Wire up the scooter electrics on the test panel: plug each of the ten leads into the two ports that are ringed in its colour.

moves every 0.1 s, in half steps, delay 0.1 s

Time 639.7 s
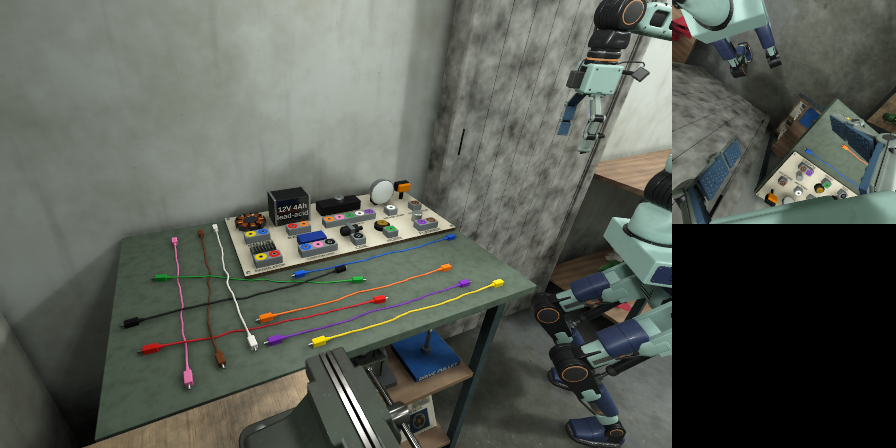C529 R654560470500600500479500402138e738509484

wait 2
B500502499
B500504498
B500507498
B499508497
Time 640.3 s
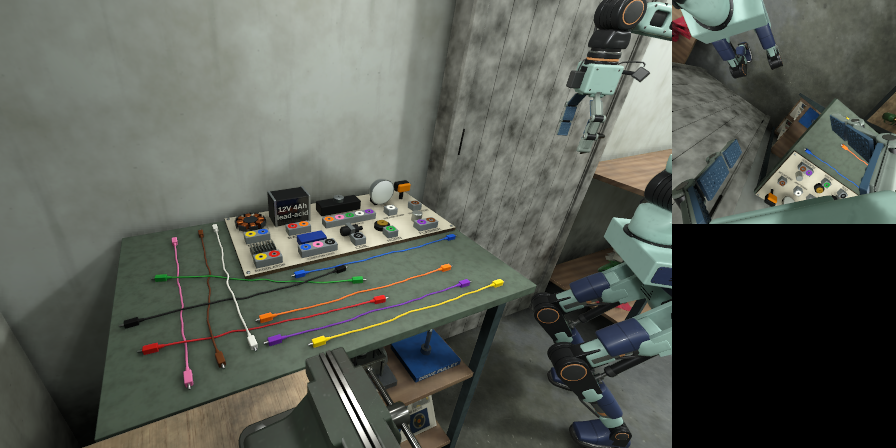C529 R654560469500600500479500402138e738509483

B499510496
B499512495
B500515495
B500516494
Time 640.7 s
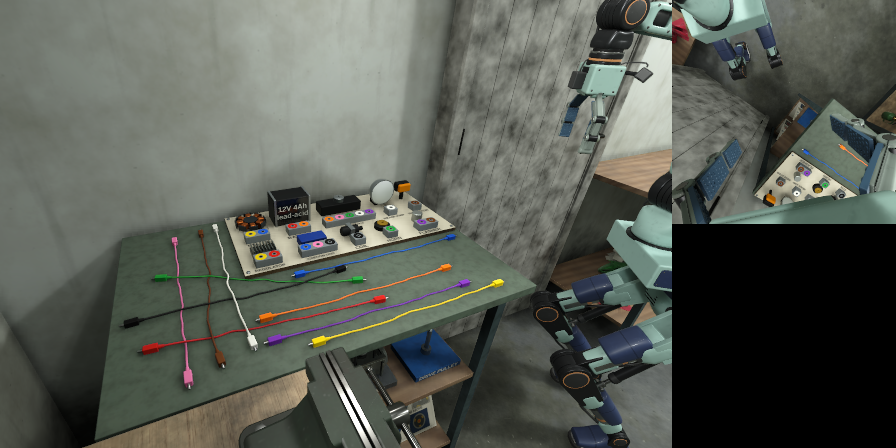C529 R653560466500600500478500403138e737509479

B499518493
B499520493
B499521492
B499522491
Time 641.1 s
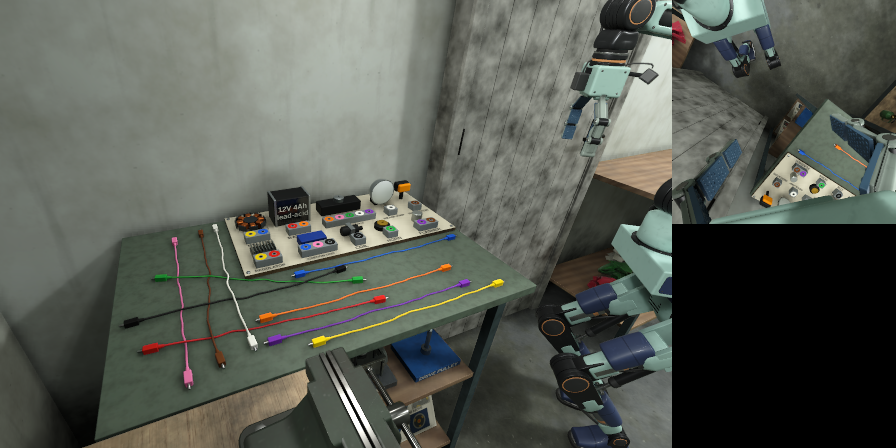C529 R651560460500600500476500403138e736509472

B499525490
B499527490
B499528490
B499529489
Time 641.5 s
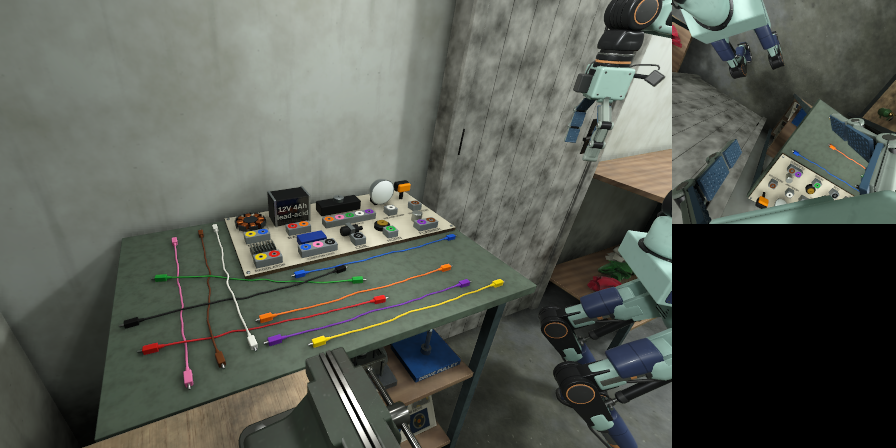C529 R648560452500600500473500404138e733509462

B499530489
B498532488
B498533487
B499534487
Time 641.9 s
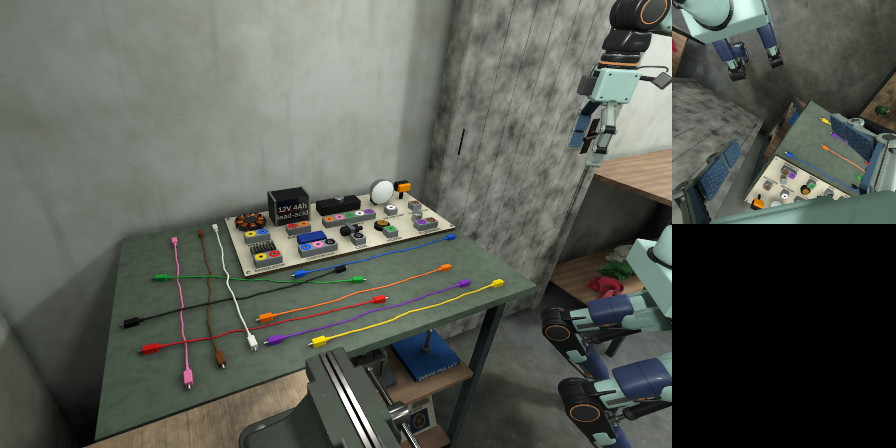C529 R645560443500600500469500405138e730509450

B499535487
B499536486
B499538486
B498538486
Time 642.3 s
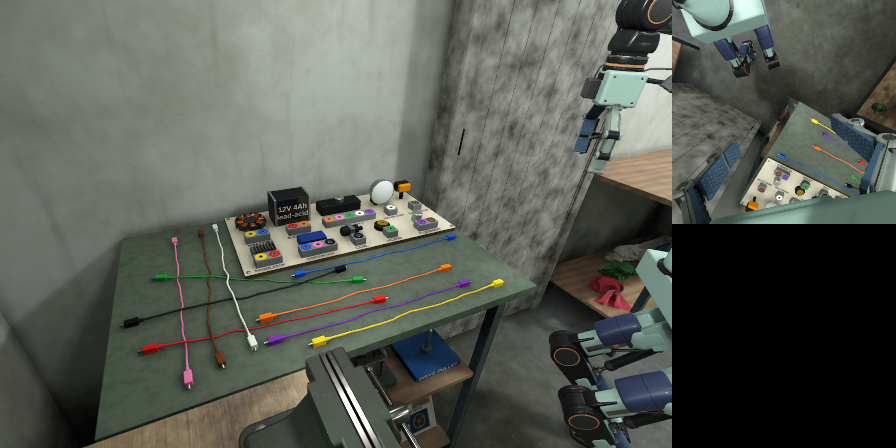C529 R640560433500600500465500406138e726509436

B498538486
B499539485
B499539485
B498540485
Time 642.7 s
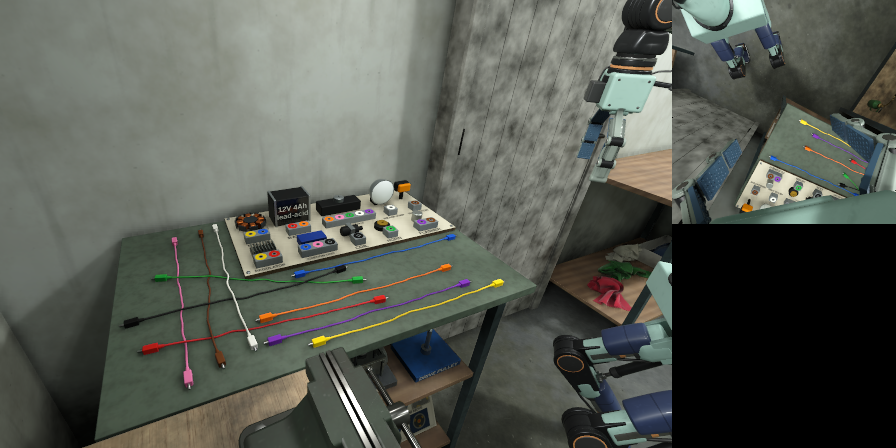C529 R634560421500600500461500408138e720509421

B498540485
B499540485
B499541484
B499541484
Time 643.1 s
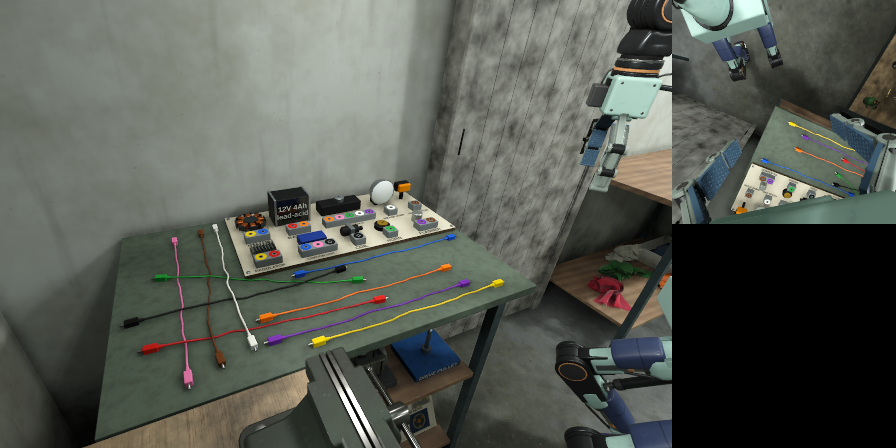C529 R628560410500600500457500410138e714509406

B498540485
B498539485
B498540485
B499539485
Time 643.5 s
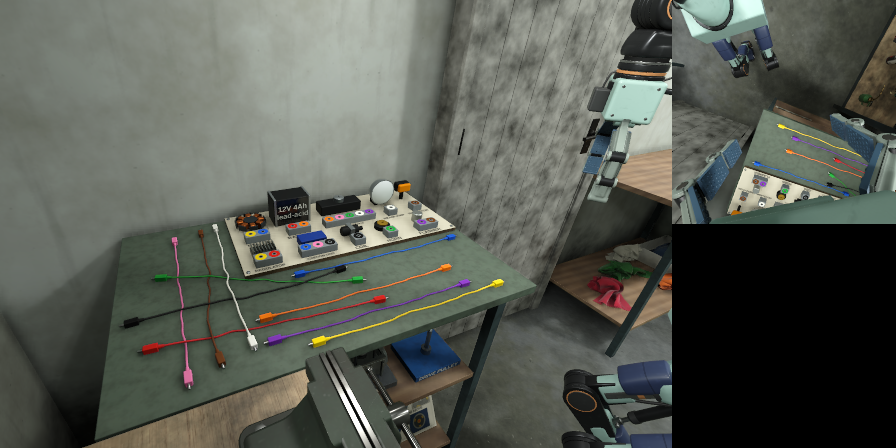C529 R622560399500600500453500412138e707509390

B499539485
B499537486
B498538486
B498536487
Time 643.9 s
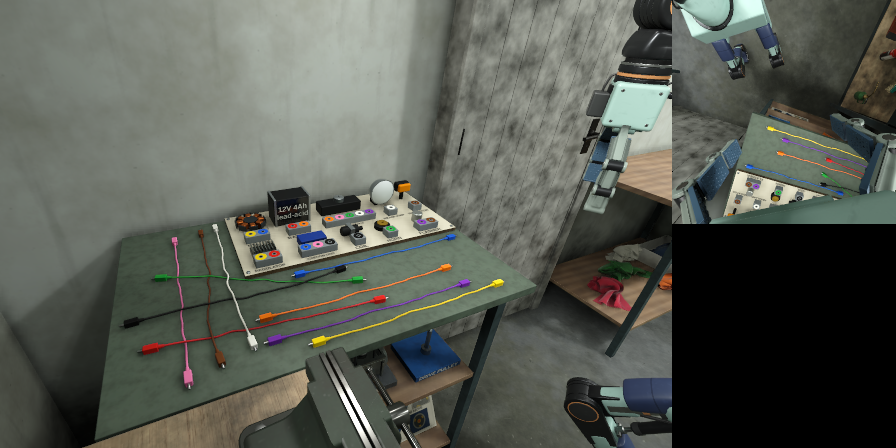C529 R615560388500600500449500414138e700509376

B499535487
B499534487
B499533487
B499532488
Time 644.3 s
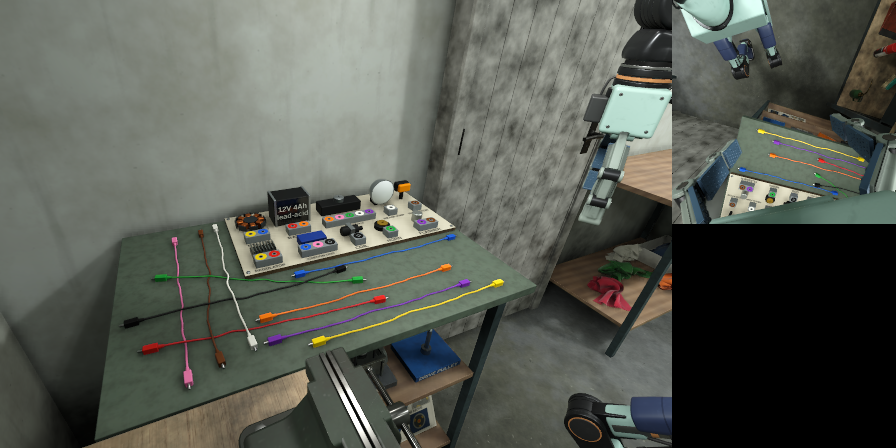C529 R608560379500600500445500416138e692509363

B499531489
B499529489
B498528489
B499526490
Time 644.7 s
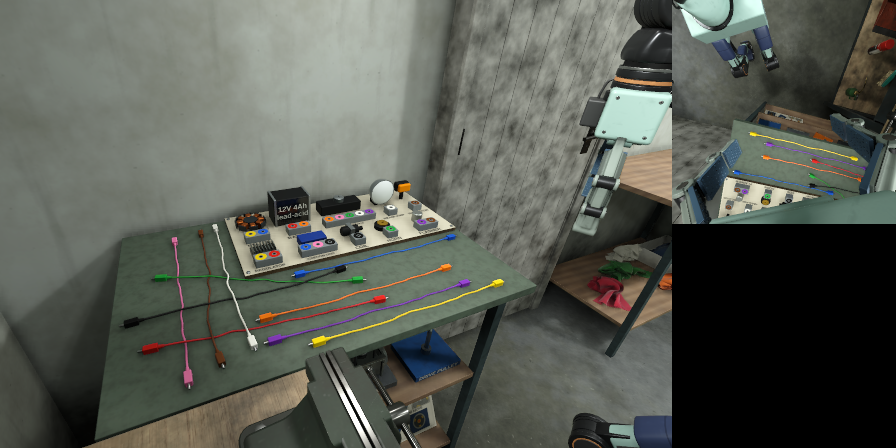C529 R602560371500600500442500418138e685509352

B499524491
B499523491
B499521492
B499519493
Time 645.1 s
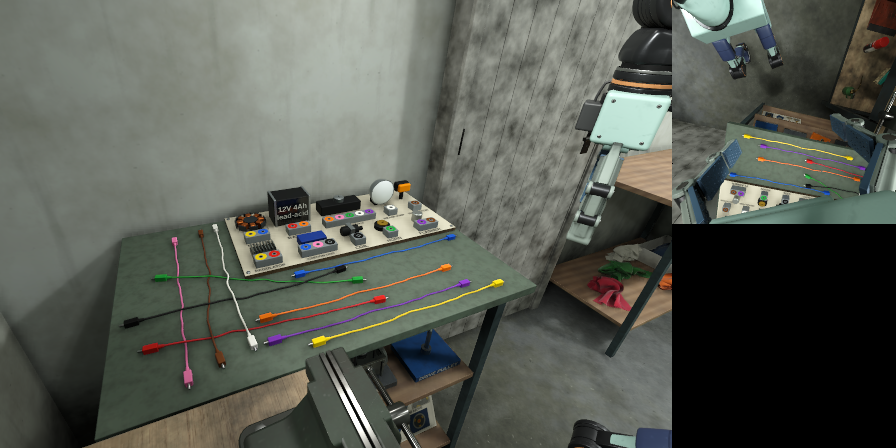C529 R597560365500600500440500420138e680509344

B499518493
B499516494
B500514495
B500512496
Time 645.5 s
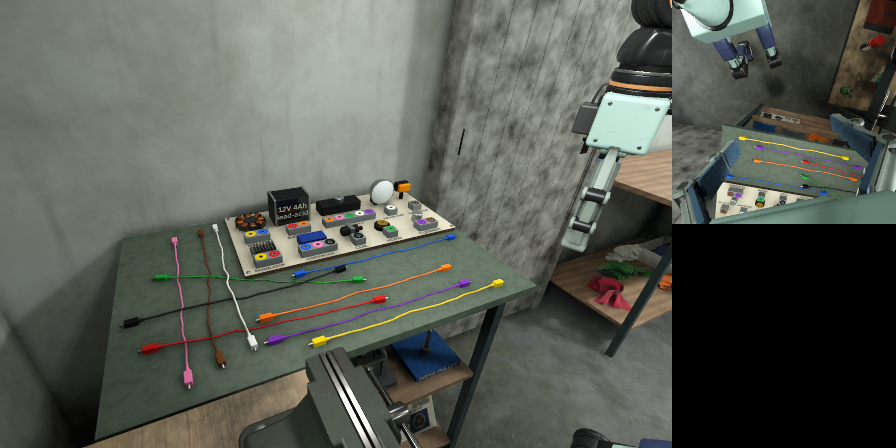C529 R593560361500600500439500421138e675509338

B499510496
B499508497
B500506498
B500504498
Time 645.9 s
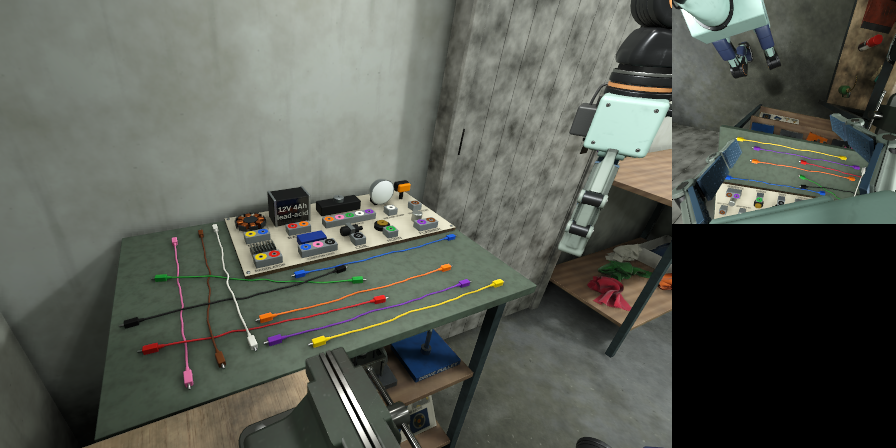C529 R591560359500600500438500422138e673509334

hold
B501502499
B502504497
B505508494
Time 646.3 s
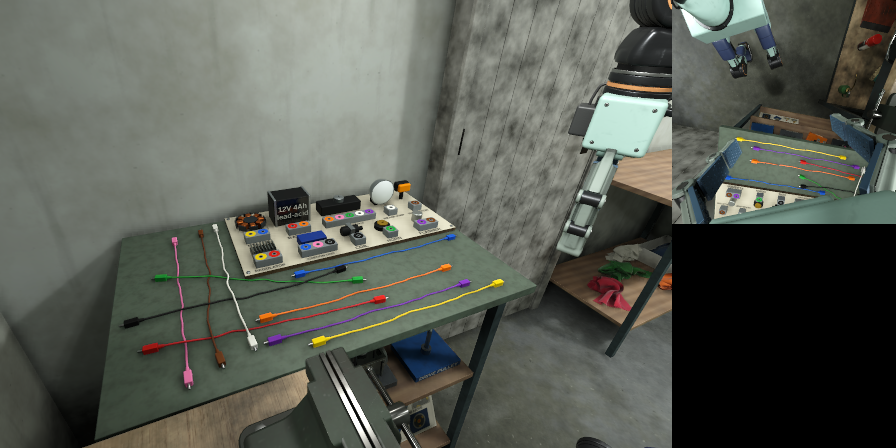C529 R591560359500600500437500422138e672509333

B507512490
B510516487
B512519484
B514522482
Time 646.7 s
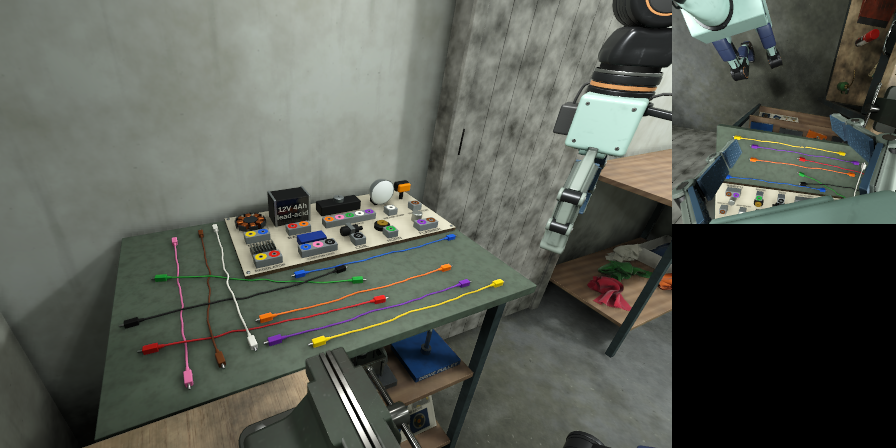C529 R586560360500600500435500424138e667509332

B515525479
B517528476
B519530475
B521533473
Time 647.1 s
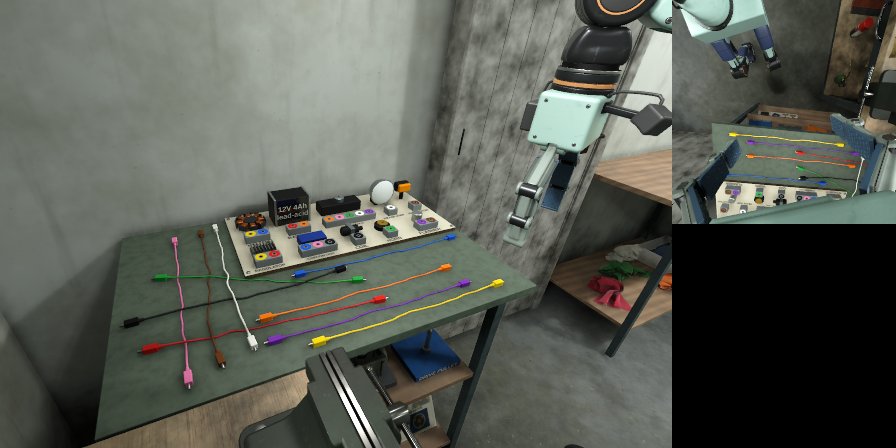C529 R576560363500600500430500429138e656509330

B522534472
B522535470
B523536469
B523537469
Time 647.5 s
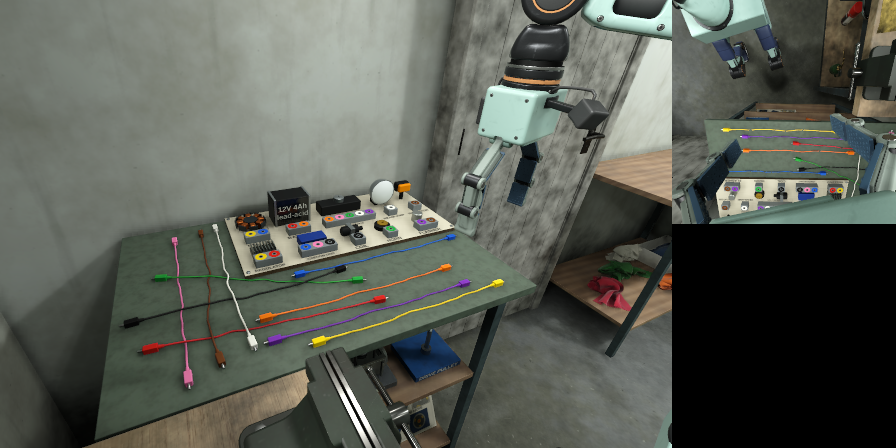C529 R562560368500600500424500435138e639509327

B524537469
B524537469
B523536470
B522535471
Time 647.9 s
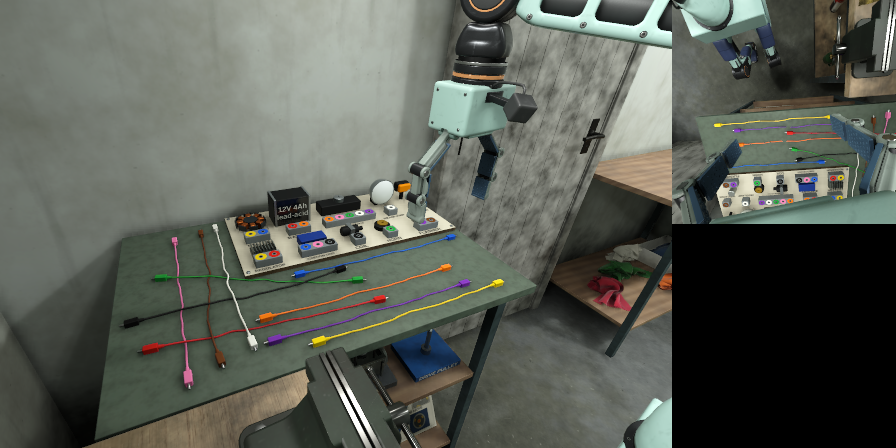C529 R548560374500600500418500443138e621509327

B521534472
B520533472
B519531474
B518528476
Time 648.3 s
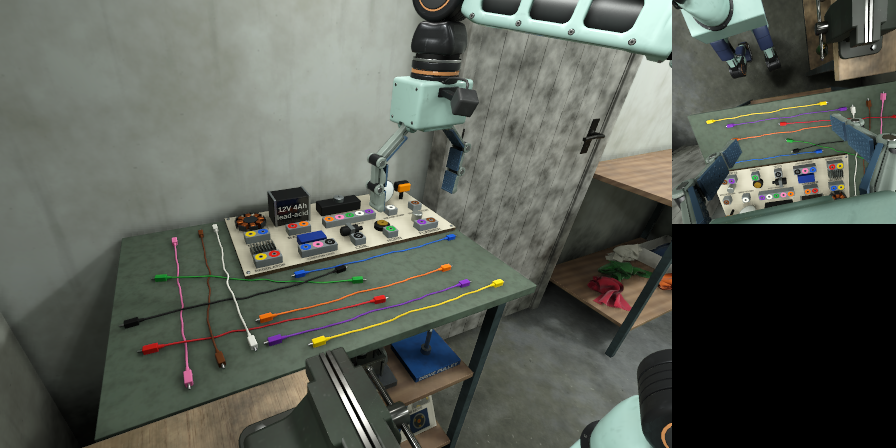C529 R536560381500600500413500450138e605509328

B516525479
B514522482
B512519484
B510516487
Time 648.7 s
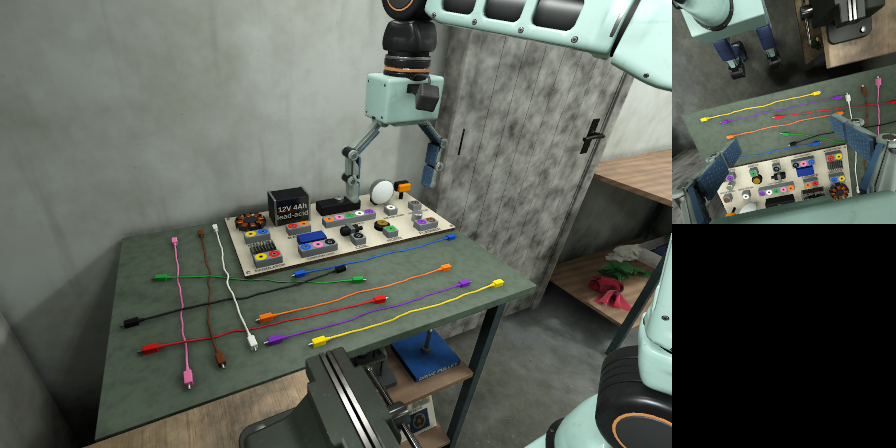C529 R528560387500600500410500456138e592509329

B507512490
B505508493
hold
hold
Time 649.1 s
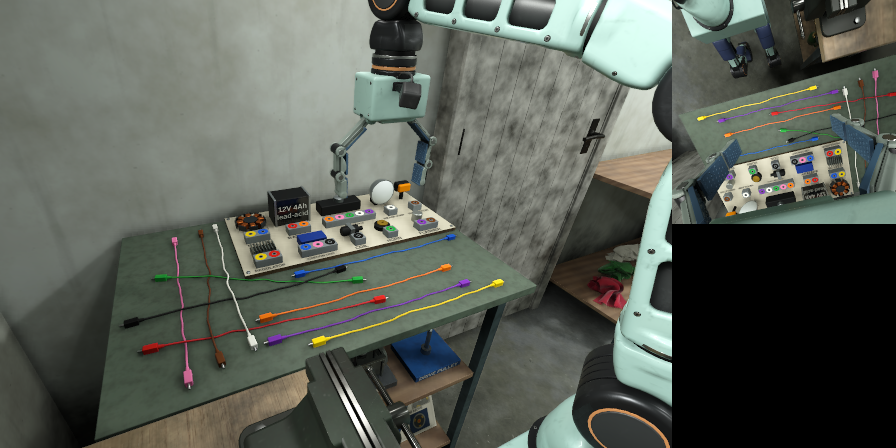C529 R524560390500600500409500458138e586509330

hold
hold
hold
R491508508496506498460
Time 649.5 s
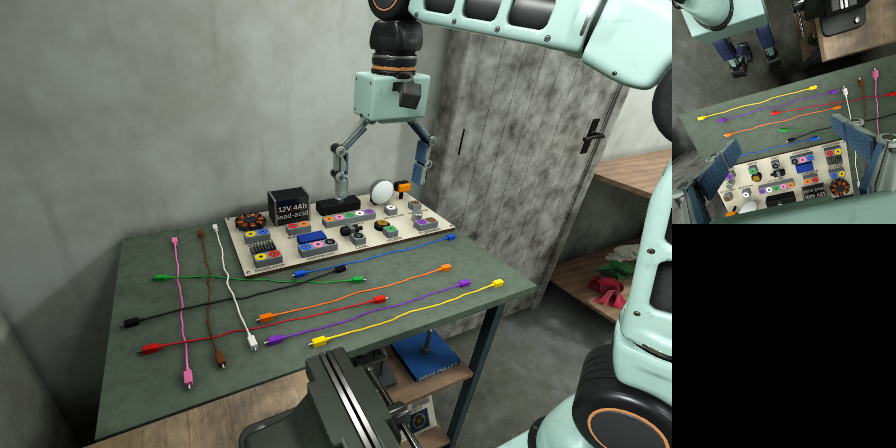C529 R525560389500600500409500458138e586509330

R483516517492514496460
R478524521485530494460
R479524518476544494460
R480526517472550495460
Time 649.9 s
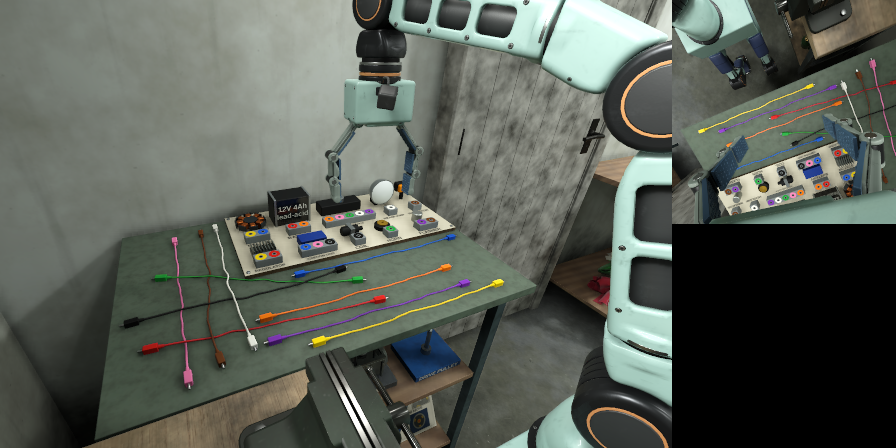C529 R521563393503600491404500474115e580511336

R481528518469556497460
R482526515467556501460
R482526515468556506460
R480528514468556509460
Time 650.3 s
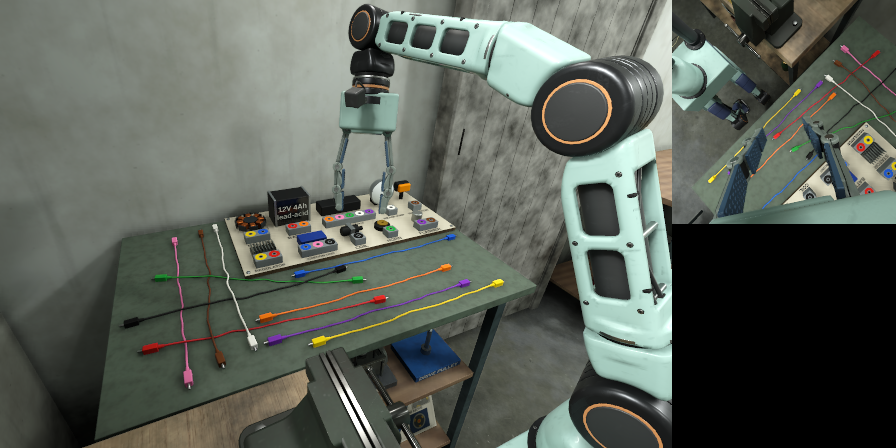C529 R517569396495594467401500515057e572516348

R482528513469558510472
R482526515472556513500
R483526514474554516500
R483528514479548518500
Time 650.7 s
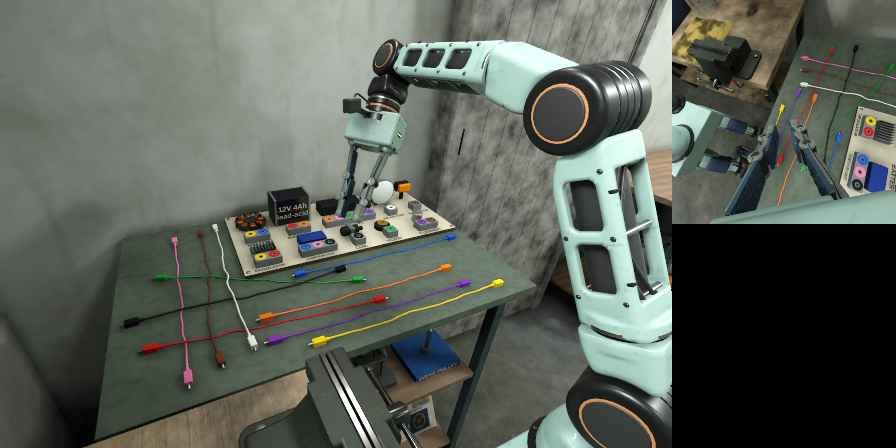C529 R512575400470584454417501555022e573518354

R485526513483542517500
R488526513491528511500
R489522512497514505500
R491514505500506503500
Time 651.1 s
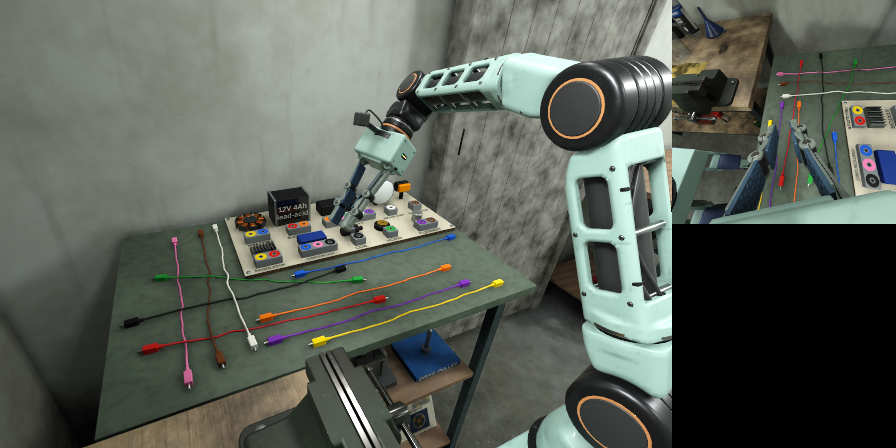C529 R509581402450574456434500575022e577516353

hold
R500500500500500500500
hold
R500502503
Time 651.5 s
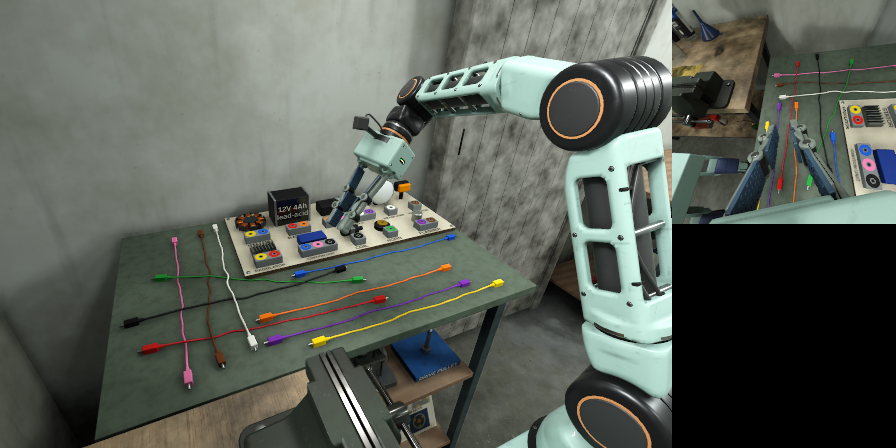C529 R509582403448574456436500577022e577516353

R498508510
R492520525498502501500
R486538546497506503500
R482554562497512505500
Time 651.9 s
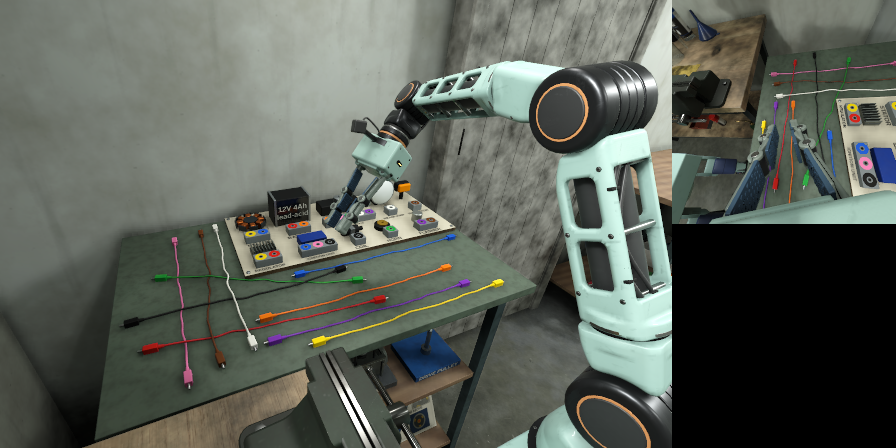C529 R507585407447573456436500577022e576518356

R478570571495518507500
R476578570495520510500
R473588567493520511500
R474590556495520510500
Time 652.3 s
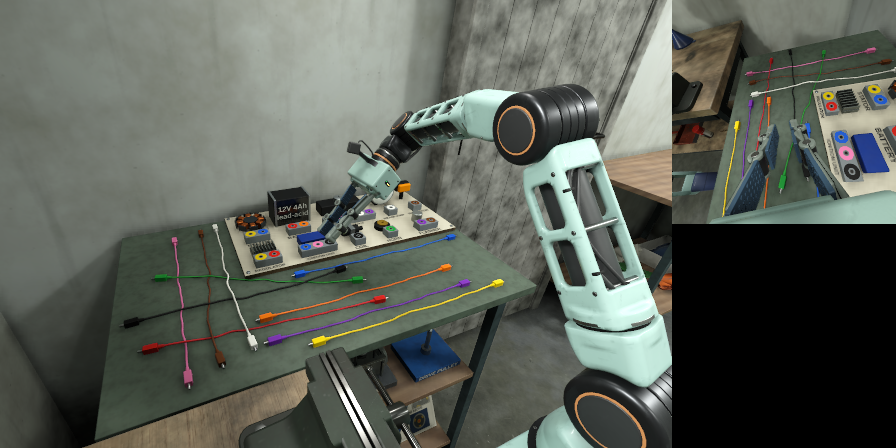C529 R502601422438568460446501584022e571526368

R478582536498516507500
R481570518501510504500e482528523
R488552507e483520514
R493534501
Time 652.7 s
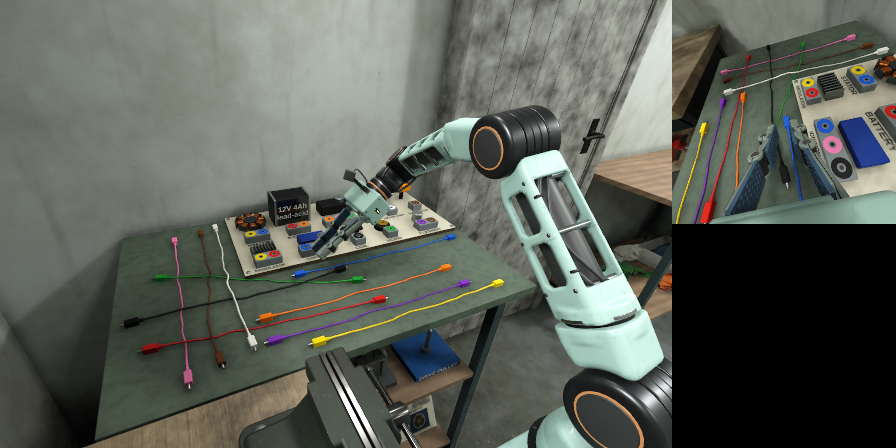C529 R498618429432564465454500589022e568535377

R497514500500500500500
hold
hold
hold
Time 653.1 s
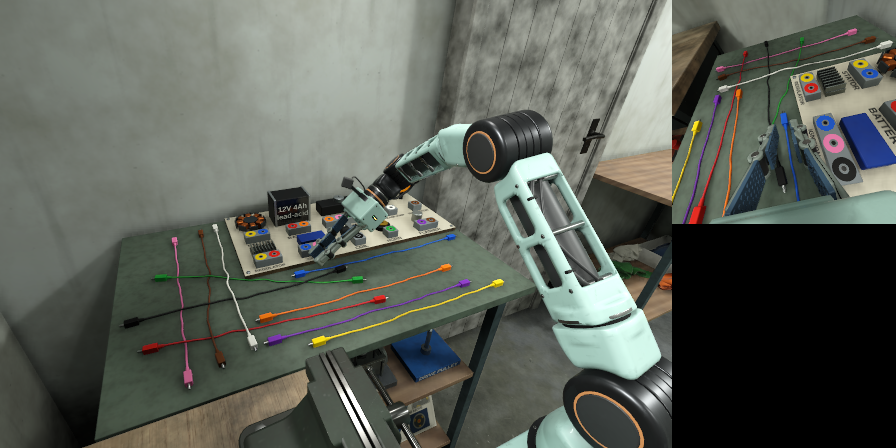C529 R497621429432564465454500589022e567537379

hold
R486510493500504500500
R473520486501506502500
R466526482501506502500
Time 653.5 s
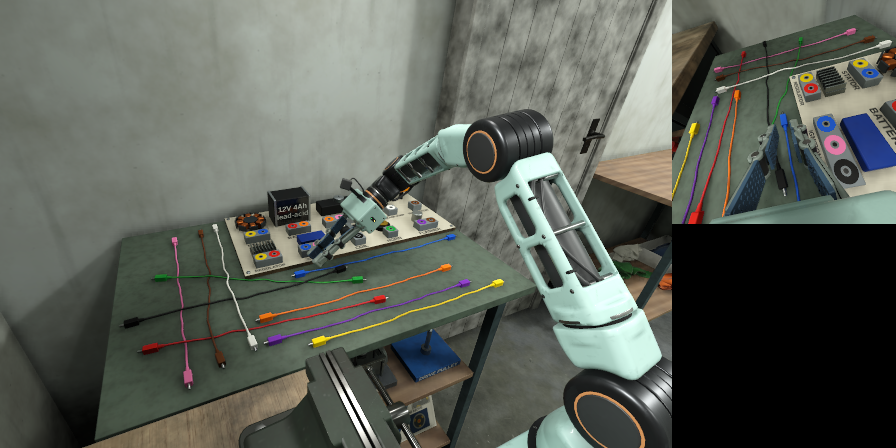C529 R495622428431564466456500590022e566536378

R467526483
R476522487502502499500
R485518492
R495508497500502500500
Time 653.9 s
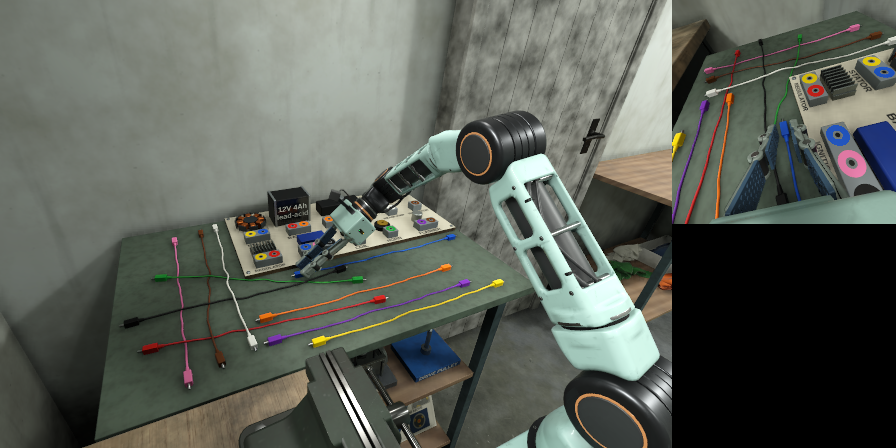C529 R489628425430564468458499591022e564537377

hold
R500500500
hold
R500500500500500500478
hold
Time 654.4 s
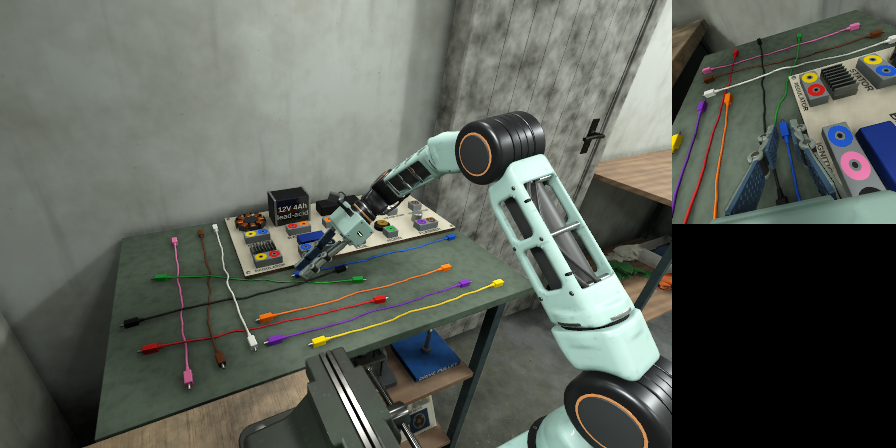C529 R488628425430564469459499591022e563537377

hold
hold
hold
hold
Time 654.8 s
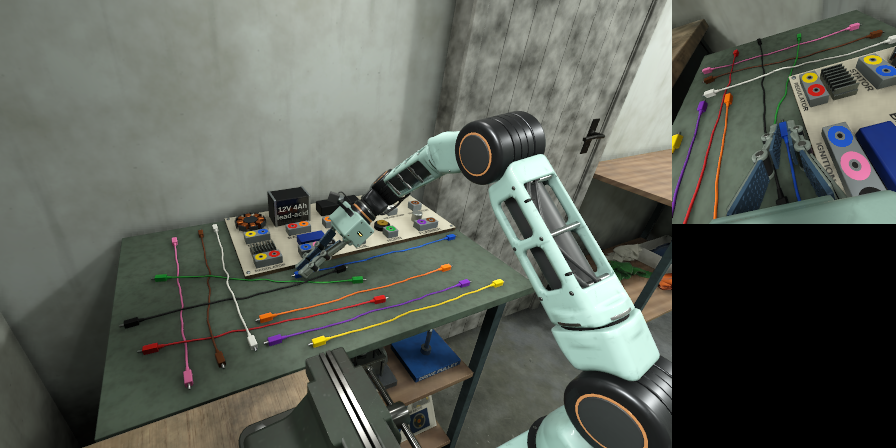C529 R488628425430564469459499591012e563537377

hold
hold
R503482495
R507458489
R513430476503496495500
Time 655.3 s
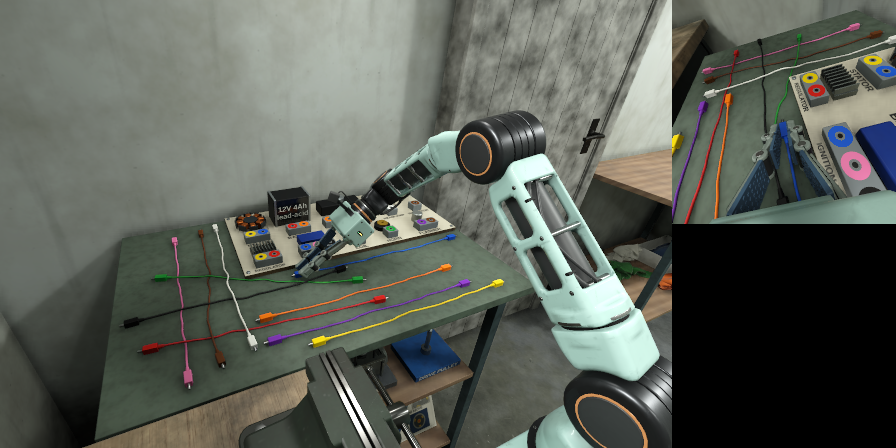C529 R489627424430564469459499591012e564536376

R522414461507488489500
R530410449512478480500
R535416442517470470500
R537432438522464464500
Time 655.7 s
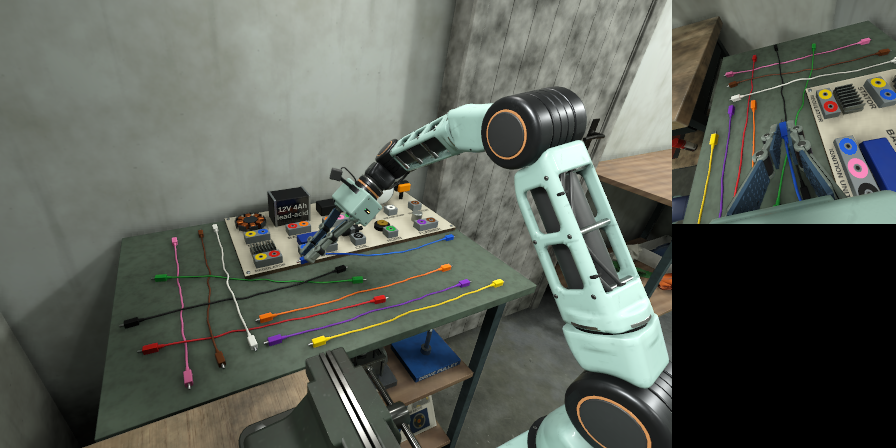C529 R493610416438571467451498587012e568525365

R538446437526462462500
R540454432530460464500
R541460431533462467500
R543462430535462468500
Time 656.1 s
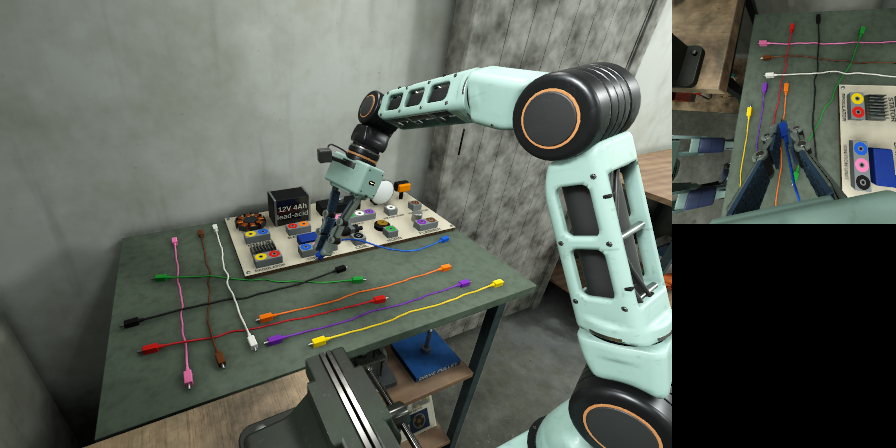C529 R502597402468590471429498571012e570517350

R539464438538460471500
R516470484539460475500
R490478535540460476500
R469494568540462479500
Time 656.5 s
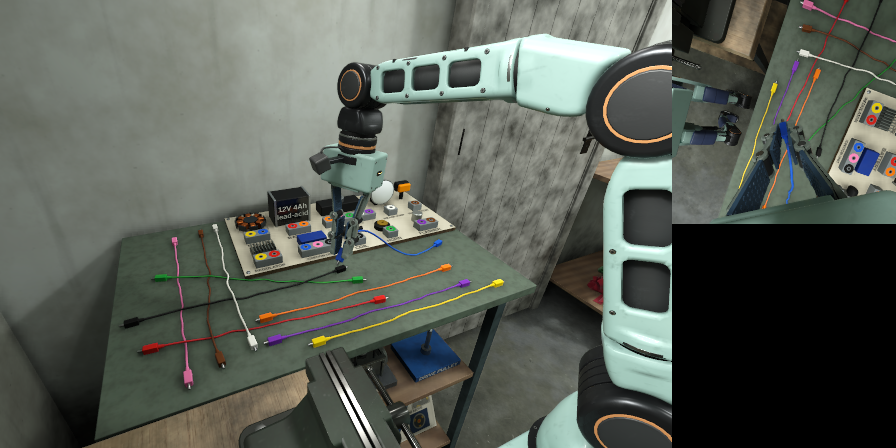C529 R509589392493600493412497547012e576512336

R459502579544462484500
R458508580546462490500
R457514583547460494500
R457522583547460497500
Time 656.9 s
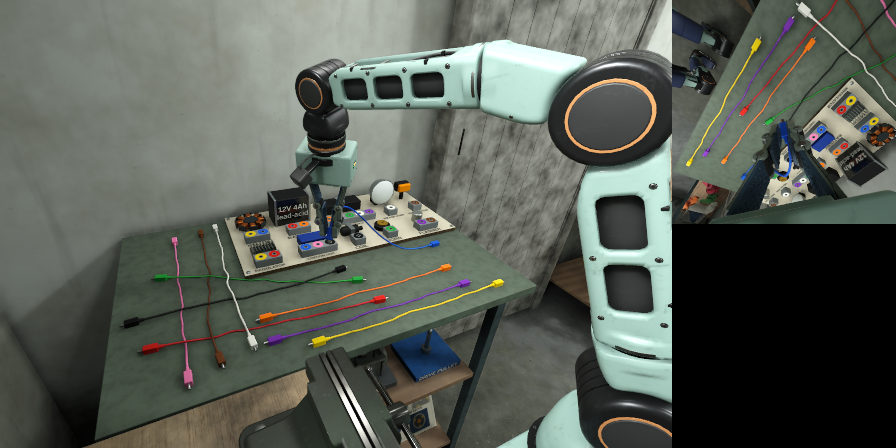C529 R502589408504597525402499520012e568515337

R456530584547462500500
R457544583543466501500
R461560580535470504500
R469572565522480505500
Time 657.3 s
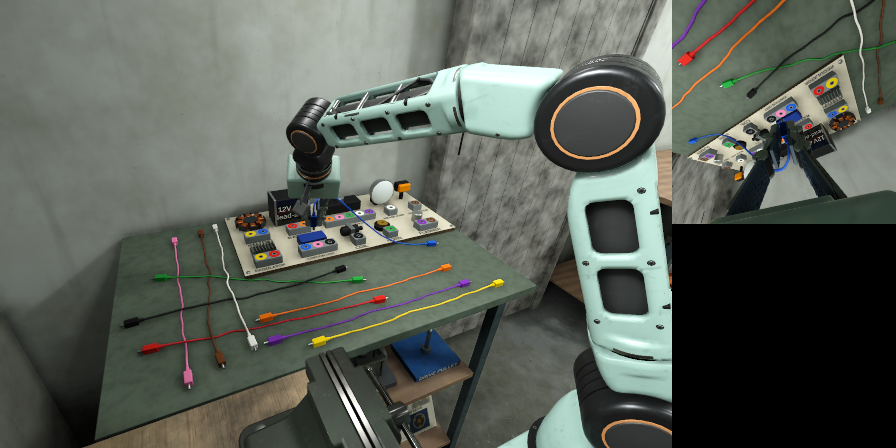C529 R493595427495583555400500492012e564516337

R479572549511490504500
R489560530504496502500
R496542517
R500522506
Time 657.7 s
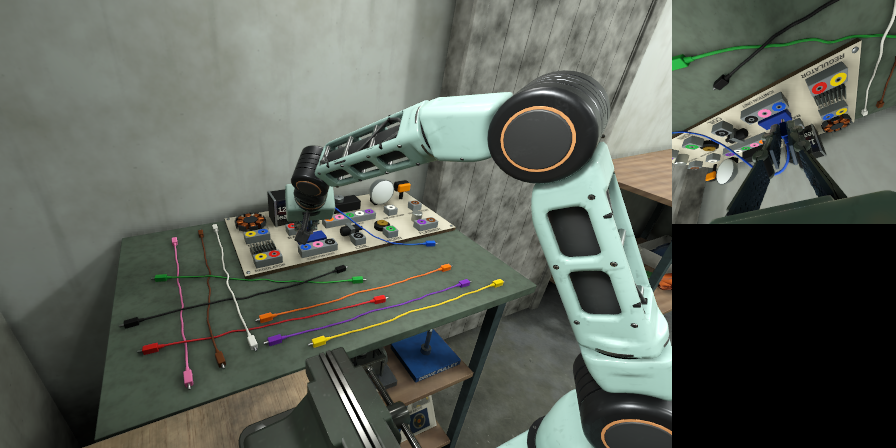C529 R488609438488577563402500482012e557520341

hold
hold
R500500500
R500502500
R501508502500502500500
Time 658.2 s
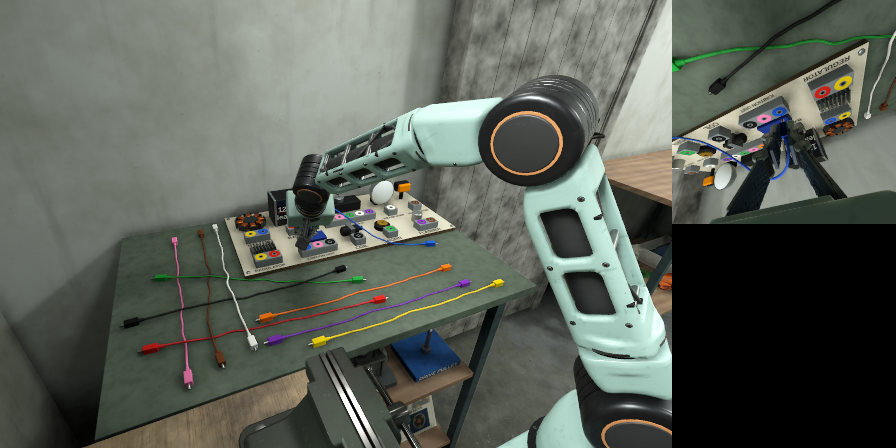C529 R488612439488577563402499482012e555521342

R504514502502502499500
R503518500502502499500
R503520500
R501524502
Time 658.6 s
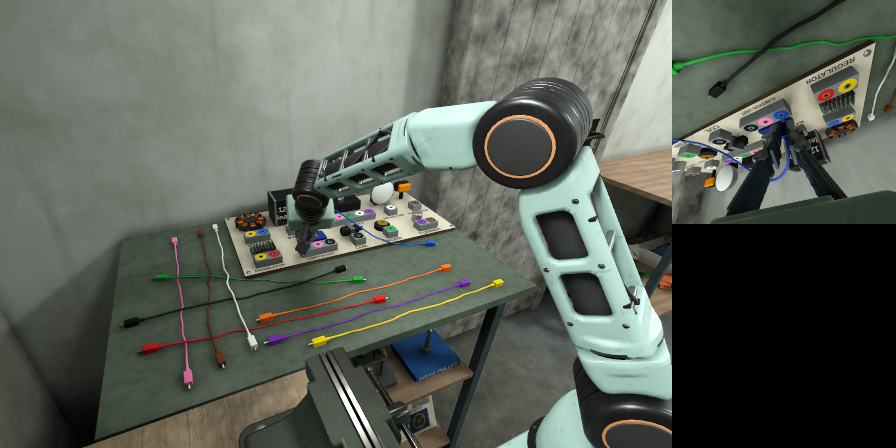C529 R488615439489576564401500483012e554522342

R500526500
R500530497
R500538497
R500542497
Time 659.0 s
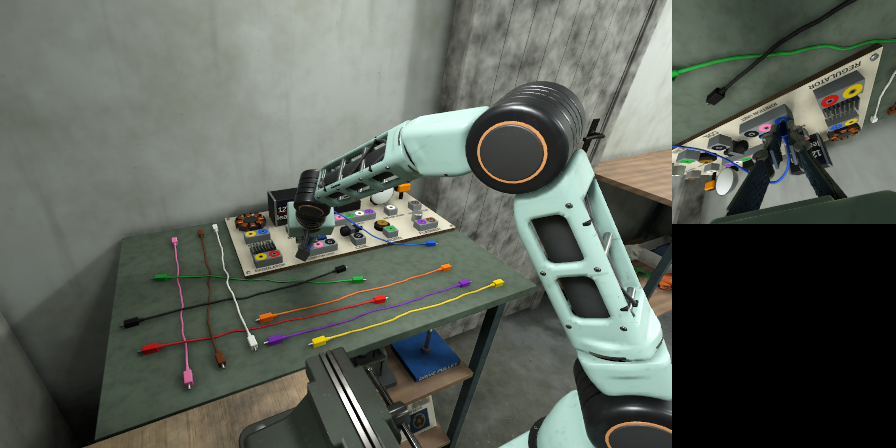C529 R488618439489575565401499484012e552523341

R500542497
R500540497
hold
hold
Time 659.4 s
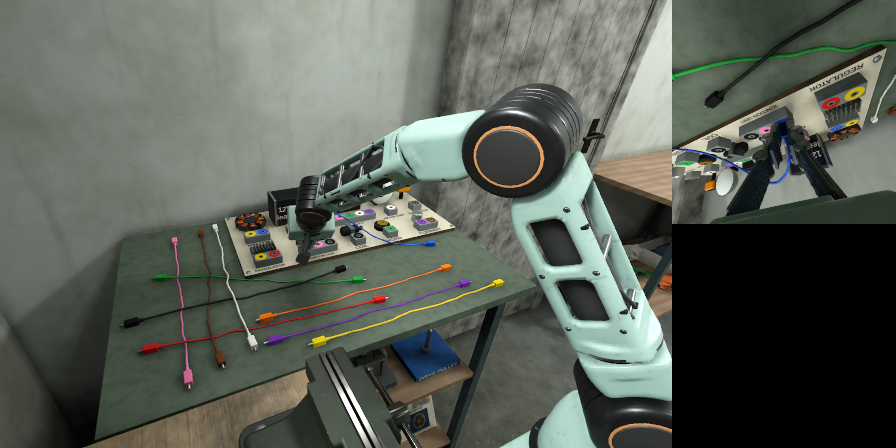C529 R488619439488574566401499484012e550524341

R500538497
R502526499
R500514500
R500504500
R500496500
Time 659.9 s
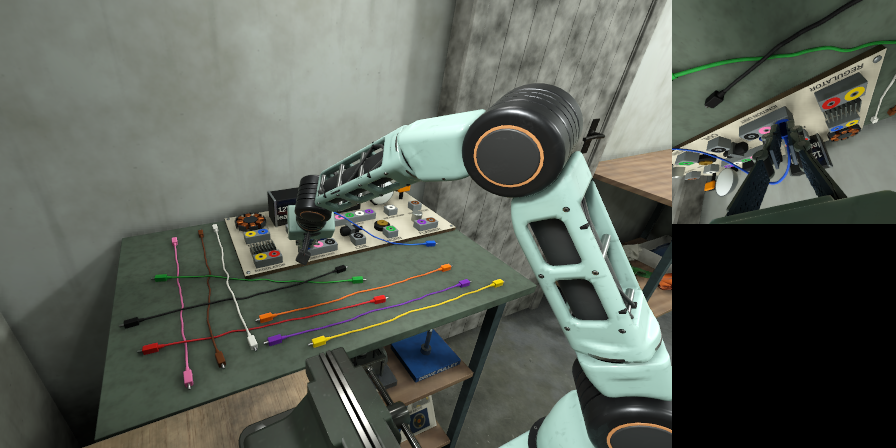C529 R488619439489575565401499483012e551524341

R500496500
R500496500
hold
hold
R500498500500500500510
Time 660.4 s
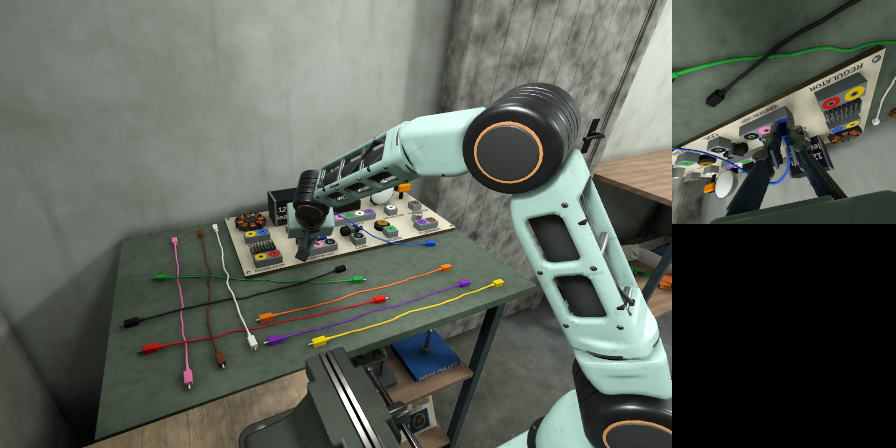C529 R488619439489576564401500483012e552523342

hold
R502494496
R502488490
R505472478
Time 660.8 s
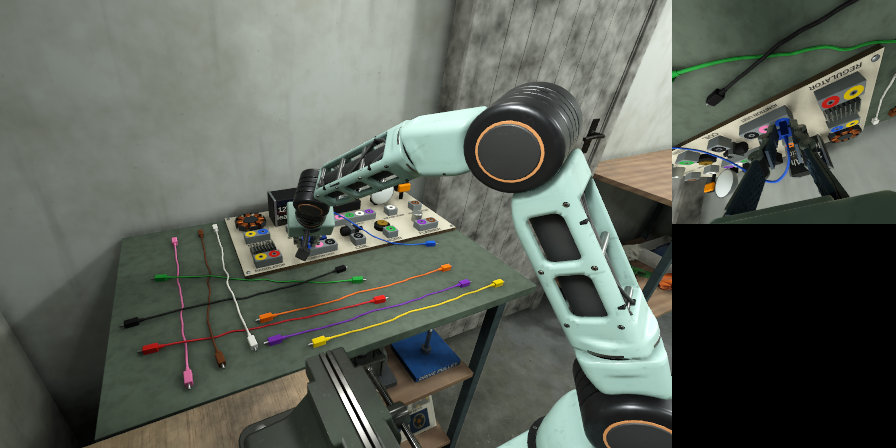C529 R488618439489576564401500483022e552523342

R507458462
R509436445496496498500
R515422437489490496500
R540434458478478492500
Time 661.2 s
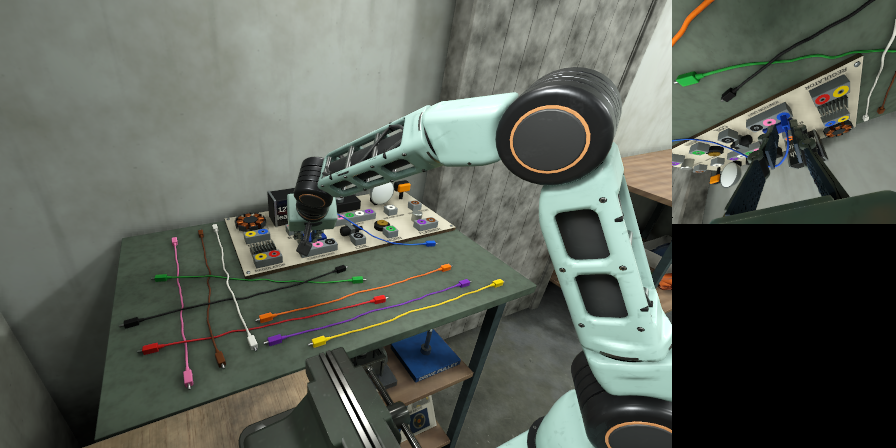C529 R489609431488577563402500482022e560518337

R563454488467468489500
R572478518460460484500
R566494528459456482500
R561504532459456479500
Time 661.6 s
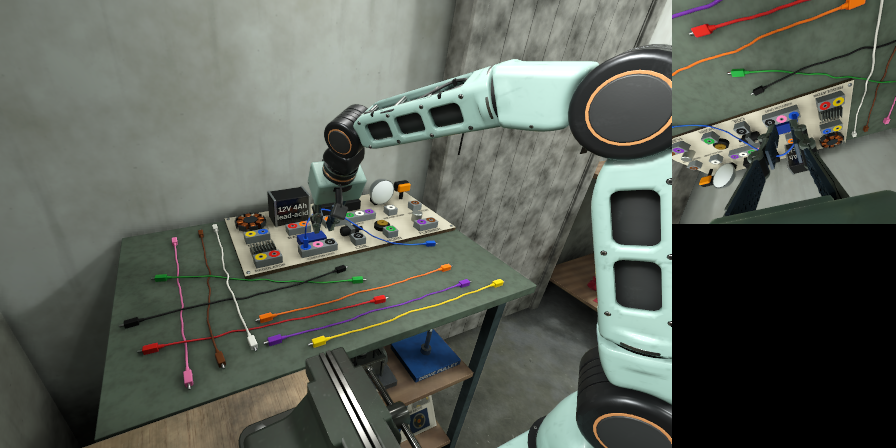C529 R501598427484590541408502461022e574513339

R564506535461454475500
R562510537466454472500
R562510537469456469500e459554587
R564510535470456465500
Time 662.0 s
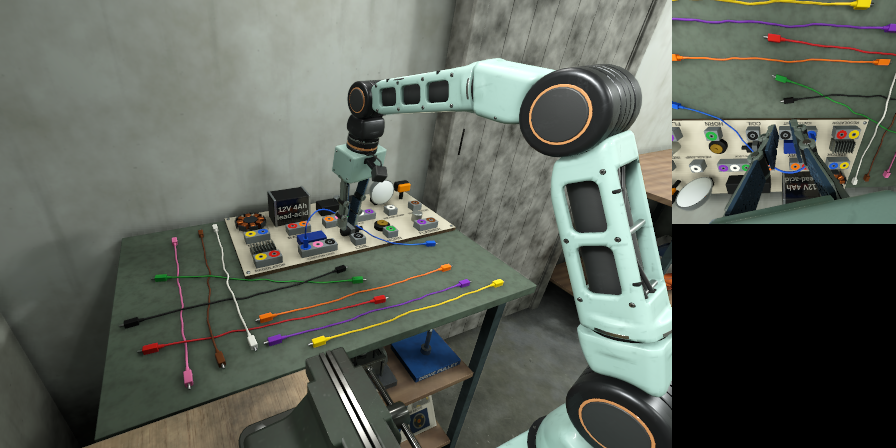C529 R515599434492599509427501432022e571520356

R565512534473456462500
R570514533478456461500
R569514529482456460500
R568516531485456458500
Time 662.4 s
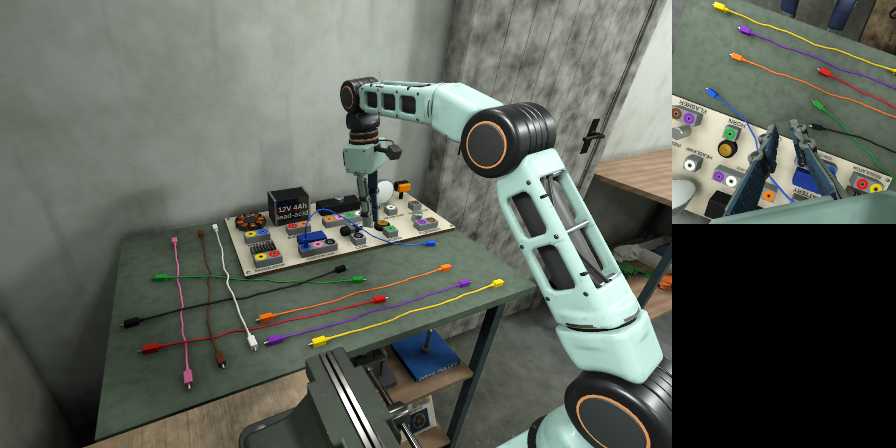C529 R529601441519598490454500411022e562534373

R565518534488456455500
R561520538493456454500
R558522540495456454500
R558532548499458456500
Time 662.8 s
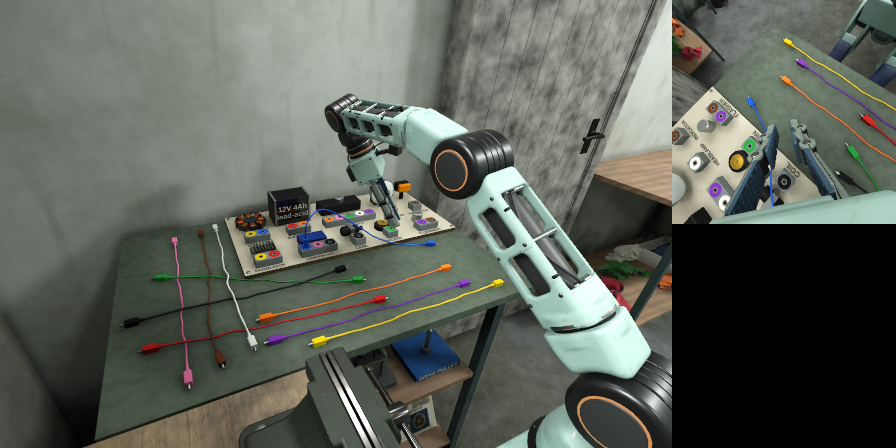C529 R543604448552585493486500401022e555545380

R557542552503460461500
R553554547505468469500
R544560536504480481500
R529552522502490490500
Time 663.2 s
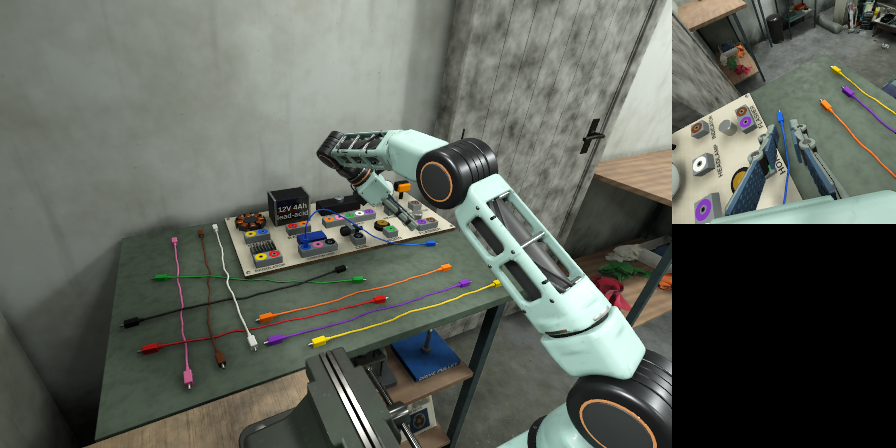C529 R556613458573567510514500401022e551548379

R516538510
R507518502
R503506500
hold
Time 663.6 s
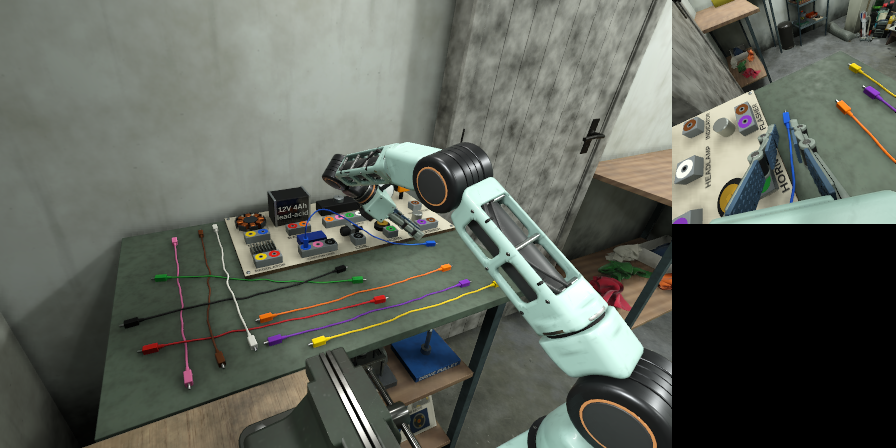C529 R560622461576564514518500402022e550550380

hold
R513508500500502500500
R528516500500506500500
R538524502498508501500
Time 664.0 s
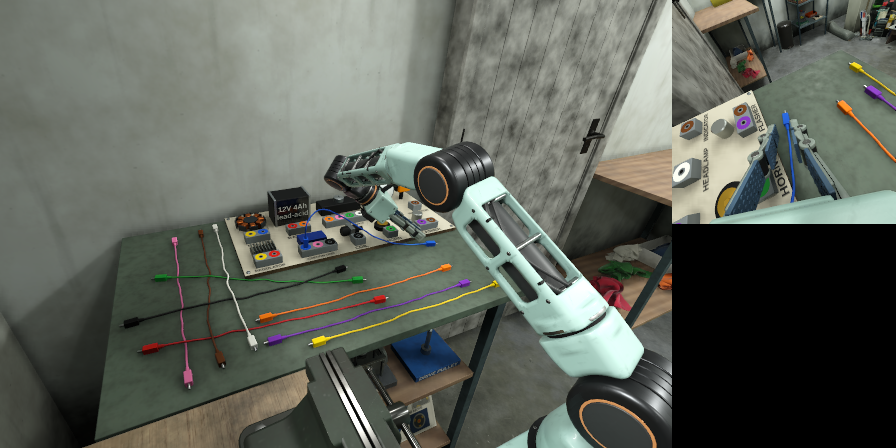C529 R562623461576564513517500401022e550550380

R535526502498506501500
R528522502
R518516500
R508508501
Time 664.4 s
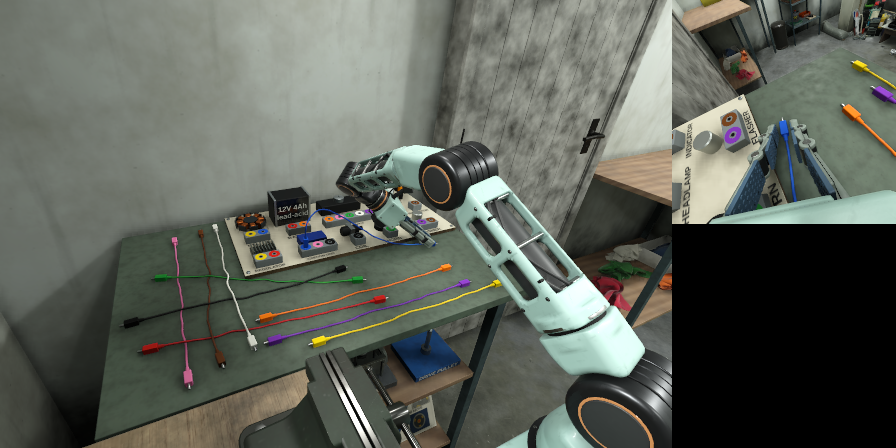C529 R569628462576564510513500401022e553550382

hold
hold
hold
R500500500500500500478
hold
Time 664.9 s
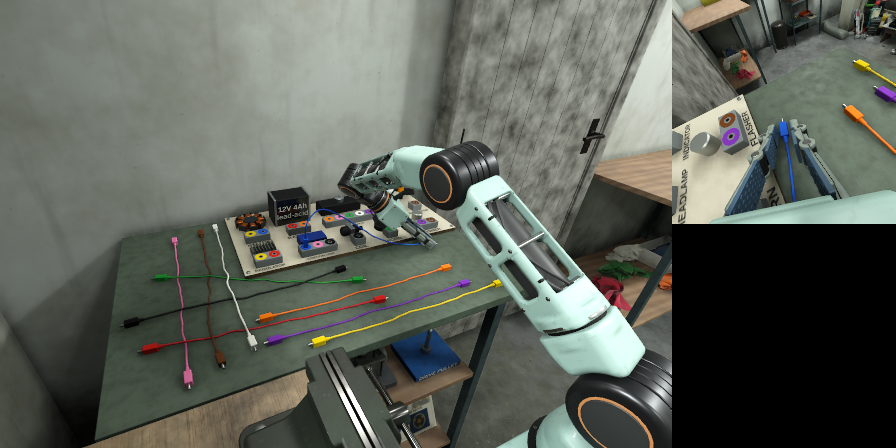C529 R570628462576564510513500401022e553550382

hold
hold
hold
hold
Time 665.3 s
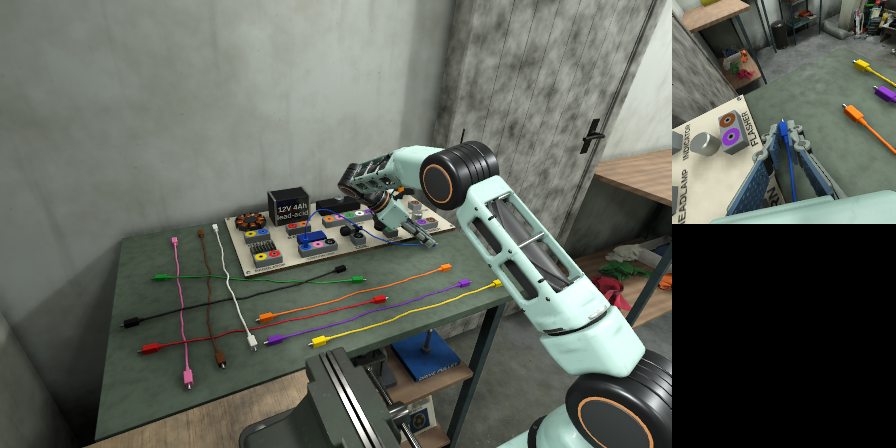C529 R570628462576564510513500401012e553550382

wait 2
R489484499
R477464498
R460442489500504506500
R446428480499508511500
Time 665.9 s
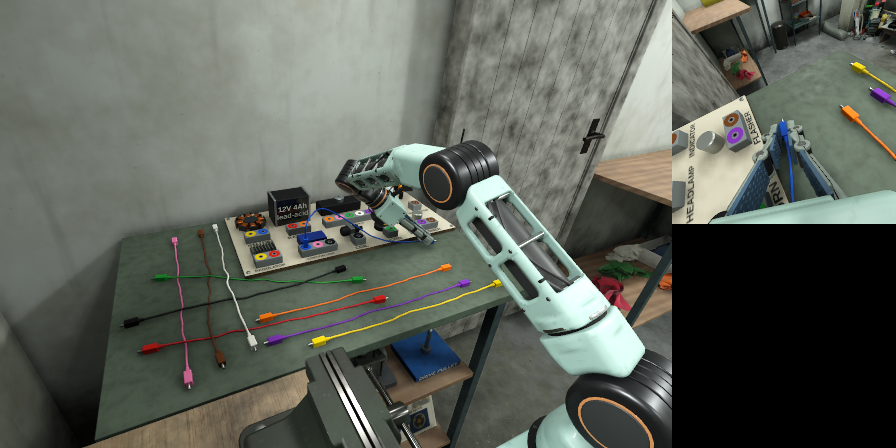C529 R567625462576564510513500401012e553549382

R435426466498516525500
R429434456497524537500
R430448457499528543500
R423460465500530547500
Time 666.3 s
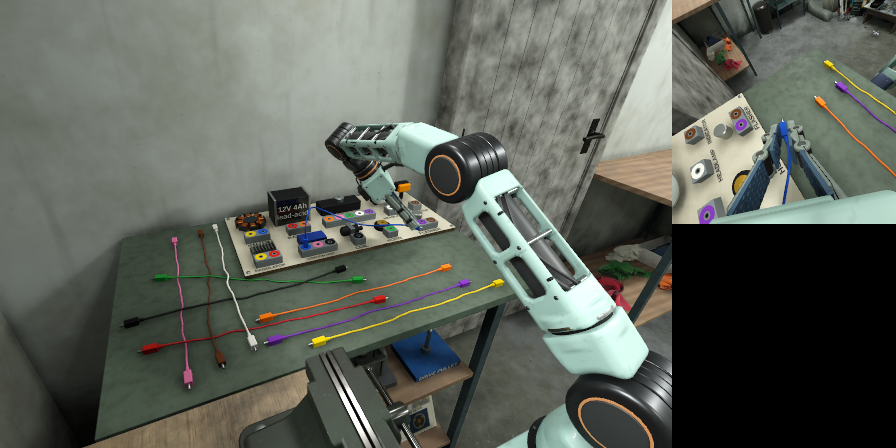C529 R554609455564577502502500400012e555545379

R417466473503532550500
R412472483506532550500
R404478489510530549500
R400480496512530548500
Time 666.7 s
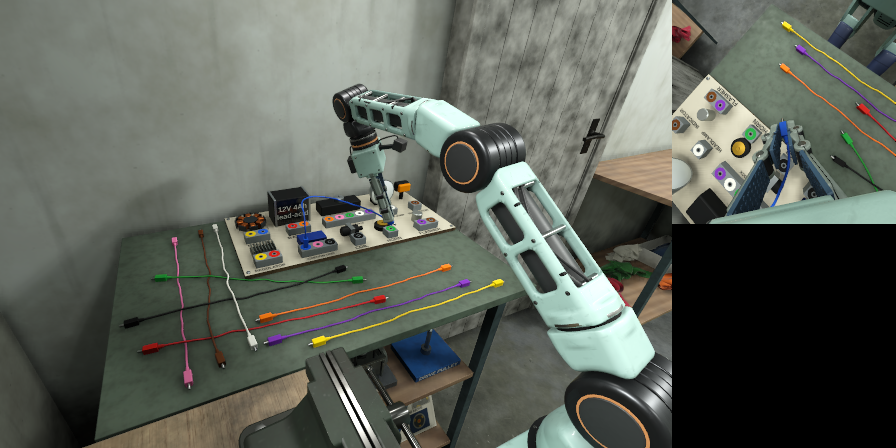C529 R536601448532594493480500402012e560541379

R399484501515530545500
R396488510517530545500
R396490517519528544500
R394490524522528542500
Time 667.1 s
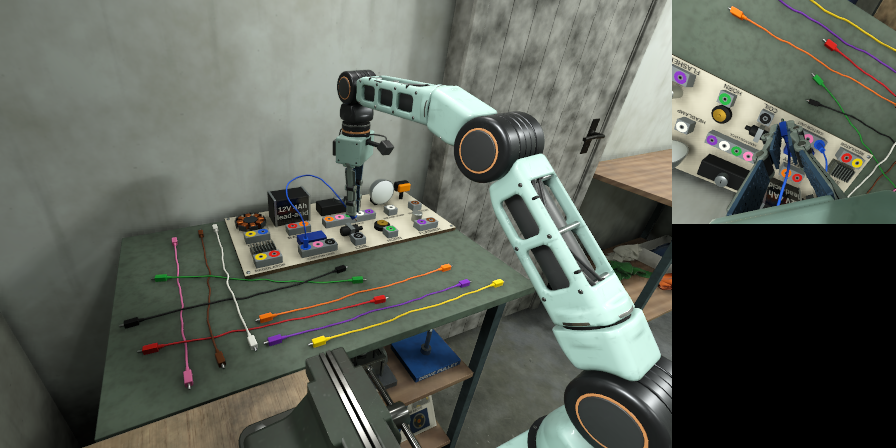C529 R514598449498600501458500409012e563535375

R392494523524528540500
R390498522525528539500
R394502516528528536500
R396510510530528535500
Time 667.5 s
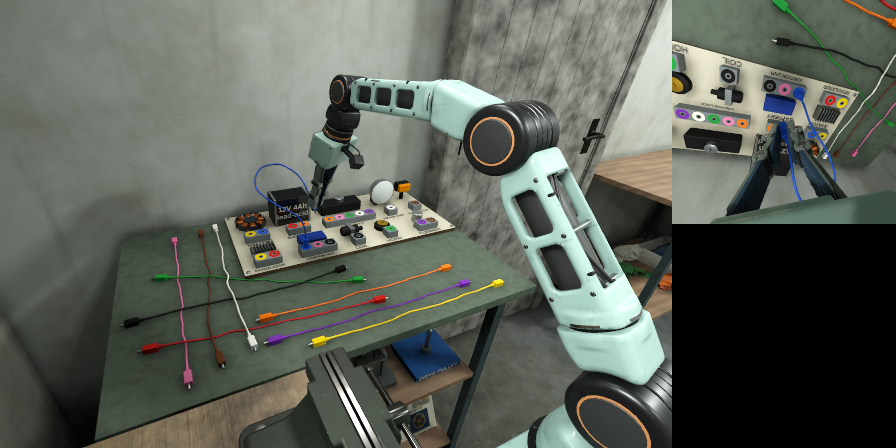C529 R490596453472594520441499420012e563530369

R393522504529526531500
R396536504523520525500
R414554507516512516500
R441562508509506508500
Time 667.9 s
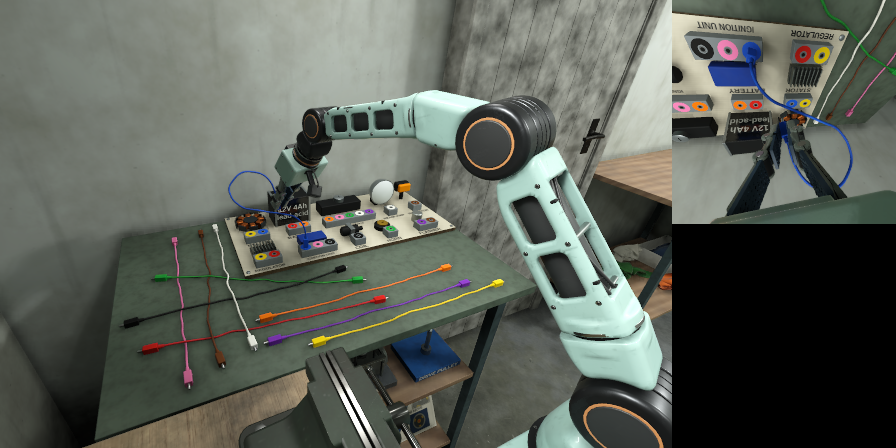C529 R467600455458580544427499432012e556529361

R465556508
R484540509
R495520504
hold
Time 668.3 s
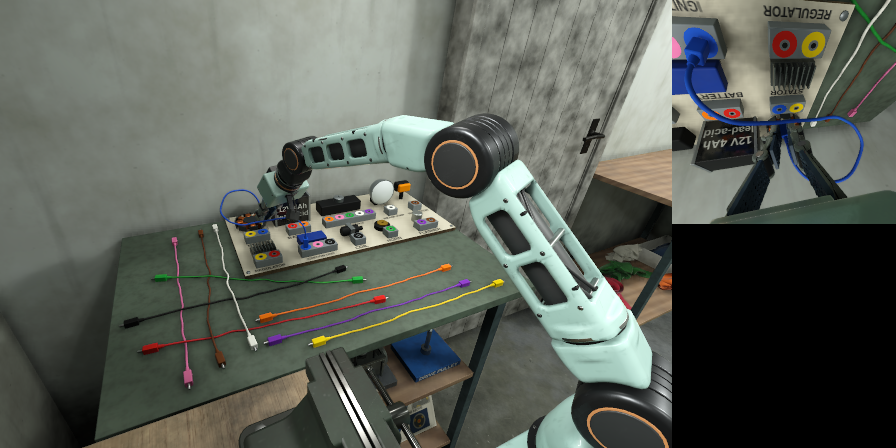C529 R458611457457576548425500434012e548535363

hold
hold
R501502502
hold
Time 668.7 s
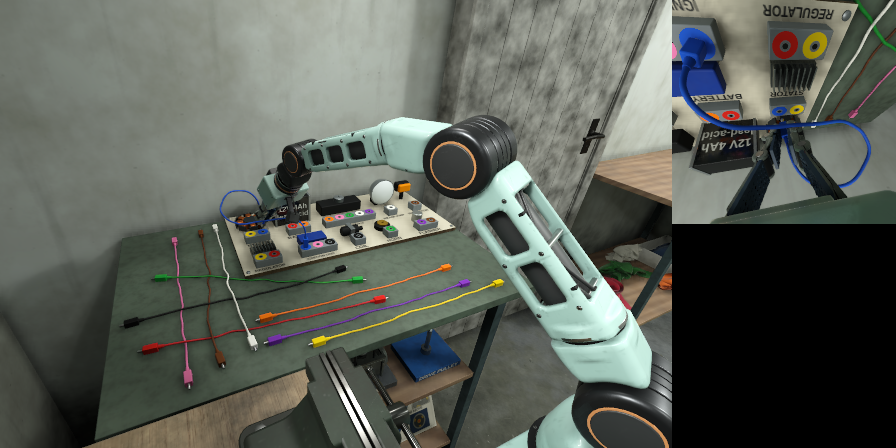C529 R458612457457576548425499434012e548536363

R500502500
R500506503
R501514504
R501520504
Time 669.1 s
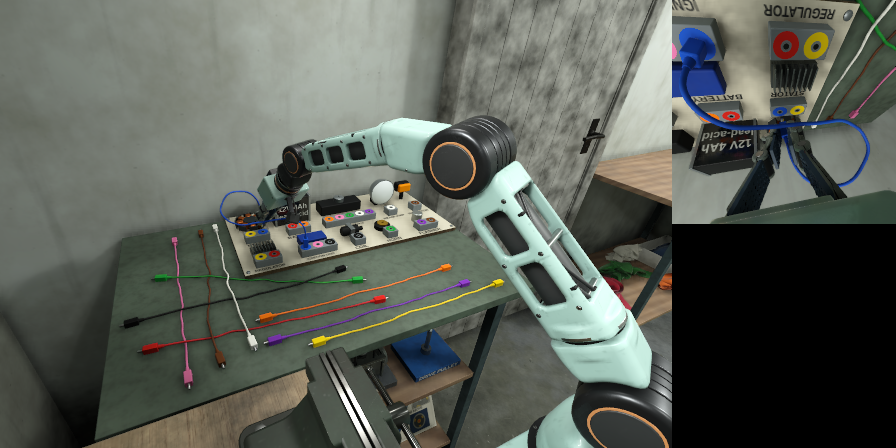C529 R459613457457576548425500434012e548536363

R500522500
R500524500
R500526500
R502530499499502498500
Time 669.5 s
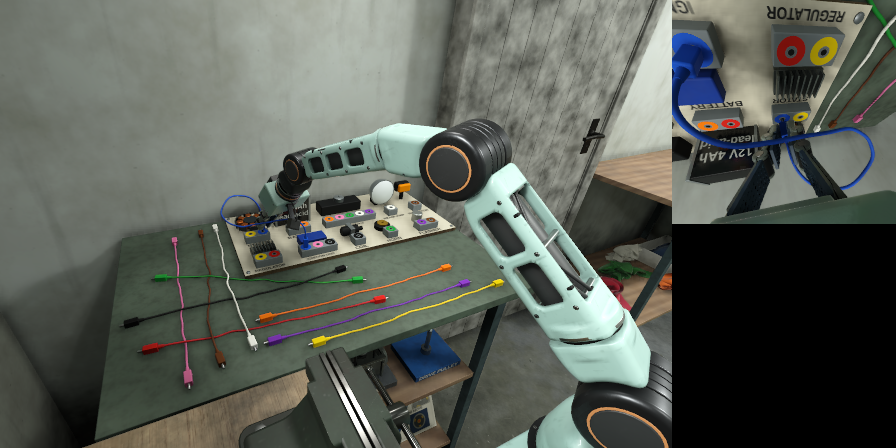C529 R459617458457576548425499434012e547537364

R500536500
R502538499
R503540500
R503542500496500495500
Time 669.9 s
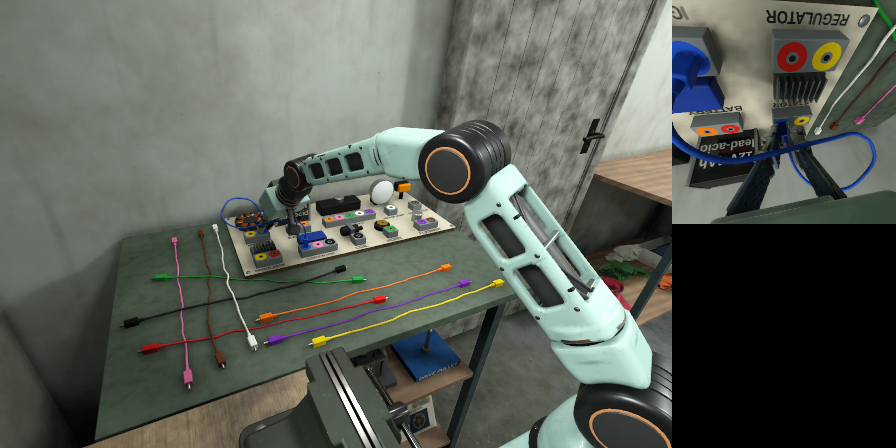C529 R459619457456575550425499434012e547537364

hold
hold
R503540500
R501528502
R501514502
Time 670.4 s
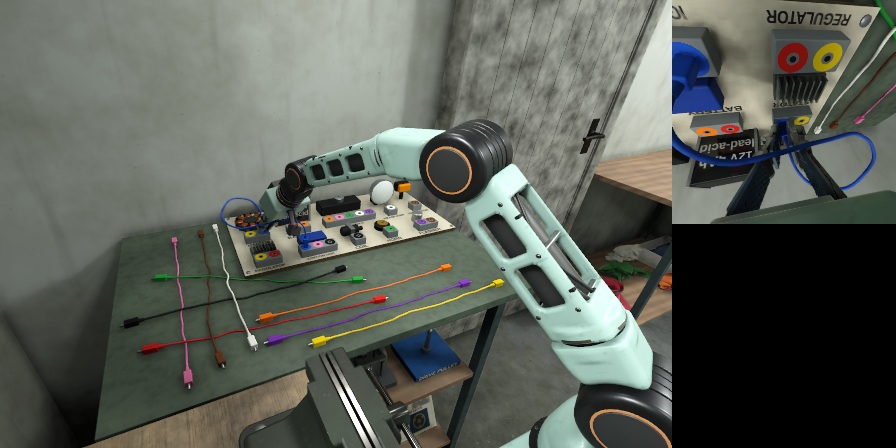C529 R459619457456574550425500434012e547537364

R500506503
R500498503
hold
R501498502
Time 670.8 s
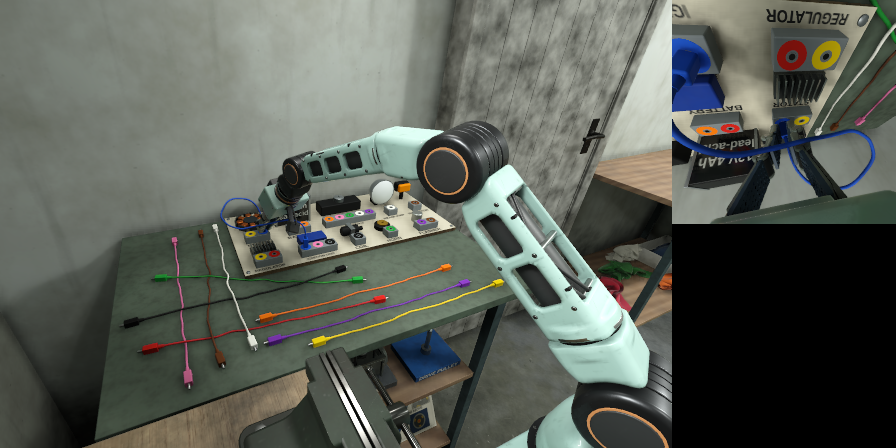C529 R459619457458577548425500434012e547538364

hold
hold
R501500502500500500510
hold
R503496497
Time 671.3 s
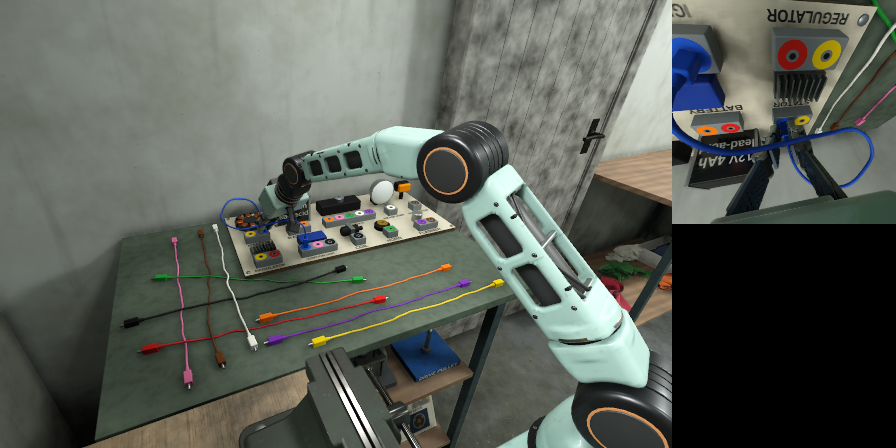C529 R459619458458577548425500434018e547538364

R505486490
R513470481
R524456472
R536436459496508495500
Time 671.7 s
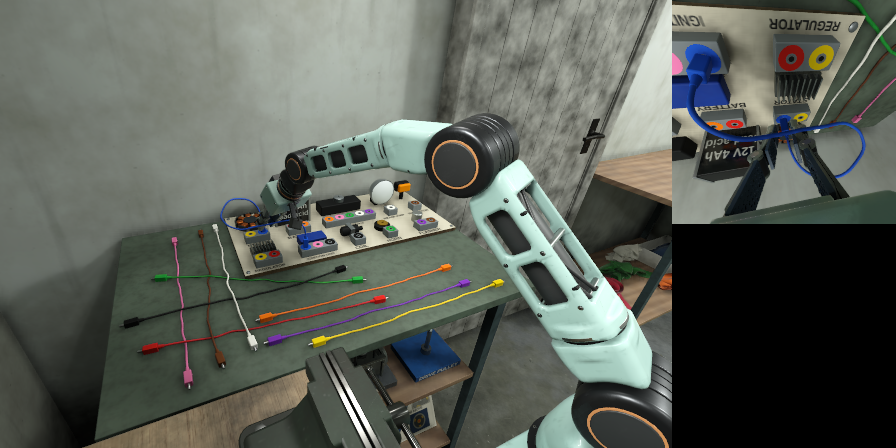C529 R461614455457577548425500434022e549535362

R546424449488516489500
R542436444476530484500
R538460449468542480500
R533482449464548478500
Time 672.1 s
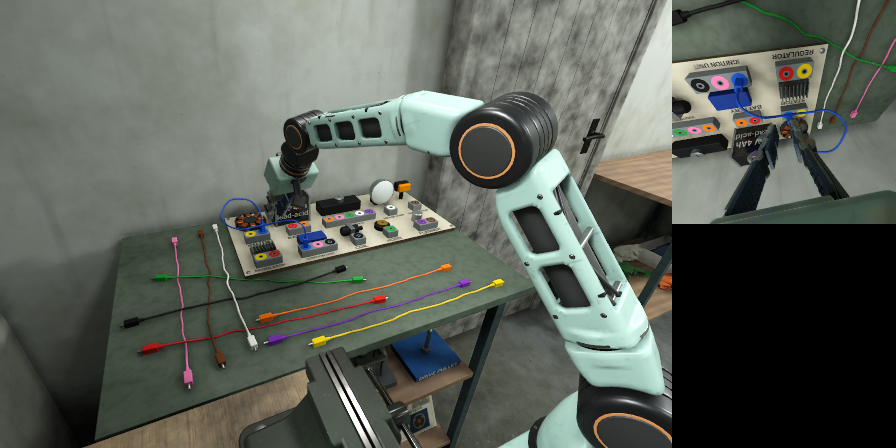C529 R470600444472585544415499448022e552527353

R532492445460550481500
R532498442459550485500
R531504440457550489500
R531506440455550493500
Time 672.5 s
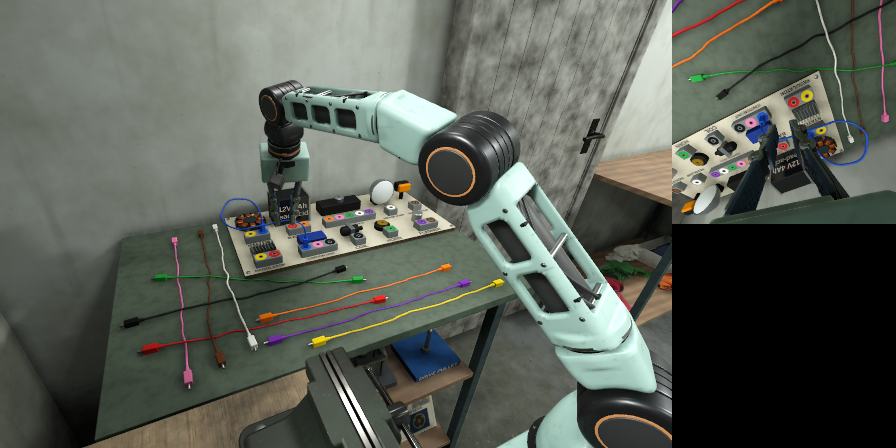C529 R477598432495597523402499482022e545533355

R526510441455550499500
R522510445456550503500
R517510446455548506500
R511512448457548510500
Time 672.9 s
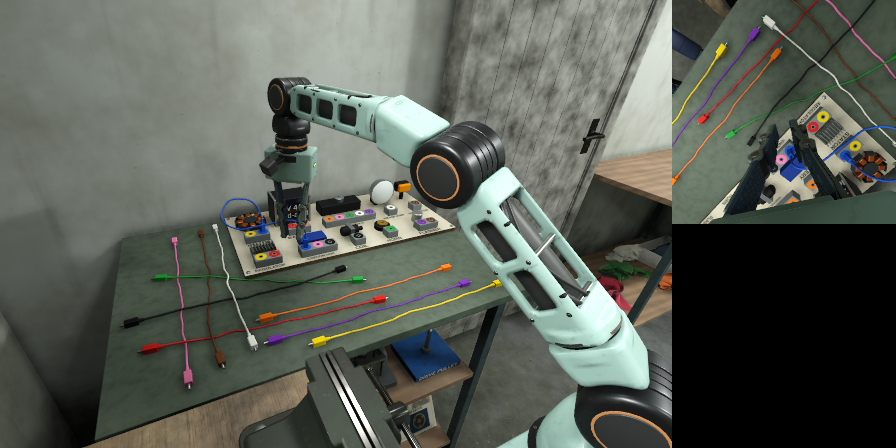C529 R482599419497600492402499520022e544538361

R510512453459548514500
R509514455460548518500
R508516457461548522500
R508520457464550525500e551456480
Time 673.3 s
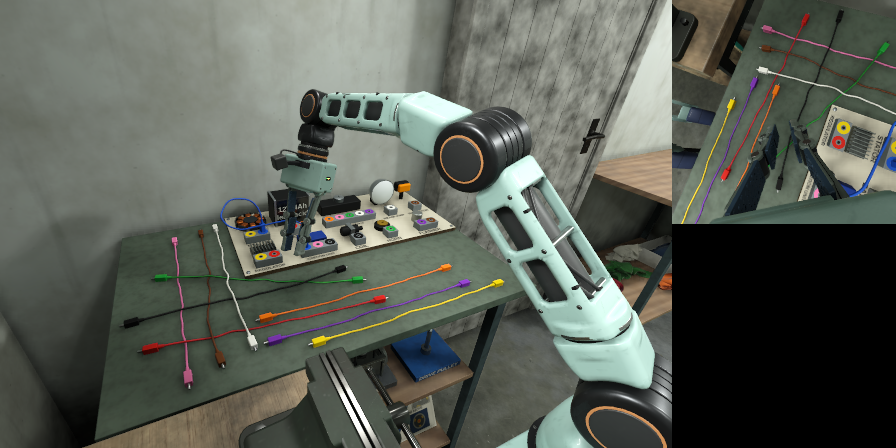C529 R484602409478592466416499554022e552533363

R507524455468548527500
R508532454472546529500
R507540452473544530500
R502554456481536527500
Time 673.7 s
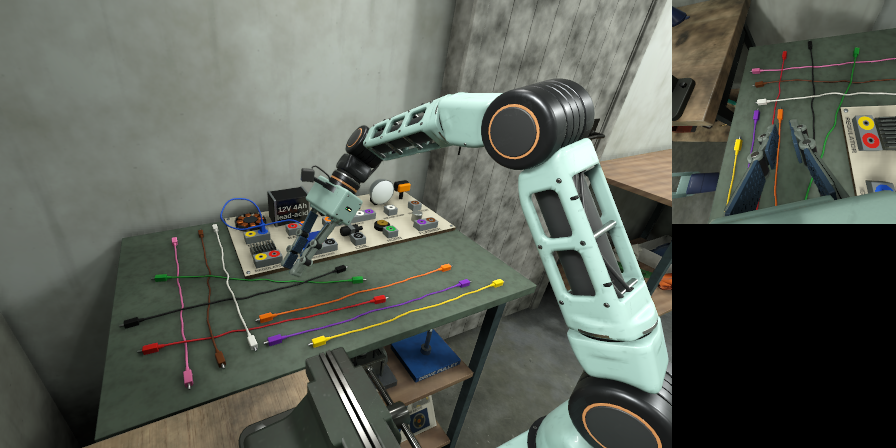C529 R486609399446574460441500581022e564524358

R497562466489526517500
R496558477494514508500
R495540488
R498520494
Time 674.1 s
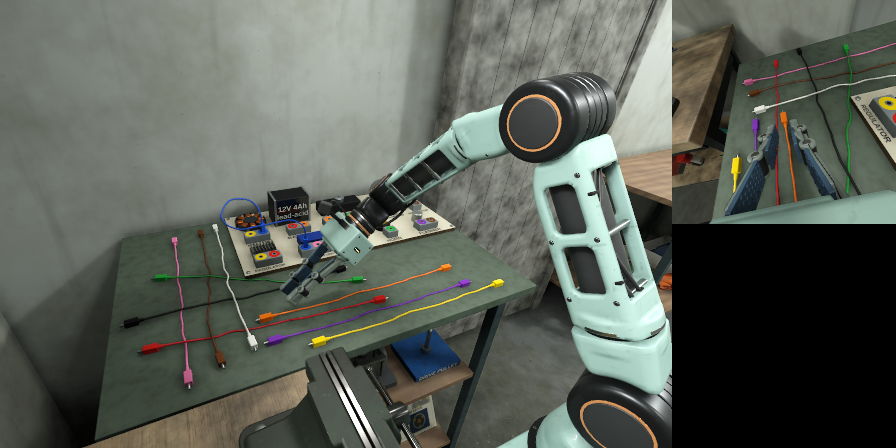C529 R485620393431563465455500589022e568521357

hold
R500500500
hold
R496502498
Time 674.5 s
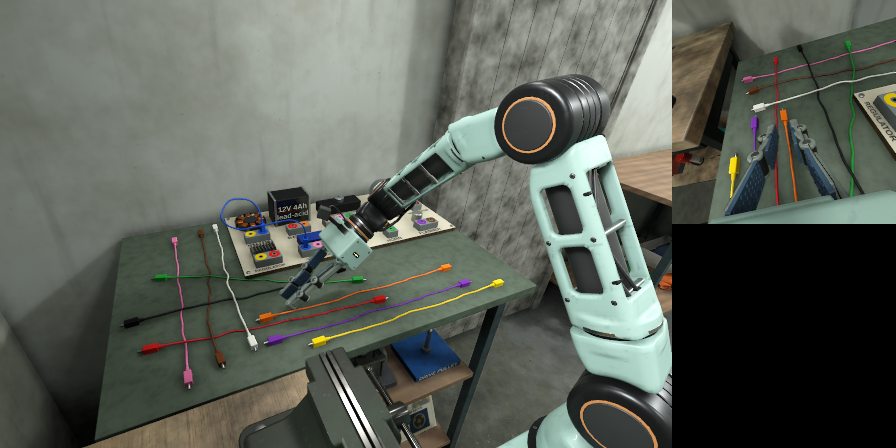C529 R485622392431564465455500589022e567522358

R485506492500502500500
R471514485500504500500
R465522483500506500500
R463526484502506499500
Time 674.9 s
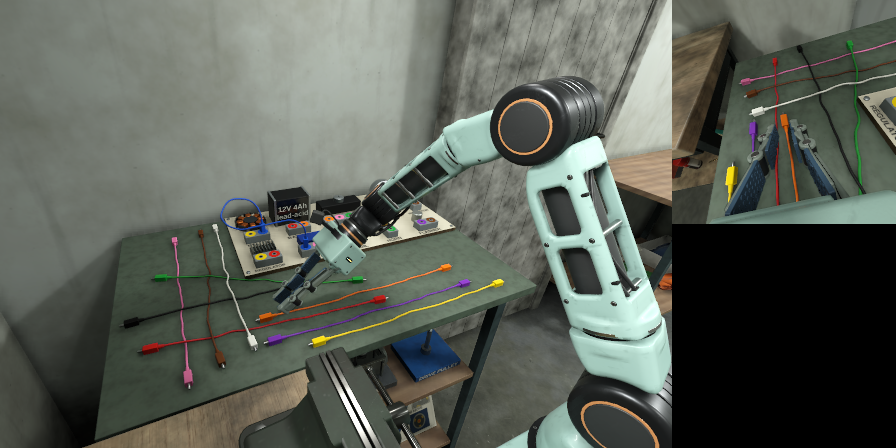C529 R480624390431564466456500590022e566522358

R470522486
R482516491
R493508498
hold
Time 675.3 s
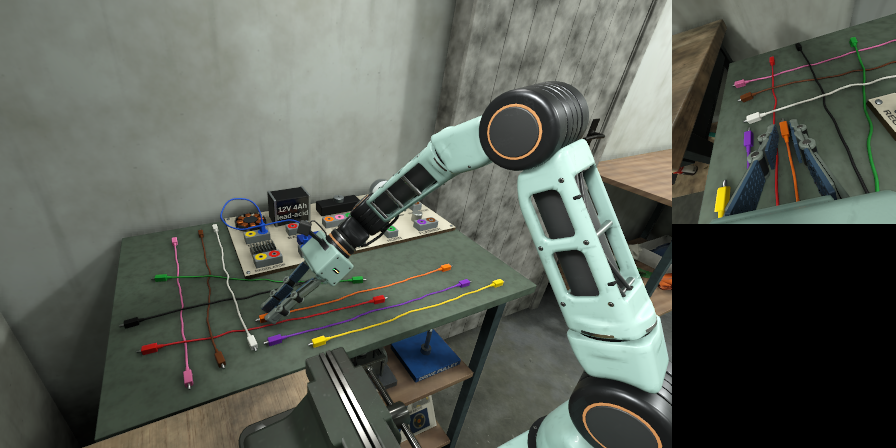C529 R475628388430564468458500591022e563524358

hold
hold
hold
R497506500500500500478
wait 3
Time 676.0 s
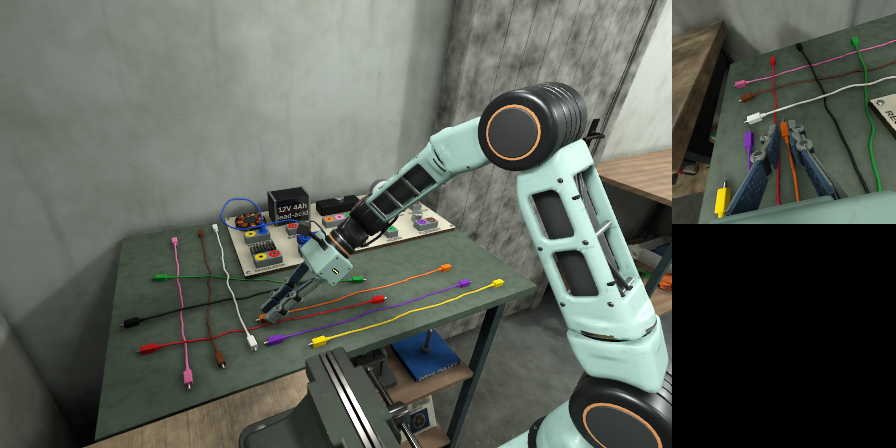C529 R475628387430564467458501591012e562524358

hold
hold
hold
hold
R502490509
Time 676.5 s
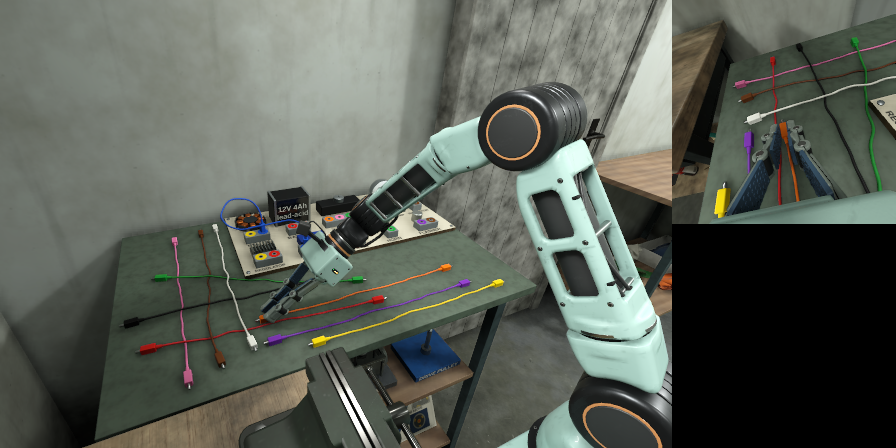C529 R475628387430564467458501591012e562524358

R505470519502500499500
R513442537503496495500
R515424552507490489500
R519426563512478480500
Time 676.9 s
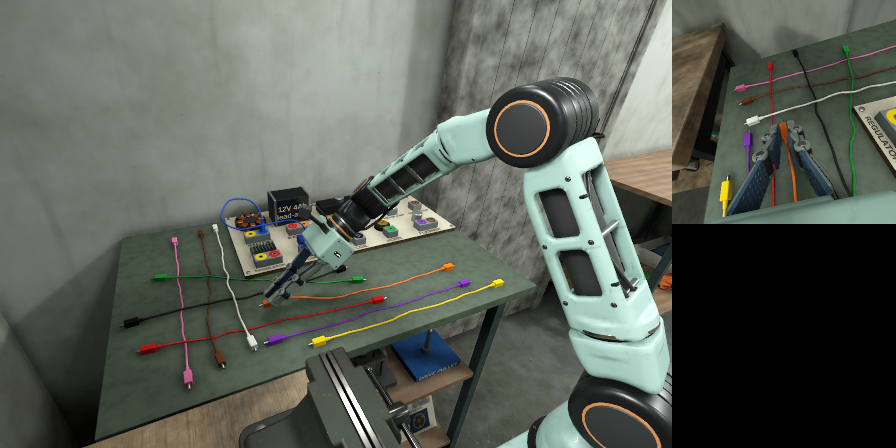C529 R476619393433566467456500590012e564523357

R523436567517470470500
R524452569523466465500
R524460569528464466500
R524468569531462466500
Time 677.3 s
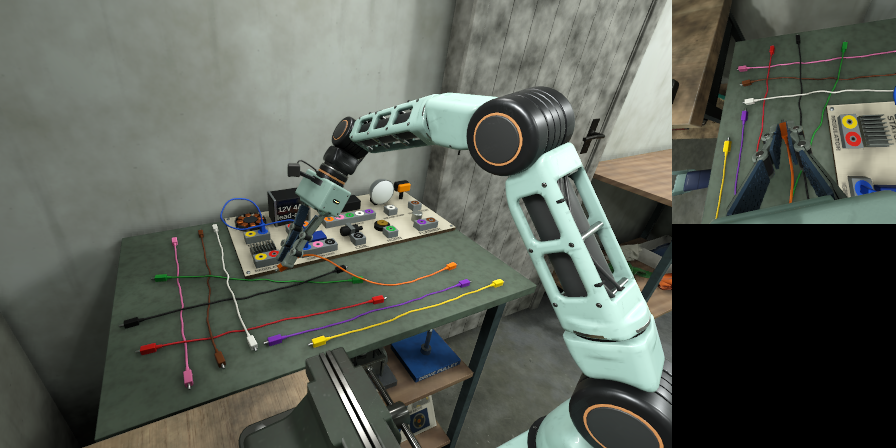C529 R482606408458584466437500578012e560526360

R525472567534462469500
R525478567535462470500
R527480569538462473500
R525484570539462478500
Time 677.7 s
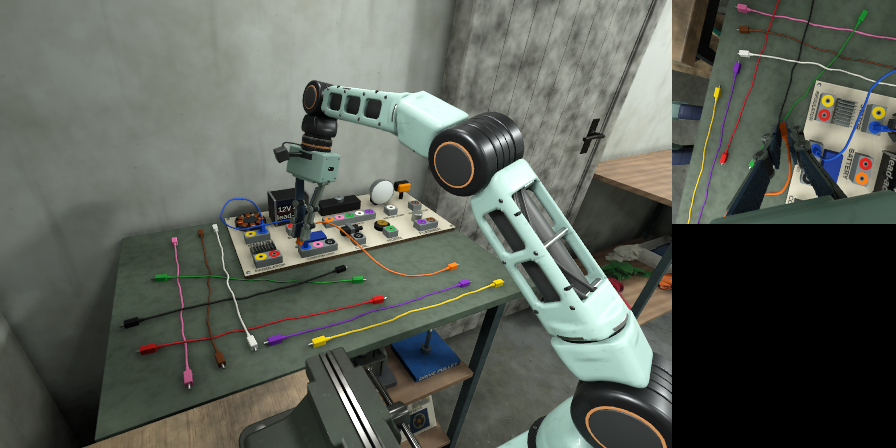C529 R488600423487598482418500557012e551536366

R525486573540462479500
R523490577543462482500
R522492578544462484500
R519492578545462488500e499470456
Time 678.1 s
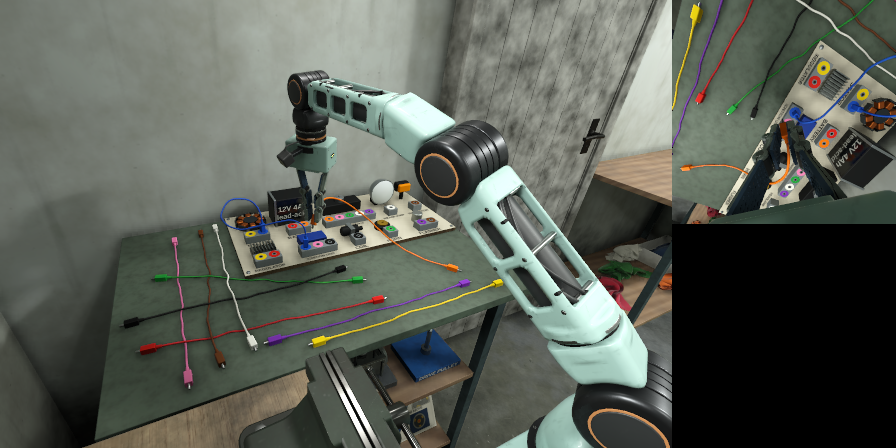C529 R493597439503599511405500531012e546538365

R517496580548462491500e508462451
R520502580547462494500e521456454
R521510581546462498500
R518524584541466502500
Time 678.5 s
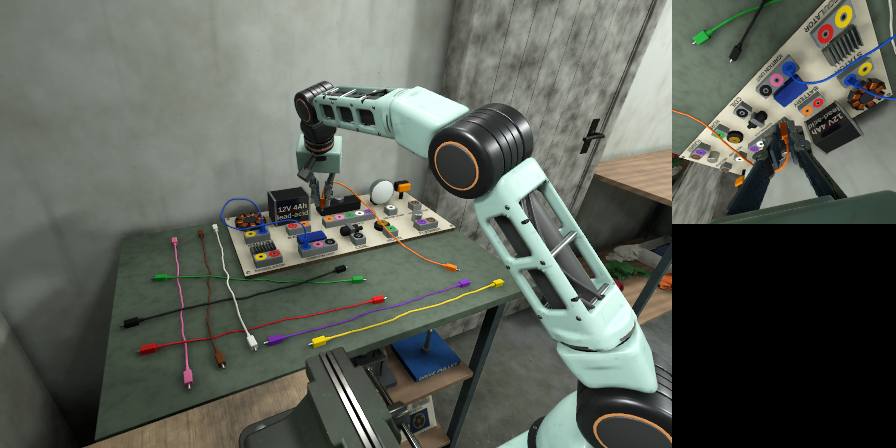C529 R497597457501589545400500503012e548532356

R520540585535472504500
R515554571524482503500
R511562553513490502500
R503554531
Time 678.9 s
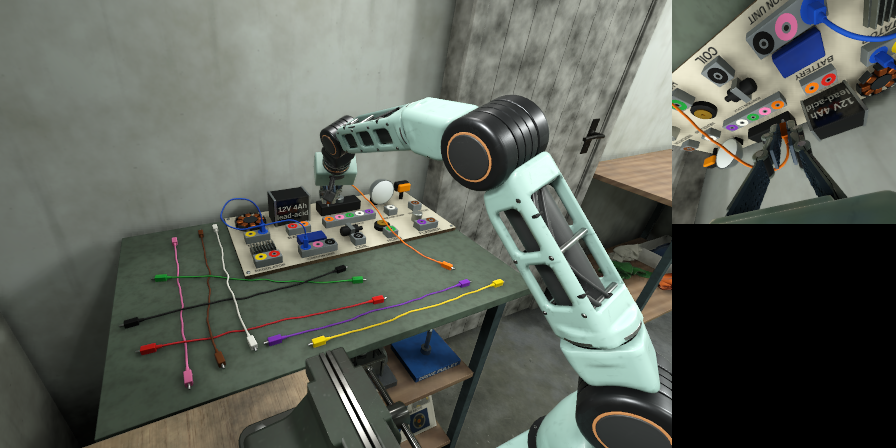C529 R501605474490577563401500485012e551529356

R500538516
R501520504
hold
hold
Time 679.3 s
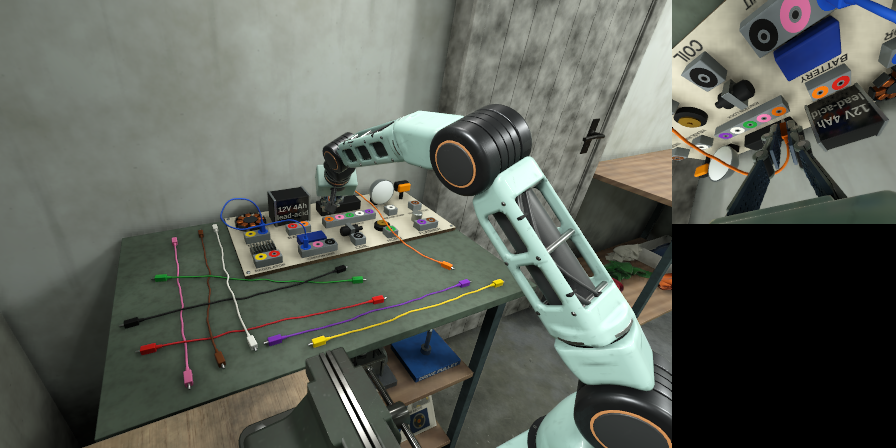C529 R501612477490577563401500484012e550533360

hold
R502508499
R504514499502500499500
R504518499
R502520499
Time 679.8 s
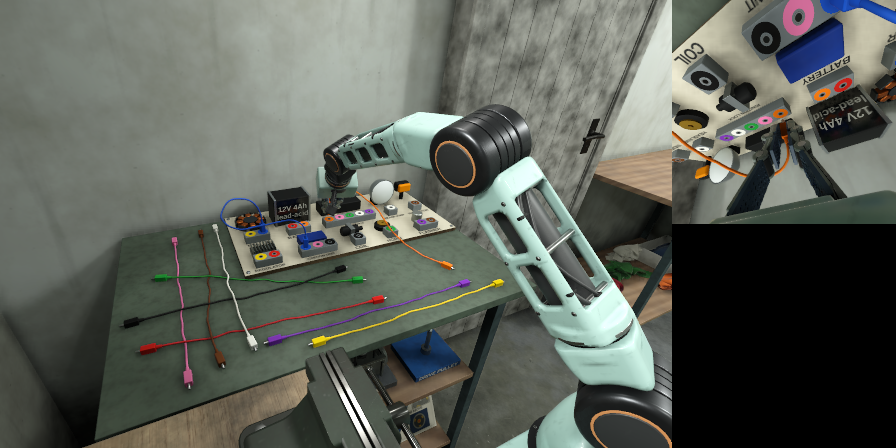C529 R502614477490577563401500484012e549533360

R502524499
R500526500
R499530498
R500536500
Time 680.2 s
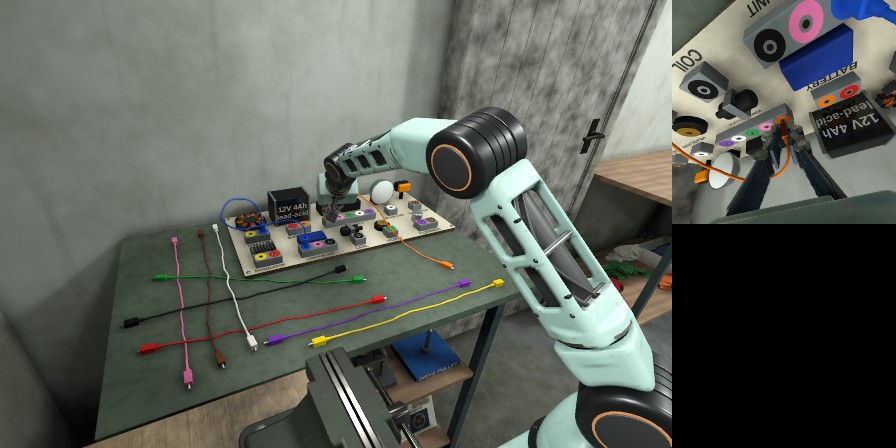C529 R502618477490576564401500484012e548534360

R499540498
R500540497
hold
hold
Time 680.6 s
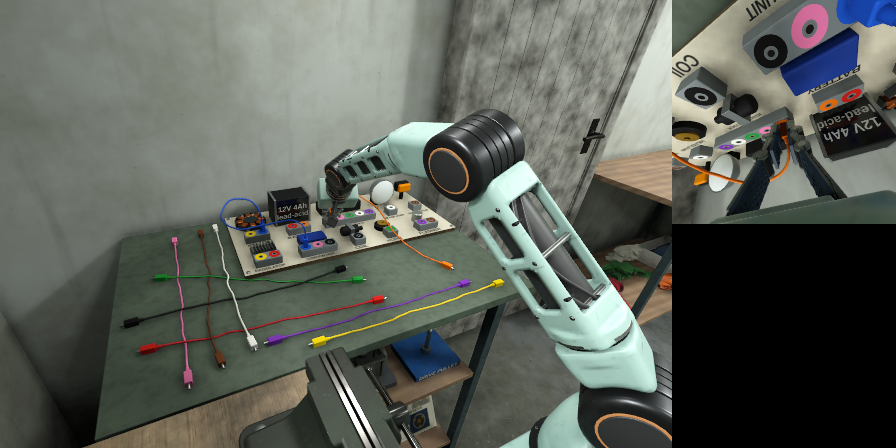C529 R502619477489574566401500484012e547534359

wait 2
R500526500
R500514500
R498504501
R498498501
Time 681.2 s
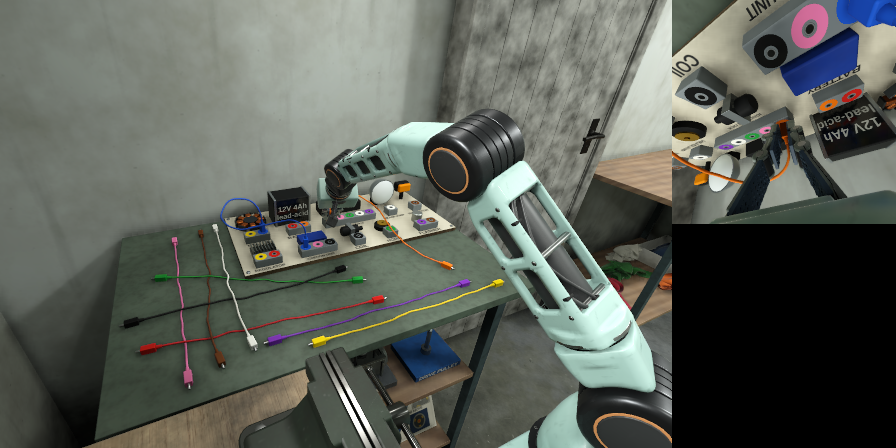C529 R502619477489575565401500484012e547534359

R498496501
R500496500
hold
hold
R500498500502500499510
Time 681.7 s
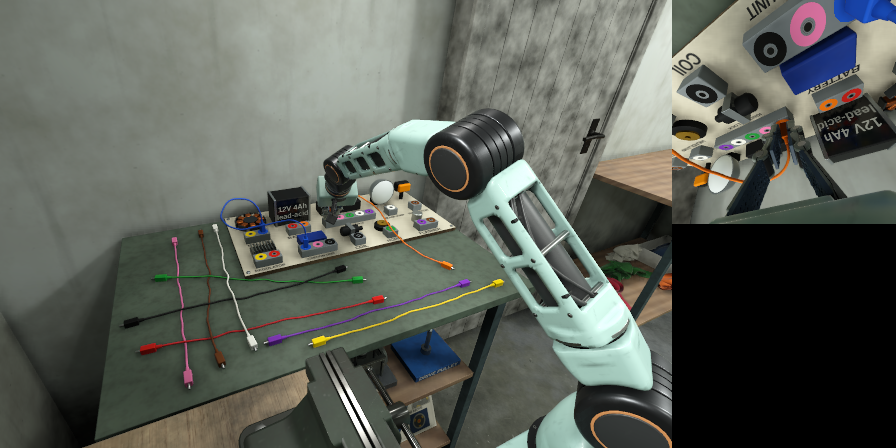C529 R502619477490577564401500484012e548534360

hold
R500494497
R502490490
R503476479
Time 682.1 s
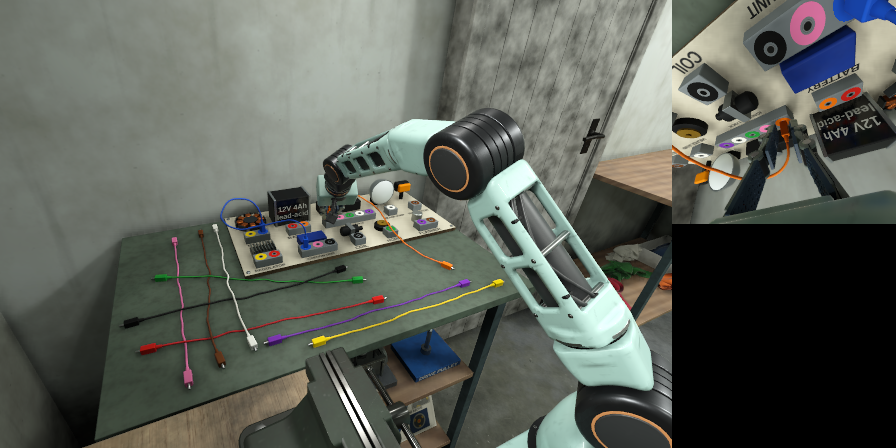C529 R502618477490576564401501484022e548534360

R504460465498500501500
R509440448496498501500
R514428436490492498500
R528436437478482492500
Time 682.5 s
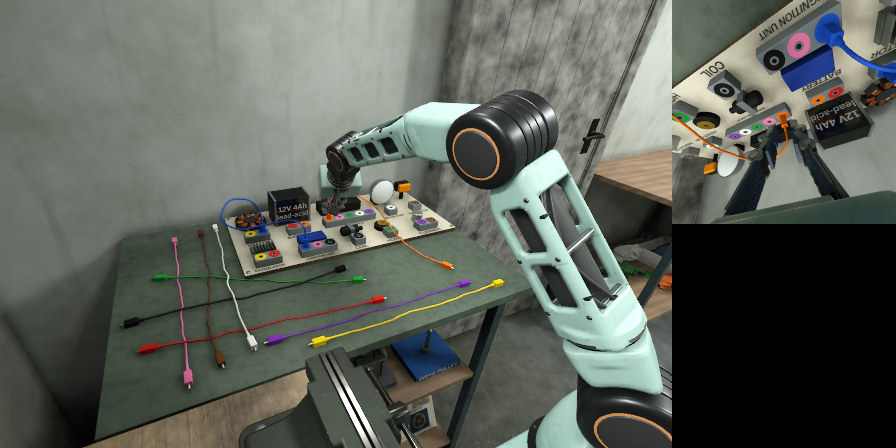C529 R503607467489577562402500483022e552527353

R542452444464472488500
R555472456456466485500
R558488464455462483500
R564500470455460481500
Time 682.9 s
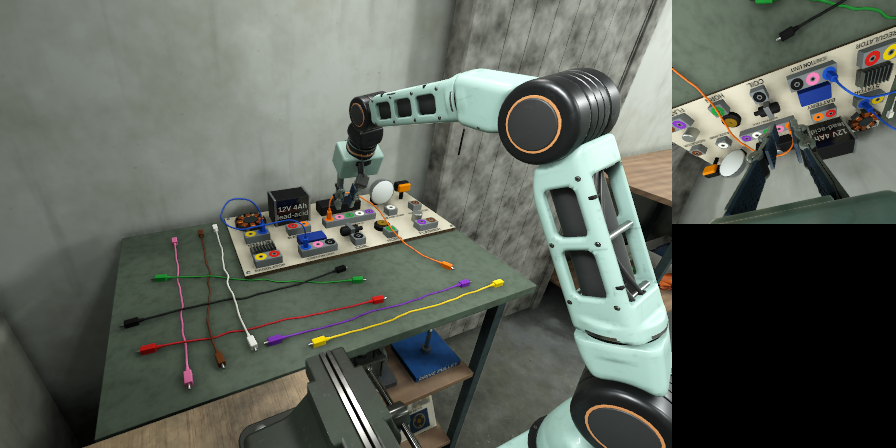C529 R513598456486592538408502462022e566520354

R566508476457462476500
R569510479458462472500
R569512479460462468500
R570514480462462467500
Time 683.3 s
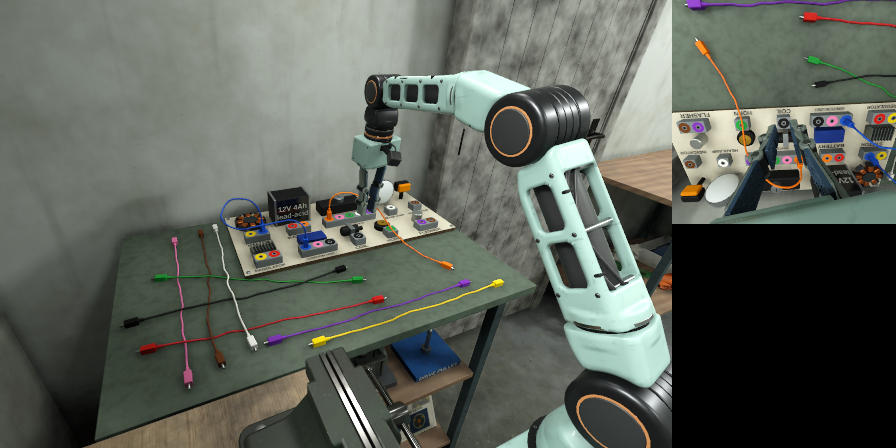C529 R527599450497600505423501437022e568526366

R571516482465462464500
R572520483468462462500
R568520482471462459500
R567524483474462457500
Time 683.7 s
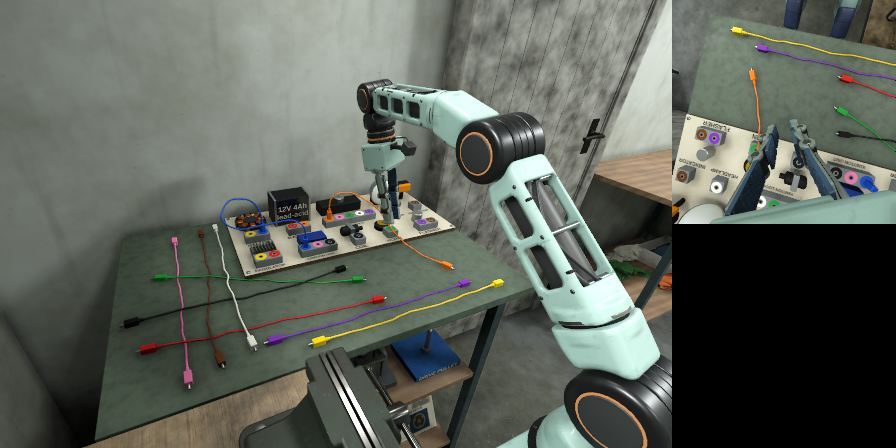C529 R543602446526595484444501417022e564537378

R565528484478462456500
R566538486482464457500
R564546486485466460500
R555554488490474469500
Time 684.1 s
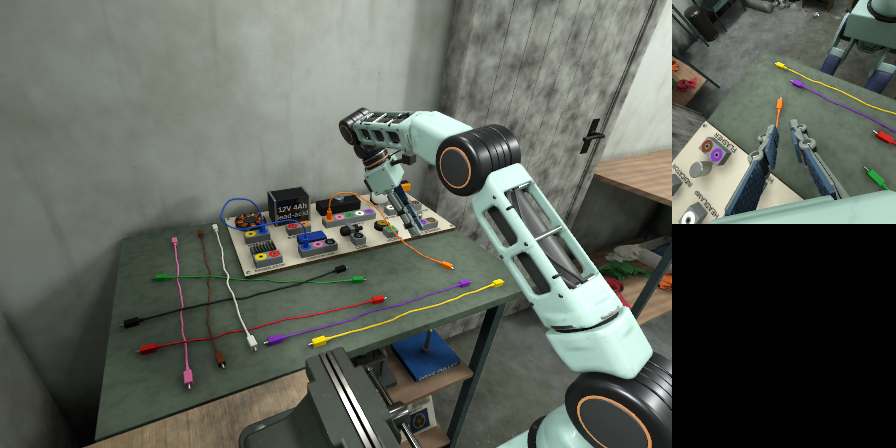C529 R557609443558579482469501405022e558542379

R545558491496484480500
R530550495497492490500
R516536497
R506520498500500500500
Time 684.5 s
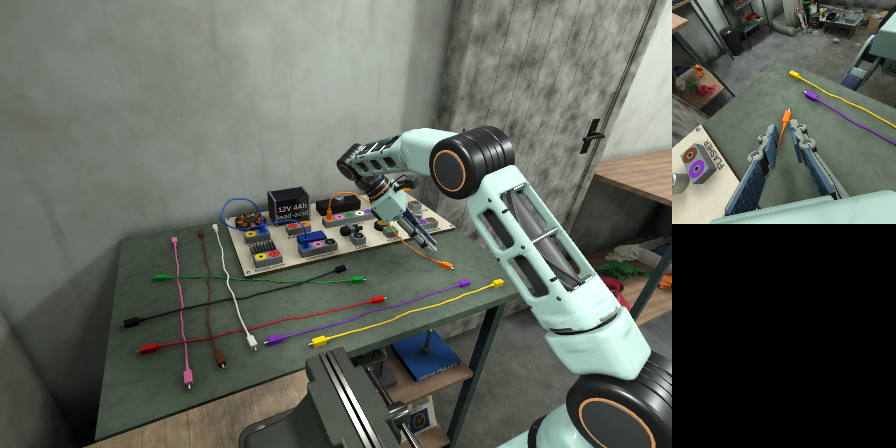C529 R565620441570570485480500402022e555543378

hold
hold
hold
R509504498501504504507
R519510495502510506500
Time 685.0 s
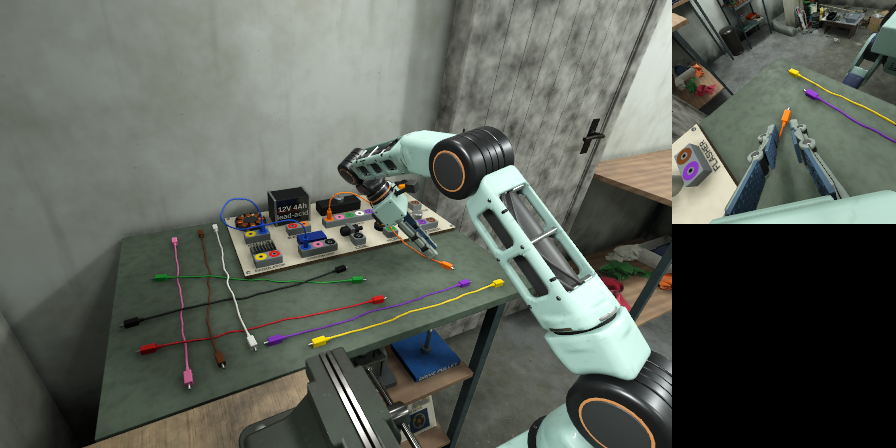C529 R566622441570570486480500402022e555543378

R525514492502516509500
R526518491502518512500
R526518491502514512500
R524518491501510507500e512492498
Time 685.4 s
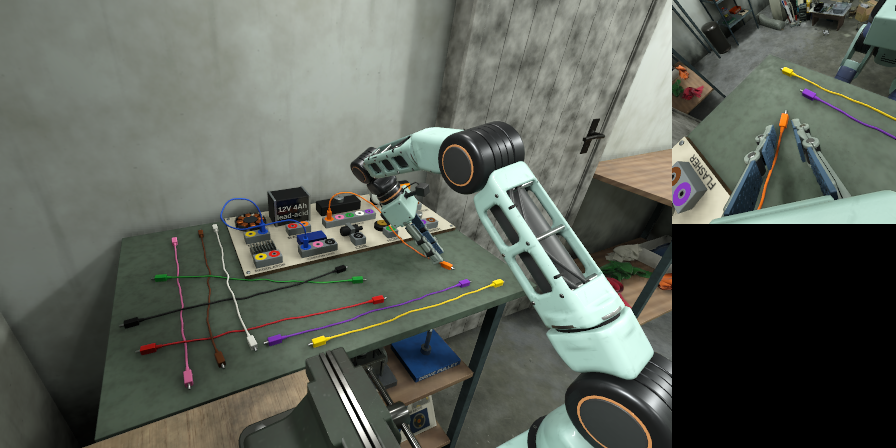C529 R571625439564574480470500405029e559541379

R518514493
R510512497
R507506499
hold
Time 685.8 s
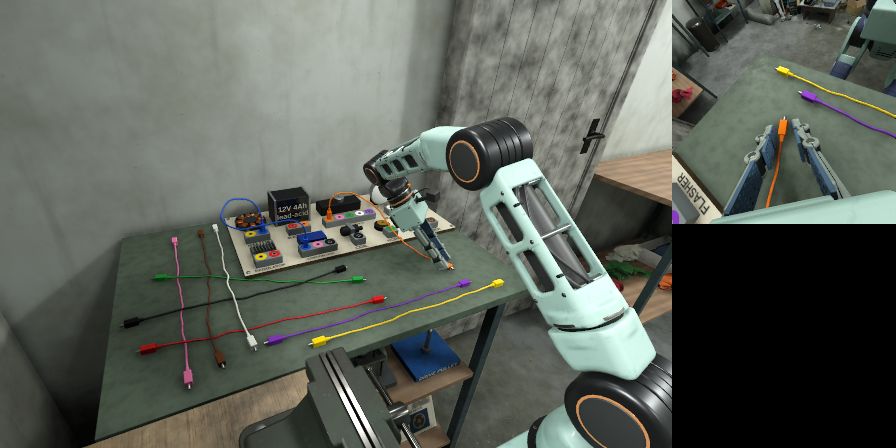C529 R575628438560577477465499406029e561539378

hold
hold
R500500500501500502471
hold
R500500500500500500500
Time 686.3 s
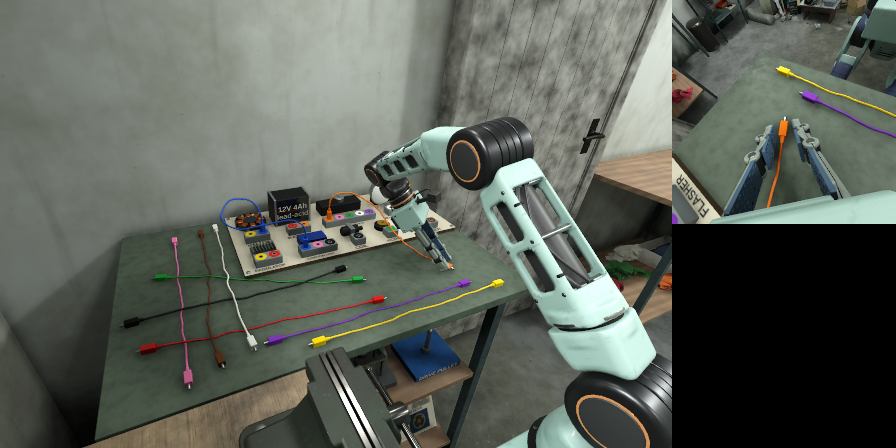C529 R575628438560577478465500406028e561539378

hold
hold
hold
hold
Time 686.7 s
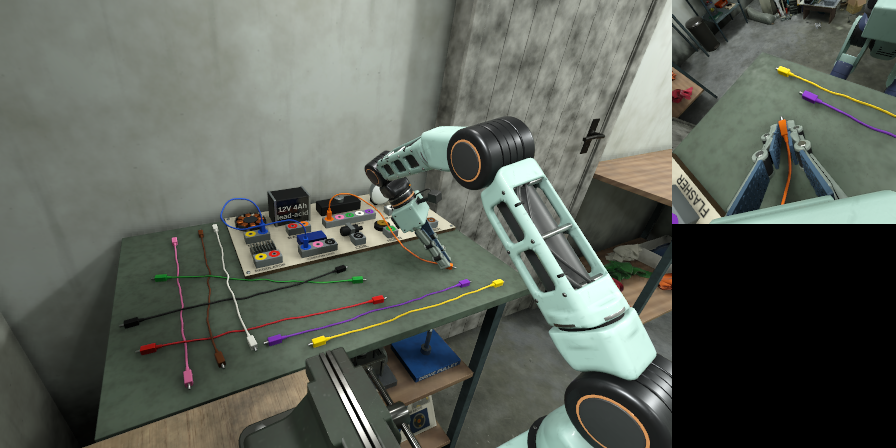C529 R575628438560577478465500406012e561539378

hold
R490482503
R478460505
R458436512504502507500
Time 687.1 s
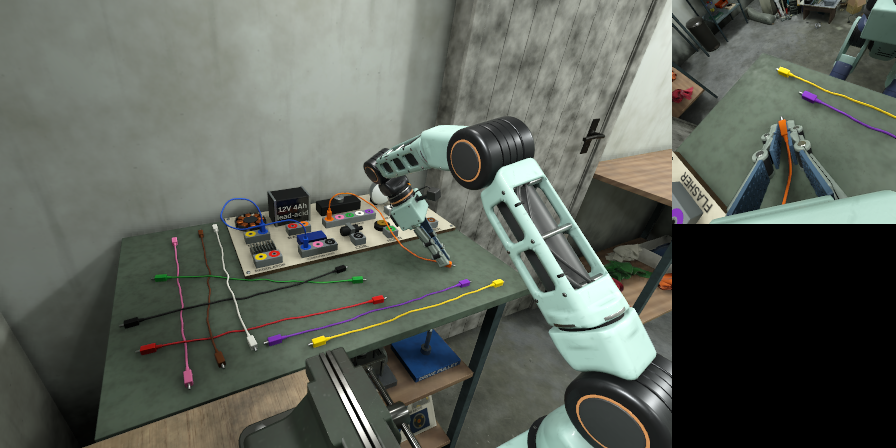C529 R574625438560577478465500406012e561539378

R439422520506506516500
R424422525512512529500
R418436524518516543500
R414446525523518552500
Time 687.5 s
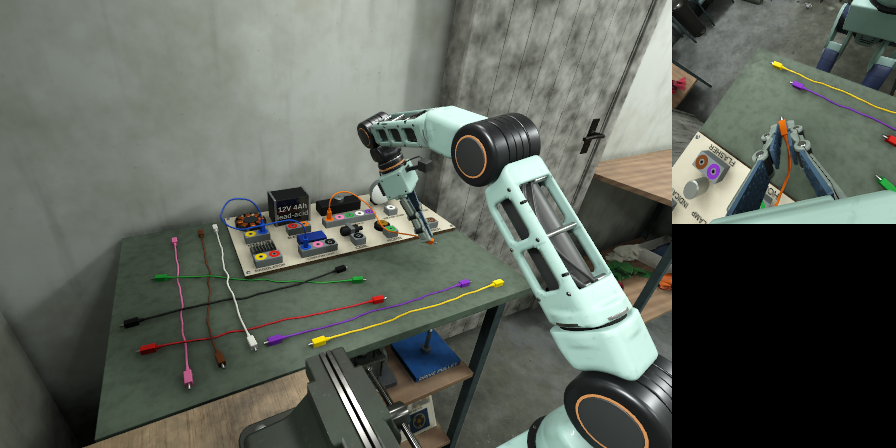C529 R559610443545587480460500408012e562537377

R411458528525518552500
R408466530527518551500
R404470532530518551500
R402476533532520554500
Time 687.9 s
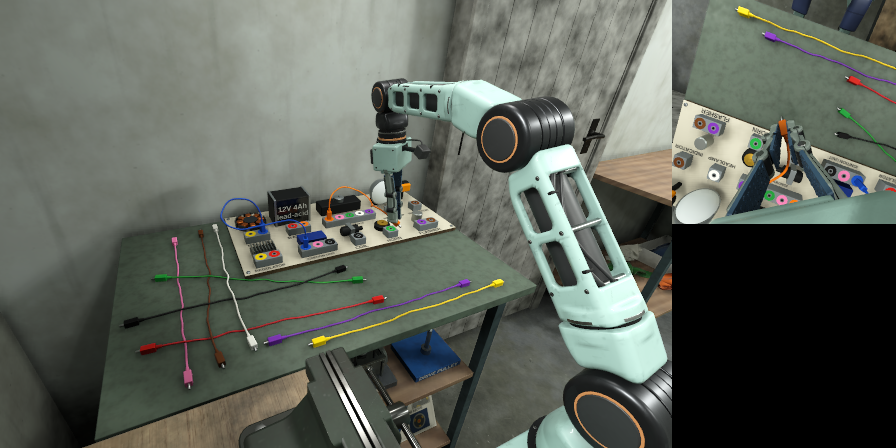C529 R540601449508600495448500415012e569531373

R404480532534520550500
R404486532536518548500
R404490532537518547500
R405496533539518546500
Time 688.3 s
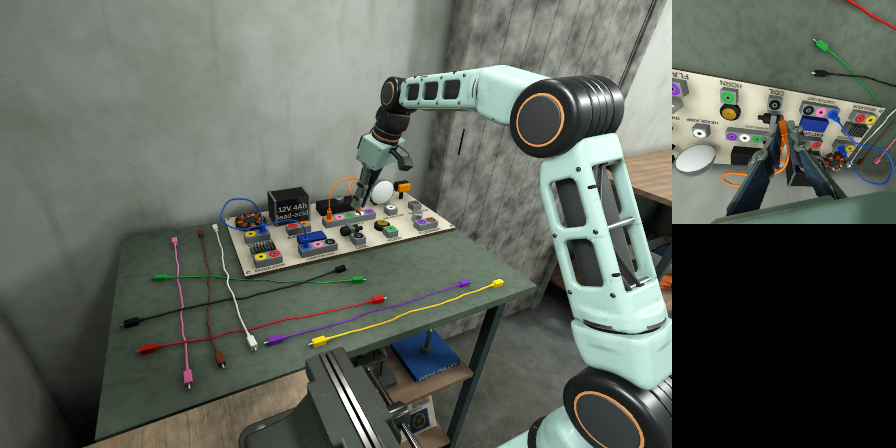C529 R518597456473594521437499422012e574522363

R405502533539518543500
R403518537538518539500
R404534539533516533500
R422554535522510520500
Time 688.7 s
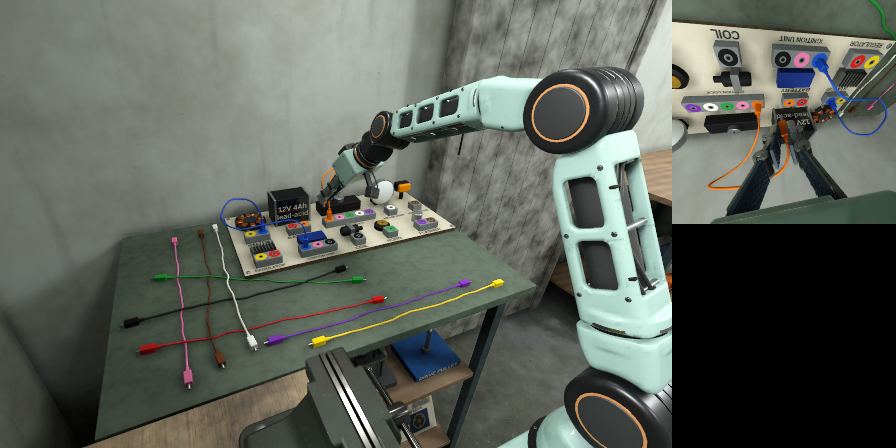C529 R497599464452572550427499431012e575519358

R442564528513504510500
R466558518507502505500
R485542510
R495524504
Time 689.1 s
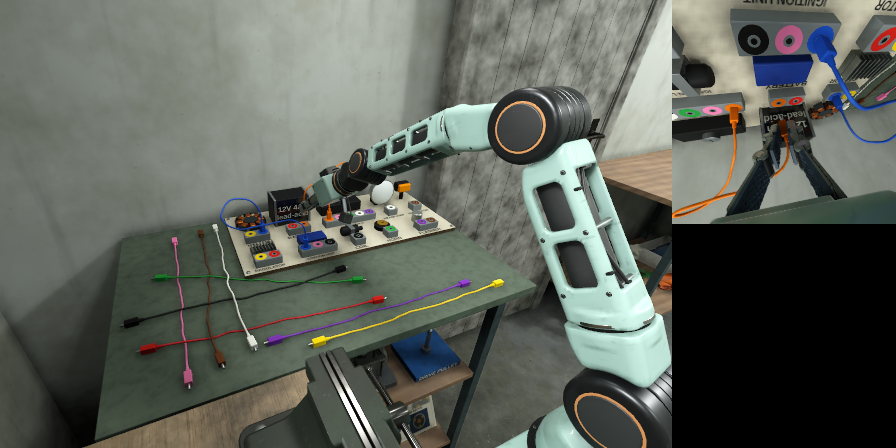C529 R486611469449564558425500434012e569525366

hold
hold
hold
hold
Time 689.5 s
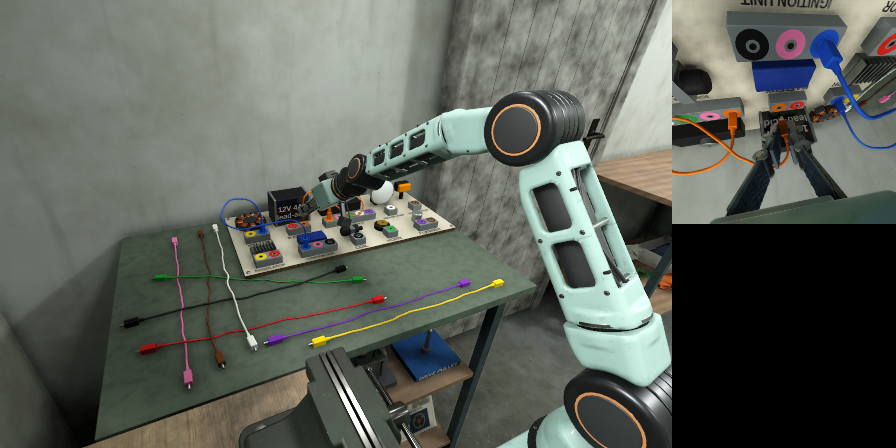C529 R486612470449564558425500434012e568527367

hold
R501502502
R501508502
R501514502499500498500
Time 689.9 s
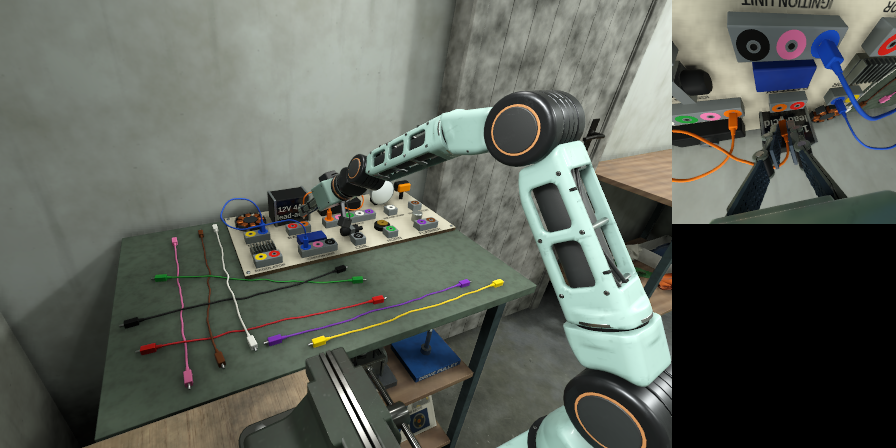C529 R486613470449564558425500434012e568527368

R501518502
R500520500
R500524500
R500526500
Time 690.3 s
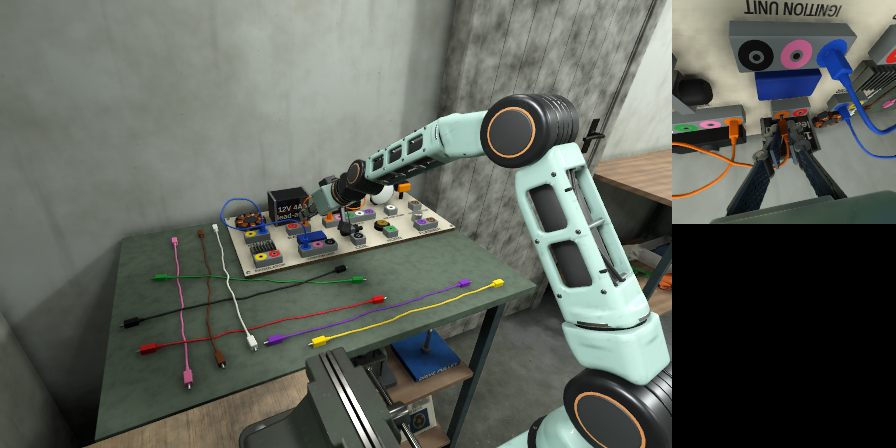C529 R486617470449565557425500434012e568528369

R502530499
R503538500
R503536500
R503538500
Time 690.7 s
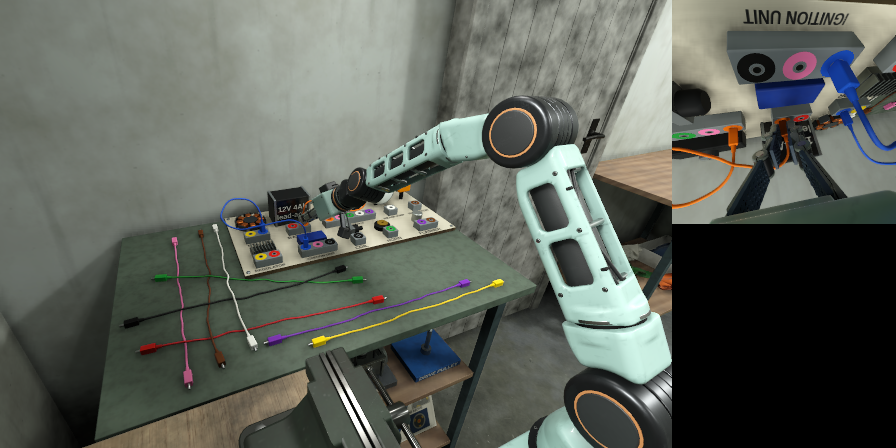C529 R486619470448562559425500434012e569529372

R503540500
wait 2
R503538500
R503526500
R501514502
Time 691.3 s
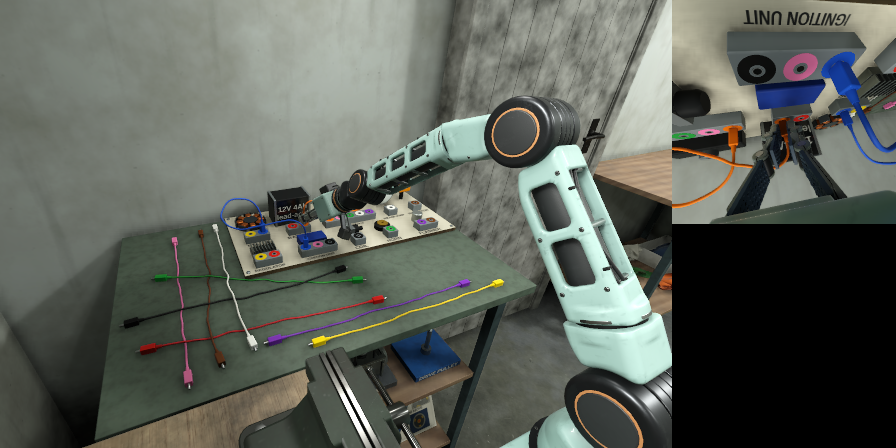C529 R486619470448562559425500434012e570530372

R501504502
R501496502
R501496502
hold
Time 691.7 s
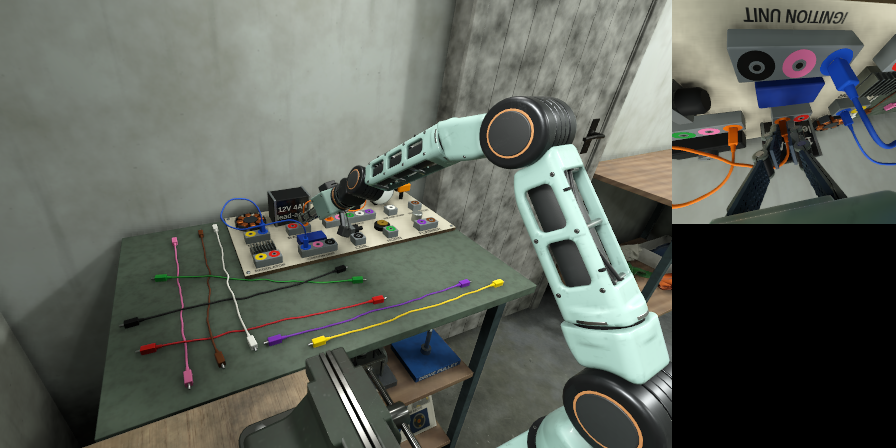C529 R486619470449564557425500434012e568529371

hold
R501498502500502500510
R503498500
R505496496
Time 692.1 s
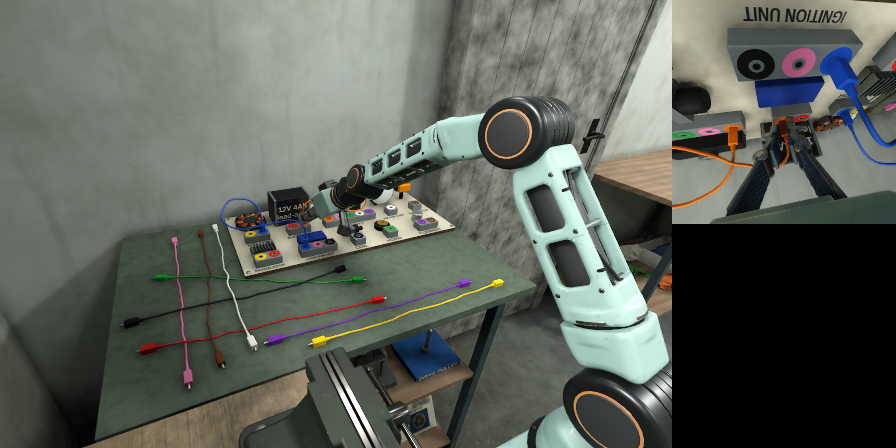C529 R486619470450565557425500434014e568529370

R507492489
R514478480
R527464470
R542448454497502497500
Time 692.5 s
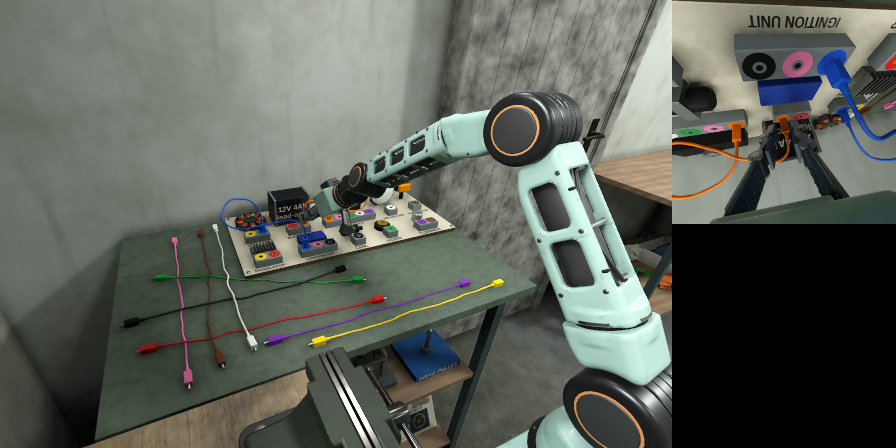C529 R488616468450565558424500434022e569527368

R548440442493504495500
R532452439488506492500
R516472447483510486500
R504480449479514484500e472490445
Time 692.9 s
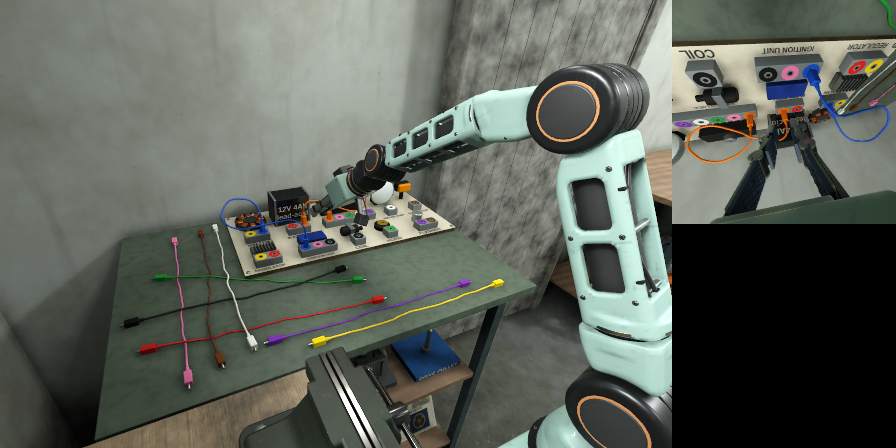C529 R497605456453568556423499437022e573517353

R501482442475518482500e475496461
R494488434468524477500e461506475
R480496423460530474500
R474502423455532475500
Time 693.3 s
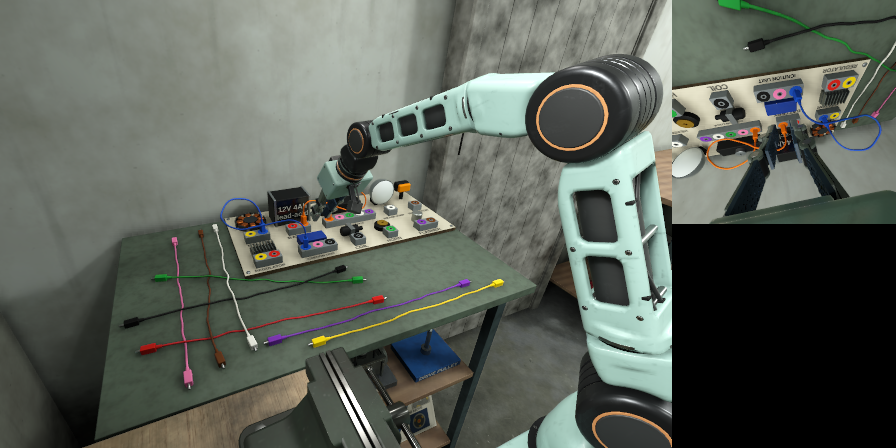C529 R497601443470584546415499447022e567516344

R471504422452530477500
R469506419449530480500
R466508419449530483500
R464510420450530487500
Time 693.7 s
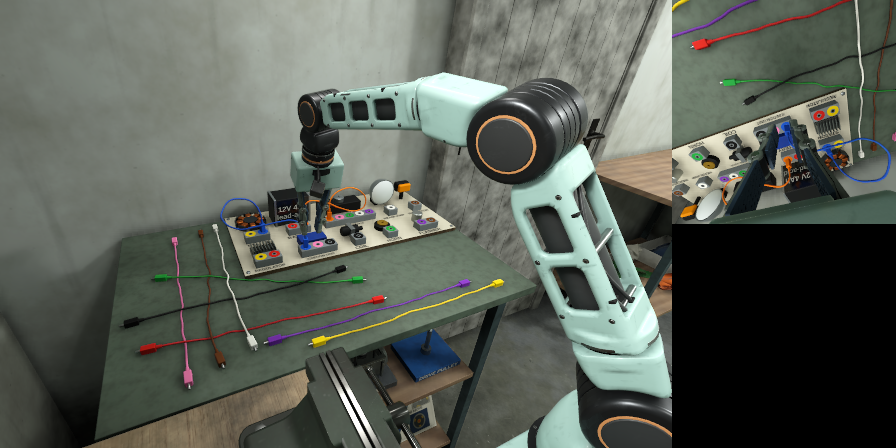C529 R491601426493598518405499469022e553524348

R464512420448530491500
R464514420445530494500
R465518422446530495500
R465522422446530498500
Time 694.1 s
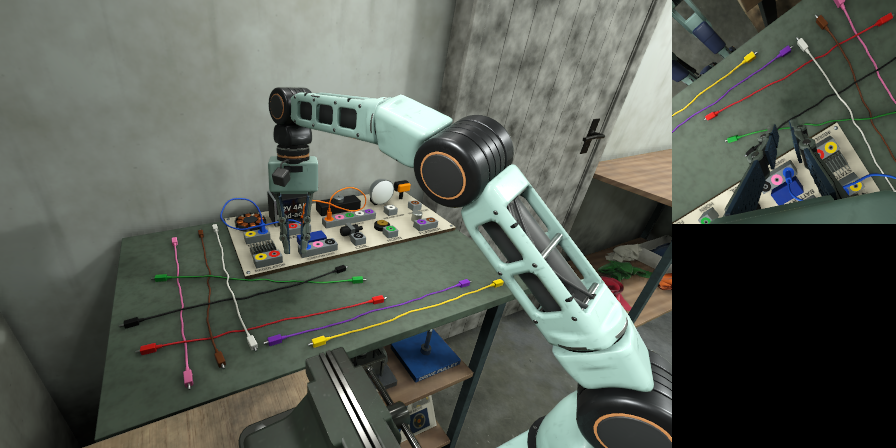C529 R484603409501598481400500492022e543537359

R465528422447530503500
R464538420450528506500
R467548423458524506500
R473556437473516505500
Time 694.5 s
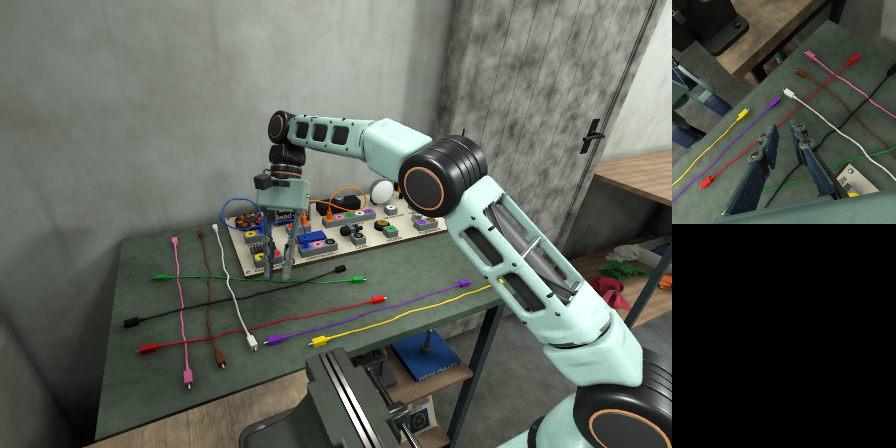C529 R476609392493585447401500514022e542544366

R481554456485508504500
R488546473494504502500
R495530488
hold
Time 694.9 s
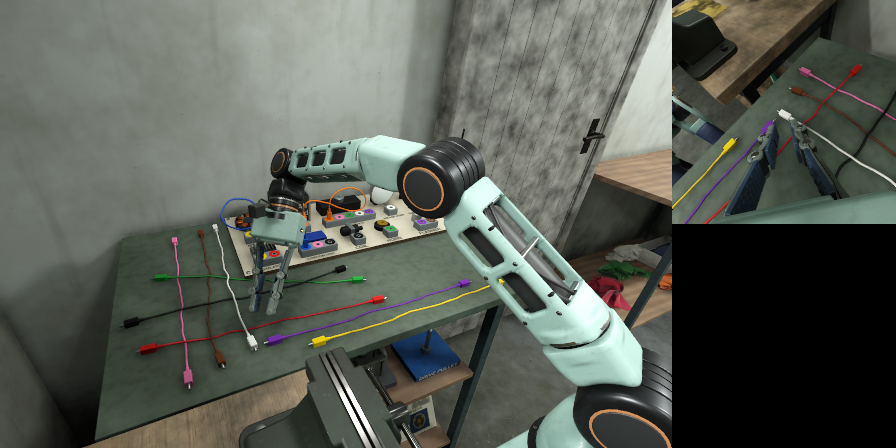C529 R472620382486576437402500522022e541544366

R502502499
hold
hold
R492496491500496500514
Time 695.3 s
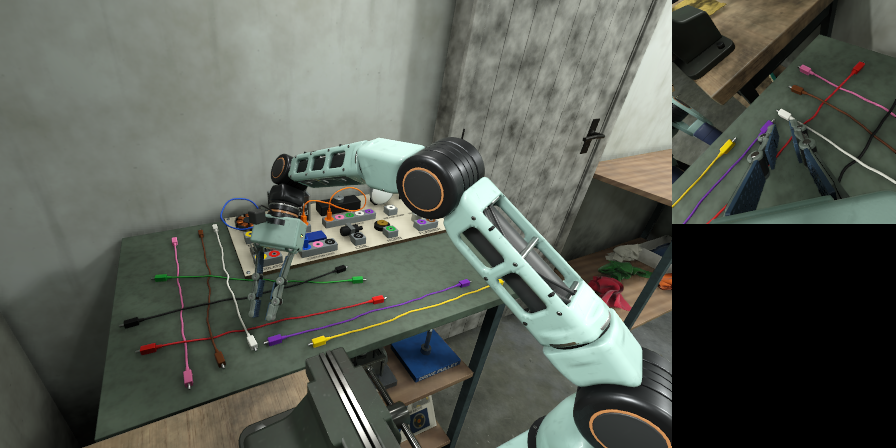C529 R472622382486576437402500522022e541544366

R487496482500492500500
R485508473500490500500
R487520469500488500500
R492528472
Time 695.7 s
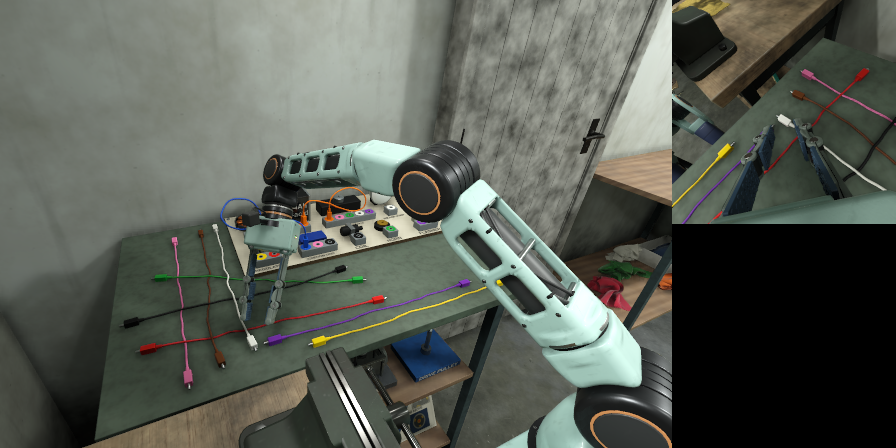C529 R470622378489576436401500517036e539545365

R496528480
R498520486
R497520487
hold
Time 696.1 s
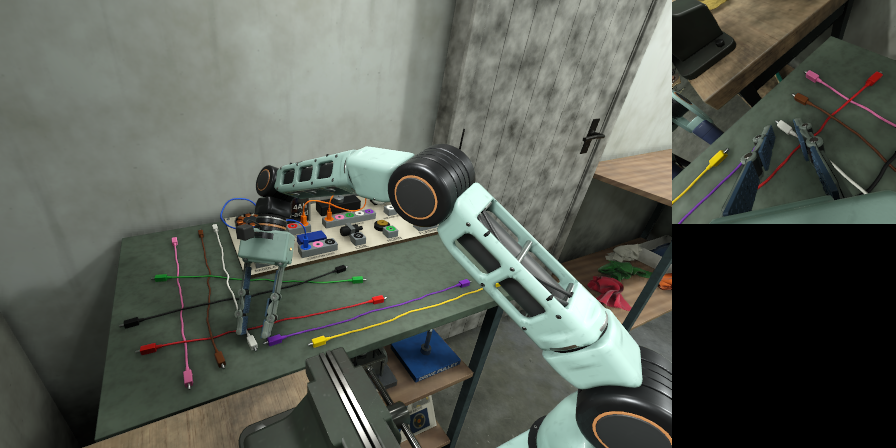C529 R469626374491576436401500514036e537546363

R498514491
hold
hold
R498500501500500500464
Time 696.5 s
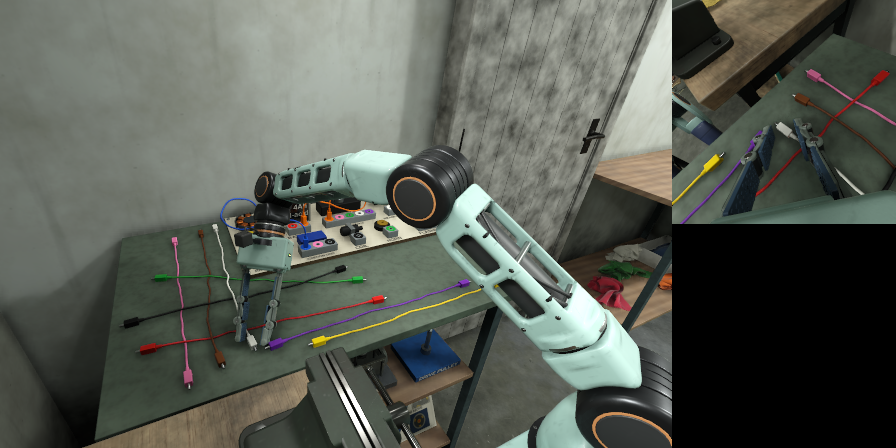C529 R468628372491576436401500514036e537546363

hold
hold
hold
hold
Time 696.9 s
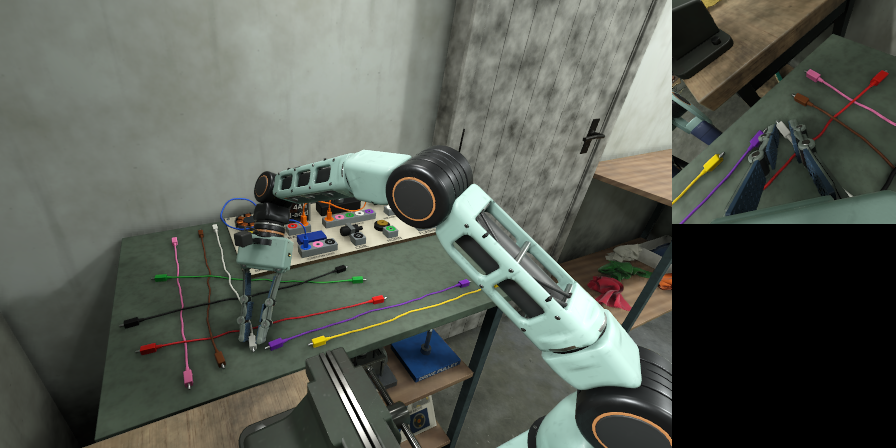C529 R468628373491576436401500514015e537546363

hold
hold
hold
R515484503
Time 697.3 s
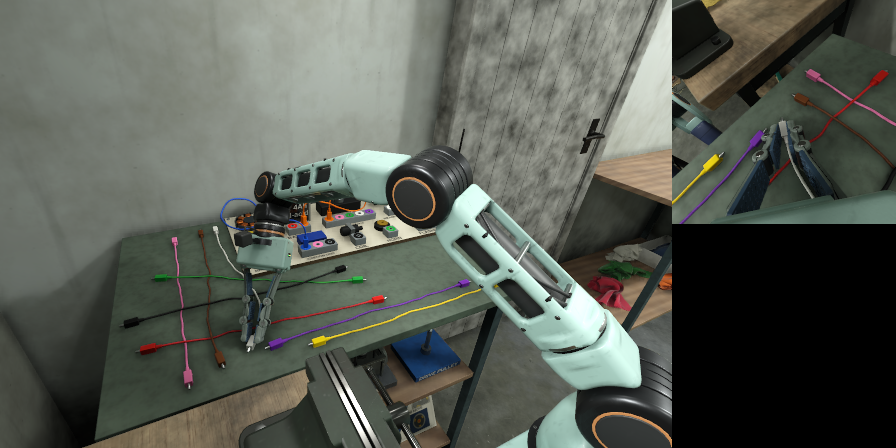C529 R468628373491576436401500514012e537546363

R531464505
R553442513501500502500
R571428516503498500500e546442480
R585420517504498499500e552440472
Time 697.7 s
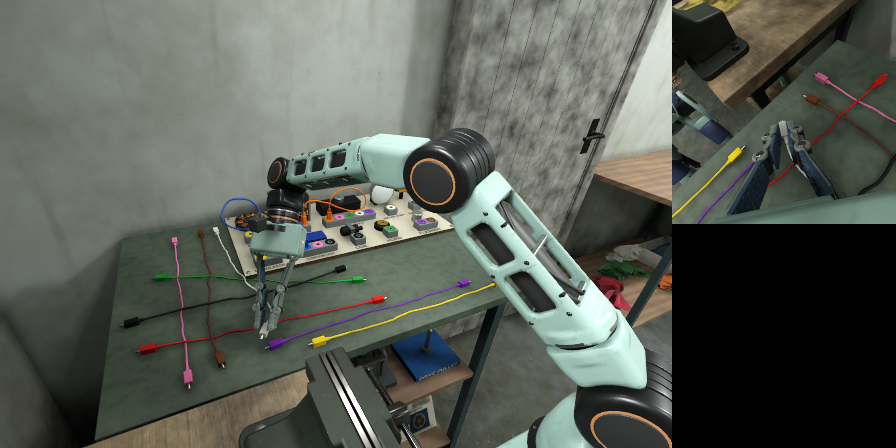C529 R477619375490577437401499514012e542540362

R591420518507498496500e558440472
R596420521510496497500e562442471
R600422523513496497500
R603426523515496496500
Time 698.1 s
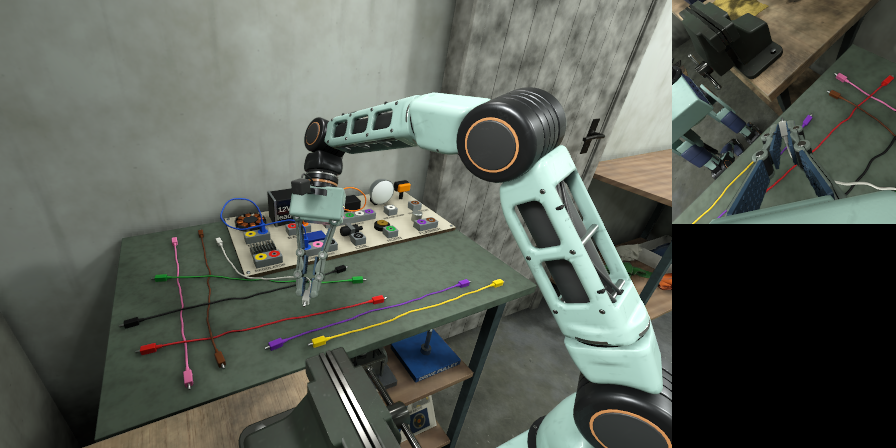C529 R497602379491581442401499513012e555526355

R603428523517496496500
R603428526520494496500
R604430524525494495500
R604432524525494495500
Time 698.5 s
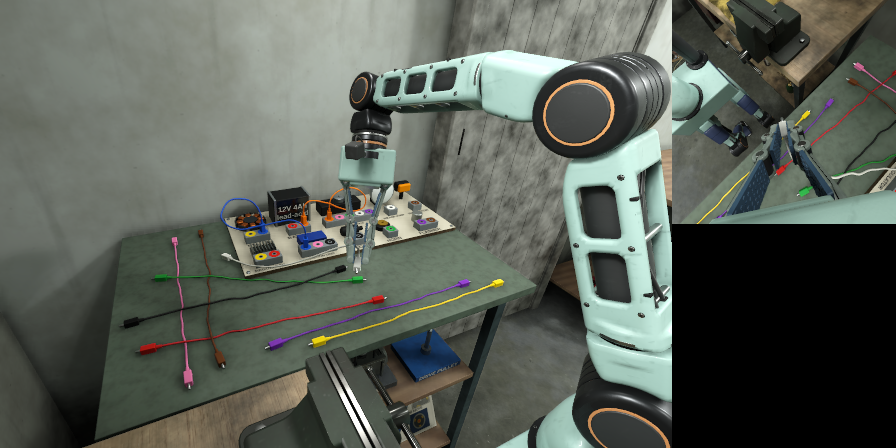C529 R519586384494589454400499510012e571516345

R604434524525494495500
R606434526526494497500
R608434526526494497500
R610434525526494497500
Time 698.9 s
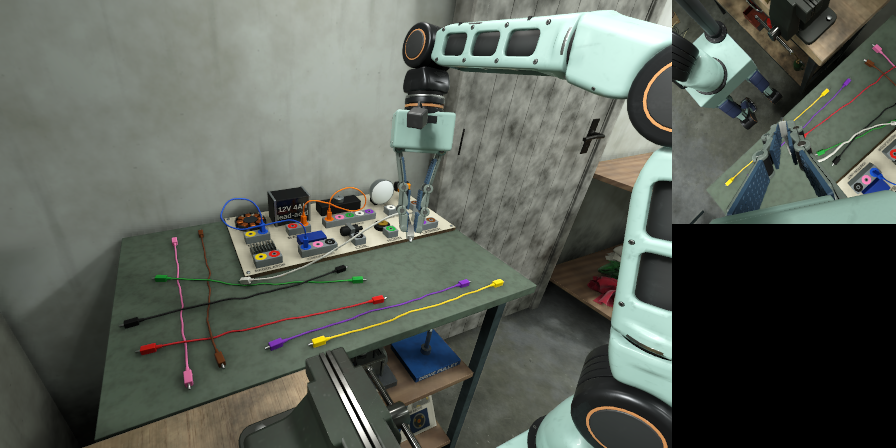C529 R542572389497596472400499506012e586509334

R608436526526494497500
R607438528526496497500
R605440532526496497500
R605440537526494497500
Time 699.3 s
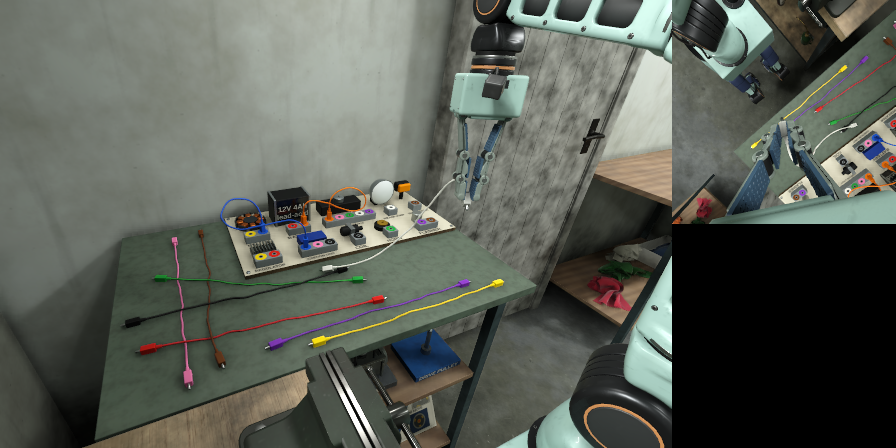C529 R566558394499600491400499502012e599508323

R604440543527494498500
R599444552527496498500
R594450565527496498500
R571466587526496499500
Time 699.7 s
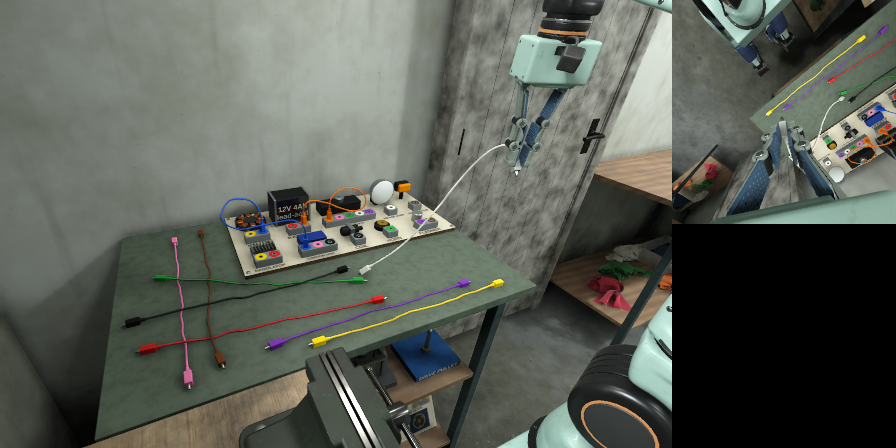C529 R588545404499599510400500498012e605508317

R539488606526496499500
R493516610527494498500
R456536606528494500500
R431548595528496502500
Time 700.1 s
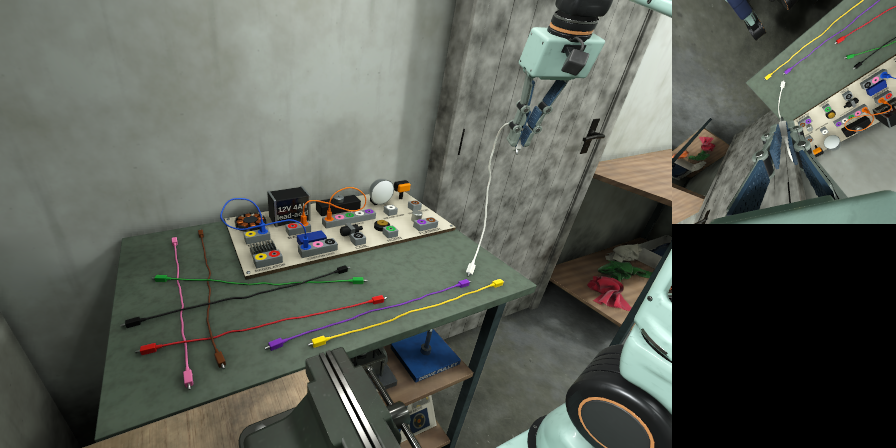C529 R594545426499596528400500494012e601508323

R419556587528496502500
R410562576528494502500
R406562569528494502500
R406562566528494505500
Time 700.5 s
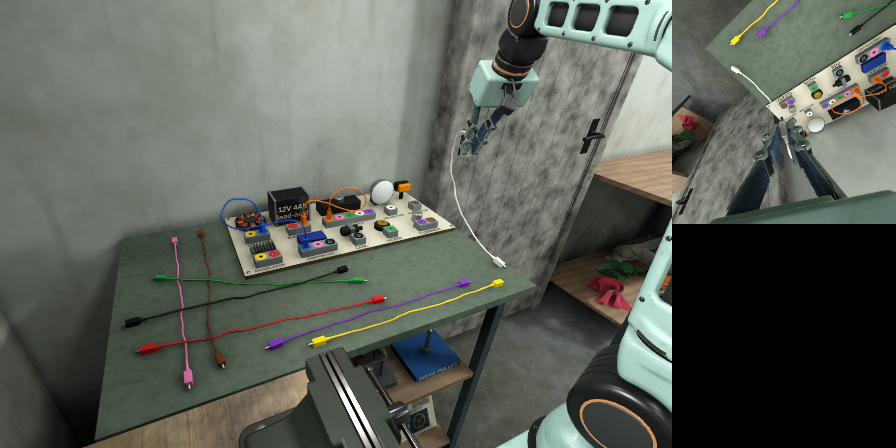C529 R577557445497588547400501491012e597508327

R405564564526494507500
R406568566525494505500
R407568563524494503500
R410570560522494505500e444514539
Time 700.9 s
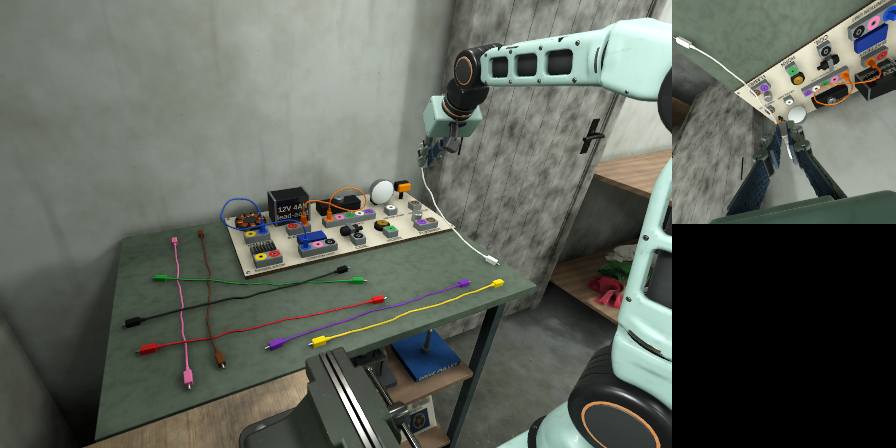C529 R558571460493578562401501488012e592509332

R409576563519496504500
R413578561517496504500
R418582561514496504500
R421588559511498504500
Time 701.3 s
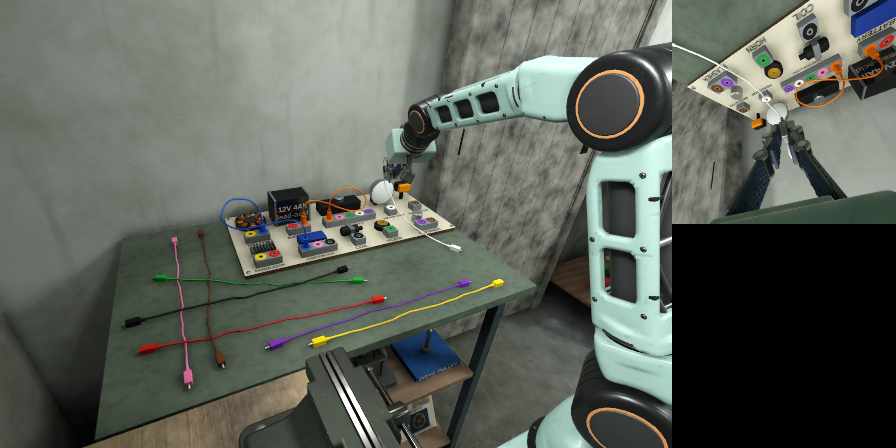C529 R540586474490569572401501485012e578513342

R429592555507498502500
R443588548504498502500
R460582536
R477564522
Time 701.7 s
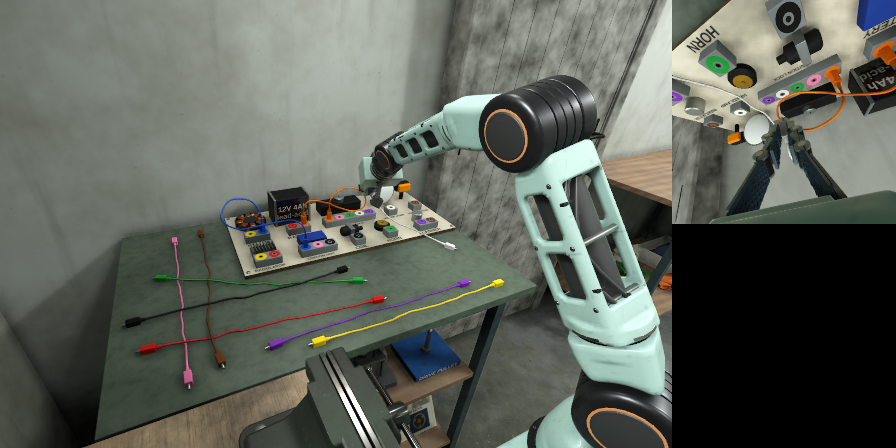C529 R527605485489565575401501484012e562523355

R486546514501500502500
R494524505
hold
hold
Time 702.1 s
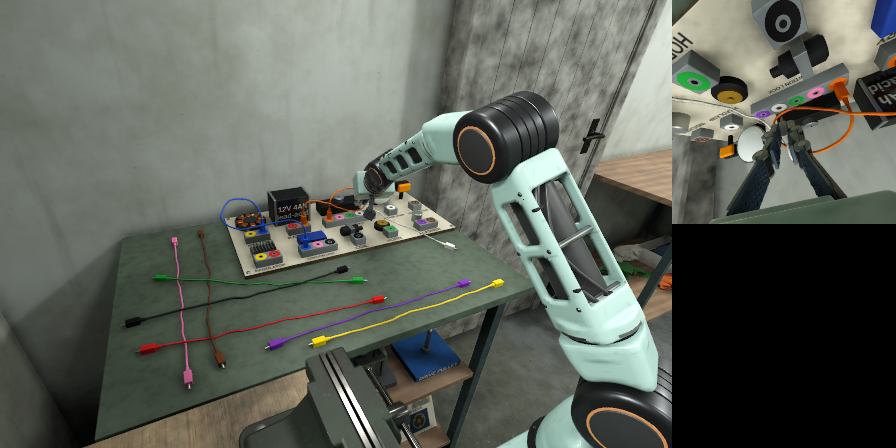C529 R525613488488565575401501484012e556529361

hold
hold
R500508500501500502500
R502516499504500502500
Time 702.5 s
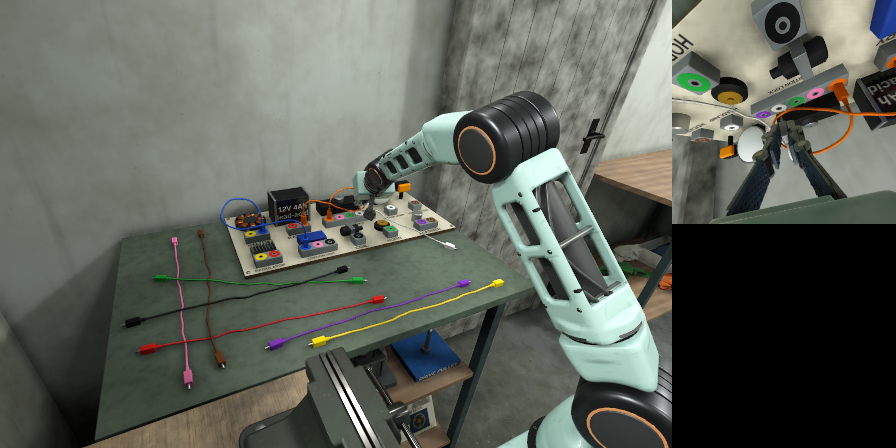C529 R525613488488565575401501484012e556529360

R502520499
R500520497
R502524499
R500526500
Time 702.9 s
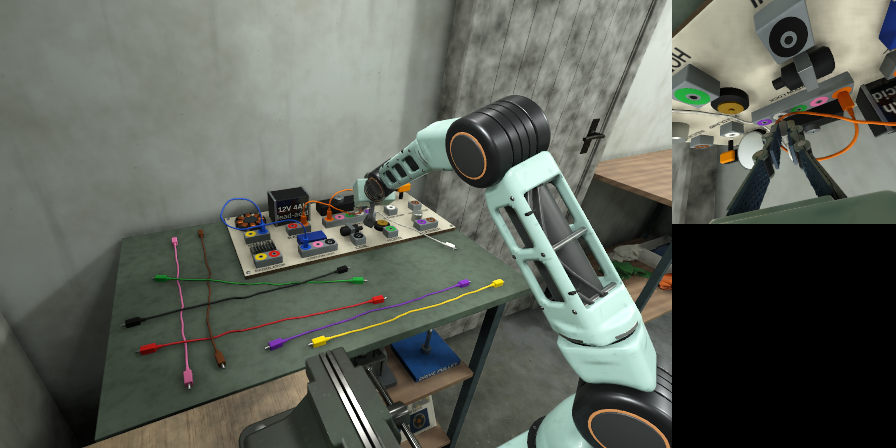C529 R525617488488563577401500484012e554530361

R500528497500502500500
R499534496
R499540496
R499542496
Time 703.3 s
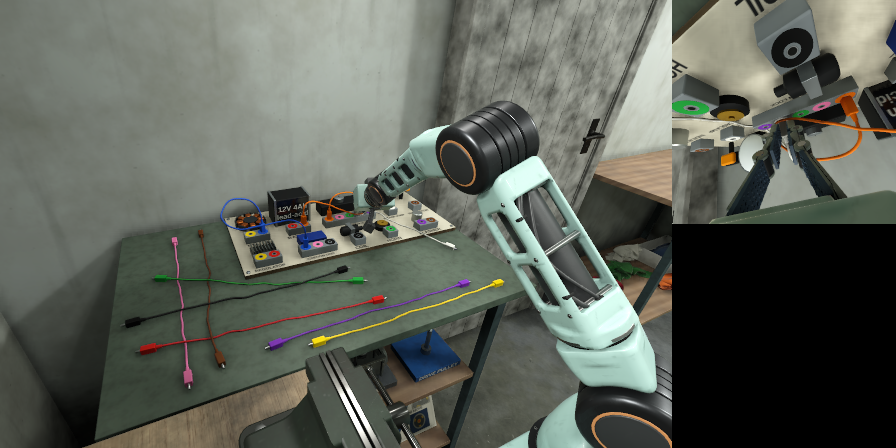C529 R525619488488561579401500485012e551532360

R499540496
hold
hold
R500538497
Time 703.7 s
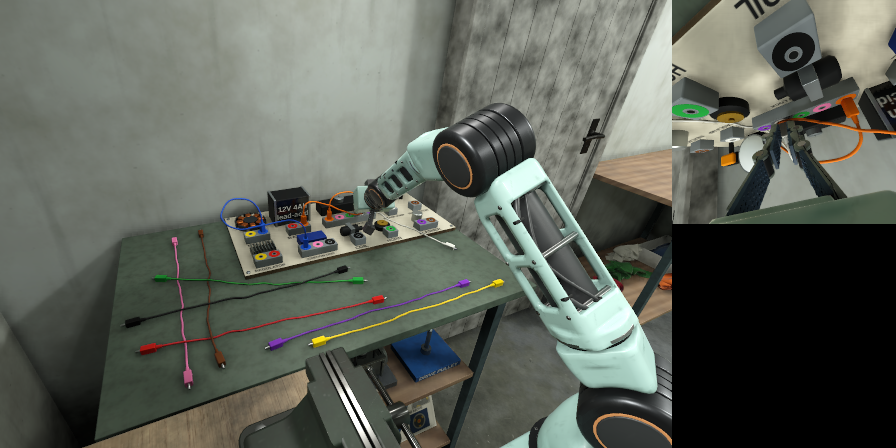C529 R525620488488560579401500485012e550533360

R499526498
R499514498
R499504498
R500496500
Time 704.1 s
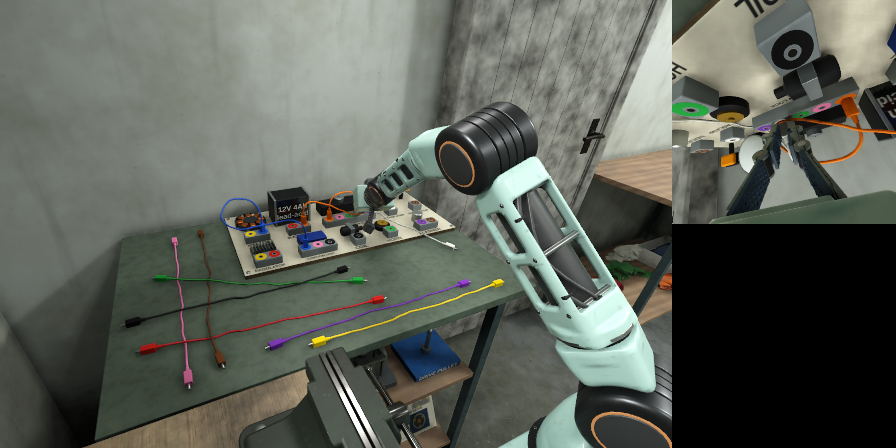C529 R525620488488561578401500485012e551532360

hold
R499496498
hold
hold
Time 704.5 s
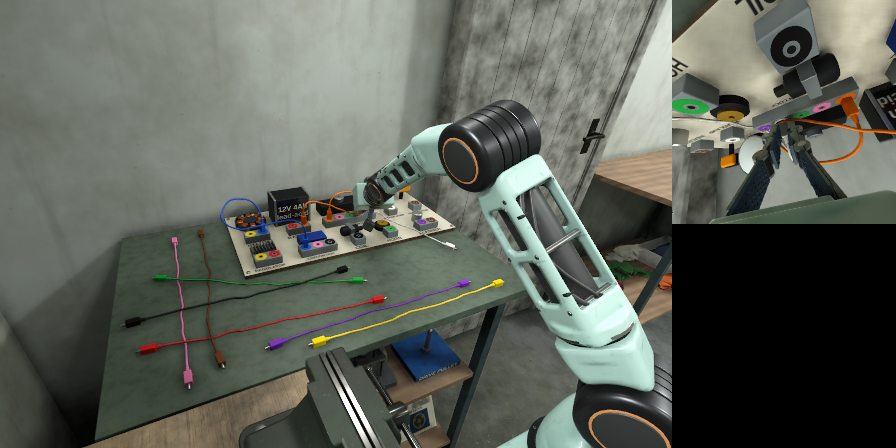C529 R525620488488563577401500485012e552532361

R499498498500498500510
hold
R502494496
R502490490
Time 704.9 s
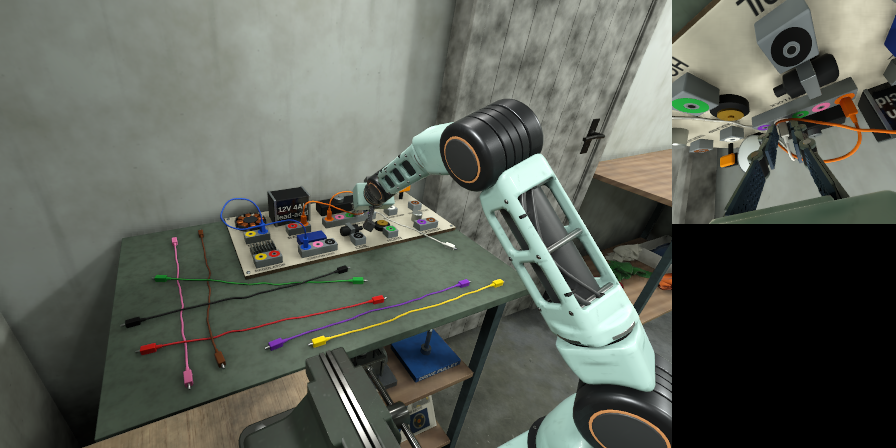C529 R525619488488563577401500484022e553531361

R505478475
R506466458
R510448437492494499500
R512442424485488497500
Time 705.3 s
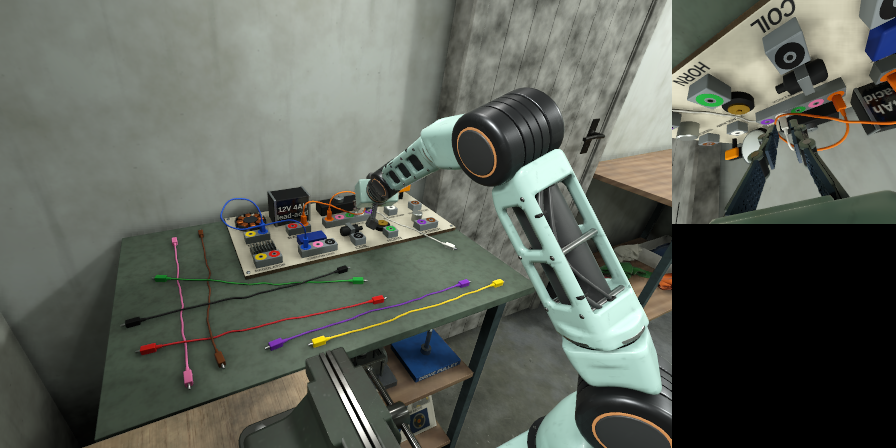C529 R526614480487564576401500483022e554527355

R518454440476482494500
R516472460469478492500e583472511
R521476472467474489500
R525484471462468485500
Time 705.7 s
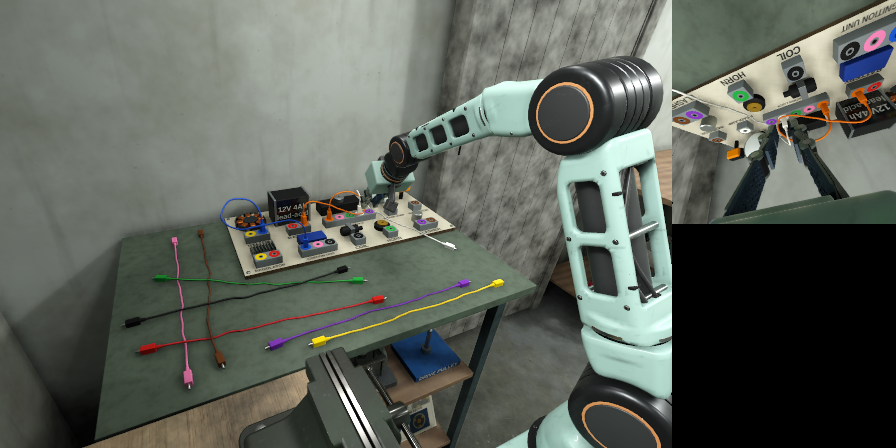C529 R530604469481577561405501470022e573517351

R540488476455462481500
R550494482454460476500
R552500485456460472500
R554504486459460470500
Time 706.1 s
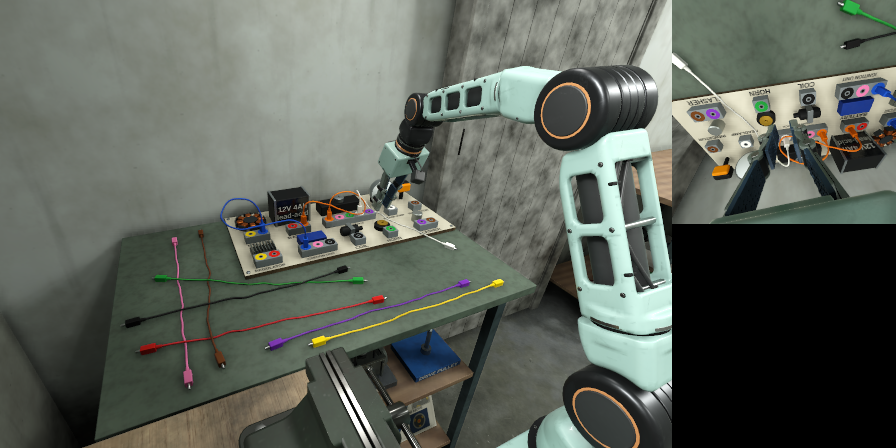C529 R538602463482594528417501444022e580519360

R556508489462460467500
R558508488463460463500
R561510485466462460500
R562514484471462456500e459564550
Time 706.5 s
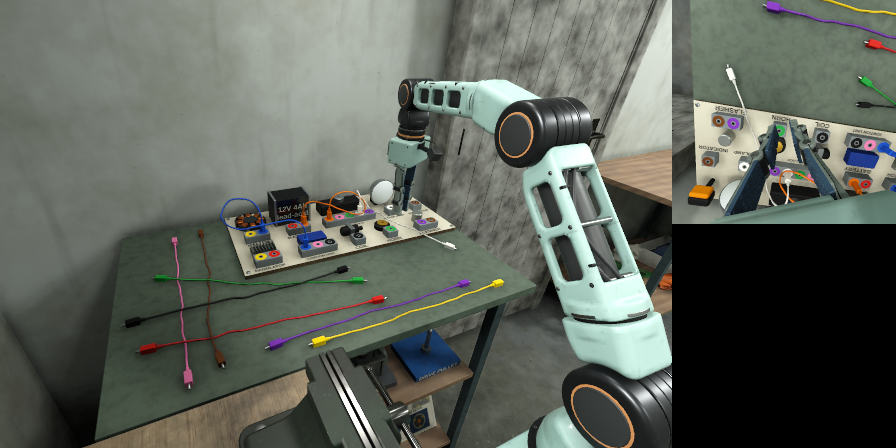C529 R550602460503600498438500421022e577531377

R559516487474462454500e453558537
R556520492477460451500e455552527
R556524498480460451500e455544517
R549530503484462450500e454536505
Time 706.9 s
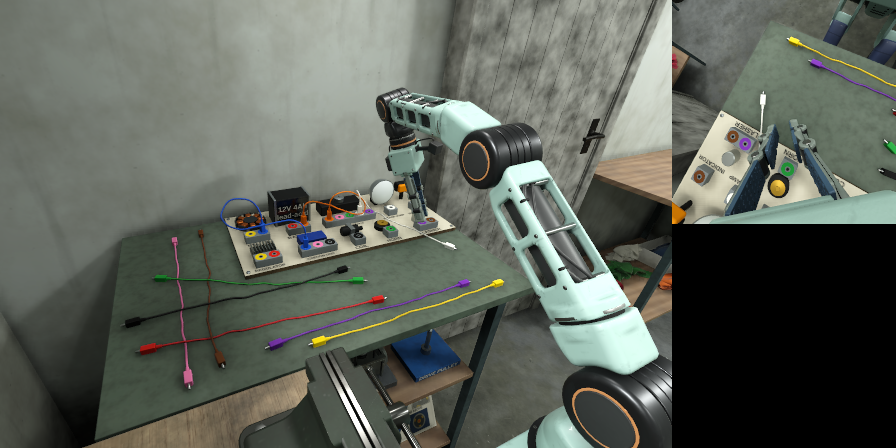C529 R563606458538591486464500407022e568542385

R545536509488462452500
R537548516492470460500
R530556520497478471500
R520552514499488483500
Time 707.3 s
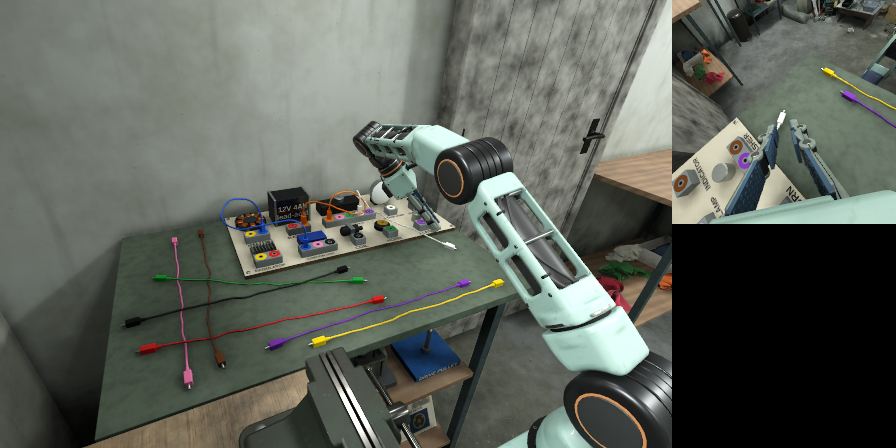C529 R572615460567574492488500401022e560549386

R512536505500496494500
R506520500
hold
hold
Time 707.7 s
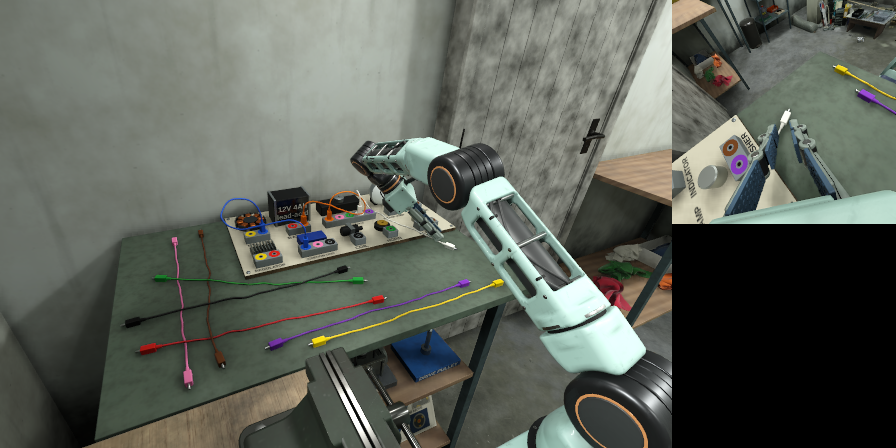C529 R574622461571570494492500400022e558552387

hold
R515500493500496500514
R531502487500492500500
R537516487
R532532494498498501500
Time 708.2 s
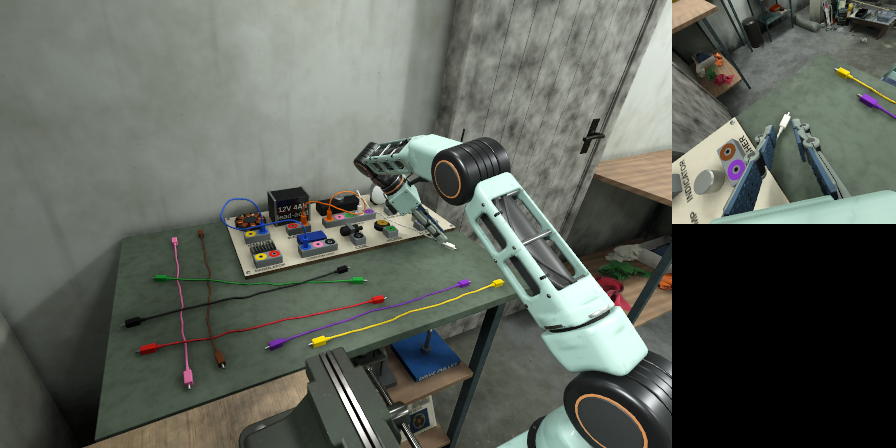C529 R577622460571570496495500400035e559548384

R524534501
R516524500
hold
R500502500
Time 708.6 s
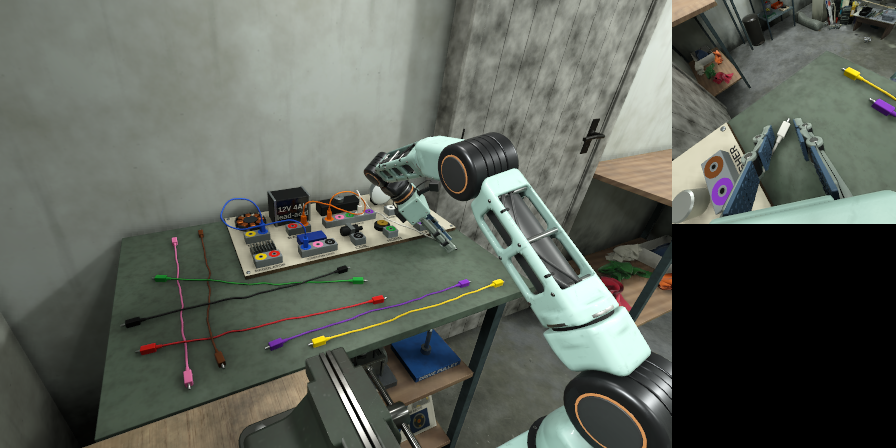C529 R583628459571571496495499400036e560547385

R500500500
hold
R500500500500498500464
hold
R500500500500500500500
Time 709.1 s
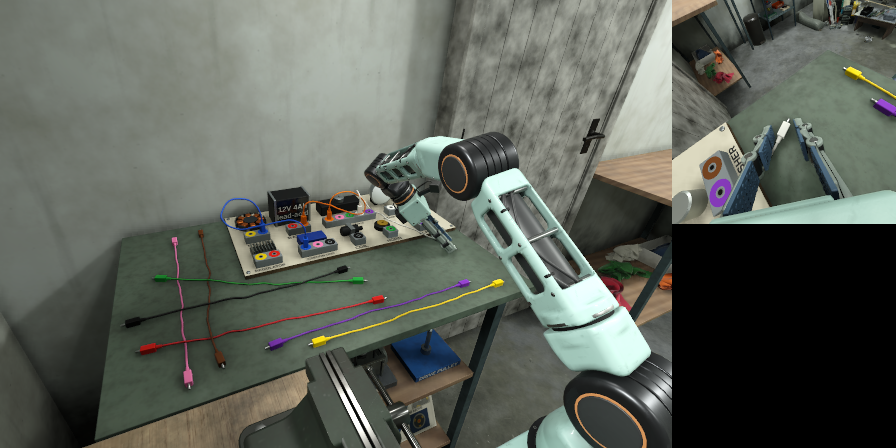C529 R583628459571571497496500400033e561547384

hold
hold
hold
hold
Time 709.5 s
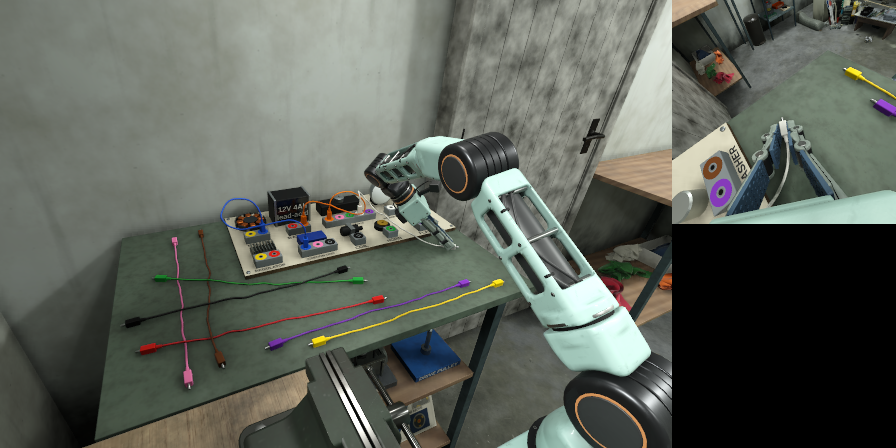C529 R583628459571570497496500400012e560547384

hold
R497486503
R494464508500502503500
R490438516502506512500
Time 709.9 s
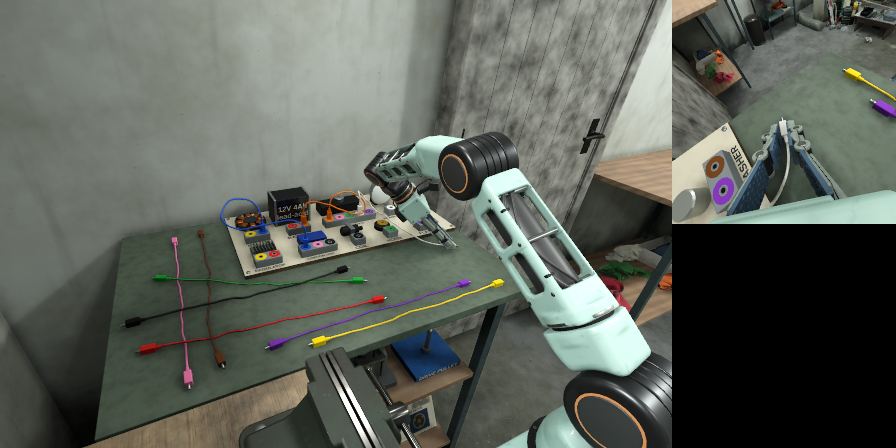C529 R583626460571571497496499400012e560546384

R487424522502512521500
R483426520504520536500
R483440517507526549500
R481450518510528555500
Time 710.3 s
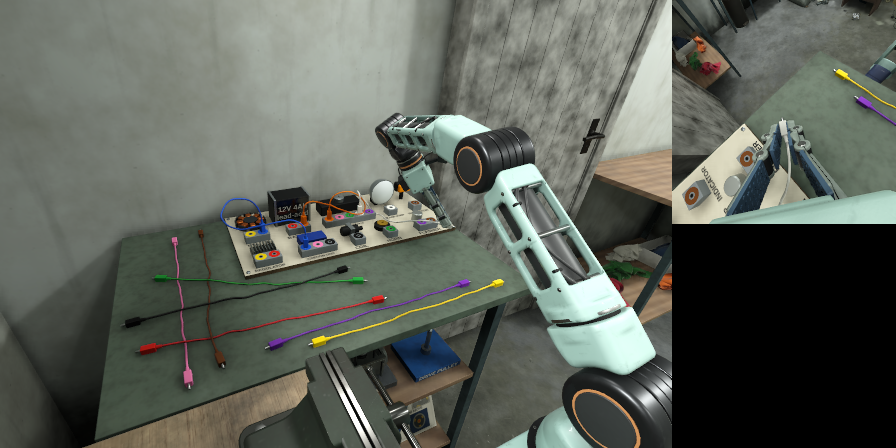C529 R579611464554584492485500401012e567544386

R478456521512528555500
R472462529515528552500
R467468536518528550500
R465472545521528550500
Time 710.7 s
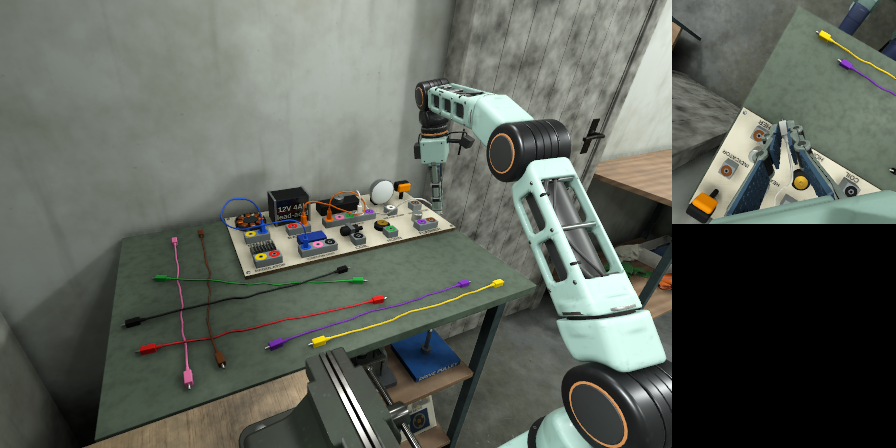C529 R574602469514599494464500407012e580541387

R466476552524528550500
R464480559527528548500
R463486562529526546500
R462496563533528545500
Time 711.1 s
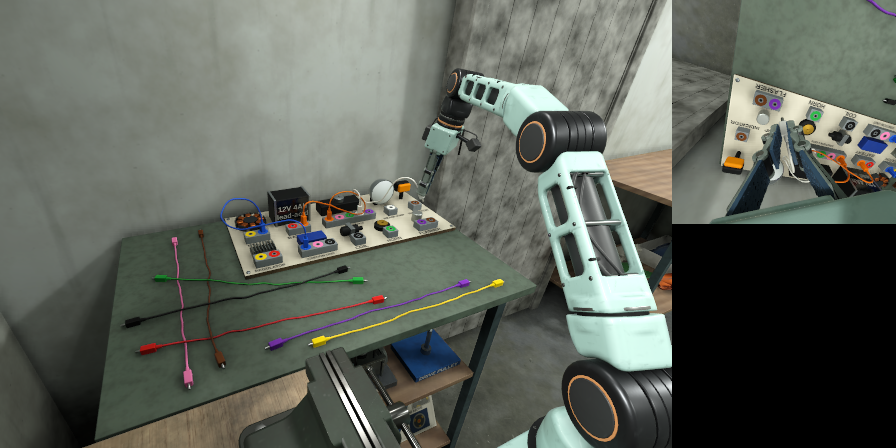C529 R566597481479597513445499416012e590536385

R465506561533528543500
R463520555535528538500
R464538551534526534500
R471556543525518523500
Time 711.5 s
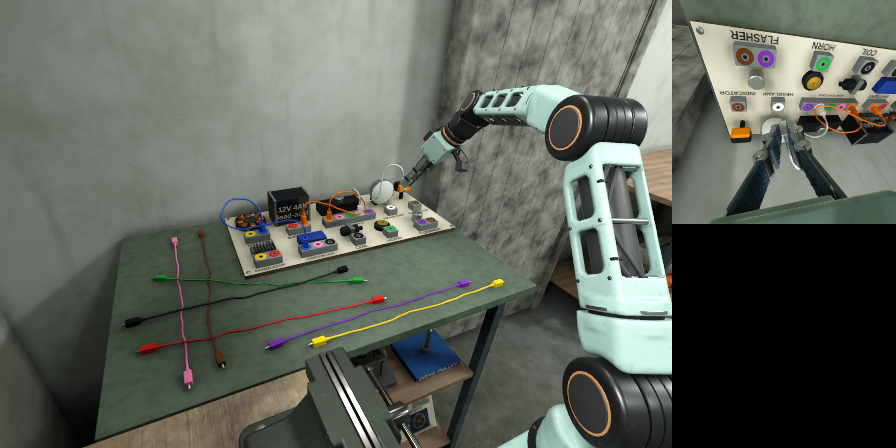C529 R557599494456579542429499429012e596530379

R479566531515510511500
R484560519
R491540508
R497520503500500500500
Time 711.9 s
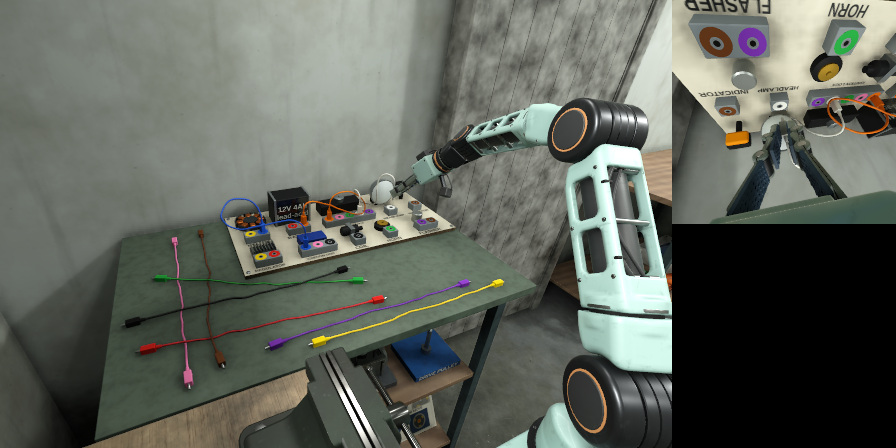C529 R553611500453571553425499434012e599532381

R497508500
hold
hold
R500506500
R500514500503500500500
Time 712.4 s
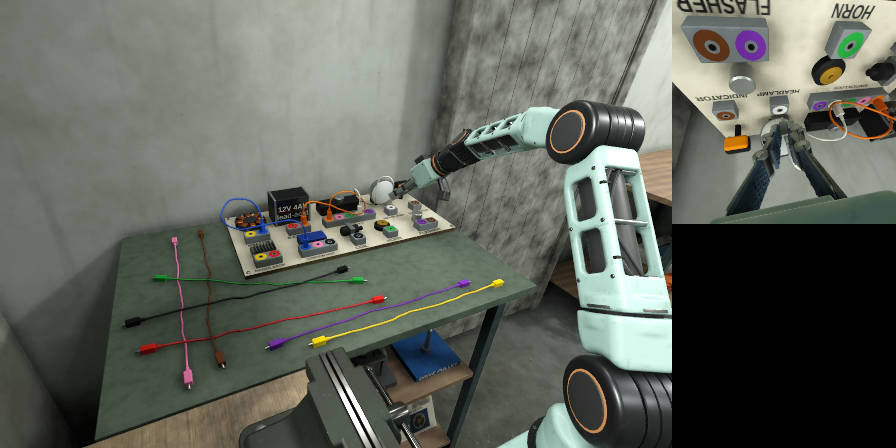C529 R553612500453571553425499434012e599533382

R498520501
R500520500
R500524500
R500526500
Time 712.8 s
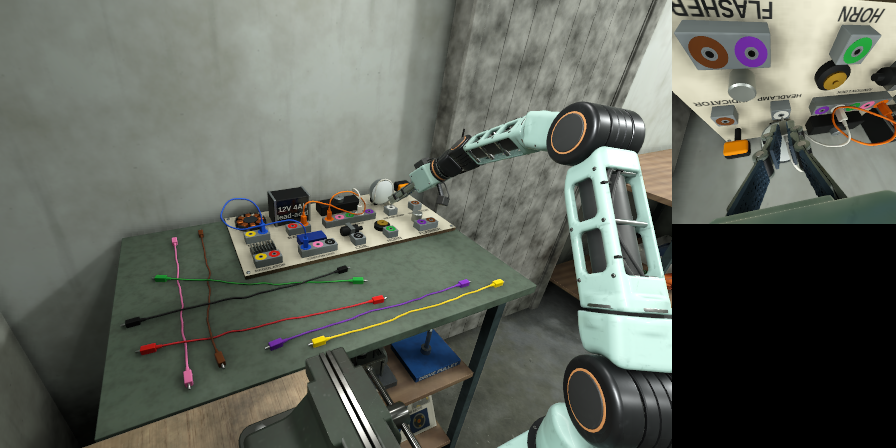C529 R553616501453570554425500434012e600533383

R502528499
R500536497
R500540497
R500540497
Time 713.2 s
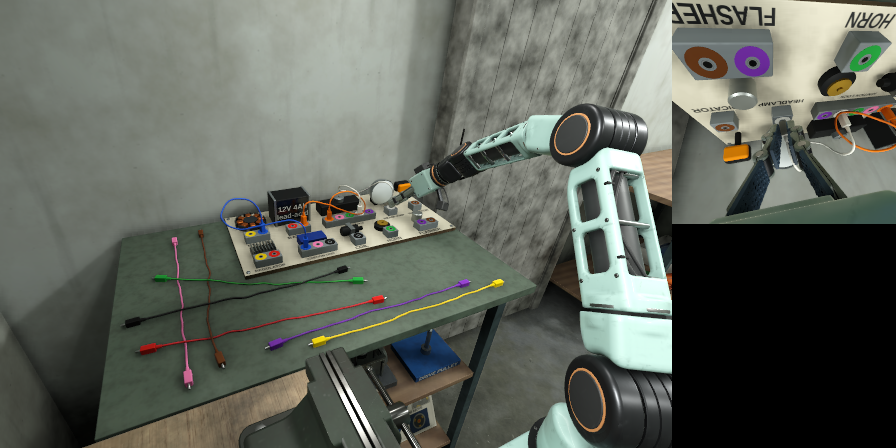C529 R553619501453569555425501434012e602535384

R500540497
hold
hold
R500538497
R500526497
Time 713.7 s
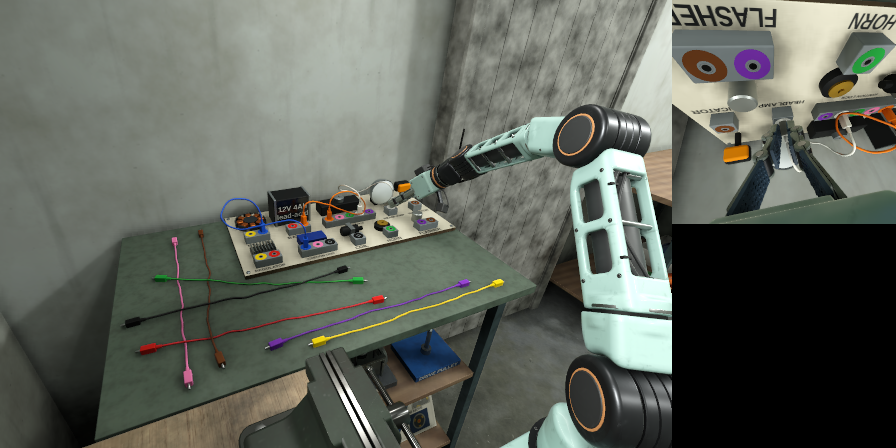C529 R553619501452568556425501434012e603535384

R499514498
R499504498
R499498498
R499496498
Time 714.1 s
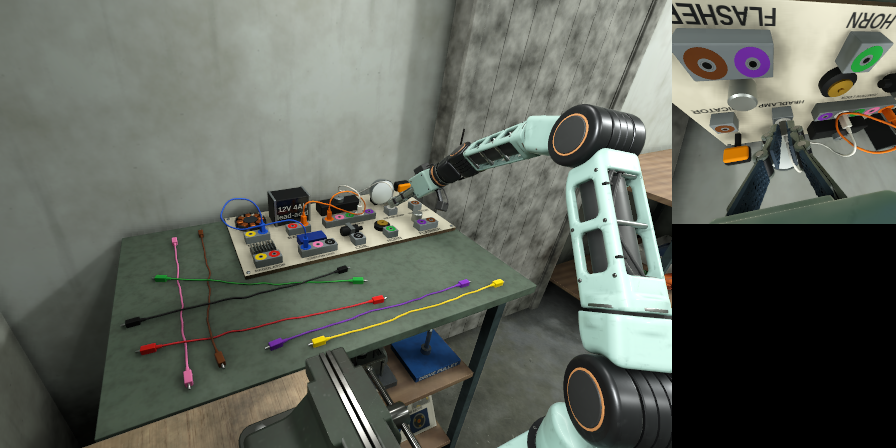C529 R553619501453570554425500434012e602535384

hold
hold
R499498498498500501510
R500498497
R503494495
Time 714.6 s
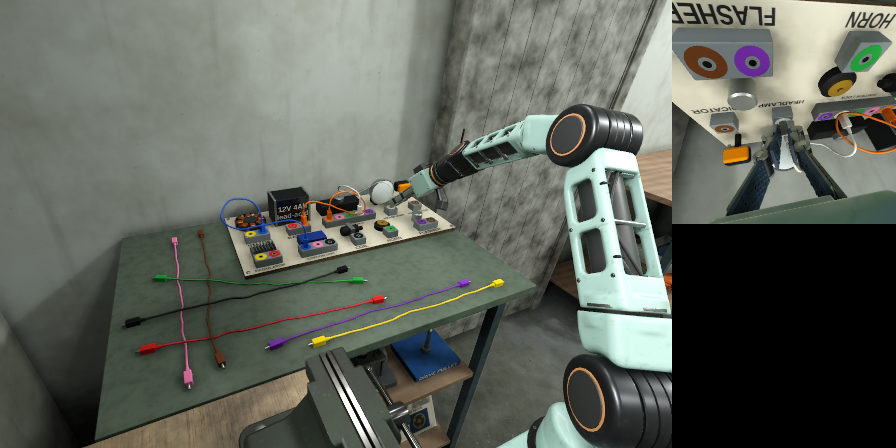C529 R553619501453570554425500434013e601534384

R509486492
R519472482e501476476
R528456468
R540436451499500498500
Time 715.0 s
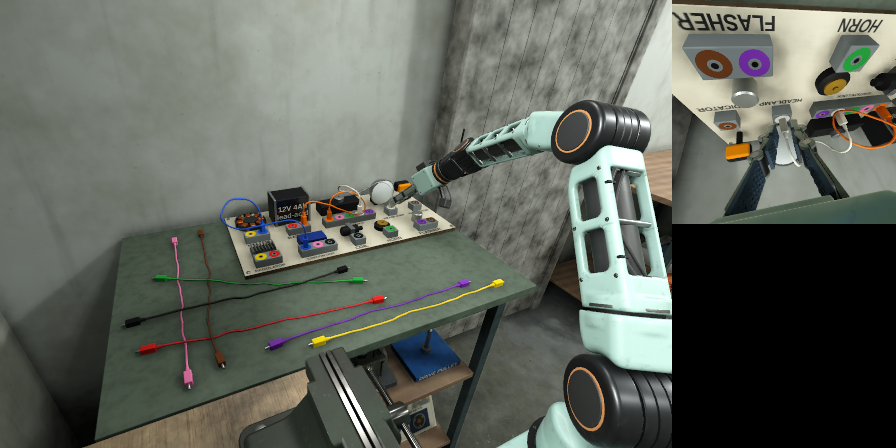C529 R555616498453570553425500434022e601532381

R544424434497502497500
R506440417493508495500
R460464403488514492500
R431484399484520487500
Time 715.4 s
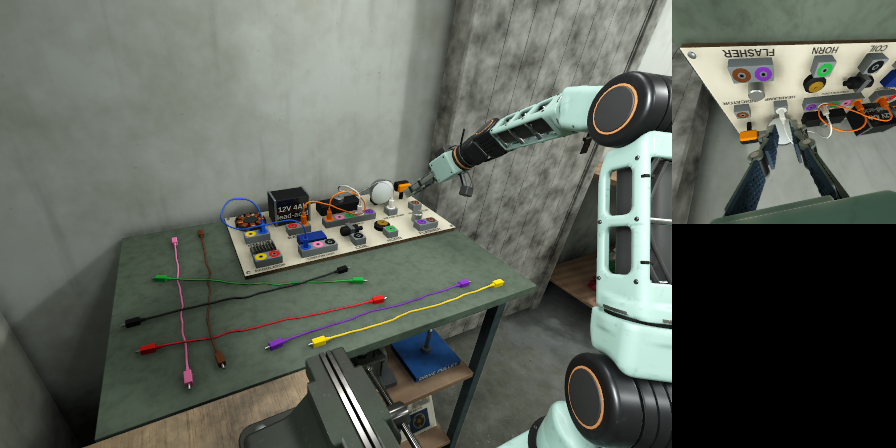C529 R561601484456572554423500437022e601520365

R422492404478526487500
R418498409473530486500
R423500415470534483500
R422502417469536485500
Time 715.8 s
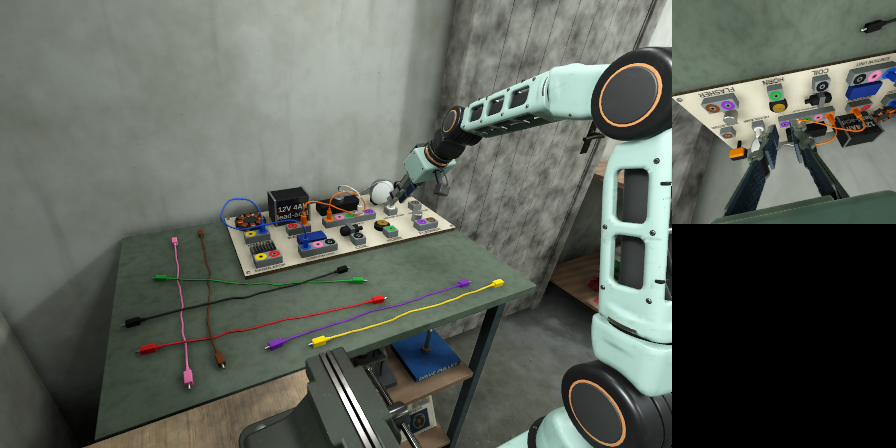C529 R545599463472583548412499452022e588513350

R420502418468538487500
R418504418465540490500
R418506418464538491500
R418508418462538495500
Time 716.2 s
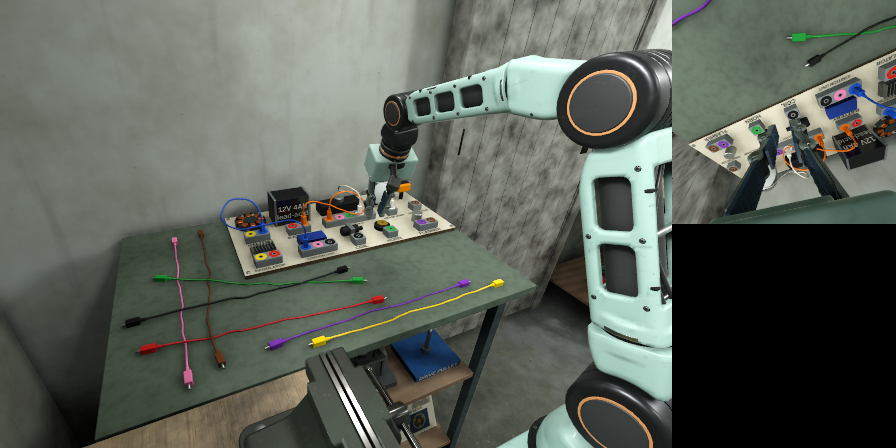C529 R528599445492594532402499479022e577515349

R416508416465538498500
R415508418464538501500
R413508419464536504500
R416508422464536507500
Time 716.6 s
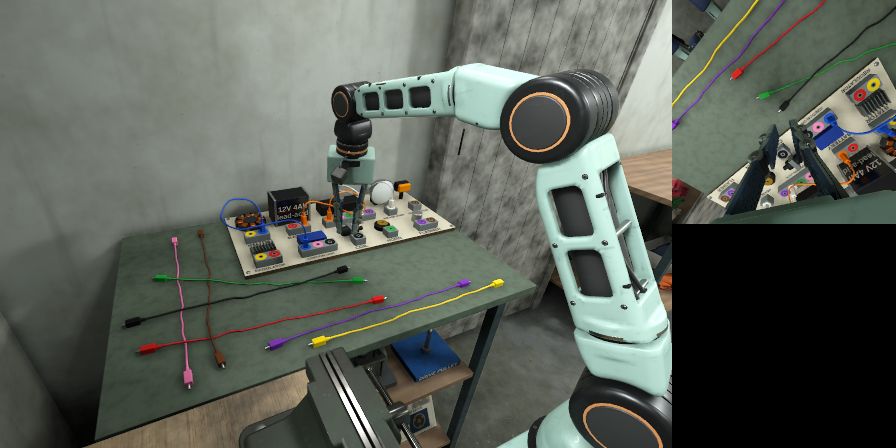C529 R510600427500600507400500508022e565521354

R413506422465536508500
R411506423465536511500
R411506426468538514500
R411504429469538516500
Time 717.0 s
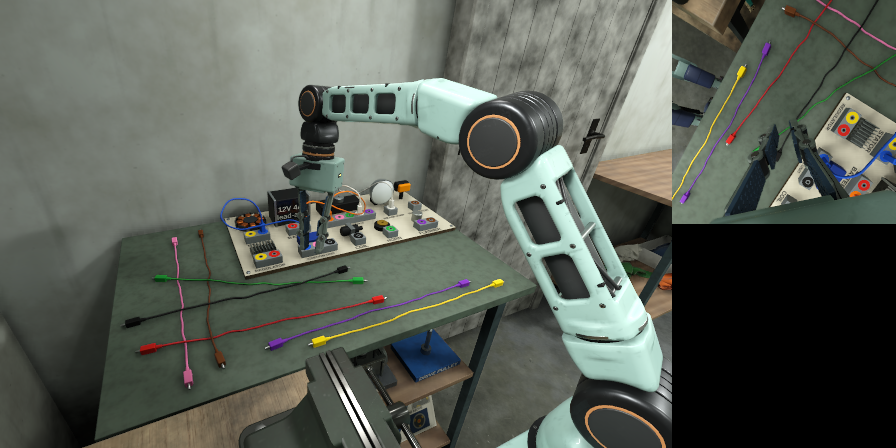C529 R491602410493598481406500535022e556528359

R405504428469538519500
R402506433470538523500
R402506439471538524500
R398502447474538525500
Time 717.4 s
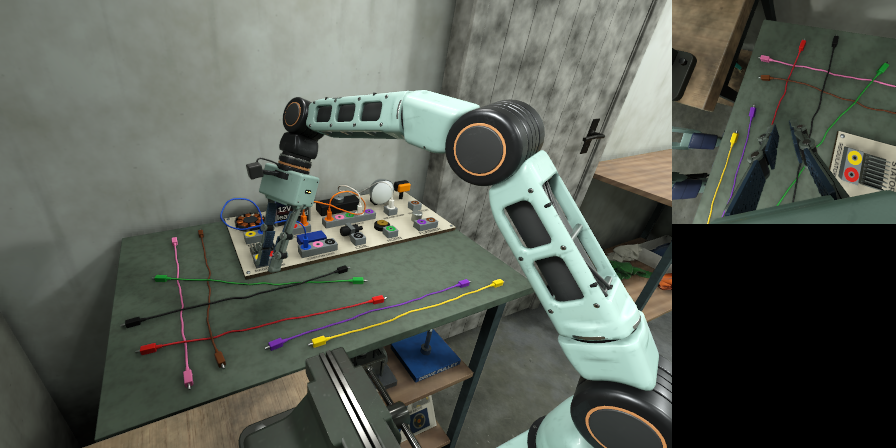C529 R471603394473589464420500560022e554530360

R393504454477536525500
R387506472481534527500
R383508491484532524500
R378524504488526520500
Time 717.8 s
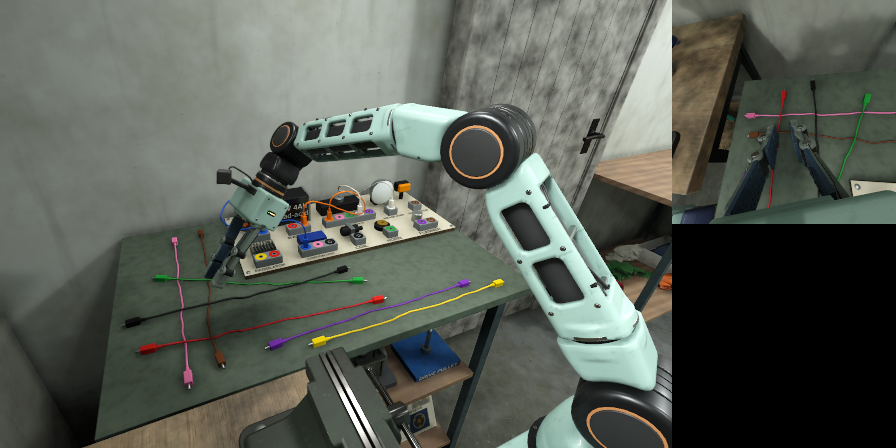C529 R447603384448575460439500579022e551531360

R381542508491520518500
R407560508496514514500
R436568502499510508500
R462560498
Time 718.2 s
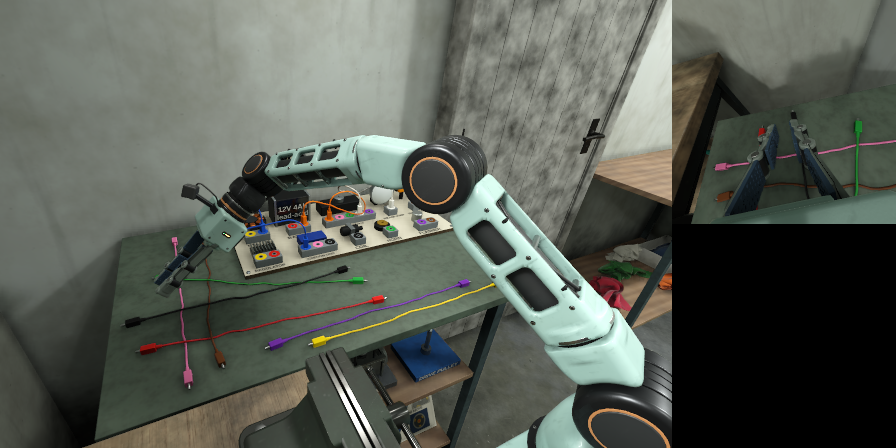C529 R423612385434565463452501587022e541543364

R482544500
R494524502
hold
hold
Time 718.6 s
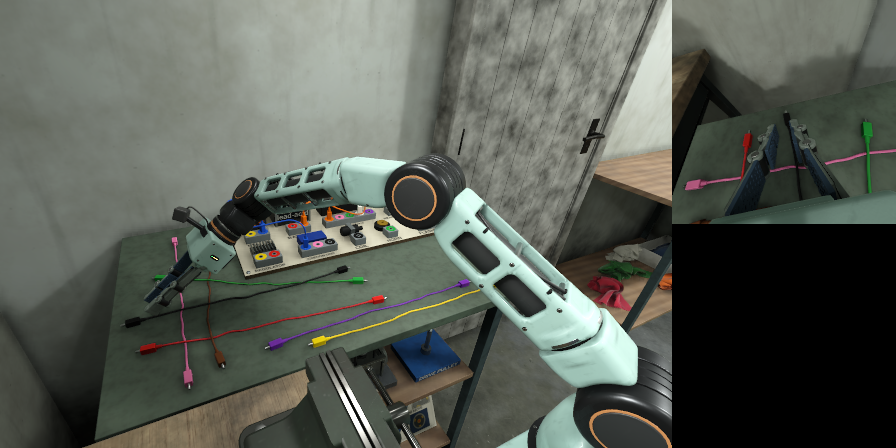C529 R418622384432564464453500589022e537549366

R500500500
R497502500
R486508496
R475516492
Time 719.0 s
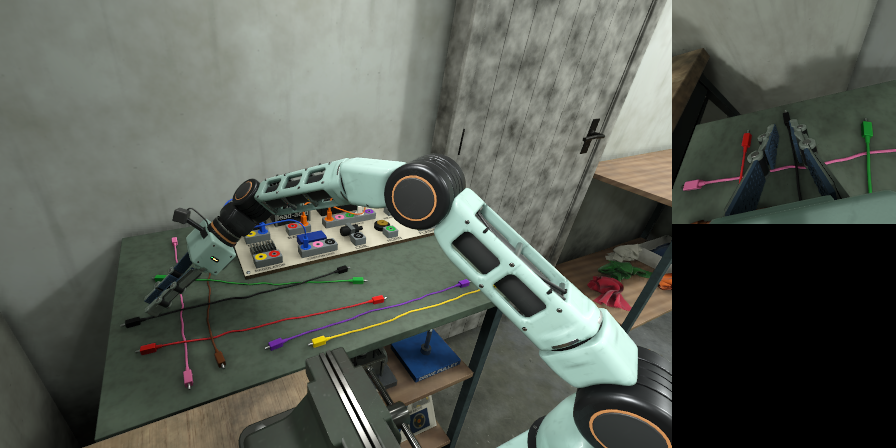C529 R418622384432564465454500589022e536549366

R468524490
R465526490
R472524492
R484518493
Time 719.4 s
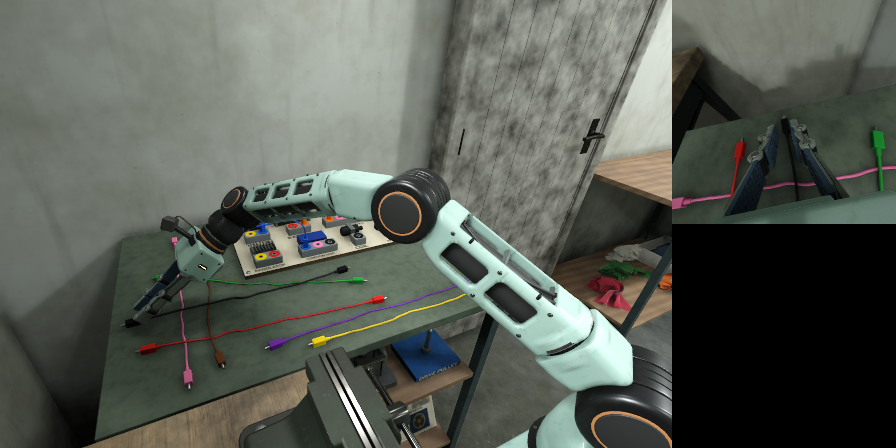C529 R411626382432564464453500589022e532556365

R493508498
R497502500498500501500
R500500500
hold
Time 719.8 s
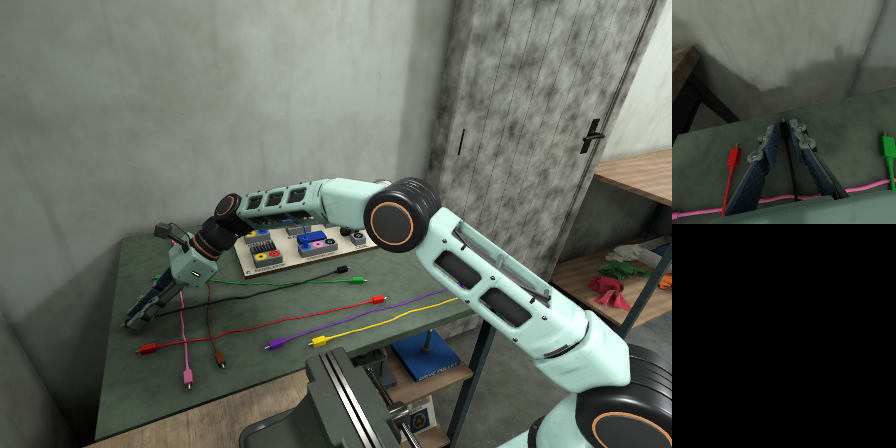C529 R409629382432564464453500589022e530559365

R500500500500500500478
hold
hold
hold
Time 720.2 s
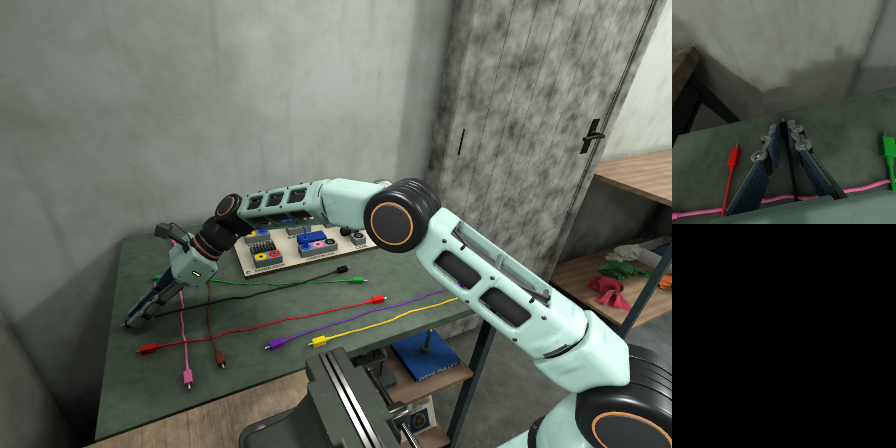C529 R409629382432564464454500589013e530559366

hold
hold
hold
hold
R505480493
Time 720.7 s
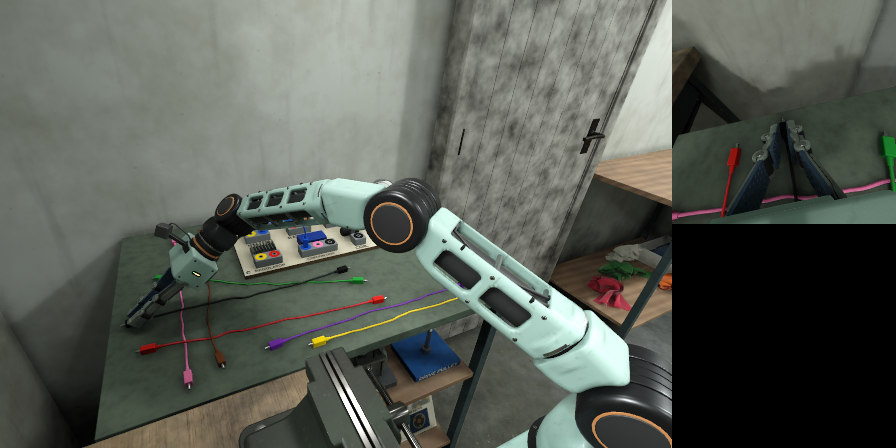C529 R409629382432564464454500589012e530559366

R513456484
R522428471502498499500
R529408457502496496500
R539396444504492492500
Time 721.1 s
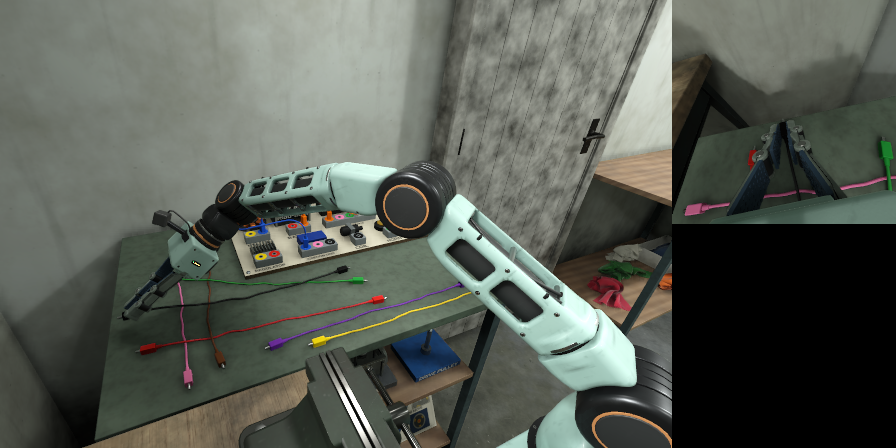C529 R412617377432564464453500588012e533551363

R545398436507490489500
R549406430508486485500
R552406425510482481500
R553414424515480477500
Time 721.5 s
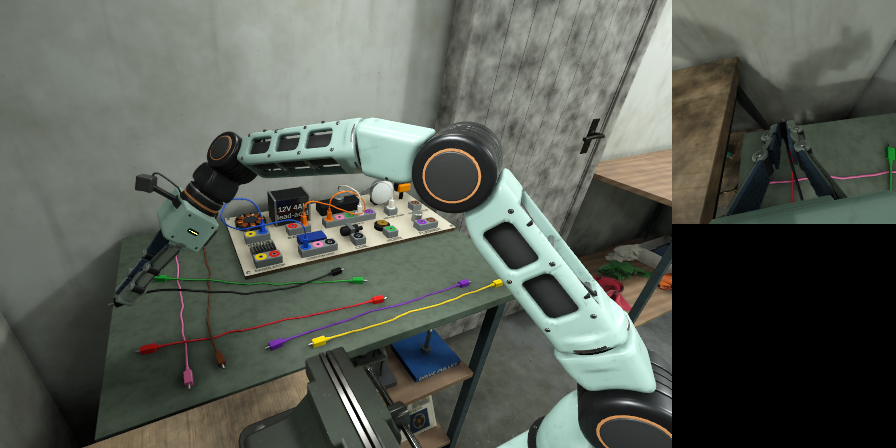C529 R423595363441572463446499584012e541535352

R556418421516476476500
R559422421519474476500
R565426425521474475500
R576430438522474476500
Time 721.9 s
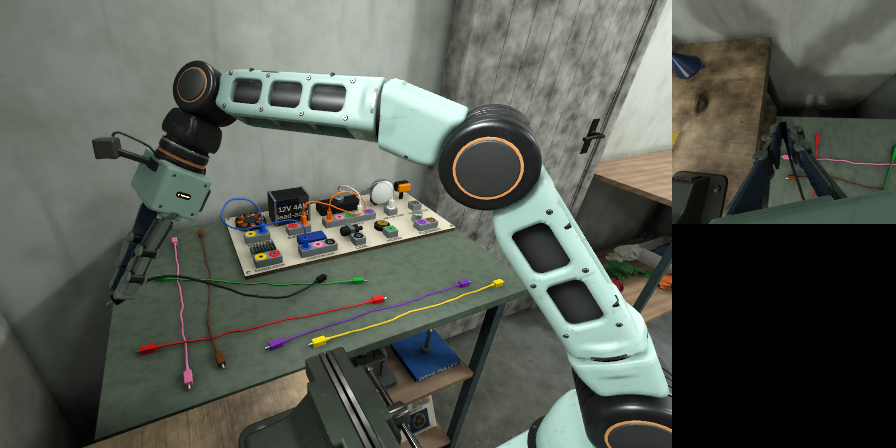C529 R435577346461585465432499573012e544528341

R590436461522474476500
R601452501523474478500
R609470539526474478500
R601490570527474480500
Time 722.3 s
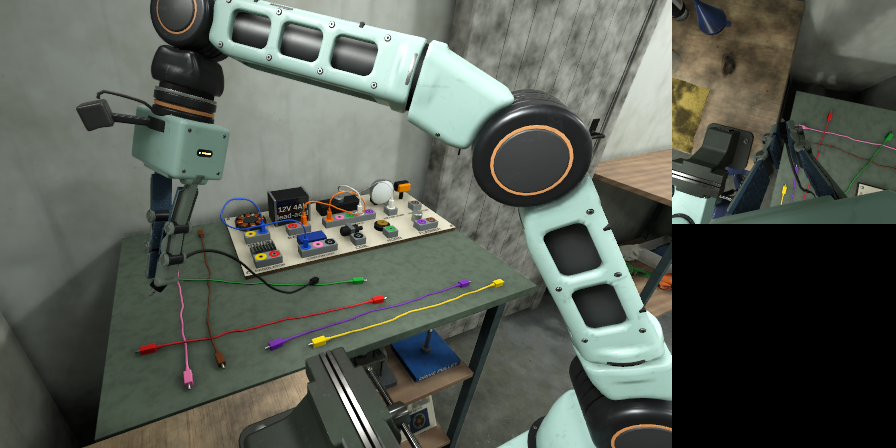C529 R455565341481595476419499559012e549523334

R592504590527474480500
R581516599529474481500
R575522604528476484500
R569526607530476485500
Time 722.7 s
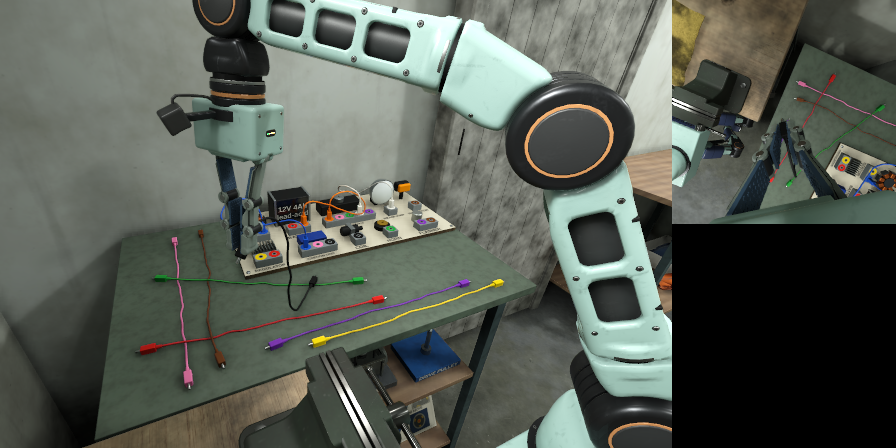C529 R475566360496600493409499542012e556519334

R564528611531474487500
R560530612532474489500
R559532613533474490500
R556532610533474493500
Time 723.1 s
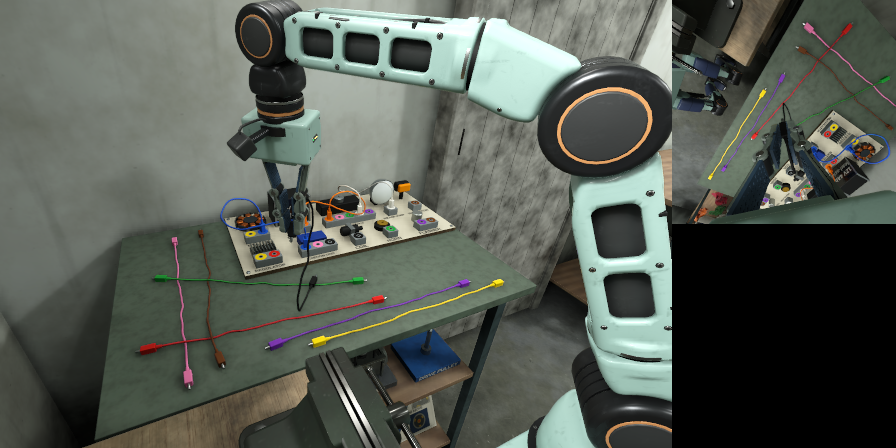C529 R489572384504599516403500525012e563516334

R556534610533474496500
R554536611533476496500
R553538612534476497500
R552540611533476499500
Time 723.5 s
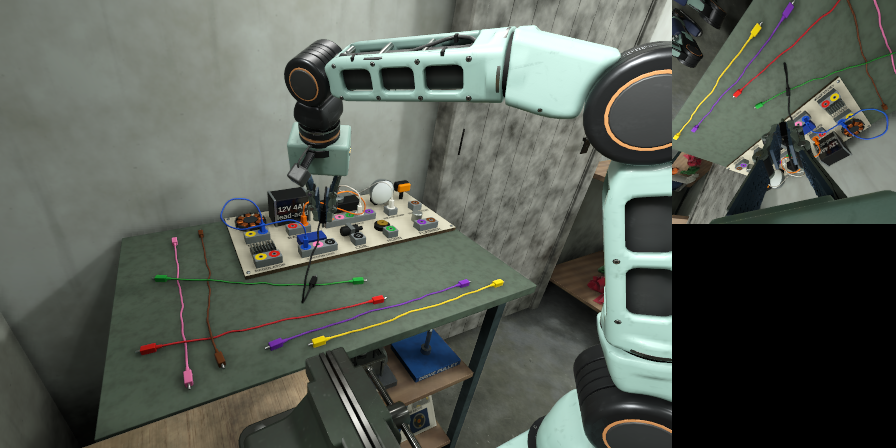C529 R501580408502592539400500506012e572512333

R553544610530476501500
R552550608525480502500
R551554606520484502500
R546562605517488501500
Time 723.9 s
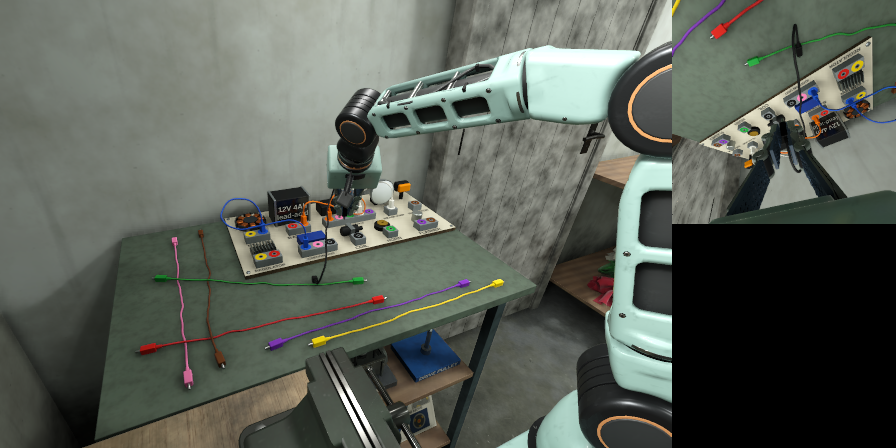C529 R513590431494582557400500490012e578511333

R543570600513490502500
R534574584508494501500
R524570566
R512558542
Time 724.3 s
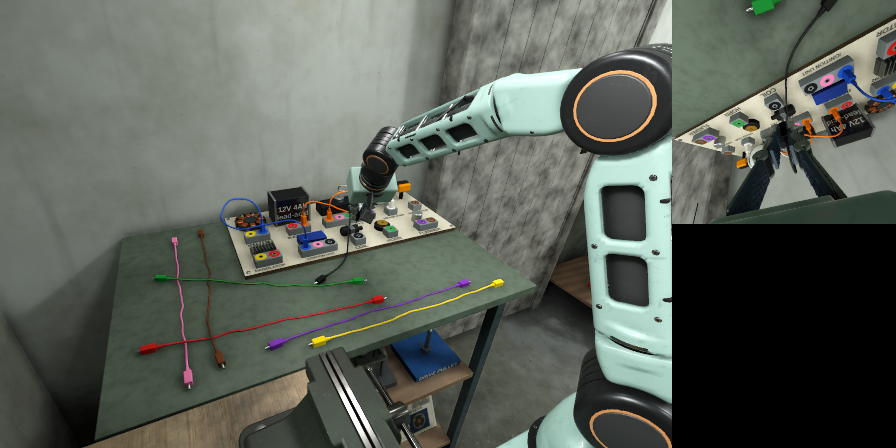C529 R521605451490578562401500484012e574513341

R505542525
R501524510
hold
hold
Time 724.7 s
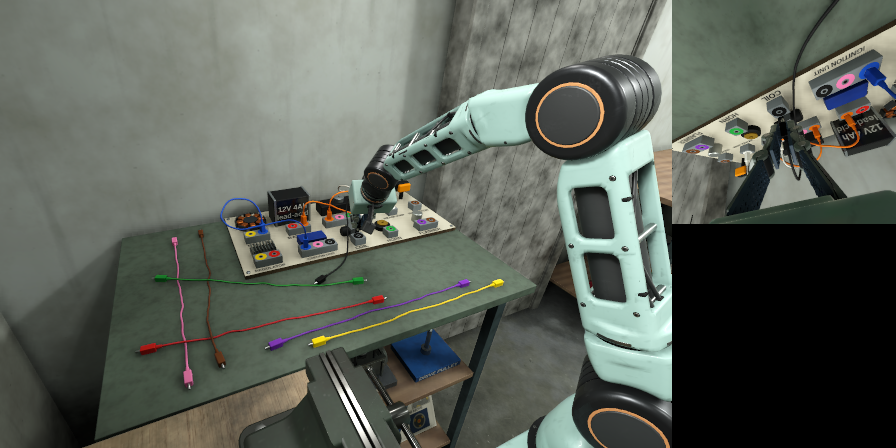C529 R522613455490577563401500484012e569516346

hold
R502506499503500500500
R503512500506500500500
R502518499506500500500
R502520499
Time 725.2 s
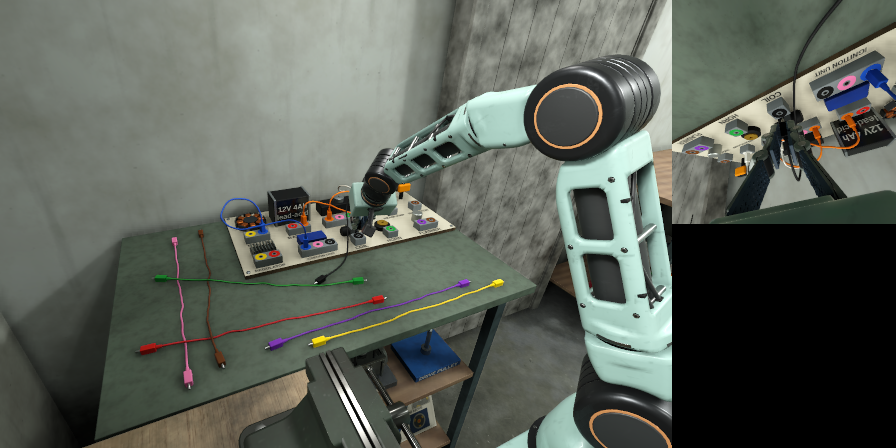C529 R522614455490576564401500484012e568516346

R502522499
R502526499
R500528497500500500500
R500538497
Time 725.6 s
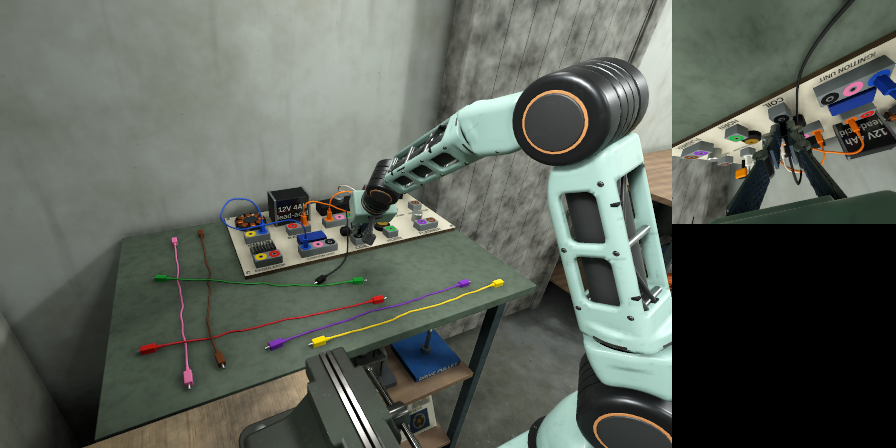C529 R523617455490574566401500485012e565517345

R497538497
R497538497
hold
hold
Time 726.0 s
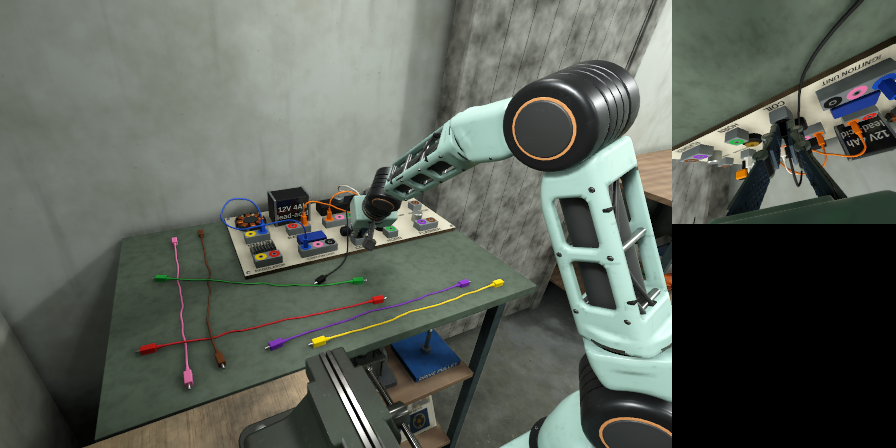C529 R523619455489573568401500485012e562518344

R497538497
R497536497
R497524497
R497512500
R497502500
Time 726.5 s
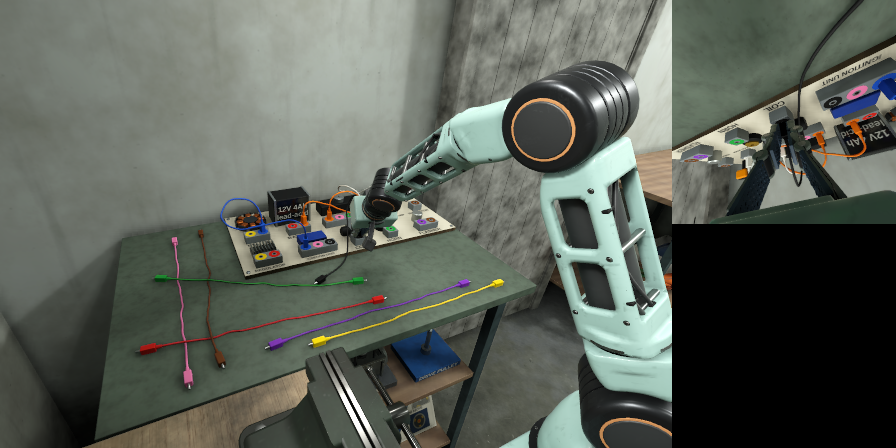C529 R523619455490573567401500485012e562518344

R497496500
R497494500
hold
hold
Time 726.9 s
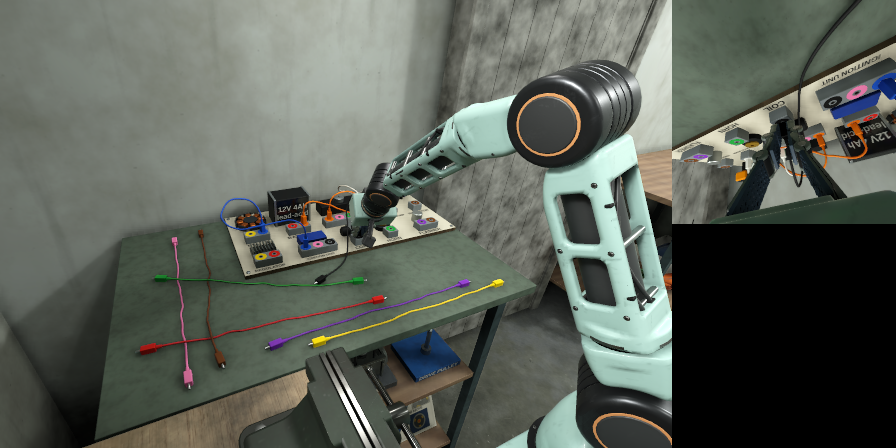C529 R523619455490575565401501485012e565518346

R497496497501500502510
hold
R500494494
R504490492
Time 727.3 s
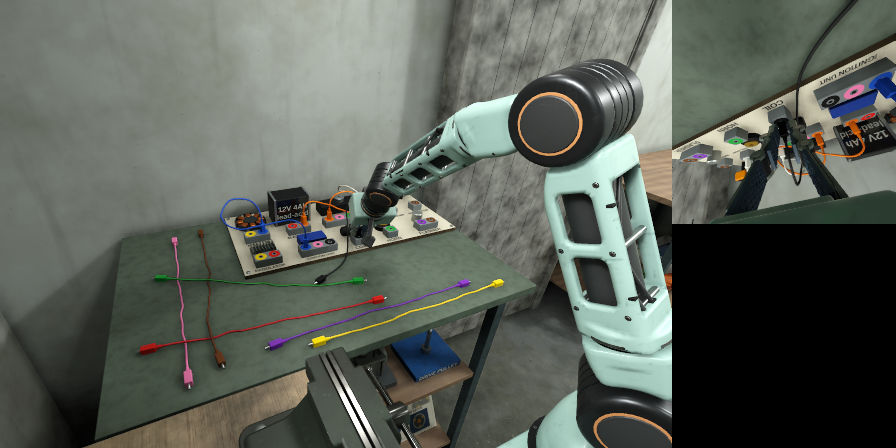C529 R522618455490575566401500485022e565518345

R505474478
R507460465497500500500
R510444453487506498500
R510436444476514497500
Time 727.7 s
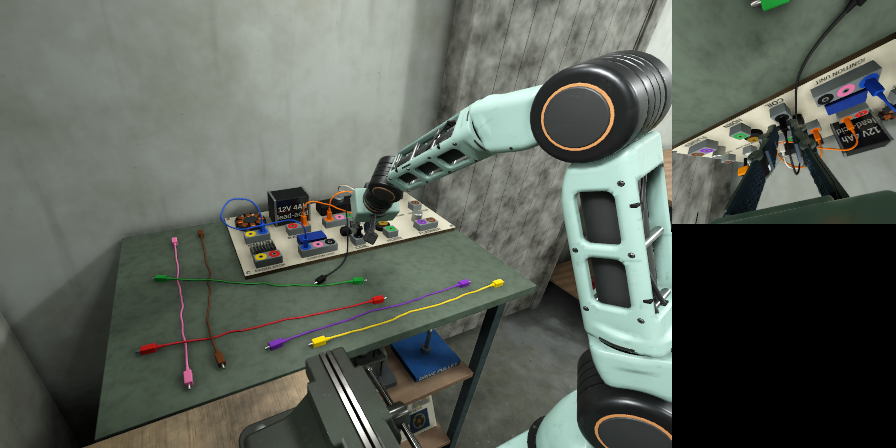C529 R523613450490575565401500485022e570515341

R510444450462522495500
R506462461448528497500
R496474467442530499500e462524548
R487476466440530503500e452534561
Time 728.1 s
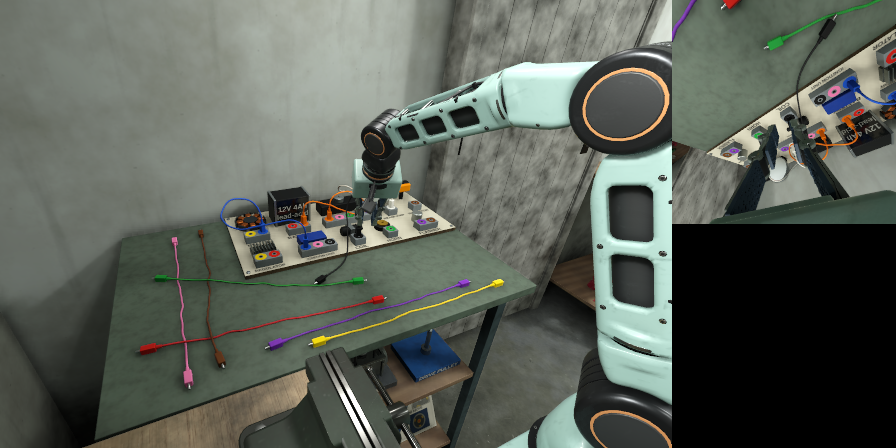C529 R525601440500590544400500500022e575513341

R474484472441530508500
R466496482444532511500
R460508489443532514500
R461518494445530515500
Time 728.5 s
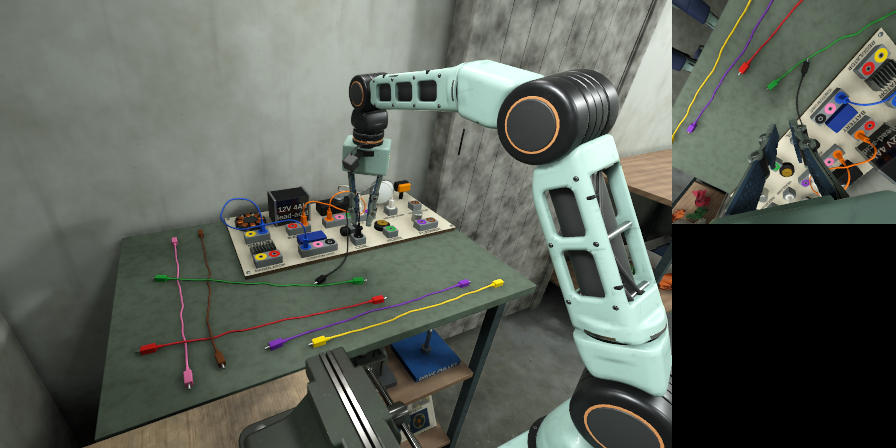C529 R520597434500600502403500523022e565522357

R465526496446530520500
R471532493447532524500
R475536492449532527500
R479542491451530528500
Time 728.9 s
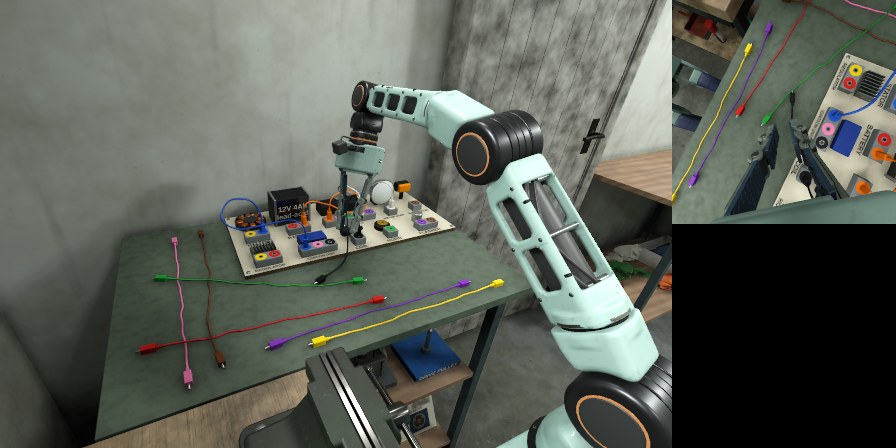C529 R512601432483592465410500545022e562538377

R481548490459526526500
R484550490471520522500
R488546489483510511500
R493538495495504504500
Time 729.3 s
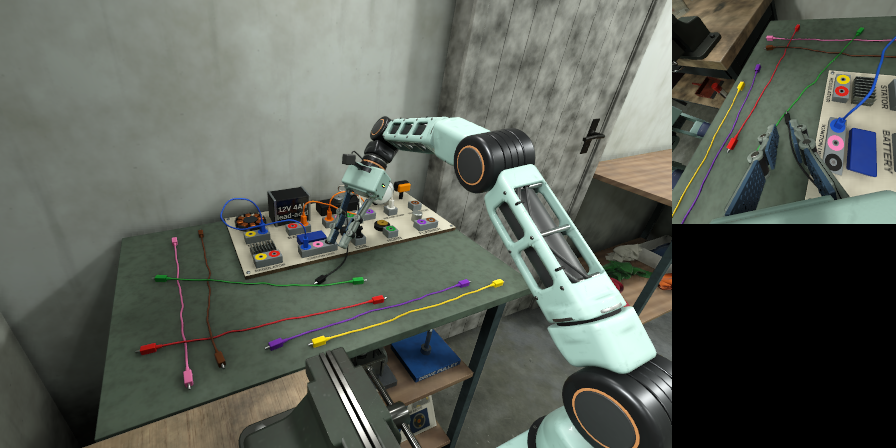C529 R508611430458573445420500561022e568545387

R496520495
hold
hold
R501500502
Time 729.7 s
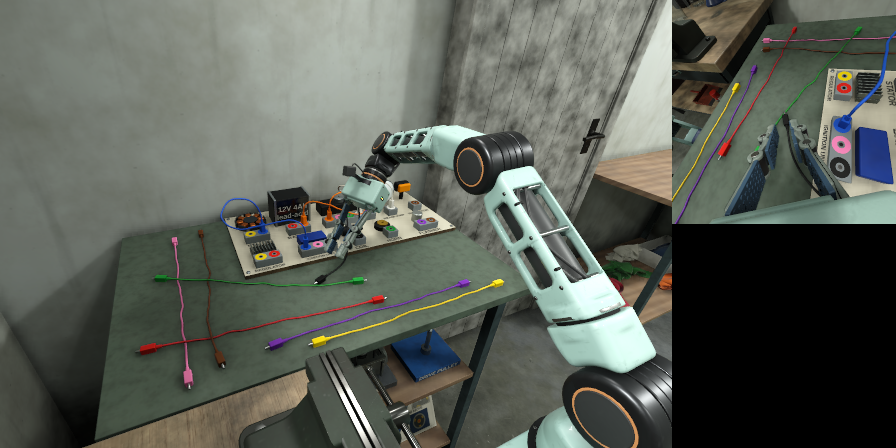C529 R507616429456571444421500562022e568546388

hold
hold
R495510494
R487522485
R479534478500502500500
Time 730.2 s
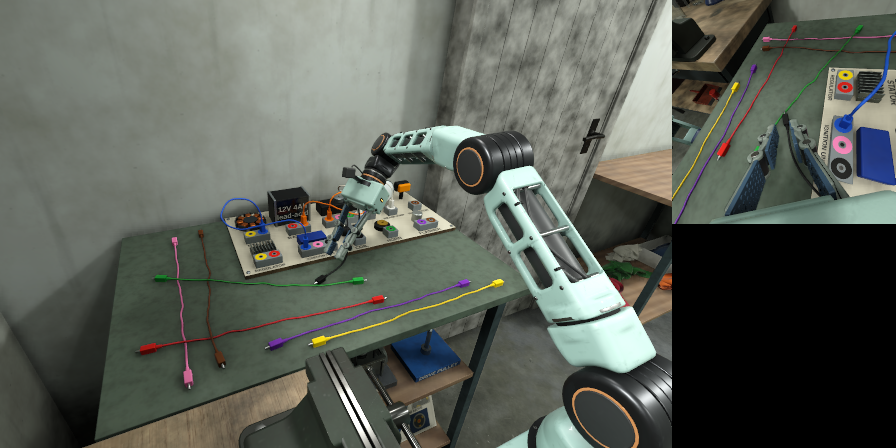C529 R506617428456571444421500562022e567546388

R477540475500504500500
R479538476
R483530480
R488522486
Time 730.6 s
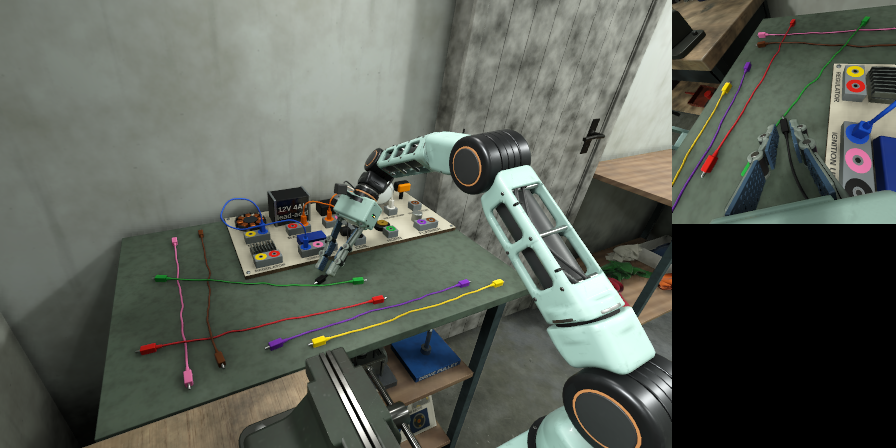C529 R502626423455571445423500563022e565545386

R492516491
hold
R499502498
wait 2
R500500500500500500478
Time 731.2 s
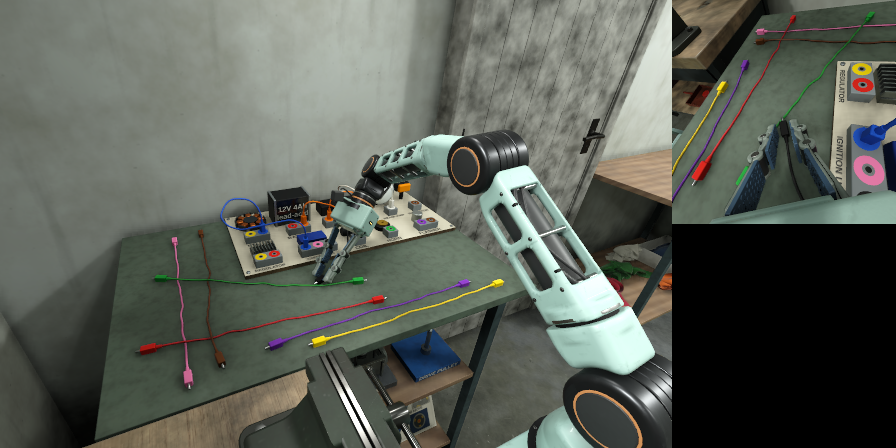C529 R500628421455571445423500563022e564545385

hold
hold
hold
hold
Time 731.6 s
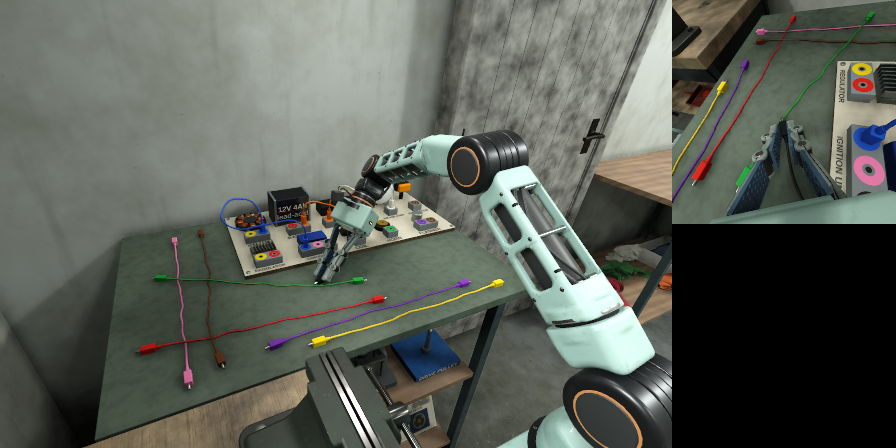C529 R500628421455571445423500563012e564545385

hold
hold
hold
R500480503
R501460504502500499500
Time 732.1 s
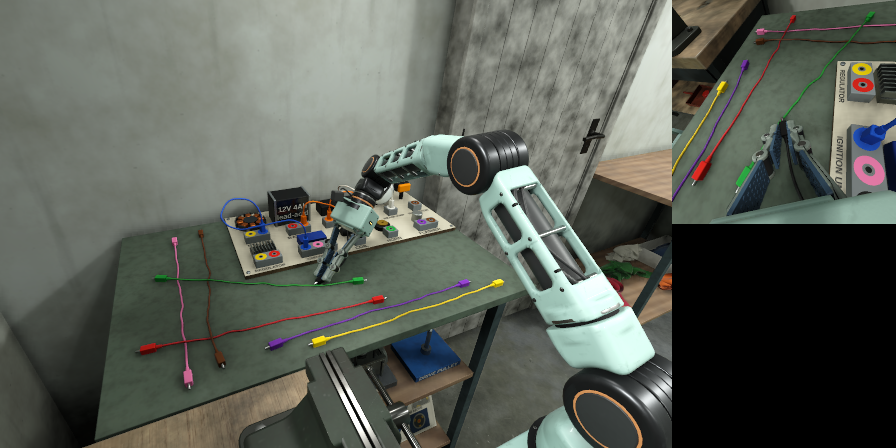C529 R500628421455571445423500563012e564545385

R502438509512492490500
R503432510527482480500
R502436512539474472500
R503448513546470471500
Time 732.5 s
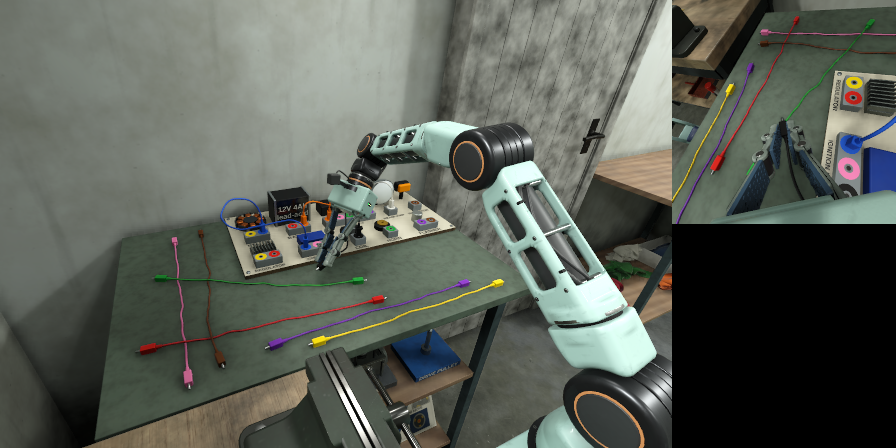C529 R501617423464579450419500558012e563541381

R504456515552468472500
R504456517553468473500
R504458520554468478500
R505462525555468482500
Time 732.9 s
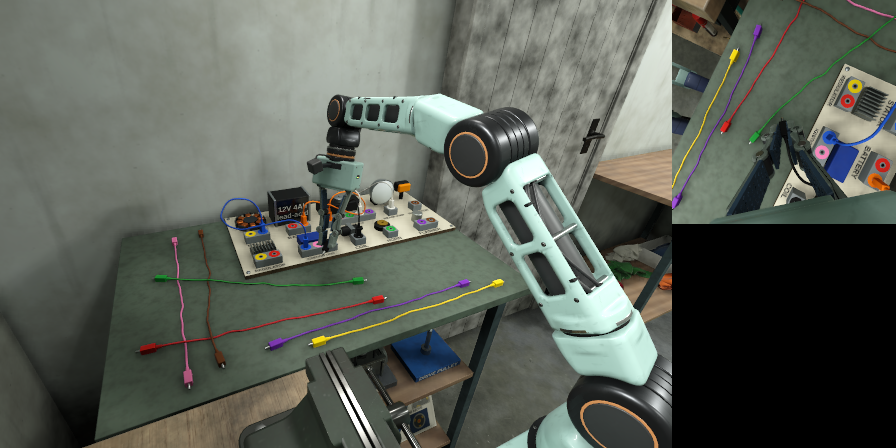C529 R502606426491597479407500538012e556533368

R506462529558470485500
R504466533558470488500
R505480540558468491500
R505494543559468495500
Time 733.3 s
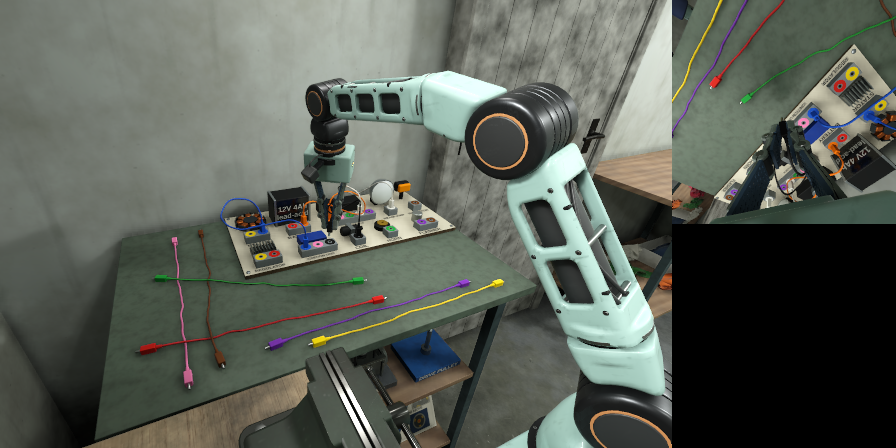C529 R503598432503598521401500515012e557523351

R504512541560470499500
R500530537557470502500
R497554531542476504500
R497568524527484504500
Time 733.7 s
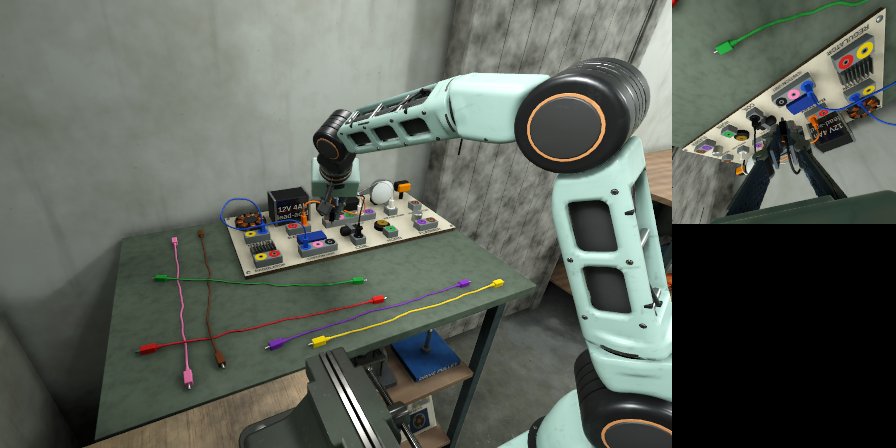C529 R504600442496580560400501492012e563517338

R497562518513492502500
R499542511504498502500
R502522506
R503510500
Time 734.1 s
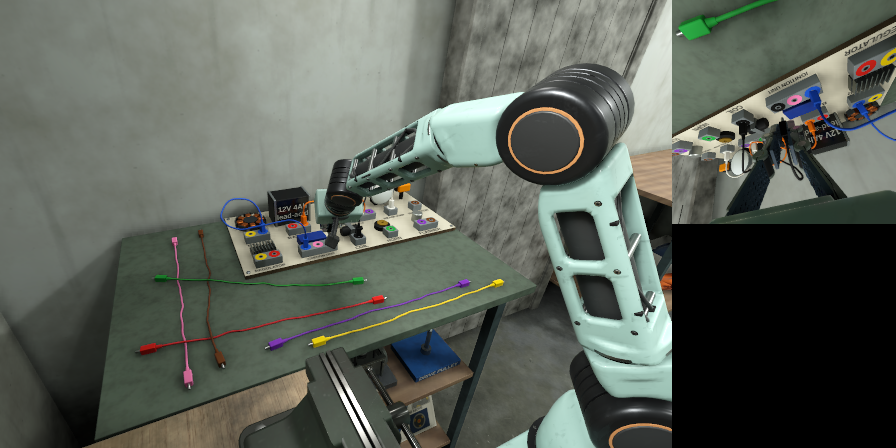C529 R503611446489571570401500484012e557519337

hold
hold
R501506502
R504514502502500499500
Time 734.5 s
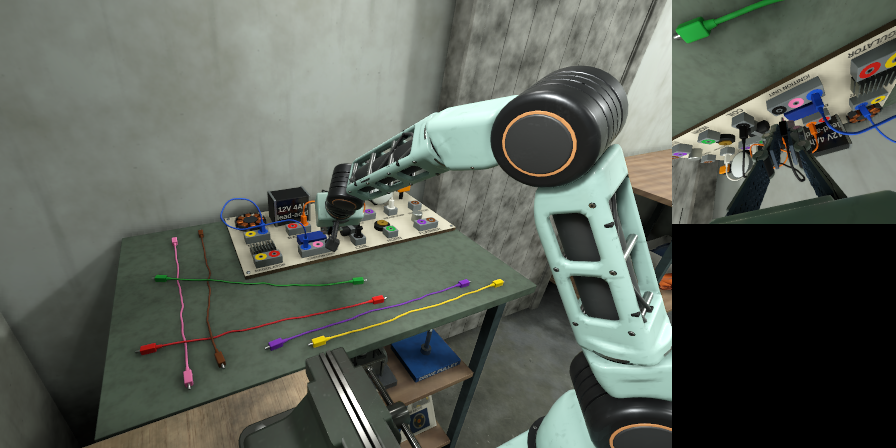C529 R503613446489571569401500485012e557519337

R504518502
R502520499
R500524500
R500528500
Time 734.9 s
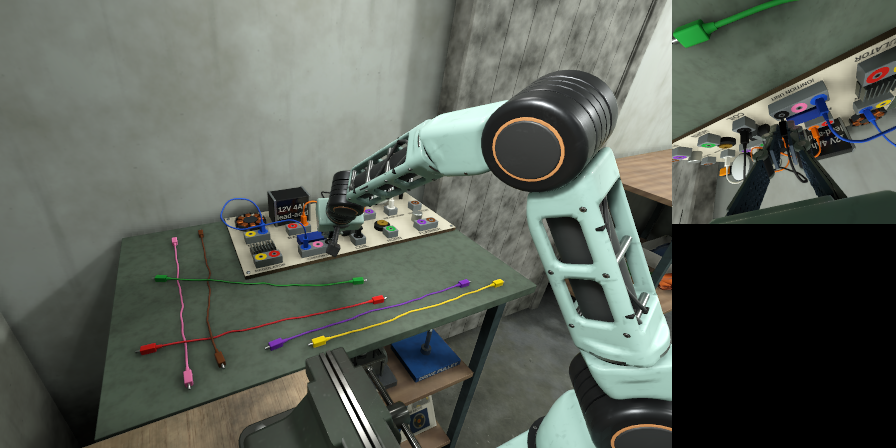C529 R504616446490571570401501485012e554520337

R500528497
R500534497
R500534497
R502540496
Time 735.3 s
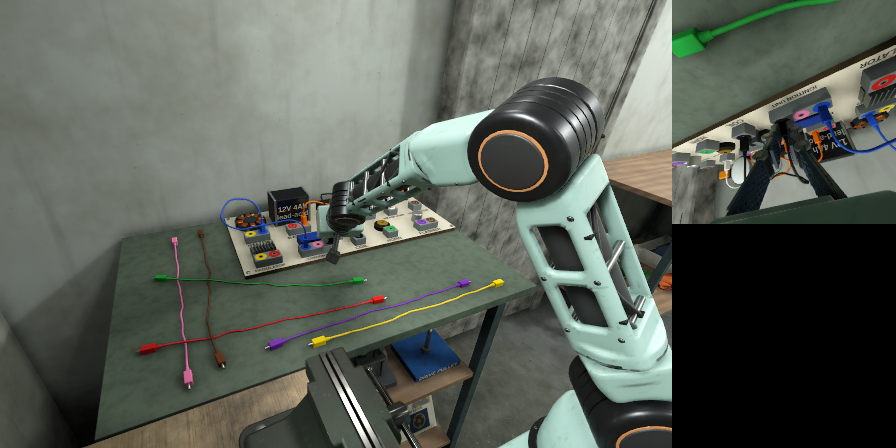C529 R504619446489569572401500484012e550522335

R502542496
hold
hold
R500540497
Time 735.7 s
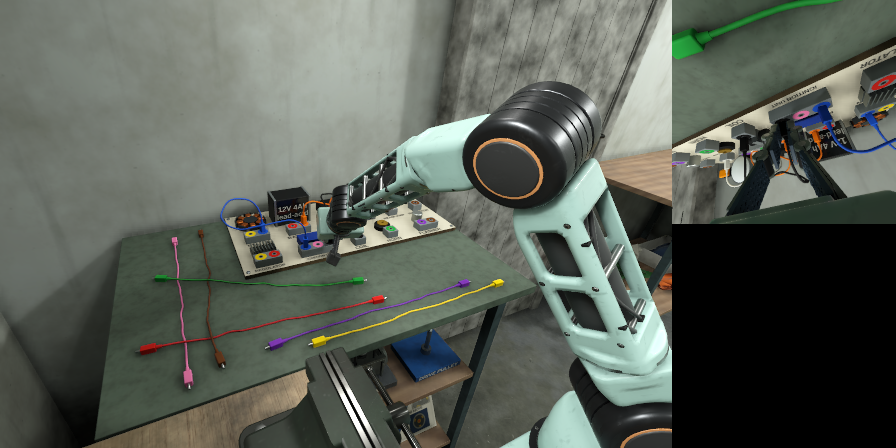C529 R503619446488568573401500485012e549523334

R502528499
R502516499
R500506500
R500498500496500498500
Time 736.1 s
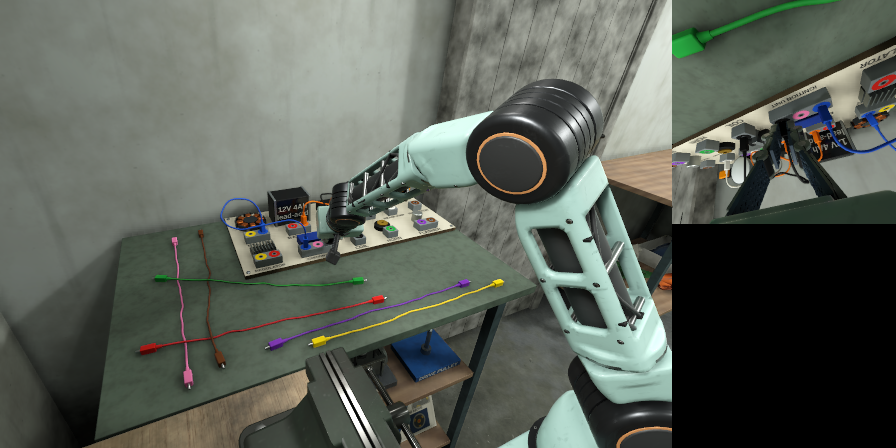C529 R503619446489569571401500485012e550522335

hold
R502498499
hold
hold
R502508499
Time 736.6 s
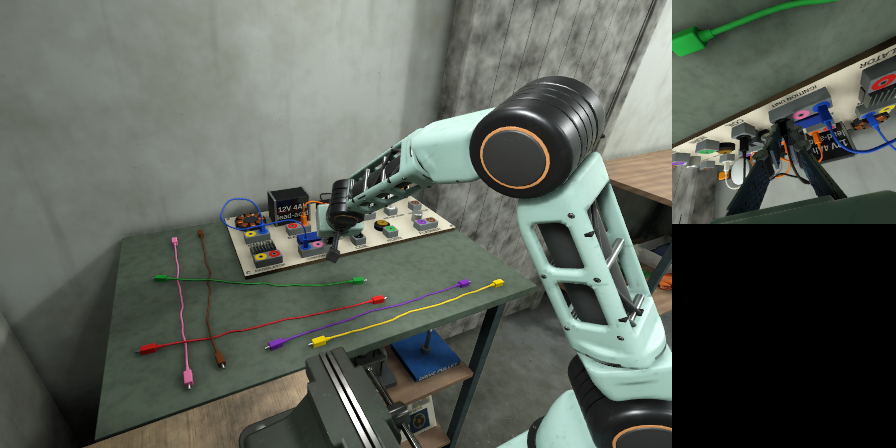C529 R503619446489570570401500484012e552522336

R500518497
R502528496
R502538496
R502544496
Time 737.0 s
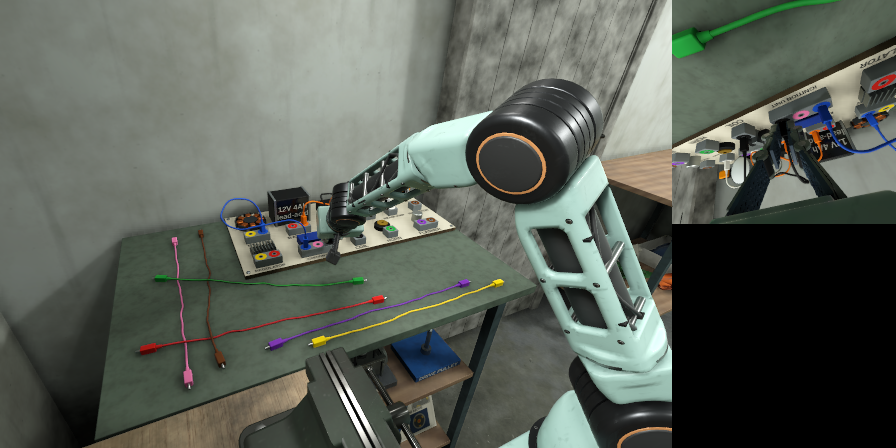C529 R503619446489568572401500484012e550523335

R502550496
R502552496
hold
hold
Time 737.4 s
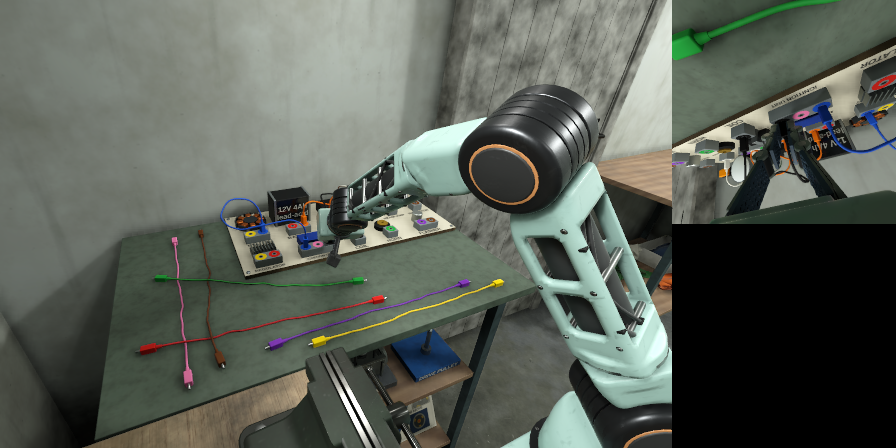C529 R503619446488567574401499484012e547524333

R502548496
R500534497
R502518499
R502516499
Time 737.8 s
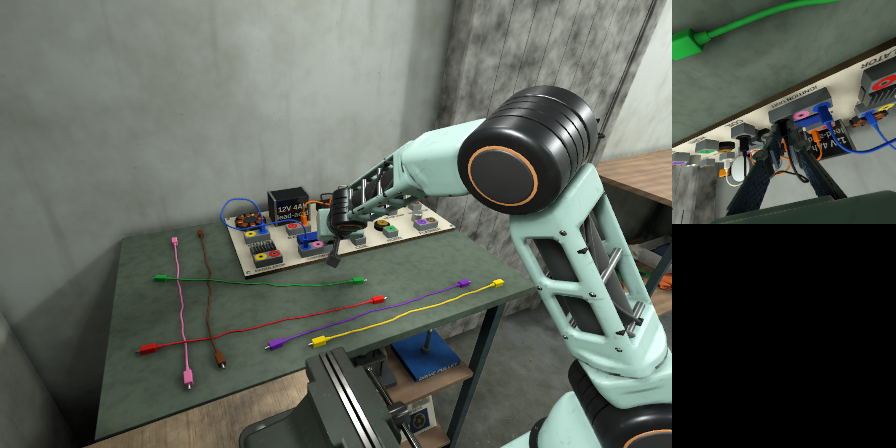C529 R503619446488567573401500485012e548524333

R502516499
hold
hold
R502506499
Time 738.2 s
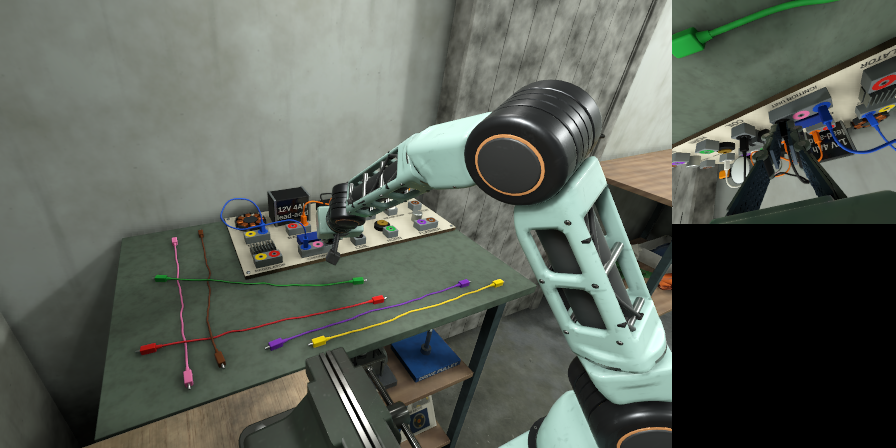C529 R503619446489569572401500485012e550523335

R502498499
R502496499
R502496499
hold
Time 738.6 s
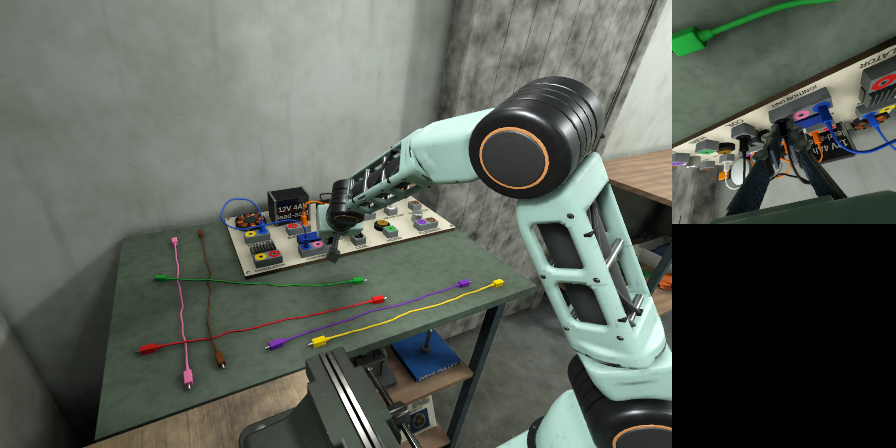C529 R503619446489570570401500484012e552522336

hold
R502498499500502500510
hold
R500494494
R501488489
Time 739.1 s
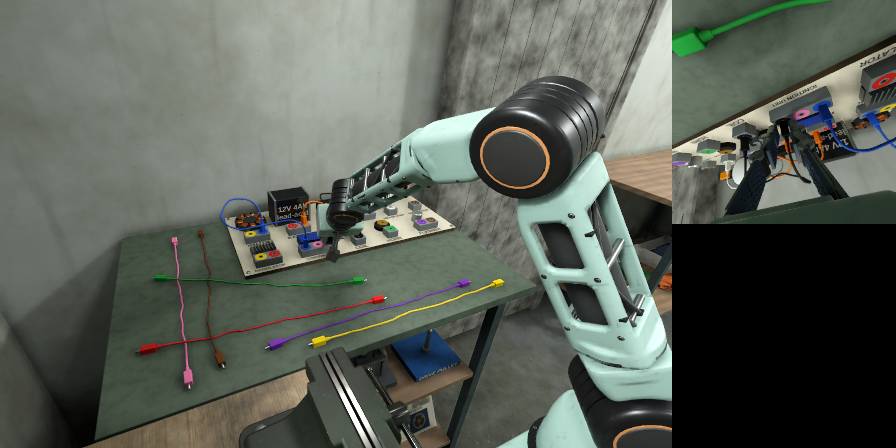C529 R504619446490570570401500485022e552522336

R503476476
R506460461
R511440438496504498500
R511424423490510498500
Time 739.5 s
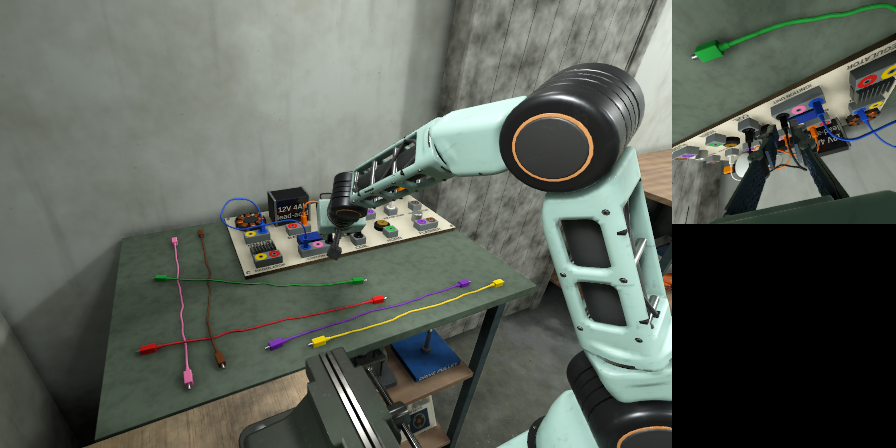C529 R505612439490570570401500486022e557518332

R500432419480522498500
R483448420467532499500
R460476434457540499500
R442498450454544502500
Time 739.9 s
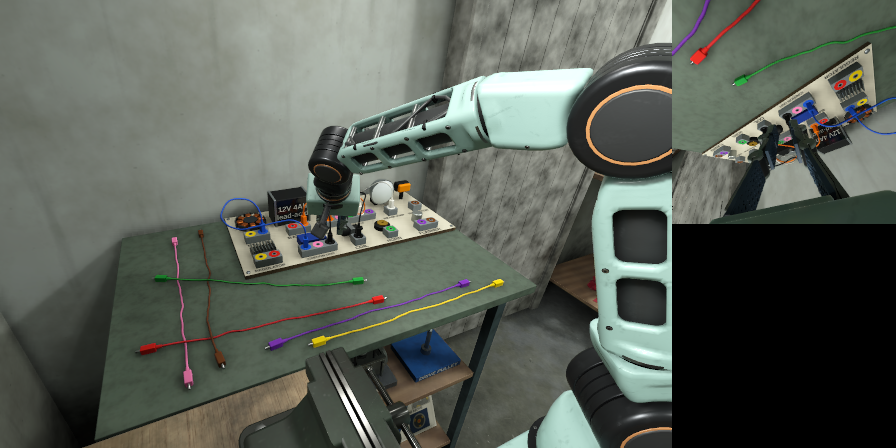C529 R503598422502582557400500504022e567513329

R428512467454544507500
R427512478455544512500
R429512484456544516500
R429514484457544520500
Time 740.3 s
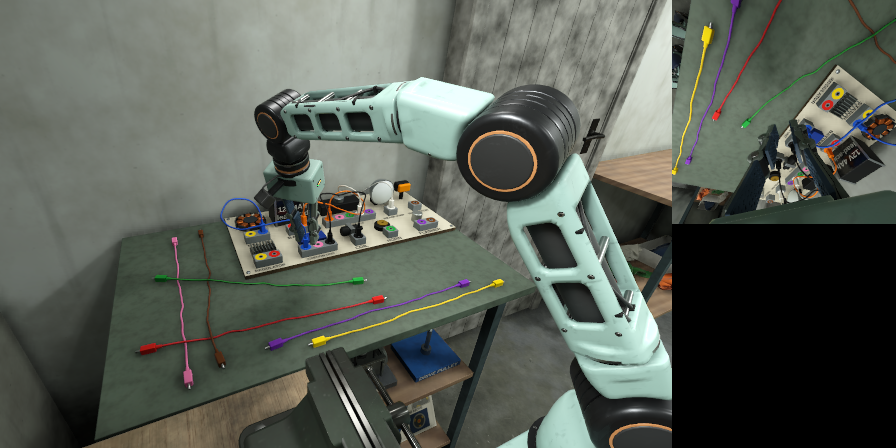C529 R488599415510597524407500537022e549524339

R432512484460544524500
R430510486461546528500
R428510490463546531500
R424508494465546532500
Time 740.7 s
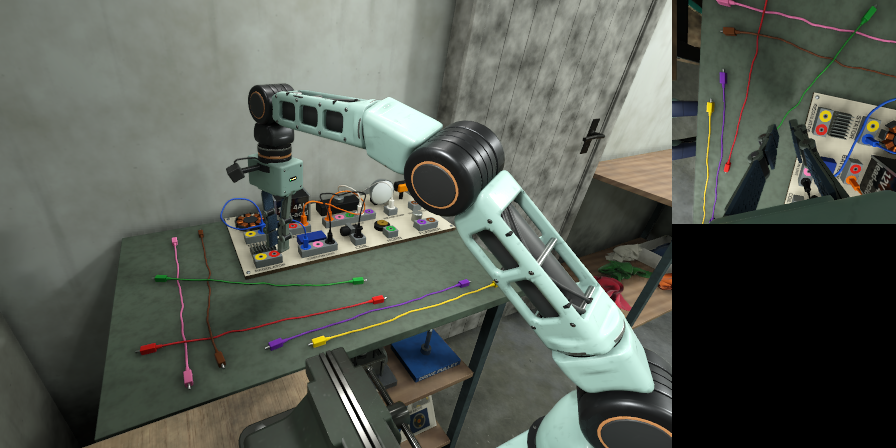C529 R473601411495600494424500565022e541537354

R419510500470544536500
R416510503473546539500
R414510507475546542500
R411512512478544542500
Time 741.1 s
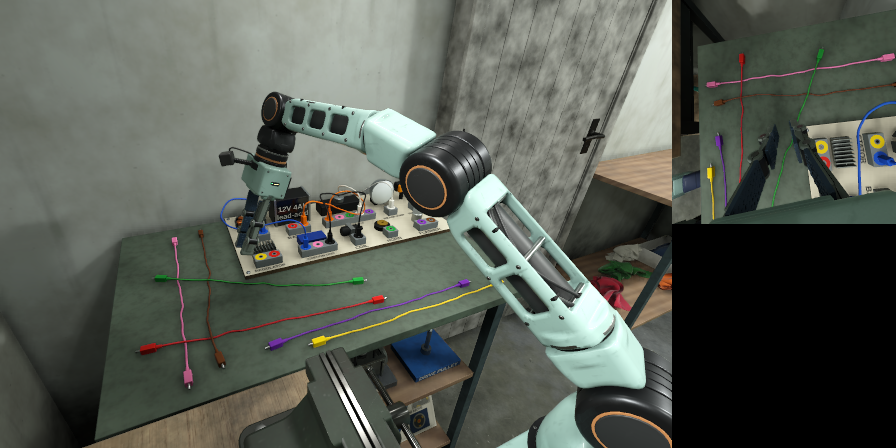C529 R456603411465591479450501586022e541542362

R408516515484544543500
R409522516488546544500
R408530512492544543500
R411542512495540538500
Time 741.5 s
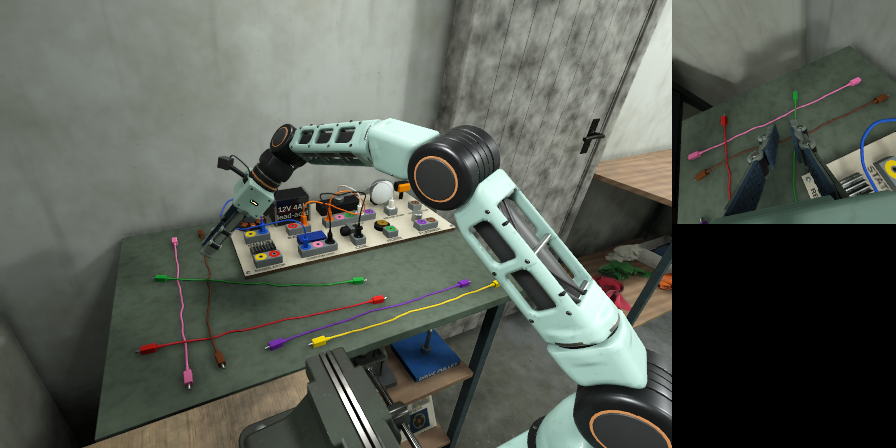C529 R436607413433573485480501598022e544539363

R424558509498530528500
R443564506500520518500e475532511
R463554505e476532509
R479544502500504503500
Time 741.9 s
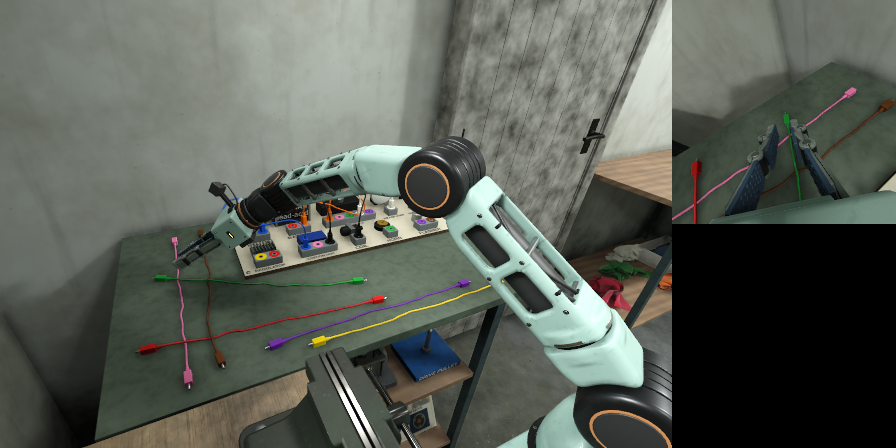C529 R421618414419559498498501600022e541543364

R493522504
R498508501
hold
hold
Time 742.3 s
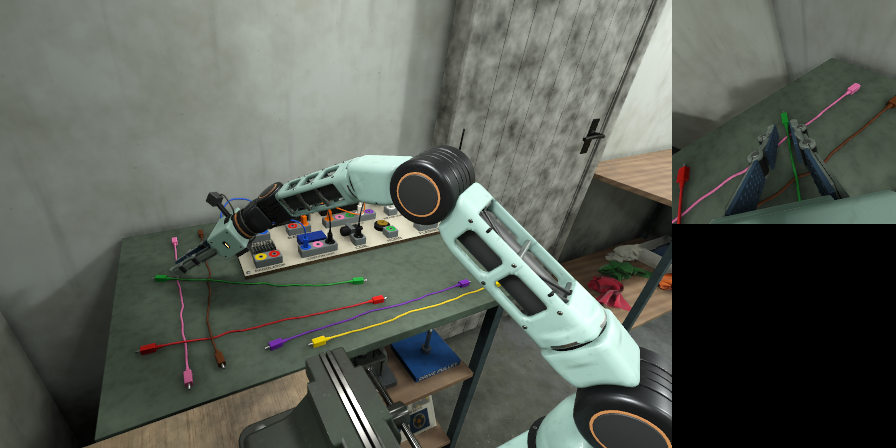C529 R419622414419559498499501600022e539547365

R483508501501502502500
R466516500
R459526498502502499500
R462526501502504499500
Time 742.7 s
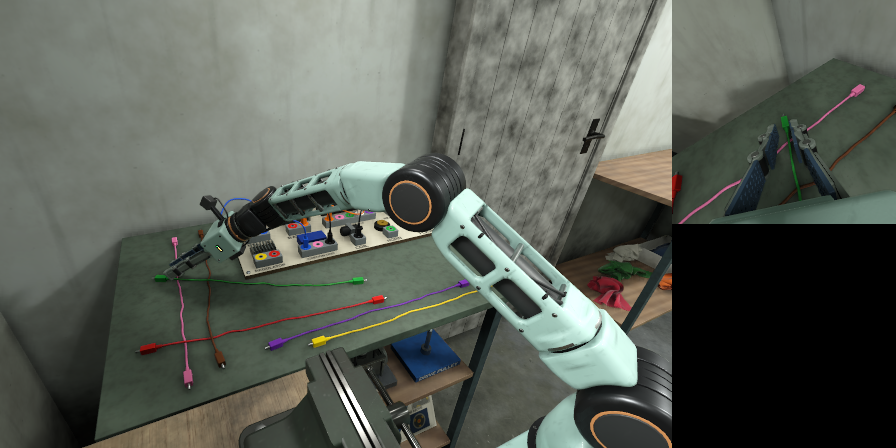C529 R414625414419558499499500600022e536550365

R469522500
R480516501
R491508502
hold
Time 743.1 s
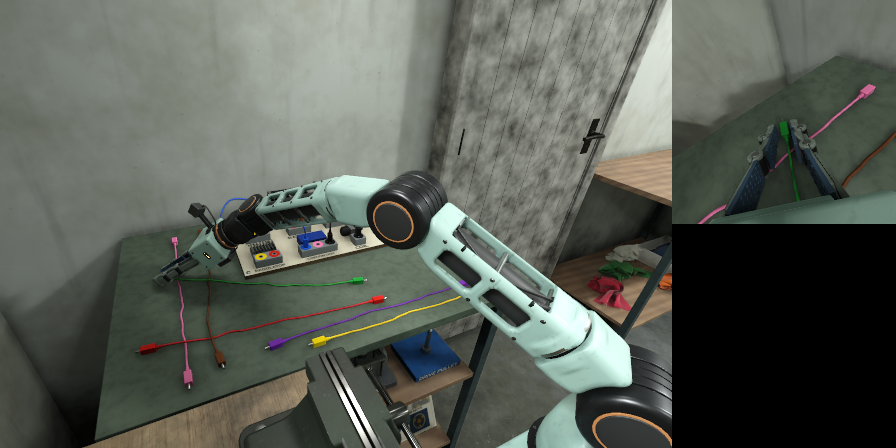C529 R408629415419559501501500600022e531556365

hold
R500502500500500500478
hold
hold
hold
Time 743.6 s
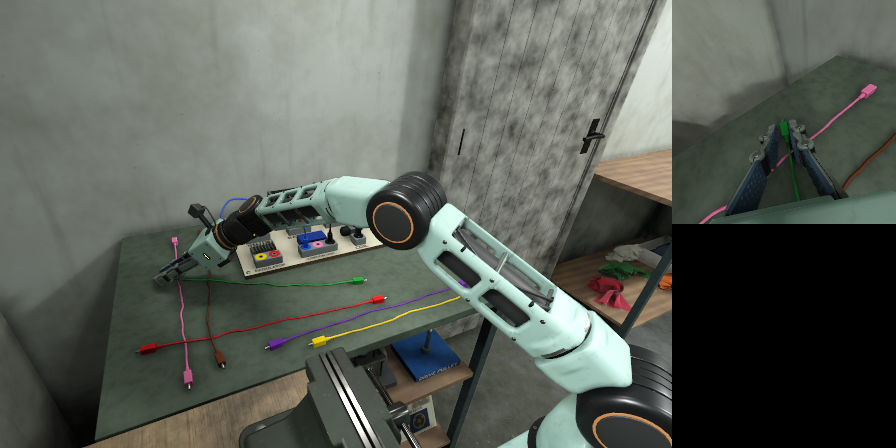C529 R408629414419559501501500600013e531557365

hold
hold
hold
hold
R501480502
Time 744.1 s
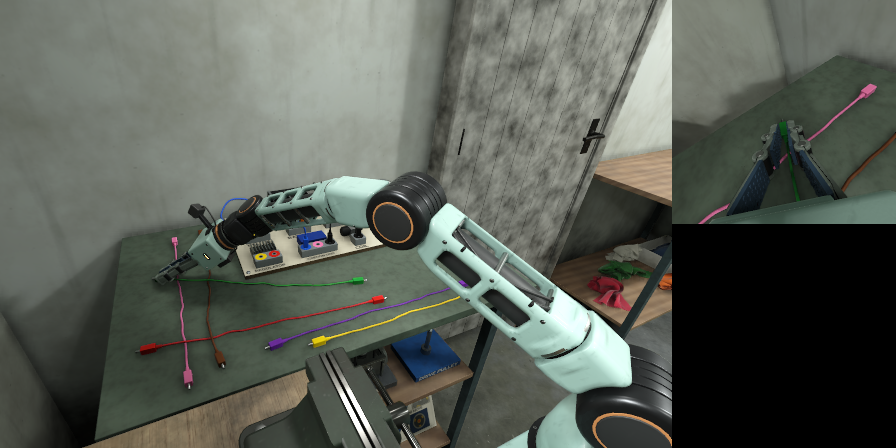C529 R408629414419559501501500600012e531557365

R508456501
R526426497500498497500
R547414497500494494500
R573412496499486490500
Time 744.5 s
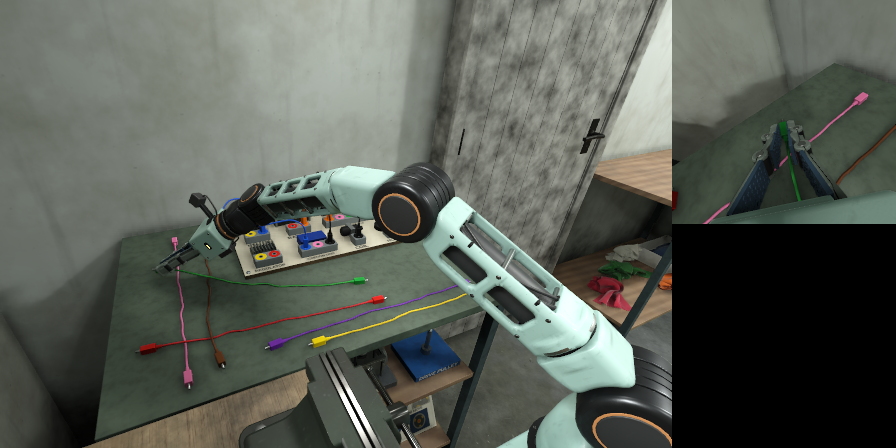C529 R411620415419559501501500600012e534551363

R593424495499480483500
R605438495502474475500
R608450495504468471500
R608462495506464466500
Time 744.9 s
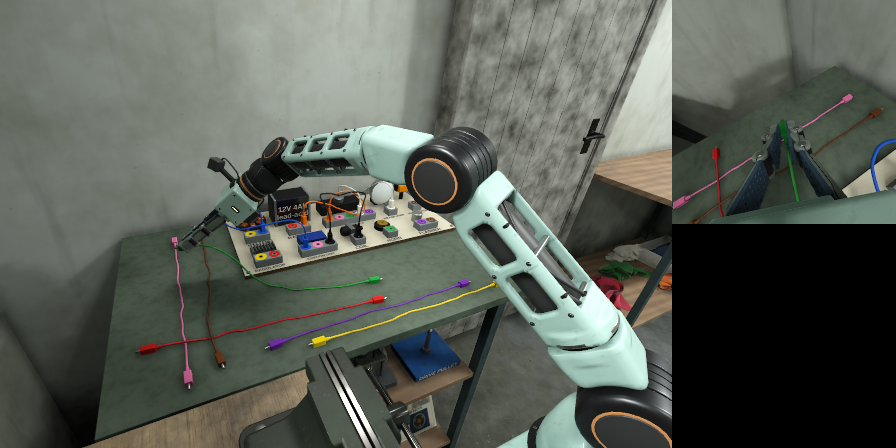C529 R430603413427568491487499599012e543538360

R610468497509462464500
R610472497511460467500
R611476495514460467500
R614480496516460466500
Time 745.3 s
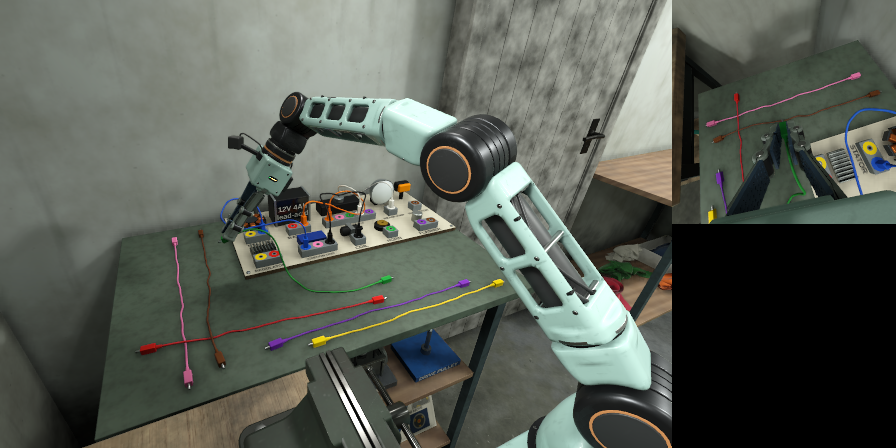C529 R453595412450584480461499592012e547535361

R614480498518460466500
R613482504521458469500
R614482508522458471500
R614482514525460471500
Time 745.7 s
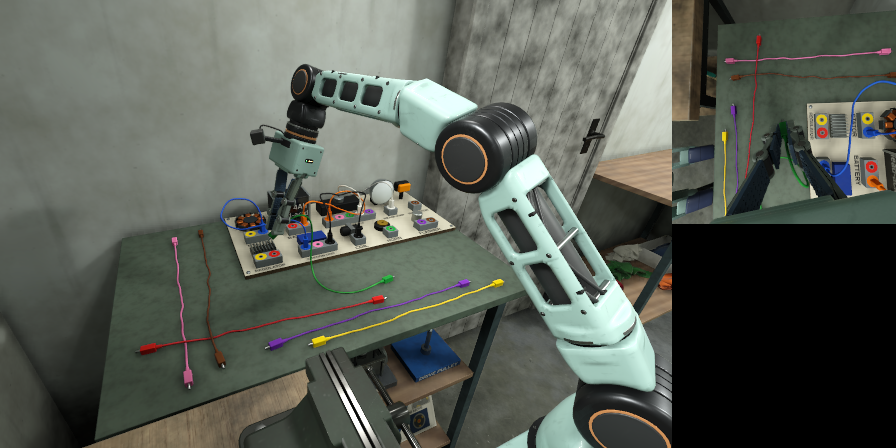C529 R478591412476595482435498576012e551531358

R610484522528460474500e526462457
R606486533529460478500
R602488547530460480500
R588490564531462481500
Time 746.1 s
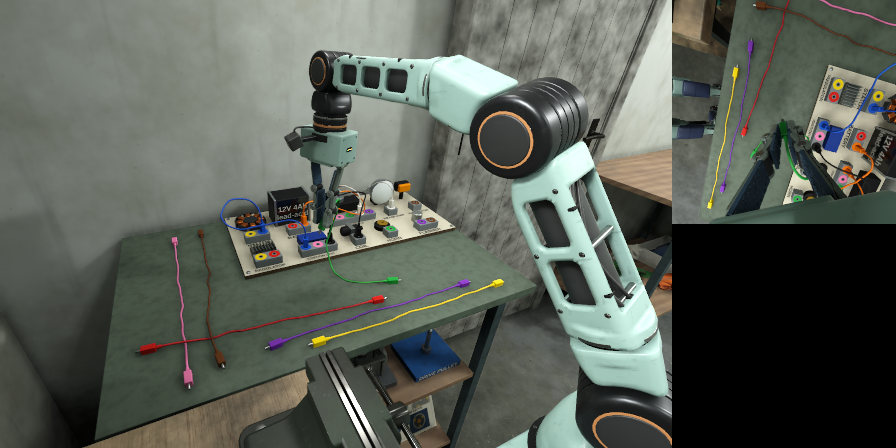C529 R502587417497600498415498553012e559522350

R571494578533462483500
R553500597535460486500
R529506606535462492500
R509512610535462494500
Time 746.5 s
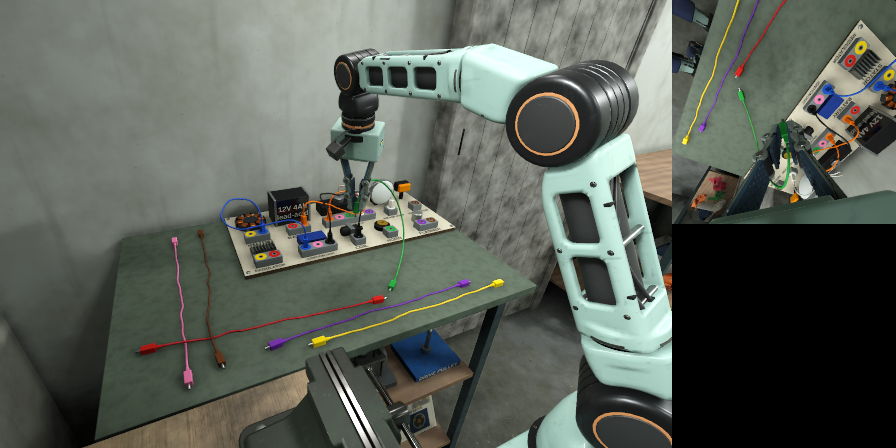C529 R519586434506597522403499526012e565518346

R497518615536462496500
R490526618534466497500
R487534615530470501500
R488552612524474503500
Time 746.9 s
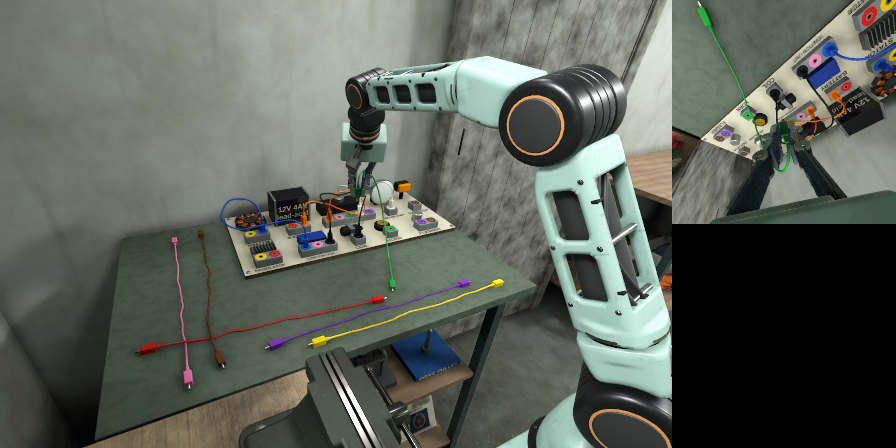C529 R519590458500589546400500499012e564520351

R491566604518480503500
R490574584513488502500
R491572557
R494558534
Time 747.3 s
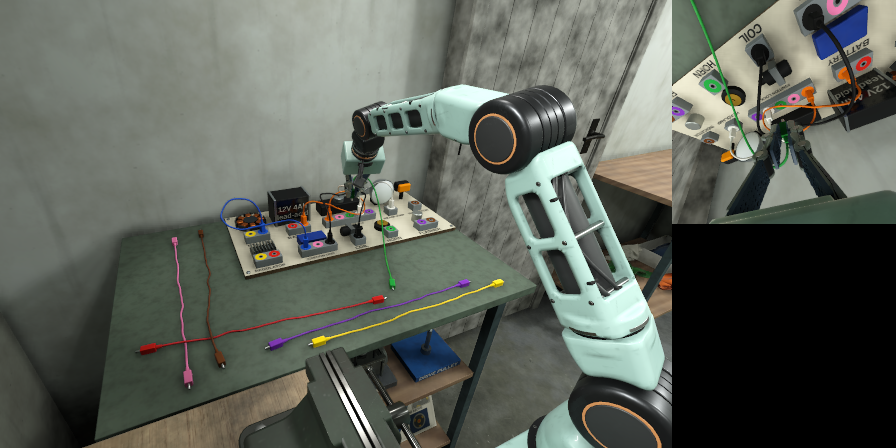C529 R517603480491582556401500484012e561527363

R496544519
R498522507
hold
hold
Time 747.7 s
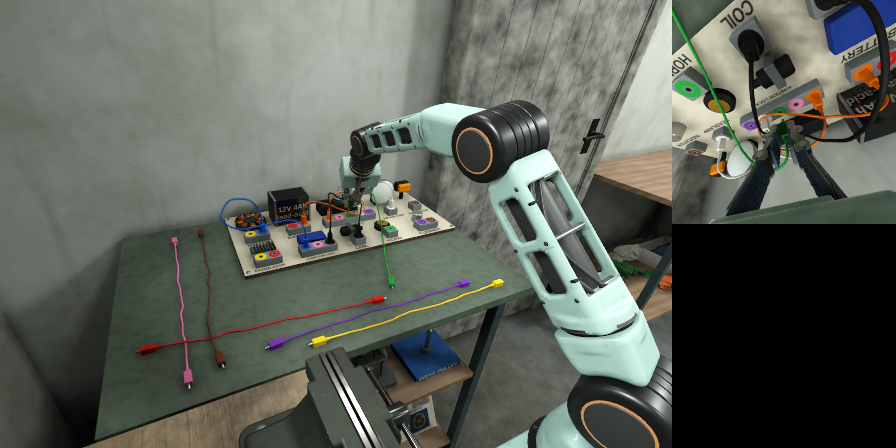C529 R517612485491581557401500484012e559532368

hold
hold
R501506502503500500500
R503512500
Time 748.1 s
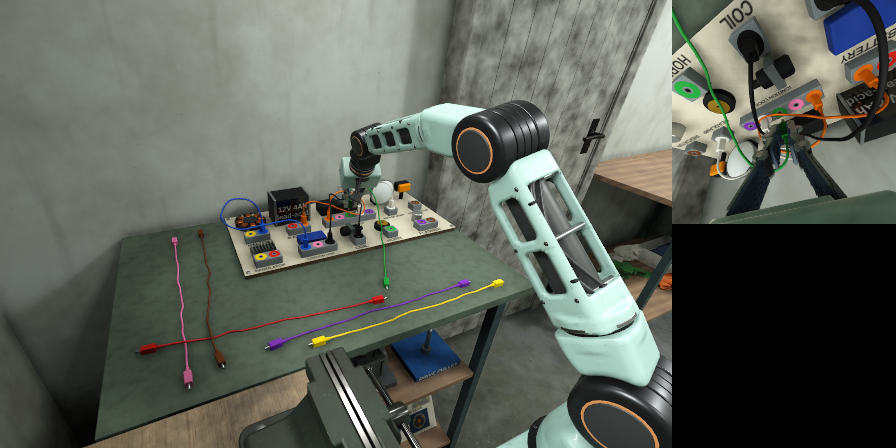C529 R517612485491581557401500484012e559532368

R502518499503500500500
R502520499
R502522499
R502526499
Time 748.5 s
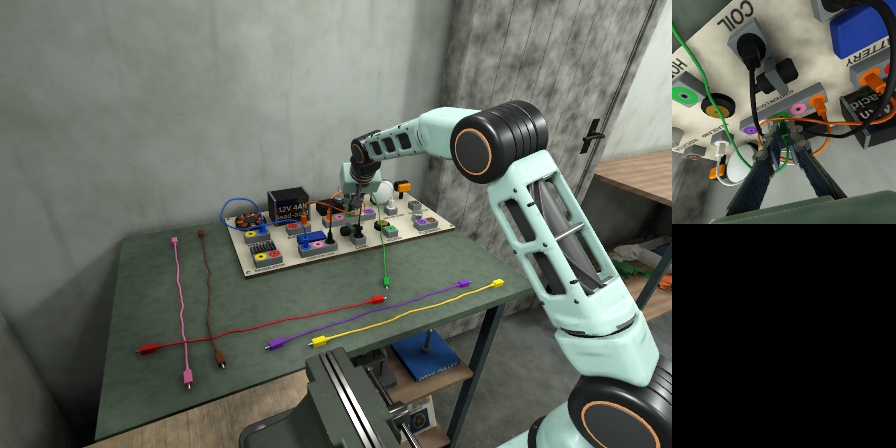C529 R517616485490580559401500484012e558532368

R500530497
R500540497
R500548497
R497546500
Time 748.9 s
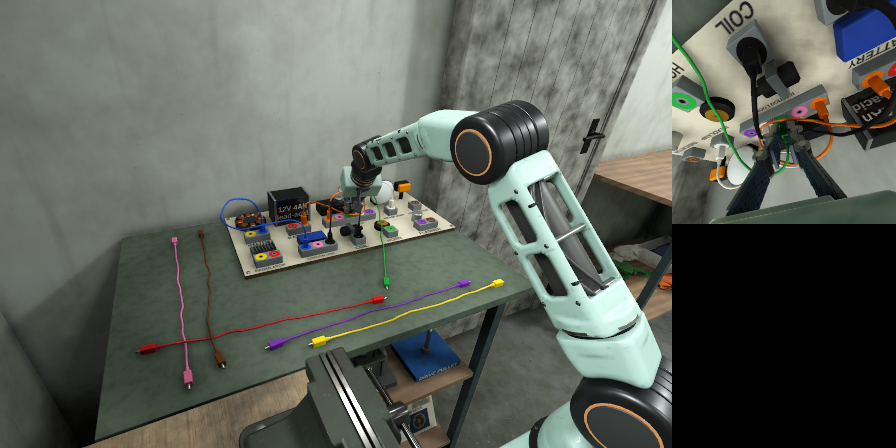C529 R517618485490579561401500484012e557532368

R499538498
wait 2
R499536498
R499524498
R498512501
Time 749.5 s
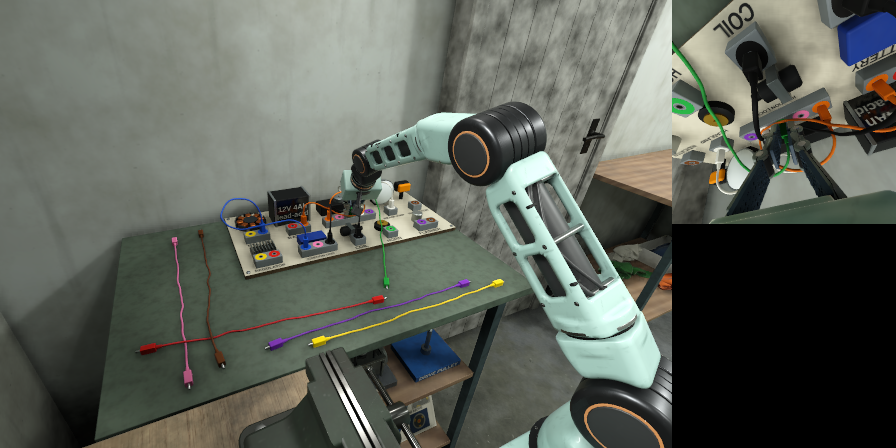C529 R517619485490578561401499484012e557533368

R498502501
R498496501
R498494501
hold
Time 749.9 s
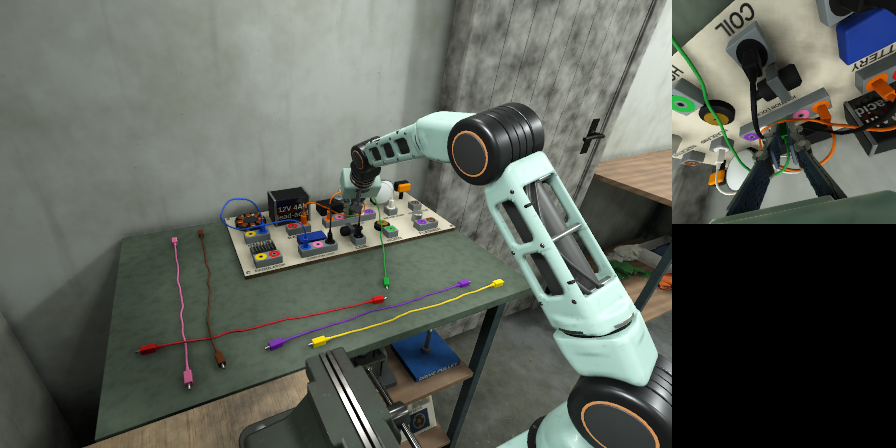C529 R517619485491580559401500484012e558533368

hold
R500496500503500500510
R500498500503500500507
R500494497
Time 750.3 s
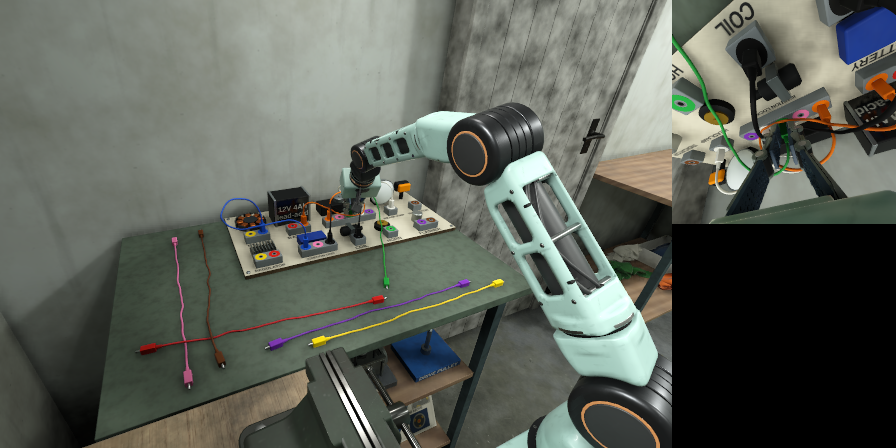C529 R517618485491580559401500484016e557533368

R501492492
R503476482
R505462472
R508440457496498498500
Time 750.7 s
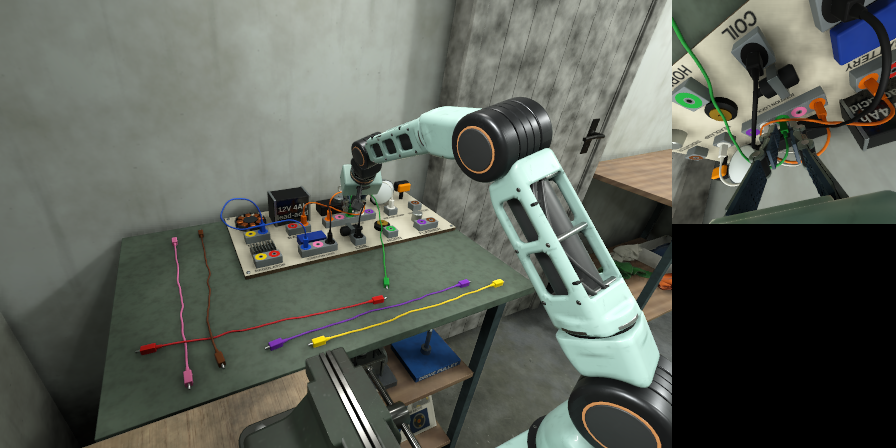C529 R518614482491580560401500484019e558531366

R508426441490492498500
R511430436478480495500
R511444436465470490500
R508462435459464485500
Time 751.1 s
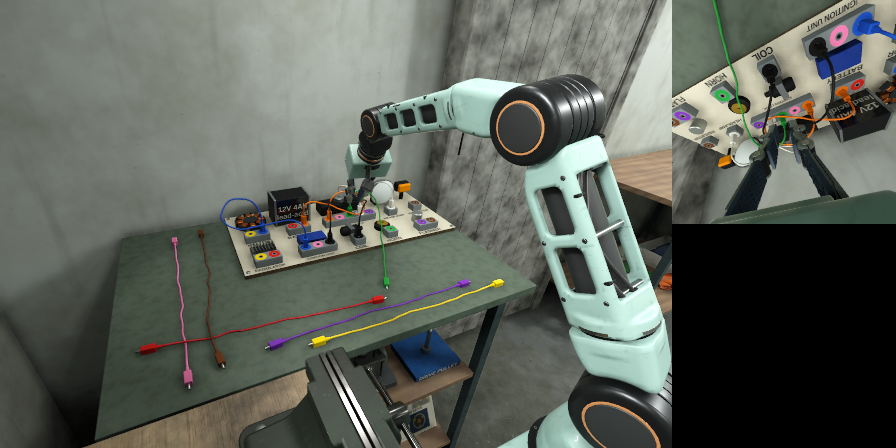C529 R520600470487586549403501474019e566523359

R507480431456460482500
R509494430456458479500
R509500430459458477500
R509504433462460474500
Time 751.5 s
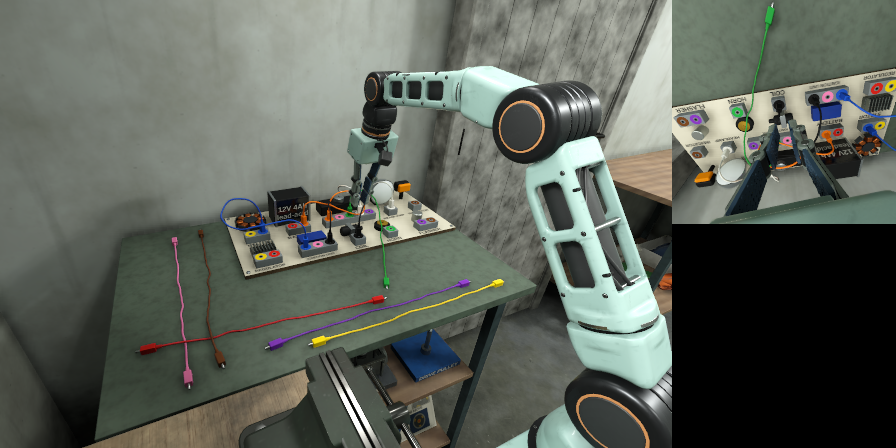C529 R521595455490598517416501446019e570524365

R510508431463460471500
R510512431464460467500
R510514431468460465500
R511520433472460464500
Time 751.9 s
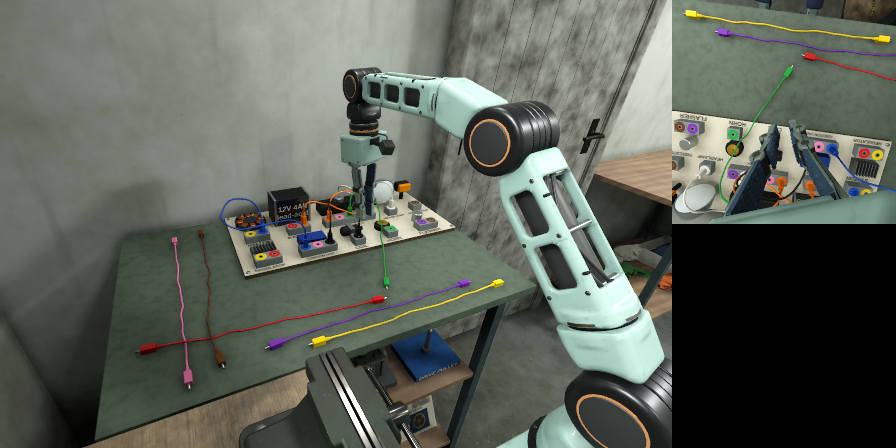C529 R523596440512599491436501423019e564532371

R515526437475460461500
R517536439478460458500
R518548443481462461500
R519556455487472472500
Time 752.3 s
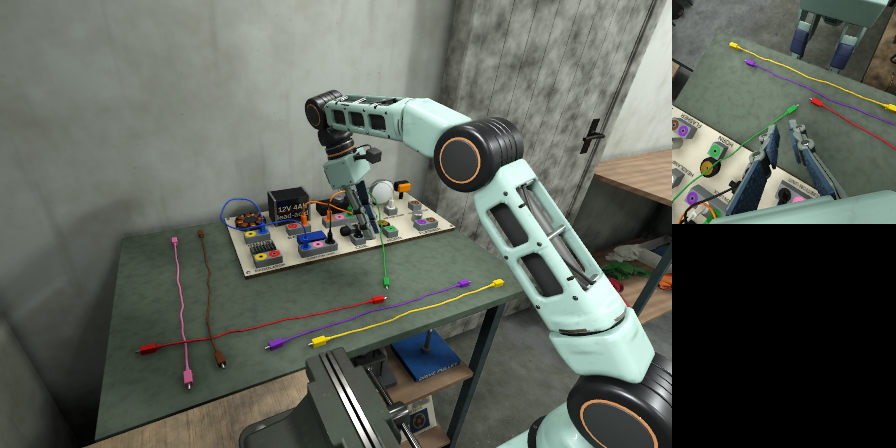C529 R527603426543589483462501408019e554537372

R520560468492484481500
R516552481497492490500
R509536492
R503516497
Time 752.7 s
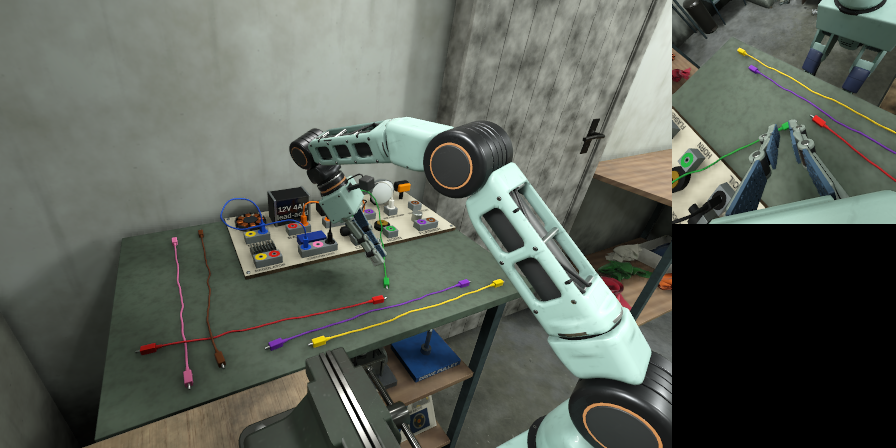C529 R530615420556582484473500404019e550538369

hold
hold
hold
R507500505500508500510
R513500510500518500500
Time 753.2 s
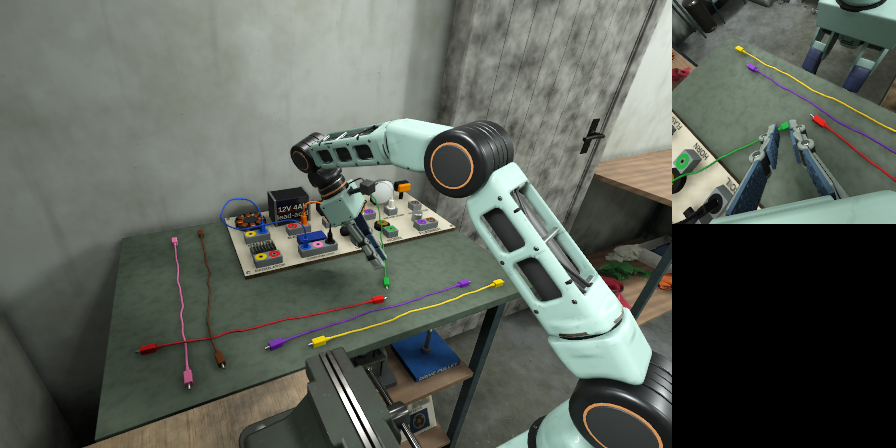C529 R531616420555582484472500404019e550538369

R516502510500528500500
R514502507500534500500
R511500507500538500500
R510500505500538500500
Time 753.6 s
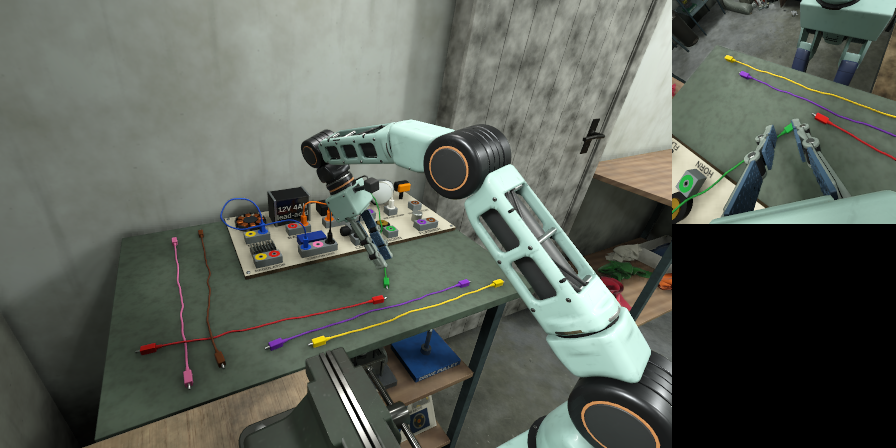C529 R533616422551582474454500411029e552541373

R510502505500538500500
R508502506498538501500
R508502506498538501500
R510502505500538500500
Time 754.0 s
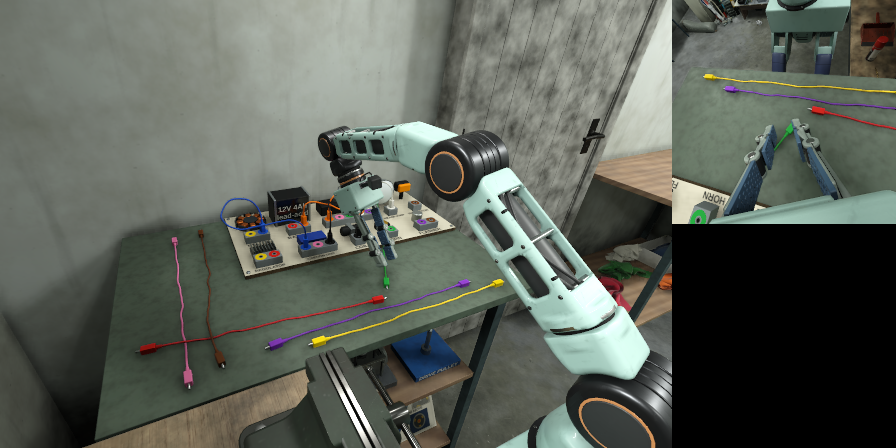C529 R535616423542582460431500428029e554545379

R508500504500538500500
R508502504500540500500
R508504506500540500500
R508502506501538502500
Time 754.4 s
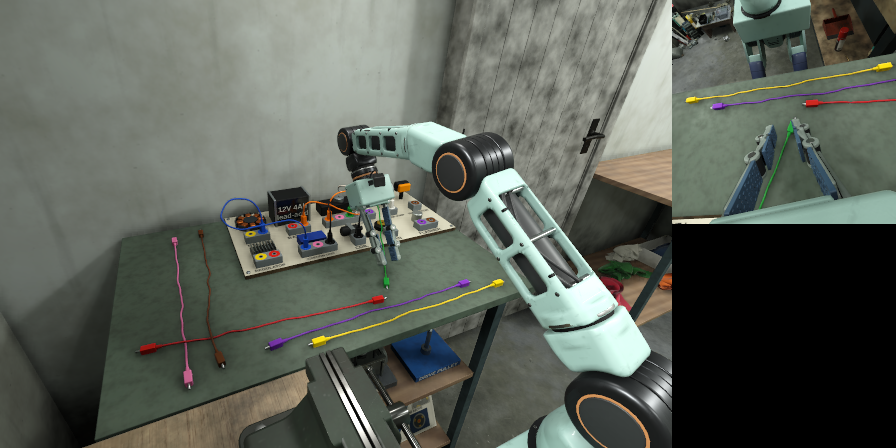C529 R537616424528582450413500451029e558546383

R508502506501538502500e517494504
R508502504500538500500
R507504505500538500500
R507504505500538500500
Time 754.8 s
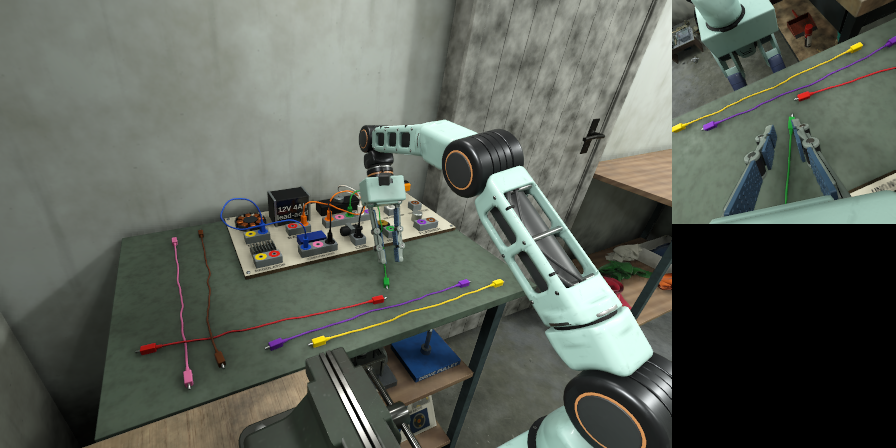C529 R539617425512582444402500478029e562545384

R508506504500538500500
R507508502500538500500
R504508502500538500500
R503510500501538502500
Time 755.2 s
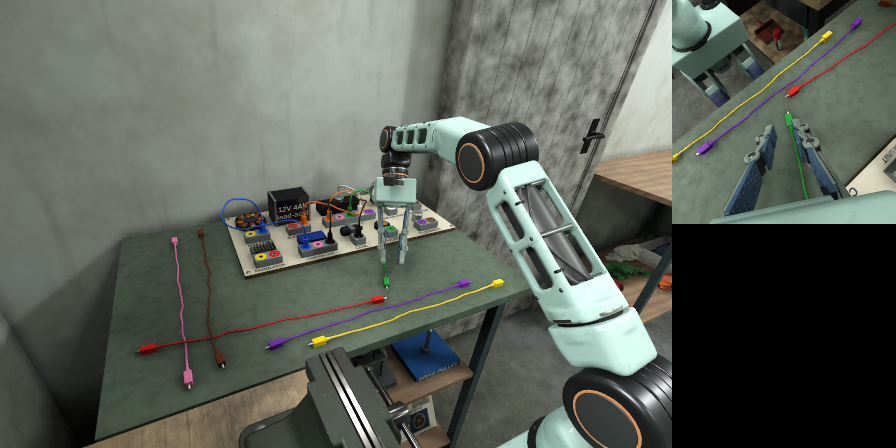C529 R540618426496582443400500508029e567542384

R500514497501538502500
R498518494500534500500
R494528490500522500500
R491536484500510500500
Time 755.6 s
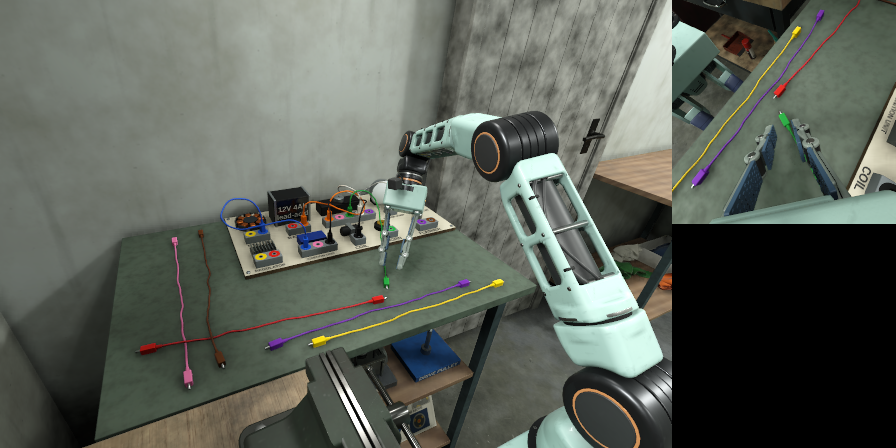C529 R540621425480582446406500535029e571537381

R491530484
R495522488
R499510493
hold
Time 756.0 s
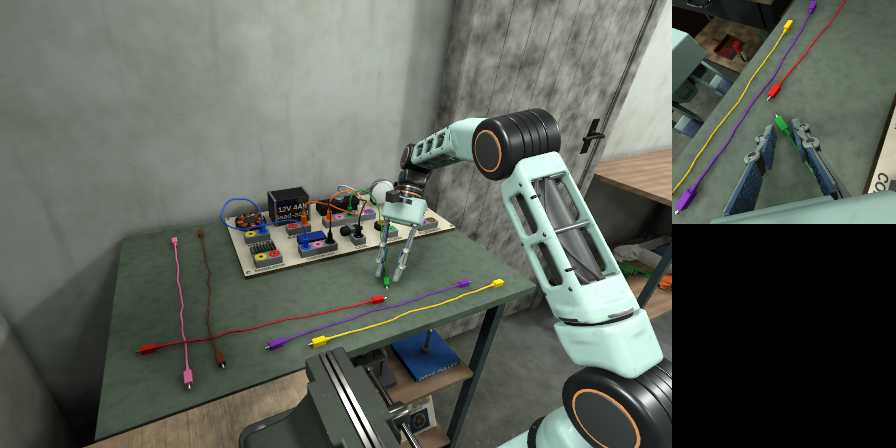C529 R539628422477582447408500539029e570536380

hold
hold
R497500497
R496500493
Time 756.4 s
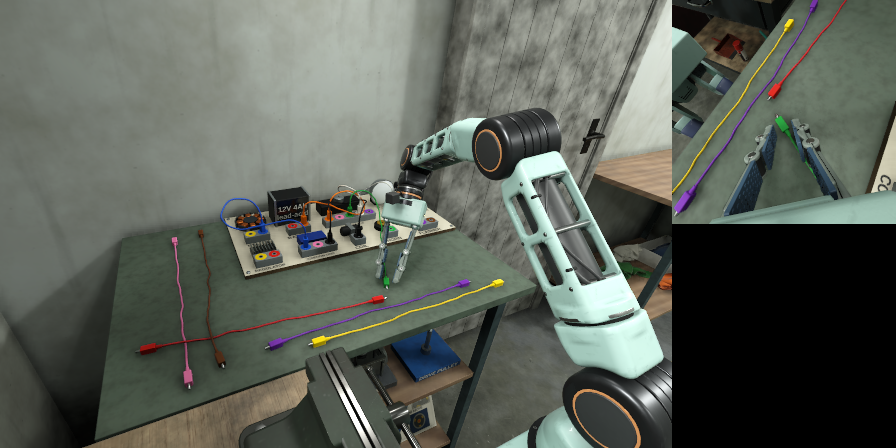C529 R539628422477582447408500539029e570536380

R495500491
R496502493
R499502496
hold
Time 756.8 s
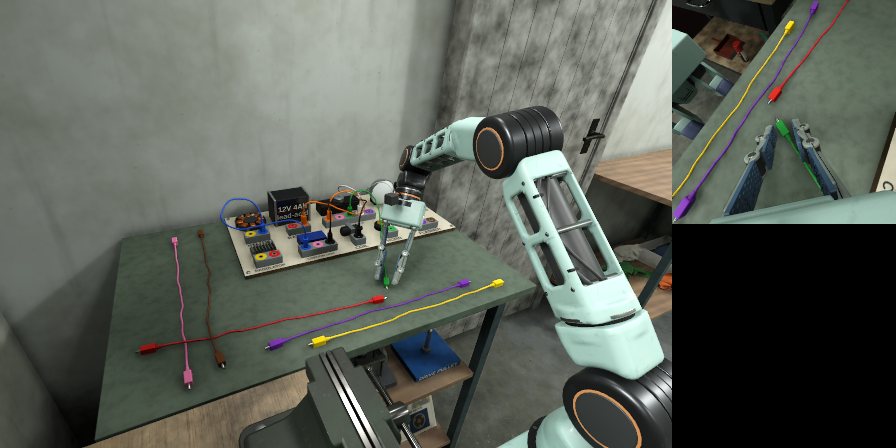C529 R538628420477582447408500539029e570535379

hold
R500502500500500500471
hold
hold
hold
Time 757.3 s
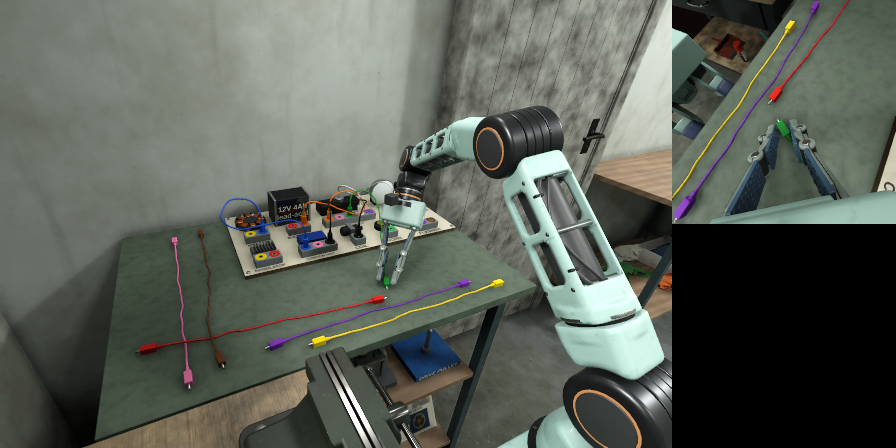C529 R538628420478582447408500539016e570535379

hold
hold
hold
hold
R500482503
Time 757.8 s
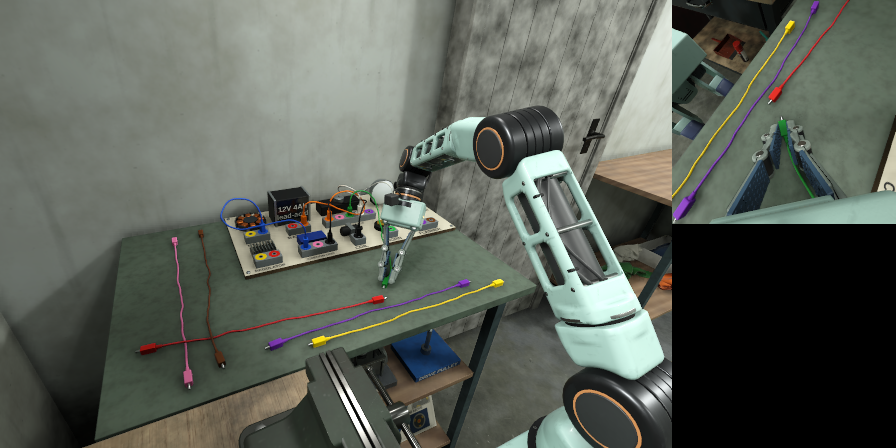C529 R538628420477582447408500539012e570535379

R502460509502500499500
R507436520513496494500
R506420529526490491500
R507424533542484485500
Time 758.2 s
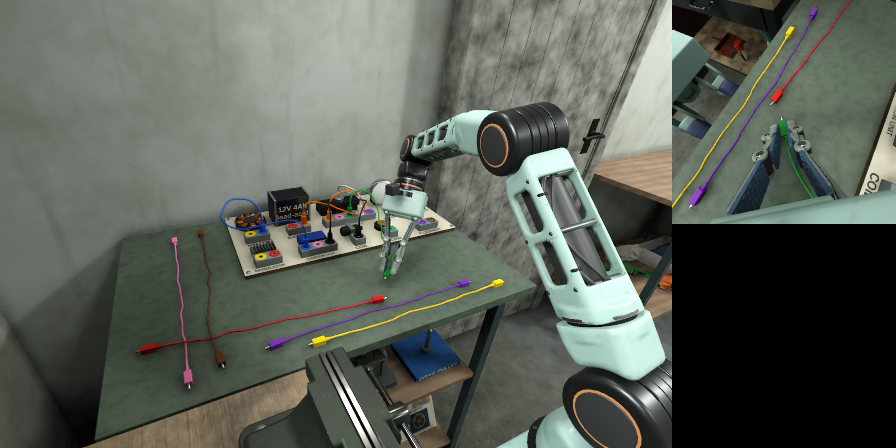C529 R539620423479584450407500538012e571533376

R510440536553480482500
R509450539557478484500
R510454546559478487500
R511460551561478488500
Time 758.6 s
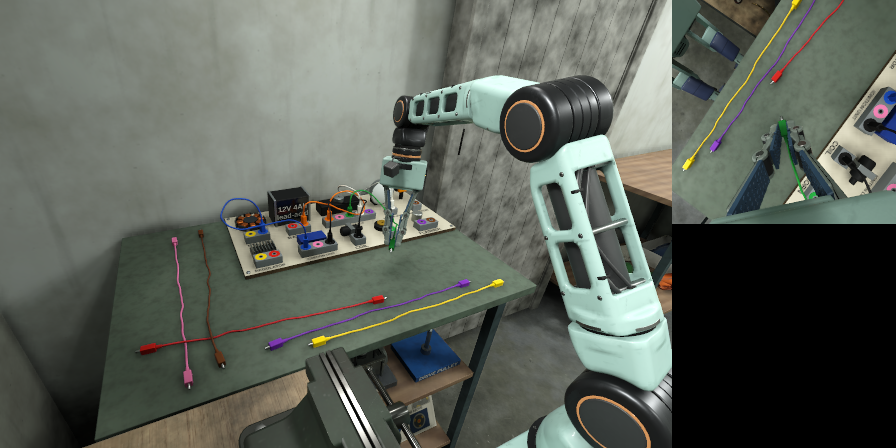C529 R540606430495598483403499524012e571522361

R513466552559478489500
R514472557562480492500
R515478561561480495500
R512488563561478498500
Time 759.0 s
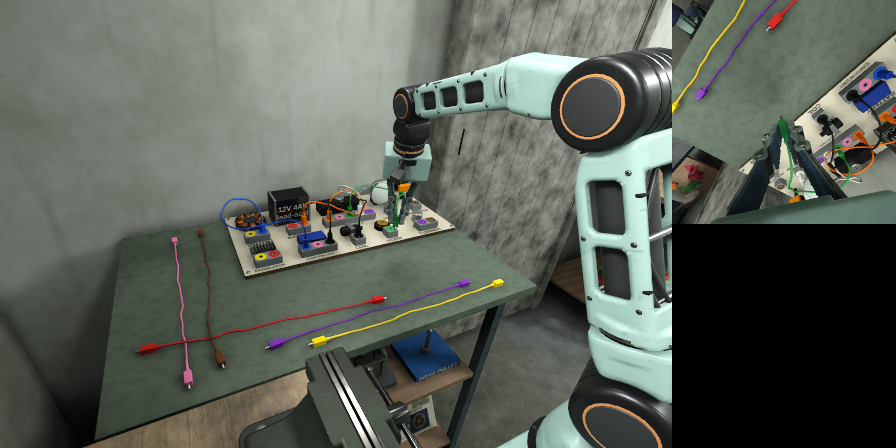C529 R544599442502596527400499508012e577514345

R510498562558480501500
R507508546547484503500
R502514530534488503500
R502518527528490502500e481502493
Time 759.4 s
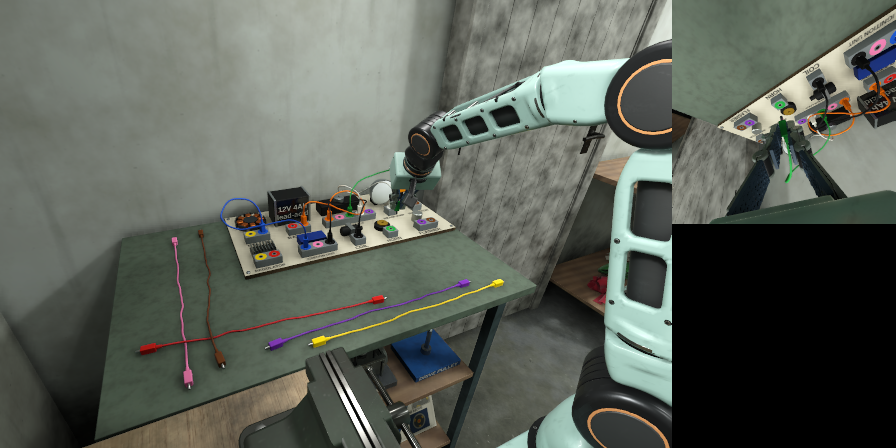C529 R546597455495577564400499494012e583510336

R505522527525492502500e457506492
R502532527521492503500
R500552528517492501500
R499556530514494501500e349562501
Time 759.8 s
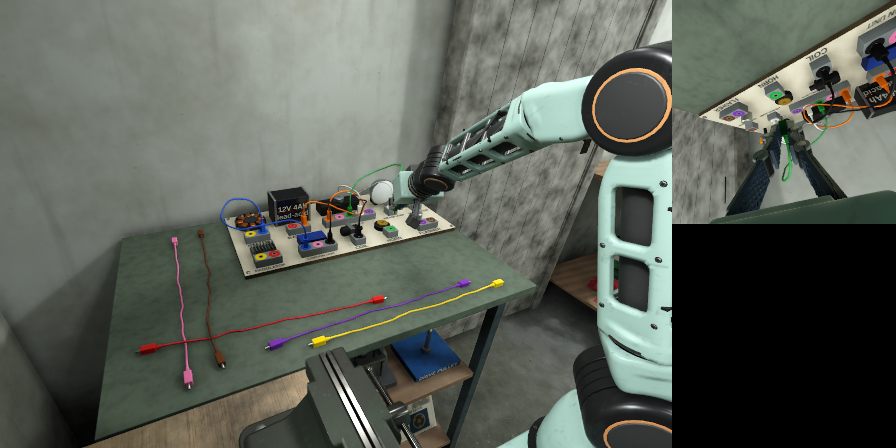C529 R547603461489563577401499486012e574512335

R499540524e397552508
R506528516e449530514
R502516506e479514510
Re496504501
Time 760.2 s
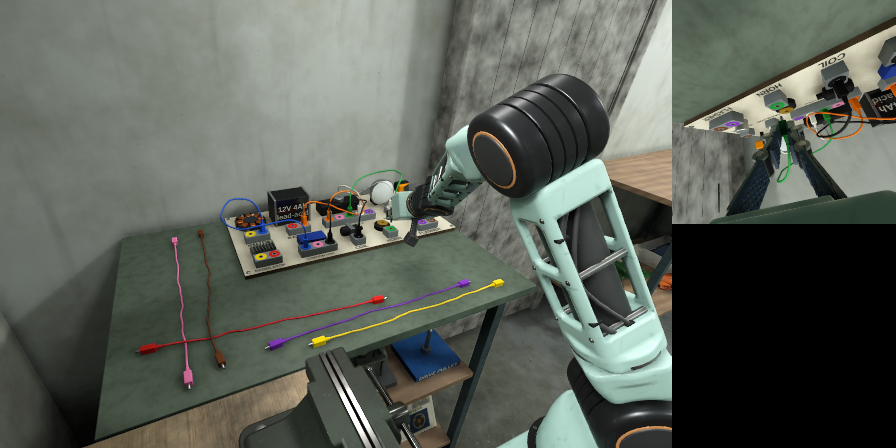C529 R546612466486558580401499484012e551523337

hold
hold
hold
hold
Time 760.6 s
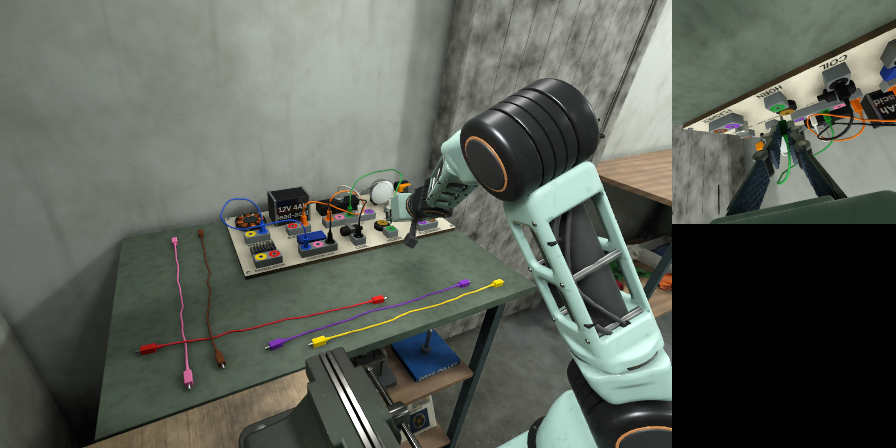C529 R546613466487558580401499484012e550523337

R501508502503502500500
R503514503504502499500
R503516503504502499500
R501518502
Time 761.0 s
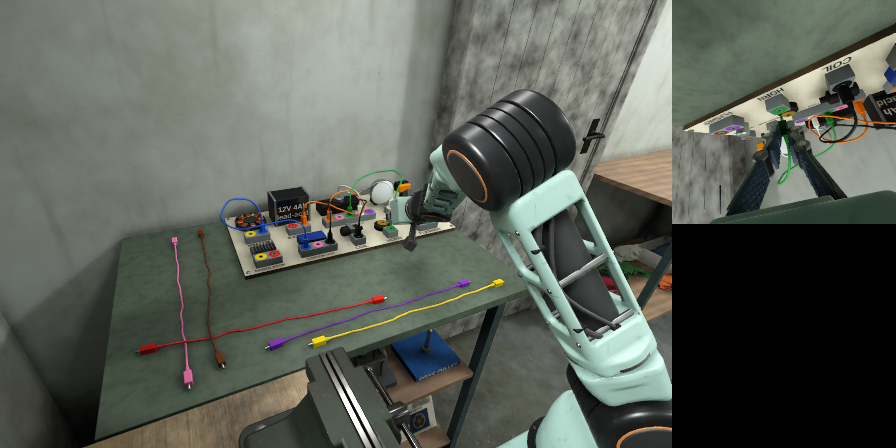C529 R547615466488557581401500485012e546526337

R500524500
R500526500
R502528499
R502534499
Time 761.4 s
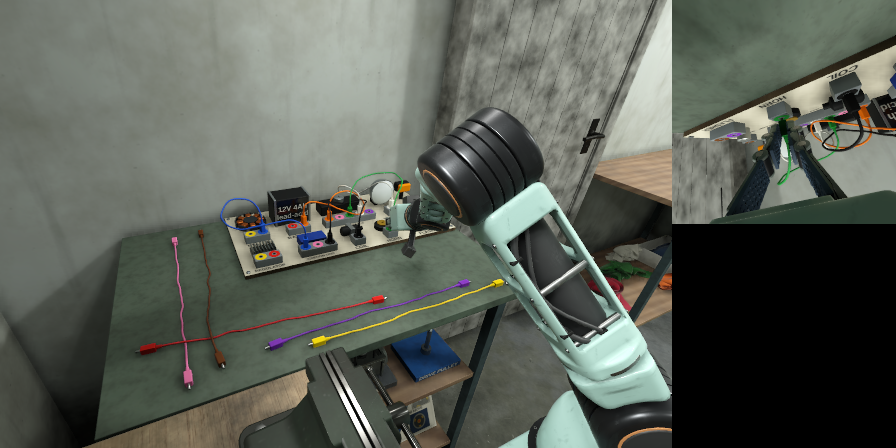C529 R547619466487555582401500485012e541530338

R502536499
R500538497
hold
R502538499
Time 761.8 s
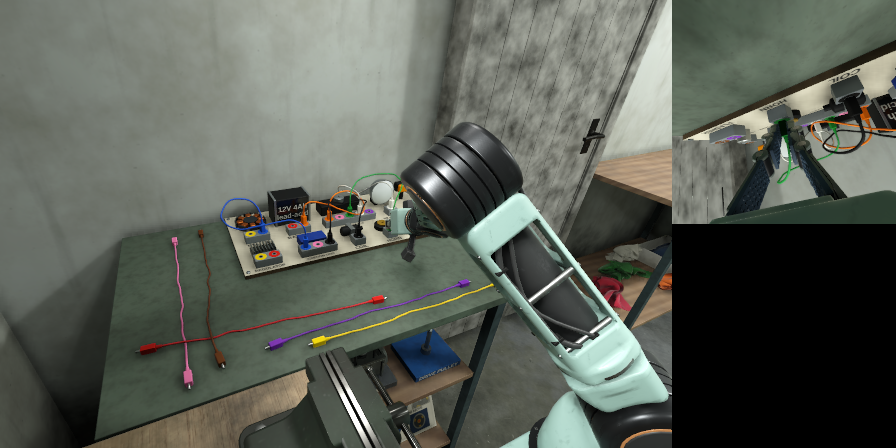C529 R547620466487553584401499485012e536534338

hold
R502536499
R502524499
R500512500
R501502502
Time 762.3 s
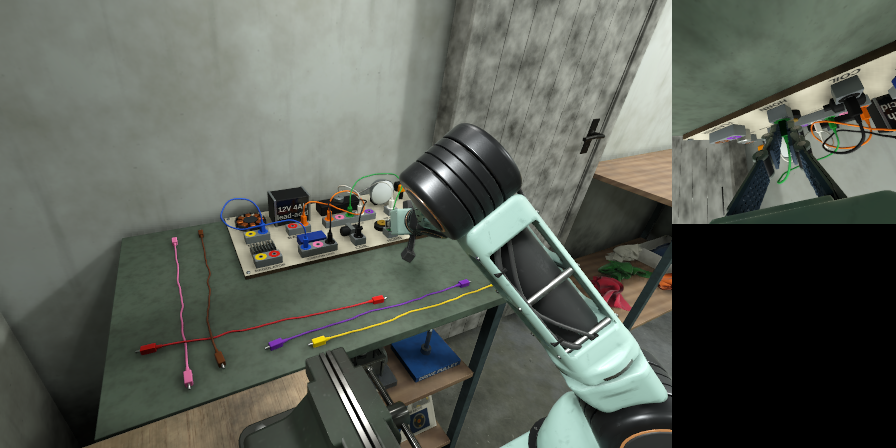C529 R547620466487553584401499485012e537534338

R501496502
R501494502
hold
hold
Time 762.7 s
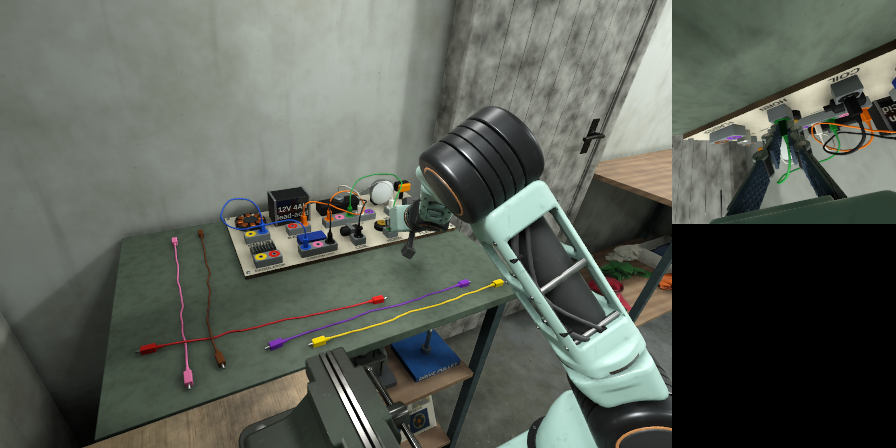C529 R547620466488557582401500485012e541530339

Re503496500
R502496499503500500500e518486506
Re532478510
R500494500e537476510
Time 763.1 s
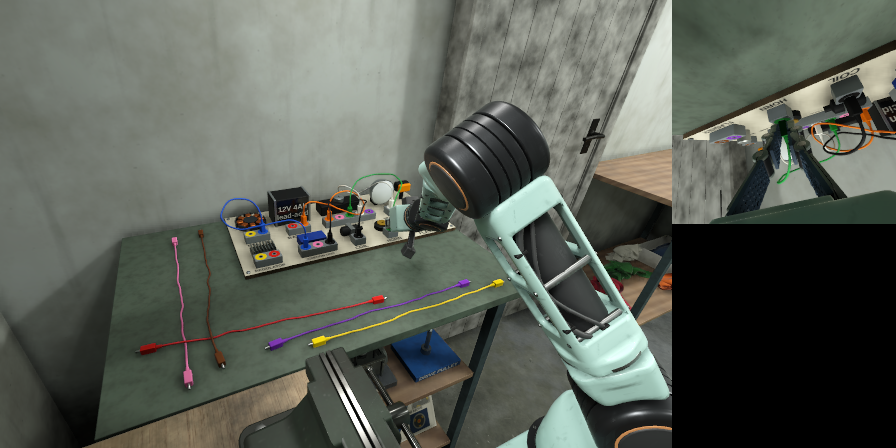C529 R547620466488556582401500485012e543528340

Re537476510
R501494502e533480511
Re529484510
Re528486508
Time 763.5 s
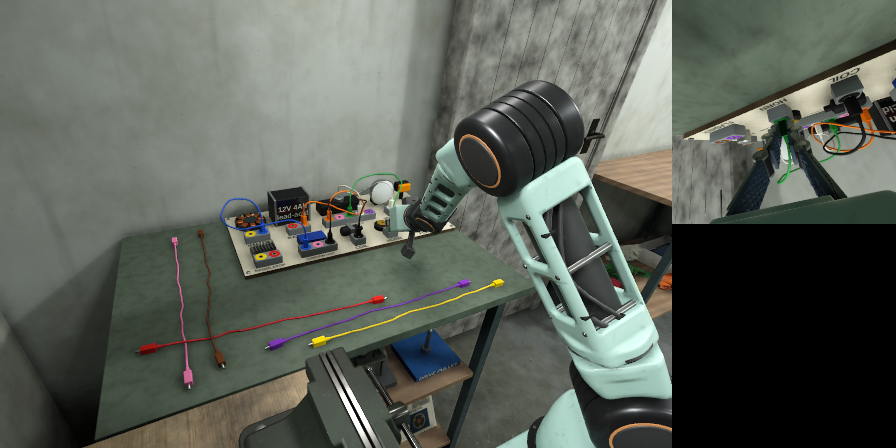C529 R547620466488557581401500485012e551524342

R503494500e528488508
Re526488509
Re526488509
Re526490509
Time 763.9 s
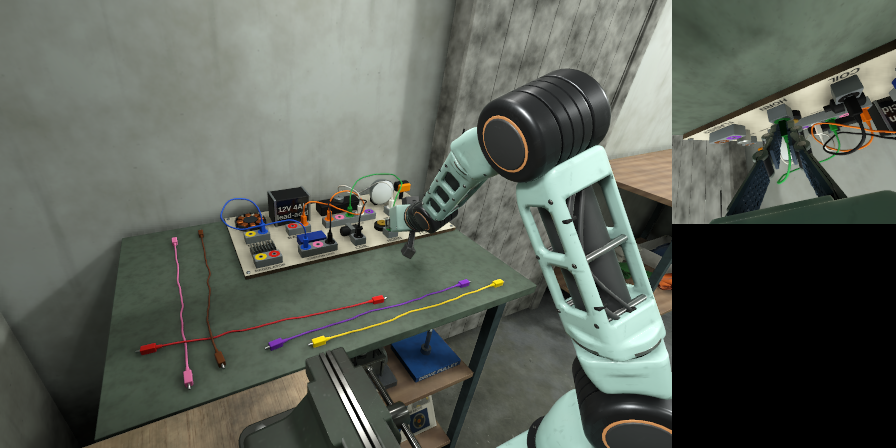C529 R547620466487557581401500485012e558521345

Re526492509
Re526492509
Re527492511
R504494502e527492511
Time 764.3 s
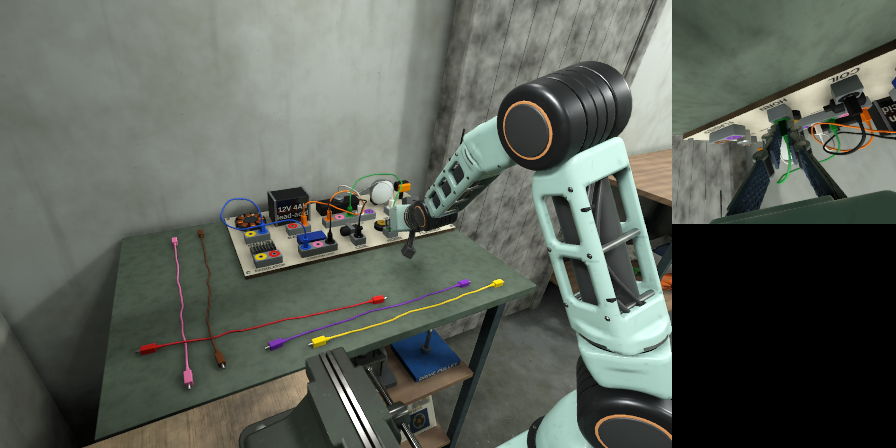C529 R546620466487557581401500485012e564519347

Re527492511
Re527494511
Re529494510
Re530496511
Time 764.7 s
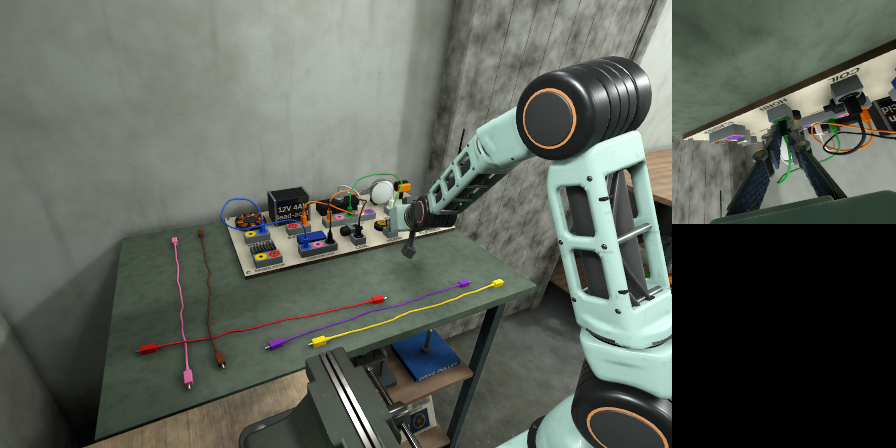C529 R546620466487557581401499484012e570517350

Re532496513
R504494502503502497500e530496514
Re529496512
R506494500e530498514
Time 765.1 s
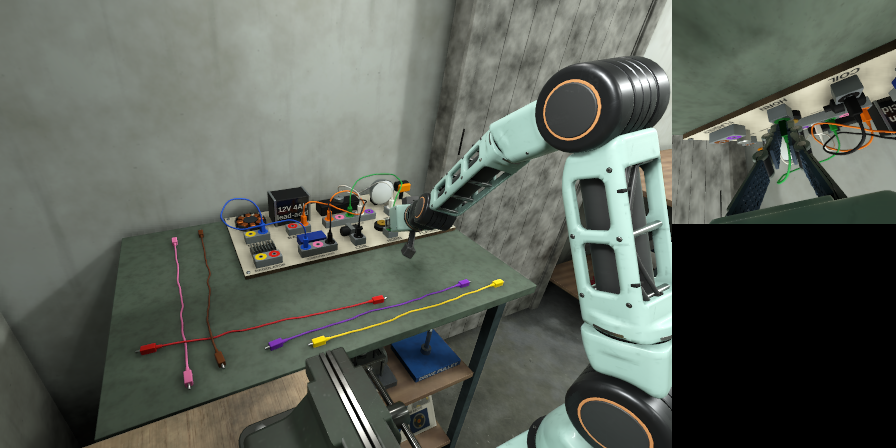C529 R546620466487557581401500485012e576516352

Re533498514
R506496500503500500510
hold
R503498497
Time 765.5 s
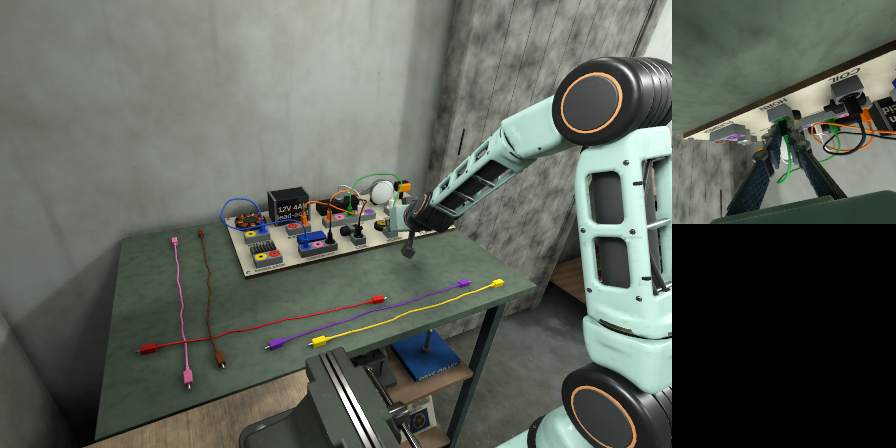C529 R546619466487556582401500485015e582516355

R499500493
R502488480
R504476465
R508462444497502500500
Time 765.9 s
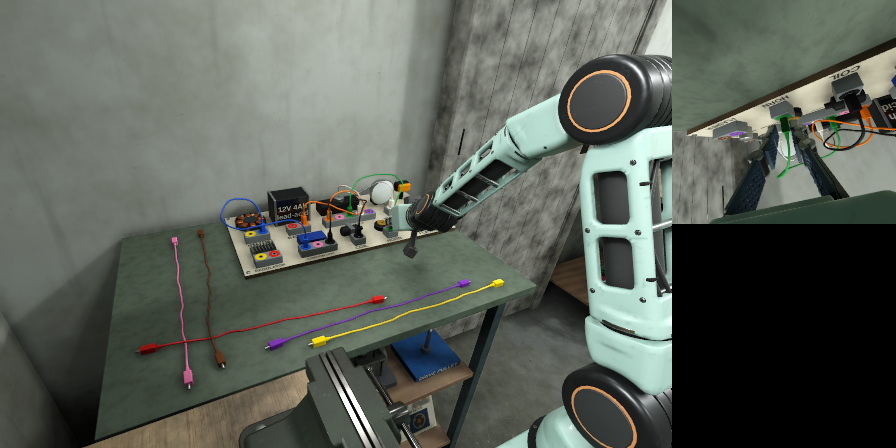C529 R547618465487556582401500485022e583515353

R514448420
R507448418493502498500
R490468435487502498500
R472482445485502497500
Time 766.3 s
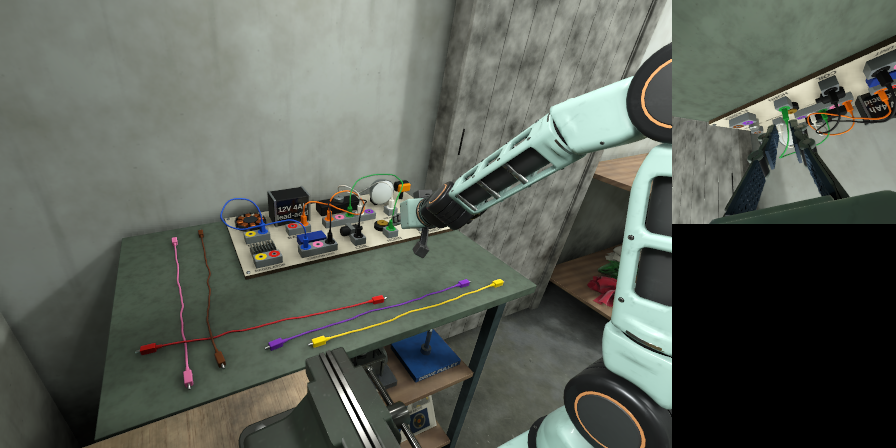C529 R549607450488558581401500486022e589509335

R469488448483504496500
R463490450479504497500
R456494454473506496500
R453498456471506496500
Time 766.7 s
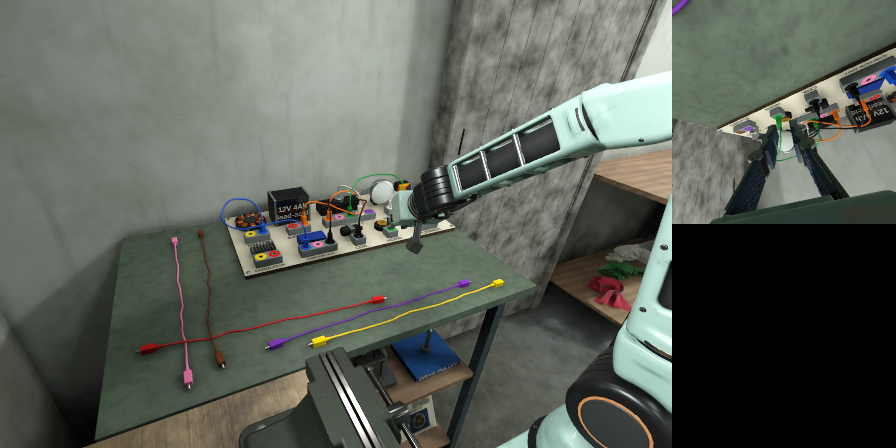C529 R542604438491567573401500488022e592508328

R447502453468504496500
R434502443459506498500
R418500433451510497500
R409502430448510497500
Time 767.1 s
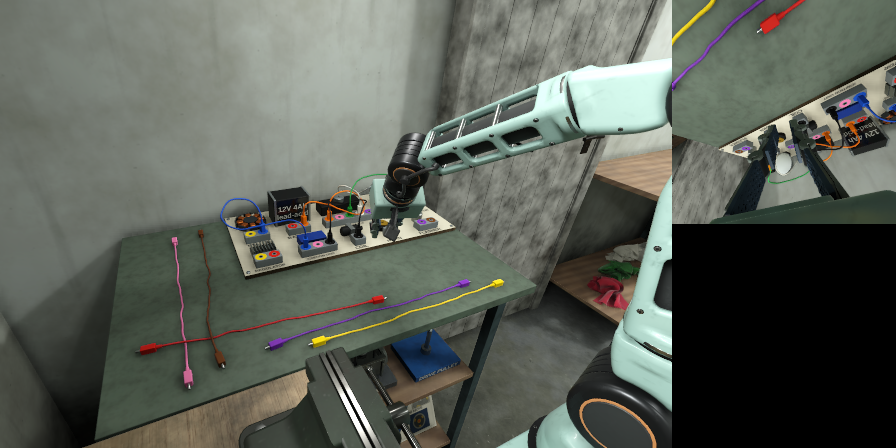C529 R531603428496583555400501492022e588509331

R411504431448508497500e451526575
R420504439452508499500e468530590
R434502453459508501500e481534595
R433502455462508501500e480544600
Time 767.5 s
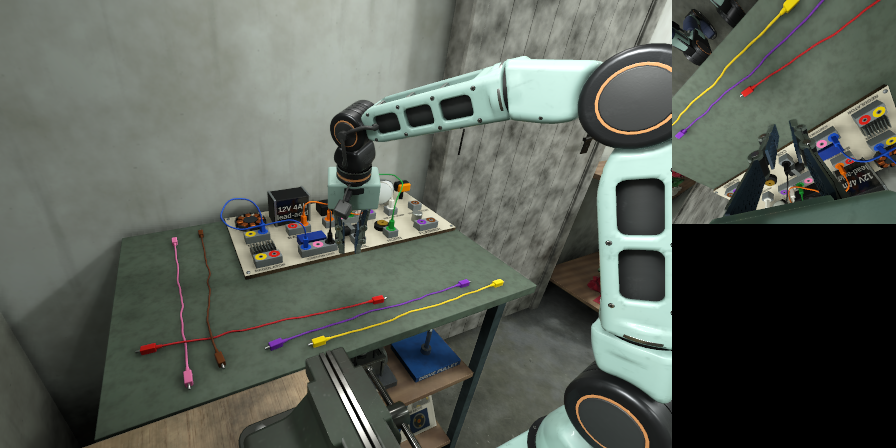C529 R511603413501598520400501498022e578514346

R421504446454510502500e471562611
R412506439449512501500e460582617
R410510437447512503500e454596610
R412514439449510504500e448604594
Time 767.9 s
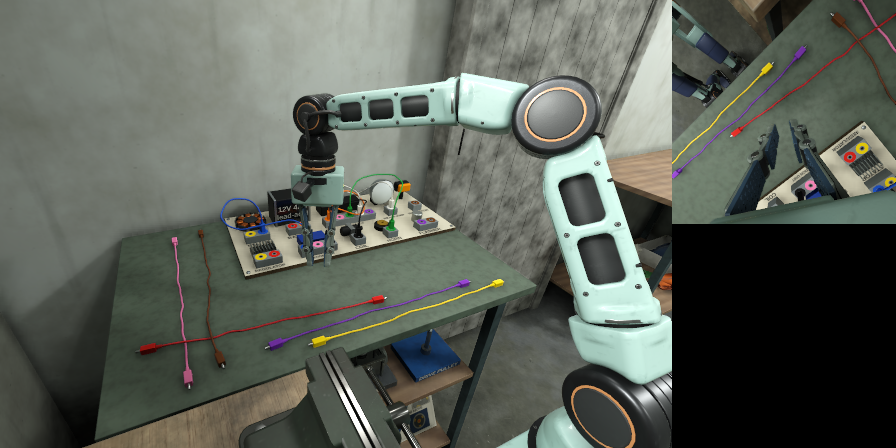C529 R494604400501599487400501504022e572527369

R412516436449510504500e444612579
R411524434451510504500e444616563
R409536433458510506500e443614548
R415546433467508504500e447610534
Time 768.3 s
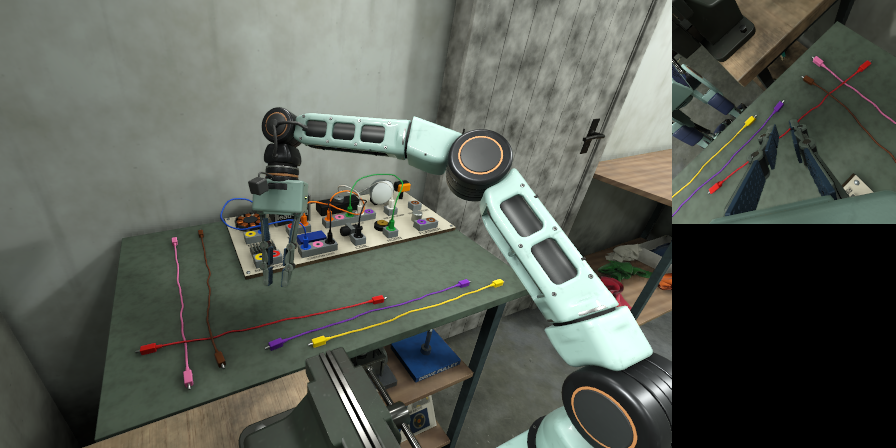C529 R475607386496587451401501511022e559550387

R431554443479506502500e458594522
R454552458490504503500e477570517
R477544475e494548515
R490532488e502528512
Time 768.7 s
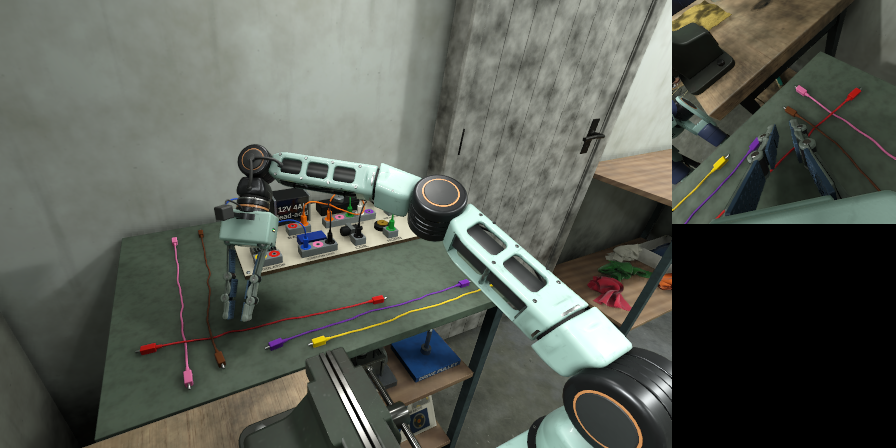C529 R460617374492577437401501514022e550571392

Re504514507
R499504498
hold
hold
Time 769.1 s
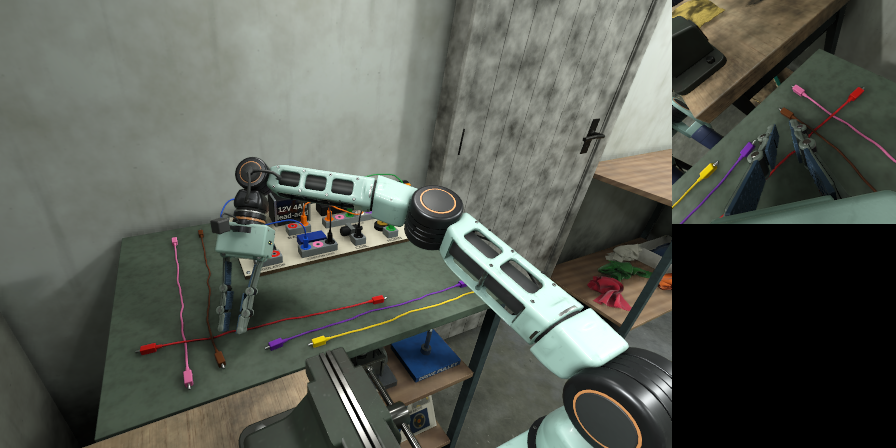C529 R459621372491577437401501515022e550575393

R495498491500500500511
R486498480e493508495
R484510472498498501500e492520499
R487524469500498503500e495520504
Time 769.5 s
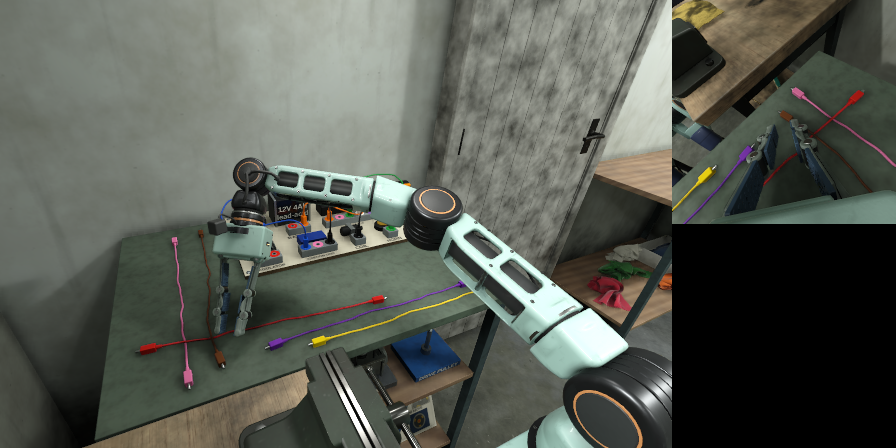C529 R457621370491577437401501515029e549575393

R492528472
R496526480
R498522486
R499516490
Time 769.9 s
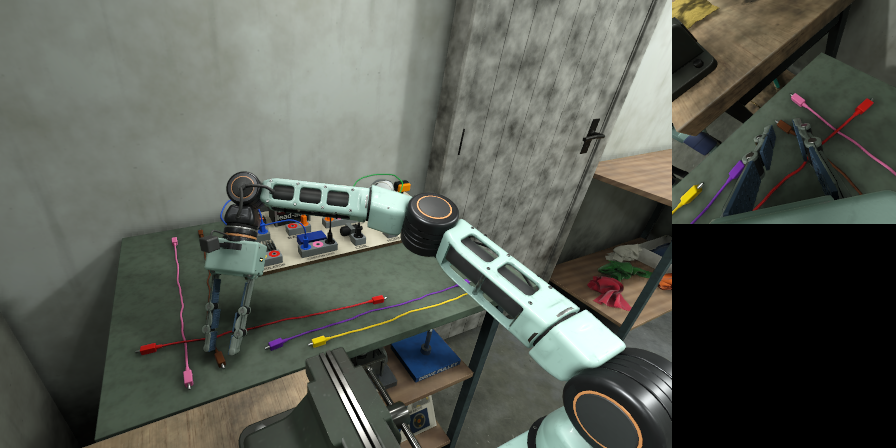C529 R455627364491577437401499514033e549579394

hold
hold
hold
R500502500500500500467
hold
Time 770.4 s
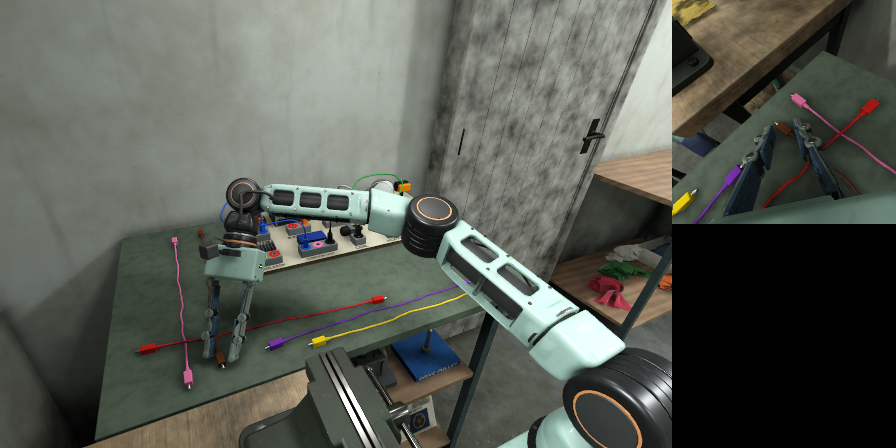C529 R455628363491577436401499514033e549580394

hold
hold
hold
hold
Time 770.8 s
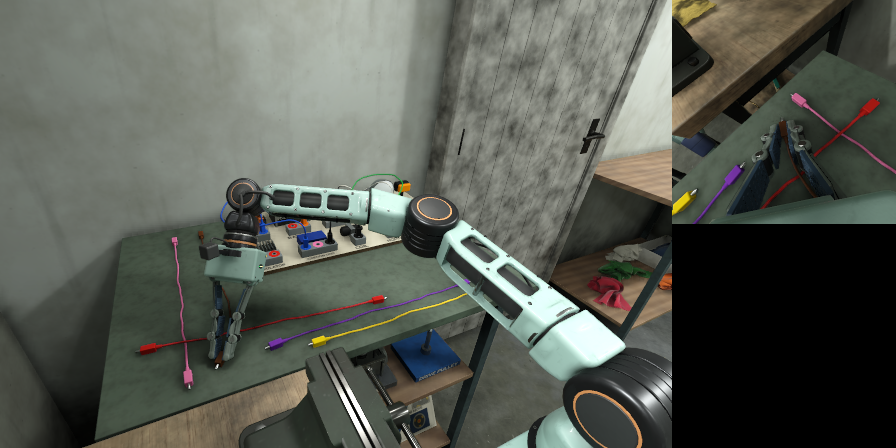C529 R455629363491577437401499514012e549580394

hold
hold
R502480496
R504456492
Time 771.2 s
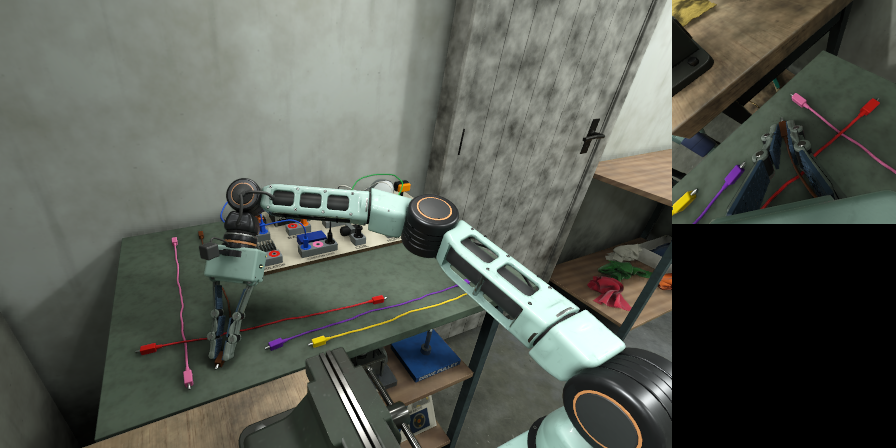C529 R455628363491577436401499514012e549580394

R511424483
R518402475502498499500
R524390469507498499500
R529386463510498499500
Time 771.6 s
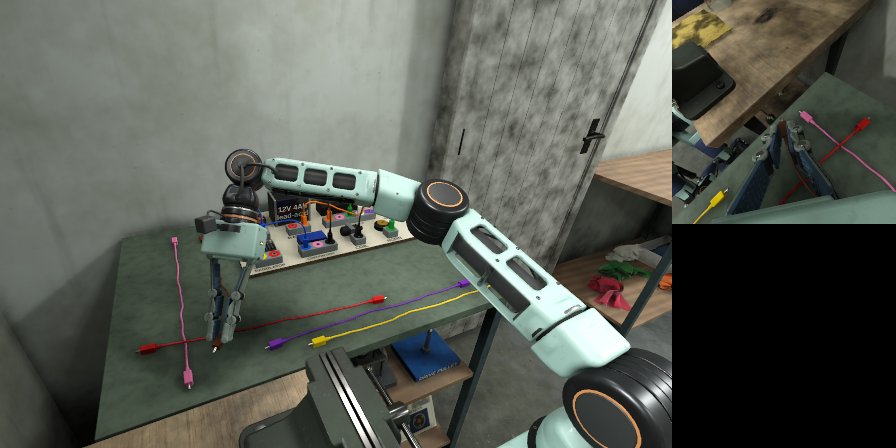C529 R458610359491578438401499513012e551572393

R533388459513498497500
R535388452517496496500
R537394448521494498500
R544400453524494498500
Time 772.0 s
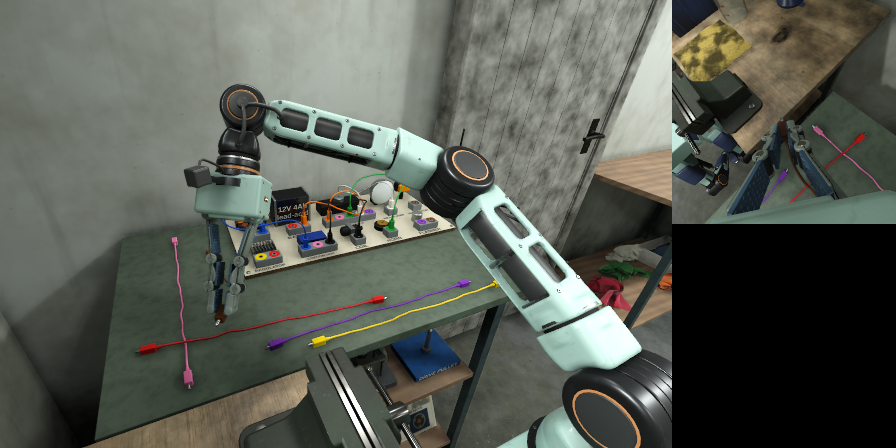C529 R466585349493585448401499511012e554555387

R563408478526494497500
R580420508529494497500
R591444543529494497500
R595470569529494497500
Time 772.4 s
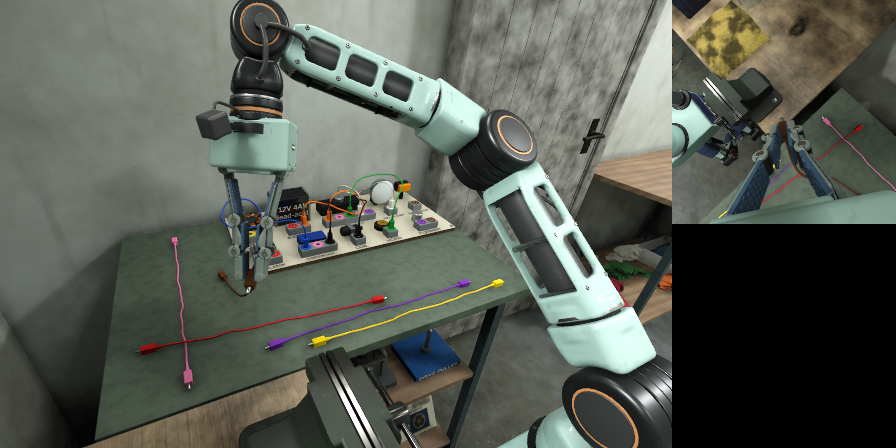C529 R481567346496594467400498507012e561538377

R589492587529494497500
R586502592529494497500
R583510598530494498500e587478500
R582514601530494498500e588482499
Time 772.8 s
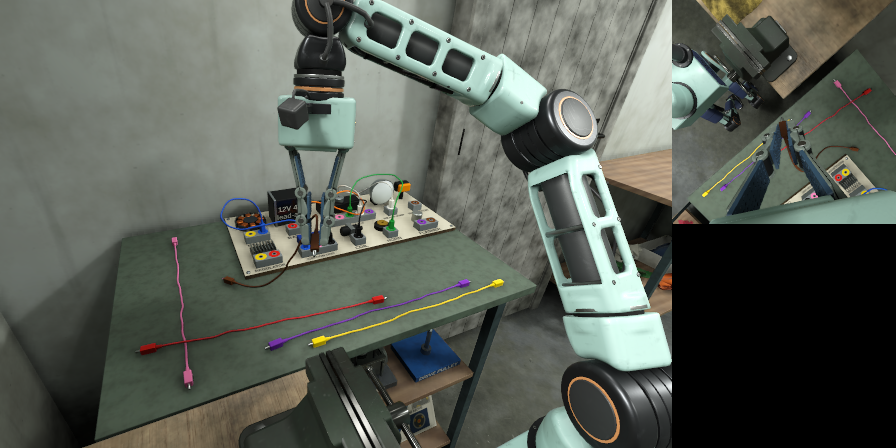C529 R500565365498599488400499502012e580531378

R579516600530494498500e583492503
R575520601533494499500e584496500
R571522600531496500500e585488483
R572524601531496500500e585492480
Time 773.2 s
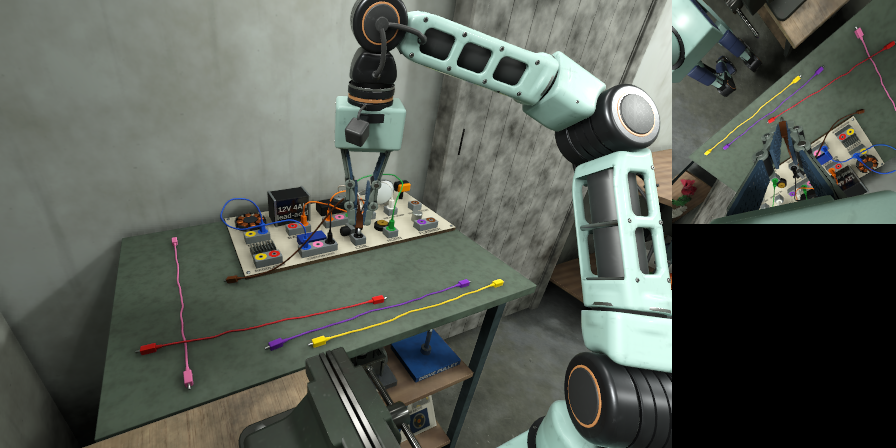C529 R517569387498599511400499498012e599529378

R572524601530494501500e583506493
R571526603530494501500
R569528601530496501500
R568530599530496501500
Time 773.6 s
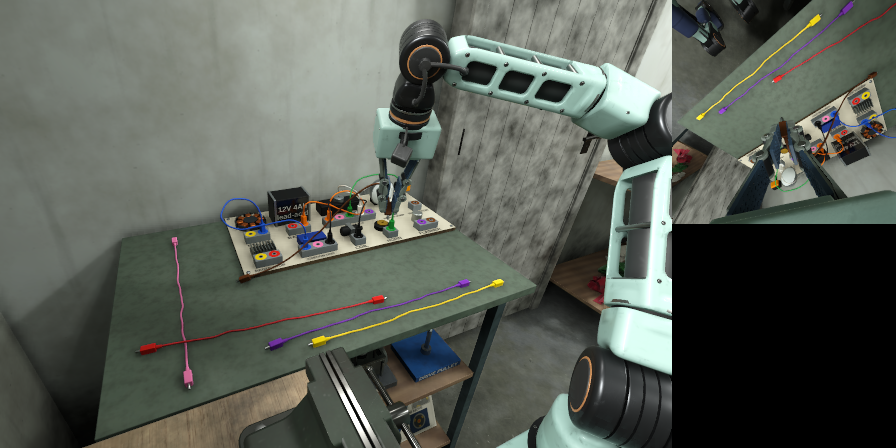C529 R533575409497594533400499493012e618530375

R568530602531494503500
R568530602531494503500
R567532601531494503500
R565534599529496504500
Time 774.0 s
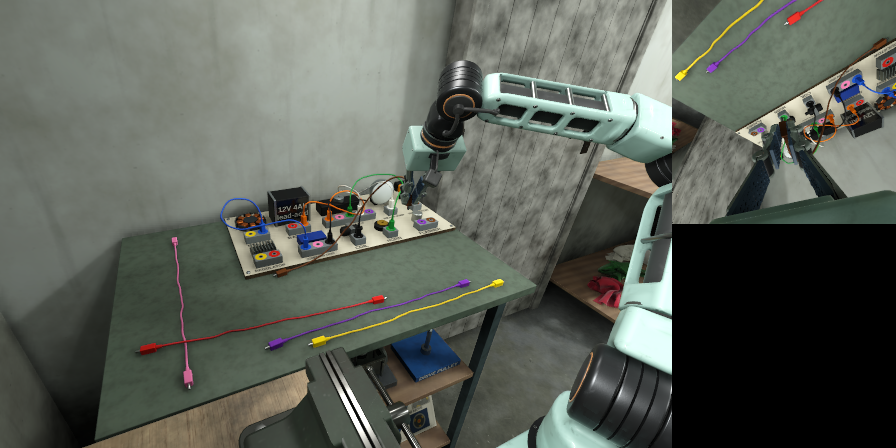C529 R548581432493584553401499489012e635537375

R567538601528496505500
R564542598524496503500
R563546599521496503500e555560500
R563550599518496503500e549566506
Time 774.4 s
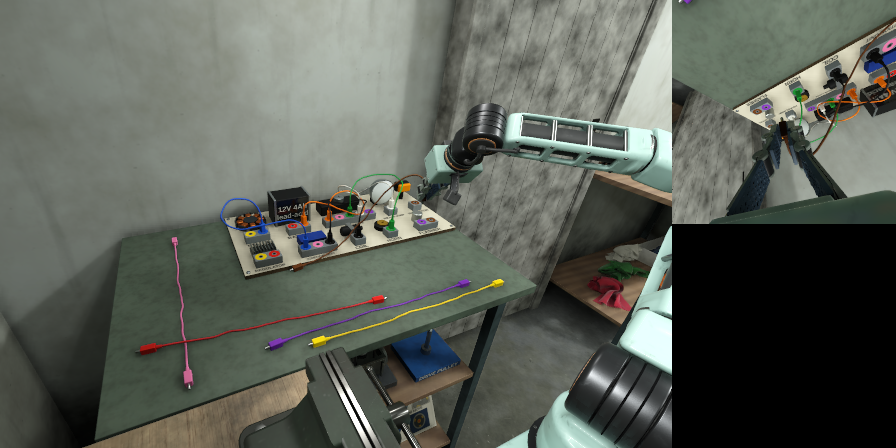C529 R562590454490572569401499485012e650547373

R558558597514498501500e539562509
R552564590510500502500e527558514
R542570577507500502500e519554516
R530568561e510546518
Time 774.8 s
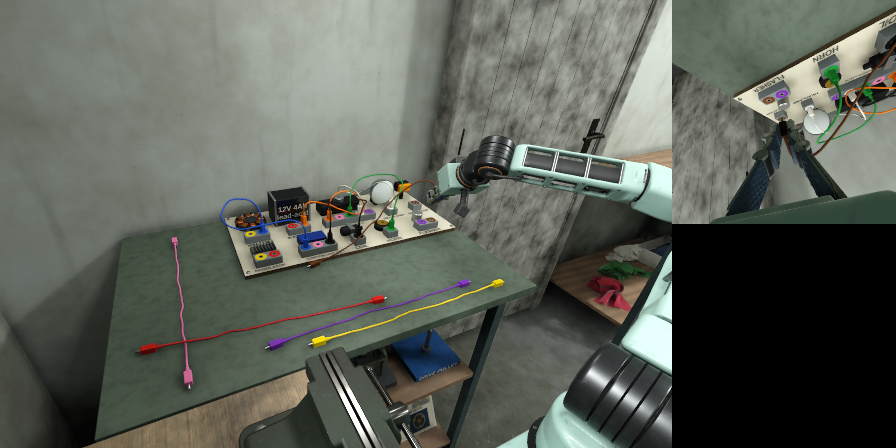C529 R575602474487565575401499484012e659561375

R517556538e503534516
R505542522e499524514
R499522508
hold
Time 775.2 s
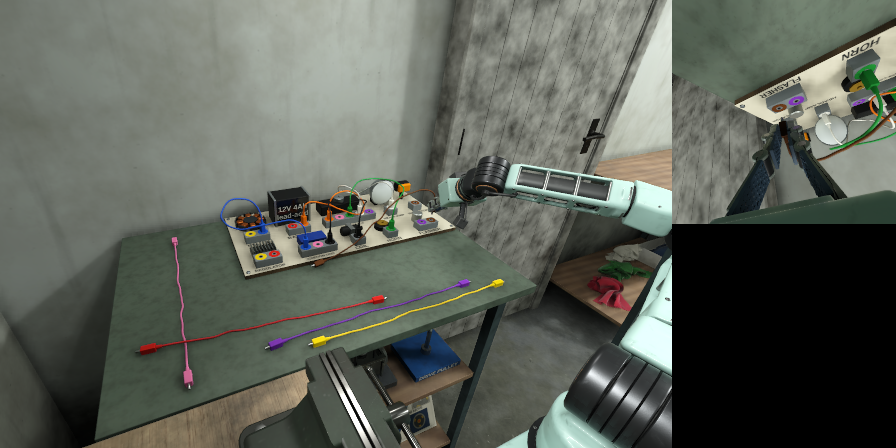C529 R578613481487564575401499483012e660569378

R500500500
hold
hold
hold
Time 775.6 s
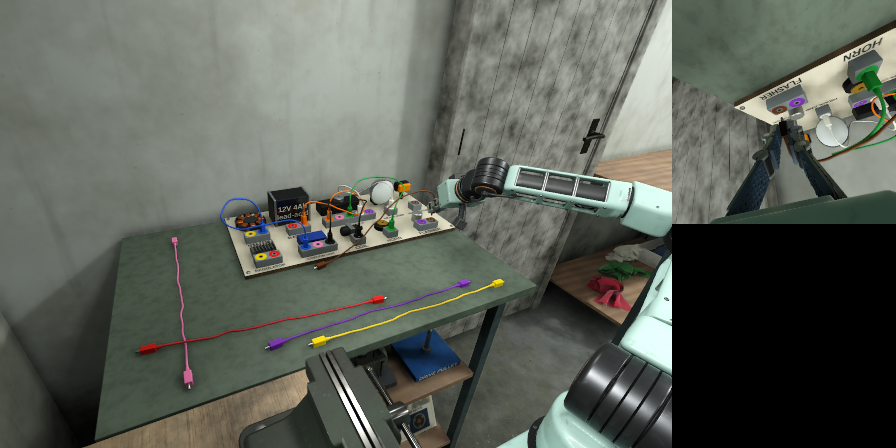C529 R578614481487564575401499483012e660569379

hold
hold
R502506499
R502512499503500500500
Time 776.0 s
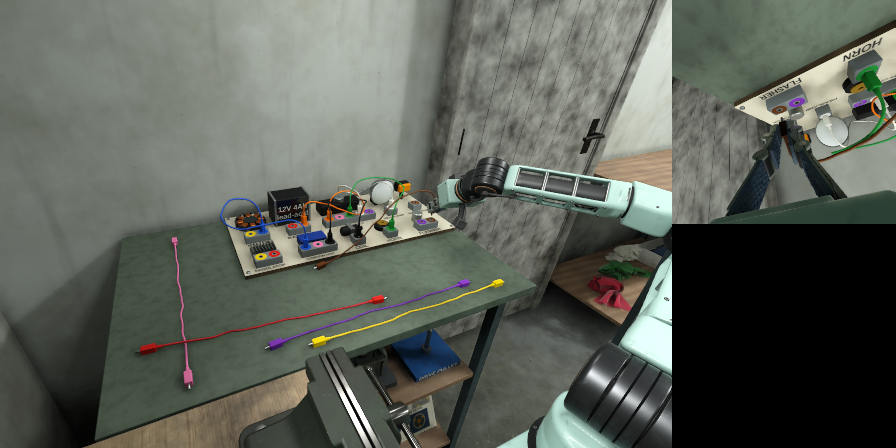C529 R578614481487564575401499483012e660569379

R502514499
R499516498
R499522498
R499528498
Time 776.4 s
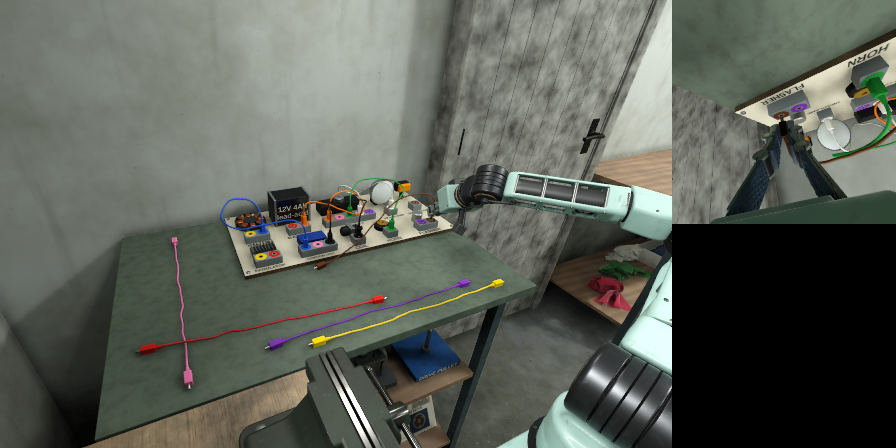C529 R578617481487563576401500484012e661570378

R500526497e504520505
R500532497
R500538497
R500536497
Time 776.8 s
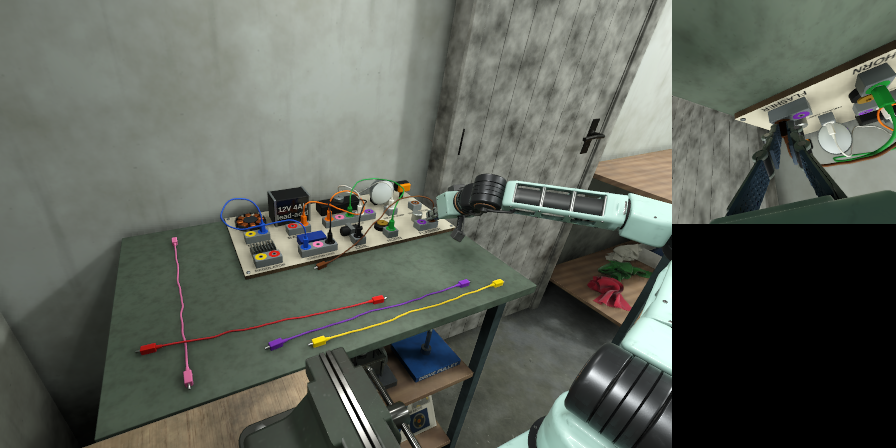C529 R578620481487561578401500483012e662573379

R500538497493500498500
hold
hold
R500536497
R502524499
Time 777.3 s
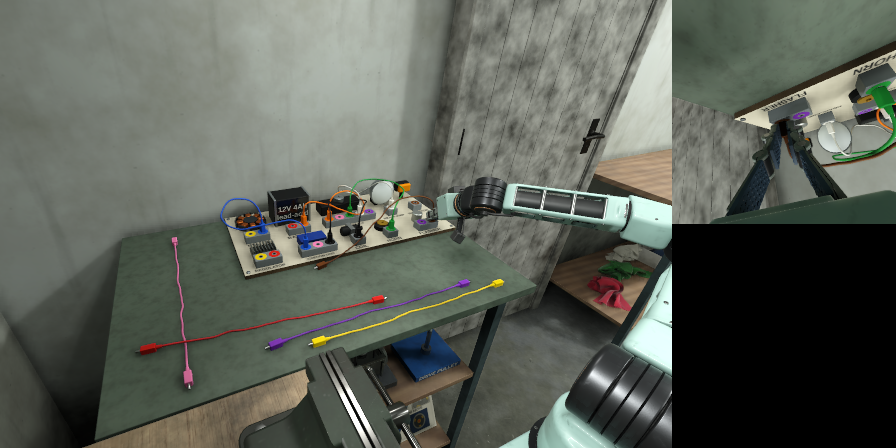C529 R578620481487560579401500483012e662574379

R500510500
R500502500
R500494500e494494502
hold
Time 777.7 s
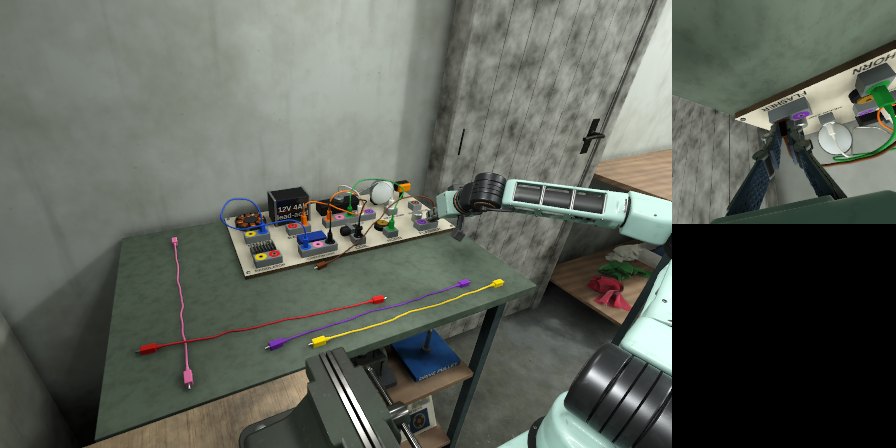C529 R578620481487563577401500483012e661572379

hold
hold
R502496499500500500510
R500496497
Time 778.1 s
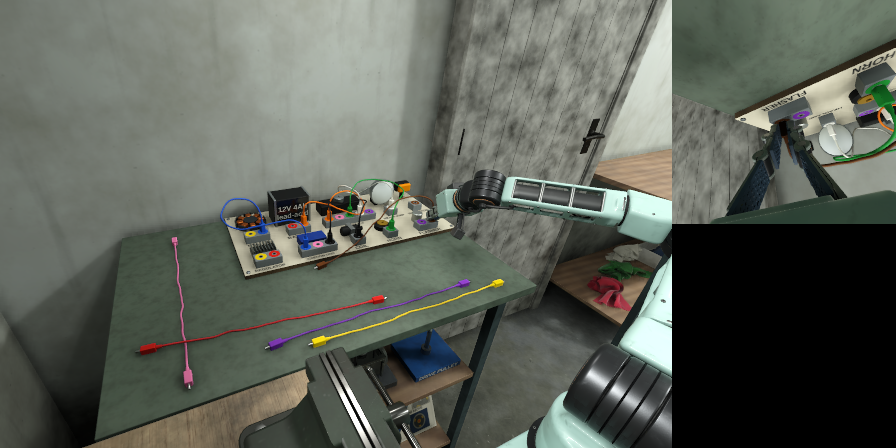C529 R578620481487564576401500483012e661572379

R500494494
R502488493
R503470485
R503452476e507474481
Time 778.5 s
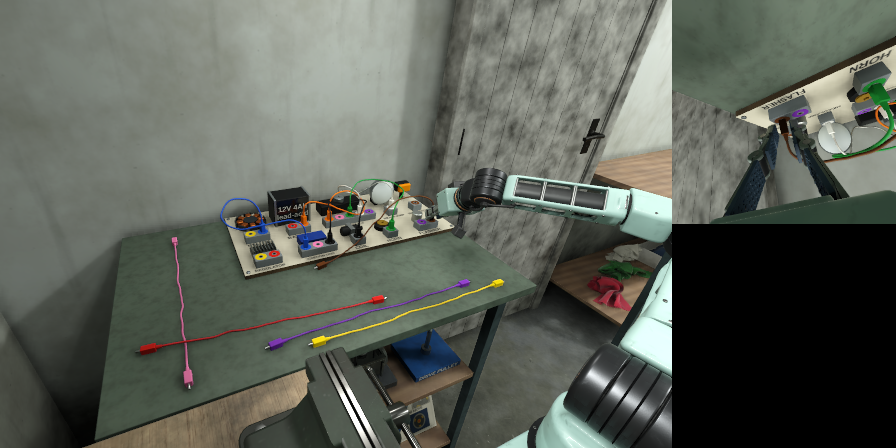C529 R578618480487564576401500484022e661571378

R506426466e508464472
R508404459e506452464
R505386459e501446460
R504384465e494448465
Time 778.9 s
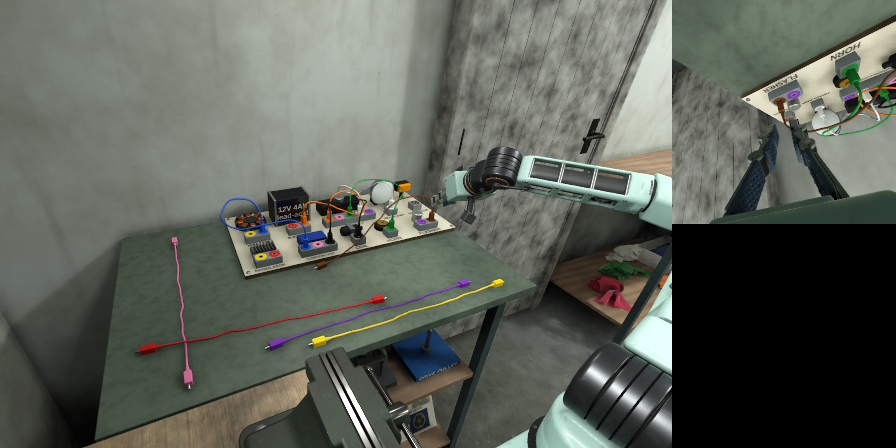C529 R579602473487563576401500483022e663563372

R504382471e490452472
R502382475e486456478
R502396480e484462484
R500414484e484468490
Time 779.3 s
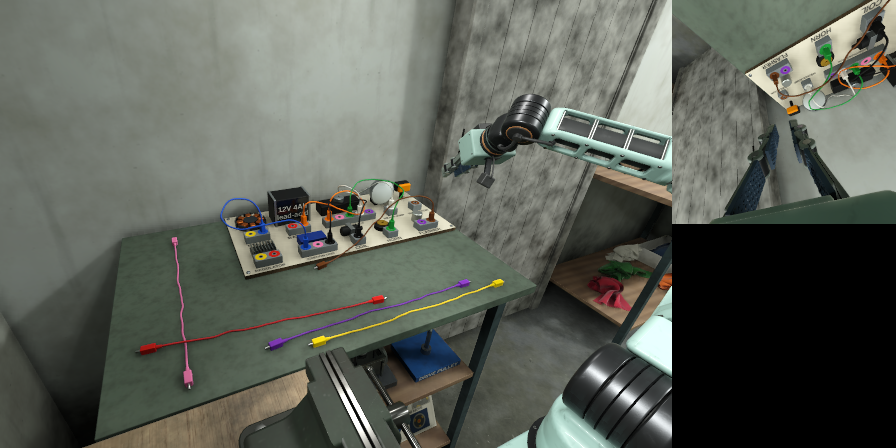C529 R580576466487564576401500483022e661552365

R499440493
R499460496
R502482499
hold
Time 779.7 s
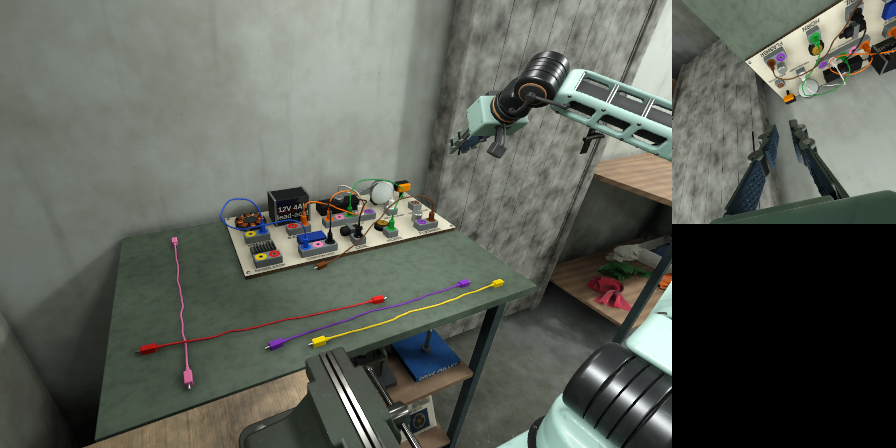C529 R580561464487564576401500483022e658547364

R501500502
hold
hold
R498498501501500502500
R498496504504502502500
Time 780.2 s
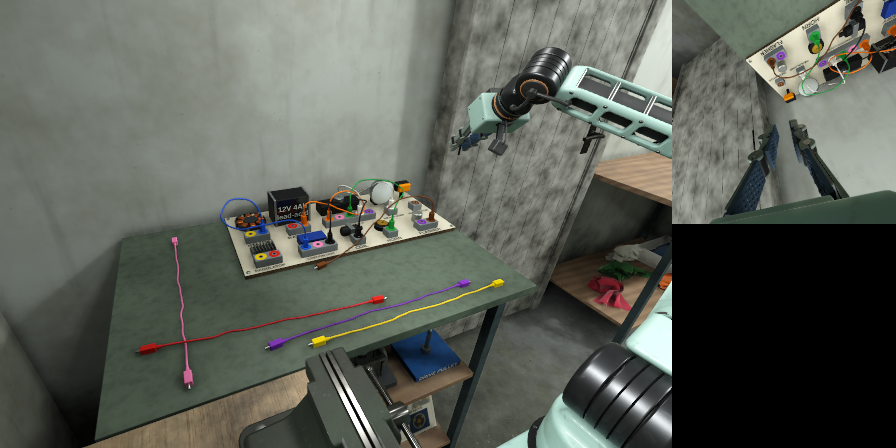C529 R580560464487563576401500484022e658547364

R500490506505504503500
R499484511508504506500e500488487
R499478517511504507500e499484480
R499474517513504510500e498482479
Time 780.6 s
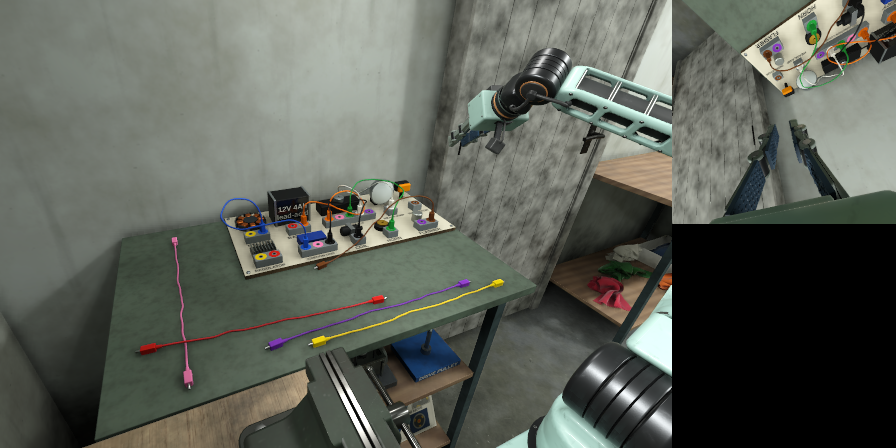C529 R580558466487559580401497486022e658545362

R498468520515504511500e498482476
R496462519519504513500e497478474
R494460521520504514500e495476470
R492456522521502516500e493472467
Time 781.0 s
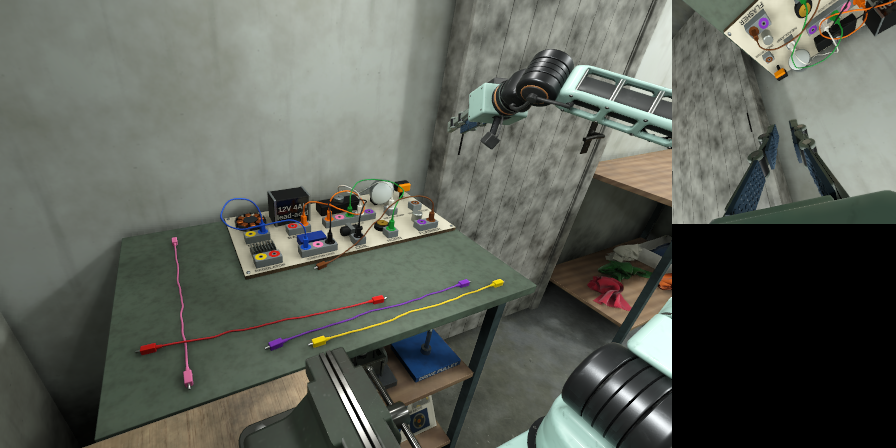C529 R579550470485548587401490488022e657541357

R491454521523500515500e490470464
R487454516521496516500e488468461
R483456511521494516500e485468458
R481458508520492517500e480466457
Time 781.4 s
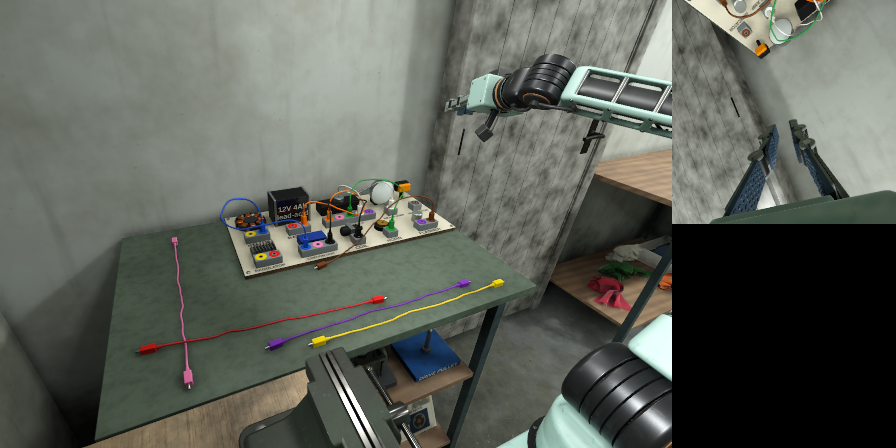C529 R577540474479531593403480485022e654534350

R476468502516488516500e477466457
R475474498514484514500e474464457
R471486493510482515500e468466459
R466502487503478513500e462466461
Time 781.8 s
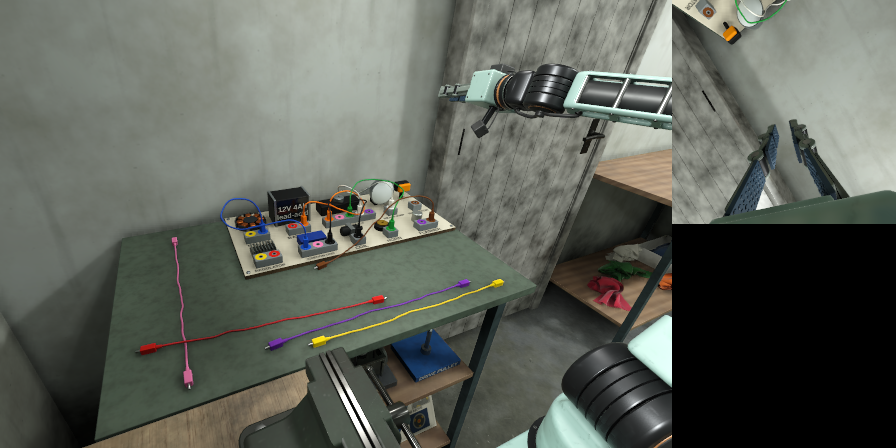C529 R571534474468517593408472473022e649526340

R463518484498474510500e459468467
R462530480492472509500e455470475
R461548475485470507500e452472483
R460560471479468502500e448474494
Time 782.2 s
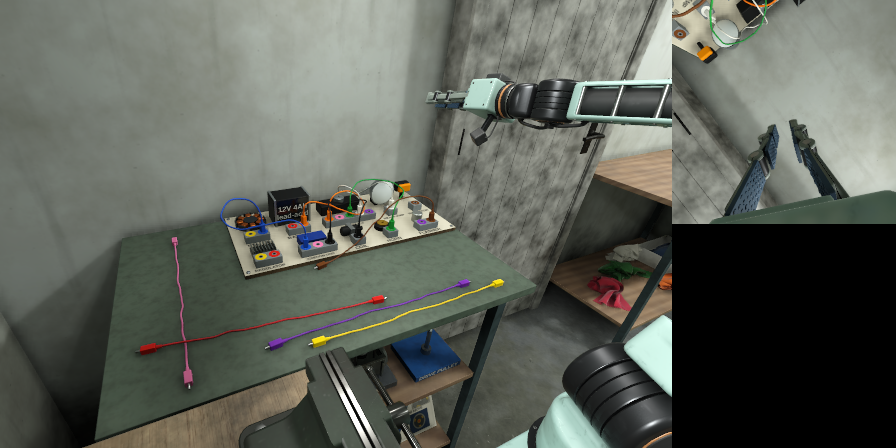C529 R563539471449517584417463457022e640519333

R457574468472466498500e444476508
R458578465469464492500e446480522
R463574466471466485500e449486530
R471566469473470481500e455492533
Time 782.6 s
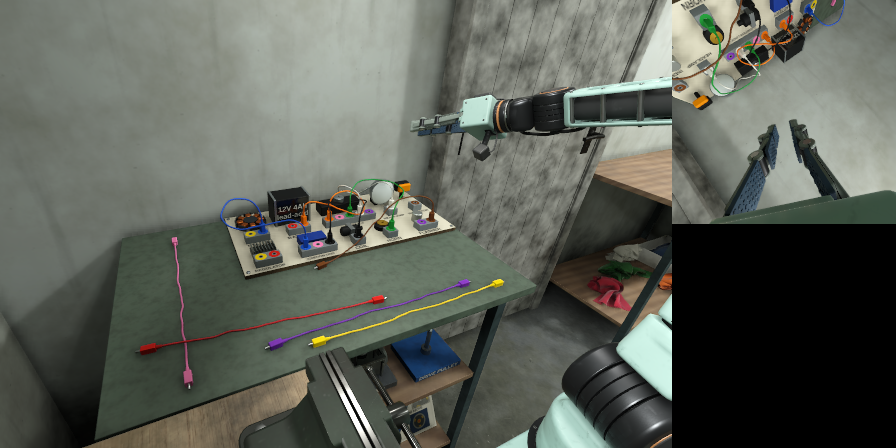C529 R555555463431534563428456446022e629515335

R477558472476474478500e459494532
R484548474481478477500e462496529
R491542476483482477500e464498525
R496536480486484478500e467500523
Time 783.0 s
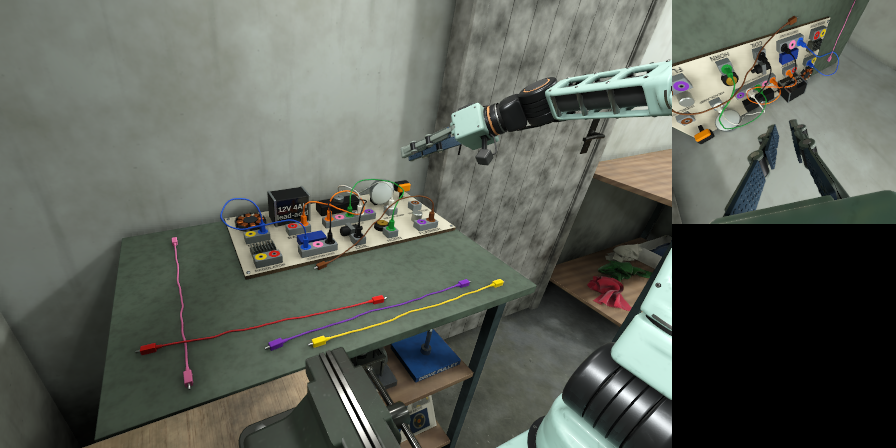C529 R551567457428555543432458440022e621514342

R499532483488484476500e467500523
R501530483487486475500e468498521
R506526485488490473500e469498519
R510520484489492475500e469500513
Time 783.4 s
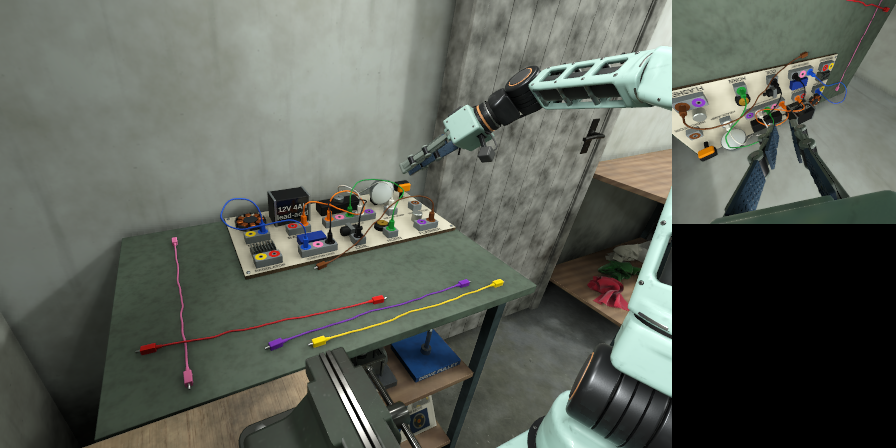C529 R551574453436571529432464437022e614513347

R513516484492492475500e469500510
R517512486492494475500e471500509
R518506487492496475500e472498508
R522502486492496475500e474498506
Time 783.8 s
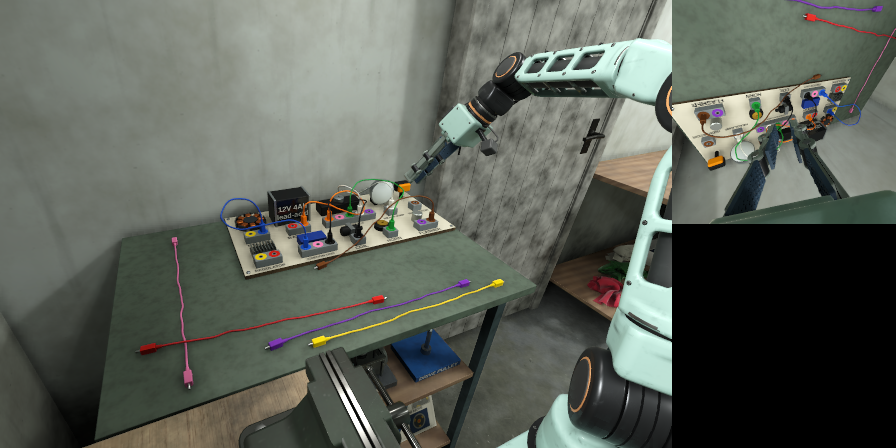C529 R554577450449583521429473435022e607513349

R527500482492498475500e474498503
R533496480492502475500e476498499
R539490478489504475500e478498495
R546484471488506473500e479498494
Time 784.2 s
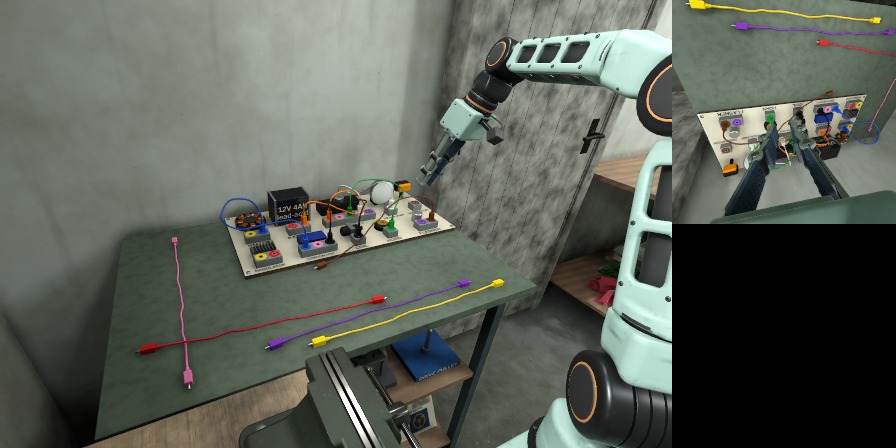C529 R561576446465593515425482436022e602513349

R553480466488508473500e484496490
R557478462488512476500e487496488
R559476461486514478500e488496489
R553474463488514479500e491498492
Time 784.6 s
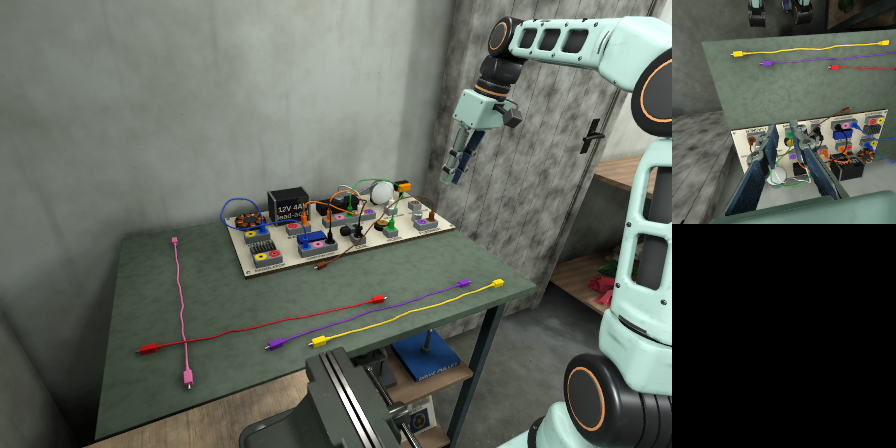C529 R573571438484598508418491443022e598512347

R547476466489512481500e494498492
R540478469490512485500e494498492
R530482477494510490500
R521488482495506491500
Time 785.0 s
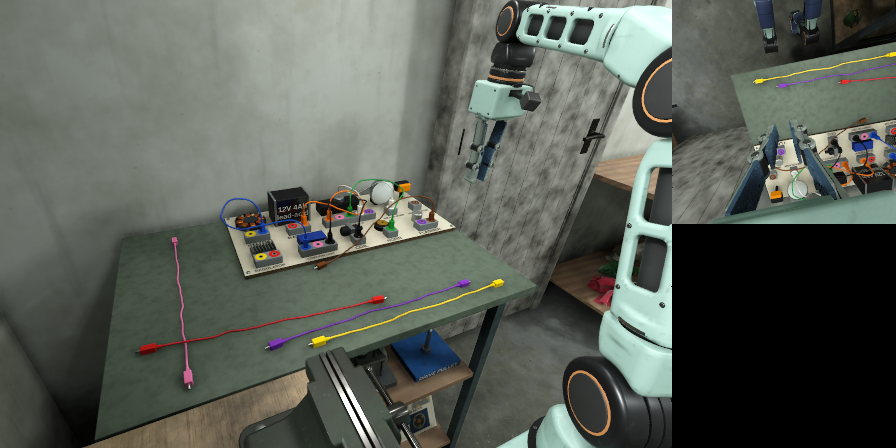C529 R582566431497600502412498452022e596511344

R512494490496504495500
hold
hold
hold
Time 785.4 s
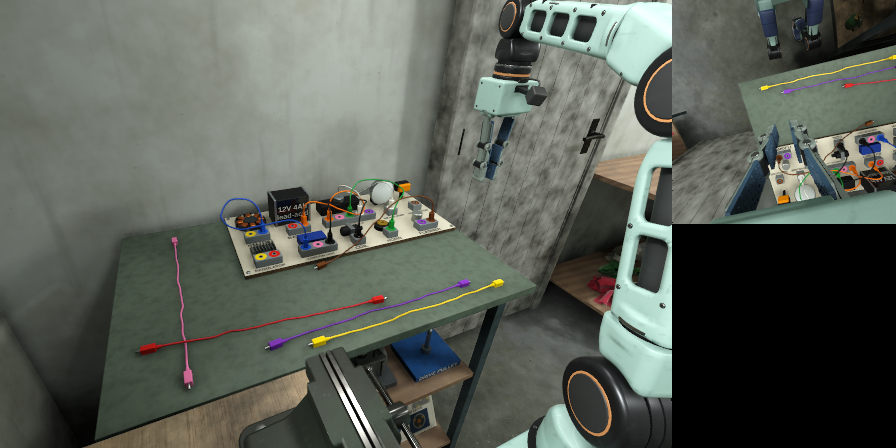C529 R585565429500600500411500454022e596511344

R483508501
R463518503500502500500
R434532506504508502500
R414542507510516505500
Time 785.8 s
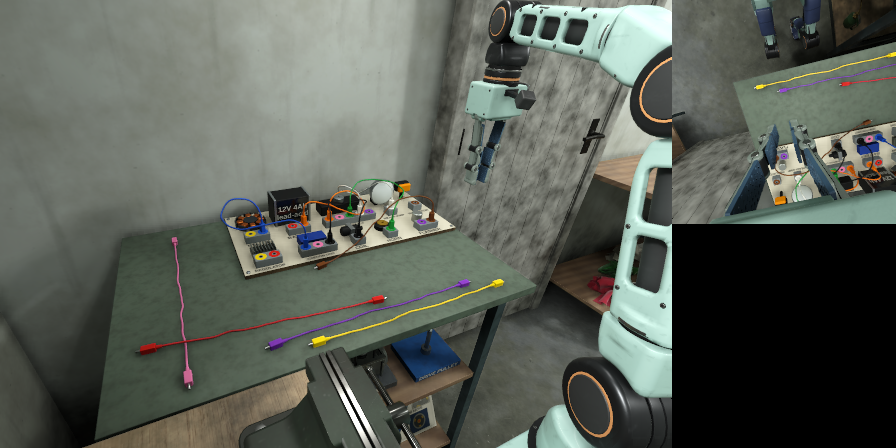C529 R579567430500600500410500456022e595511344

R400546509516526507500
R396548510522534508500
R397550508524536506500
R397552508525538508500
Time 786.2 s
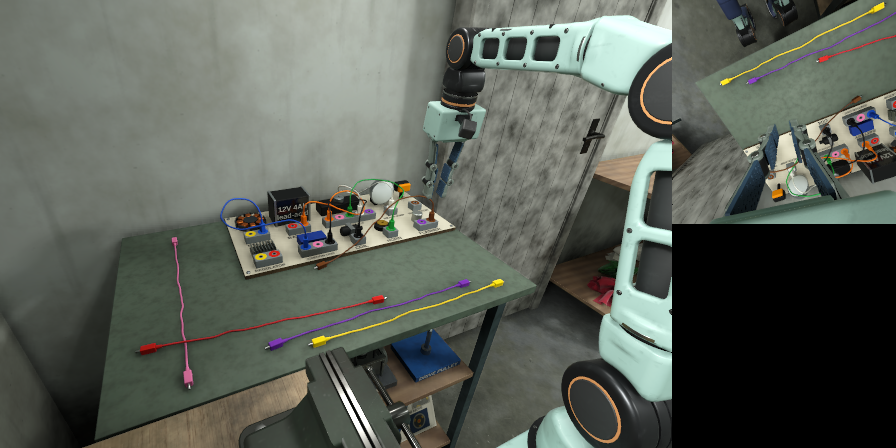C529 R558578432497599513403501475022e592510342

R397552508525540505500
R399554507527540504500
R399556507527538501500
R401556507526538499500
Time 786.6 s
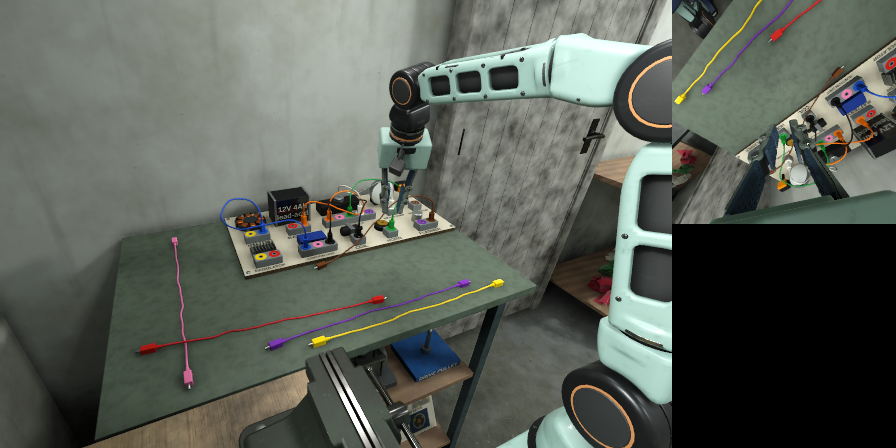C529 R536590434502595532400501505022e587511341

R405558505524538498500
R405564505526538497500
R409568504522534495500
R412572501519530495500
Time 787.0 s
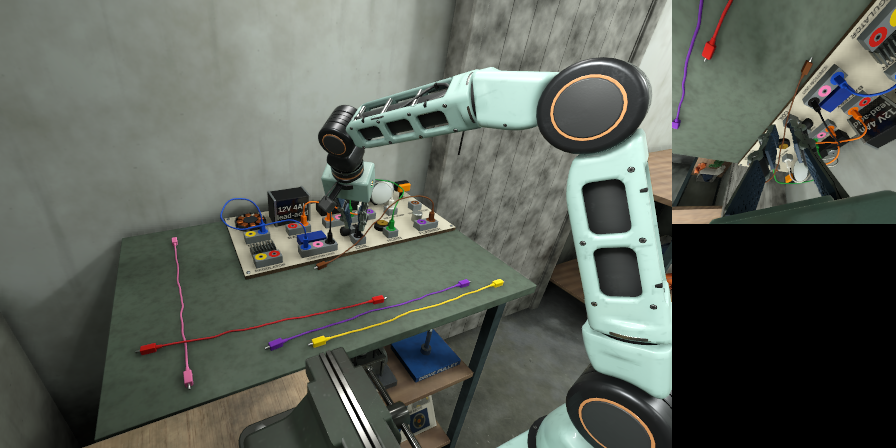C529 R515603435517587546406501533022e572516350

R426572497513520497500
R445566494509510498500
R469550495
R485534494
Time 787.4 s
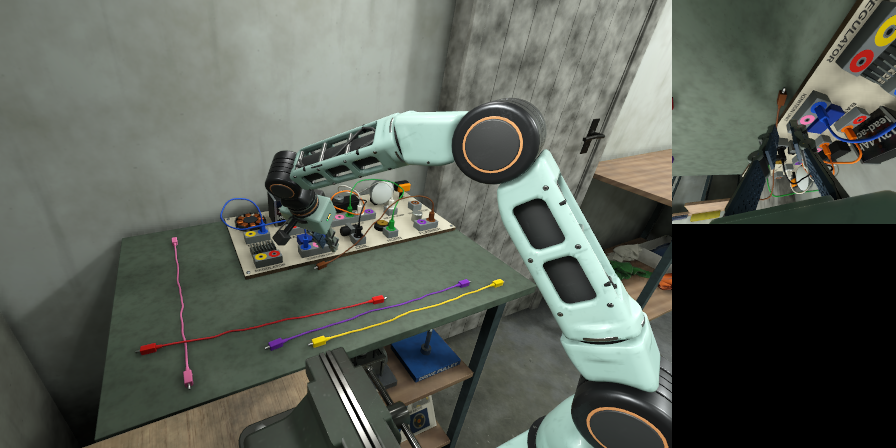C529 R500618434526582551411501545022e553528356

R495516497
R499506498498500501500
hold
hold
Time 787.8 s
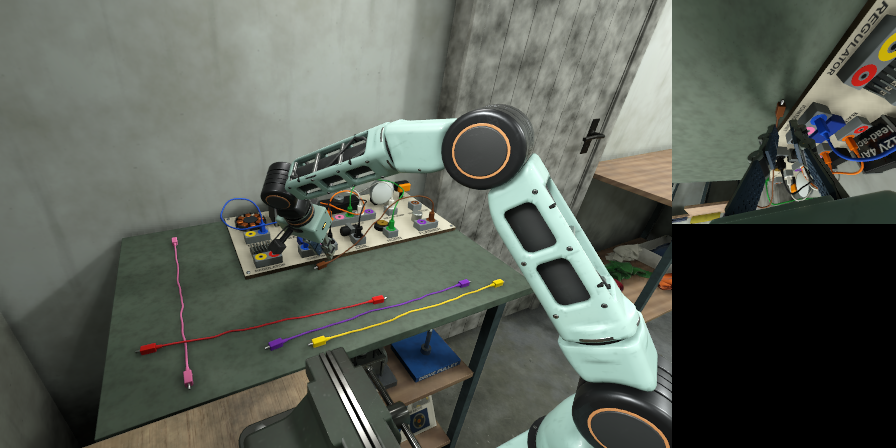C529 R499621434526582550411500545022e551530357

R500498503500494500511
R498496507500484500500
R498500504500476500500
R497506497502470499500
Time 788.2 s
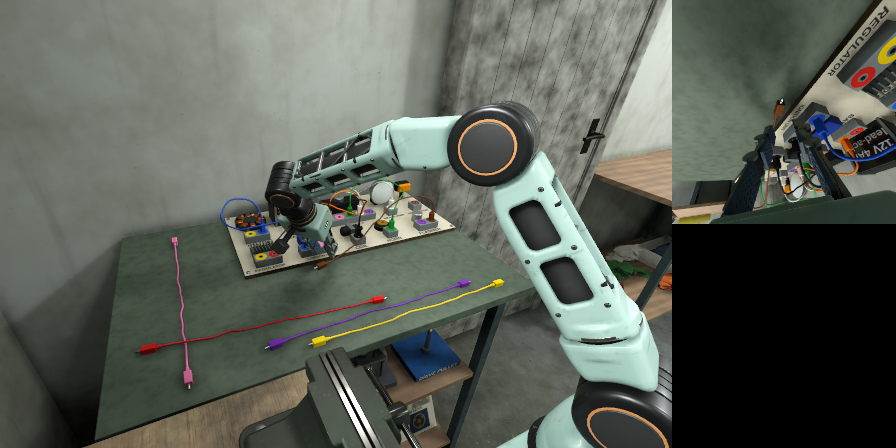C529 R499621435522582552408500538033e552529357

R498510491502468499500
R497512490500470500500
R497520487500482500500
R497528481
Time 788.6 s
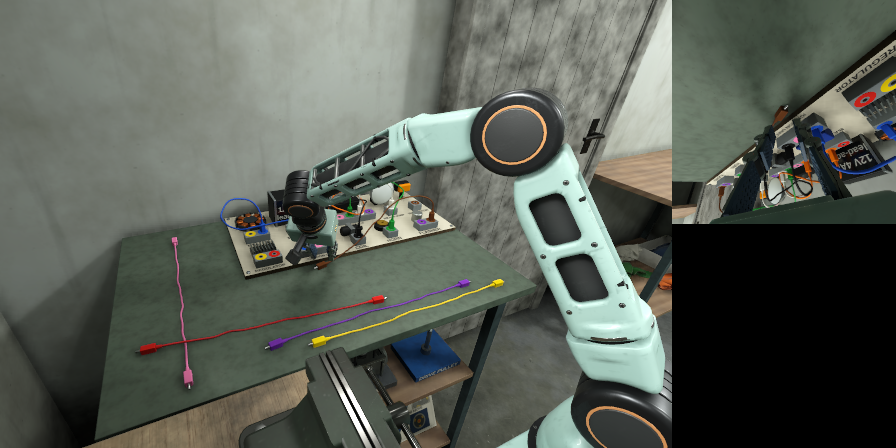C529 R498623433510582556401501517033e557525354

R496526483
R498516488
R499508496
R500502497
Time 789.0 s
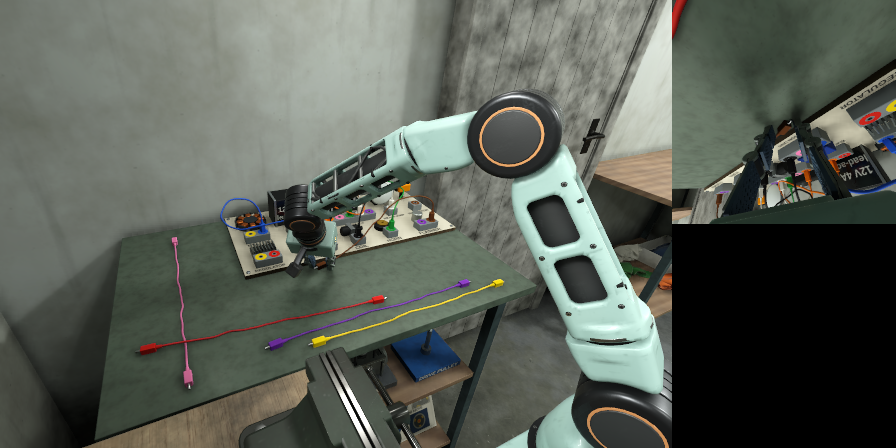C529 R498628430510582557401501516033e556525353

hold
R500500500
hold
R501500504
R501498507
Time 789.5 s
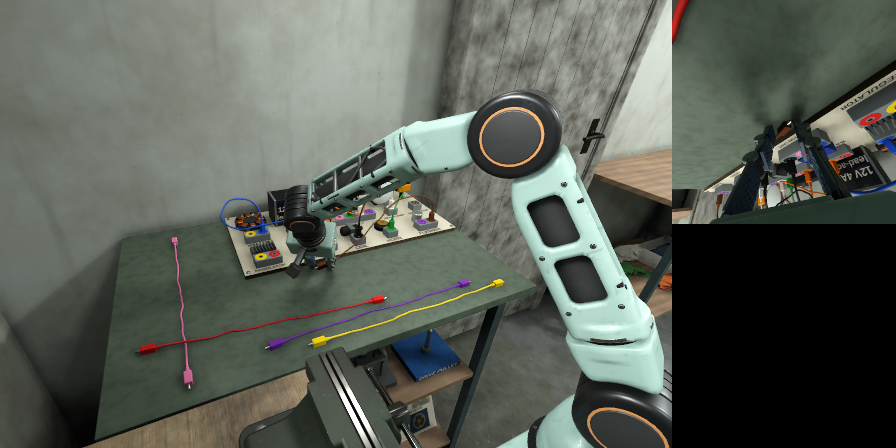C529 R498628430510582557401501516033e556525353

R501500507
R501502504
R501502504
hold
hold
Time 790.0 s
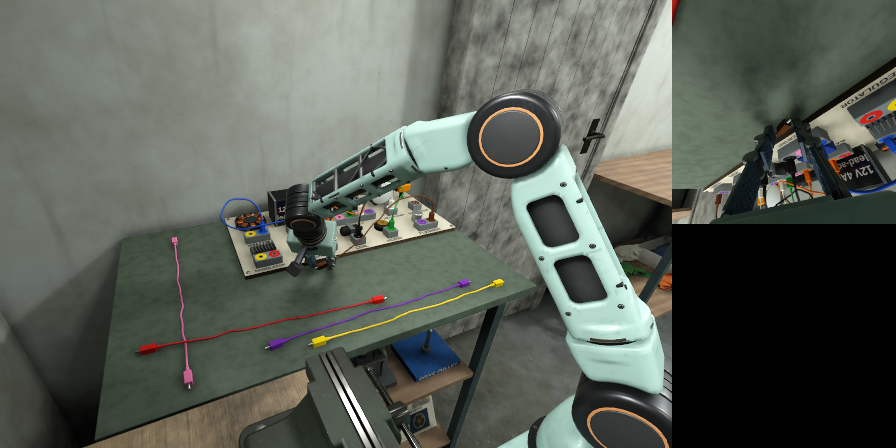C529 R498628431509582557401501516033e556525354

R500502503500500500467
hold
hold
hold
hold
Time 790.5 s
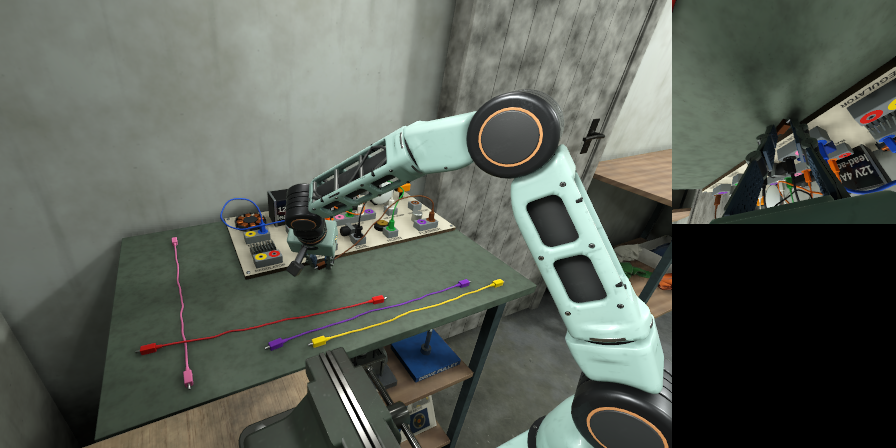C529 R498628431509582557401500516024e556525354

hold
hold
hold
hold
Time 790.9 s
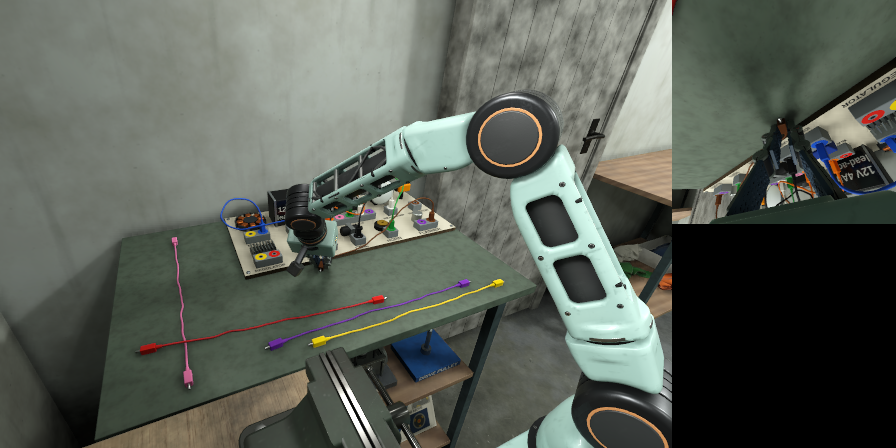C529 R498628431510582556401501516012e556525354

hold
hold
R500484500
R500470500501502502500
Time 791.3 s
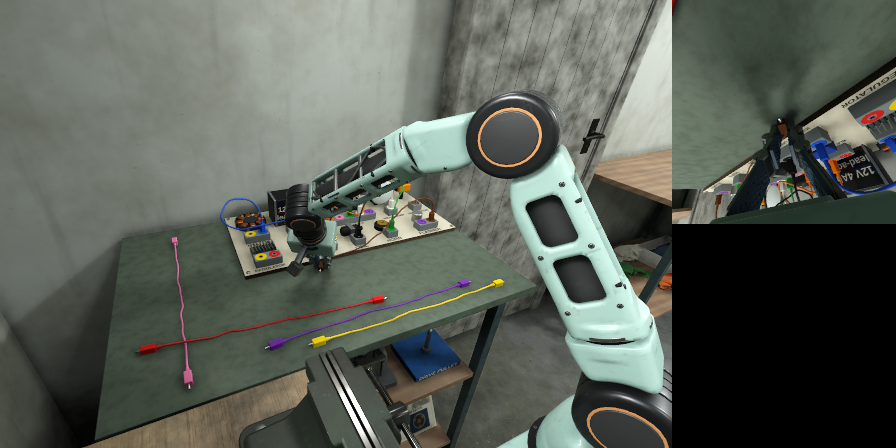C529 R498628431510582556401501516012e556525354

R502462496501516502500
R504464492500530500500
R505478488499544498500e472522510
R507490486499554498500
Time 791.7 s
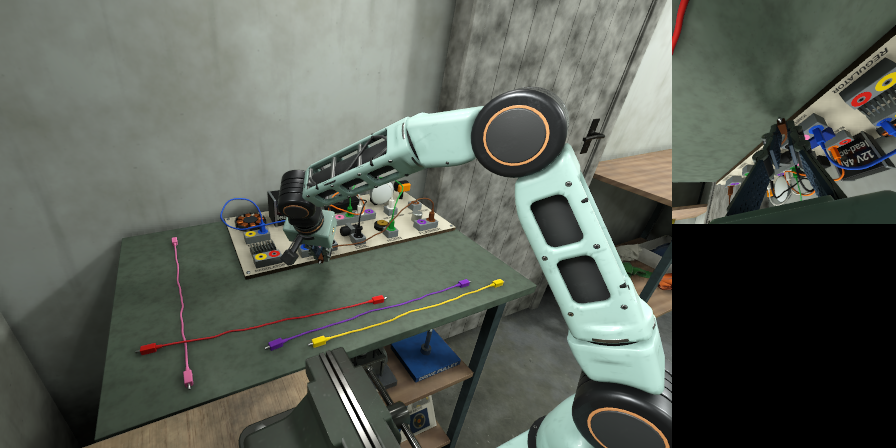C529 R498621430515582555404499527012e556525353

R505502488502556499500
R505508488502554499500
R505512490500550500500
R503514495500542500500
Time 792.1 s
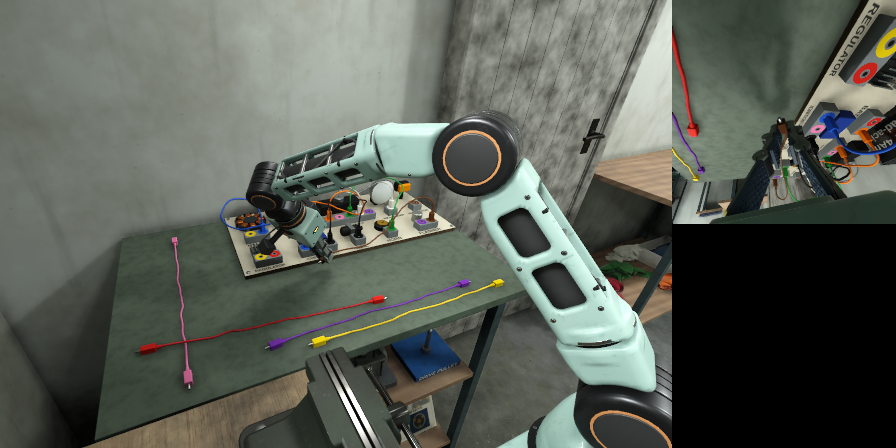C529 R499620427536582544423500563012e546533356

R502524496500528500500
R502532496500514500500
R502528496500506500500
R500520497
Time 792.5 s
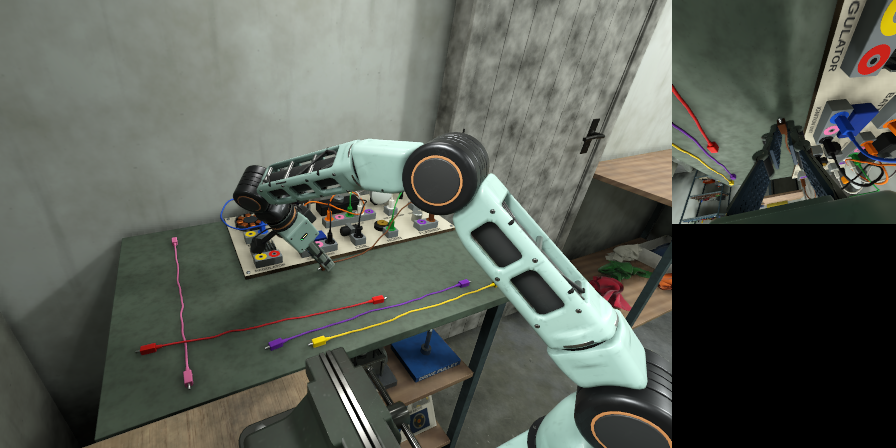C529 R500625426546582535439500579012e540540360

R500512500
hold
hold
hold
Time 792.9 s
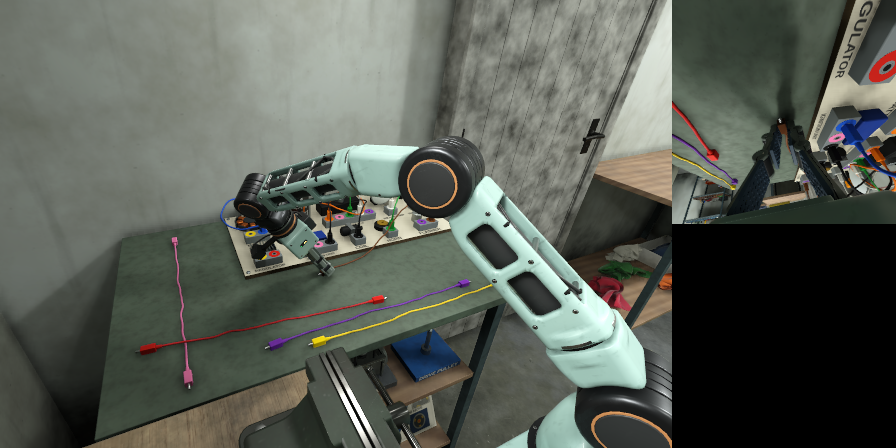C529 R500628426546582534440500580012e540541360

R500500500500500500510
hold
hold
hold
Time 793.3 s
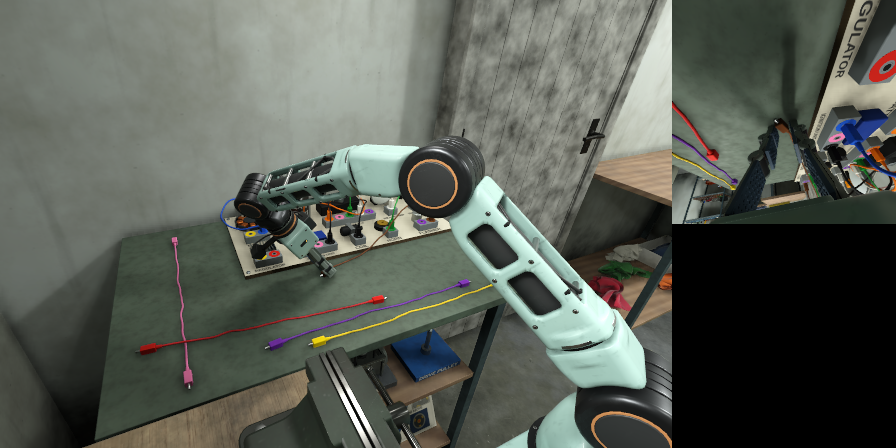C529 R500628426546582534440500580022e540541360

R500496500
R501492502
R510486505498500504500
R519482510492502512500
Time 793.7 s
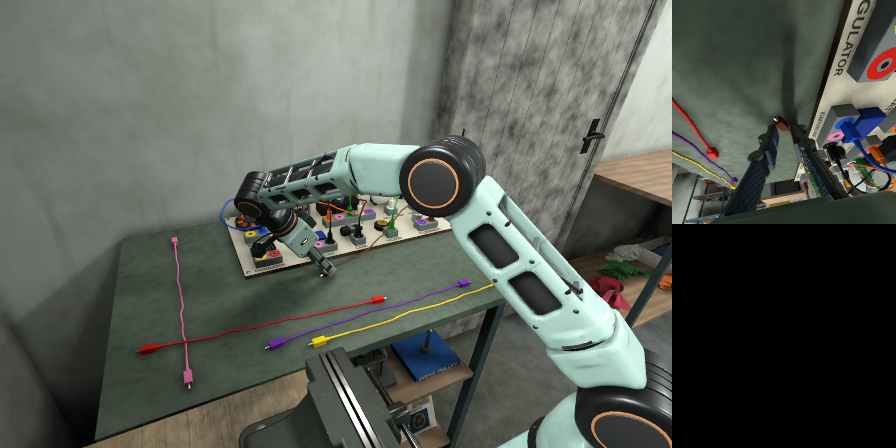C529 R500627426546582534440500580022e540541360

R520482512486504520500
R516490510479504525500
R512496505478504529500
R510496505477504532500
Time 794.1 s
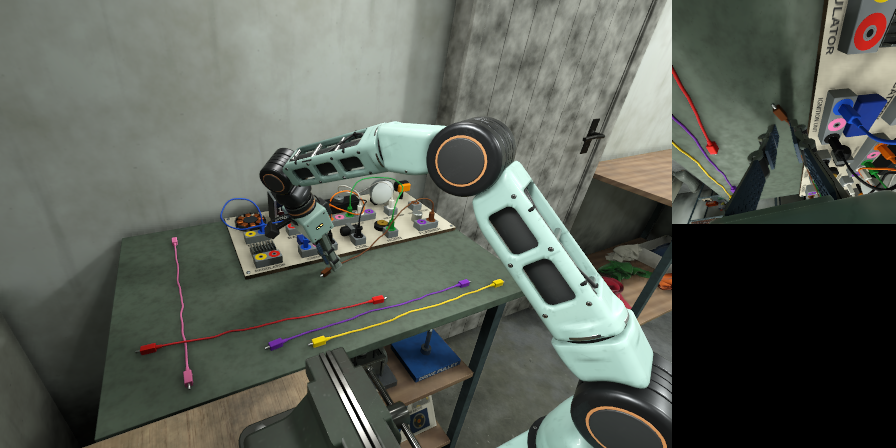C529 R504624428532592523441500581022e549535363

R508494504477504532500
R508496506476506533500
R510498505476506533500
R510498505477504532500e559492529
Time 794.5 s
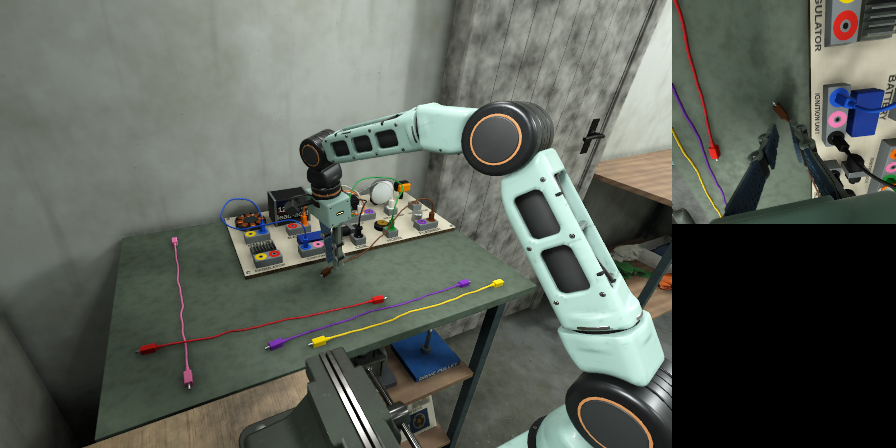C529 R506623429509599505445500583022e561530367

R510496505479504531500
R511498507479504534500
R510498505479504534500
R510498505479504534500
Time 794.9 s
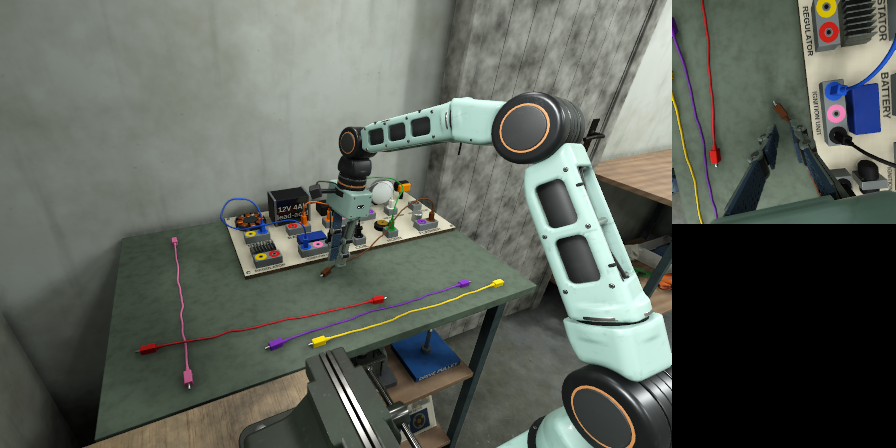C529 R508623430484598490447500585022e573529373

R510500505479506534500
R508498506480506532500
R510498505480504532500
R510498505480504535500
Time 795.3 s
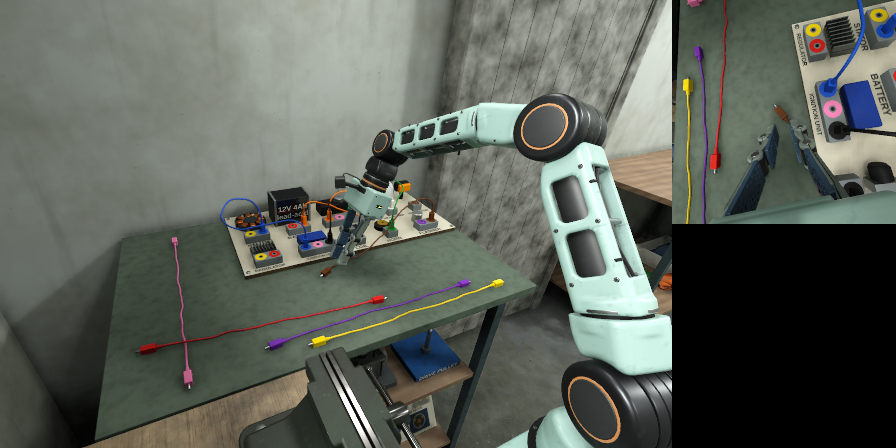C529 R510622431460588477450500587022e584531379

R511498507480504535500
R512498508482504534500
R514500507485504529500
R516498507488504520500
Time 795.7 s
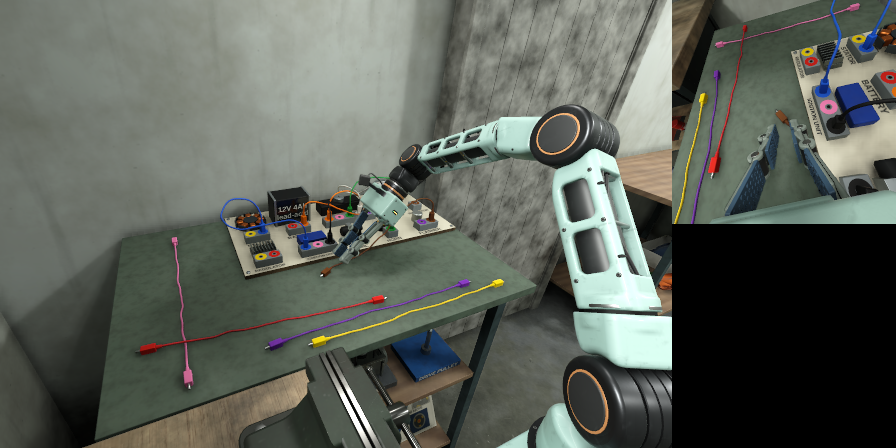C529 R512622433438571467453500588022e596536386

R512498505492502512500
R507500505497500505500
hold
R499500498
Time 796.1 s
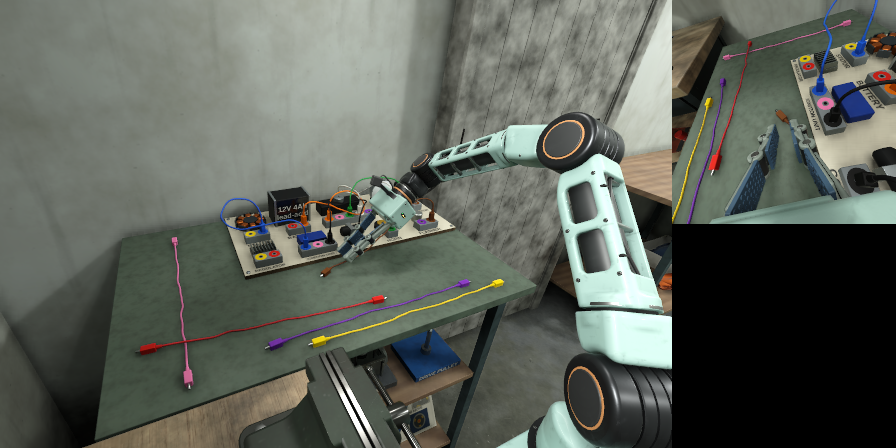C529 R514621434432564464454500589022e601539389

hold
R494500500502496499504
R485498497500490497500
R478496495502482496500
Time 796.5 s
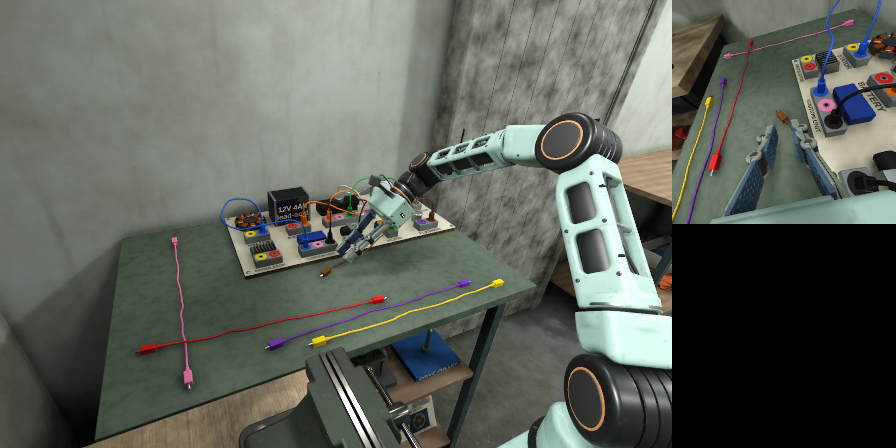C529 R514621433433565463452500588026e600540389

R474498493505472493500
R472504492505468493500
R473512489505468493500
R478520487505476496500
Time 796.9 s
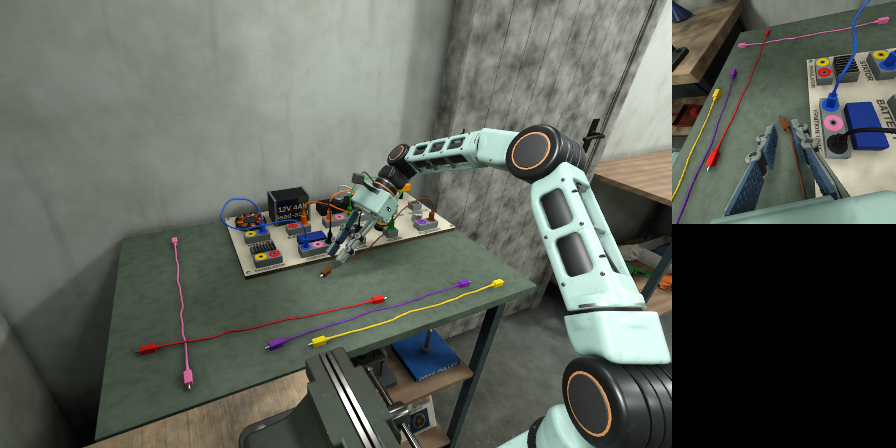C529 R508622432445569452435501576026e592545393

R480528483503486497500
R484530484
R488522489e505506503
R495514494e507502502
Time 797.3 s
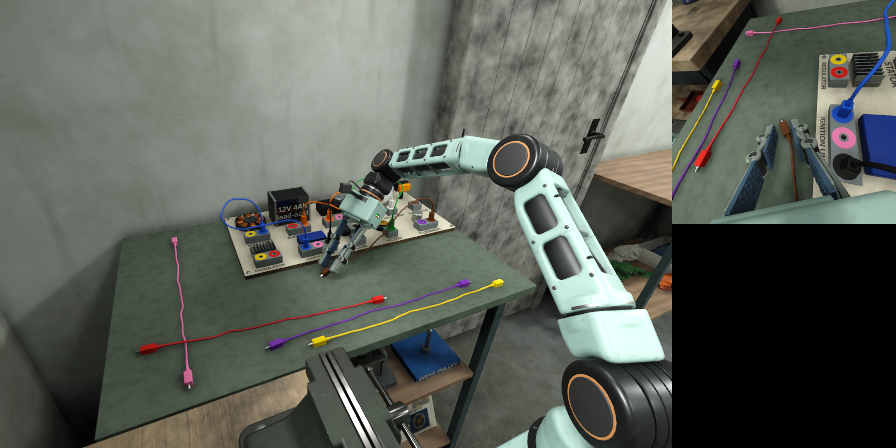C529 R504627429451571449428501569026e586550396

hold
hold
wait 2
R500500500500500500474
hold
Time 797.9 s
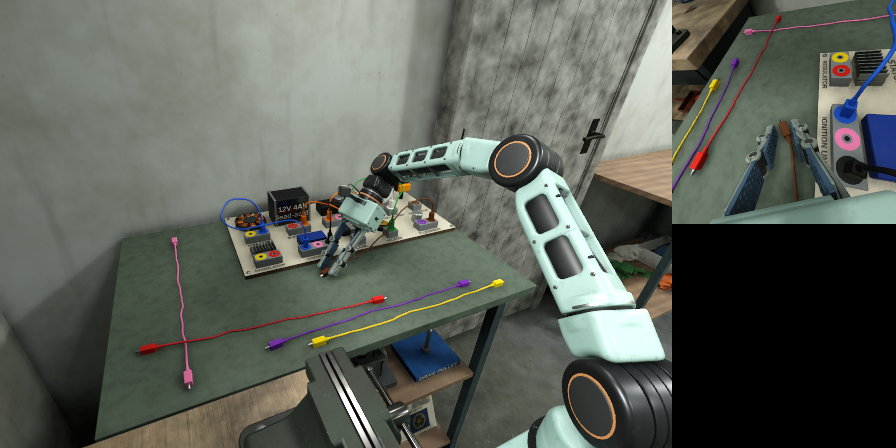C529 R503628428451571449428500570026e586550396

hold
hold
hold
hold
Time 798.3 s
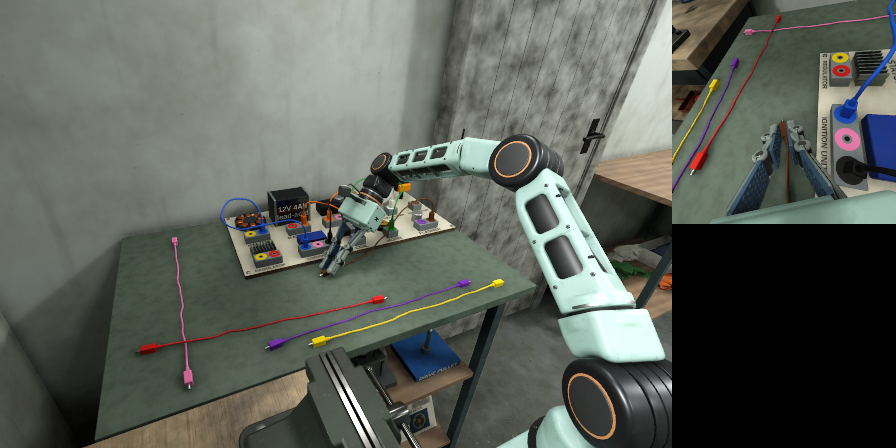C529 R503628428451571449428500570012e586550396

hold
hold
R500482500
R500458500
R500426497502498499500
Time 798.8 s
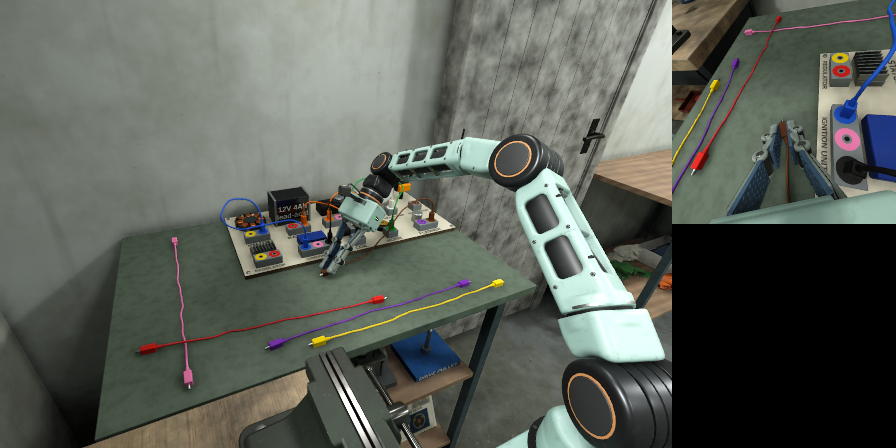C529 R503627428451571449428500570012e586550396

R502402493505496496500
R507388484511492491500
R518390477515488487500
R546410480521482482500
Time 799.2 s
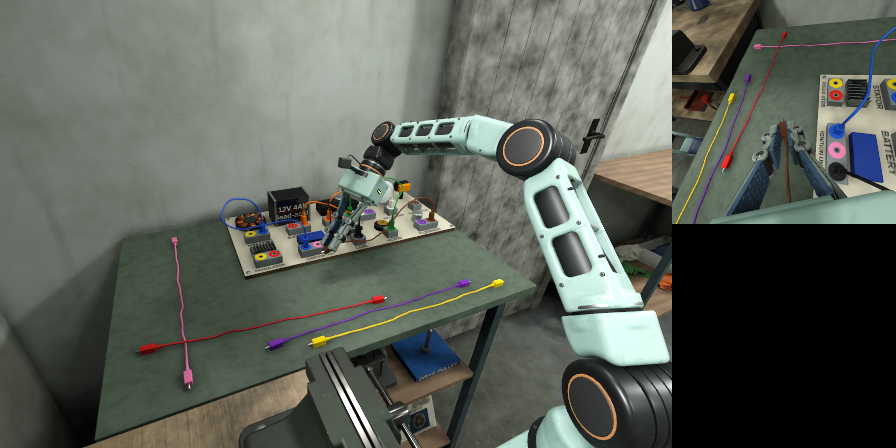C529 R504607426455575451426500568012e585541389

R574434492528478477500
R591458512530476477500
R601472530532474476500
R603482541533476477500e518472469
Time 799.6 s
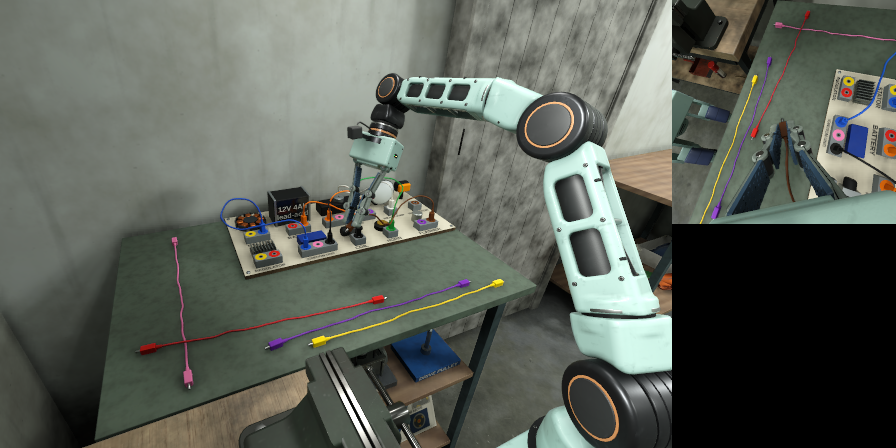C529 R519592425474589463417499556012e585529378

R604486549537476479500e523470462
R602488553539474481500e524468457
R597490557538474483500
R593490563540476485500
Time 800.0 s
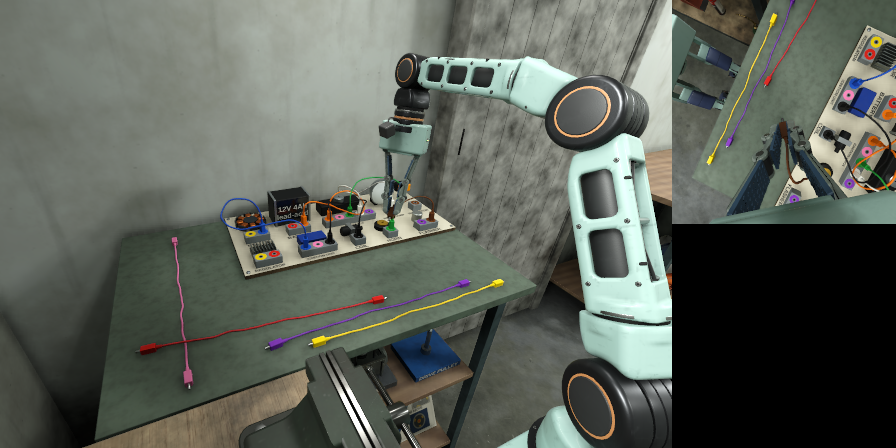C529 R541588435493599485408500539012e590523369

R589492571541476486500
R578496583542476488500
R567500592542476491500
R551504598542476494500
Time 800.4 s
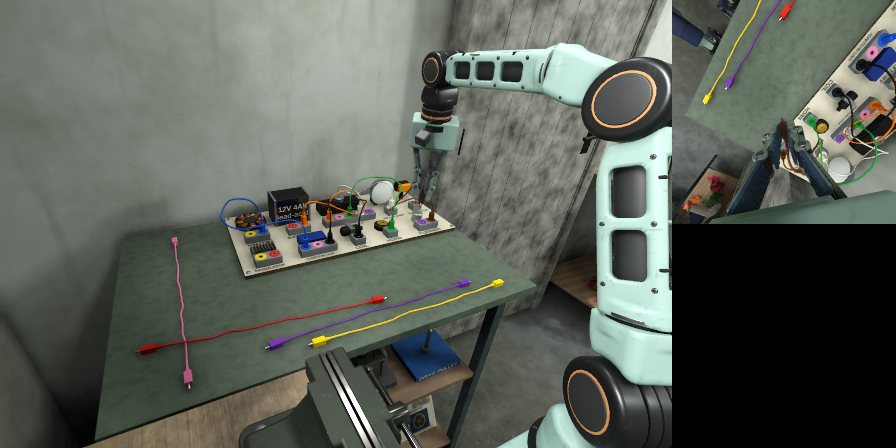C529 R560586450503599515402500521012e595517360

R541506604543476495500
R528510610543476498500
R515516611541476499500
R509526613540478501500
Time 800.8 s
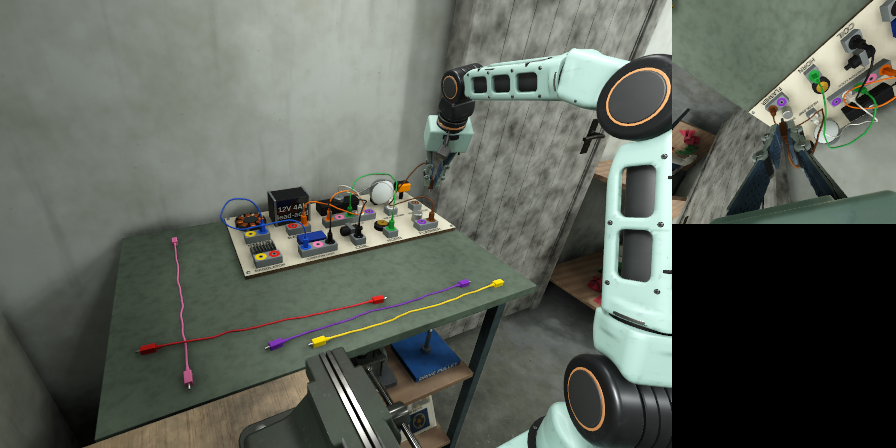C529 R570588473502590545400500503012e598517359

R506536613537480503500e525526545
R505554605531484505500
R501568594522488505500
R498574572514494504500
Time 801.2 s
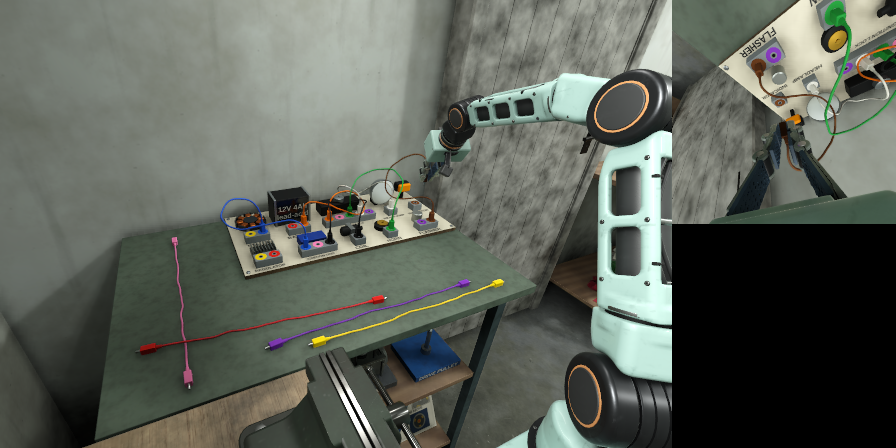C529 R572596497493575565401501488012e602522369

R494574549507496502500
R496560529
R496542517
R497522505
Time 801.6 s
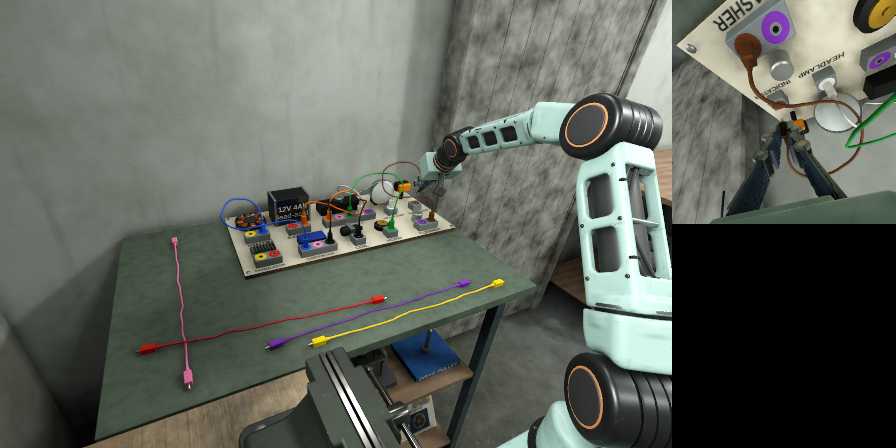C529 R572610509489571570401501484012e602531380

hold
hold
R500500500
hold
R501508502501502502500
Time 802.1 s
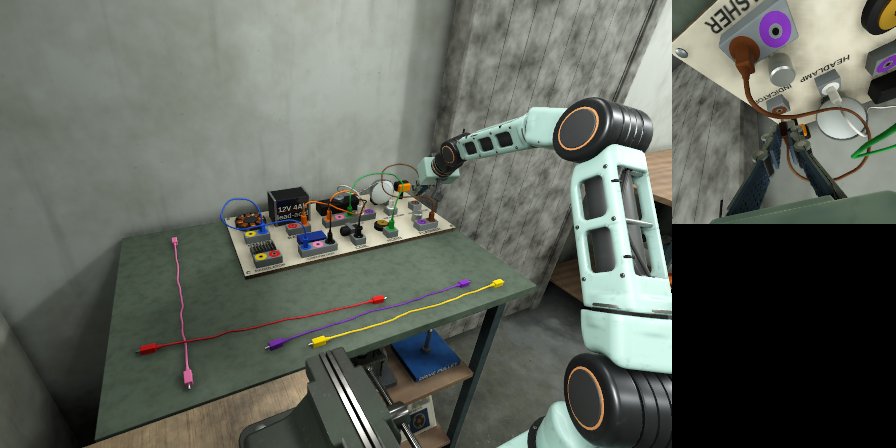C529 R572613510489571570401501484012e602532382

R504514502
R501518502501500502500
R500520500
R500524500
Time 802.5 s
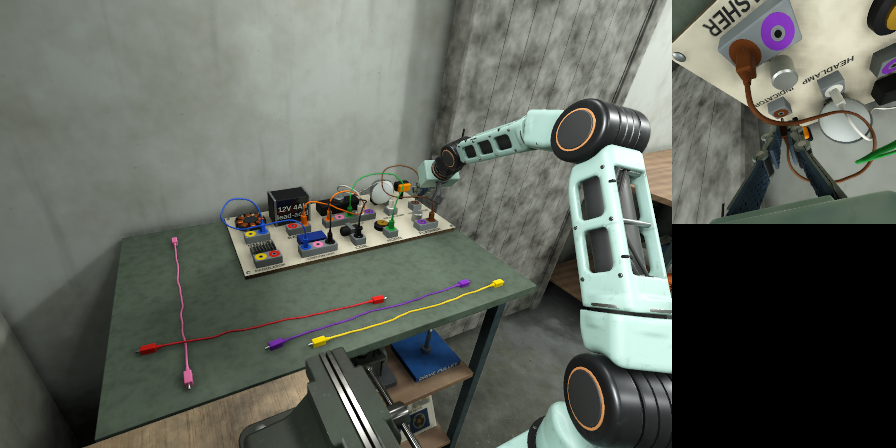C529 R572615510489570570401500485012e601533382

R500526500
R502530499
R500538497
R500542497
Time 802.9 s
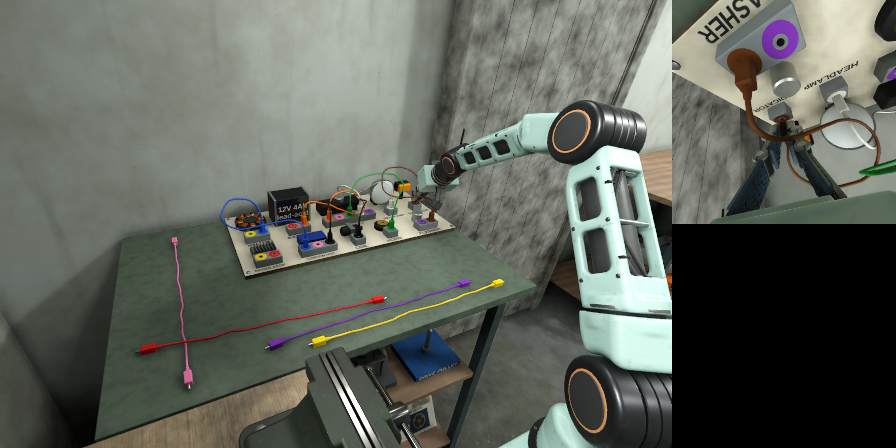C529 R572618510489569572401500485012e600533383

R500546497
R502546499
hold
hold
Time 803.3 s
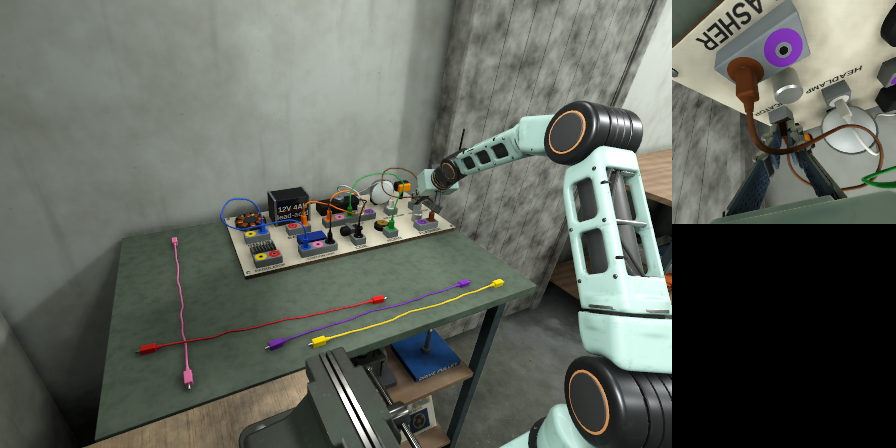C529 R572620510489567573401500485012e599533383

R500538497
R500526500
R500512500
R501504502
R501496502
hold
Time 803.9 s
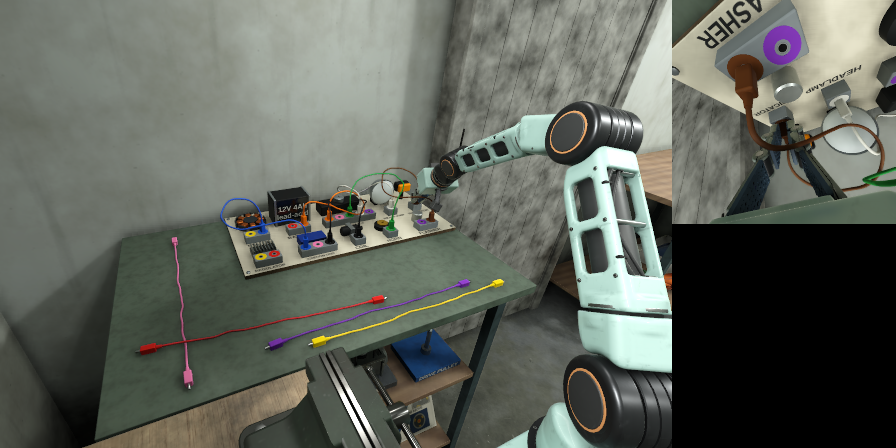C529 R572620510489569571401500485012e600534383

R500496500
hold
hold
R500498500500500500510
hold
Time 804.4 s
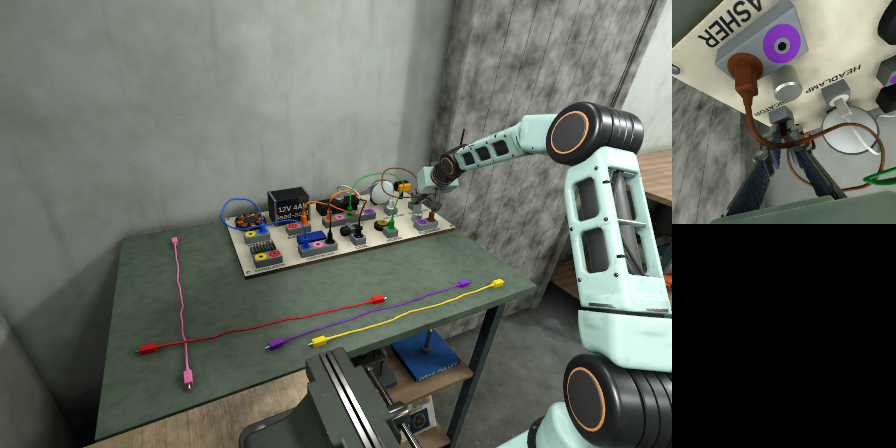C529 R572620510489570570401500485012e601534383

R502494496
R502488487
R503476476
R506462461
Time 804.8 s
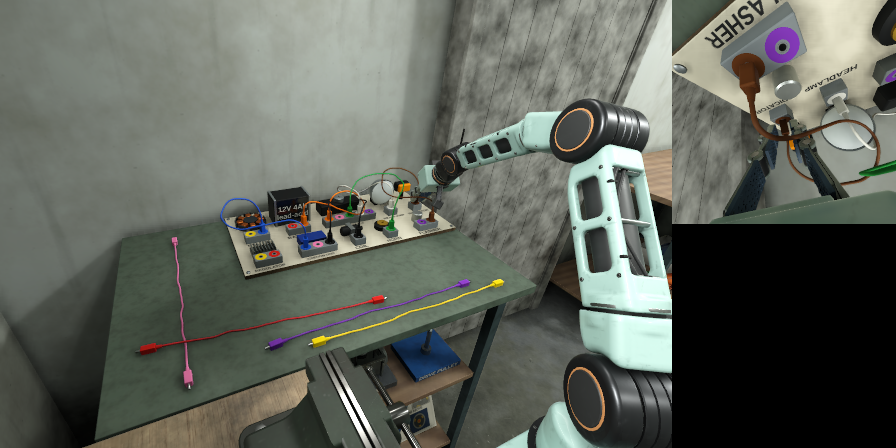C529 R573617508489570571401500485022e601532382

R509442440
R511426423497502500500
R506430408493506498500
R498442395487508498500
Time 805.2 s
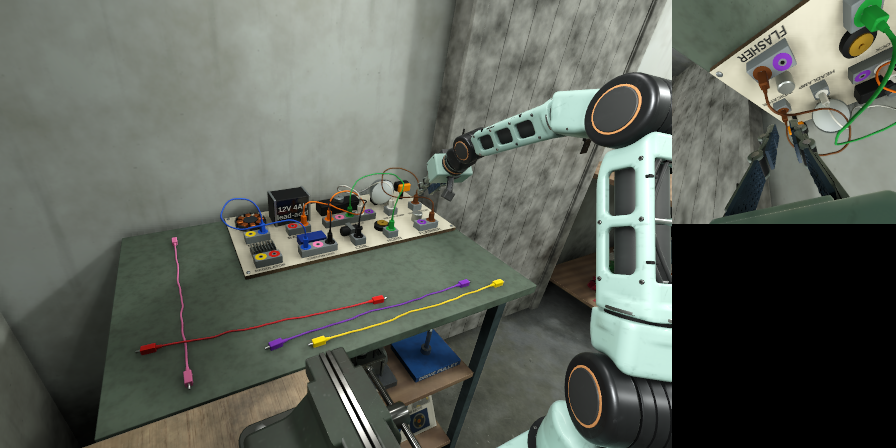C529 R575604494490570570401500486022e603522369

R488454387483512499500
R486466384477518498500
R480476381473520499500
R477480383469524500500
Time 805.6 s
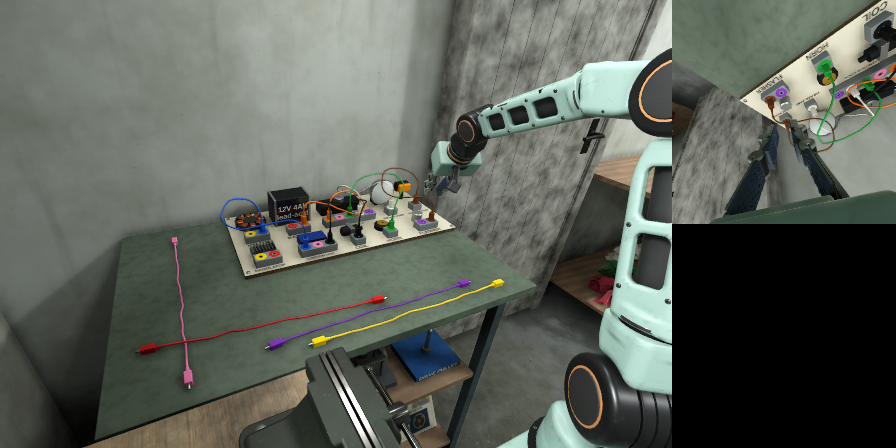C529 R572594469498579561400500496022e598512348

R467486386464526501500
R454490390463528503500
R441494396464528504500
R429498403464528507500
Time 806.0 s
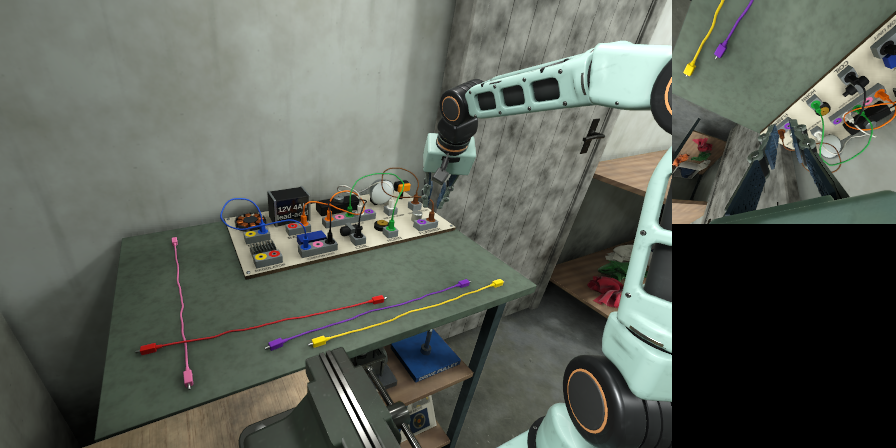C529 R564591445506591541401500516022e595510338

R417504411462528508500e493508535
R412508417464526510500
R409508423465526511500
R403508425466528513500
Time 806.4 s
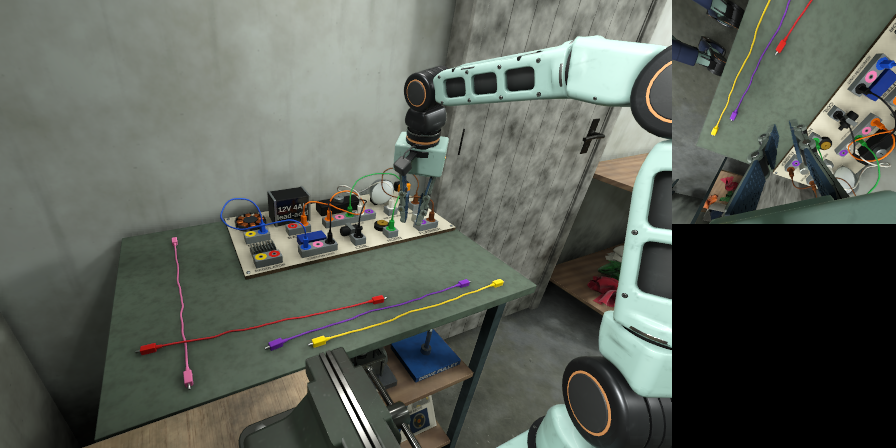C529 R547592426506599515407500535022e593511343

R399510430466528516500
R398512435467528517500
R396512439470528520500
R396514441473526520500
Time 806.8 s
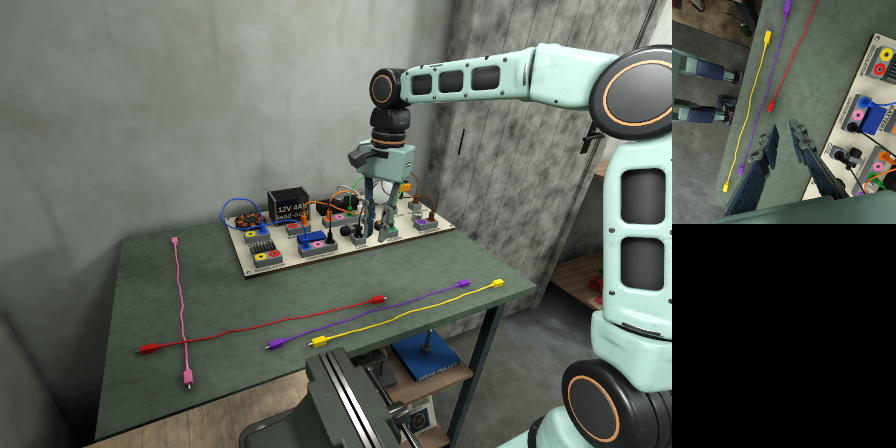C529 R525594411495600491416501554022e588514352

R394514443472526523500
R394514446472528523500e489516530
R392514447474528525500
R391514448475528526500
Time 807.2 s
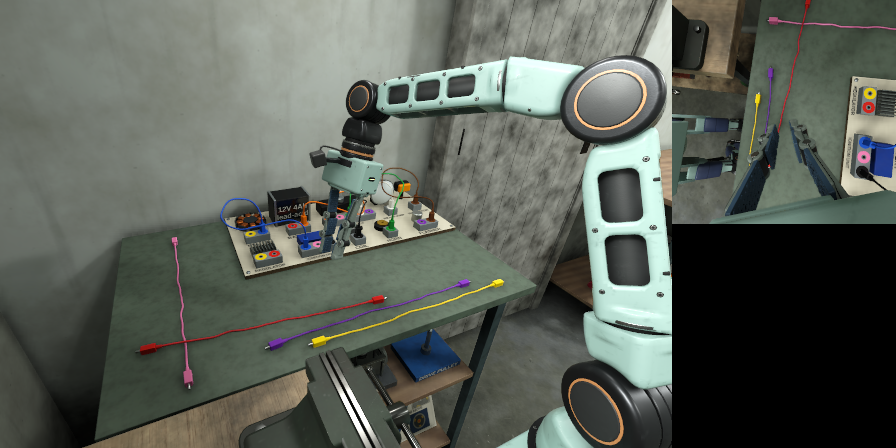C529 R502597398476594475429501570022e584517358

R392516450479526528500
R392518450480528530500
R395520450482528528500
R393522451482526528500
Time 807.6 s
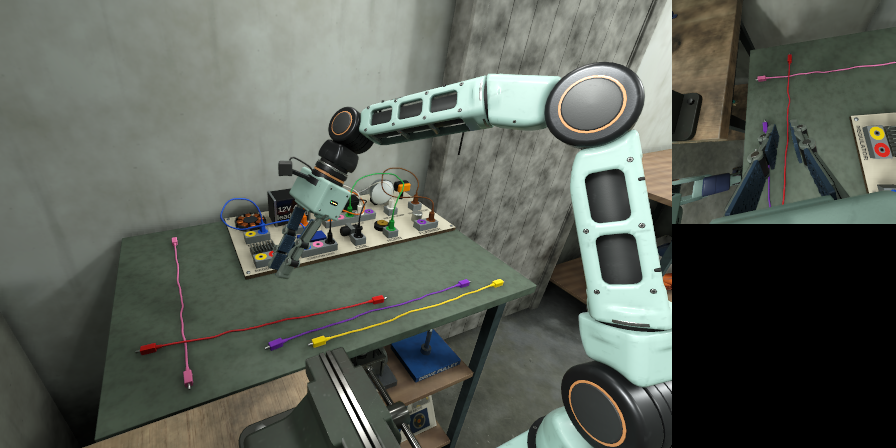C529 R478600387453582467444501583022e581520362

R393528451486522527500e484518527
R393534451491520523500e475524532
R393540451493518519500
R400546453494512515500
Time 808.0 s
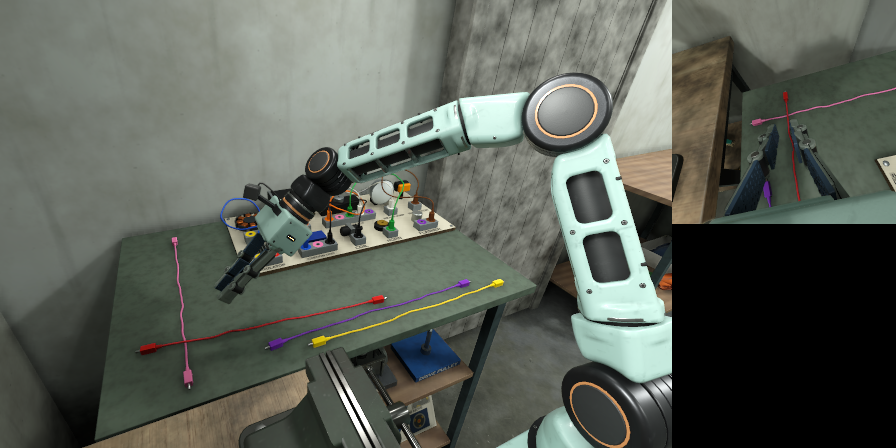C529 R455607376435569469458501591022e577523367

R415554462498508510500
R436554473500506506500
R459548482
R479538491
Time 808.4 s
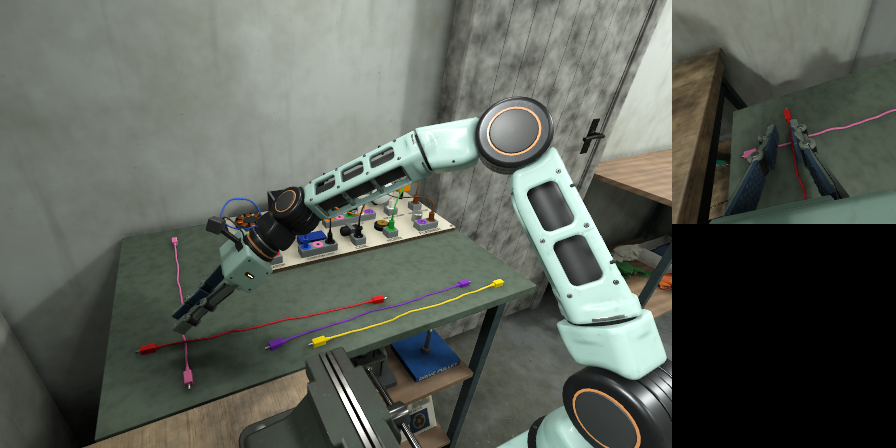C529 R438618368429564470463501593022e565532373

R492520499
R497506500
hold
hold
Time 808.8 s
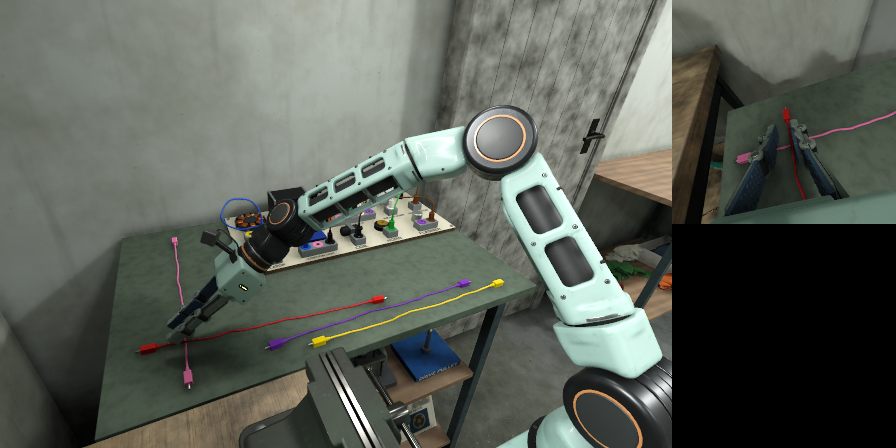C529 R436622368429564471463501593022e562535375

R483508496500502500500
R465518493500506500500
R457526489503506500500
R457526489503506500500
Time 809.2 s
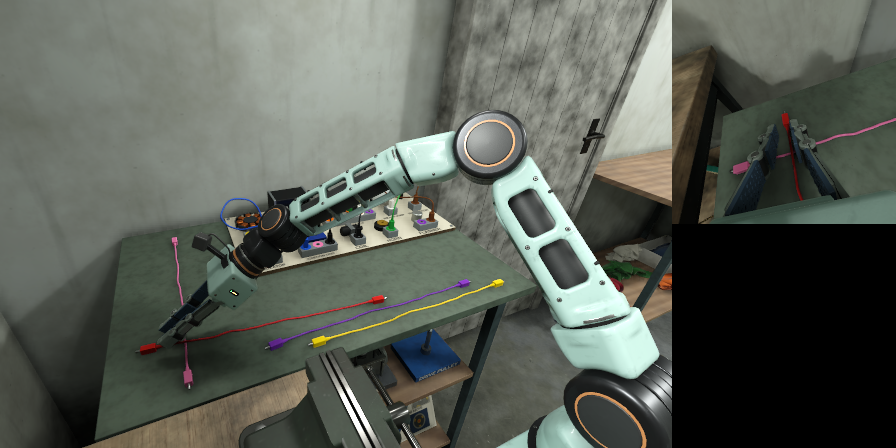C529 R431624367428564473465501594022e559537374

R467522491
R479518494500502500500
hold
hold
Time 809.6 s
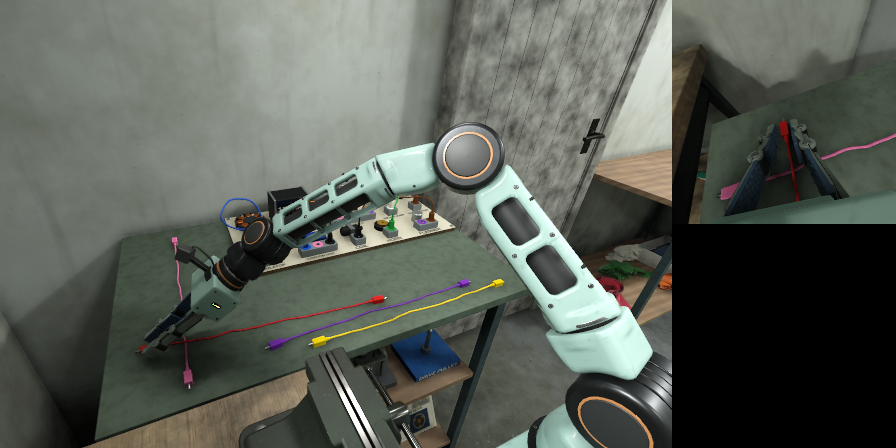C529 R425629365428564475467500594022e552541373

R500500500
hold
R500500500500500500478
hold
hold
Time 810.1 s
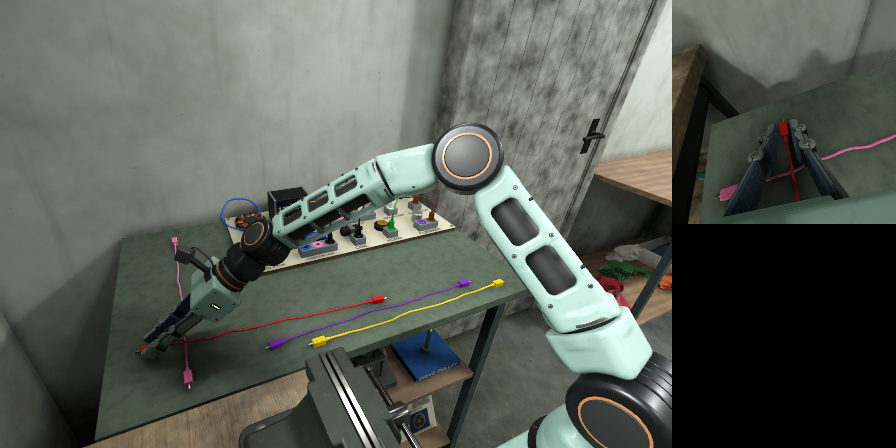C529 R425629365428564475467500595018e552541373

hold
hold
hold
hold
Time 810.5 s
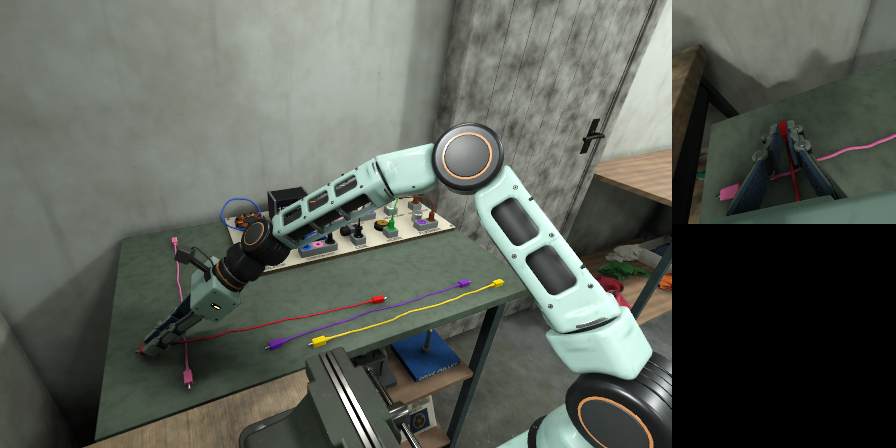C529 R425629365428564475467500595012e552541373

hold
R504484505
R509464511
R519440526502494493500
R528426536506486485500
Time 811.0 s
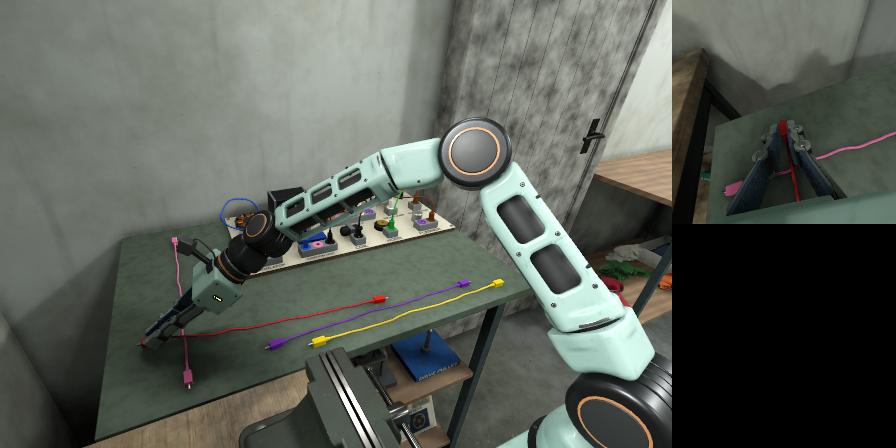C529 R426624367428565475467500594012e553539372

R536426540511474475500
R542440538517466467500
R551452536523462462500
R563462531525462461500
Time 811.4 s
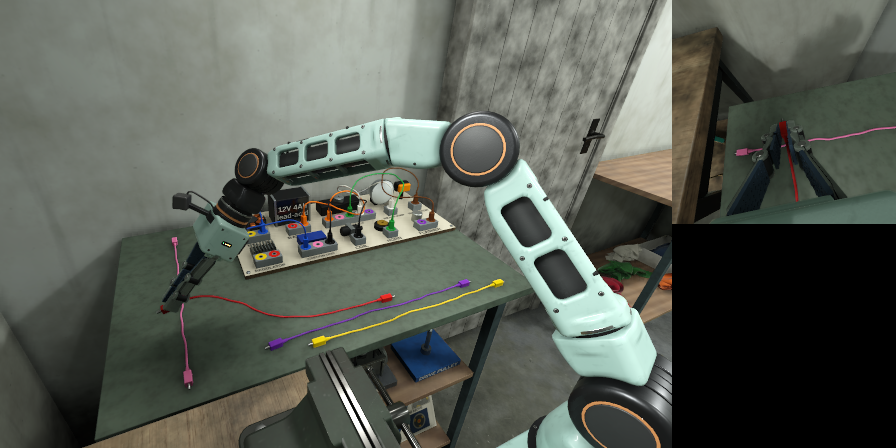C529 R435609375448580469448499586012e552534365

R571470529527462464500
R574474529531460466500
R570476533533460467500
R560480541534460469500
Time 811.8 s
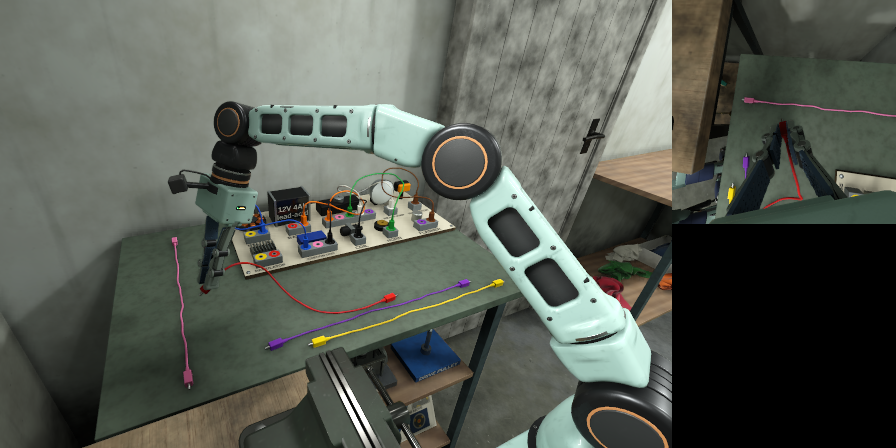C529 R450601382478595478426499567012e546536361

R555484550538460471500
R548486554541460474500
R539488559542458478500
R531490565543458482500e506484479
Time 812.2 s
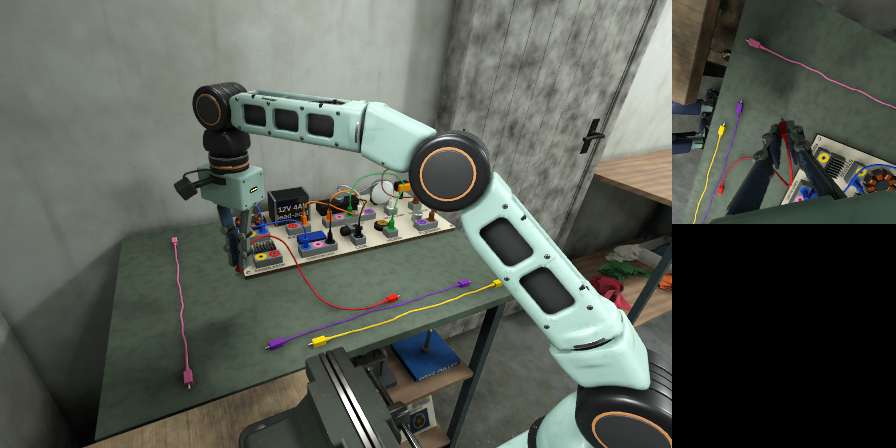C529 R461598392501600502409500542012e541538357

R520492570545460485500e514478480
R511496572545460488500
R501502572545460494500
R499508577544460497500
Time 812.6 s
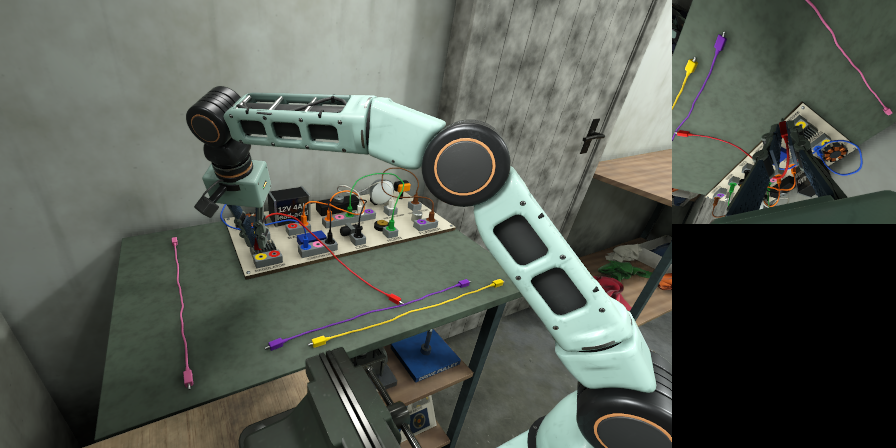C529 R465597408505593535401501513012e543533352

R507520580544462499500
R515538576538466502500
R518554561524478503500
R513562544511490504500
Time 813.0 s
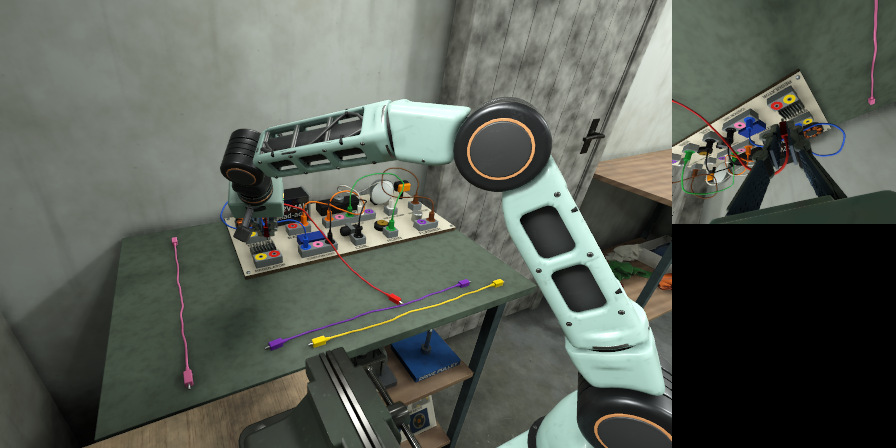C529 R467602425493579561401501487012e550527348

R508552528504496502500
R503536513
R501518504
hold
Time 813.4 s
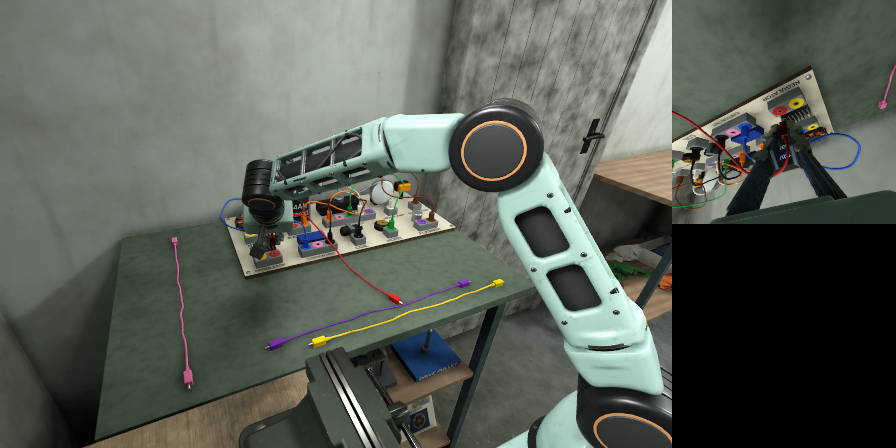C529 R469612430490577564401500484012e550527350

R500500500
hold
R500502500
R500506500
R500512503
R500516503
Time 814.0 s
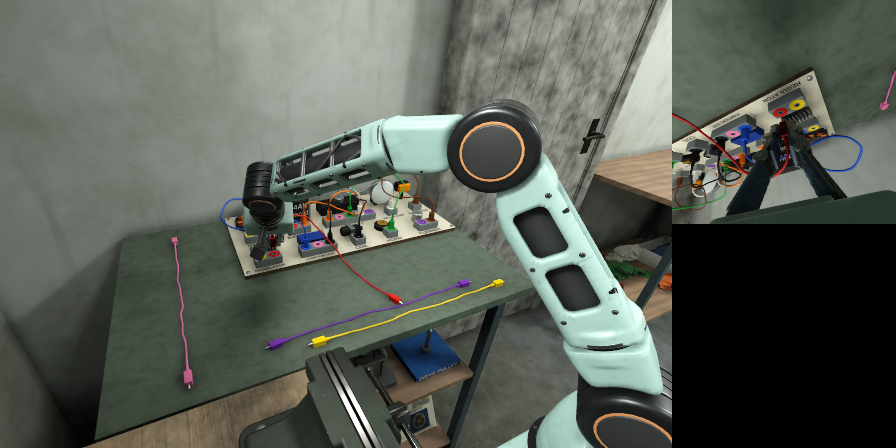C529 R469613430490577564401500484012e549528350

R501518502500502500500
R500522500
R500526500
R502530499
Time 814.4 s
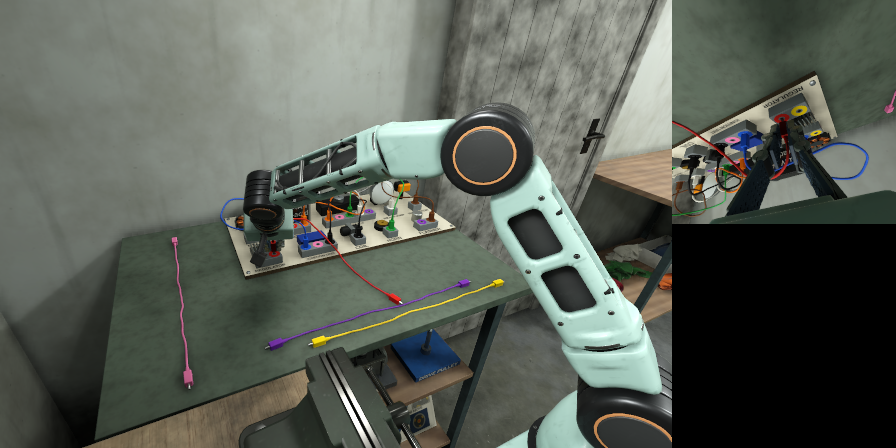C529 R469617431491576564401500485012e548529351

R500540497
R499538498
R500540497
hold
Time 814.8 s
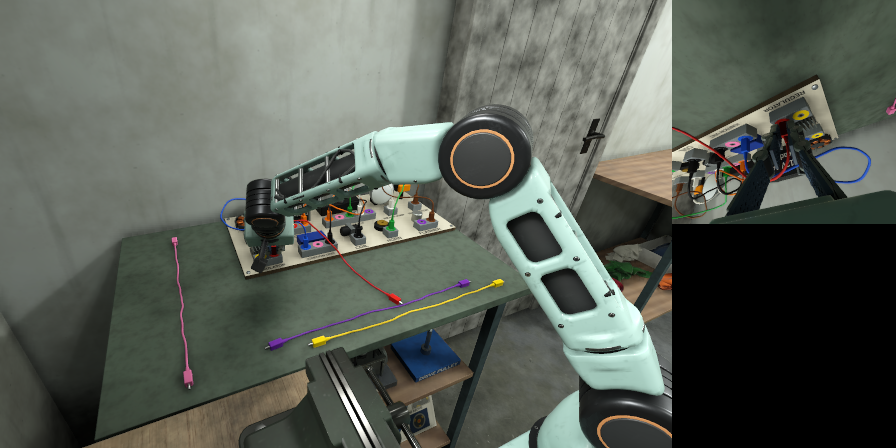C529 R469619430490575565401500485012e547529350

hold
hold
R499538498
R500526500
R498514501
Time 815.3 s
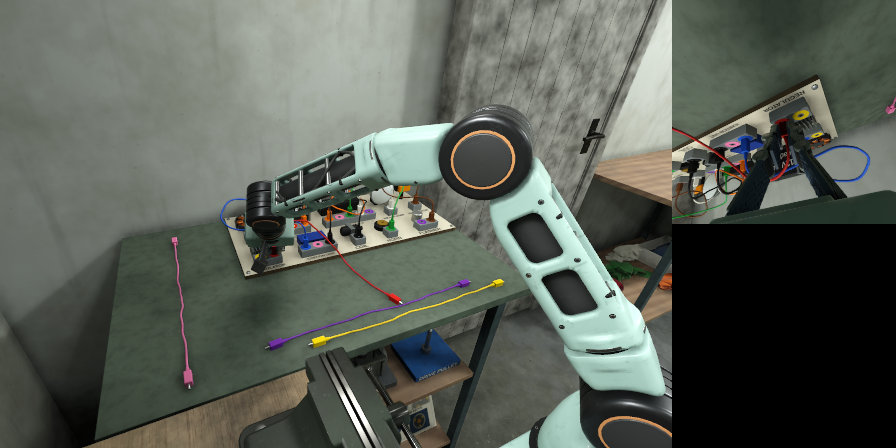C529 R469619430490575566401500485012e547529350

R498504501
R498498501
R500496500
hold
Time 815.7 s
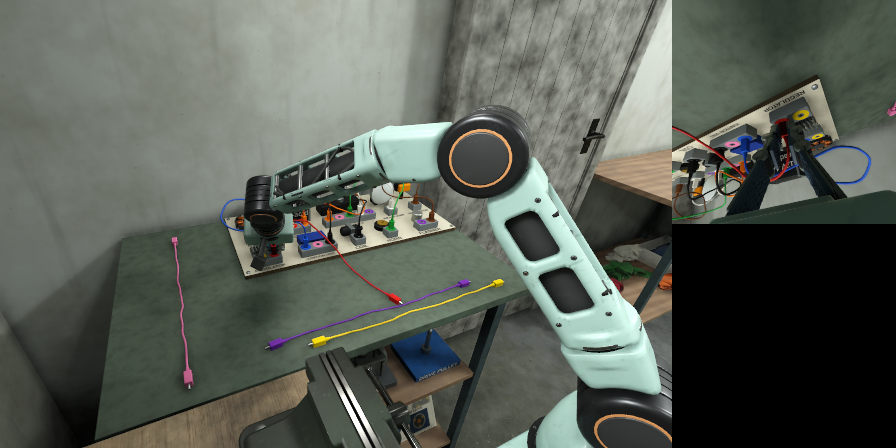C529 R469619431491577564401500485012e547529350

hold
R500498500500500500510
hold
R500494497
R501490492
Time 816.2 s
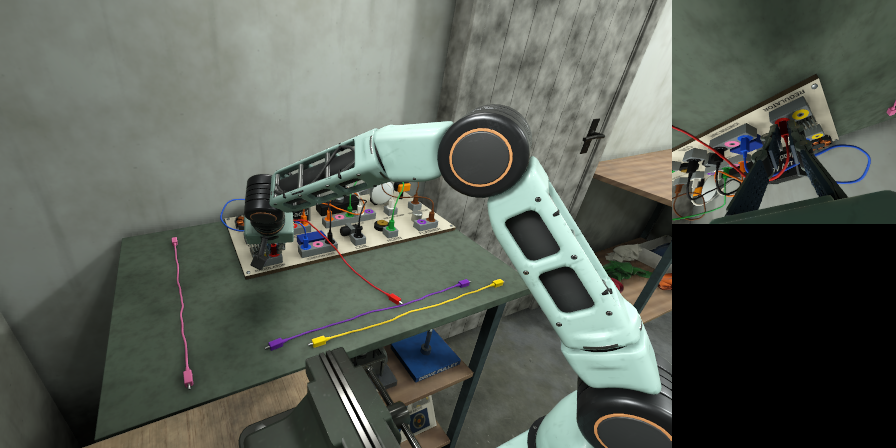C529 R469618431491577563401500485019e547529351

R503476479
R506462466
R508442451499498498500
R512426440493494498500
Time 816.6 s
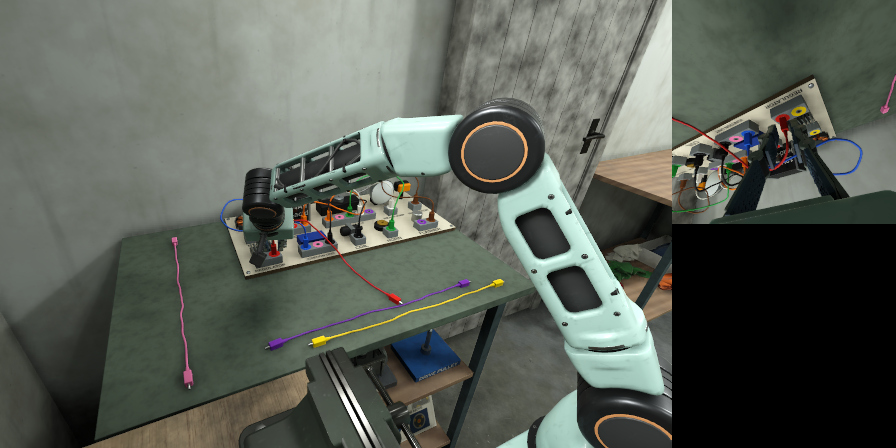C529 R470613426491577563401500485022e550526348

R529432441478484495500
R545446451463474490500
R561470470457468486500
R567490480455464483500
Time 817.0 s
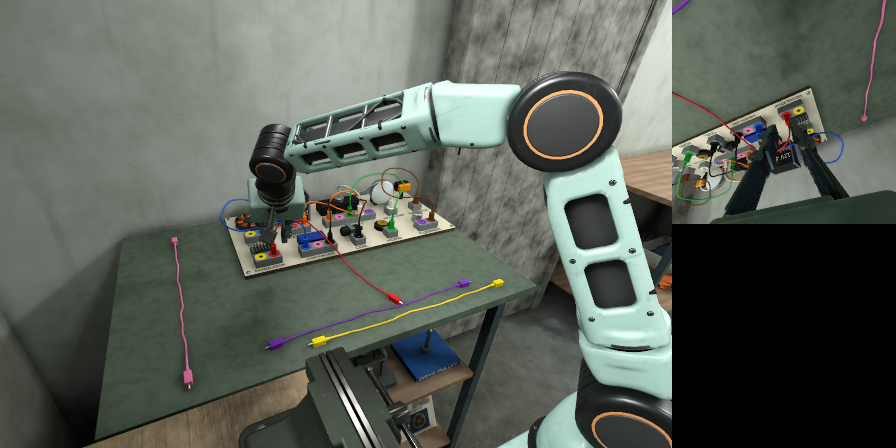C529 R476599414487586550404501474022e562518344

R573502491456464479500
R574508498457464476500
R572512499457466474500
R575516502459464470500
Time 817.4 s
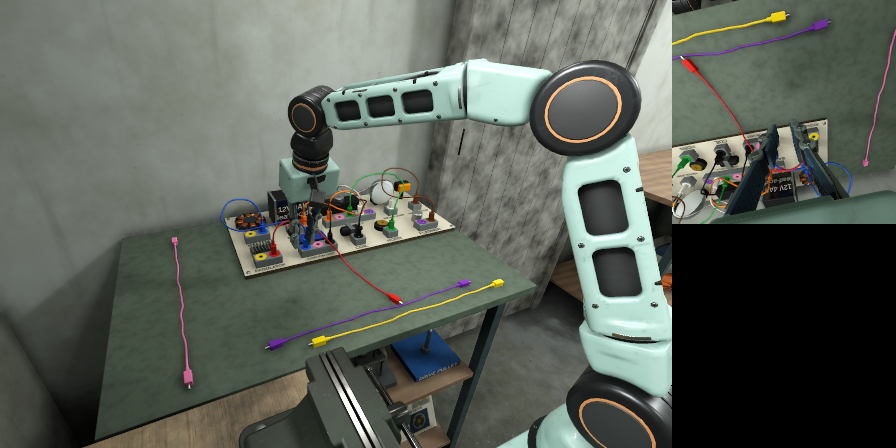C529 R491598411491598517414501448022e570518352

R575520502463464468500
R576522504463466466500
R574526503466466463500
R572534502469464460500e468554555
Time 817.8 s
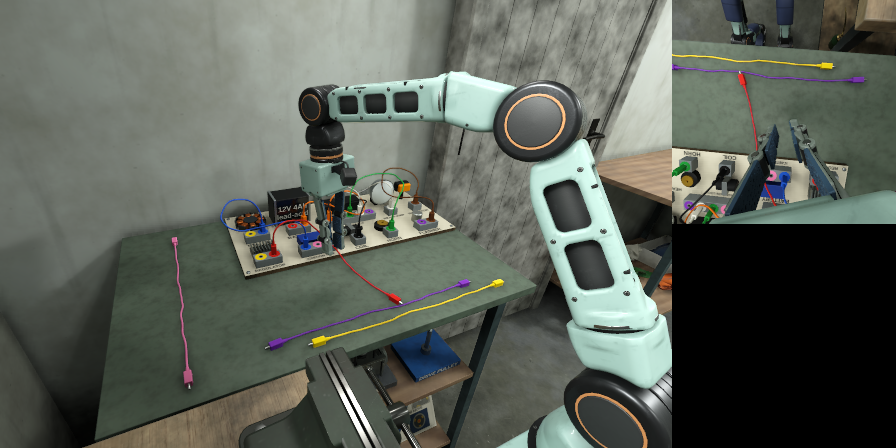C529 R507601411513599489431501427022e567526365

R571542500472466461500
R570550499476468462500
R557558496485476470500
R545560494492486481500
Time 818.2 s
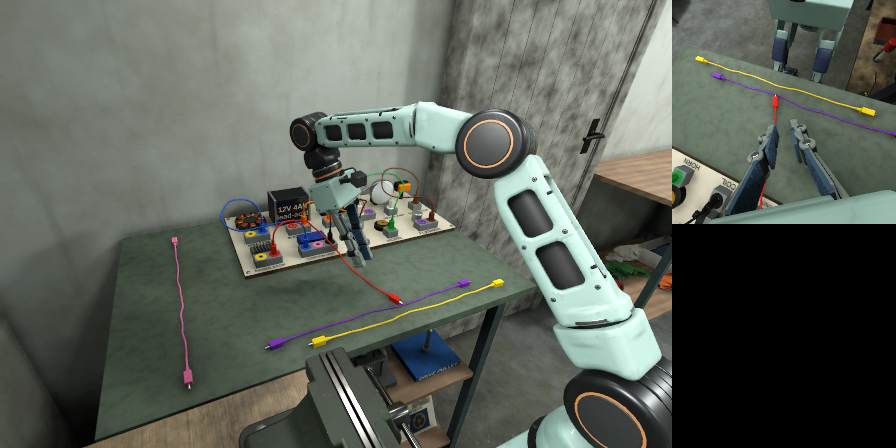C529 R522610411544587476452500412022e561536374

R529550497
R514536498500498497500
R504518499
hold
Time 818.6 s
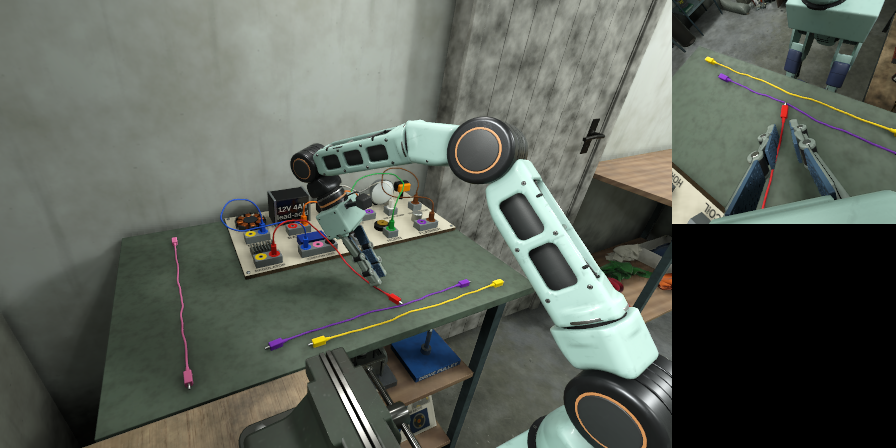C529 R529621410553582476458501409022e560538376

hold
hold
R514508491498500501507
R527516482498502501500
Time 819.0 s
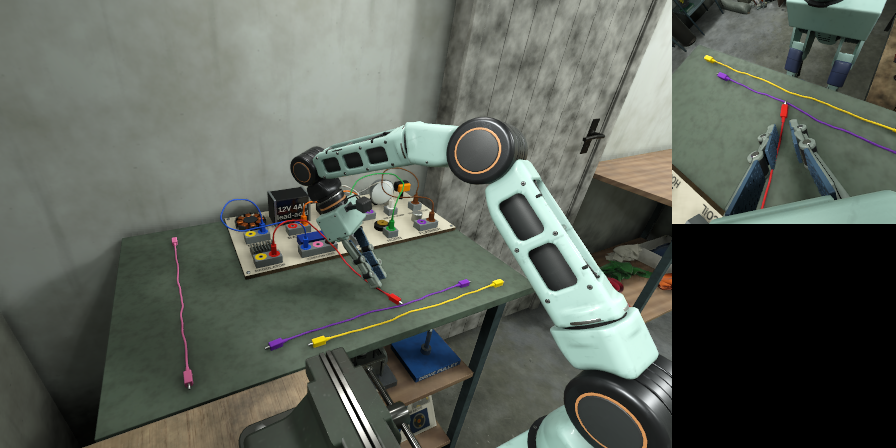C529 R529621410553582477458501409022e560538376

R533522477498502501500
R530524480498502501500
R524522485
R516516491
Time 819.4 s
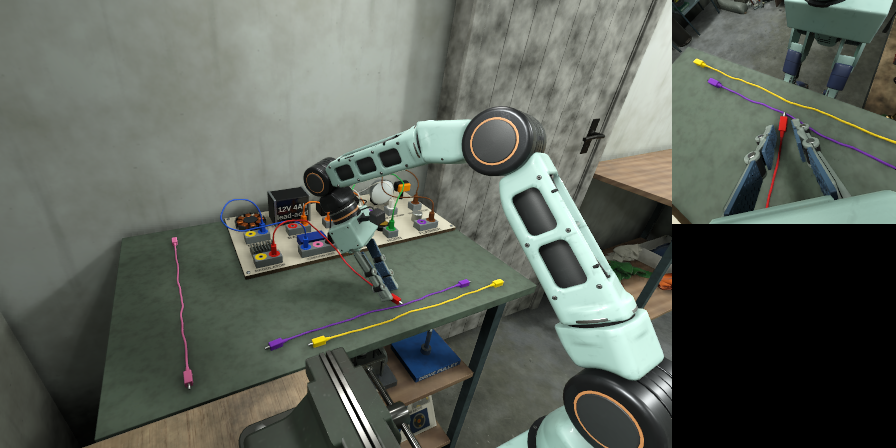C529 R536626405552582475457500410029e564534375

R507508496
hold
R500500500
hold
R500500500500500500471
hold
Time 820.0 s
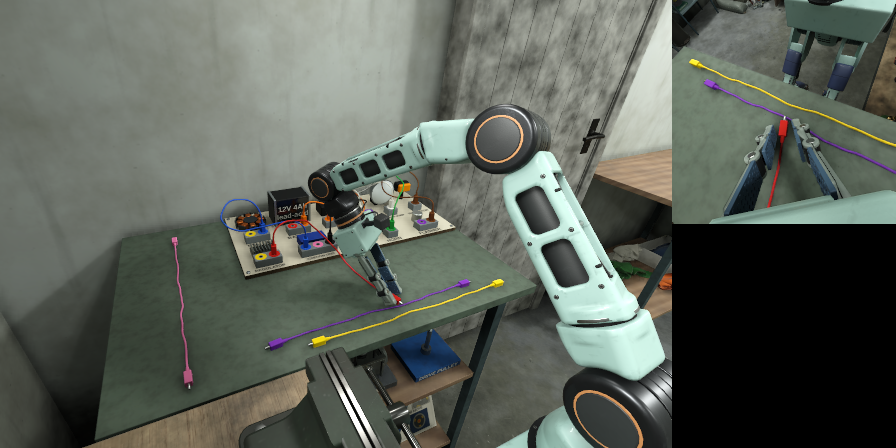C529 R538628405552582475457499410029e565533374

hold
hold
hold
hold
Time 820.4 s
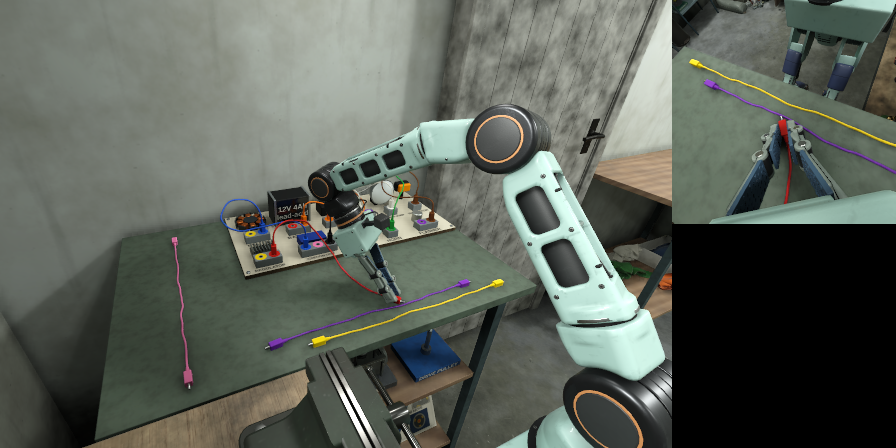C529 R538628405552582475457500410012e565533374

hold
hold
R494482505
R488462513
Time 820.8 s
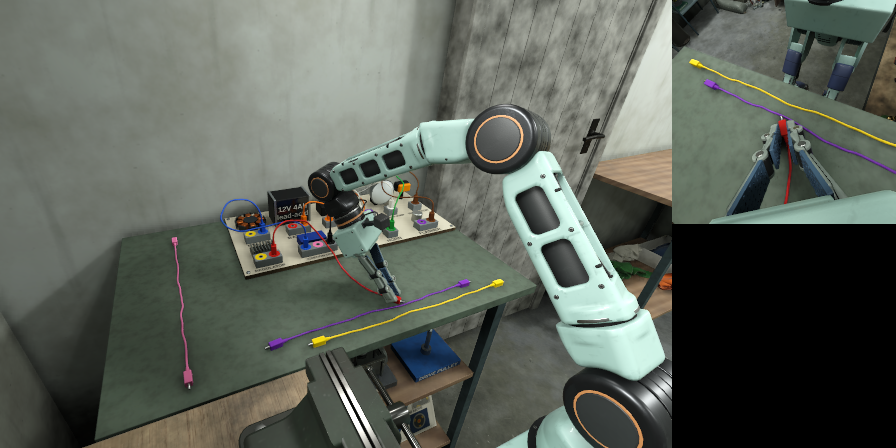C529 R538628405552582475457499410012e565533374

R472438526504504507500
R458422540509508516500
R449422548515514530500
R443434553522518542500
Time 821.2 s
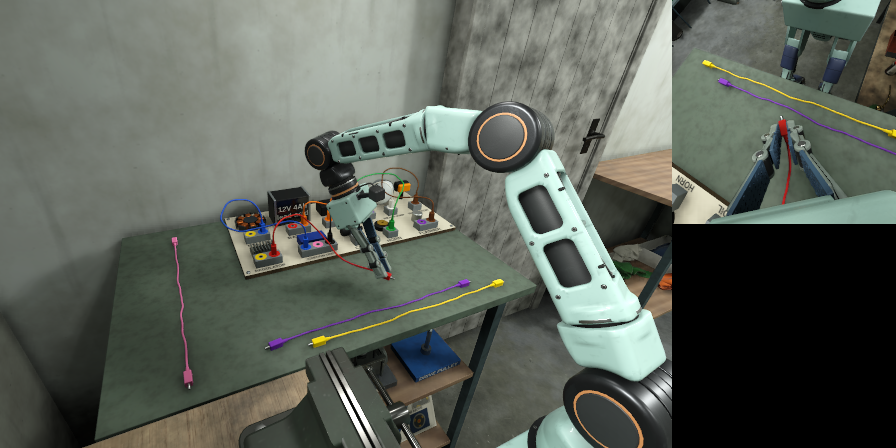C529 R530613412543587477453499412012e565532373

R443448556529520546500
R440458559532522547500
R437466561534524547500
R435470563537524547500
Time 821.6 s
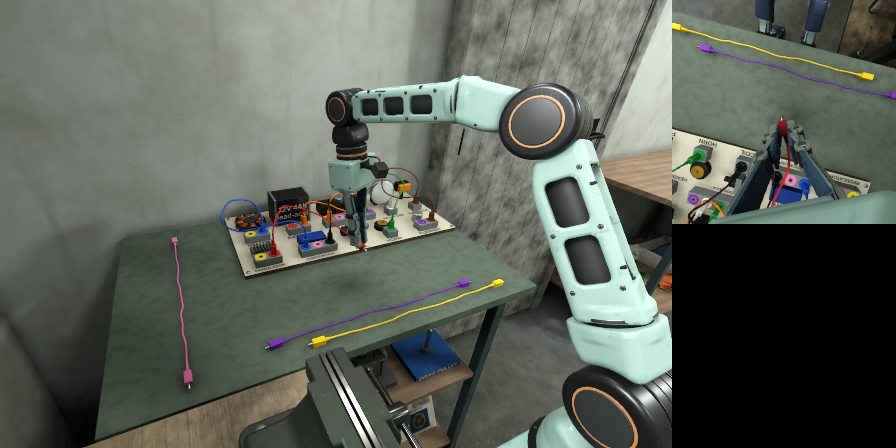C529 R517602424508599493440499420012e573526368

R437476561539522543500
R435480563540522542500
R436486564542522540500
R436490567545522541500
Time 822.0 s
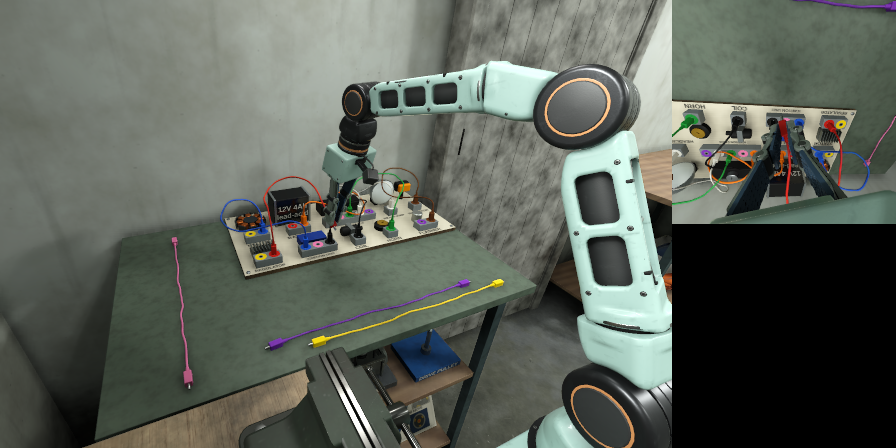C529 R503597438478595523427500431012e578519360

R436498567547522537500
R436506564545522535500
R444514555539518527500
R451522547531514521500e443516491
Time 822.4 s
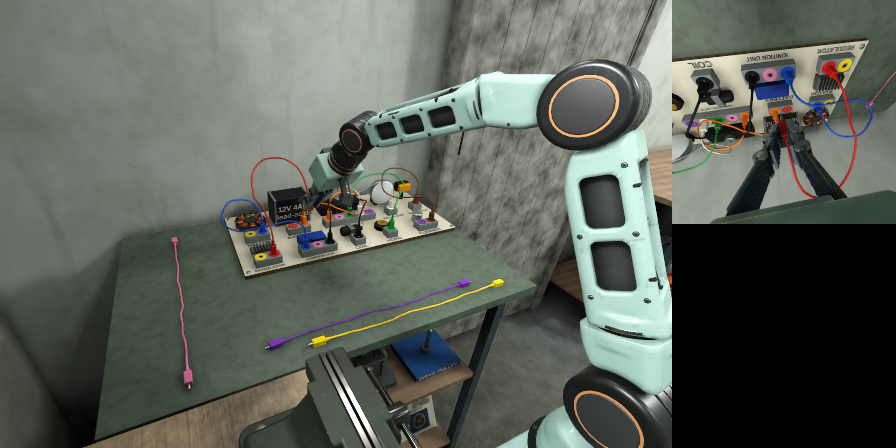C529 R490597452462574556417500444012e576517355

R455528543527510516500e426524489
R460546539517506511500
R462562535511504507500
R473558530
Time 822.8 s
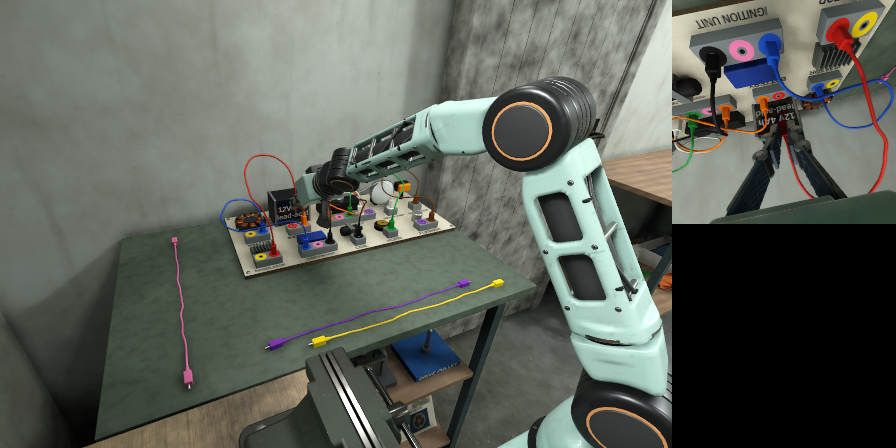C529 R480605462460560569413499450012e561522353

R484544516
R497524505503500500500
hold
hold
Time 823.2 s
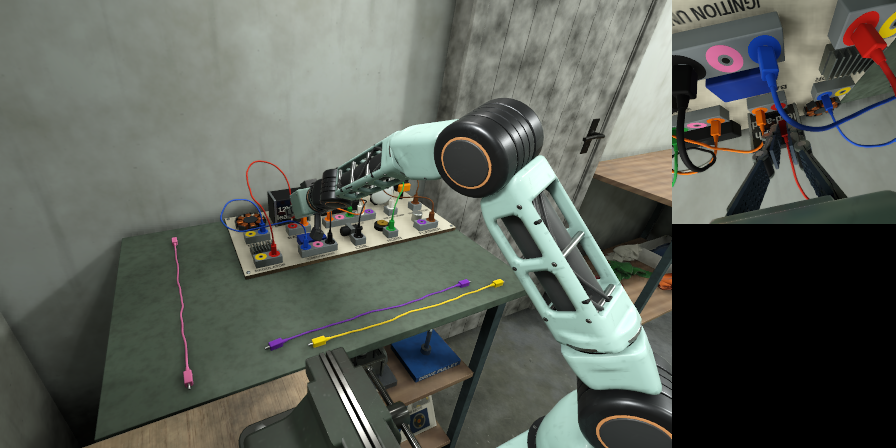C529 R477613465459558571413500451012e548529352

hold
hold
hold
hold
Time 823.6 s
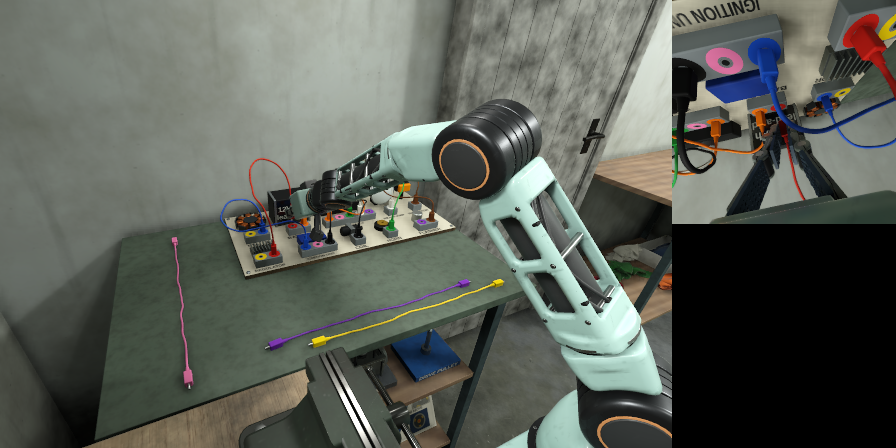C529 R478613465460557571413500451012e548530351

hold
R500506503
R501512504
R501514504500502500500
R501512502
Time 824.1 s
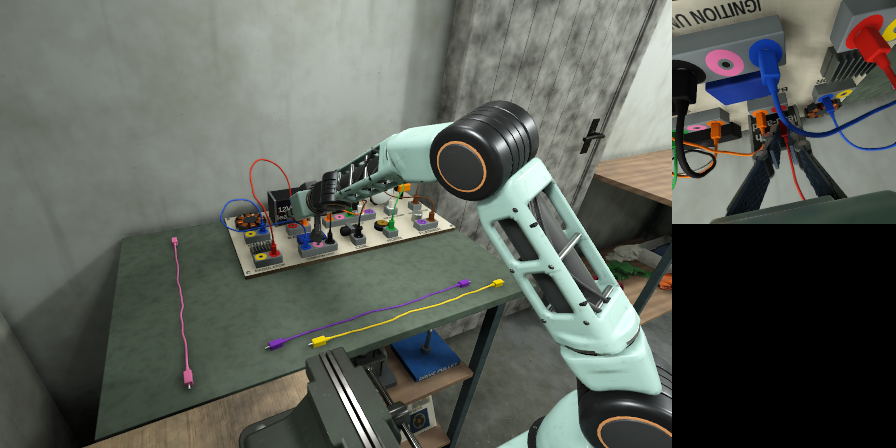C529 R478614466460558571413500451012e547530352

R500508500500502500500
R501504502
hold
hold
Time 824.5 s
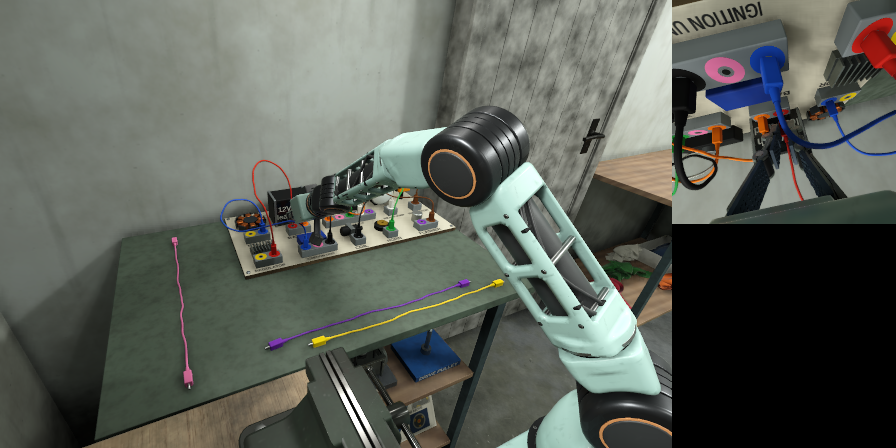C529 R478616466461558572412500452012e545532351

R500502500
R500508500502500499500
R500518500
R500524500
R502528499
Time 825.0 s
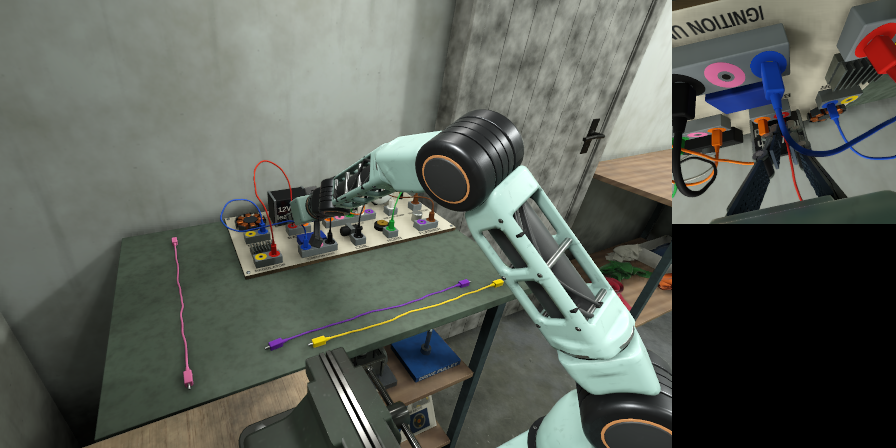C529 R478617466461557572412500452012e542533350

R502538499
R502540499
R502542499
R502538499
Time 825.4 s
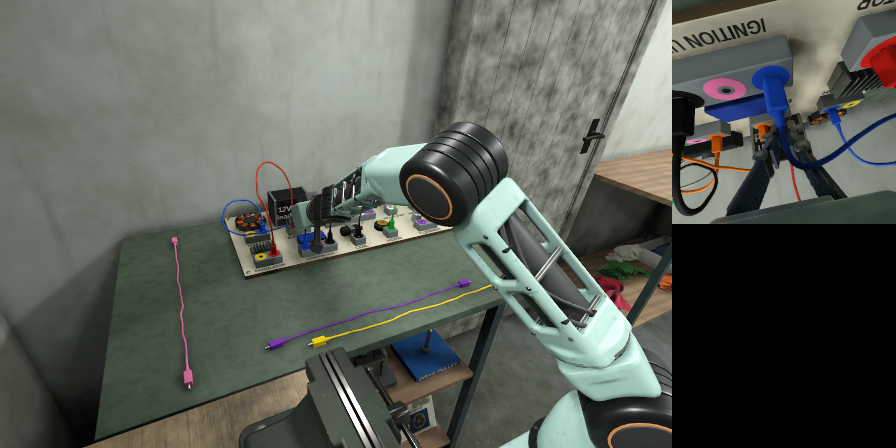C529 R478620466460555573412500452012e537536347

hold
hold
R502536499
R501524502
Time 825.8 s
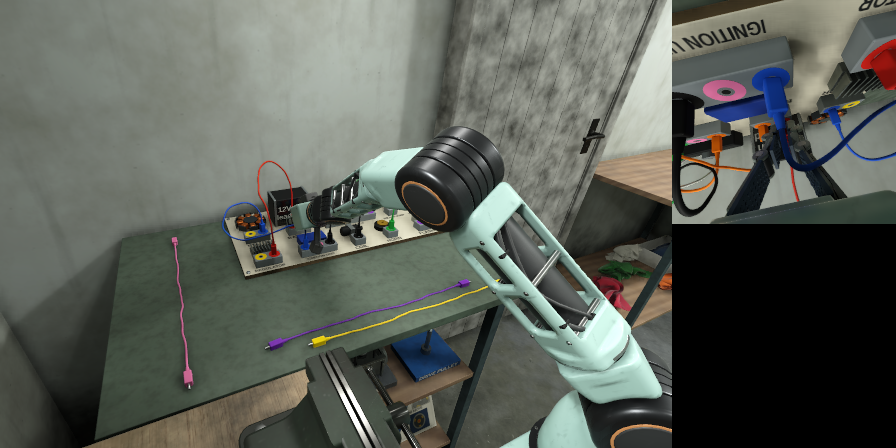C529 R478620466460555574412500452012e536537346

R501512502
R501502502
R501496502
R501494502
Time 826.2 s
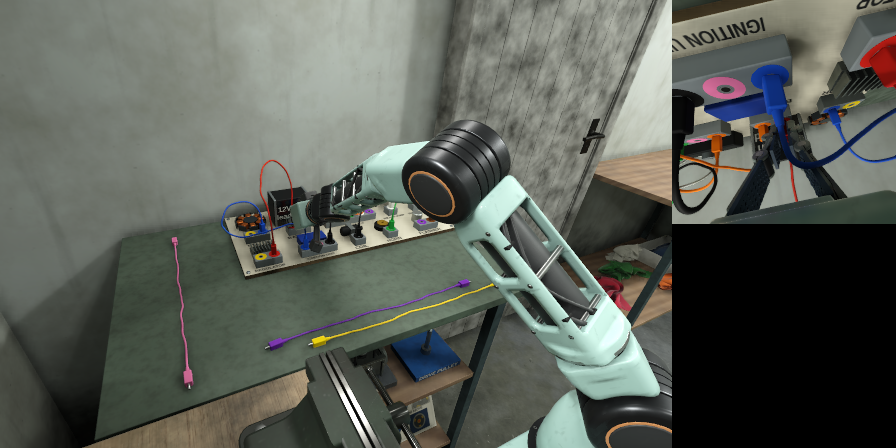C529 R478619466461557573412501452012e539535348

hold
hold
hold
hold
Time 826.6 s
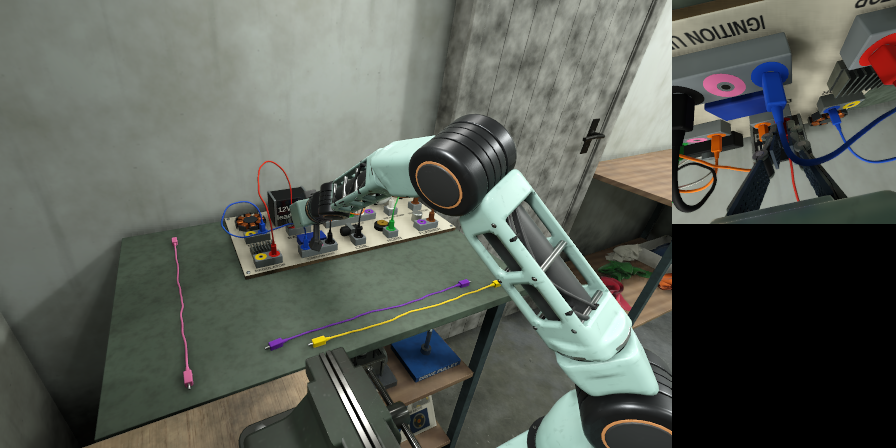C529 R478619466461558572412501452012e541534350

hold
hold
R500496500500500500510
R500498500500500500507
R503494497
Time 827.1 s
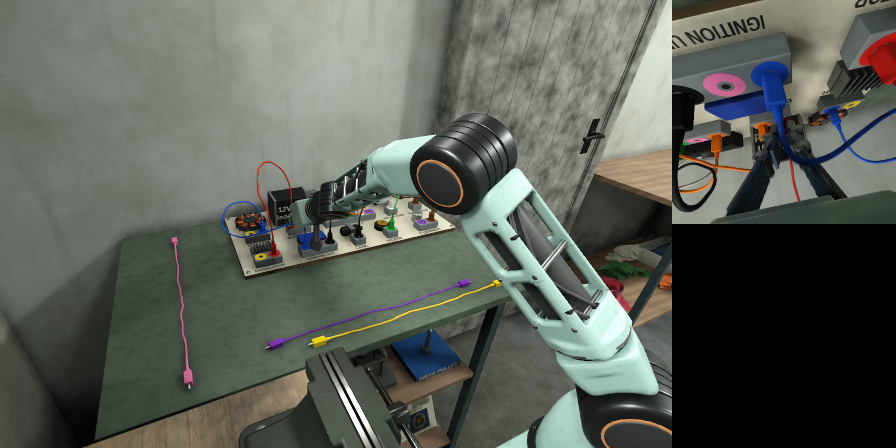C529 R478619466461558572412501452012e542534351

R505494488
R513482476
R522470461500502500500
R530454443496504498500
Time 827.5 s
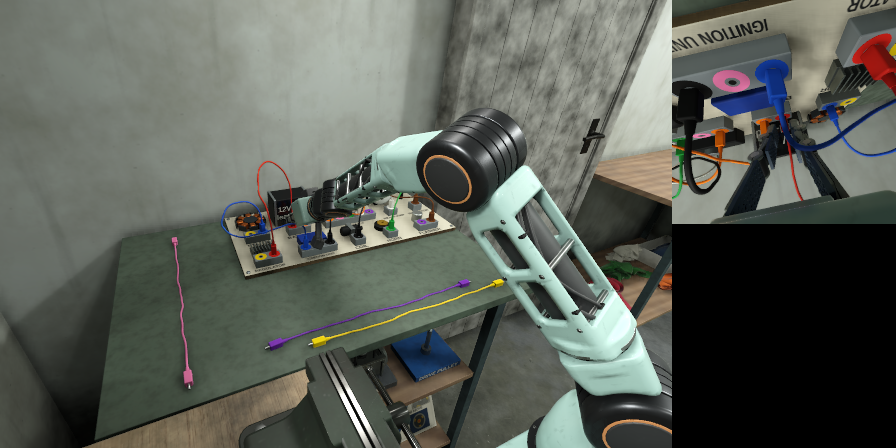C529 R479617464461558572412501452022e543531348

R537448429490508495500
R537454435482518491500
R526470441474526488500
R520480446468530487500
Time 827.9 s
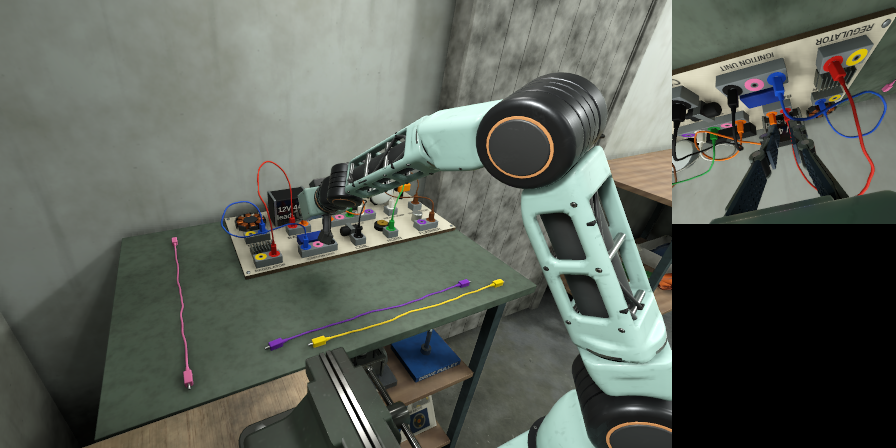C529 R487606450468564570409500459019e557520341

R516488442461534488500
R514494439456538488500
R512498437453540490500
R511500438452540496500
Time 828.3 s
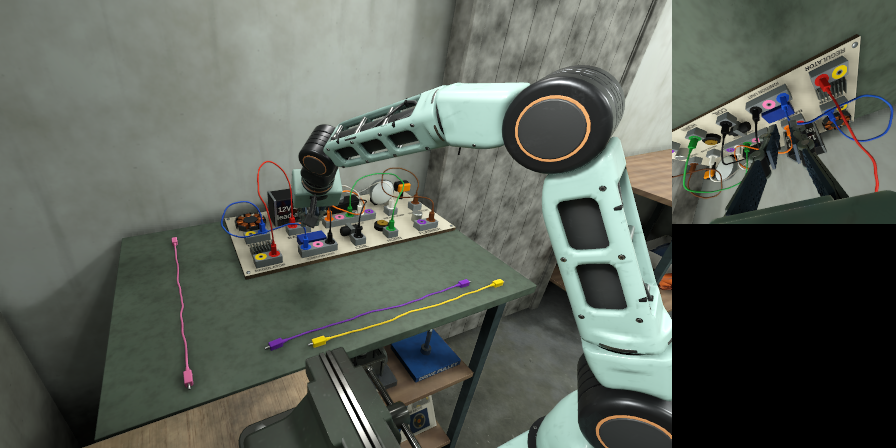C529 R491603437491583555401500483019e561519344

R510502437449542498500
R508504438450542503500
R507504437453542506500
R507502437452540509500
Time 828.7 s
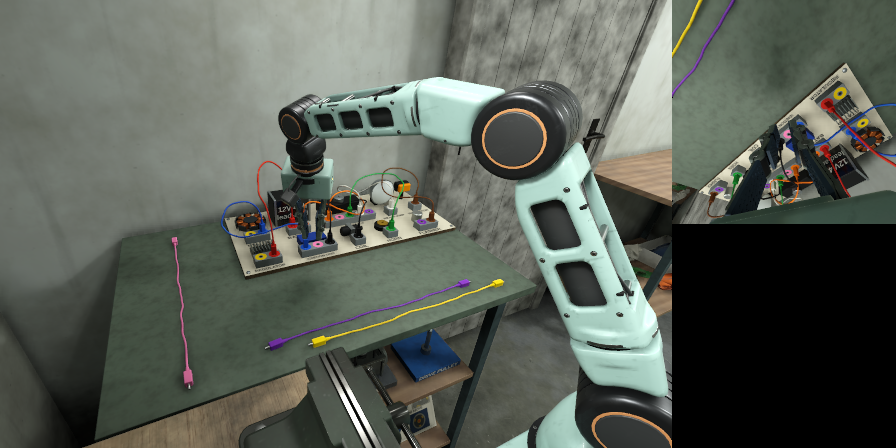C529 R493603424503597523401500513019e556524350

R505504438453540513500
R505504441455540517500
R505504438457542520500
R504506439460542524500
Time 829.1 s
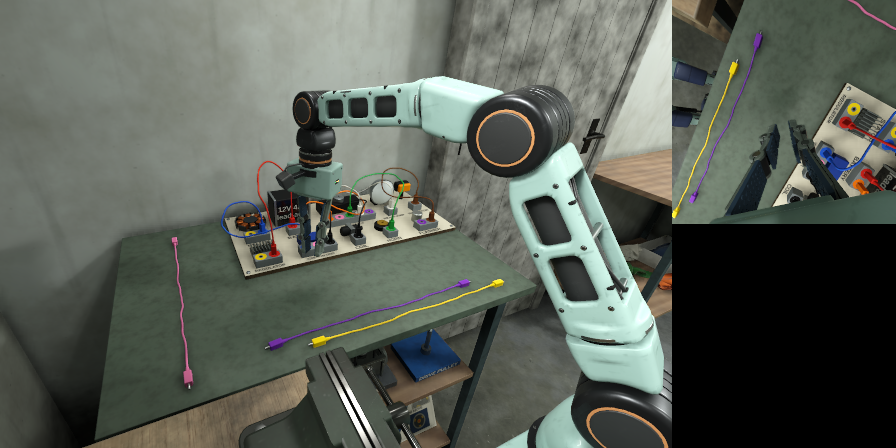C529 R494603410496599490409500542019e559525355

R504508439459540526500
R502510441462540529500
R501512442465540532500
R499518440469540534500
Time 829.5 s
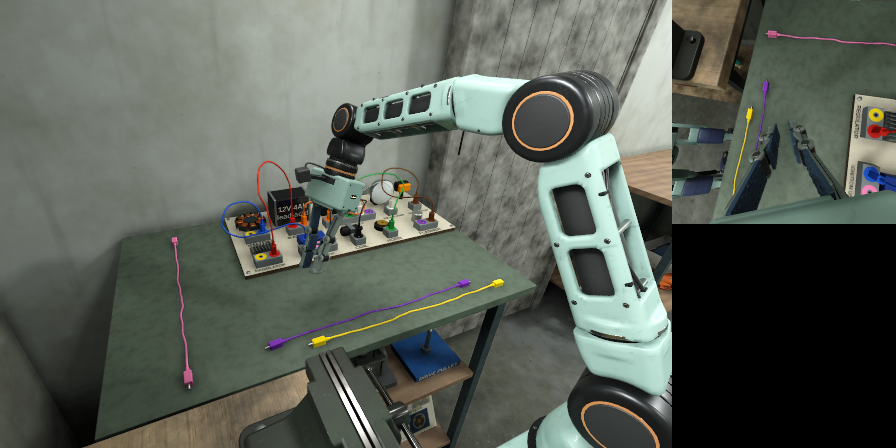C529 R495605397470589467427500568019e569519354

R497530440472538534500
R497542440477534532500
R493554448485526523500
R492554462492514512500
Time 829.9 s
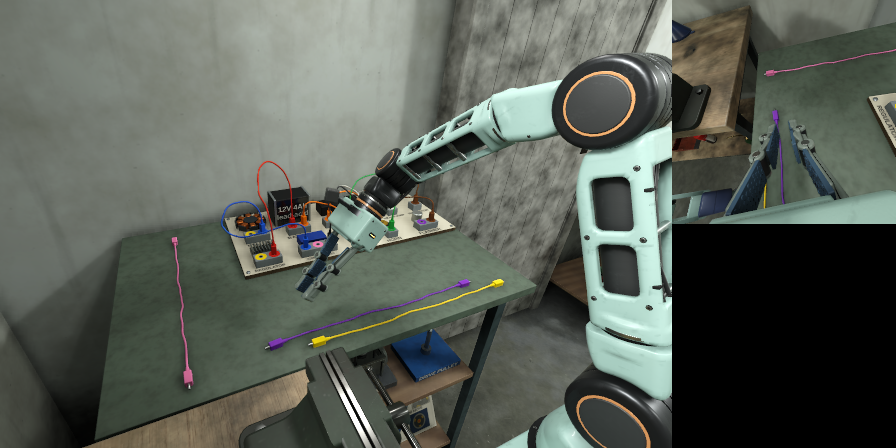C529 R494611383438569463449500586019e578515349

R492546478497504505500
R495532491
R497514497500500500500
hold
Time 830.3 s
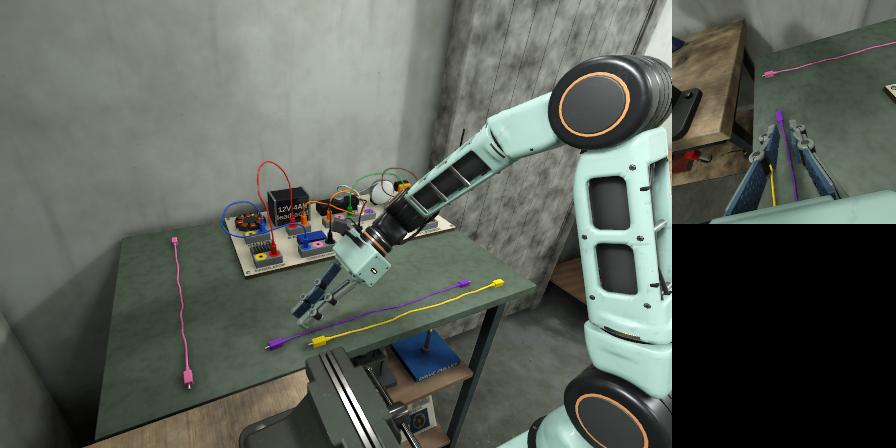C529 R492621378432564465455500589019e577516351

hold
hold
R490504495500498500503
R481510487500496500500
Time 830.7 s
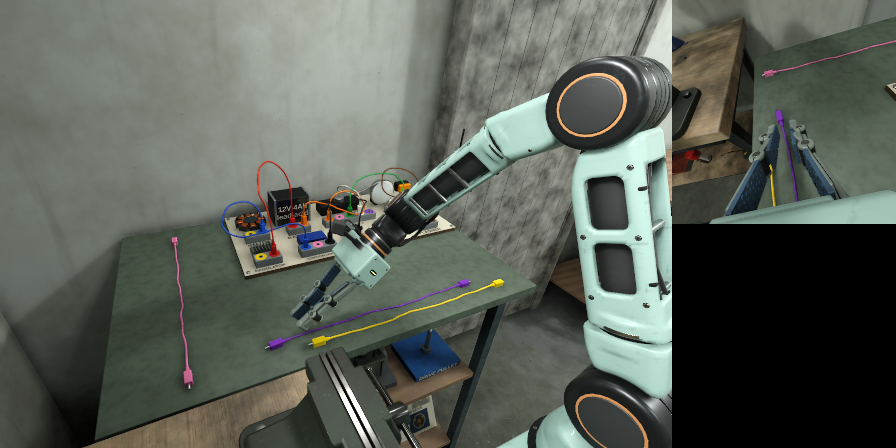C529 R492622378432564465455501589019e577516351

R472518479500492500500
R467520476500490500500
R468522477500492500500
R477518482
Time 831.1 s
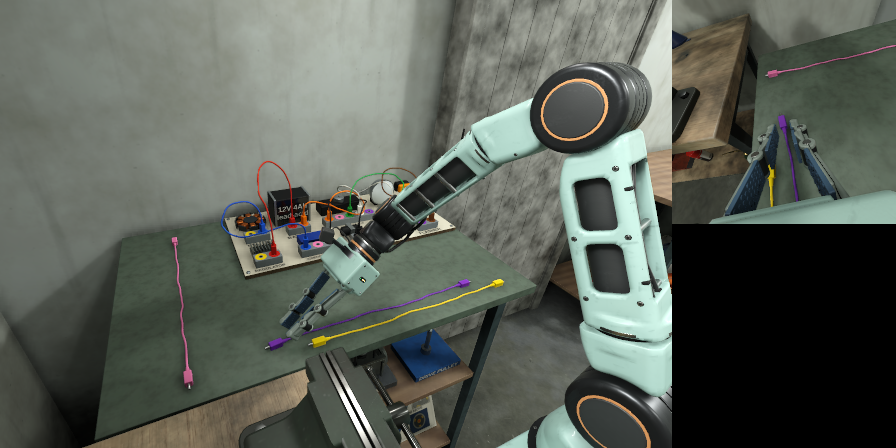C529 R486625374434564461450501587022e573518354

R485514489
R490510495501500502500
R495506497
hold
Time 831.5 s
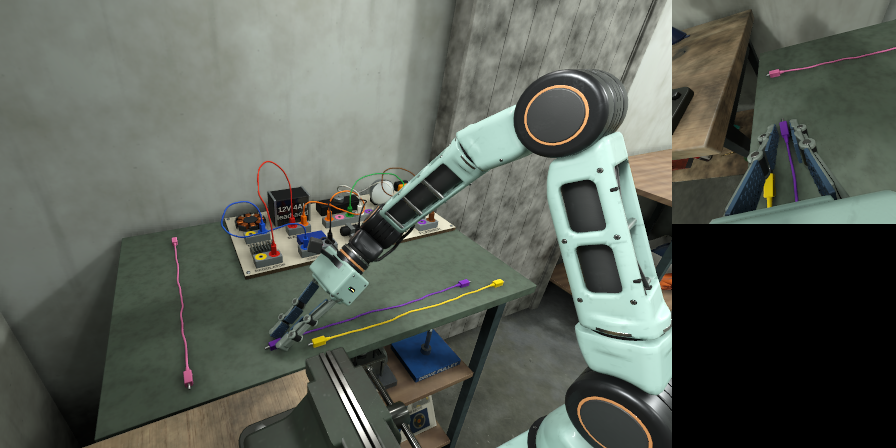C529 R482628371434564460448500586022e571520356

hold
hold
R500500500500500500478
hold
hold
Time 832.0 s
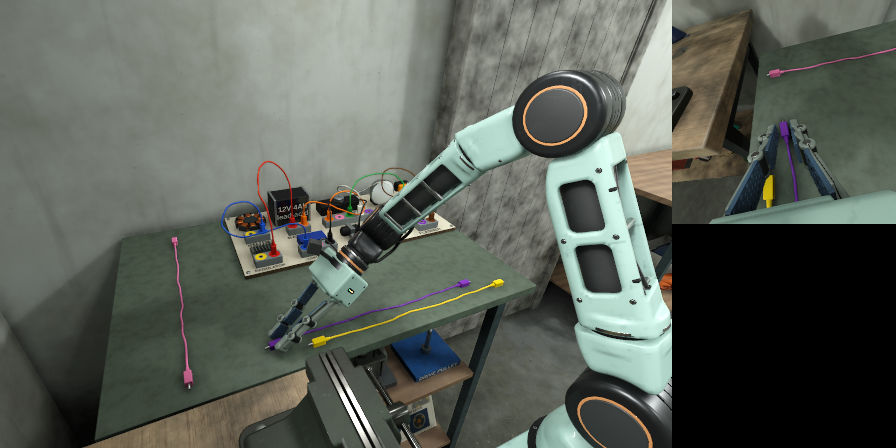C529 R482628371434564460448500586019e570520356

hold
hold
hold
hold
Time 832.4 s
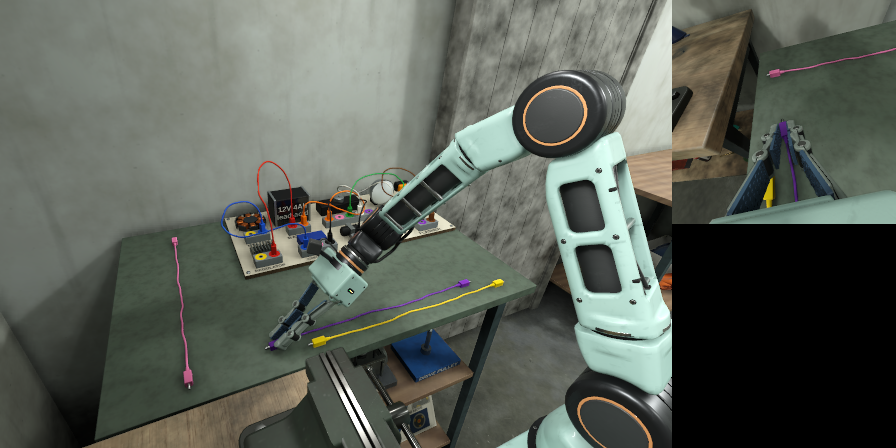C529 R482628371434564460448500586012e570520356

hold
R505484512
R511464525
R520444546502496496500
R529430565504492492500
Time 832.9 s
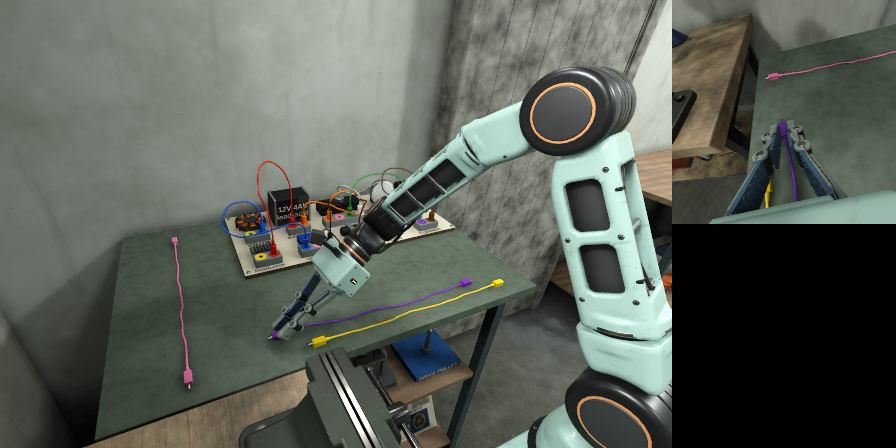C529 R484623374434564460448500585012e572519355

R537432578510484484500
R541438589518474477500
R541452589522468473500
R539462587527464470500
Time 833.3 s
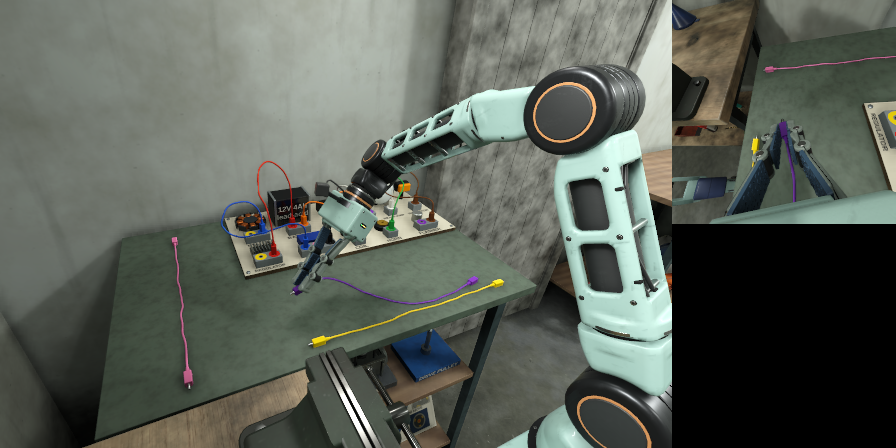C529 R492609392450576459436500577012e573518355

R538468586531462471500
R539474587534462472500
R539480587535462476500
R539480590539460478500
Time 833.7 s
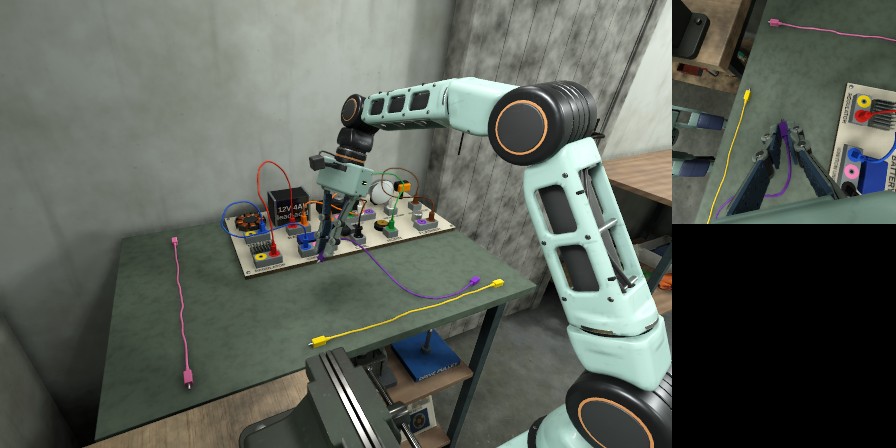C529 R502602411479593469417500556012e567524361

R540484591540460479500
R540486591540460482500
R539490593541460486500
R539490593543460490500
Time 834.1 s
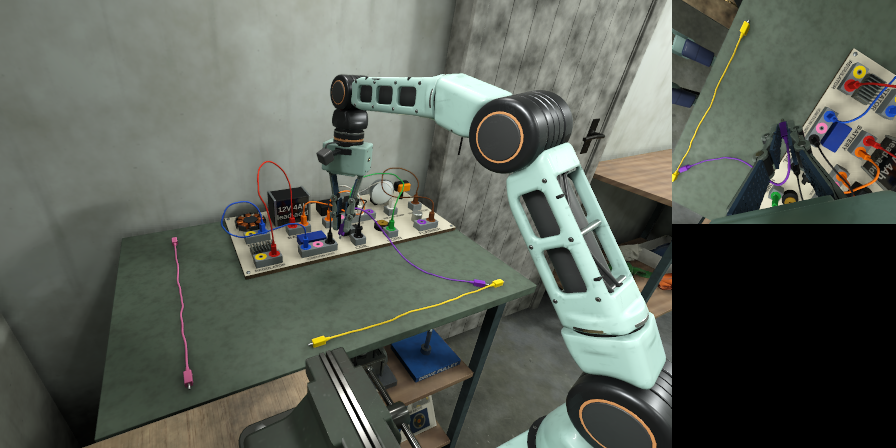C529 R511598432499600494405501530012e563527364

R539492593545460494500
R539494593544460497500
R539498593546462498500
R536500592545462501500
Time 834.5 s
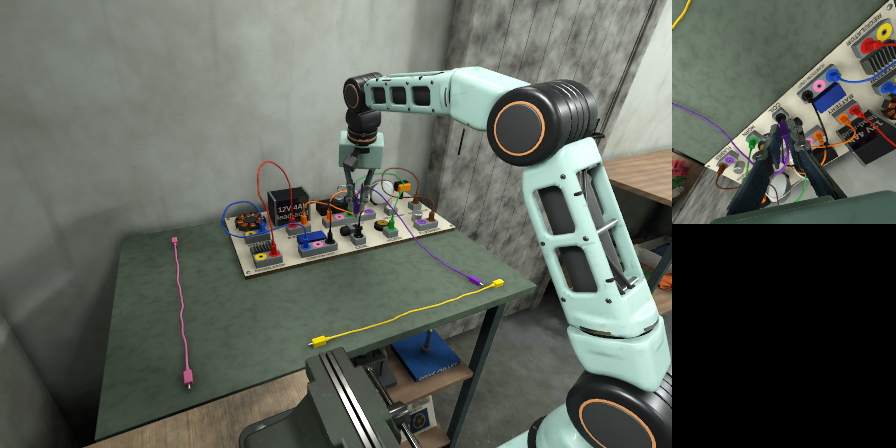C529 R520596452500597526400500501012e566524361

R536504595544460505500
R536512598541462508500
R535524604536468509500
R534536602528474508500
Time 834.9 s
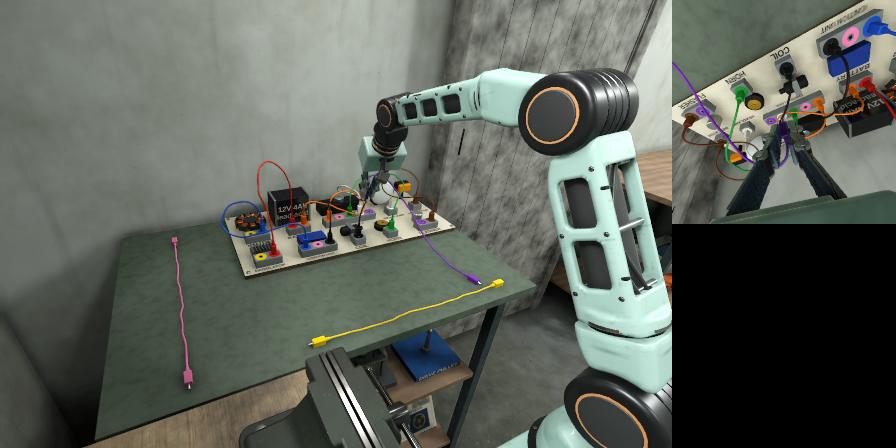C529 R528598473486584553403500474012e574520359

R525552586518484506500
R516560565
R504554541504498502500
R498540520
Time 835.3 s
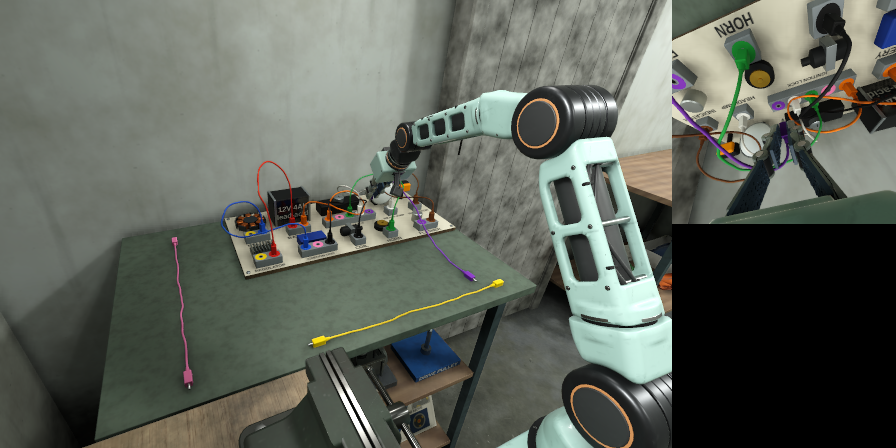C529 R533609491478577559406501465012e579525370

R500520506
hold
R499502498
hold
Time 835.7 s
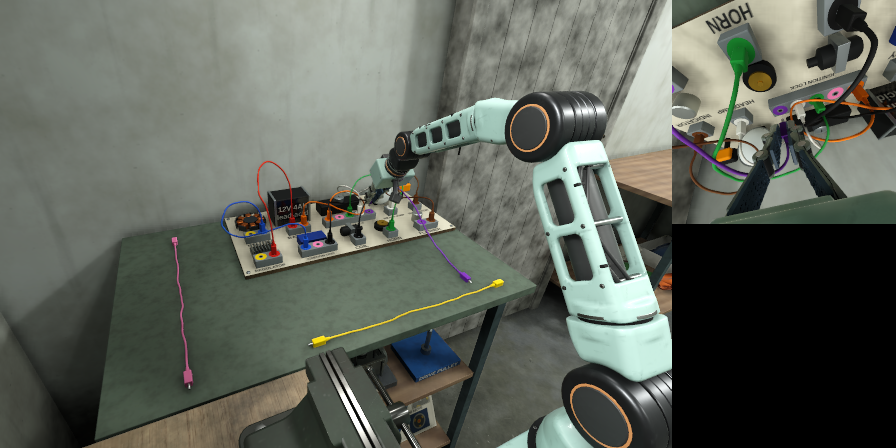C529 R533612492478577560406500465012e578528374

hold
hold
R502508499500498500500
R504514499501498502500
R503518500
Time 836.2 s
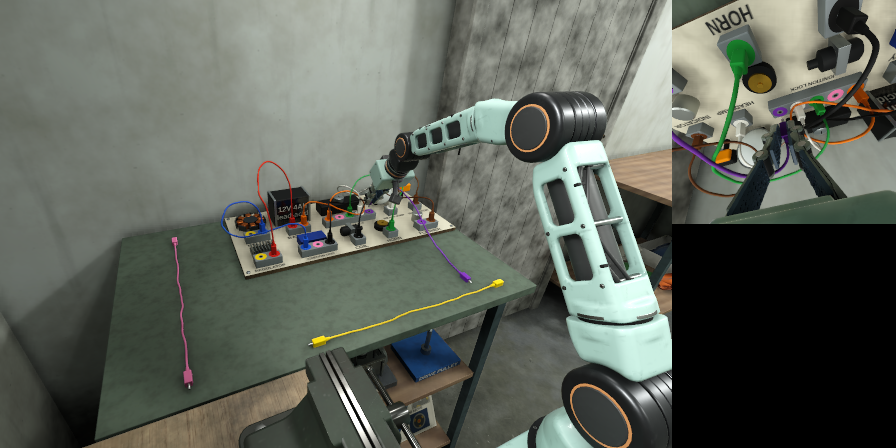C529 R533614492477577560407500464012e579528374

R500520500
R499524498
R502526499
R500530497
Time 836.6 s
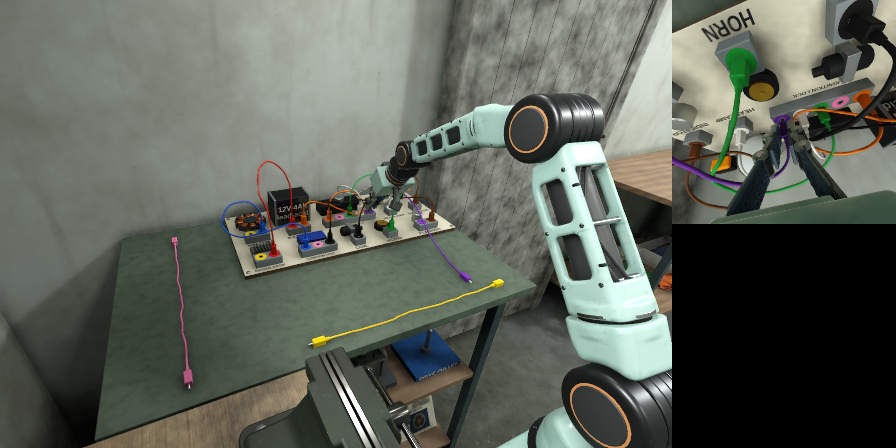C529 R533617492476576561407500464012e579529375

R500536497
R500536497
R500540497
hold
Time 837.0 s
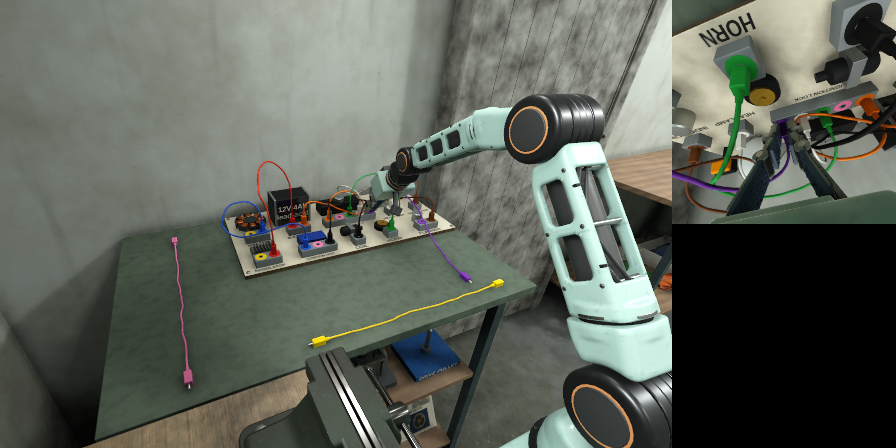C529 R534619492476574562407500464012e579529375

hold
R500540497
R500538497
R500526500
R500514500
R500504500
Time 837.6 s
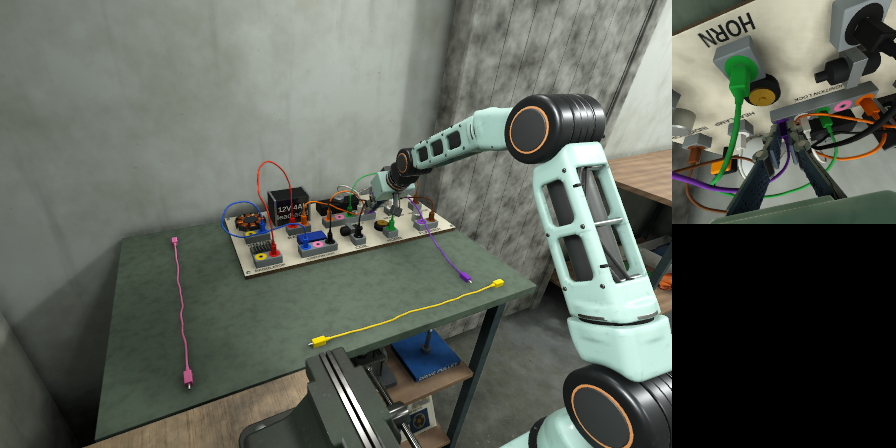C529 R534619492476574562407500464012e579529375

R500498500
R500496500
hold
hold
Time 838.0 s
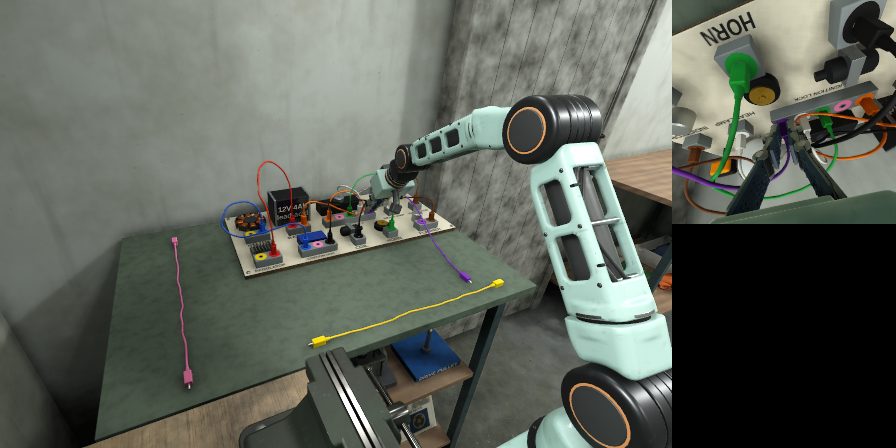C529 R533619492477576560407500464012e579529375

R500498500500500500510
R500498500500500500507
R502494496
R502488490
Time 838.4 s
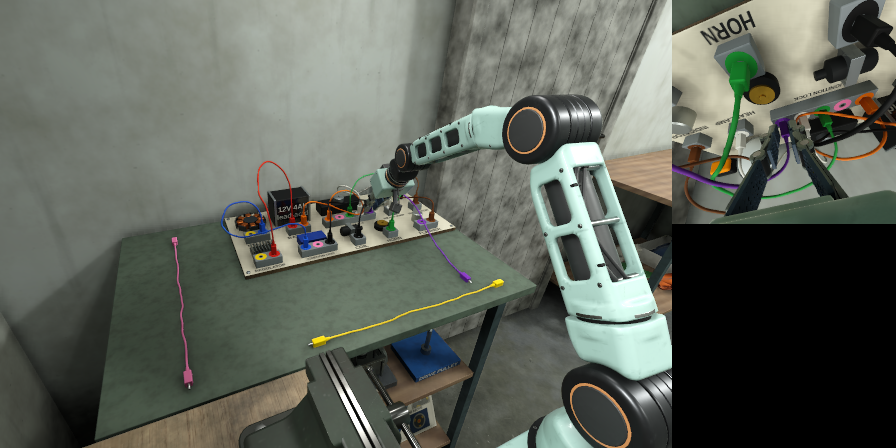C529 R533619492477576560407500464021e579529375

R508474478
R513458466
R520436449495498497500
R527424436486494493500
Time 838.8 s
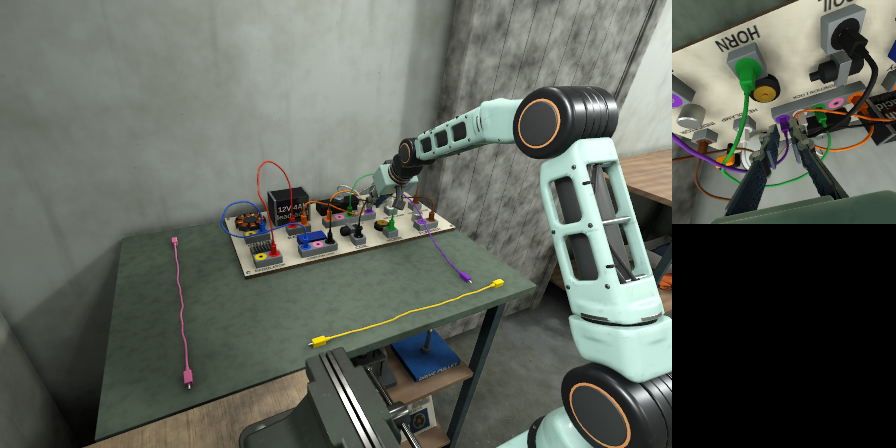C529 R535613487477576560407500464019e581525370

R536434431471488488500
R543454430458482481500
R547478432448480476500
R550494432448478473500
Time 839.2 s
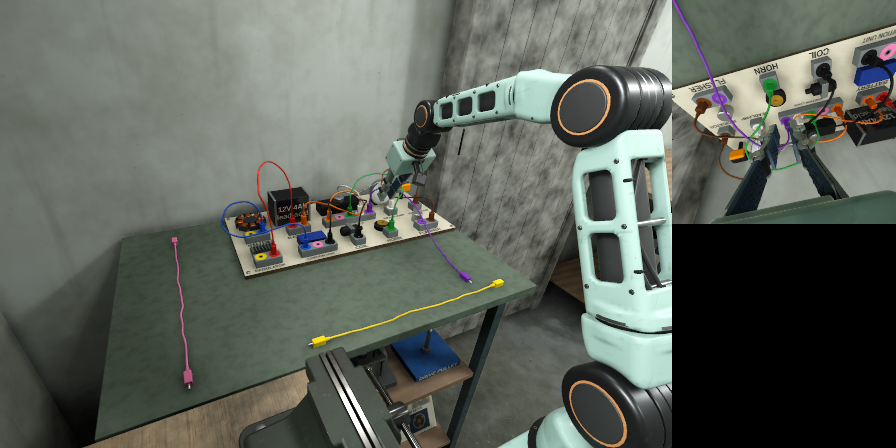C529 R542599473480588543410501456019e586519362

R552506435449478470500
R556512437449476467500
R556518440452478465500
R558520438453478463500
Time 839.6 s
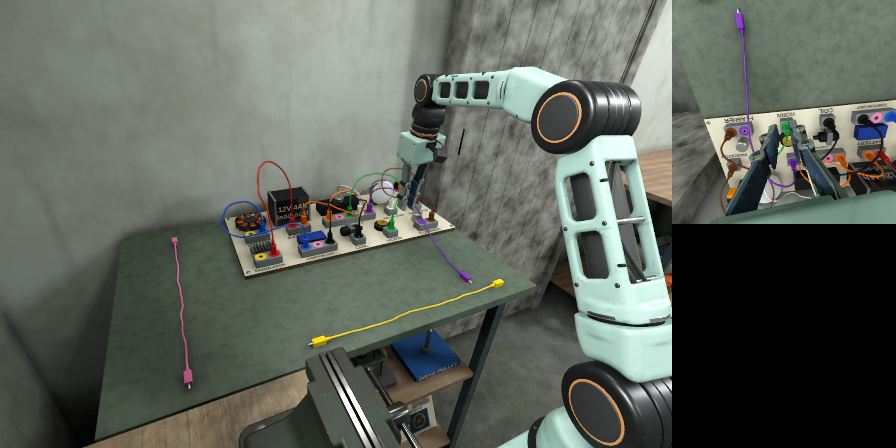C529 R554599458496600505419500441019e585525372

R556524440454478461500
R554532444457478458500
R551542446460478458500
R551552446464480460500
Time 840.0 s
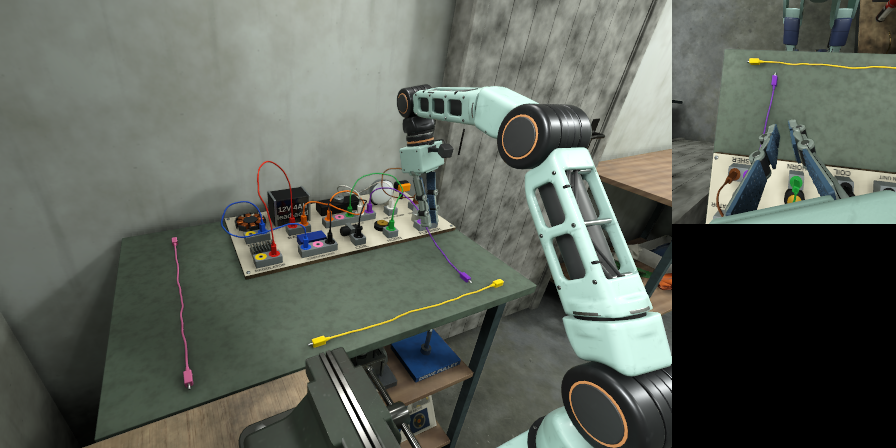C529 R566604445526593474430500429019e579534381

R544562455473484468500
R537566466482490479500
R523554481491494489500
R512538490
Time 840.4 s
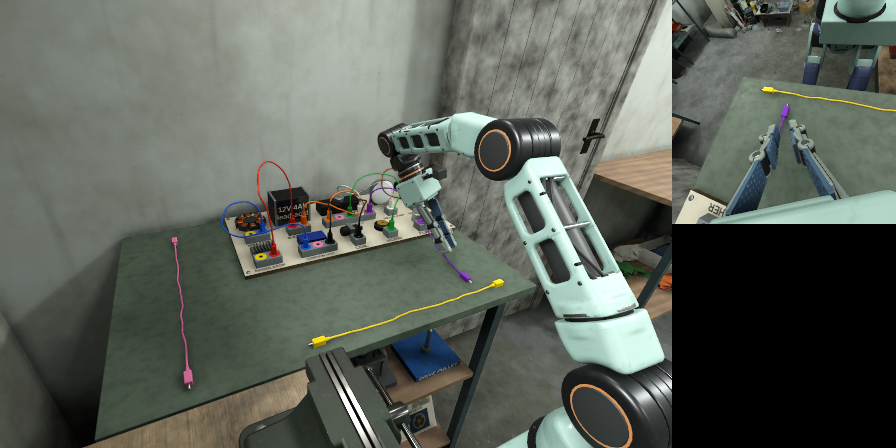C529 R575616436550577461439500421019e574540385

R505518496500500500500
R502504499
hold
hold
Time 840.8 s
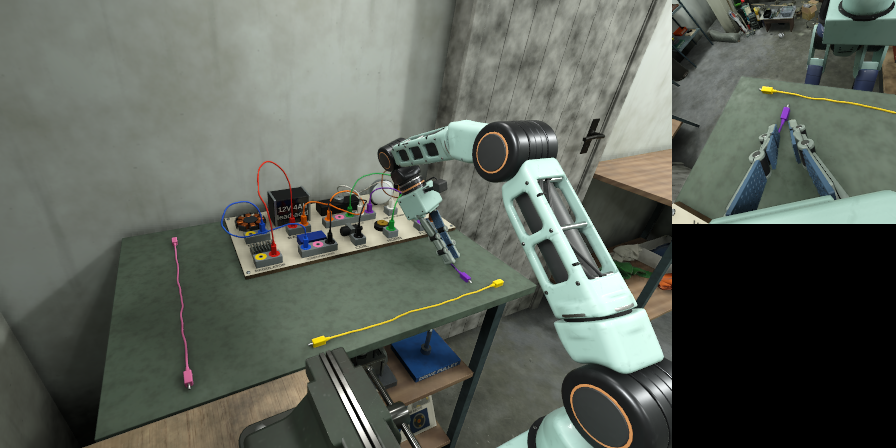C529 R577621434551576460439500421019e574540385

R506506495501504502510
R515510487504510505500
R521514482506516508500
R520516480508520509500
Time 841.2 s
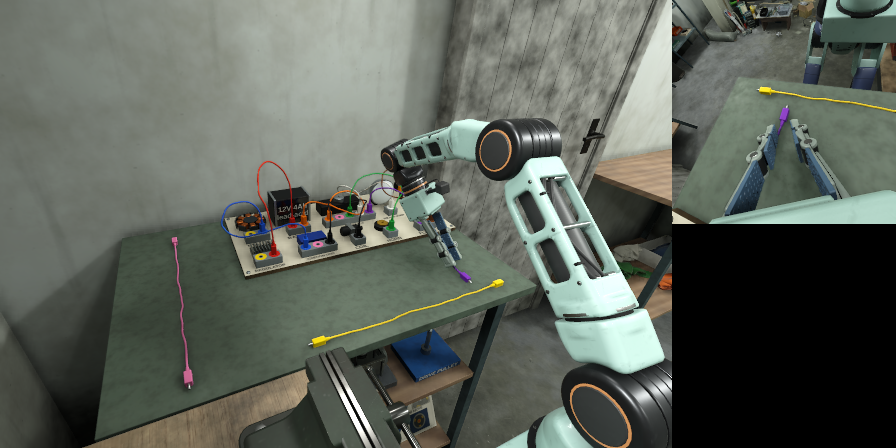C529 R579623433549577460437500423029e575539384

R520518480506516508500
R519518482504510505500
R514516486501506502500
R509512492
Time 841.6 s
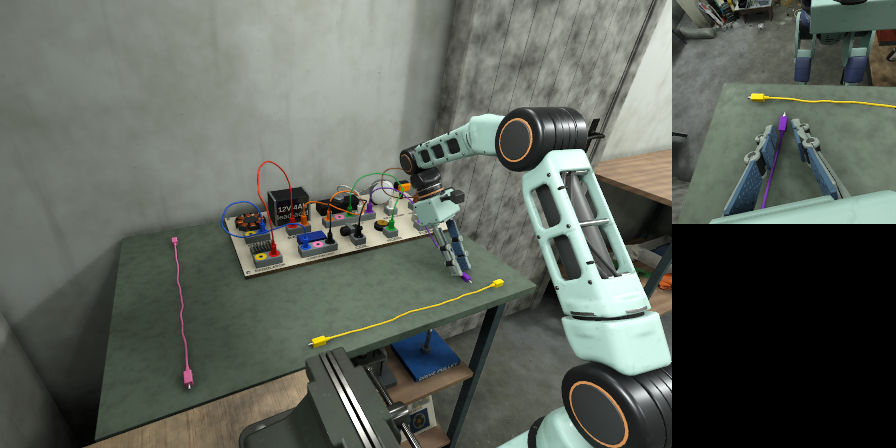C529 R583627429540582458428500430029e580534382

R505506496
hold
hold
hold
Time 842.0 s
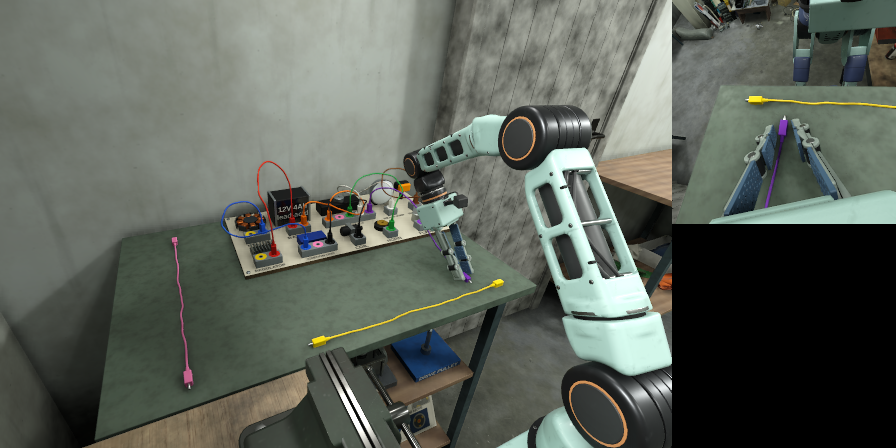C529 R584628427540582458427500431029e581534381

R500500500500500500490
R500500500500500500490
R500500500500500500473
hold
hold
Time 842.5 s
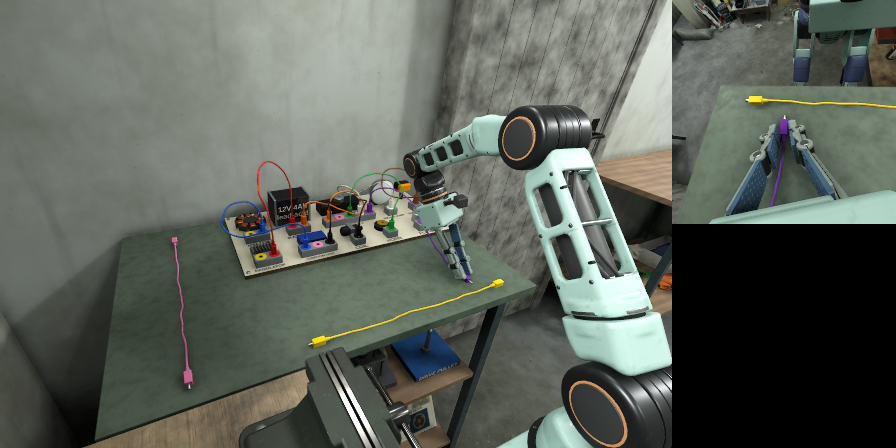C529 R584628427540582458427500431013e581534381

hold
hold
hold
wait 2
R498484504
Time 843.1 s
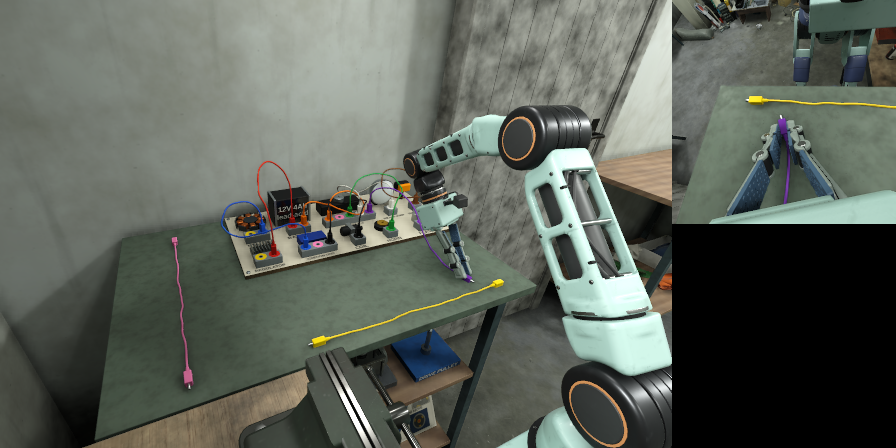C529 R584628427540582458427500431012e581534381

R498462510503500503500
R495436522509502511500
R494420534518504519500
R494424539532506528500
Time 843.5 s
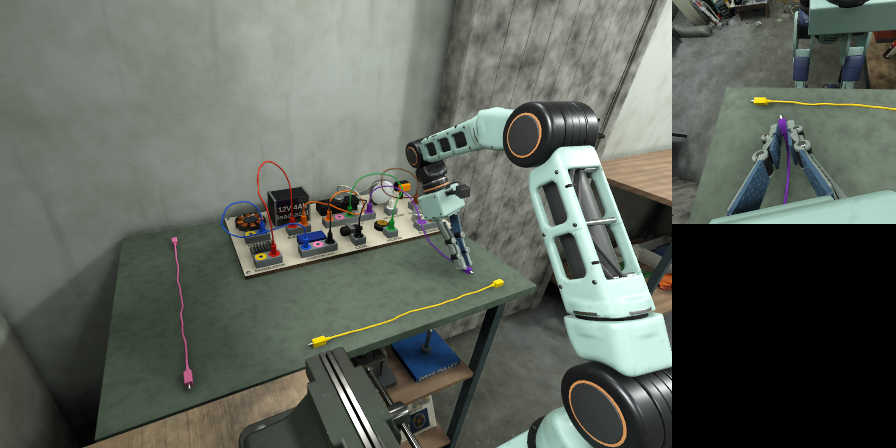C529 R584620430537584460427499432012e582531379

R491438542541508536500
R489446546546510539500
R489454552546510539500
R488460557548510538500
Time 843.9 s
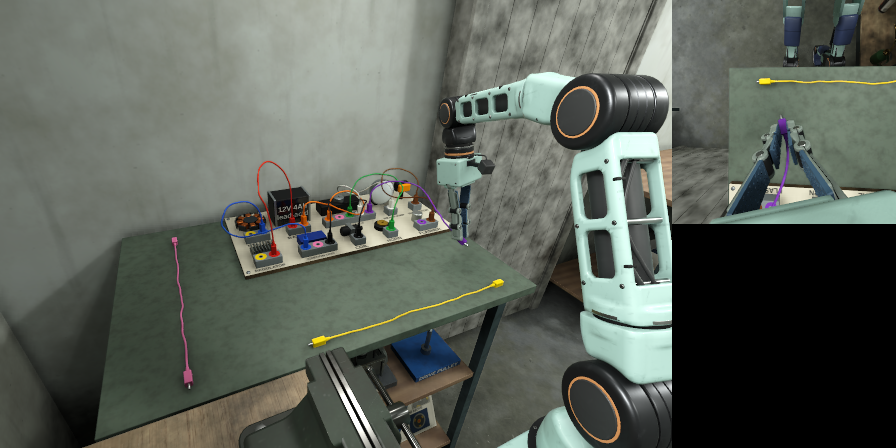C529 R582606439512598485423500436012e591520365

R486464561548510538500
R485472563549510537500
R486480567551510536500
R484488568552510534500
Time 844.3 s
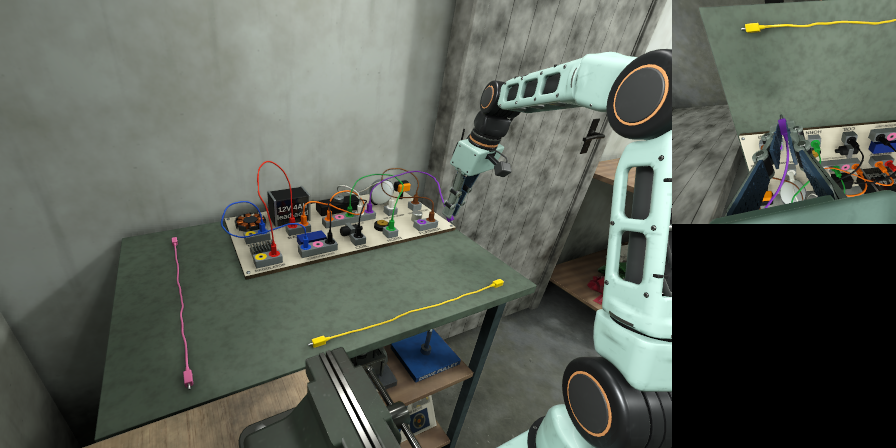C529 R579598452484596521419499442012e597513352

R484498565550510534500
R490510556543510526500
R492520543534508518500
R488526539530506517500
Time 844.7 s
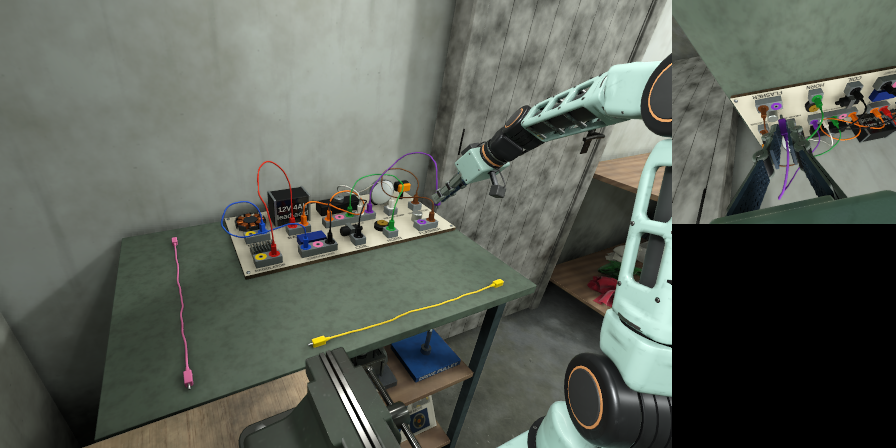C529 R576597466466576555415499448012e600512346

R490538537523504515500
R490558537517502511500
R489564530511502507500e551528557
R491550518e536524540
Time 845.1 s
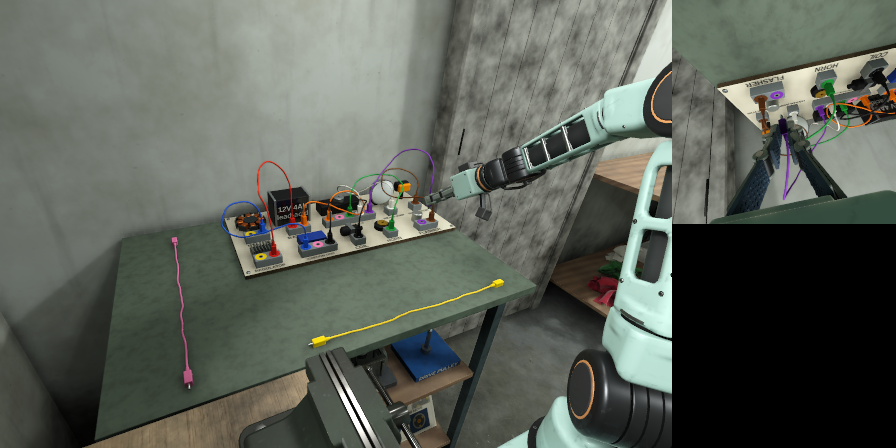C529 R573605475461561569413499451012e607515353

R494532505e518514524
hold
hold
hold
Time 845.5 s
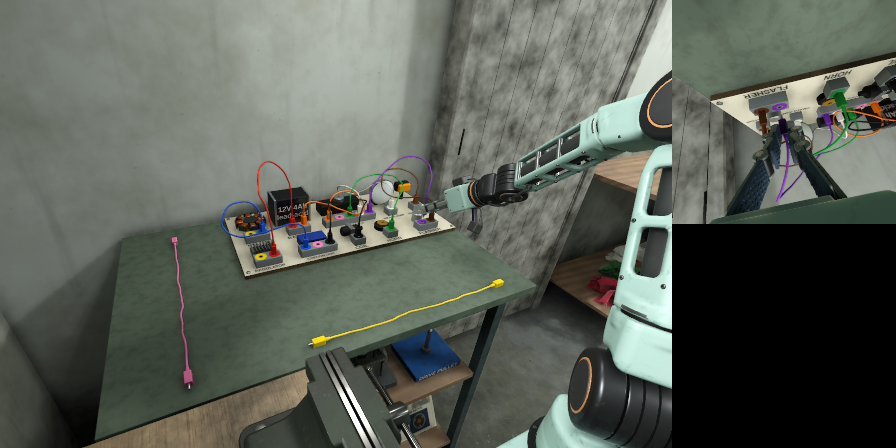C529 R572612478461559571413500452012e612518359

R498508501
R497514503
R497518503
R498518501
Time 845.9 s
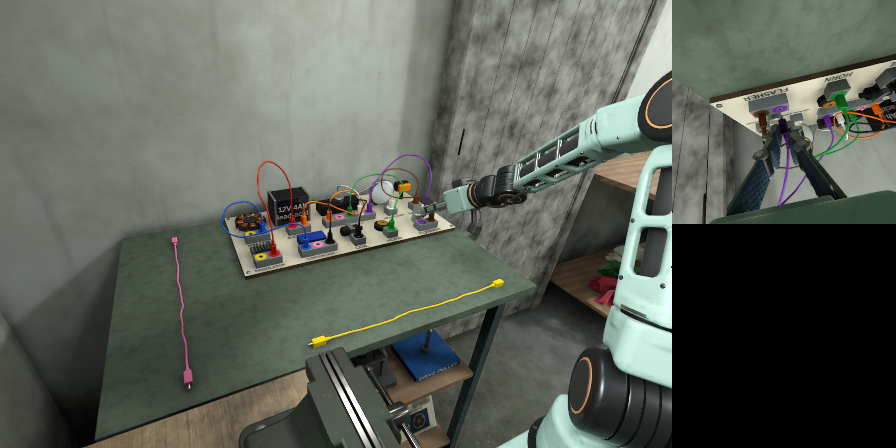C529 R572614478461559570413499451012e613519360

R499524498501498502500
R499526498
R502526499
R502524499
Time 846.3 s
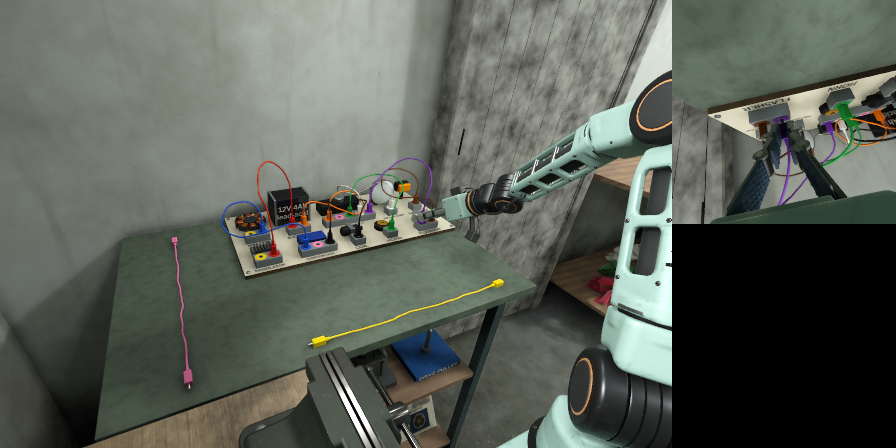C529 R572619478459558571413499451012e613520363

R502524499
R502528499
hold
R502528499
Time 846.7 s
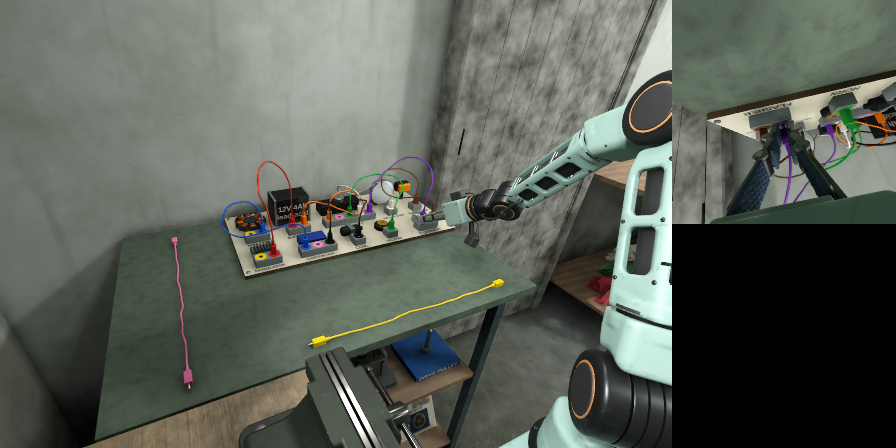C529 R572620478459556572413500451012e612521365

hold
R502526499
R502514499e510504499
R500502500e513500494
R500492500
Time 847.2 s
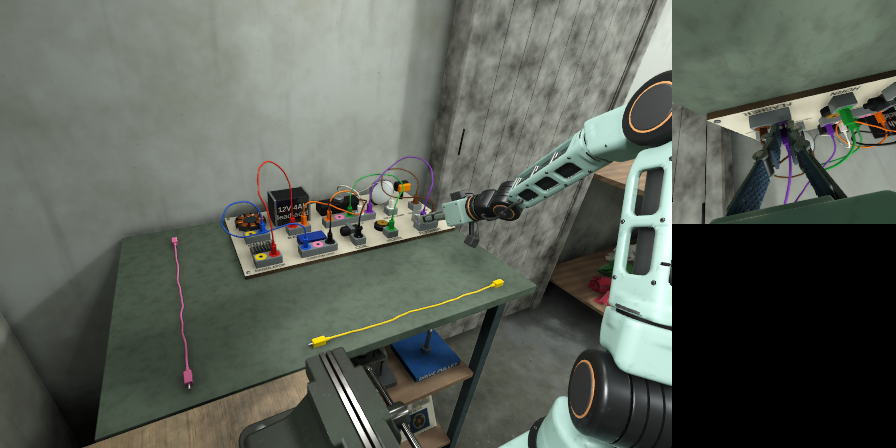C529 R572620478459557572413500451012e612521365

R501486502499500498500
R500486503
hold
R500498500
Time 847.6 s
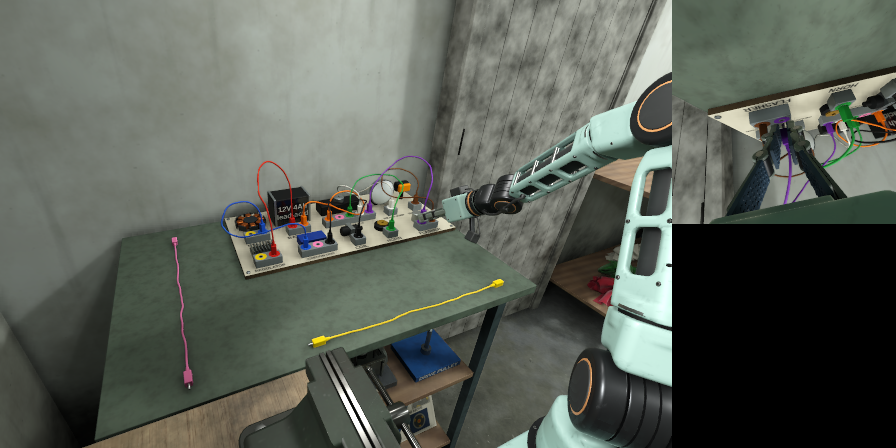C529 R572618478460559570413500451012e614520363

hold
hold
R505484490
R513466478
R522444464
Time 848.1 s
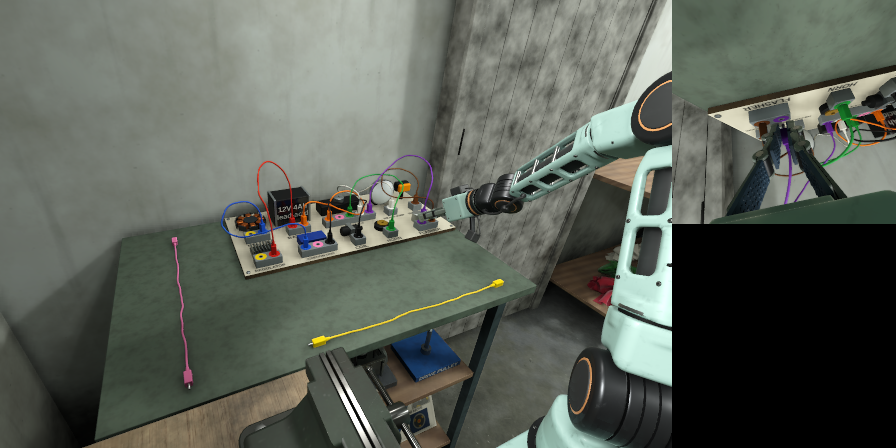C529 R572617477460558571413500451012e613519362

R525432452
R530426446
R530428443
R535430439
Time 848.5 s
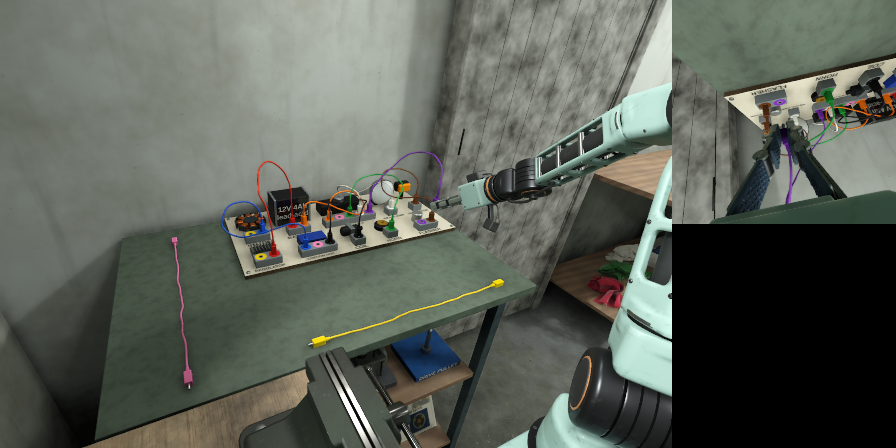C529 R578603467460558571413500451012e609512346

R535432439497500500500
R531440440488496495500
R528454443476494487500
R526476450465492480500
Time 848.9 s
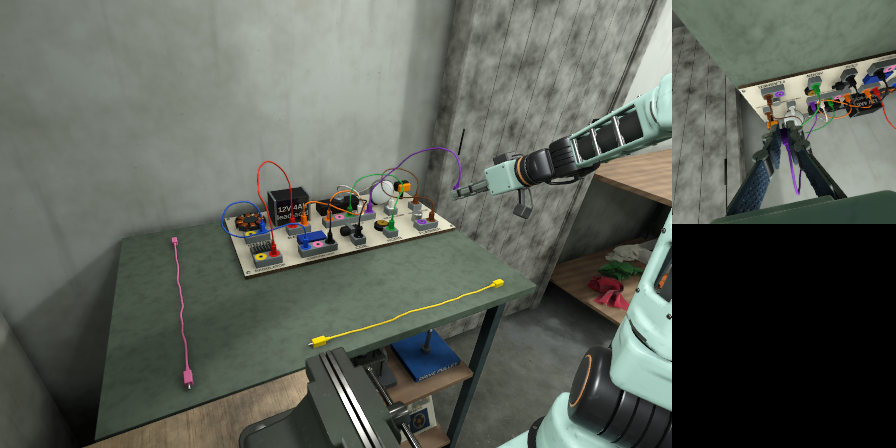C529 R585588454460562568413500450012e599508328

R524492457458492475500
R519510463456492472500
R515524469457492471500
R511532475458490472500
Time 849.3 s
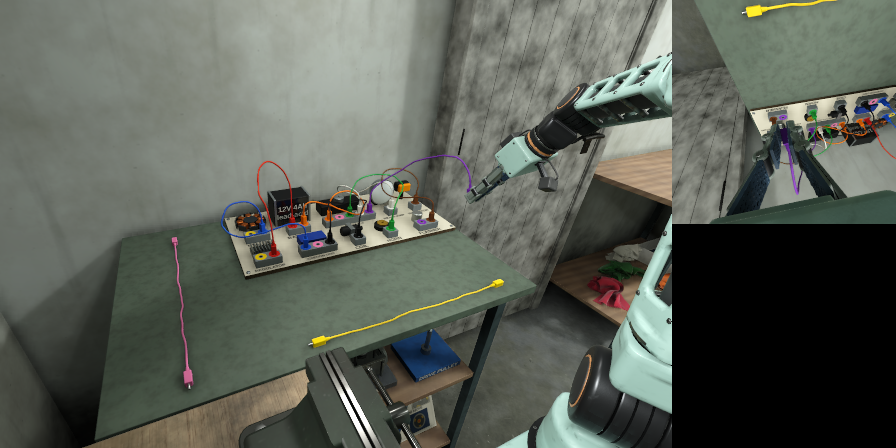C529 R590586444470584545416499445012e598508328

R510538481458490472500
R508542485460492471500
R507540486463492471500e527524585
R505540488461490470500
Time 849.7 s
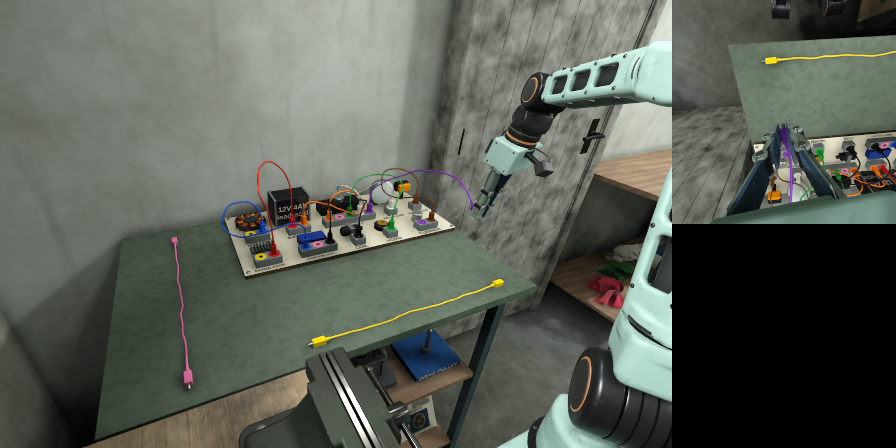C529 R592594439488598514420499440012e604511342

R508542491463490468500
R505542490463492468500
R505540490464492467500
R506542492464490467500
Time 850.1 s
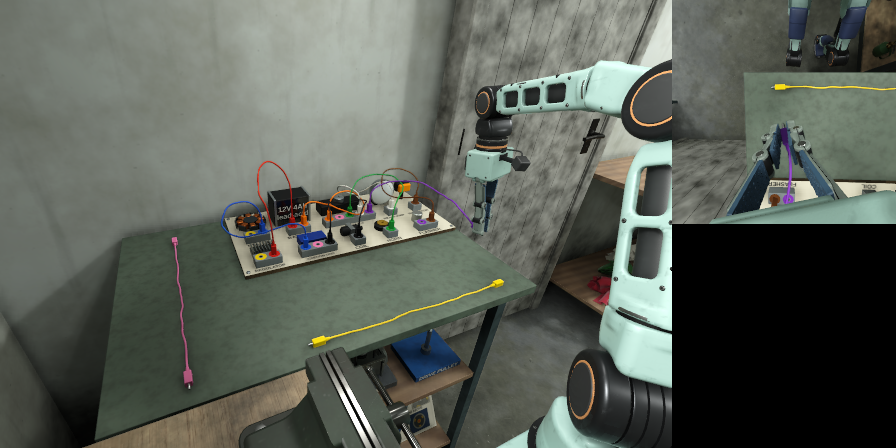C529 R594603436511598485424499435012e607519362

R506542492463490466500
R506546492464492467500
R505552490470492470500
R506558492480494480500
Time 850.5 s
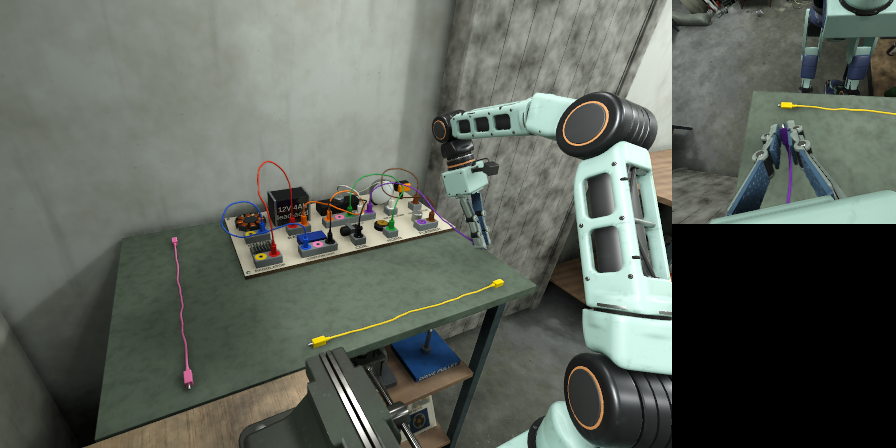C529 R595612435536585461428499430012e600532382

R505556493490498488500
R506546495
R503532497
R502514499
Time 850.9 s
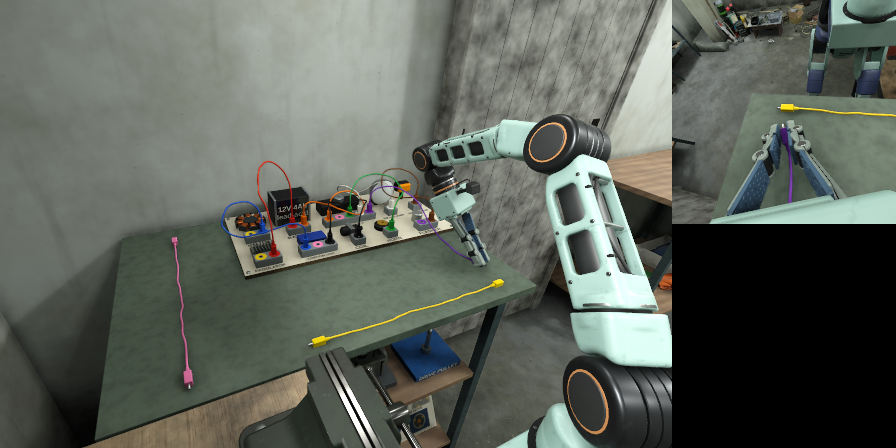C529 R596624433547575454430500429012e596540390

hold
hold
hold
R500504500
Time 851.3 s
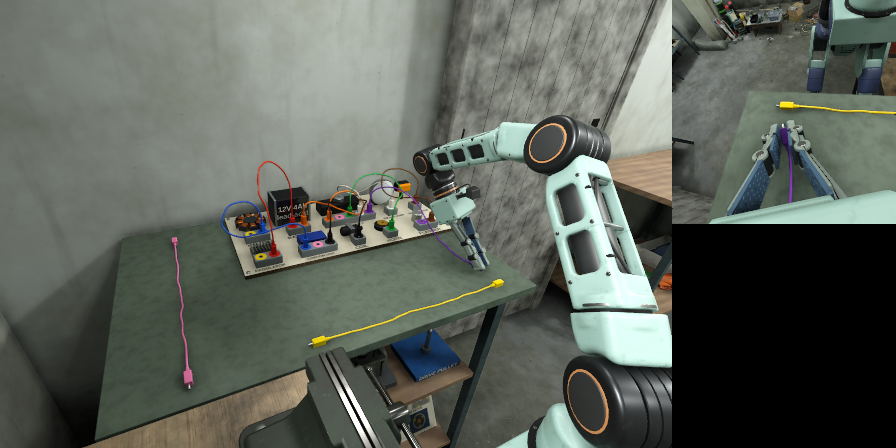C529 R597625433546576454430499429012e596540390

R500510500
R500512500
R499512498
R499512498e507506505
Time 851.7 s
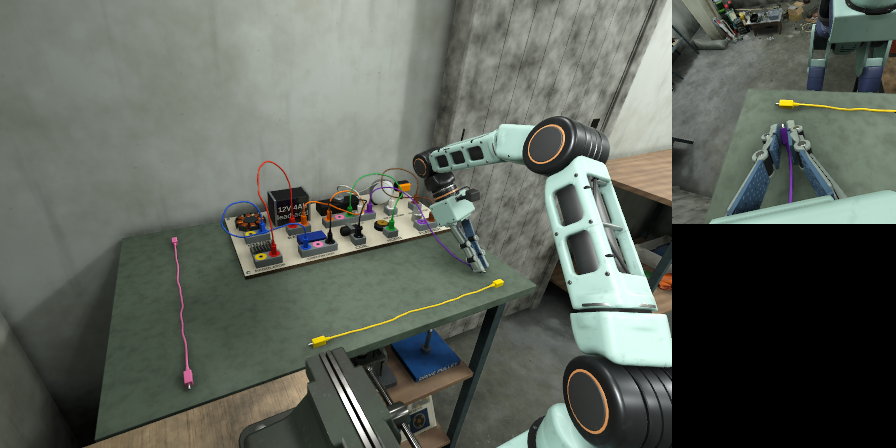C529 R597627433546576454430499429012e596541390

R500510500
R500500500
hold
hold
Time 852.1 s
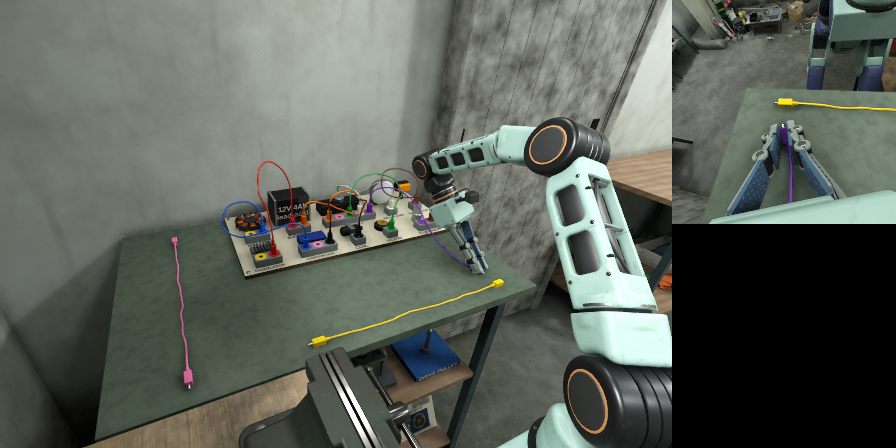C529 R596628433546576454430499429012e597542391

hold
hold
hold
R501500502500500500510
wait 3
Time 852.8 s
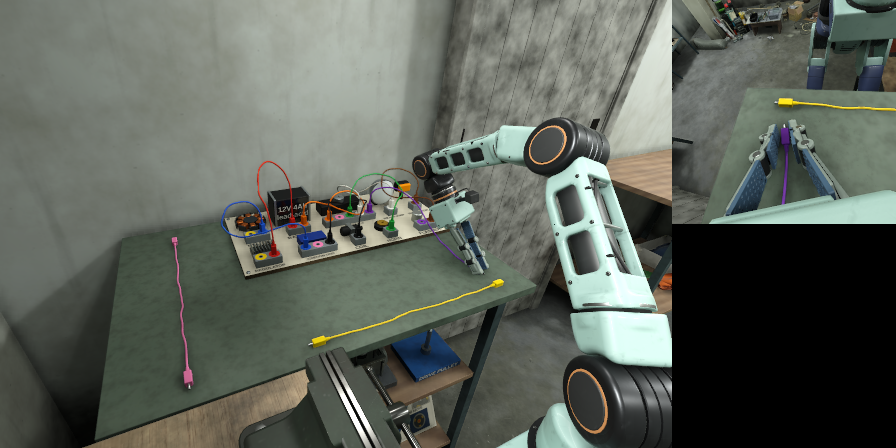C529 R596628433546576454430499429022e597542391

hold
R500496500
R497490500500498500500
R488482505499494498500
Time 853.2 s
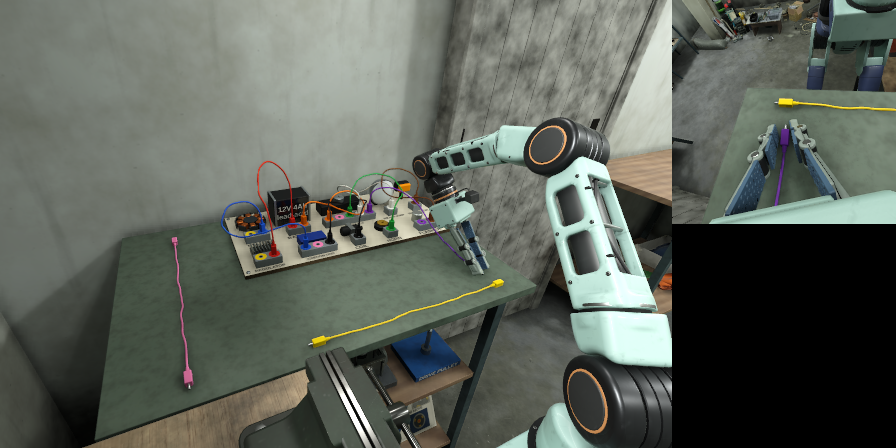C529 R597628433546576454430499429022e597542391

R478476508499488498500
R473480512497480497500
R473484512495472494500
R471490512495466491500
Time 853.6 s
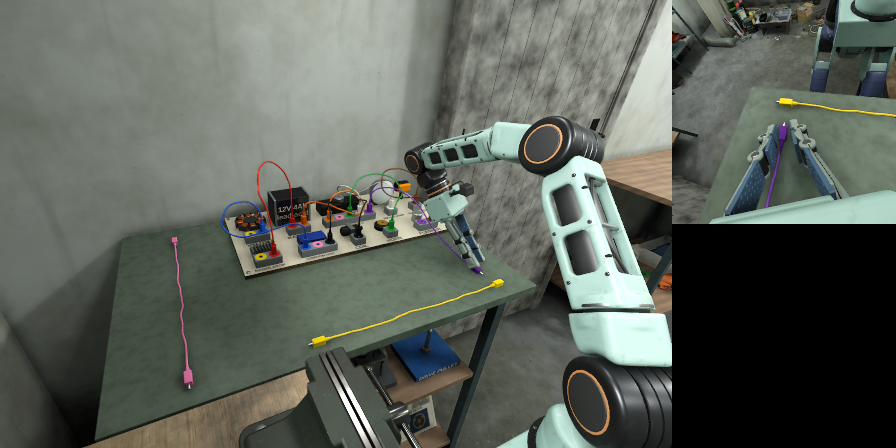C529 R593623435551575458437499423022e594541390

R471492512496466493500
R475492511498474494500
R481496508499484496500
R485498504499492498500
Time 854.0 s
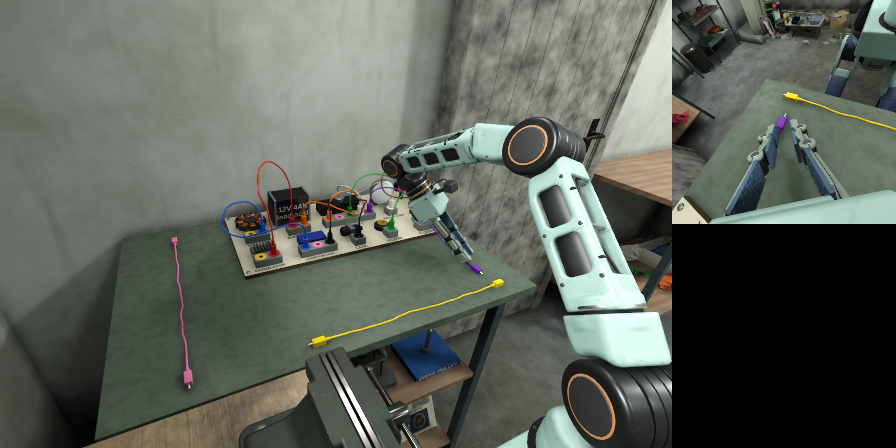C529 R587621437563571469456500410022e587541390

hold
hold
R511498501503504503511
R521498500504508507500
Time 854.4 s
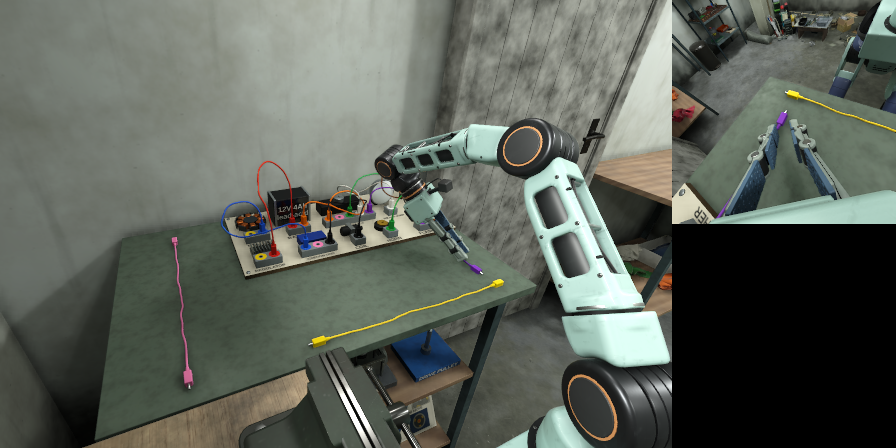C529 R585621438565570471459499409022e586542390

R527508495506512510500
R526522491506514510500
R524526491504510507500
R519528492
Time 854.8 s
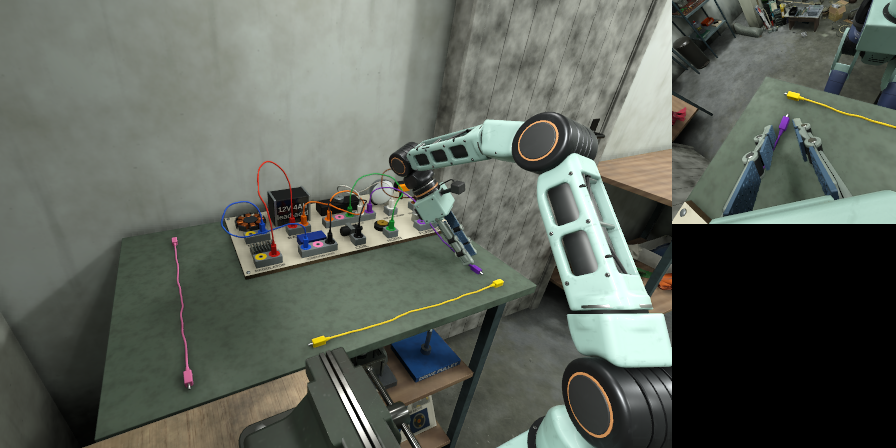C529 R590623437558575469452500412033e591539388

R514524491
R509516495
hold
R502502499
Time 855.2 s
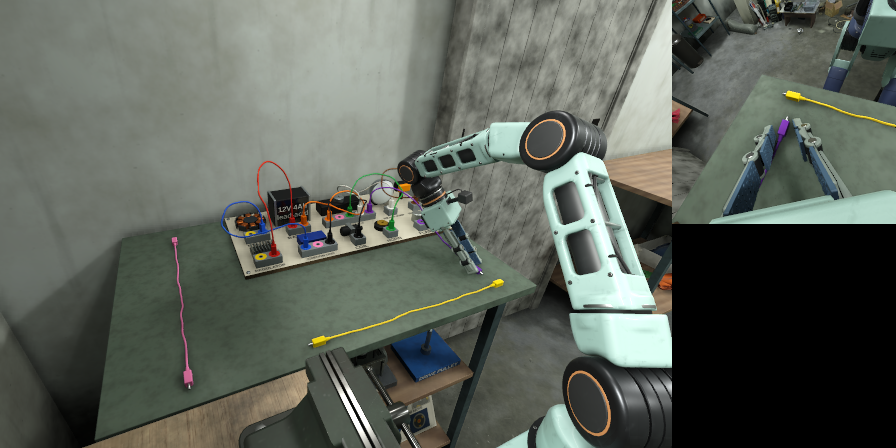C529 R593628435556576468451500413033e593538388

hold
hold
R500502500500500500490
R500502500500500500490
R500502500500500500468
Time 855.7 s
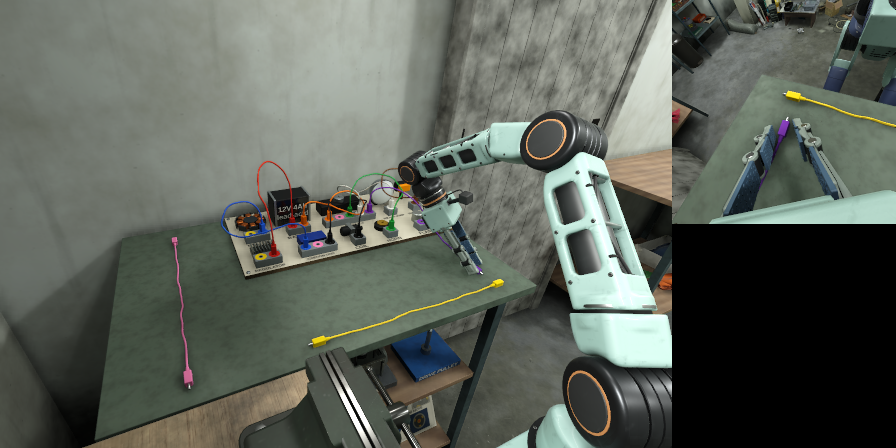C529 R593628435556576468451500413031e593538388

hold
hold
R500500500
hold
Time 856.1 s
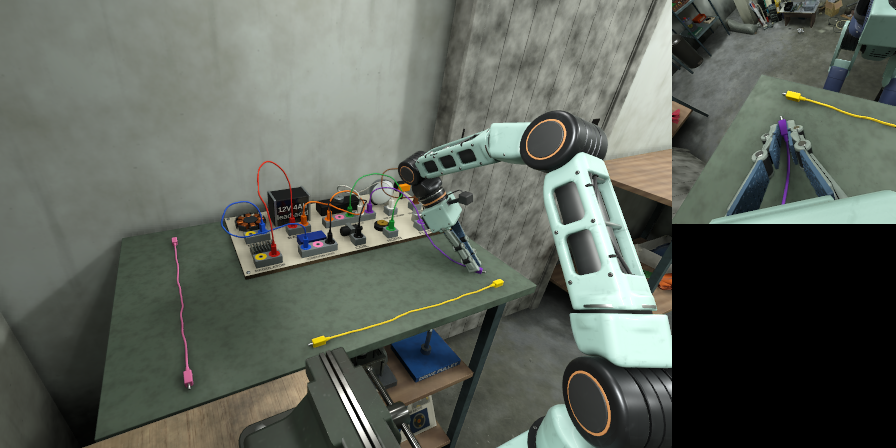C529 R593628435556576468451500413012e593538388

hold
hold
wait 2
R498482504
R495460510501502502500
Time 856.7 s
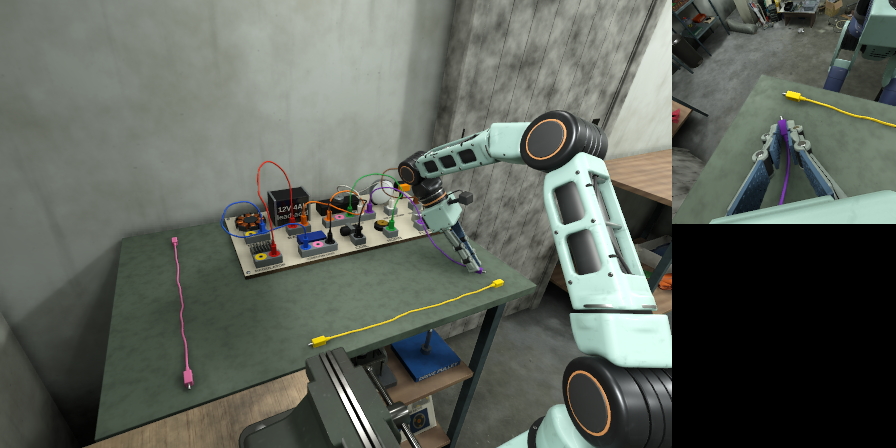C529 R593628435556576468451500413012e593538388

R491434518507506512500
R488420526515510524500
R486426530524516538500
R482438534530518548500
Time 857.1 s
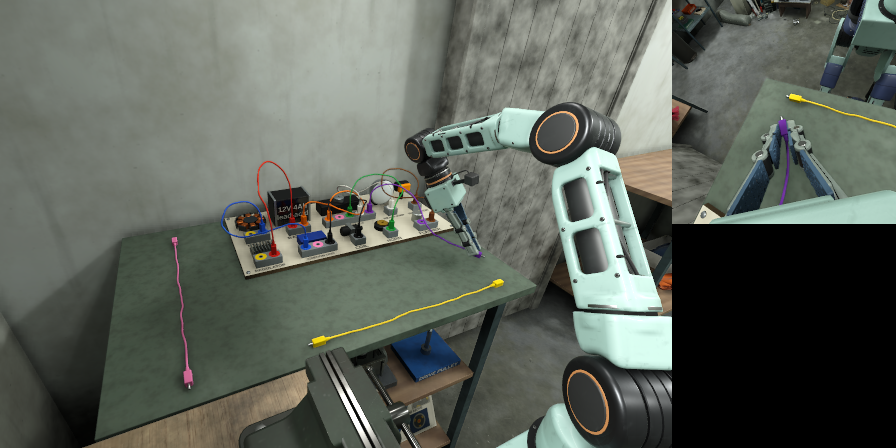C529 R592615439548583470447500415013e595534383

R483448538534520550500
R478454542537522547500
R476460546539522546500
R476464549543522545500e538464434
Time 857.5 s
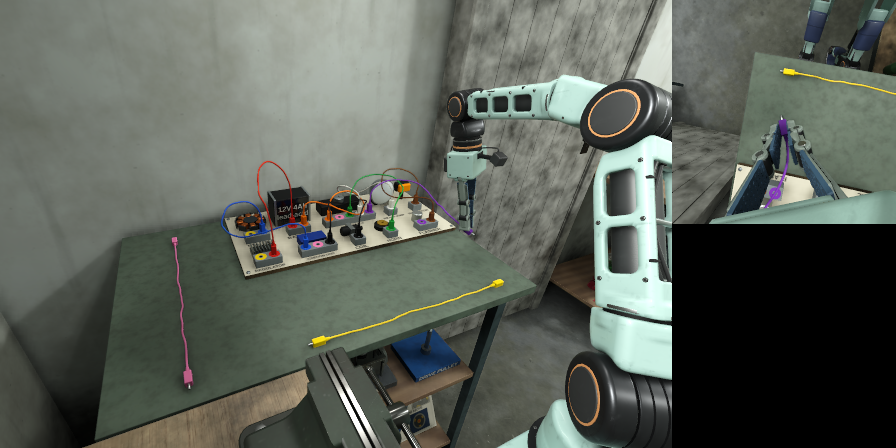C529 R587604447512599489435500424012e605524371

R474472553545520544500
R472480557546520542500
R471488559546520539500
R472498560548522538500
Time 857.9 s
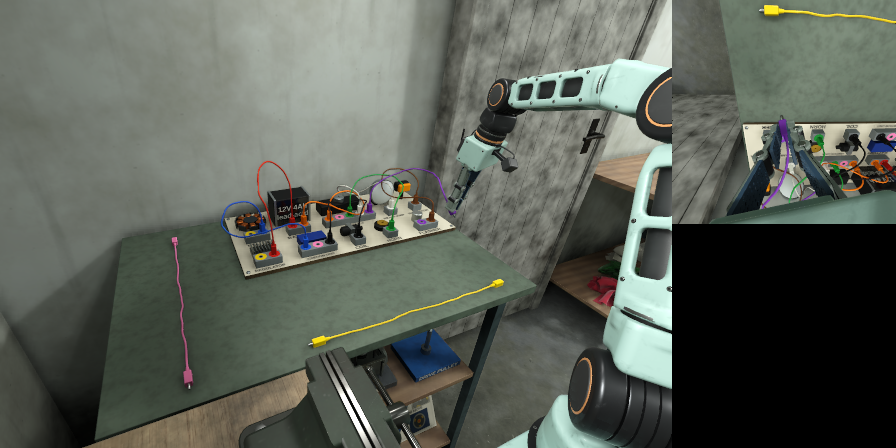C529 R582597459480595522424499435012e611517358

R471516559551522536500
R474534556548520533500
R480554548534514521500
R485566538520508512500
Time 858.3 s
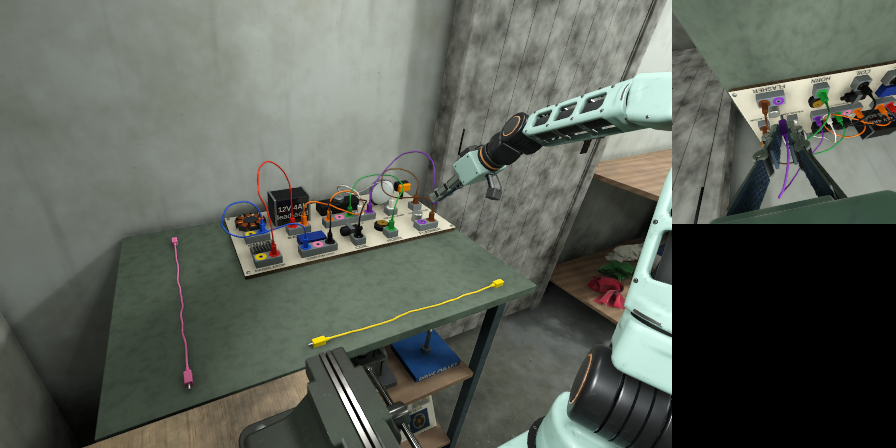C529 R575600472464573558415499448012e616515351

R485560523510504505500
R491544511
R494522502
hold
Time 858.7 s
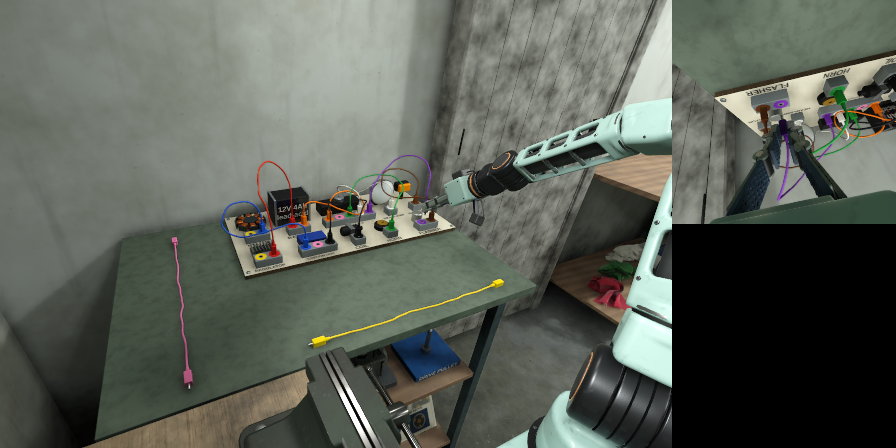C529 R573611478463565566412499452012e624521360

R499502498
hold
hold
hold
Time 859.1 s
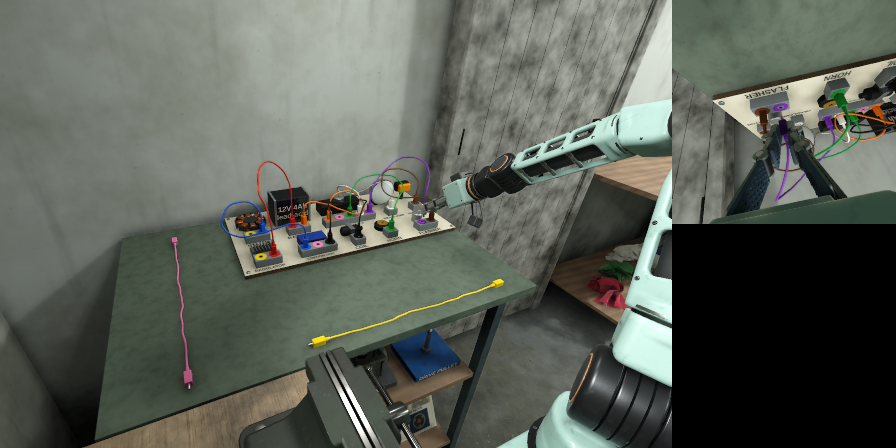C529 R572612478463565566413499451012e624522360

hold
R499504498504500502500
R499504498508500504500
R500506500508500504500
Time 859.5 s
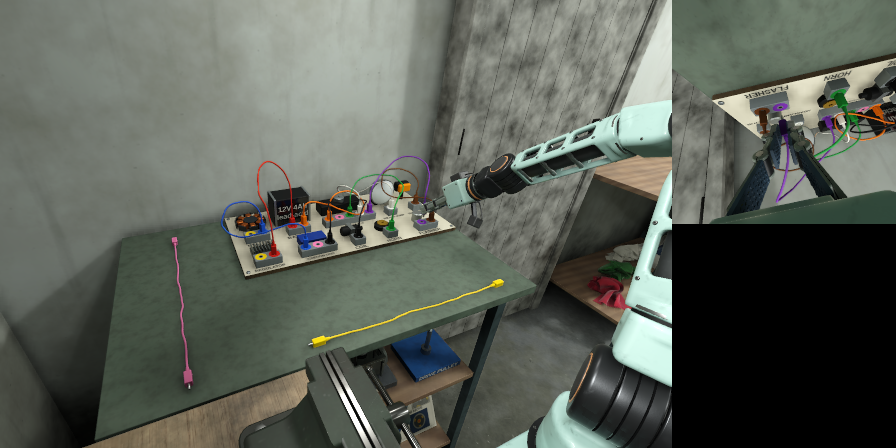C529 R572613478463564567413500451012e625522360

R500512500505498503500
R497516500
R497520500501500502500
R500524500
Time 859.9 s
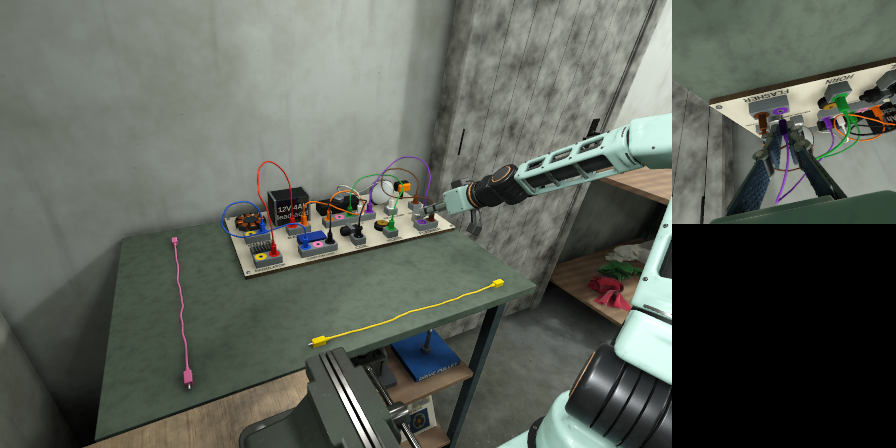C529 R572615478461561569413500451012e632526362

R502528499
R503530497
R500532497
R502534496
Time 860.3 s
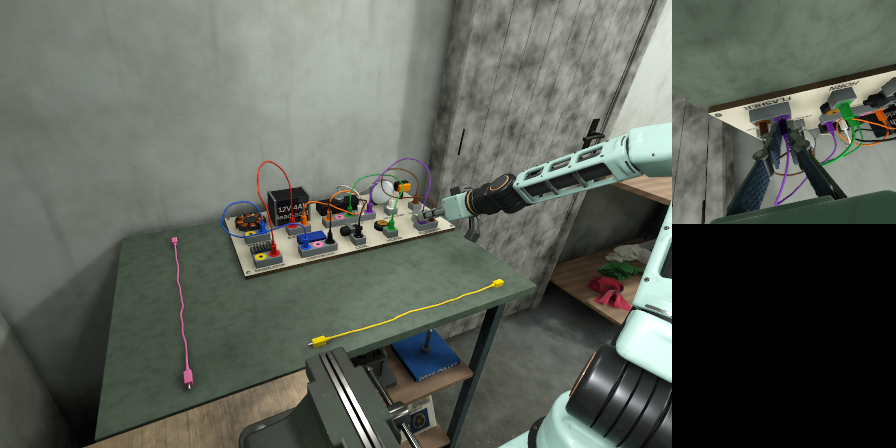C529 R572619478461559571413500451012e635529365

R502540496
hold
hold
hold
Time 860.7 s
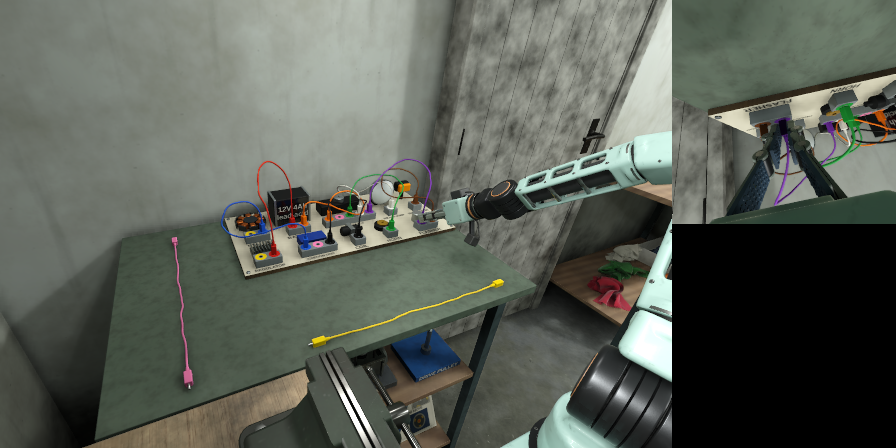C529 R572620477460556572413501451012e639531365

hold
R500524500
R500512500
R498502501
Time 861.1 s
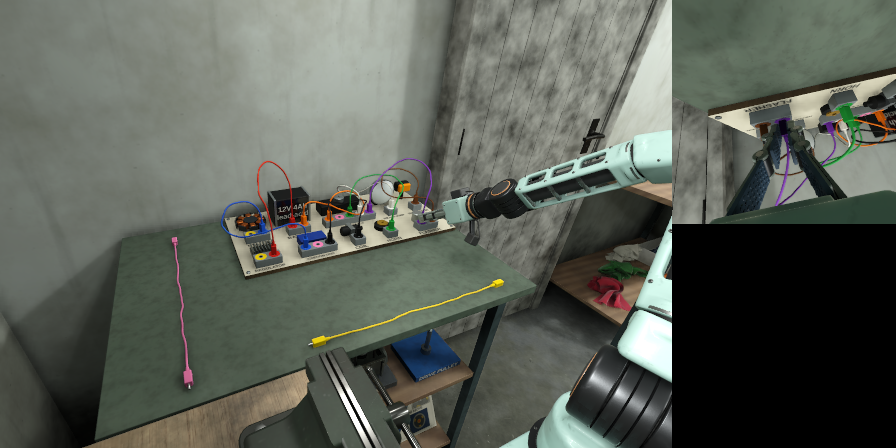C529 R572620477460558571413500451012e638531365

R498496501
R500494500
hold
R500496500
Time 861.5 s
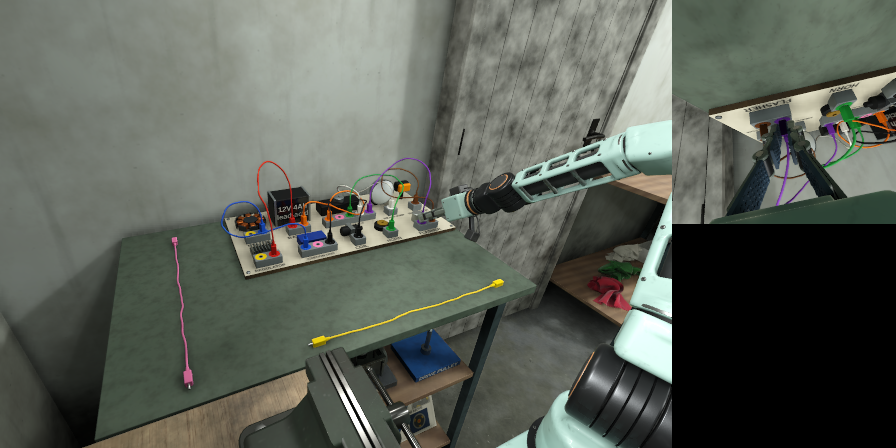C529 R572619478461561569413500451012e633528364

hold
hold
hold
R500498500502500499510
R502498499502500499507
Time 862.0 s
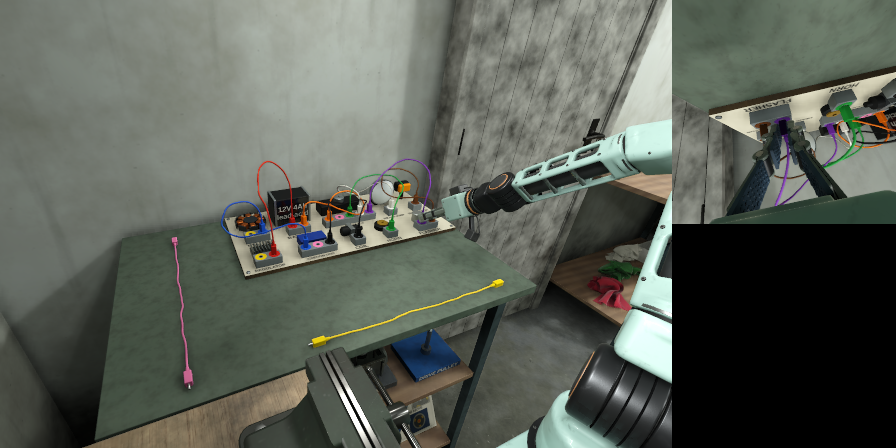C529 R572619478461561569413500451012e633528364

R503496495
R505490488
R514478473
R523466459
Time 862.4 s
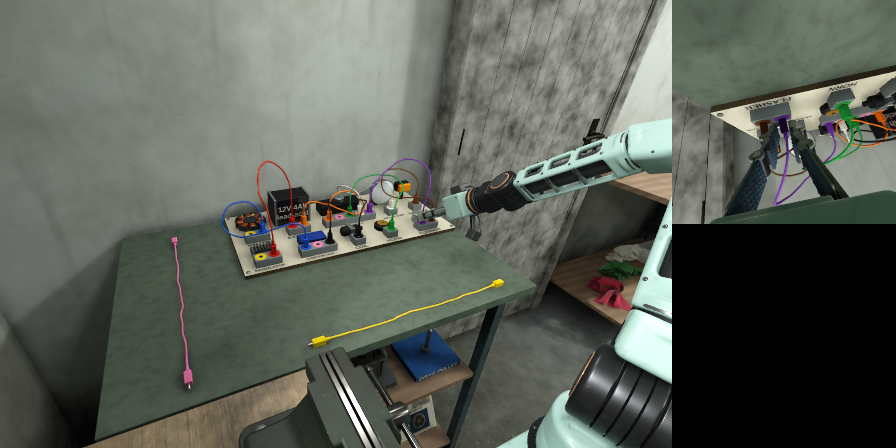C529 R573618477461561570413500451019e633527362

R533448440498500501500
R535438426497500500500
R500446413492504496500
R455464410486506493500
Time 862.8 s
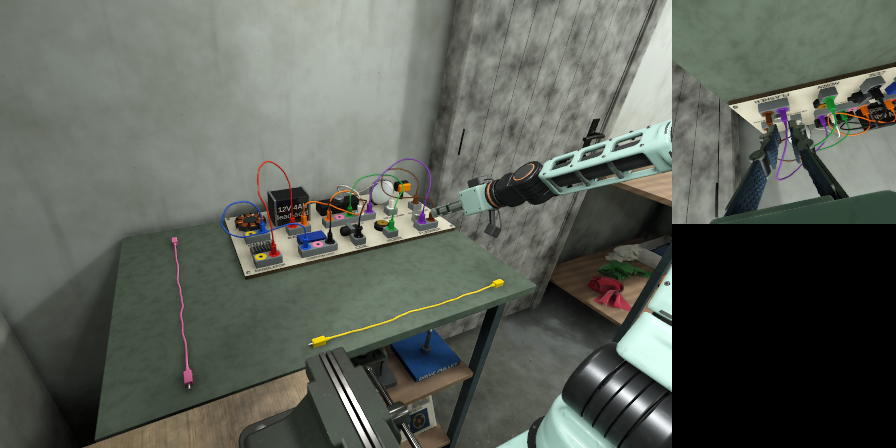C529 R579607464462561569413500452019e634520345

R437484428485506492500
R449496452485506494500
R458500465485506494500e424484472
R458498465485506494500
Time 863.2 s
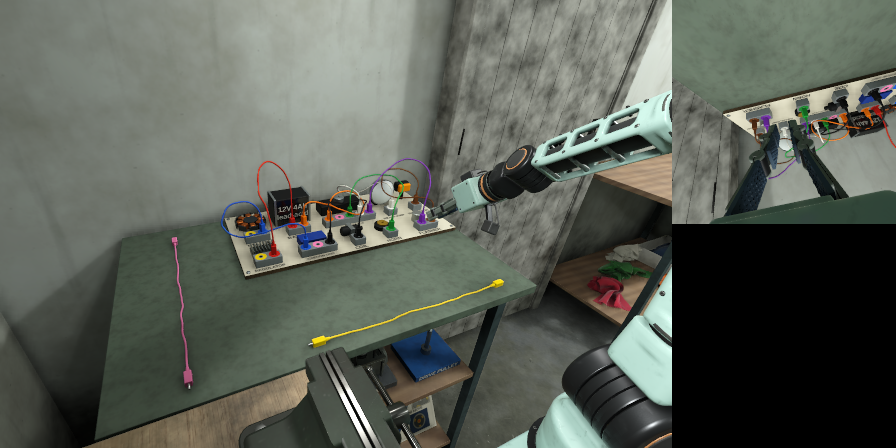C529 R569602449469570565410500456019e611510330

R452498462485506494500
R441500455478508492500
R435500450474510491500
R427500444470514489500
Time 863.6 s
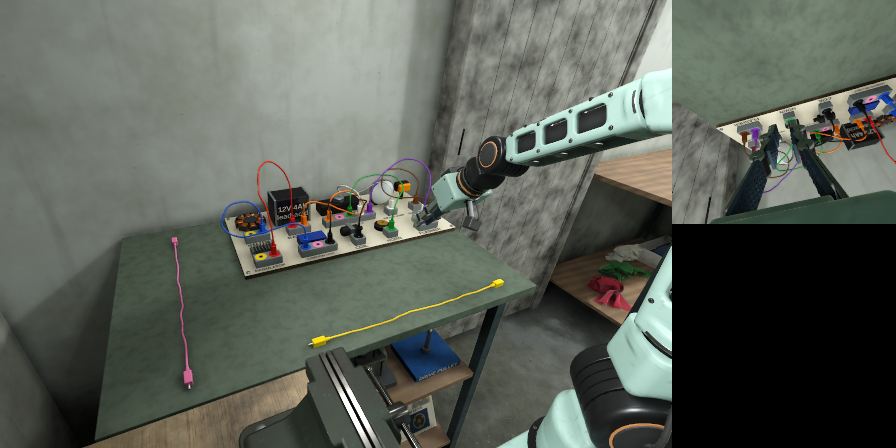C529 R559602440476579556408500461019e601508326

R416502437464516488500
R406502432461516488500e403508509
R401502429460518489500e380516507
R396500426458518491500
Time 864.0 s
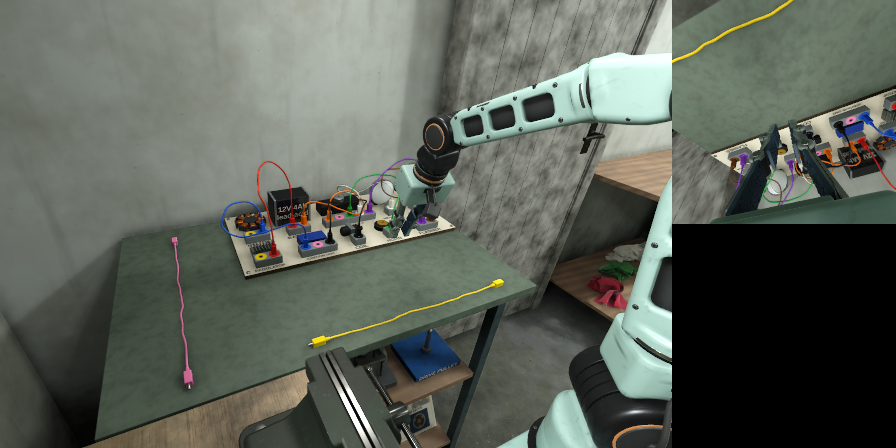C529 R542603428490593536404500473019e588509329

R399504430458518494500
R402506433458518496500e382548518
R402506433458518496500e383558523
R399506433456516498500e397562530
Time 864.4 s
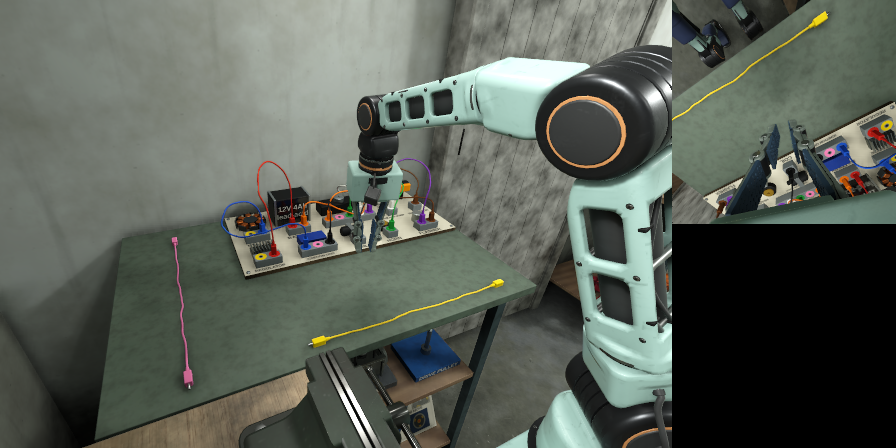C529 R520603412499600507401500487019e561516331

R399506433457516499500e410566536
R399508433457518502500
R399510433457518502500
R401510435457518505500
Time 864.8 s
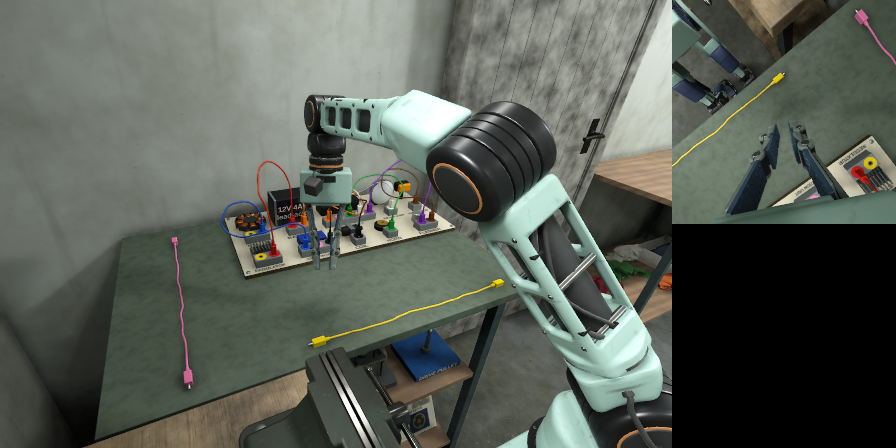C529 R498604397501597476400501499019e541530338

R401512435455520506500
R399514433457520508500
R399518433461518509500
R399522430468514509500
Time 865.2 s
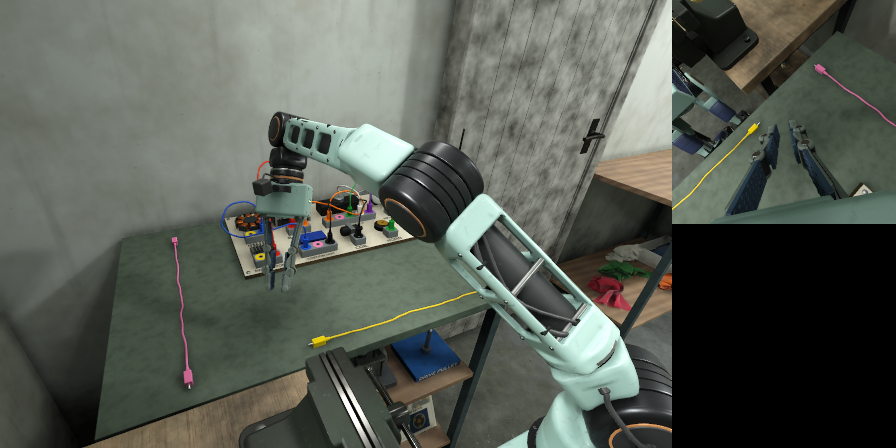C529 R477606382494585447401501513019e532543348

R401530432475512508500e460554499
R410538437482510507500e461552488
R426546447490506506500
R449544462494504505500
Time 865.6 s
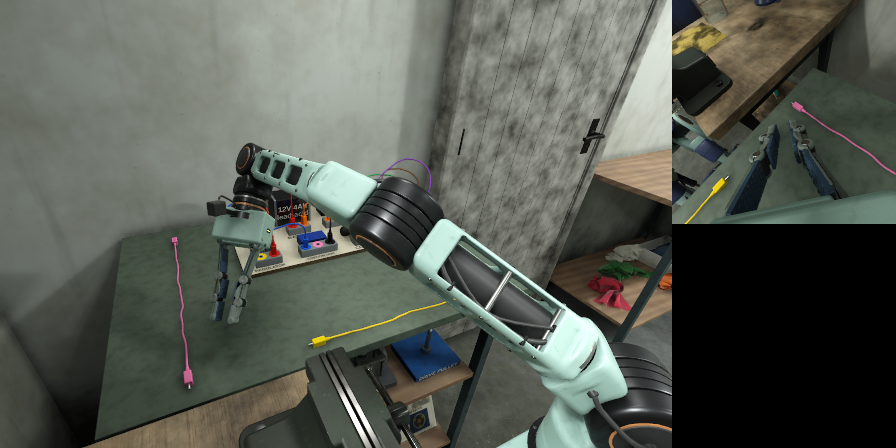C529 R456613367487573432402501520019e524555349

R472538479
R487528490
hold
hold
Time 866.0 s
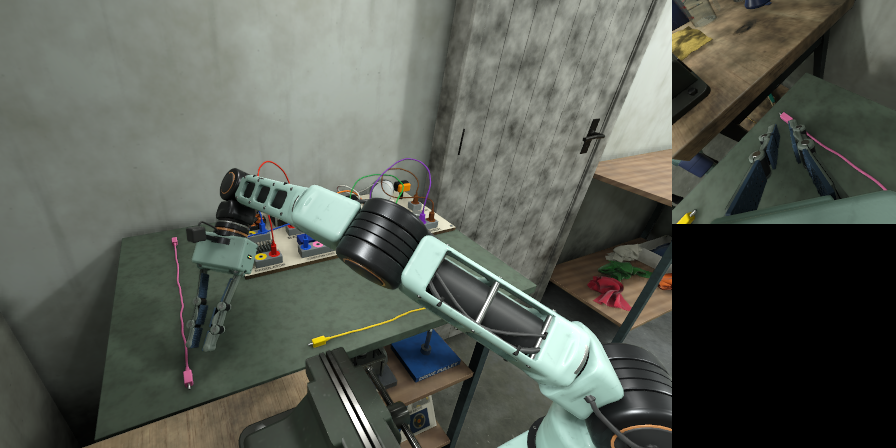C529 R449621361485570431402500522019e520560347

hold
hold
R495510488500504500517
R489520475500506500500
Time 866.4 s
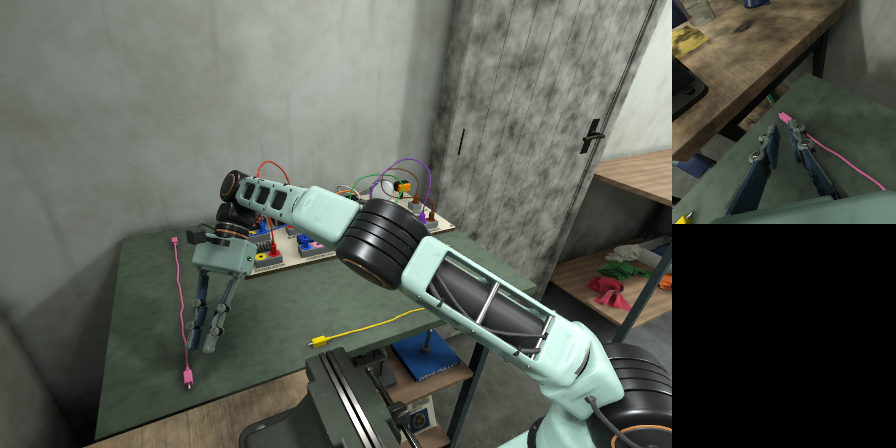C529 R449622361484570431402500522019e520560347

R489524468500506500500e488502461
R490526469500506500500e486504459
R492524475
R494516484
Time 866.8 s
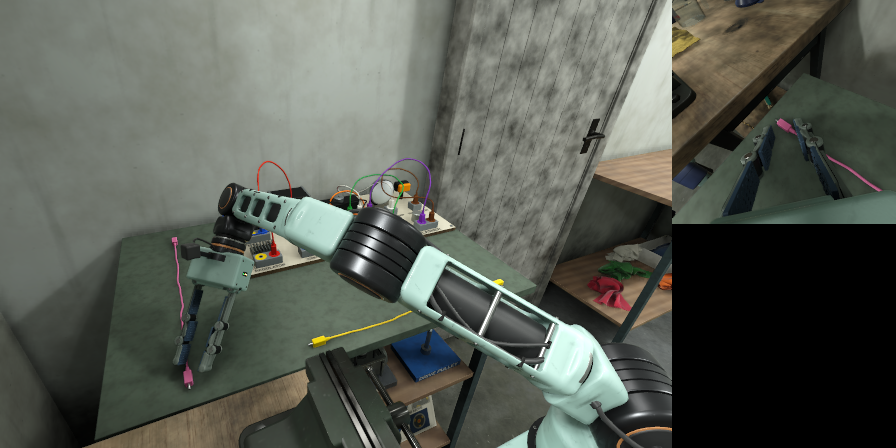C529 R447627355481570431404500526036e518560340

R498510494
hold
R500502500
hold
R500502500500500500464
hold
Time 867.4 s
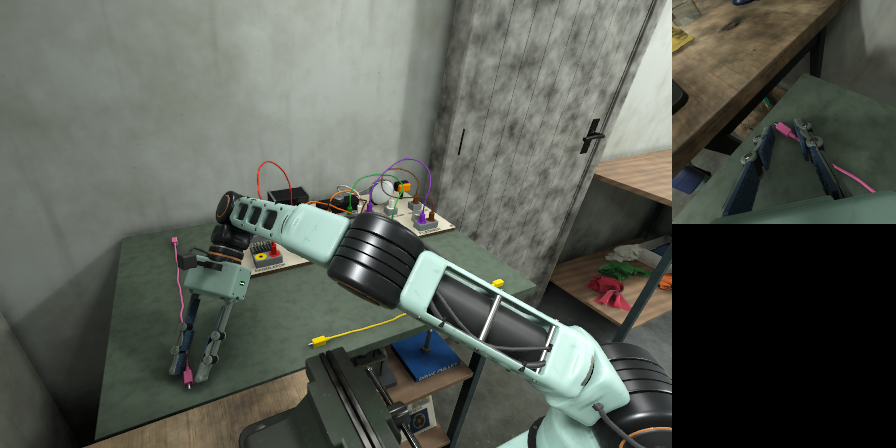C529 R446629353481570431404500527036e517560338

hold
hold
hold
hold
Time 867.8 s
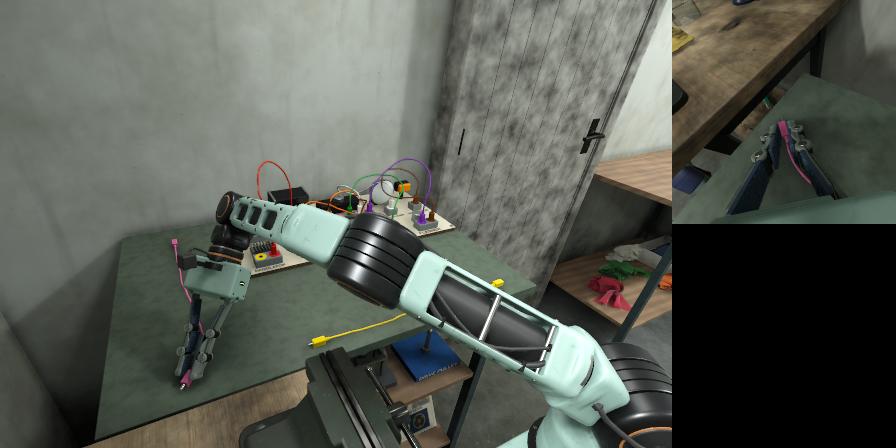C529 R446629353481570431404500527012e517560338

hold
hold
R506480498
R516456497
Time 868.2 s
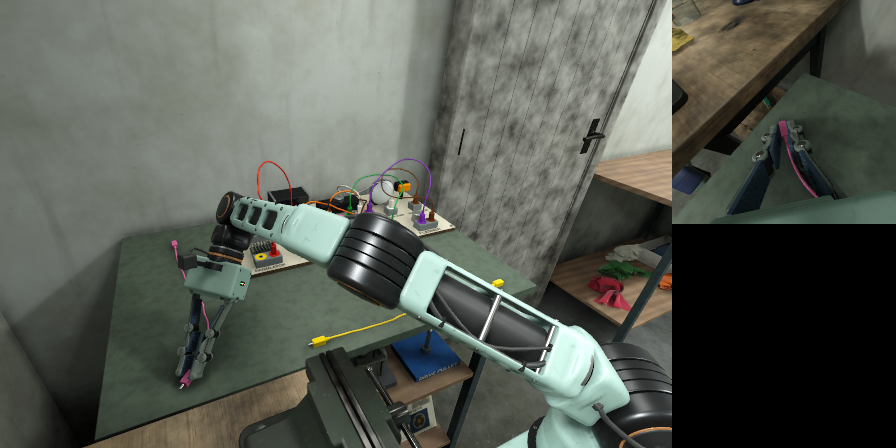C529 R446629353481570431404500527012e517560338

R532428494504498499500
R549408493509496498500
R569402489516492494500
R585408486523490493500
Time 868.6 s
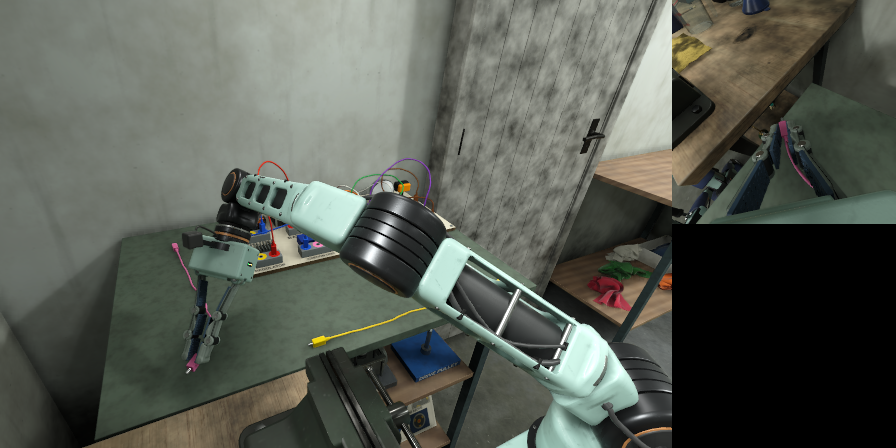C529 R452615352482572434403499526012e522550333

R596422484532486491500
R606436486539482491500e579420420
R610448491545480491500e592424420
R612456502546480493500e600432426
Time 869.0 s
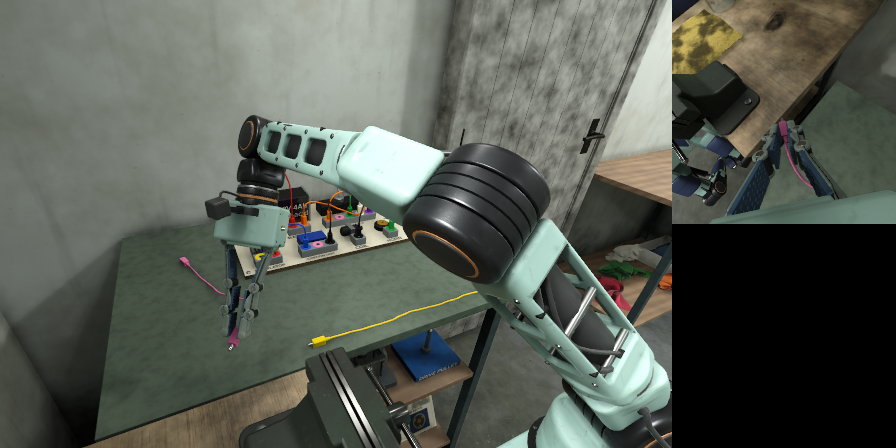C529 R473598348490586450401499517012e537531317

R601466533546482493500e588448446
R588474567545482494500e568466463
R566482596546480495500e528492466
R542490611546482498500e491514461
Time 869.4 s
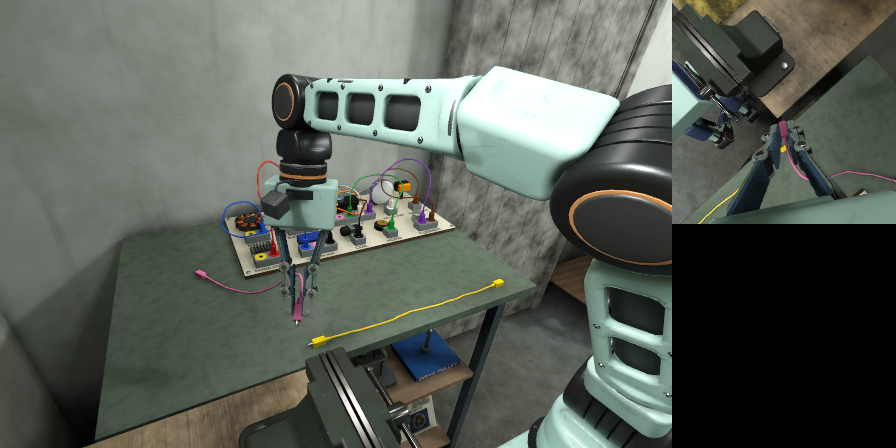C529 R495590355498598481400498503012e557519304

R522498620547482500500e475524464
R511500624548482501500e479520476
R502502626549482506500e486512486
R495504627548482507500
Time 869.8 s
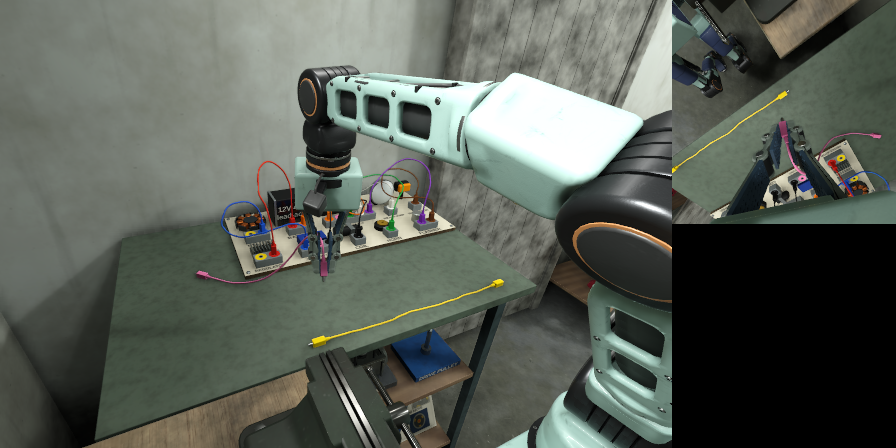C529 R501589380498599514401499489012e554522299

R491510626549482508500
R489514624547482510500
R489518624546482511500
R489526624542484512500
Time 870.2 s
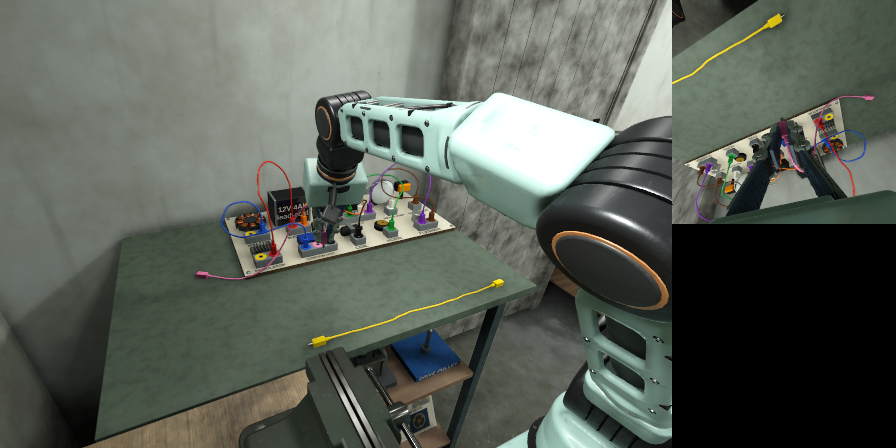C529 R500591407488589545403500475012e551523299

R488540620533486511500
R487552615526490509500
R488564594518494506500
R490566569510496505500
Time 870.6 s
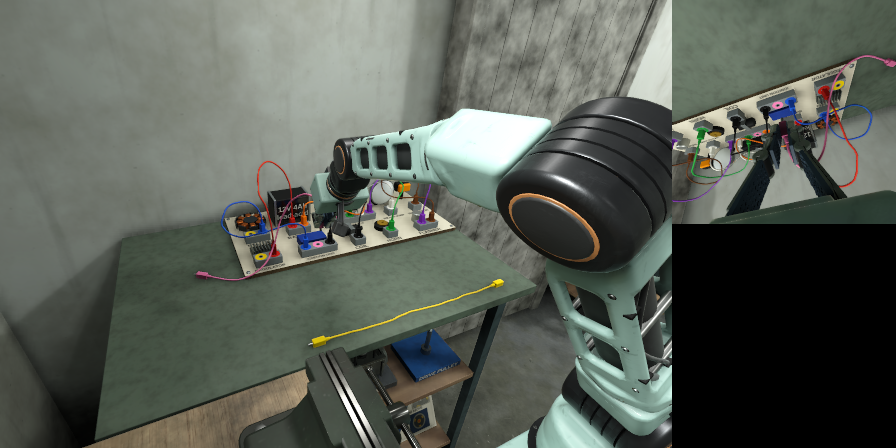C529 R498600432477575563406500465012e548523312

R492556541
R495540522501500502500
R496520508
hold
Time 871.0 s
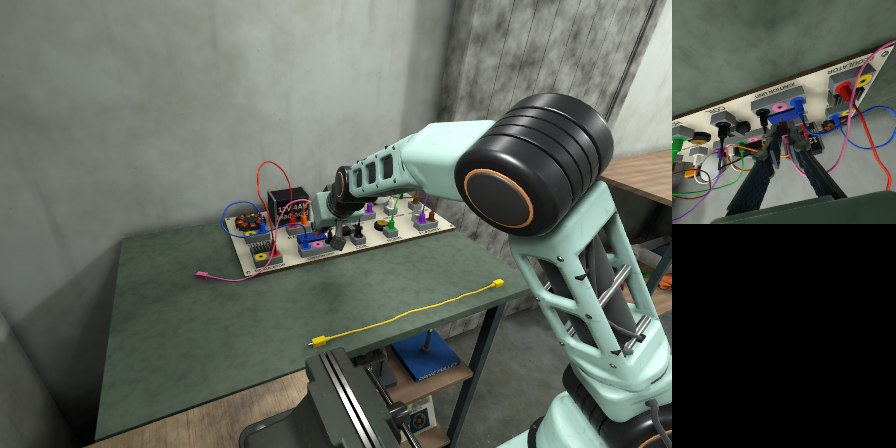C529 R496612443474571565407499464012e545525324

R500500500
hold
hold
R500506500502500499500
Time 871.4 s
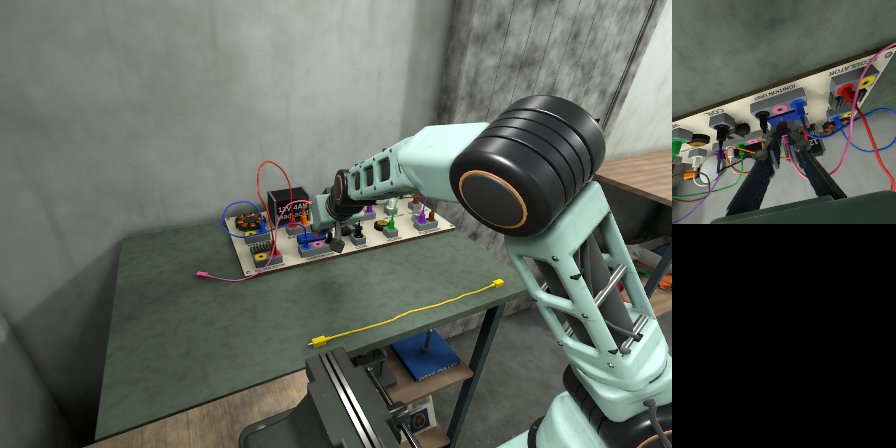C529 R496613443474571565407499464012e544525324

R499514498
R499518498
R502520499
R502524499
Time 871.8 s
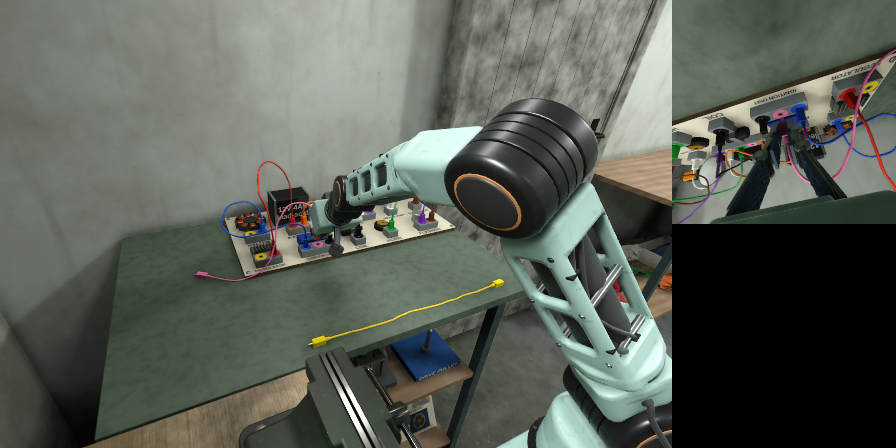C529 R496616443475571566407500464012e544526325

R499526498
R502528499
R500532497
R500534497
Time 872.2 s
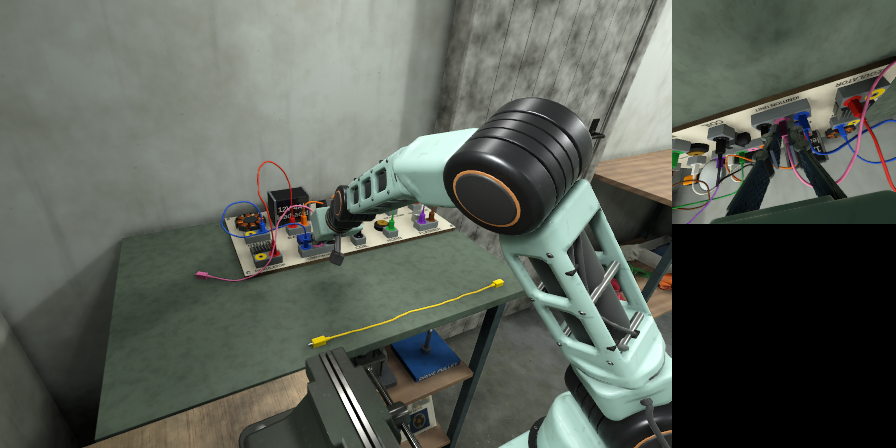C529 R496620442474570567407500464012e543526327

R500538497
hold
hold
R500538497
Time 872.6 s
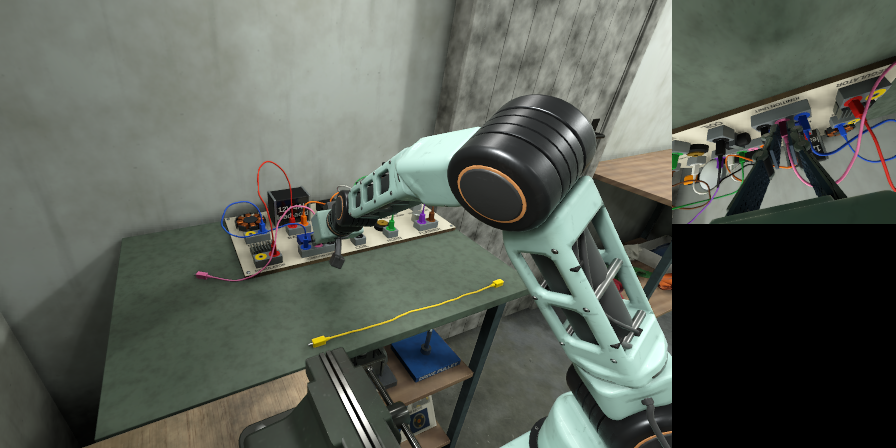C529 R496620442473568568407499464012e544525328

R500536497
R499526498
R499512498
R497502500
R498496501
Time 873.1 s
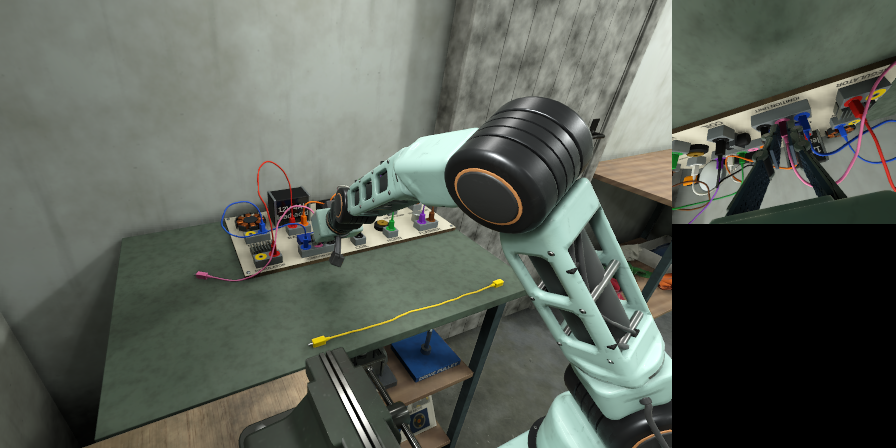C529 R496620443474570567407500464012e544526327

R500494500
hold
hold
R499498498502500499510
R499498498503500500507
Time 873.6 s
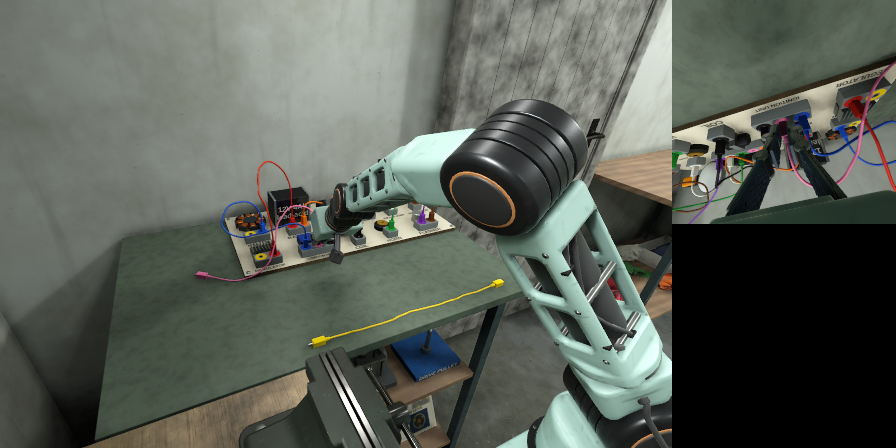C529 R496620443475571566407500464012e543526327

R500492494
R507488489
R511474475
R515458459497502500500
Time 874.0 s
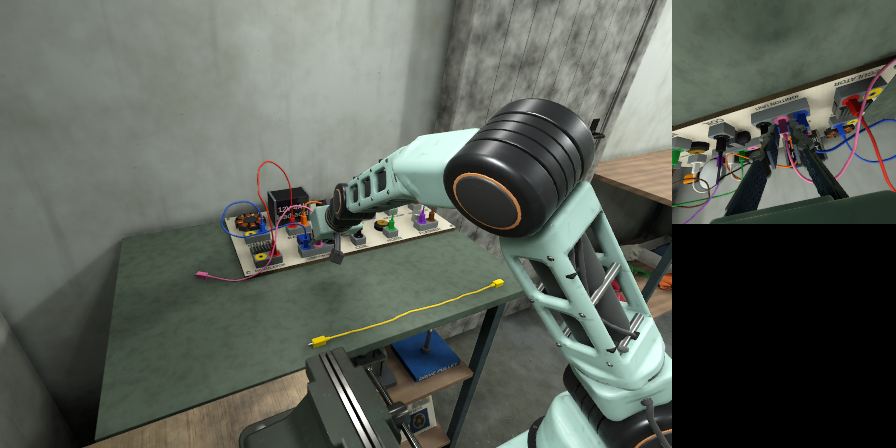C529 R496618442475570566407500464019e544526325

R522440442493508498500
R524430430488516495500
R509440430476530494500
R486458436465544493500
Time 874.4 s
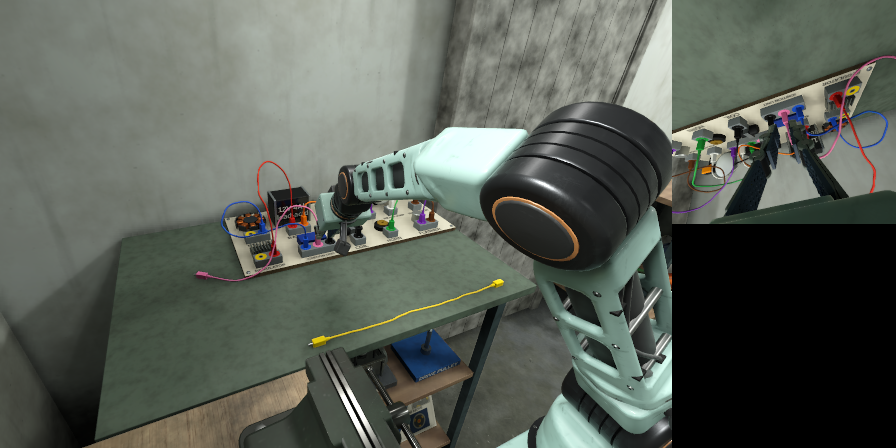C529 R501606430479574564405500469019e546524309

R468480446459552492500
R460494455459552495500
R456504464459552501500
R453508466458552506500
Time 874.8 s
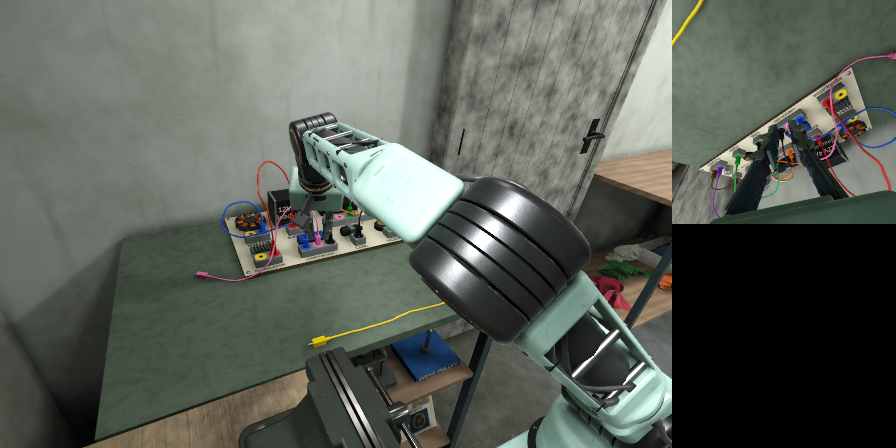C529 R495599417502590544400500505019e532537308

R450510469459552511500
R449510470460552515500
R448512473461552519500
R445512475462552524500
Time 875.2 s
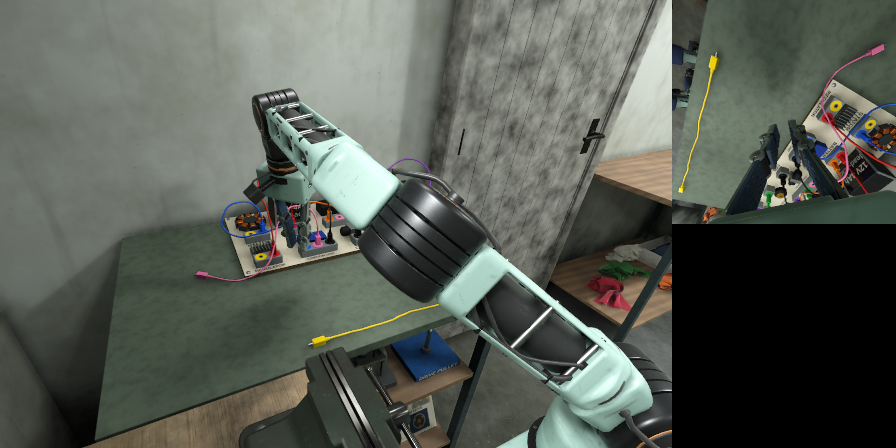C529 R484601410507599514410500543019e525544327

R442510478466552528500
R442510481469552531500
R442508487472552532500
R438508495474552535500
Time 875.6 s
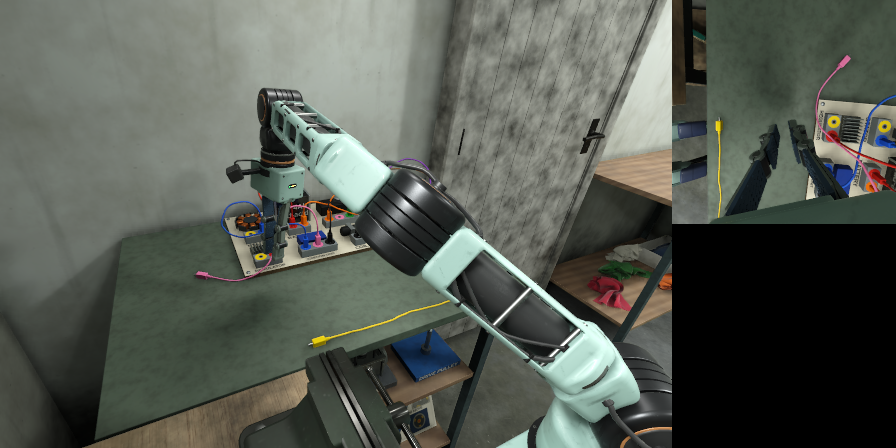C529 R472603405489599490433500574019e526546338

R437508503478552539500
R441506513484552540500
R444506524487552540500
R446508532491552542500
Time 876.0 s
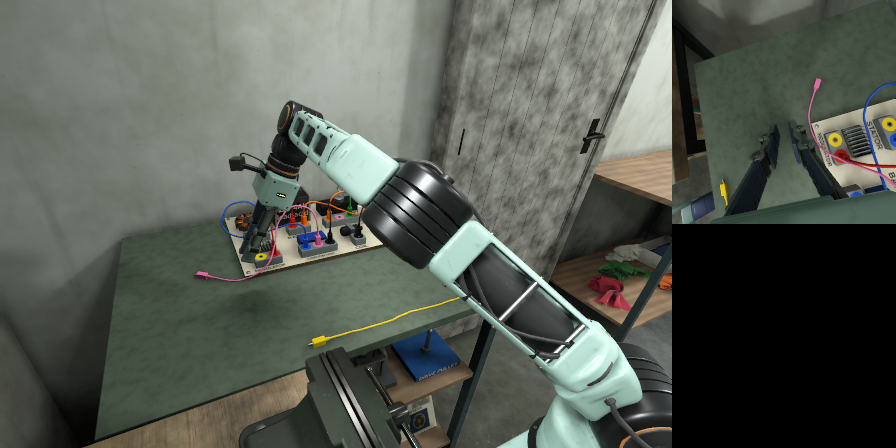C529 R459604405457589485466500594019e527544337

R449522535495552541500
R450538534500550537500
R456558529502540530500
R464570522504528523500
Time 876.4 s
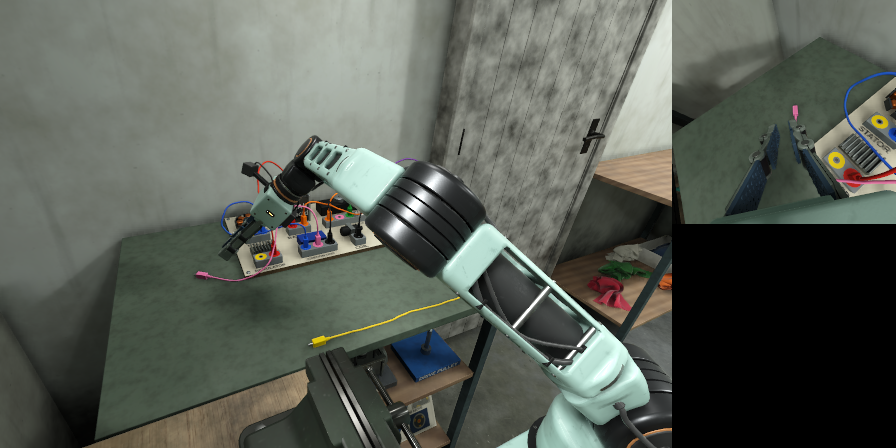C529 R447609412430572502504501600019e527542331

R478562514505516512500
R488546505
R494524502
hold
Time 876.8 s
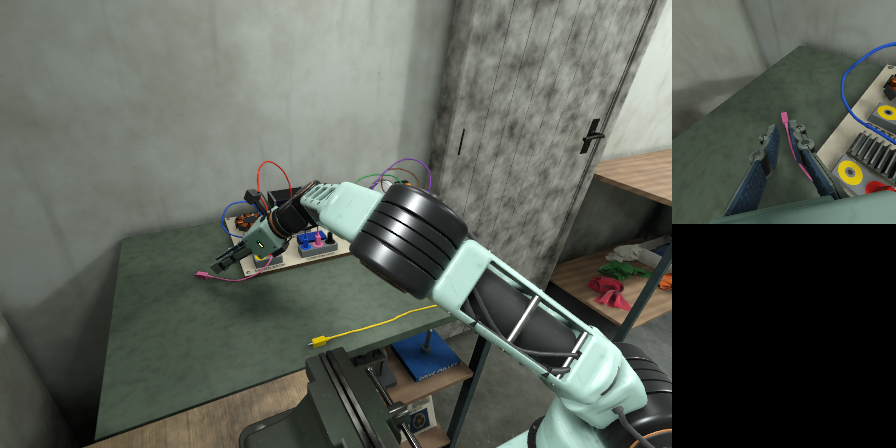C529 R441621415424564514518500598019e523547329

hold
hold
R484508503499500498503
R467518504499502498500
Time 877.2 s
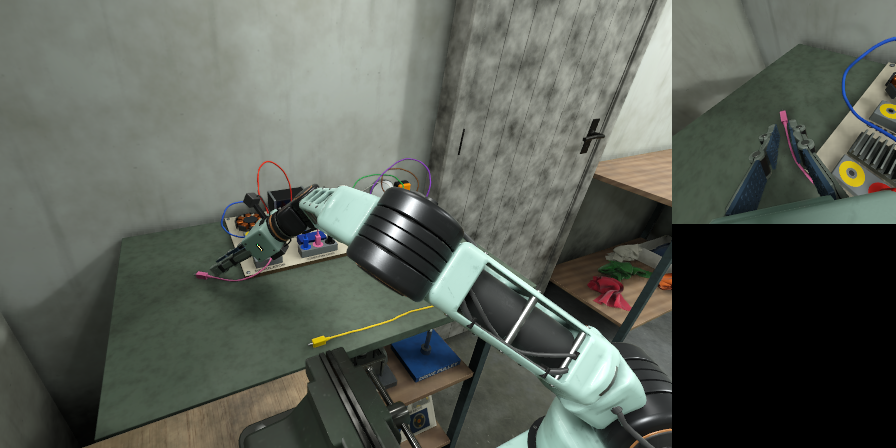C529 R441622416424564514518500598019e523548329

R458526506
R460524508500504500500
R471522509
R480518504
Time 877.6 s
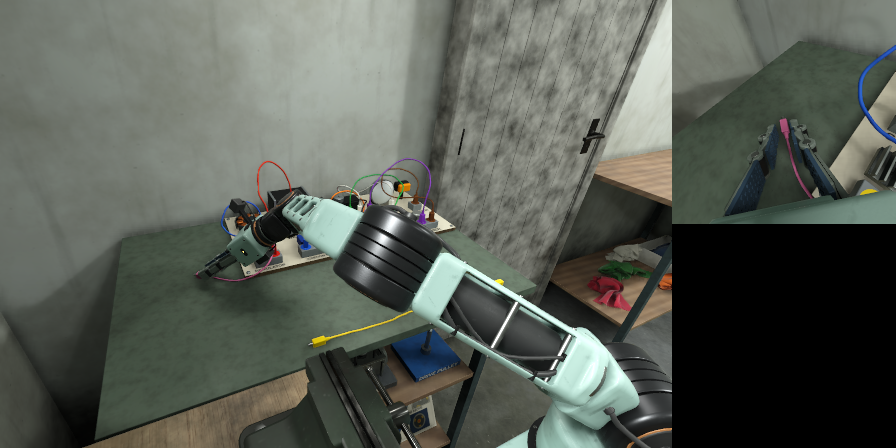C529 R432628417425565515520500598022e519554331

R490508503
hold
hold
R502500499500500500478
hold
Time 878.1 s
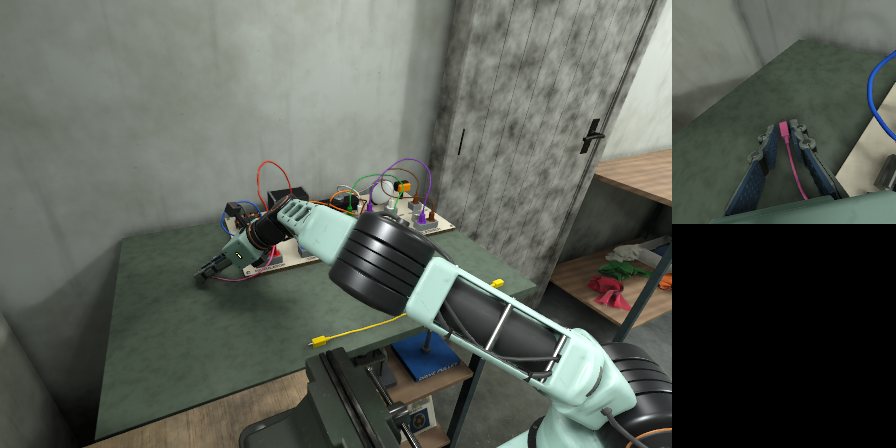C529 R430629418425565515520500598022e518557332

R500500500
hold
hold
hold
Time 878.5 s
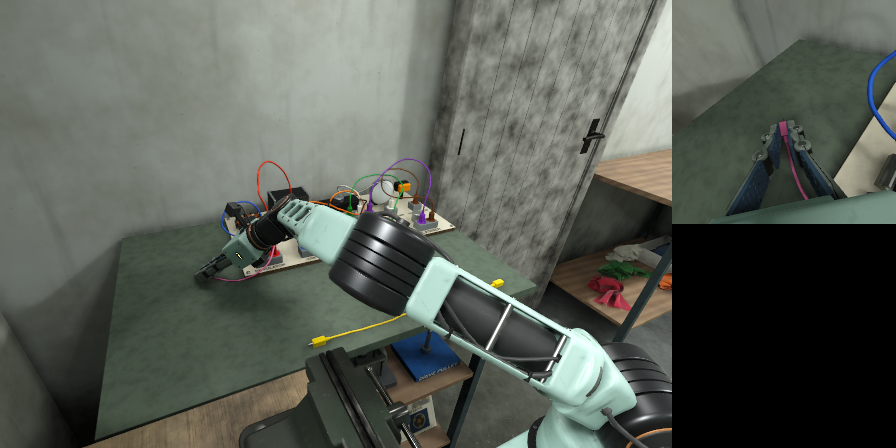C529 R430629418425565515520500598012e518556332

hold
hold
R500480500
R500456497
R505424490499496498500
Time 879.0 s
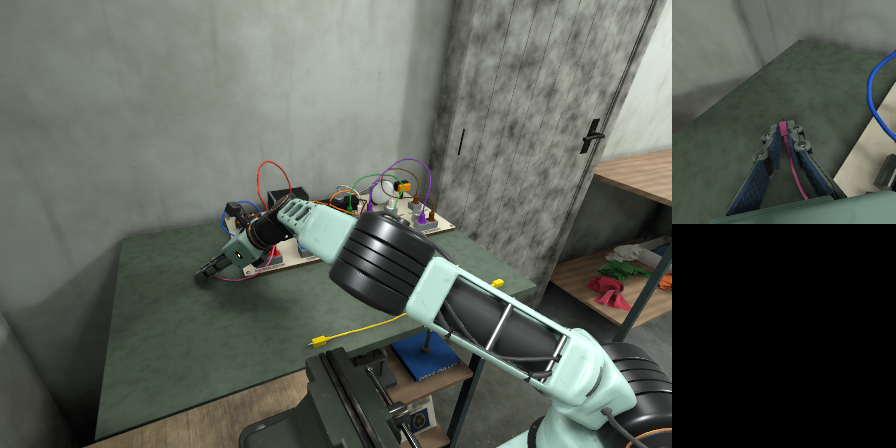C529 R430628418425565515520500598012e519556332

R507402481498490494500
R517394462498482488500
R528402443499474480500
R539424428499466474500
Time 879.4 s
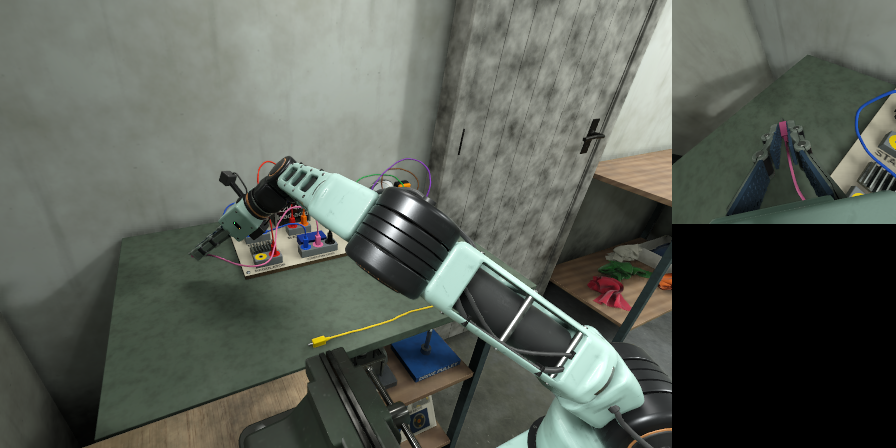C529 R432608413427568509513500599012e523547330

R549448425498460470500
R569462442501454467500
R588470468504452465500
R596478493507452465500
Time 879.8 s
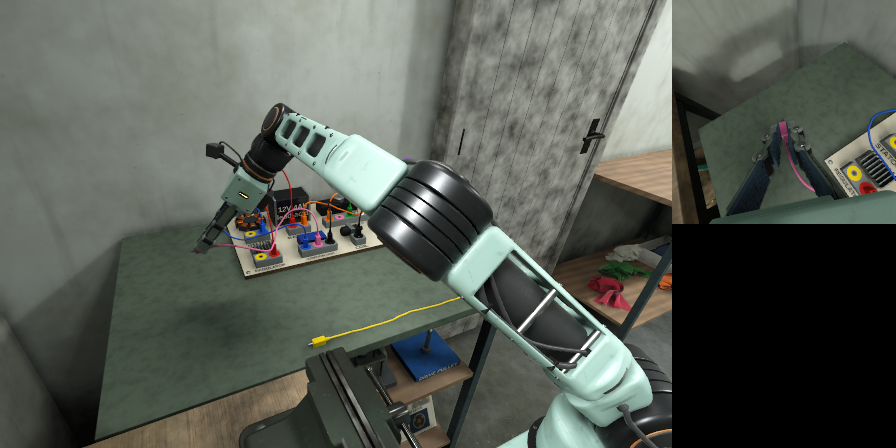C529 R444595399443582492485499599012e528541329

R596482511510452465500
R594486525514454467500
R594488534515454469500
R593490539520452470500
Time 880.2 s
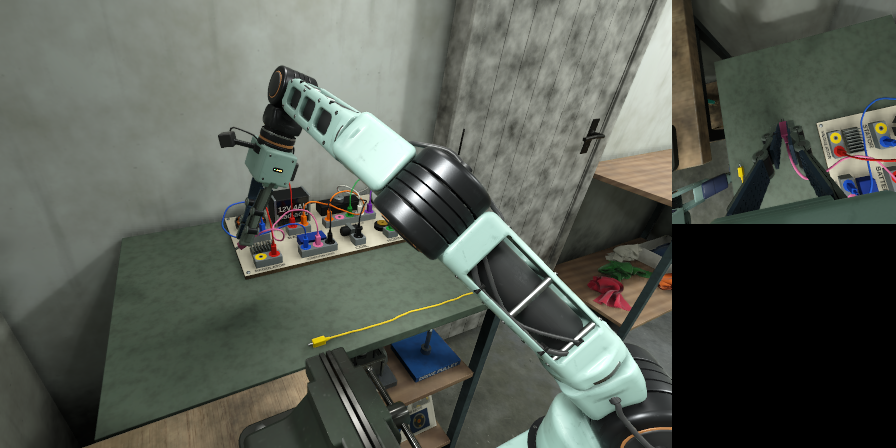C529 R465590400470594484452500588012e530540338

R593492545521452472500e507498518
R588492549523452475500
R585494557526452475500
R577496563529454478500
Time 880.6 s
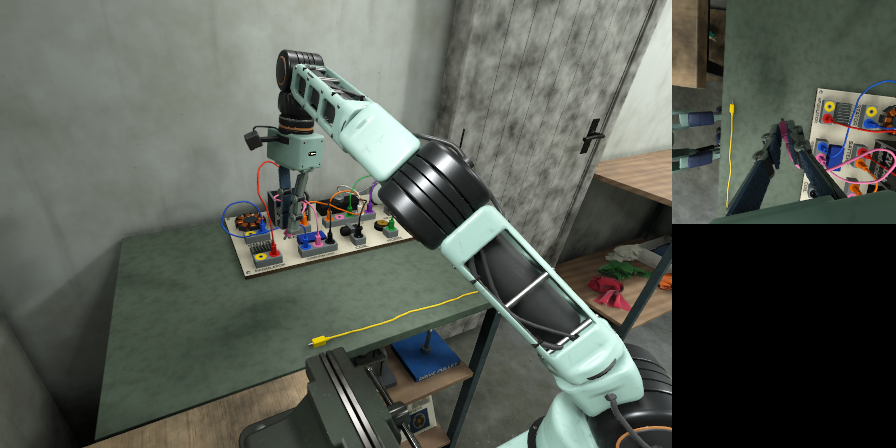C529 R485588410494600493424500565012e532540341

R572496570531454481500
R566498578532452486500
R554502583534454487500
R545506590535454489500
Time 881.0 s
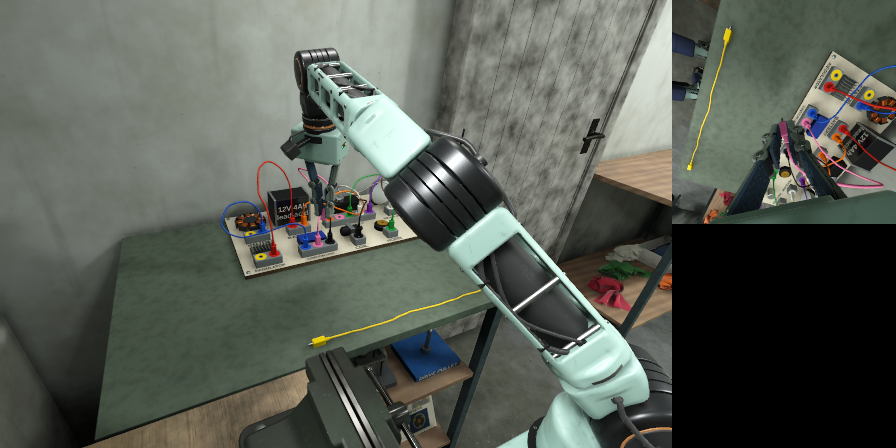C529 R501587424506599516406500535012e533537336

R536506595536454493500e517480483
R523510598536454499500
R513514599535454502500
R510522604534456503500
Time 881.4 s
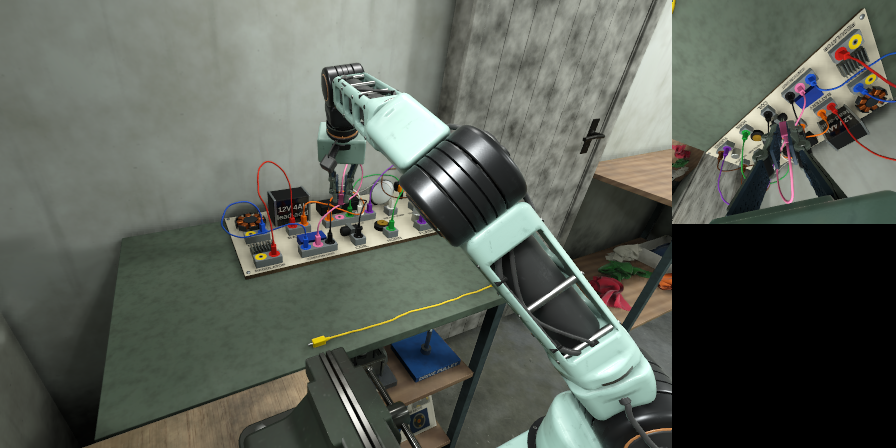C529 R509588445500591541400500501012e536533333

R508534609532460504500
R504552607526466507500
R502566598521474506500
R499576577514486504500
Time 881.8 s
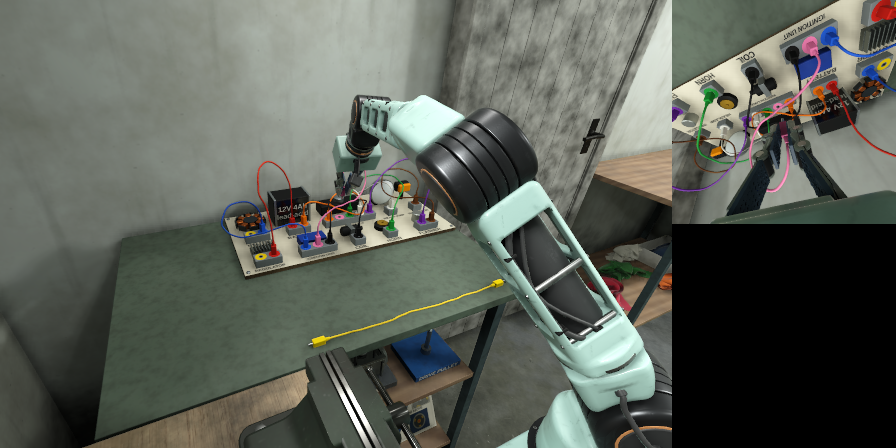C529 R510595468483580557404500472012e541531342

R497576555507494502500
R495562531e483530533
R496544517e484524519
R498522507e492512509
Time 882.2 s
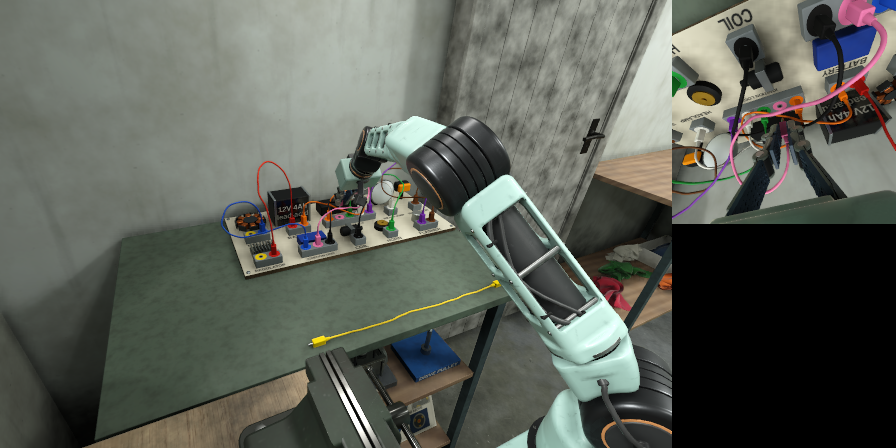C529 R510610480478576561406501465012e540537354

Re497504503
hold
R499502498
hold
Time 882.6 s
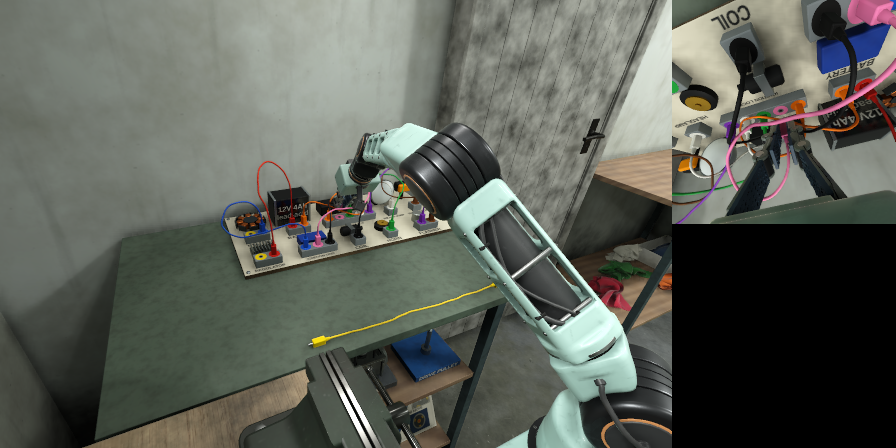C529 R510613481478576561406501465012e539538355

hold
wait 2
R500504500
R503510500
R503514500498498501500
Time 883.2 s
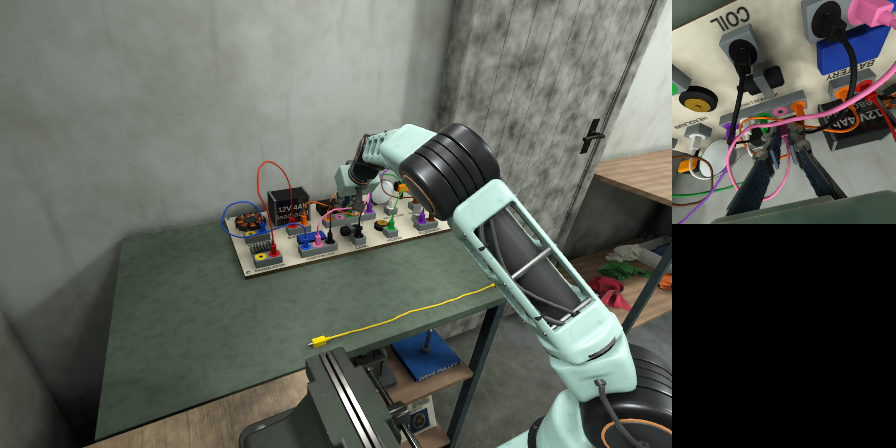C529 R510614481478576561406501465012e539538355

R500512500e498506504
R500506500498498501500e494506502
Re497502500
hold
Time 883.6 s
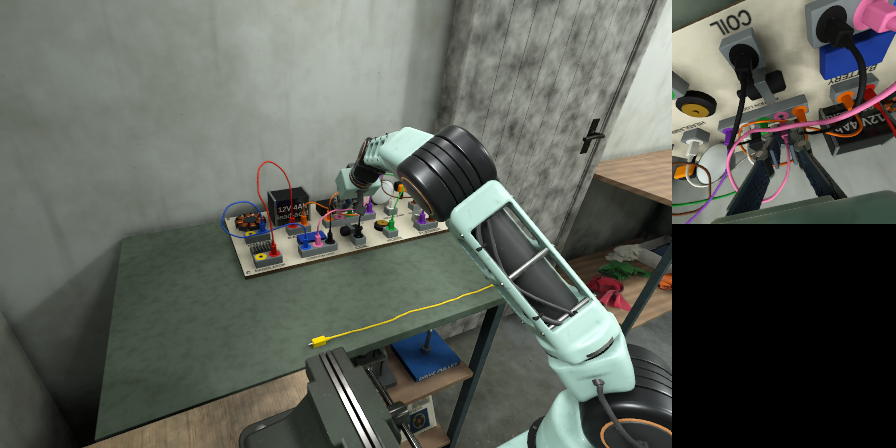C529 R510616481476577560407499464012e539539356

hold
R501504502
R501508502500502500500
R500518500
R499524498e487512500
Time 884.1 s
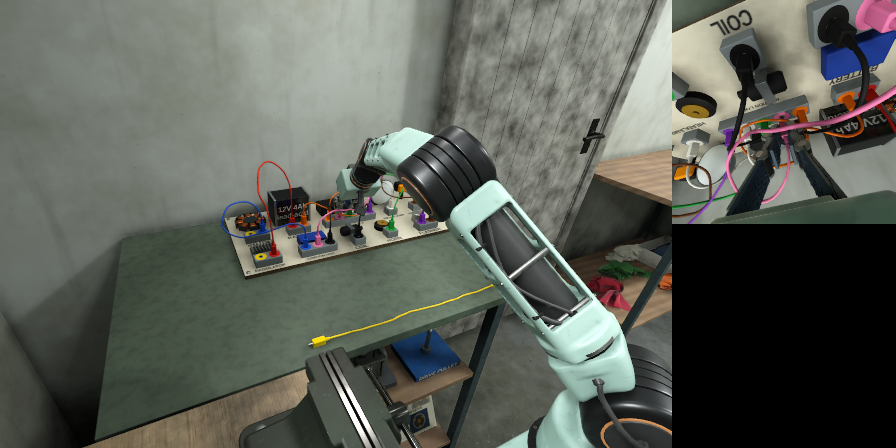C529 R510617481476577560407499464012e539539356

R502530499499500498500e484516500
R500538497497500497500e486518502
R500540497e490516503
R500546497
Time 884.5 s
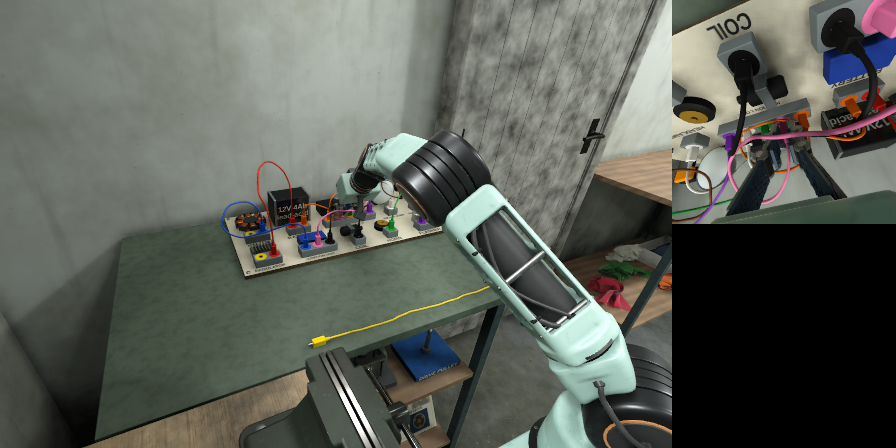C529 R510619481476575562407500464012e537541355

hold
hold
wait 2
R502526499
R500512500
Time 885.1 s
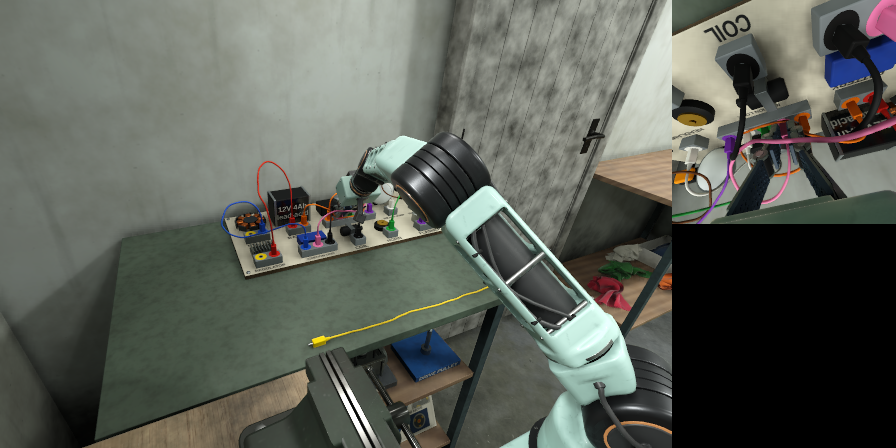C529 R510620481476574562407500464012e537541355

R500502500
R500496500
R500494500
hold
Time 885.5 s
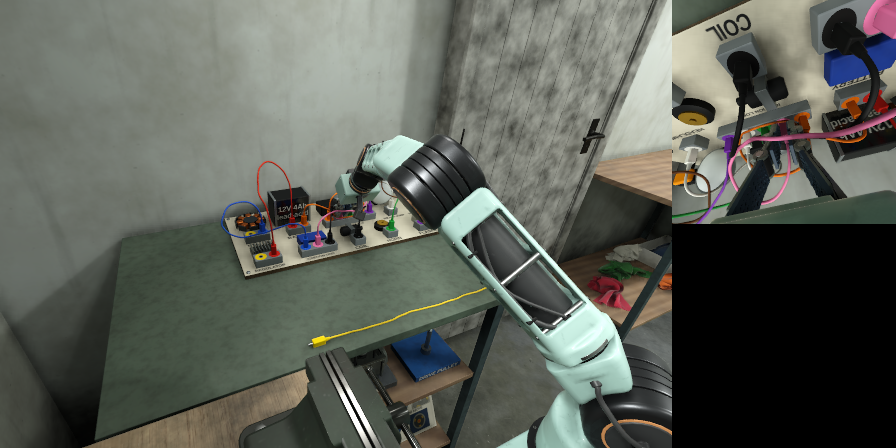C529 R510619481477577560407500464012e536542355

hold
R502496499500500500510
R502498499500500500507
R502496496
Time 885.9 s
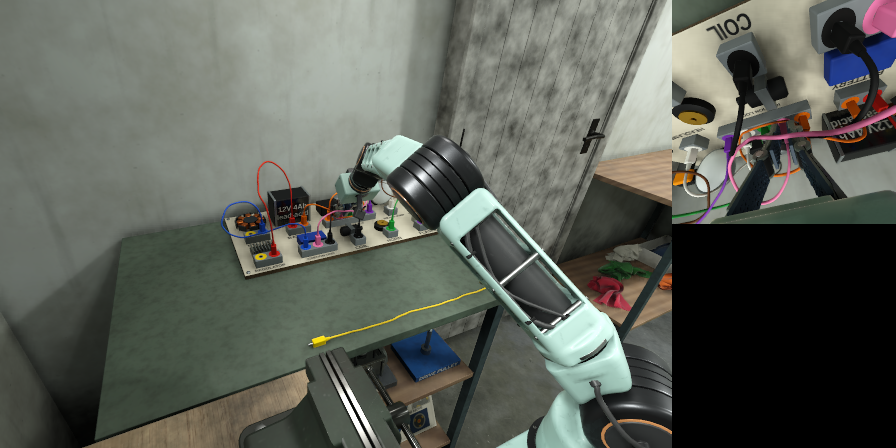C529 R510619481477577560407500464014e536542356

R499492490
R506476479
R511460467
R518438450499498498500
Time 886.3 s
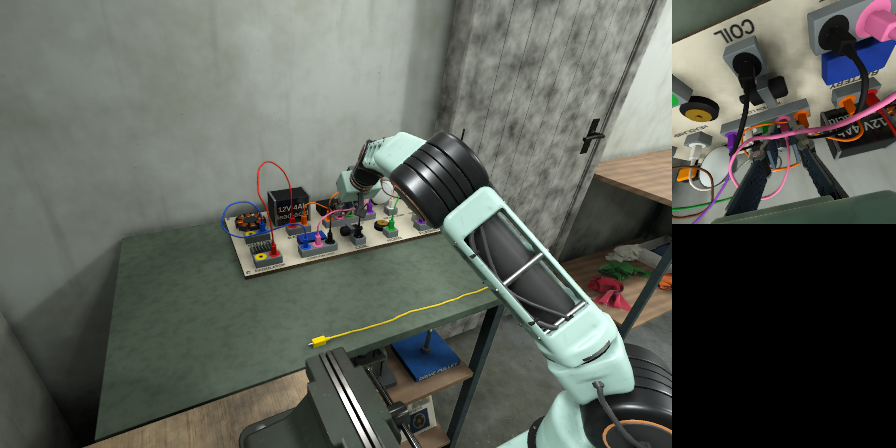C529 R511616479477577560407500464019e537540353

R528424437495492497500
R543434430484482493500
R556452430474472488500
R561476438469462482500
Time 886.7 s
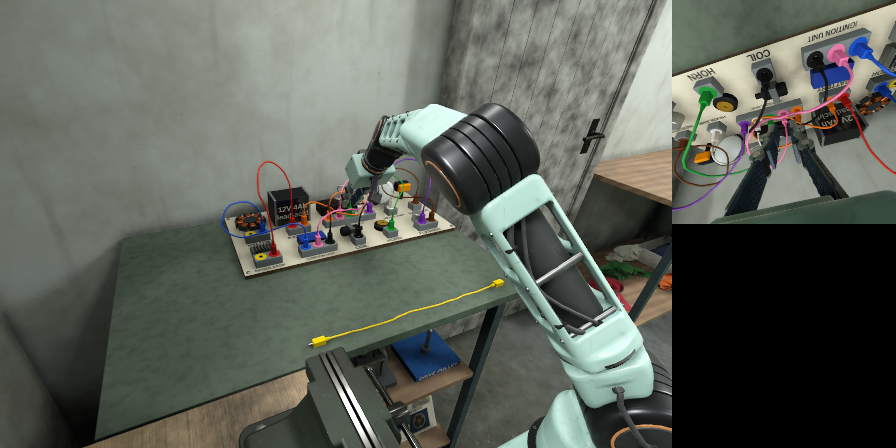C529 R517602466475580554409500458019e544529343

R563490444467458476500
R564500449466456472500
R564502449467456470500
R565506453470456468500
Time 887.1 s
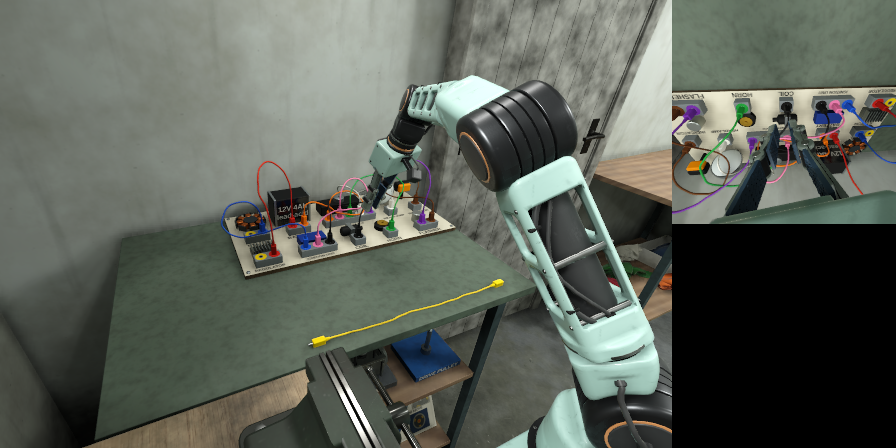C529 R530598453477594526426501433019e552525348

R565506453473456465500
R564508454476456462500e498510520
R566508455479456463500
R569510455482454460500
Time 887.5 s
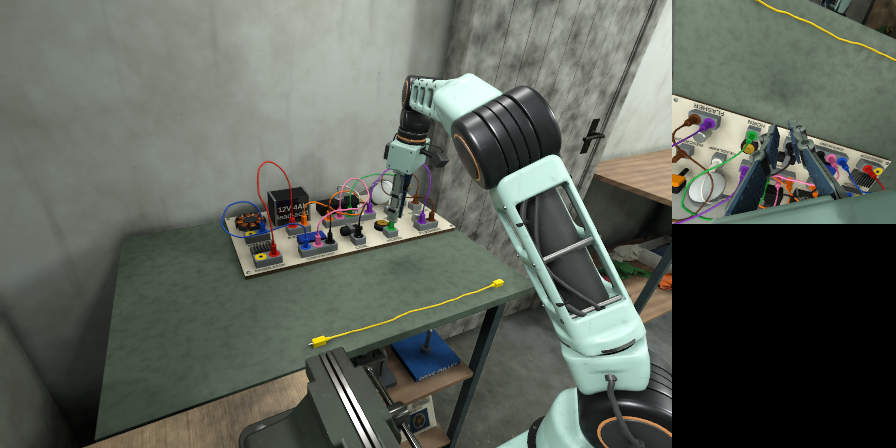C529 R544599443497600503452501412019e553527353

R568510456485454458500
R565510456490456457500
R566512457494456455500
R566514457498456457500
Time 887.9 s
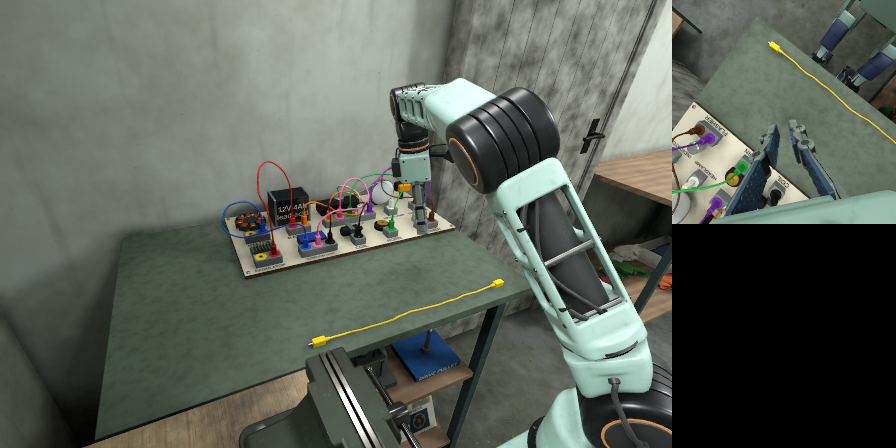C529 R559601433527596496484501401019e550527349

R566516460501456457500
R566518463504456458500e502482425
R566524463508456457500e505484420
R570534462511458460500e501492418
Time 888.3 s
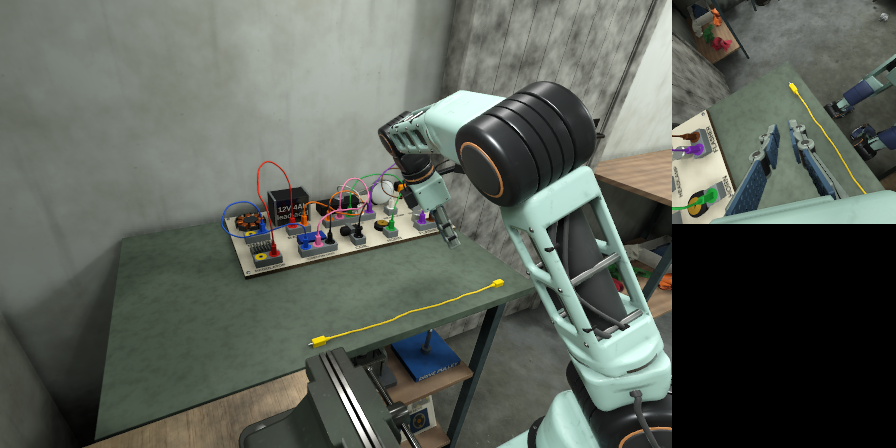C529 R573605424555583510518501402019e549523333

R571544461510462465500e490502422
R565554469509474477500e479514447
R551558480507484486500e469522476
R533552490
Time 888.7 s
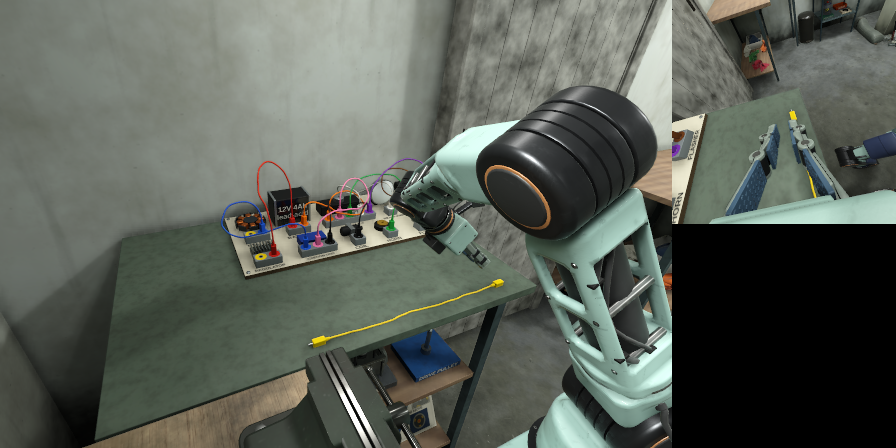C529 R588614416567566533543501410019e547523318

R516536497500498497500
R507520499
hold
R500500500
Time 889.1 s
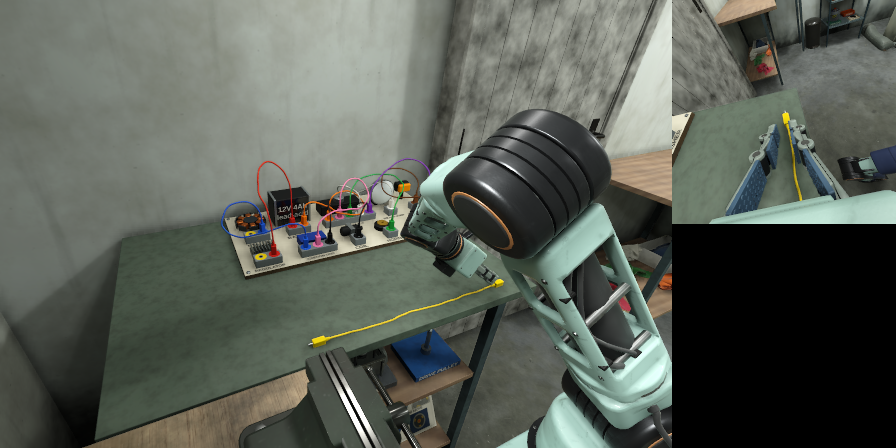C529 R593622415569563536546500411019e542527319

hold
R501502502500500500503
R514508504500502500500
R526514509498502501500
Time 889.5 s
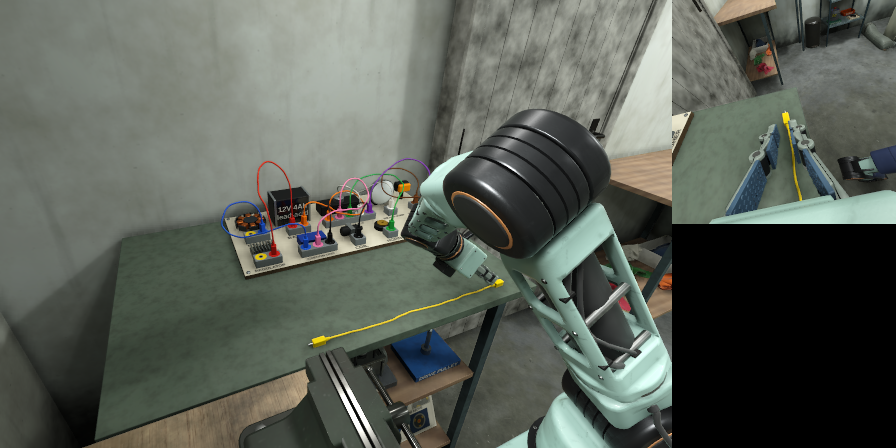C529 R593622415569563536546500411019e542527319

R532520513498502501500
R533524511498502501500
R525522511
R516516507
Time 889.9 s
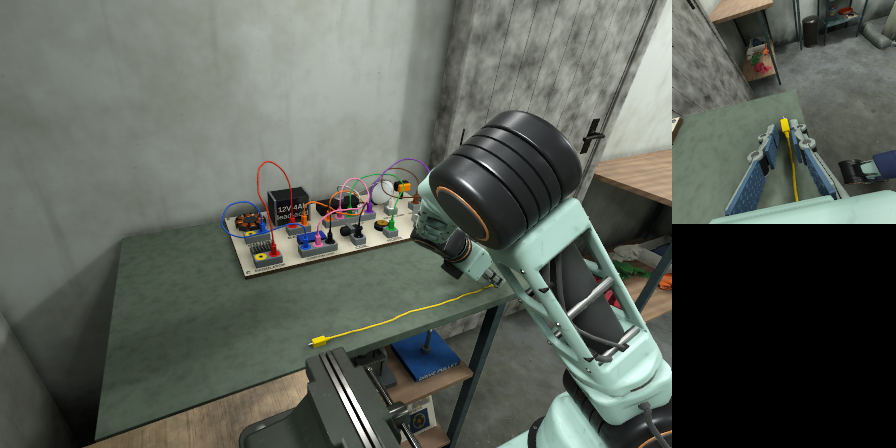C529 R600627417569564534544499410022e540529325

hold
hold
R500500500
hold
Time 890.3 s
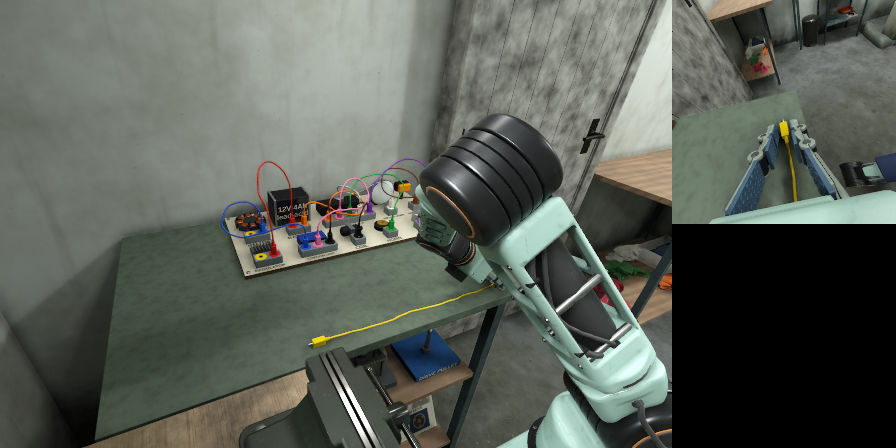C529 R602629418569564534544499410022e539530327

R500500500500500500478
hold
hold
hold
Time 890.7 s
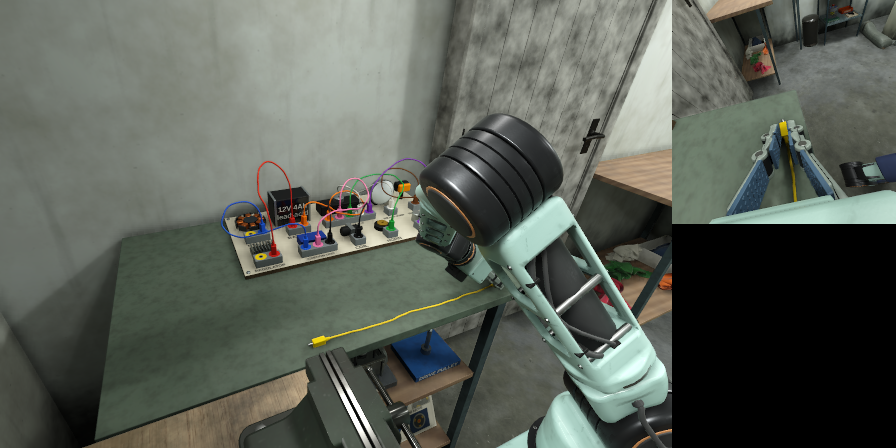C529 R602629418569564534544500410012e539530327

hold
hold
hold
hold
R489484499
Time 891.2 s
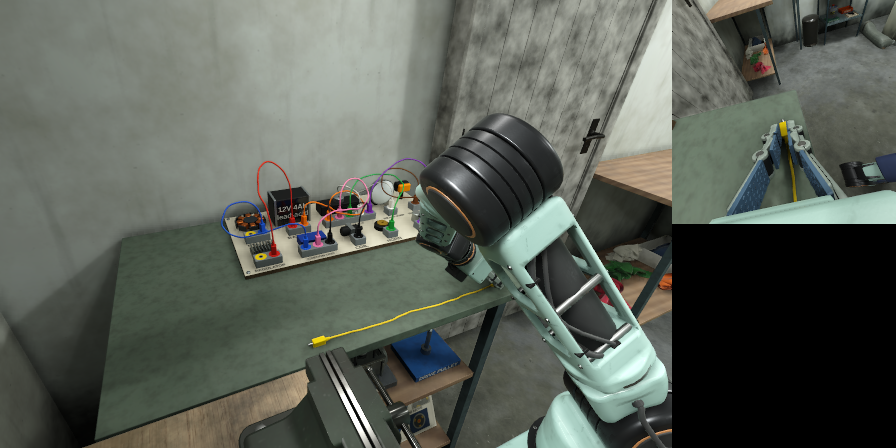C529 R602629418569564534544500410012e539530327

R473464499
R448442497498504501500
R428428495497508505500
R410426490493516514500
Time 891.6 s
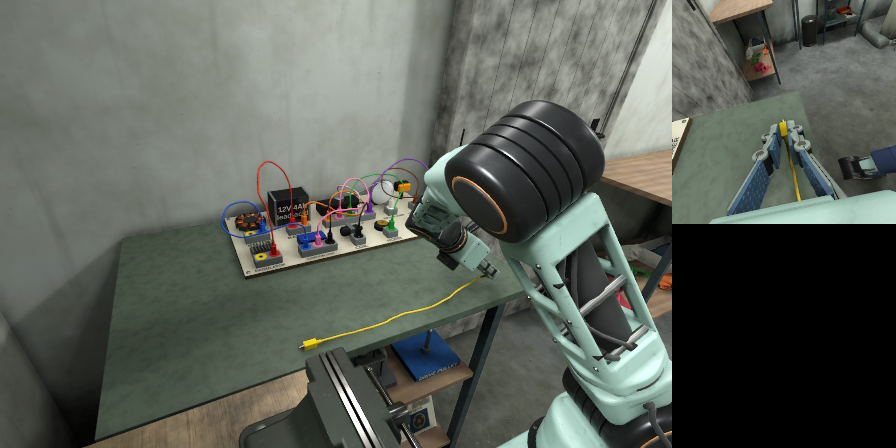C529 R594619418568566532543500410012e543526323

R405434486491524521500
R398446484489532530500
R398458481488536536500
R400466480490538537500
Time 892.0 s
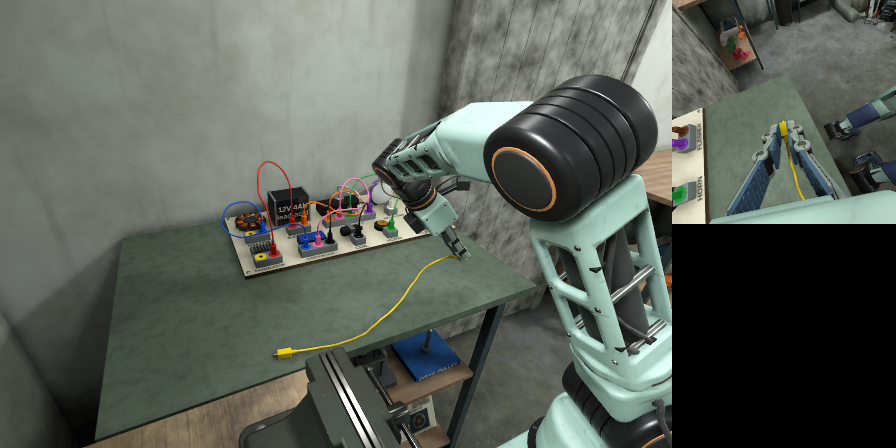C529 R572606415559579515525500403012e551521323

R395472478494540539500
R394480477496540542500
R395484478499540543500
R394486480502540543500e517490504
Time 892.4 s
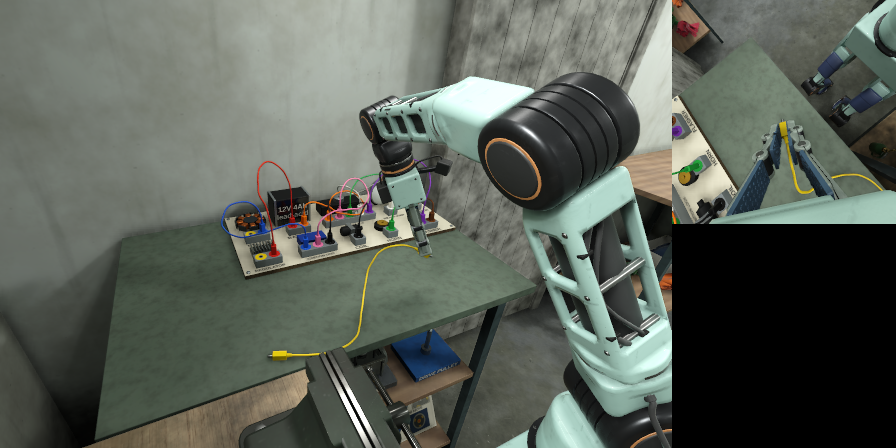C529 R550600410536593498496500400012e552521328

R390488478506540542500e522486495
R391490479509540542500
R389490483512540542500
R392490489515540540500
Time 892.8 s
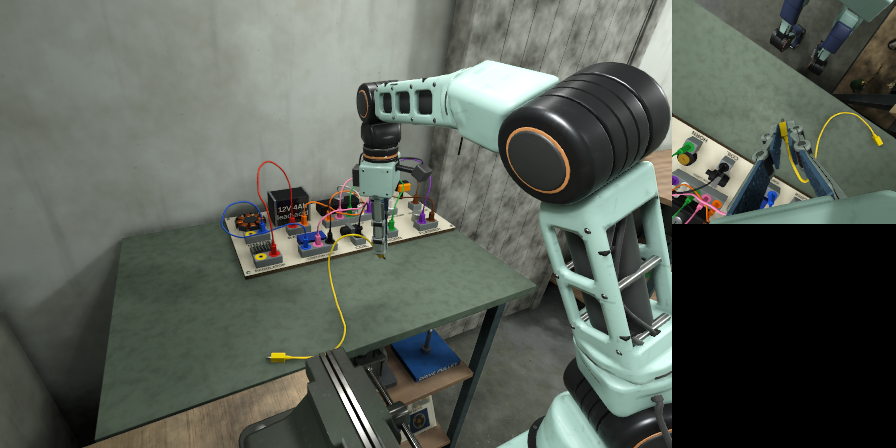C529 R526597405505600498467500405012e555519327

R393488494517540538500
R392488499520538536500
R393488507524538535500
R391490516526540533500
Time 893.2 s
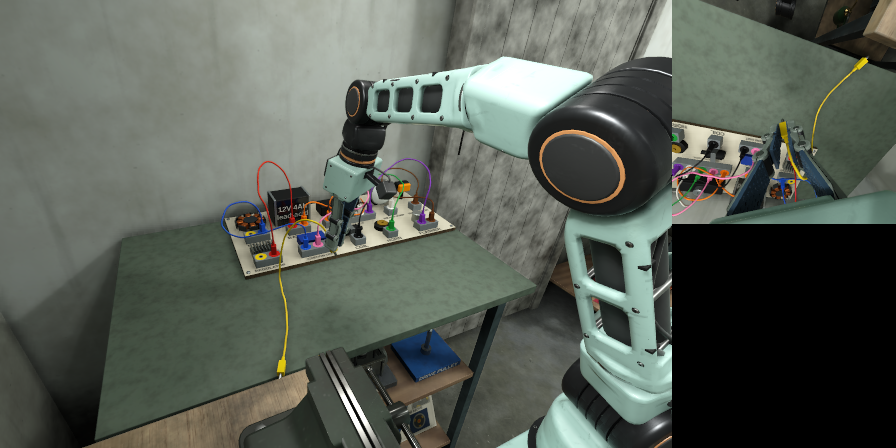C529 R503595405480597514441499419012e558517319

R397490527527538532500
R400494545529538528500
R403502558531536524500
R408526565527528519500
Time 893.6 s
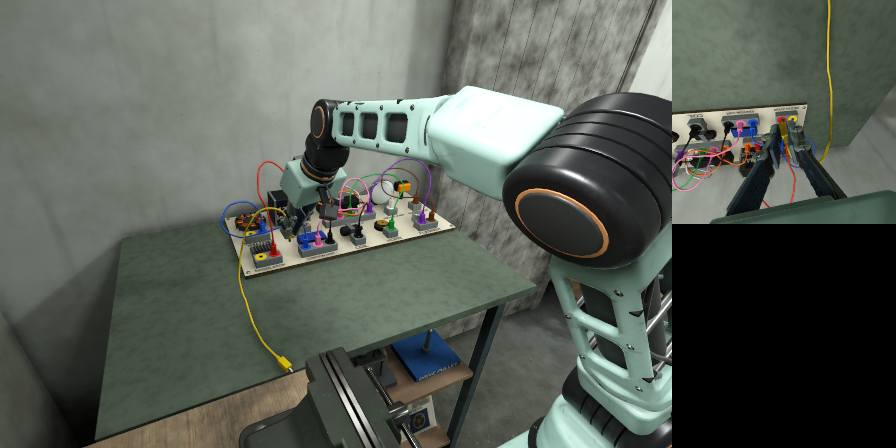C529 R480593412468586540421499439012e550522310

R418552564520522514500
R440570553513512510500
R460576539508506504500
R482560525504502502500
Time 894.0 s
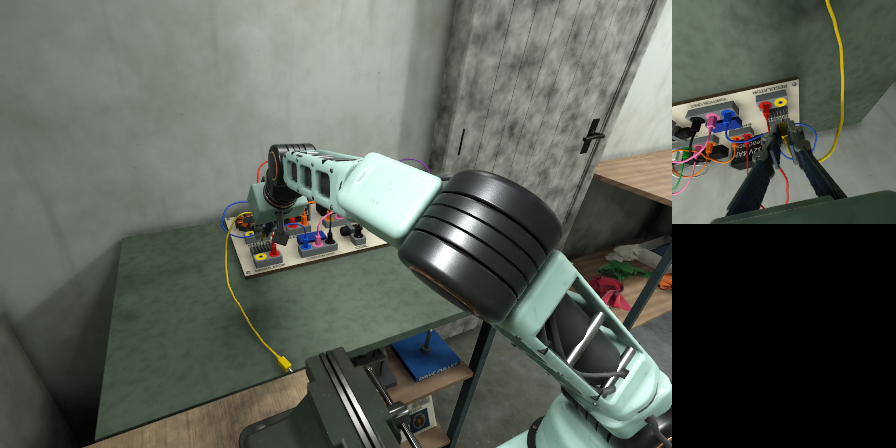C529 R464605424468577555413499451012e532536310

R492546515
R500524506
hold
hold
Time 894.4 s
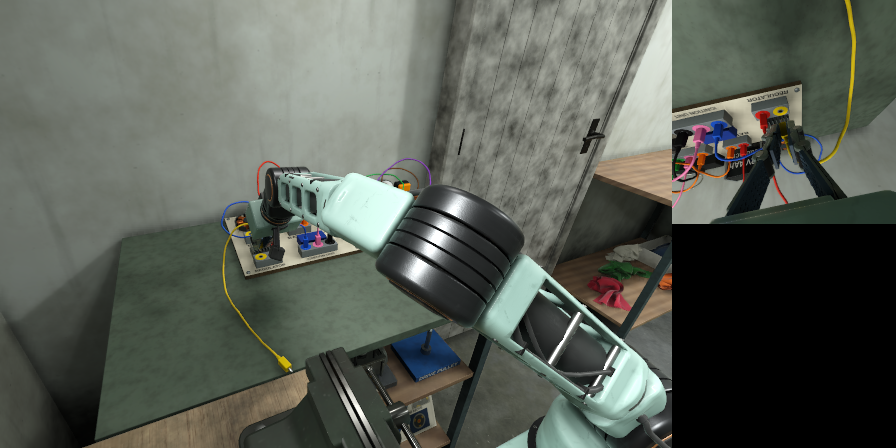C529 R462613426467576556413499451012e528540313

hold
R500508503
R498514504502502499500
R498520501
R499520498502500499500
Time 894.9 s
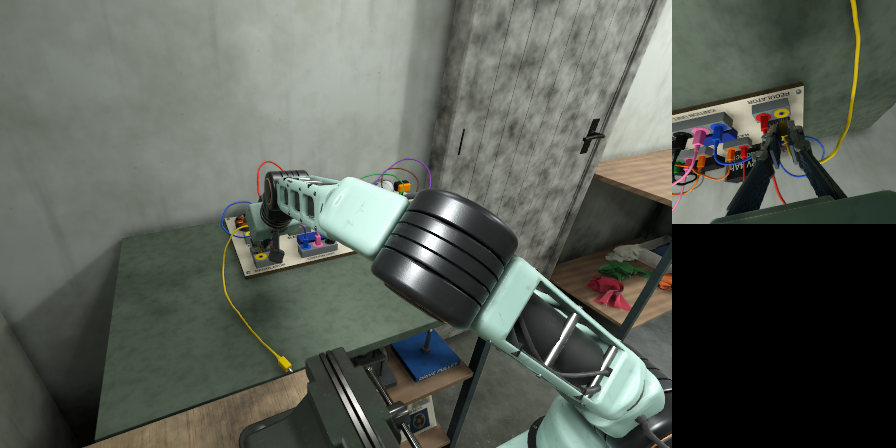C529 R462615427468576557412500452012e527541314

R500524500
R500528500
R502530499
R502540499
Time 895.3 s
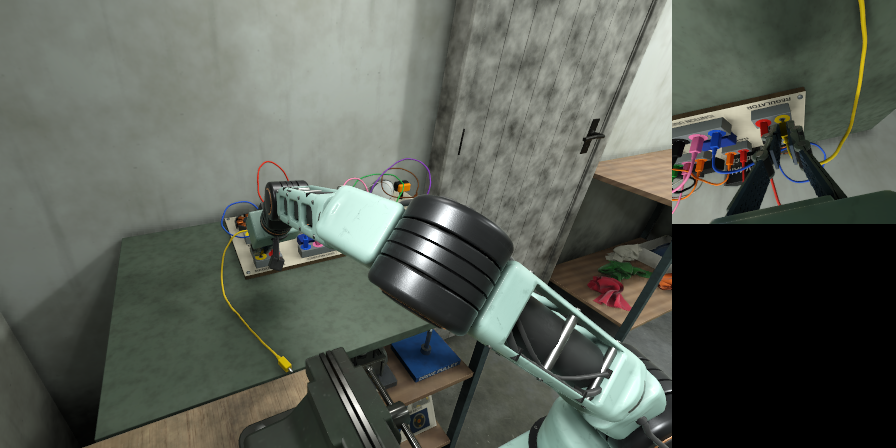C529 R462618427467575558413500451012e526543313

R502546499
R502538499
R502540499
hold
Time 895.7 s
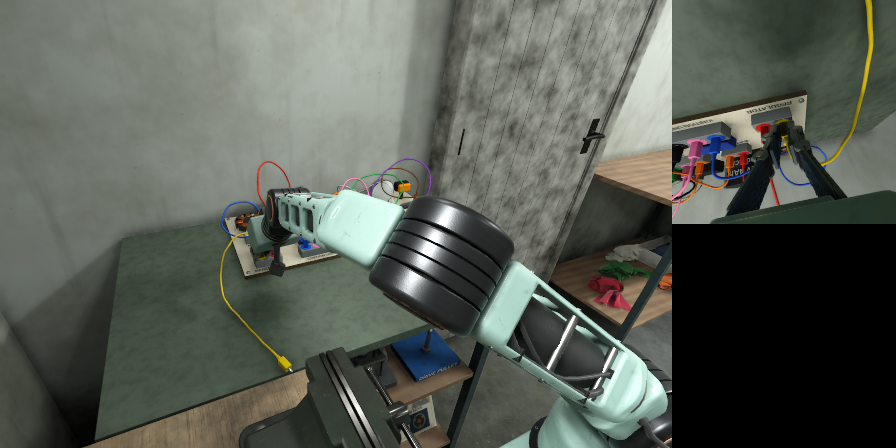C529 R462620427467574559413500451012e526543313

hold
R502538499
R502526499
R500512500
R500504500
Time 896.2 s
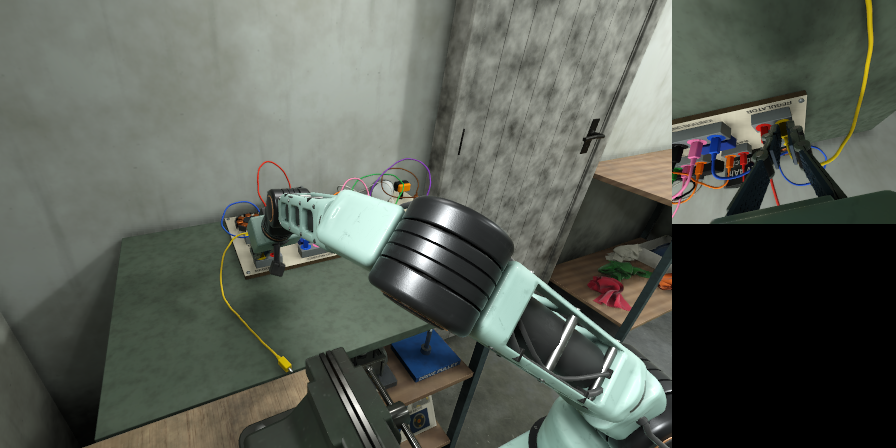C529 R462620427467574559413500451012e526543313

R501496502
R501496502
hold
hold
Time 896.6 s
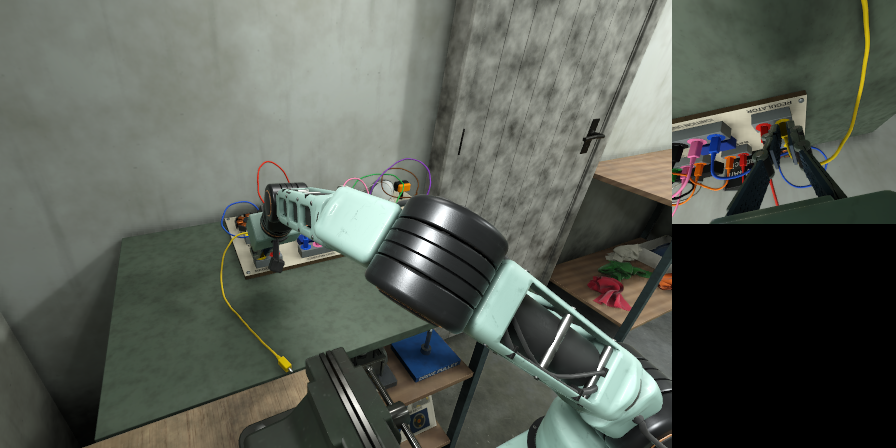C529 R462620427468576557413500451012e526543314

R500498500500500500510
R502498499500500500507
R502494496
R505490490
R510476481
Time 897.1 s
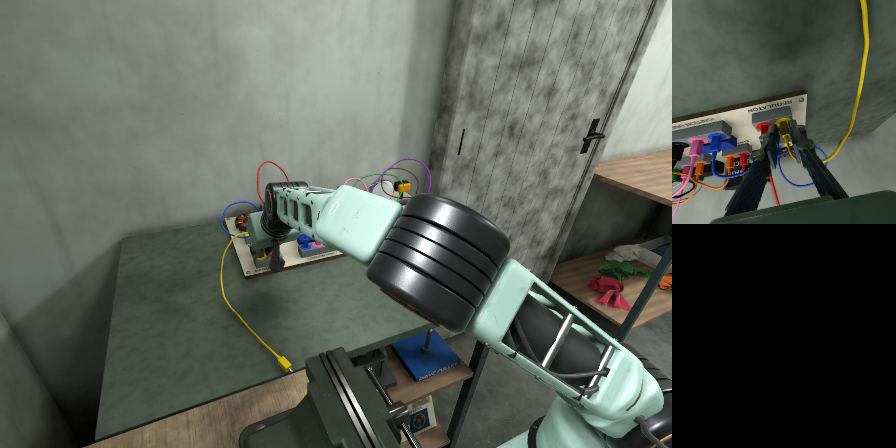C529 R462619427468576557413500451019e527543314

R517462470499500498500
R525442455495504497500
R532430445486508493500
R530436443473516486500
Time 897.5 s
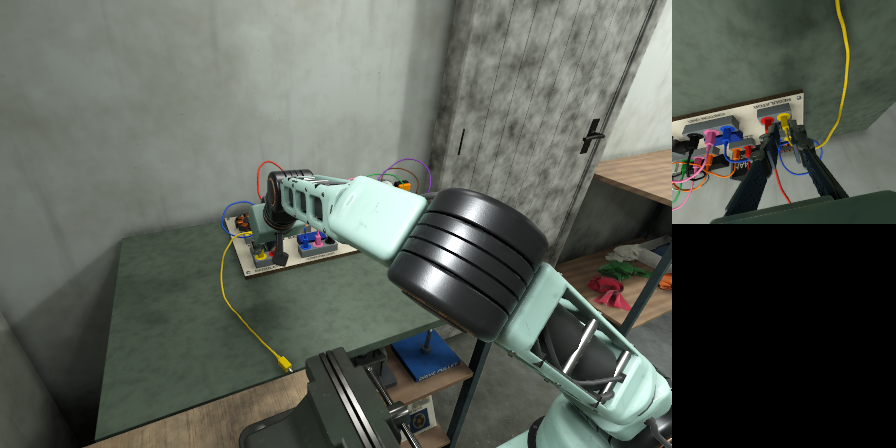C529 R466610420469577556412500452019e531538307

R530454449458524481500
R530472451451528479500
R534482450446530480500
R531492447445528484500
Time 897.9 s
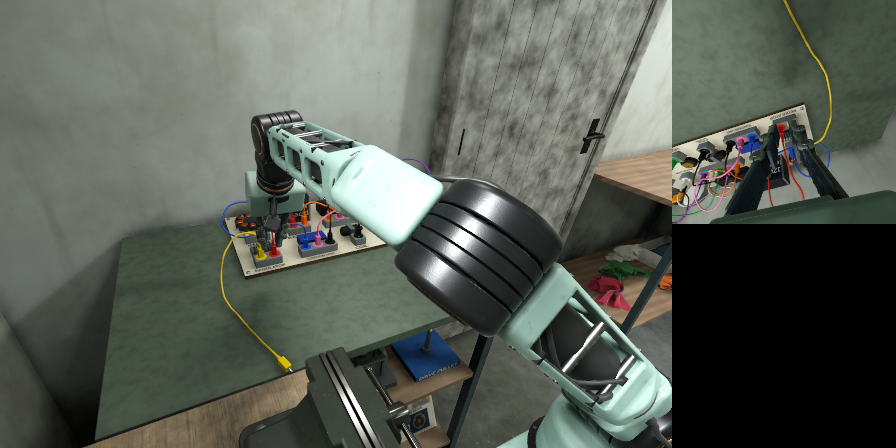C529 R473599408487593536406499467019e531538311

R533496446444528487500
R535500445444530490500
R532506445442530494500
R530510446441528498500
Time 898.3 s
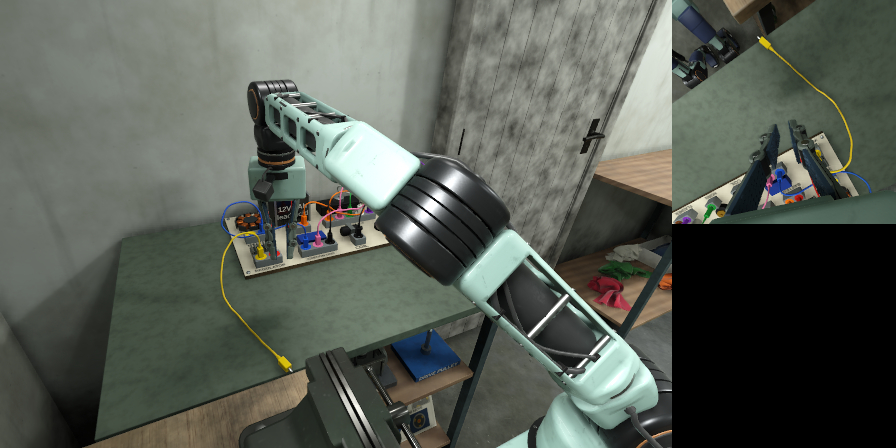C529 R480597396500600498401500488019e529539326

R529512444442528499500
R526516447443528504500
R524522448443528506500
R521532451445528510500
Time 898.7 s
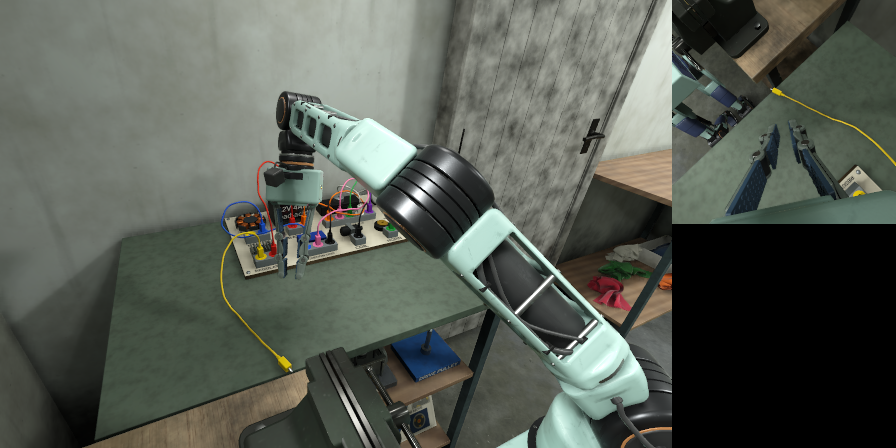C529 R486600384496590457400500510019e531539337

R517542452448528510500e509500529
R512552458460522508500
R507558468474514506500
R501550476487506503500
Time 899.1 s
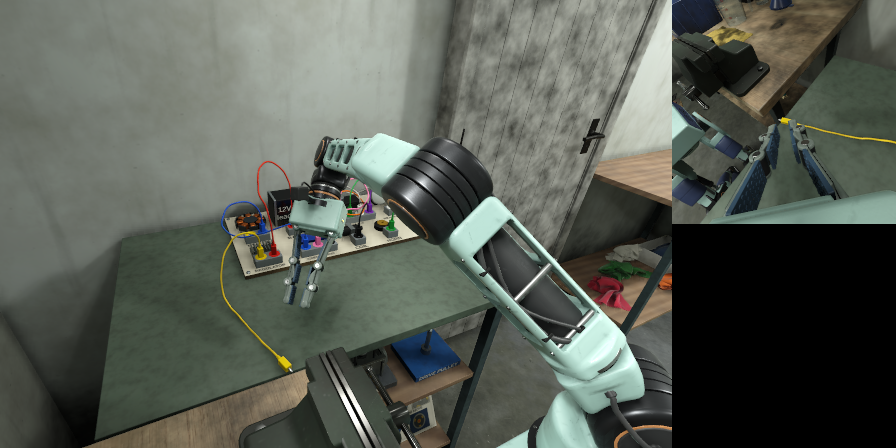C529 R490609374478568430404500529019e532540343

R500536487
R499518496
hold
R500500500
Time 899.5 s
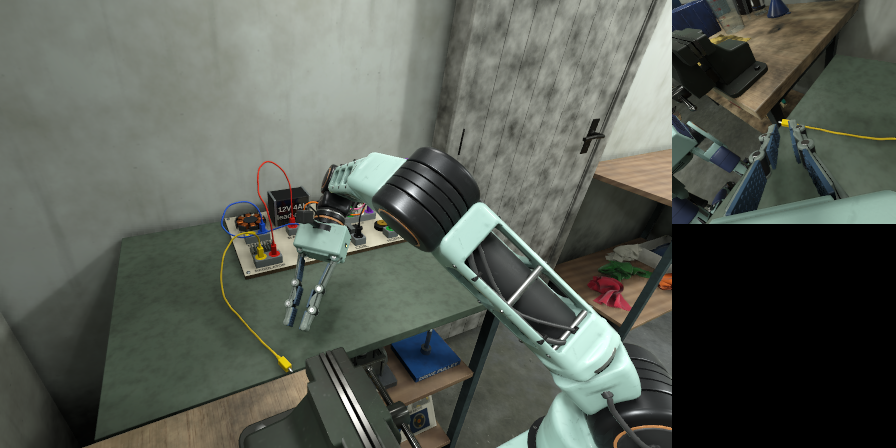C529 R490617371475563426405500532019e530542343

hold
R500498500500500500503
R500484500
R500464500501500502500
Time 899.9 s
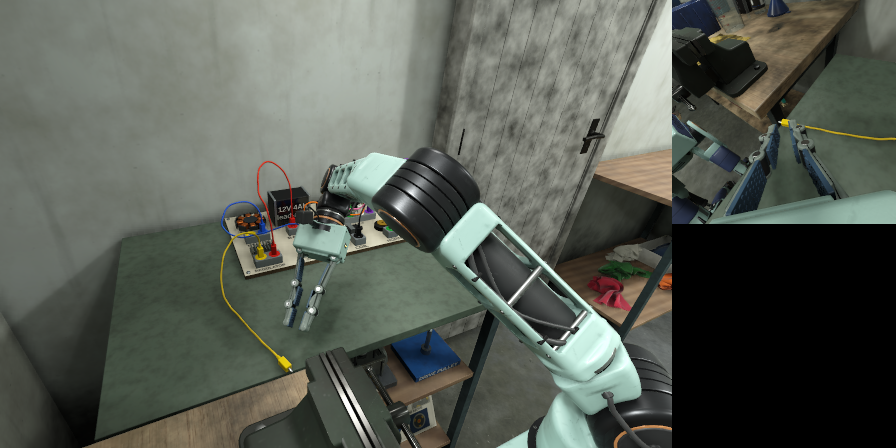C529 R490617371476563427405500532020e530542343

R500442500
R500432500
R500452500
R499476498
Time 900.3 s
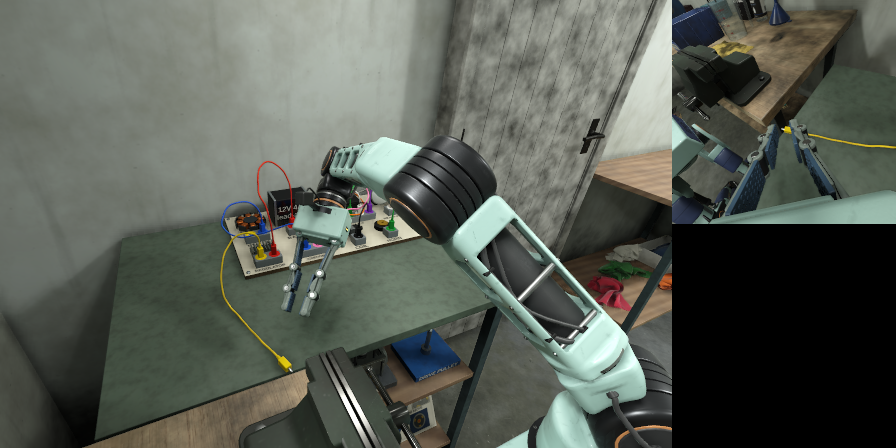C529 R490606371475564427405500532022e534538341

hold
R499498498500500500500
hold
hold
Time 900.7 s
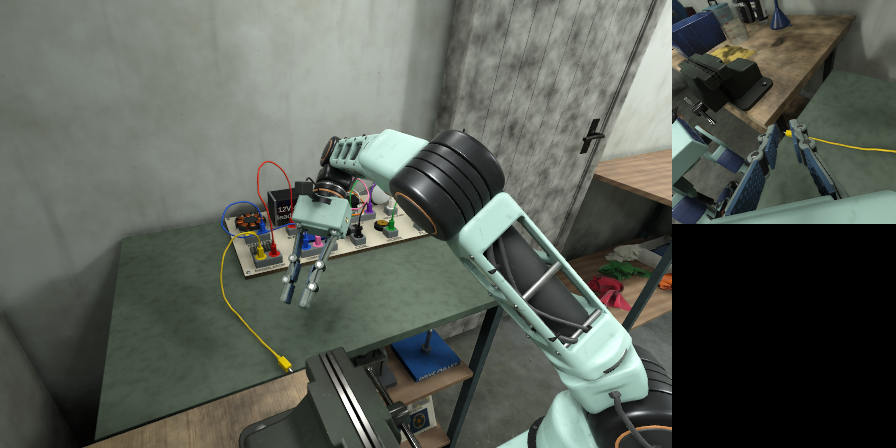C529 R490602370475564427405500532022e534537341

R501484502e511490504
R502464506e522480508
R505436509e536472512
R503420510e548464517
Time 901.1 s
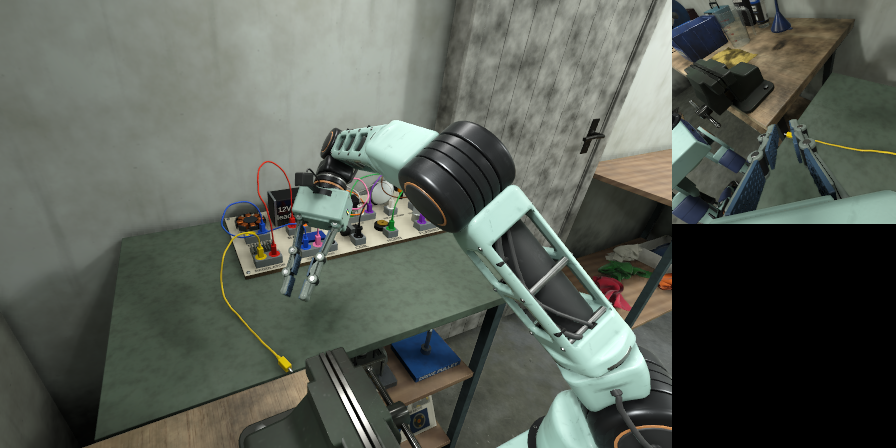C529 R490597371475564427405500532022e537535342

R501436502500502500500e540470513
R499470496e520484502
R495502491e503498497
R496520493e496502498
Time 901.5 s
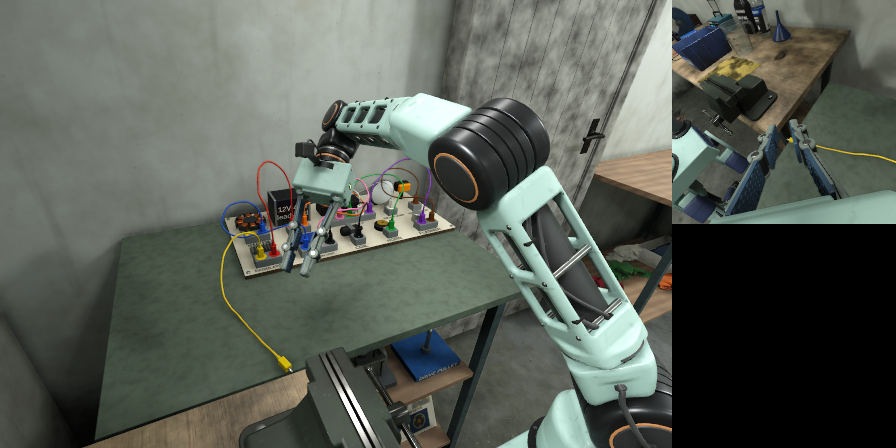C529 R490586371475564428405500533022e544529343

R499518496
hold
hold
hold
R490516503502494499500
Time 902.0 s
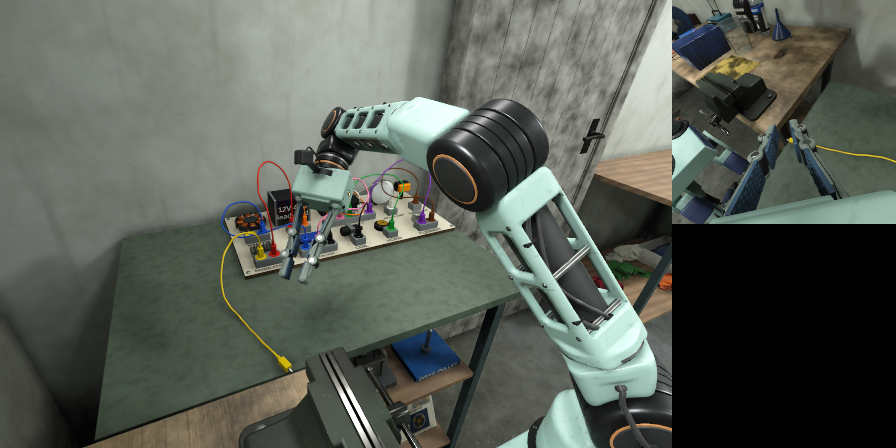C529 R490589370475564427406500533022e544529343

R481534505504488499500
R472552508510472497500
R472562508519456497500
R474576506524448498500
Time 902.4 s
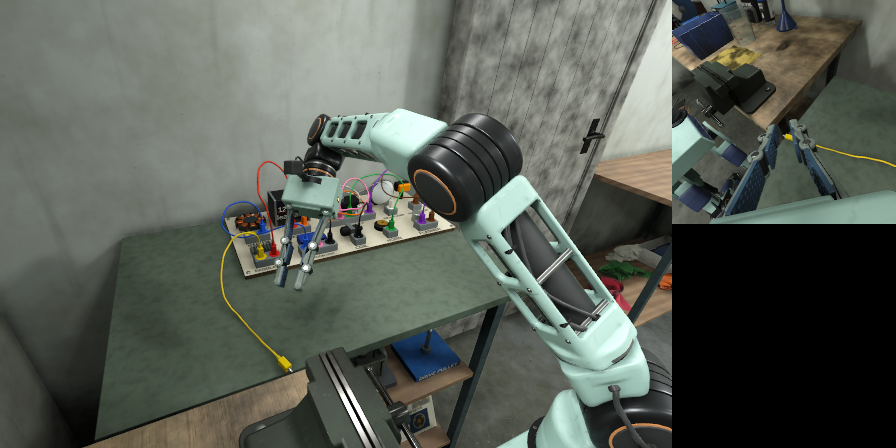C529 R487595372484567428402500522022e538535346

R480580498526444499500
R488576495521452500500e464538486
R494570492515464503500e477522482
R499556493510480502500
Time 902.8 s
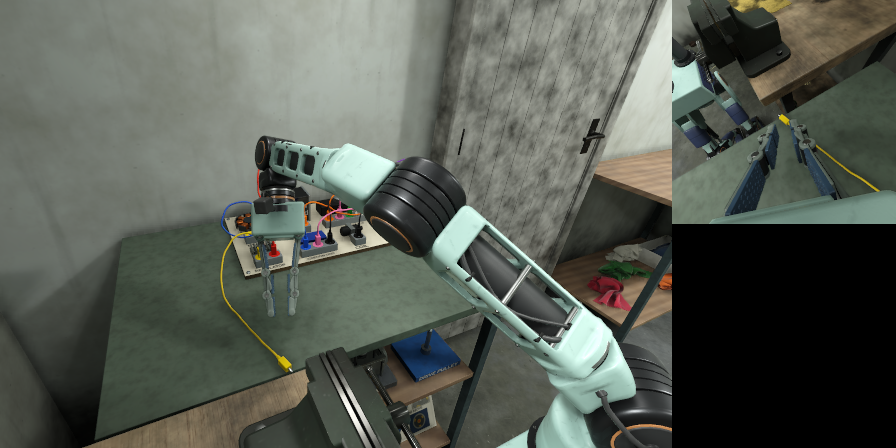C529 R482612372511579439402501483022e528547345

R501538492
R500520497
hold
R500500500
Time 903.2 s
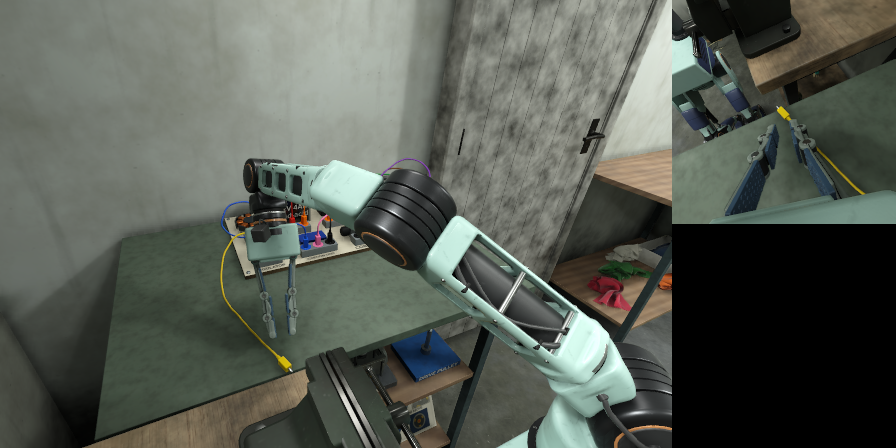C529 R482621370516581444404501474022e525549343

hold
R500500497500500500511
R504508486
R505518472501502502500
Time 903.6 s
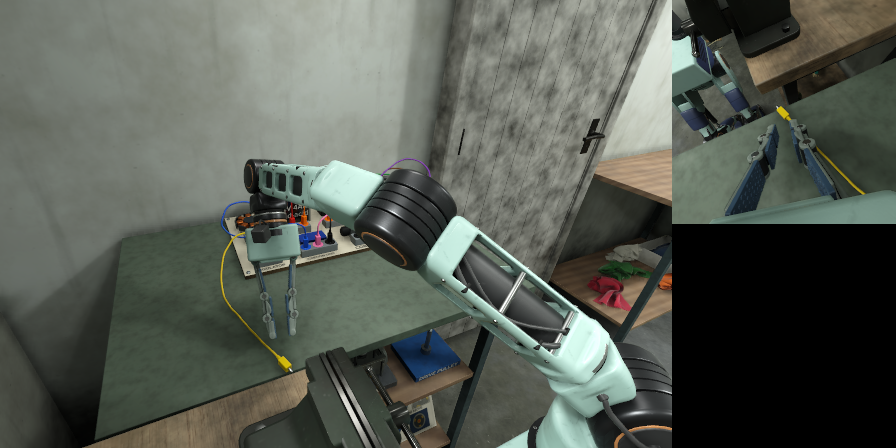C529 R482621370516581444403501474022e525548342

R507524462
R509526464500502500500
R507522474500502500500
R504516483
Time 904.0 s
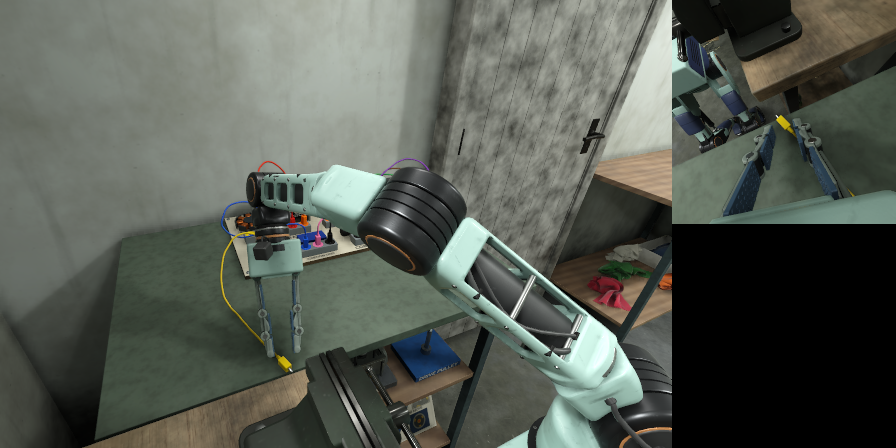C529 R484626363514581444403500475033e526545336

R502508493
R499502498
hold
hold
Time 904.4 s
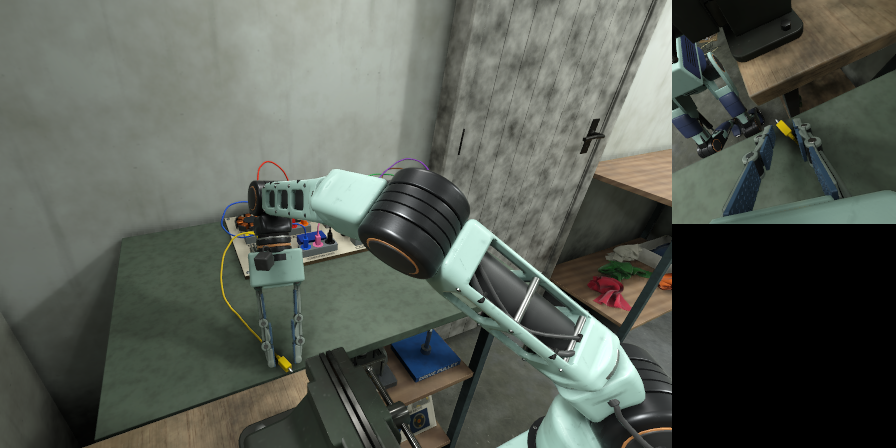C529 R484628361514582444403500476033e526545334

R500500500500500500467
hold
hold
hold
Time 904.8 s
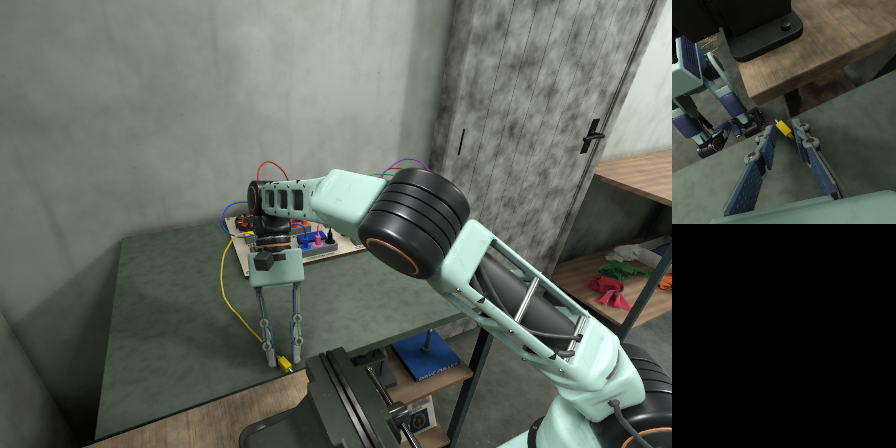C529 R484628361514582444403500476024e526545334

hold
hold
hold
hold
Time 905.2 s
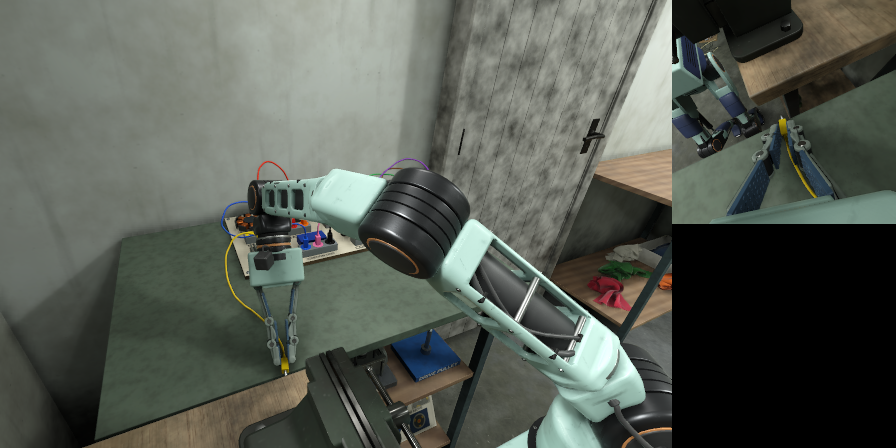C529 R484628361514582444403500476012e526545334

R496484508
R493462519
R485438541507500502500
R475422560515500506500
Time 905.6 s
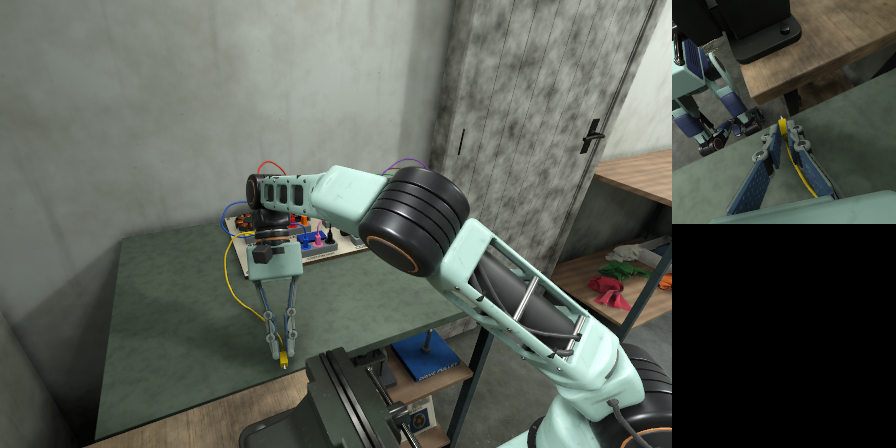C529 R483624363514582444403500476012e526545335

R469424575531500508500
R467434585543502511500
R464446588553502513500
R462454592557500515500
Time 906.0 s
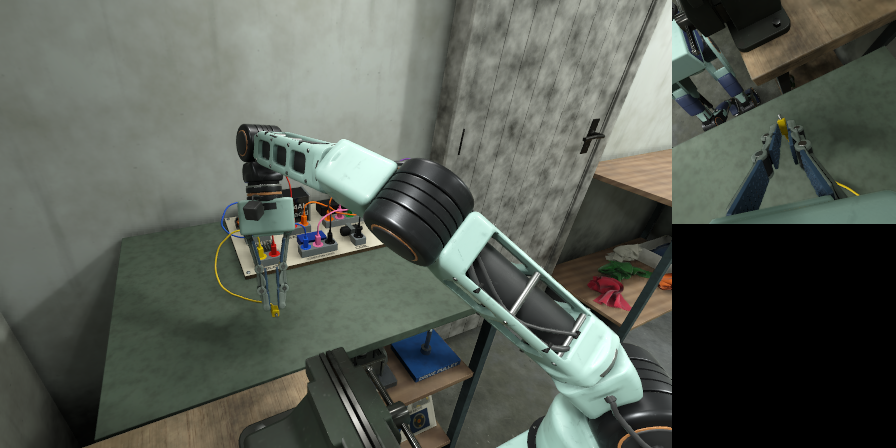C529 R477609378509592463403500476013e528543338

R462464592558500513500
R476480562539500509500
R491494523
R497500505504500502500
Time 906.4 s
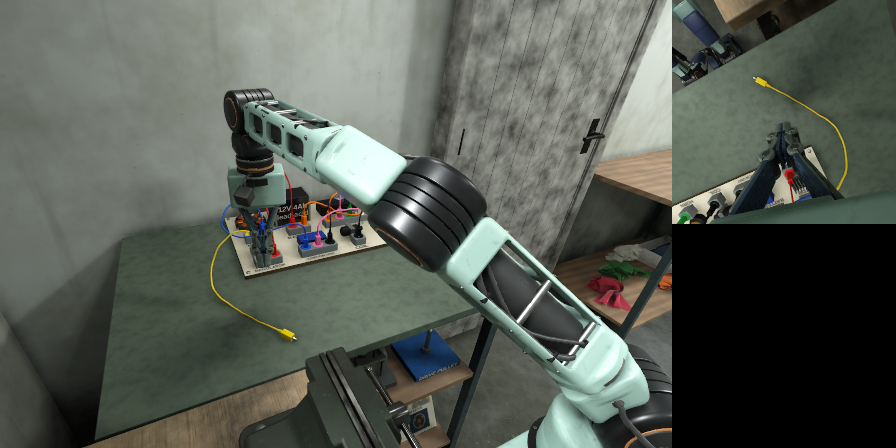C529 R470601396501600498403501476000e528542333

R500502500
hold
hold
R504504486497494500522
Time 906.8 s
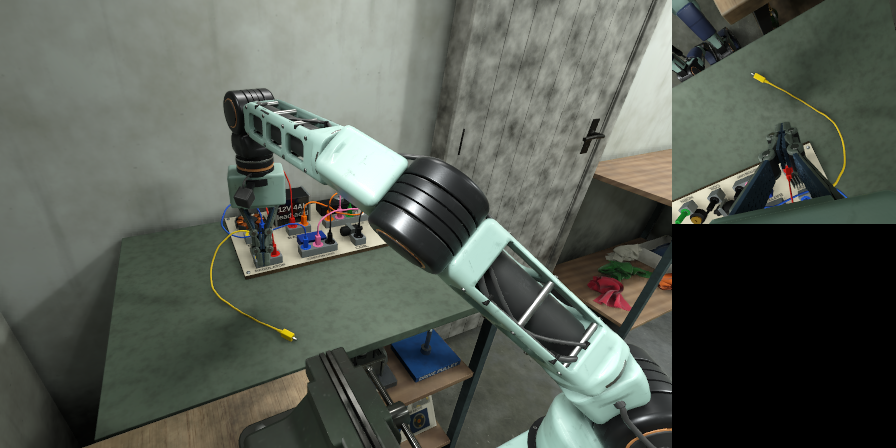C529 R470601396500600500403500476000e528541332

R507510471493486498500
R509514461489472496500
R512520458484458493500
R514526457480448488500
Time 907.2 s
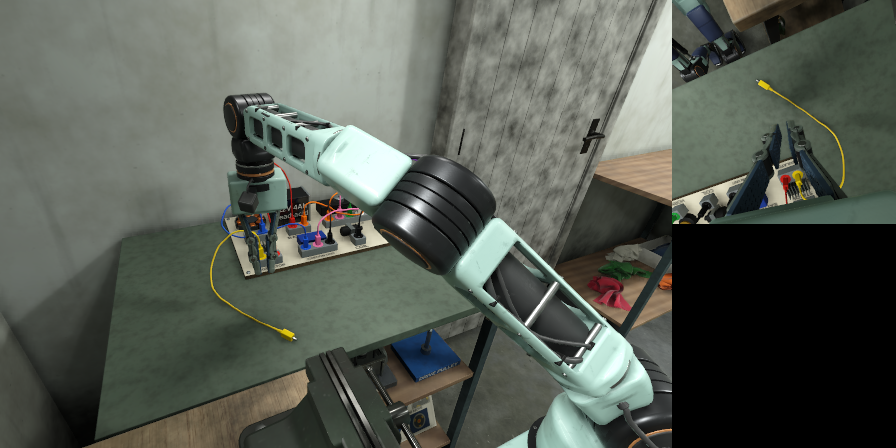C529 R471603391502600495406500465019e529540330

R515532462480444486500
R514538467480444483500
R514542473482446481500
R513548478486454483500
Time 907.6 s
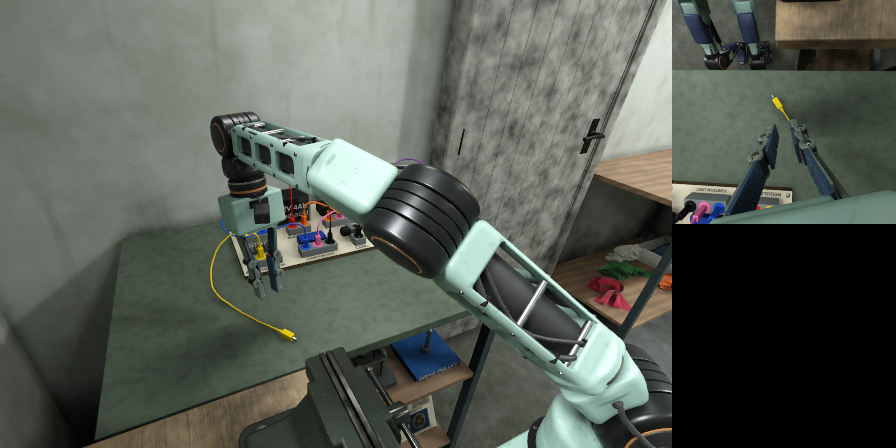C529 R475610382517597484428501430022e526544333

R514546483491464486500
R512540487495480494500
R509532492e490508485
R505516496500500500500e494508487
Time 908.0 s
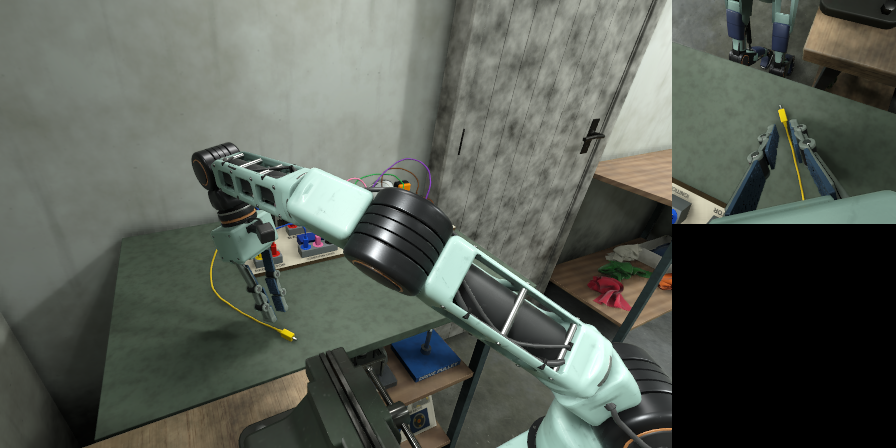C529 R478619378530594483450500414022e522550333

R500506500
hold
hold
R505508496500500500497
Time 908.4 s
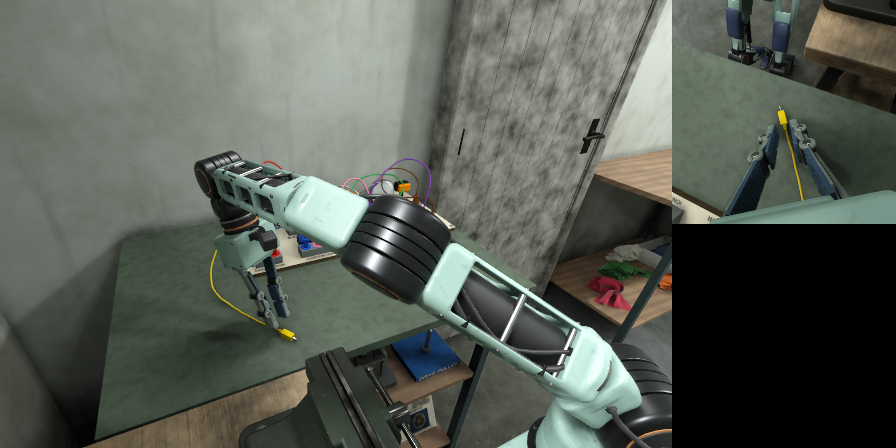C529 R478622378530594483450500414022e521551331

R510520494
R514526491
R515524493
R512518493
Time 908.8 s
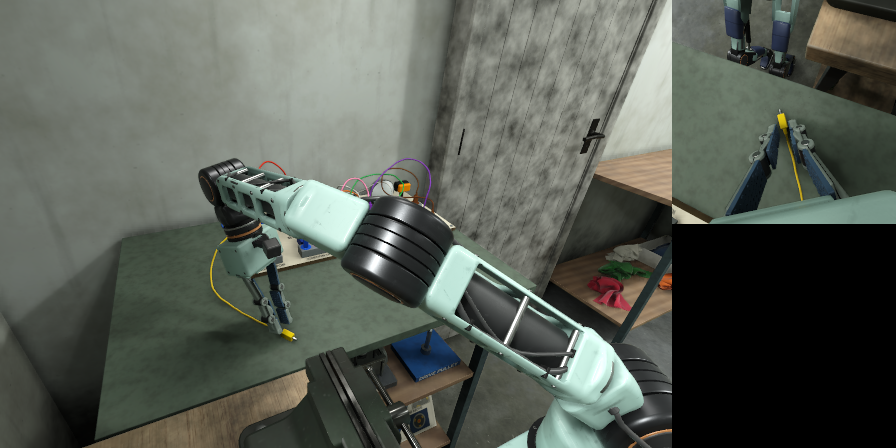C529 R480625377530594482450500414019e521550329

R507514496
R504508499
hold
hold
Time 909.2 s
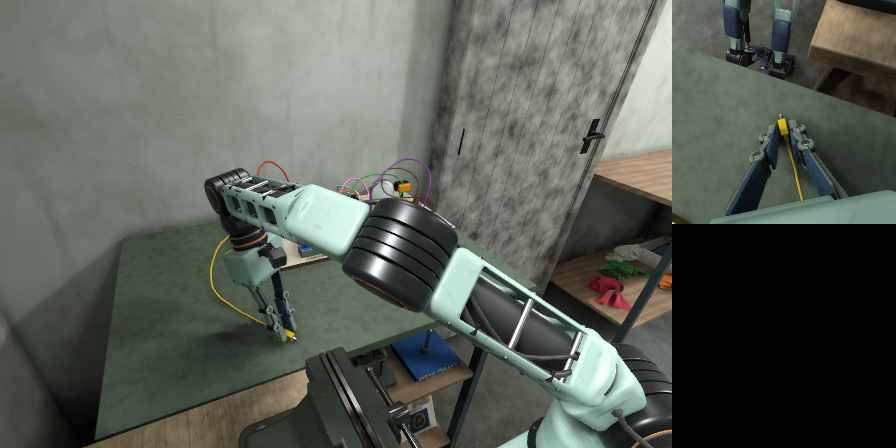C529 R482629376530594482450500414019e522550327

R500498500500500500481
hold
R500500500
hold
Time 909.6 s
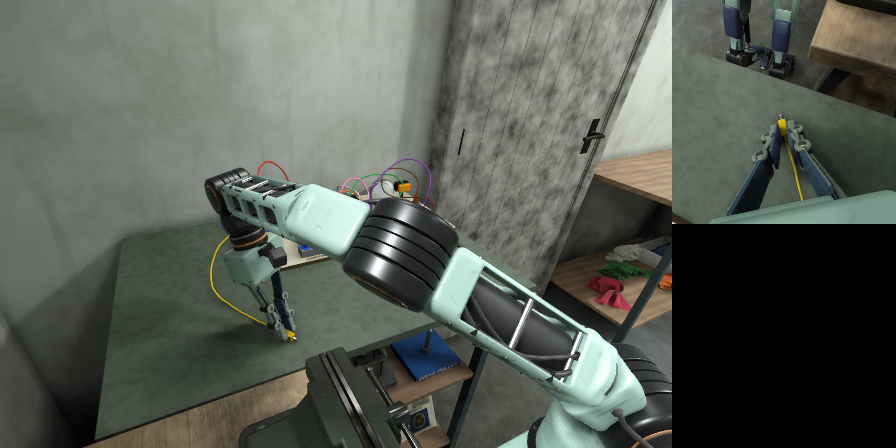C529 R482628376530594483450500414012e522550327

hold
hold
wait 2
R500484500
R504462502
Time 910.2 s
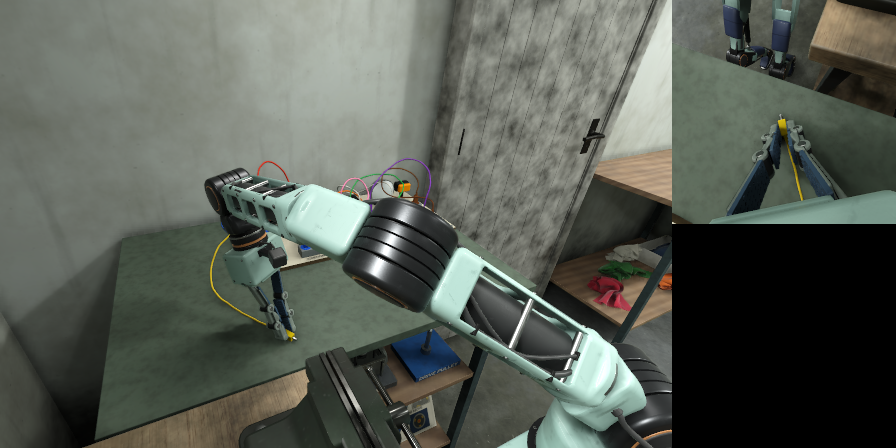C529 R482628376530594483450500414012e522550327

R518436506
R534418513498498501500
R558418522497496500500
R582428533499492498500e545444501
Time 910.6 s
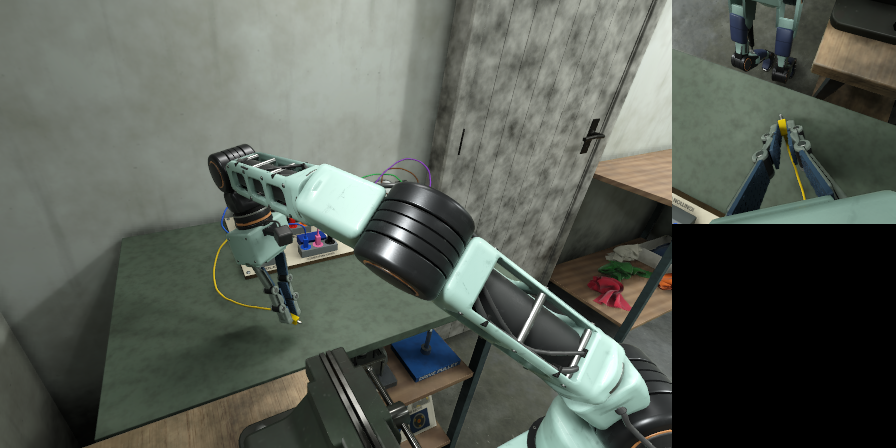C529 R485616377530594483450500413012e525544327

R598450538500490497500e550442497
R606468542502490499500
R610484543502490499500
R613496544500488497500
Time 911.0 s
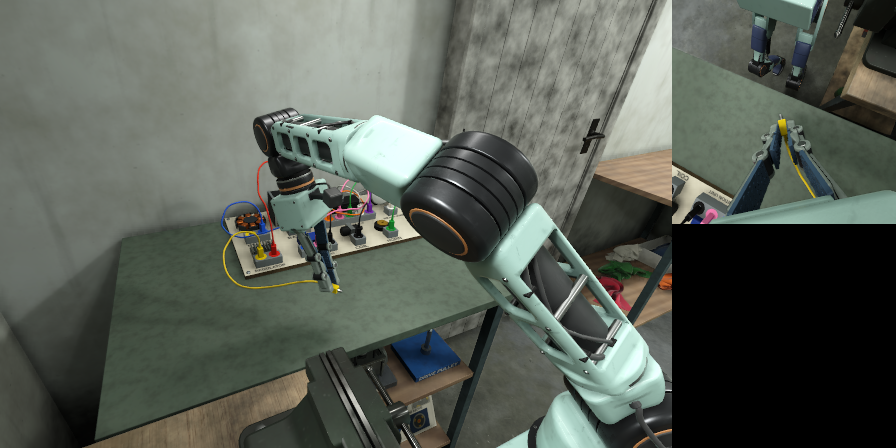C529 R506604385531594484456499410012e536532326

R613508544500488497500
R610520543500490497500e542470509
R604536543502490499500
R592550538502490499500
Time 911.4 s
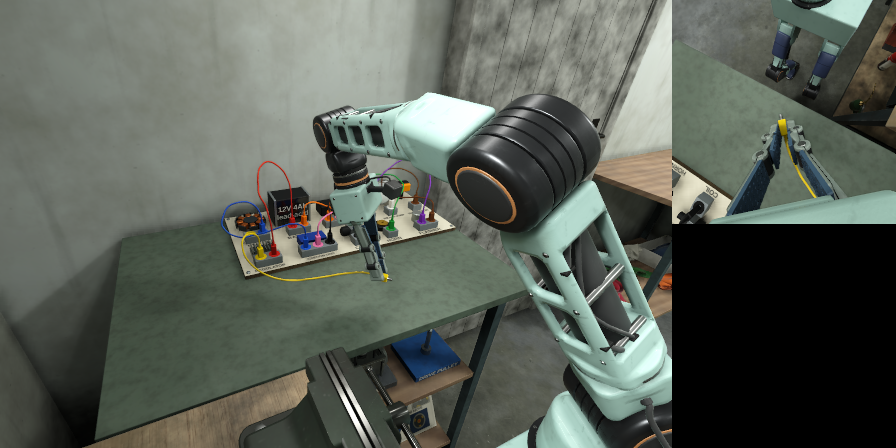C529 R530605394532594486463499407012e546524327

R570562527502492499500
R547568518
R526566512502498499500
R514556507
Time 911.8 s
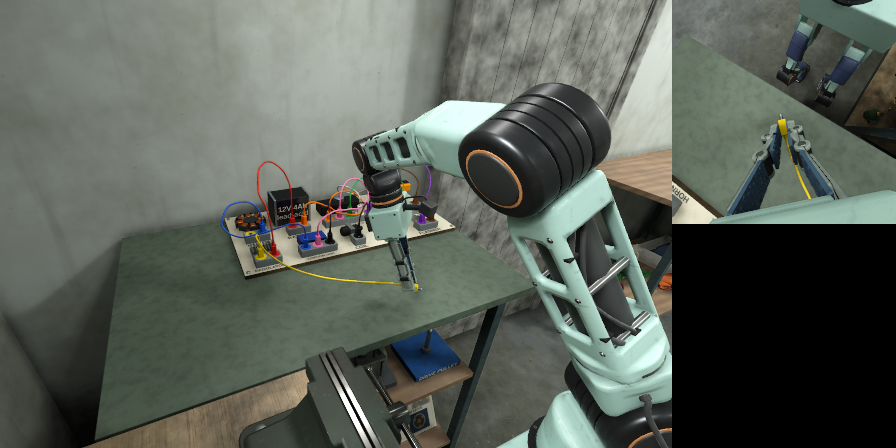C529 R546618401533594488468499405012e547524330

R505540503
R501526502
R499512498
R499504498
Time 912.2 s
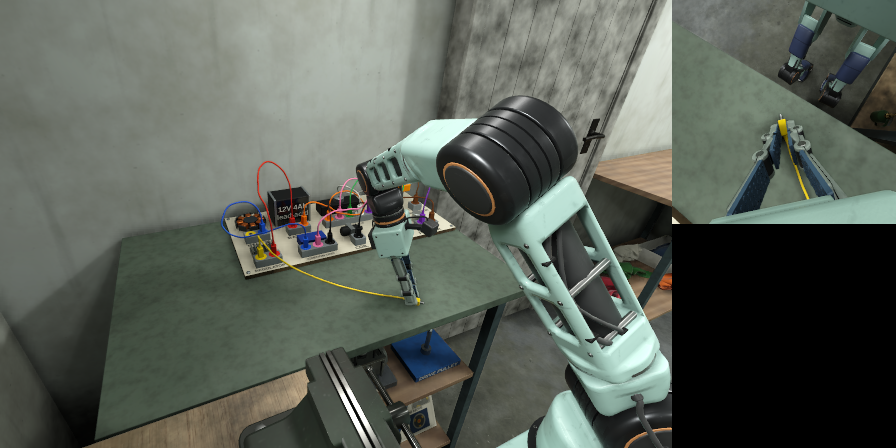C529 R548628402533594488468499405012e543527332

R500500500
hold
R500500500500500500510
hold
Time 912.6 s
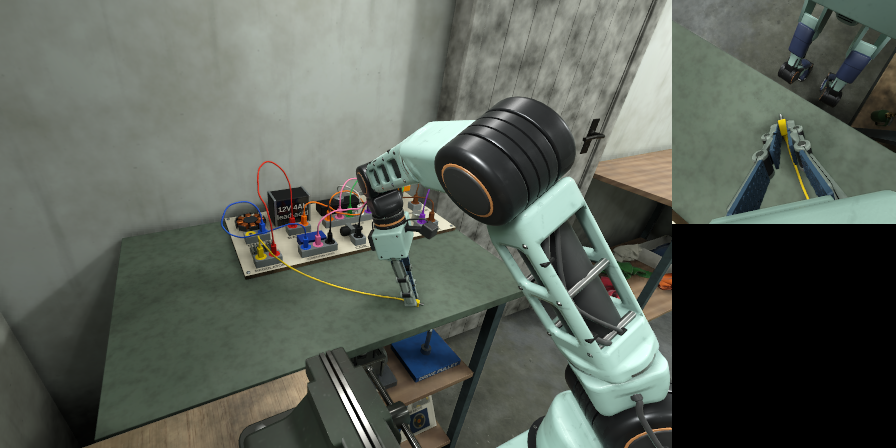C529 R548628402533594489468500405012e543527332

hold
hold
R500498500
R498494501
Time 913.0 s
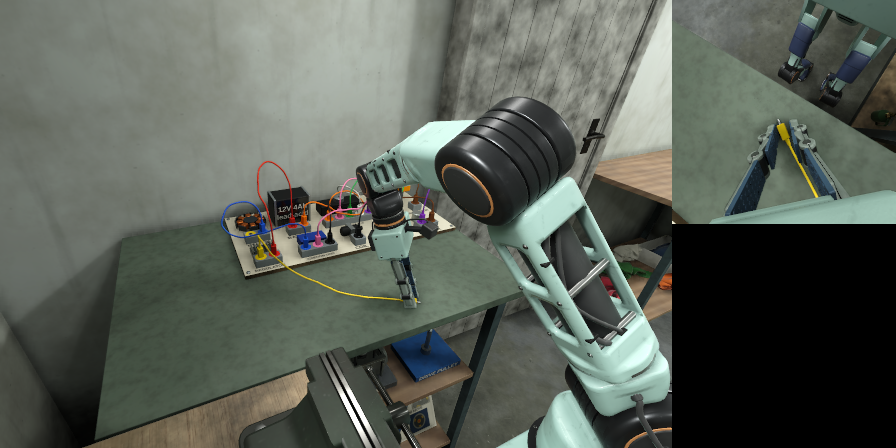C529 R548628402533594489468500405022e543527332

R496490501
R487484500499498496500
R480478501497496490500
R479482502495492481500e472526508
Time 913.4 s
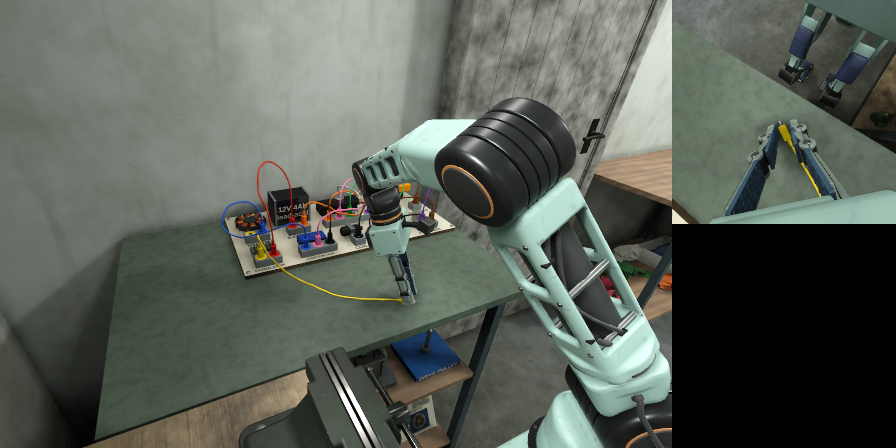C529 R546625402535593488469500405022e543527331

R481488503492488472500
R481492503493488470500
R480494501493488470500
R483496501493488470500
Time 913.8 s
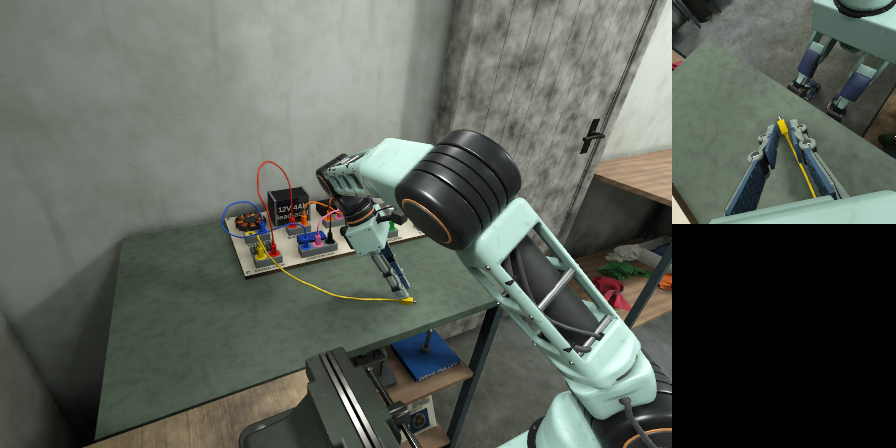C529 R542623402554583488477500403022e535535333

R480496501494488471500
R481498503498492479500
R486498502497494487500
R493500501
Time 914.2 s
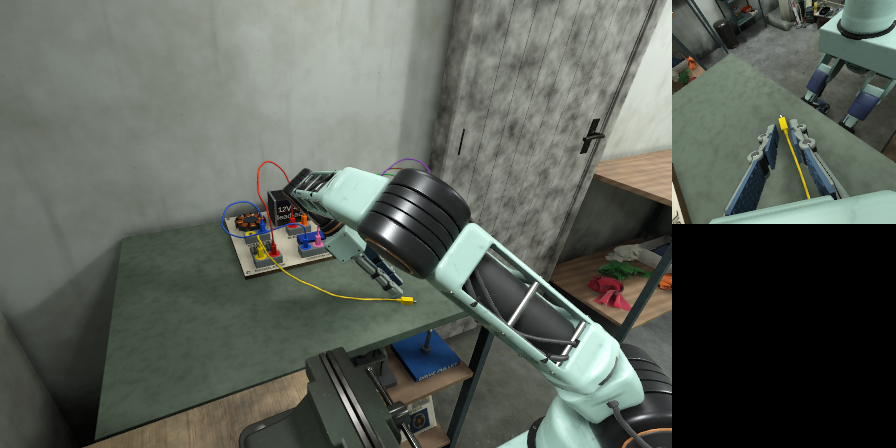C529 R538622403570571489485500401022e526545335

hold
R500500500
hold
R500502500502500499500
R510510499502496499500
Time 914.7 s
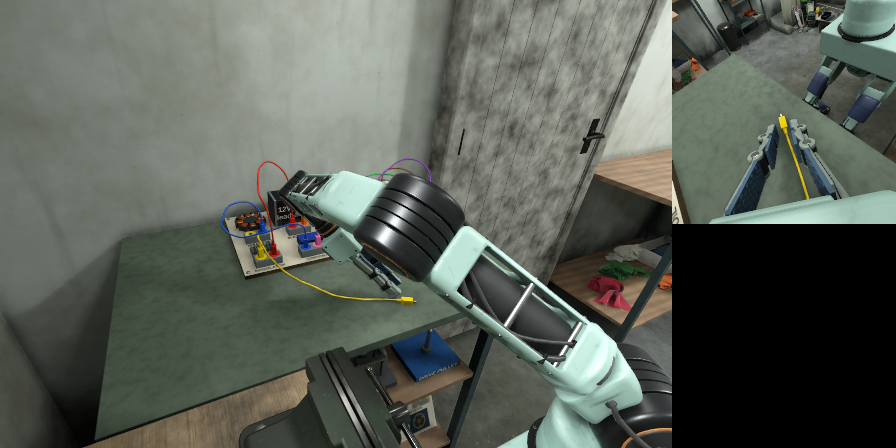C529 R537622403570570489486499401022e525547335

R517518499500492500500
R521522498500492500500
R523526496500494500500
R519522497
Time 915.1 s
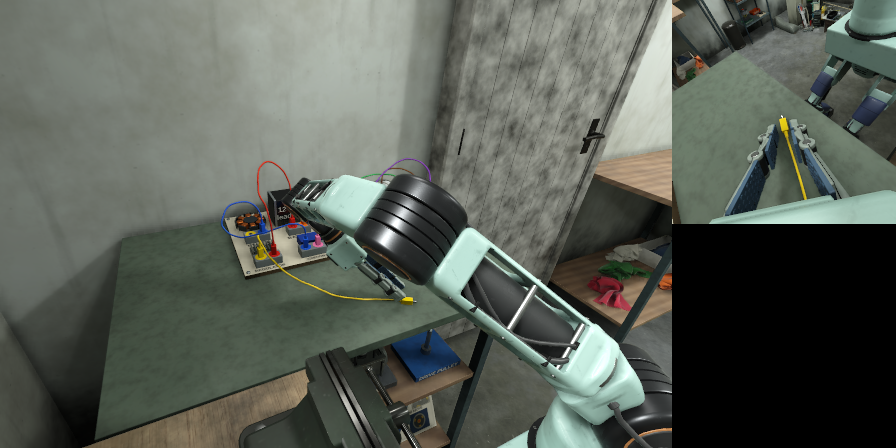C529 R540625402571570493490500401022e525546333

R513514500
R506508500
hold
hold
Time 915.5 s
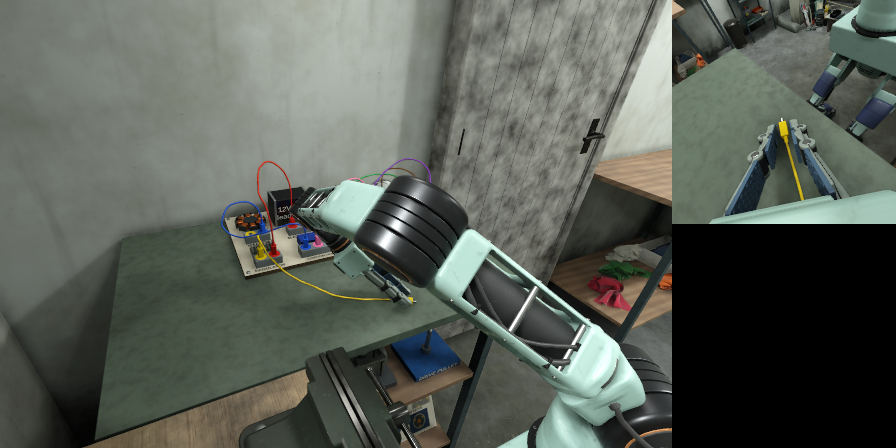C529 R543629402571570493491500400022e525546332

R500500500500498500478
hold
hold
hold
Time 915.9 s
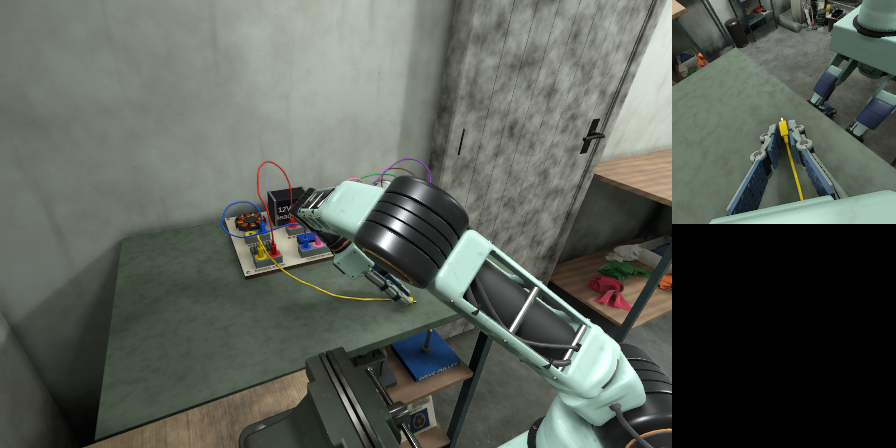C529 R543629402571570494492500400013e525546332

hold
hold
hold
hold
R493482504
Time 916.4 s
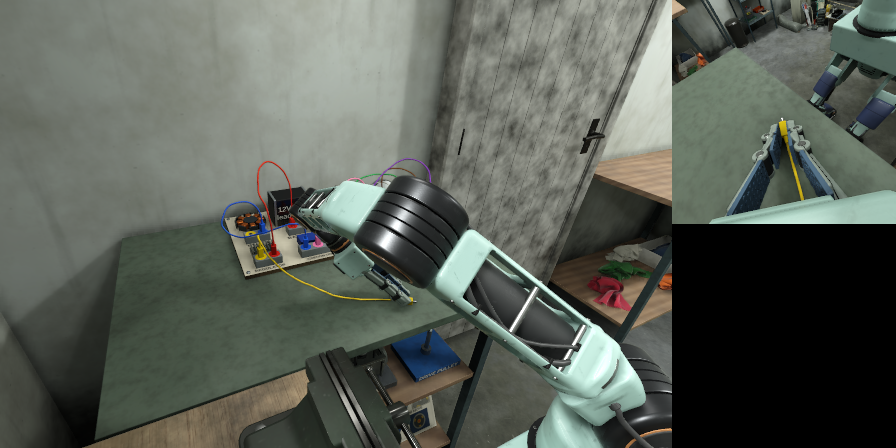C529 R543629402571570494492500400012e525546332

R481462508500502503500
R463438513500504506500e514482517
R448422515501506510500e518482524
R430416517504514520500
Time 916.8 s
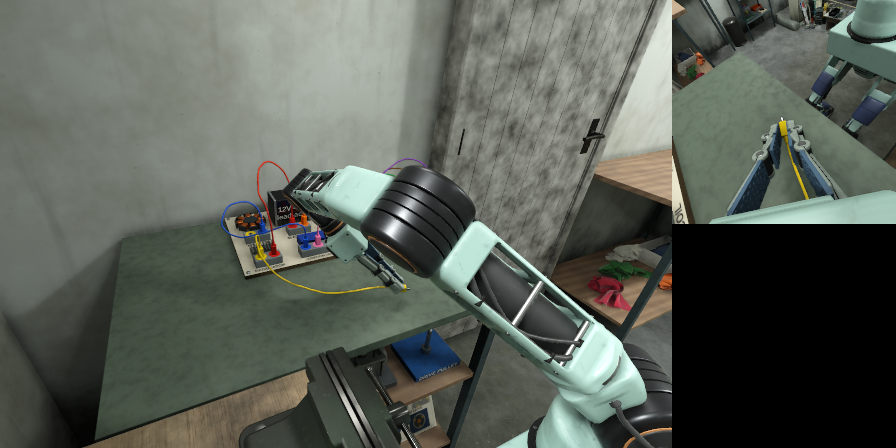C529 R537618404569572493490500400012e526544333

R421424515506522532500
R412436511507526539500
R410452508509528545500
R406466506513530547500
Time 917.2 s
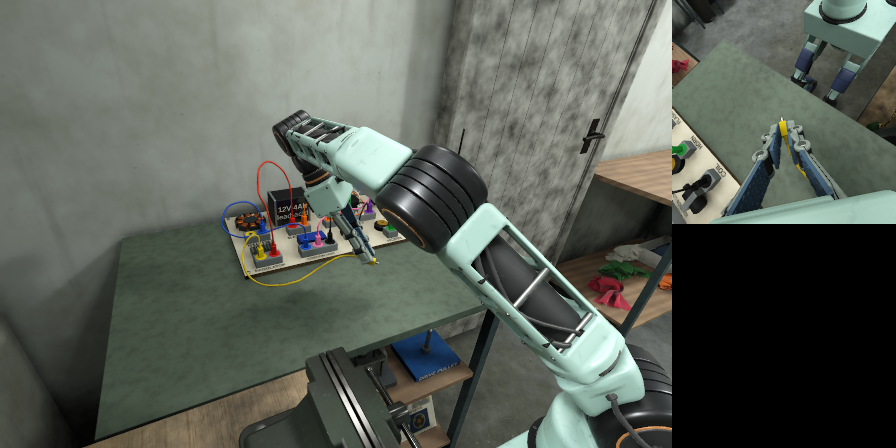C529 R519603407548587488474500403012e531541340

R402474504516530547500
R397478508519530547500e524472491
R398482515520530546500e521474485
R401484528525532545500e513480478
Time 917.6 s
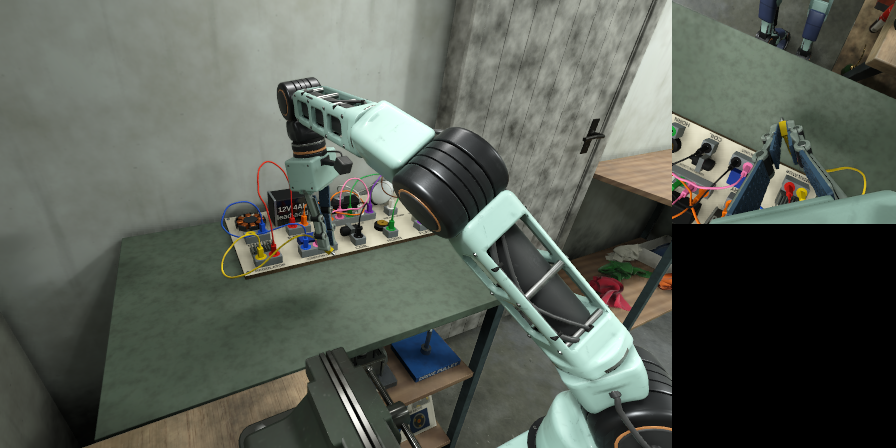C529 R498597409514599493453500411012e535536341

R404488539528530542500e508484475
R409488550529530541500
R414488559531530540500
R425492569534530537500
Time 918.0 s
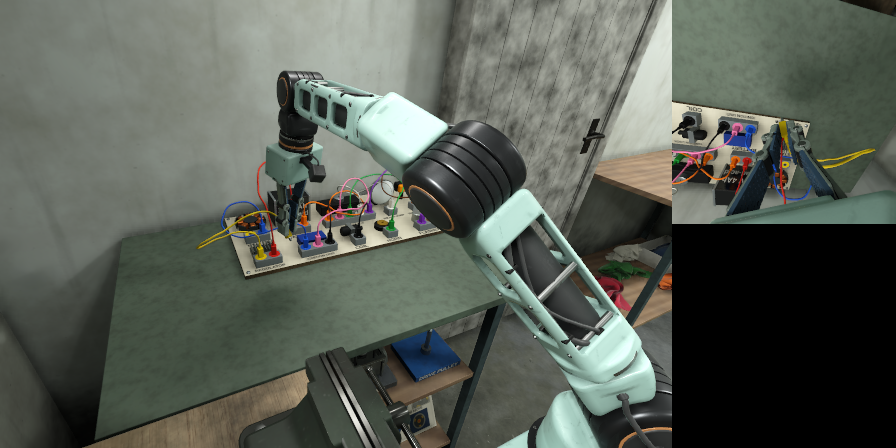C529 R478594418484598512435499424012e537533337

R428494576537530534500
R432502581537530532500
R434512587539530530500
R439532586535526526500
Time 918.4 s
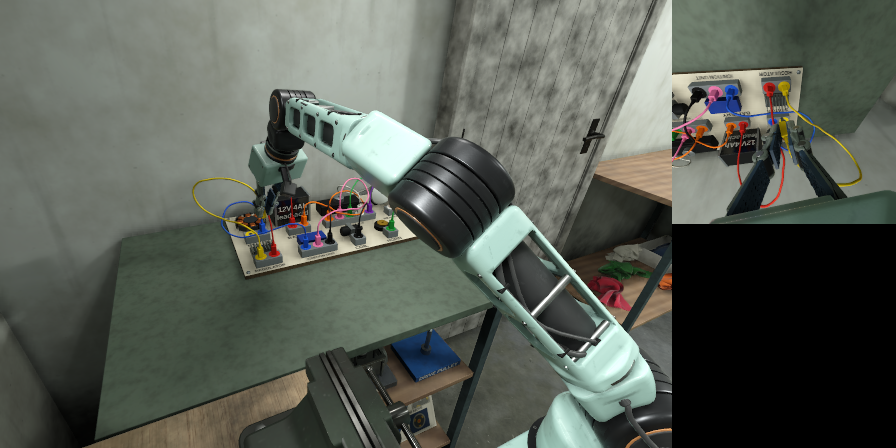C529 R463594435468585542420499440012e533536332

R442552580528520518500
R453570566520512512500
R468574546511506507500
R485558529
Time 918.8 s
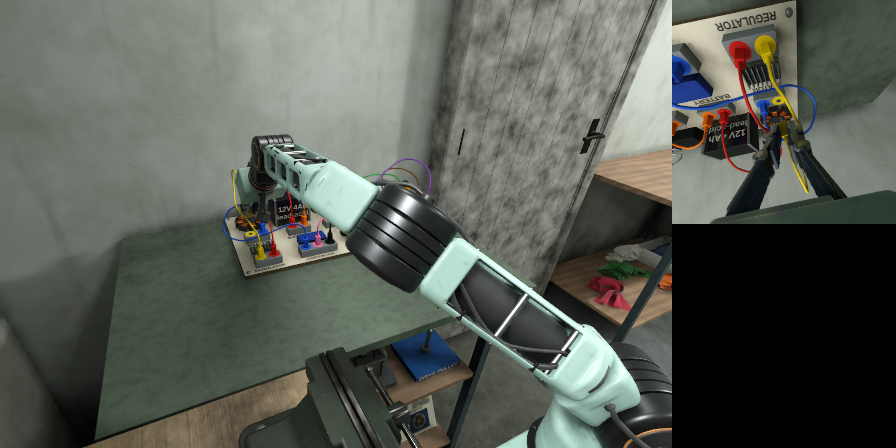C529 R451605450466573560413499451012e523549334

R494542515
R498520504
R498508501
hold
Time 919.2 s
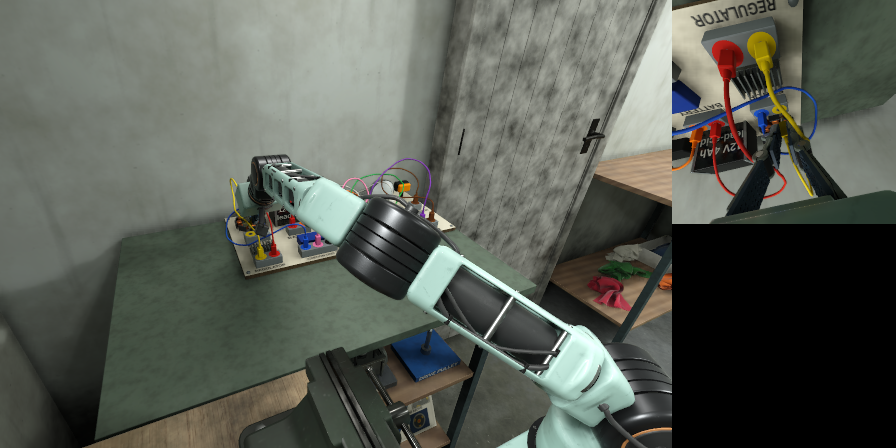C529 R450613453465572561413499451012e520554336

hold
hold
R503506500503500500500
R504514502506500500500
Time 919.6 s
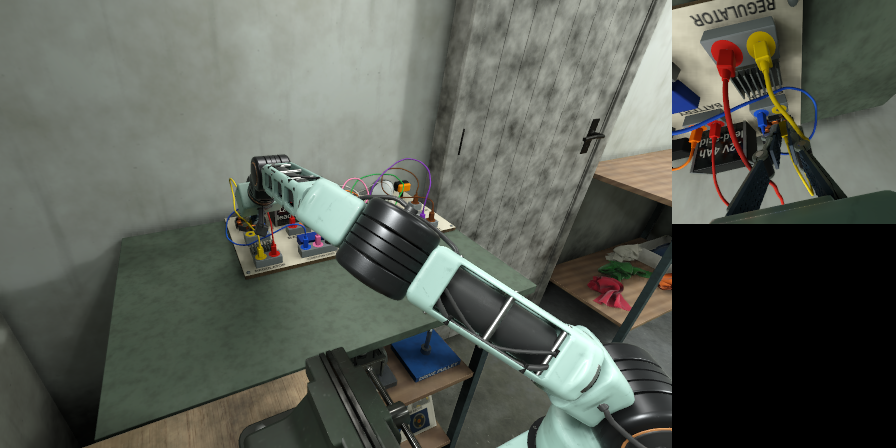C529 R450613453466572561413499451012e520555337

R503520500
R502524499503502500500
R500526500
R500528500
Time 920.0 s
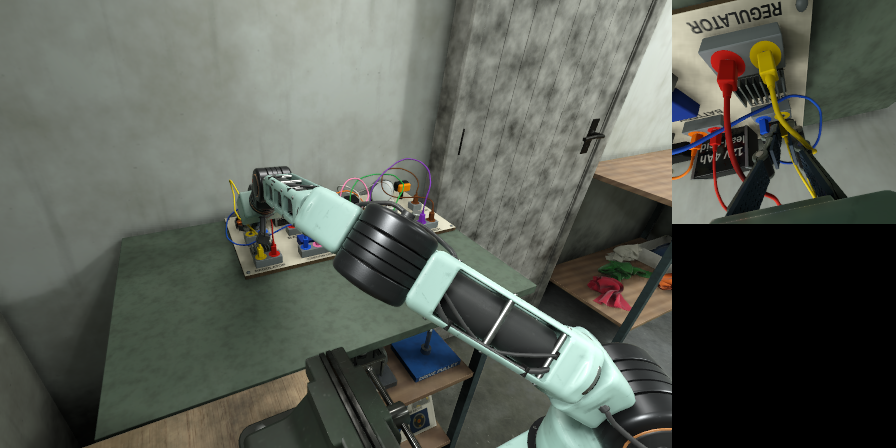C529 R450617453466570563412500452012e519555335

R502530499
R503538497
R503542497
R503548497
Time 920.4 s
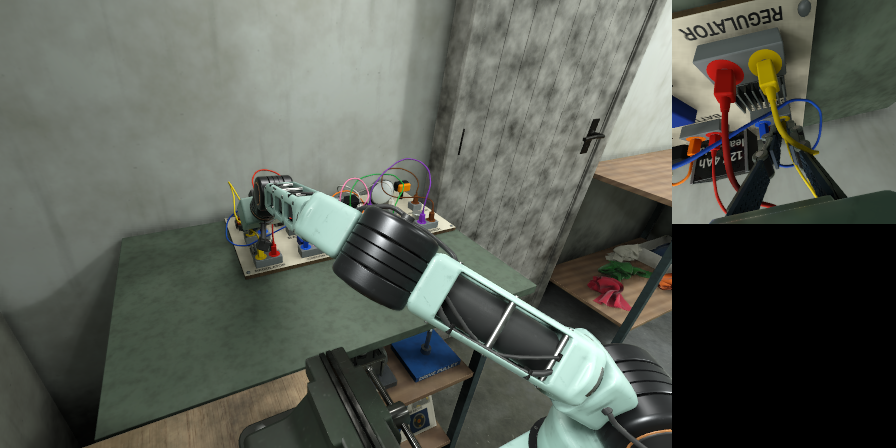C529 R450619453464567565412500452012e519556334

R502546499493500495500
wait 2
R502536499
R503526500
R501512502
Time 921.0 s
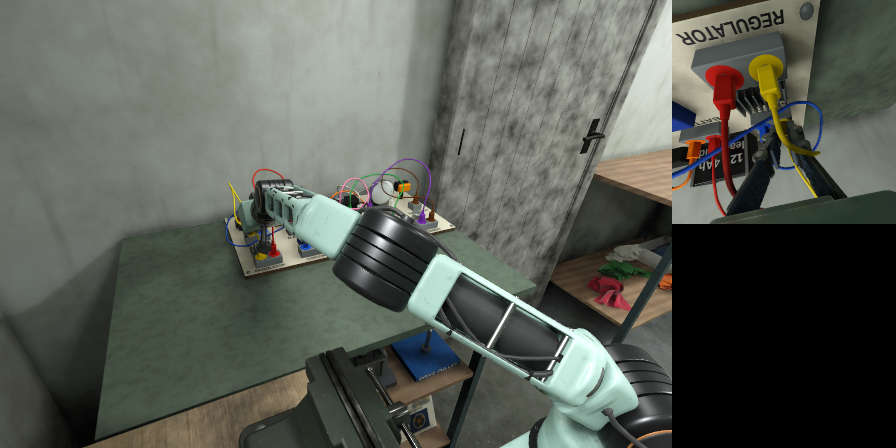C529 R450620453464567565412500452012e519556334

R501502502
R501496502
R501494502
hold
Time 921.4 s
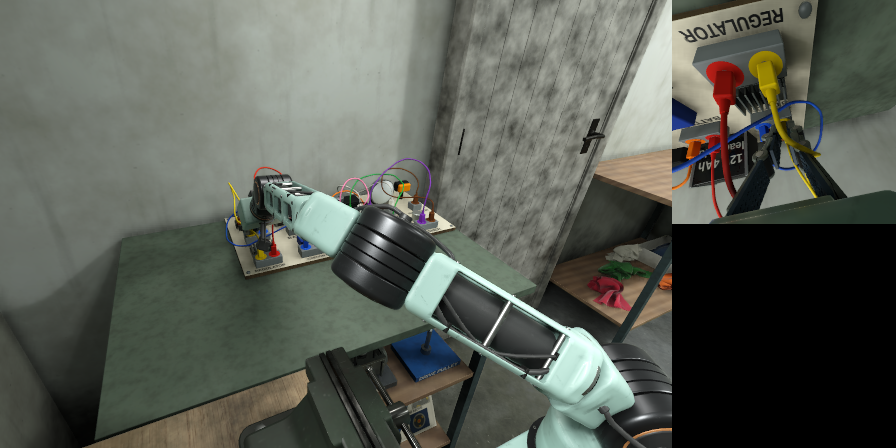C529 R450620453465569563413500452012e519556335

hold
hold
R503498500500500500510
hold
R505494496
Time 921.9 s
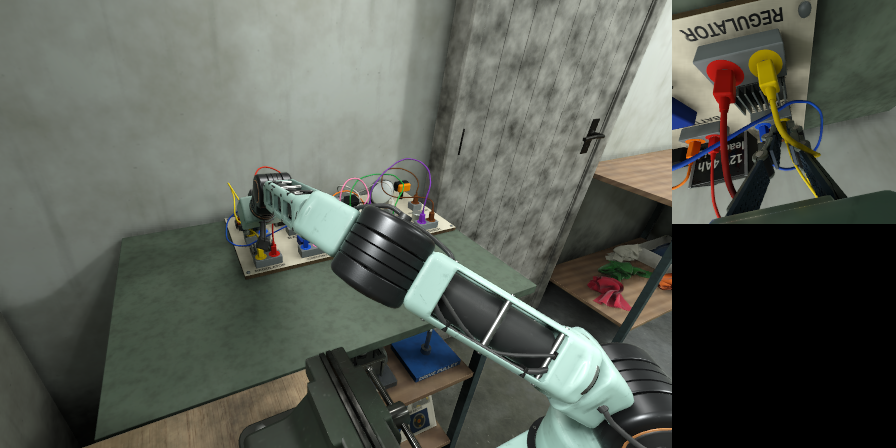C529 R450620453465570563413500451012e519556335

R504492489
R509480479e510476481
R517468470e515466471
R525450452e523454452
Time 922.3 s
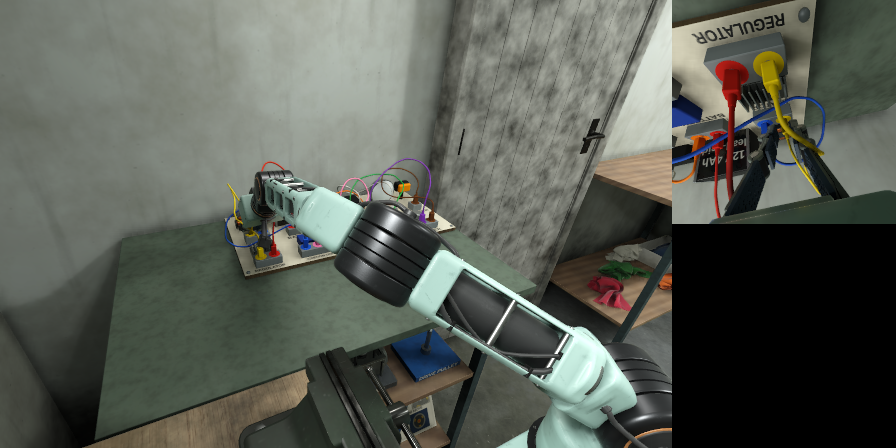C529 R452617451465569563413500452022e520553333

R532434439e532446436
R539424431e540444430
R539426431e543450433
R533436440
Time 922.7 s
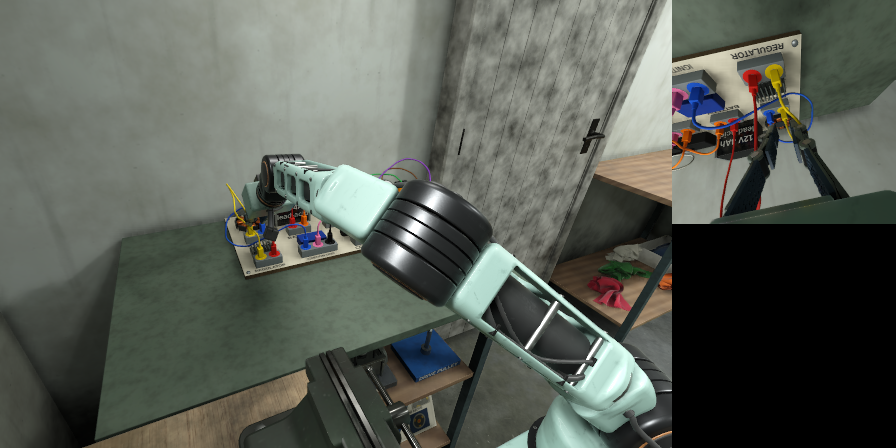C529 R458603439465569563413500451022e527541320

R528446450
R520462465
R512474477
R505490488
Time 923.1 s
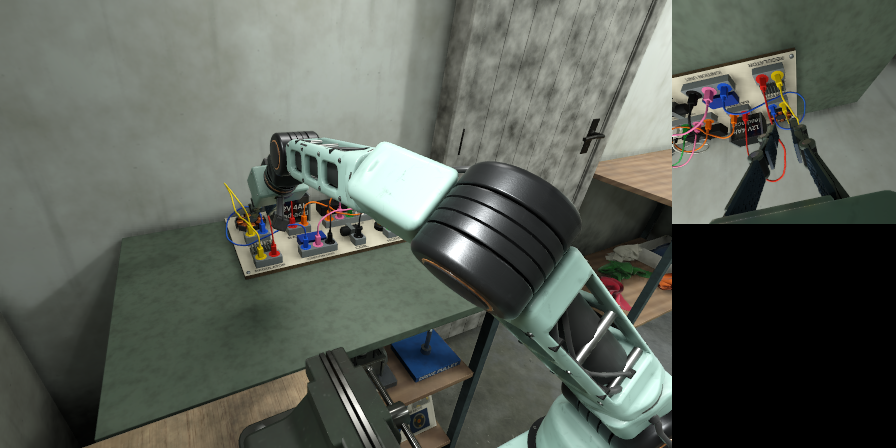C529 R465591428465569563413500451022e535534309

R502498496
R498500501
hold
hold
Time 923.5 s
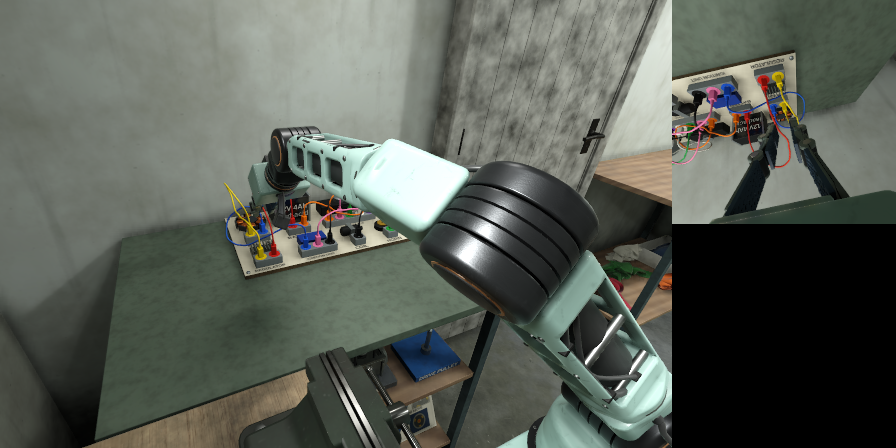C529 R465590426465570563413500452022e536534308

hold
hold
hold
hold
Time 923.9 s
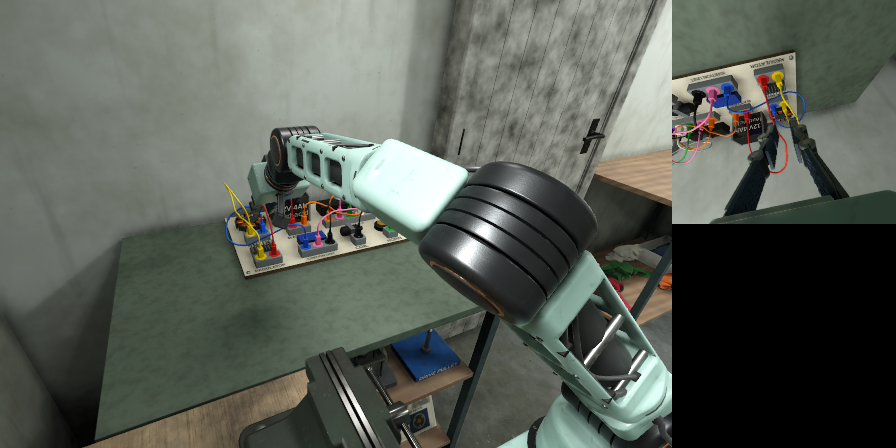C529 R465590426465570563413500452022e536534308

hold
hold
hold
hold
hold
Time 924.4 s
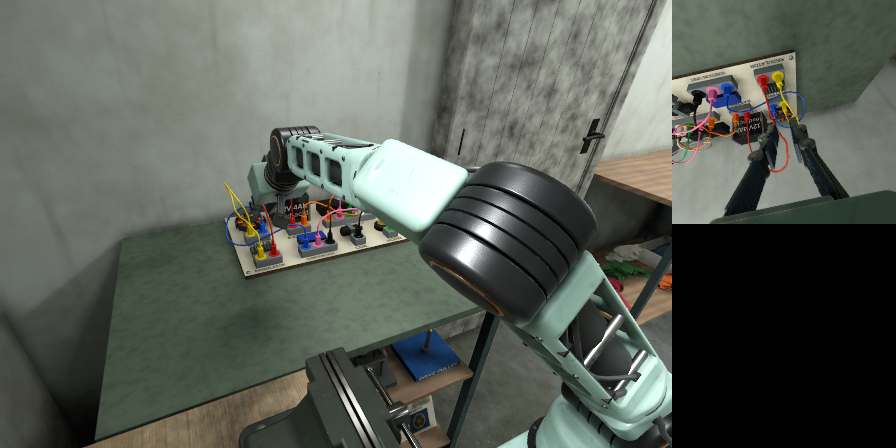C529 R465590426465570563413500452022e536534308

hold
hold
hold
hold
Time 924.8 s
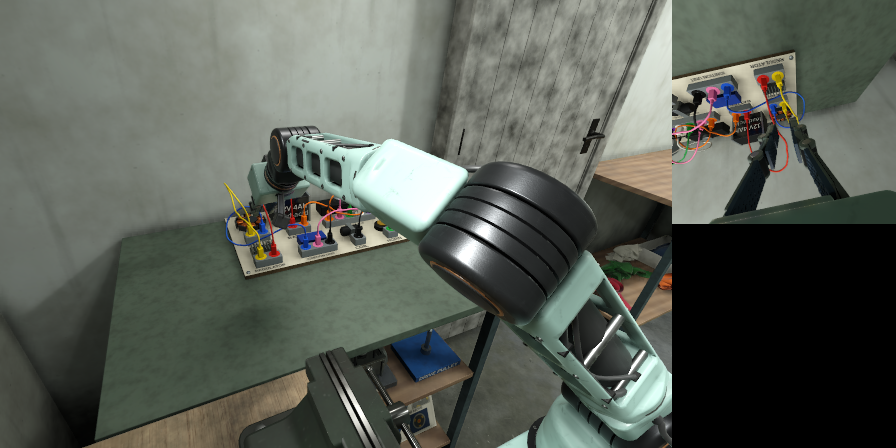C529 R465590426465570563413500452022e536534308

done
